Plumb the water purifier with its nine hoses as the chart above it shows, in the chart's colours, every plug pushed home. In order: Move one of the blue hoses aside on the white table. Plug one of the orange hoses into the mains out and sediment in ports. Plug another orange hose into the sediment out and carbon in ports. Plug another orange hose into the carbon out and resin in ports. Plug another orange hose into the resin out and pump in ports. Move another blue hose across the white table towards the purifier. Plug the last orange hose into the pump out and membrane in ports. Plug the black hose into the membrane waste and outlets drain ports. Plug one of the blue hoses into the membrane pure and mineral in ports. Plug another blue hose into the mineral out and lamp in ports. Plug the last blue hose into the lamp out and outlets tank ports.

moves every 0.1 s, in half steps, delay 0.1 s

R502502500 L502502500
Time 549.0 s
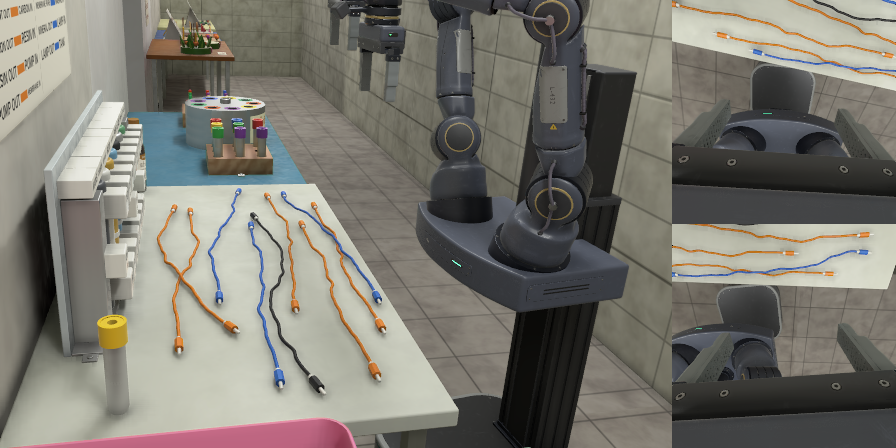C520 R504537641500600500467500594110e571509668 L520551563500600500467500594110e590508532

B504498498
B514491492
R500502500 L500502500 B528483484
B539475478
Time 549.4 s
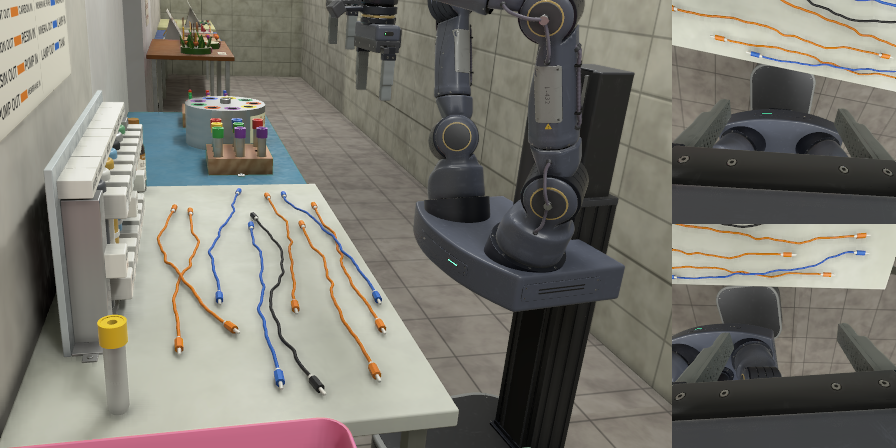C520 R502536643499600500468499595110e569509669 L516551565500600500468500595110e587508533

B546472474
B546471474
B542473476
L506500498 B533479481
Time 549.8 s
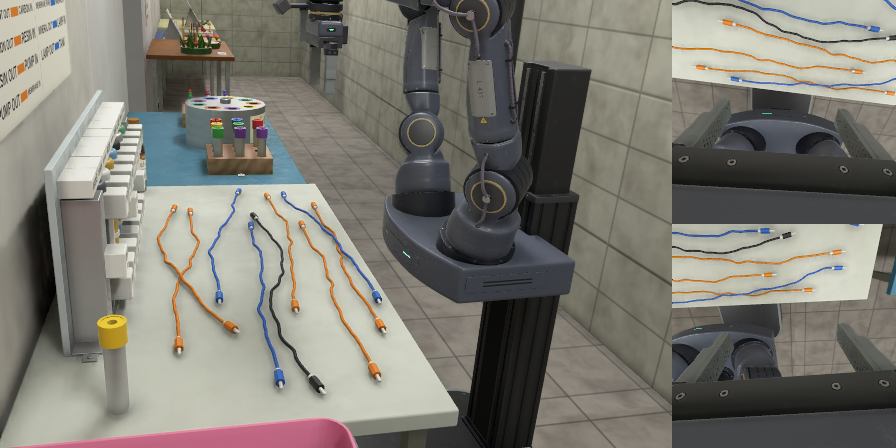C520 R481537656500600500476500597110e553509677 L490551578501600500475500597110e561508540

B522487487
hold
hold
hold
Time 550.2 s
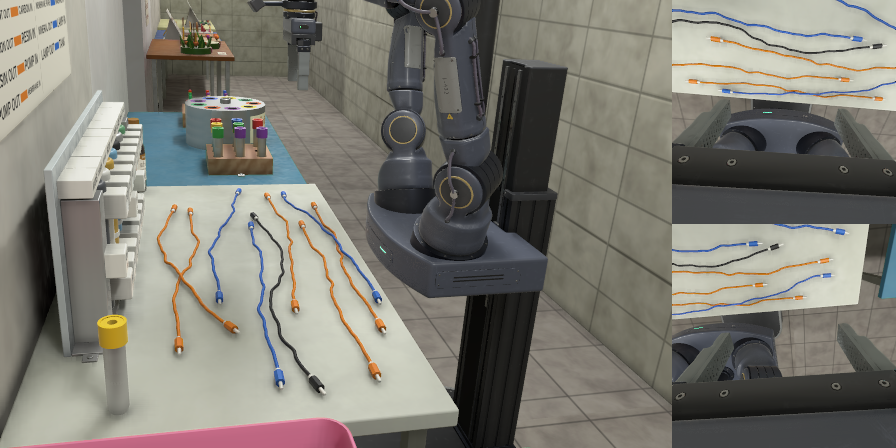C520 R475537662500600500479500598110e545509682 L481551584501600500478500598110e548508544

hold
R496504500
hold
hold
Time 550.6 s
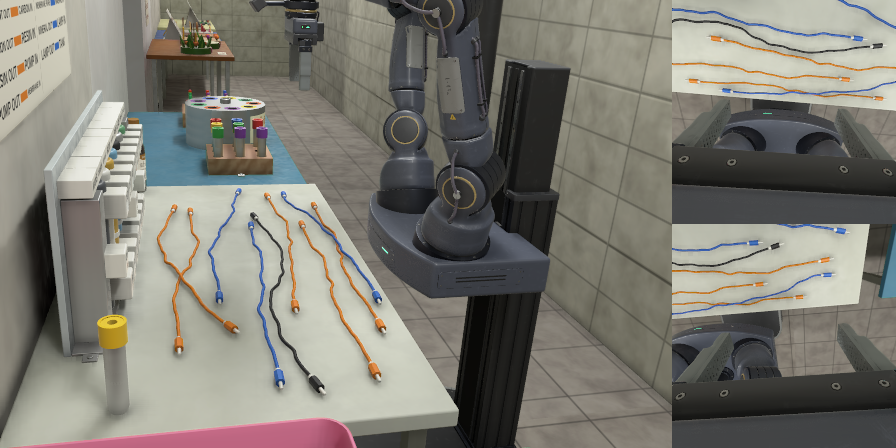C520 R475537662500600500479500598110e545509681 L481551583500600500478500598110e548508544

hold
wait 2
E504499
E521494
E543488
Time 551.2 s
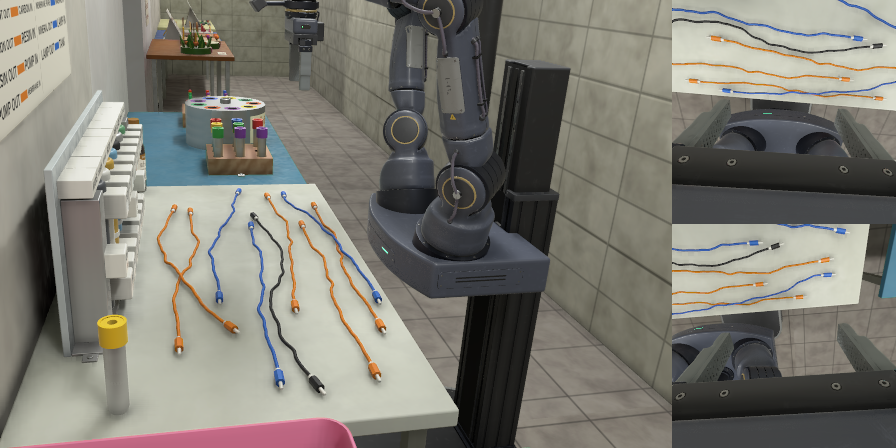C520 R475537662500600500479500598110e545509681 L482551583500600500478500598110e548508544

E557484
E549486
hold
hold
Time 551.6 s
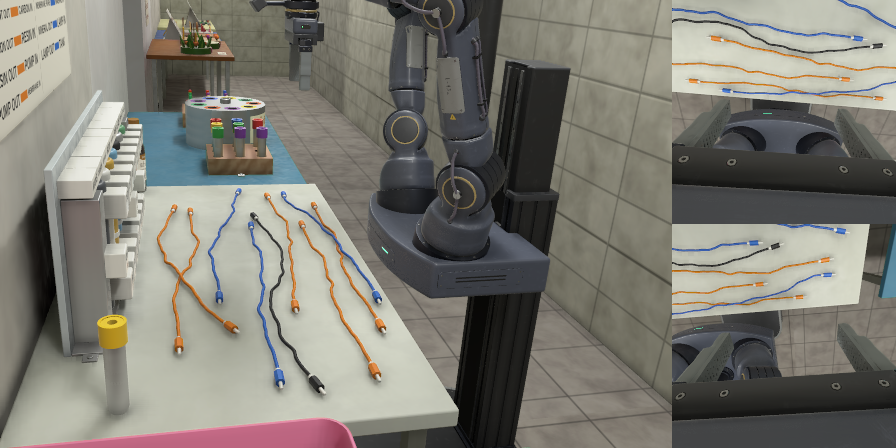C520 R475537662500600500479500598110e545509681 L482551583500600500478500598110e548508544

hold
hold
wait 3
R502506498 L502508498
R502520498e498518500 L502522498e500518500
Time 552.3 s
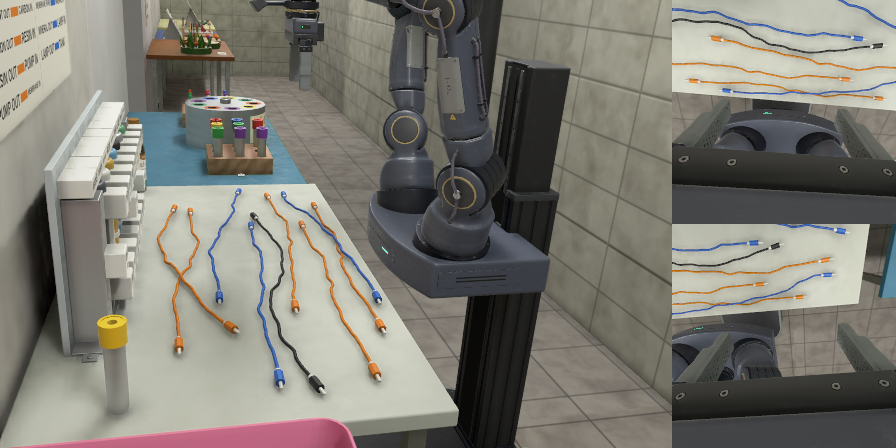C520 R475537662500600500479500598110e545509681 L482551583500600500478500598110e548508544

R504538499e500536500 L502538498e500536500
R504550501e500544500 L502546498e500544500
R502550500e502542500 L502550500e500542500
R502546498e500540500 L504546501e500540500
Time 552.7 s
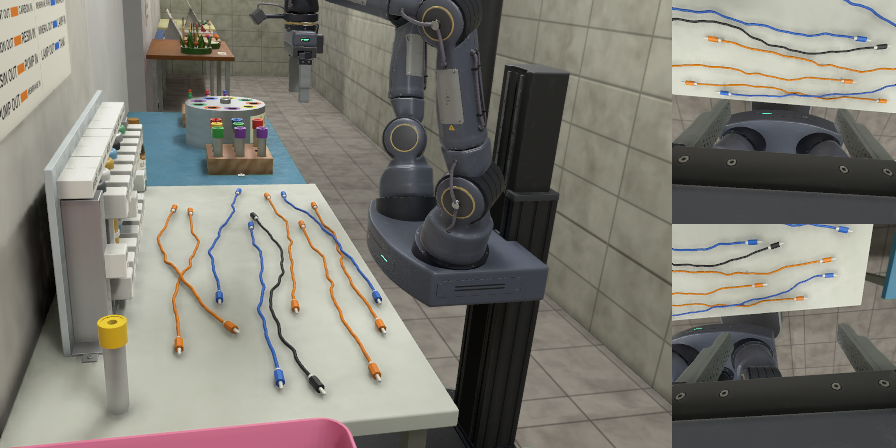C520 R476544662500600500479500598110e545515681 L482558583500600500478500598110e548514544

R502534498e496540501 L504534499e500540502
Re491532502 L502518498e498532502
R502504500
hold
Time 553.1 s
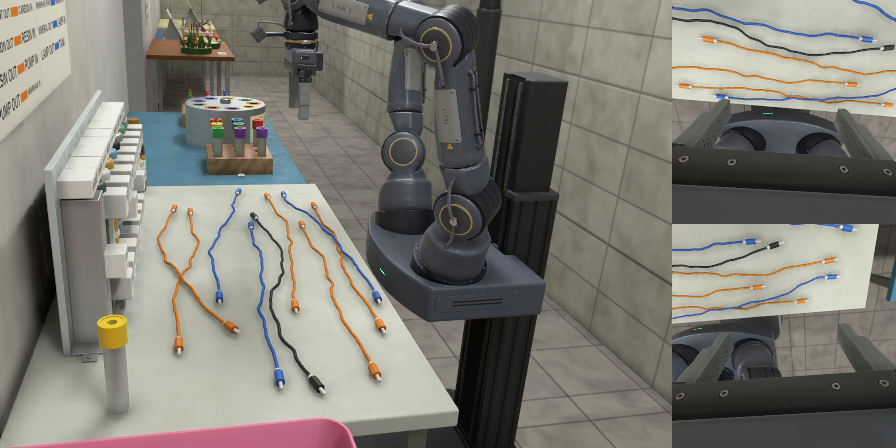C520 R475551662500600500479500598110e545523681 L482566583500600500478500598110e548522544

hold
hold
hold
L501504496
L497514487499498504500
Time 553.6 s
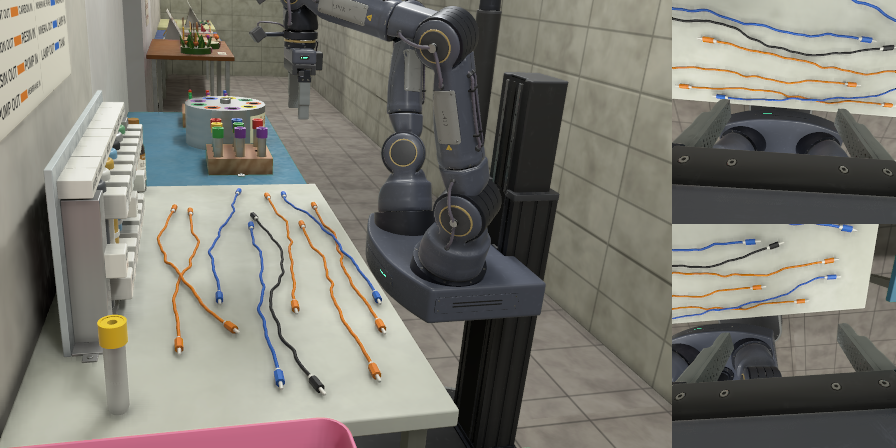C520 R475551662500600500479500598110e545524681 L482565583500600500478500598110e548522544

L490526473498494508500e509502477
L486536460499492514500e514502464
L483546449498492518500e524504456
L484552443497492522500e531504454
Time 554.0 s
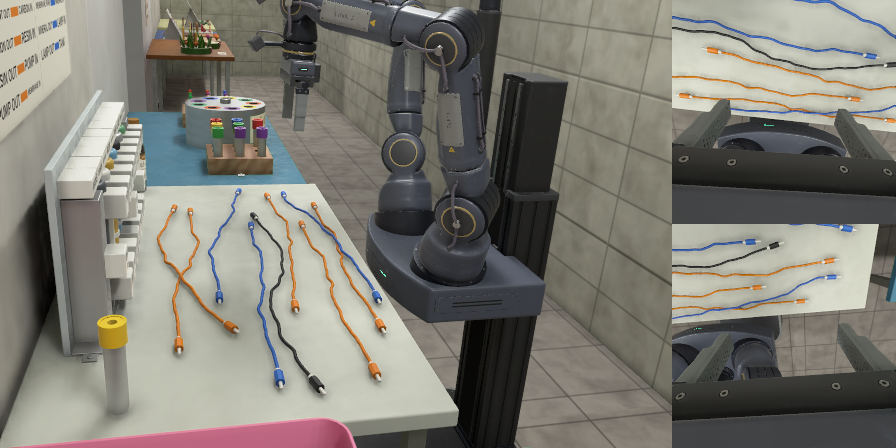C520 R475551662500600500479500598110e545524681 L479571577493600499474499597110e549523540

L486554442494494525500e539504455
L492552445492496529500e546504459
L499548451492498529500e549504466
L501544457492502527500e549502474
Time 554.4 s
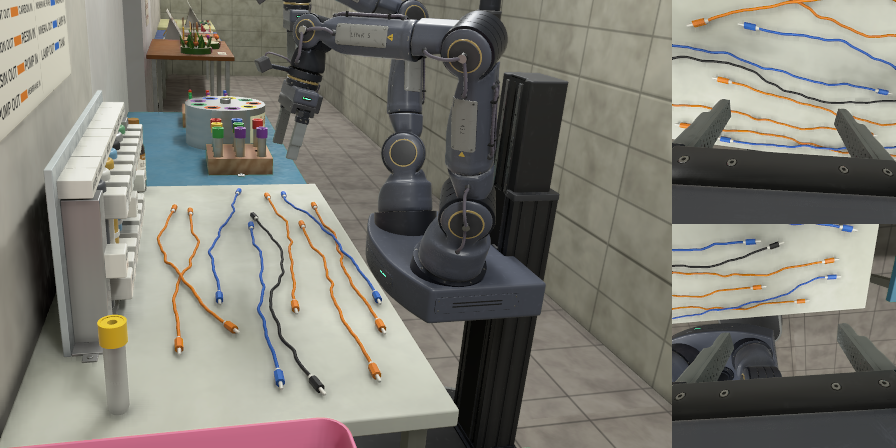C520 R475551662500600500479500598110e545524681 L476583565474596494471498596110e557523530

L505536466491504523500e544502485
L508530475492504519500e539502492
L508522483495504515500e529500496
L506516491496502509500
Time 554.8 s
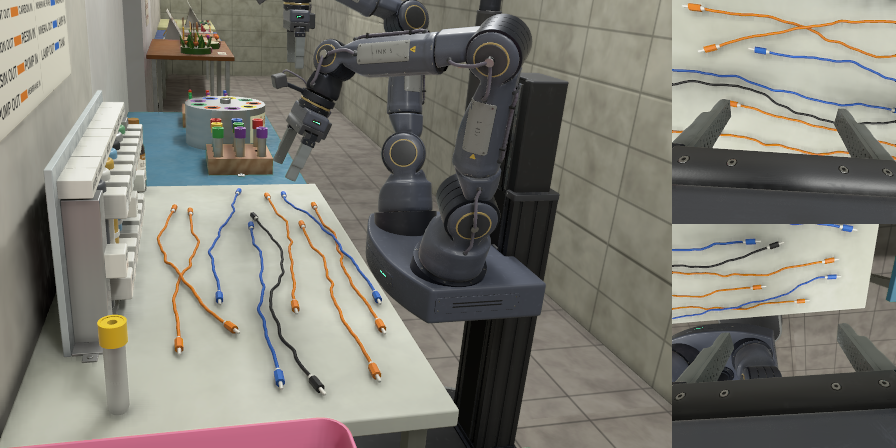C520 R475551662500600500479500598110e545524681 L476590558459591489473500596110e567524526

hold
hold
hold
R496514507499506506460 L499508496500496502460
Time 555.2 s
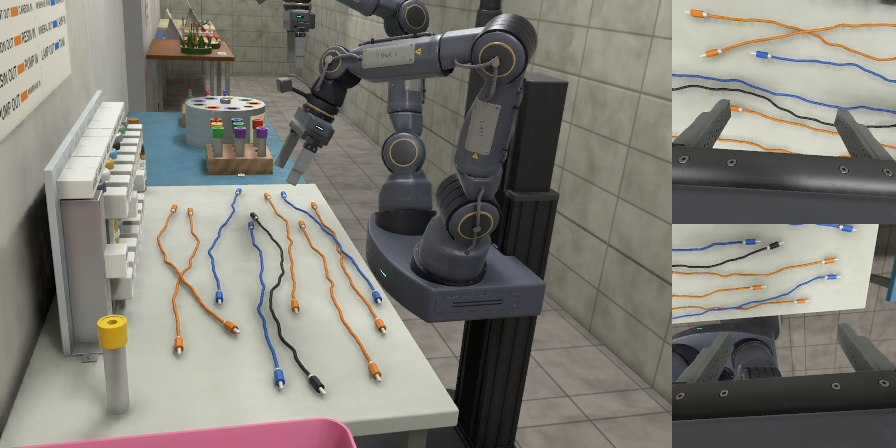C520 R475551662500600500479500598110e545523681 L477591558456589488474500597110e569524526

R488528518497514512460 L494514489499492504460
R480540526498522518460 L491520486499486506460
R474548533497526522500 L487524483498482508500
R472552535499528524500 L488528481496482507460
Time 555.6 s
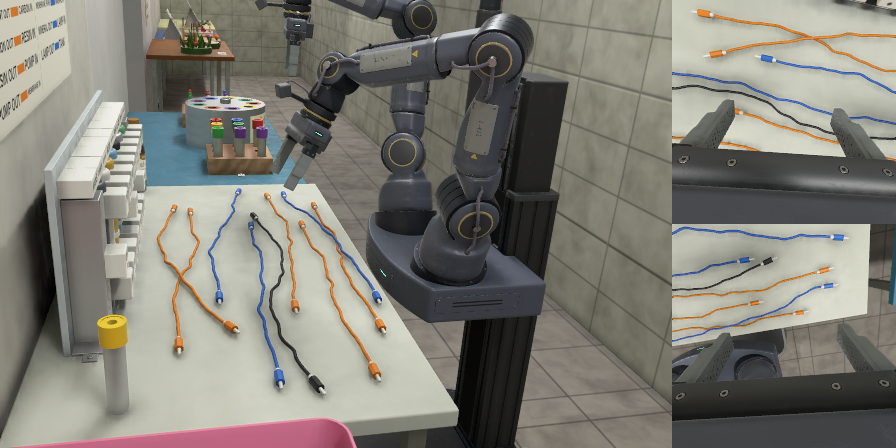C520 R472557666490600499490500600104e550523680 L475594555455588484467500594094e567524526

R472554535499530524460 L488528481496482507460
R472554535501530523460 L486526480496480507460
R472554535503530523460 L486526480496480507460
R472554535505530524474 L485528482496480507473
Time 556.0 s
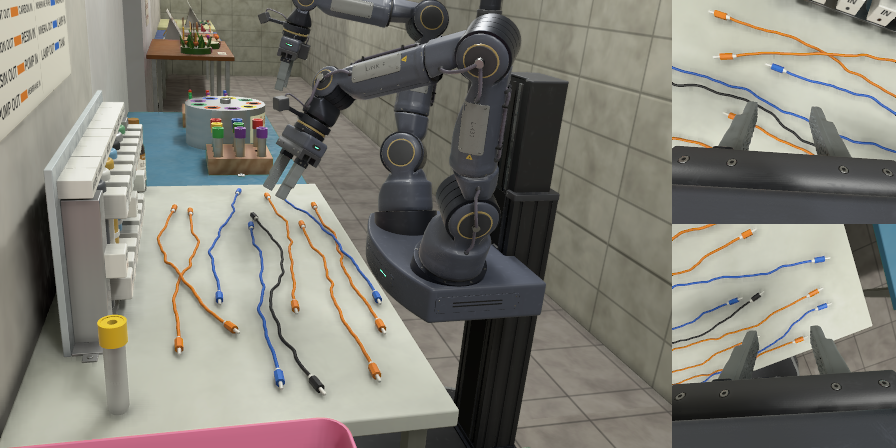C520 R465569674474596503512500599047e557523678 L472600551453585475453500588047e562524526

R474554535505530522500 L485528482496480507500
R472554533506530520500 L485528482496478507500
R472556533506532520500 L485528482494478507500
R473554531508532520500 L486528480494478507500
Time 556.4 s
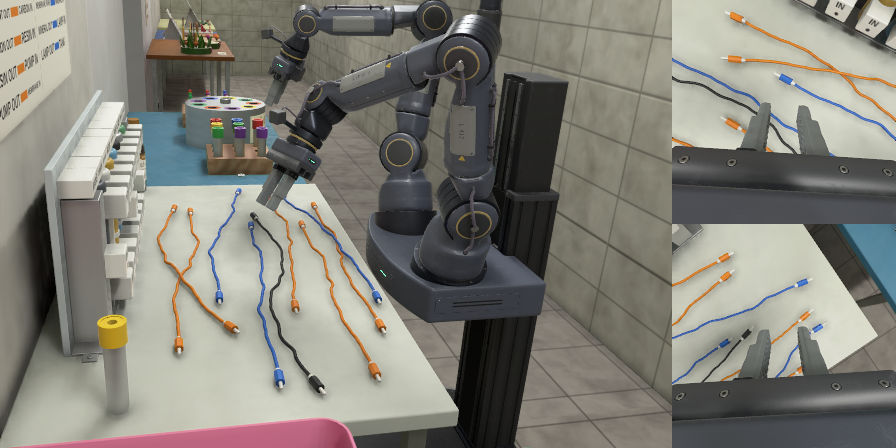C520 R459581681461591515535500594028e560523676 L468606547454581465440500580027e554525526

R475554529508532518500 L485528482495478505500
R475556531511532517500 L485528482495476505500
R473556531511532517500 L483528484495476505500
R475556529509534514500 L483528484495476505500
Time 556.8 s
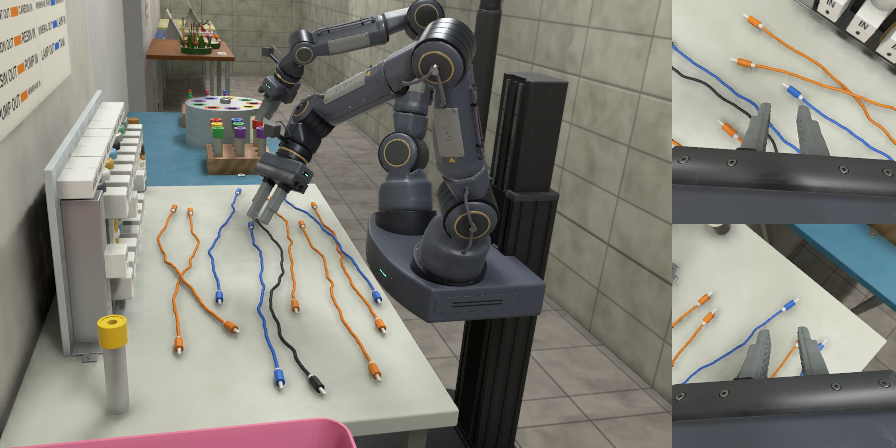C520 R452592688455584531556499583028e555522676 L464611543457578454427500568027e544527528

R477556528510534512500 L485528484495474503500
R476556525510534510500 L485530486497472503500
R476556523510536508500 L484530488497472503500
R476554523508536508500 L483530486498470502500
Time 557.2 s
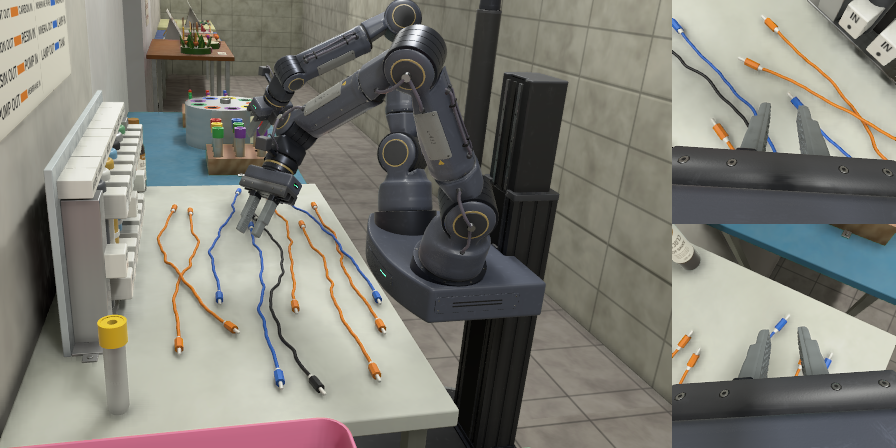C520 R447604694458578547575499566028e541524682 L460617540466576444415500552027e533531531

R477552522507536506500 L482528488498470502500
R480554516503538503500 L482530490498468502500
R480556514502538502500e412546526 L481530492498466500500
R481554512500536500500 L481530492500466500500
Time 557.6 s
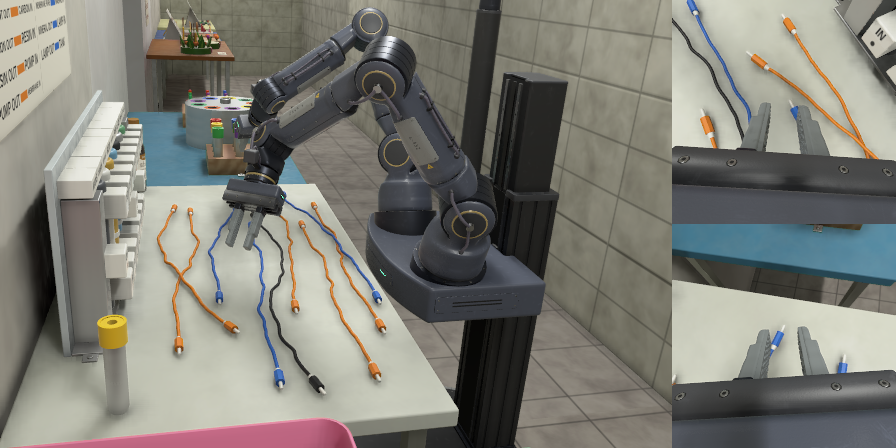C520 R441616698471574560590500544028e522531689 L456624538479574436405500531027e521536535

R483556513500536500500 L483532492500464500500
R483554511500534500500 L483534492500462500500e448544515
R486554509500530500500 L483536494500462500500e450546514
R488552508502526500500 L485536493500464500500e454546514
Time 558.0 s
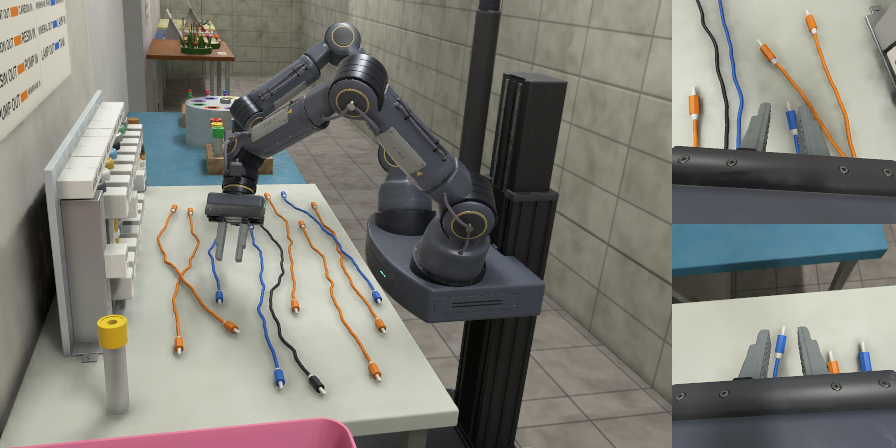C520 R437628701488575565598500519028e505541692 L452630536498574433400501504027e510545539

R492548507502520500500 L489536495500466500500e460544514
R495538503500514500500 L493530496500472502500
R498528500 L497524497500480502500
R502514500 L498514498
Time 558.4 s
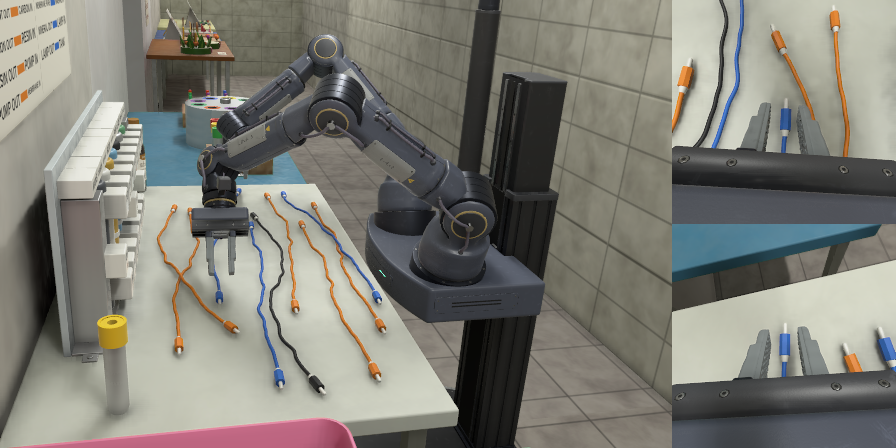C520 R435637702497574567600499505028e495549692 L449637536513574434402500481027e502554542

R502504500 L501504496500498500500
L502502498
L502502498
hold
R502500498
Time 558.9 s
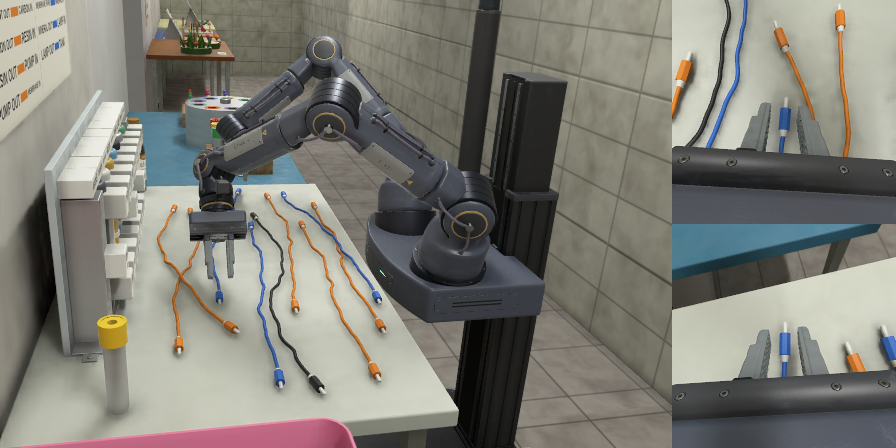C520 R435638702497574567600499505028e494550692 L449638536515574435402500478027e500556542

R505500497
L505502497
hold
hold
hold
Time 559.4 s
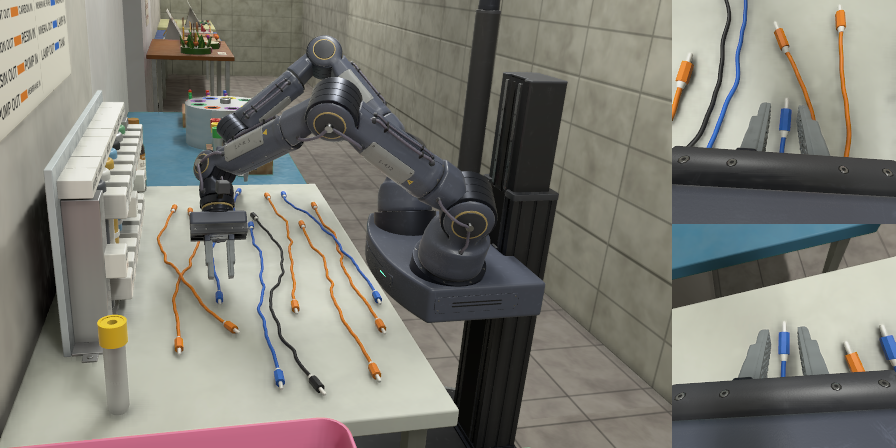C520 R435638702497574567600500505028e494550692 L449638535515574435402500478027e500556542

R502516502500508500500 L498520498500502500500
R499532506500516500500 L495538497500504500500
R499546504500512500500 L495548497
R502548500 L500544498
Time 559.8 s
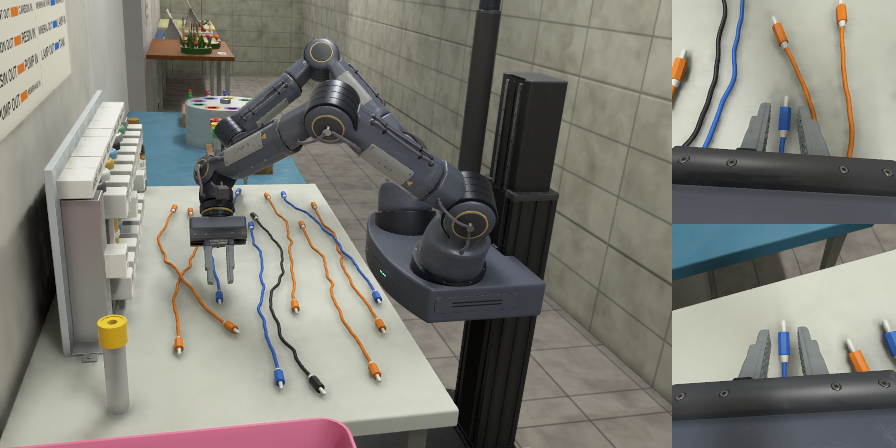C520 R435642703501574567600499500028e491552692 L448642535514574434402501480027e499558542

R504536501 L502532498
R502520498 L502520500
R502508498
R502508498500500500500
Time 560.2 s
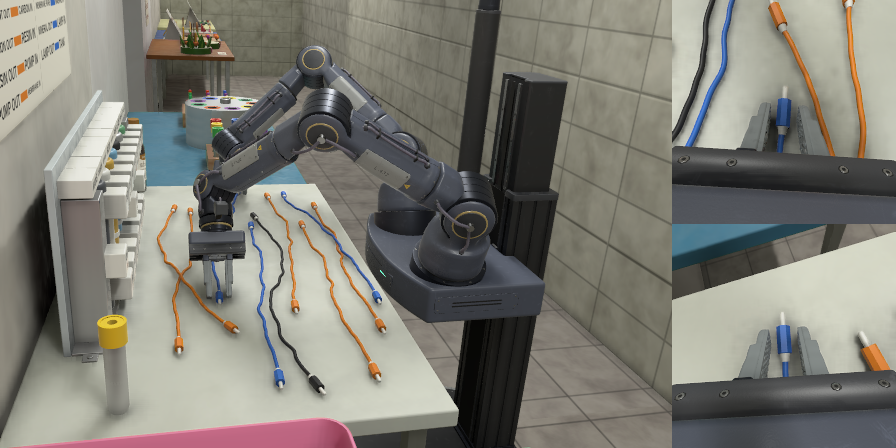C520 R435648703502574567600500498028e488556692 L448649535514574434402500480027e497561543

hold
R502508498498500500472 L502506500502500500473
hold
hold
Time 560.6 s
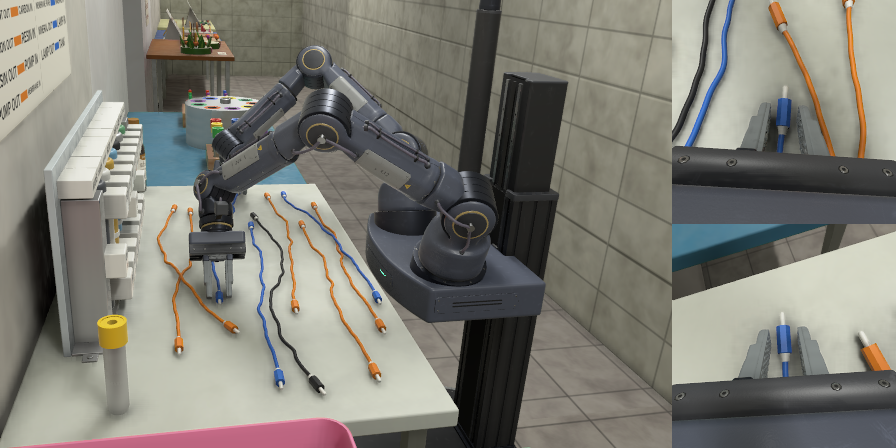C520 R435648703501574567600500498028e488556691 L448649535514574434402500480027e497561543

hold
hold
hold
hold
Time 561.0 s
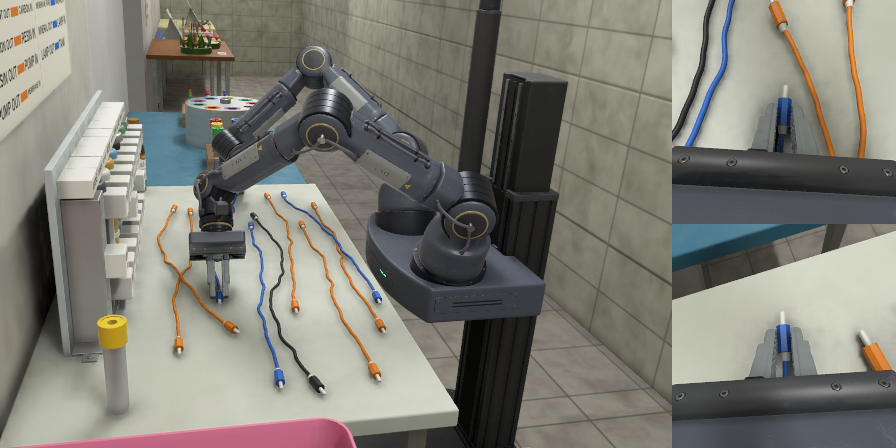C520 R435648703501574567600500498014e488556691 L448649535514574434402500480014e497561543

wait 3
R501488486 L509486486
R499470469498496500500e508488493 L517468471
R496462444500492500500e502486484 L530464449500498500500
R494472425502490500500e490492473 L539474433500496500500e533468452
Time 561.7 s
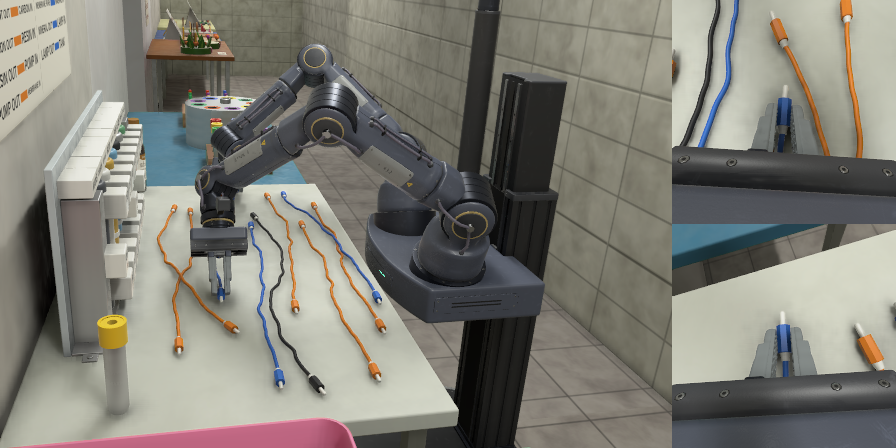C520 R434645698500575567600500500014e489555691 L450645531513574435402500480014e499558541

R488484413502490500500 L542486421500494500500
R488494413500490500500 L544494422
R489498412500490500500 L544500422500496500500
R491504412500488500500 L546504422500496500500
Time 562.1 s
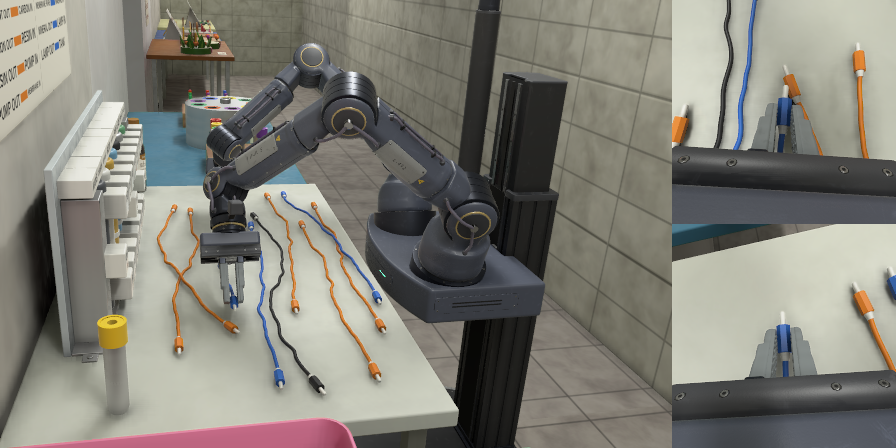C520 R432641680495574567600500507014e485554684 L459642515516574435403500477014e507551531

R490512414500488500500e470520461 L544514424500496500500
R491522420498490500500 L540522429500496500500
R494532443498494500500 L530532449
R497534469500496500510 L516532473500498500510e498514481
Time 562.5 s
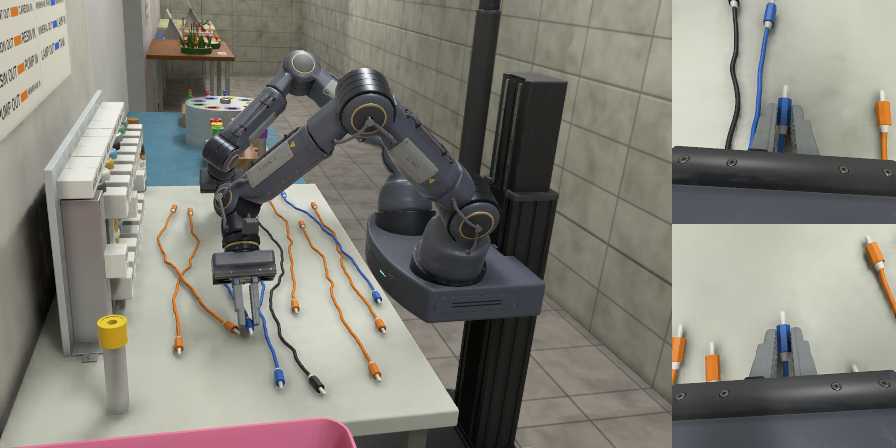C520 R429644663490574566599500515014e479558675 L467645499518574436403500474014e513549524

R498524489500498500509 L508522490500500500509
R500508498
L502502500
hold
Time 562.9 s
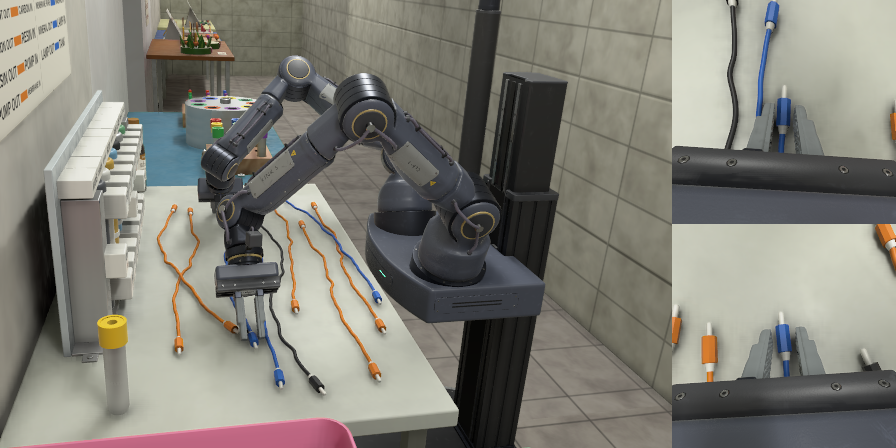C520 R429648660490574566599499516023e476562672 L469648497518574436404500474024e513550521

hold
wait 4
R502502502 L502502502
hold
L502502502
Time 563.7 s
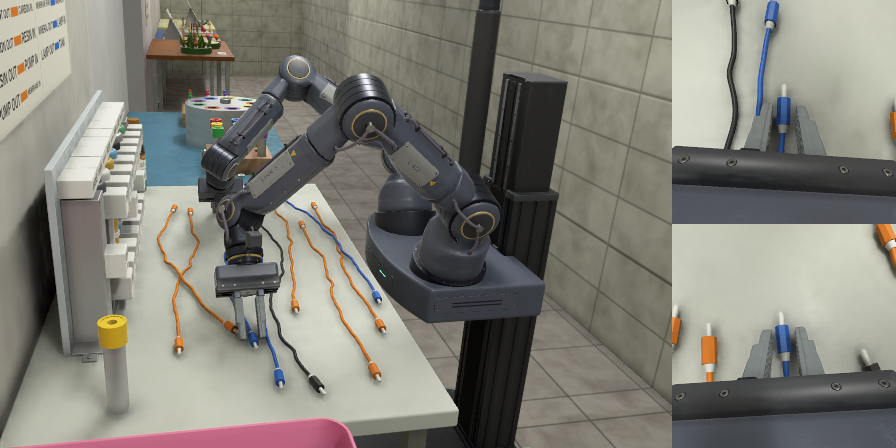C520 R429648660490574566599499516023e476561672 L469649497518574436404500474023e513550521

hold
hold
R500478500500500502505 L502476500500498500505
R496450499 L499450504
R481428502500498500500 L489428512500492500500
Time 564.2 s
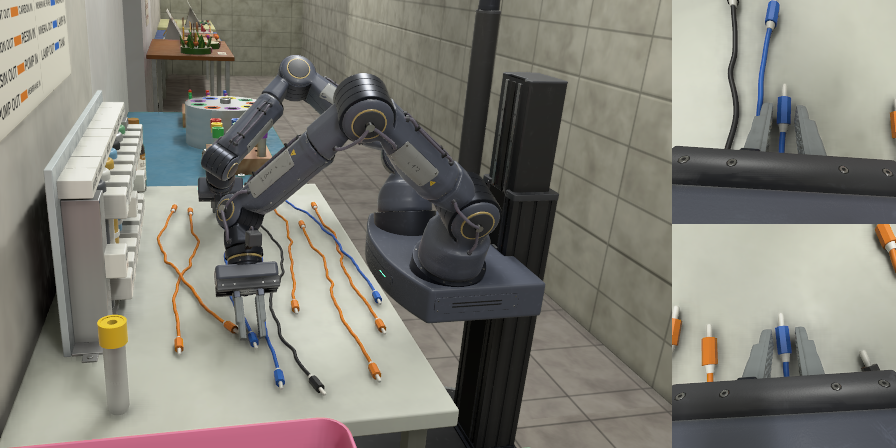C520 R429647661489574566599500516023e477560672 L469647497518574436404501473023e513550521

R460426505500496500500e512484501 L479426522500484500500
R431448505500494500500 L466446531500476500500
R411480503500492500500 L463478537500470500500
R404506497502492500500 L465506527498468500500
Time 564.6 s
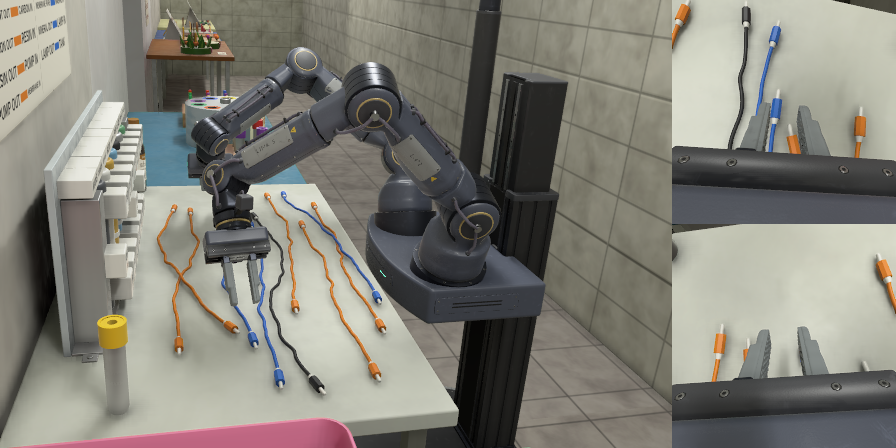C520 R420632661488575565598500519028e479557672 L464632501525575438407500463028e514547525

R410520492502494500500 L476520517498472500500
R431530489 L488530508500482500500
R457530491500498502500 L498530502
R480520496 L502520500
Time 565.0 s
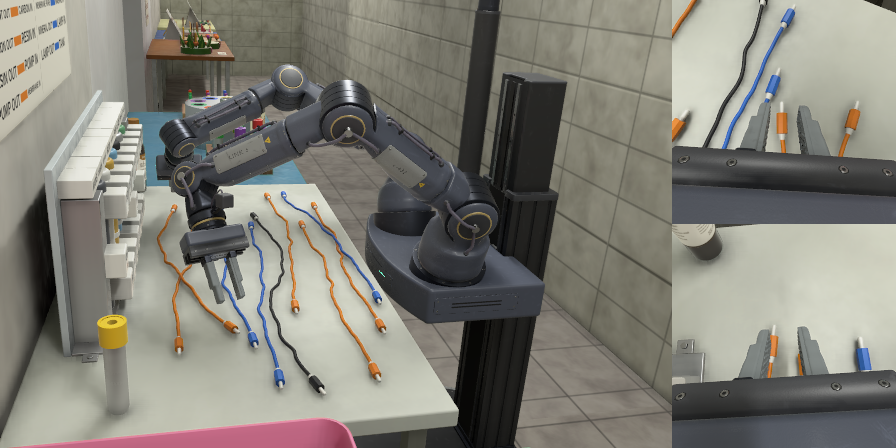C520 R401635660486574565597499522028e471568663 L458635506537574444416501446028e505555528

hold
L502502500
hold
R502506500500498500505 L502504500500498500497
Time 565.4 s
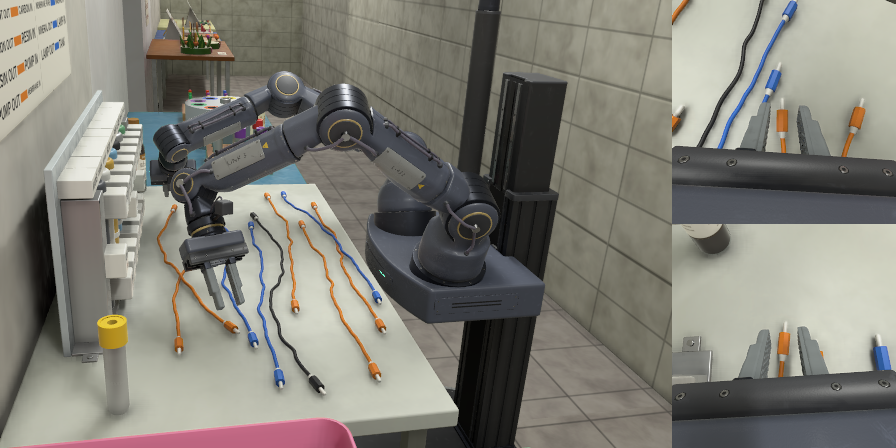C520 R398638659485574565597500523028e470570662 L458638506537574444416500445028e504556528

R500522500500496500500e494514507 L502520500500492500497
R498540502500494500500 L502536500500486500500e481532494
R498548502500494500500 L502548500500488500500e479536493
R502546500 L502552500e482532496
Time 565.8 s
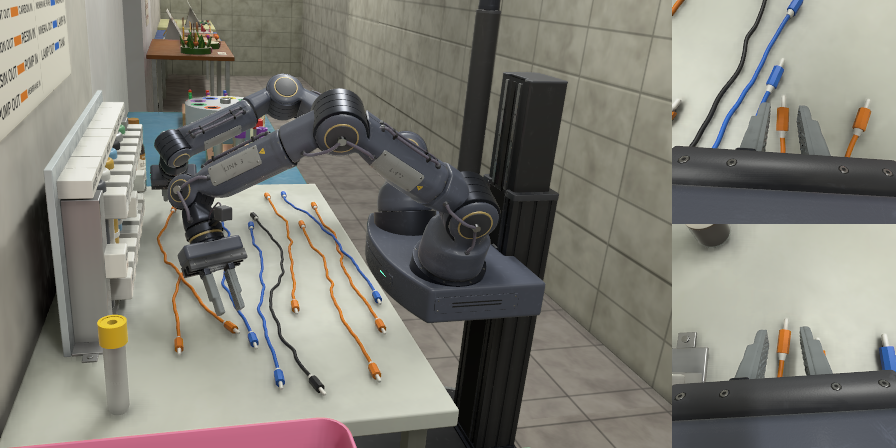C520 R398642659483574565597500525033e469573663 L458642506540574446419501441028e502559528

R504530499 L502536500
R502514500 L502516500
R502504500 L502504500
hold
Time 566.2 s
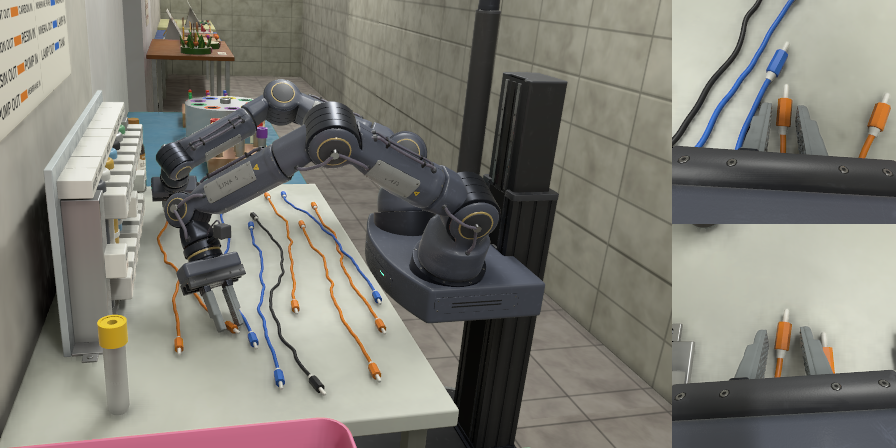C520 R398648659482574565596500527033e468576663 L458649506541574447421501439025e500564527

R502504500500500500467 L502504500500500500475
hold
hold
hold
hold
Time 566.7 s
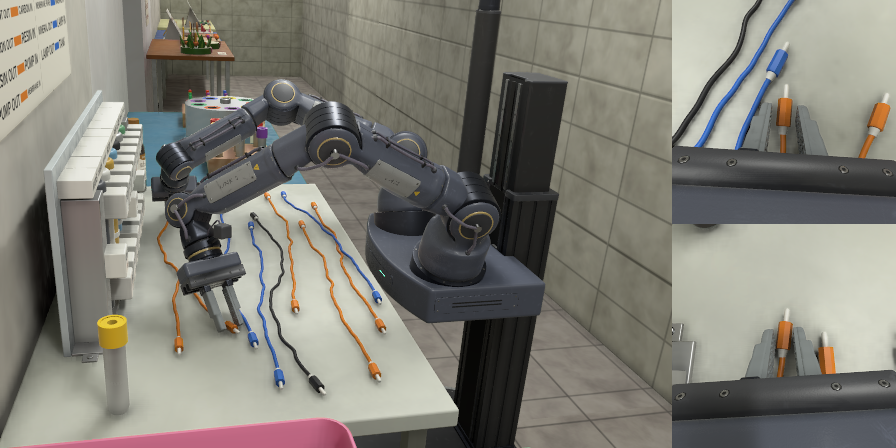C520 R398648659482574565596500527015e468576663 L458649506541574447421500439025e499564528

hold
hold
hold
R505480495 L501480504500502500500
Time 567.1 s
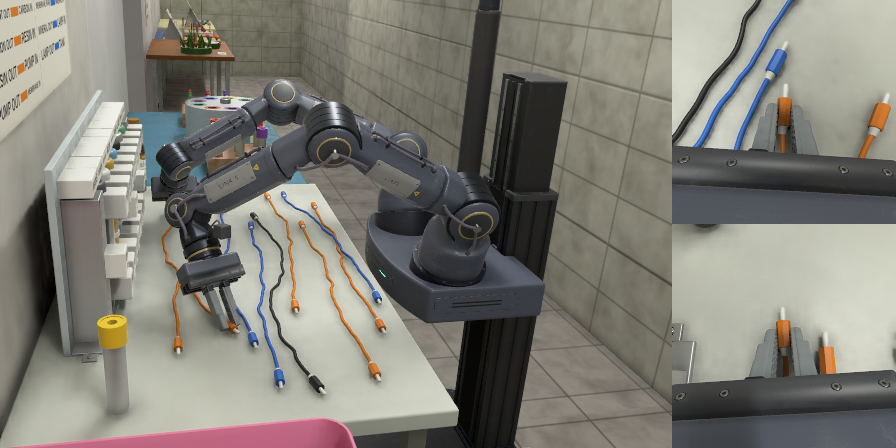C520 R398648659482574565596500527014e468576663 L458649506541574447421500439013e499564528

R509452488500498500500 L499452506502506500500
R513424476500492500500 L497424505502512500500
R518410463500486500500 L495410505502518500500
R523410454500480500500 L495412503502526502500
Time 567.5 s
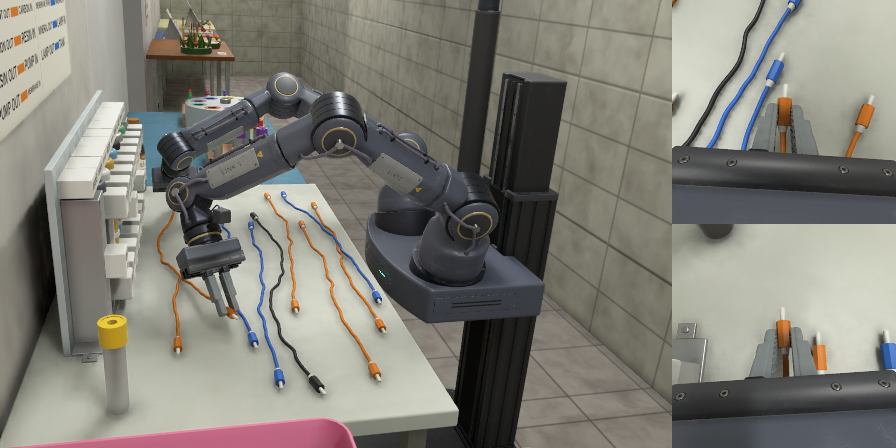C520 R399639657480574564596500530014e470569663 L457639507538575446418501443013e503558528

R526414446500476500500e530446503 L496414499502532502500e546448496
R529426445500474500500 L497426497504534501500
R527434442500472500500 L495434497504536501500
R529442445500472500500 L497442497504538501500
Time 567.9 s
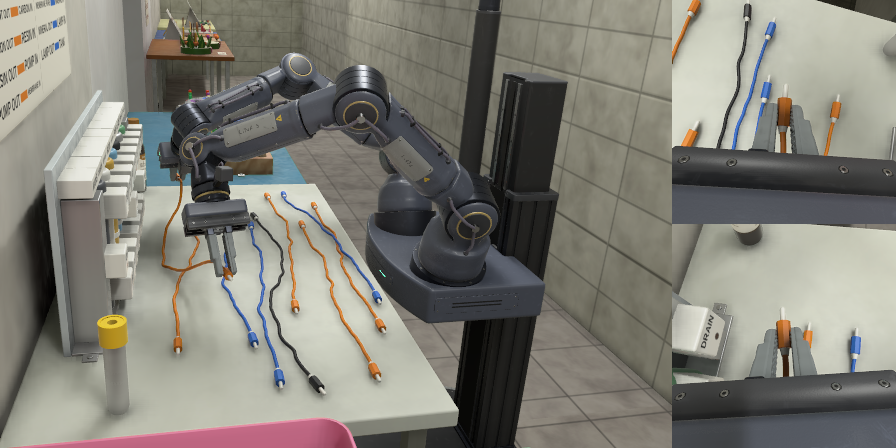C520 R404621646470574560589500545014e477558663 L456621507525576440408500462013e512547528

R528450447500472500500 L499448496502538500500
R527452444498472500500 L499452496502538500500
R527456442498472500500 L499456496504536501500
R530460439500472500500e517480498 L497460495504536501500
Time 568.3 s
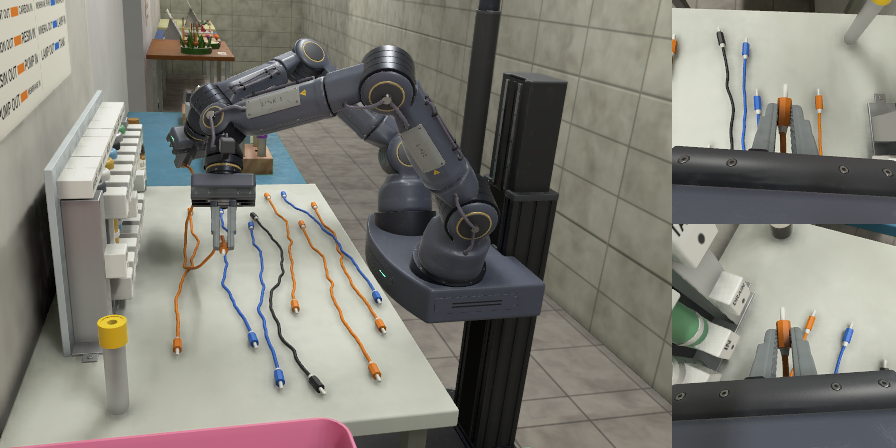C520 R410609634458574552578500563014e483549662 L455609506507578437401500490013e523538527

R530462437500472500500e513484495 L497464497502538500500
R528468437500472500500e512486490 L498466500502538500500
R529470435500472500500e511486488 L498468498502536500500
R530472431500472500500 L498472498502536500500
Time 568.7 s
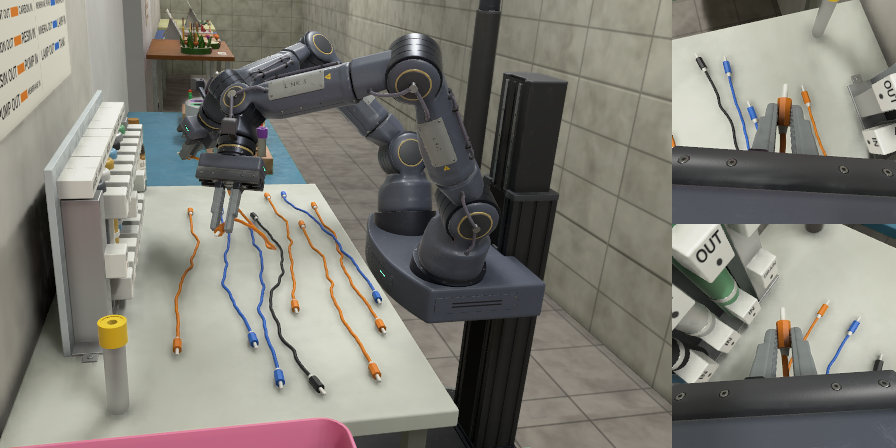C520 R416601620448574542562500578014e487545661 L454601505489579439402500518013e534533524

R530474429500472500500 L498476500502536498500
R531478425500472500500 L498478502502538498500
R531482425498472500500 L498480502502538500500
R531484423498472500500e499500477 L498484500502536500500
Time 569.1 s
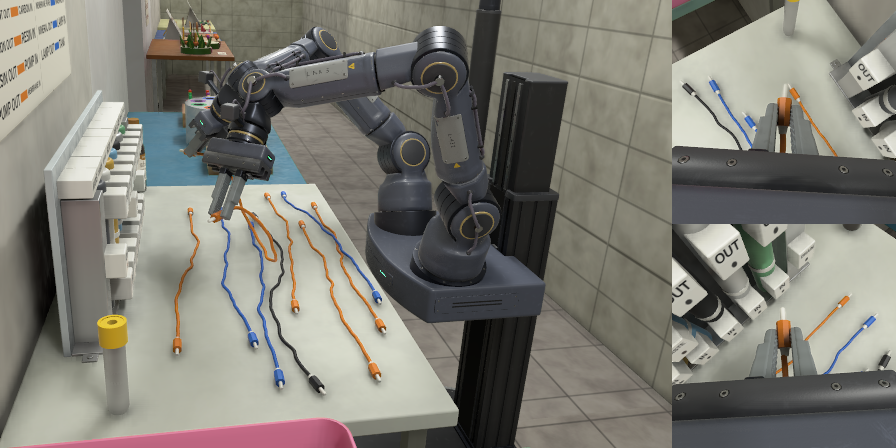C520 R422595604440574530545500590014e489542658 L453595505474580446410500544013e543530522

R534486421500472500500e497504475 L498486502500536500500
R532490421500472500500e496504471 L498488502500536500500
R532492419500472500500e497504467 L499490504500538500500
R535492416500472500500e498504465 L500492502500538500500
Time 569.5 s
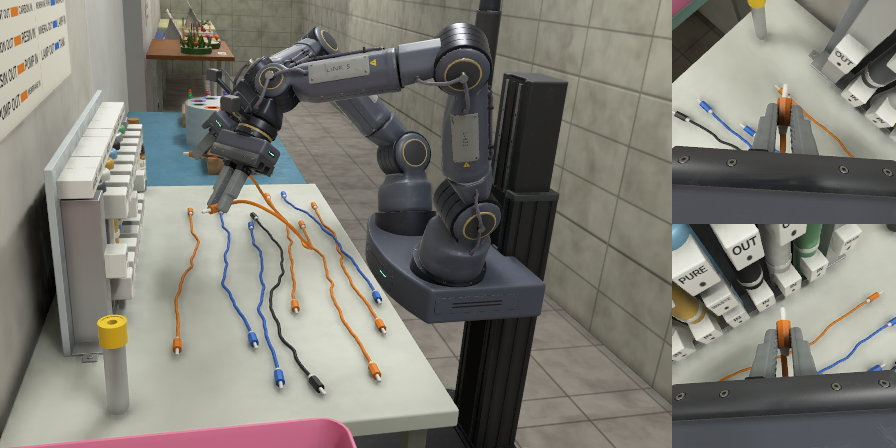C520 R428591587435574517525500597014e489542652 L452592505460580455426500567013e551528521

R535494416500472500500e498506463 L500492502500538500500
R537496418498472500500e498506463 L499494504502536500500
R541498415498470500500e498508461 L499496504500536500500
R546500414498472502500e501508457 L499498504500538500500
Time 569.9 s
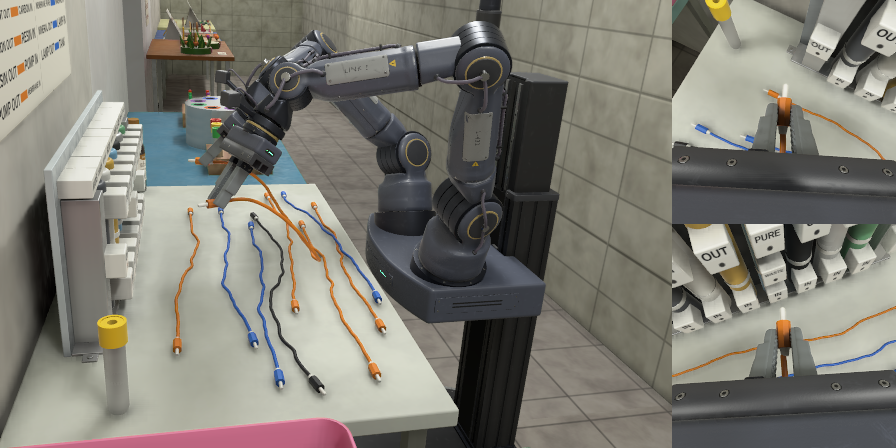C520 R436590569433575503504500600014e488544644 L452590505449580469447500585013e558527520

R552510415500472500500e502510455 L501504504500538500500
R558530425500476500500e500514455 L500516502500530500500
R553550438500482500500e497518458 L496530501500522500500
R523576454500490500500e486528462 L485544501500514500500
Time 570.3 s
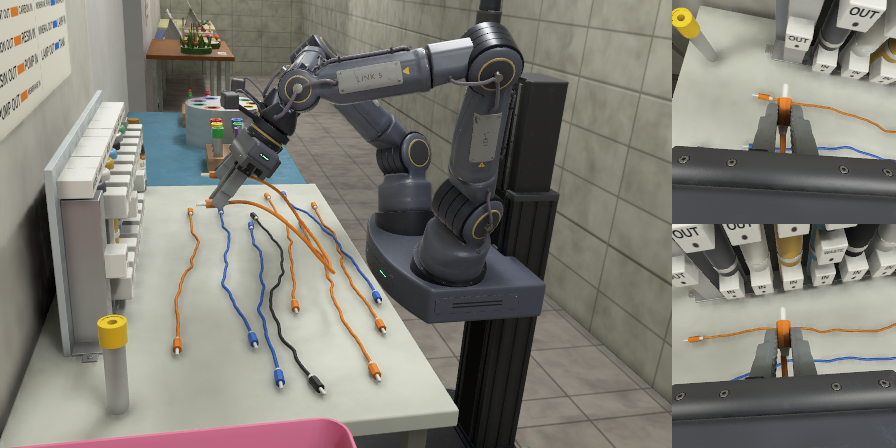C520 R446592550434574490484500599014e488546635 L451591505443580483471500596013e561527519

R485592468498494500500e476540468 L474554498500508500500
R457596480e471548475 L466558495500504500500
R448594484e470552477 L464556494
R445586488e472550477 L464550494
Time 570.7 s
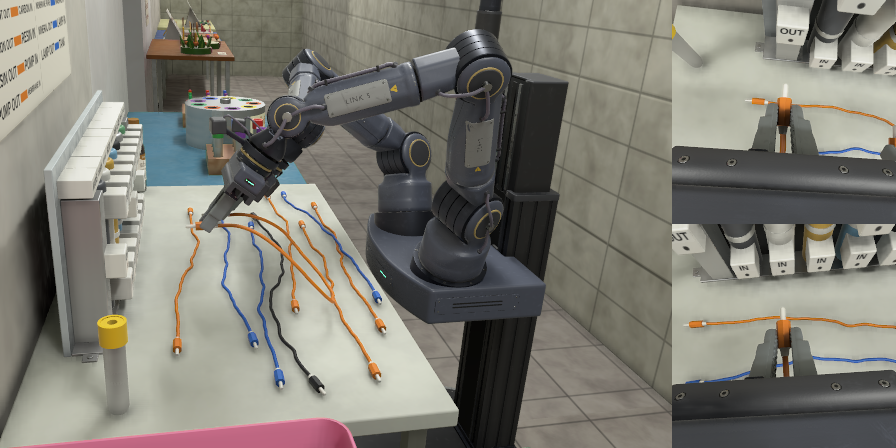C520 R445611542435575486479500598014e484554627 L446602504442580488478499598013e555531514

R441586489e474554478 L462548496
R435582488e475558476 L458548495
R435576488e478558477 L455546492
R443556491e486546480 L459534491
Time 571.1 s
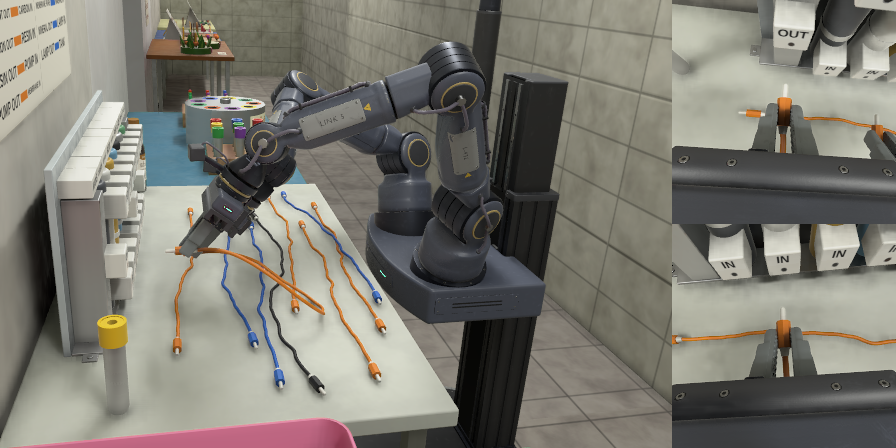C520 R432629538435575486479500598014e478566622 L437612503441580488478499598013e544536511

R457536492e491536486 L466522495
R478516497 L482510498
R494504501
hold
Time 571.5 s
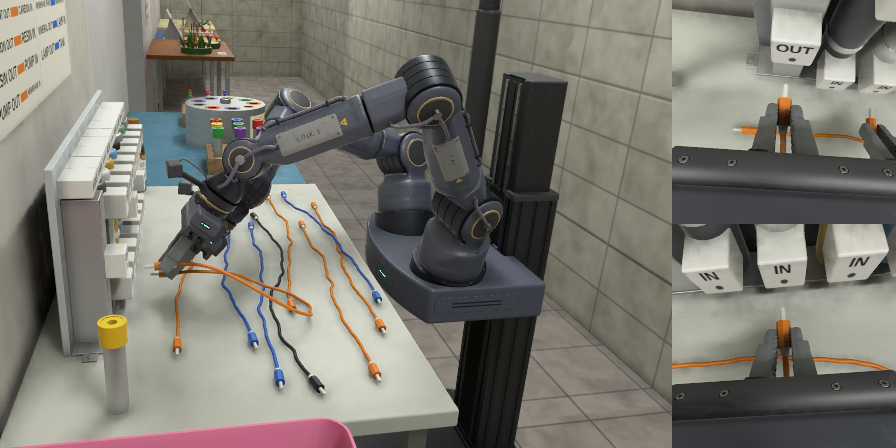C520 R422638537435575486479500598014e476574619 L430618501442580488478499598013e536540509

L502500502
L500500502
R485496503 L485498503498502500500
R465490502500500502500 L468496505500502498500
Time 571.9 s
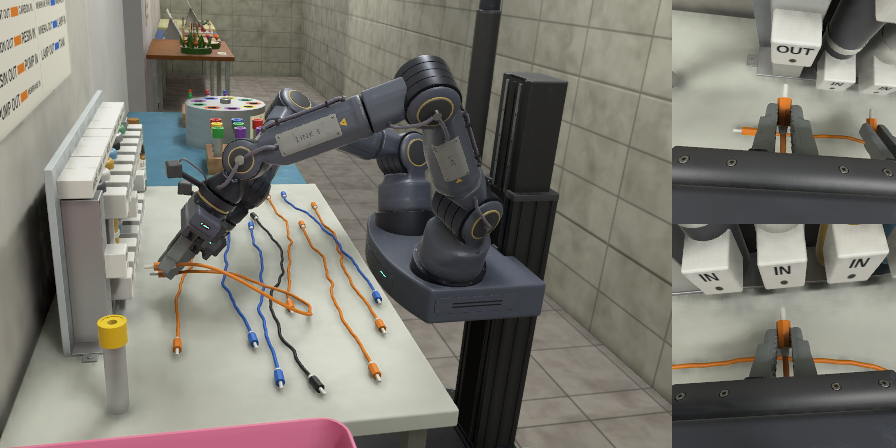C520 R422638537435575486479500598014e476574619 L429618501441580487478499598013e536541509

R463492502 L467498503
R476496499 L479498502500500500500
R486498497 L488498499
R490500498 L488500499
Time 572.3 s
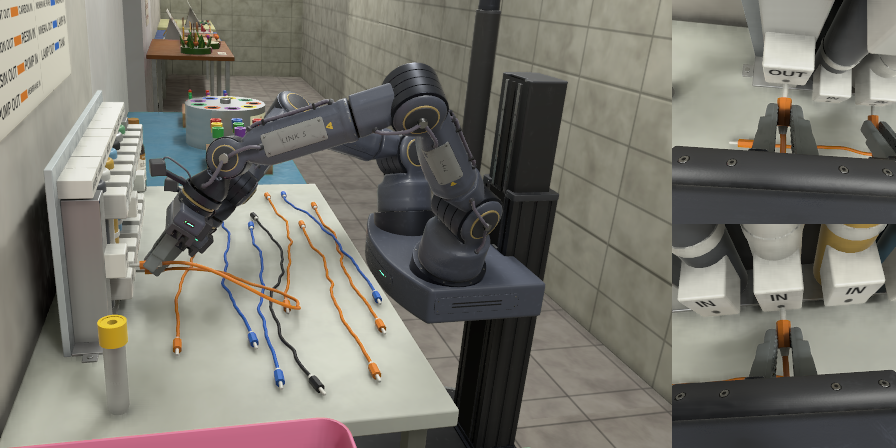C520 R415636536434574486479500598014e476575618 L423617501442581488479499598013e531544509

R494502501
hold
hold
R484502498500498502500
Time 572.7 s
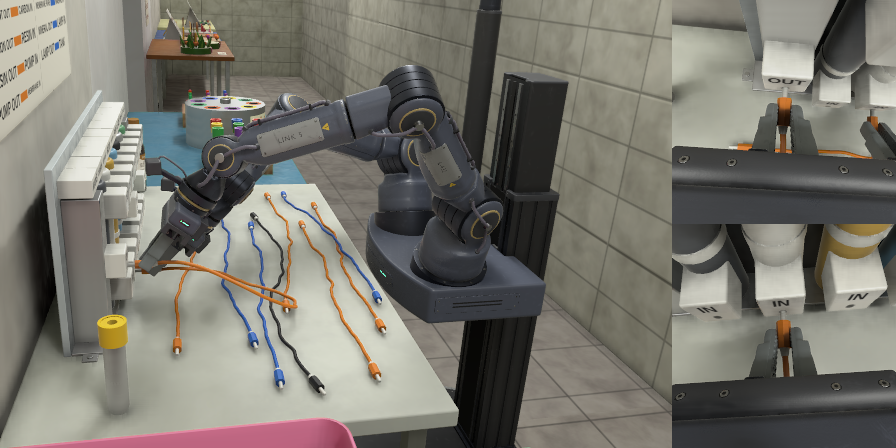C520 R414636536435574486479500598014e476576617 L422617501442581488479500598013e530545508

R474500496499498504500
R474500496
R478500497
R476500497497500505500
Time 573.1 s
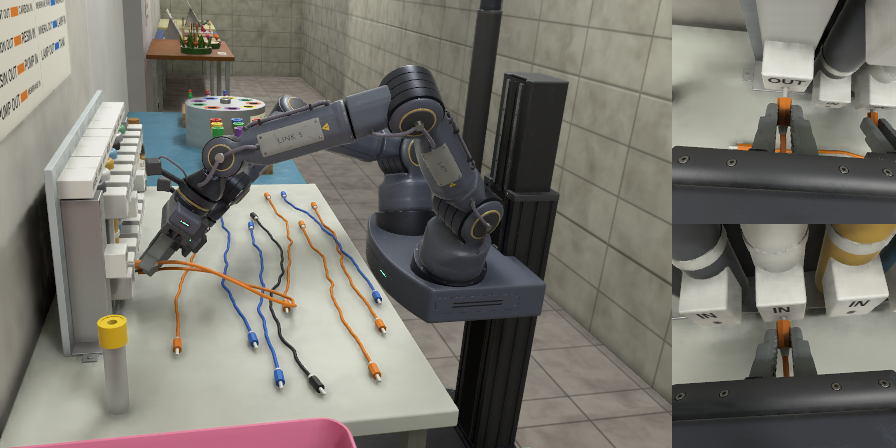C520 R413636536435574486478499598014e476577616 L422617501442581488479500598013e530545508

R474500496
R472500496
R470500495
hold
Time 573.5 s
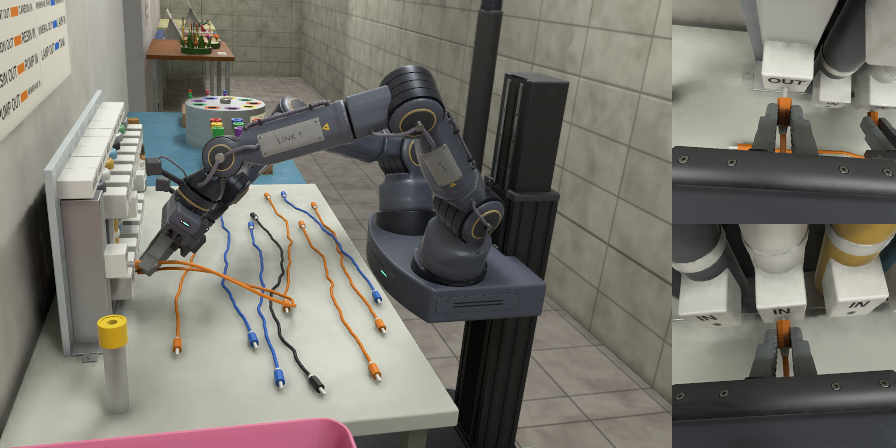C520 R412636535435575487479499598014e476578615 L422617501442580488479500598013e530545508

hold
hold
hold
hold
R474500496
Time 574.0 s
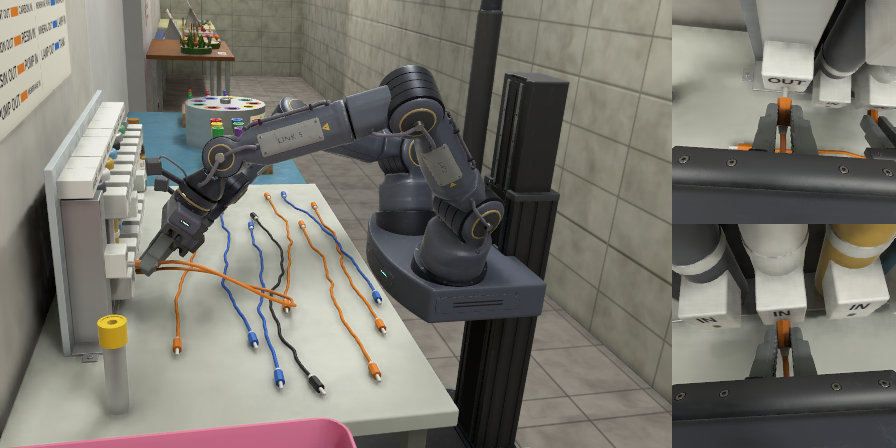C520 R412636535435575487479499598014e476578615 L422617501442581488479500598013e530545508

R474500496
hold
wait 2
R476498497497498503500
R477496495498500502500
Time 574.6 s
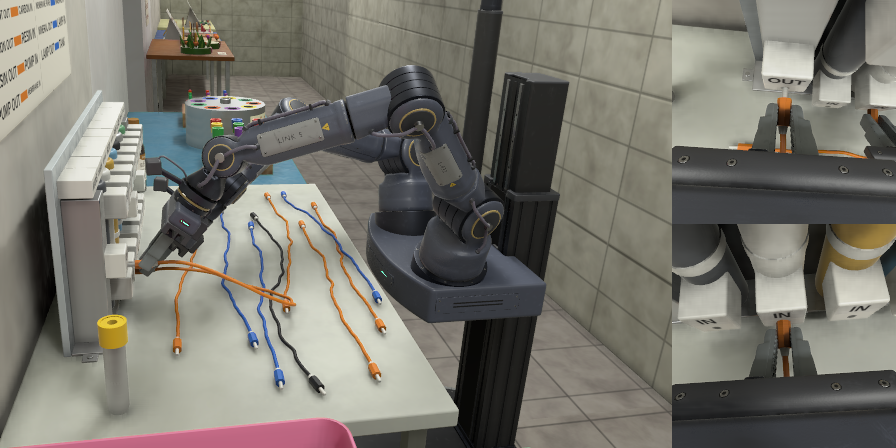C520 R411636535435575487479499598014e476578615 L422617501442581488479500598013e530545508

R476496497497498503500
R476498499495496505500
R476500499494496509500
R476502497495496513500
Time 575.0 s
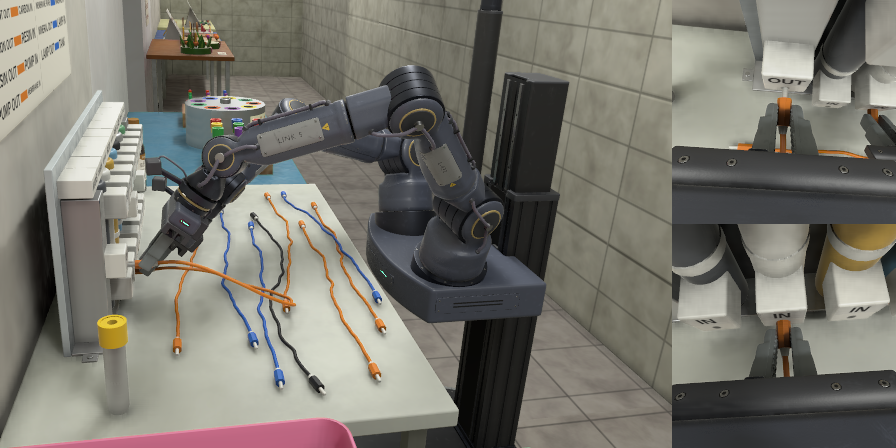C520 R411636535436576487478499598014e476579615 L422617501442581488479500598013e530545508

R476504497495500511500
R477502495496502507500
R477500495497502505500
R476498497497500503500
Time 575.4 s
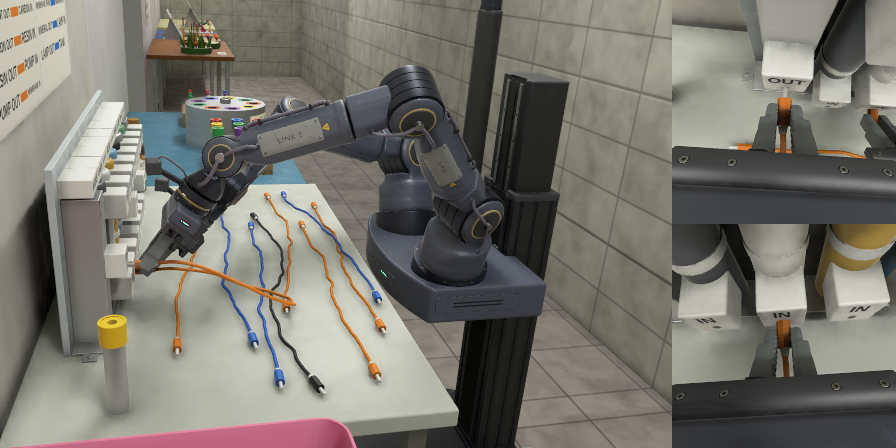C520 R411636535434574486479499598014e476578615 L422617501442581488479500598013e529545508

hold
hold
R490498500495498503500 L486500499500502502500
R503500503496498501514e493498513 L476500497
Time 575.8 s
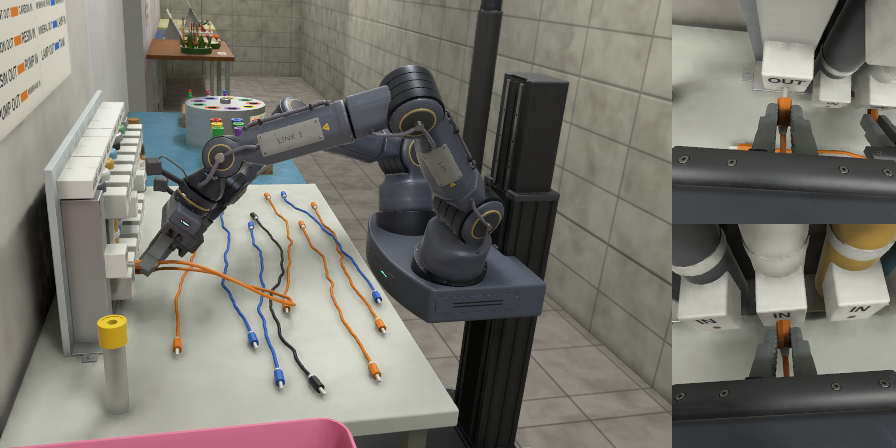C520 R411636535435575487479499598014e476578615 L422617501442581488479500598013e530545508

R505500503498500500500 L474500496499500504500
L478500497
L477500495
L473500494
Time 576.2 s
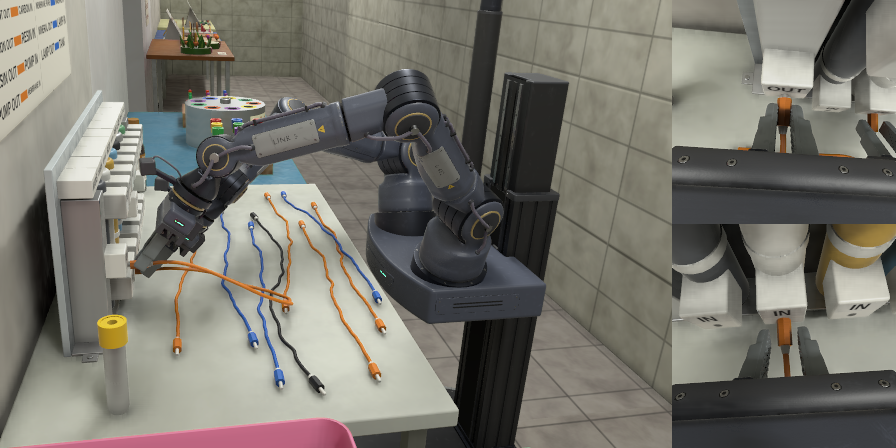C520 R412636535435575486479500598028e476578616 L420617500443581488479500598013e528546508

L472500496498500508500
L470500495
hold
hold
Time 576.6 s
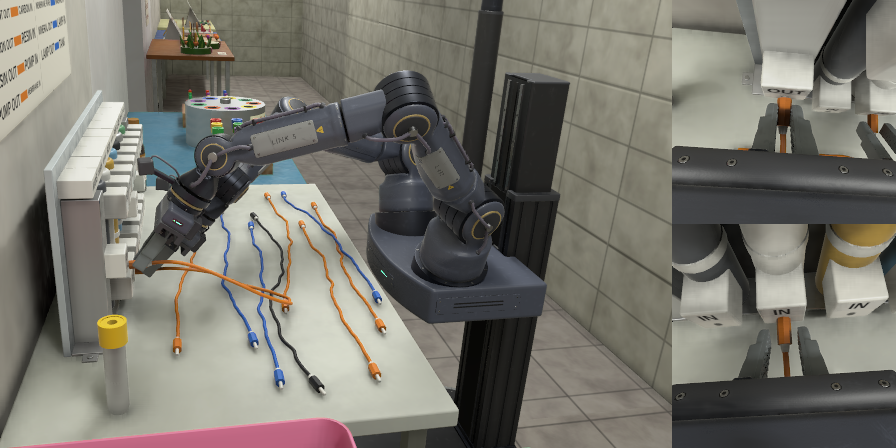C520 R412635535435575486478500598028e476578616 L419617500443581488479500598013e527547508

hold
hold
hold
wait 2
R496504501
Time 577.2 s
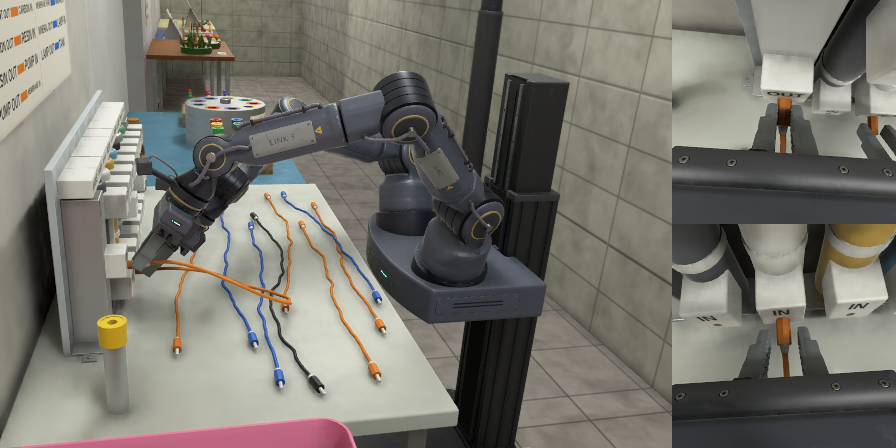C520 R412635536435575486479500598028e476578616 L419617500443581488479500598013e527547508

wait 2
R500502502
hold
L484500498
L496500501499500504500
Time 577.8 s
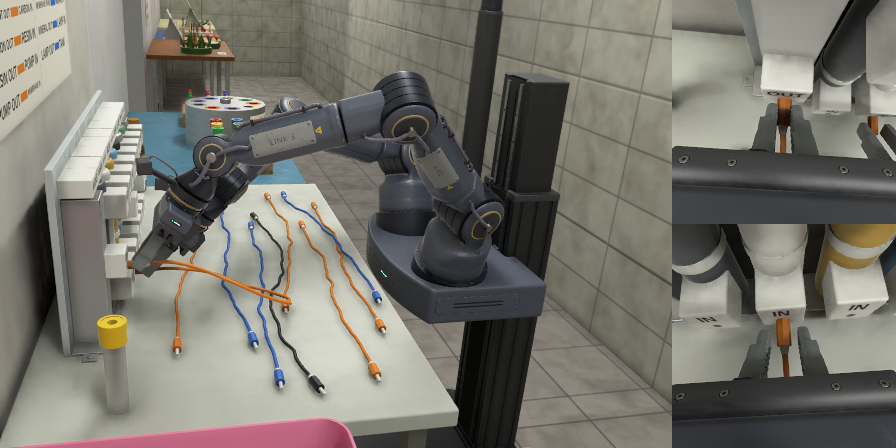C520 R412636536435575486479500598028e476578616 L419617500443581488479500598013e527547508

L502500502500500502515
hold
L501500504
hold
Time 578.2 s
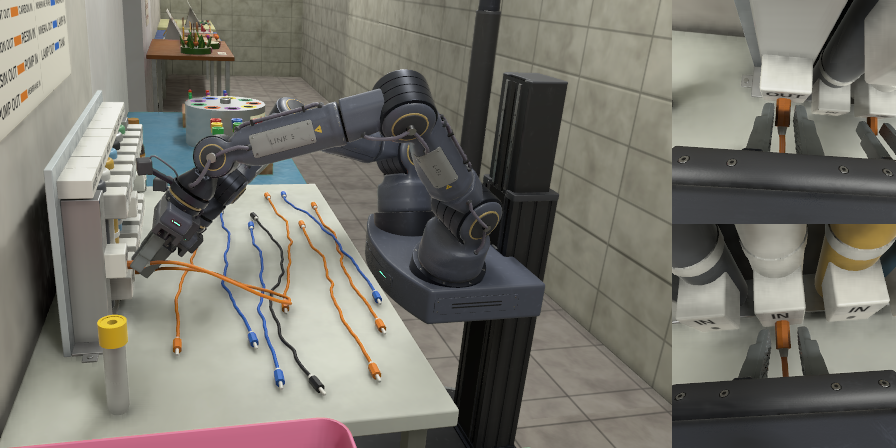C520 R411636536435575486479500598028e476578616 L418617500442581488479500598027e528546509

hold
hold
R507492504 L510488502
R517476506 L521468507e523486497
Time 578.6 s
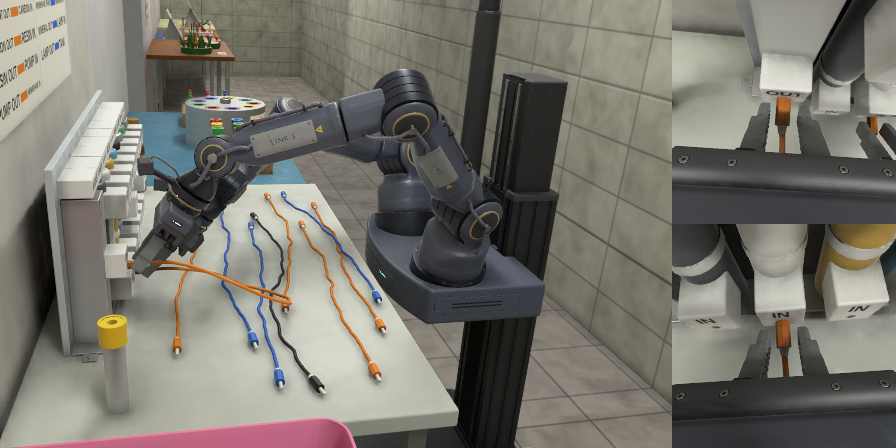C520 R412636536435575486479500598028e476578616 L419617500442581488479500598028e528546509

R525466508 L537444510
R531464509 L555428512
R529472525500504500500 L563422512
R525478553500514500500 L565426510500498500500
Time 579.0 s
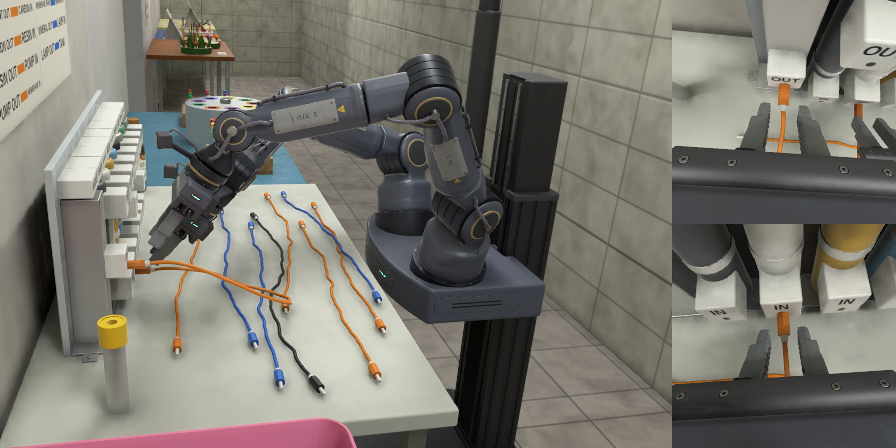C520 R417629537435575486479500598028e477573619 L428604502442580488479500598028e537540509

R517486582500524500500e498464547 L561440503500494502500
R510492603500532500500e497466553 L549458499500492502500
R504498613500538500500e498468555 L538472494500492502500
R501500615500538500500e501470551 L533482491499492504500
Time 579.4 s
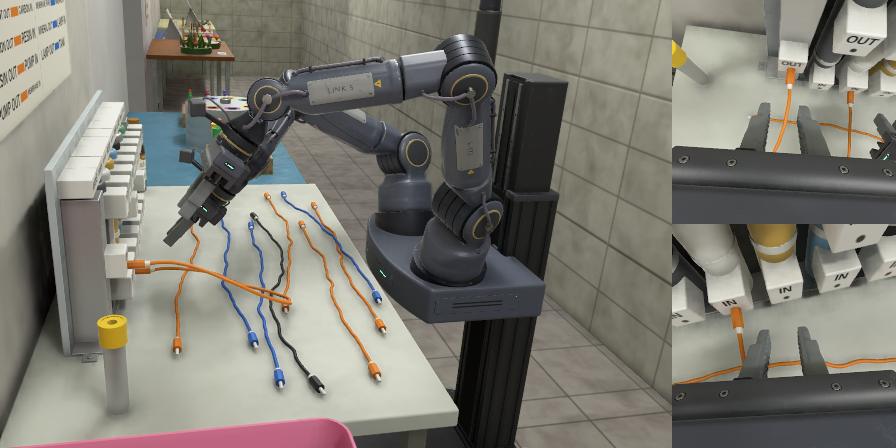C520 R420626555433574498498500600028e476565628 L440592502441579485475500597028e550532513

R501500615500538500500e501474551 L529486490499492504500
R502500613500538500500e501478549 L526490492500492502500
R498500610502538498500e504482546 L525492491498490502500
R498502610502536498500e505484544 L523494489497490503500
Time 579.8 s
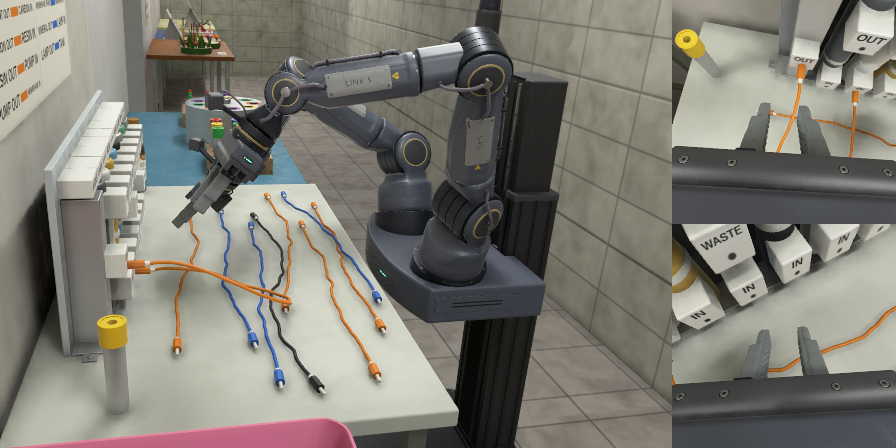C520 R420626579435574517526501597028e477559640 L445589499440578481469500595028e557529516

R498502610500538500500e505484544 L521496490499490504500
R497500606500538500500e505486542 L517500489499490504500
R496502600500536500500e504490536 L514502491500490502500
R495504595500536500500e505494534 L512504490498488502500
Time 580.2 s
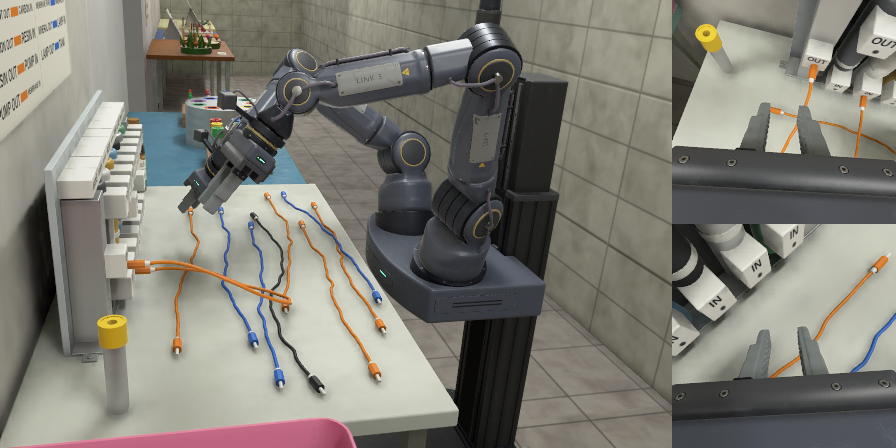C520 R419626602442574534551500586028e478555650 L449589497440576476462500592028e561528518

R494502593500538500500e504496529 L510508490498486502500
R494502591500538500500e500500527 L506512489500486502500
R492502582502536500500e499502522 L502516490500484502500
R491504580502538500500e496506518 L498522491498482502500
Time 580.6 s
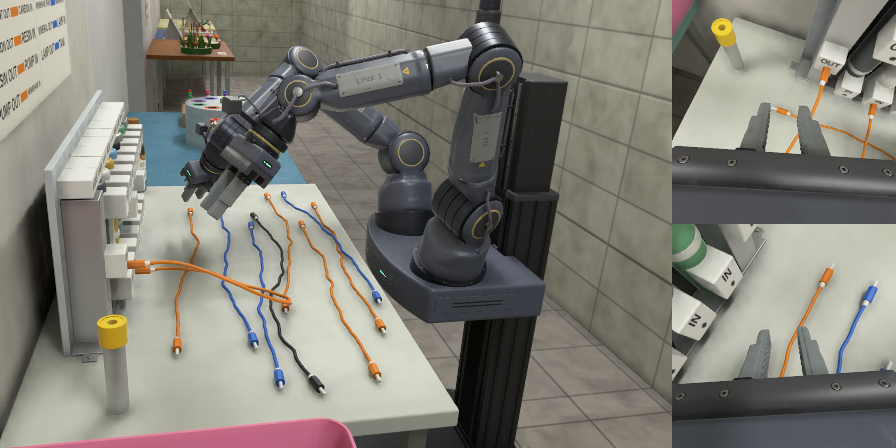C520 R417626622454574548573500569028e479554657 L451590494442575469452500588028e561527519

R490504574500538500500e495510513 L493526492498482502500
R489504567500536500500e494512511 L492528492500480502500
R486504562500536500500 L487534493500478500500
R486506556500536500500 L483540492500478500500
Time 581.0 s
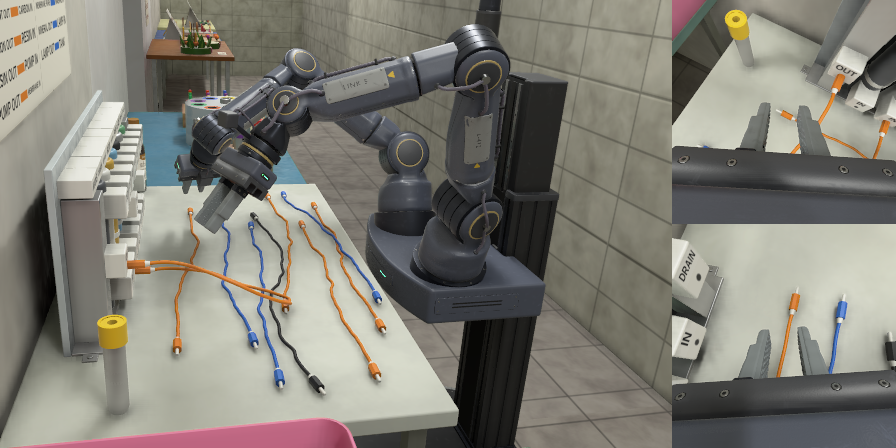C520 R415627637469574560589500546028e478556660 L449596492447575460440500580028e556529518

R484510552500536500500 L479552491500476500500
R484514554500536500500 L475568490500470500500
R484520554500530500500 L473586492500468500500
R488526544500520500500 L477596493498470500500
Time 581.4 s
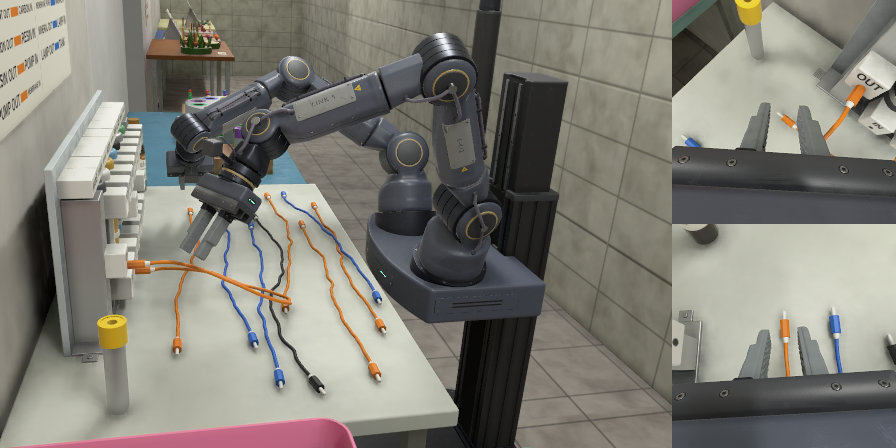C520 R411629649486575565598500520028e475561661 L443609490456575450425500566028e543532517

R495530534502510500500 L483600494498472502500e416546498
R497534522 L487600495500474502500
R499530512500496500500e495514513 L490590498502480500500
R501524506500492500500 L494572499500486500500
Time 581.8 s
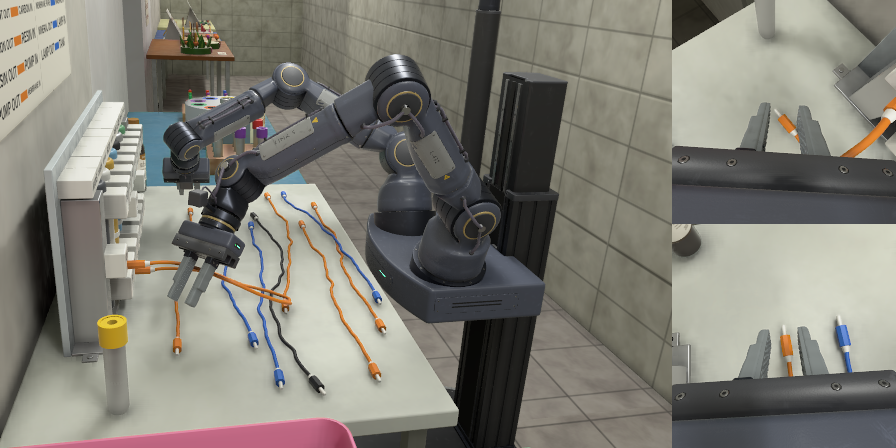C520 R409635655491574567599500514028e472565662 L439630489467575442413500550028e526542517

R503516503500492500500 L498546500500492502500
L500522500
R502502500 L502506500500500500500
hold
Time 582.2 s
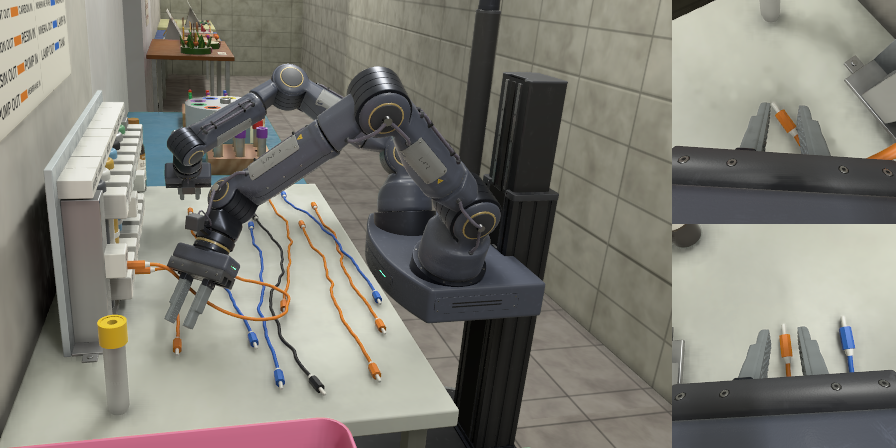C520 R409638656488574566598500518028e472566664 L438638488469574441411500546028e518547518

R502502500
hold
hold
R504498499
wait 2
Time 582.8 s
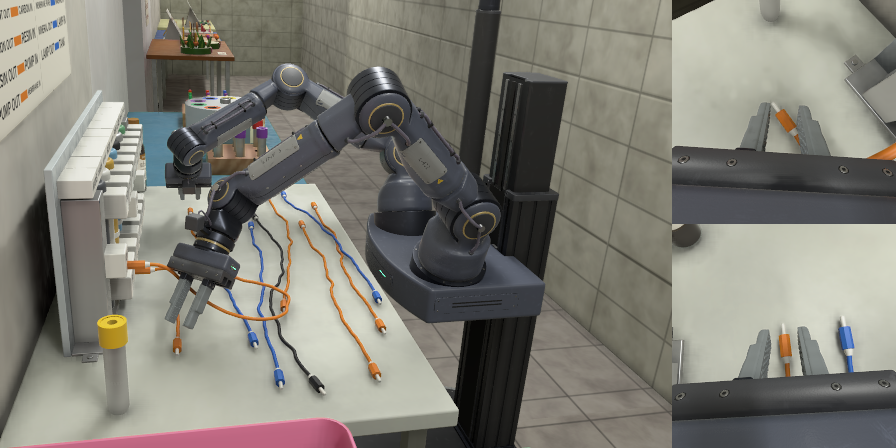C520 R410638656488574566598500518028e472566664 L438638489469575441411500546028e518547518

hold
R502522500500496500500 L499520506500498500515
R502542500500492500500 L496542509500496500500
R500550502500494500500 L496552507
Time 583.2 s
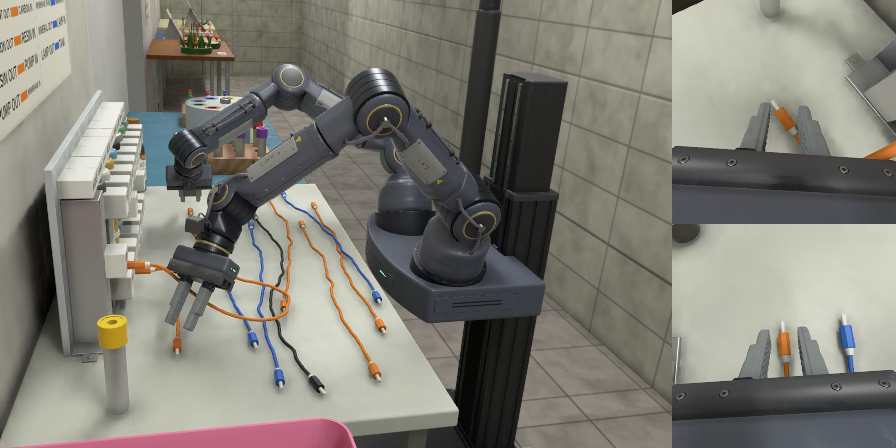C520 R410641655487574566598499520028e472566664 L438641489470575441411500545028e517548518

R502544500 L500550502
R502532500 L502536500
R502516500 L504520499
hold
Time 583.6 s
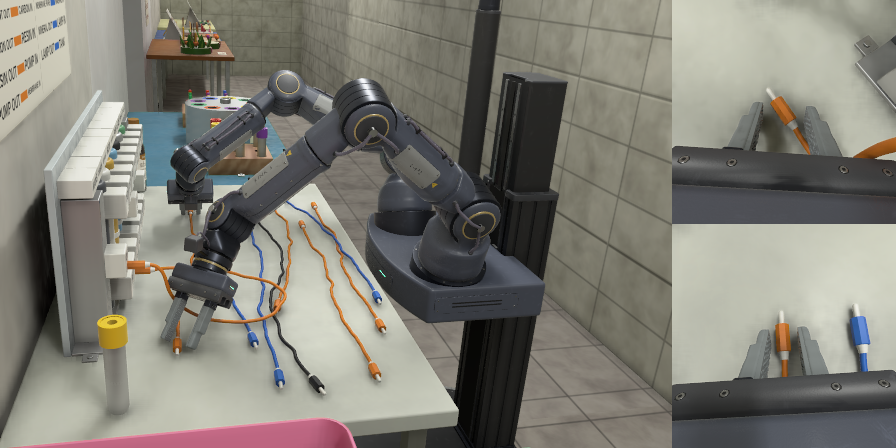C520 R410648655486574566598499522028e470570663 L438649490470575440410500544043e513552518

hold
R502504502498498500472 L500506500498500498460
L500506500498500498460
R502504500500500500500 L500506500500500500460
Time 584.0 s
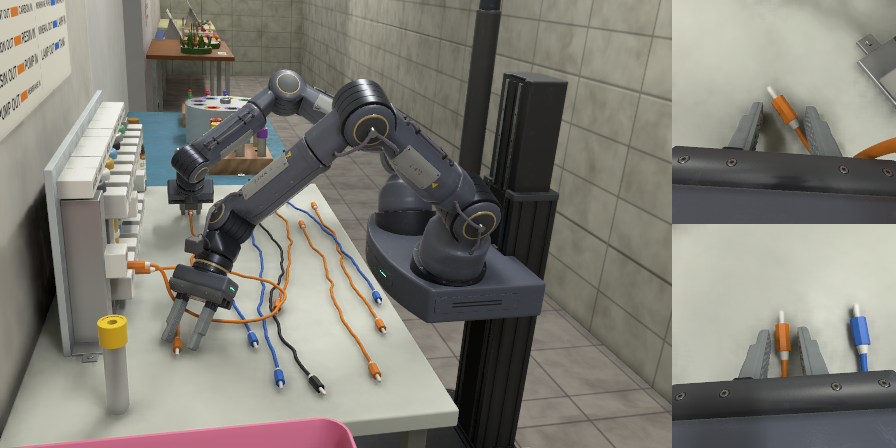C520 R410648655485574565597500523028e470570664 L438649490471574440410500544043e512552518

L502506498500500500463
hold
R502504502
hold
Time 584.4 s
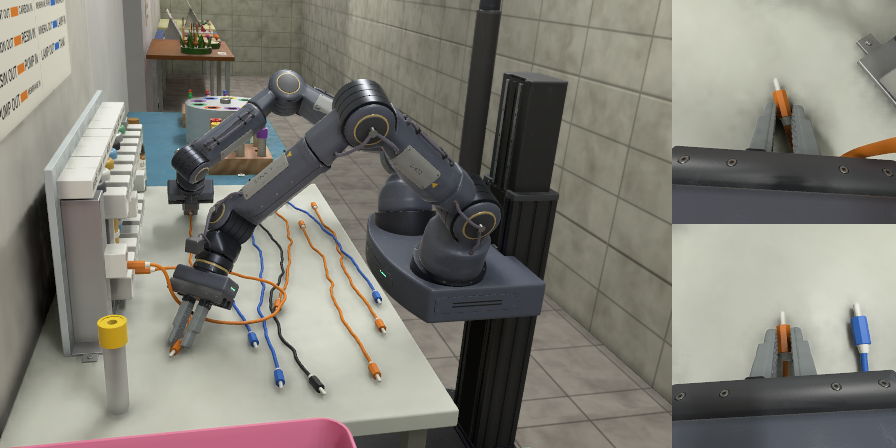C520 R409648655485574565597500523013e470570663 L438649490470574440410500544016e512552518

hold
L506504499
L514502501
L525502499
L531502499500500500510
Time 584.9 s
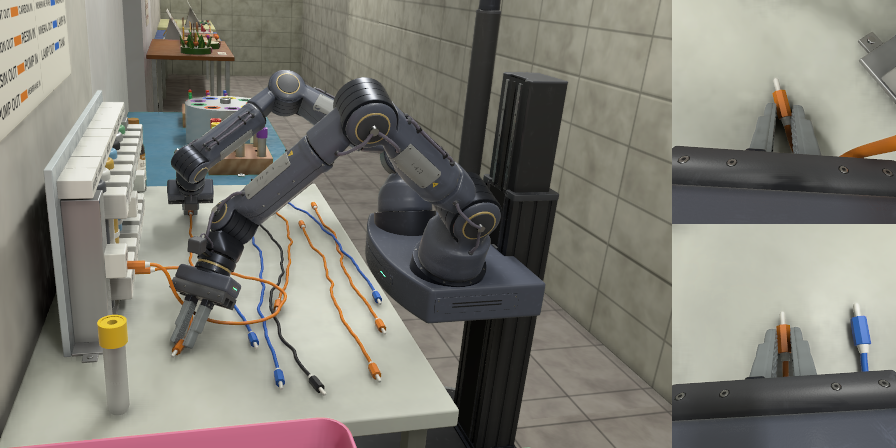C520 R409648655485574565597500523013e470570663 L439649490470575440411500545016e513552518

L523502499500498500509
hold
hold
hold
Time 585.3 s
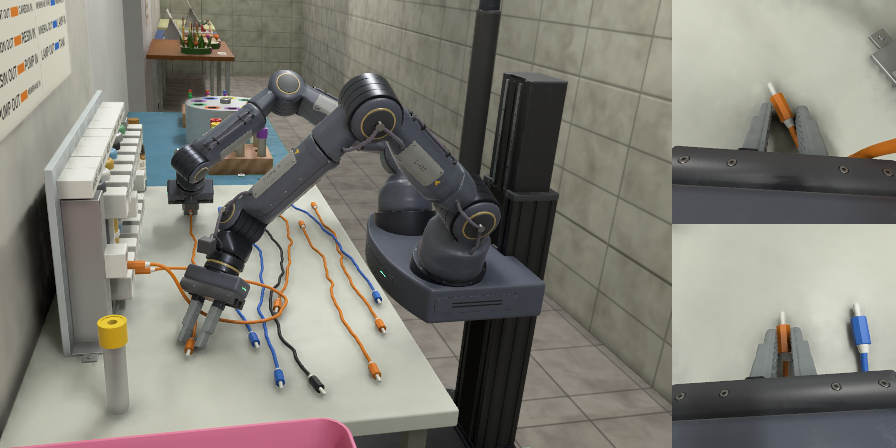C520 R409648655485574565597500523013e470570663 L443649490470575440410499544026e515550518

hold
hold
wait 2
L502502500500492500500
L502502498500482500500
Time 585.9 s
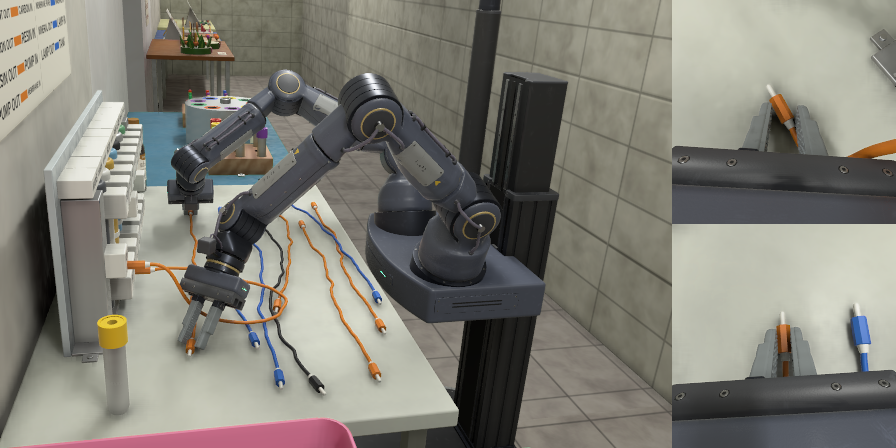C520 R409648655485574565597500523013e470570663 L443649490471575440410500544025e515550518

L502502498500474500500
L504502501500470500500
L504502501500468500500
L504502499500470500500
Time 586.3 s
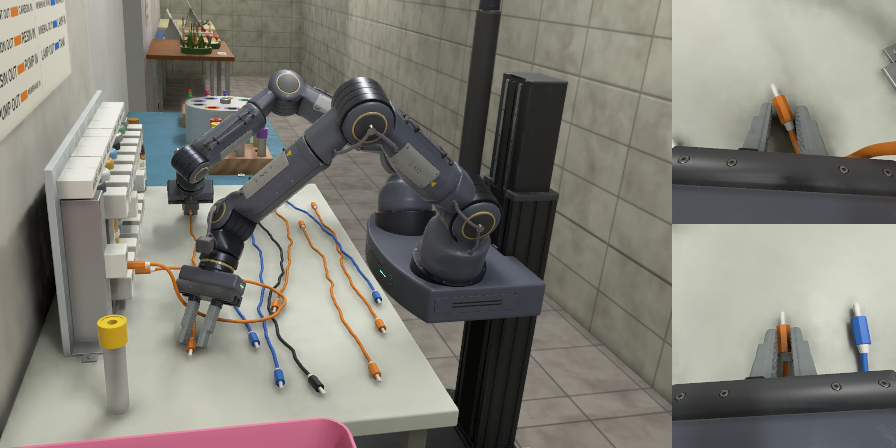C520 R409648655485574565597500523013e470570663 L443649490481574436404500528025e511552520

L502502498500482500500
hold
hold
L501500496500484500500
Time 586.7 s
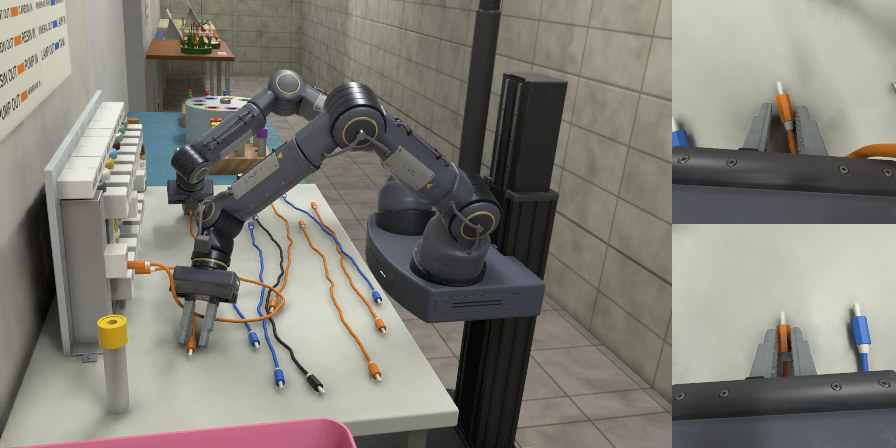C520 R409648655485574565597500523013e470570663 L444649490490575434401500515025e509554522

L501500494500468500500e477528501
L499500496500462500500
L501500496500464500500
L500504500500478500500
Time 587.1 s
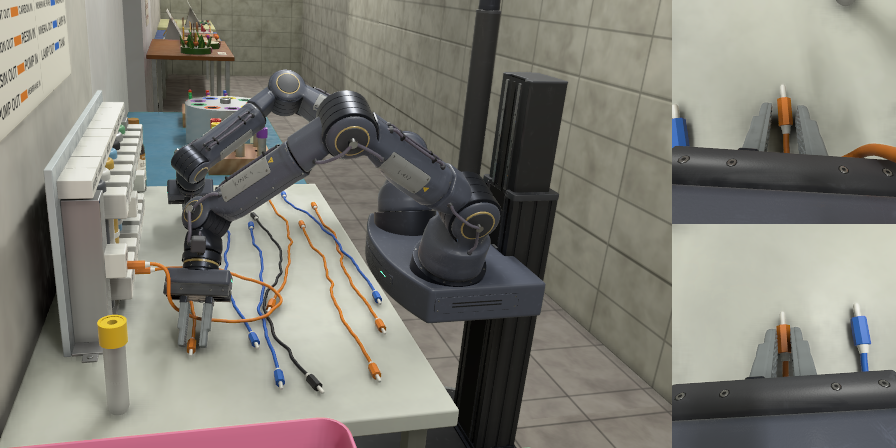C520 R409648655485574565597500523013e470570663 L444649489503575433400500496025e505559522

L502506500
hold
L502506500
L502506500500500500475
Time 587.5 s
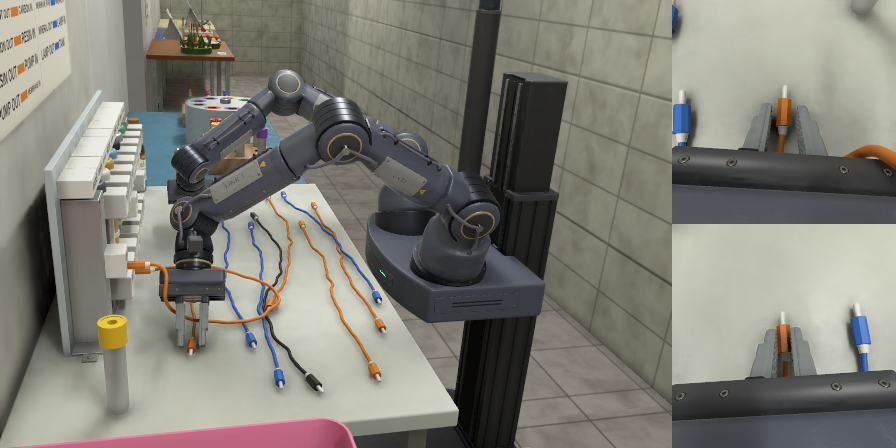C520 R409648655485574565597500523013e470570663 L444649489509574434401500486025e503561523

hold
hold
hold
hold
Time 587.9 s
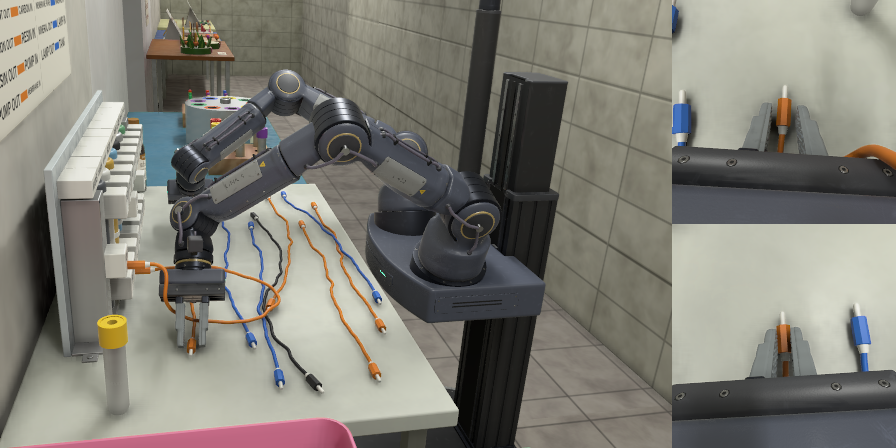C520 R409648655485574565597500523013e470570663 L444649489509574433401500486019e503561524

hold
hold
hold
R520486502 L519488506502502500500
R540466503500498500500e522464523 L538468514502504500500
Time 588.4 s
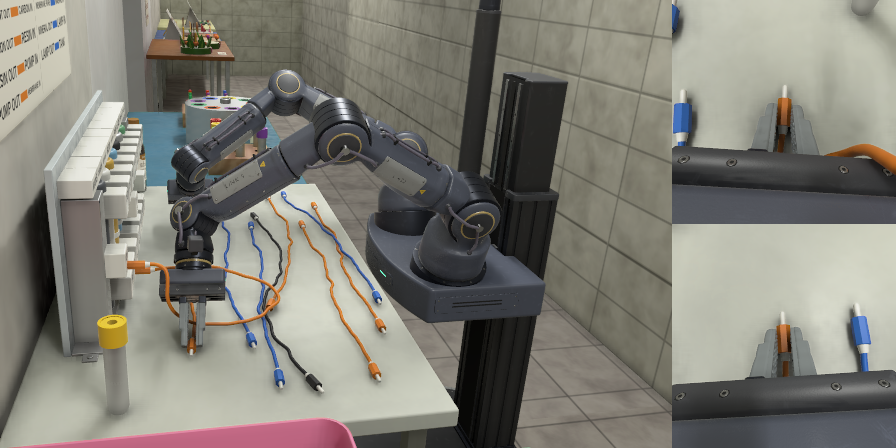C520 R410648655485574565597500523013e470570663 L444649489509574433401500486014e503561524

R561442501500494500500e536444532 L557444521500506500500
R574434498500490500500 L568432525500510500500
R579432495500484500500 L576428527500514500500
R582432491500480500500 L578432527502518498500
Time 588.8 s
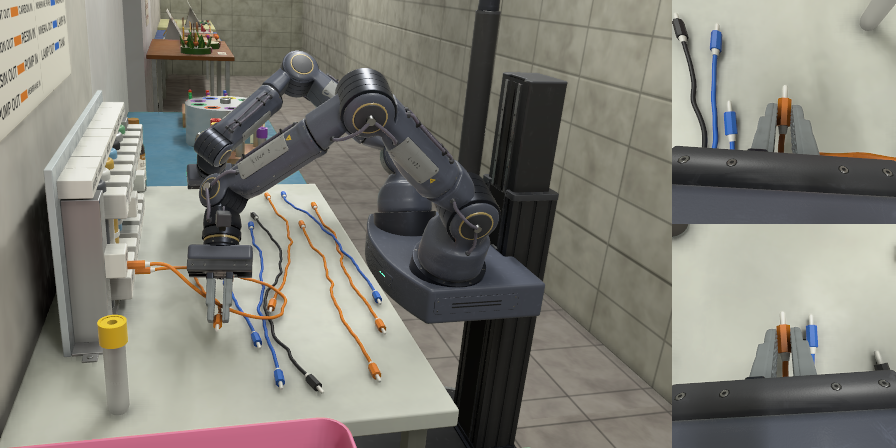C520 R423636655480574564596500529013e478558669 L456637494505574433400500493014e513549523

R584434490500476498500 L580436528500522498500
R585438486500472498500e574434529 L580438526500526500500
R585442484500468500500e581438530 L578440526500530500500
R583444484500464500500e590440526 L578442526500532498500
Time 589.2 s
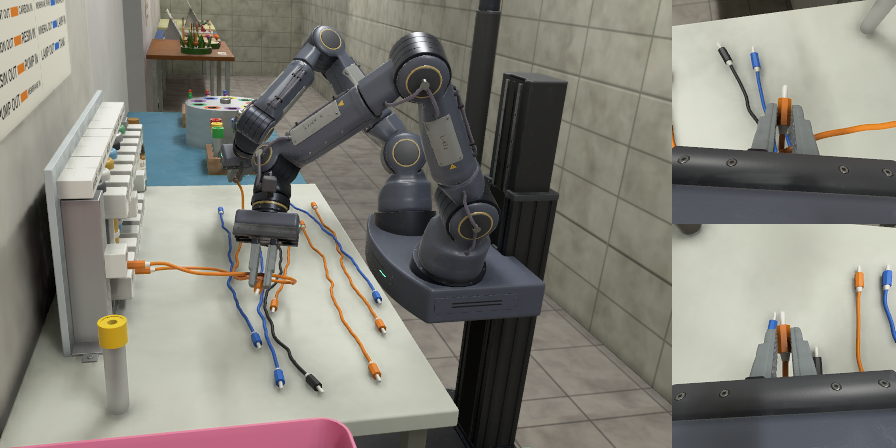C520 R441622653468574559588500547013e493543675 L473622499493574433401500510014e534533524

R582448481498464498500e598444522 L575446523500532498500
R576452480498464498500e602452519 L569452521500532500500
R575454478500462500500 L567456523500534500500
R571456475500462500500 L562458524500534500500
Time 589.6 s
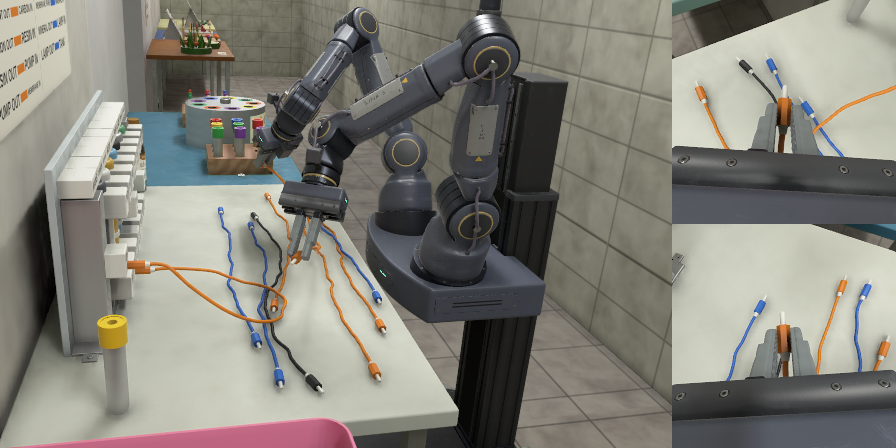C520 R458611649453574548572500570013e514530680 L489611504477574437406500535014e562525525

R567460468500464500500 L556458525500532500500
R562462462500464498500 L550460523500532500500
R557464457500462498500 L543464526502532498500
R554464450498462500500 L541466529502534498500
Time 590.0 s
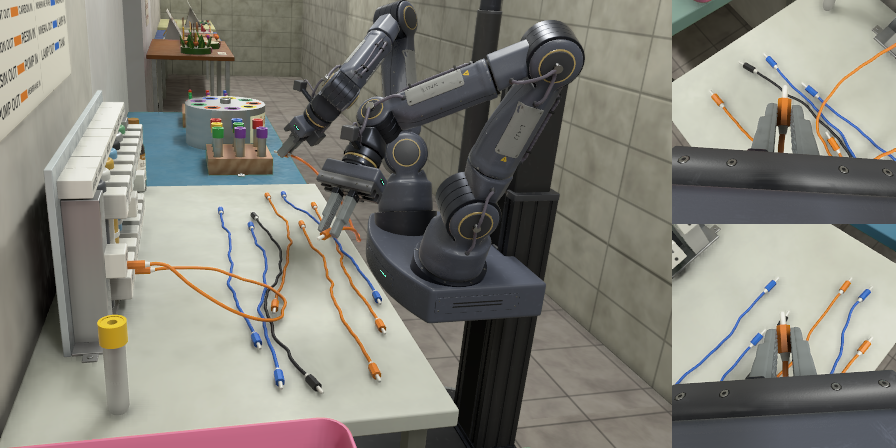C520 R472602641442574534550499587013e538524682 L500602510462574445418500557014e589525529

R549468443498462500500 L532470530500534500500
R542474438500462500500 L524474530500532500500
R536476428500462500500 L513474532500532500500
R530478421498462500500 L506478536500532500500
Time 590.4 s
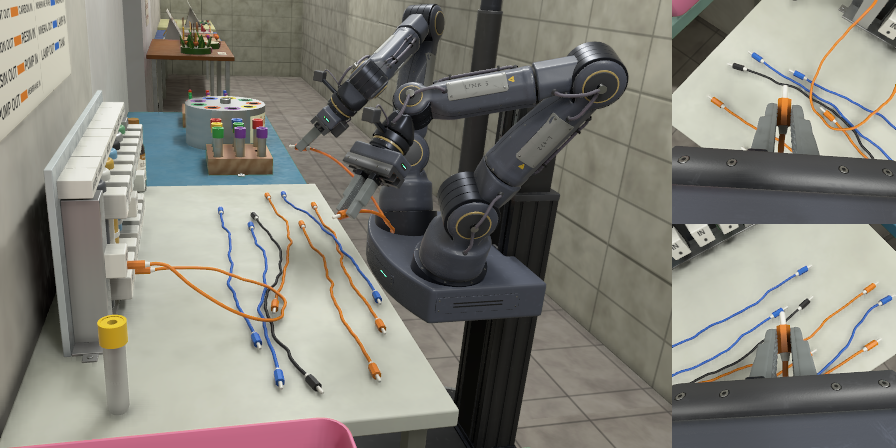C520 R482595629434574516523500597013e555524683 L507595516449574456434500575014e610533532

R521484413498464498500 L496482536500532500500
R516486401500462498500 L486486538500532500500
R503488394500464500500 L473490537500532498500
R489490391500464500500 L464492535500530498500
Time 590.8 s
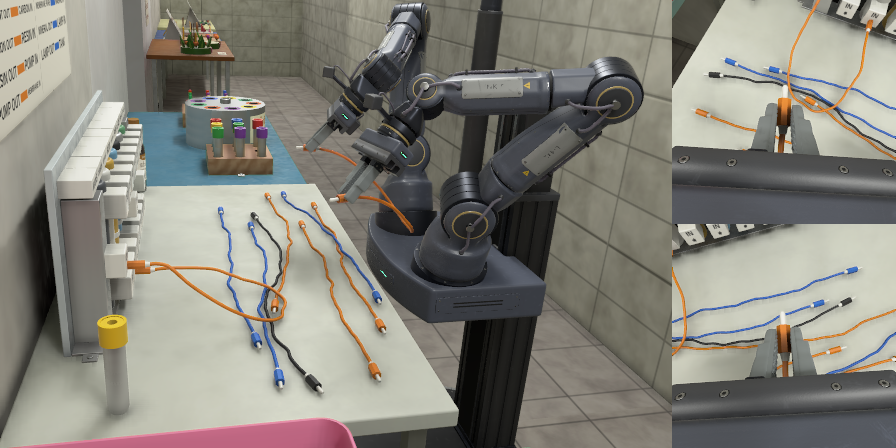C520 R487590609433574498496499600013e547524683 L505590524440574469454500589014e617539528

R470492393498466500500 L452496532500528500500
R452492401498472500500 L441500524500524500500
R435494412498478502500 L435506516500518500500
R422496427500484502500e413528456 L428510509500514502500
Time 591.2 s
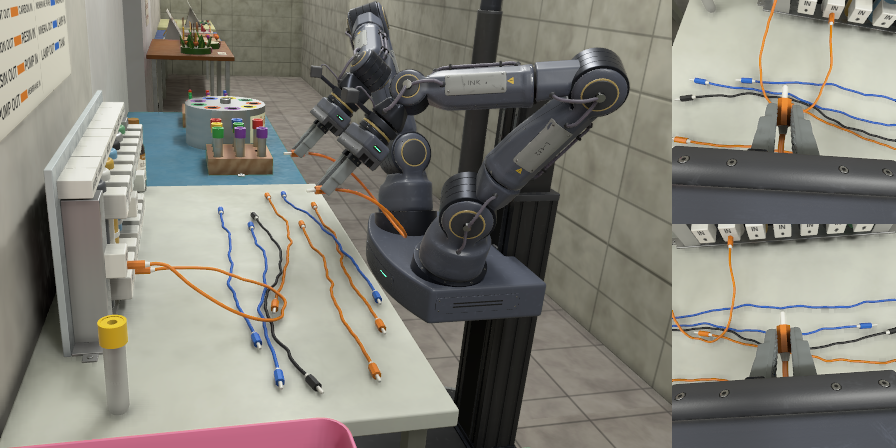C520 R479588586436575482473500596013e520526674 L494589530436575482472500596014e609535525

R411498439500488502500e422530462 L426512502500510502500
R403500450e432530465 L423514495
R400500460498496502500e442530467 L422520491
R401500464e448532468 L421526489
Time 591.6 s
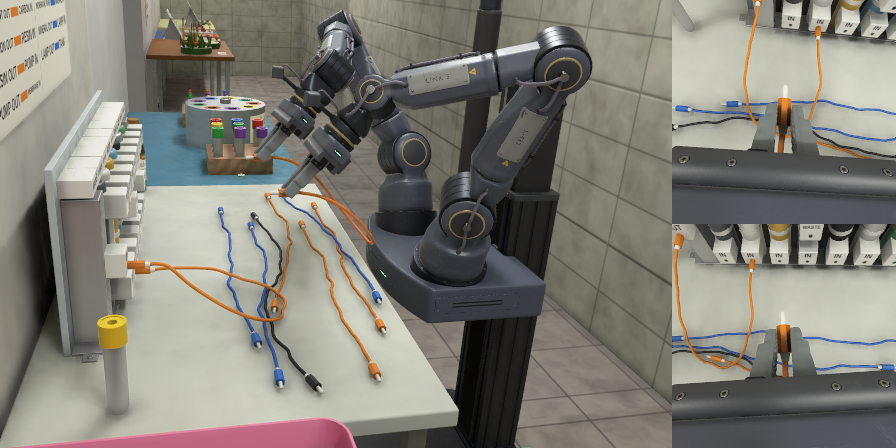C520 R460588573437575478466500594013e502532665 L477592530435575485478500597014e592528525

R403500466e452534465 L415536487500502500500
R409502468e457534464 L413548487
R422502474 L417558488
R434504481 L421568487
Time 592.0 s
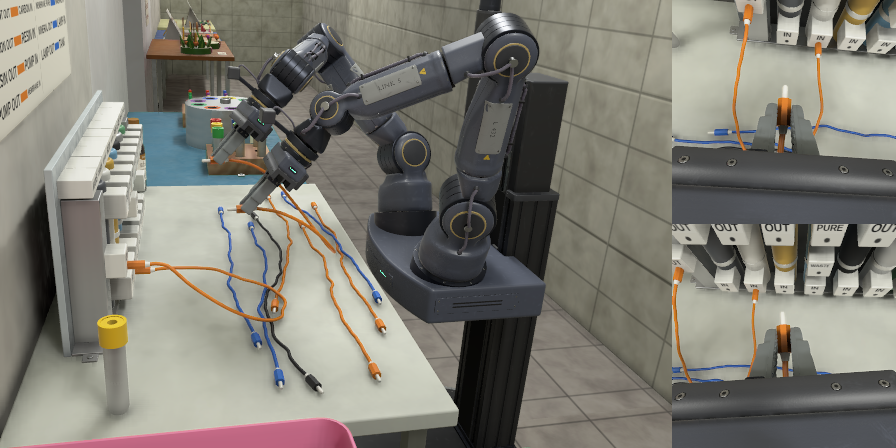C520 R439588565438575477465500594013e491540657 L458601527435575486479500598014e570523527

R456504488 L427576488
R469506491 L433582487
R480506496500498500500 L437584488
R484506498 L438586486
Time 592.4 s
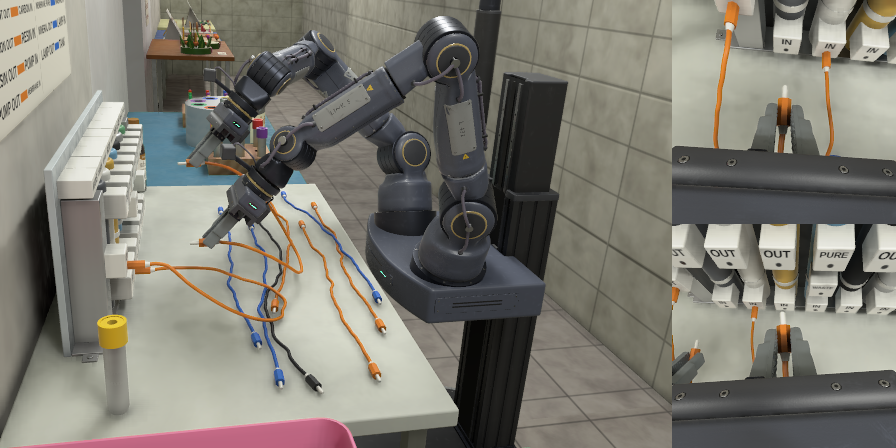C520 R430589562437574477465500594013e487544652 L442618524435575486479500598014e546526530

R480508498500500500500 L435584488
R474510496 L437576488
R473510494 L445558488
R475508494 L459534491
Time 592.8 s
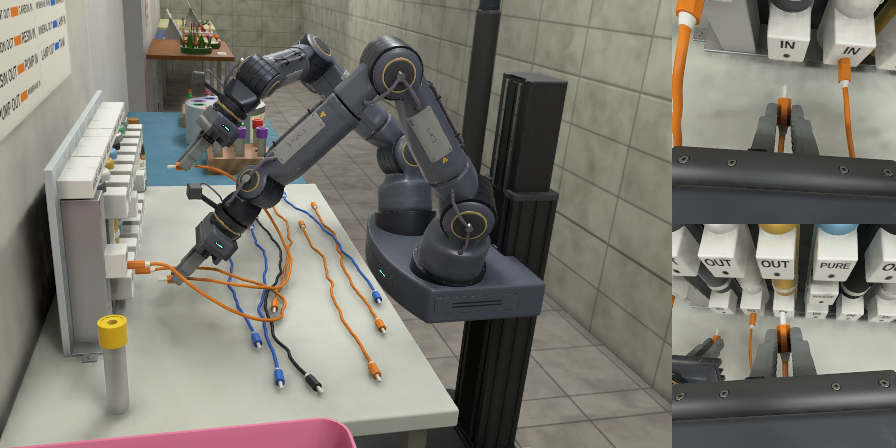C520 R424591562438575477465500594013e485546650 L428635521435575486479500598014e524535535

R486504497 L479516495
hold
hold
hold
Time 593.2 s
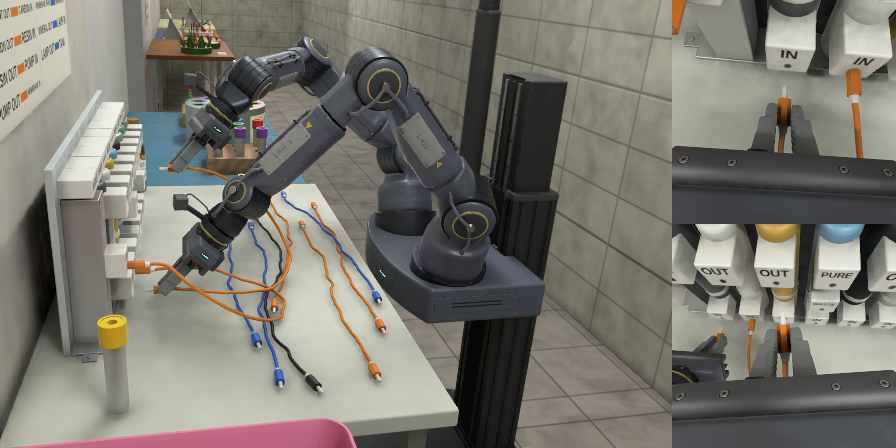C520 R422591561437574477465500594013e484548649 L424638519435575486479500598014e518539534

hold
hold
L488494499500500502500
L476490497
L477494495
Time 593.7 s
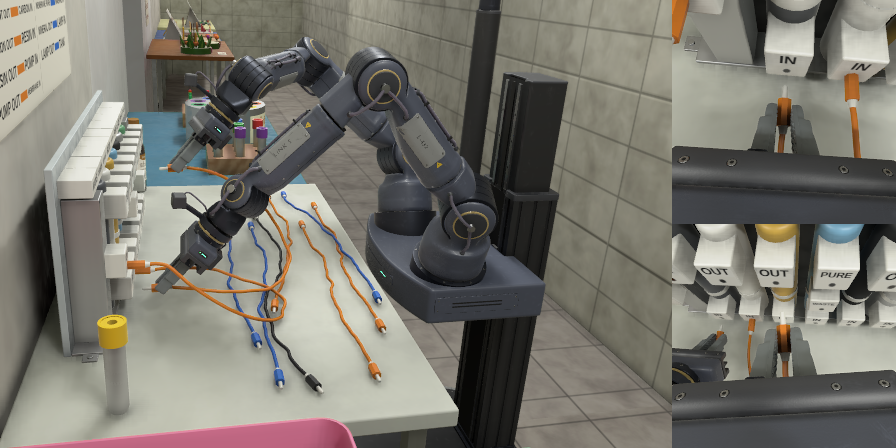C520 R422591561437574477465500594013e484548649 L422637519435574486479500598014e518540534

L484498497
L488500499
L490502500
hold
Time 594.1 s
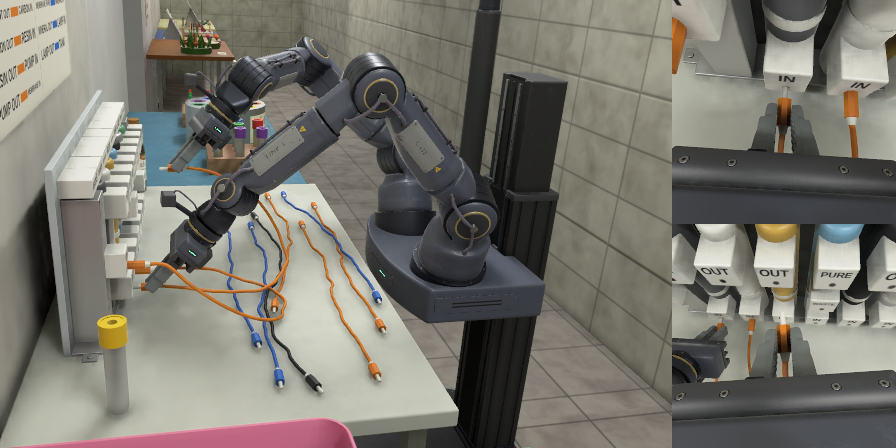C520 R422591561437574477465500594013e484548649 L418636518435574486479500598014e517542530

L498500500
hold
hold
L486500497499500504500
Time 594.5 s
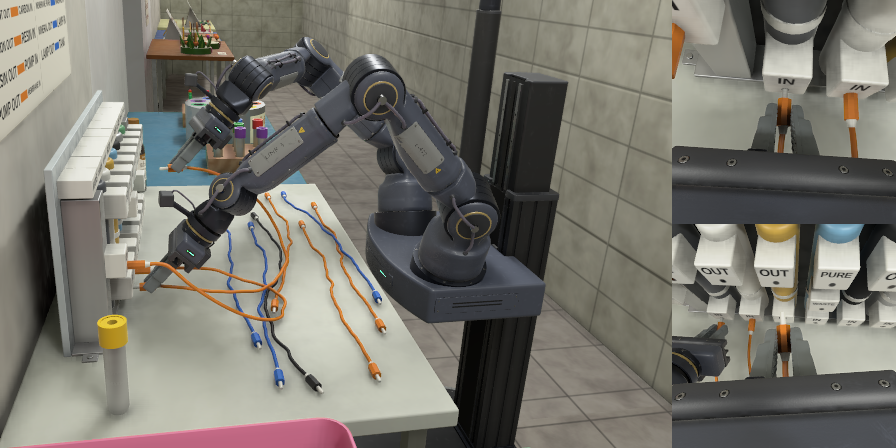C520 R422591561437574477465500594013e484548649 L418636518435575486479500598014e516543529

L477500495
L475498494
L479498495499498504500
L477498495
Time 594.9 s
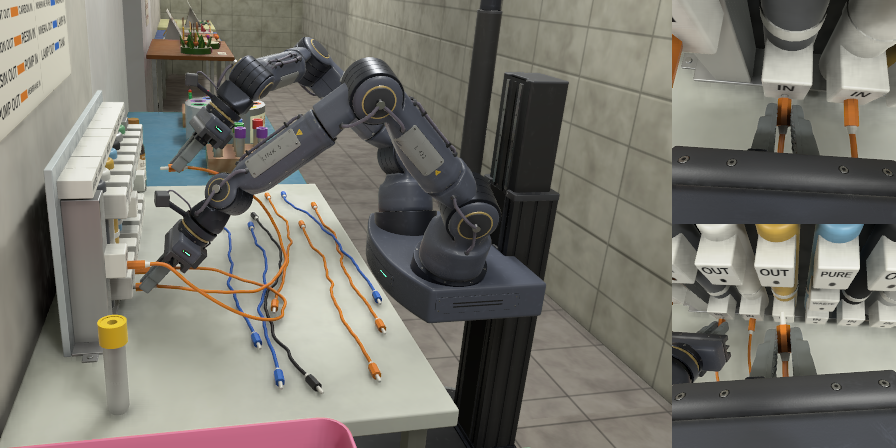C520 R422591561437574477465500594013e484548649 L416636518435575486479500598014e515544528

L475498494
L473498494
L471498494498502508500
hold
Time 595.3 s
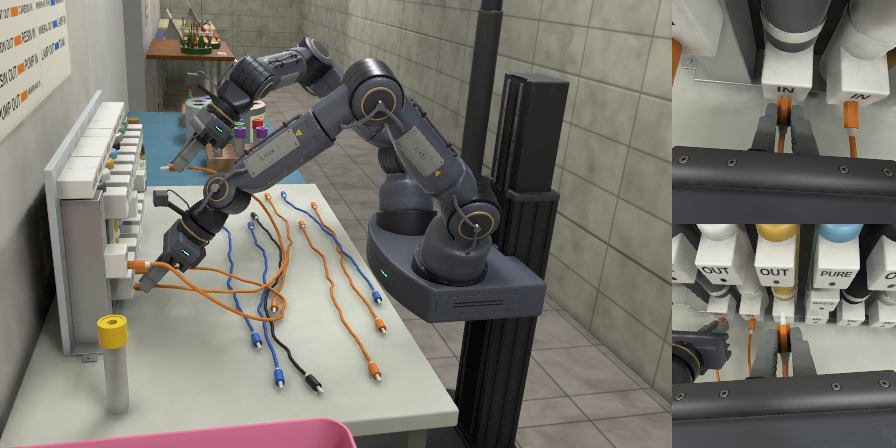C520 R422591561437574477465500594013e484548648 L415636518435575485478500598014e515545527

hold
hold
hold
L490498498499500504500
L502498500500500502514
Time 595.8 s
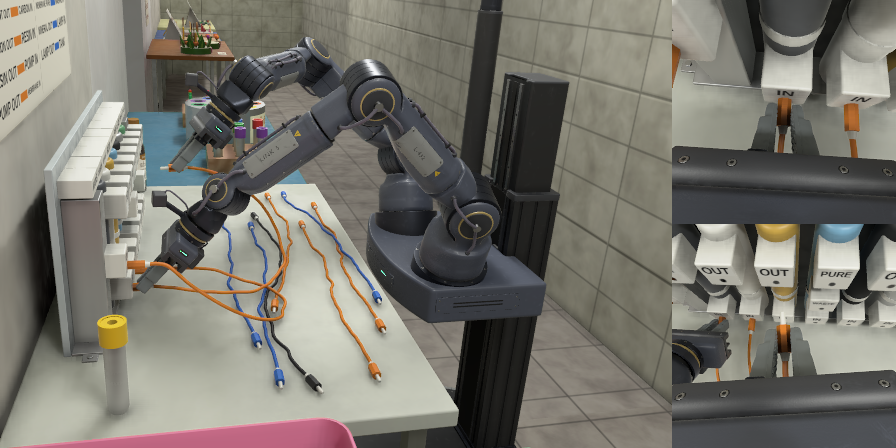C520 R422591561437574477465500594013e483548648 L415636518435575486479500598014e514545527

L503498503
hold
hold
L504500501
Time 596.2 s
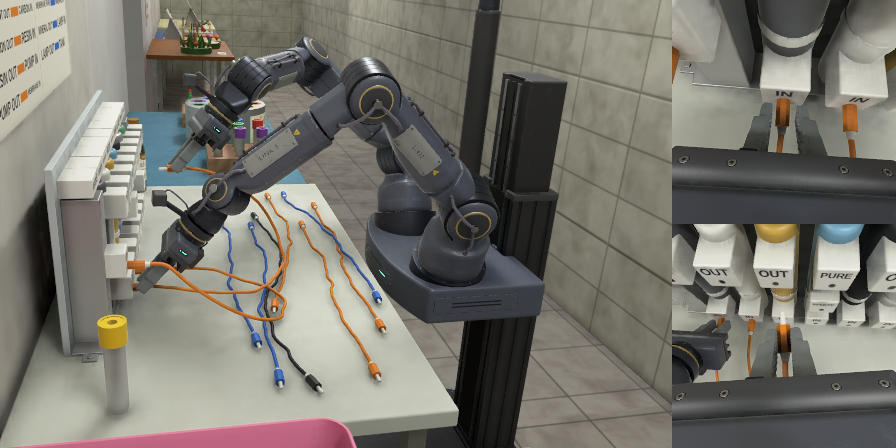C520 R421591561437574477465500594013e483548649 L415636518434574486479500598028e515544528

hold
L504498501
L514480503
L527460508
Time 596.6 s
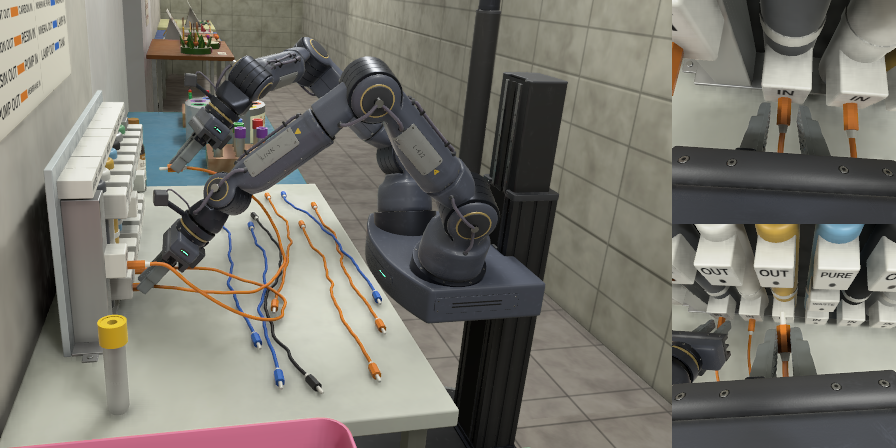C520 R421591561437574477465500594013e484548649 L415635518434574486479500598028e515544528

L543438511e557462484
L555426512e571458483
R502502498 L560420507500498500500
R503504495500502500500 L563422504
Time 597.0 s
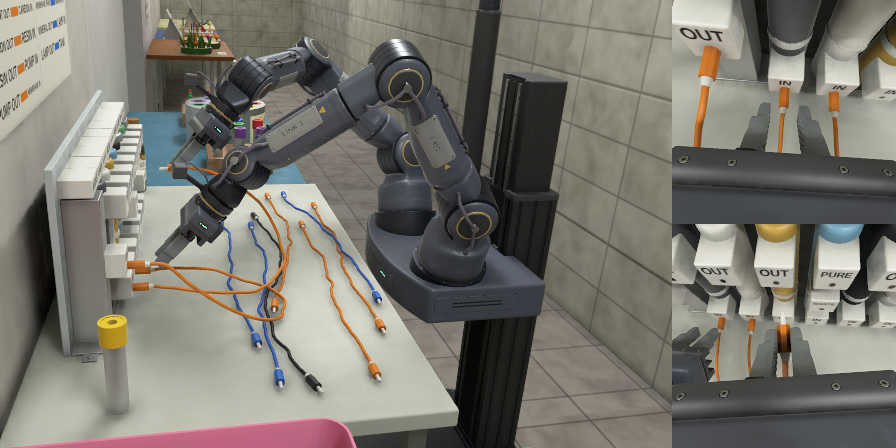C520 R422591561437574477465500594013e484548649 L425621519434574485478500598028e527536526

R506508483500504500500 L563428485500496498500
R508510471500506500500e493514468 L564434463500492498500
R511514459500506502500 L562440444500490500500
R512516454500508502500 L556450432500490500500
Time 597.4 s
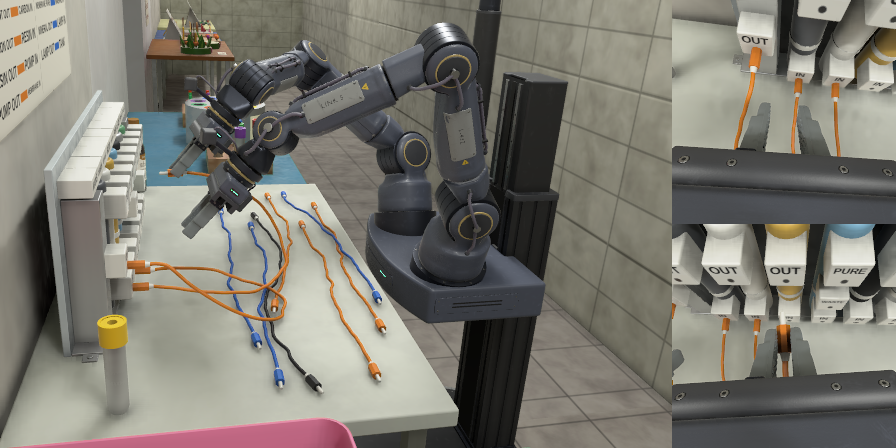C520 R423593556437575479468500595013e483549644 L438605514435574483474500597028e545529524

R511516449500510500500 L552456423500490498500
R509518449500510500500 L548456421500488498500
R503518449500508500500 L545456426500488500500
R496518452500508500500 L542452431500490500500
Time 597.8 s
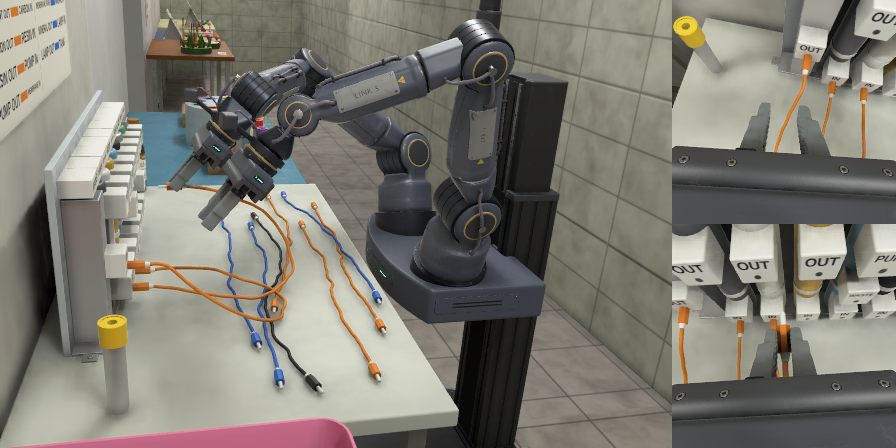C520 R424597545435574483475500597013e483553632 L449595498437575478466500594028e558526522

R485512464500506502500 L531456452500492500500
R477508476 L519462471
R484504490 L508478490
hold
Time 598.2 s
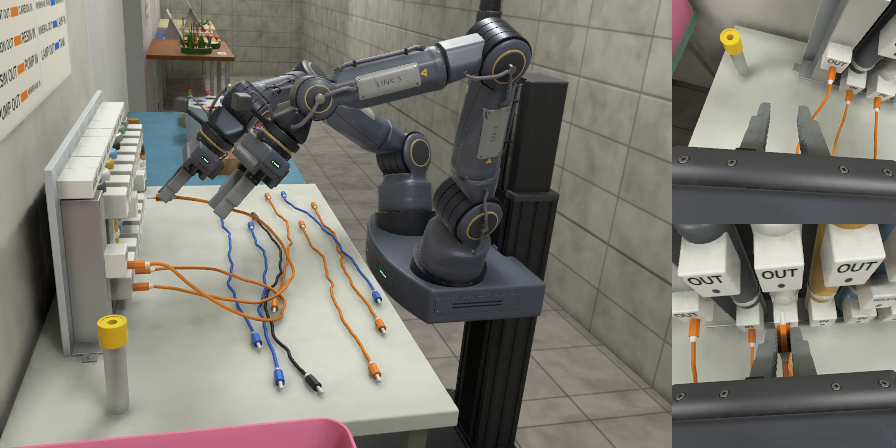C520 R421599537435574486478499598013e484558620 L455586488438574475462500593028e565525523

hold
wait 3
R499500504
hold
hold
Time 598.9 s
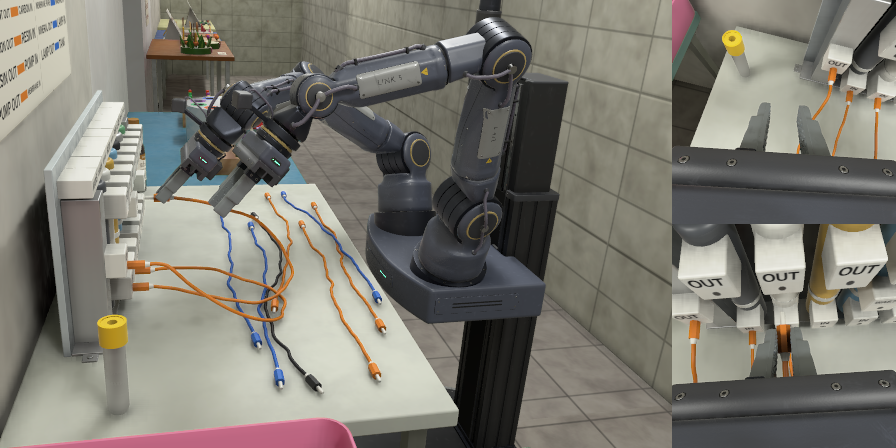C520 R420599537434574486478500598013e484559620 L455586488438574475462500593028e565525523

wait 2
R487494501500502498500
R474488498
R474492498 L502500502
R482496498
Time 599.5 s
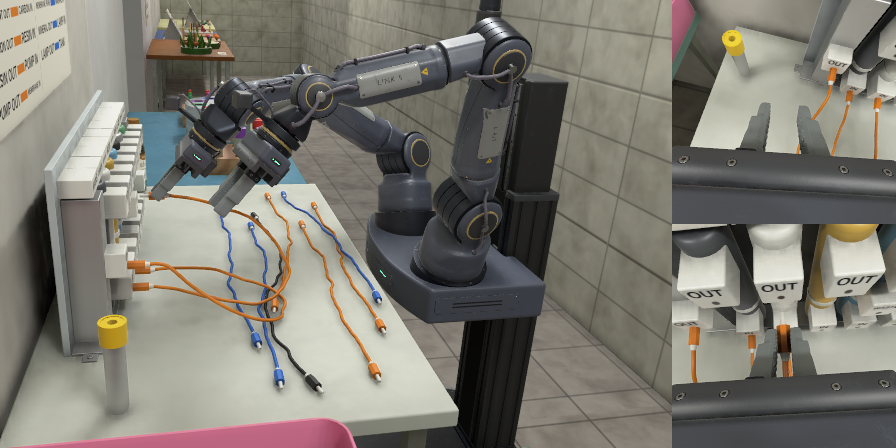C520 R417598537435575486479500598013e484560617 L455586488438574475462500593028e565525523

R488500499
R490500500
R493500503
hold
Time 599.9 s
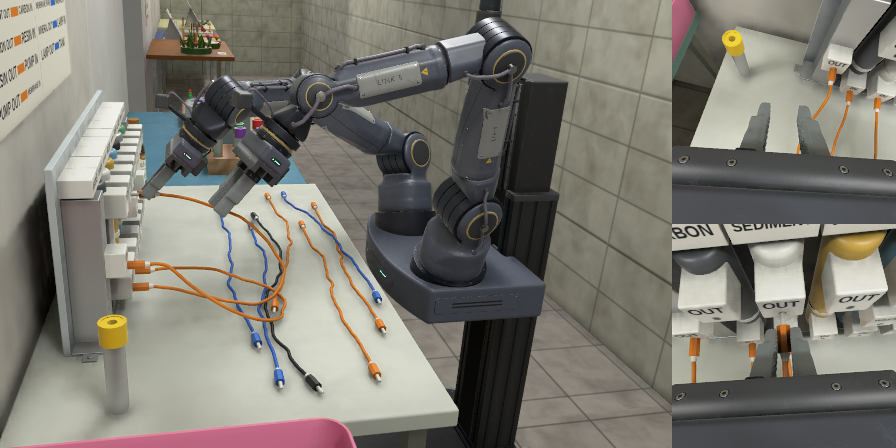C520 R414597536435575486479499598013e484562615 L455586488438574475462500593028e565525523

hold
hold
hold
R488500499500502502500
R476500497499502504500
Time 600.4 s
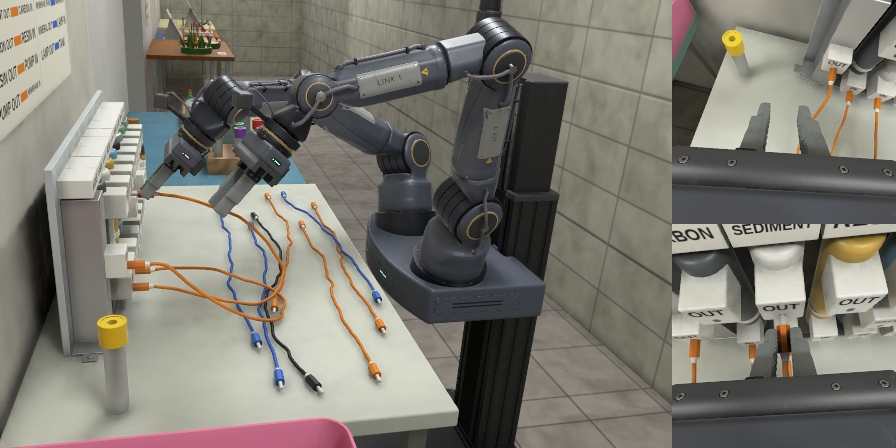C520 R413597536435575486479500598013e484562615 L455586488438574475462500593028e565525523

R476500497
R478500499
R476500499497498505500
R474500498 L500502502
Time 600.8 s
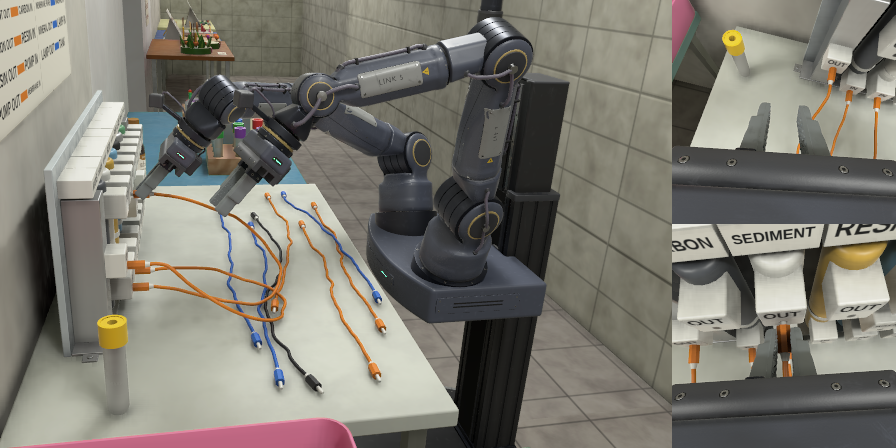C520 R411597535435575487480499598013e485565611 L455586488438574475462500593028e565525523

R472500498
hold
R472500498
hold
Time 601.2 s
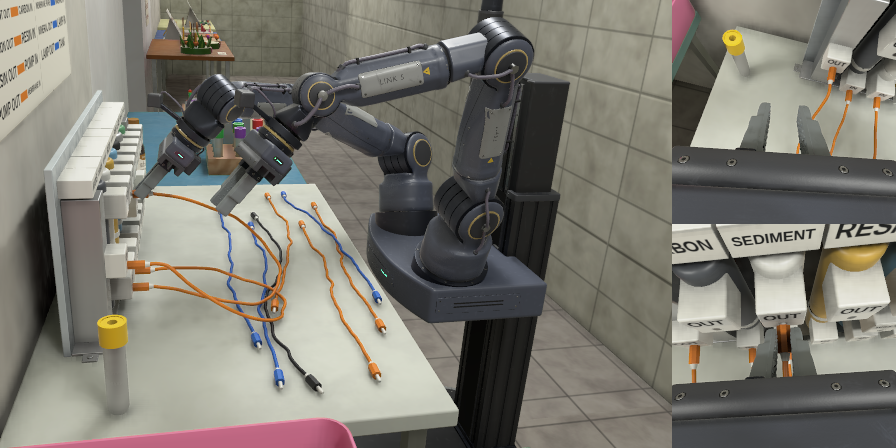C520 R411597535436576487480499598013e485566611 L455586488438574475462500593028e565525523

hold
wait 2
R474502496
hold
hold
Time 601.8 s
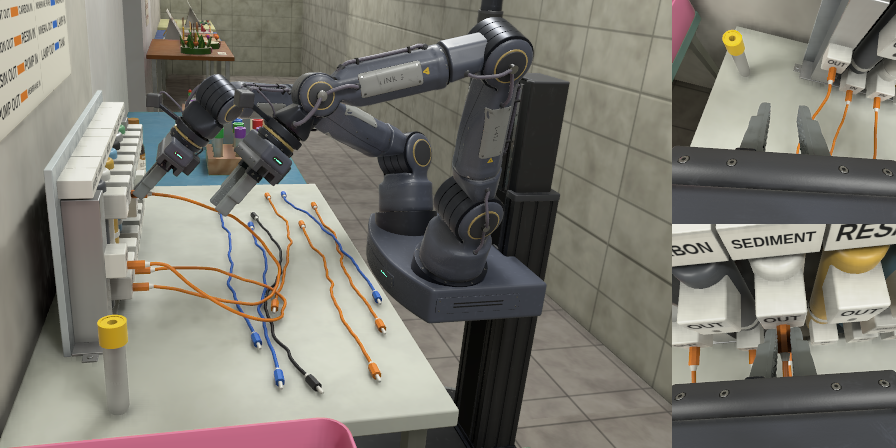C520 R411597535436575487480499598013e485566610 L455586488438574475462500593028e565525523

hold
hold
R489502502497498505500
R501502504497498503514
R505502505e492496510
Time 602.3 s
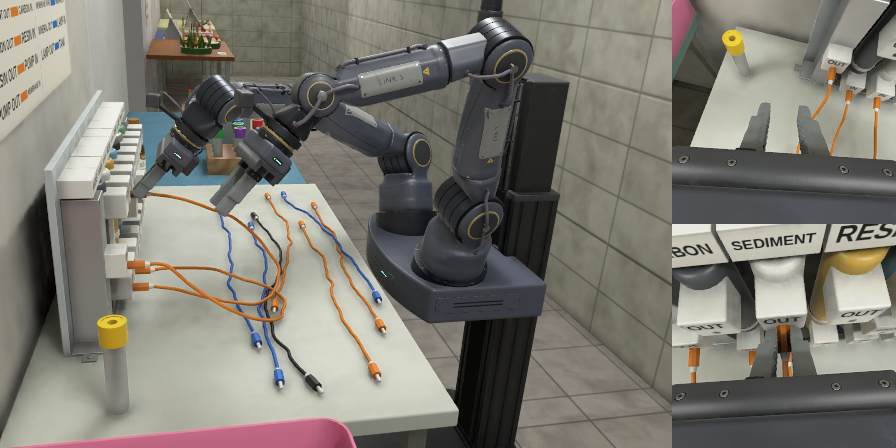C520 R410597535435575487479499598013e485565611 L455586488438574475462500593028e565525523

R505500503500500500500e495504503
hold
hold
hold
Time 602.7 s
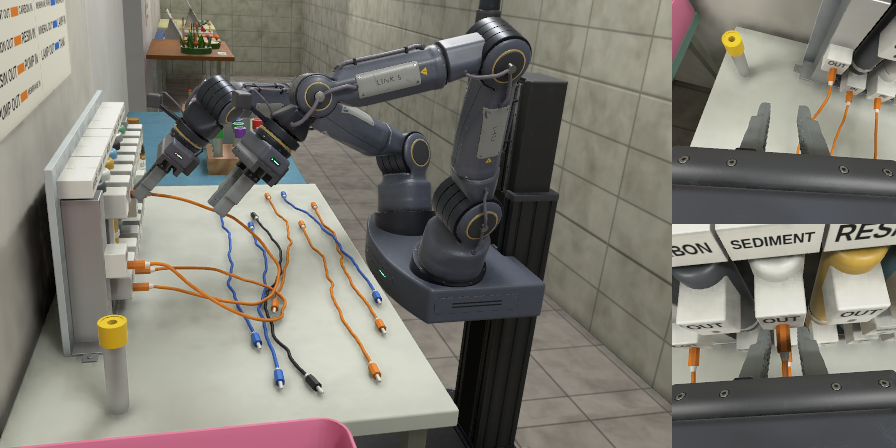C520 R410597535435575487479499598027e484565613 L454586488438574475462500593028e565525523

R503498503 L503500507500498500500
R515482505 L508500526500490500500
R528464510 L515500551500484500500
R538458523500502500500 L522500579500478500500
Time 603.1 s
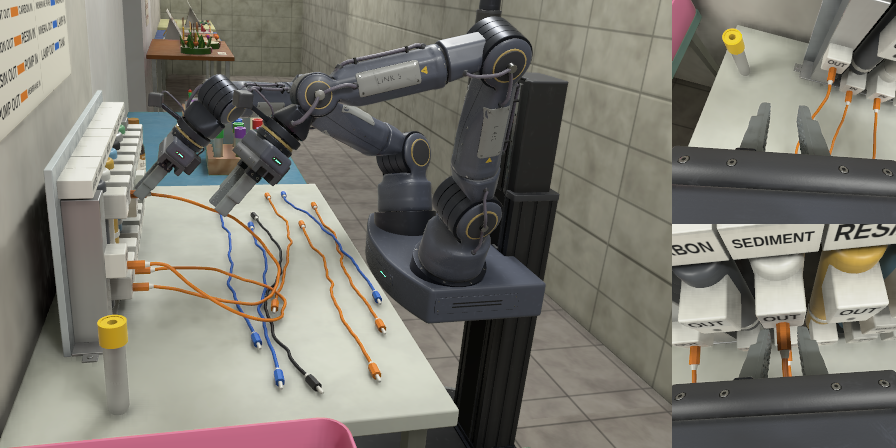C520 R412596535435575487479499598027e484564613 L455586490439575473460500591028e566525524

R539470537500504500500 L526500588500474500500
R534490569500508500500 L526500575500482500500
R529506599500514500500 L526500557500494500500
R524514612500516500500e498458602 L524500540500502500500
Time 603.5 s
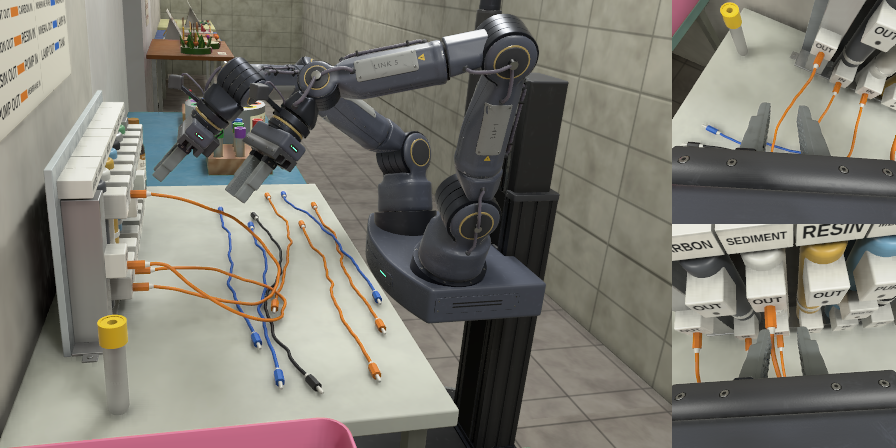C520 R419589544434574488482500598027e485555624 L460586506444575464446500584028e569524526

R524518616500516500500e503464599 L521502533500506500500
R520520615500516498500e510468592 L518502529500508500500
R518520613500516498500e518470586 L519500525500508500500
R518520615500516498500 L520502523500508500500
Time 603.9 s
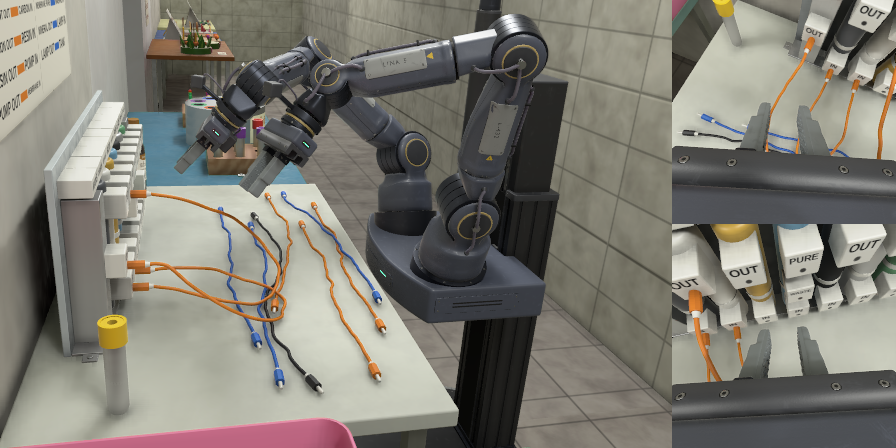C520 R424593567433574496493500600027e486546645 L465586513443574466449500586028e574524527

R518520615500516500500 L520500521500508500500
R518520613500516500500 L518502520500510500500
R519520611500516498500e540478570 L518500518500510500500
R518522613500516498500e543480567 L518502518500510500500
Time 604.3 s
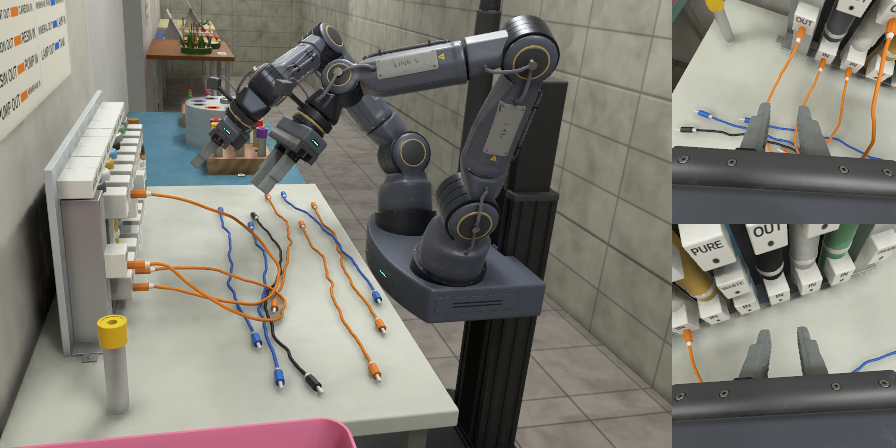C520 R427597592433574503505500600027e493539662 L468586518440574470455500589028e579524527

R518522615500518500500e550478562 L518502518500508500500
R518522613500518500500 L518506520500506500500
R519524611500520500500 L516508520500506500500
R521524611500522500500 L516508522
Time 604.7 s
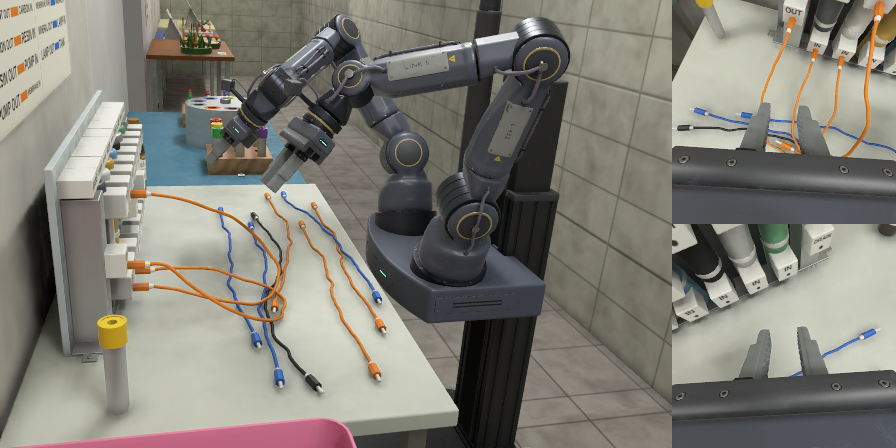C520 R431601616434574512517500598027e503535676 L472586522439574473460500592028e584525528

R524524612500522500500 L515510524500502500500
R525526610500524498500 L515512524
R527528610500526498500 L517514524500498500500
R529530611500530500500 L514518528500494500500
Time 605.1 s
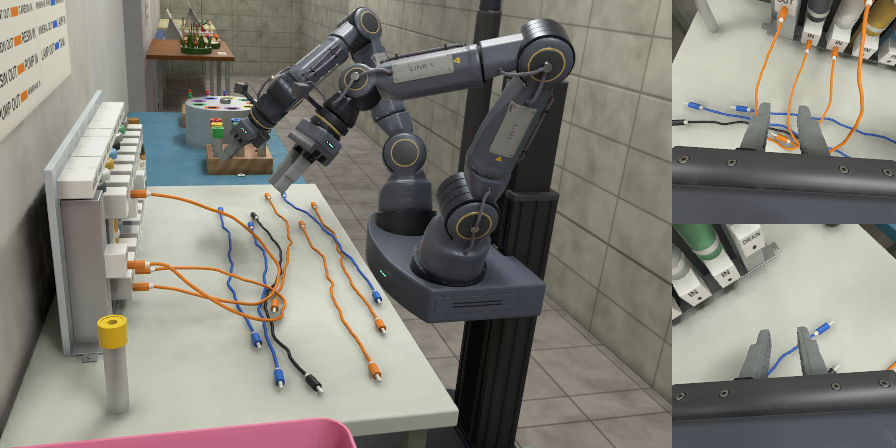C520 R436606640437574522533500594027e516530682 L475588527438574474462500592028e586525528

R532530605502532500500 L514524530500490500500
R533534601502534500500 L513530532500486500500
R535536600500536500500 L511534533502480500500
R538534588500538500500 L509538535502476498500
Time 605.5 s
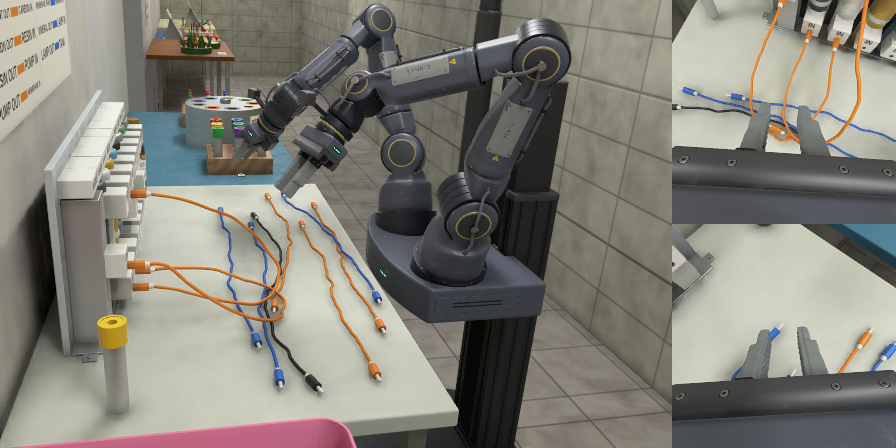C520 R442613663444574536554500584027e525528684 L478593533440574470455500590028e584525528

R538534576500540500500 L507540534500472500500
R536536567502540500500e485508511 L505546532500468500500
R533536563502538500500e480512514 L503552531500466500500
R531536554500536498500 L502558527500464500500
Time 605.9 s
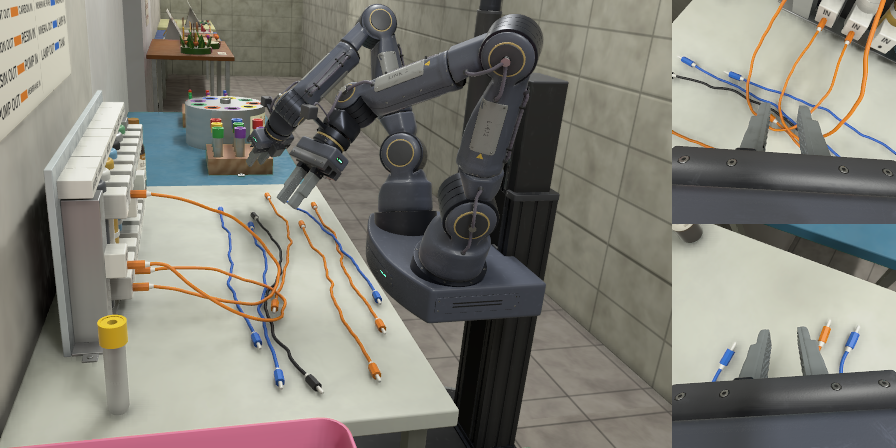C520 R450620680456574551576500565027e525528686 L479601540448575459438500579028e569524527

R528536547500534498500 L501562523500462500500
R524536538500530500500 L502564519500460500500
R520534531500528500500 L501566515500460500500
R515530524500524500500 L500568510500462502500
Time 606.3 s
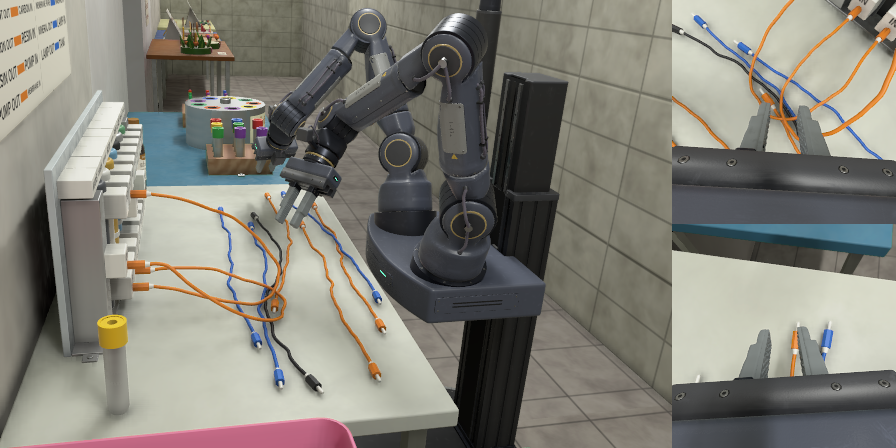C520 R455628691471574560590500544027e519531688 L479614545461575446419501559028e546526531

R510530519500522500500 L498572508500462502500e406534528
R508528512500518500500 L497570503502462500500
R507528508500516500500 L498568502502462500500
R503522505502512500500 L498556500500470500500
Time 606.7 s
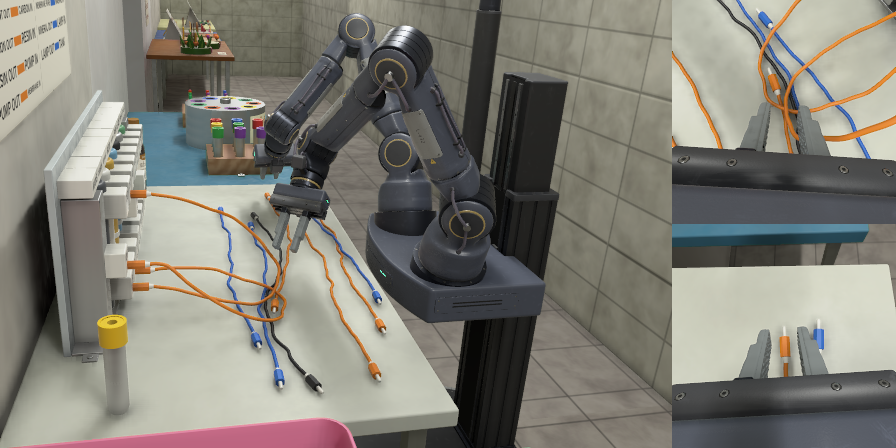C520 R457634695481575564596500529027e513535690 L478629547478574437406500533028e526533538

R502516500502508500500 L500542500500480500500
R500508498500504500500 L500522500500490500500
R502504498 L502508500
hold
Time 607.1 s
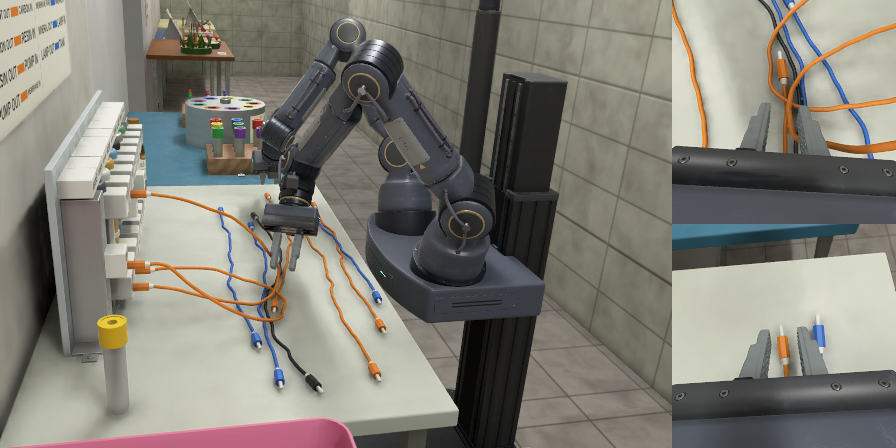C520 R457638696485574566598500522027e508538690 L478638547489574434401501517028e516539542

hold
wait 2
R502500498 L503502497
R503500497 L501502494
hold
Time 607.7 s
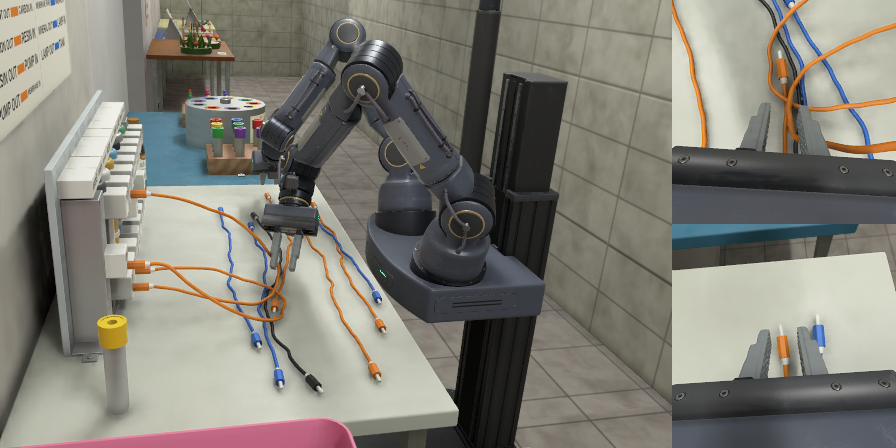C520 R457638696486574565598500522027e508538690 L478638547489574434401501517028e516539542

hold
hold
R498506498500494500500 L518502494502498500488
R497510495500488500500 L532506487502496500500
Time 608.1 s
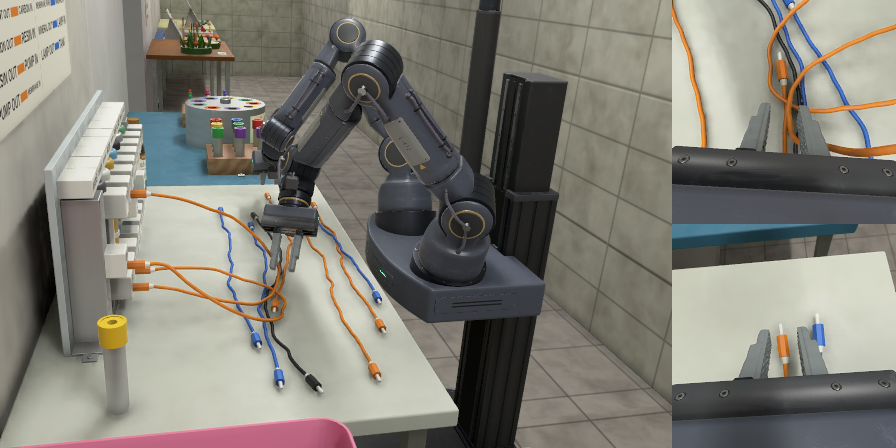C520 R457638695485574565597500523027e508538690 L478638547489574434401501517028e516539542

R499516496500490500500 L536518487500496500500
R500518498 L528532494
R500520500 L511536498
R502520498 L498534500
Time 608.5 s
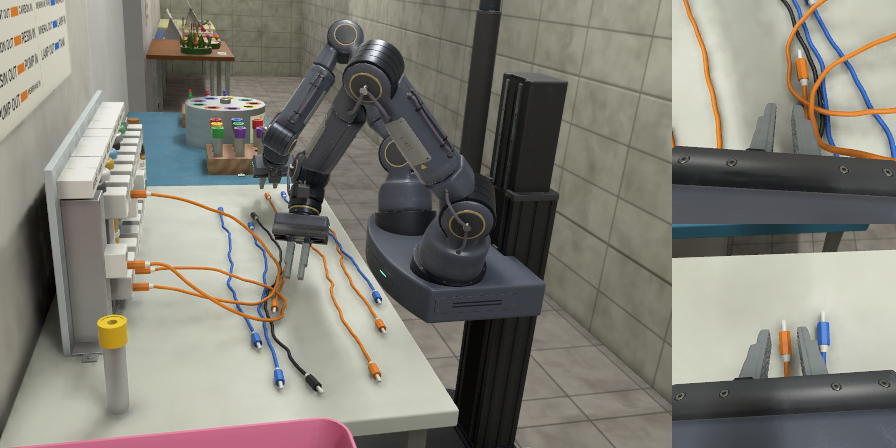C520 R457641695482574564596499528027e507539690 L484642545491575434401501515016e517538541

R502520498 L481522502
R502518498 L471510504
R502518498 L471504504
R502516498 L477506503e488512497
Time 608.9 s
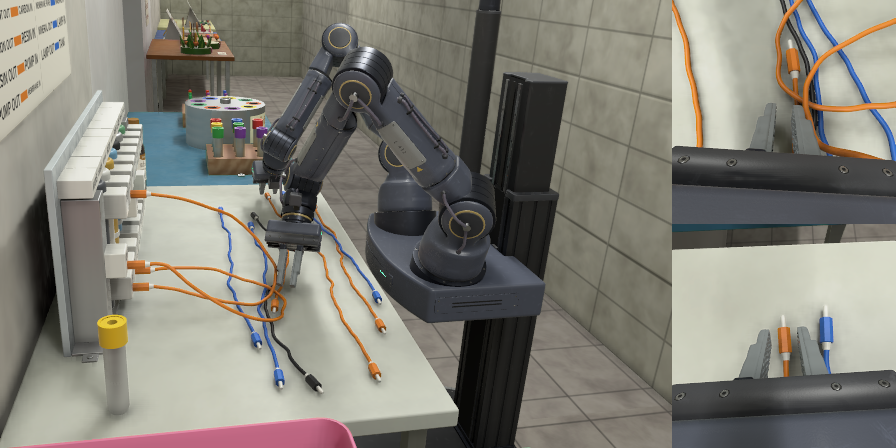C520 R457645695482574564596499528027e504541691 L479646545491575434401501515016e512542543

R502514498 L487510501
R502514498 L498514500
R502512500 L502514500
R502508500 L502510500
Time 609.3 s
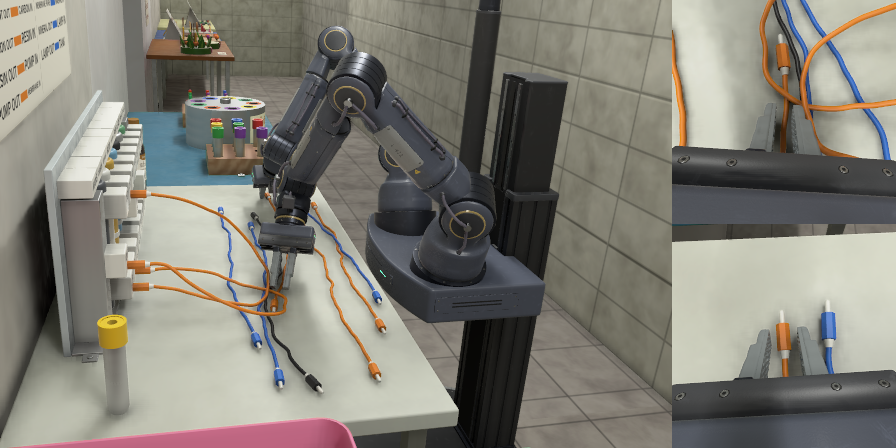C520 R457648695482574564596499528027e501543691 L477648546491575434401501515016e510544543

L502506498
L502504498
hold
R502504498500500500473 L502502500500500500491
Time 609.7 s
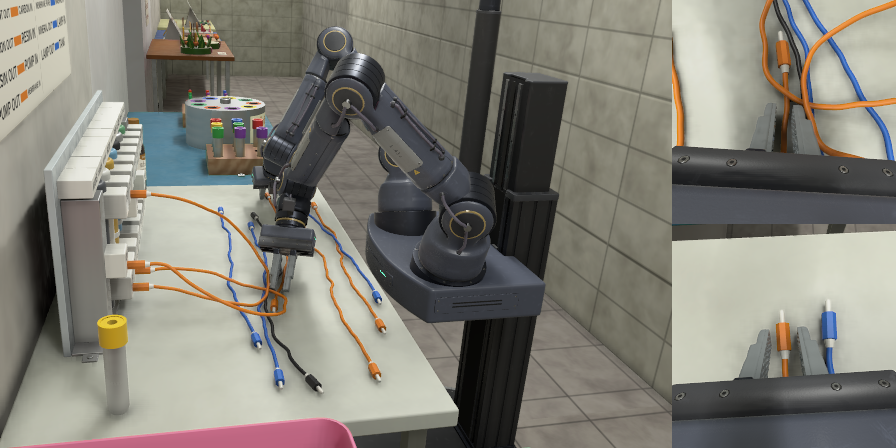C520 R457649695481574565596500528027e501544691 L477649546491574434401501515016e509545543

hold
hold
hold
hold
L502502498
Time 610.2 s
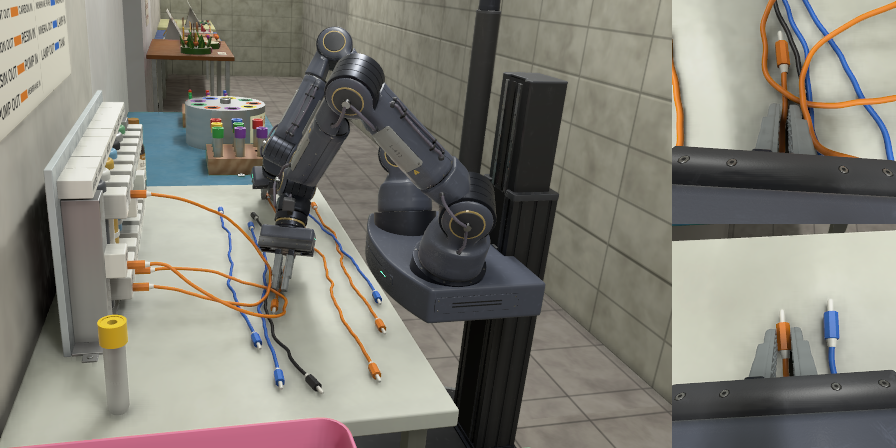C520 R456649695481574565596500528014e500544691 L476649546491574434401501515006e509545543

hold
hold
hold
L521498509500502500500
L538494521500506500500
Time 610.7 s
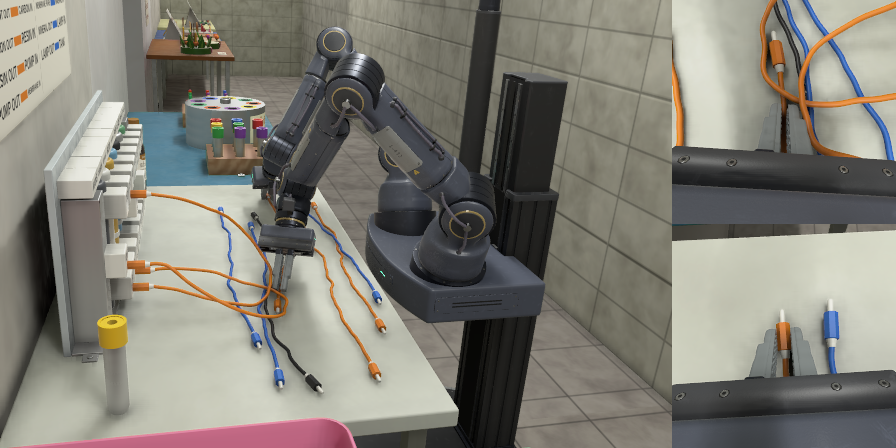C520 R456649695481574564596500528014e501544691 L476649546491574434401501515006e509545543

L551492528
L557492529
L559490529500498500500
L561492528500494500500e512488513
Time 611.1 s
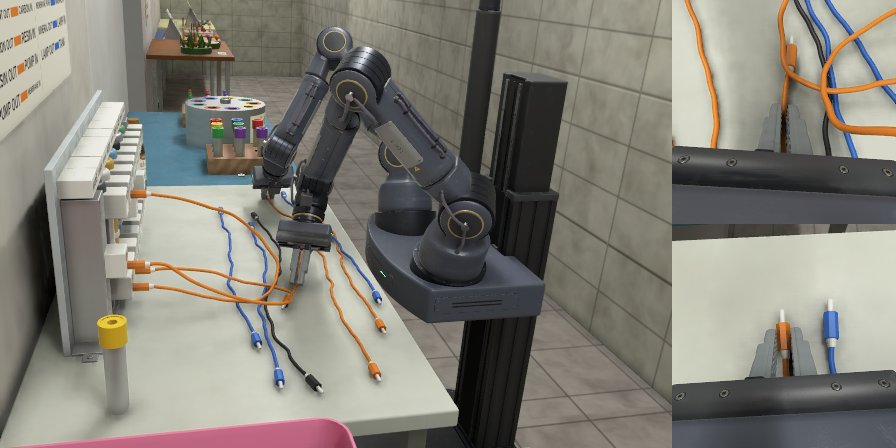C520 R456649695481574564596500528014e501544691 L486647551489574434402500518006e512542546

L559494519500488500500e507492508
L548498505500482500500
L522506484500478500500
L495512468500478500500
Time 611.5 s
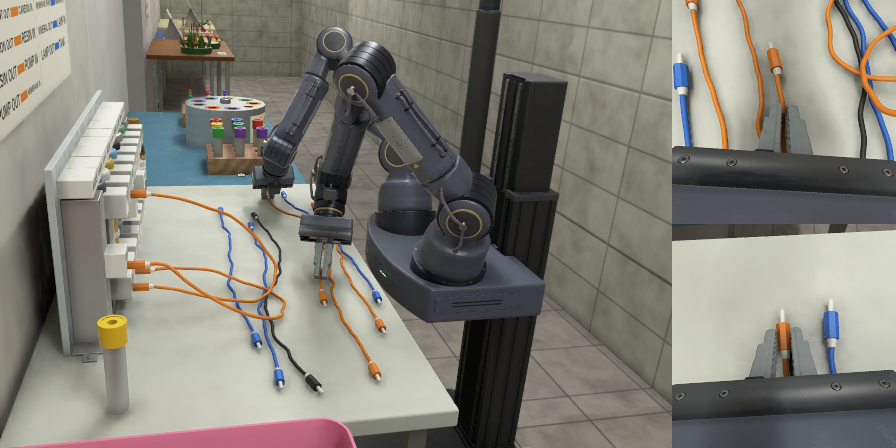C520 R456649695481574564596500528014e500544691 L498645555494574433400500510006e513540549

L481516465500482500500
L479516473500488500500
L487512485
hold
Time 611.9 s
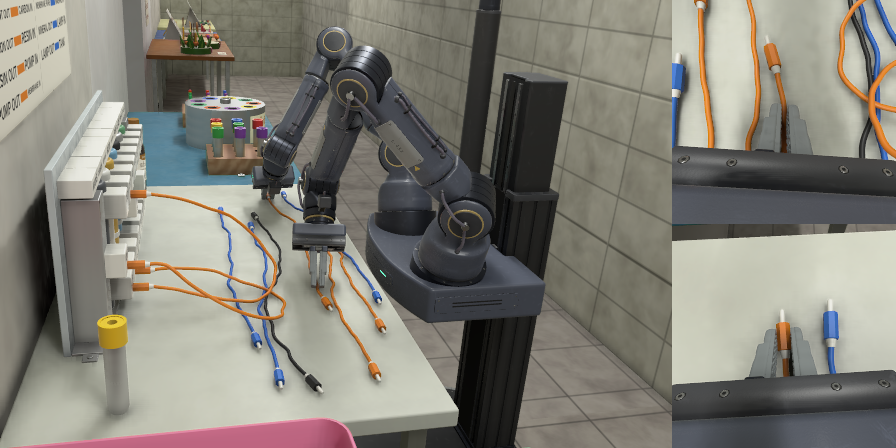C520 R456649695481574565596500528014e500544691 L495648549503574433400500496006e511542546

hold
hold
L502502500500500500520
hold
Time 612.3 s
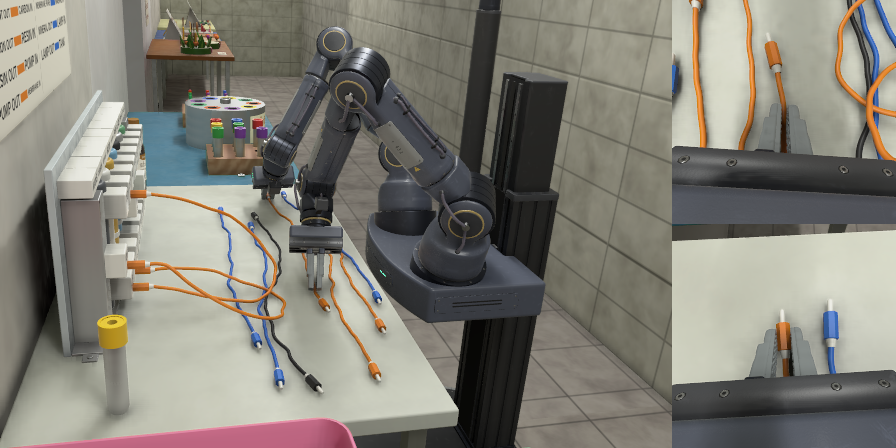C520 R456649695481574565596500528014e500544691 L495649548503574433400500496006e511542545

hold
hold
hold
hold
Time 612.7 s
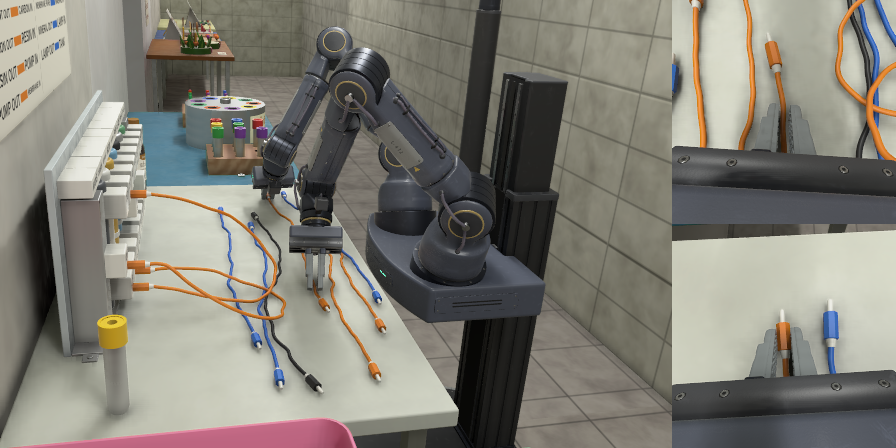C520 R456649695481574565596500528014e500544691 L495649548503574433400501496017e511543545

hold
hold
L503488495500498500500
L507468485500496500500
L514458464500488500500
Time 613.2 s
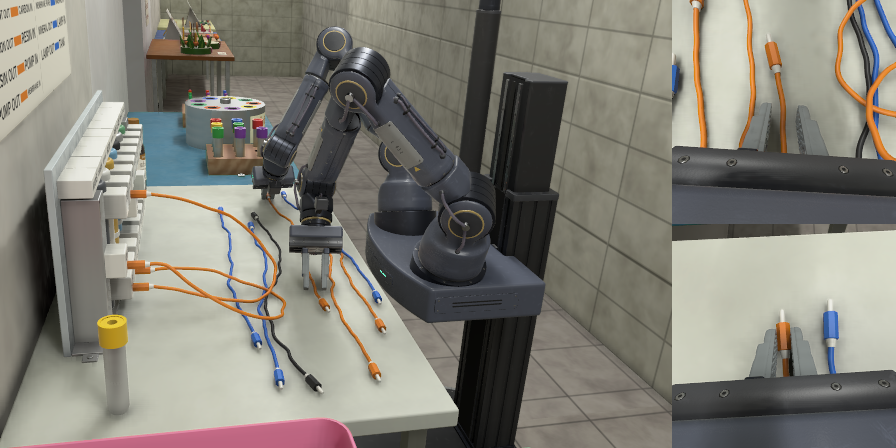C520 R456649695481574565596500528014e500544691 L495648548504574433400501495026e512542545

L525466434500478500500
L529482426500476500500
L524496436500480500500e530492457
L517504461500486500500
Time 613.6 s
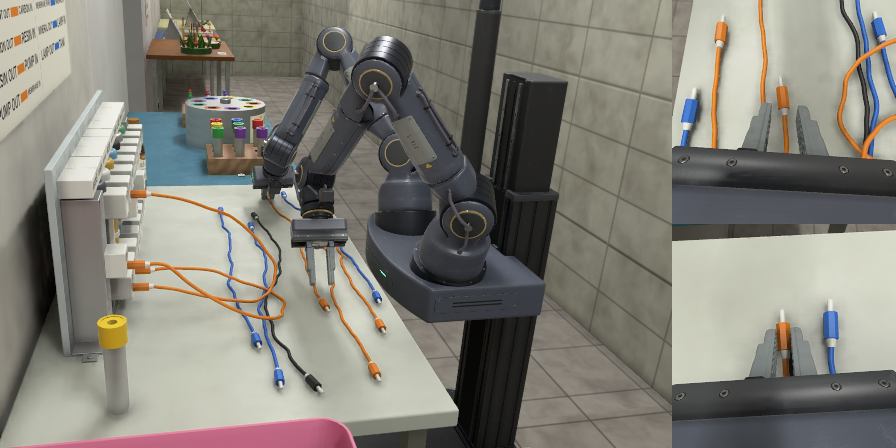C520 R456649695481574565596500528014e500544691 L499641537512575434402501483026e521536537

L508504483
hold
hold
hold
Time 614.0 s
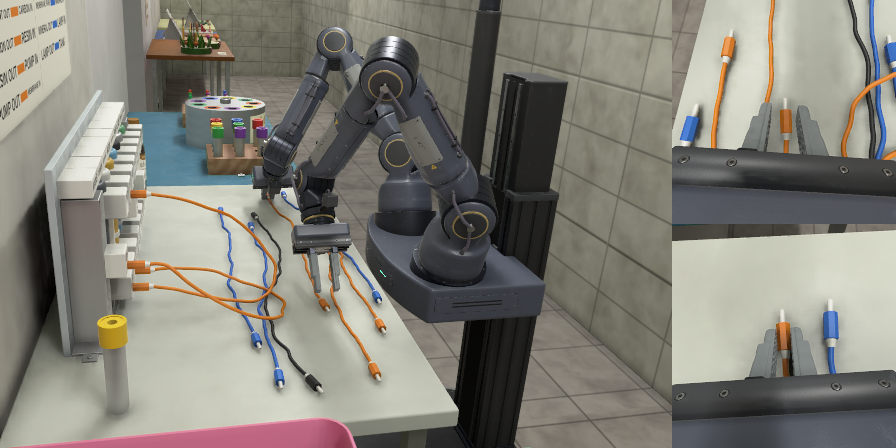C520 R456649695481574565596500528014e501544691 L501641531516575435403501477026e523536533

hold
L498506502500492502494
L493514503500484502500
L495532503500486500500
L500548502500492500500
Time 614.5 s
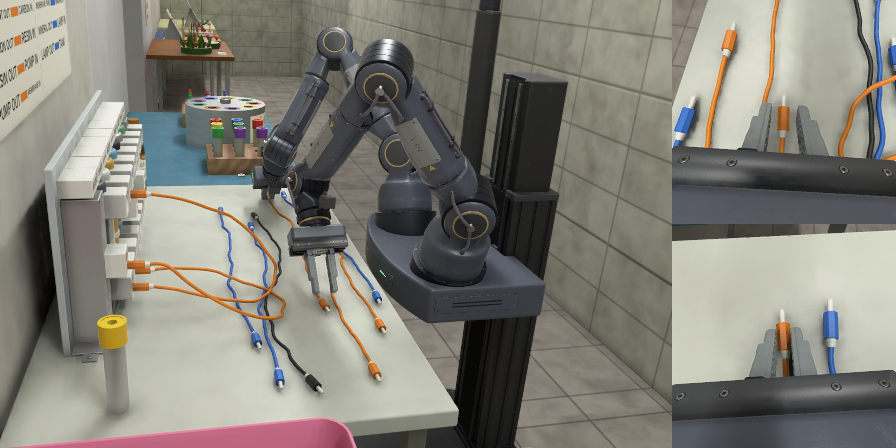C520 R457649695481574565596500528014e501544691 L500643532520574436405500470023e521537533

L502538500
L502518500
L502506498500500500500
hold
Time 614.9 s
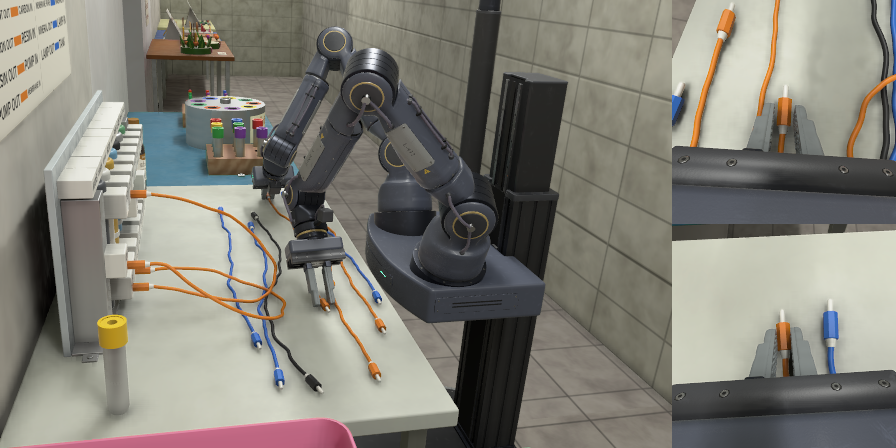C520 R457649695481574565596500528014e501544691 L500649532522574437405500468020e515542535

hold
L502504498500500500480
hold
hold
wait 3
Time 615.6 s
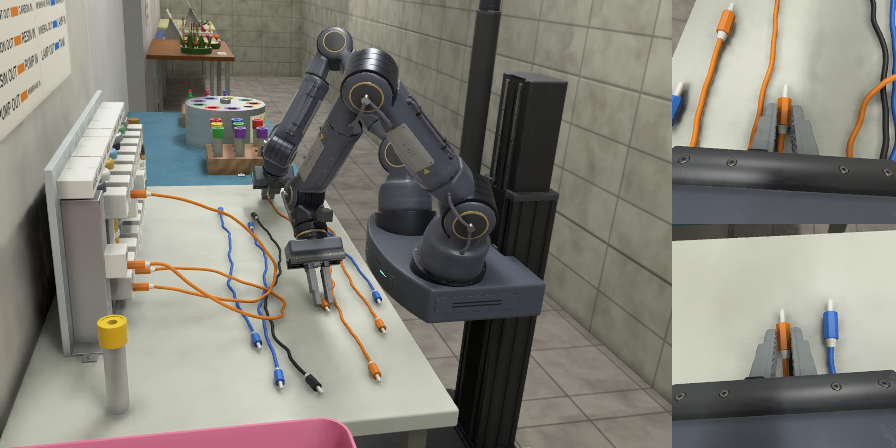C520 R457649695481574565596500528014e501544691 L499649532522574436405500468013e515542535

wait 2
R505482495 L502482502502510500500
R505458489500498500500 L499458506502520500500
R506428475500492502500 L496430509500528500500
R507412461500486500500 L491414512500530500500
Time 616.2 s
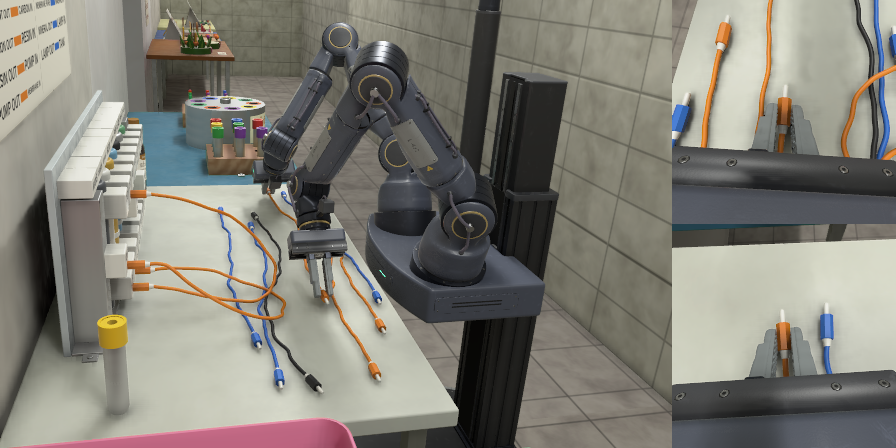C520 R457642693480574564596500529014e504541690 L499643533515575435403500477013e519538535

R506406446500480500500 L491408512500528500500e576458488
R504408435500474500500 L491408514500524500500e572466487
R504414427500470500500 L489414512500516500500
R503420421500466500500 L489418512500510500500
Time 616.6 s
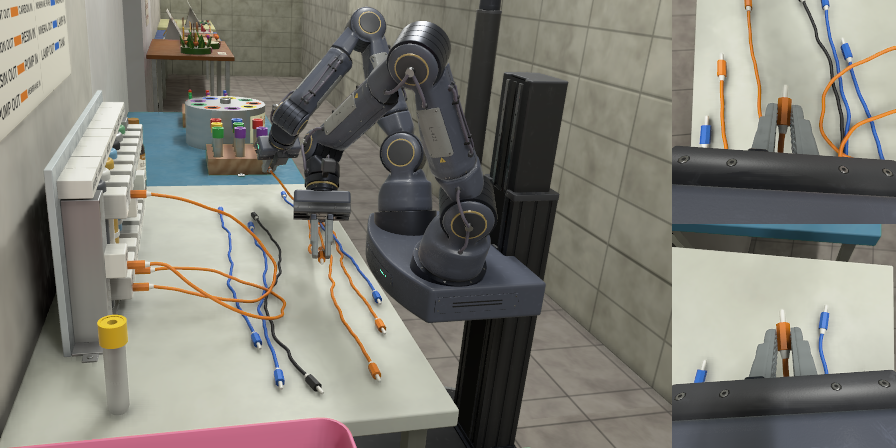C520 R458622681470574560589500545014e519530686 L497623536502575434400500496013e535529533

R503428415500462500500 L489426512498508500500
R503434413500462500500 L490434510498506500500
R501442410500462500500 L490442506500510500500
R503446404500462500500 L491446504500516500500
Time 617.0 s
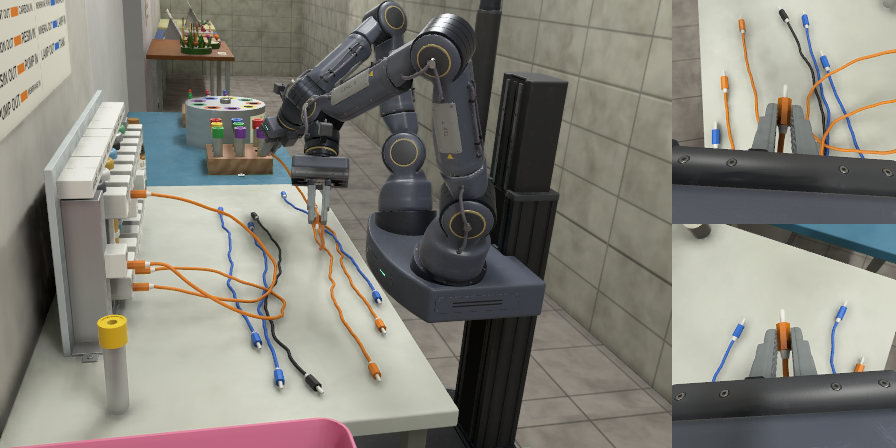C520 R458607663455574550574500567014e531525683 L494607538499574433400500502013e545526532

R504452398500460500500 L492452500500522500500
R502460398500462500500 L492460498500528500500
R502468396500462500500 L493466496500534502500
R503470392500462502500e461508493 L491470494500536502500
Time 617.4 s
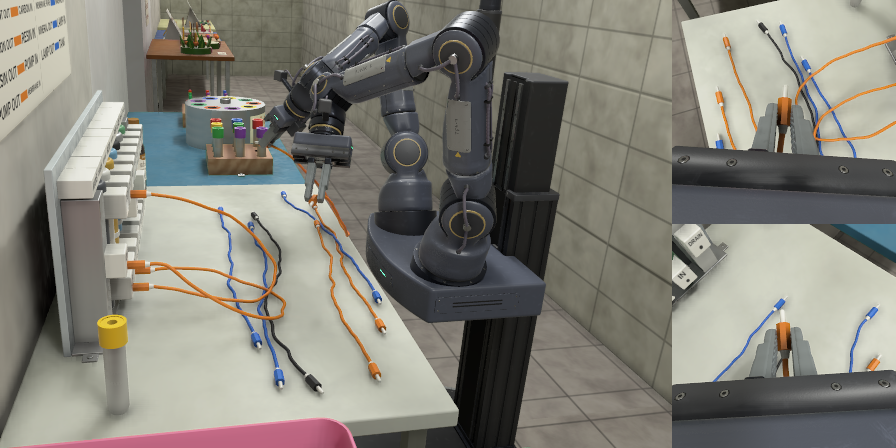C520 R459597641442574535551499586014e532525681 L492597538487575435402501521013e554524530

R504478397500466502500 L493478492500536500500
R503484404498470500500 L493484492500538500500
R502488408498472500500 L493488492500540500500
R503490413500474500500 L496490491500540500500
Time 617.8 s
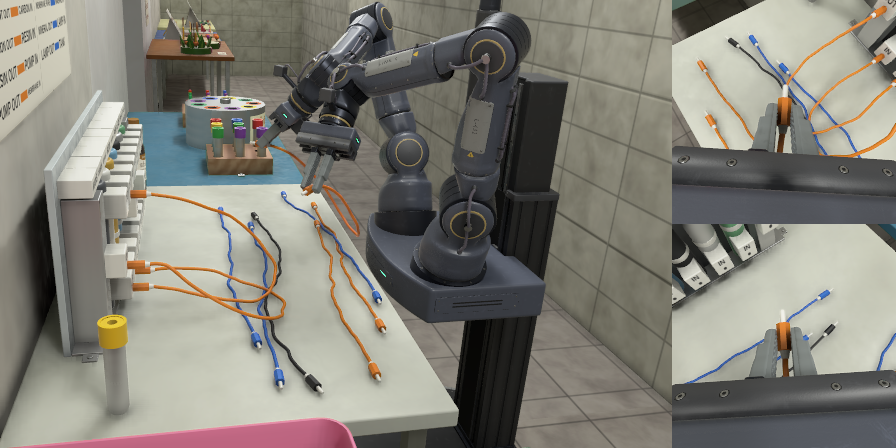C520 R459592619436574519529500596014e523527679 L490592537469575441412500547013e566523528

R503494415500474500500 L494492490500538500500
R502496416500474500500 L490492492502538500500
R501496414500474500500 L482494490500538500500
R498496416498474500500e453518463 L476494489500538502500
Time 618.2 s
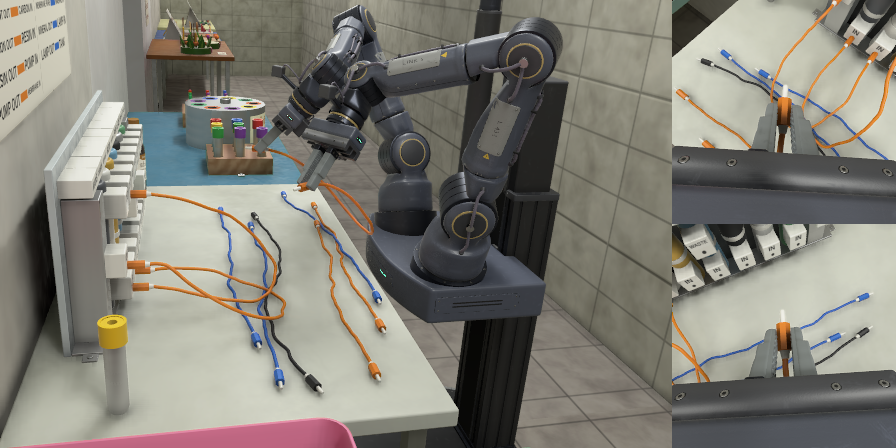C520 R459590600433574507510499600014e512529672 L487590535453575453429500571013e580524527

R496498415498476502500e453520461 L466496486500538500500
R494502417500476502500 L456498486500538500500
R490506414500476500500 L434498481500538500500
R485510419500480500500 L415500477500536500500
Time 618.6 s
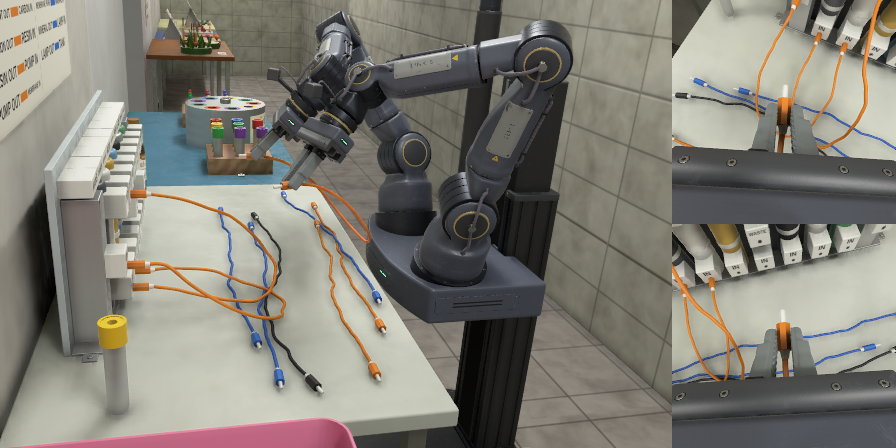C520 R458590582433574495492499600014e502533663 L479589531442575468452500588013e585525527

R481516436498486500500 L400504478500528500500
R479522454498490500500 L396506479500520502500
R473530463500492502500 L394508481500516502500
R467540466500494502500e466530470 L396512479500514500500
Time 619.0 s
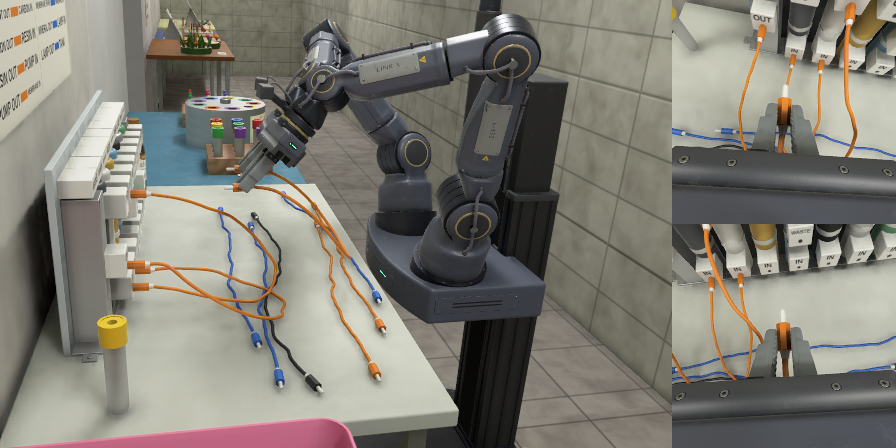C520 R453593568434574488482500598014e494537653 L457589526436575480470500595013e571524527

R454560469 L404516481500512500500
R441578471498498500500 L413518485500508502500
R438586476 L439518491500504500500
R438590482500498500500 L458518495500504500500
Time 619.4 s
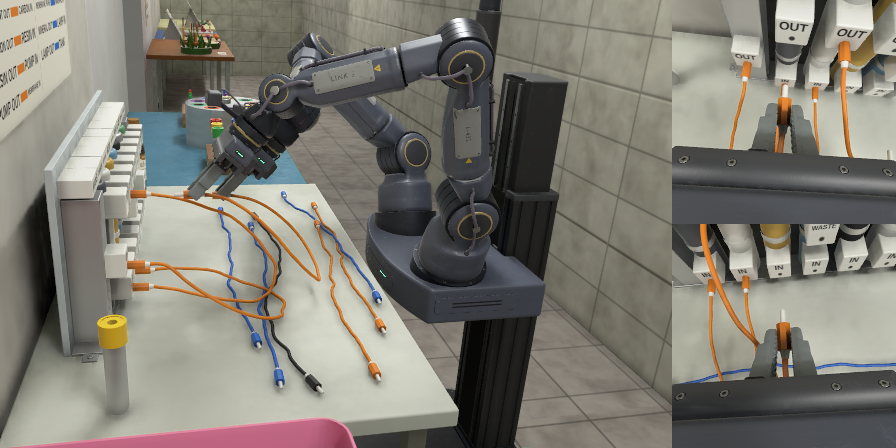C520 R442607561434574486479500598014e486545646 L437592522435575485477500597013e552526525

R438590484e459558474 L474518498
R438588486e460560477 L480518500
R435586488e464560476 L478516497
R433578487e470558477 L474518496
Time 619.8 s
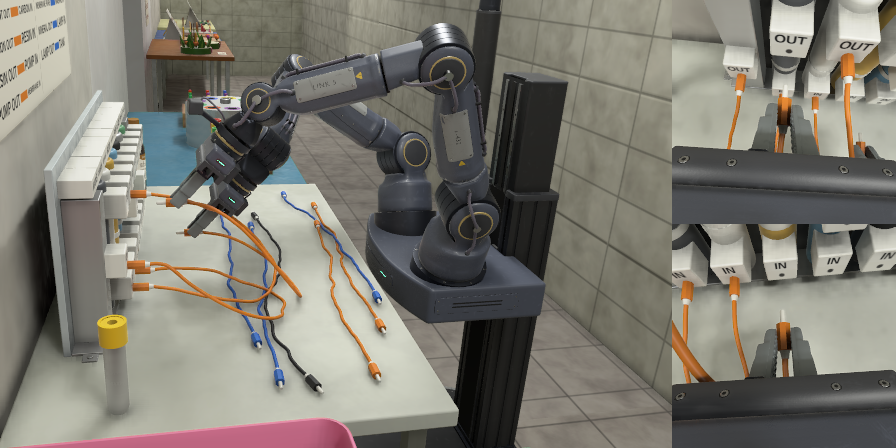C520 R428626557434574486479499598014e478557640 L430596521435575486479500598013e544529524

R441562491 L470516495
R452540494 L470512495
R476518497 L484506498
hold
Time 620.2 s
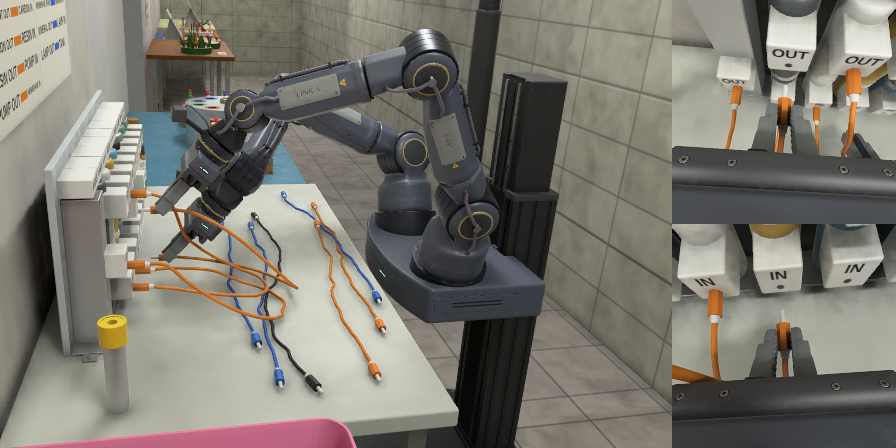C520 R416638555434574486479500598014e473568635 L424599519435575486479500598013e537531523

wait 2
L502502500
hold
L502502502
hold
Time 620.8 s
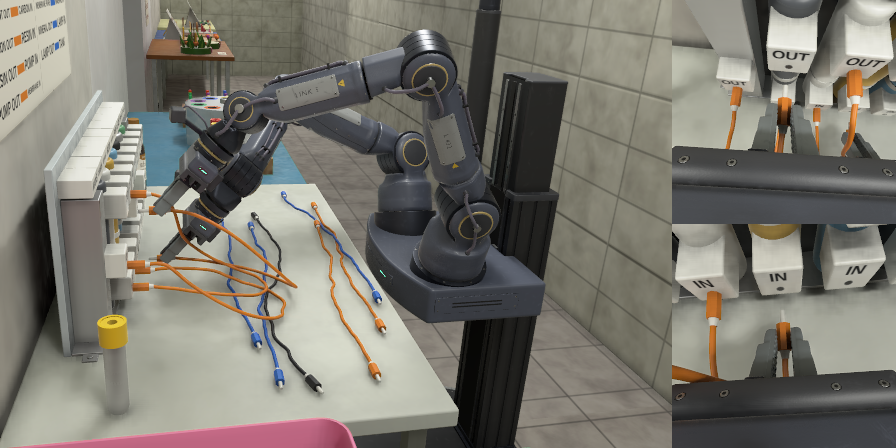C520 R416638555434574486479500598014e473568635 L424599519435575486479500598013e537532523

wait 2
R486494499 L491494502
R474488496 L480488500
R474490496 L478492499
R482496496 L484498498
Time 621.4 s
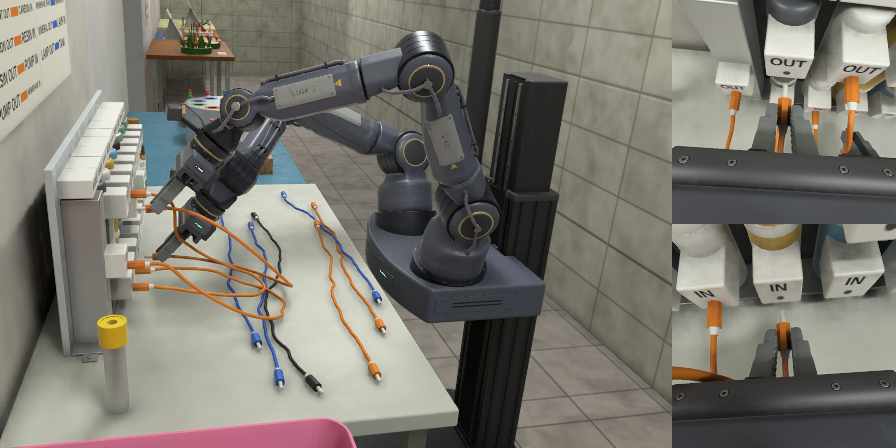C520 R413637555434574486479499598014e472569634 L421598519435575486479500598013e535533523

R486498497 L486498499
R490500500 L488500497
R494500501
hold
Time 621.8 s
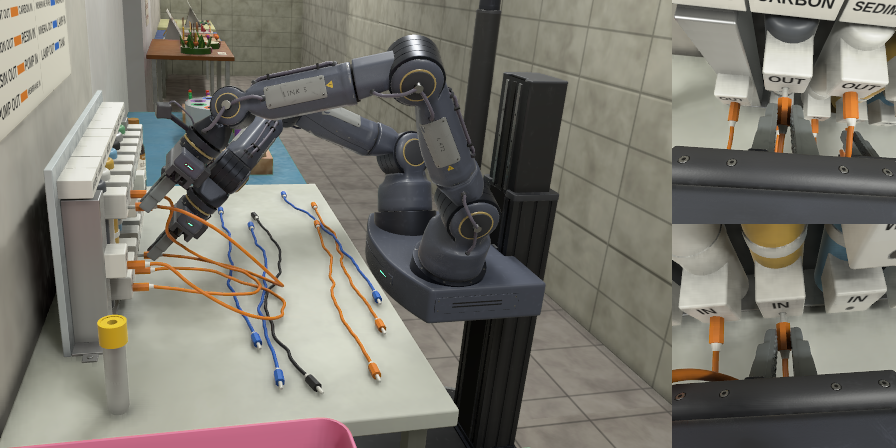C520 R410636554434574486478499598014e472570633 L418597518435575486479500598013e532534523

hold
R486500499498500502500
R474500496
R470500495499500504500
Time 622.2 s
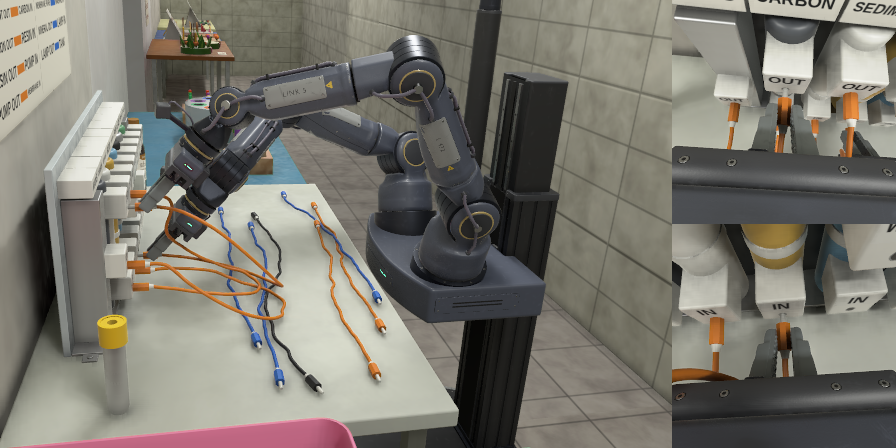C520 R409636553435574486478500598014e472571633 L418597518435575486479500598013e532534523

R476500497
R472500498
R470500497497500505500
R470500497
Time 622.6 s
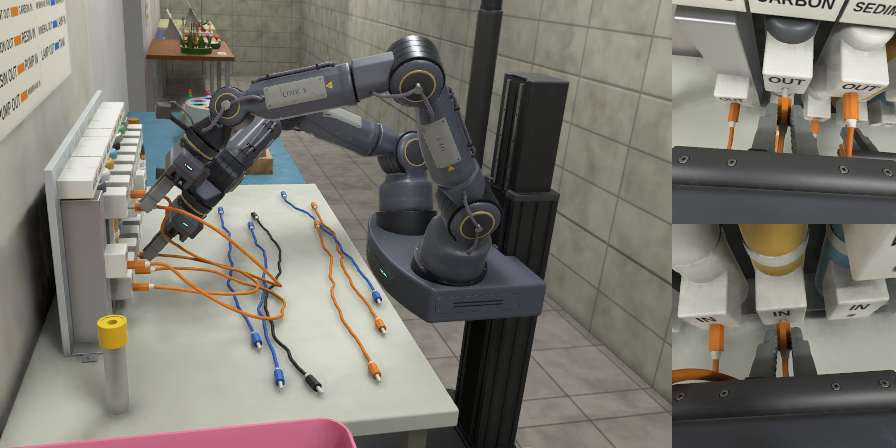C520 R408636553435575487479499598014e472572631 L418597518435575486478500598013e531535523

R468500497
hold
hold
hold
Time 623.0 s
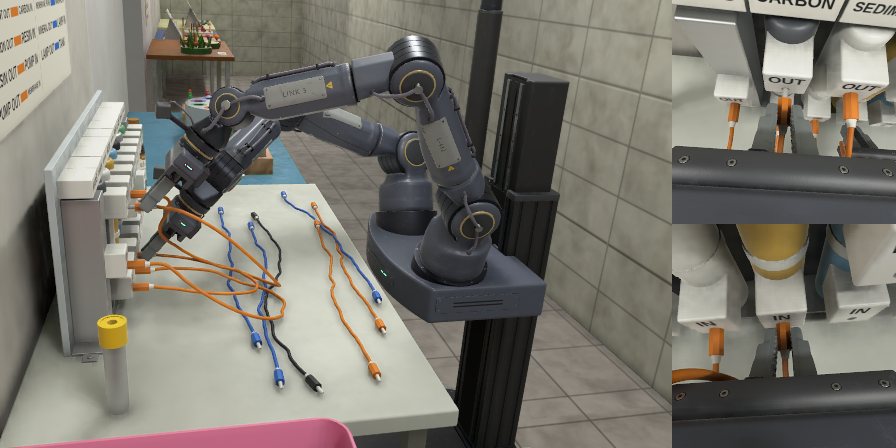C520 R407636553435575487479499598014e472572631 L418597518435575486478500598013e531535523

R490500500497500503500 L488500499500500502500
R502500502498498502514e497498512 L476500497499500504500
R503500503e497500512 L474500496
L478500497
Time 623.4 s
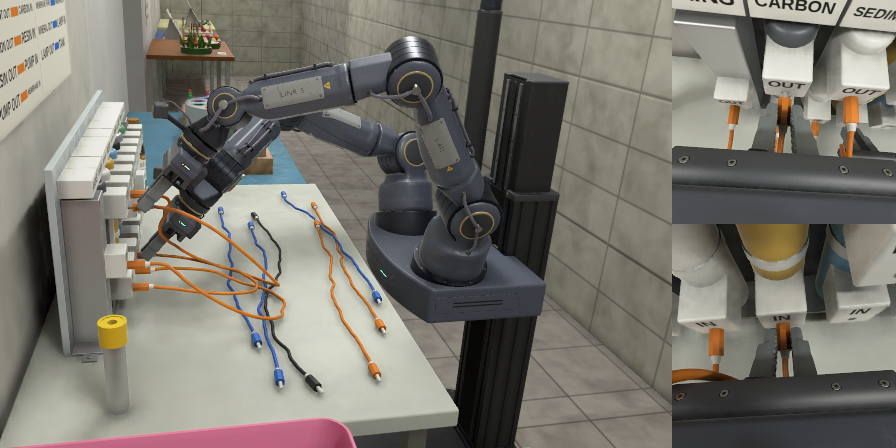C520 R407636553435575486479499598014e472572632 L416597518435575486478500598013e530535523

L475500494499500506500
R502500502 L473500494498500508500
L473500494
L471500494
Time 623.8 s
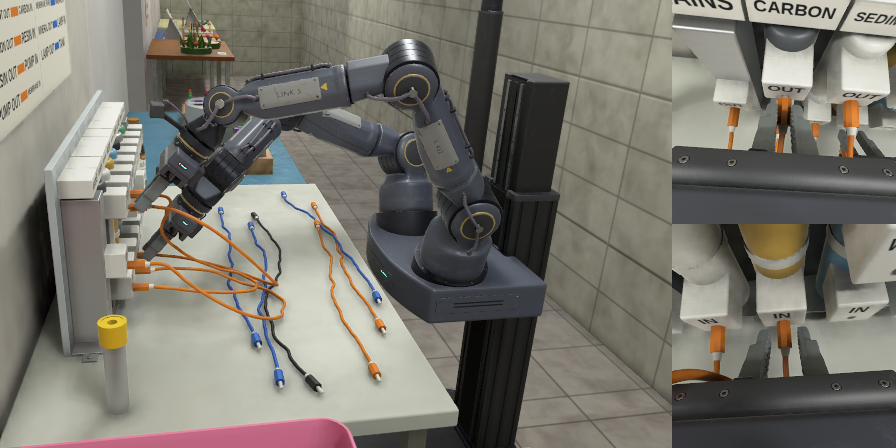C520 R408635553434574485478500598028e472572632 L416597518436575486478500598013e529536523

hold
R498504500
hold
hold
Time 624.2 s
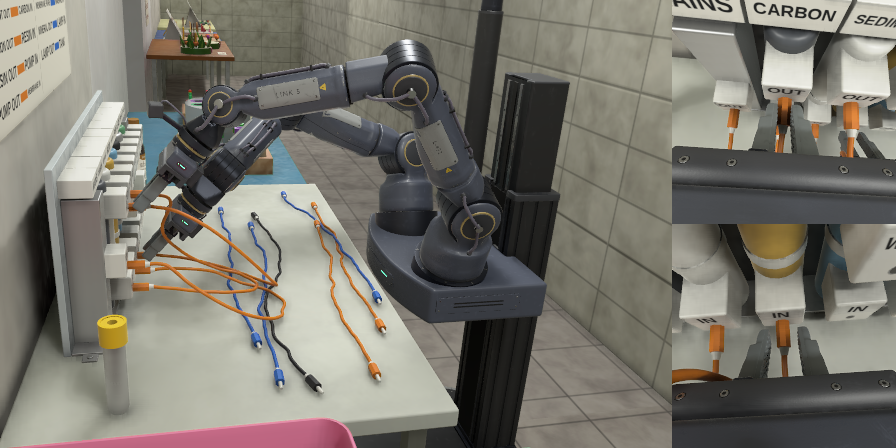C520 R408635553434574485478500598028e472572633 L415597518436575486478500598013e529536523

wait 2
R498504502 L476500497
R496504501
hold
R498504500
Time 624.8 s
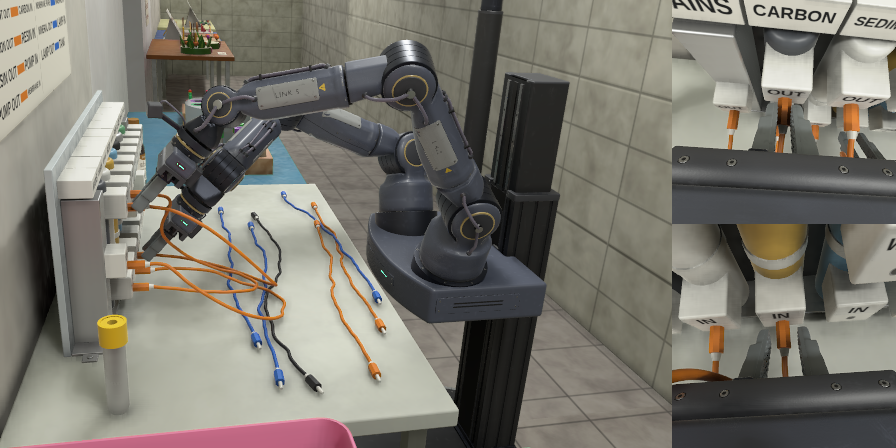C520 R407635553434574485478500598028e471572633 L415597518436575485478500598013e528536523

hold
hold
L490500500499500506500
L502500502499500504514
L503500503
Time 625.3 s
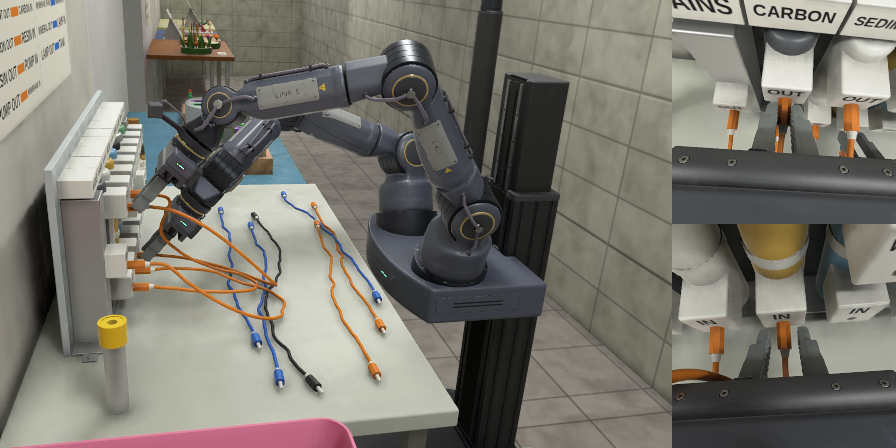C520 R407636553434574485478500598028e471572632 L415597518435575485478500598013e529536523

hold
hold
hold
hold
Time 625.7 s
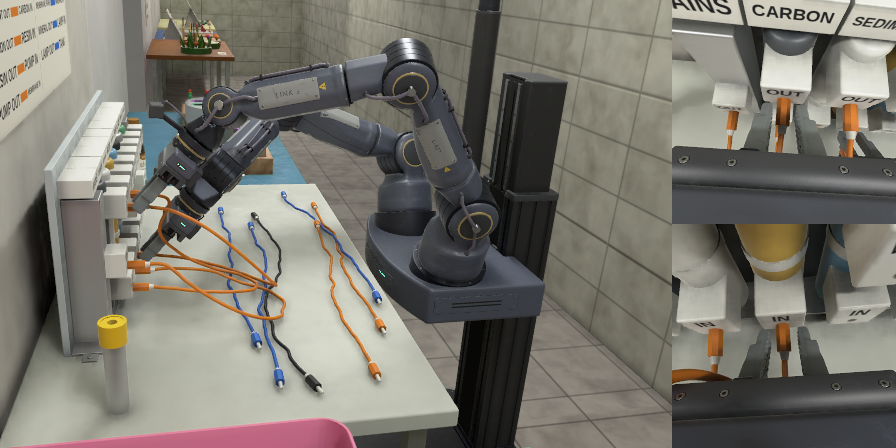C520 R407636553435574485478500598028e471572633 L415597518435574485478500598027e530535524

R503498503 L506498501
R515480505 L518480504
R532460511500502500500 L533460507
R552454524501508496500 L560454499
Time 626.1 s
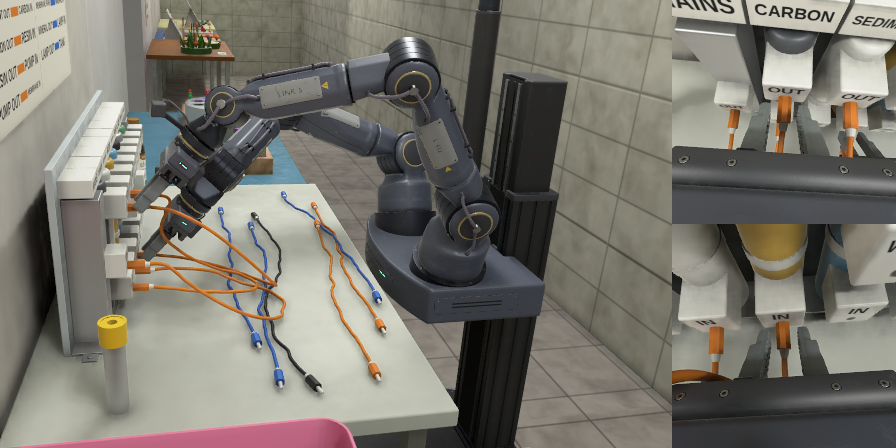C520 R408635553435574485478500598028e472571633 L416596518435574485478500598027e532534524

R565462539503514488500 L585462486500498498500
R568480554502520480500e512466531 L598478466500494498500
R566494564503526476500e507476534 L598490454500494500500
R563500567501528476500 L598496448500494500500
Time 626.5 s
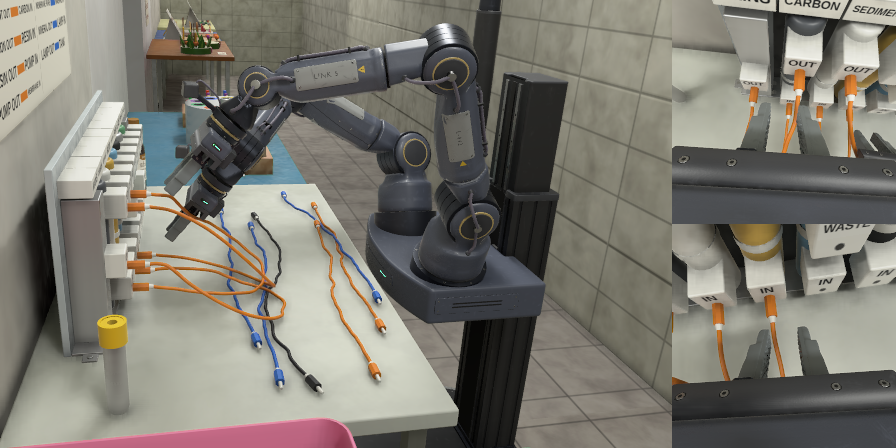C520 R420626561439579492487500599028e475561639 L432588515435574484476500597027e547528523

R563500569501530476500 L598496446500494500500
R560504571500530473500 L596498447500494498500
R560504571498530473500 L595500443500492498500
R559504568497530475500e508486549 L592502447500492500500
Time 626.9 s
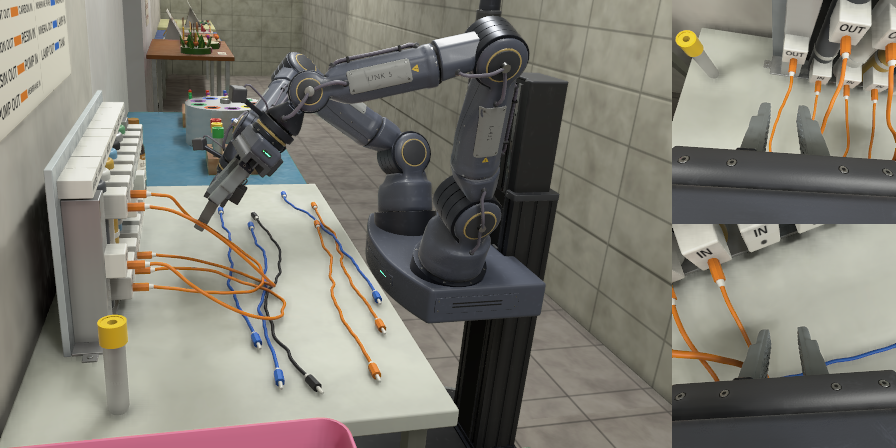C520 R433626575454589503508500600028e477556647 L453587503436574481472500596027e566525524

R559504566495530474500e507488551 L591504448500490500500
R561506567495532476500e513486552 L591504450500488498500
R563506567495532478500e519482553 L590508454500486498500
R566506564494532480500e523480554 L589512458500482500500
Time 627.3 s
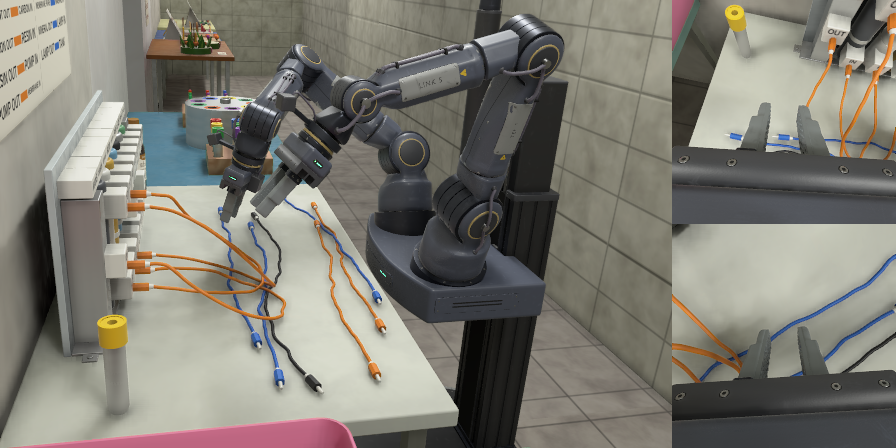C520 R446627589471595509530500595028e480552658 L473587491437574477465500594027e581524530

R566504562493534484500e529476556 L587516460498478500500
R567504558493536486500e533474552 L583520465500474500500
R567504558492536488500e540472552 L581524469500470500500
R568504552494536490500e543470546 L575528476500466498500
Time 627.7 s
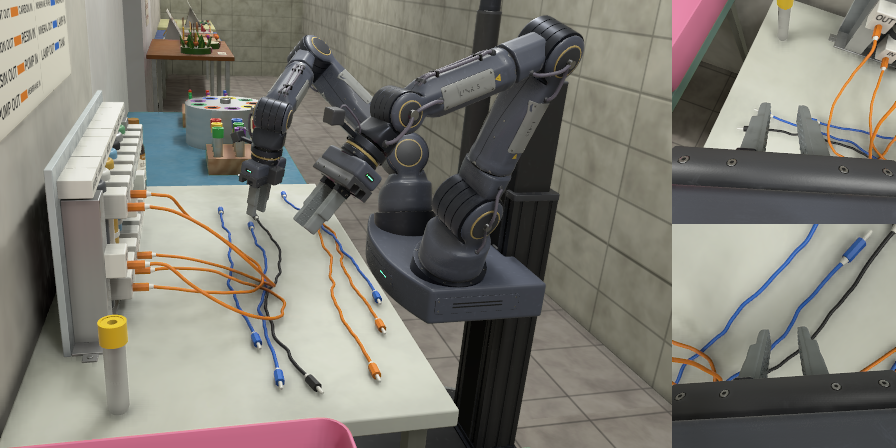C520 R460627602485599509553500585028e486547670 L491590482442574467451500587027e592524537

R569506550495536493500e547468537 L570532481498464498500
R564506543497534495500e547468529 L565536486498462500500
R558506535498530498500e545472520 L555536492500462500500e482490543
R555506531500528498500e542476515 L546538496500462500500
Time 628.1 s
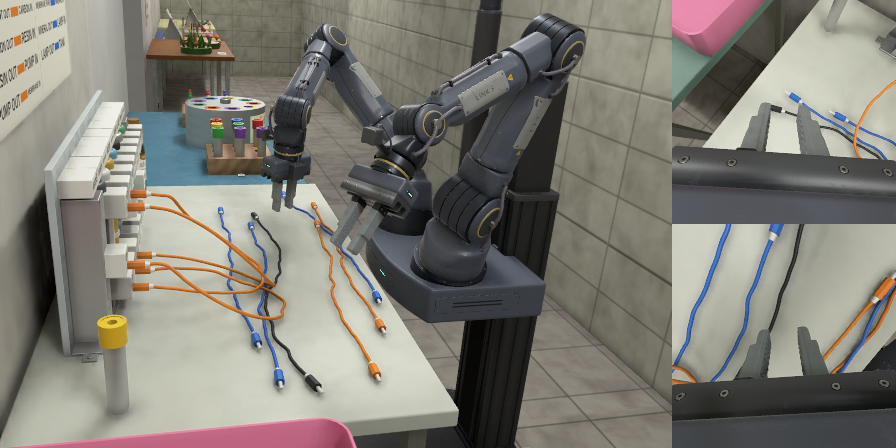C520 R474628612492599508573500568028e496541678 L506597478452574453430500571027e594523545

R551508530500526500500e538478513 L542540497500462500500
R545510526500524500500e535480510 L538544496500462500500
R540510523500522500500e531484507 L533546497500460500500
R535512518500520500500 L529550496500460500500
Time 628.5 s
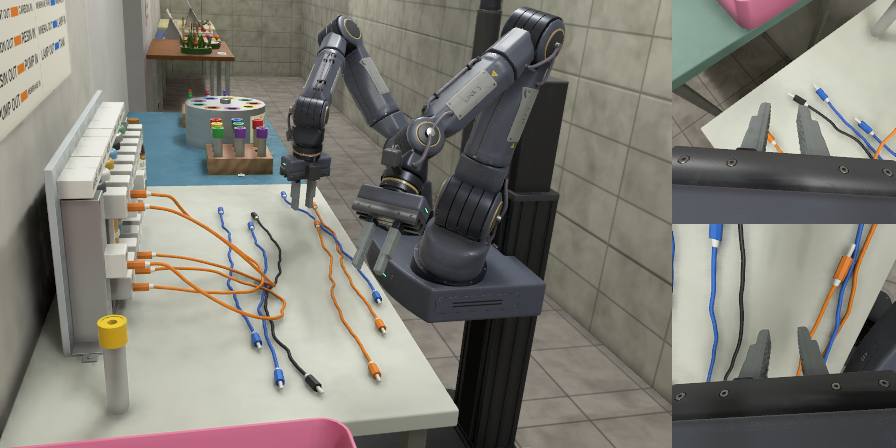C520 R485630619494599509585500552028e504536681 L515605477468574442413501549027e586520552

R533514518500516498500 L527552498500462500500
R530518515500514498500 L523558499502462500500
R526518514500514500500 L517560498502460502500
R520520511500510500500 L513562497500460502500
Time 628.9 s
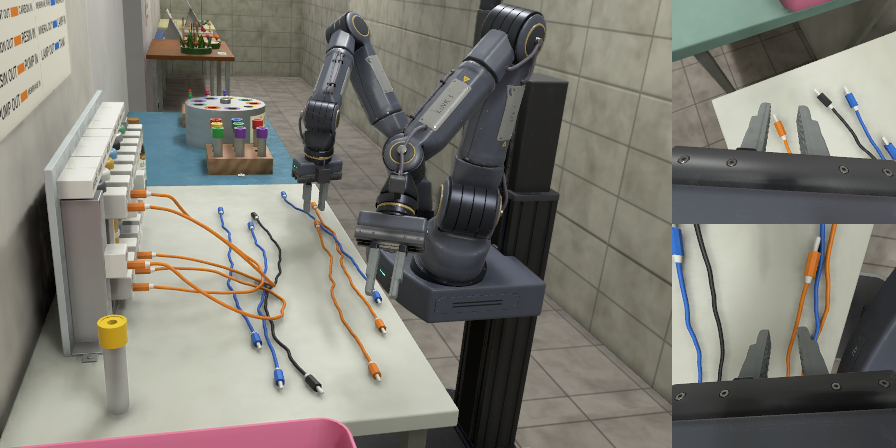C520 R492632622496599510591500541028e508534682 L521616476486575435403501522027e577520546

R517520508500508500500 L511562498498462500500
R513522505500506500500 L505564497498462500500
R509522504500504500500 L502562498500464502500
R505520503 L500554500500470500500
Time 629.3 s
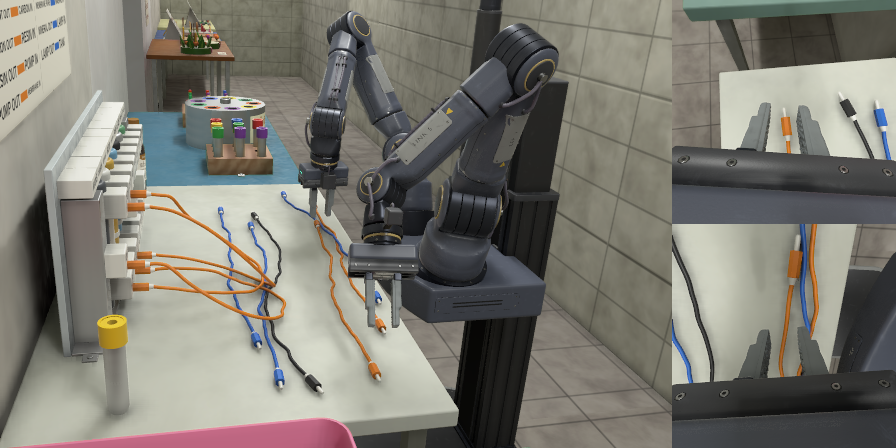C520 R495636624496599510594500534028e508533681 L523629475505575433400501494027e574529514

R503516505 L502540502498478500500
R503510503 L502522502
L502508500500496500500
hold
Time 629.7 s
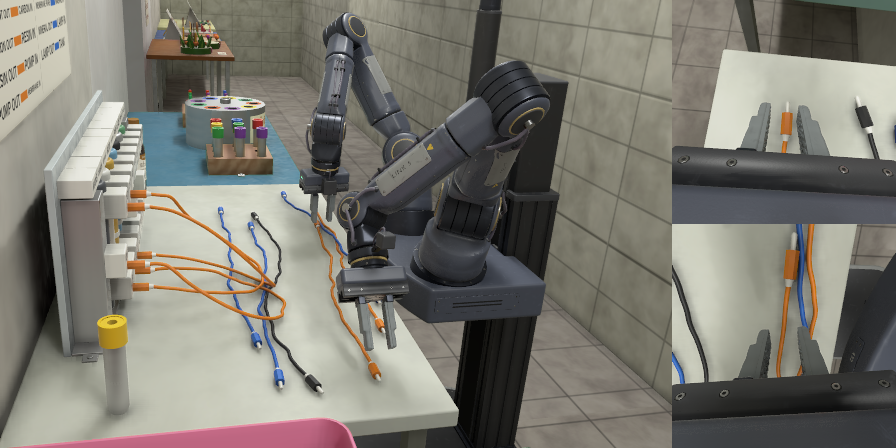C520 R496639625497599510594500534028e506534681 L522638475515574435403500477027e567540499

R500502500
R500506500500502500488 L502504502
R501518496500508500500 L495520505500502500500
R502534492500514500500 L490536506
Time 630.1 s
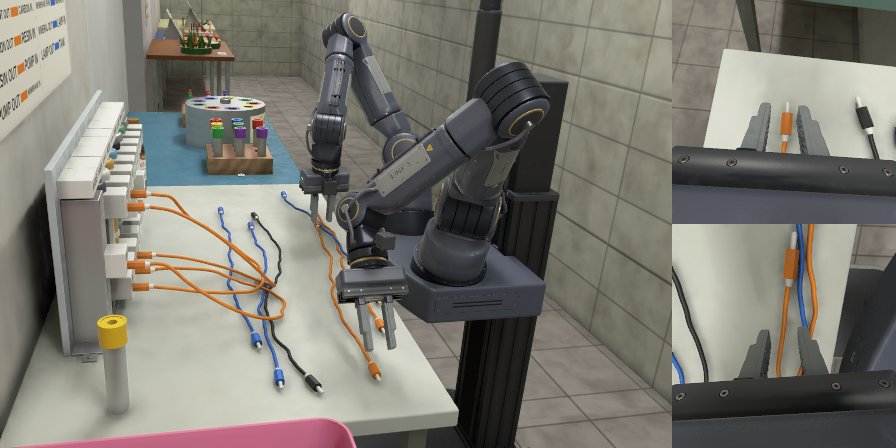C520 R496640625497599510594500533028e506535680 L522638475516574435403500477027e567540499

R503546495e455524482 L493548503e478544458
R502550498e456526484 L498550502
R502536500e472518488 L502536502
R502518500 L502516502
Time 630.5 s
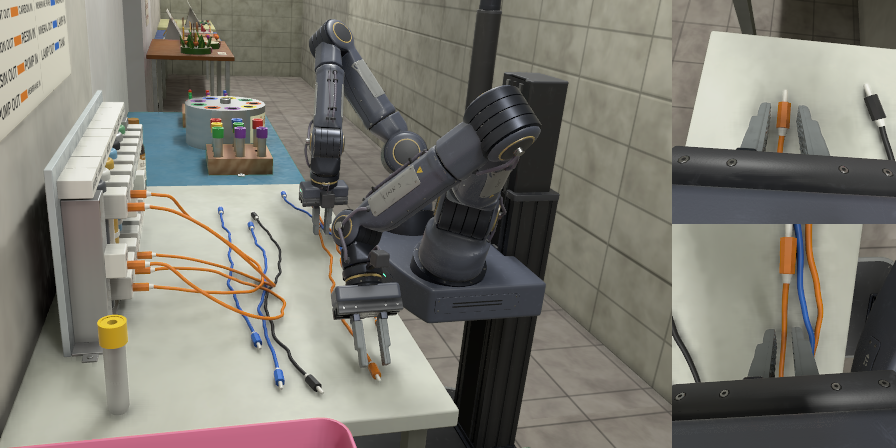C520 R496648623498599510596499527016e497539676 L521647476516574435403501478027e562549491

hold
R502504502
hold
R502504502500500500491 L502506502502500500473
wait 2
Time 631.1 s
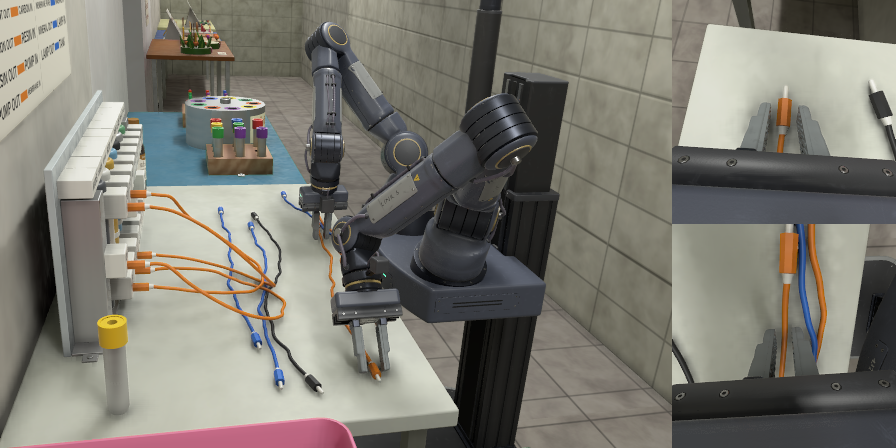C520 R496650623497599510596500527016e495540675 L521649476515574435403500478027e561551489

hold
hold
hold
hold
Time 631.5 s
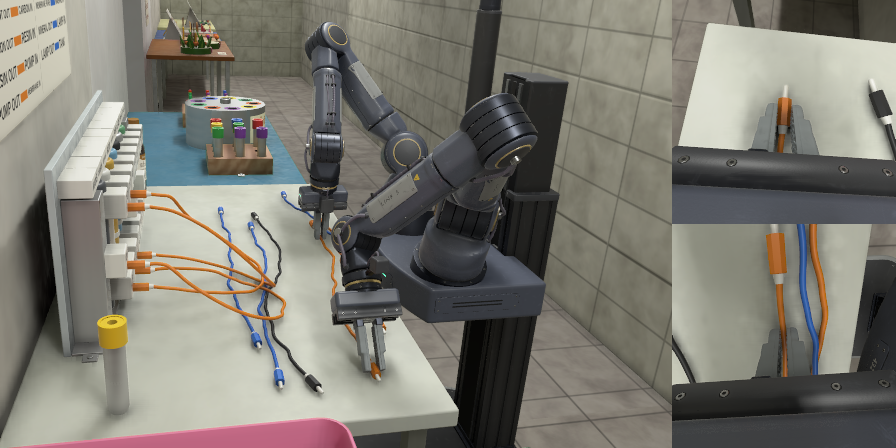C520 R496650623497600509596500527006e495540676 L521649476515574435403500477013e561551489

R505504503502500500497
hold
hold
R490492506500500498508 L501488506
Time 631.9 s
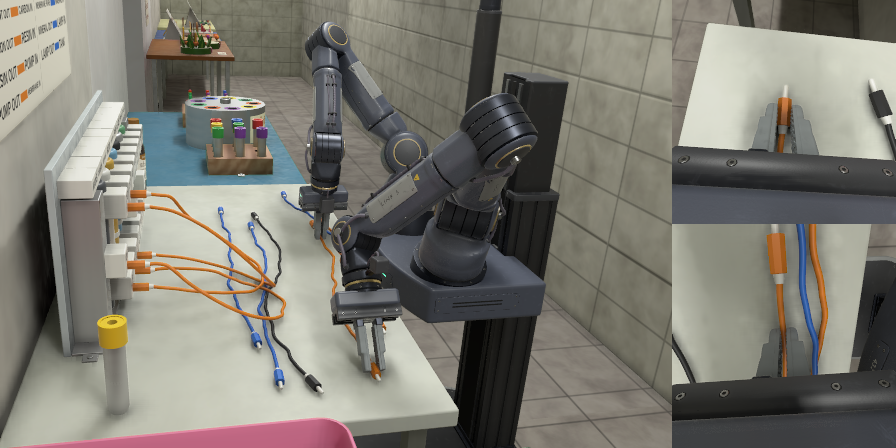C520 R496650623496599510596501527005e495540675 L521649476515574435403500477013e561551489

R473480510500498498500 L495472513
R456476523500496500500 L487466532
R445480535500494500500 L477472548
R445492545500494500500 L473482559
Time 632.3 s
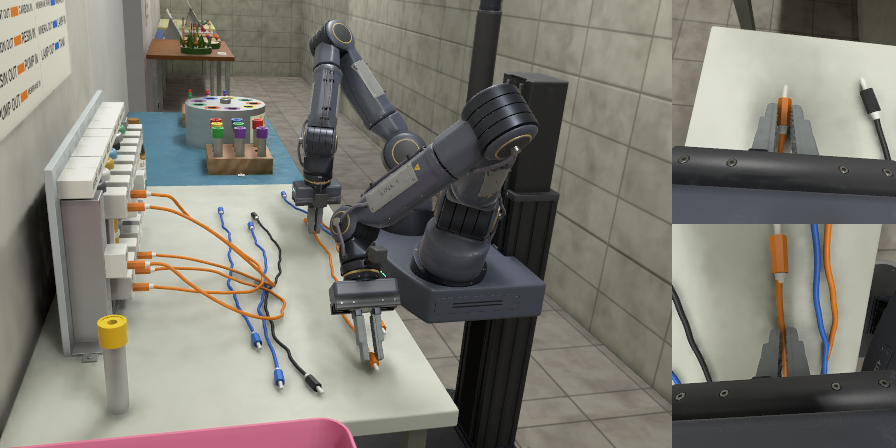C520 R490647625497599510596500528006e499539679 L519644479515575435403500478013e561547492

R448502552500494500500e520504537 L470490563
R453512555500496502500e515508534 L470498561
R464520553500496502500e510506527 L473502556
R476524544e504506519 L480504543
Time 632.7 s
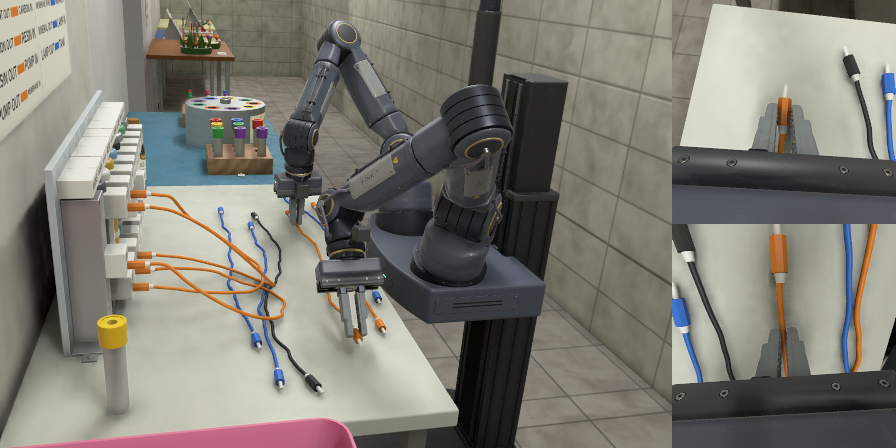C520 R479646636497599510595500532006e503540687 L513641492515575435403500478013e552549493

R487522530500498500522 L490504526
R497512516 L495504513
R501506506
hold
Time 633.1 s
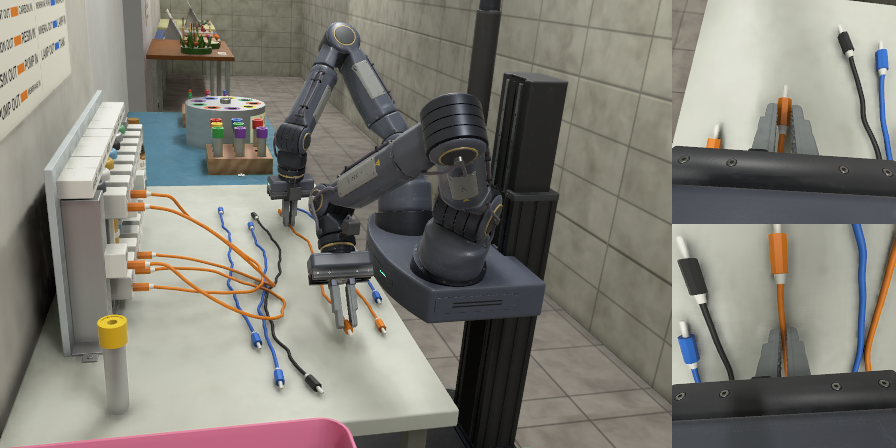C520 R475650643497599510594499534007e503541690 L509642499515575435403500478013e545552493

hold
L502502500
hold
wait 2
R498486508507502504500
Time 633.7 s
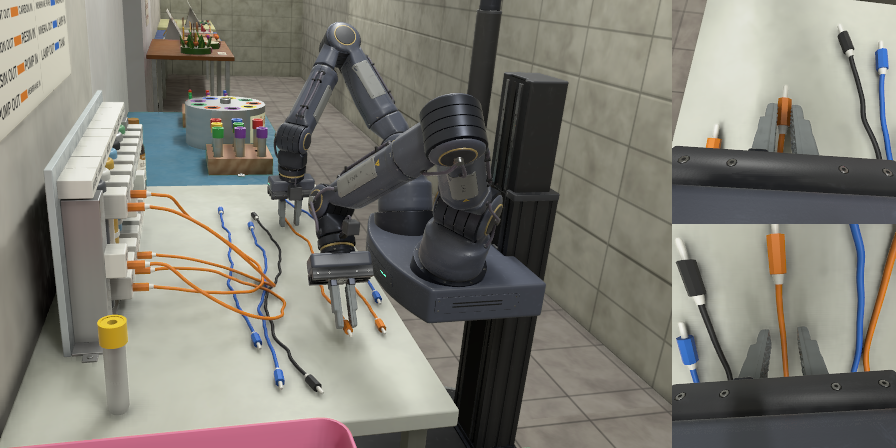C520 R475650643497599510594499534027e503541690 L509642499515575435403500478013e545552493

R496470518515504507500
R496464528525504510500
R494468536531504509500
R492476537531504509500
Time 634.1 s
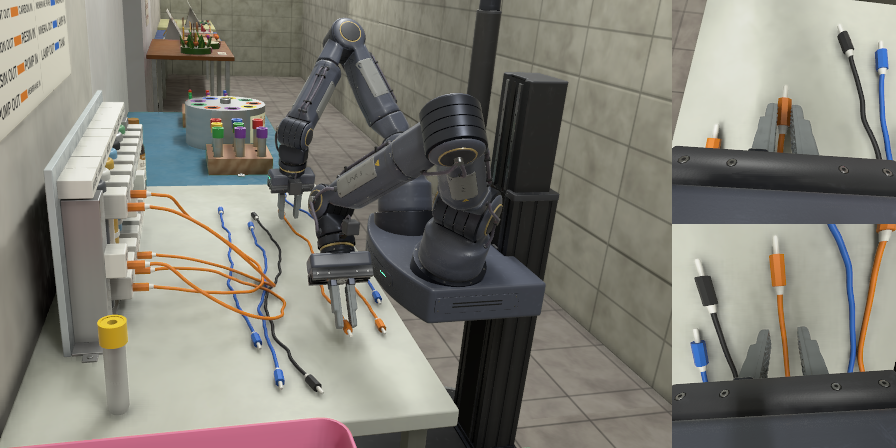C520 R474645647493598520595500532028e506538687 L509642499515575435403500478013e545552493

R493482539532504511500
R493490539534504512500
R493494539533506509500e470512479
R492498537533506509500e465516482
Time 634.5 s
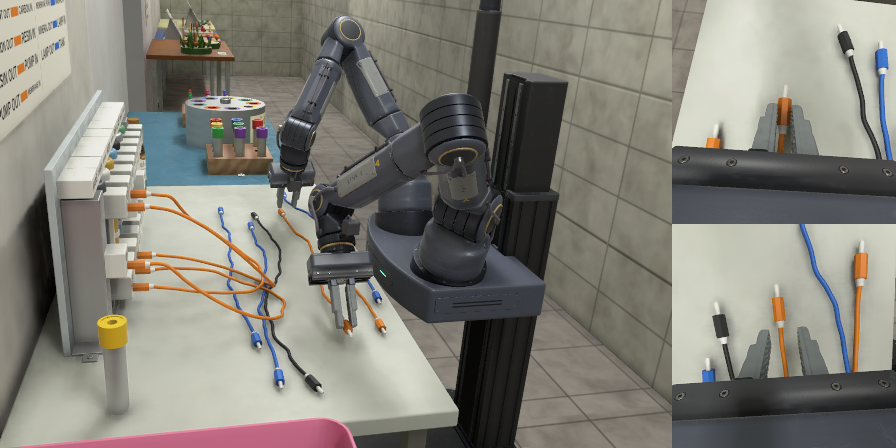C520 R472640655487589543596500529028e504537683 L509642499515575435403500478013e545552493

R494500536531504509500e464518480
R496504528525502508500
R498508520517502506500
R500508510
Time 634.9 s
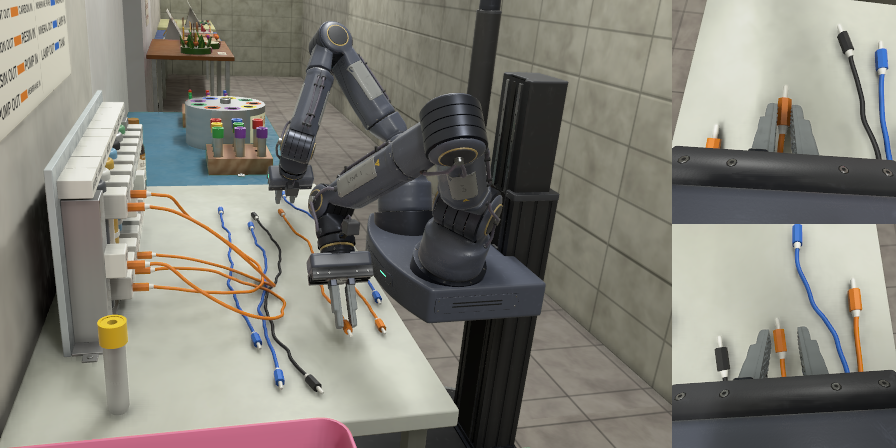C520 R471640662483577562597500526028e497540679 L509642499515575435403500478013e545552493

R499504504504500501500
hold
R502502500
R502504498
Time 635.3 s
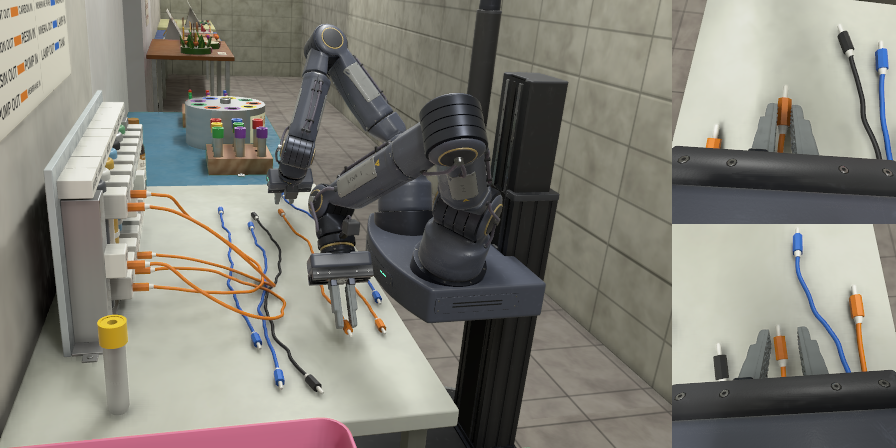C520 R470641663483574565597500525028e494542677 L509642499515575435403500478013e545552493

R499510494498492500500
R494518490498486500500
R495534493500490500500
R499546496
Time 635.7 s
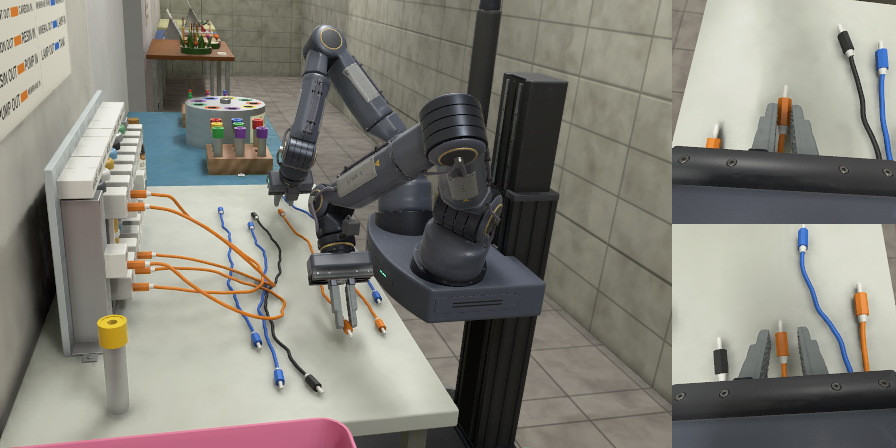C520 R469642662480574564595500530028e493543677 L509642499515575435403500478013e545552493

R502534500
R502516500
R502506500
hold
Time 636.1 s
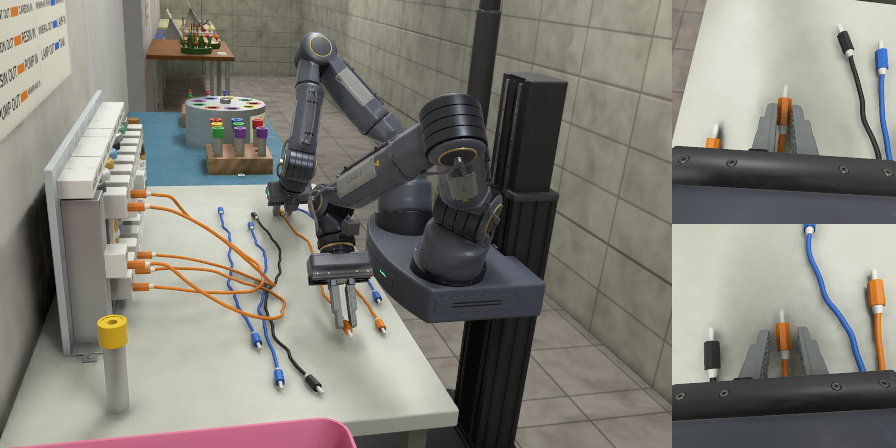C520 R469649661479574564595500531028e488547675 L509642499515575435403500478013e545552493

hold
R502506500498498500472
hold
hold
hold
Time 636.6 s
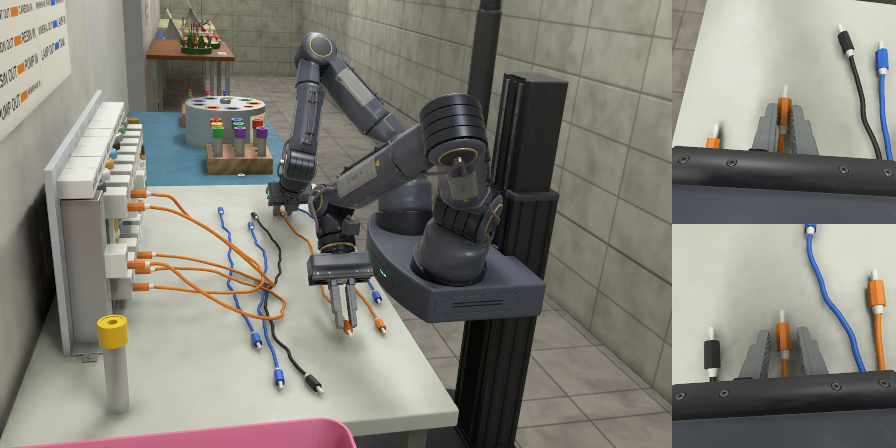C520 R469649661478574564595500532028e488547675 L509642499515575435403500478013e545552493

hold
hold
hold
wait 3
R500482498500492500500 L499476506500504500500e517484508
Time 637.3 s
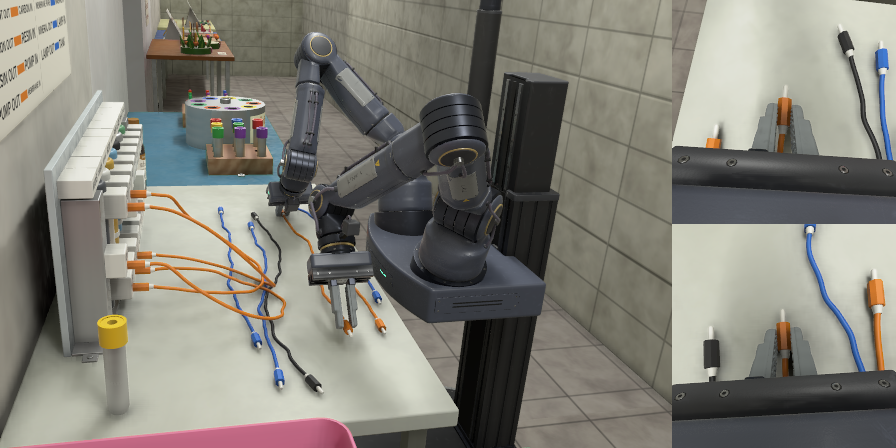C520 R469649661478574564595500532014e488547675 L509642499515575435403500478013e545552493

R502454492500482500500 L498450510500510500500e532464521
R502422484500472500500 L496426518500520500500e551442538
R501408478500466500500 L491414523500528500500e562432553
R498408473500466500500 L486416528500532500500e569434560
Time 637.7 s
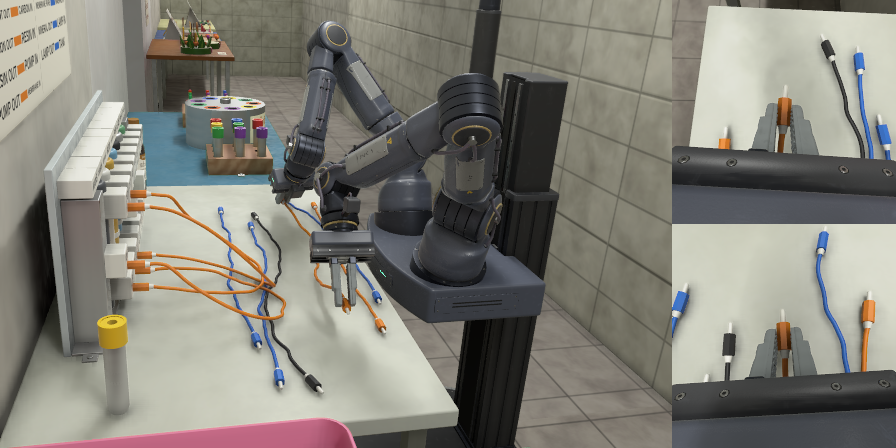C520 R469636658469574559589500546014e497540676 L508630501508575434401500488013e551545497

R496416471500470500500 L483426529500536500500e571440567
R494424470500472500500 L481434529500538500500
R494432472500476500500 L482442527500538500500
R494442472500480500500 L482454527500538500500e577434650
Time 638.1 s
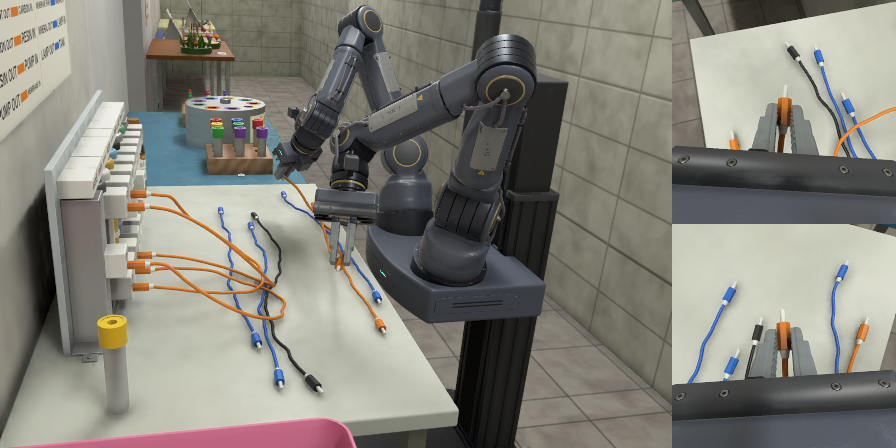C520 R468618652456574551576500565014e516529680 L504614507490575434401500515013e567531511

R494448472500480500500 L481460529500536500500e570446667
R492452472500480500500 L479460532500536502500e563472641
R493454468498478500500 L478460534502538502500e559492595
R492456463500476500500 L479462538502538500500e555504555
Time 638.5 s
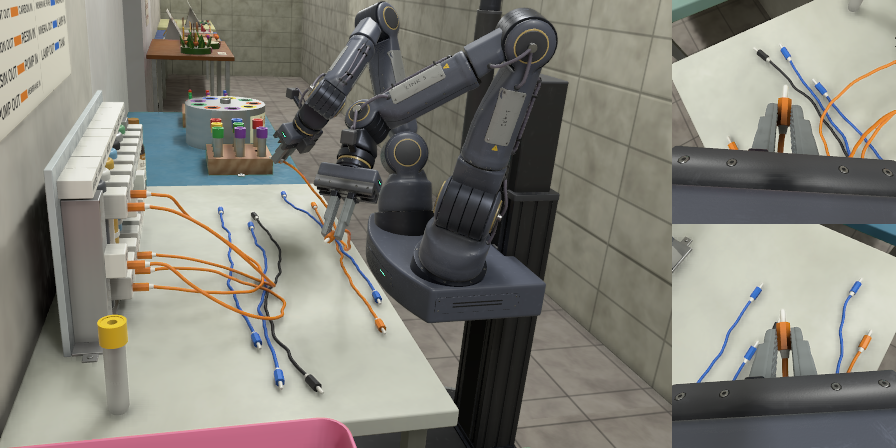C520 R466607646449574544565500576014e526526681 L500604513473574439409500541013e581521541

R491456459500474502500 L478464544500540500500
R490462455500472500500 L477470550500540500500
R490464453500470500500 L475472556500538500500
R488470450500468500500 L476476562500536500500
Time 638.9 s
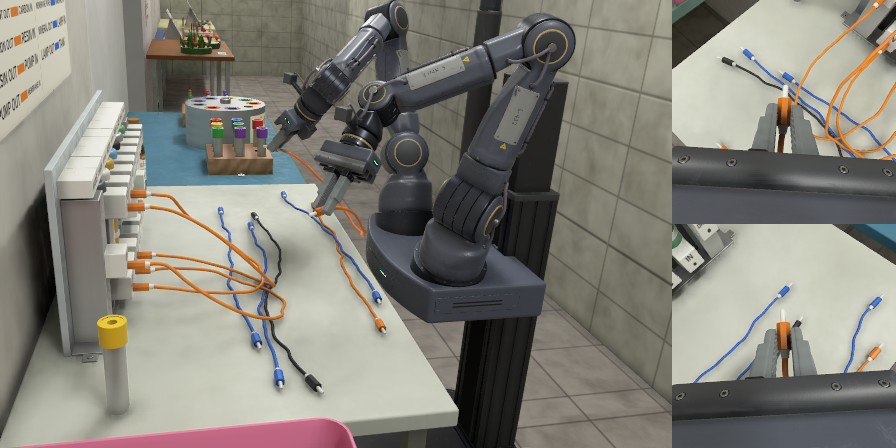C520 R464597637442574533549499587014e532525681 L495596523456574450425500566013e592522549

R488474444500464500500 L474478570500538500500
R486480442498464500500 L474482572500536500500
R485484439498462502500 L471486577500536500500
R483488439500462502500 L465488576502534500500
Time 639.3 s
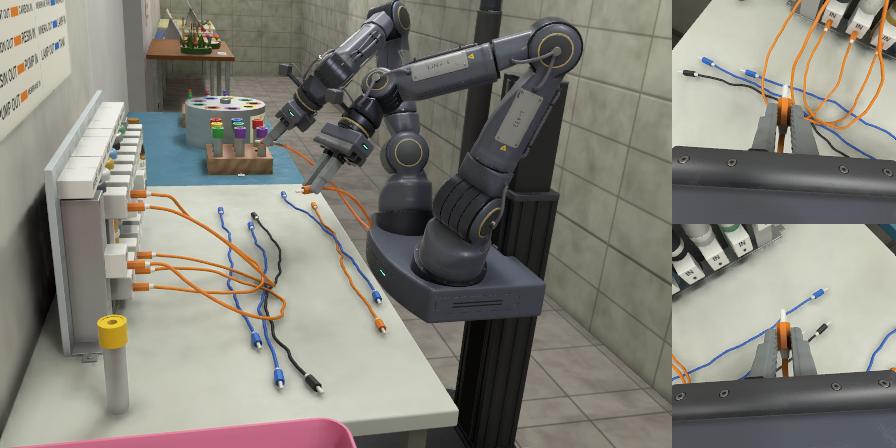C520 R461592625435575516524500597014e533525681 L489591539444574463445500584013e595523546

R481490438500462500500 L455490576502532500500
R477496438500462500500 L437494570500532498500
R474502441498466500500 L423494559500528500500
R469506446498472500500e451512497 L408496545502522502500e347530384
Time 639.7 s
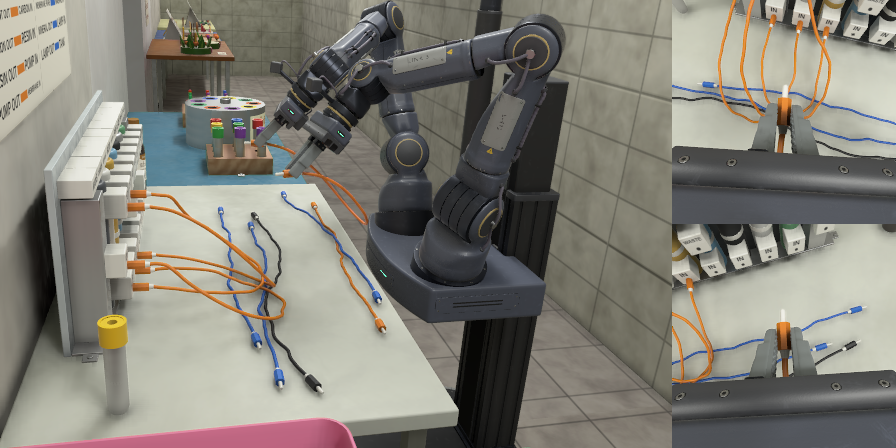C520 R457590612433574498496500600014e529525680 L478589554438575478467501594013e584523534

R467510456500478500500 L397500530502516502500e344544410
R467516466500486500500 L392506517500510500500
R469520475500492502500 L393508503500506500500
R464530480500494502500 L393510495
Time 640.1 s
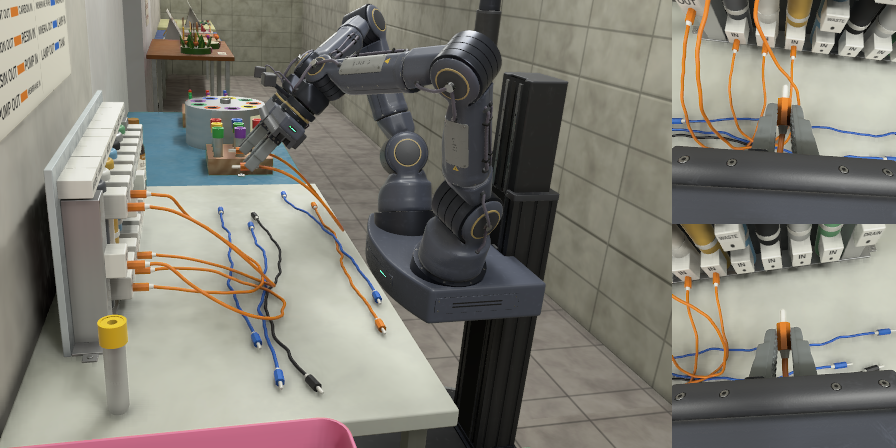C520 R449592602434574488482500598014e518528679 L455589560436575485477500597013e552531515

R457542480500496500500 L395512491
R446560478500496500500 L404516491500500502500e416544500
R439574478 L418518490
R437582480 L439516491
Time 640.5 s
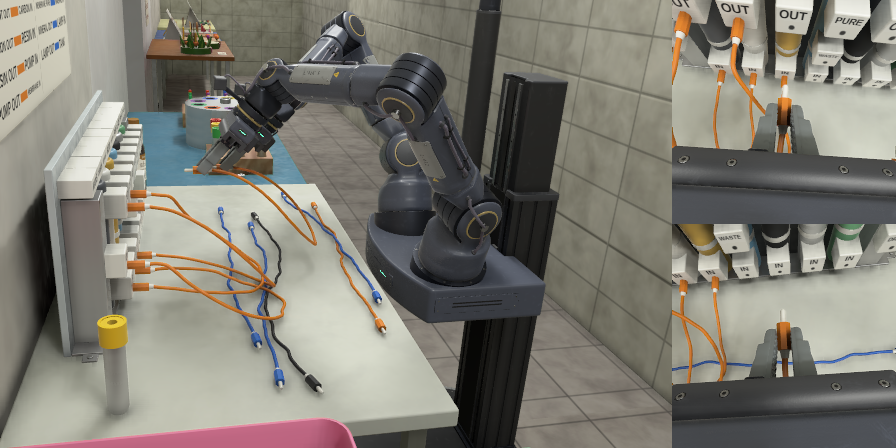C520 R438603598435574486479500598014e505533675 L433592558436575486478500598013e530540514

R438586484e424552475 L459516493
R440588485 L474516496
R438588486 L480516496
R436586486 L479516495
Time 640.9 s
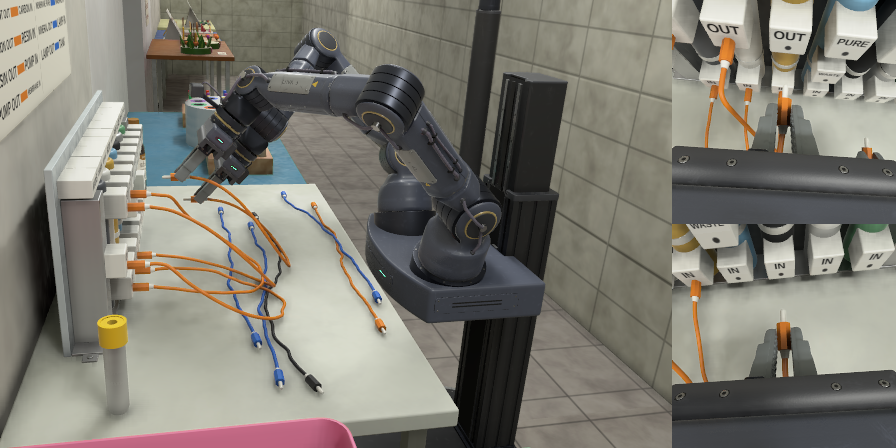C520 R424621594435574486479500598014e489544669 L424595557435575486478500598013e522545515

R435578488 L475518494
R441562489 L473516494
R453540490 L473512494
R473520494 L482506496
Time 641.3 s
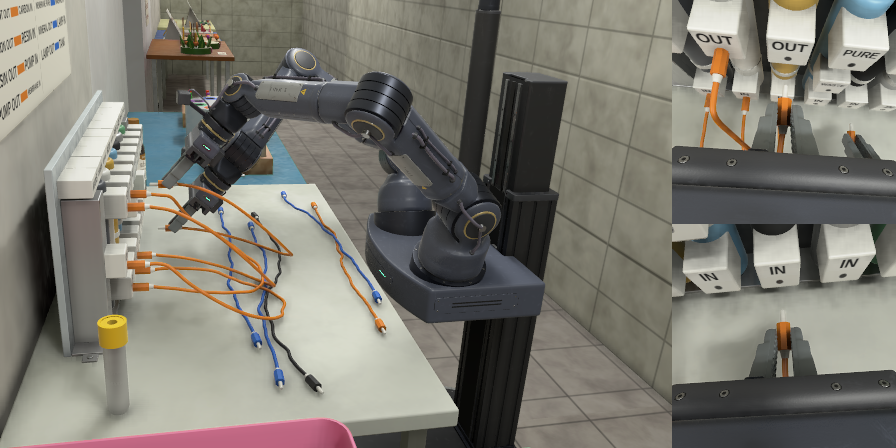C520 R411636591435574486479500598014e478556663 L418599555435575486478500598013e518548516

hold
hold
R502500500
hold
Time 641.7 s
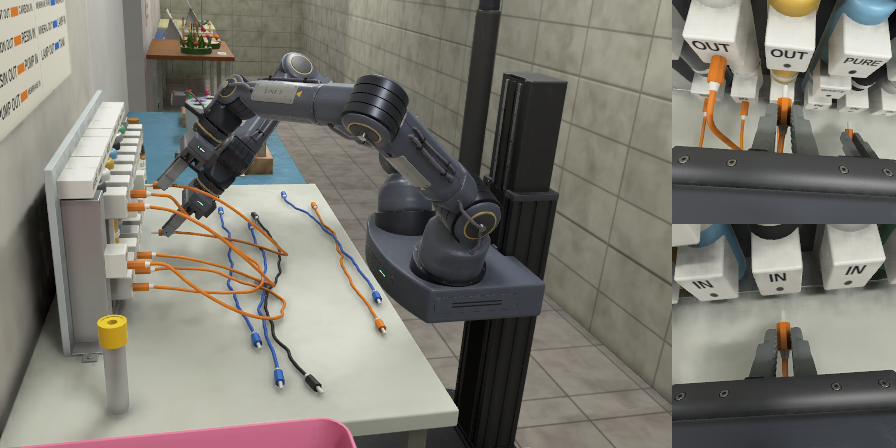C520 R408638590434574486479500598014e476558662 L416599555435575486478500598013e517550516

R496498499500498500500 L496500499
R486490497 L487494495500502500500
R479486495 L479490493
R479492493 L480494496e483516502
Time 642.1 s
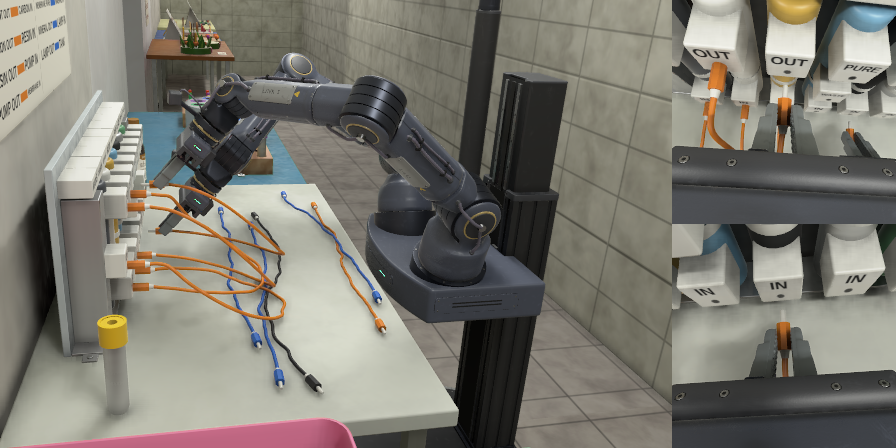C520 R406637590435574486478500598014e476559661 L414598554435575486479500598013e516550516

R484498497 L486500499
R488502497 L488500497500500502500
R490500498 L490500498
hold
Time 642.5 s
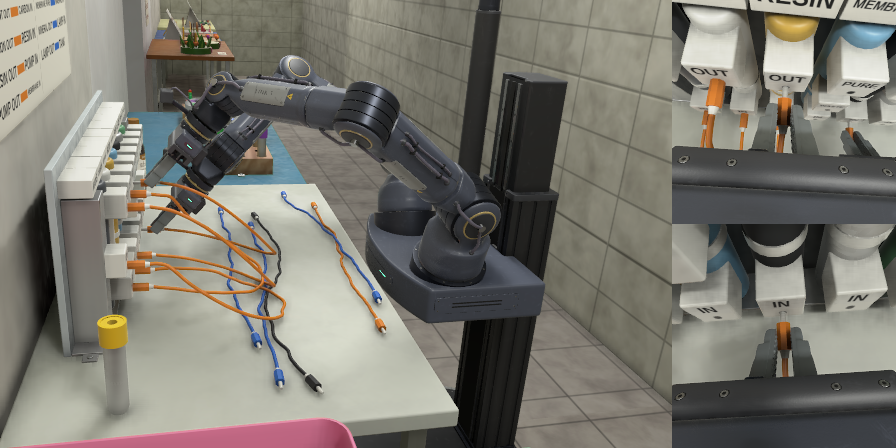C520 R402636589435574486478500598014e475560660 L411598554435574486479500598013e513552517

hold
R486500497500500502500
R475500494499500504500
R471500494
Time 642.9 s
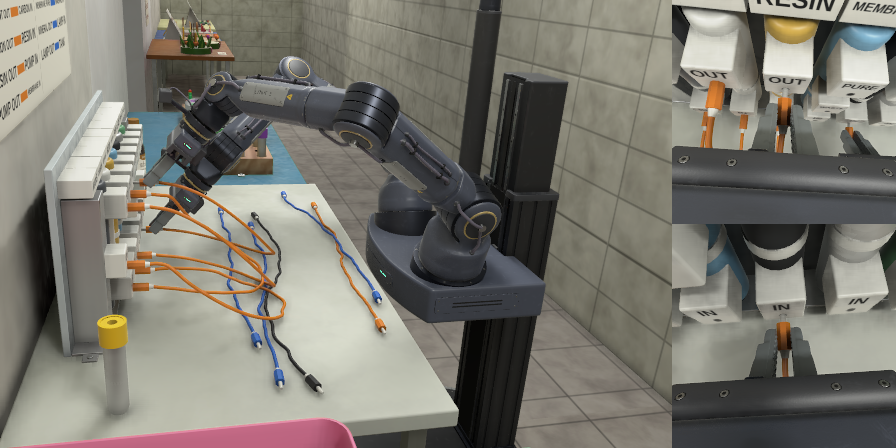C520 R401636589435575486478499598014e474561660 L410598554435574486479500598013e513553517

R477498495
R475500494e492514500
R473500494496500507500 L500502500
R470500495
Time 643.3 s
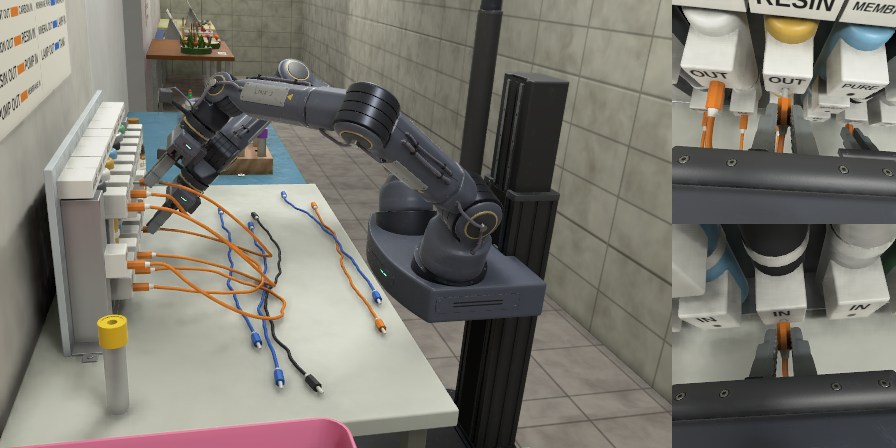C520 R400636589436575486479499598014e474562659 L410598554434574486479500598013e513553517

R468498495
R475498494
hold
hold
R488498497499500504500 L486502497
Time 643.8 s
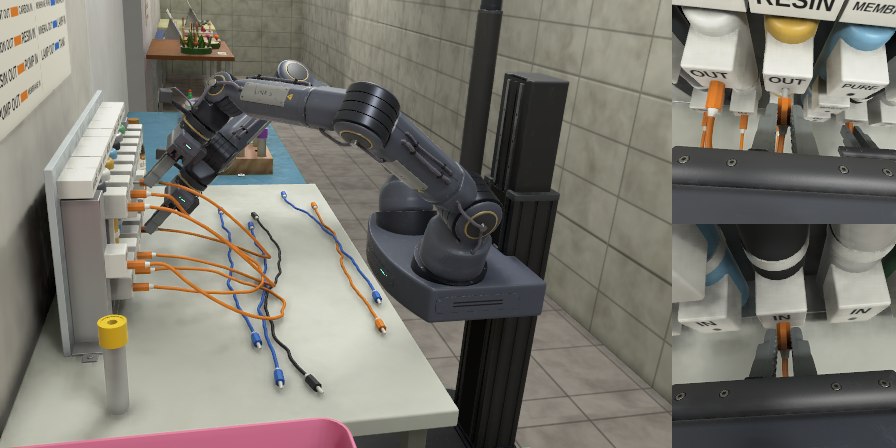C520 R399636588435575486478500598014e473563659 L410598554434574486479500598013e513553517

R498500500500500502514 L475500494500500502500
R502500500 L473502492499500504500
L477502493
L475502492
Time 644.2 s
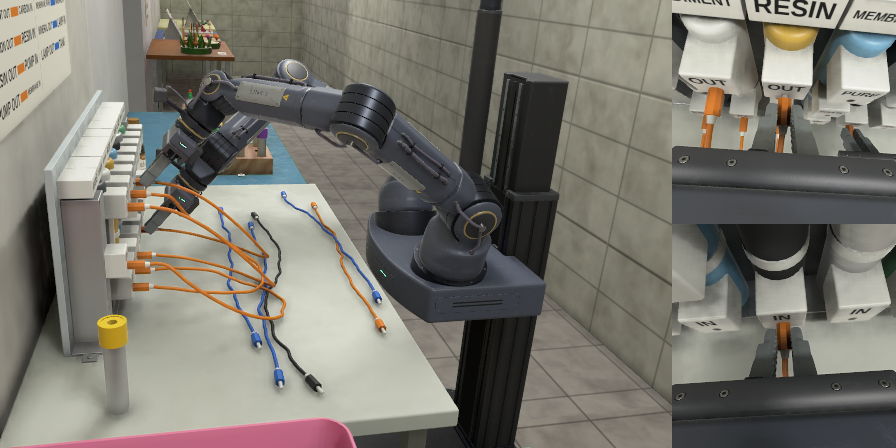C520 R399636588435575486478499598014e473563659 L408597553435575486479500598013e511554518

L472502490498500508500
L471502492
L469502491
hold
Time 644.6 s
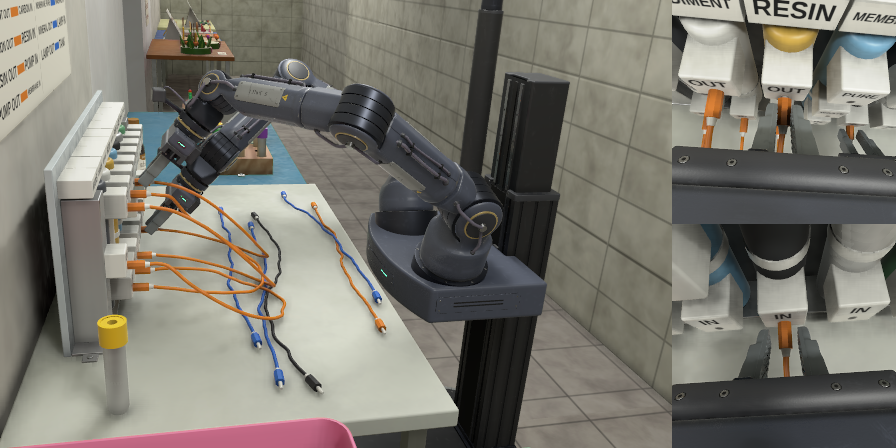C520 R400635588434574486478500598028e473562659 L408597553436575486479500598013e511554519

hold
hold
hold
L491502496501500506500
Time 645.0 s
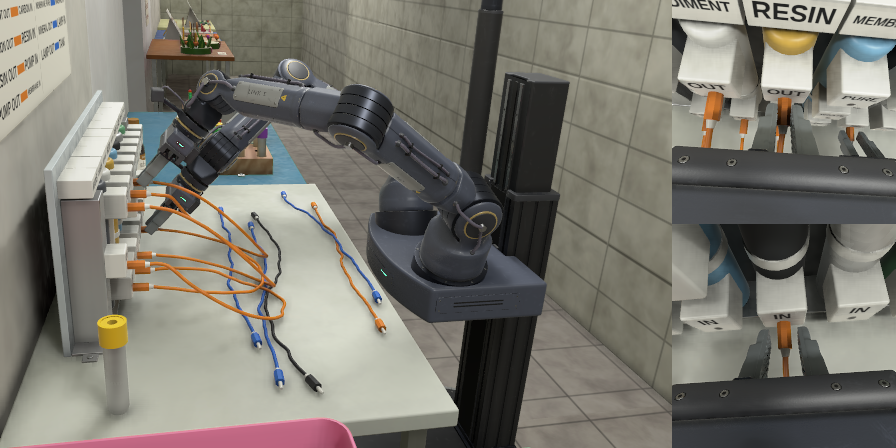C520 R400635588434574486478500598028e473562659 L407597553436575486479501598013e510554519

L502502498501500504514
L506502501
hold
hold
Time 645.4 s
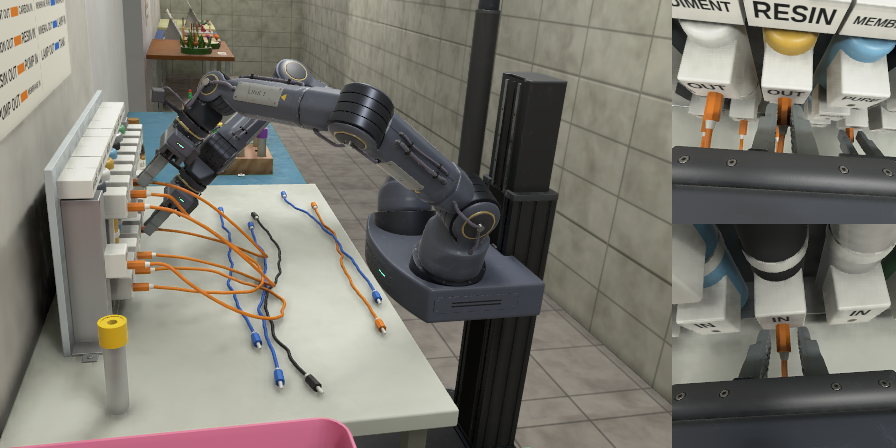C520 R399636588435574486479500598028e473562659 L407598553435575486479500598016e511553518

L504500499500500500500
hold
R504496501 L504498501
R516478503 L510486502
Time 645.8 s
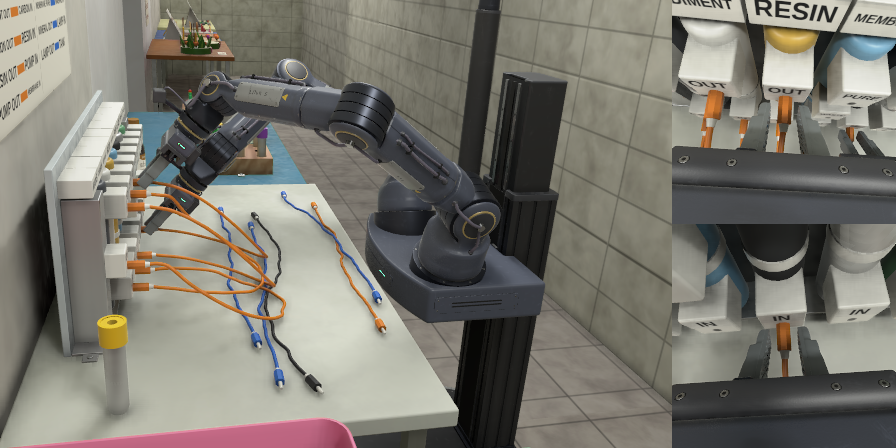C520 R399636588435574486478500598028e474562659 L408598553435575486479500598027e512553518

R529454506 L520474504
R543430509 L525468506e513490497
R555418512 L525474506
R559412513 L521480505
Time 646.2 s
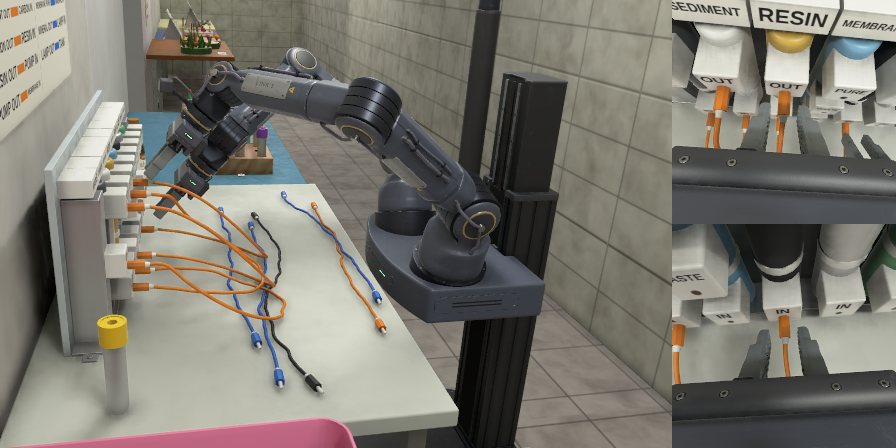C520 R406624590434574486478500598028e478555662 L412592554435575486479500598027e514551518

R560410515e548450531 L524484503
R559410519501506496500 L537488500501494496500
R557412529501514494500 L554490496502488490500
R551422536502522492500 L578492491505480485500
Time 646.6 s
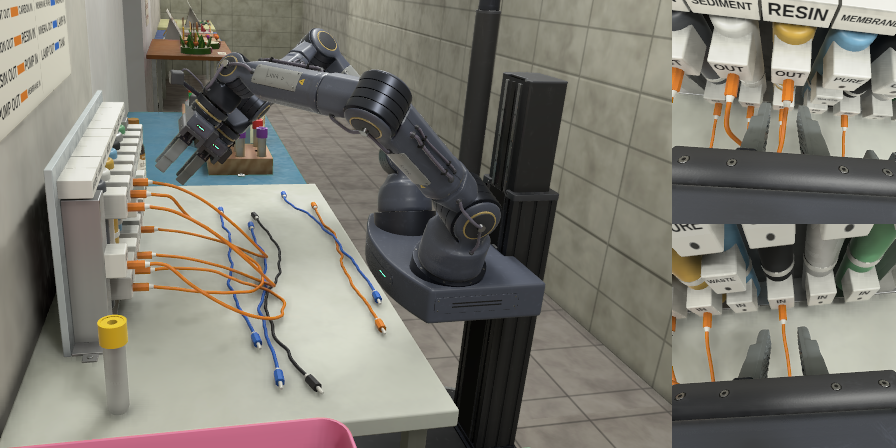C520 R419605594435575488481500598028e489544669 L418589554437576484476500597027e518548517

R540440542500530492500 L594494484506472481500
R527456543500534490500 L600496481507468479500e540472495
R517472543501534488500 L597498480509470479500e539478492
R511482541500534490500 L593502478511470480500e543480493
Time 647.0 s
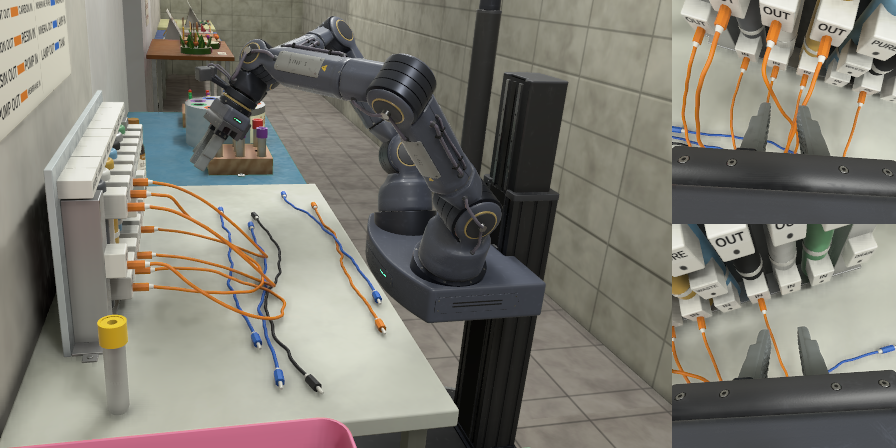C520 R426592603439579502503500600028e498536670 L437587551451584477457500590027e527541516

R509488541498534489500 L595502478513468480500e546478494
R510492539498534489500 L597504480513468480500e549478492
R511496541498534491500 L598506481512466482500e555478494
R514502540497534493500 L596510482512466484500
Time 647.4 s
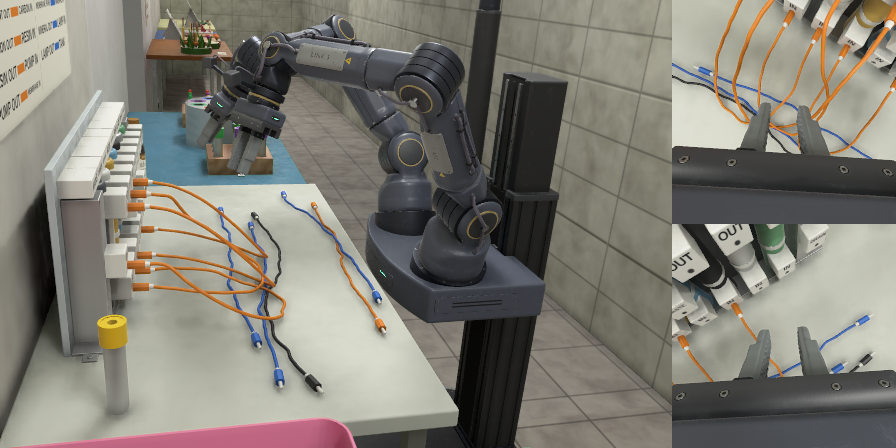C520 R428590611448584515528500596028e499535669 L457588546469592476438500578027e537536514

R516504540497538493500 L598512485513466487500
R520510537497538493500 L597516487513466488500
R523514534497538493500 L595522488510464490500
R528520533499538496500e496502501 L592526492510464492500
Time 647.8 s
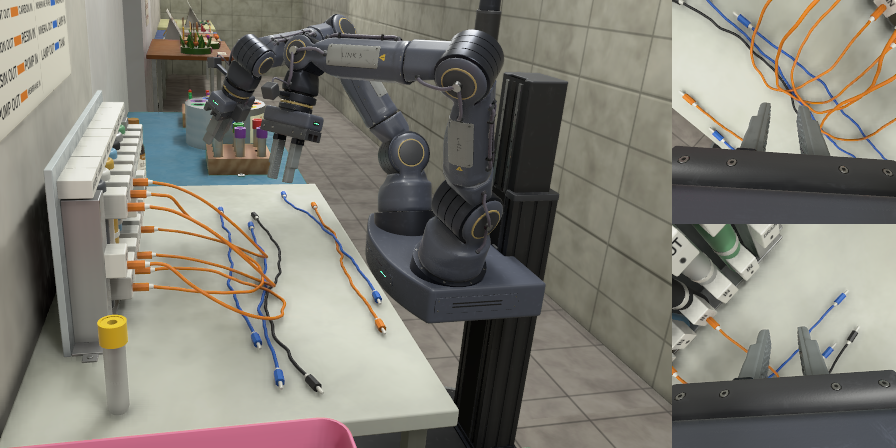C520 R432591619458587526553500585028e500535669 L478590543483596478420500560027e553531515

R530524531498538498500 L592528494508466493500
R532530530498538498500 L591532496505466497500
R535534528498538498500 L589536497504464499500
R539540527500536500500 L584540500502464498500
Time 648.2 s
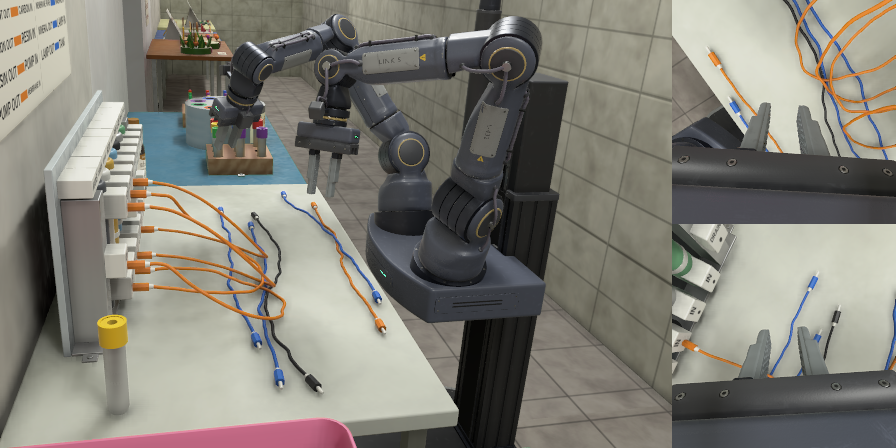C520 R438596626469588535575500566028e500535669 L497597541492598480407500537027e571525524

R541548526500536500500 L582548502500464498500
R540560523500538500500 L581560504500466500500e558496562
R538572523500536500500 L577570503500468500500e549498558
R535584520500532500500 L569582501500472500500e523500534
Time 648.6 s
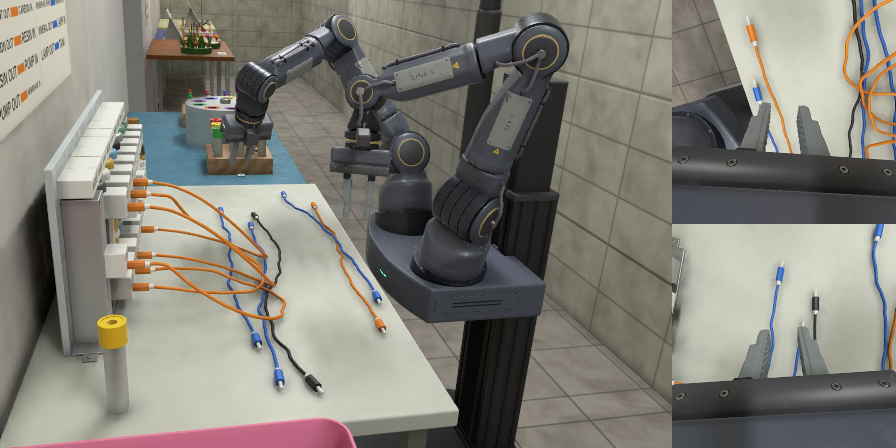C520 R446608631480588543590500543028e500535669 L515608542498598479401500511027e586522537

R529594517500526500500 L559594503502476500500e497498503
R520598511500520500500 L541600501500482498500e460498467
R515600507500514500500 L529600500500488498500e426506426
R509582504 L516582502500494500500e418516406
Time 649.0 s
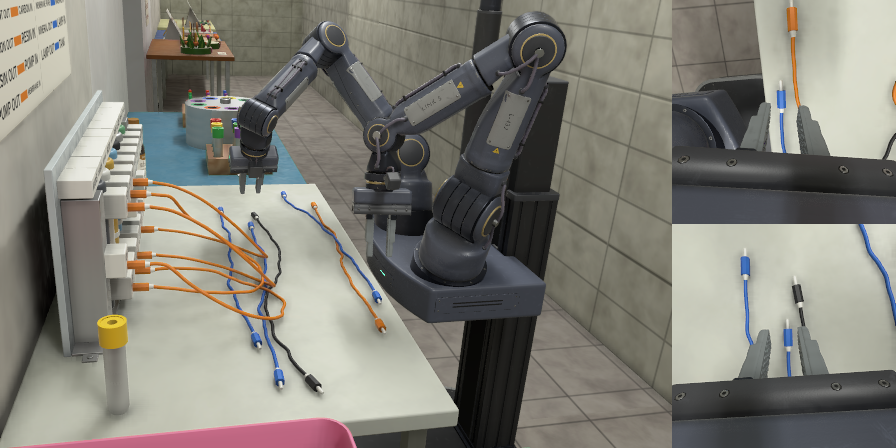C520 R451628634488588546597500526028e494539668 L526628542502598479400501494027e585522538

R505562503498502500500 L508562502e424524409
R504534501 L503534503e454518447
R504512501500500500500 L502512502e487506483
Le502498500
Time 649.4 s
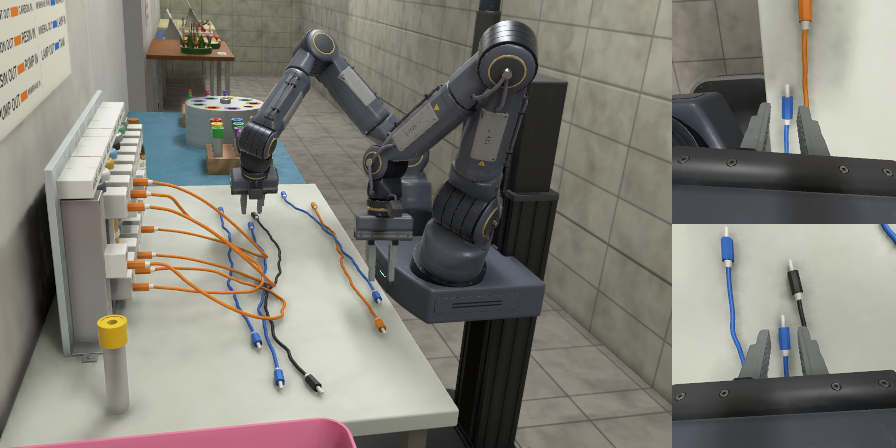C520 R452639635489588546597500524028e488544666 L527639542502598479400501493027e569526520

hold
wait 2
R502500500
R502498500
hold
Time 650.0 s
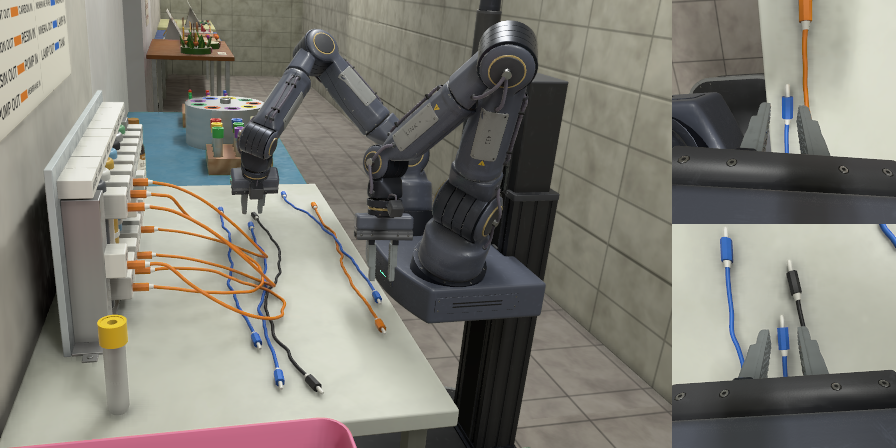C520 R452639635489588546597500524028e488544666 L527639542502598479400501493027e569526520

hold
hold
R500516500500500500495 L496518507502490500493
R498532498500502500500 L491532514500482500500
R498538498 L492538510500488500500
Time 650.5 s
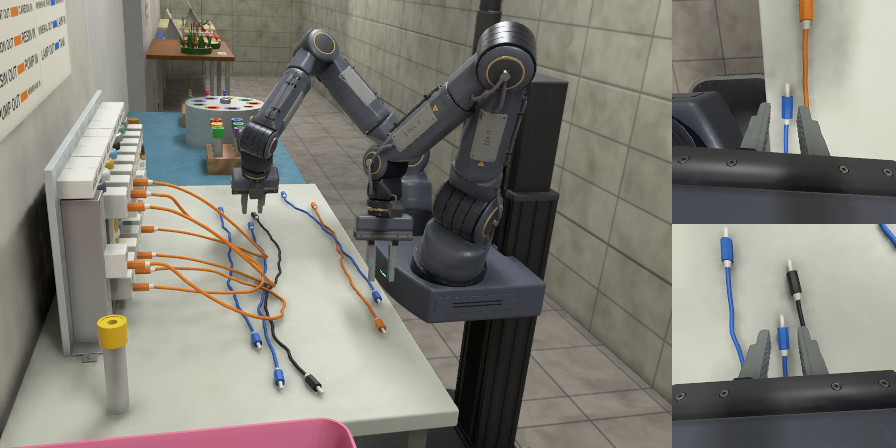C520 R452639635489588546597500524028e488544665 L527640543503598480401501490027e566528517

R500534498 L499536506
R504530501e486516499 L503532503500498502500
R502524500e487514501 L502526500
R502518502 L500518500
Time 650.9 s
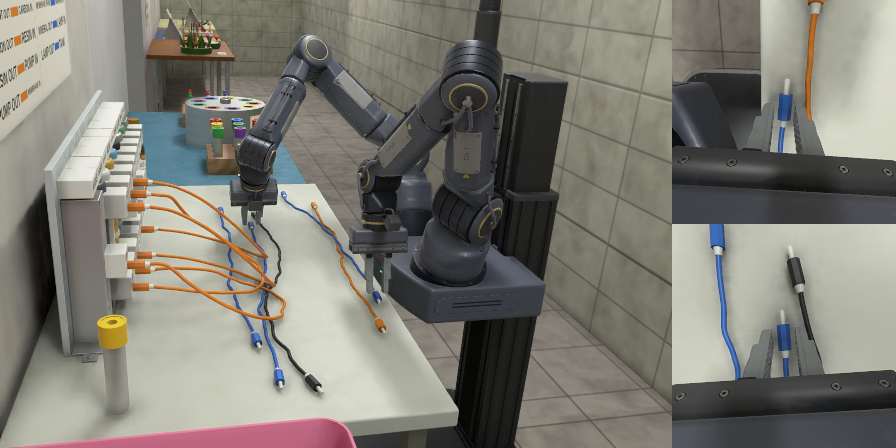C520 R452647634489588546597500523023e484548664 L526647544504598480401501484020e552535509

R502510500 L502512500
R502506500
hold
hold
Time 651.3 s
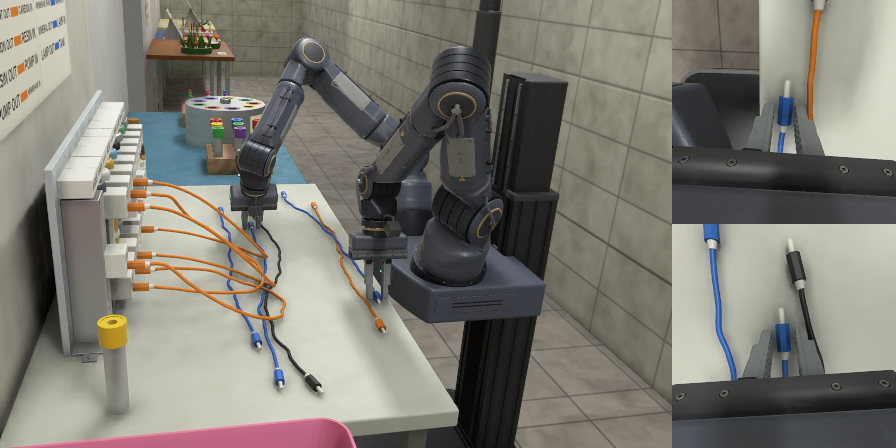C520 R452649634489588546597500523023e483550664 L526650544504598480401500484020e548537508

R502502500500500500477 L500502502500500500480
hold
L502502500
hold
hold
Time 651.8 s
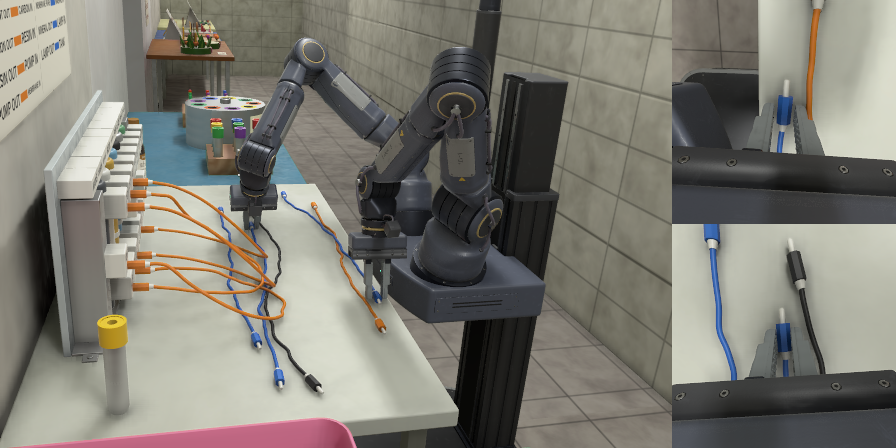C520 R452649634489588546597500523013e483550663 L526650544504598480401500484020e548537508

hold
hold
hold
R500498502 L497480497
R500494500500498500500 L490454490500502500500
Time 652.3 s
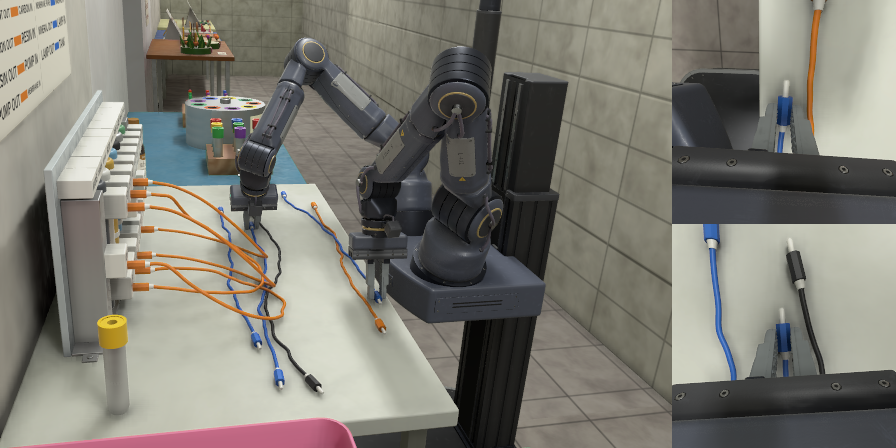C520 R452649634489588546597500523013e483550663 L526649544504598480401501484014e548537508

R498490500500492500500 L481436475500504500500
R497488497500488500500 L470434461500506500500
R491490496500482502500 L458446448500508500500
R487494493500478502500 L451464436500510500500
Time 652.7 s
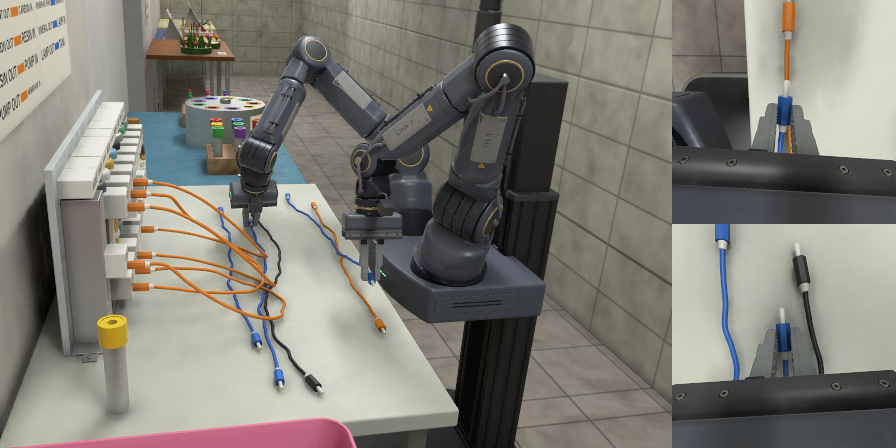C520 R451647634487588545596500529013e484548664 L520636537503598480401500487014e567528518

R487498493500474500500 L447484427500512500500
R488502491500474500500 L447500425498514500500e484518462
R487506493500476500500 L453520426498512502500e472530443
R489508494500478500500 L460540430500510502500
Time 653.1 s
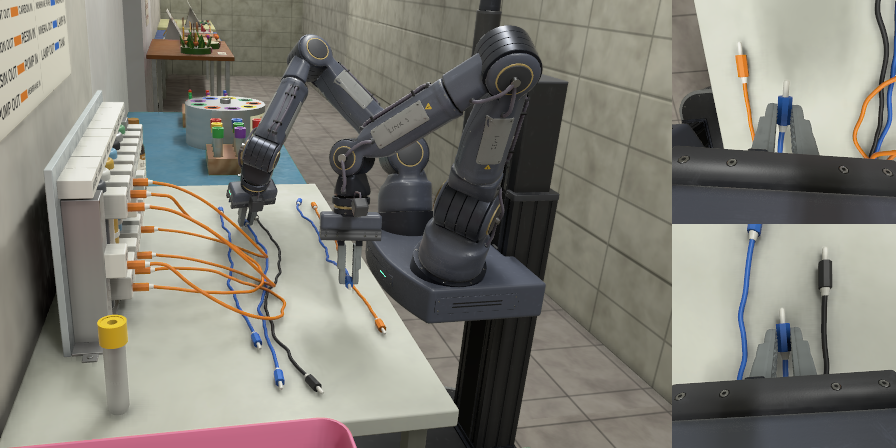C520 R448646632478588542588500547013e485547664 L509633521502598480400501495014e568528516

R495510497498484500500 L472560441500508502500
R496512499498490500500 L484572453498506500500
R498512500500494500500 L494562472
R500510500500498500514 L499548485500502502514
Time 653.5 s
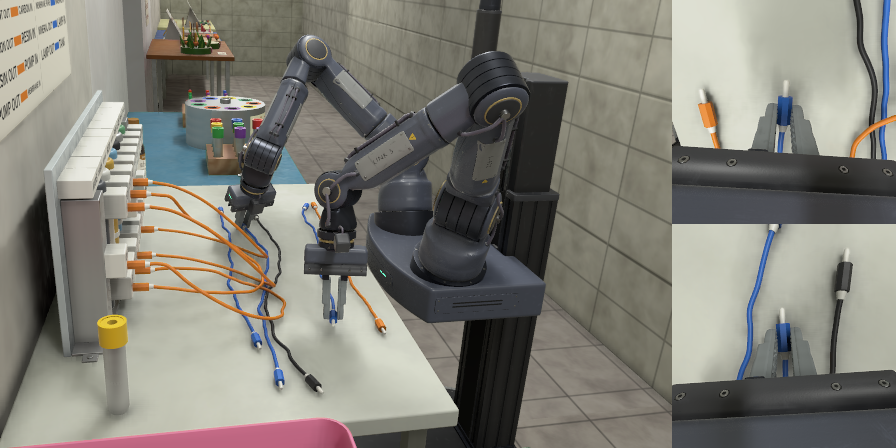C520 R446648631474588539583500556013e484548665 L503645509501598480400501500014e561537503

L503526497
L502510500
hold
hold
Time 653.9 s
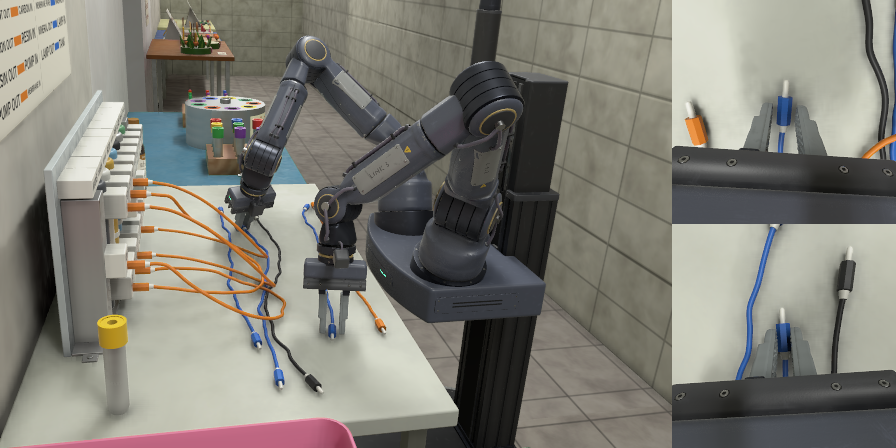C520 R446649631474588539583500556017e484548665 L503650508500598480400500501027e558541499

hold
hold
hold
hold
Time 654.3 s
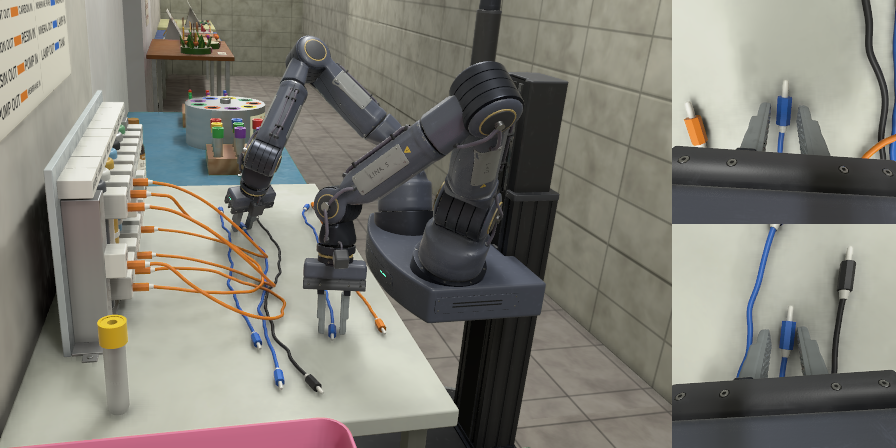C520 R446649631474588539583500556027e484548665 L503650508500598480400500501028e558541499

hold
R507480508500502500500 L505480503498500500500
R515460518498508500500e527476524 L510460502494498499500
R533454536494518499500e542468540 L521452505488494499500
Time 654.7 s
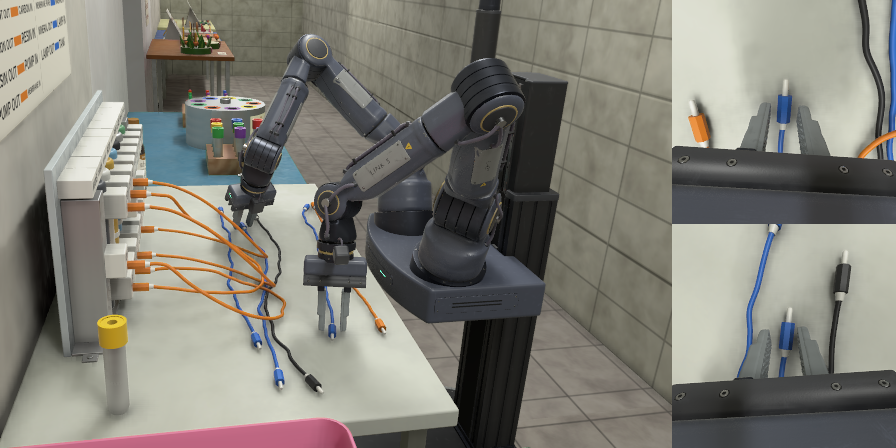C520 R447646632474589539583500555027e485547665 L504647508500598479400500501028e559539501

R548460554493526496500 L529456508482492500500
R554470561491530494500 L535466510480492500500
R556482562489532494500 L535478508480492500500
R558490564489534495500 L535486508478492499500
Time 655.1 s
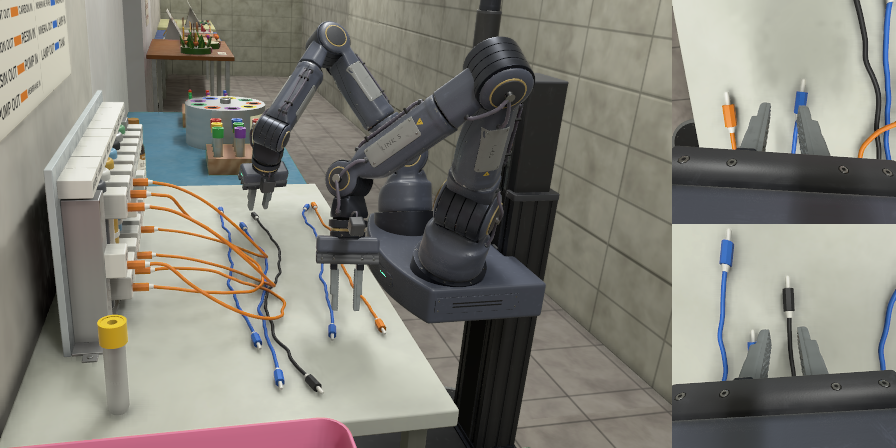C520 R456638643484591537592500538027e496540675 L510638509502594466400500495028e564532510

R560494564488534497500 L535490508478490497500
R558496564488534497500 L537494508478490497500e490502498
R558498564490534498500 L537496508478490497500
R558500562490532498500 L535500508480492498500
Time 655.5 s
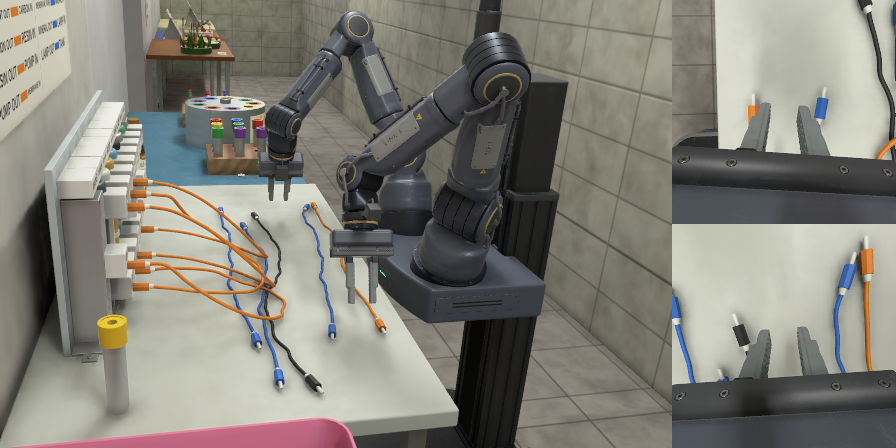C520 R469636657495595532599501514027e510533683 L517636511506587452401500488028e563531512

R558502560488532499500 L535502510480492498500
R556506560488532499500 L535504510479490495500
R551512554490530500500 L531508507480492496500
R540518544494524501500 L525516506486494497500
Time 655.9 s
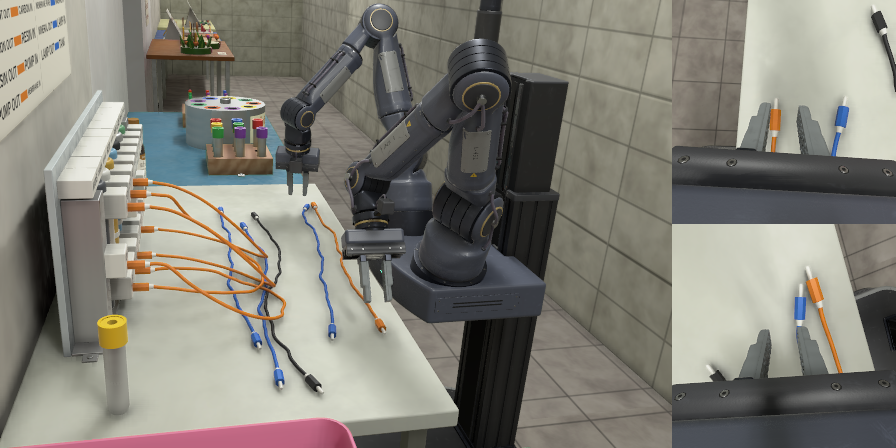C520 R481637670502597524599500490027e527528685 L524636513512579439402501482028e556534509

R526520528496516501500 L518522504490496498500
R515516516 L508516502494498499500
L504506501
hold
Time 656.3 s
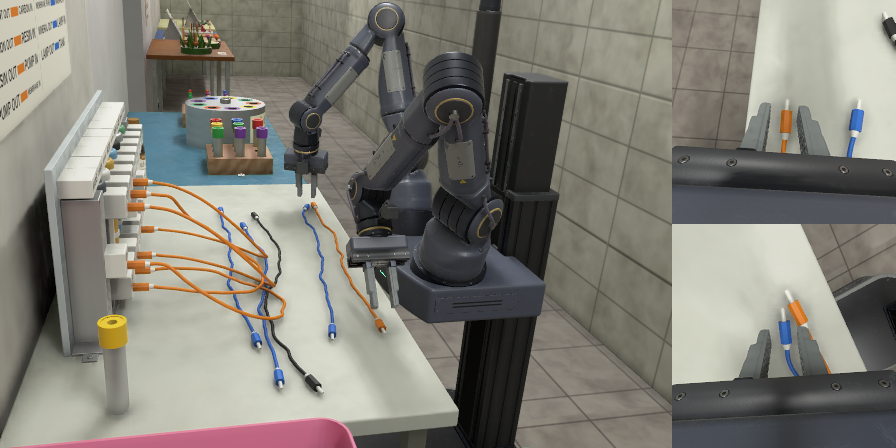C520 R485640675504598520598500480027e532526685 L527639513514574435402500479028e546539506

hold
R500518484500498500495
R498532471500494500500
R498540479
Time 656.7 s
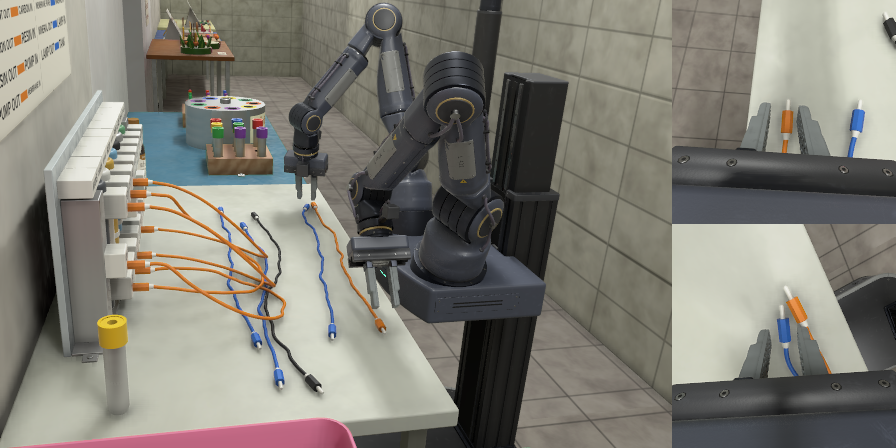C520 R485643673504598520598500481027e530527685 L527639513514574435402500479028e546538506

R499540494
R502530500
R502516500
hold
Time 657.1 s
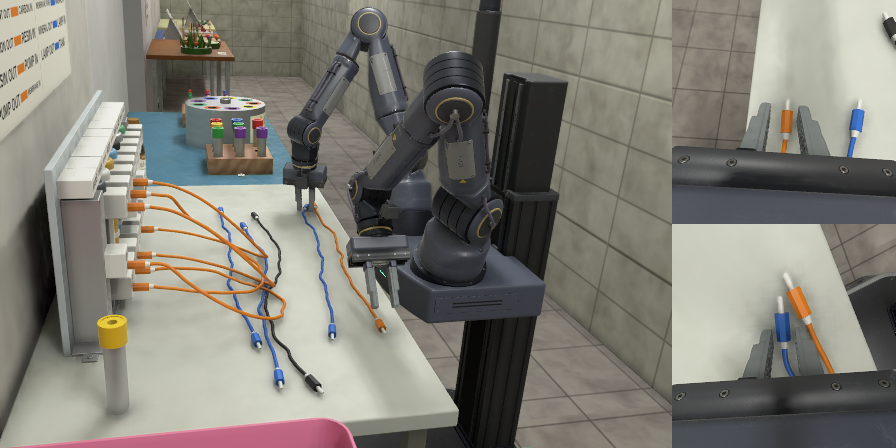C520 R485649671504598520598500483022e521530687 L527639513514574435402500479028e546538506

hold
R500502500500500500478
hold
hold
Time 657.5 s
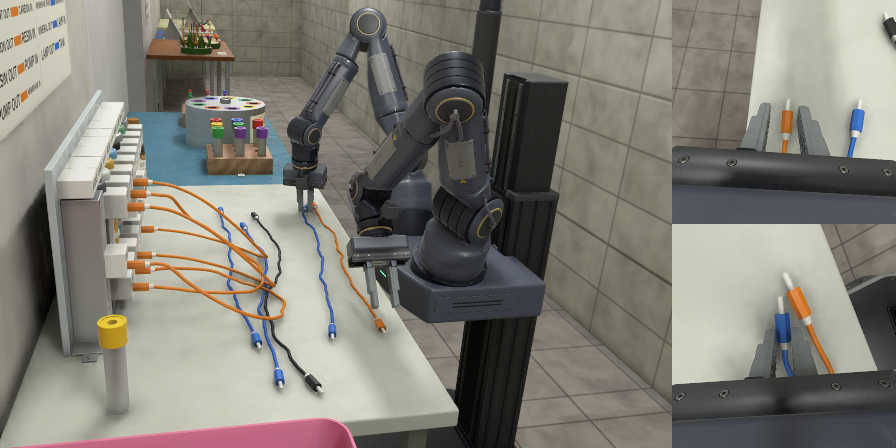C520 R485650671504598521598500483014e521530687 L527639513514574435402500479028e546538506

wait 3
R484488497500496500500e505500505
R467474493500490500500
R457474491500482500500
R455482490500474502500
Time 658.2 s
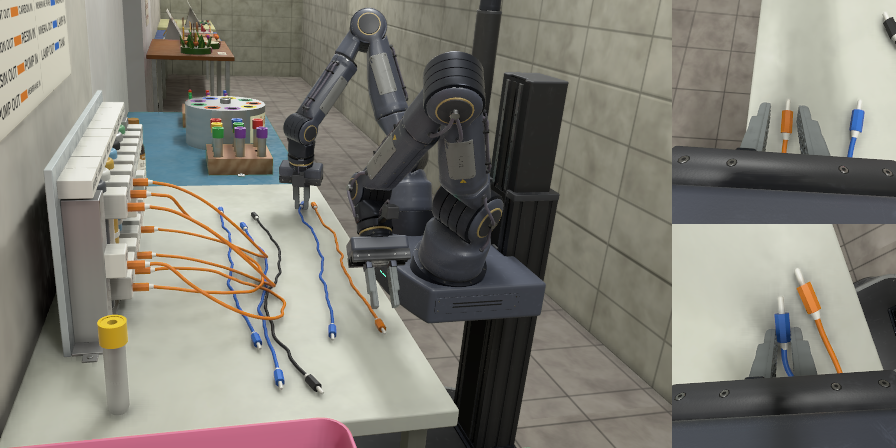C520 R481647670503598521599500486014e521531688 L527639513514574435402500479028e546538506

R461490491500472500500
R464498494500472500500
R466508495500472500500
R471516494500472502500
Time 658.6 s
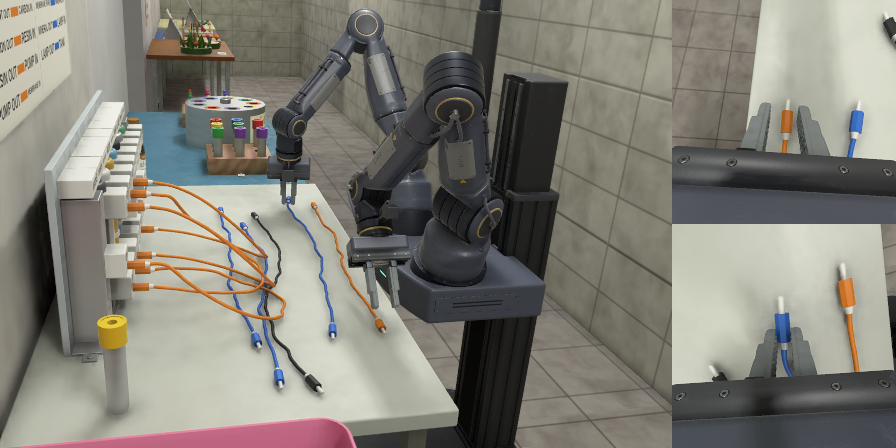C520 R472644669499598521600500506014e518532688 L527639513514574435402500479028e546538506

R479526495500480502500
R488532497500488500514
R496522499500494500500
hold
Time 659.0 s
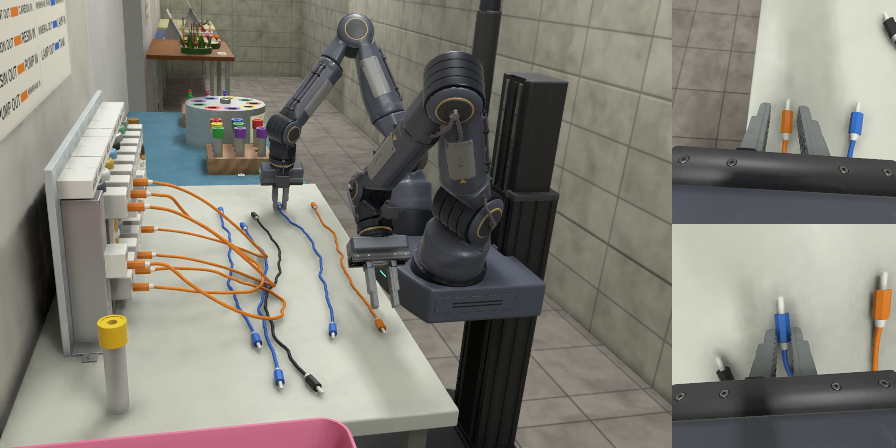C520 R467649668496598520598500521014e512535689 L527639513514574435402500479028e546538506

R502502500
hold
hold
hold
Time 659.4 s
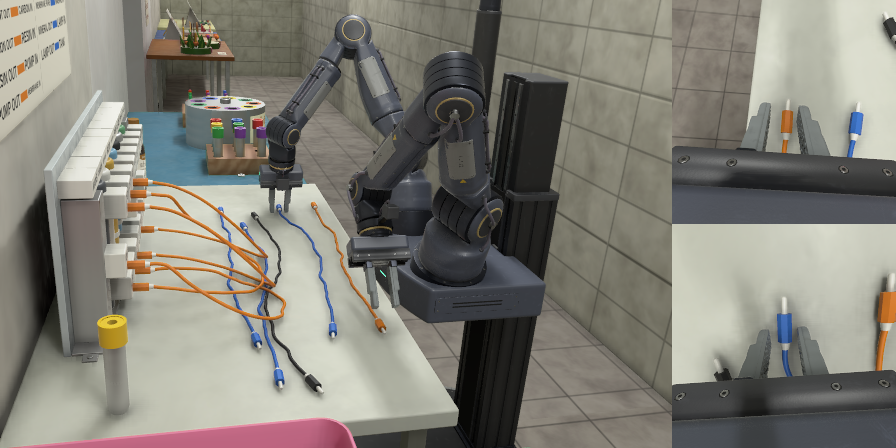C520 R467650668496598520598500522028e511536689 L527639513514574435402500479028e546538506

hold
R508476502504500501500
R519452508510502502500
R537446516521502505500
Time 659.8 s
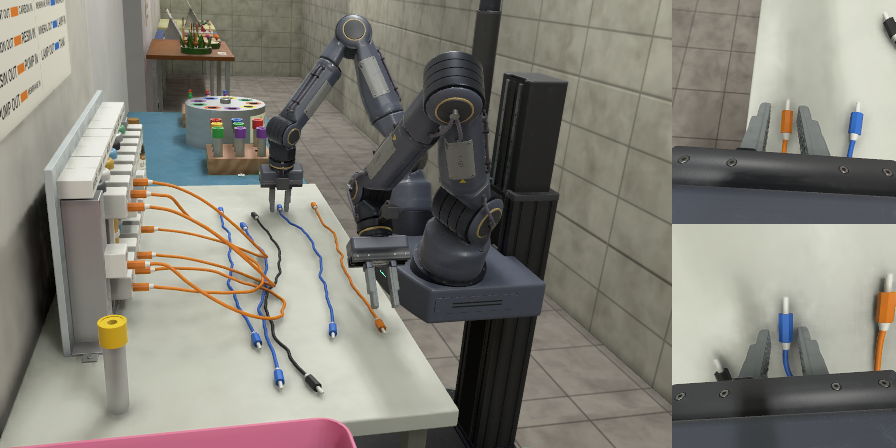C520 R467648668495598521598500522028e513535688 L527639513514574435402501479028e546538506

R554458526531502507500
R563472530537502508500
R563486530538502506500
R561496530538502506500
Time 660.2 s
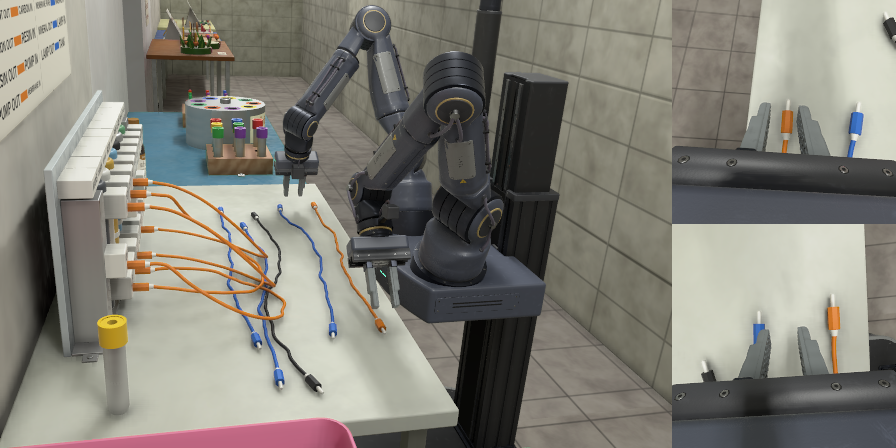C520 R478638673491591541598500520028e523529684 L527639513514574435402500479028e546538506

R561502530536504506500e470508495
R548510523529502506500
R531518515520502504500
R517514508510500502500
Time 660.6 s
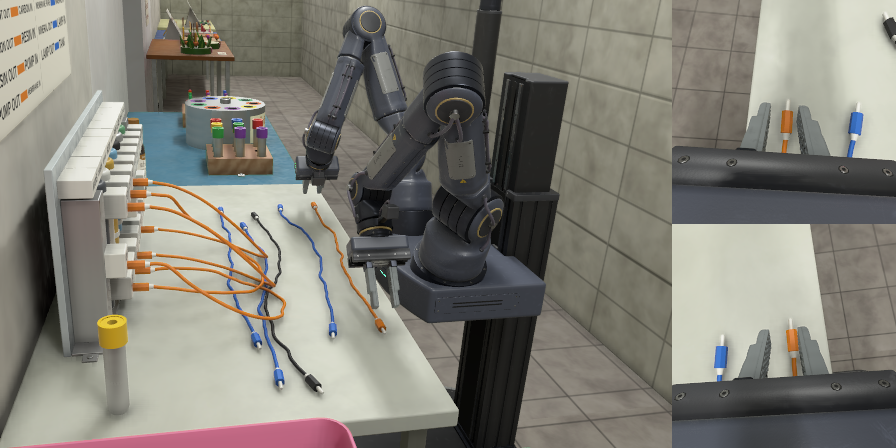C520 R489638678488577562598500519028e517530683 L527639513514574435402500479028e546538506

R507506504
L502502500
hold
hold
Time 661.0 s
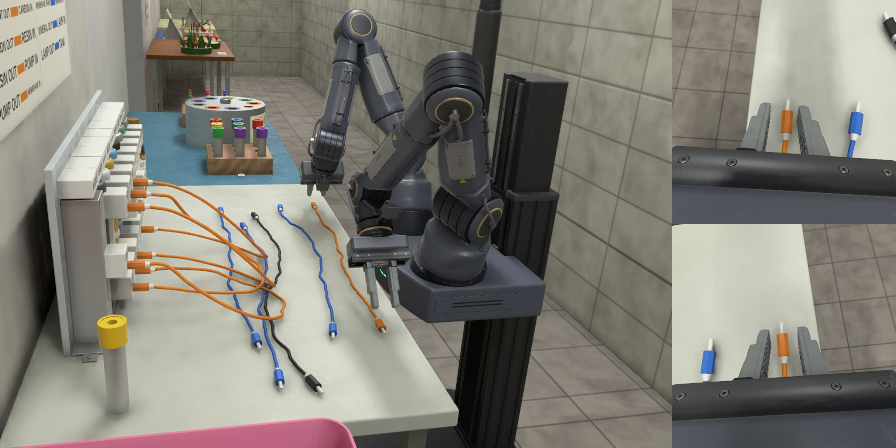C520 R491639679487574566598500519028e513532682 L527639513514574435402500479028e546538506

hold
R502504498
hold
R502504500
hold
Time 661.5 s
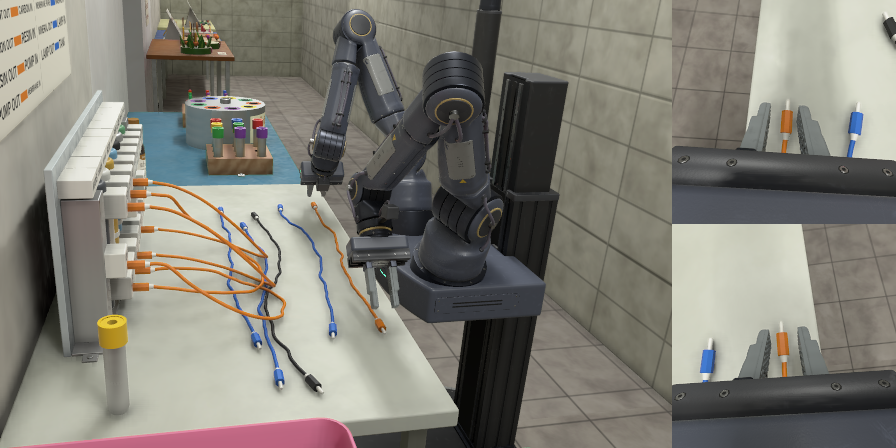C520 R491640679487574566598500519028e512532682 L527639513514574435402500479028e546539506

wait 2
R498518498500498500500 L496520501
R497534497500496500500 L491536502
R497532497 L493536503e458516503
R500520500 L500524502e475488529
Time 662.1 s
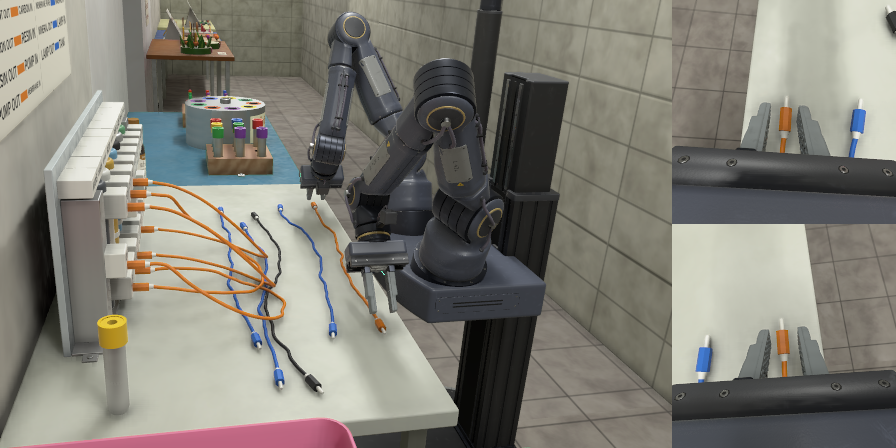C520 R491643679486574565598500520028e507534682 L526643514514574435402501479028e541542504

R502516502 L503518503e481472551
R502516500 L503520503500502498500e475462576
R502516500 L502518502e476454599
R502516500e488500481 L500510500500498502500e487458595
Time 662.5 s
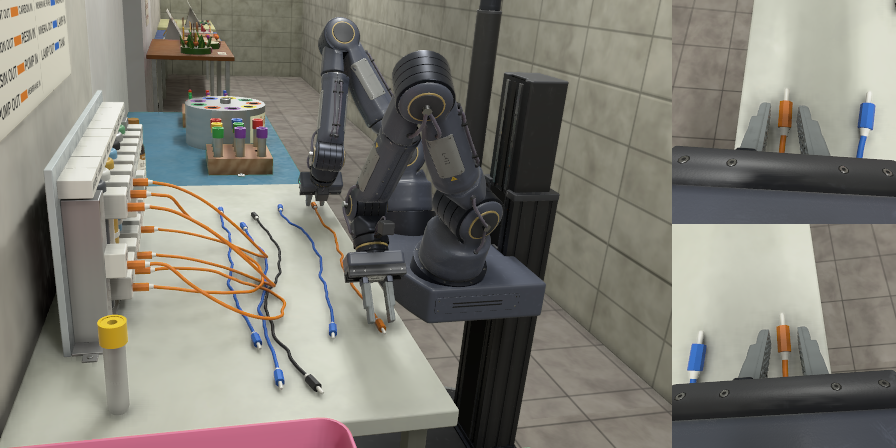C520 R491647679486574565598500521028e502538681 L526648514514574435402501480028e534538515

R502514500500500498500e499480447 L500508498e493470576
R500506498500500500500e512472437 Le498484547
Re510482463
hold
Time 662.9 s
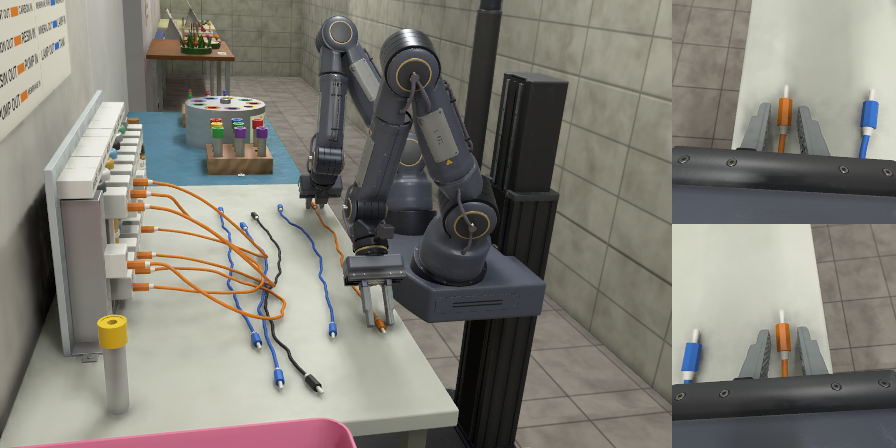C520 R491649679486574566598500520027e501535673 L526649514514574435402500479027e530532531

hold
R500506500498500500472 L500504498500500500473
hold
hold
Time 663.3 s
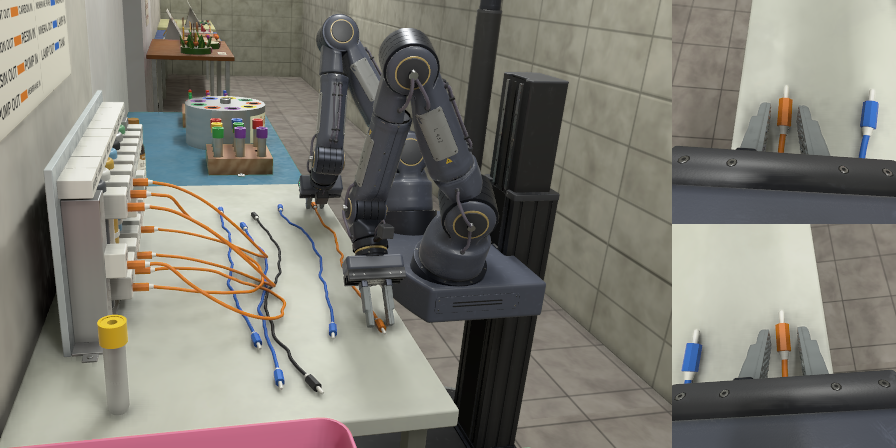C520 R491649679486574566598500520027e501534671 L526649514514574435402500479027e530532531

L502504498
R502506500
hold
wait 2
R503486497500490500500 L502484502500510500500
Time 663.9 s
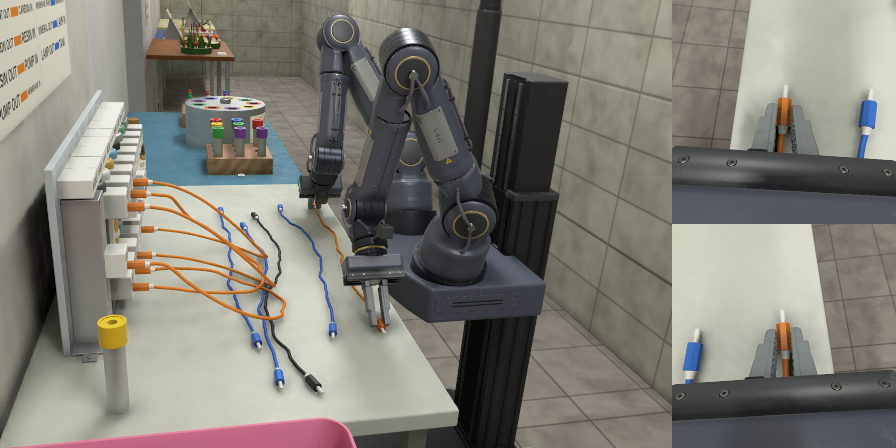C520 R490649679486574566598500520014e501534671 L526649514514574435402500479014e530532531

R502462490500480500500 L500462508500520500500
R502432482500474500500 L496432520500526500500
R500414473500474500500 L487414530500530500500
R500410463500478500500 L481408541500526500500
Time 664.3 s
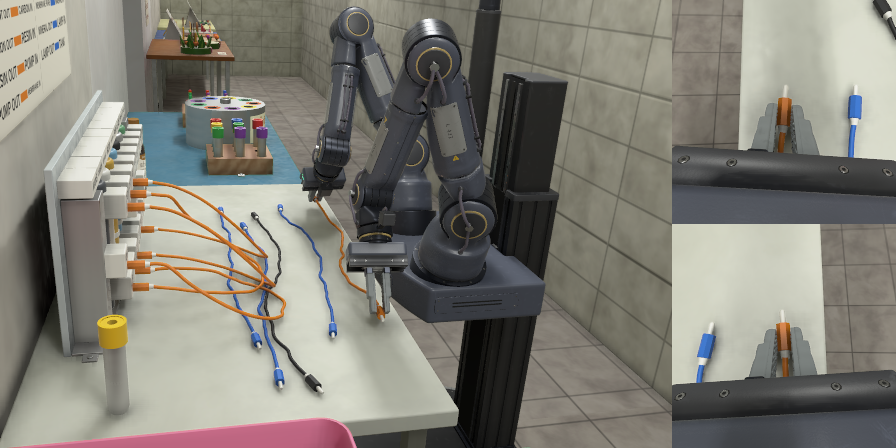C520 R490640677478574563595500533014e514528674 L525640516506575434400500491014e544526531

R497410456500484500500 L475408548498520500500
R495414450 L471414555498514498500
R493420447 L468418561500508498500
R492424443 L463422566500504500500
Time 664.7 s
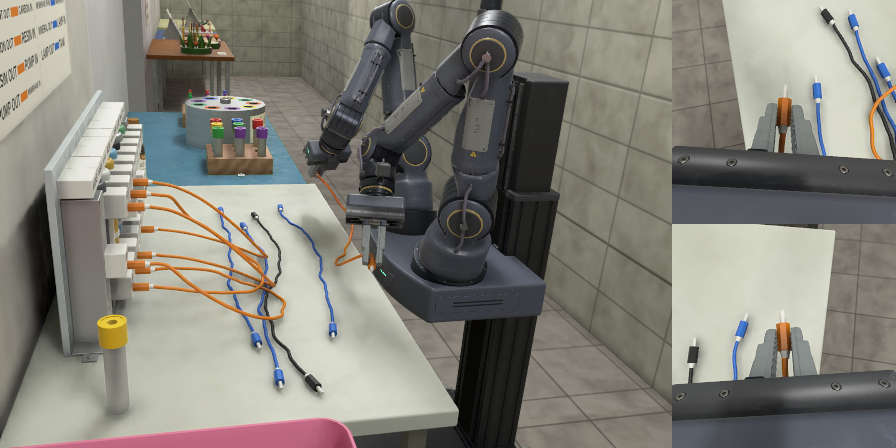C520 R490620668470574560590500544014e537524680 L520620526495574433400500508014e565523530

R490428443 L460428569500504500500
R486434444500494500500 L457434573500512500500
R481440445500484500500 L453438574500520500500
R481448449500474500500 L451446571500528500500
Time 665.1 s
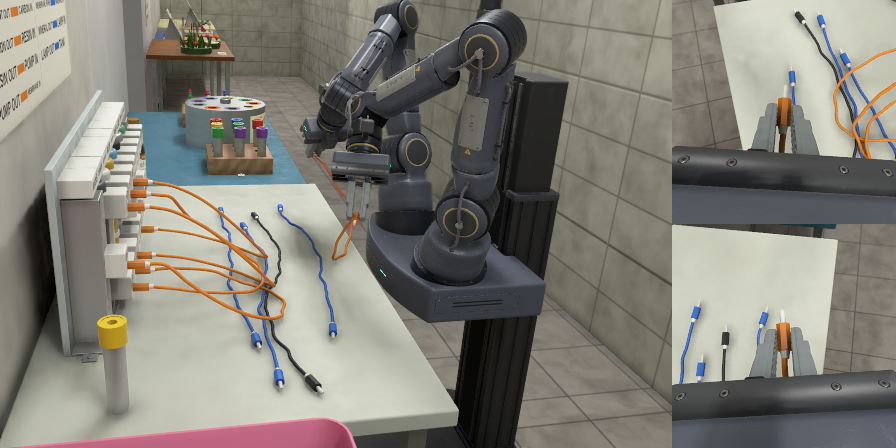C520 R488604655470574559589500545014e538523680 L511604541491575434401500513014e564522531

R479460456500466500500 L453460563500532500500
R481470467500462500500 L460472553500532500500
R481480473500462500500 L465478546500532502500
R483486476500462502500 L469484540500532502500
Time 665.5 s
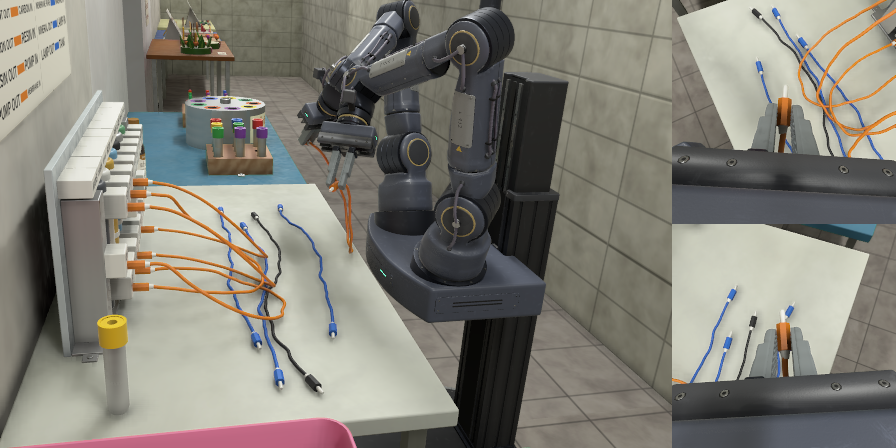C520 R483595646457575551576500565014e540524681 L501594554477575438406501535014e560522535

R484488478500462502500 L469488538500532500500
R483490482500464500500 L472494535500532500500
R483492482500462500500 L472494533500532500500
R481494484500462500500 L473494531500530500500
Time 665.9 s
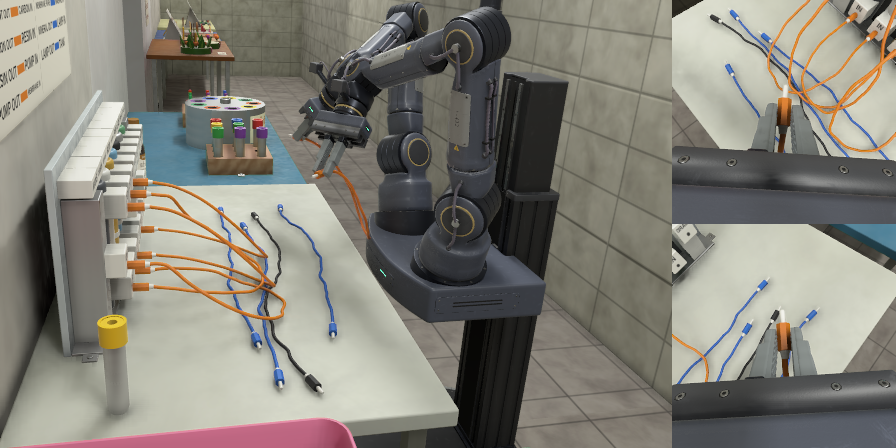C520 R479591641444574537555500583014e546525685 L494591563463574445418501557014e559521536

R479494483500462500500 L469494530502532500500
R476496480498462500500 L467498530502532500500
R472496477498462500500 L465498529500530502500
R466494478500462502500 L461498530500530502500
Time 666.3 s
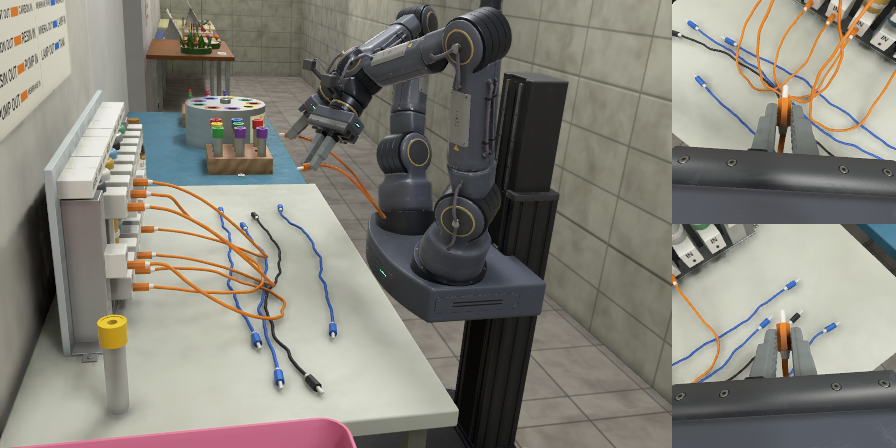C520 R474590637436574520529500596014e553526688 L487590569451575455433500574014e559522535

R458494476500462502500 L457500529502532500500
R449494472500464500500 L453502527502532500500
R437496470500464500500 L445506525500530500500
R419496466500464500500 L436510523500528500500
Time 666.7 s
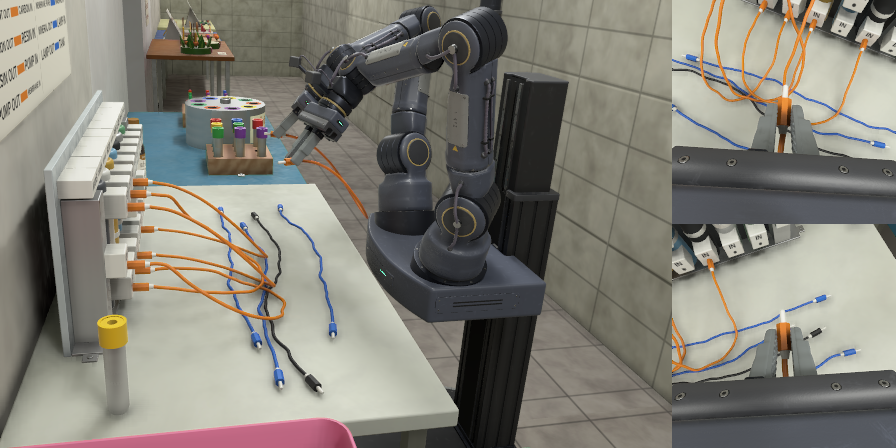C520 R465588632433574502502500600014e554526688 L478589576442575468452500587014e557522535

R408498463500468502500 L429514517500524500500
R400500463500474502500 L426520508500520500500
R397500465500480500500 L425526504500516500500
R401500468500484500500 L422536499502512502500
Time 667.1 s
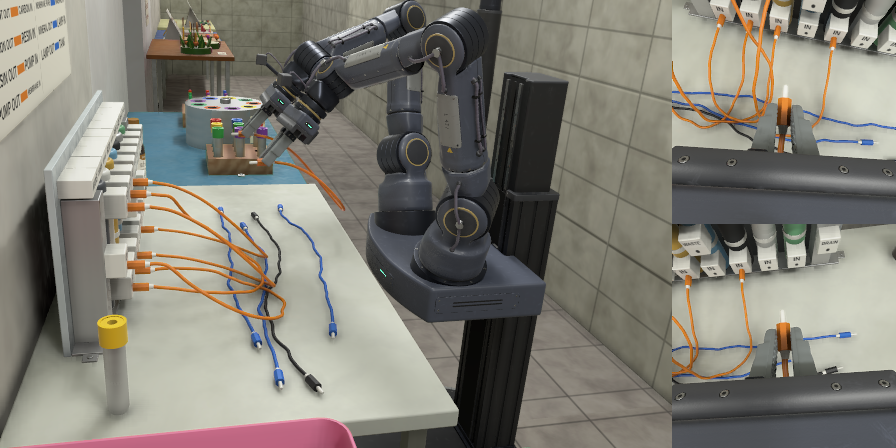C520 R445588625435574486478500598014e541524682 L462592580437575479468501595014e549523537

R406502469500486502500 L419548496502510502500
R422506474500488502500 L420562492500510500500
R439506478498490500500 L424572491500508500500
R458506485 L430578491
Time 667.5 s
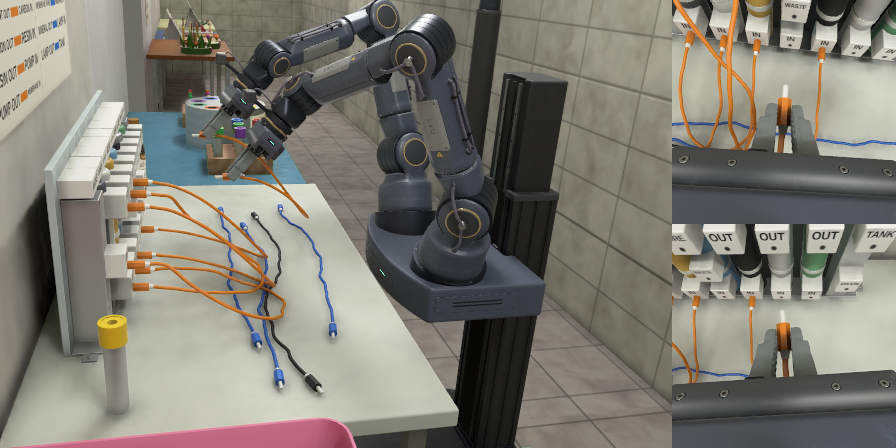C520 R425588618437574479468500595014e524524674 L444602579436575484477500597014e535527540

R472506490500498500500 L435584488
R481506492 L438588486
R485508495 L439586487e432550512
R482510496 L438582486
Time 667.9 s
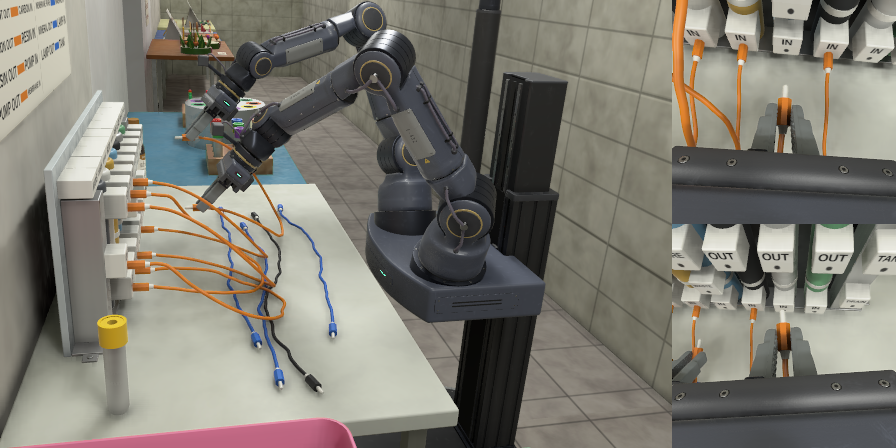C520 R417589616438575477465500594014e517526671 L429620577435575485478500598014e520535544

R477510495 L438576484
R473510492 L448558486
R475508492 L459538489
R485504495 L477518495
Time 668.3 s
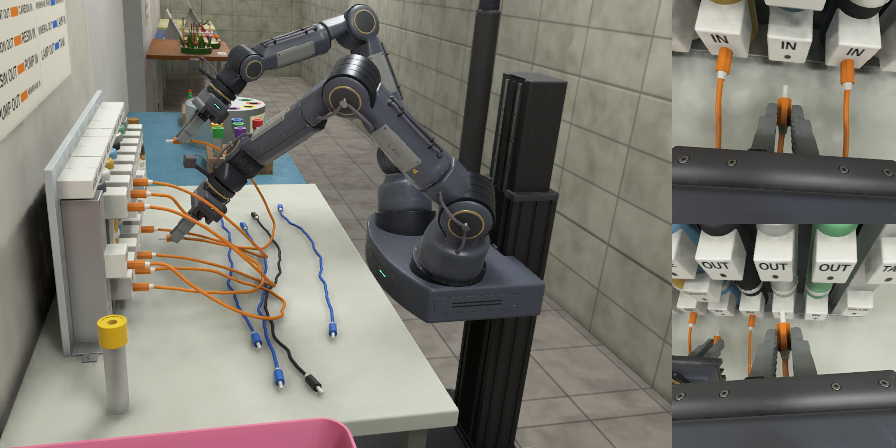C520 R412591615438575477465500594014e512528669 L416636574435575485478500598014e507547546

hold
hold
hold
hold
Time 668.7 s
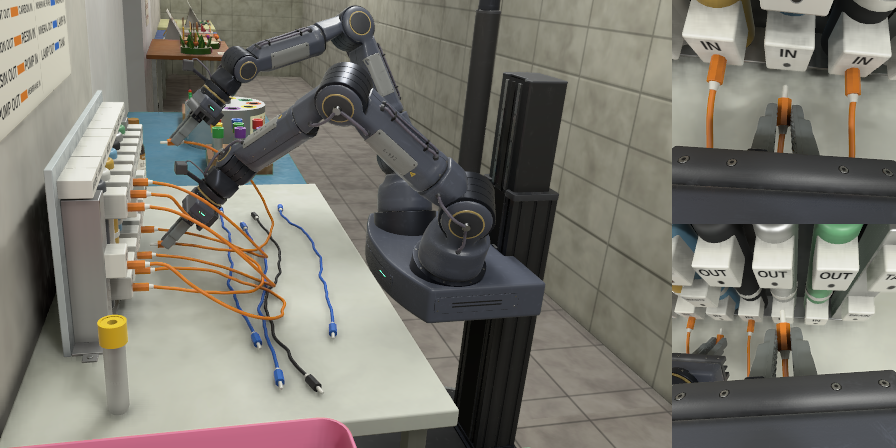C520 R409592614438575477465500594014e510529669 L413638573435575485478500598014e505549547

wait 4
L489494495
L477490493500502502500
R502500498 L477494493
L482498496
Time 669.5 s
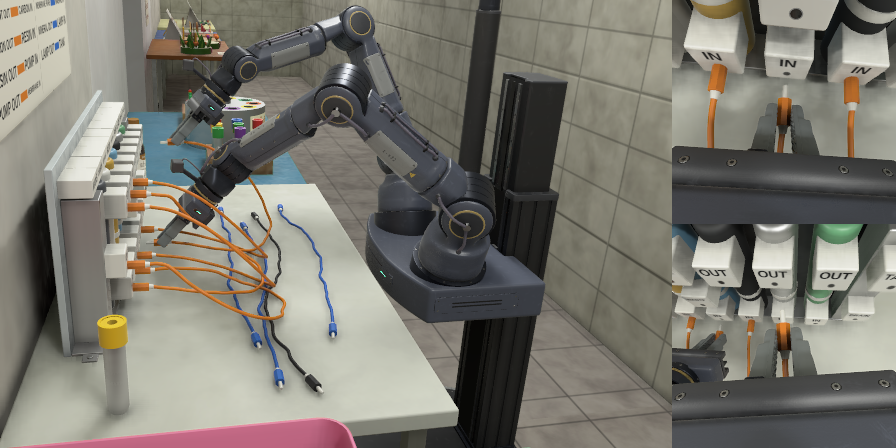C520 R409592614438575477465500594014e510529669 L410637572435574486478500598014e504550546

L486498497
L491500496
L495500497
hold
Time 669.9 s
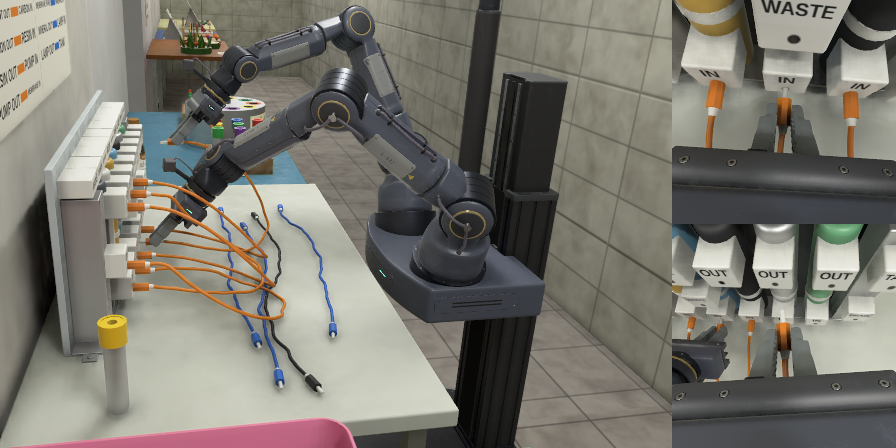C520 R409592614438575477465500594014e510529669 L406636571435574486479500598014e502552546

hold
L487500495
L475500492499500504500
L473498492
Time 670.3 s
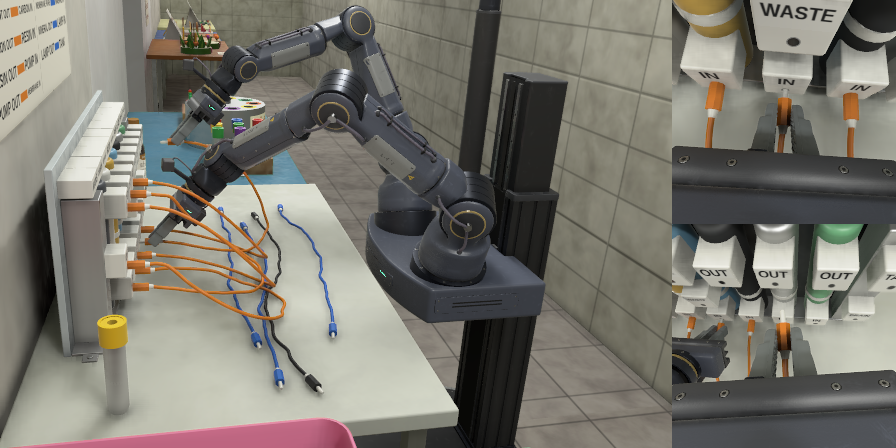C520 R410591614438575477465500594014e510529668 L406636571435575486479500598014e502553546

L477498493
R500502500 L475498492501500506500
L473498492
L471498492
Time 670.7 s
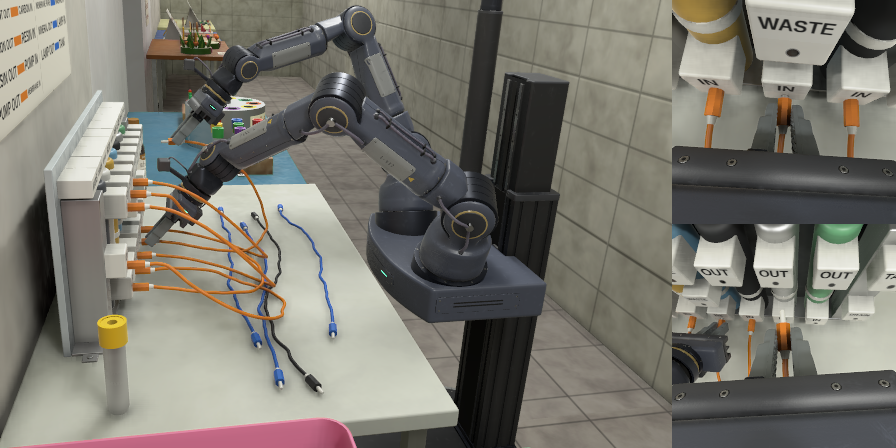C520 R410591614437574477465500594014e510529668 L404636571435575486479500598014e501554546

L469498491
hold
hold
hold
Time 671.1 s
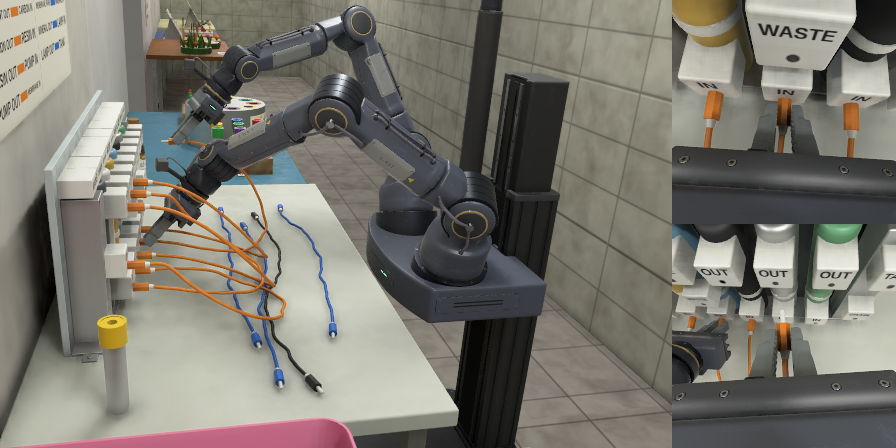C520 R410591614437574477465500594014e510529668 L404636571436575486478500598014e500555546

hold
L491498496499500506500
L502498498499500504514
L506498499500500502500
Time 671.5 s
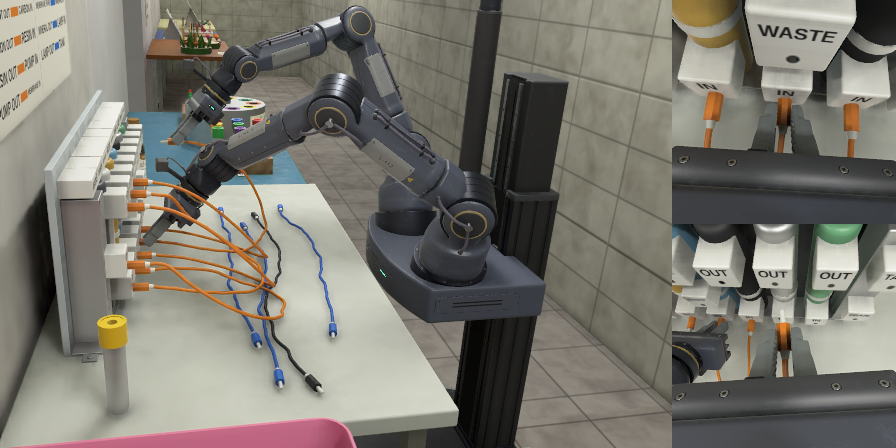C520 R409592614438575477465500594014e510529668 L403636571435575486478500598014e501554546

hold
hold
hold
hold
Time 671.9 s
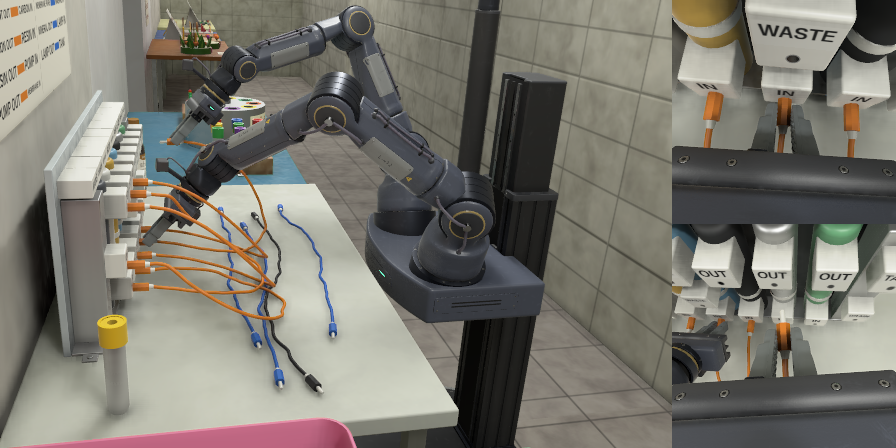C520 R409592614438575477465500594014e510529669 L403636571435575486479500598014e501554546

hold
hold
hold
hold
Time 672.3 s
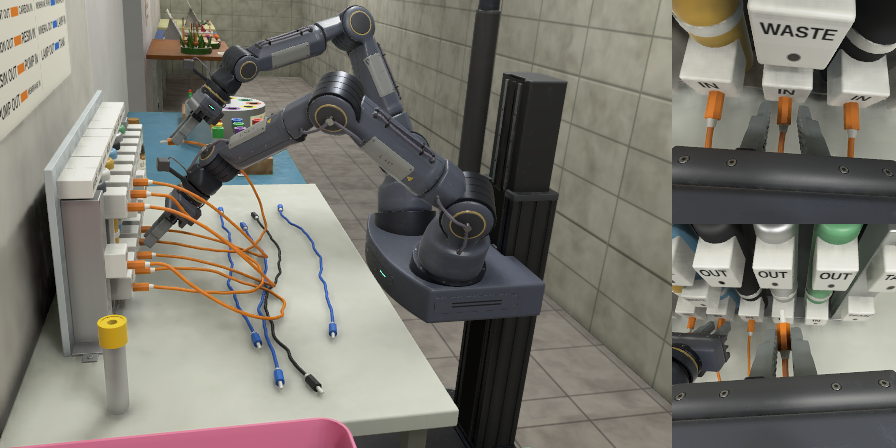C520 R410591614438575477465500594014e510529669 L404636571435574486479500598028e501553546

L504498501
L514482503
L527460506
L541440509e537460482
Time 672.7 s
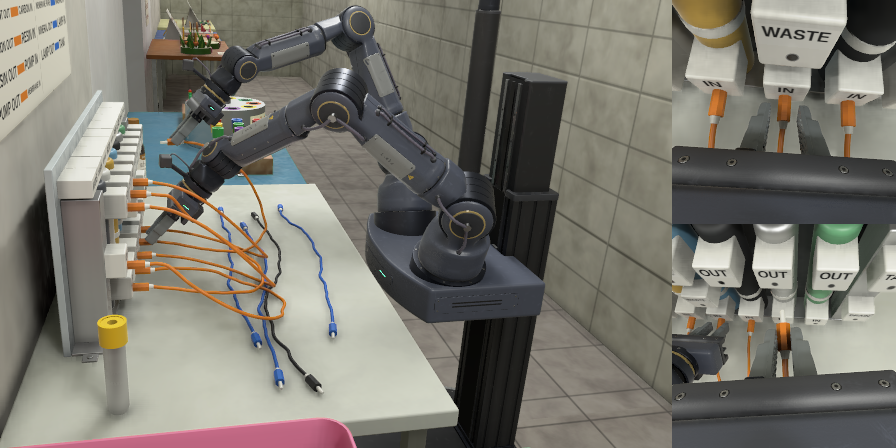C520 R409592614438575477465500594014e510529669 L406633571435574485478500598028e503552546

L553426510
R503502497 L560420507
R504504491 L563420502
R506506481500502502500 L564426481500496500500
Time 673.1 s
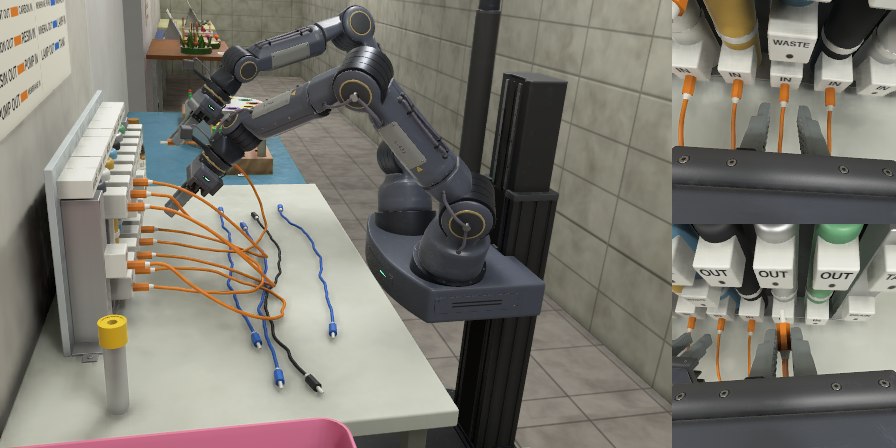C520 R410592614438575477465500594014e510529668 L417617573434574486479500598028e513542542

R509510469500506502500 L562434462500492500500
R513514460500508500500 L560442444500490498500
R515516452502508498500 L559448429500488498500
R514518448502510500500 L554454422500488500500
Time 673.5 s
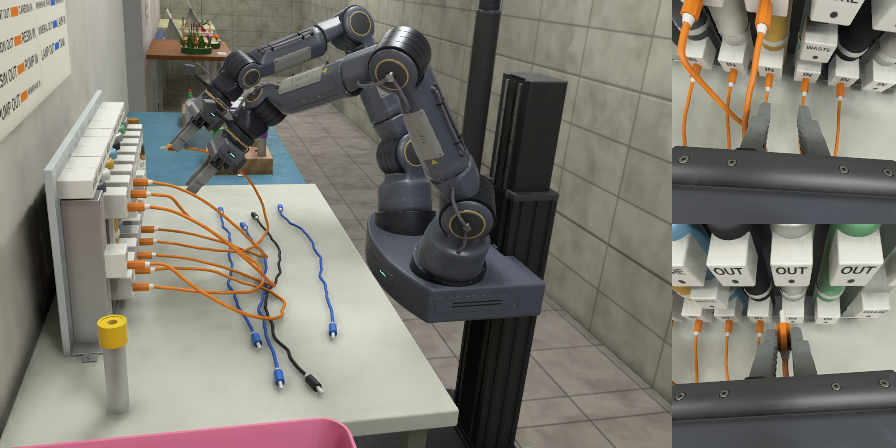C520 R411594607436574479469500595014e509528664 L430603564436574482473500596028e527532537

R510518445500510500500 L551458419500488500500
R504518444500510500500 L546456420500488498500
R495516450500508500500 L540454429500488498500
R483514464500506500500 L529458453500492500500
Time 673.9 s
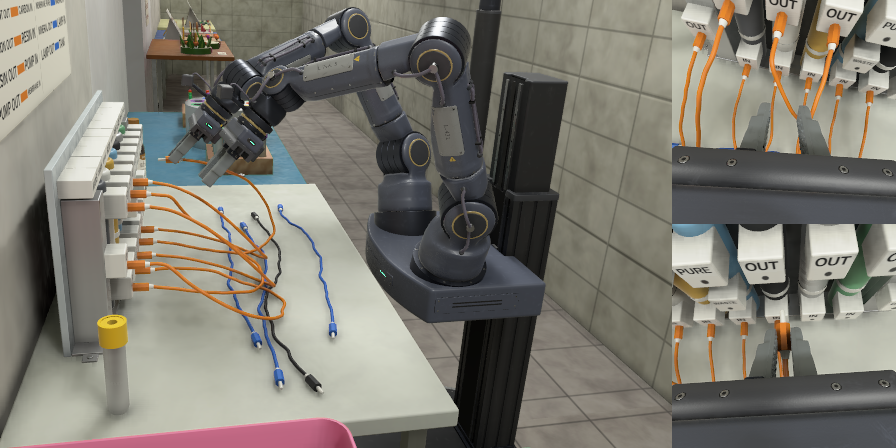C520 R412597595435575485476499597014e507529654 L440593547438575477465500594028e543527530

R477510476 L519462471
R485506486 L509478488498498500500
R497502497498500502500 L505494497
hold
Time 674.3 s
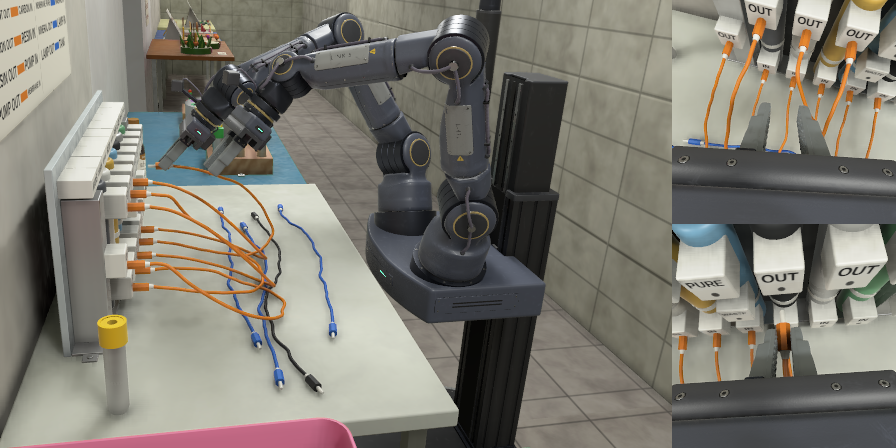C520 R408599590435575486478500598014e503532648 L443586541438575475462500593028e550525528

hold
hold
hold
R488494497
R477488495
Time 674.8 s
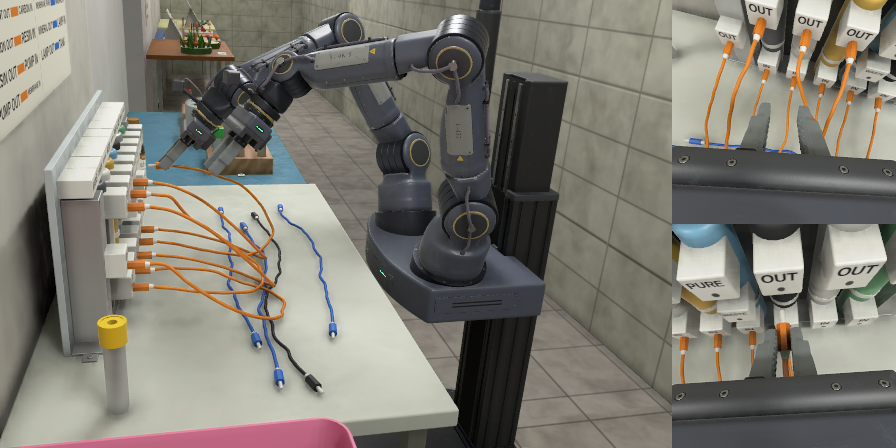C520 R408599590435574485478500598014e503532648 L443586541439575474462500592028e550525528

R476492497
R484498498500500500500
R486500499
R490500498
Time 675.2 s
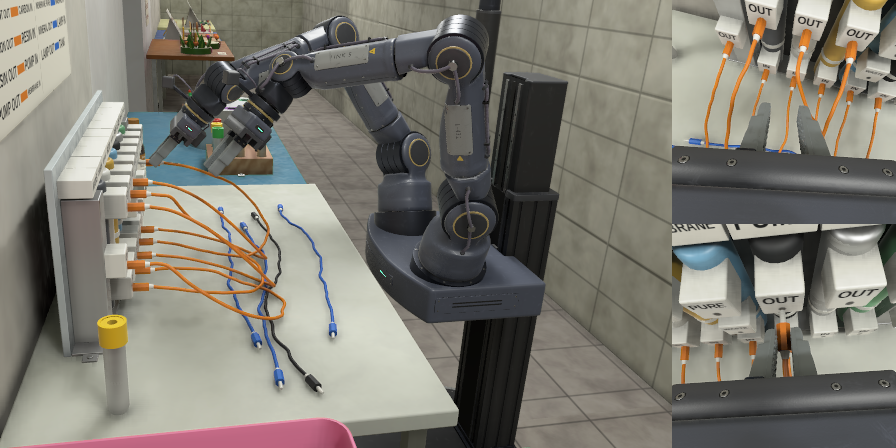C520 R403597589435574485478500598014e500534647 L443586541438575474462500592028e550525528

R494500499
hold
hold
R486500497500500502500
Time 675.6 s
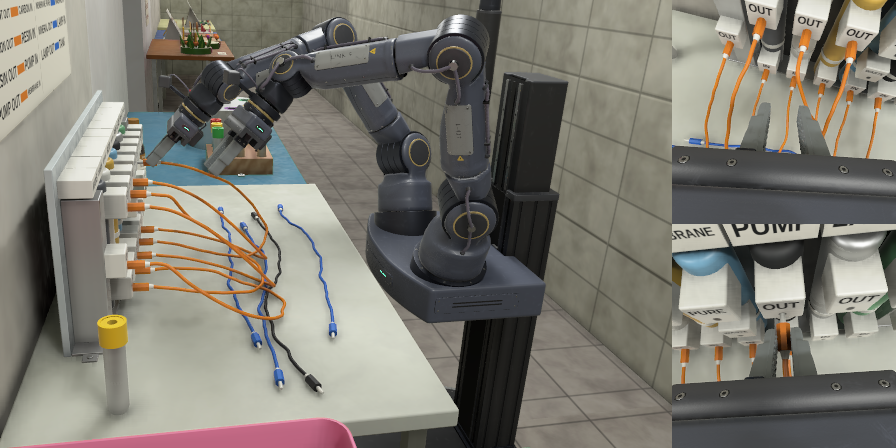C520 R402597589435575485478500598014e499535646 L443586541438575474462500593028e550525528

R475500494499500504500
R475500494
R479500495
R475500494499498506500
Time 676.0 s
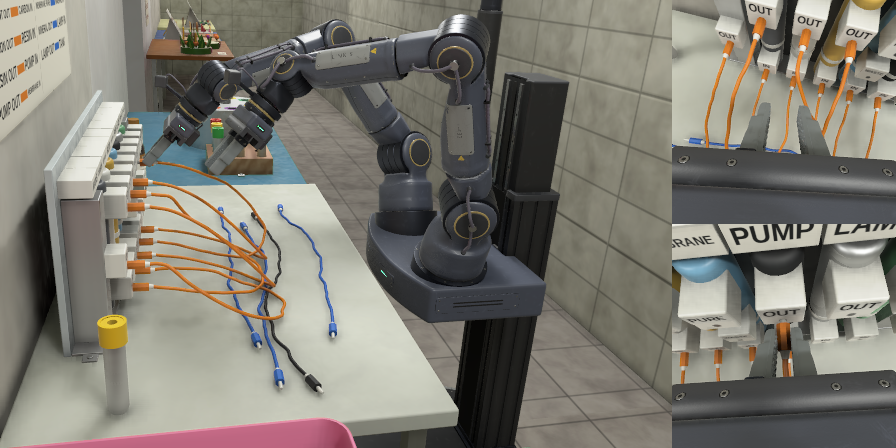C520 R400597589435575486479500598014e497536645 L444586541438574474462500593028e550525528

R473500494
R471500494
R471500494
R471502494
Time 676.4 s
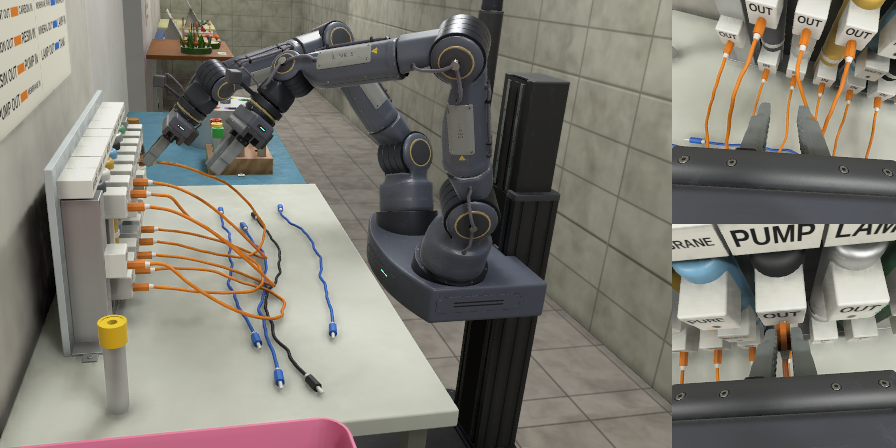C520 R400597589436575486478499598014e496537645 L444586542438574474462500593028e550526528

hold
hold
hold
R490500498497500505500
R502502500497500503514
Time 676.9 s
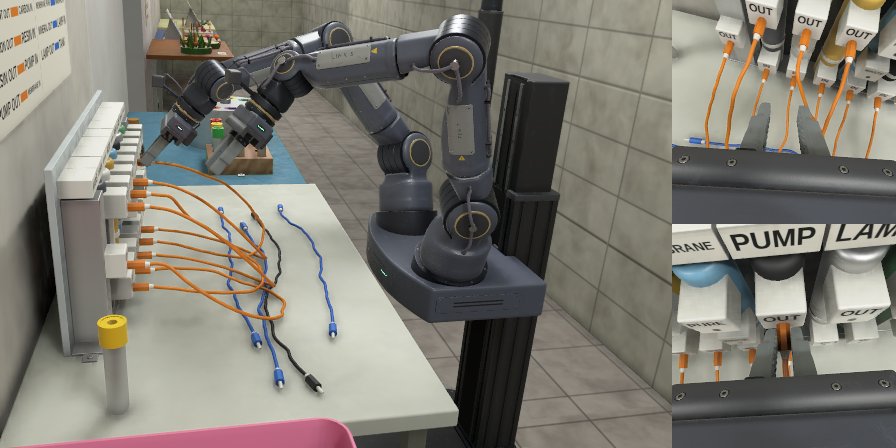C520 R399597588435575486478499598014e496537644 L444586541438574474462500593028e550526528

R504502501500500502500
R504500499
hold
R506496501 L506500499500498500500
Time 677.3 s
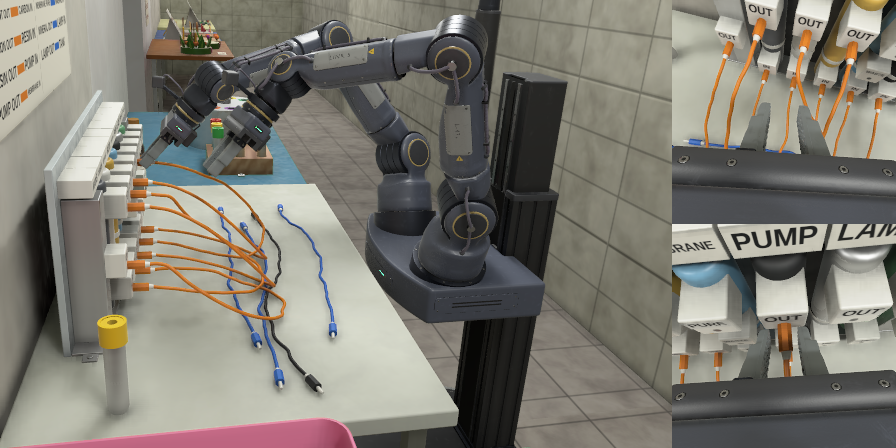C520 R399597588435575486478500598028e496536645 L443586541439575474462500592028e550525528

R513486505 L515500481500490500500
R521474507 L528500457500482500500
R527466506 L541500433500472500500
R529468506 L551502419500466500500
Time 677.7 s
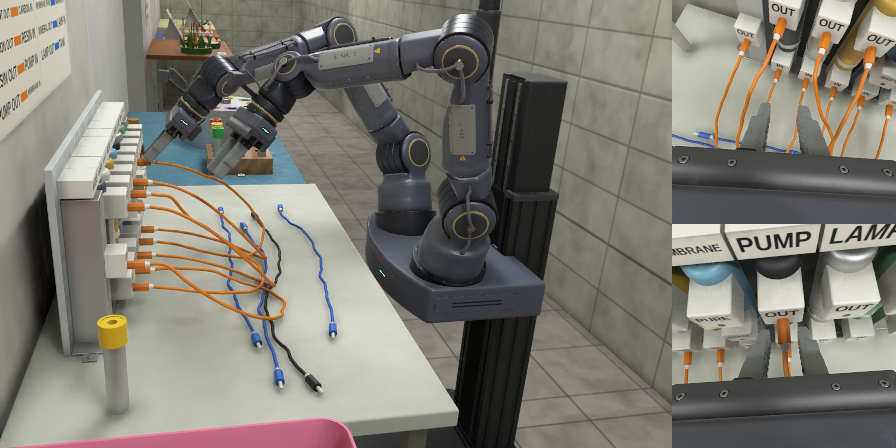C520 R402593589435574486478500598028e499534646 L447586535441575469453500588028e553525528

R533476516500498500500 L556502412500466500500
R537484527 L561502411500472500500
R546488551500498500500 L565500410500482500500
R554490571500496500500 L568500415
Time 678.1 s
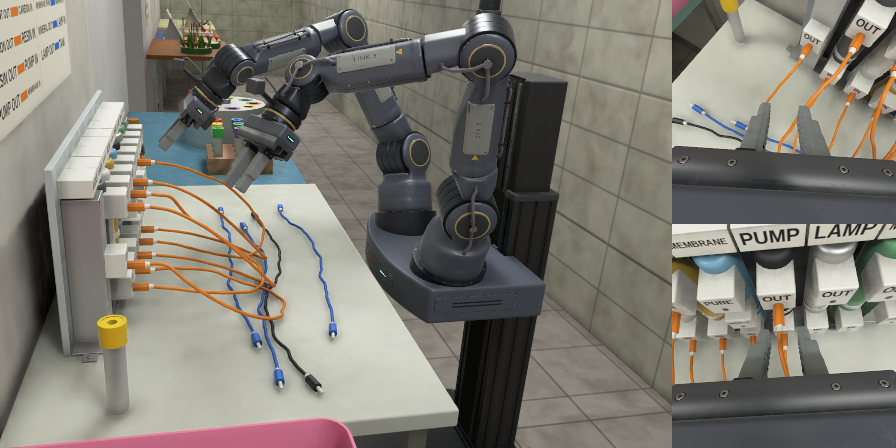C520 R410588593435574485477500597028e505530651 L459586516450575457435500576028e562524527

R559494587500494500500 L569500421500504500500
R560496591500494500500 L565502426500512500500
R559498595500494498500 L562502434498516500500
R558500597500494498500 L561502438498516500500
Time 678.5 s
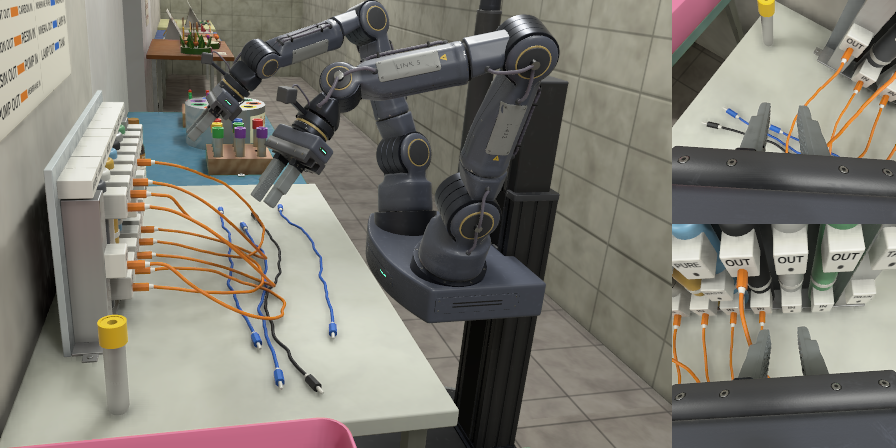C520 R422587612435574482473500596028e518525666 L473586498448575459438500578028e578524527

R558504597 L560504440500514500500
R559510595500502500500 L559510439500510500500
R562518591500512500500 L557518437500498500500
R564524590500520500500 L557524437500486500500
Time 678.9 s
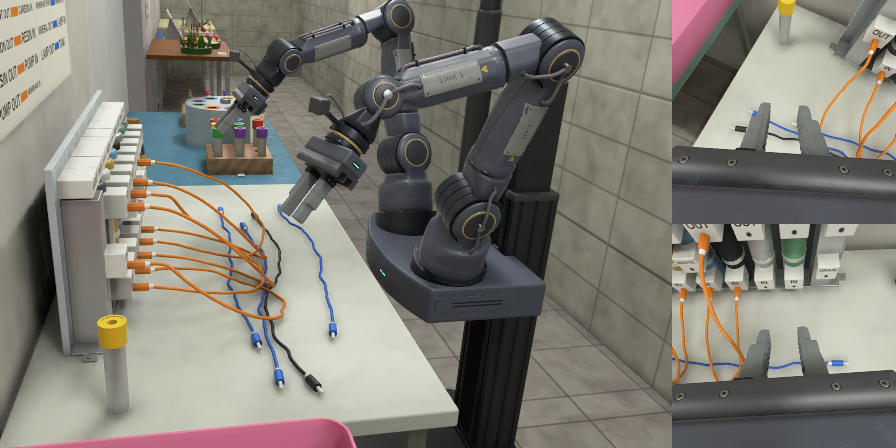C520 R434588632435574482473500596028e535524679 L485588485444575463445500583028e589525531

R558530572500528498500 L549532445498476500500
R549536556500534498500 L541536456498466500500
R537538537500534498500 L525536469500462500500
R529536525500534500500 L520536476500462500500
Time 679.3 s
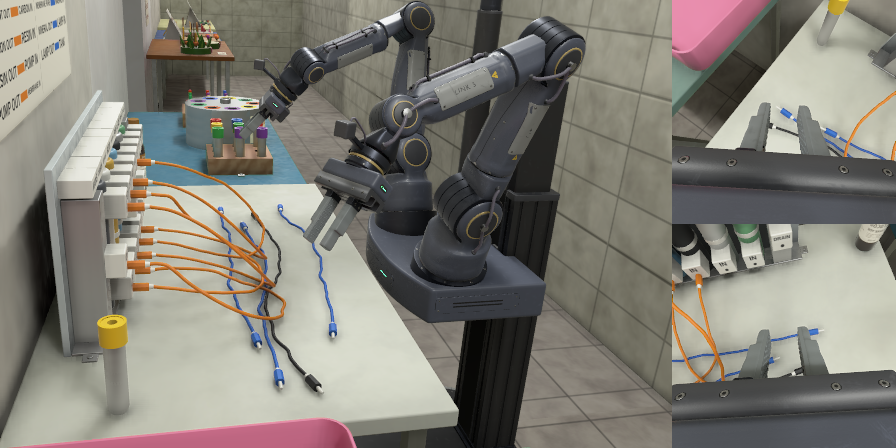C520 R446594647433574496494500600028e549525685 L495594474453574453429500571028e590524533

R523536517500534500500 L515536481500462500500
R520536511500534500500 L511534486500460500500
R517536508500534500500 L509534488500460500500
R515536507500534500500 L508536490500460500500
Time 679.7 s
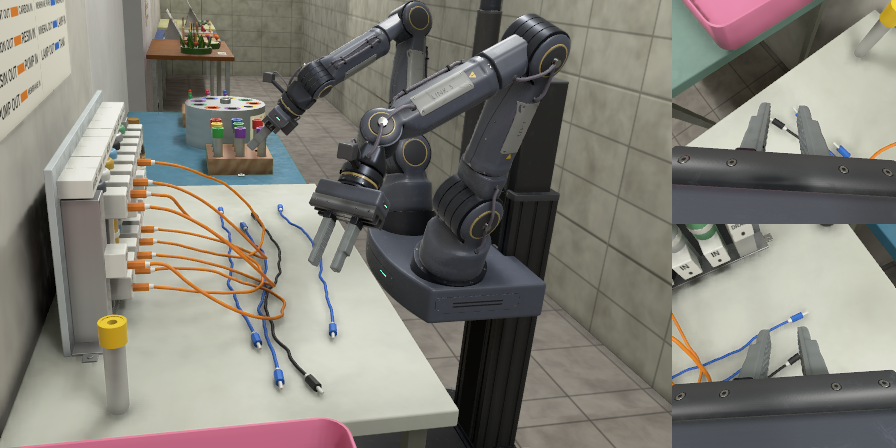C520 R451602650434574513519500598028e547524684 L498601470468575441412500548028e583523531

R513538507500534500500 L506538489500462500500
R512542509500534500500 L506540491500462500500
R510542508500534500500 L504542493500462500500
R509544506500536500500 L504544493500460500500
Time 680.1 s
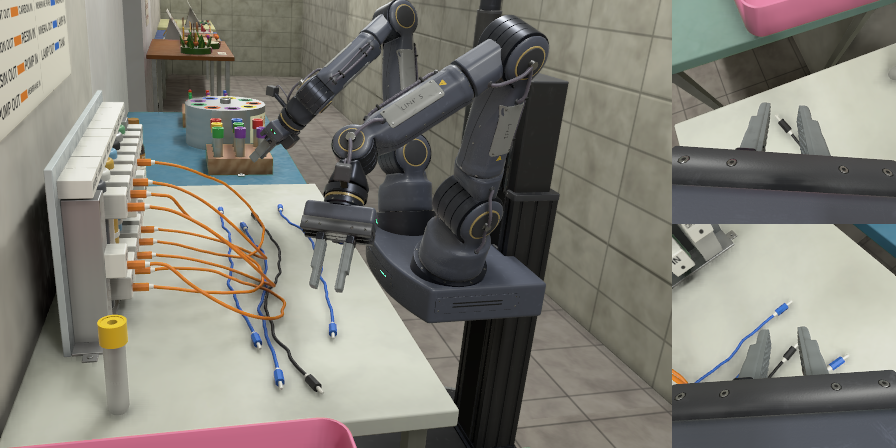C520 R453610652439574529543500590028e537524680 L499610468486575435402500521028e572524525

R505544503500536500500 L503544495498462500500
R505546505500536500500 L503546495498462500500
R505548505500536500500 L501548496500462500500
R503550503500536500500e430518466 L501550496500462500500
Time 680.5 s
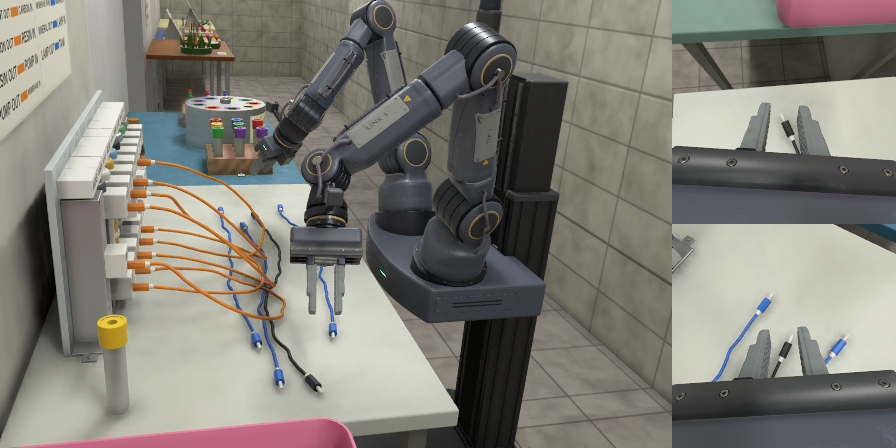C520 R454619652449574544565500576028e523525673 L499619466506574433400501492028e558527520

R502550502500536500500 L500550498500462500500
R501552504500538500500 L498550498500462500500
R500550502500536500500 L498550500500462502500
R498550500500536500500 L498550500500464502500
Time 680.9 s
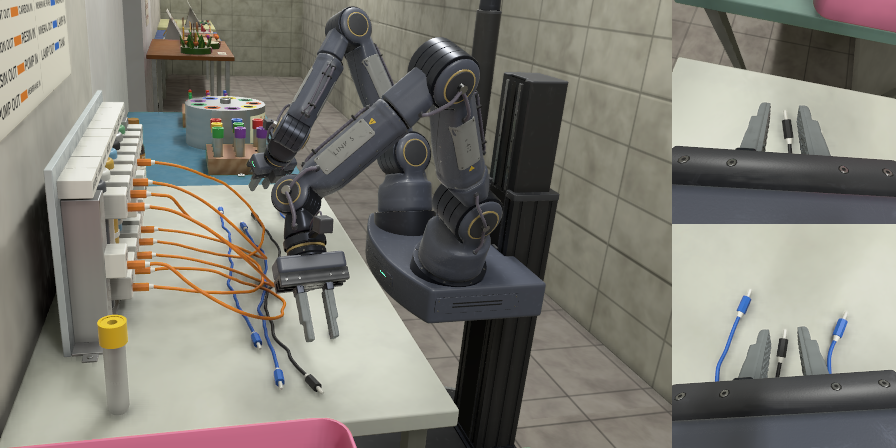C520 R454630653463574556584500555028e508529665 L499630465525574438407501464028e543534515

R498542500500530500500 L496542499500472500500
R498532502500522500500 L498532500500478500500
R500518502 L500516502500488500500e484516488
hold
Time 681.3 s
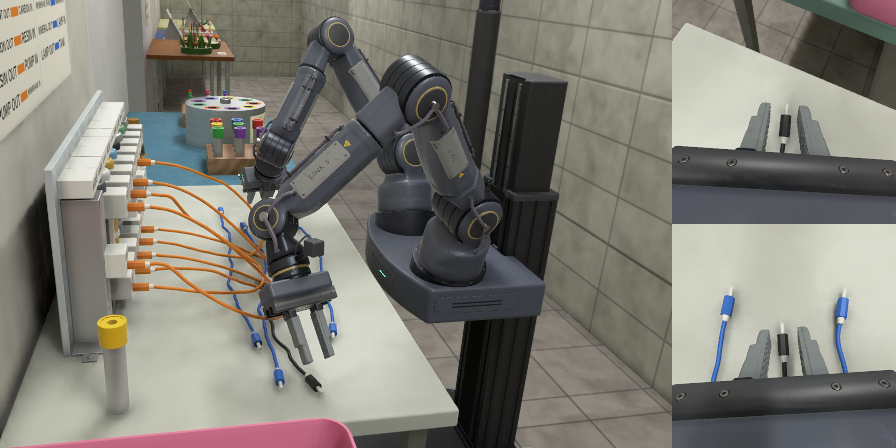C520 R453638653475574563593499537028e497535658 L498638465537574444416501446028e532541512

hold
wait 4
R500502502
hold
hold
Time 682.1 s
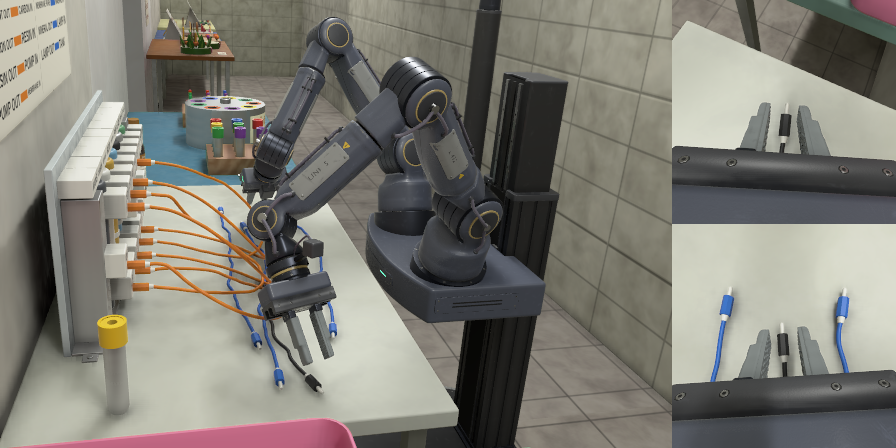C520 R453638653475574562593500538028e497536658 L498638465537574444416501446028e532541511

hold
R500522502 L495520503500504500500
R498542502500498500500 L490540506500508500500
R498550502 L493552505
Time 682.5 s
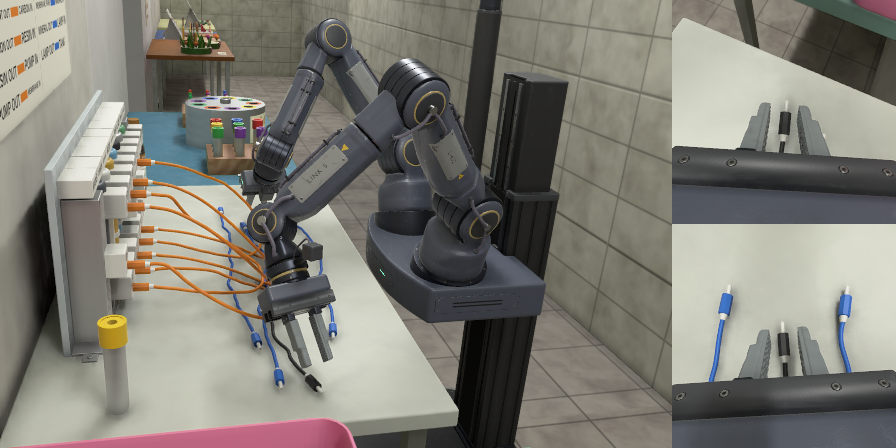C520 R452641653475574562593500538028e496536657 L497641465536574443415501447028e531542511

R502548502 L499548504
R502534500 L502534500
R502516500 L502514500
hold
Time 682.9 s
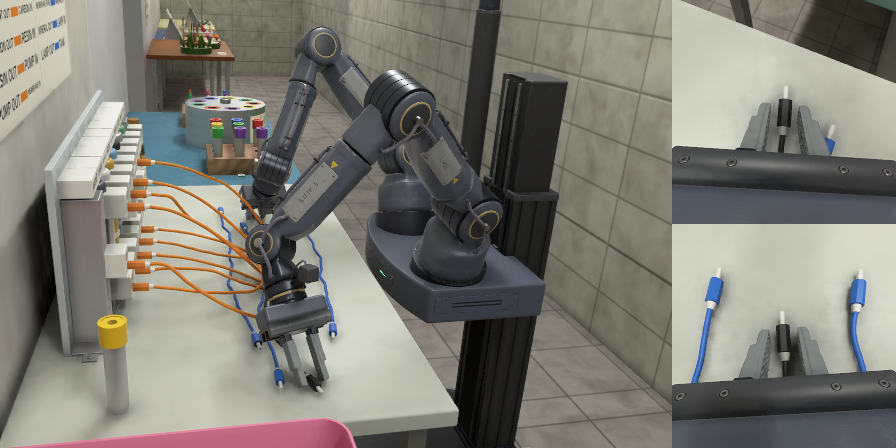C520 R452649653475574562592499538027e490541654 L496649466535574443414501449028e526546510

hold
hold
R502506500498500500472 L502504502500500500472
hold
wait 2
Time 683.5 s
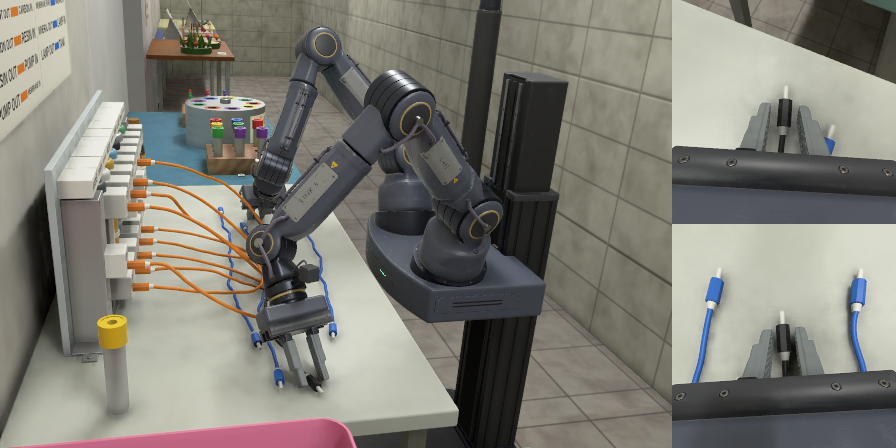C520 R452649653474574562592500538016e490541653 L496649466535574442414500449028e526547510

R502506502 L502504500
L502504500
hold
hold
R506482499500498500500 L507480508
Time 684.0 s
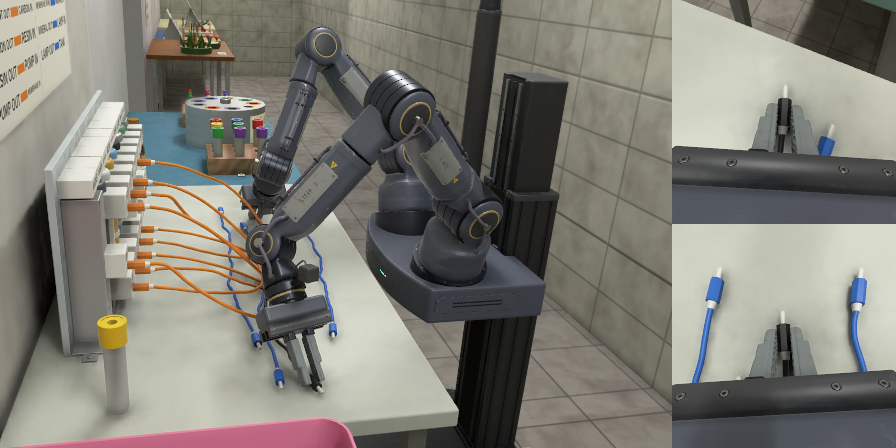C520 R452649653474574562592500538014e490541653 L496649466535574442414500449013e526547510

R513456497 L513454515502504500500
R520428494498496500500 L518426529500510500500
R520416492500494500500e561458538 L520414541500516500500
R520412492500494500500e563462539 L519412553500524500500
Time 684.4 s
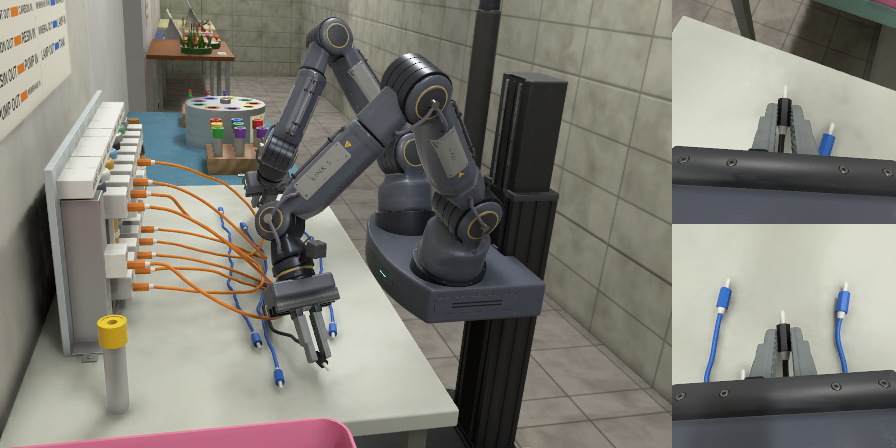C520 R455637651473574561591500541014e497536657 L499637470531574441411500453013e532540513

R520418494500492500500 L518416559500528500500
R518424494500492500500 L516422565500532500500
R517432496500492500500 L516430567500536500500
R515438495500492500500 L514438567500538498500
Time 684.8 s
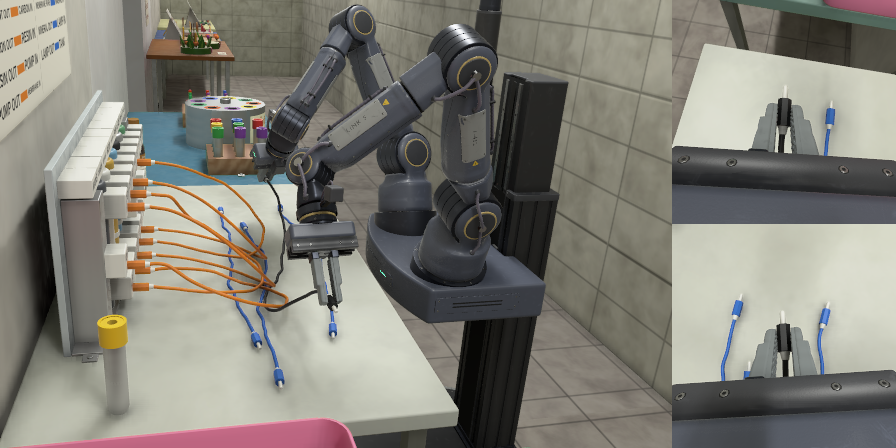C520 R459620650469574559589500546014e510528664 L502620483517574435403500474013e551529520

R515444497502492500500 L512444566500536498500
R511452498500490500500 L508452565500536500500
R509456498500486500500 L506454567500536500500
R508458500500484500500 L505458571500536500500
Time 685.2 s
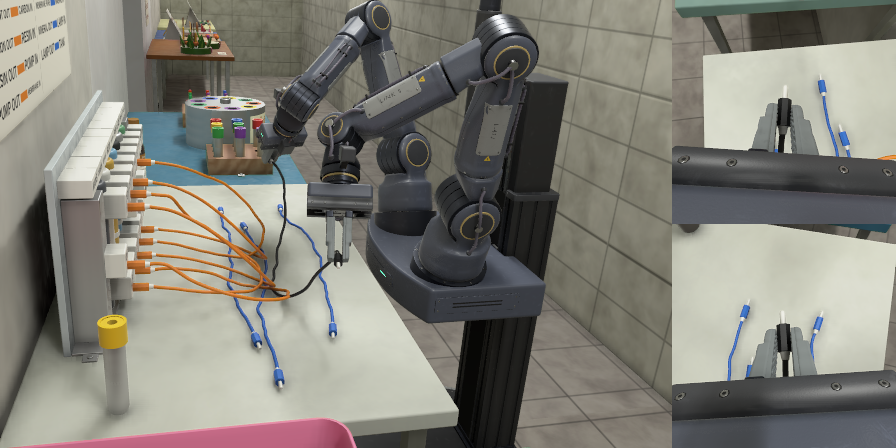C520 R461608649465574557585500552014e520525669 L504607497499574433400500503013e569524526

R508462502500482500500 L501462572502536500500
R503464503500480500500 L496466575502538500500
R501468504500478500500 L494470574500536500500
R499472506500476500500 L489472577500536500500
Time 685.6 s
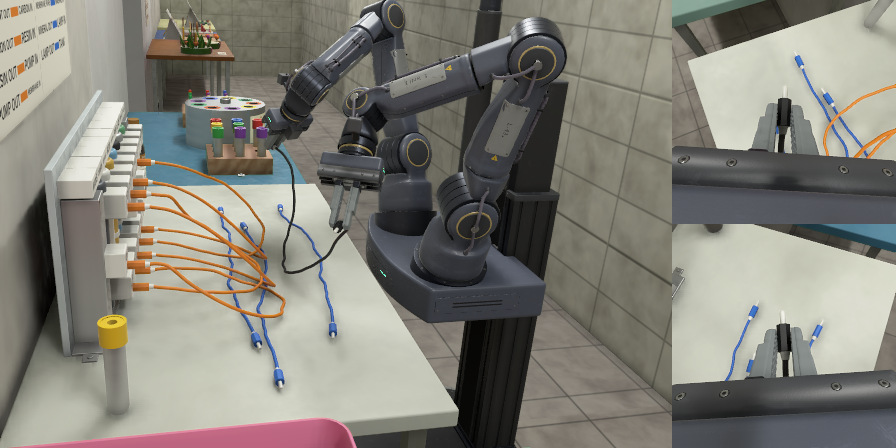C520 R462599649457574551577500564014e529524675 L504599513480574436405500530013e582525528

R498476508500474500500 L487474579500536500500
R498478508500470500500 L484478582500538500500
R496482509500468500500 L481482584502538500500
R494486511500466500500 L479486585502538500500
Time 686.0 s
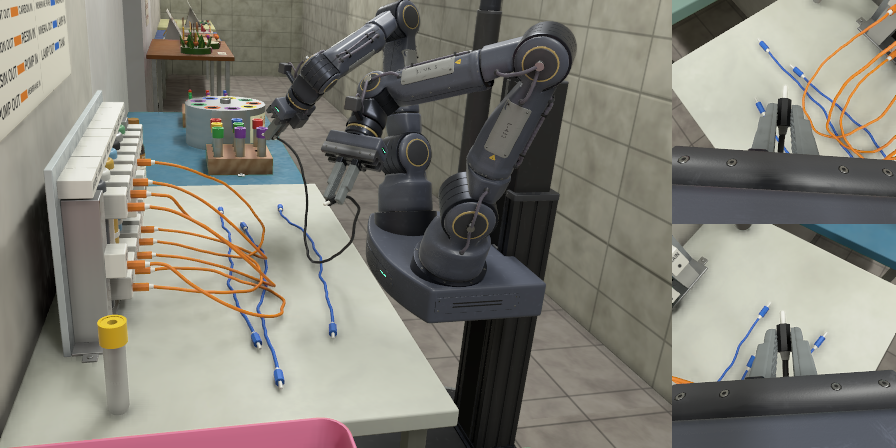C520 R461593651447574541562500579014e539524681 L500593530463574444416500555013e586526527

R492488510500464500500 L477488585500536500500
R490490510500464500500 L473490584500536500500
R488492510500464500500 L469492583502536500500
R484494509500462502500 L463494582502536500500
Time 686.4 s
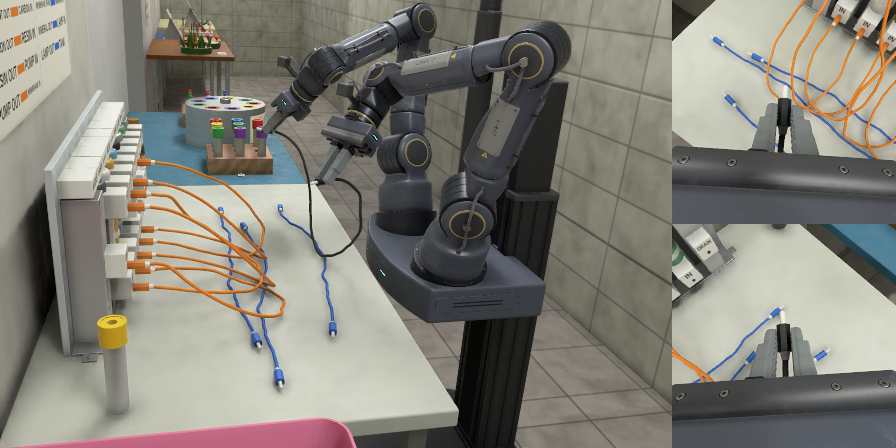C520 R459591653439574526539499592014e550525686 L495590549449574456435500576013e582525526

R482494508498462502500 L458496581500534500500
R474496507500464500500 L448498579500534500500
R466498505500464500500 L436498576500534500500
R457504501500464500500 L422502567502530500500
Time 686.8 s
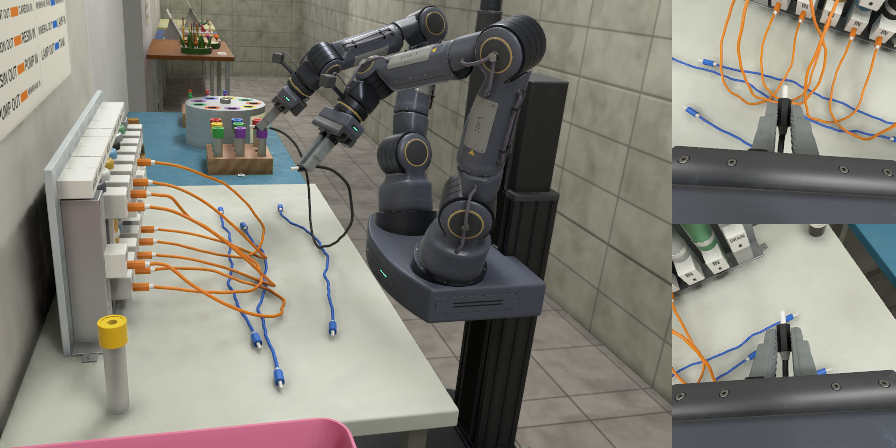C520 R454589655433574508512500599014e558527689 L485589566440574470456500590013e571523528

R450506495500468500500 L410504556502526500500
R443510491500474500500 L402508536500520500500
R439514489502480500500 L395512520500514502500
R438520486502486500500 L396516508502510502500
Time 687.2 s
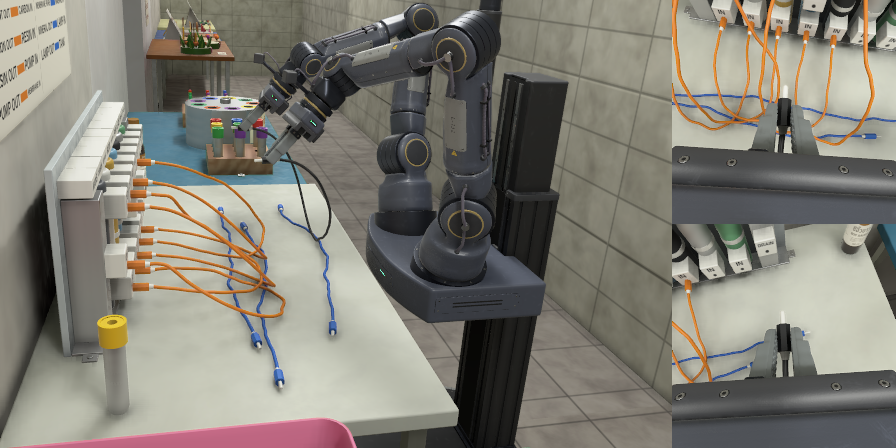C520 R442591654434574493490500600014e552526687 L464590577437575481472500596013e554524532

R434526485500488500500 L398520500e418524509
R430536484500490502500 L397528496500504500500
R428546484500492502500 L399538494500504500500
R430560484500492500500 L410546490500504502500
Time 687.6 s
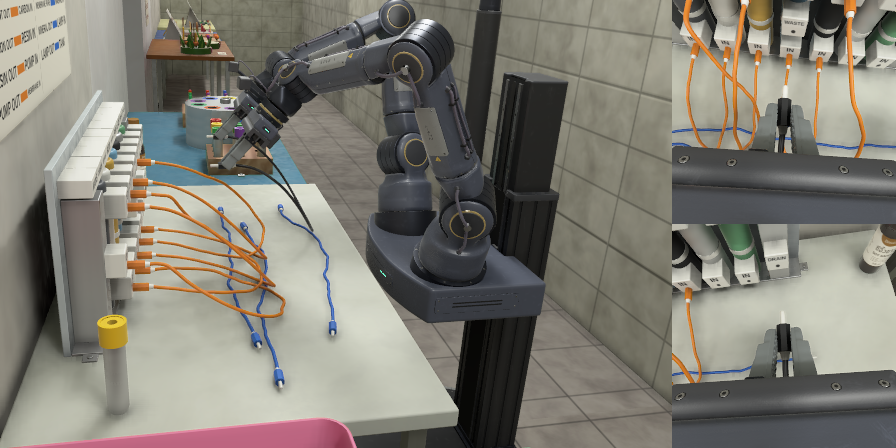C520 R427597650434574488482500598014e537524680 L442595578436575485477500597013e536529534

R430572483500494500500 L421554489
R432580483 L435560488
R436584484 L446564486
R438580484 L448562484
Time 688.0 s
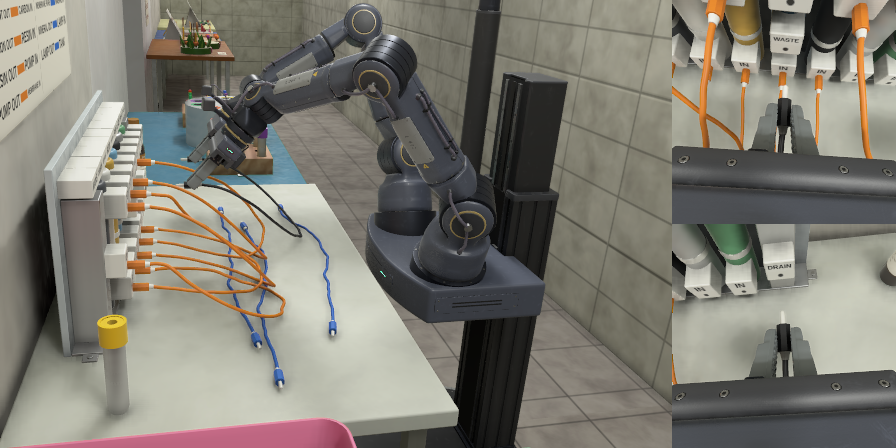C520 R411613647435575486479500598014e516527672 L425607576435575485478500598013e521536537

R440574485 L448556486
R448554486 L454542488
R457536489 L463528490
R479514493 L481512492
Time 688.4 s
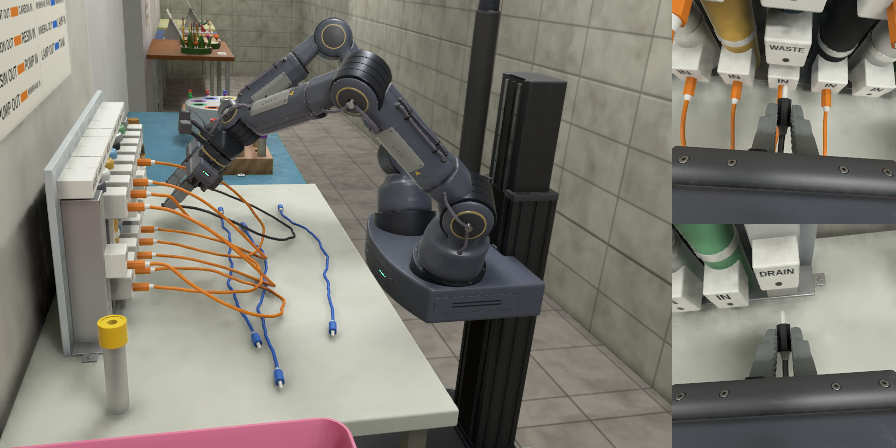C520 R398627644435574486479500598014e499535667 L414617574435575485478500598013e512543539

R495504497
hold
hold
hold
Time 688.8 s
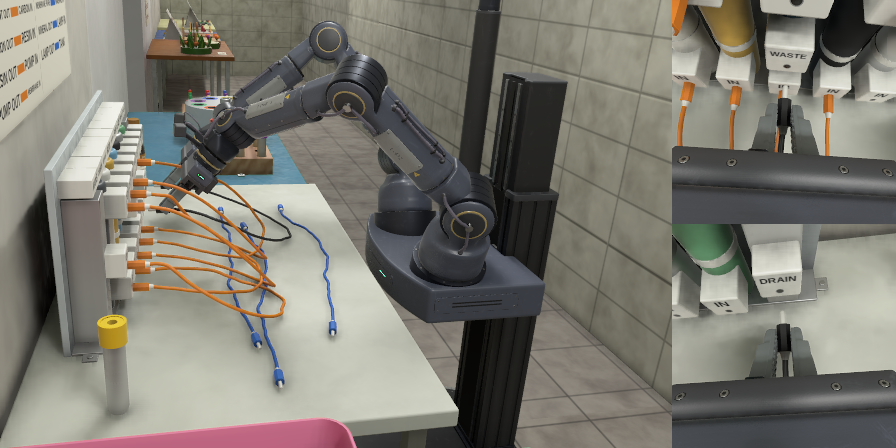C520 R396628644435574486479500598014e496538667 L412618573435575485478500598013e510545540

hold
hold
R504500499
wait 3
R489494495 L491496496
R477488493500498500500 L479492491e488514491
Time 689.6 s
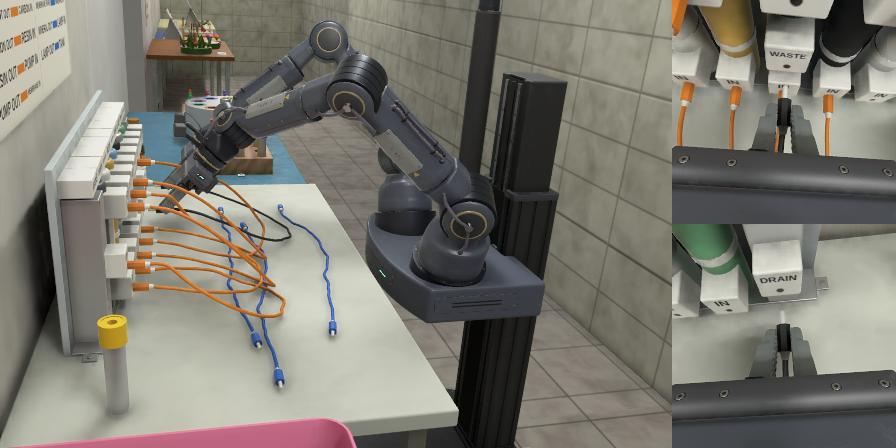C520 R397628644435574486479500598014e496537667 L412618573435575485478500598013e510545540

R477492493 L477496491
R483498494 L483500494
R487500495 L488500497
R488500497 L490500498
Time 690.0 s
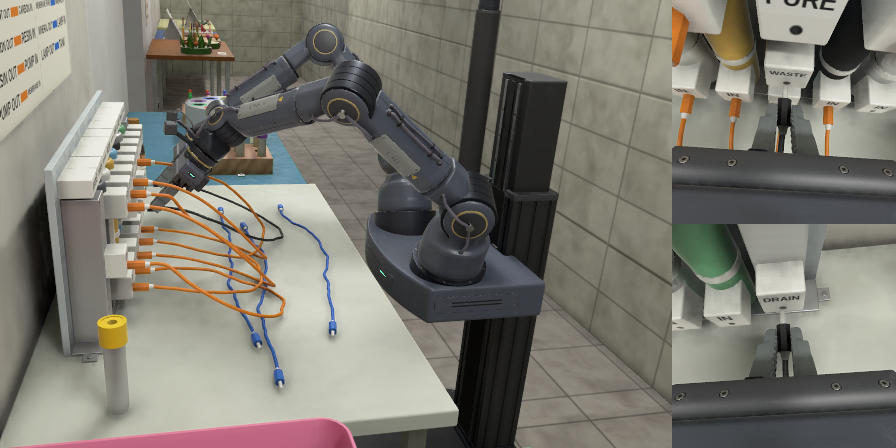C520 R392626642435575485478500597014e493539667 L408617572435575485478500598013e507548539

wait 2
R500500498 L500502498
hold
R498500498
R489500495500500502500
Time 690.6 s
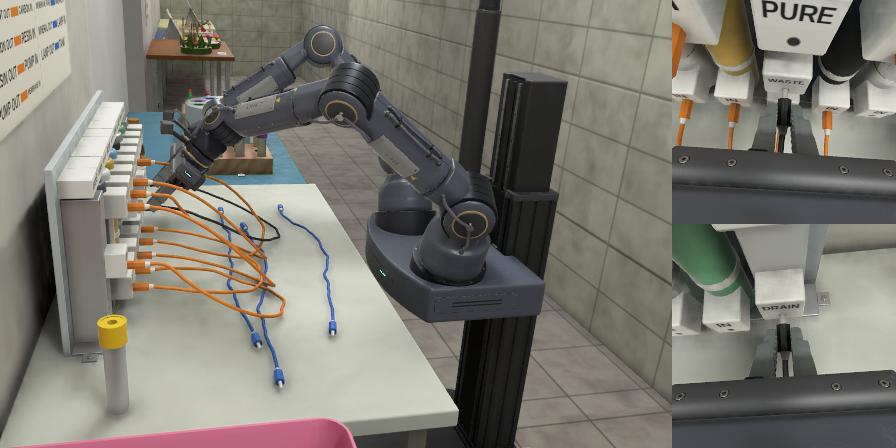C520 R390626642435575485478500598014e492540667 L406617571435575486478500598013e507548539

R477498493499500504500
R473498492
R477498493
R477498493499500506500
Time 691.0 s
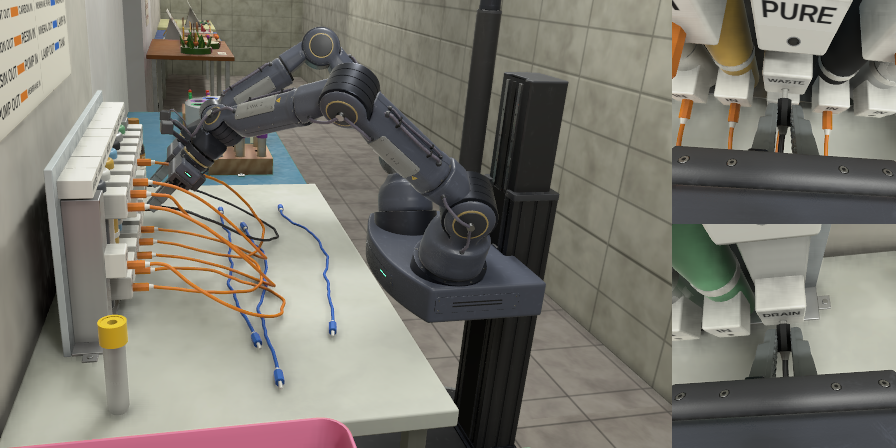C520 R389626642435575485478500598014e491542666 L406617571435574486478500598013e506549539

R473498492
R473498492
R471498492498500508500
hold
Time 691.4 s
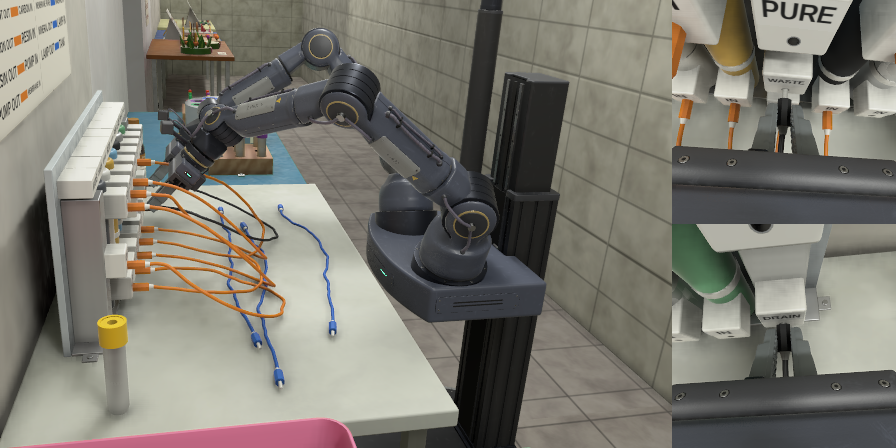C520 R388626642436575485478500597014e490542666 L406617571435574486478500598013e506549539

hold
hold
R491498496499500506500 L489500495500500502500
R502498498499500504514 L477500493
R504498499500500502500 L474500490499500504500
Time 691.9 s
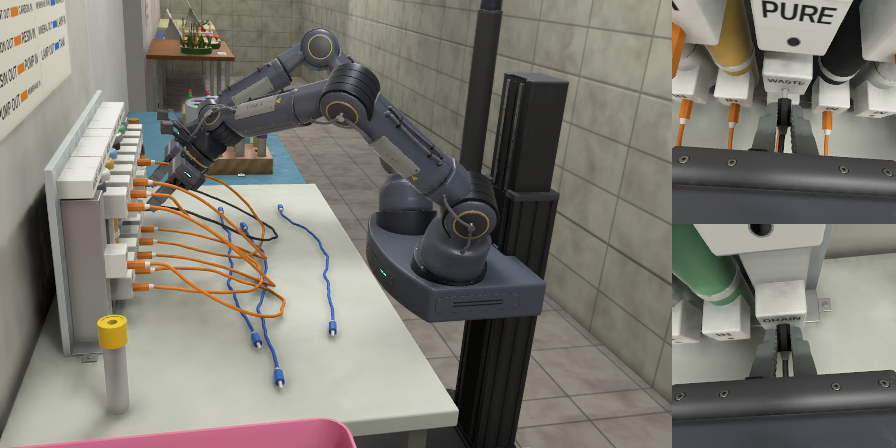C520 R387626641435575485478500597014e490542666 L406617571435574486478500598013e506549539

R505498497 L477500491
L475500490
L474500490
L472500490
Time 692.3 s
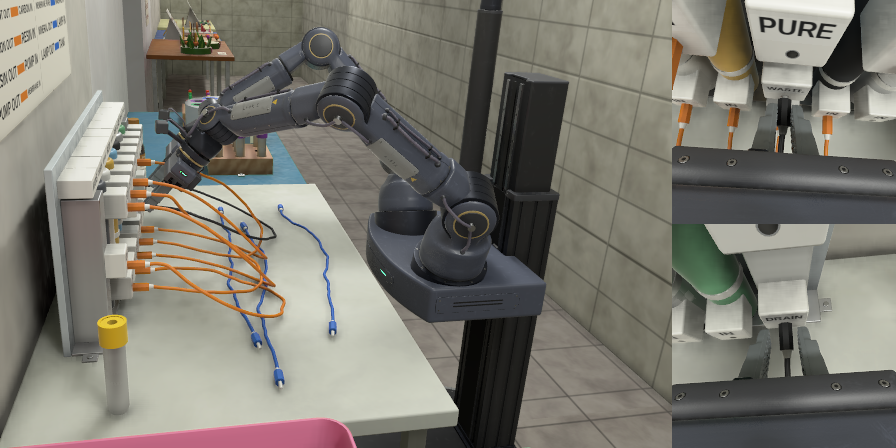C520 R388626641435574485478500597028e490542666 L404617571436575485478500598013e505550540

L472500490
L472500490500502508500
hold
hold
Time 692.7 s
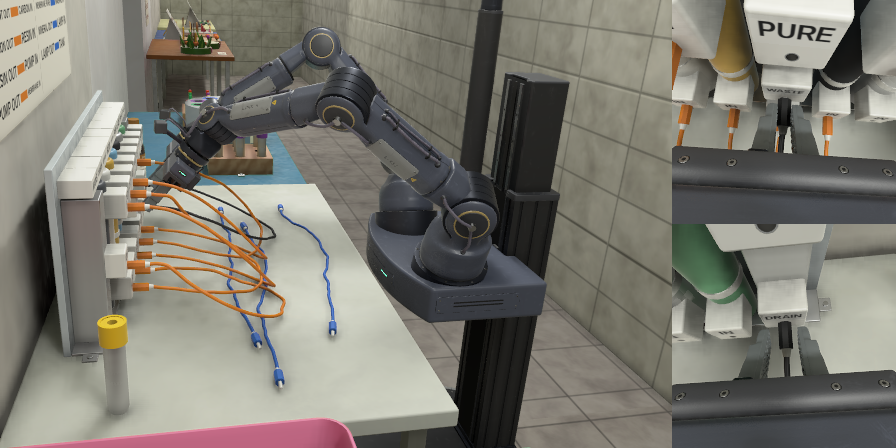C520 R388626641435574485478500597028e491542666 L404617571436575486478500598013e505551540

L473500492498500508500
hold
hold
hold
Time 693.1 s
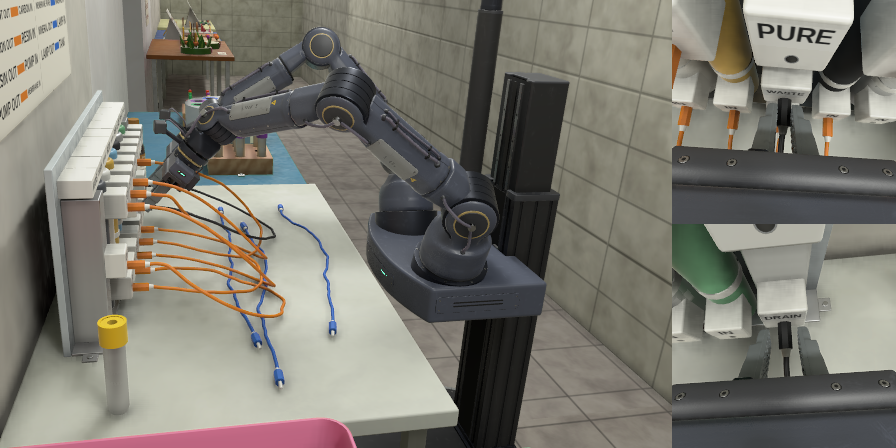C520 R388626641435574485478500597028e491542666 L403617571436575485478501598013e504551540

R498504500
R496506499
hold
hold
hold
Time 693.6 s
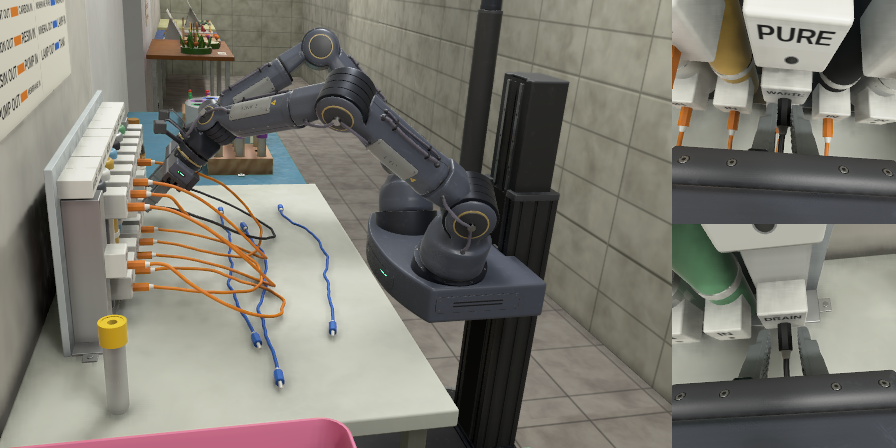C520 R388626641435574485478500597028e490542666 L403617571436575485478501598013e504551540

L491500496501500504500
L502500498502500502514
L504500499
L504500499
hold
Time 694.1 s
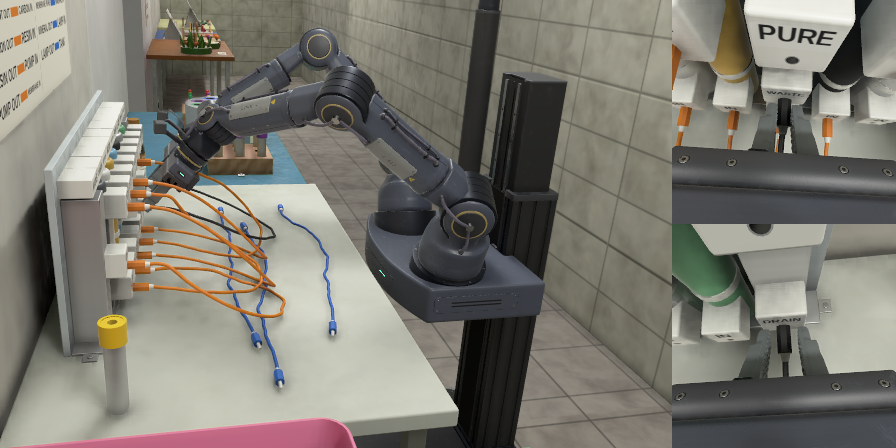C520 R387627641435574485478500598028e490542666 L403617571435575485478500598019e505550540

R506496501 L506496499
R518480504 L518478502
R536462506 L531456507
R559448511 L549432511
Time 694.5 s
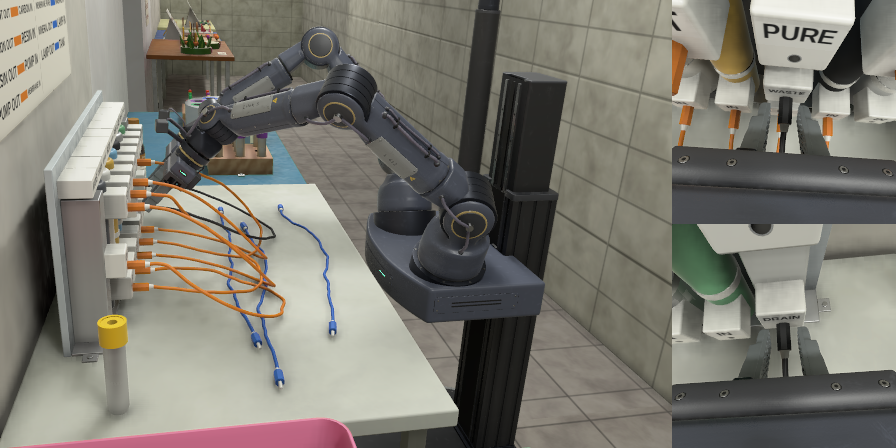C520 R388625642435574485478500597028e492541666 L405615571435575486478500598027e507548539

R573446514 L562420508
R577454513 L570424487500502500500e564456469
R572468510500498500500 L572440461e571460456
R561478503500496500500 L570458434e579464450
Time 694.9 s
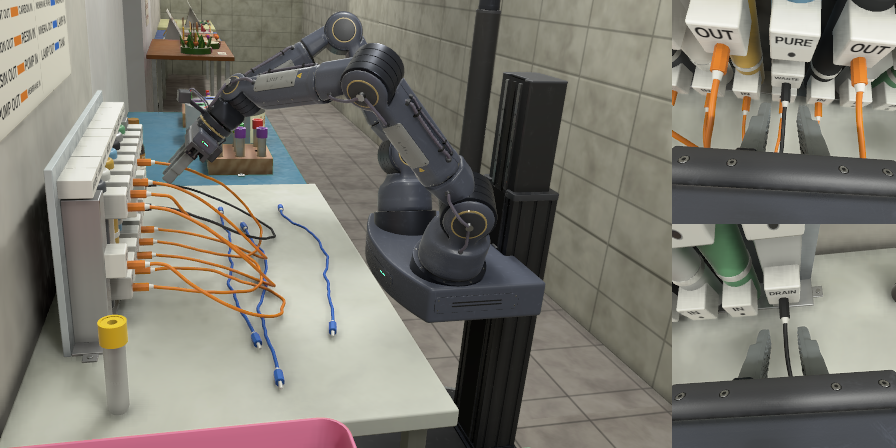C520 R403614645435574485478500598028e506531670 L417599571434574486479500598027e518539536

R553486503 L569470419500502500500
R545492500500496498500 L565482412
R541494499 L562484405500502498500
R537496500500496500500 L558488406500504498500
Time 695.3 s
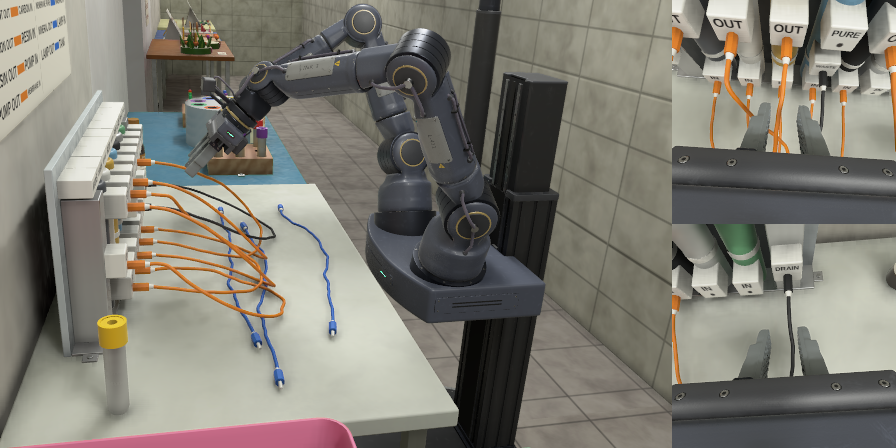C520 R414610645435574483475500597028e517527673 L431592555434574487480500598027e537531525

R533498497500496500500 L558492404
R531500497500496500500 L556494404500502500500
R531502497500496500500 L554494403
R531502497 L556496404
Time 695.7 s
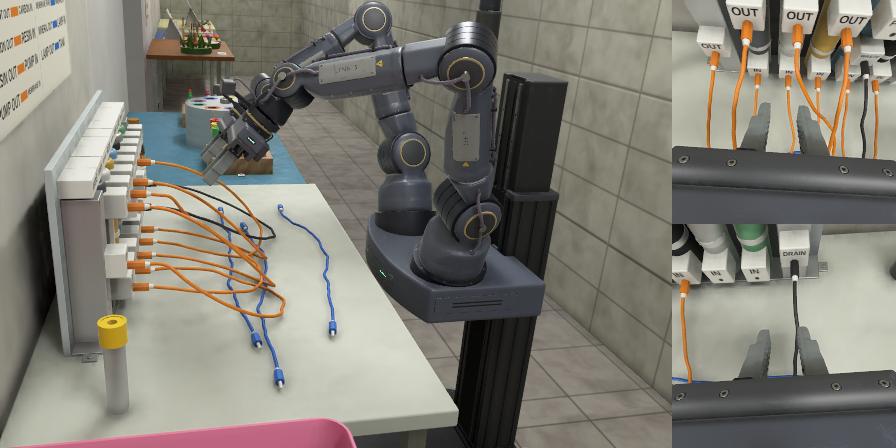C520 R421609645436574482473500596028e523525676 L443589535434574488482500598027e555527521

R531500497 L557498402
R532502495 L557500402500498500500
R534502495500504500500 L557502402500496500500
R534502493500508500500 L558506402498490500500
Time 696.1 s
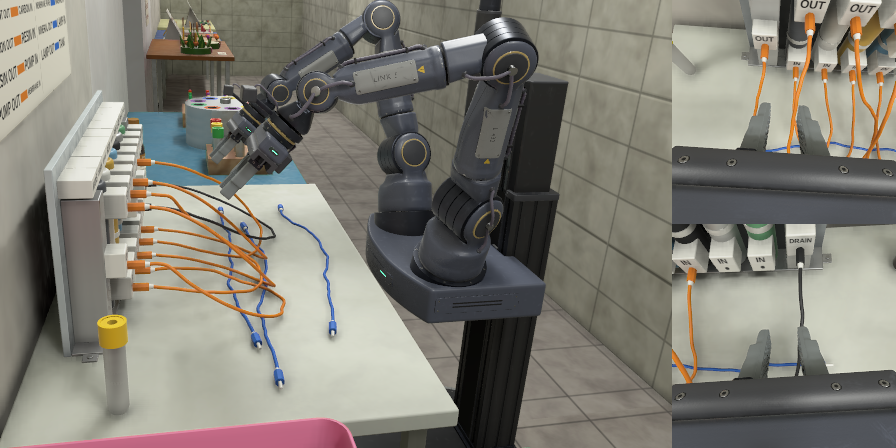C520 R428609644436574481471500596028e528524677 L455588514434574488482499598027e569525523

R537502490500512500500 L558510402498486500500
R539504488500518498500 L560516405500480498500
R540504486500524498500 L560524405500474498500
R538504484500530500500 L555530418500466500500
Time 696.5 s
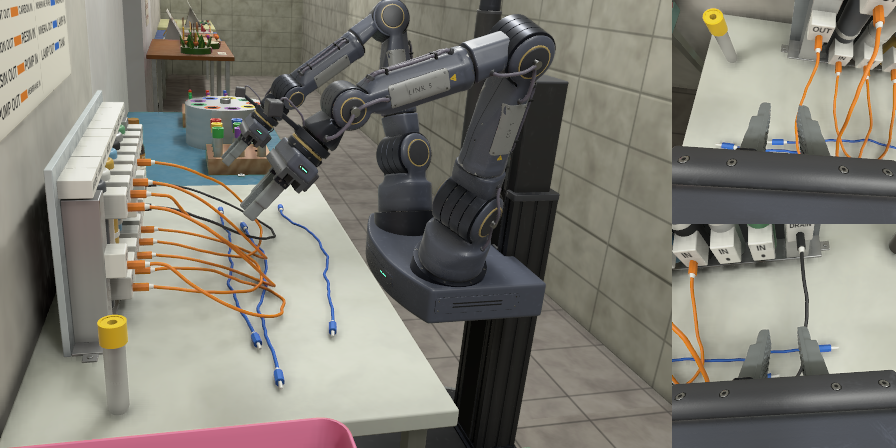C520 R435610642435575487480500598028e533523676 L467590493436574482472500596027e576524527

R534504485500534500500 L547534437500464500500
R530504486500538500500 L539534453498462500500
R526504485500538502500 L532536466498460500500
R521508486500538502500 L524538475500460500500
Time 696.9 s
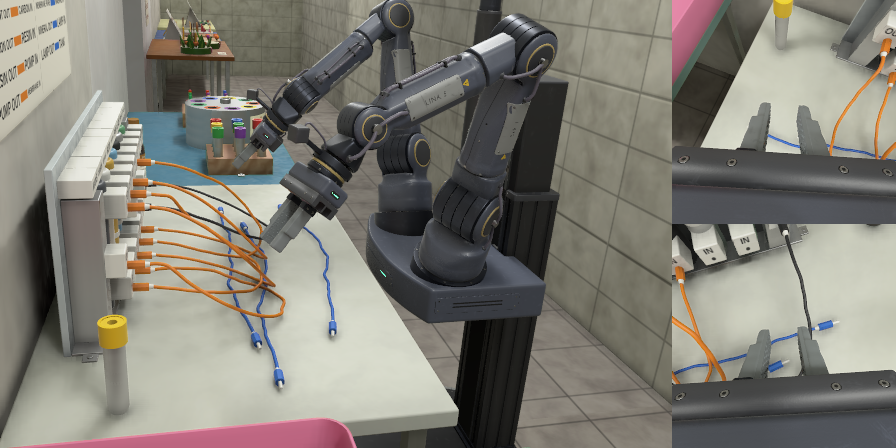C520 R442610639434575503504500600028e534522674 L477597478443575466448500586027e576524528

R519512488500538500500 L521540478500462500500
R517516489500538500500 L518542482500462500500
R515520489500538500500 L516540483500460500500
R512526492500538500500 L512542484500460500500
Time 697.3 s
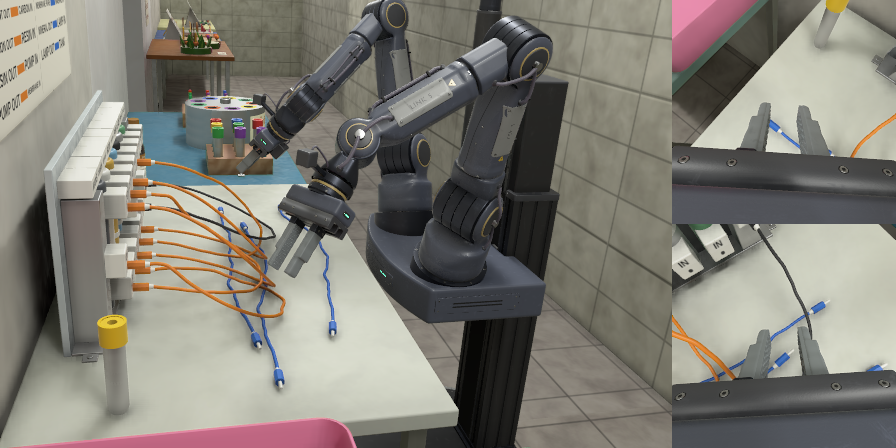C520 R446612636436574521532500595028e529522666 L482605473455575451426500568027e573525525

R510530494500538500500 L509544486498460502500
R509532496500536500500 L509546488498460502500e458520460
R507536495500536500500 L508548490500460500500
R505540497500538500500 L506548491500462500500
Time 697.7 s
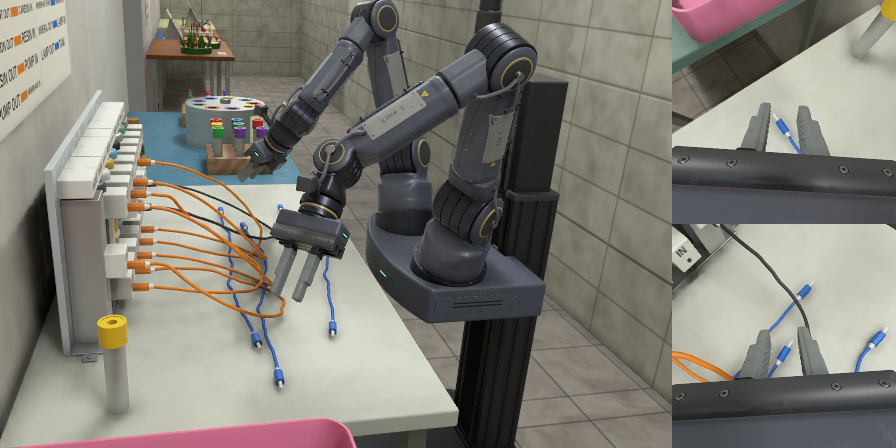C520 R448618634445574538557500582028e522523652 L484615469471574440410500543027e565528517

R503542497500538500500 L503550495500462500500
R500544498500538500500 L503552495500460500500
R498546498500536500500 L501550496500462500500
R500548500500538500500 L498552498498462500500
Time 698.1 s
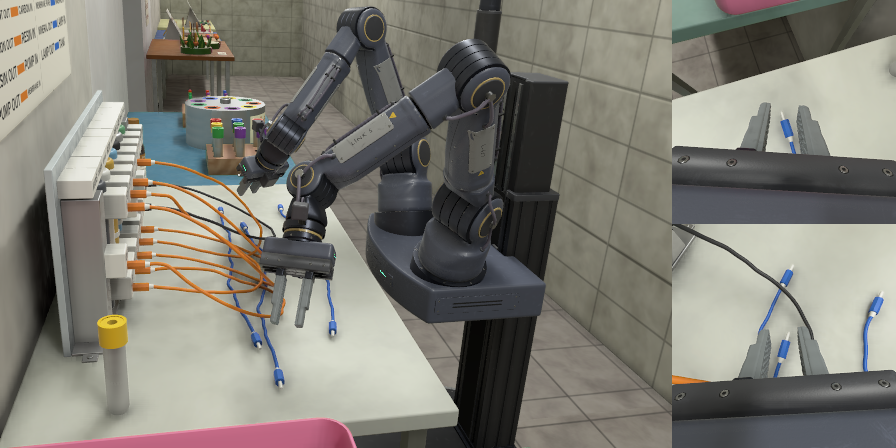C520 R449626633458574553578500563028e514527638 L485625467490575434401501515027e552534509

R498550500498536500500 L498552500498464500500
R498540500498528500500 L498540500500472500500
R498532502500522500500 L500530500500478502500
R500516502 L500516500500488502500
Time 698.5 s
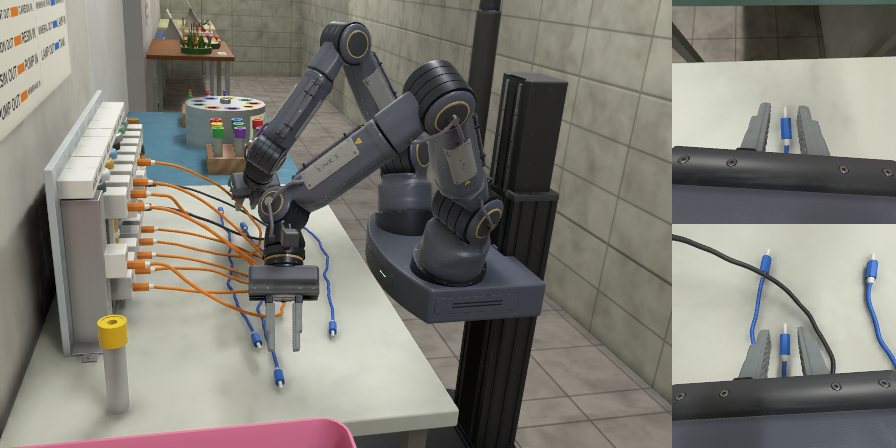C520 R448636632473574561591500541028e505535628 L484636466508574434401501489027e540542505

R502506502500504502500 L502506502
hold
R502502502
hold
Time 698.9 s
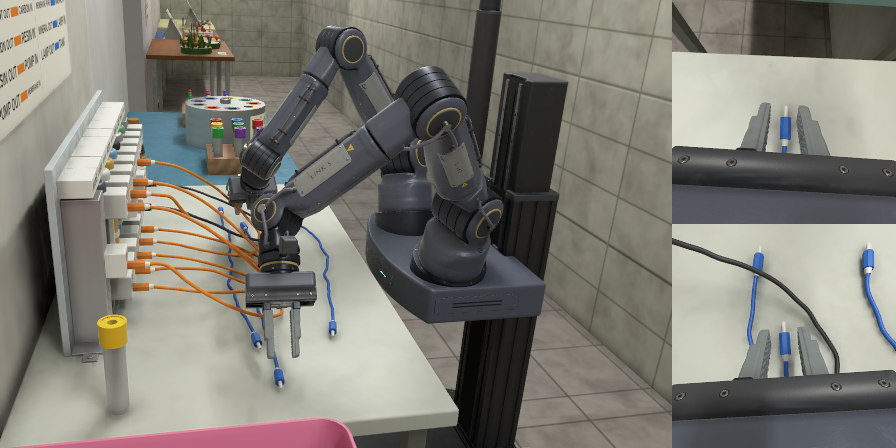C520 R448638632476574563594500535028e503536626 L484638466511574434401500484027e537544504

hold
L500500502
R503500503 L499500504
hold
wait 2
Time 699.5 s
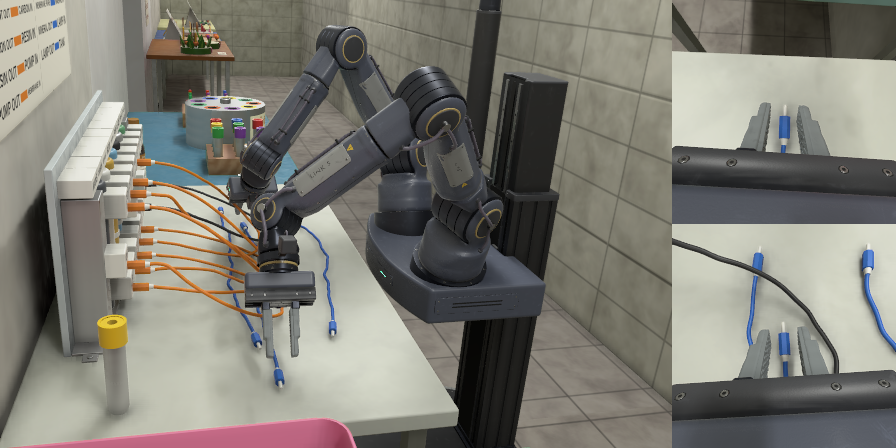C520 R448638633476574563593500536028e504536626 L483638467511574434401500484027e537544504

R499522504500500500497 L496520509500496500500
R497542505500502500500 L493540515500492500500
R497550505 L495550511e470532485
R500546502 L501548504
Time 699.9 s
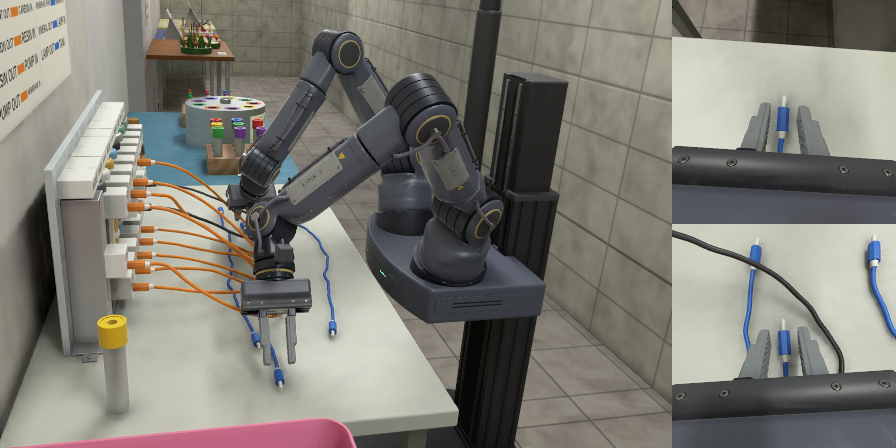C520 R447644633477574563594500535028e502539624 L482643468513574435402500481027e533547503

R503532503 L504532501
R502516502 L502514502
L502504502
R502506502
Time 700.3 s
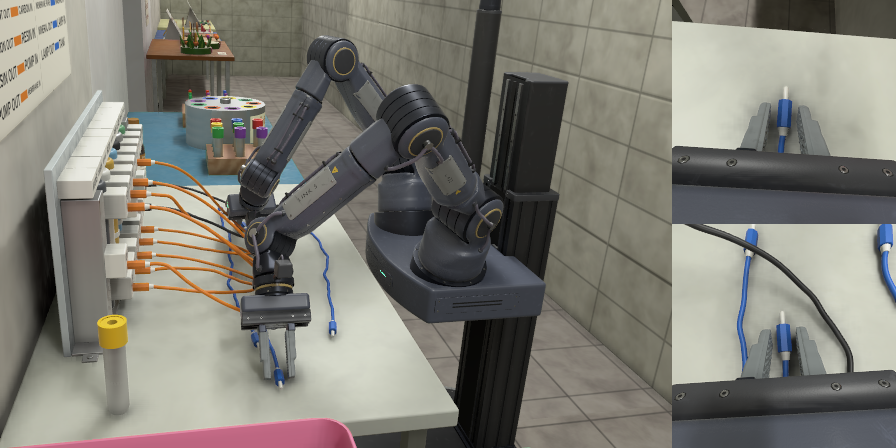C520 R447649633476574563594500535025e499542621 L482649468513574434402500481028e530551501

R502506502498500500475 L502504502500500500473
hold
hold
hold
hold
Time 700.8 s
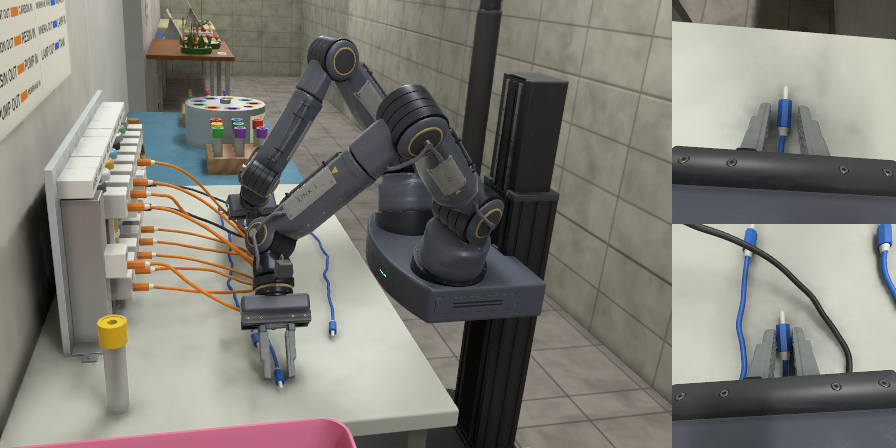C520 R448649633476574563594500535014e499542621 L482649468513574434402500481027e530551501

hold
hold
hold
hold
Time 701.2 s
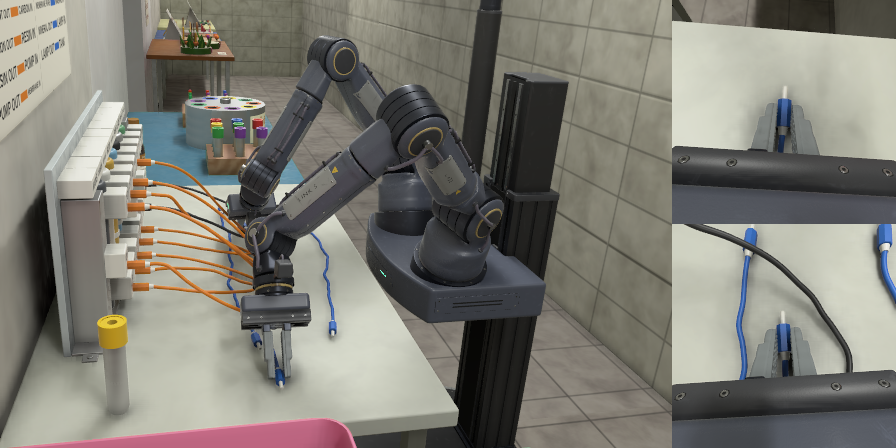C520 R448649633477574563594500535013e499542621 L482649468513574434402500481014e530551501

hold
R506484501 L512480509
R513458499 L524456520500502500500
R521432497500498500500 L534428532500508500500
R524420493500496500500 L540418544500512500500
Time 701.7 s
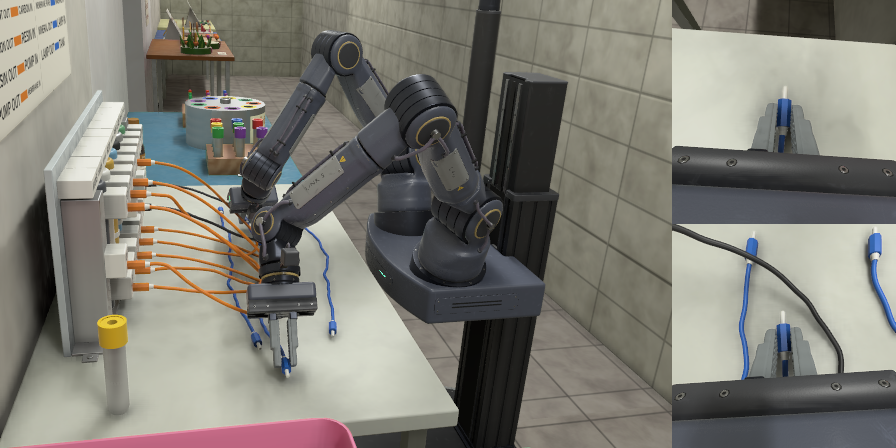C520 R449643632476574563594500535014e501539623 L485643471512574434402500482014e534547503

R526416493500494500500 L543414555500518500500
R526420495500492500500 L542418560500522498500
R523426497500492500500 L539424566500526498500
R521428497502490500500 L538428570500530500500
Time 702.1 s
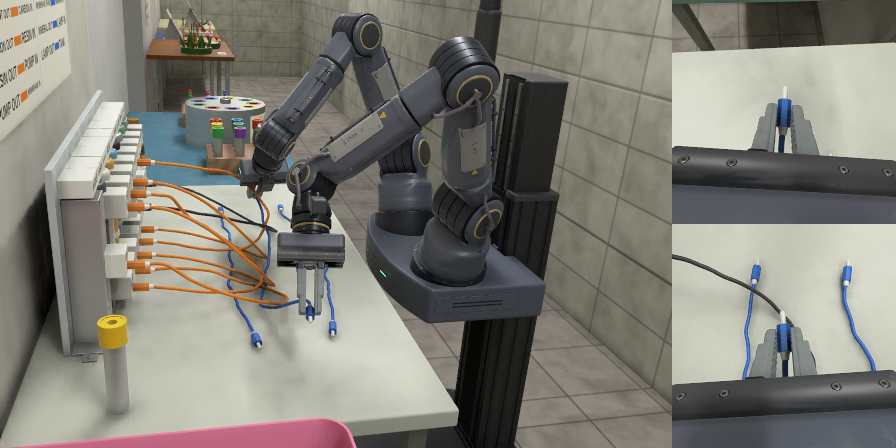C520 R454625631473574561592500540014e512529632 L494624482502574433400500497014e550533512

R523430497502490500500 L537430576500532500500
R523436499500488500500 L534434579500534500500
R518442500500484498500 L529440582502536500500
R516446502500482500500 L524444587502538498500
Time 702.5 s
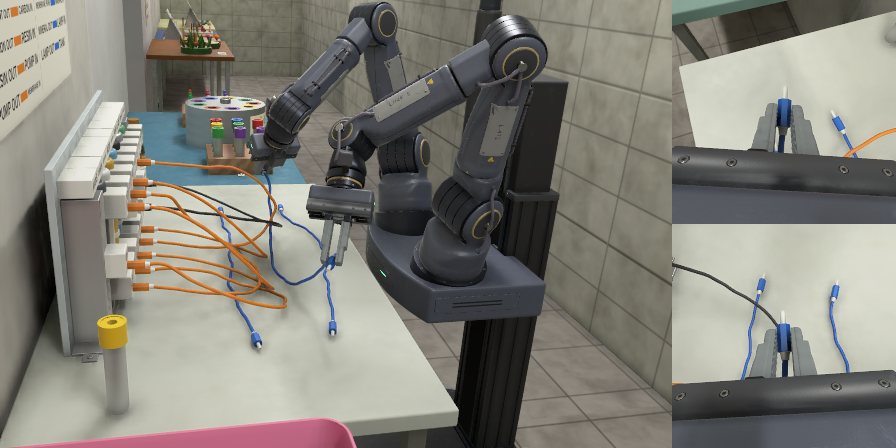C520 R459609630468574559588500548014e521524642 L502609499485574434402500522014e572524525

R512450503500478500500 L515450589500538498500
R507454504500474500500 L508454594500538500500
R505462507500470500500 L501460597502538500500e562512524
R502468509500466500500 L495466597502538500500
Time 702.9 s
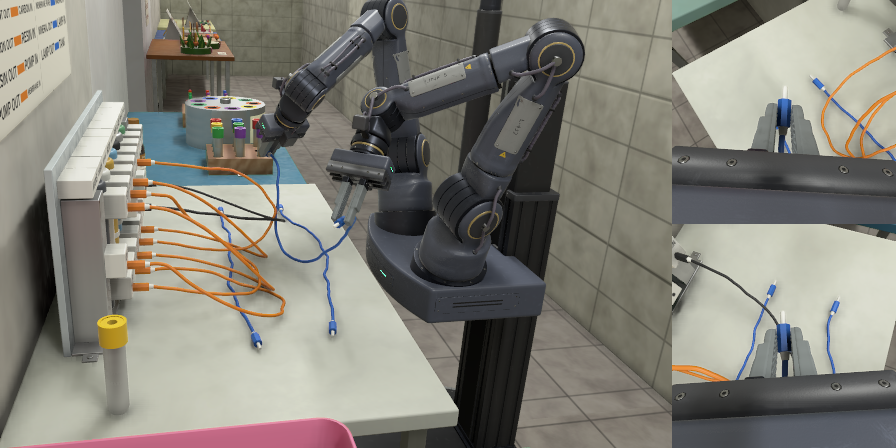C520 R461599630458574552578500563014e528521653 L505598518468574441412500548014e592524535

R498472510500464500500 L487472597500538500500
R496478509500464500500 L481476594500536500500
R494484511500462500500 L478482591502534498500
R491486512500462500500 L477488587502532498500
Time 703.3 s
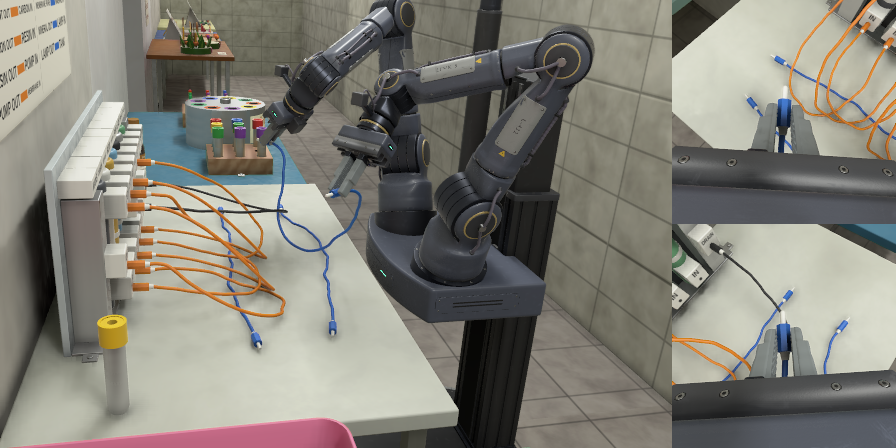C520 R460593632445574539558500581014e534521666 L502592538453574452429501570014e597526535

R489490512500462500500 L473490584502532500500
R488492510500462500500 L470492581502530500500
R486494509500462500500 L460492579500530500500
R484496509498462500500 L451494575500528500500
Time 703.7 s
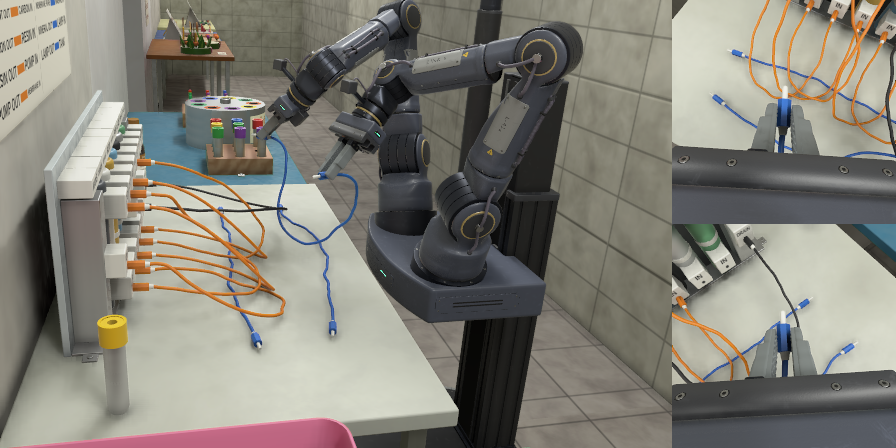C520 R457590635436574522532500595014e540523679 L496590556444575464447500585014e589525530

R480498508498462500500 L439496573502528500500
R476500507500462500500 L425496570502528500500
R471504504500466500500 L412498556500524502500
R467508501500470500500 L398500543500520502500
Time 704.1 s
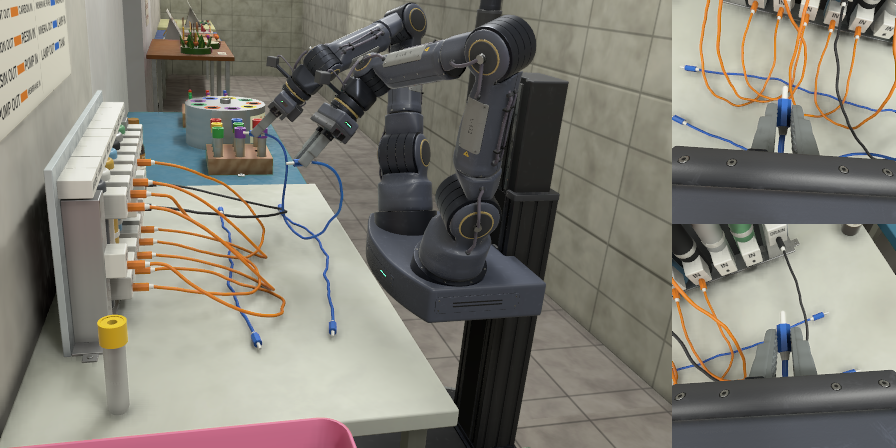C520 R453590636433574503505500600014e544526687 L481588572438575477465500594014e567524526

R466510497500478502500 L394504526500514502500
R466512495500482502500 L393504513500510502500
R465516492500486500500 L393506503502508500500
R463522492500490500500 L392506497e420534501
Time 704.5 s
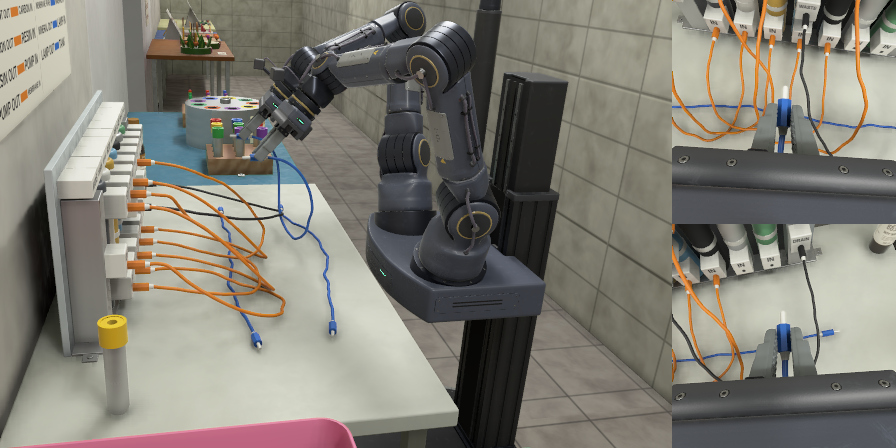C520 R445592636433574492488500599014e544525686 L458589577436575483474500597014e543528525

R459532489500492500500 L392508490500504502500e421538503
R451542489500492500500 L393510491e426540508
R441558487500492500500 L399514492500502502500
R436570486500492500500 L414516491500502502500
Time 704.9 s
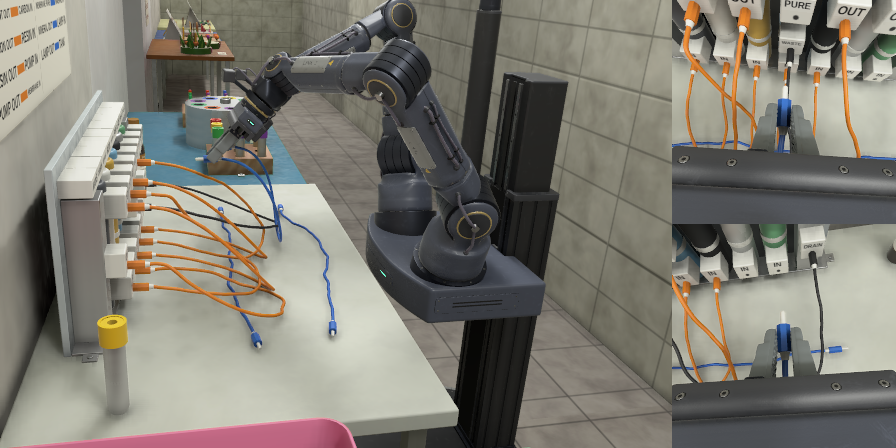C520 R434600633434574488482500598014e536522676 L434591576436575485477500597014e525537527

R432582485 L432516491
R434586485500498502500 L457514492500502502500
R438588484 L473514494
R440588485 L481516494
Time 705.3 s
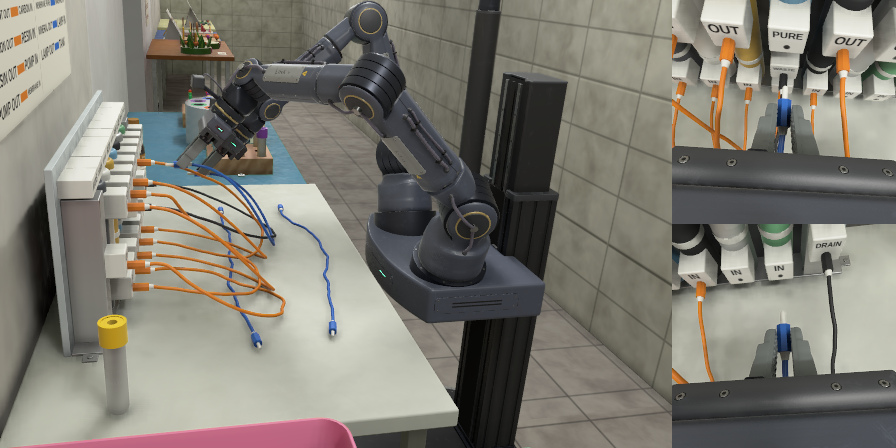C520 R419617630434574486479500598014e518524660 L421594575435575485479500598014e516543529

R438586484 L479518493
R438578484 L475518492
R446558486 L471514492
R457536489 L473512494
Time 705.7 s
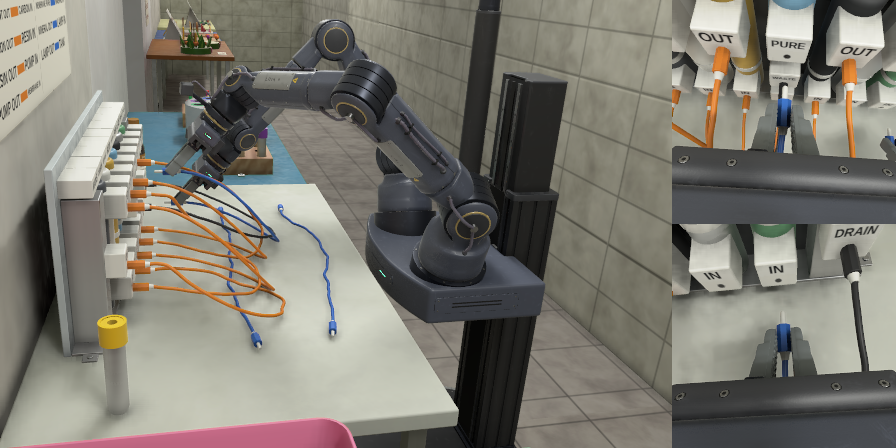C520 R405635627434574486479500598014e499534649 L415598574435575486479500598014e512546530

R479516493 L484506497
R495506497
hold
hold
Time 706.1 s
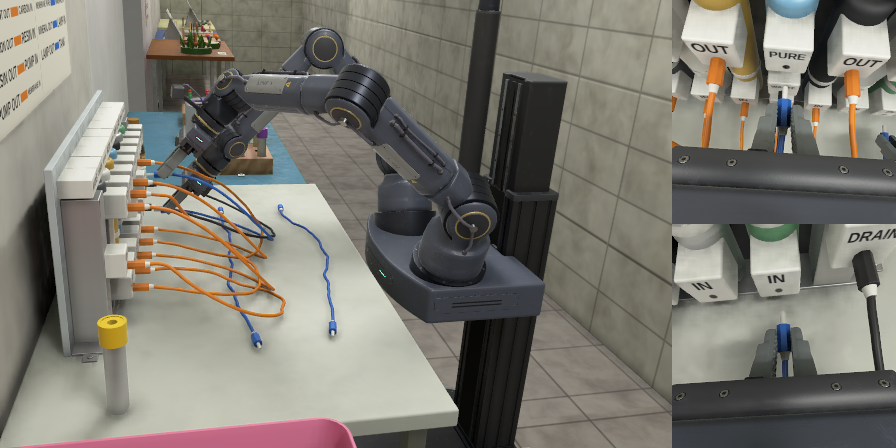C520 R400638626434574486479500598014e493539648 L412599573435574485479500598014e510548531

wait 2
R504500499
R505500497 L504500499
hold
R502500498
L502502498
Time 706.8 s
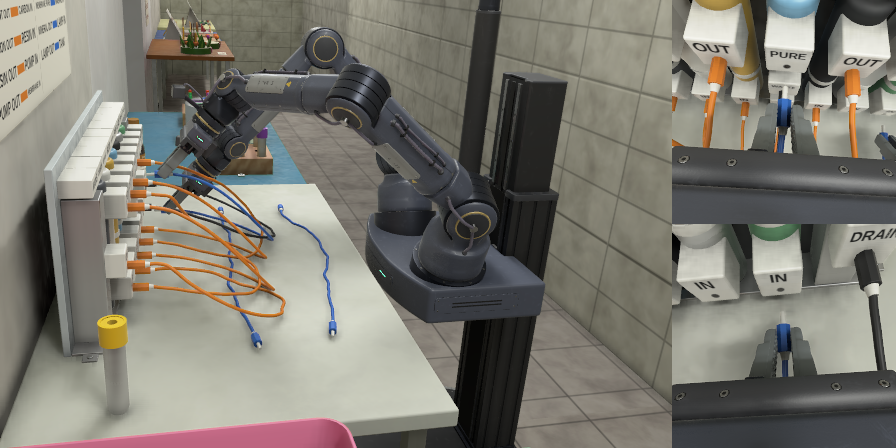C520 R401638626434574486479500598014e493539647 L412599573435574485479500598014e510548531

hold
R494496499 L495498497
R482490496500498500500 L482494496
R477490495 L477494495e483518504
R480496496 L480496496
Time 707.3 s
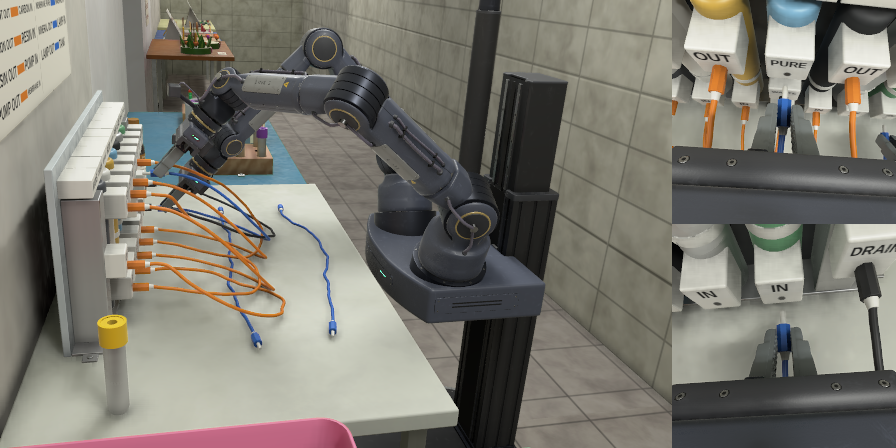C520 R398636625434574485478500598014e492540649 L410598572435575485479500598014e509548531

R485500495 L487500495
R486500497500500500500 L489500495
R492500498 L492502498
L497502497
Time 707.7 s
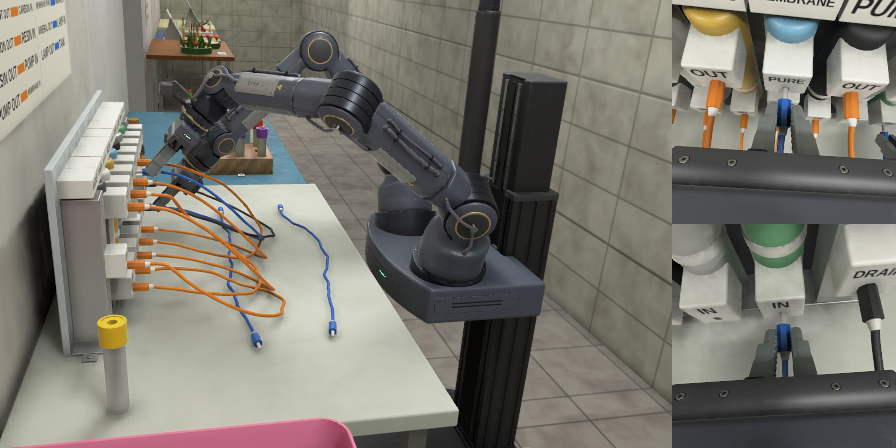C520 R394636624435574485478500598014e490542651 L406597571435574486479500598014e507551532

R500500500
hold
hold
R488500497
R477498495499500504500
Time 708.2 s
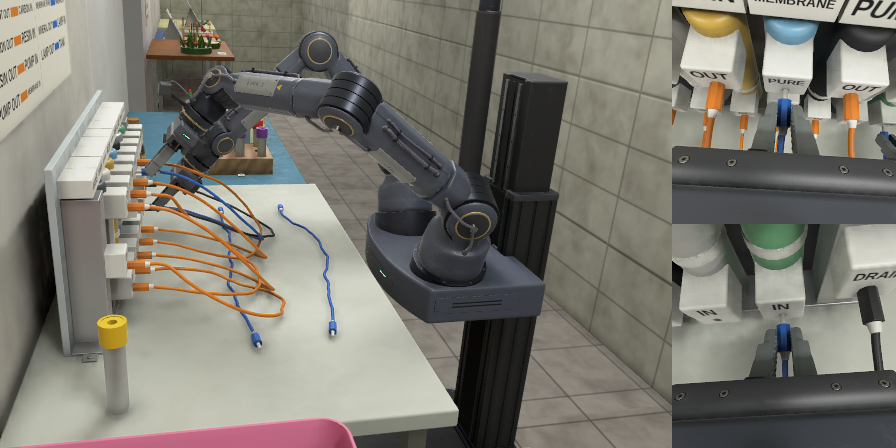C520 R394636624435574485478500597014e489542652 L406597571435575486479500598014e507551532

R475498494
R479498495
R477498495
R475496494
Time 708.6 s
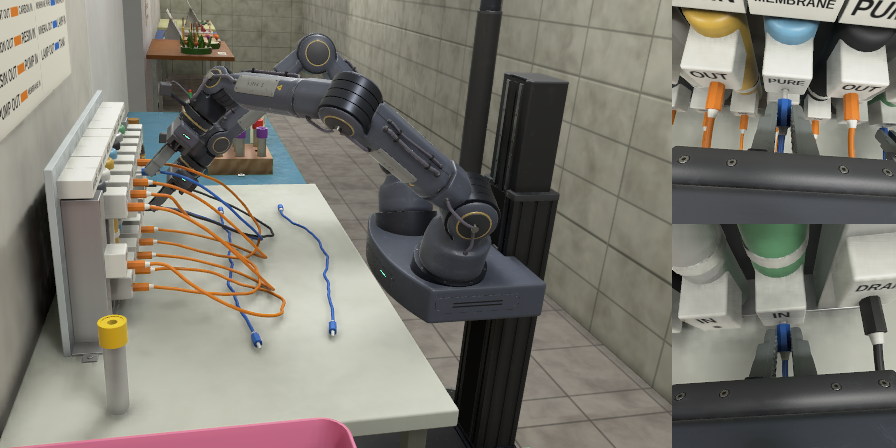C520 R392636624435575485478500597014e488544652 L406598571435574486479500598014e506551532

R473496494498502508500
R475498494
hold
L500502500500498500500
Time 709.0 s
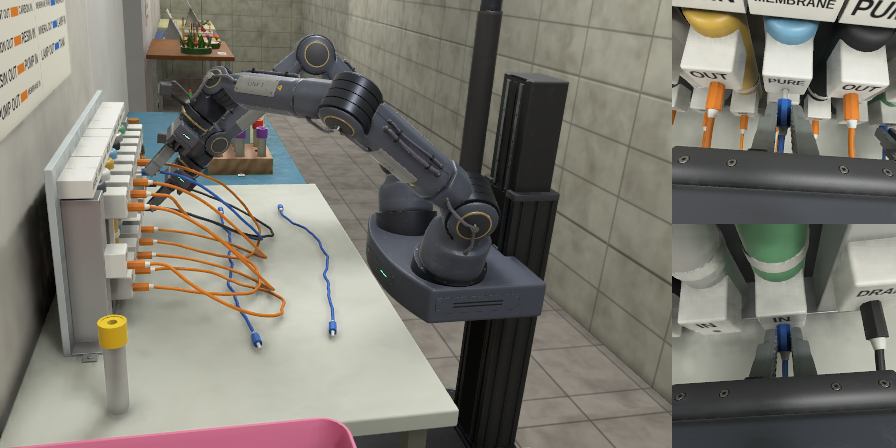C520 R391636624435575485478500598014e487544652 L406598571435574486479500598014e506552532

hold
hold
R490496498499500504500 L487502495
R502498500500500502514 L475502492500500502500
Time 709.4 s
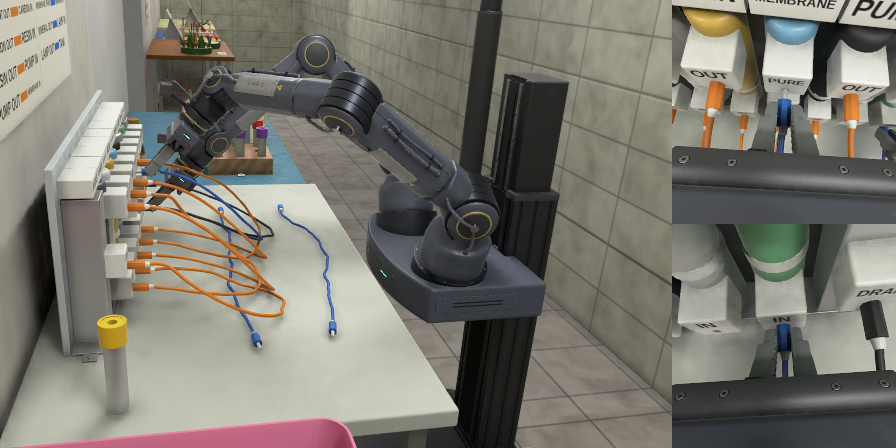C520 R391636624435575485478500598014e487544652 L406598571435574485478500598014e506552533

R504498501 L475502492
R504498499 L477502491
L475502490501500506500
L472502490500500508500
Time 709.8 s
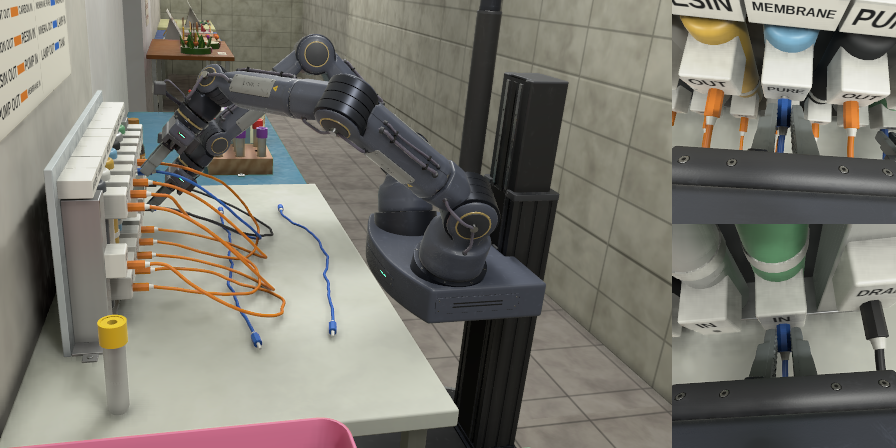C520 R391636624435574485478500598021e487544652 L404597571436576485478501597014e505553534

L472502490
L470502489
hold
R498504500
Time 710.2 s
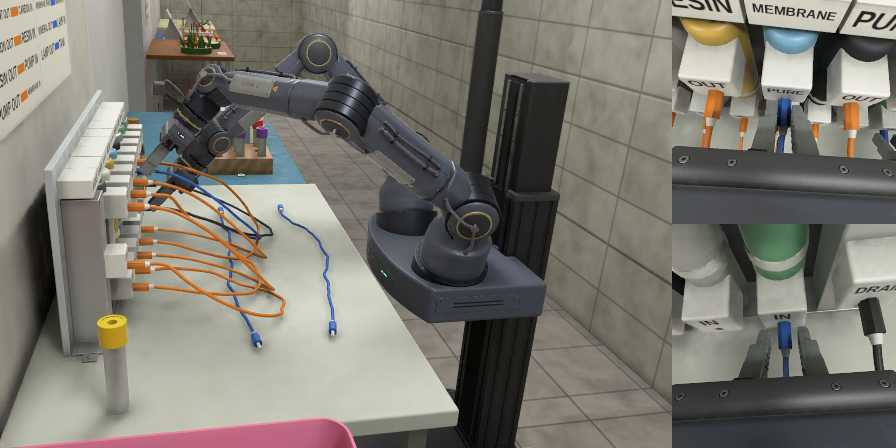C520 R392635624434574485478500598028e488544651 L404597571436576485478500597014e504553534

hold
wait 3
R498504500
R496506501 L475502492
hold
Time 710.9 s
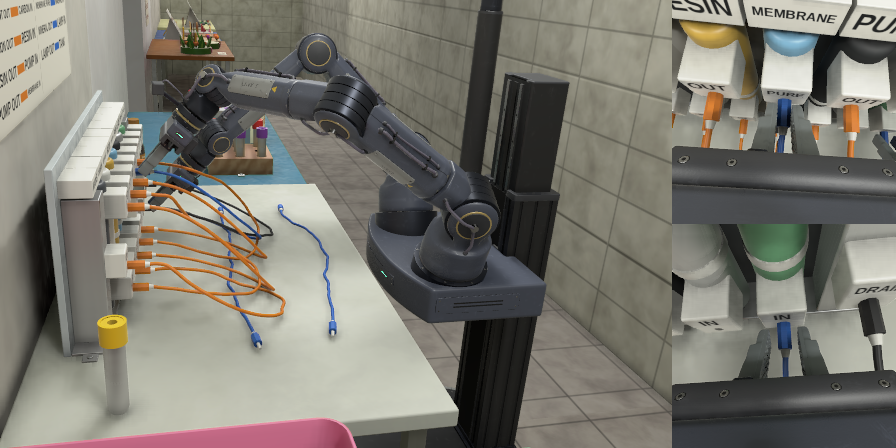C520 R392635624434574485478500598028e488544651 L403597571436575485478500597014e504553534

hold
R498504500 L491502496
L502502498499502504514
L504502499
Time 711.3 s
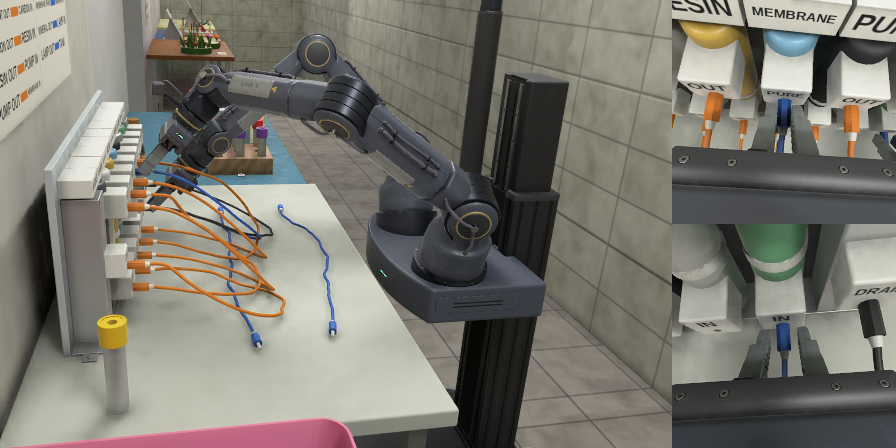C520 R391636624434574485478500598028e487544652 L403597571435575485478500598014e505553534

L504502499500500500500
hold
hold
hold
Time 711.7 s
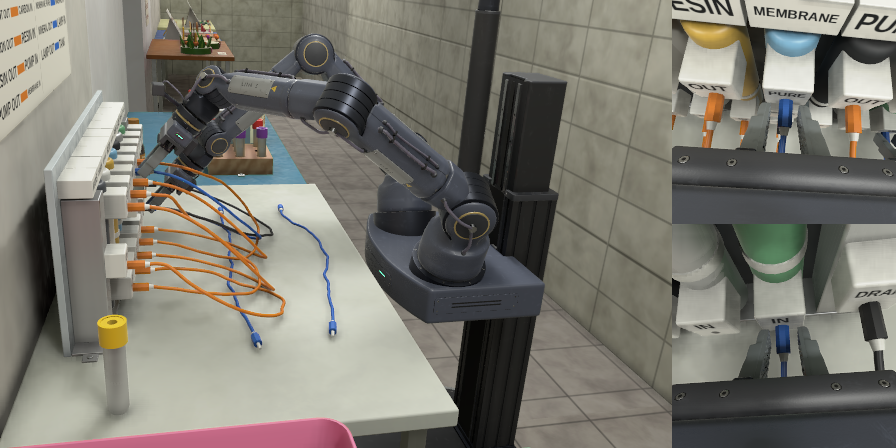C520 R391636624435574485478500598028e487544652 L403598570435575485478500598028e505552534

R504496499 L506498501
R514478501 L512486503
R527456506 L520474504
R543432509 L523470505
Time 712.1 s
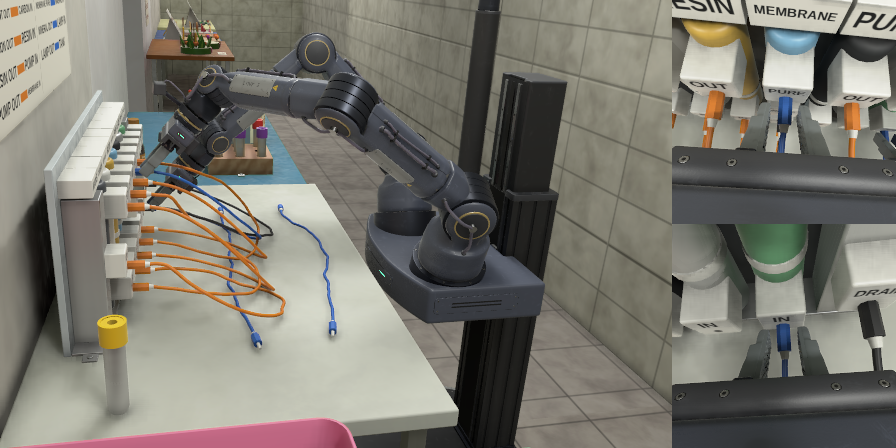C520 R392634624435574485478500598028e489542652 L404597571435575485478500598028e506551533

R553420510 L523474505
R557414511 L524480503
R561412513 L524484501e510492490
R560414517 L527488490500496500500
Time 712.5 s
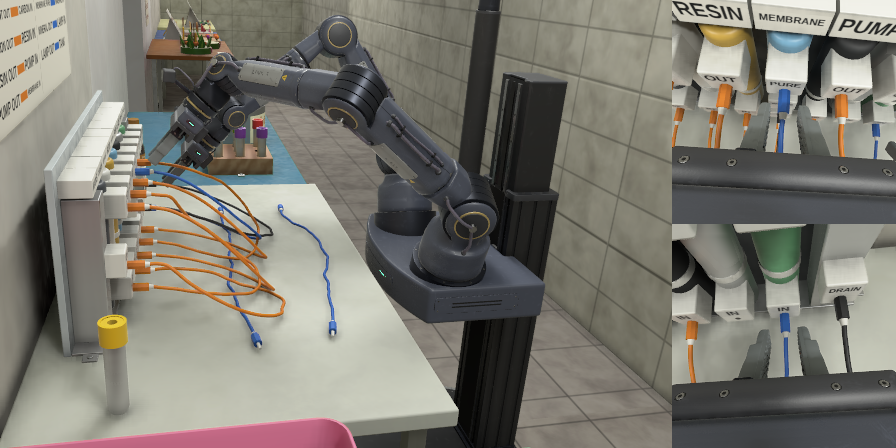C520 R402617626434574485478500598028e503532658 L409591572435575485478500598028e509548533

R560416526 L535490473500492500500
R557426537500498498500 L548490449500484500500
R553434547 L560492425500478500500
R542452550500498500500 L564494414500474500500
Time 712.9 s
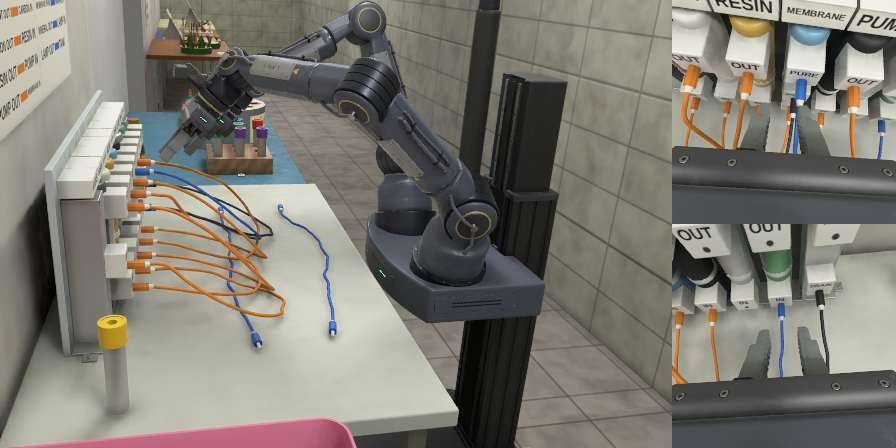C520 R415599632435574485478500597028e519525669 L416588566436575481472500596028e515544529

R534466551500498500500 L563496408500472500500e561472464
R526478551 L562498405500472500500e561476466
R522484550 L562500403500472500500e561478473
R520490547 L564500406500470500500e562478481
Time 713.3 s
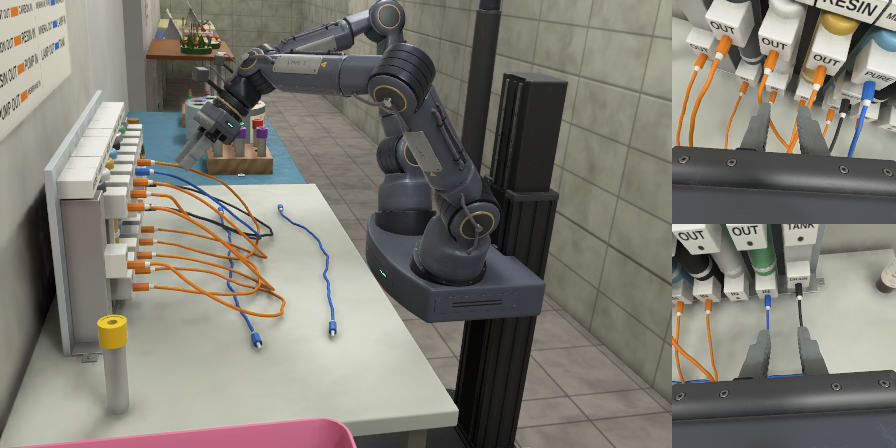C520 R422591643435574484476500597028e531524677 L429587547441574469454500589028e529537521

R520494547500504500500 L564504406500468500500e556480486
R517500545500510500500 L563508408500466498500e549484490
R516506538500514500500 L560514415500464498500
R515512532500520500500 L556518424500462500500
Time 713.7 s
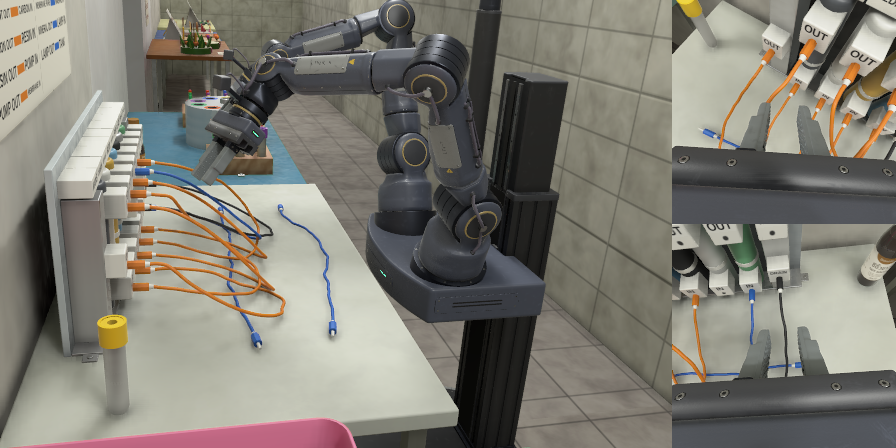C520 R426589653435574486480500598028e537524680 L443587526450575456434500575028e542533517

R515516526500524500500 L554520434500462500500
R512520519502528500500 L549524443498462500500
R513526515502532500500 L546528451498462500500
R510530510500534500500 L540532460500464500500
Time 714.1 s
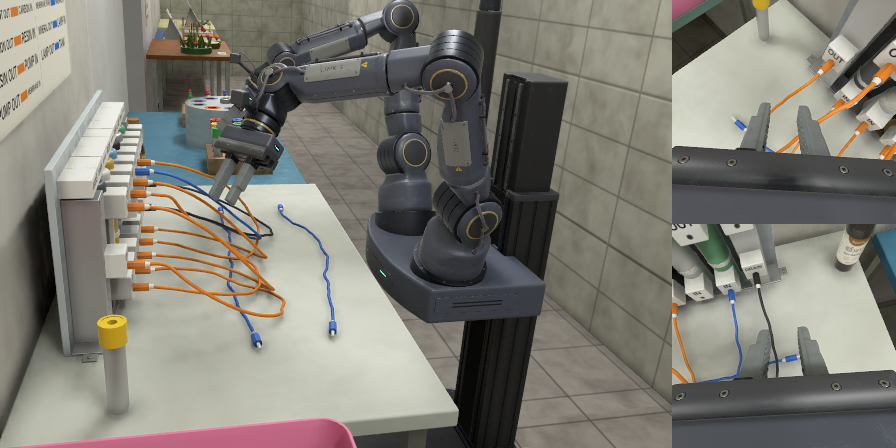C520 R429592659433574498497500600028e539524681 L454591512464574444416500554028e547531517

R509532506498536500500 L536532465500464500500
R508534502500538500500 L533534472500466500500
R506536499500538500500 L529536480500468500500
R506536499500538500500 L526536483500470500500
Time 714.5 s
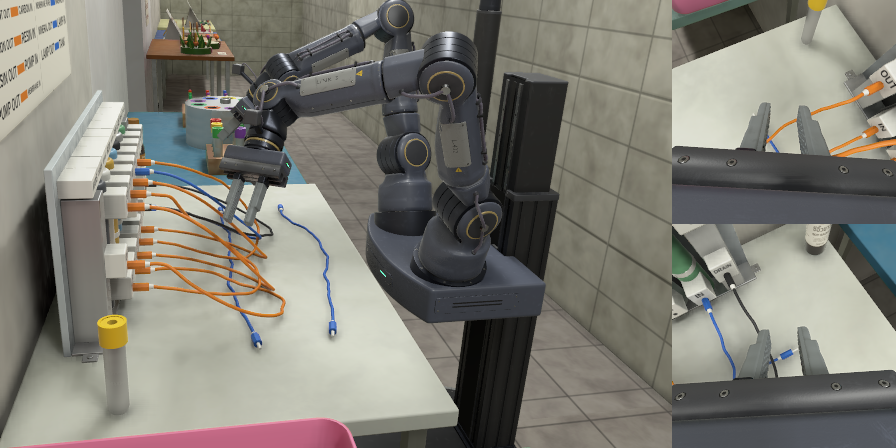C520 R430599660435574515523500597028e535524679 L462598504480574436405500530028e544532517

R506538499500538500500 L524538485500472500500e474516490
R504540501500538500500 L521540486500474500500
R502540500500538500500 L519540488500476500500
R502542498500536500500 L517542489500478500500
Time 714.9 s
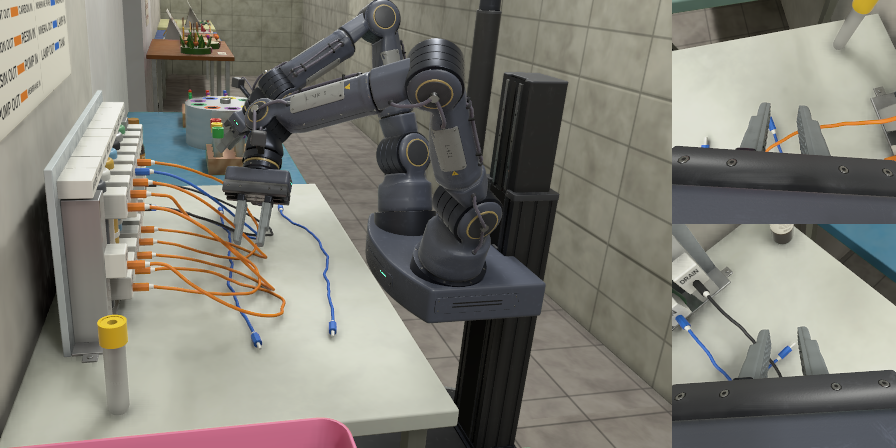C520 R431607660442574533549500587028e525524672 L466606500494574433400500509028e539535515

R502542498500536502500 L514544491500478500500
R502544500500538500500 L512544492500480498500
R500546500500538500500e443520461 L511546494500482500500
R498548500500536500500 L510546494500484500500
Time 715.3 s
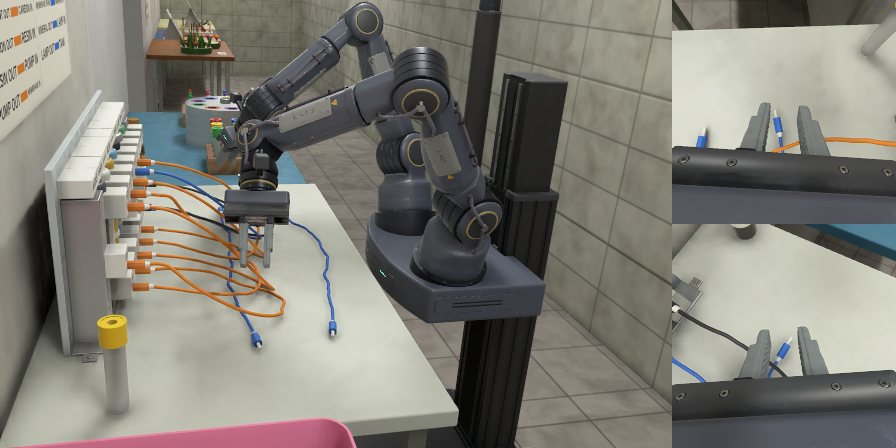C520 R431616660453574548571500570028e513526663 L469616498505574433400501492028e533539514

R500550500500536500500 L510548494500484500500
R498550500500536500500 L507550495500486500500
R498550500500538500500 L505552497500486500500
R496550499500536500500 L502550498500488500500
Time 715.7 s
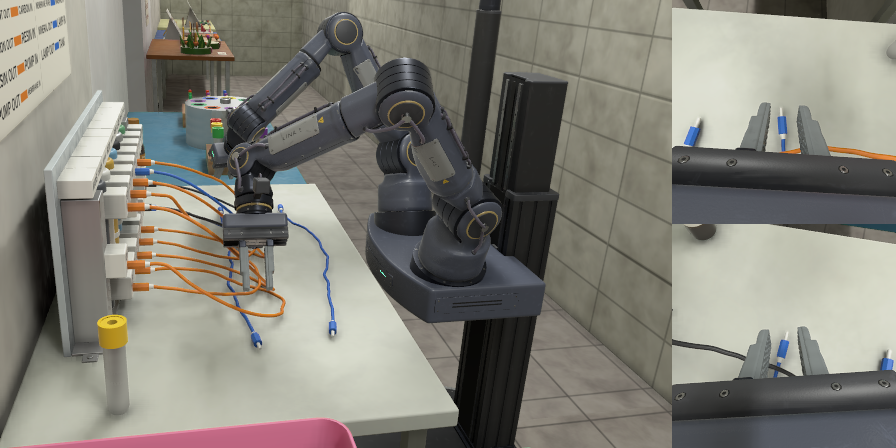C520 R430626660468574559588500548028e501532654 L471626497513574434402501481028e527543513

R496548499500534500500 L502548500500490500500e475528490
R498540500500528500500 L502540500500492500500
R498530500500520500500 L504530501500494500500
R500516500500510502500 L502516500
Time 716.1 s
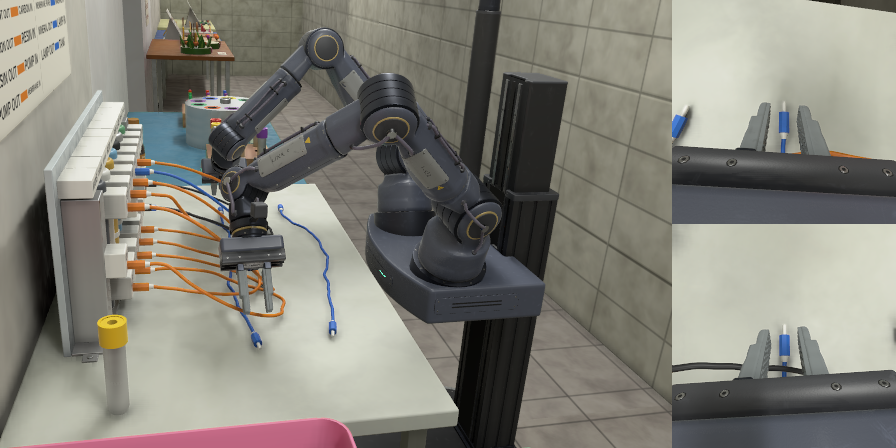C520 R429636659484574565597500525028e491541647 L471636496519574436404501473028e521549512

hold
R502502500500500500500 L502500500
hold
hold
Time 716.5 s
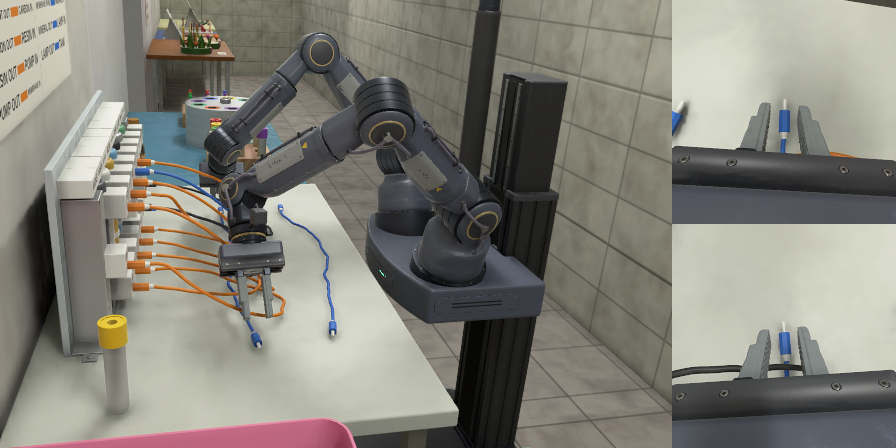C520 R429638659487574566598500520028e489542645 L471638496519574436404501472028e520550512

hold
hold
R503500503
R505498503
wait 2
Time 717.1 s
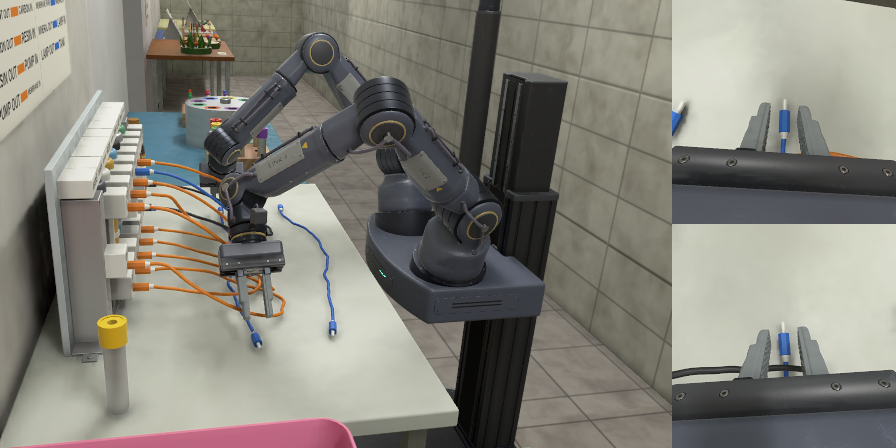C520 R429638660487574566598500520028e490542646 L471638496519574436404501472028e520550512

hold
R500522502 L500522502500496502500
R498542502500498500500 L498542502500492502500
R498552502 L496552499
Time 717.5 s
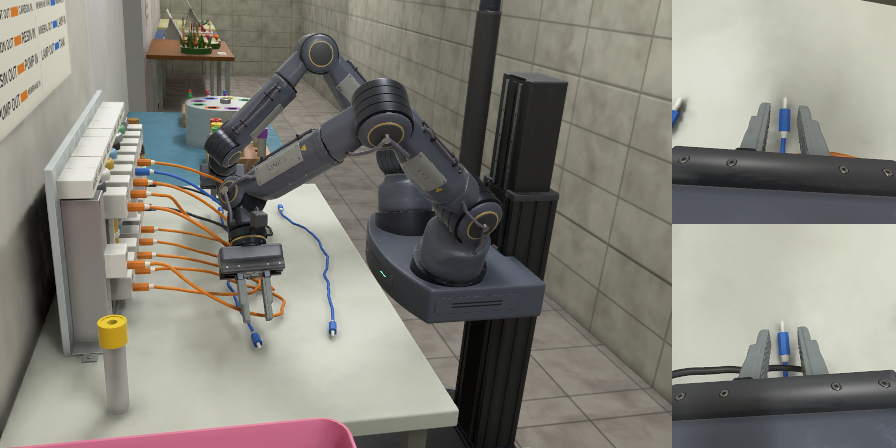C520 R429641660487574566598500520028e489543645 L471641497520574436405500470028e519551512

R500548502 L500548500500498500500
R503532503 L502532500
R502514500 L502514500
R502506500 L502506500
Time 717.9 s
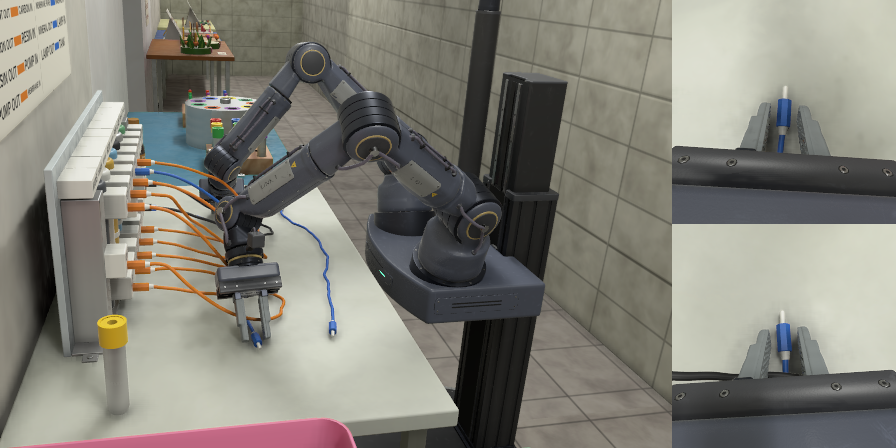C520 R429649660486574566598500521028e485547643 L470649496522574437405500468028e514556511

hold
hold
R502506500498500500472 L502504502500500500472
hold
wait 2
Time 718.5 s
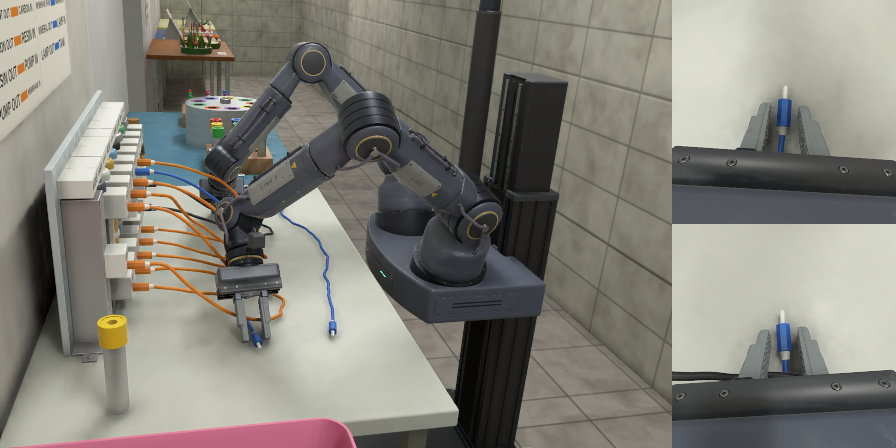C520 R429649660486574566598500521028e485548643 L470649496521574436405500468028e514556511

hold
hold
hold
hold
R508486512 L507482514
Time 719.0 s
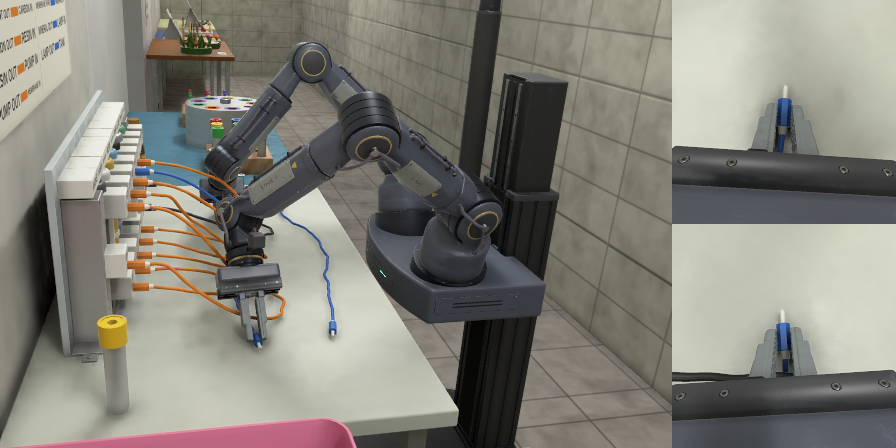C520 R429649660486574566598500521014e485548643 L470649496521574436405500468014e514556511

R515466524 L514456528500502500500e521472505
R529446535 L526430541500504500500
R543438538 L537420547500506500500
R555440541502502500500e554450545 L546418551500510500500
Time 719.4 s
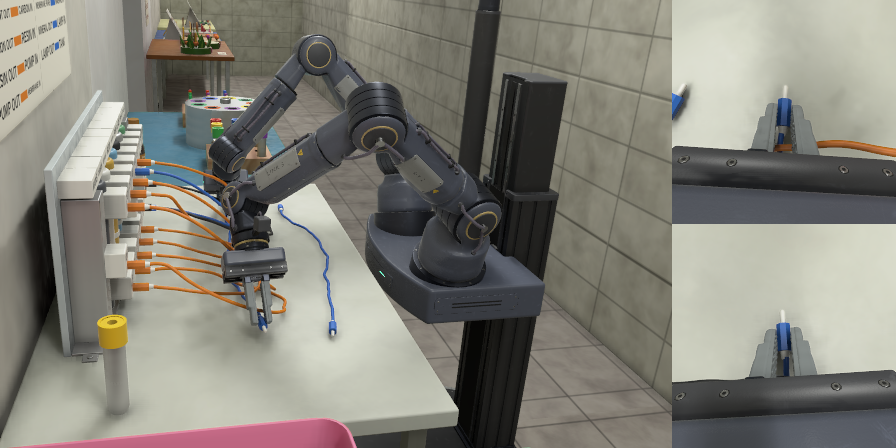C520 R432642664486575565598500521014e490542647 L473640501520574436405500470014e519551513

R563446540502504500500 L555422549500512498500
R569454538500504500500 L561426546500516498500
R576460535500504498500 L568432544500518500500
R584468537500506498500 L574434543500520500500
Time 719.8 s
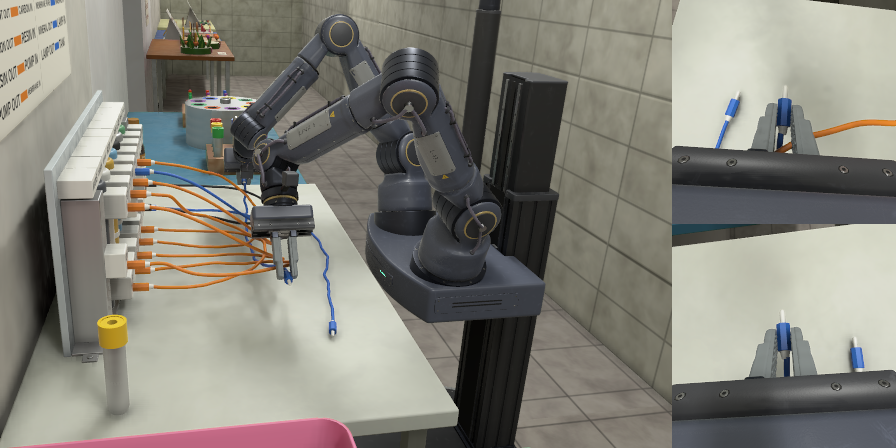C520 R444630672487574565598501519014e503531657 L484623512514574435402500479014e532537517

R587474534 L574440543500522498500
R583476533500504500500 L570444552500526498500
R577480531 L562446561500530500500
R565484531 L548452572500534500500
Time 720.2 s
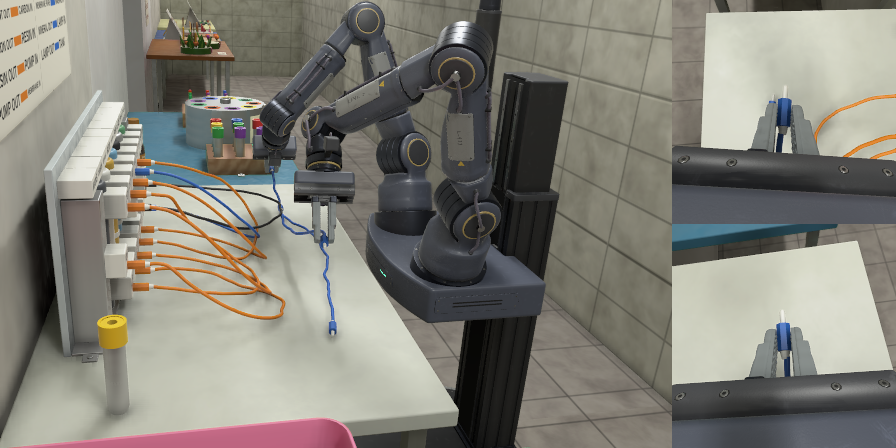C520 R463623680489574566599500516014e518525666 L500609522502574433400500497014e553527522

R553486530500498500500 L535456583500538498500
R536488524 L519464590500538498500
R524492522500496500500 L506472593502536500500
R514494520502494500500 L495478595502538500500
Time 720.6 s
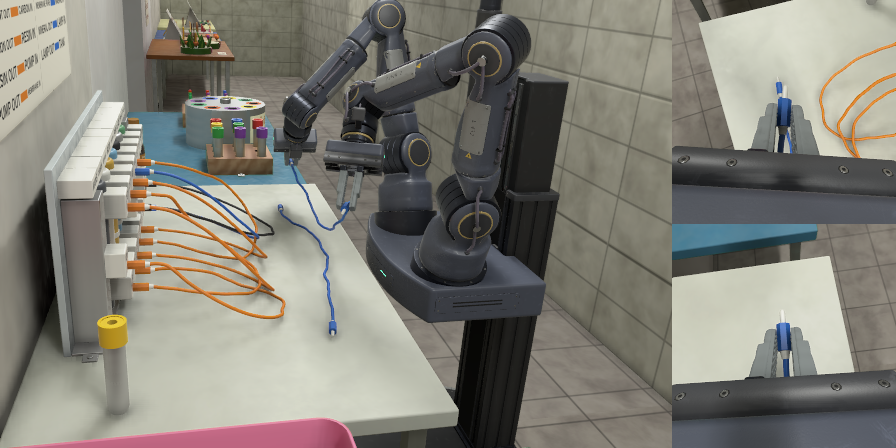C520 R474620686488575566599500517014e530523675 L508599539484574434403500524014e565524526

R506496518500494500500 L488480600500538498500e449504507
R498498516500494498500 L480484600500538498500e432506512
R493498515500492500500 L474488601502538500500e426506520
R487496513500490500500 L467490601502538500500
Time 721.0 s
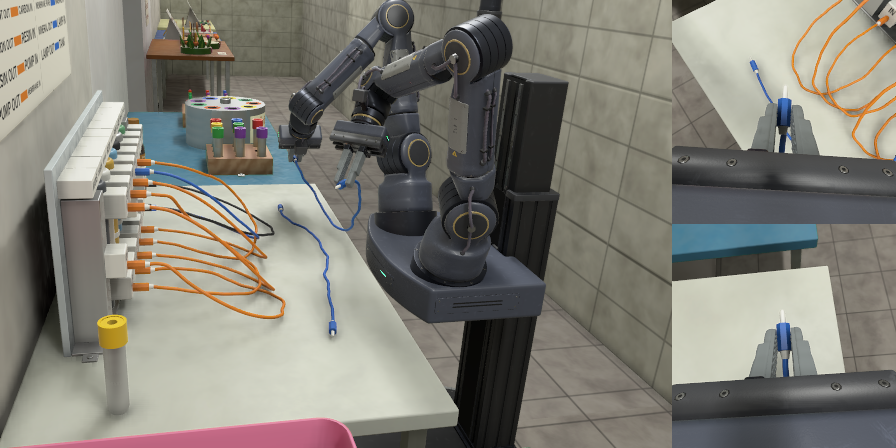C520 R475618690486574565598500522014e535524678 L505595560468574441413501549014e556525528

R481492510500488500500 L463492602502538500500
R472488508500484500500 L454494598500538500500
R466482505500482502500 L444496594500538500500
R459476501500478502500 L433498588502538500500e437520535
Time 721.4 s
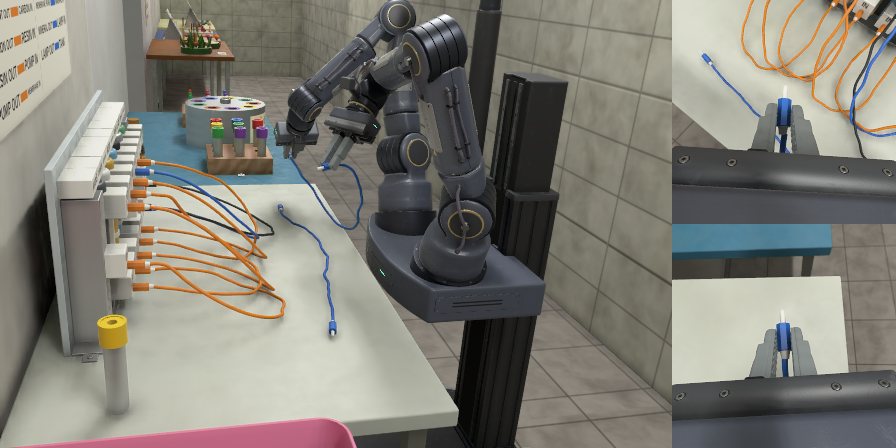C520 R471617692480574564595500531014e537523680 L497592582453575453430501572014e539526536

R449470497500474500500 L425500582502536502500e440524532
R438462492500470500500 L415504571502532502500e444526529
R433456489500466500500 L407506561502530502500e447528525
R430452484500464502500 L401508548502526500500e451530518
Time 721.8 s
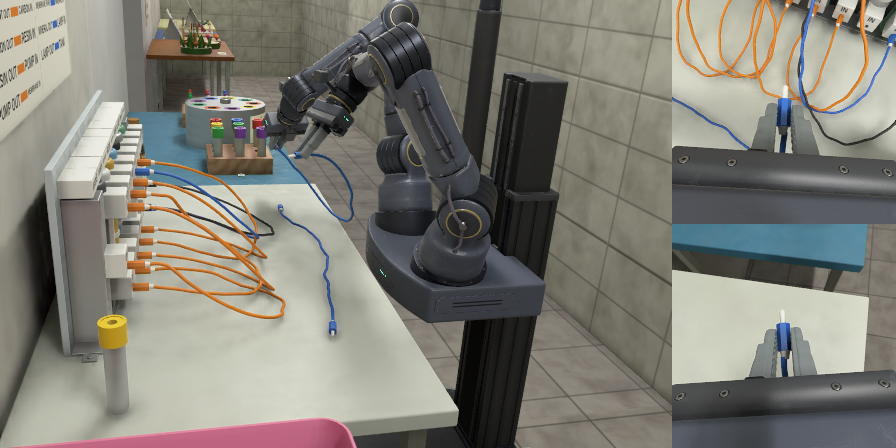C520 R460610692468575558588500548014e539524681 L480592600442575467451501587014e526531544

R426450482500462502500 L398512537500522500500e452532514
R427454478502462502500 L402518527500518502500e456532513
R432458475502464500500 L407522522502516502500e459532511
R437462470500462500500 L410528517502514502500e461534510
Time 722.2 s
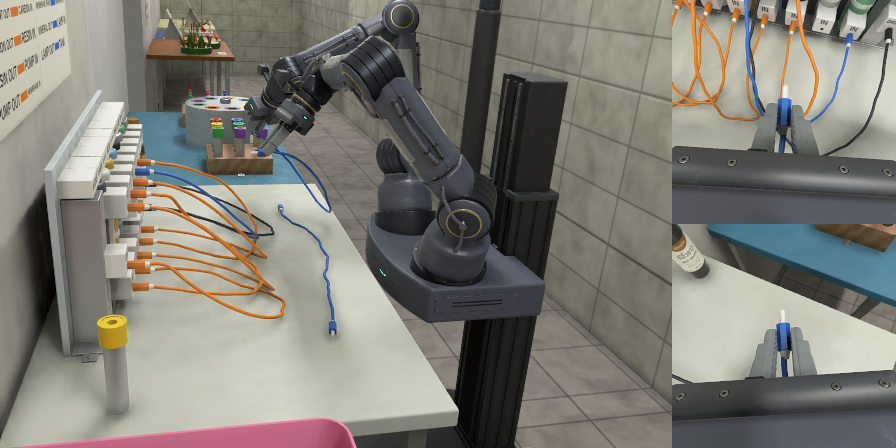C520 R444600689453574548571500570014e539524681 L459594609438575477466501594014e515538548

R441468469500462500500 L418532511502512502500e463536508
R446474466500462502500 L425538508502510500500
R453480463500462502500 L432542503502508500500
R458484460500462502500 L436548500500506502500
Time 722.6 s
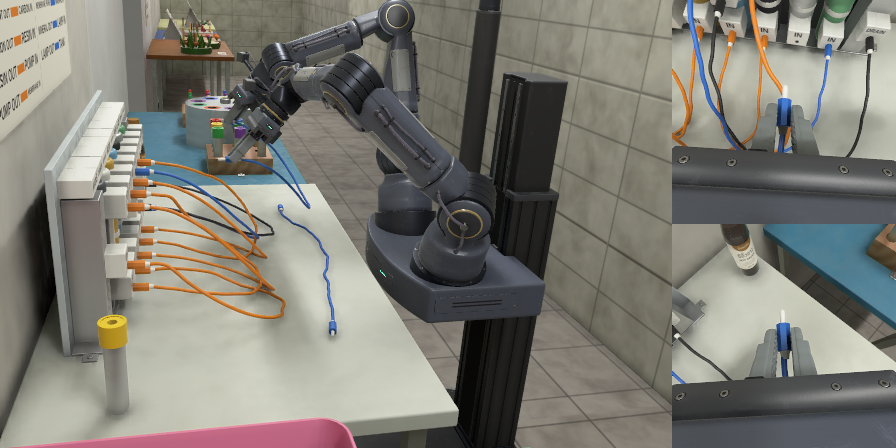C520 R430592682442574533549500587014e536524679 L441601613436575483475500597014e507546551

R460488458500462500500 L441552497500504502500
R465494455500462500500 L448556495
R468496452500462500500 L451560491502502500500
R472500451500462500500 L456562488e471542500
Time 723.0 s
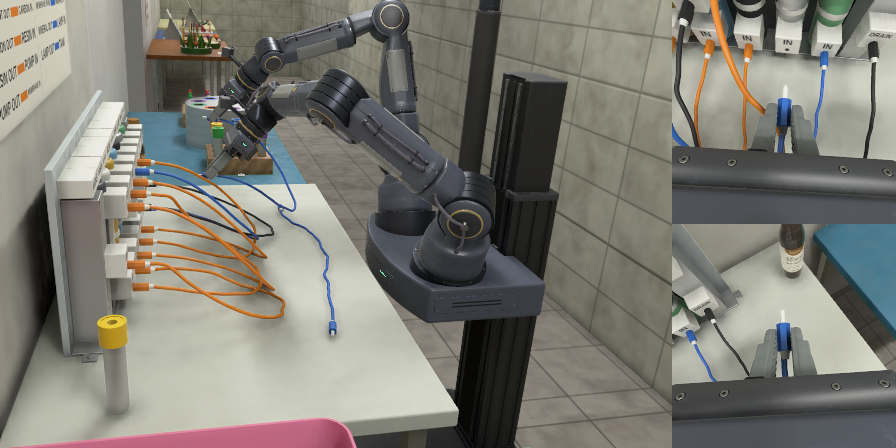C520 R421590673435574515523500597014e533524678 L427612613435575485478500597014e500554553

R472502451500462500500 L457562489e473544502
R470504450500462502500 L456564488e474544507
R467504448500462502500 L454562488e475544509
R463504447502462500500 L454556488e477544509
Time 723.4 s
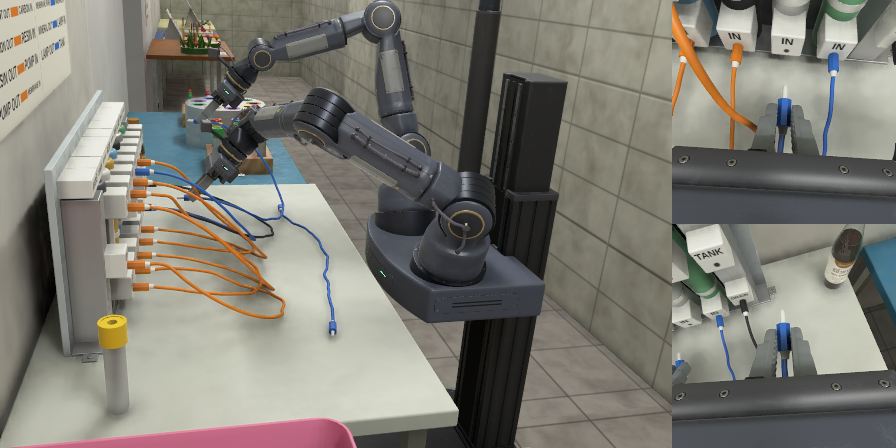C520 R414590663433574496495500600014e527525677 L417626611435575486478500598014e495563554

R459506446502464500500 L456550488
R461506453500470500500 L460538487
R467506464500478500500 L469524491
R482502480 L485510495
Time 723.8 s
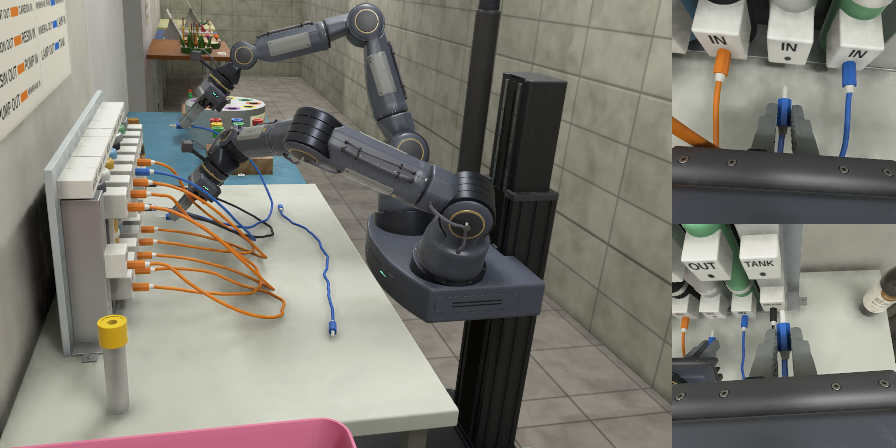C520 R405591652436575480470500595014e517528676 L407636609435575486478500598014e490572556

R496502491
R503500497500500502500
hold
hold
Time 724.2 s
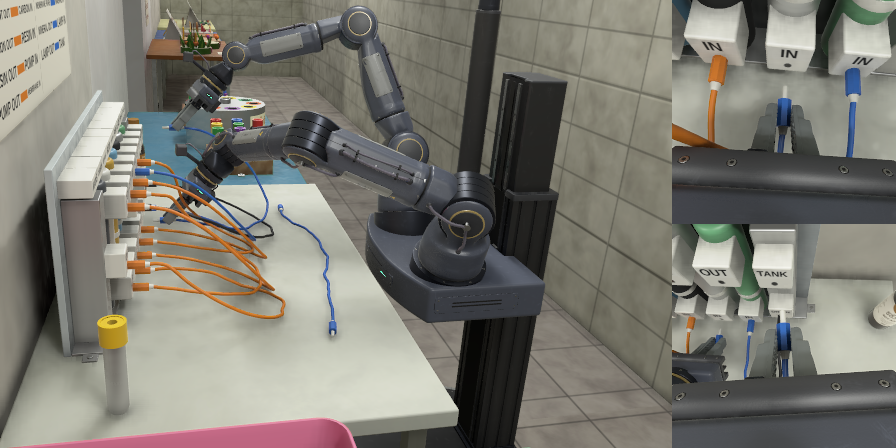C520 R402591650437574477465500594014e514529676 L405638608435575486478500598014e490573557

hold
hold
hold
R503498497
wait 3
L487496495
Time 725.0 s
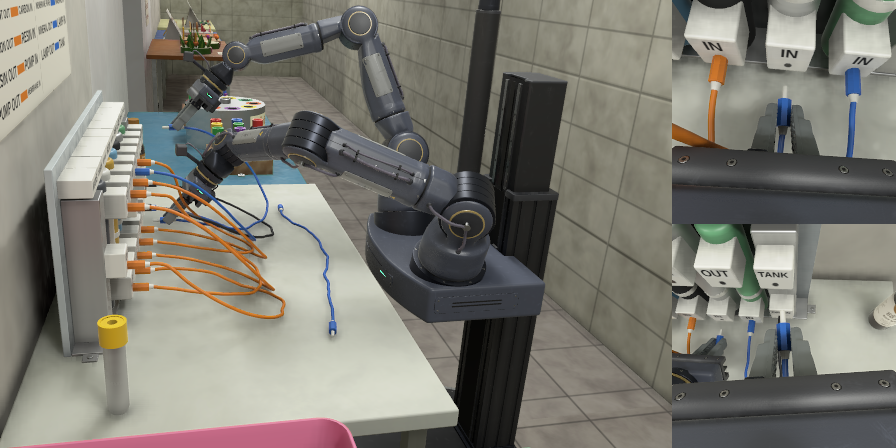C520 R402591649437574477465500594014e514529676 L405638608435575486478500598014e490573557

L475492492
L475492494
L481496494
L487500495
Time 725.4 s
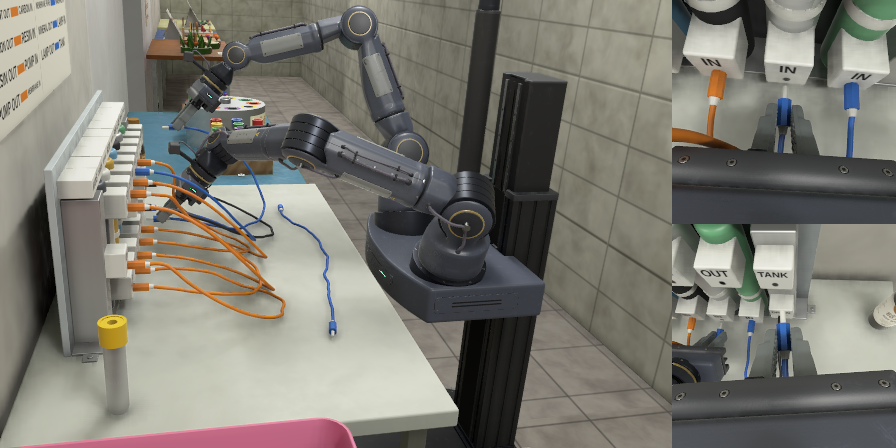C520 R402591649437574477465500594014e514529676 L401636607435575486478500598014e489575558

L491500496500502500500
L495500497
R502502498
L498502498
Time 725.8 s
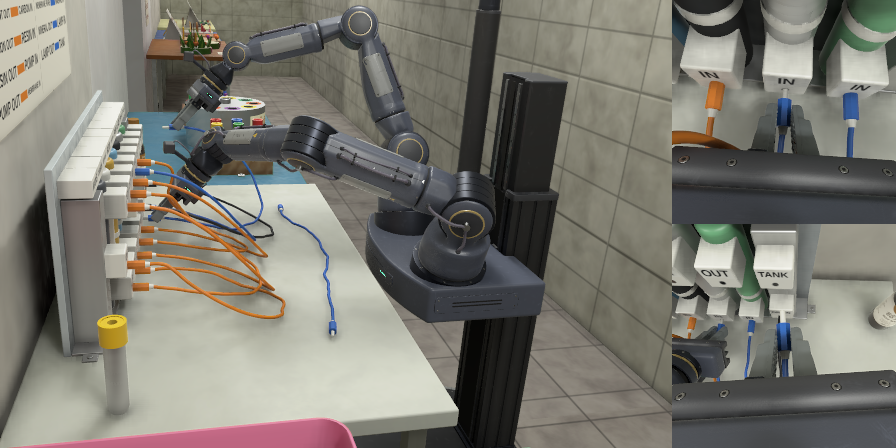C520 R402591649437574477465500594014e514529676 L398636607435575486479500598014e489576559

hold
L497502497
L487500495500500502500
L475500492499500504500
L473498492
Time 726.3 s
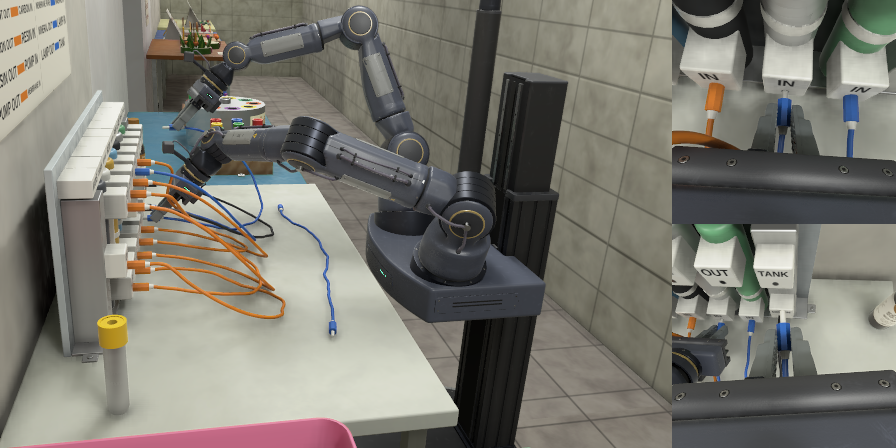C520 R402591649437574477465500594014e514529676 L398636607435575486478500598014e489577559

L477498493
L475498492
L473498492
L471498492500502508500
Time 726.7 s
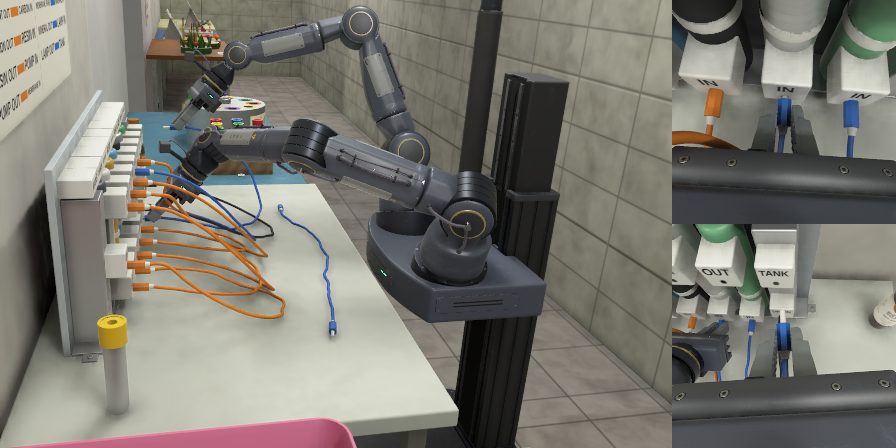C520 R403591649437574477465500594014e514529676 L396636607436575485478501598014e489578561

L471498492
L471498492
hold
hold
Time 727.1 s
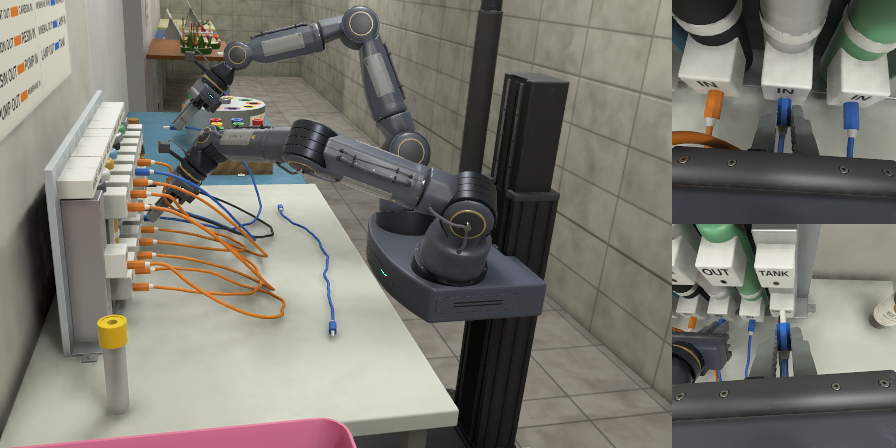C520 R403591649437574477465500594014e514529676 L396636606436575485478501598014e488578562

hold
L473498492
L473498492
L473498492
hold
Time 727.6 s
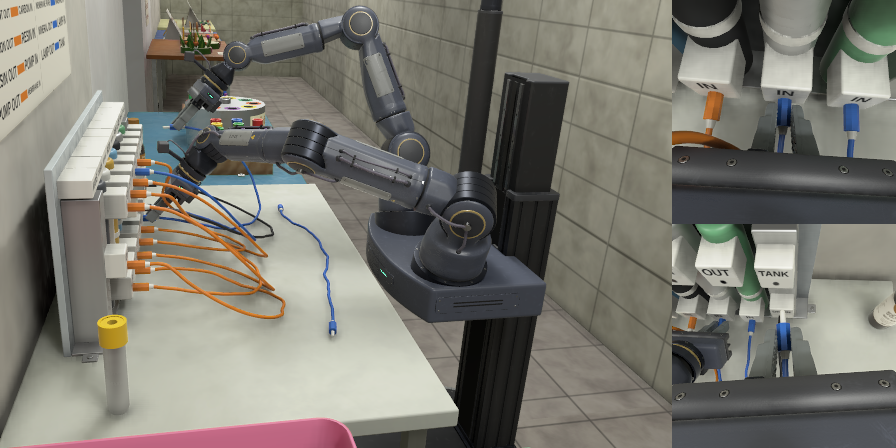C520 R403591649437574477465500594014e514529676 L396636606436575485478501598014e488579562

hold
L491498496501502506500
L504498499501502504514
L506498499e501496488
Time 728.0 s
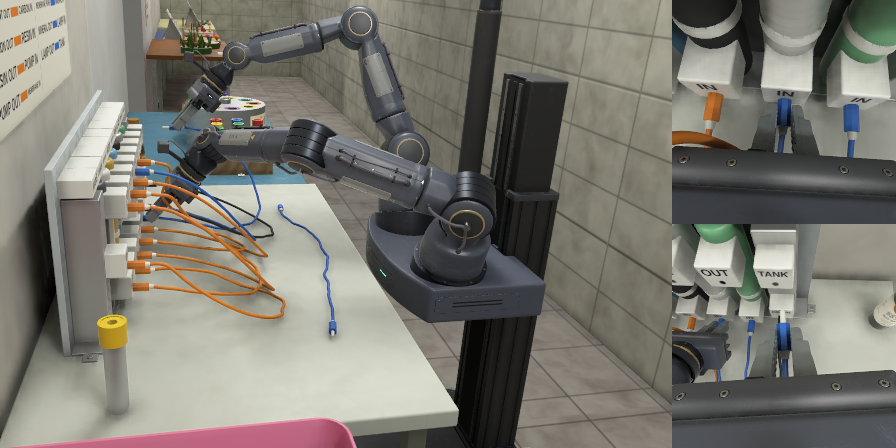C520 R402591649437574477465500594014e514529676 L395636606435575485478500598014e488578561

L506498499
hold
L506496499500500500500
L514480501
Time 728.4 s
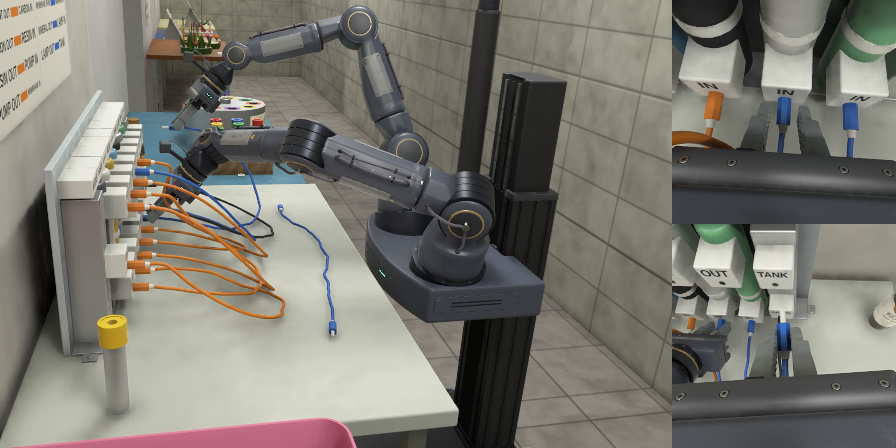C520 R402591649437574477465500594014e514529676 L396636606434574486479500598028e488578560

L527460506
L543438508
L555424510
R503500497 L560418507e527444479
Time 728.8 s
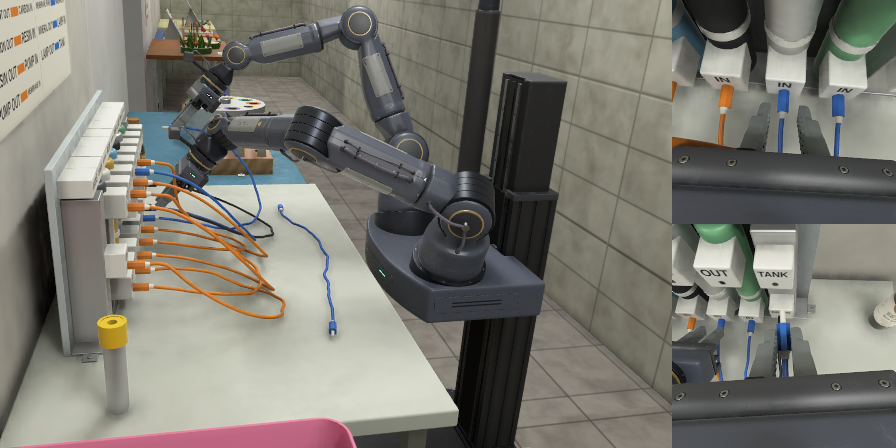C520 R402591649437574477465500594014e514529676 L403626608434574486479500598028e491571558

R504502491 L562422499e528448475
R507506479500502500500 L564424479500496498500e532444466
R509510469500506500500 L564432461500492498500
R511512457500508500500 L562440444500490500500
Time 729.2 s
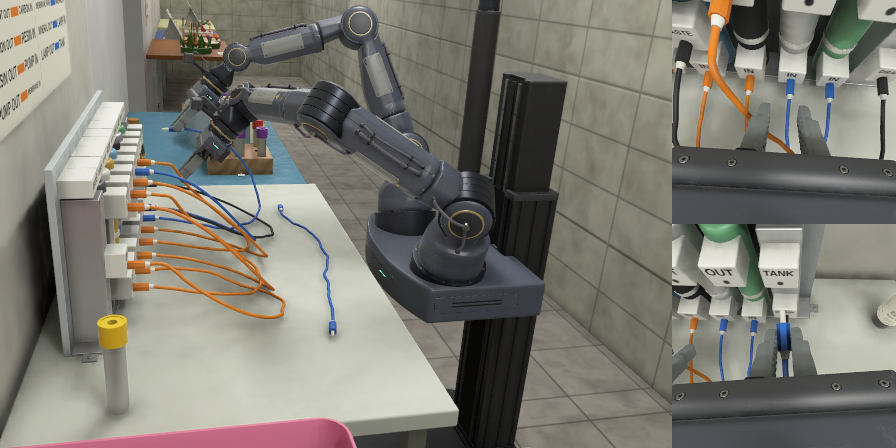C520 R403592647437574477466500594014e514529675 L416609606435574485477500597028e497558552

R513514452500508500500 L556450431500488500500
R514516448500510500500 L552454421500488498500
R512518445500510500500 L551456417500488498500e550462439
R504518444500508500500 L549456419500488500500e549468445
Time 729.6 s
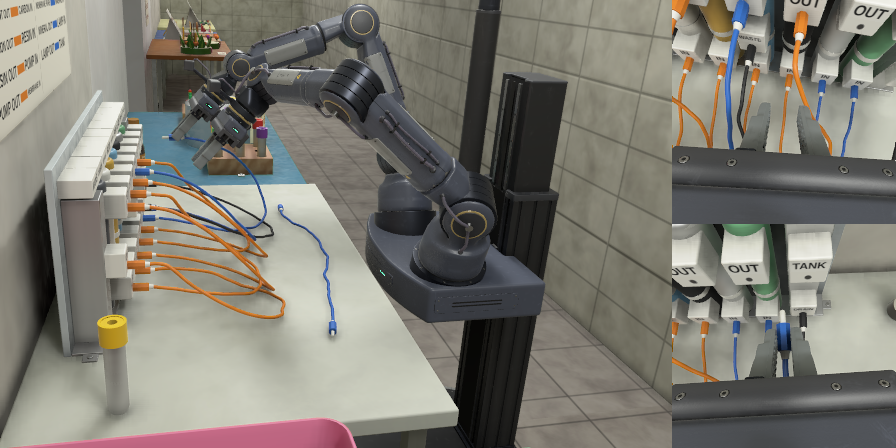C520 R405595636435574482473500596014e514527670 L427597591436574480469500595028e508547540

R495516448500508500500 L543454427500488500500
R484514460500506500500 L531454445
R477510472500504500500 L519462467500494498500
R484506488500502500500 L509480488
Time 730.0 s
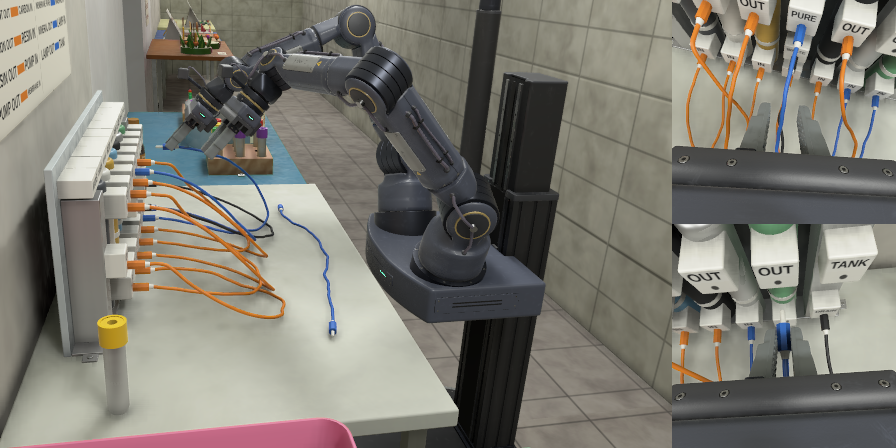C520 R403598627435574485478500598014e511527661 L435587578438574476463499593028e518540530

R497502497 L505494497
hold
L502500500
hold
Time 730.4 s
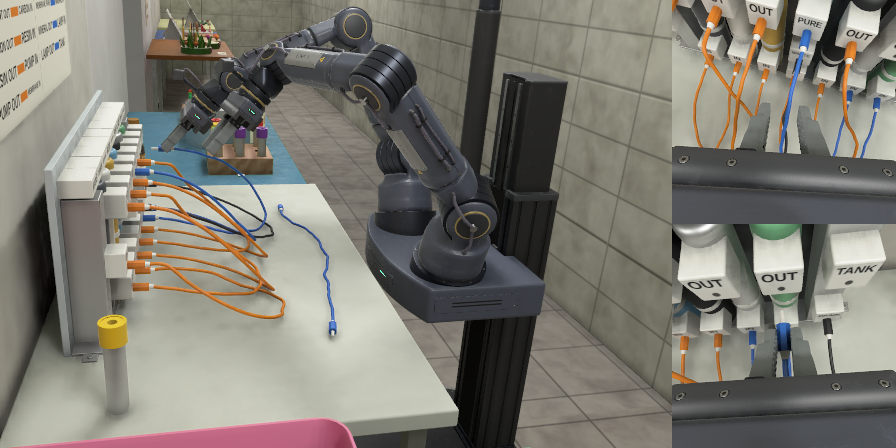C520 R401599626435574485478500598014e509528659 L436586577439575475462500592028e520539530

hold
R488494497
R475488494
R475492494
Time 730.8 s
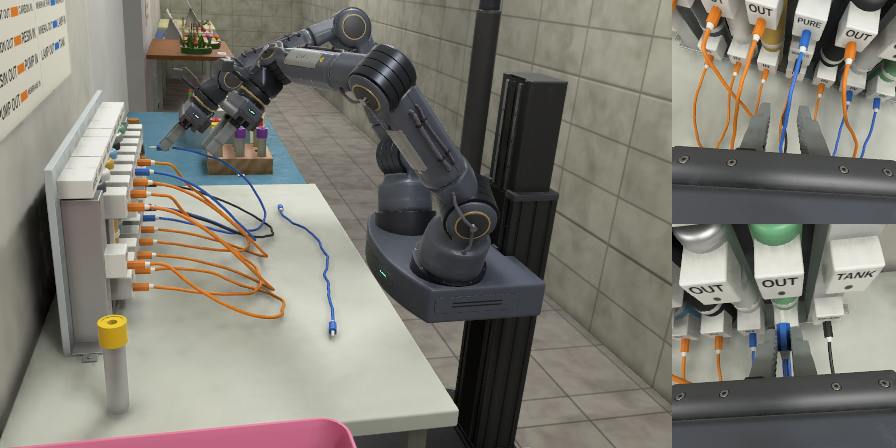C520 R399598625435574485478500598014e508529659 L436586577439575475462500592028e520539530

R482498496
R488500497
R490502498
R494502499
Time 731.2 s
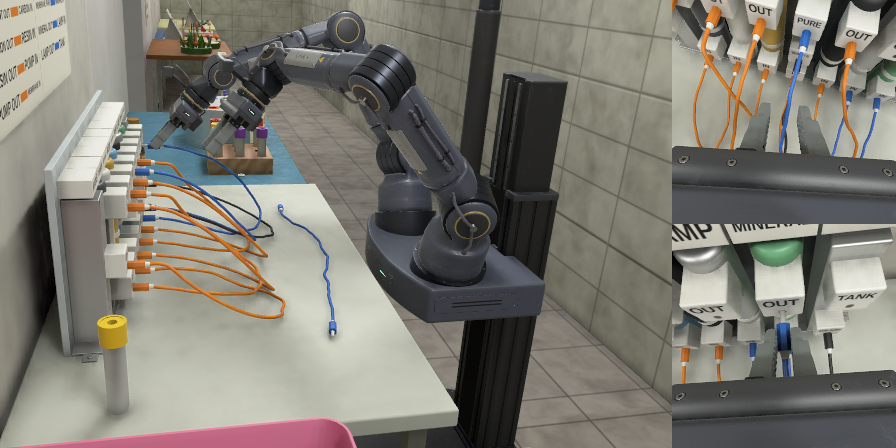C520 R395597625435574485478500598014e504531658 L435586577439575475462500592028e520539530

hold
hold
R487500495500500502500
R477500493499500504500
R475500494
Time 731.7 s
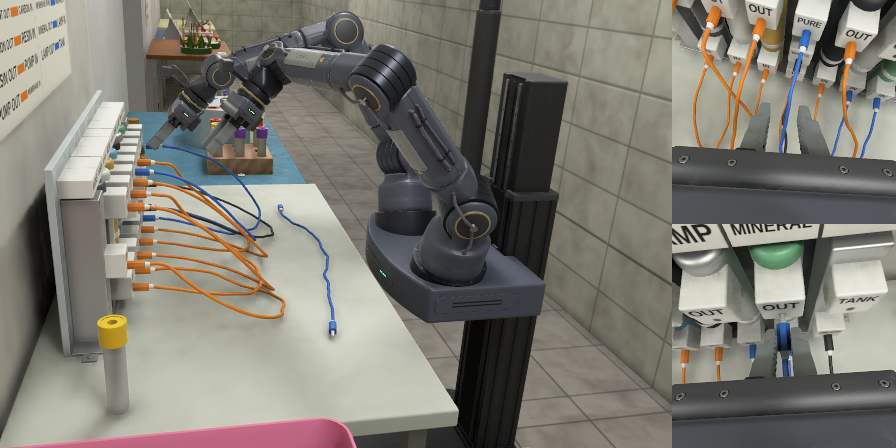C520 R394597624435575485478500598014e503531657 L436586577439575475462500592028e520539530

R477500495
R475500494
R473500494498500508500
R473500494
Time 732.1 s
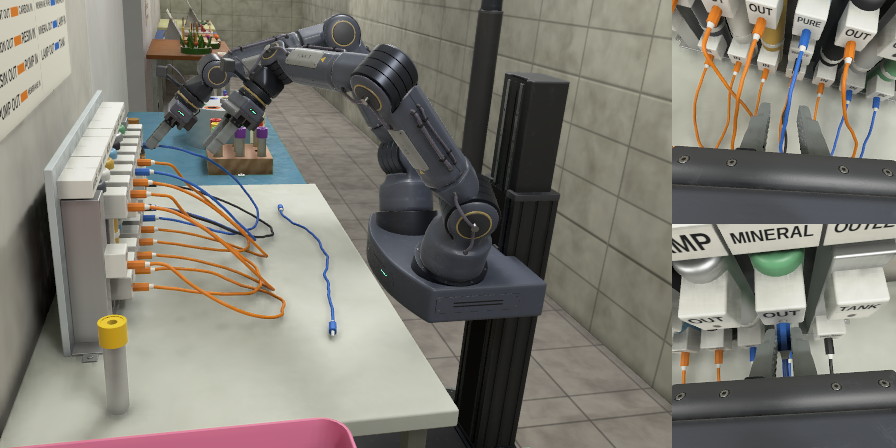C520 R392597624436575486478500598014e501533657 L436585577438575475462500592028e520539530

R471500494
hold
hold
hold
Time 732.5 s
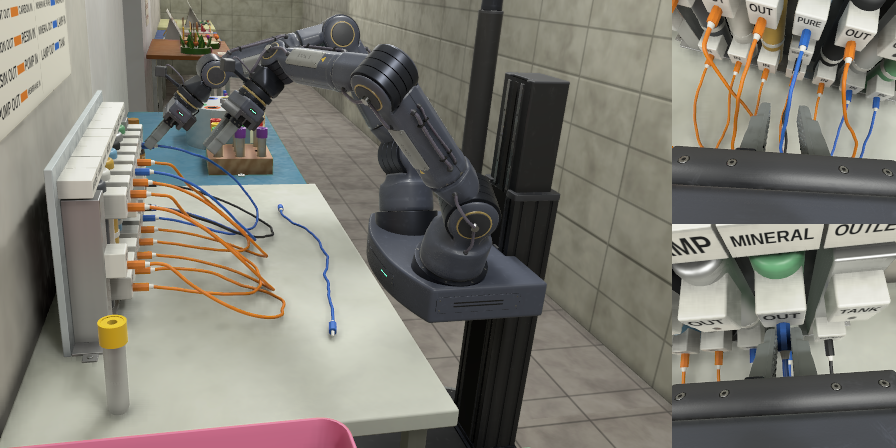C520 R392597624436575485478500598014e500533657 L436585577438575475462500592028e520539530

hold
R490500498499500506500
R504500501500500502514
R506500499
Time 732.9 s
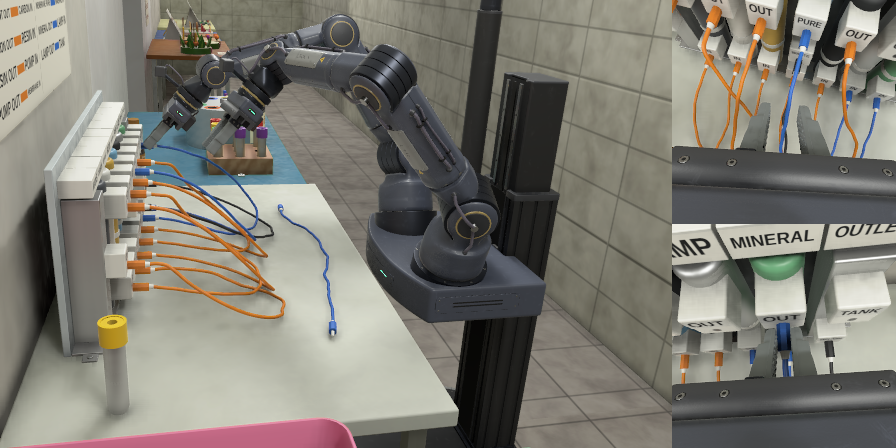C520 R391597624435575485478500598014e500533657 L435586577439575475462500592028e520539530

R506500499
hold
hold
hold
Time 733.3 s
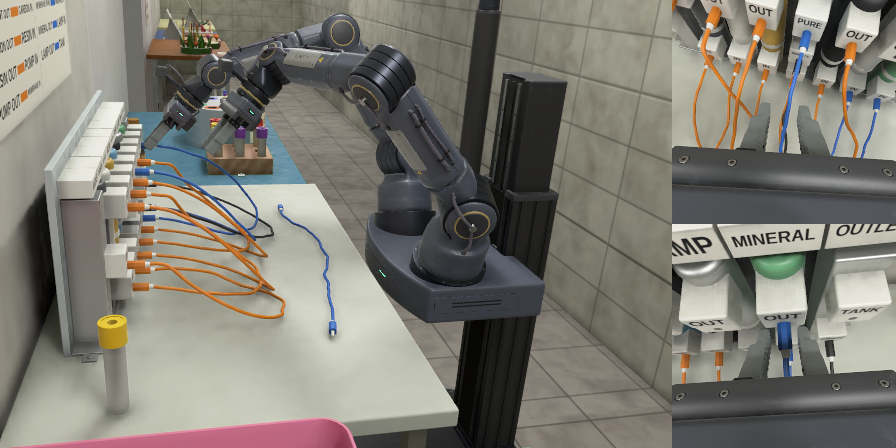C520 R392597624435575485478500598028e501532657 L435586577439575475462500592028e520539530

R504498501 L505502495
R512484503 L519502480500494500500
R522470503 L538500459500486500500
R530466505 L555500436500478502500
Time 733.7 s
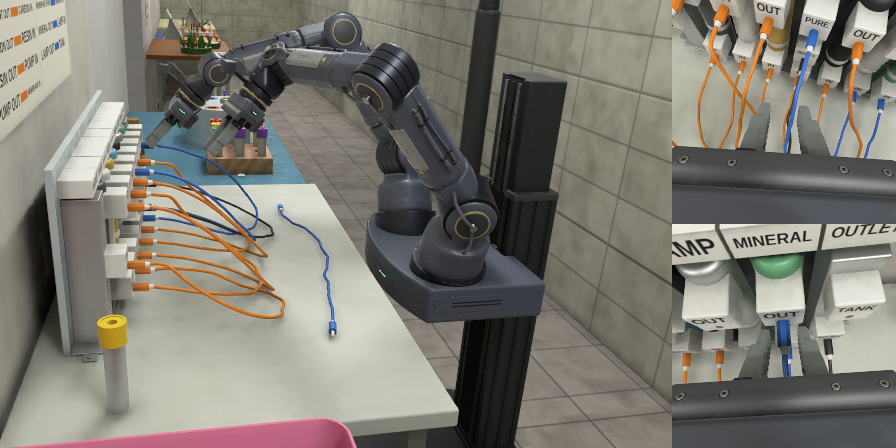C520 R393595624435574485478500598028e503532657 L438586574440575473459500591028e521538529

R535468508 L567500421500474502500e558478468
R542476515 L572502416500472500500
R550482525 L572502414498470498500
R564488545500498500500 L569502419498472498500
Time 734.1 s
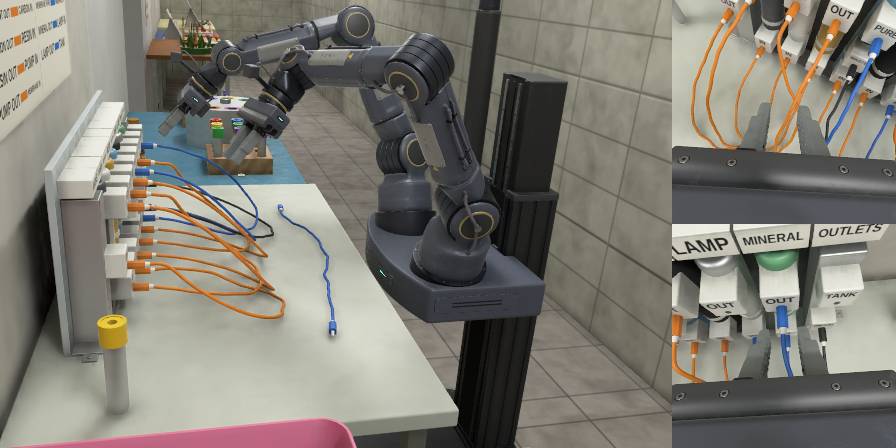C520 R401589627435574485478500598028e510528661 L452586557445574462442499582028e534533523

R576492562 L563500428500474500500
R585494570500498500500 L557500437500478500500
R585496570 L549502445500480500500
R581500569500498500500 L544502450500482498500
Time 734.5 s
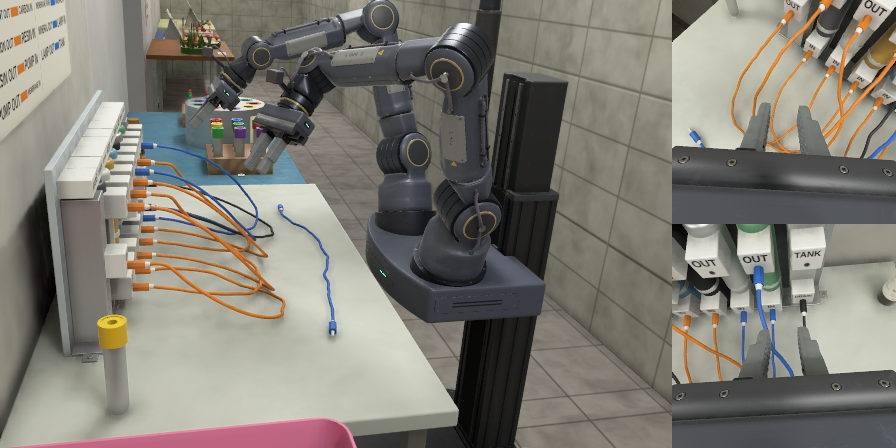C520 R418586640435574484477500597028e525524672 L465586542453574452429500570028e550529521

R581502571 L542504450500482498500
R583504570500504498500 L545506453500482500500
R585508568500510498500 L548510451500478500500
R588516565500518500500 L554518450498474500500
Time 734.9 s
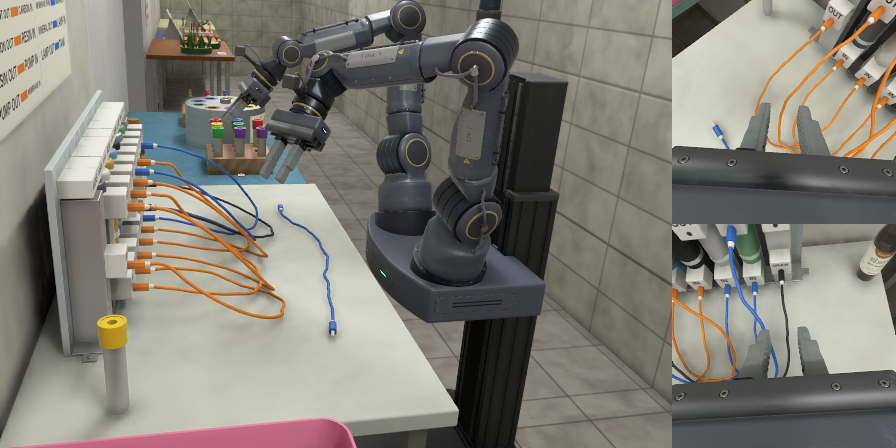C520 R435587655435574485478500598028e544524683 L474586532460575447420500560028e560526522

R586526558500524500500 L556526449498470500500
R578532546500532498500 L555532453500470500500
R564532533500536498500 L549534462500470500500
R554534524502538498500 L546536467500470500500
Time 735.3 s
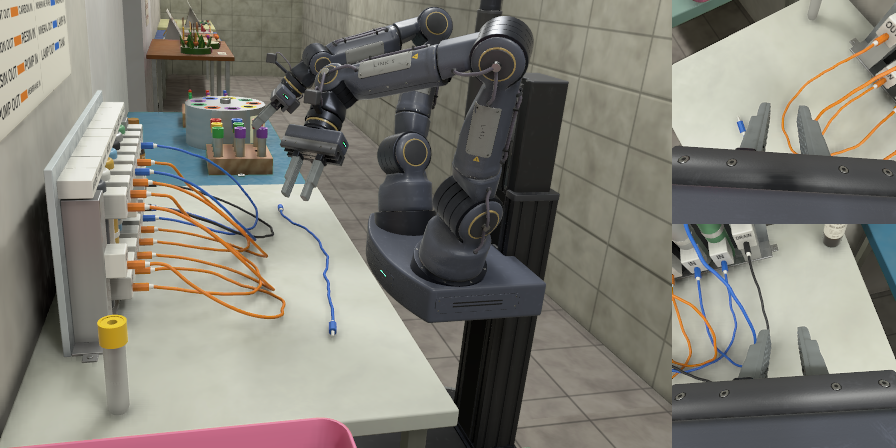C520 R452592666433574498498501600028e562528689 L485592521473575439409500541028e567525523

R542534515500536498500 L541534472500474500500
R535536510500536500500 L538534478500476500500
R533538507500538500500 L535536479500478500500
R530538505500538500500 L533538483500480500500
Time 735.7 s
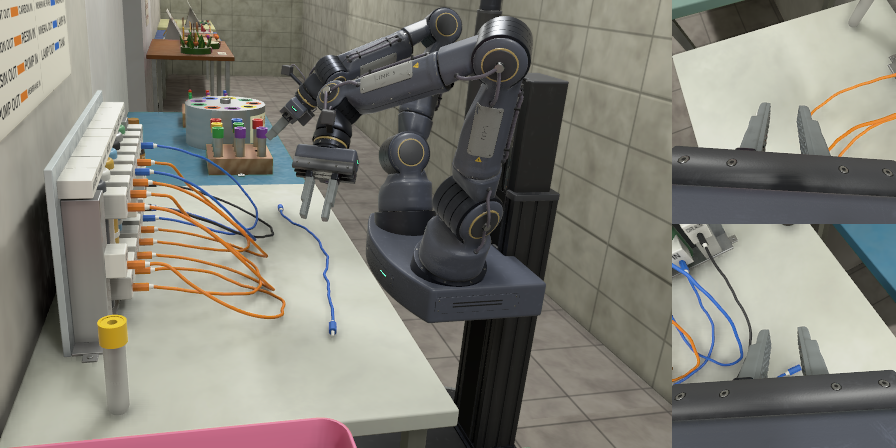C520 R461599670435574517525500597028e567528685 L494599516485574435403500522028e567525523

R524538503498538500500 L528538486500482500500
R521542505498538500500 L523540487500482500500
R518542504500538500500 L521540488500484500500
R516544502500538500500 L521544488500486498500e477510483
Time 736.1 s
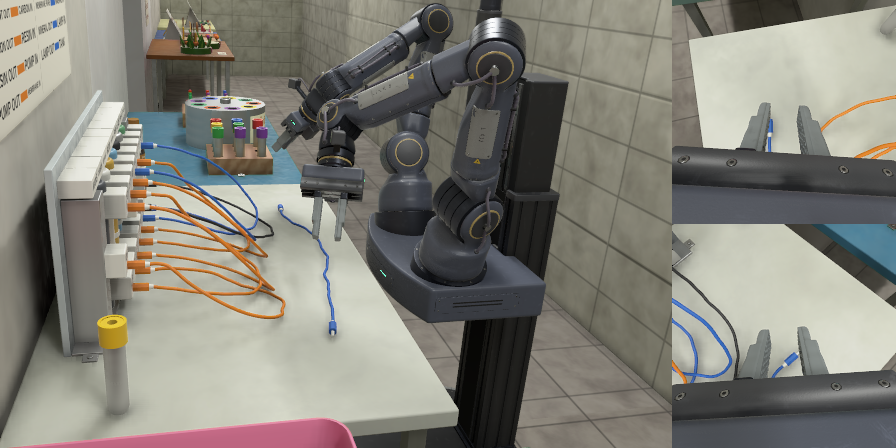C520 R466607671442574534551500586028e561525683 L499607512494574433400500509028e564526522

R514544501500538500500 L519544490500488500500e478512481
R512546503500538500500 L516546491500490500500
R510548502500536500500 L513546495500492500500
R508550502500538500500 L513548495500492500500
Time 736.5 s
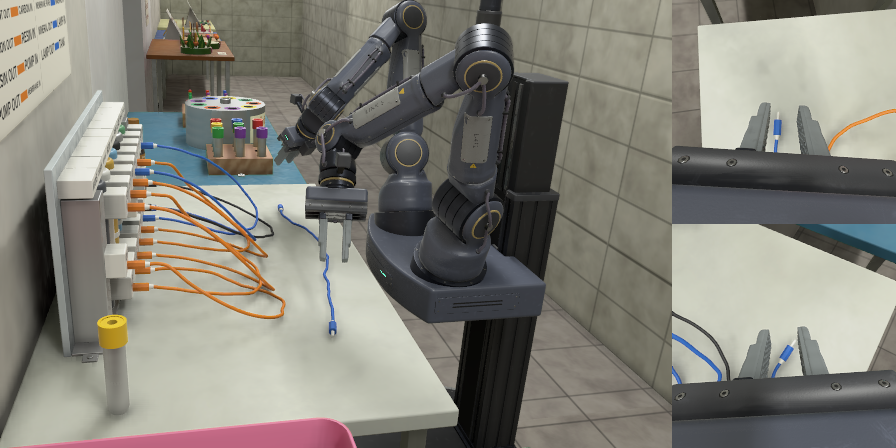C520 R468617671454574549573500569028e543524682 L503617510500574433400500500028e559528518

R506548501500538500500 L511548496500494500500
R504548501500536500500 L509550496500496500500
R502550500500536500500 L507550497500496500500
R500550500500536500500 L506550499
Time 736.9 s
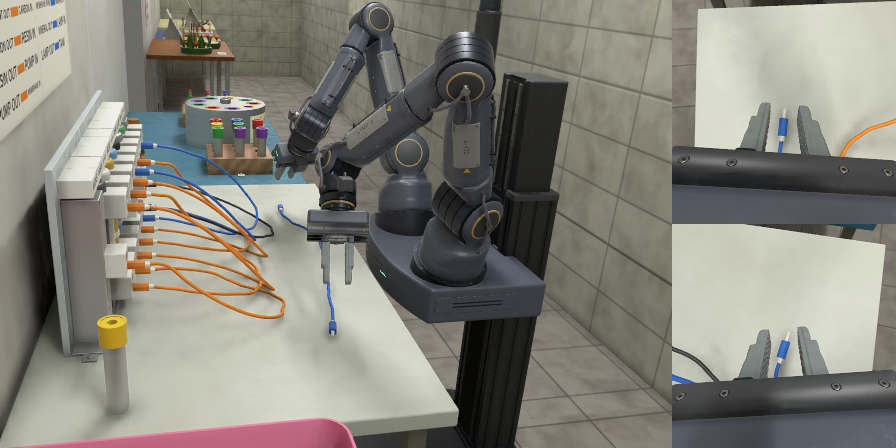C520 R469627671469574559588500547028e522527679 L505627509503574433400500496028e551532515

R498550500500536500500 L506550501
R500540500500528500500 L504540501
R500532500500520502500 L502530500
R500516500500510502500 L502516500
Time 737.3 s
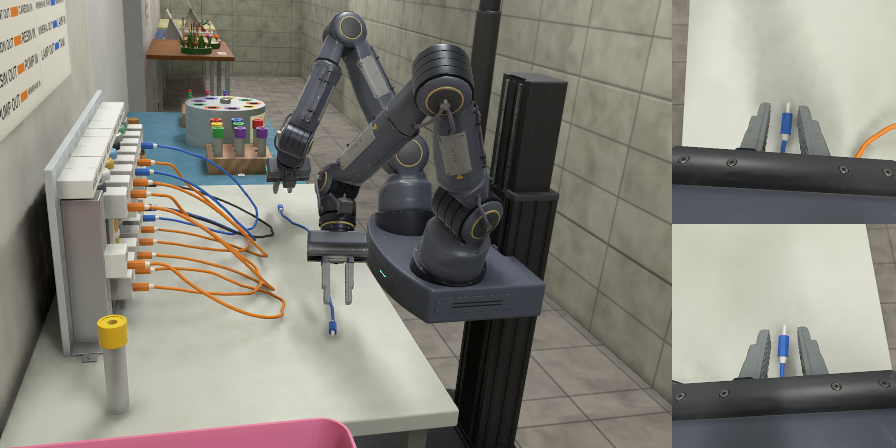C520 R468636671484574565597499525028e506533675 L505636509504574433400501495028e542536511

R502506500500504500500
L502502500
hold
hold
hold
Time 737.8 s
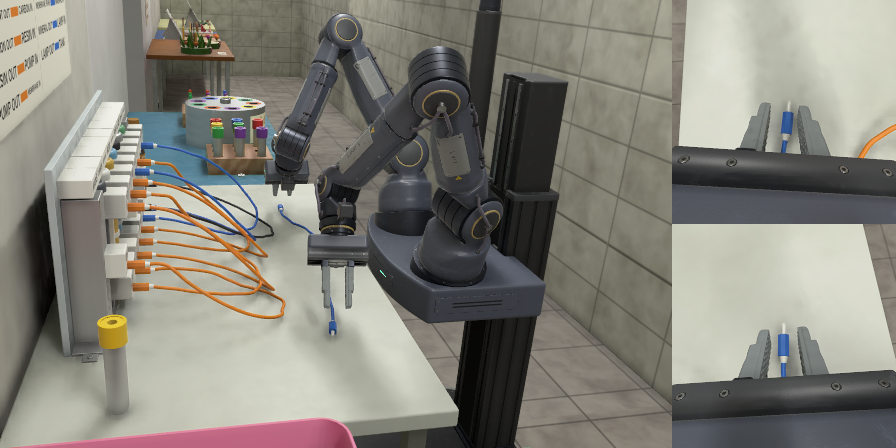C520 R468638671486574566598500521028e503534674 L505638509504574433400501495028e541537511

R500502500
R500502502
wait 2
R502502500
hold
R502512500500504500500 L498512502500502500500
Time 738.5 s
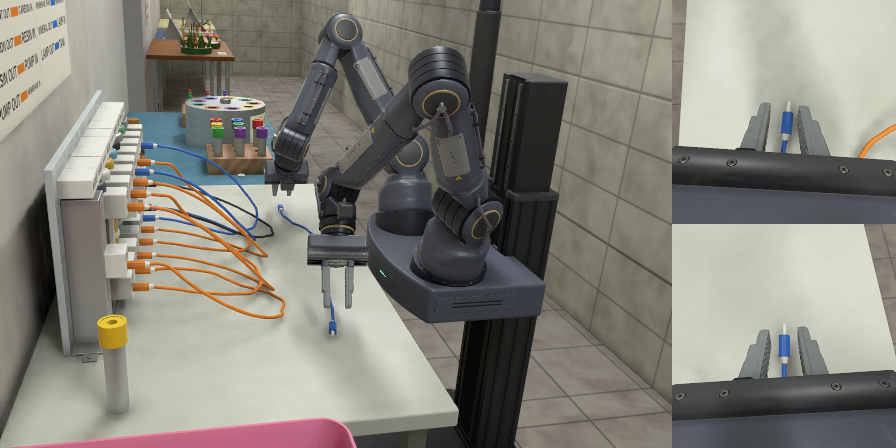C520 R468638671486574566598500521028e503534674 L505638509504574433400501495028e541537511

R500530500500510500500 L493532505500506500500
R498546498500512500500 L491546504500508500500e461530483
R498552498 L496552501e459536481
R502542500 L502542500
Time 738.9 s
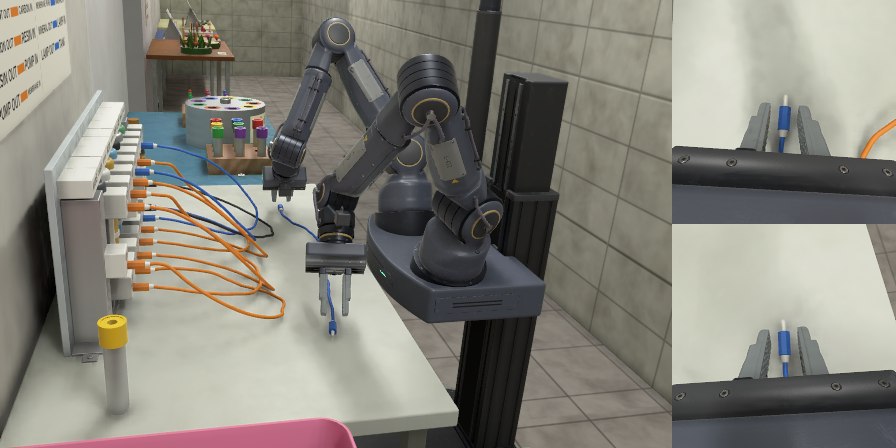C520 R468643671490574566599500516028e497538672 L504643509501574433400501499028e535541509

R504524501 L502524500
R502510500 L502510500
hold
hold
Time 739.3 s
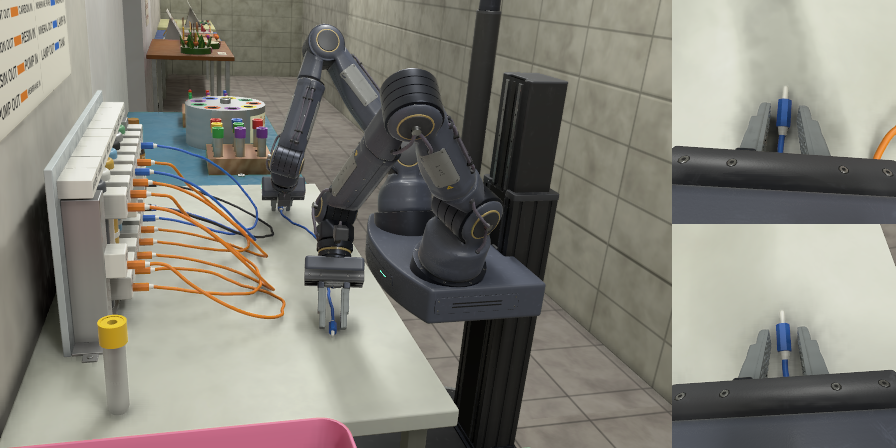C520 R468649671490574567599500515028e493541671 L504649509501574433400501499028e530546507

R502506500498500500472 L502502500502500500472
hold
L502502500500500500500
hold
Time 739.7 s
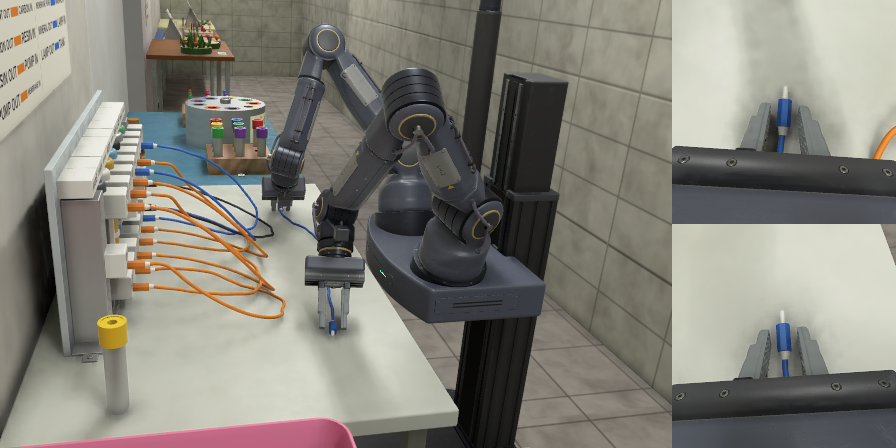C520 R468649671490574566599500515028e493541671 L504649509501575434400500499028e531545507

hold
hold
hold
hold
R502478498498492500500 L501476506500508500500
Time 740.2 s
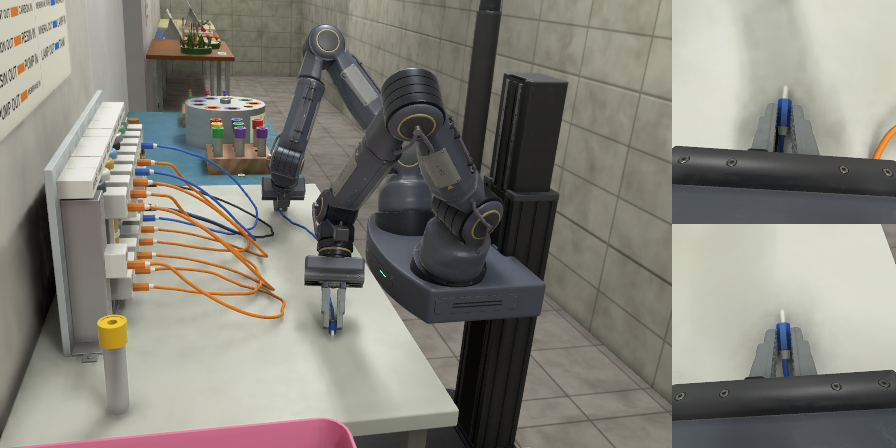C520 R468649671490574567599500515014e493541671 L504649509500575433400500499014e531546507

R502450492498486500500 L499446514500516500500
R502420484500484500500 L496418528500524500500
R499406477502484500500 L490408537500532500500
R498406473502486500500 L484406546500536500500
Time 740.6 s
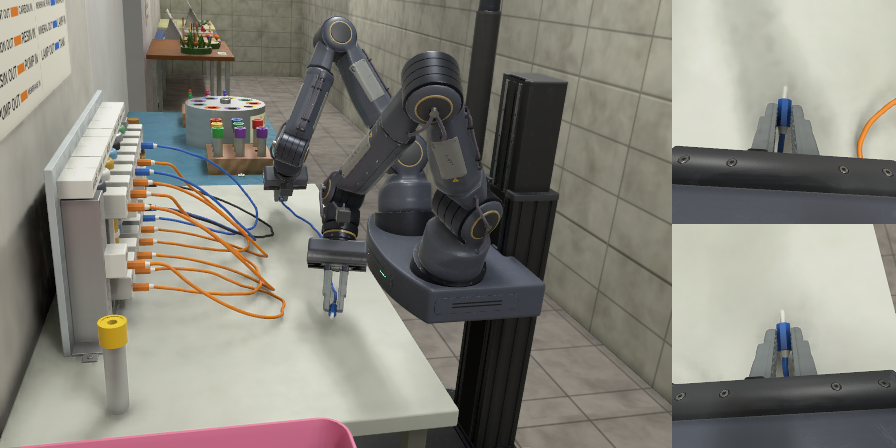C520 R468639669484574565597500523014e502535673 L503638512493575434401500510014e541537511

R496408471502490500500 L482408553500538500500
R494416470 L479416559500538500500
R494424470502500500500 L476424560500538500500
R492430474 L475430566500538500500
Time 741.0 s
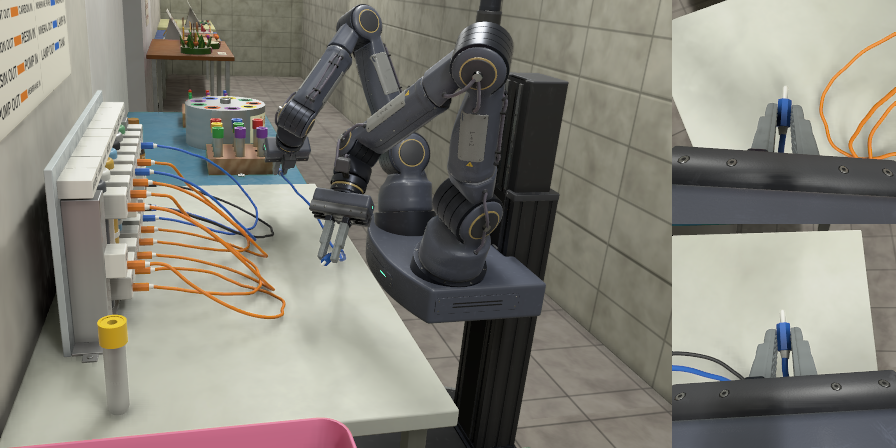C520 R467618663479574564595500530014e516528674 L499618524475575438407500537014e561527521

R490432473502496500500 L473432574500538500500
R487440477502488500500 L472440582500538500500
R484444480502480500500 L470444592500540500500
R481454485502472500500 L469452595500536500500
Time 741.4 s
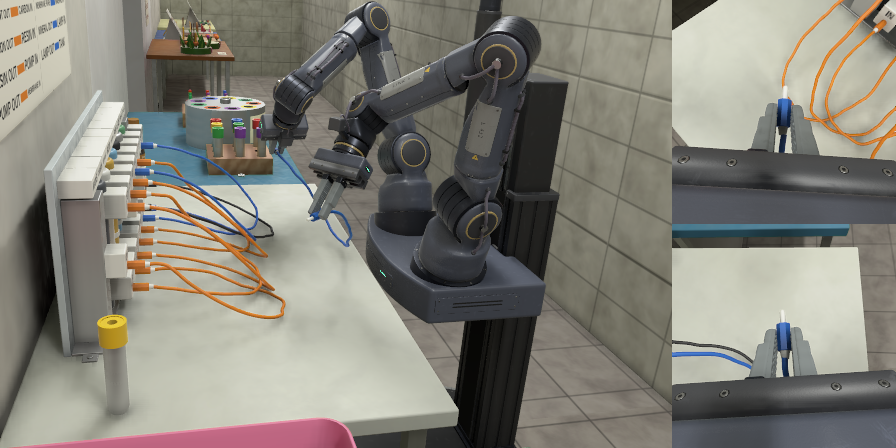C520 R464603657477573564594500534014e520526674 L493603539459575447422501562014e570524525

R479462491502466502500 L470462598502532500500e449504489
R479470495500462502500 L471472594502530500500
R480478498500462500500 L473478586500526500500
R482484500500462500500 L476484581500522502500
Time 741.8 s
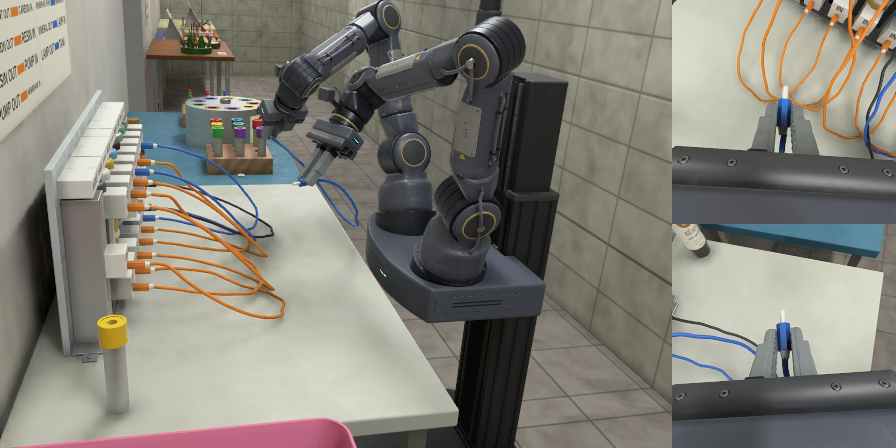C520 R460594654462572557583500555014e528524677 L486594560447575460440500580014e561525524

R481488502500462500500 L479488577500520502500
R483490502500462500500 L480492573500518500500
R483492502500462502500 L478494571502516500500e434514520
R481492502500460502500 L474494570502516500500
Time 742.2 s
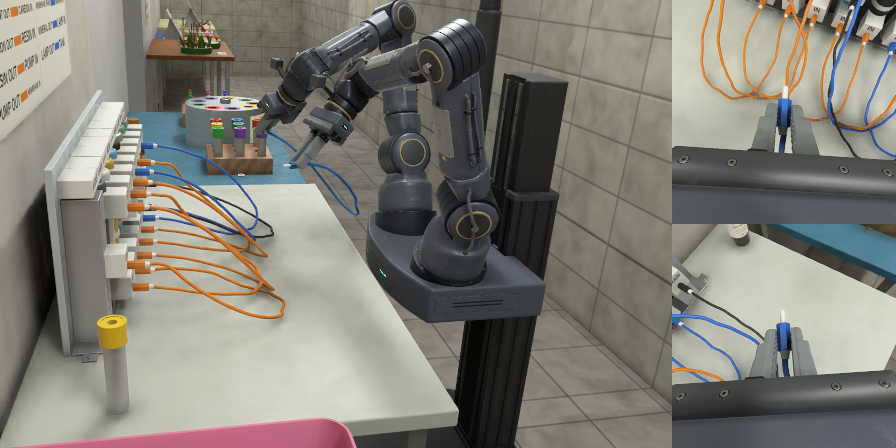C520 R455591655447572545564499577014e538524681 L481591577442575468453501588014e545527526

R479494502498460500500 L473494568500516500500
R476494499498462500500 L469494567500516500500
R473496500500462500500 L463496564500516502500
R468494497500462500500 L456496562500516502500
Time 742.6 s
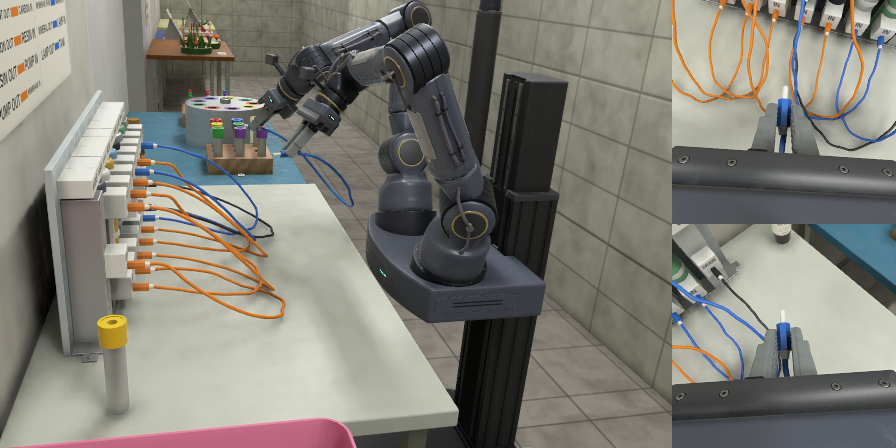C520 R450590655436572527539500592014e547524683 L475589592439575475463500593014e532531533

R462496496500462502500 L448496560502514500500e448524533
R451498491500462502500 L432498557502514500500e443530535
R443500487500462500500 L419500550502512502500e447530535
R436500486500466500500 L408502535500510502500e449532534
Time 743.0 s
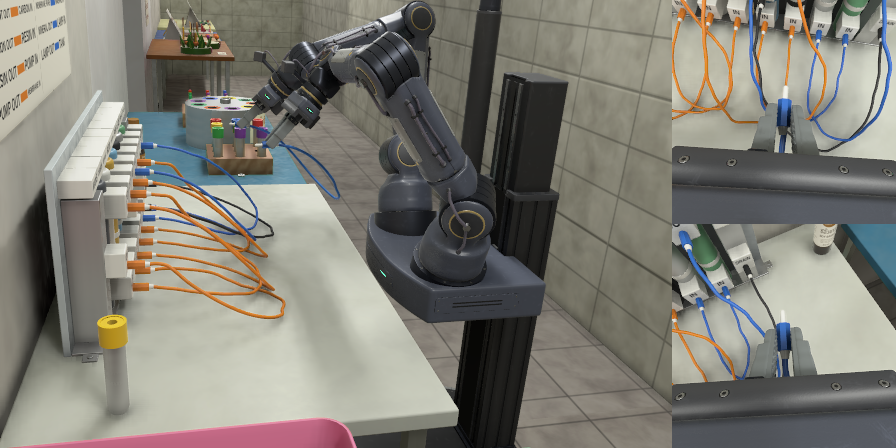C520 R441589654431572508511500599014e548524683 L462588605436575482473500596014e520536541

R430502483500472500500 L397504520500506500500
R425506479502478500500 L390508508
R423510477502482502500 L387510502
R425514477500484502500 L390512498e457546529
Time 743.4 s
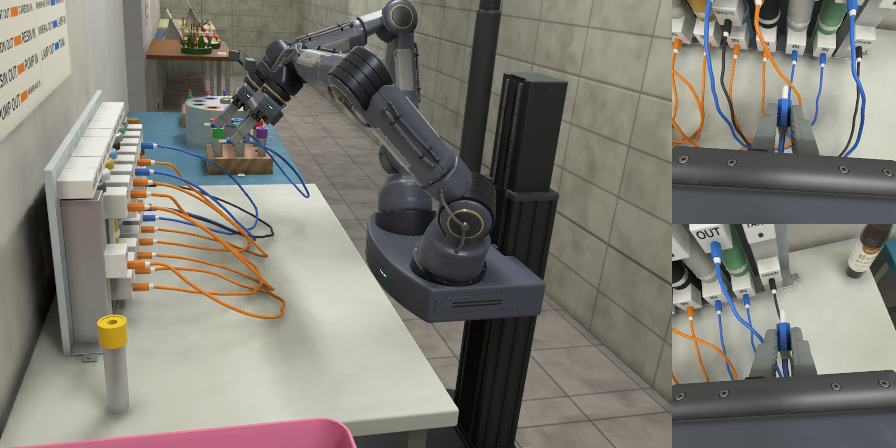C520 R426589651432573493490500600014e536524681 L440589611436575485478500597014e510543548

R425516479500486502500 L393516495e456550531
R425530479500490500500e417526496 L400530490e461550528
R427542480500494500500 L411540486500502502500e466550525
R436536484 L429536486
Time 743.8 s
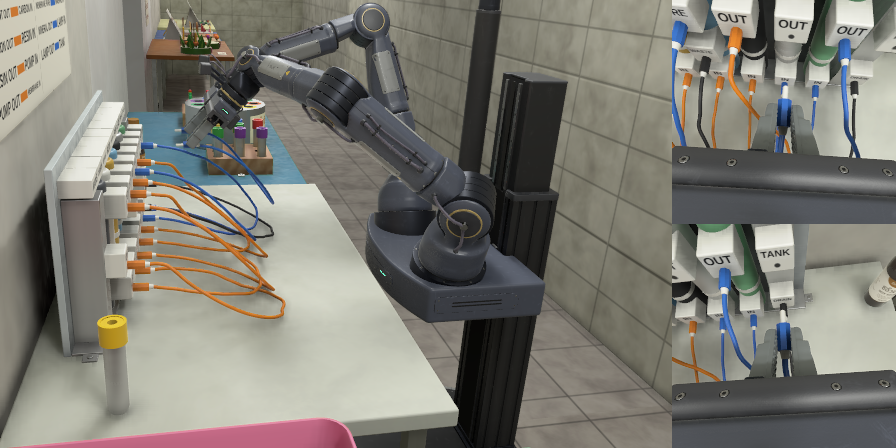C520 R408594646433573486480500598014e519528679 L417593610436575485478500598014e500554556

R450524487 L448524486
R475512492 L473510492
R495504495
hold
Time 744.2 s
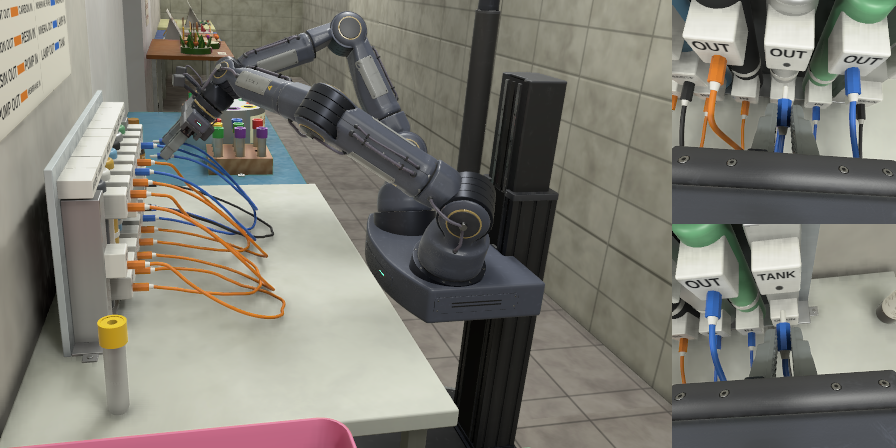C520 R397600644433572485479500598014e507533677 L405599608435575486479500598014e496561559

L505500497
R502500498
hold
hold
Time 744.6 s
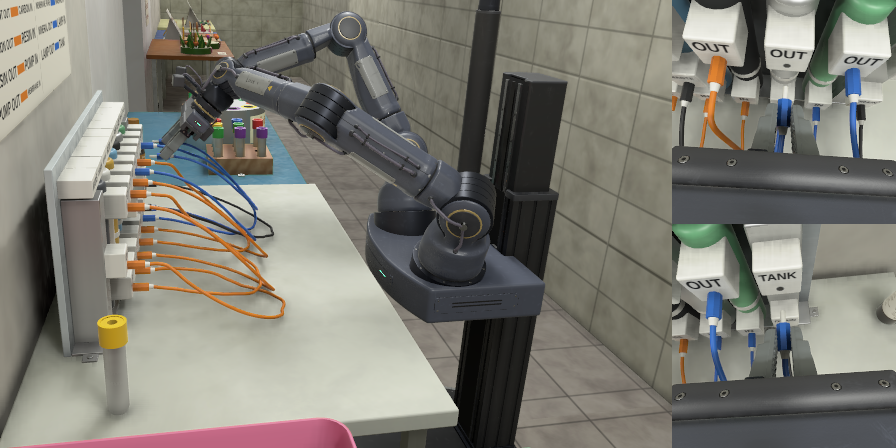C520 R397599644433572485479500598014e507533677 L405599608435575486479500598014e496561559

hold
R503498497
hold
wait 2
R491494496500498500500 L489496495
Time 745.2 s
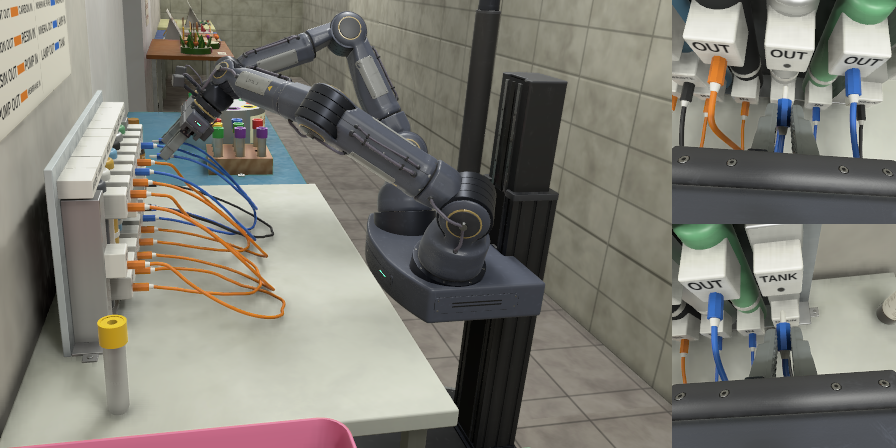C520 R397599643433572485479500598014e507533677 L405599608435575486479500598014e496561559

R479488495500498498500 L475490492500498502500
R479492495 L475494492
R484498497 L483498494
R489500494 L489498495
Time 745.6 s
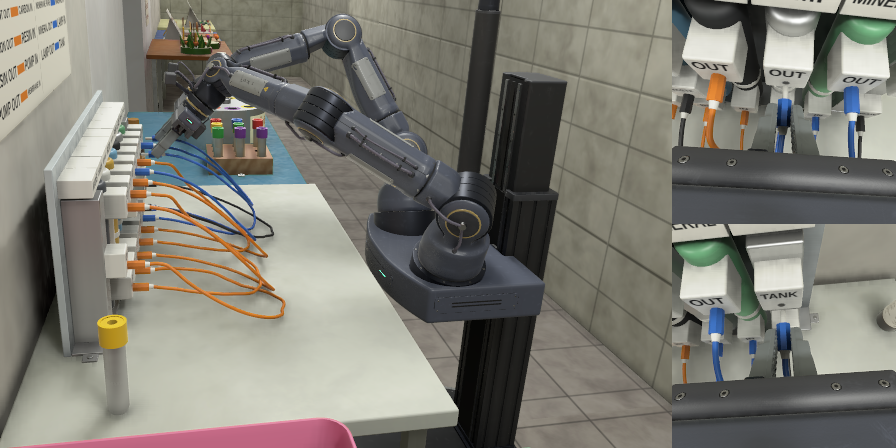C520 R393597643434573485478500598014e504535677 L400598607435574485478500598014e495563562

R489498495 L491500496
R495500497
hold
hold
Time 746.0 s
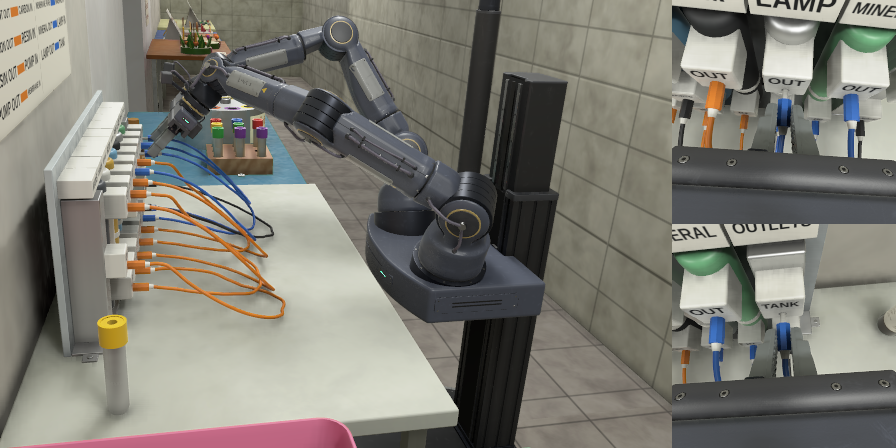C520 R391597642433573485478500598014e502536676 L398598607435575485478501598014e495564564

L487500495502500502500
L475500492501500504500
L473500492
L477500491499502506500
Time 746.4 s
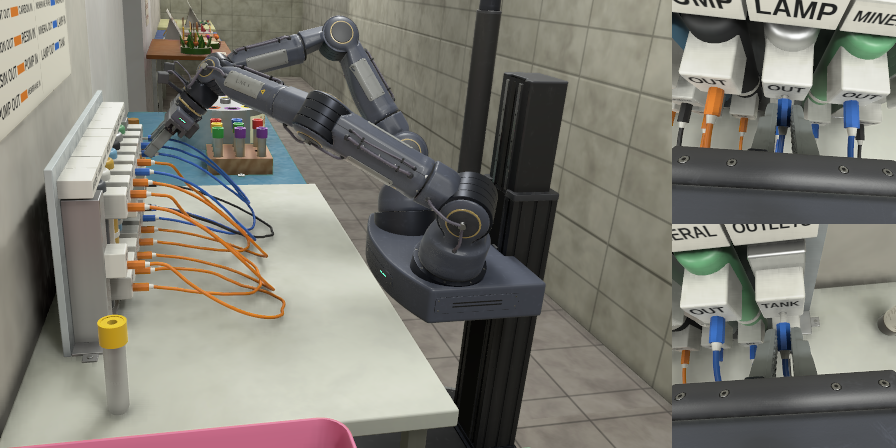C520 R391597642433573485478500598014e502536676 L397597607435575485477500597014e494565566

L474500490
L472500490
L471500492
L469502491
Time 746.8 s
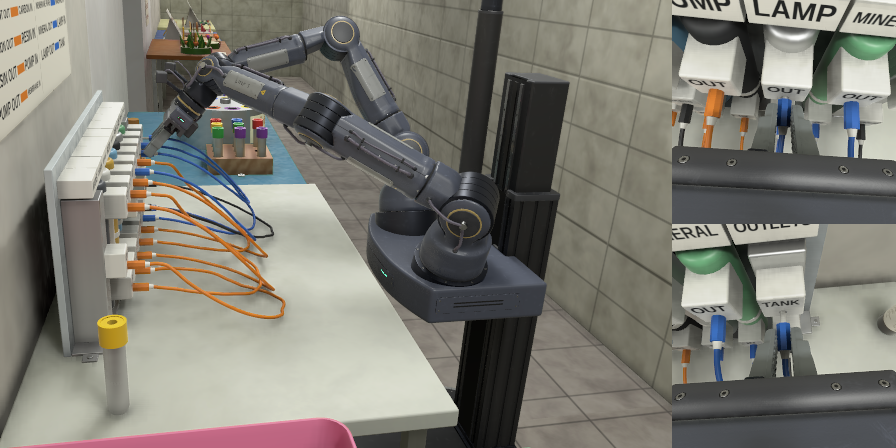C520 R391597642433573485478500598014e502536676 L396597606436576485478501597014e494567568

hold
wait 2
L468502489
hold
L496504499500500500500
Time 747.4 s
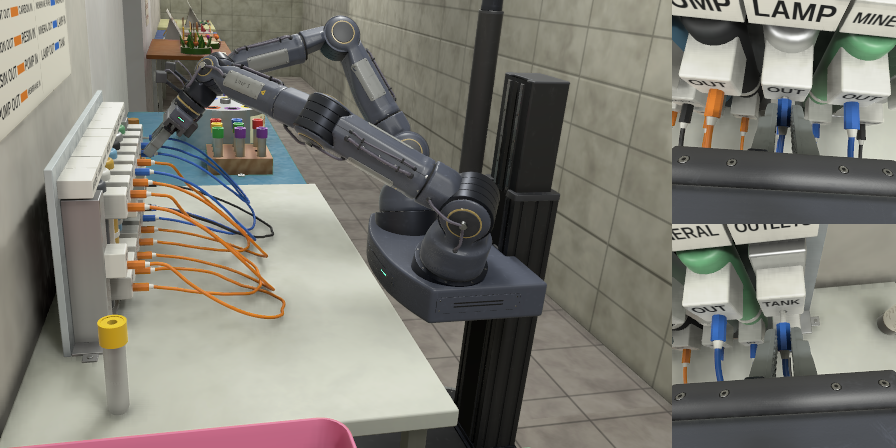C520 R392597642433573485478500598014e502536676 L396597606437576484478501597014e494567569

L504504501
hold
hold
hold
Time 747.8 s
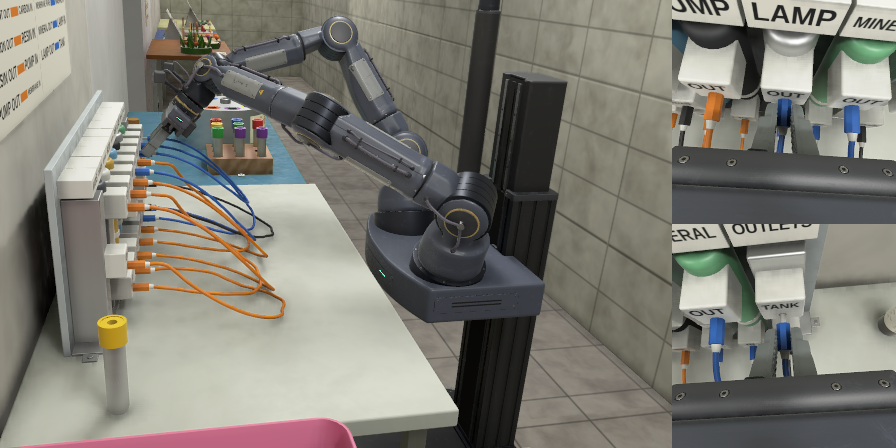C520 R390597642433573485478500598014e501536676 L395597606437576484477502597014e494566568

L502504500502502500500
R502500498 L504504501504504501500
R491500496
R479500493500500502500 L504504501502502498514
R475500492499500504500
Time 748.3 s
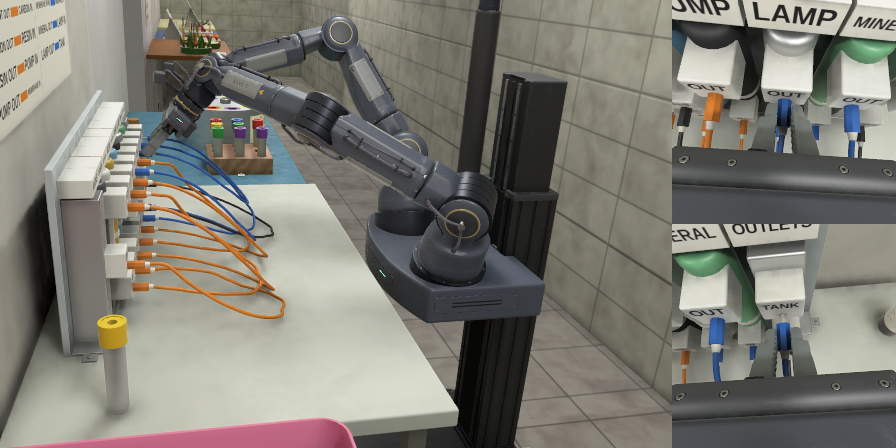C520 R390597642434573485478500598014e501536676 L395597606436575486479500598014e494566566

R477500495
R479500495 L505504503
R475500494
R475500494498500508500
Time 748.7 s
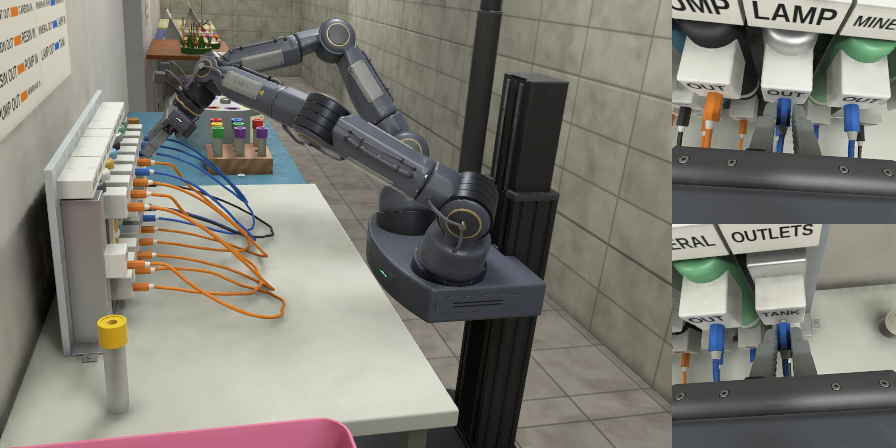C520 R389597642434574485478501598014e499538675 L396598607436576486479500598024e494566567

R473500494
hold
hold
hold
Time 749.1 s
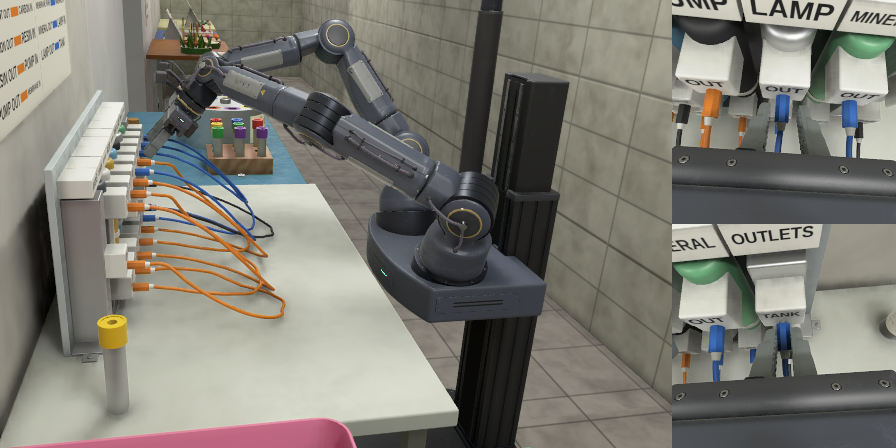C520 R388597642434574484478501597014e498538675 L396597607436576486479500598028e494566567

hold
hold
hold
R477500493 L499504496
L497506495
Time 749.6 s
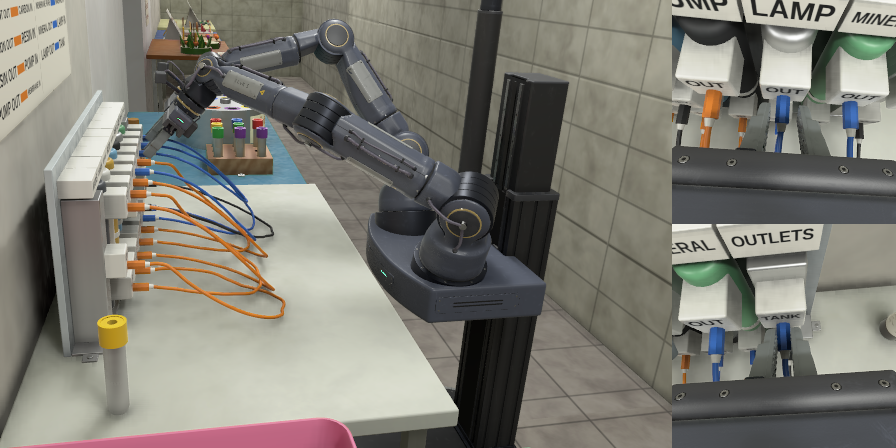C520 R388597642434574484478501597014e498538675 L396598607436576486479500598028e494566567

hold
hold
hold
R493500496501500504500
R504500499502500502514
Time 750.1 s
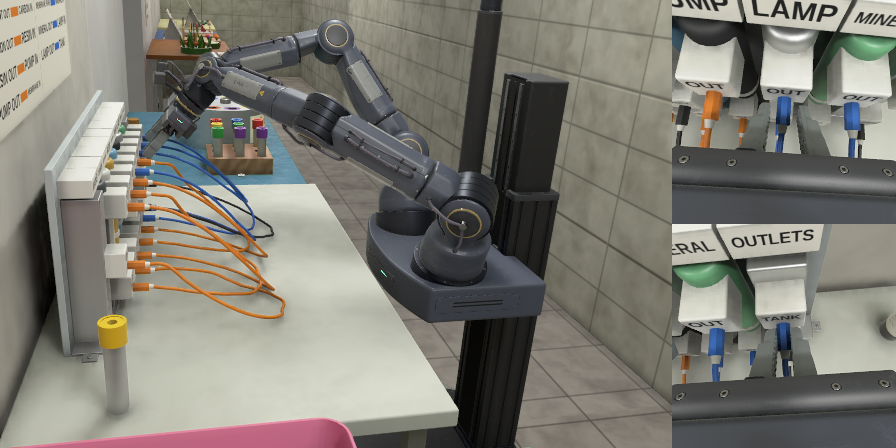C520 R388597642434574484478501597014e498538675 L396598606436576486479500598028e494566567

R506500499
hold
hold
hold
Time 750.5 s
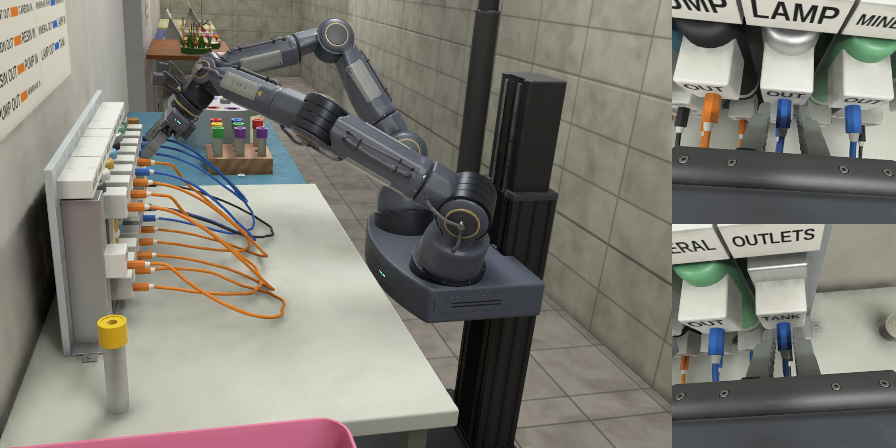C520 R388597641434573485478500597025e499537675 L395598606436576486479500598028e494566566

hold
R504498499 L504498499
R514484501 L515482499
R527466506 L528466502
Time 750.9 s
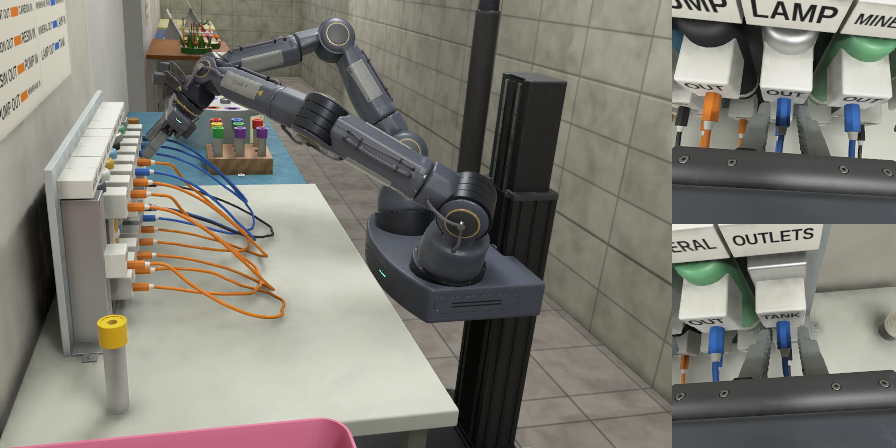C520 R388597642433573485478500597028e500537675 L396598606437576486479500598028e494566566

R544454516 L549456499
R554456532 L566458488
R553466555500502498500 L573464465
R546476572500502498522 L571476448500500502522e535452416
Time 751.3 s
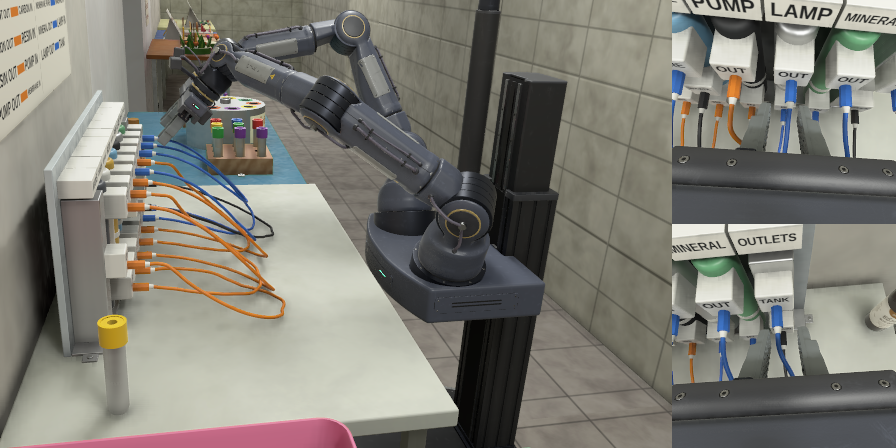C520 R398588647433573485478500598028e509532678 L407589605436576486479500598028e498557560

R541482583 L571482438e540456411
R541484585500500498500 L572484436e547460418
R539484582 L570484435
R535486575500500498500 L562486440500500500500
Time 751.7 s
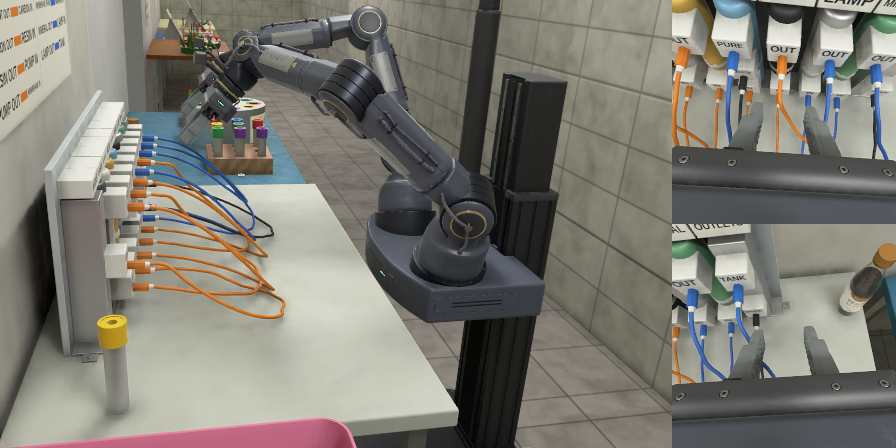C520 R406584665434574485479500598048e521529684 L422584592435575486479500598049e507547542

R526490559 L549490454
R517492543 L534494465
R509496523 L519498480
hold
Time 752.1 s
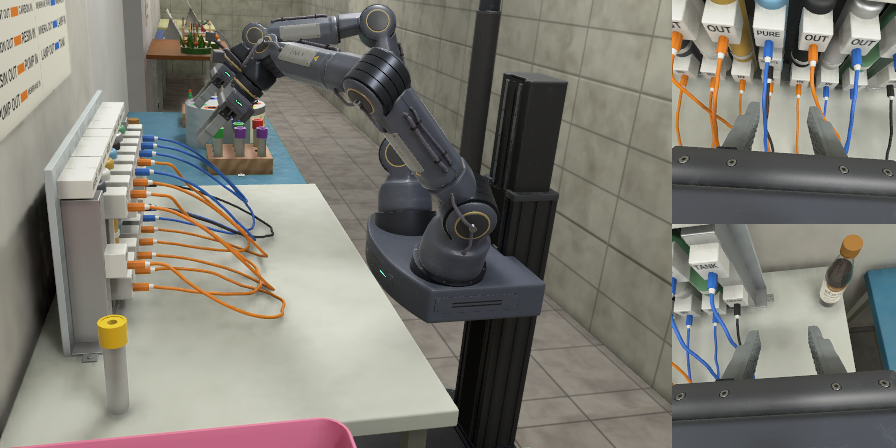C520 R411581677435574486479500598050e527528686 L431582583435575486479500598050e518541531

R502502498
hold
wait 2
L504500499
L506498499
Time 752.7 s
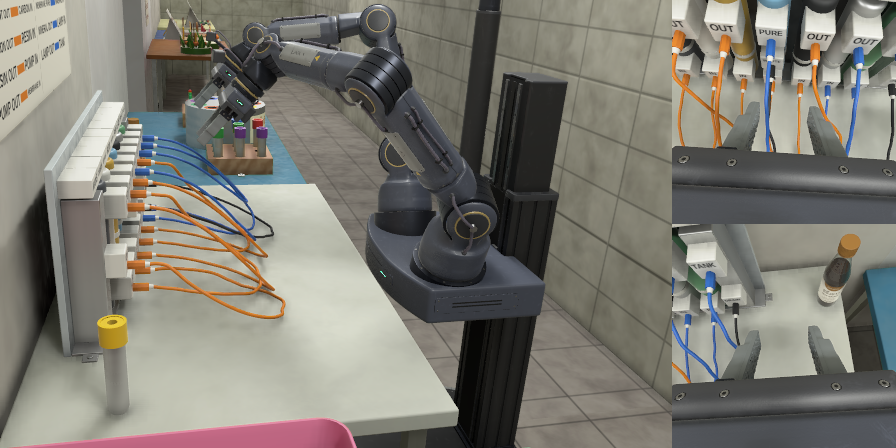C520 R411581677435574486479500598050e527528686 L431582583435575486479500598050e518540530

hold
hold
hold
hold
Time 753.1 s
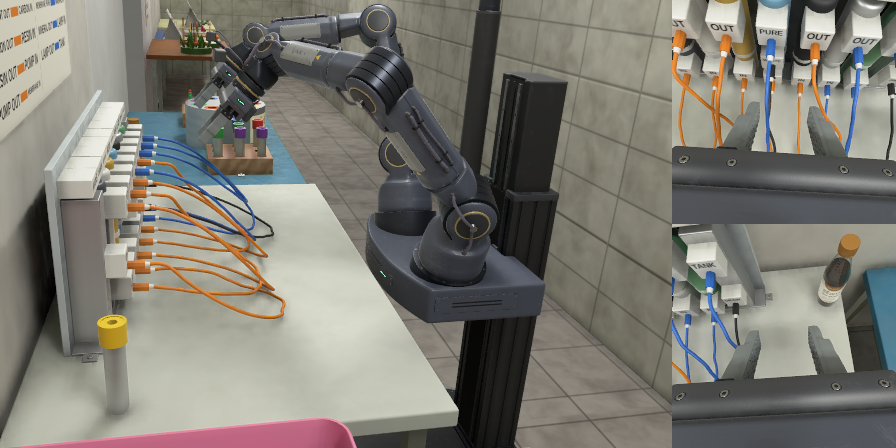C520 R411581677435574486479500598050e527528686 L431582583435575486479500598050e519540530

hold
hold
hold
hold
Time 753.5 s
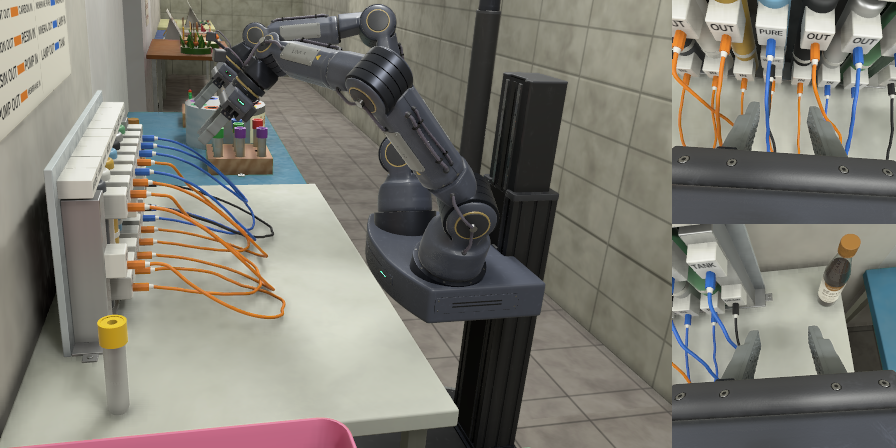C520 R411581677435574486479500598050e527528686 L431582583435575486479500598050e519540530

hold
hold
hold
hold
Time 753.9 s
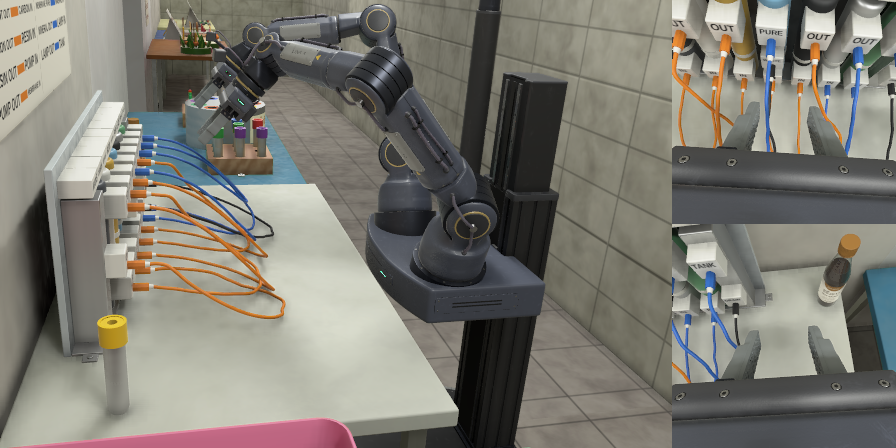C520 R411581677435574486479500598050e527528686 L431582583435575486479500598050e519540530

done
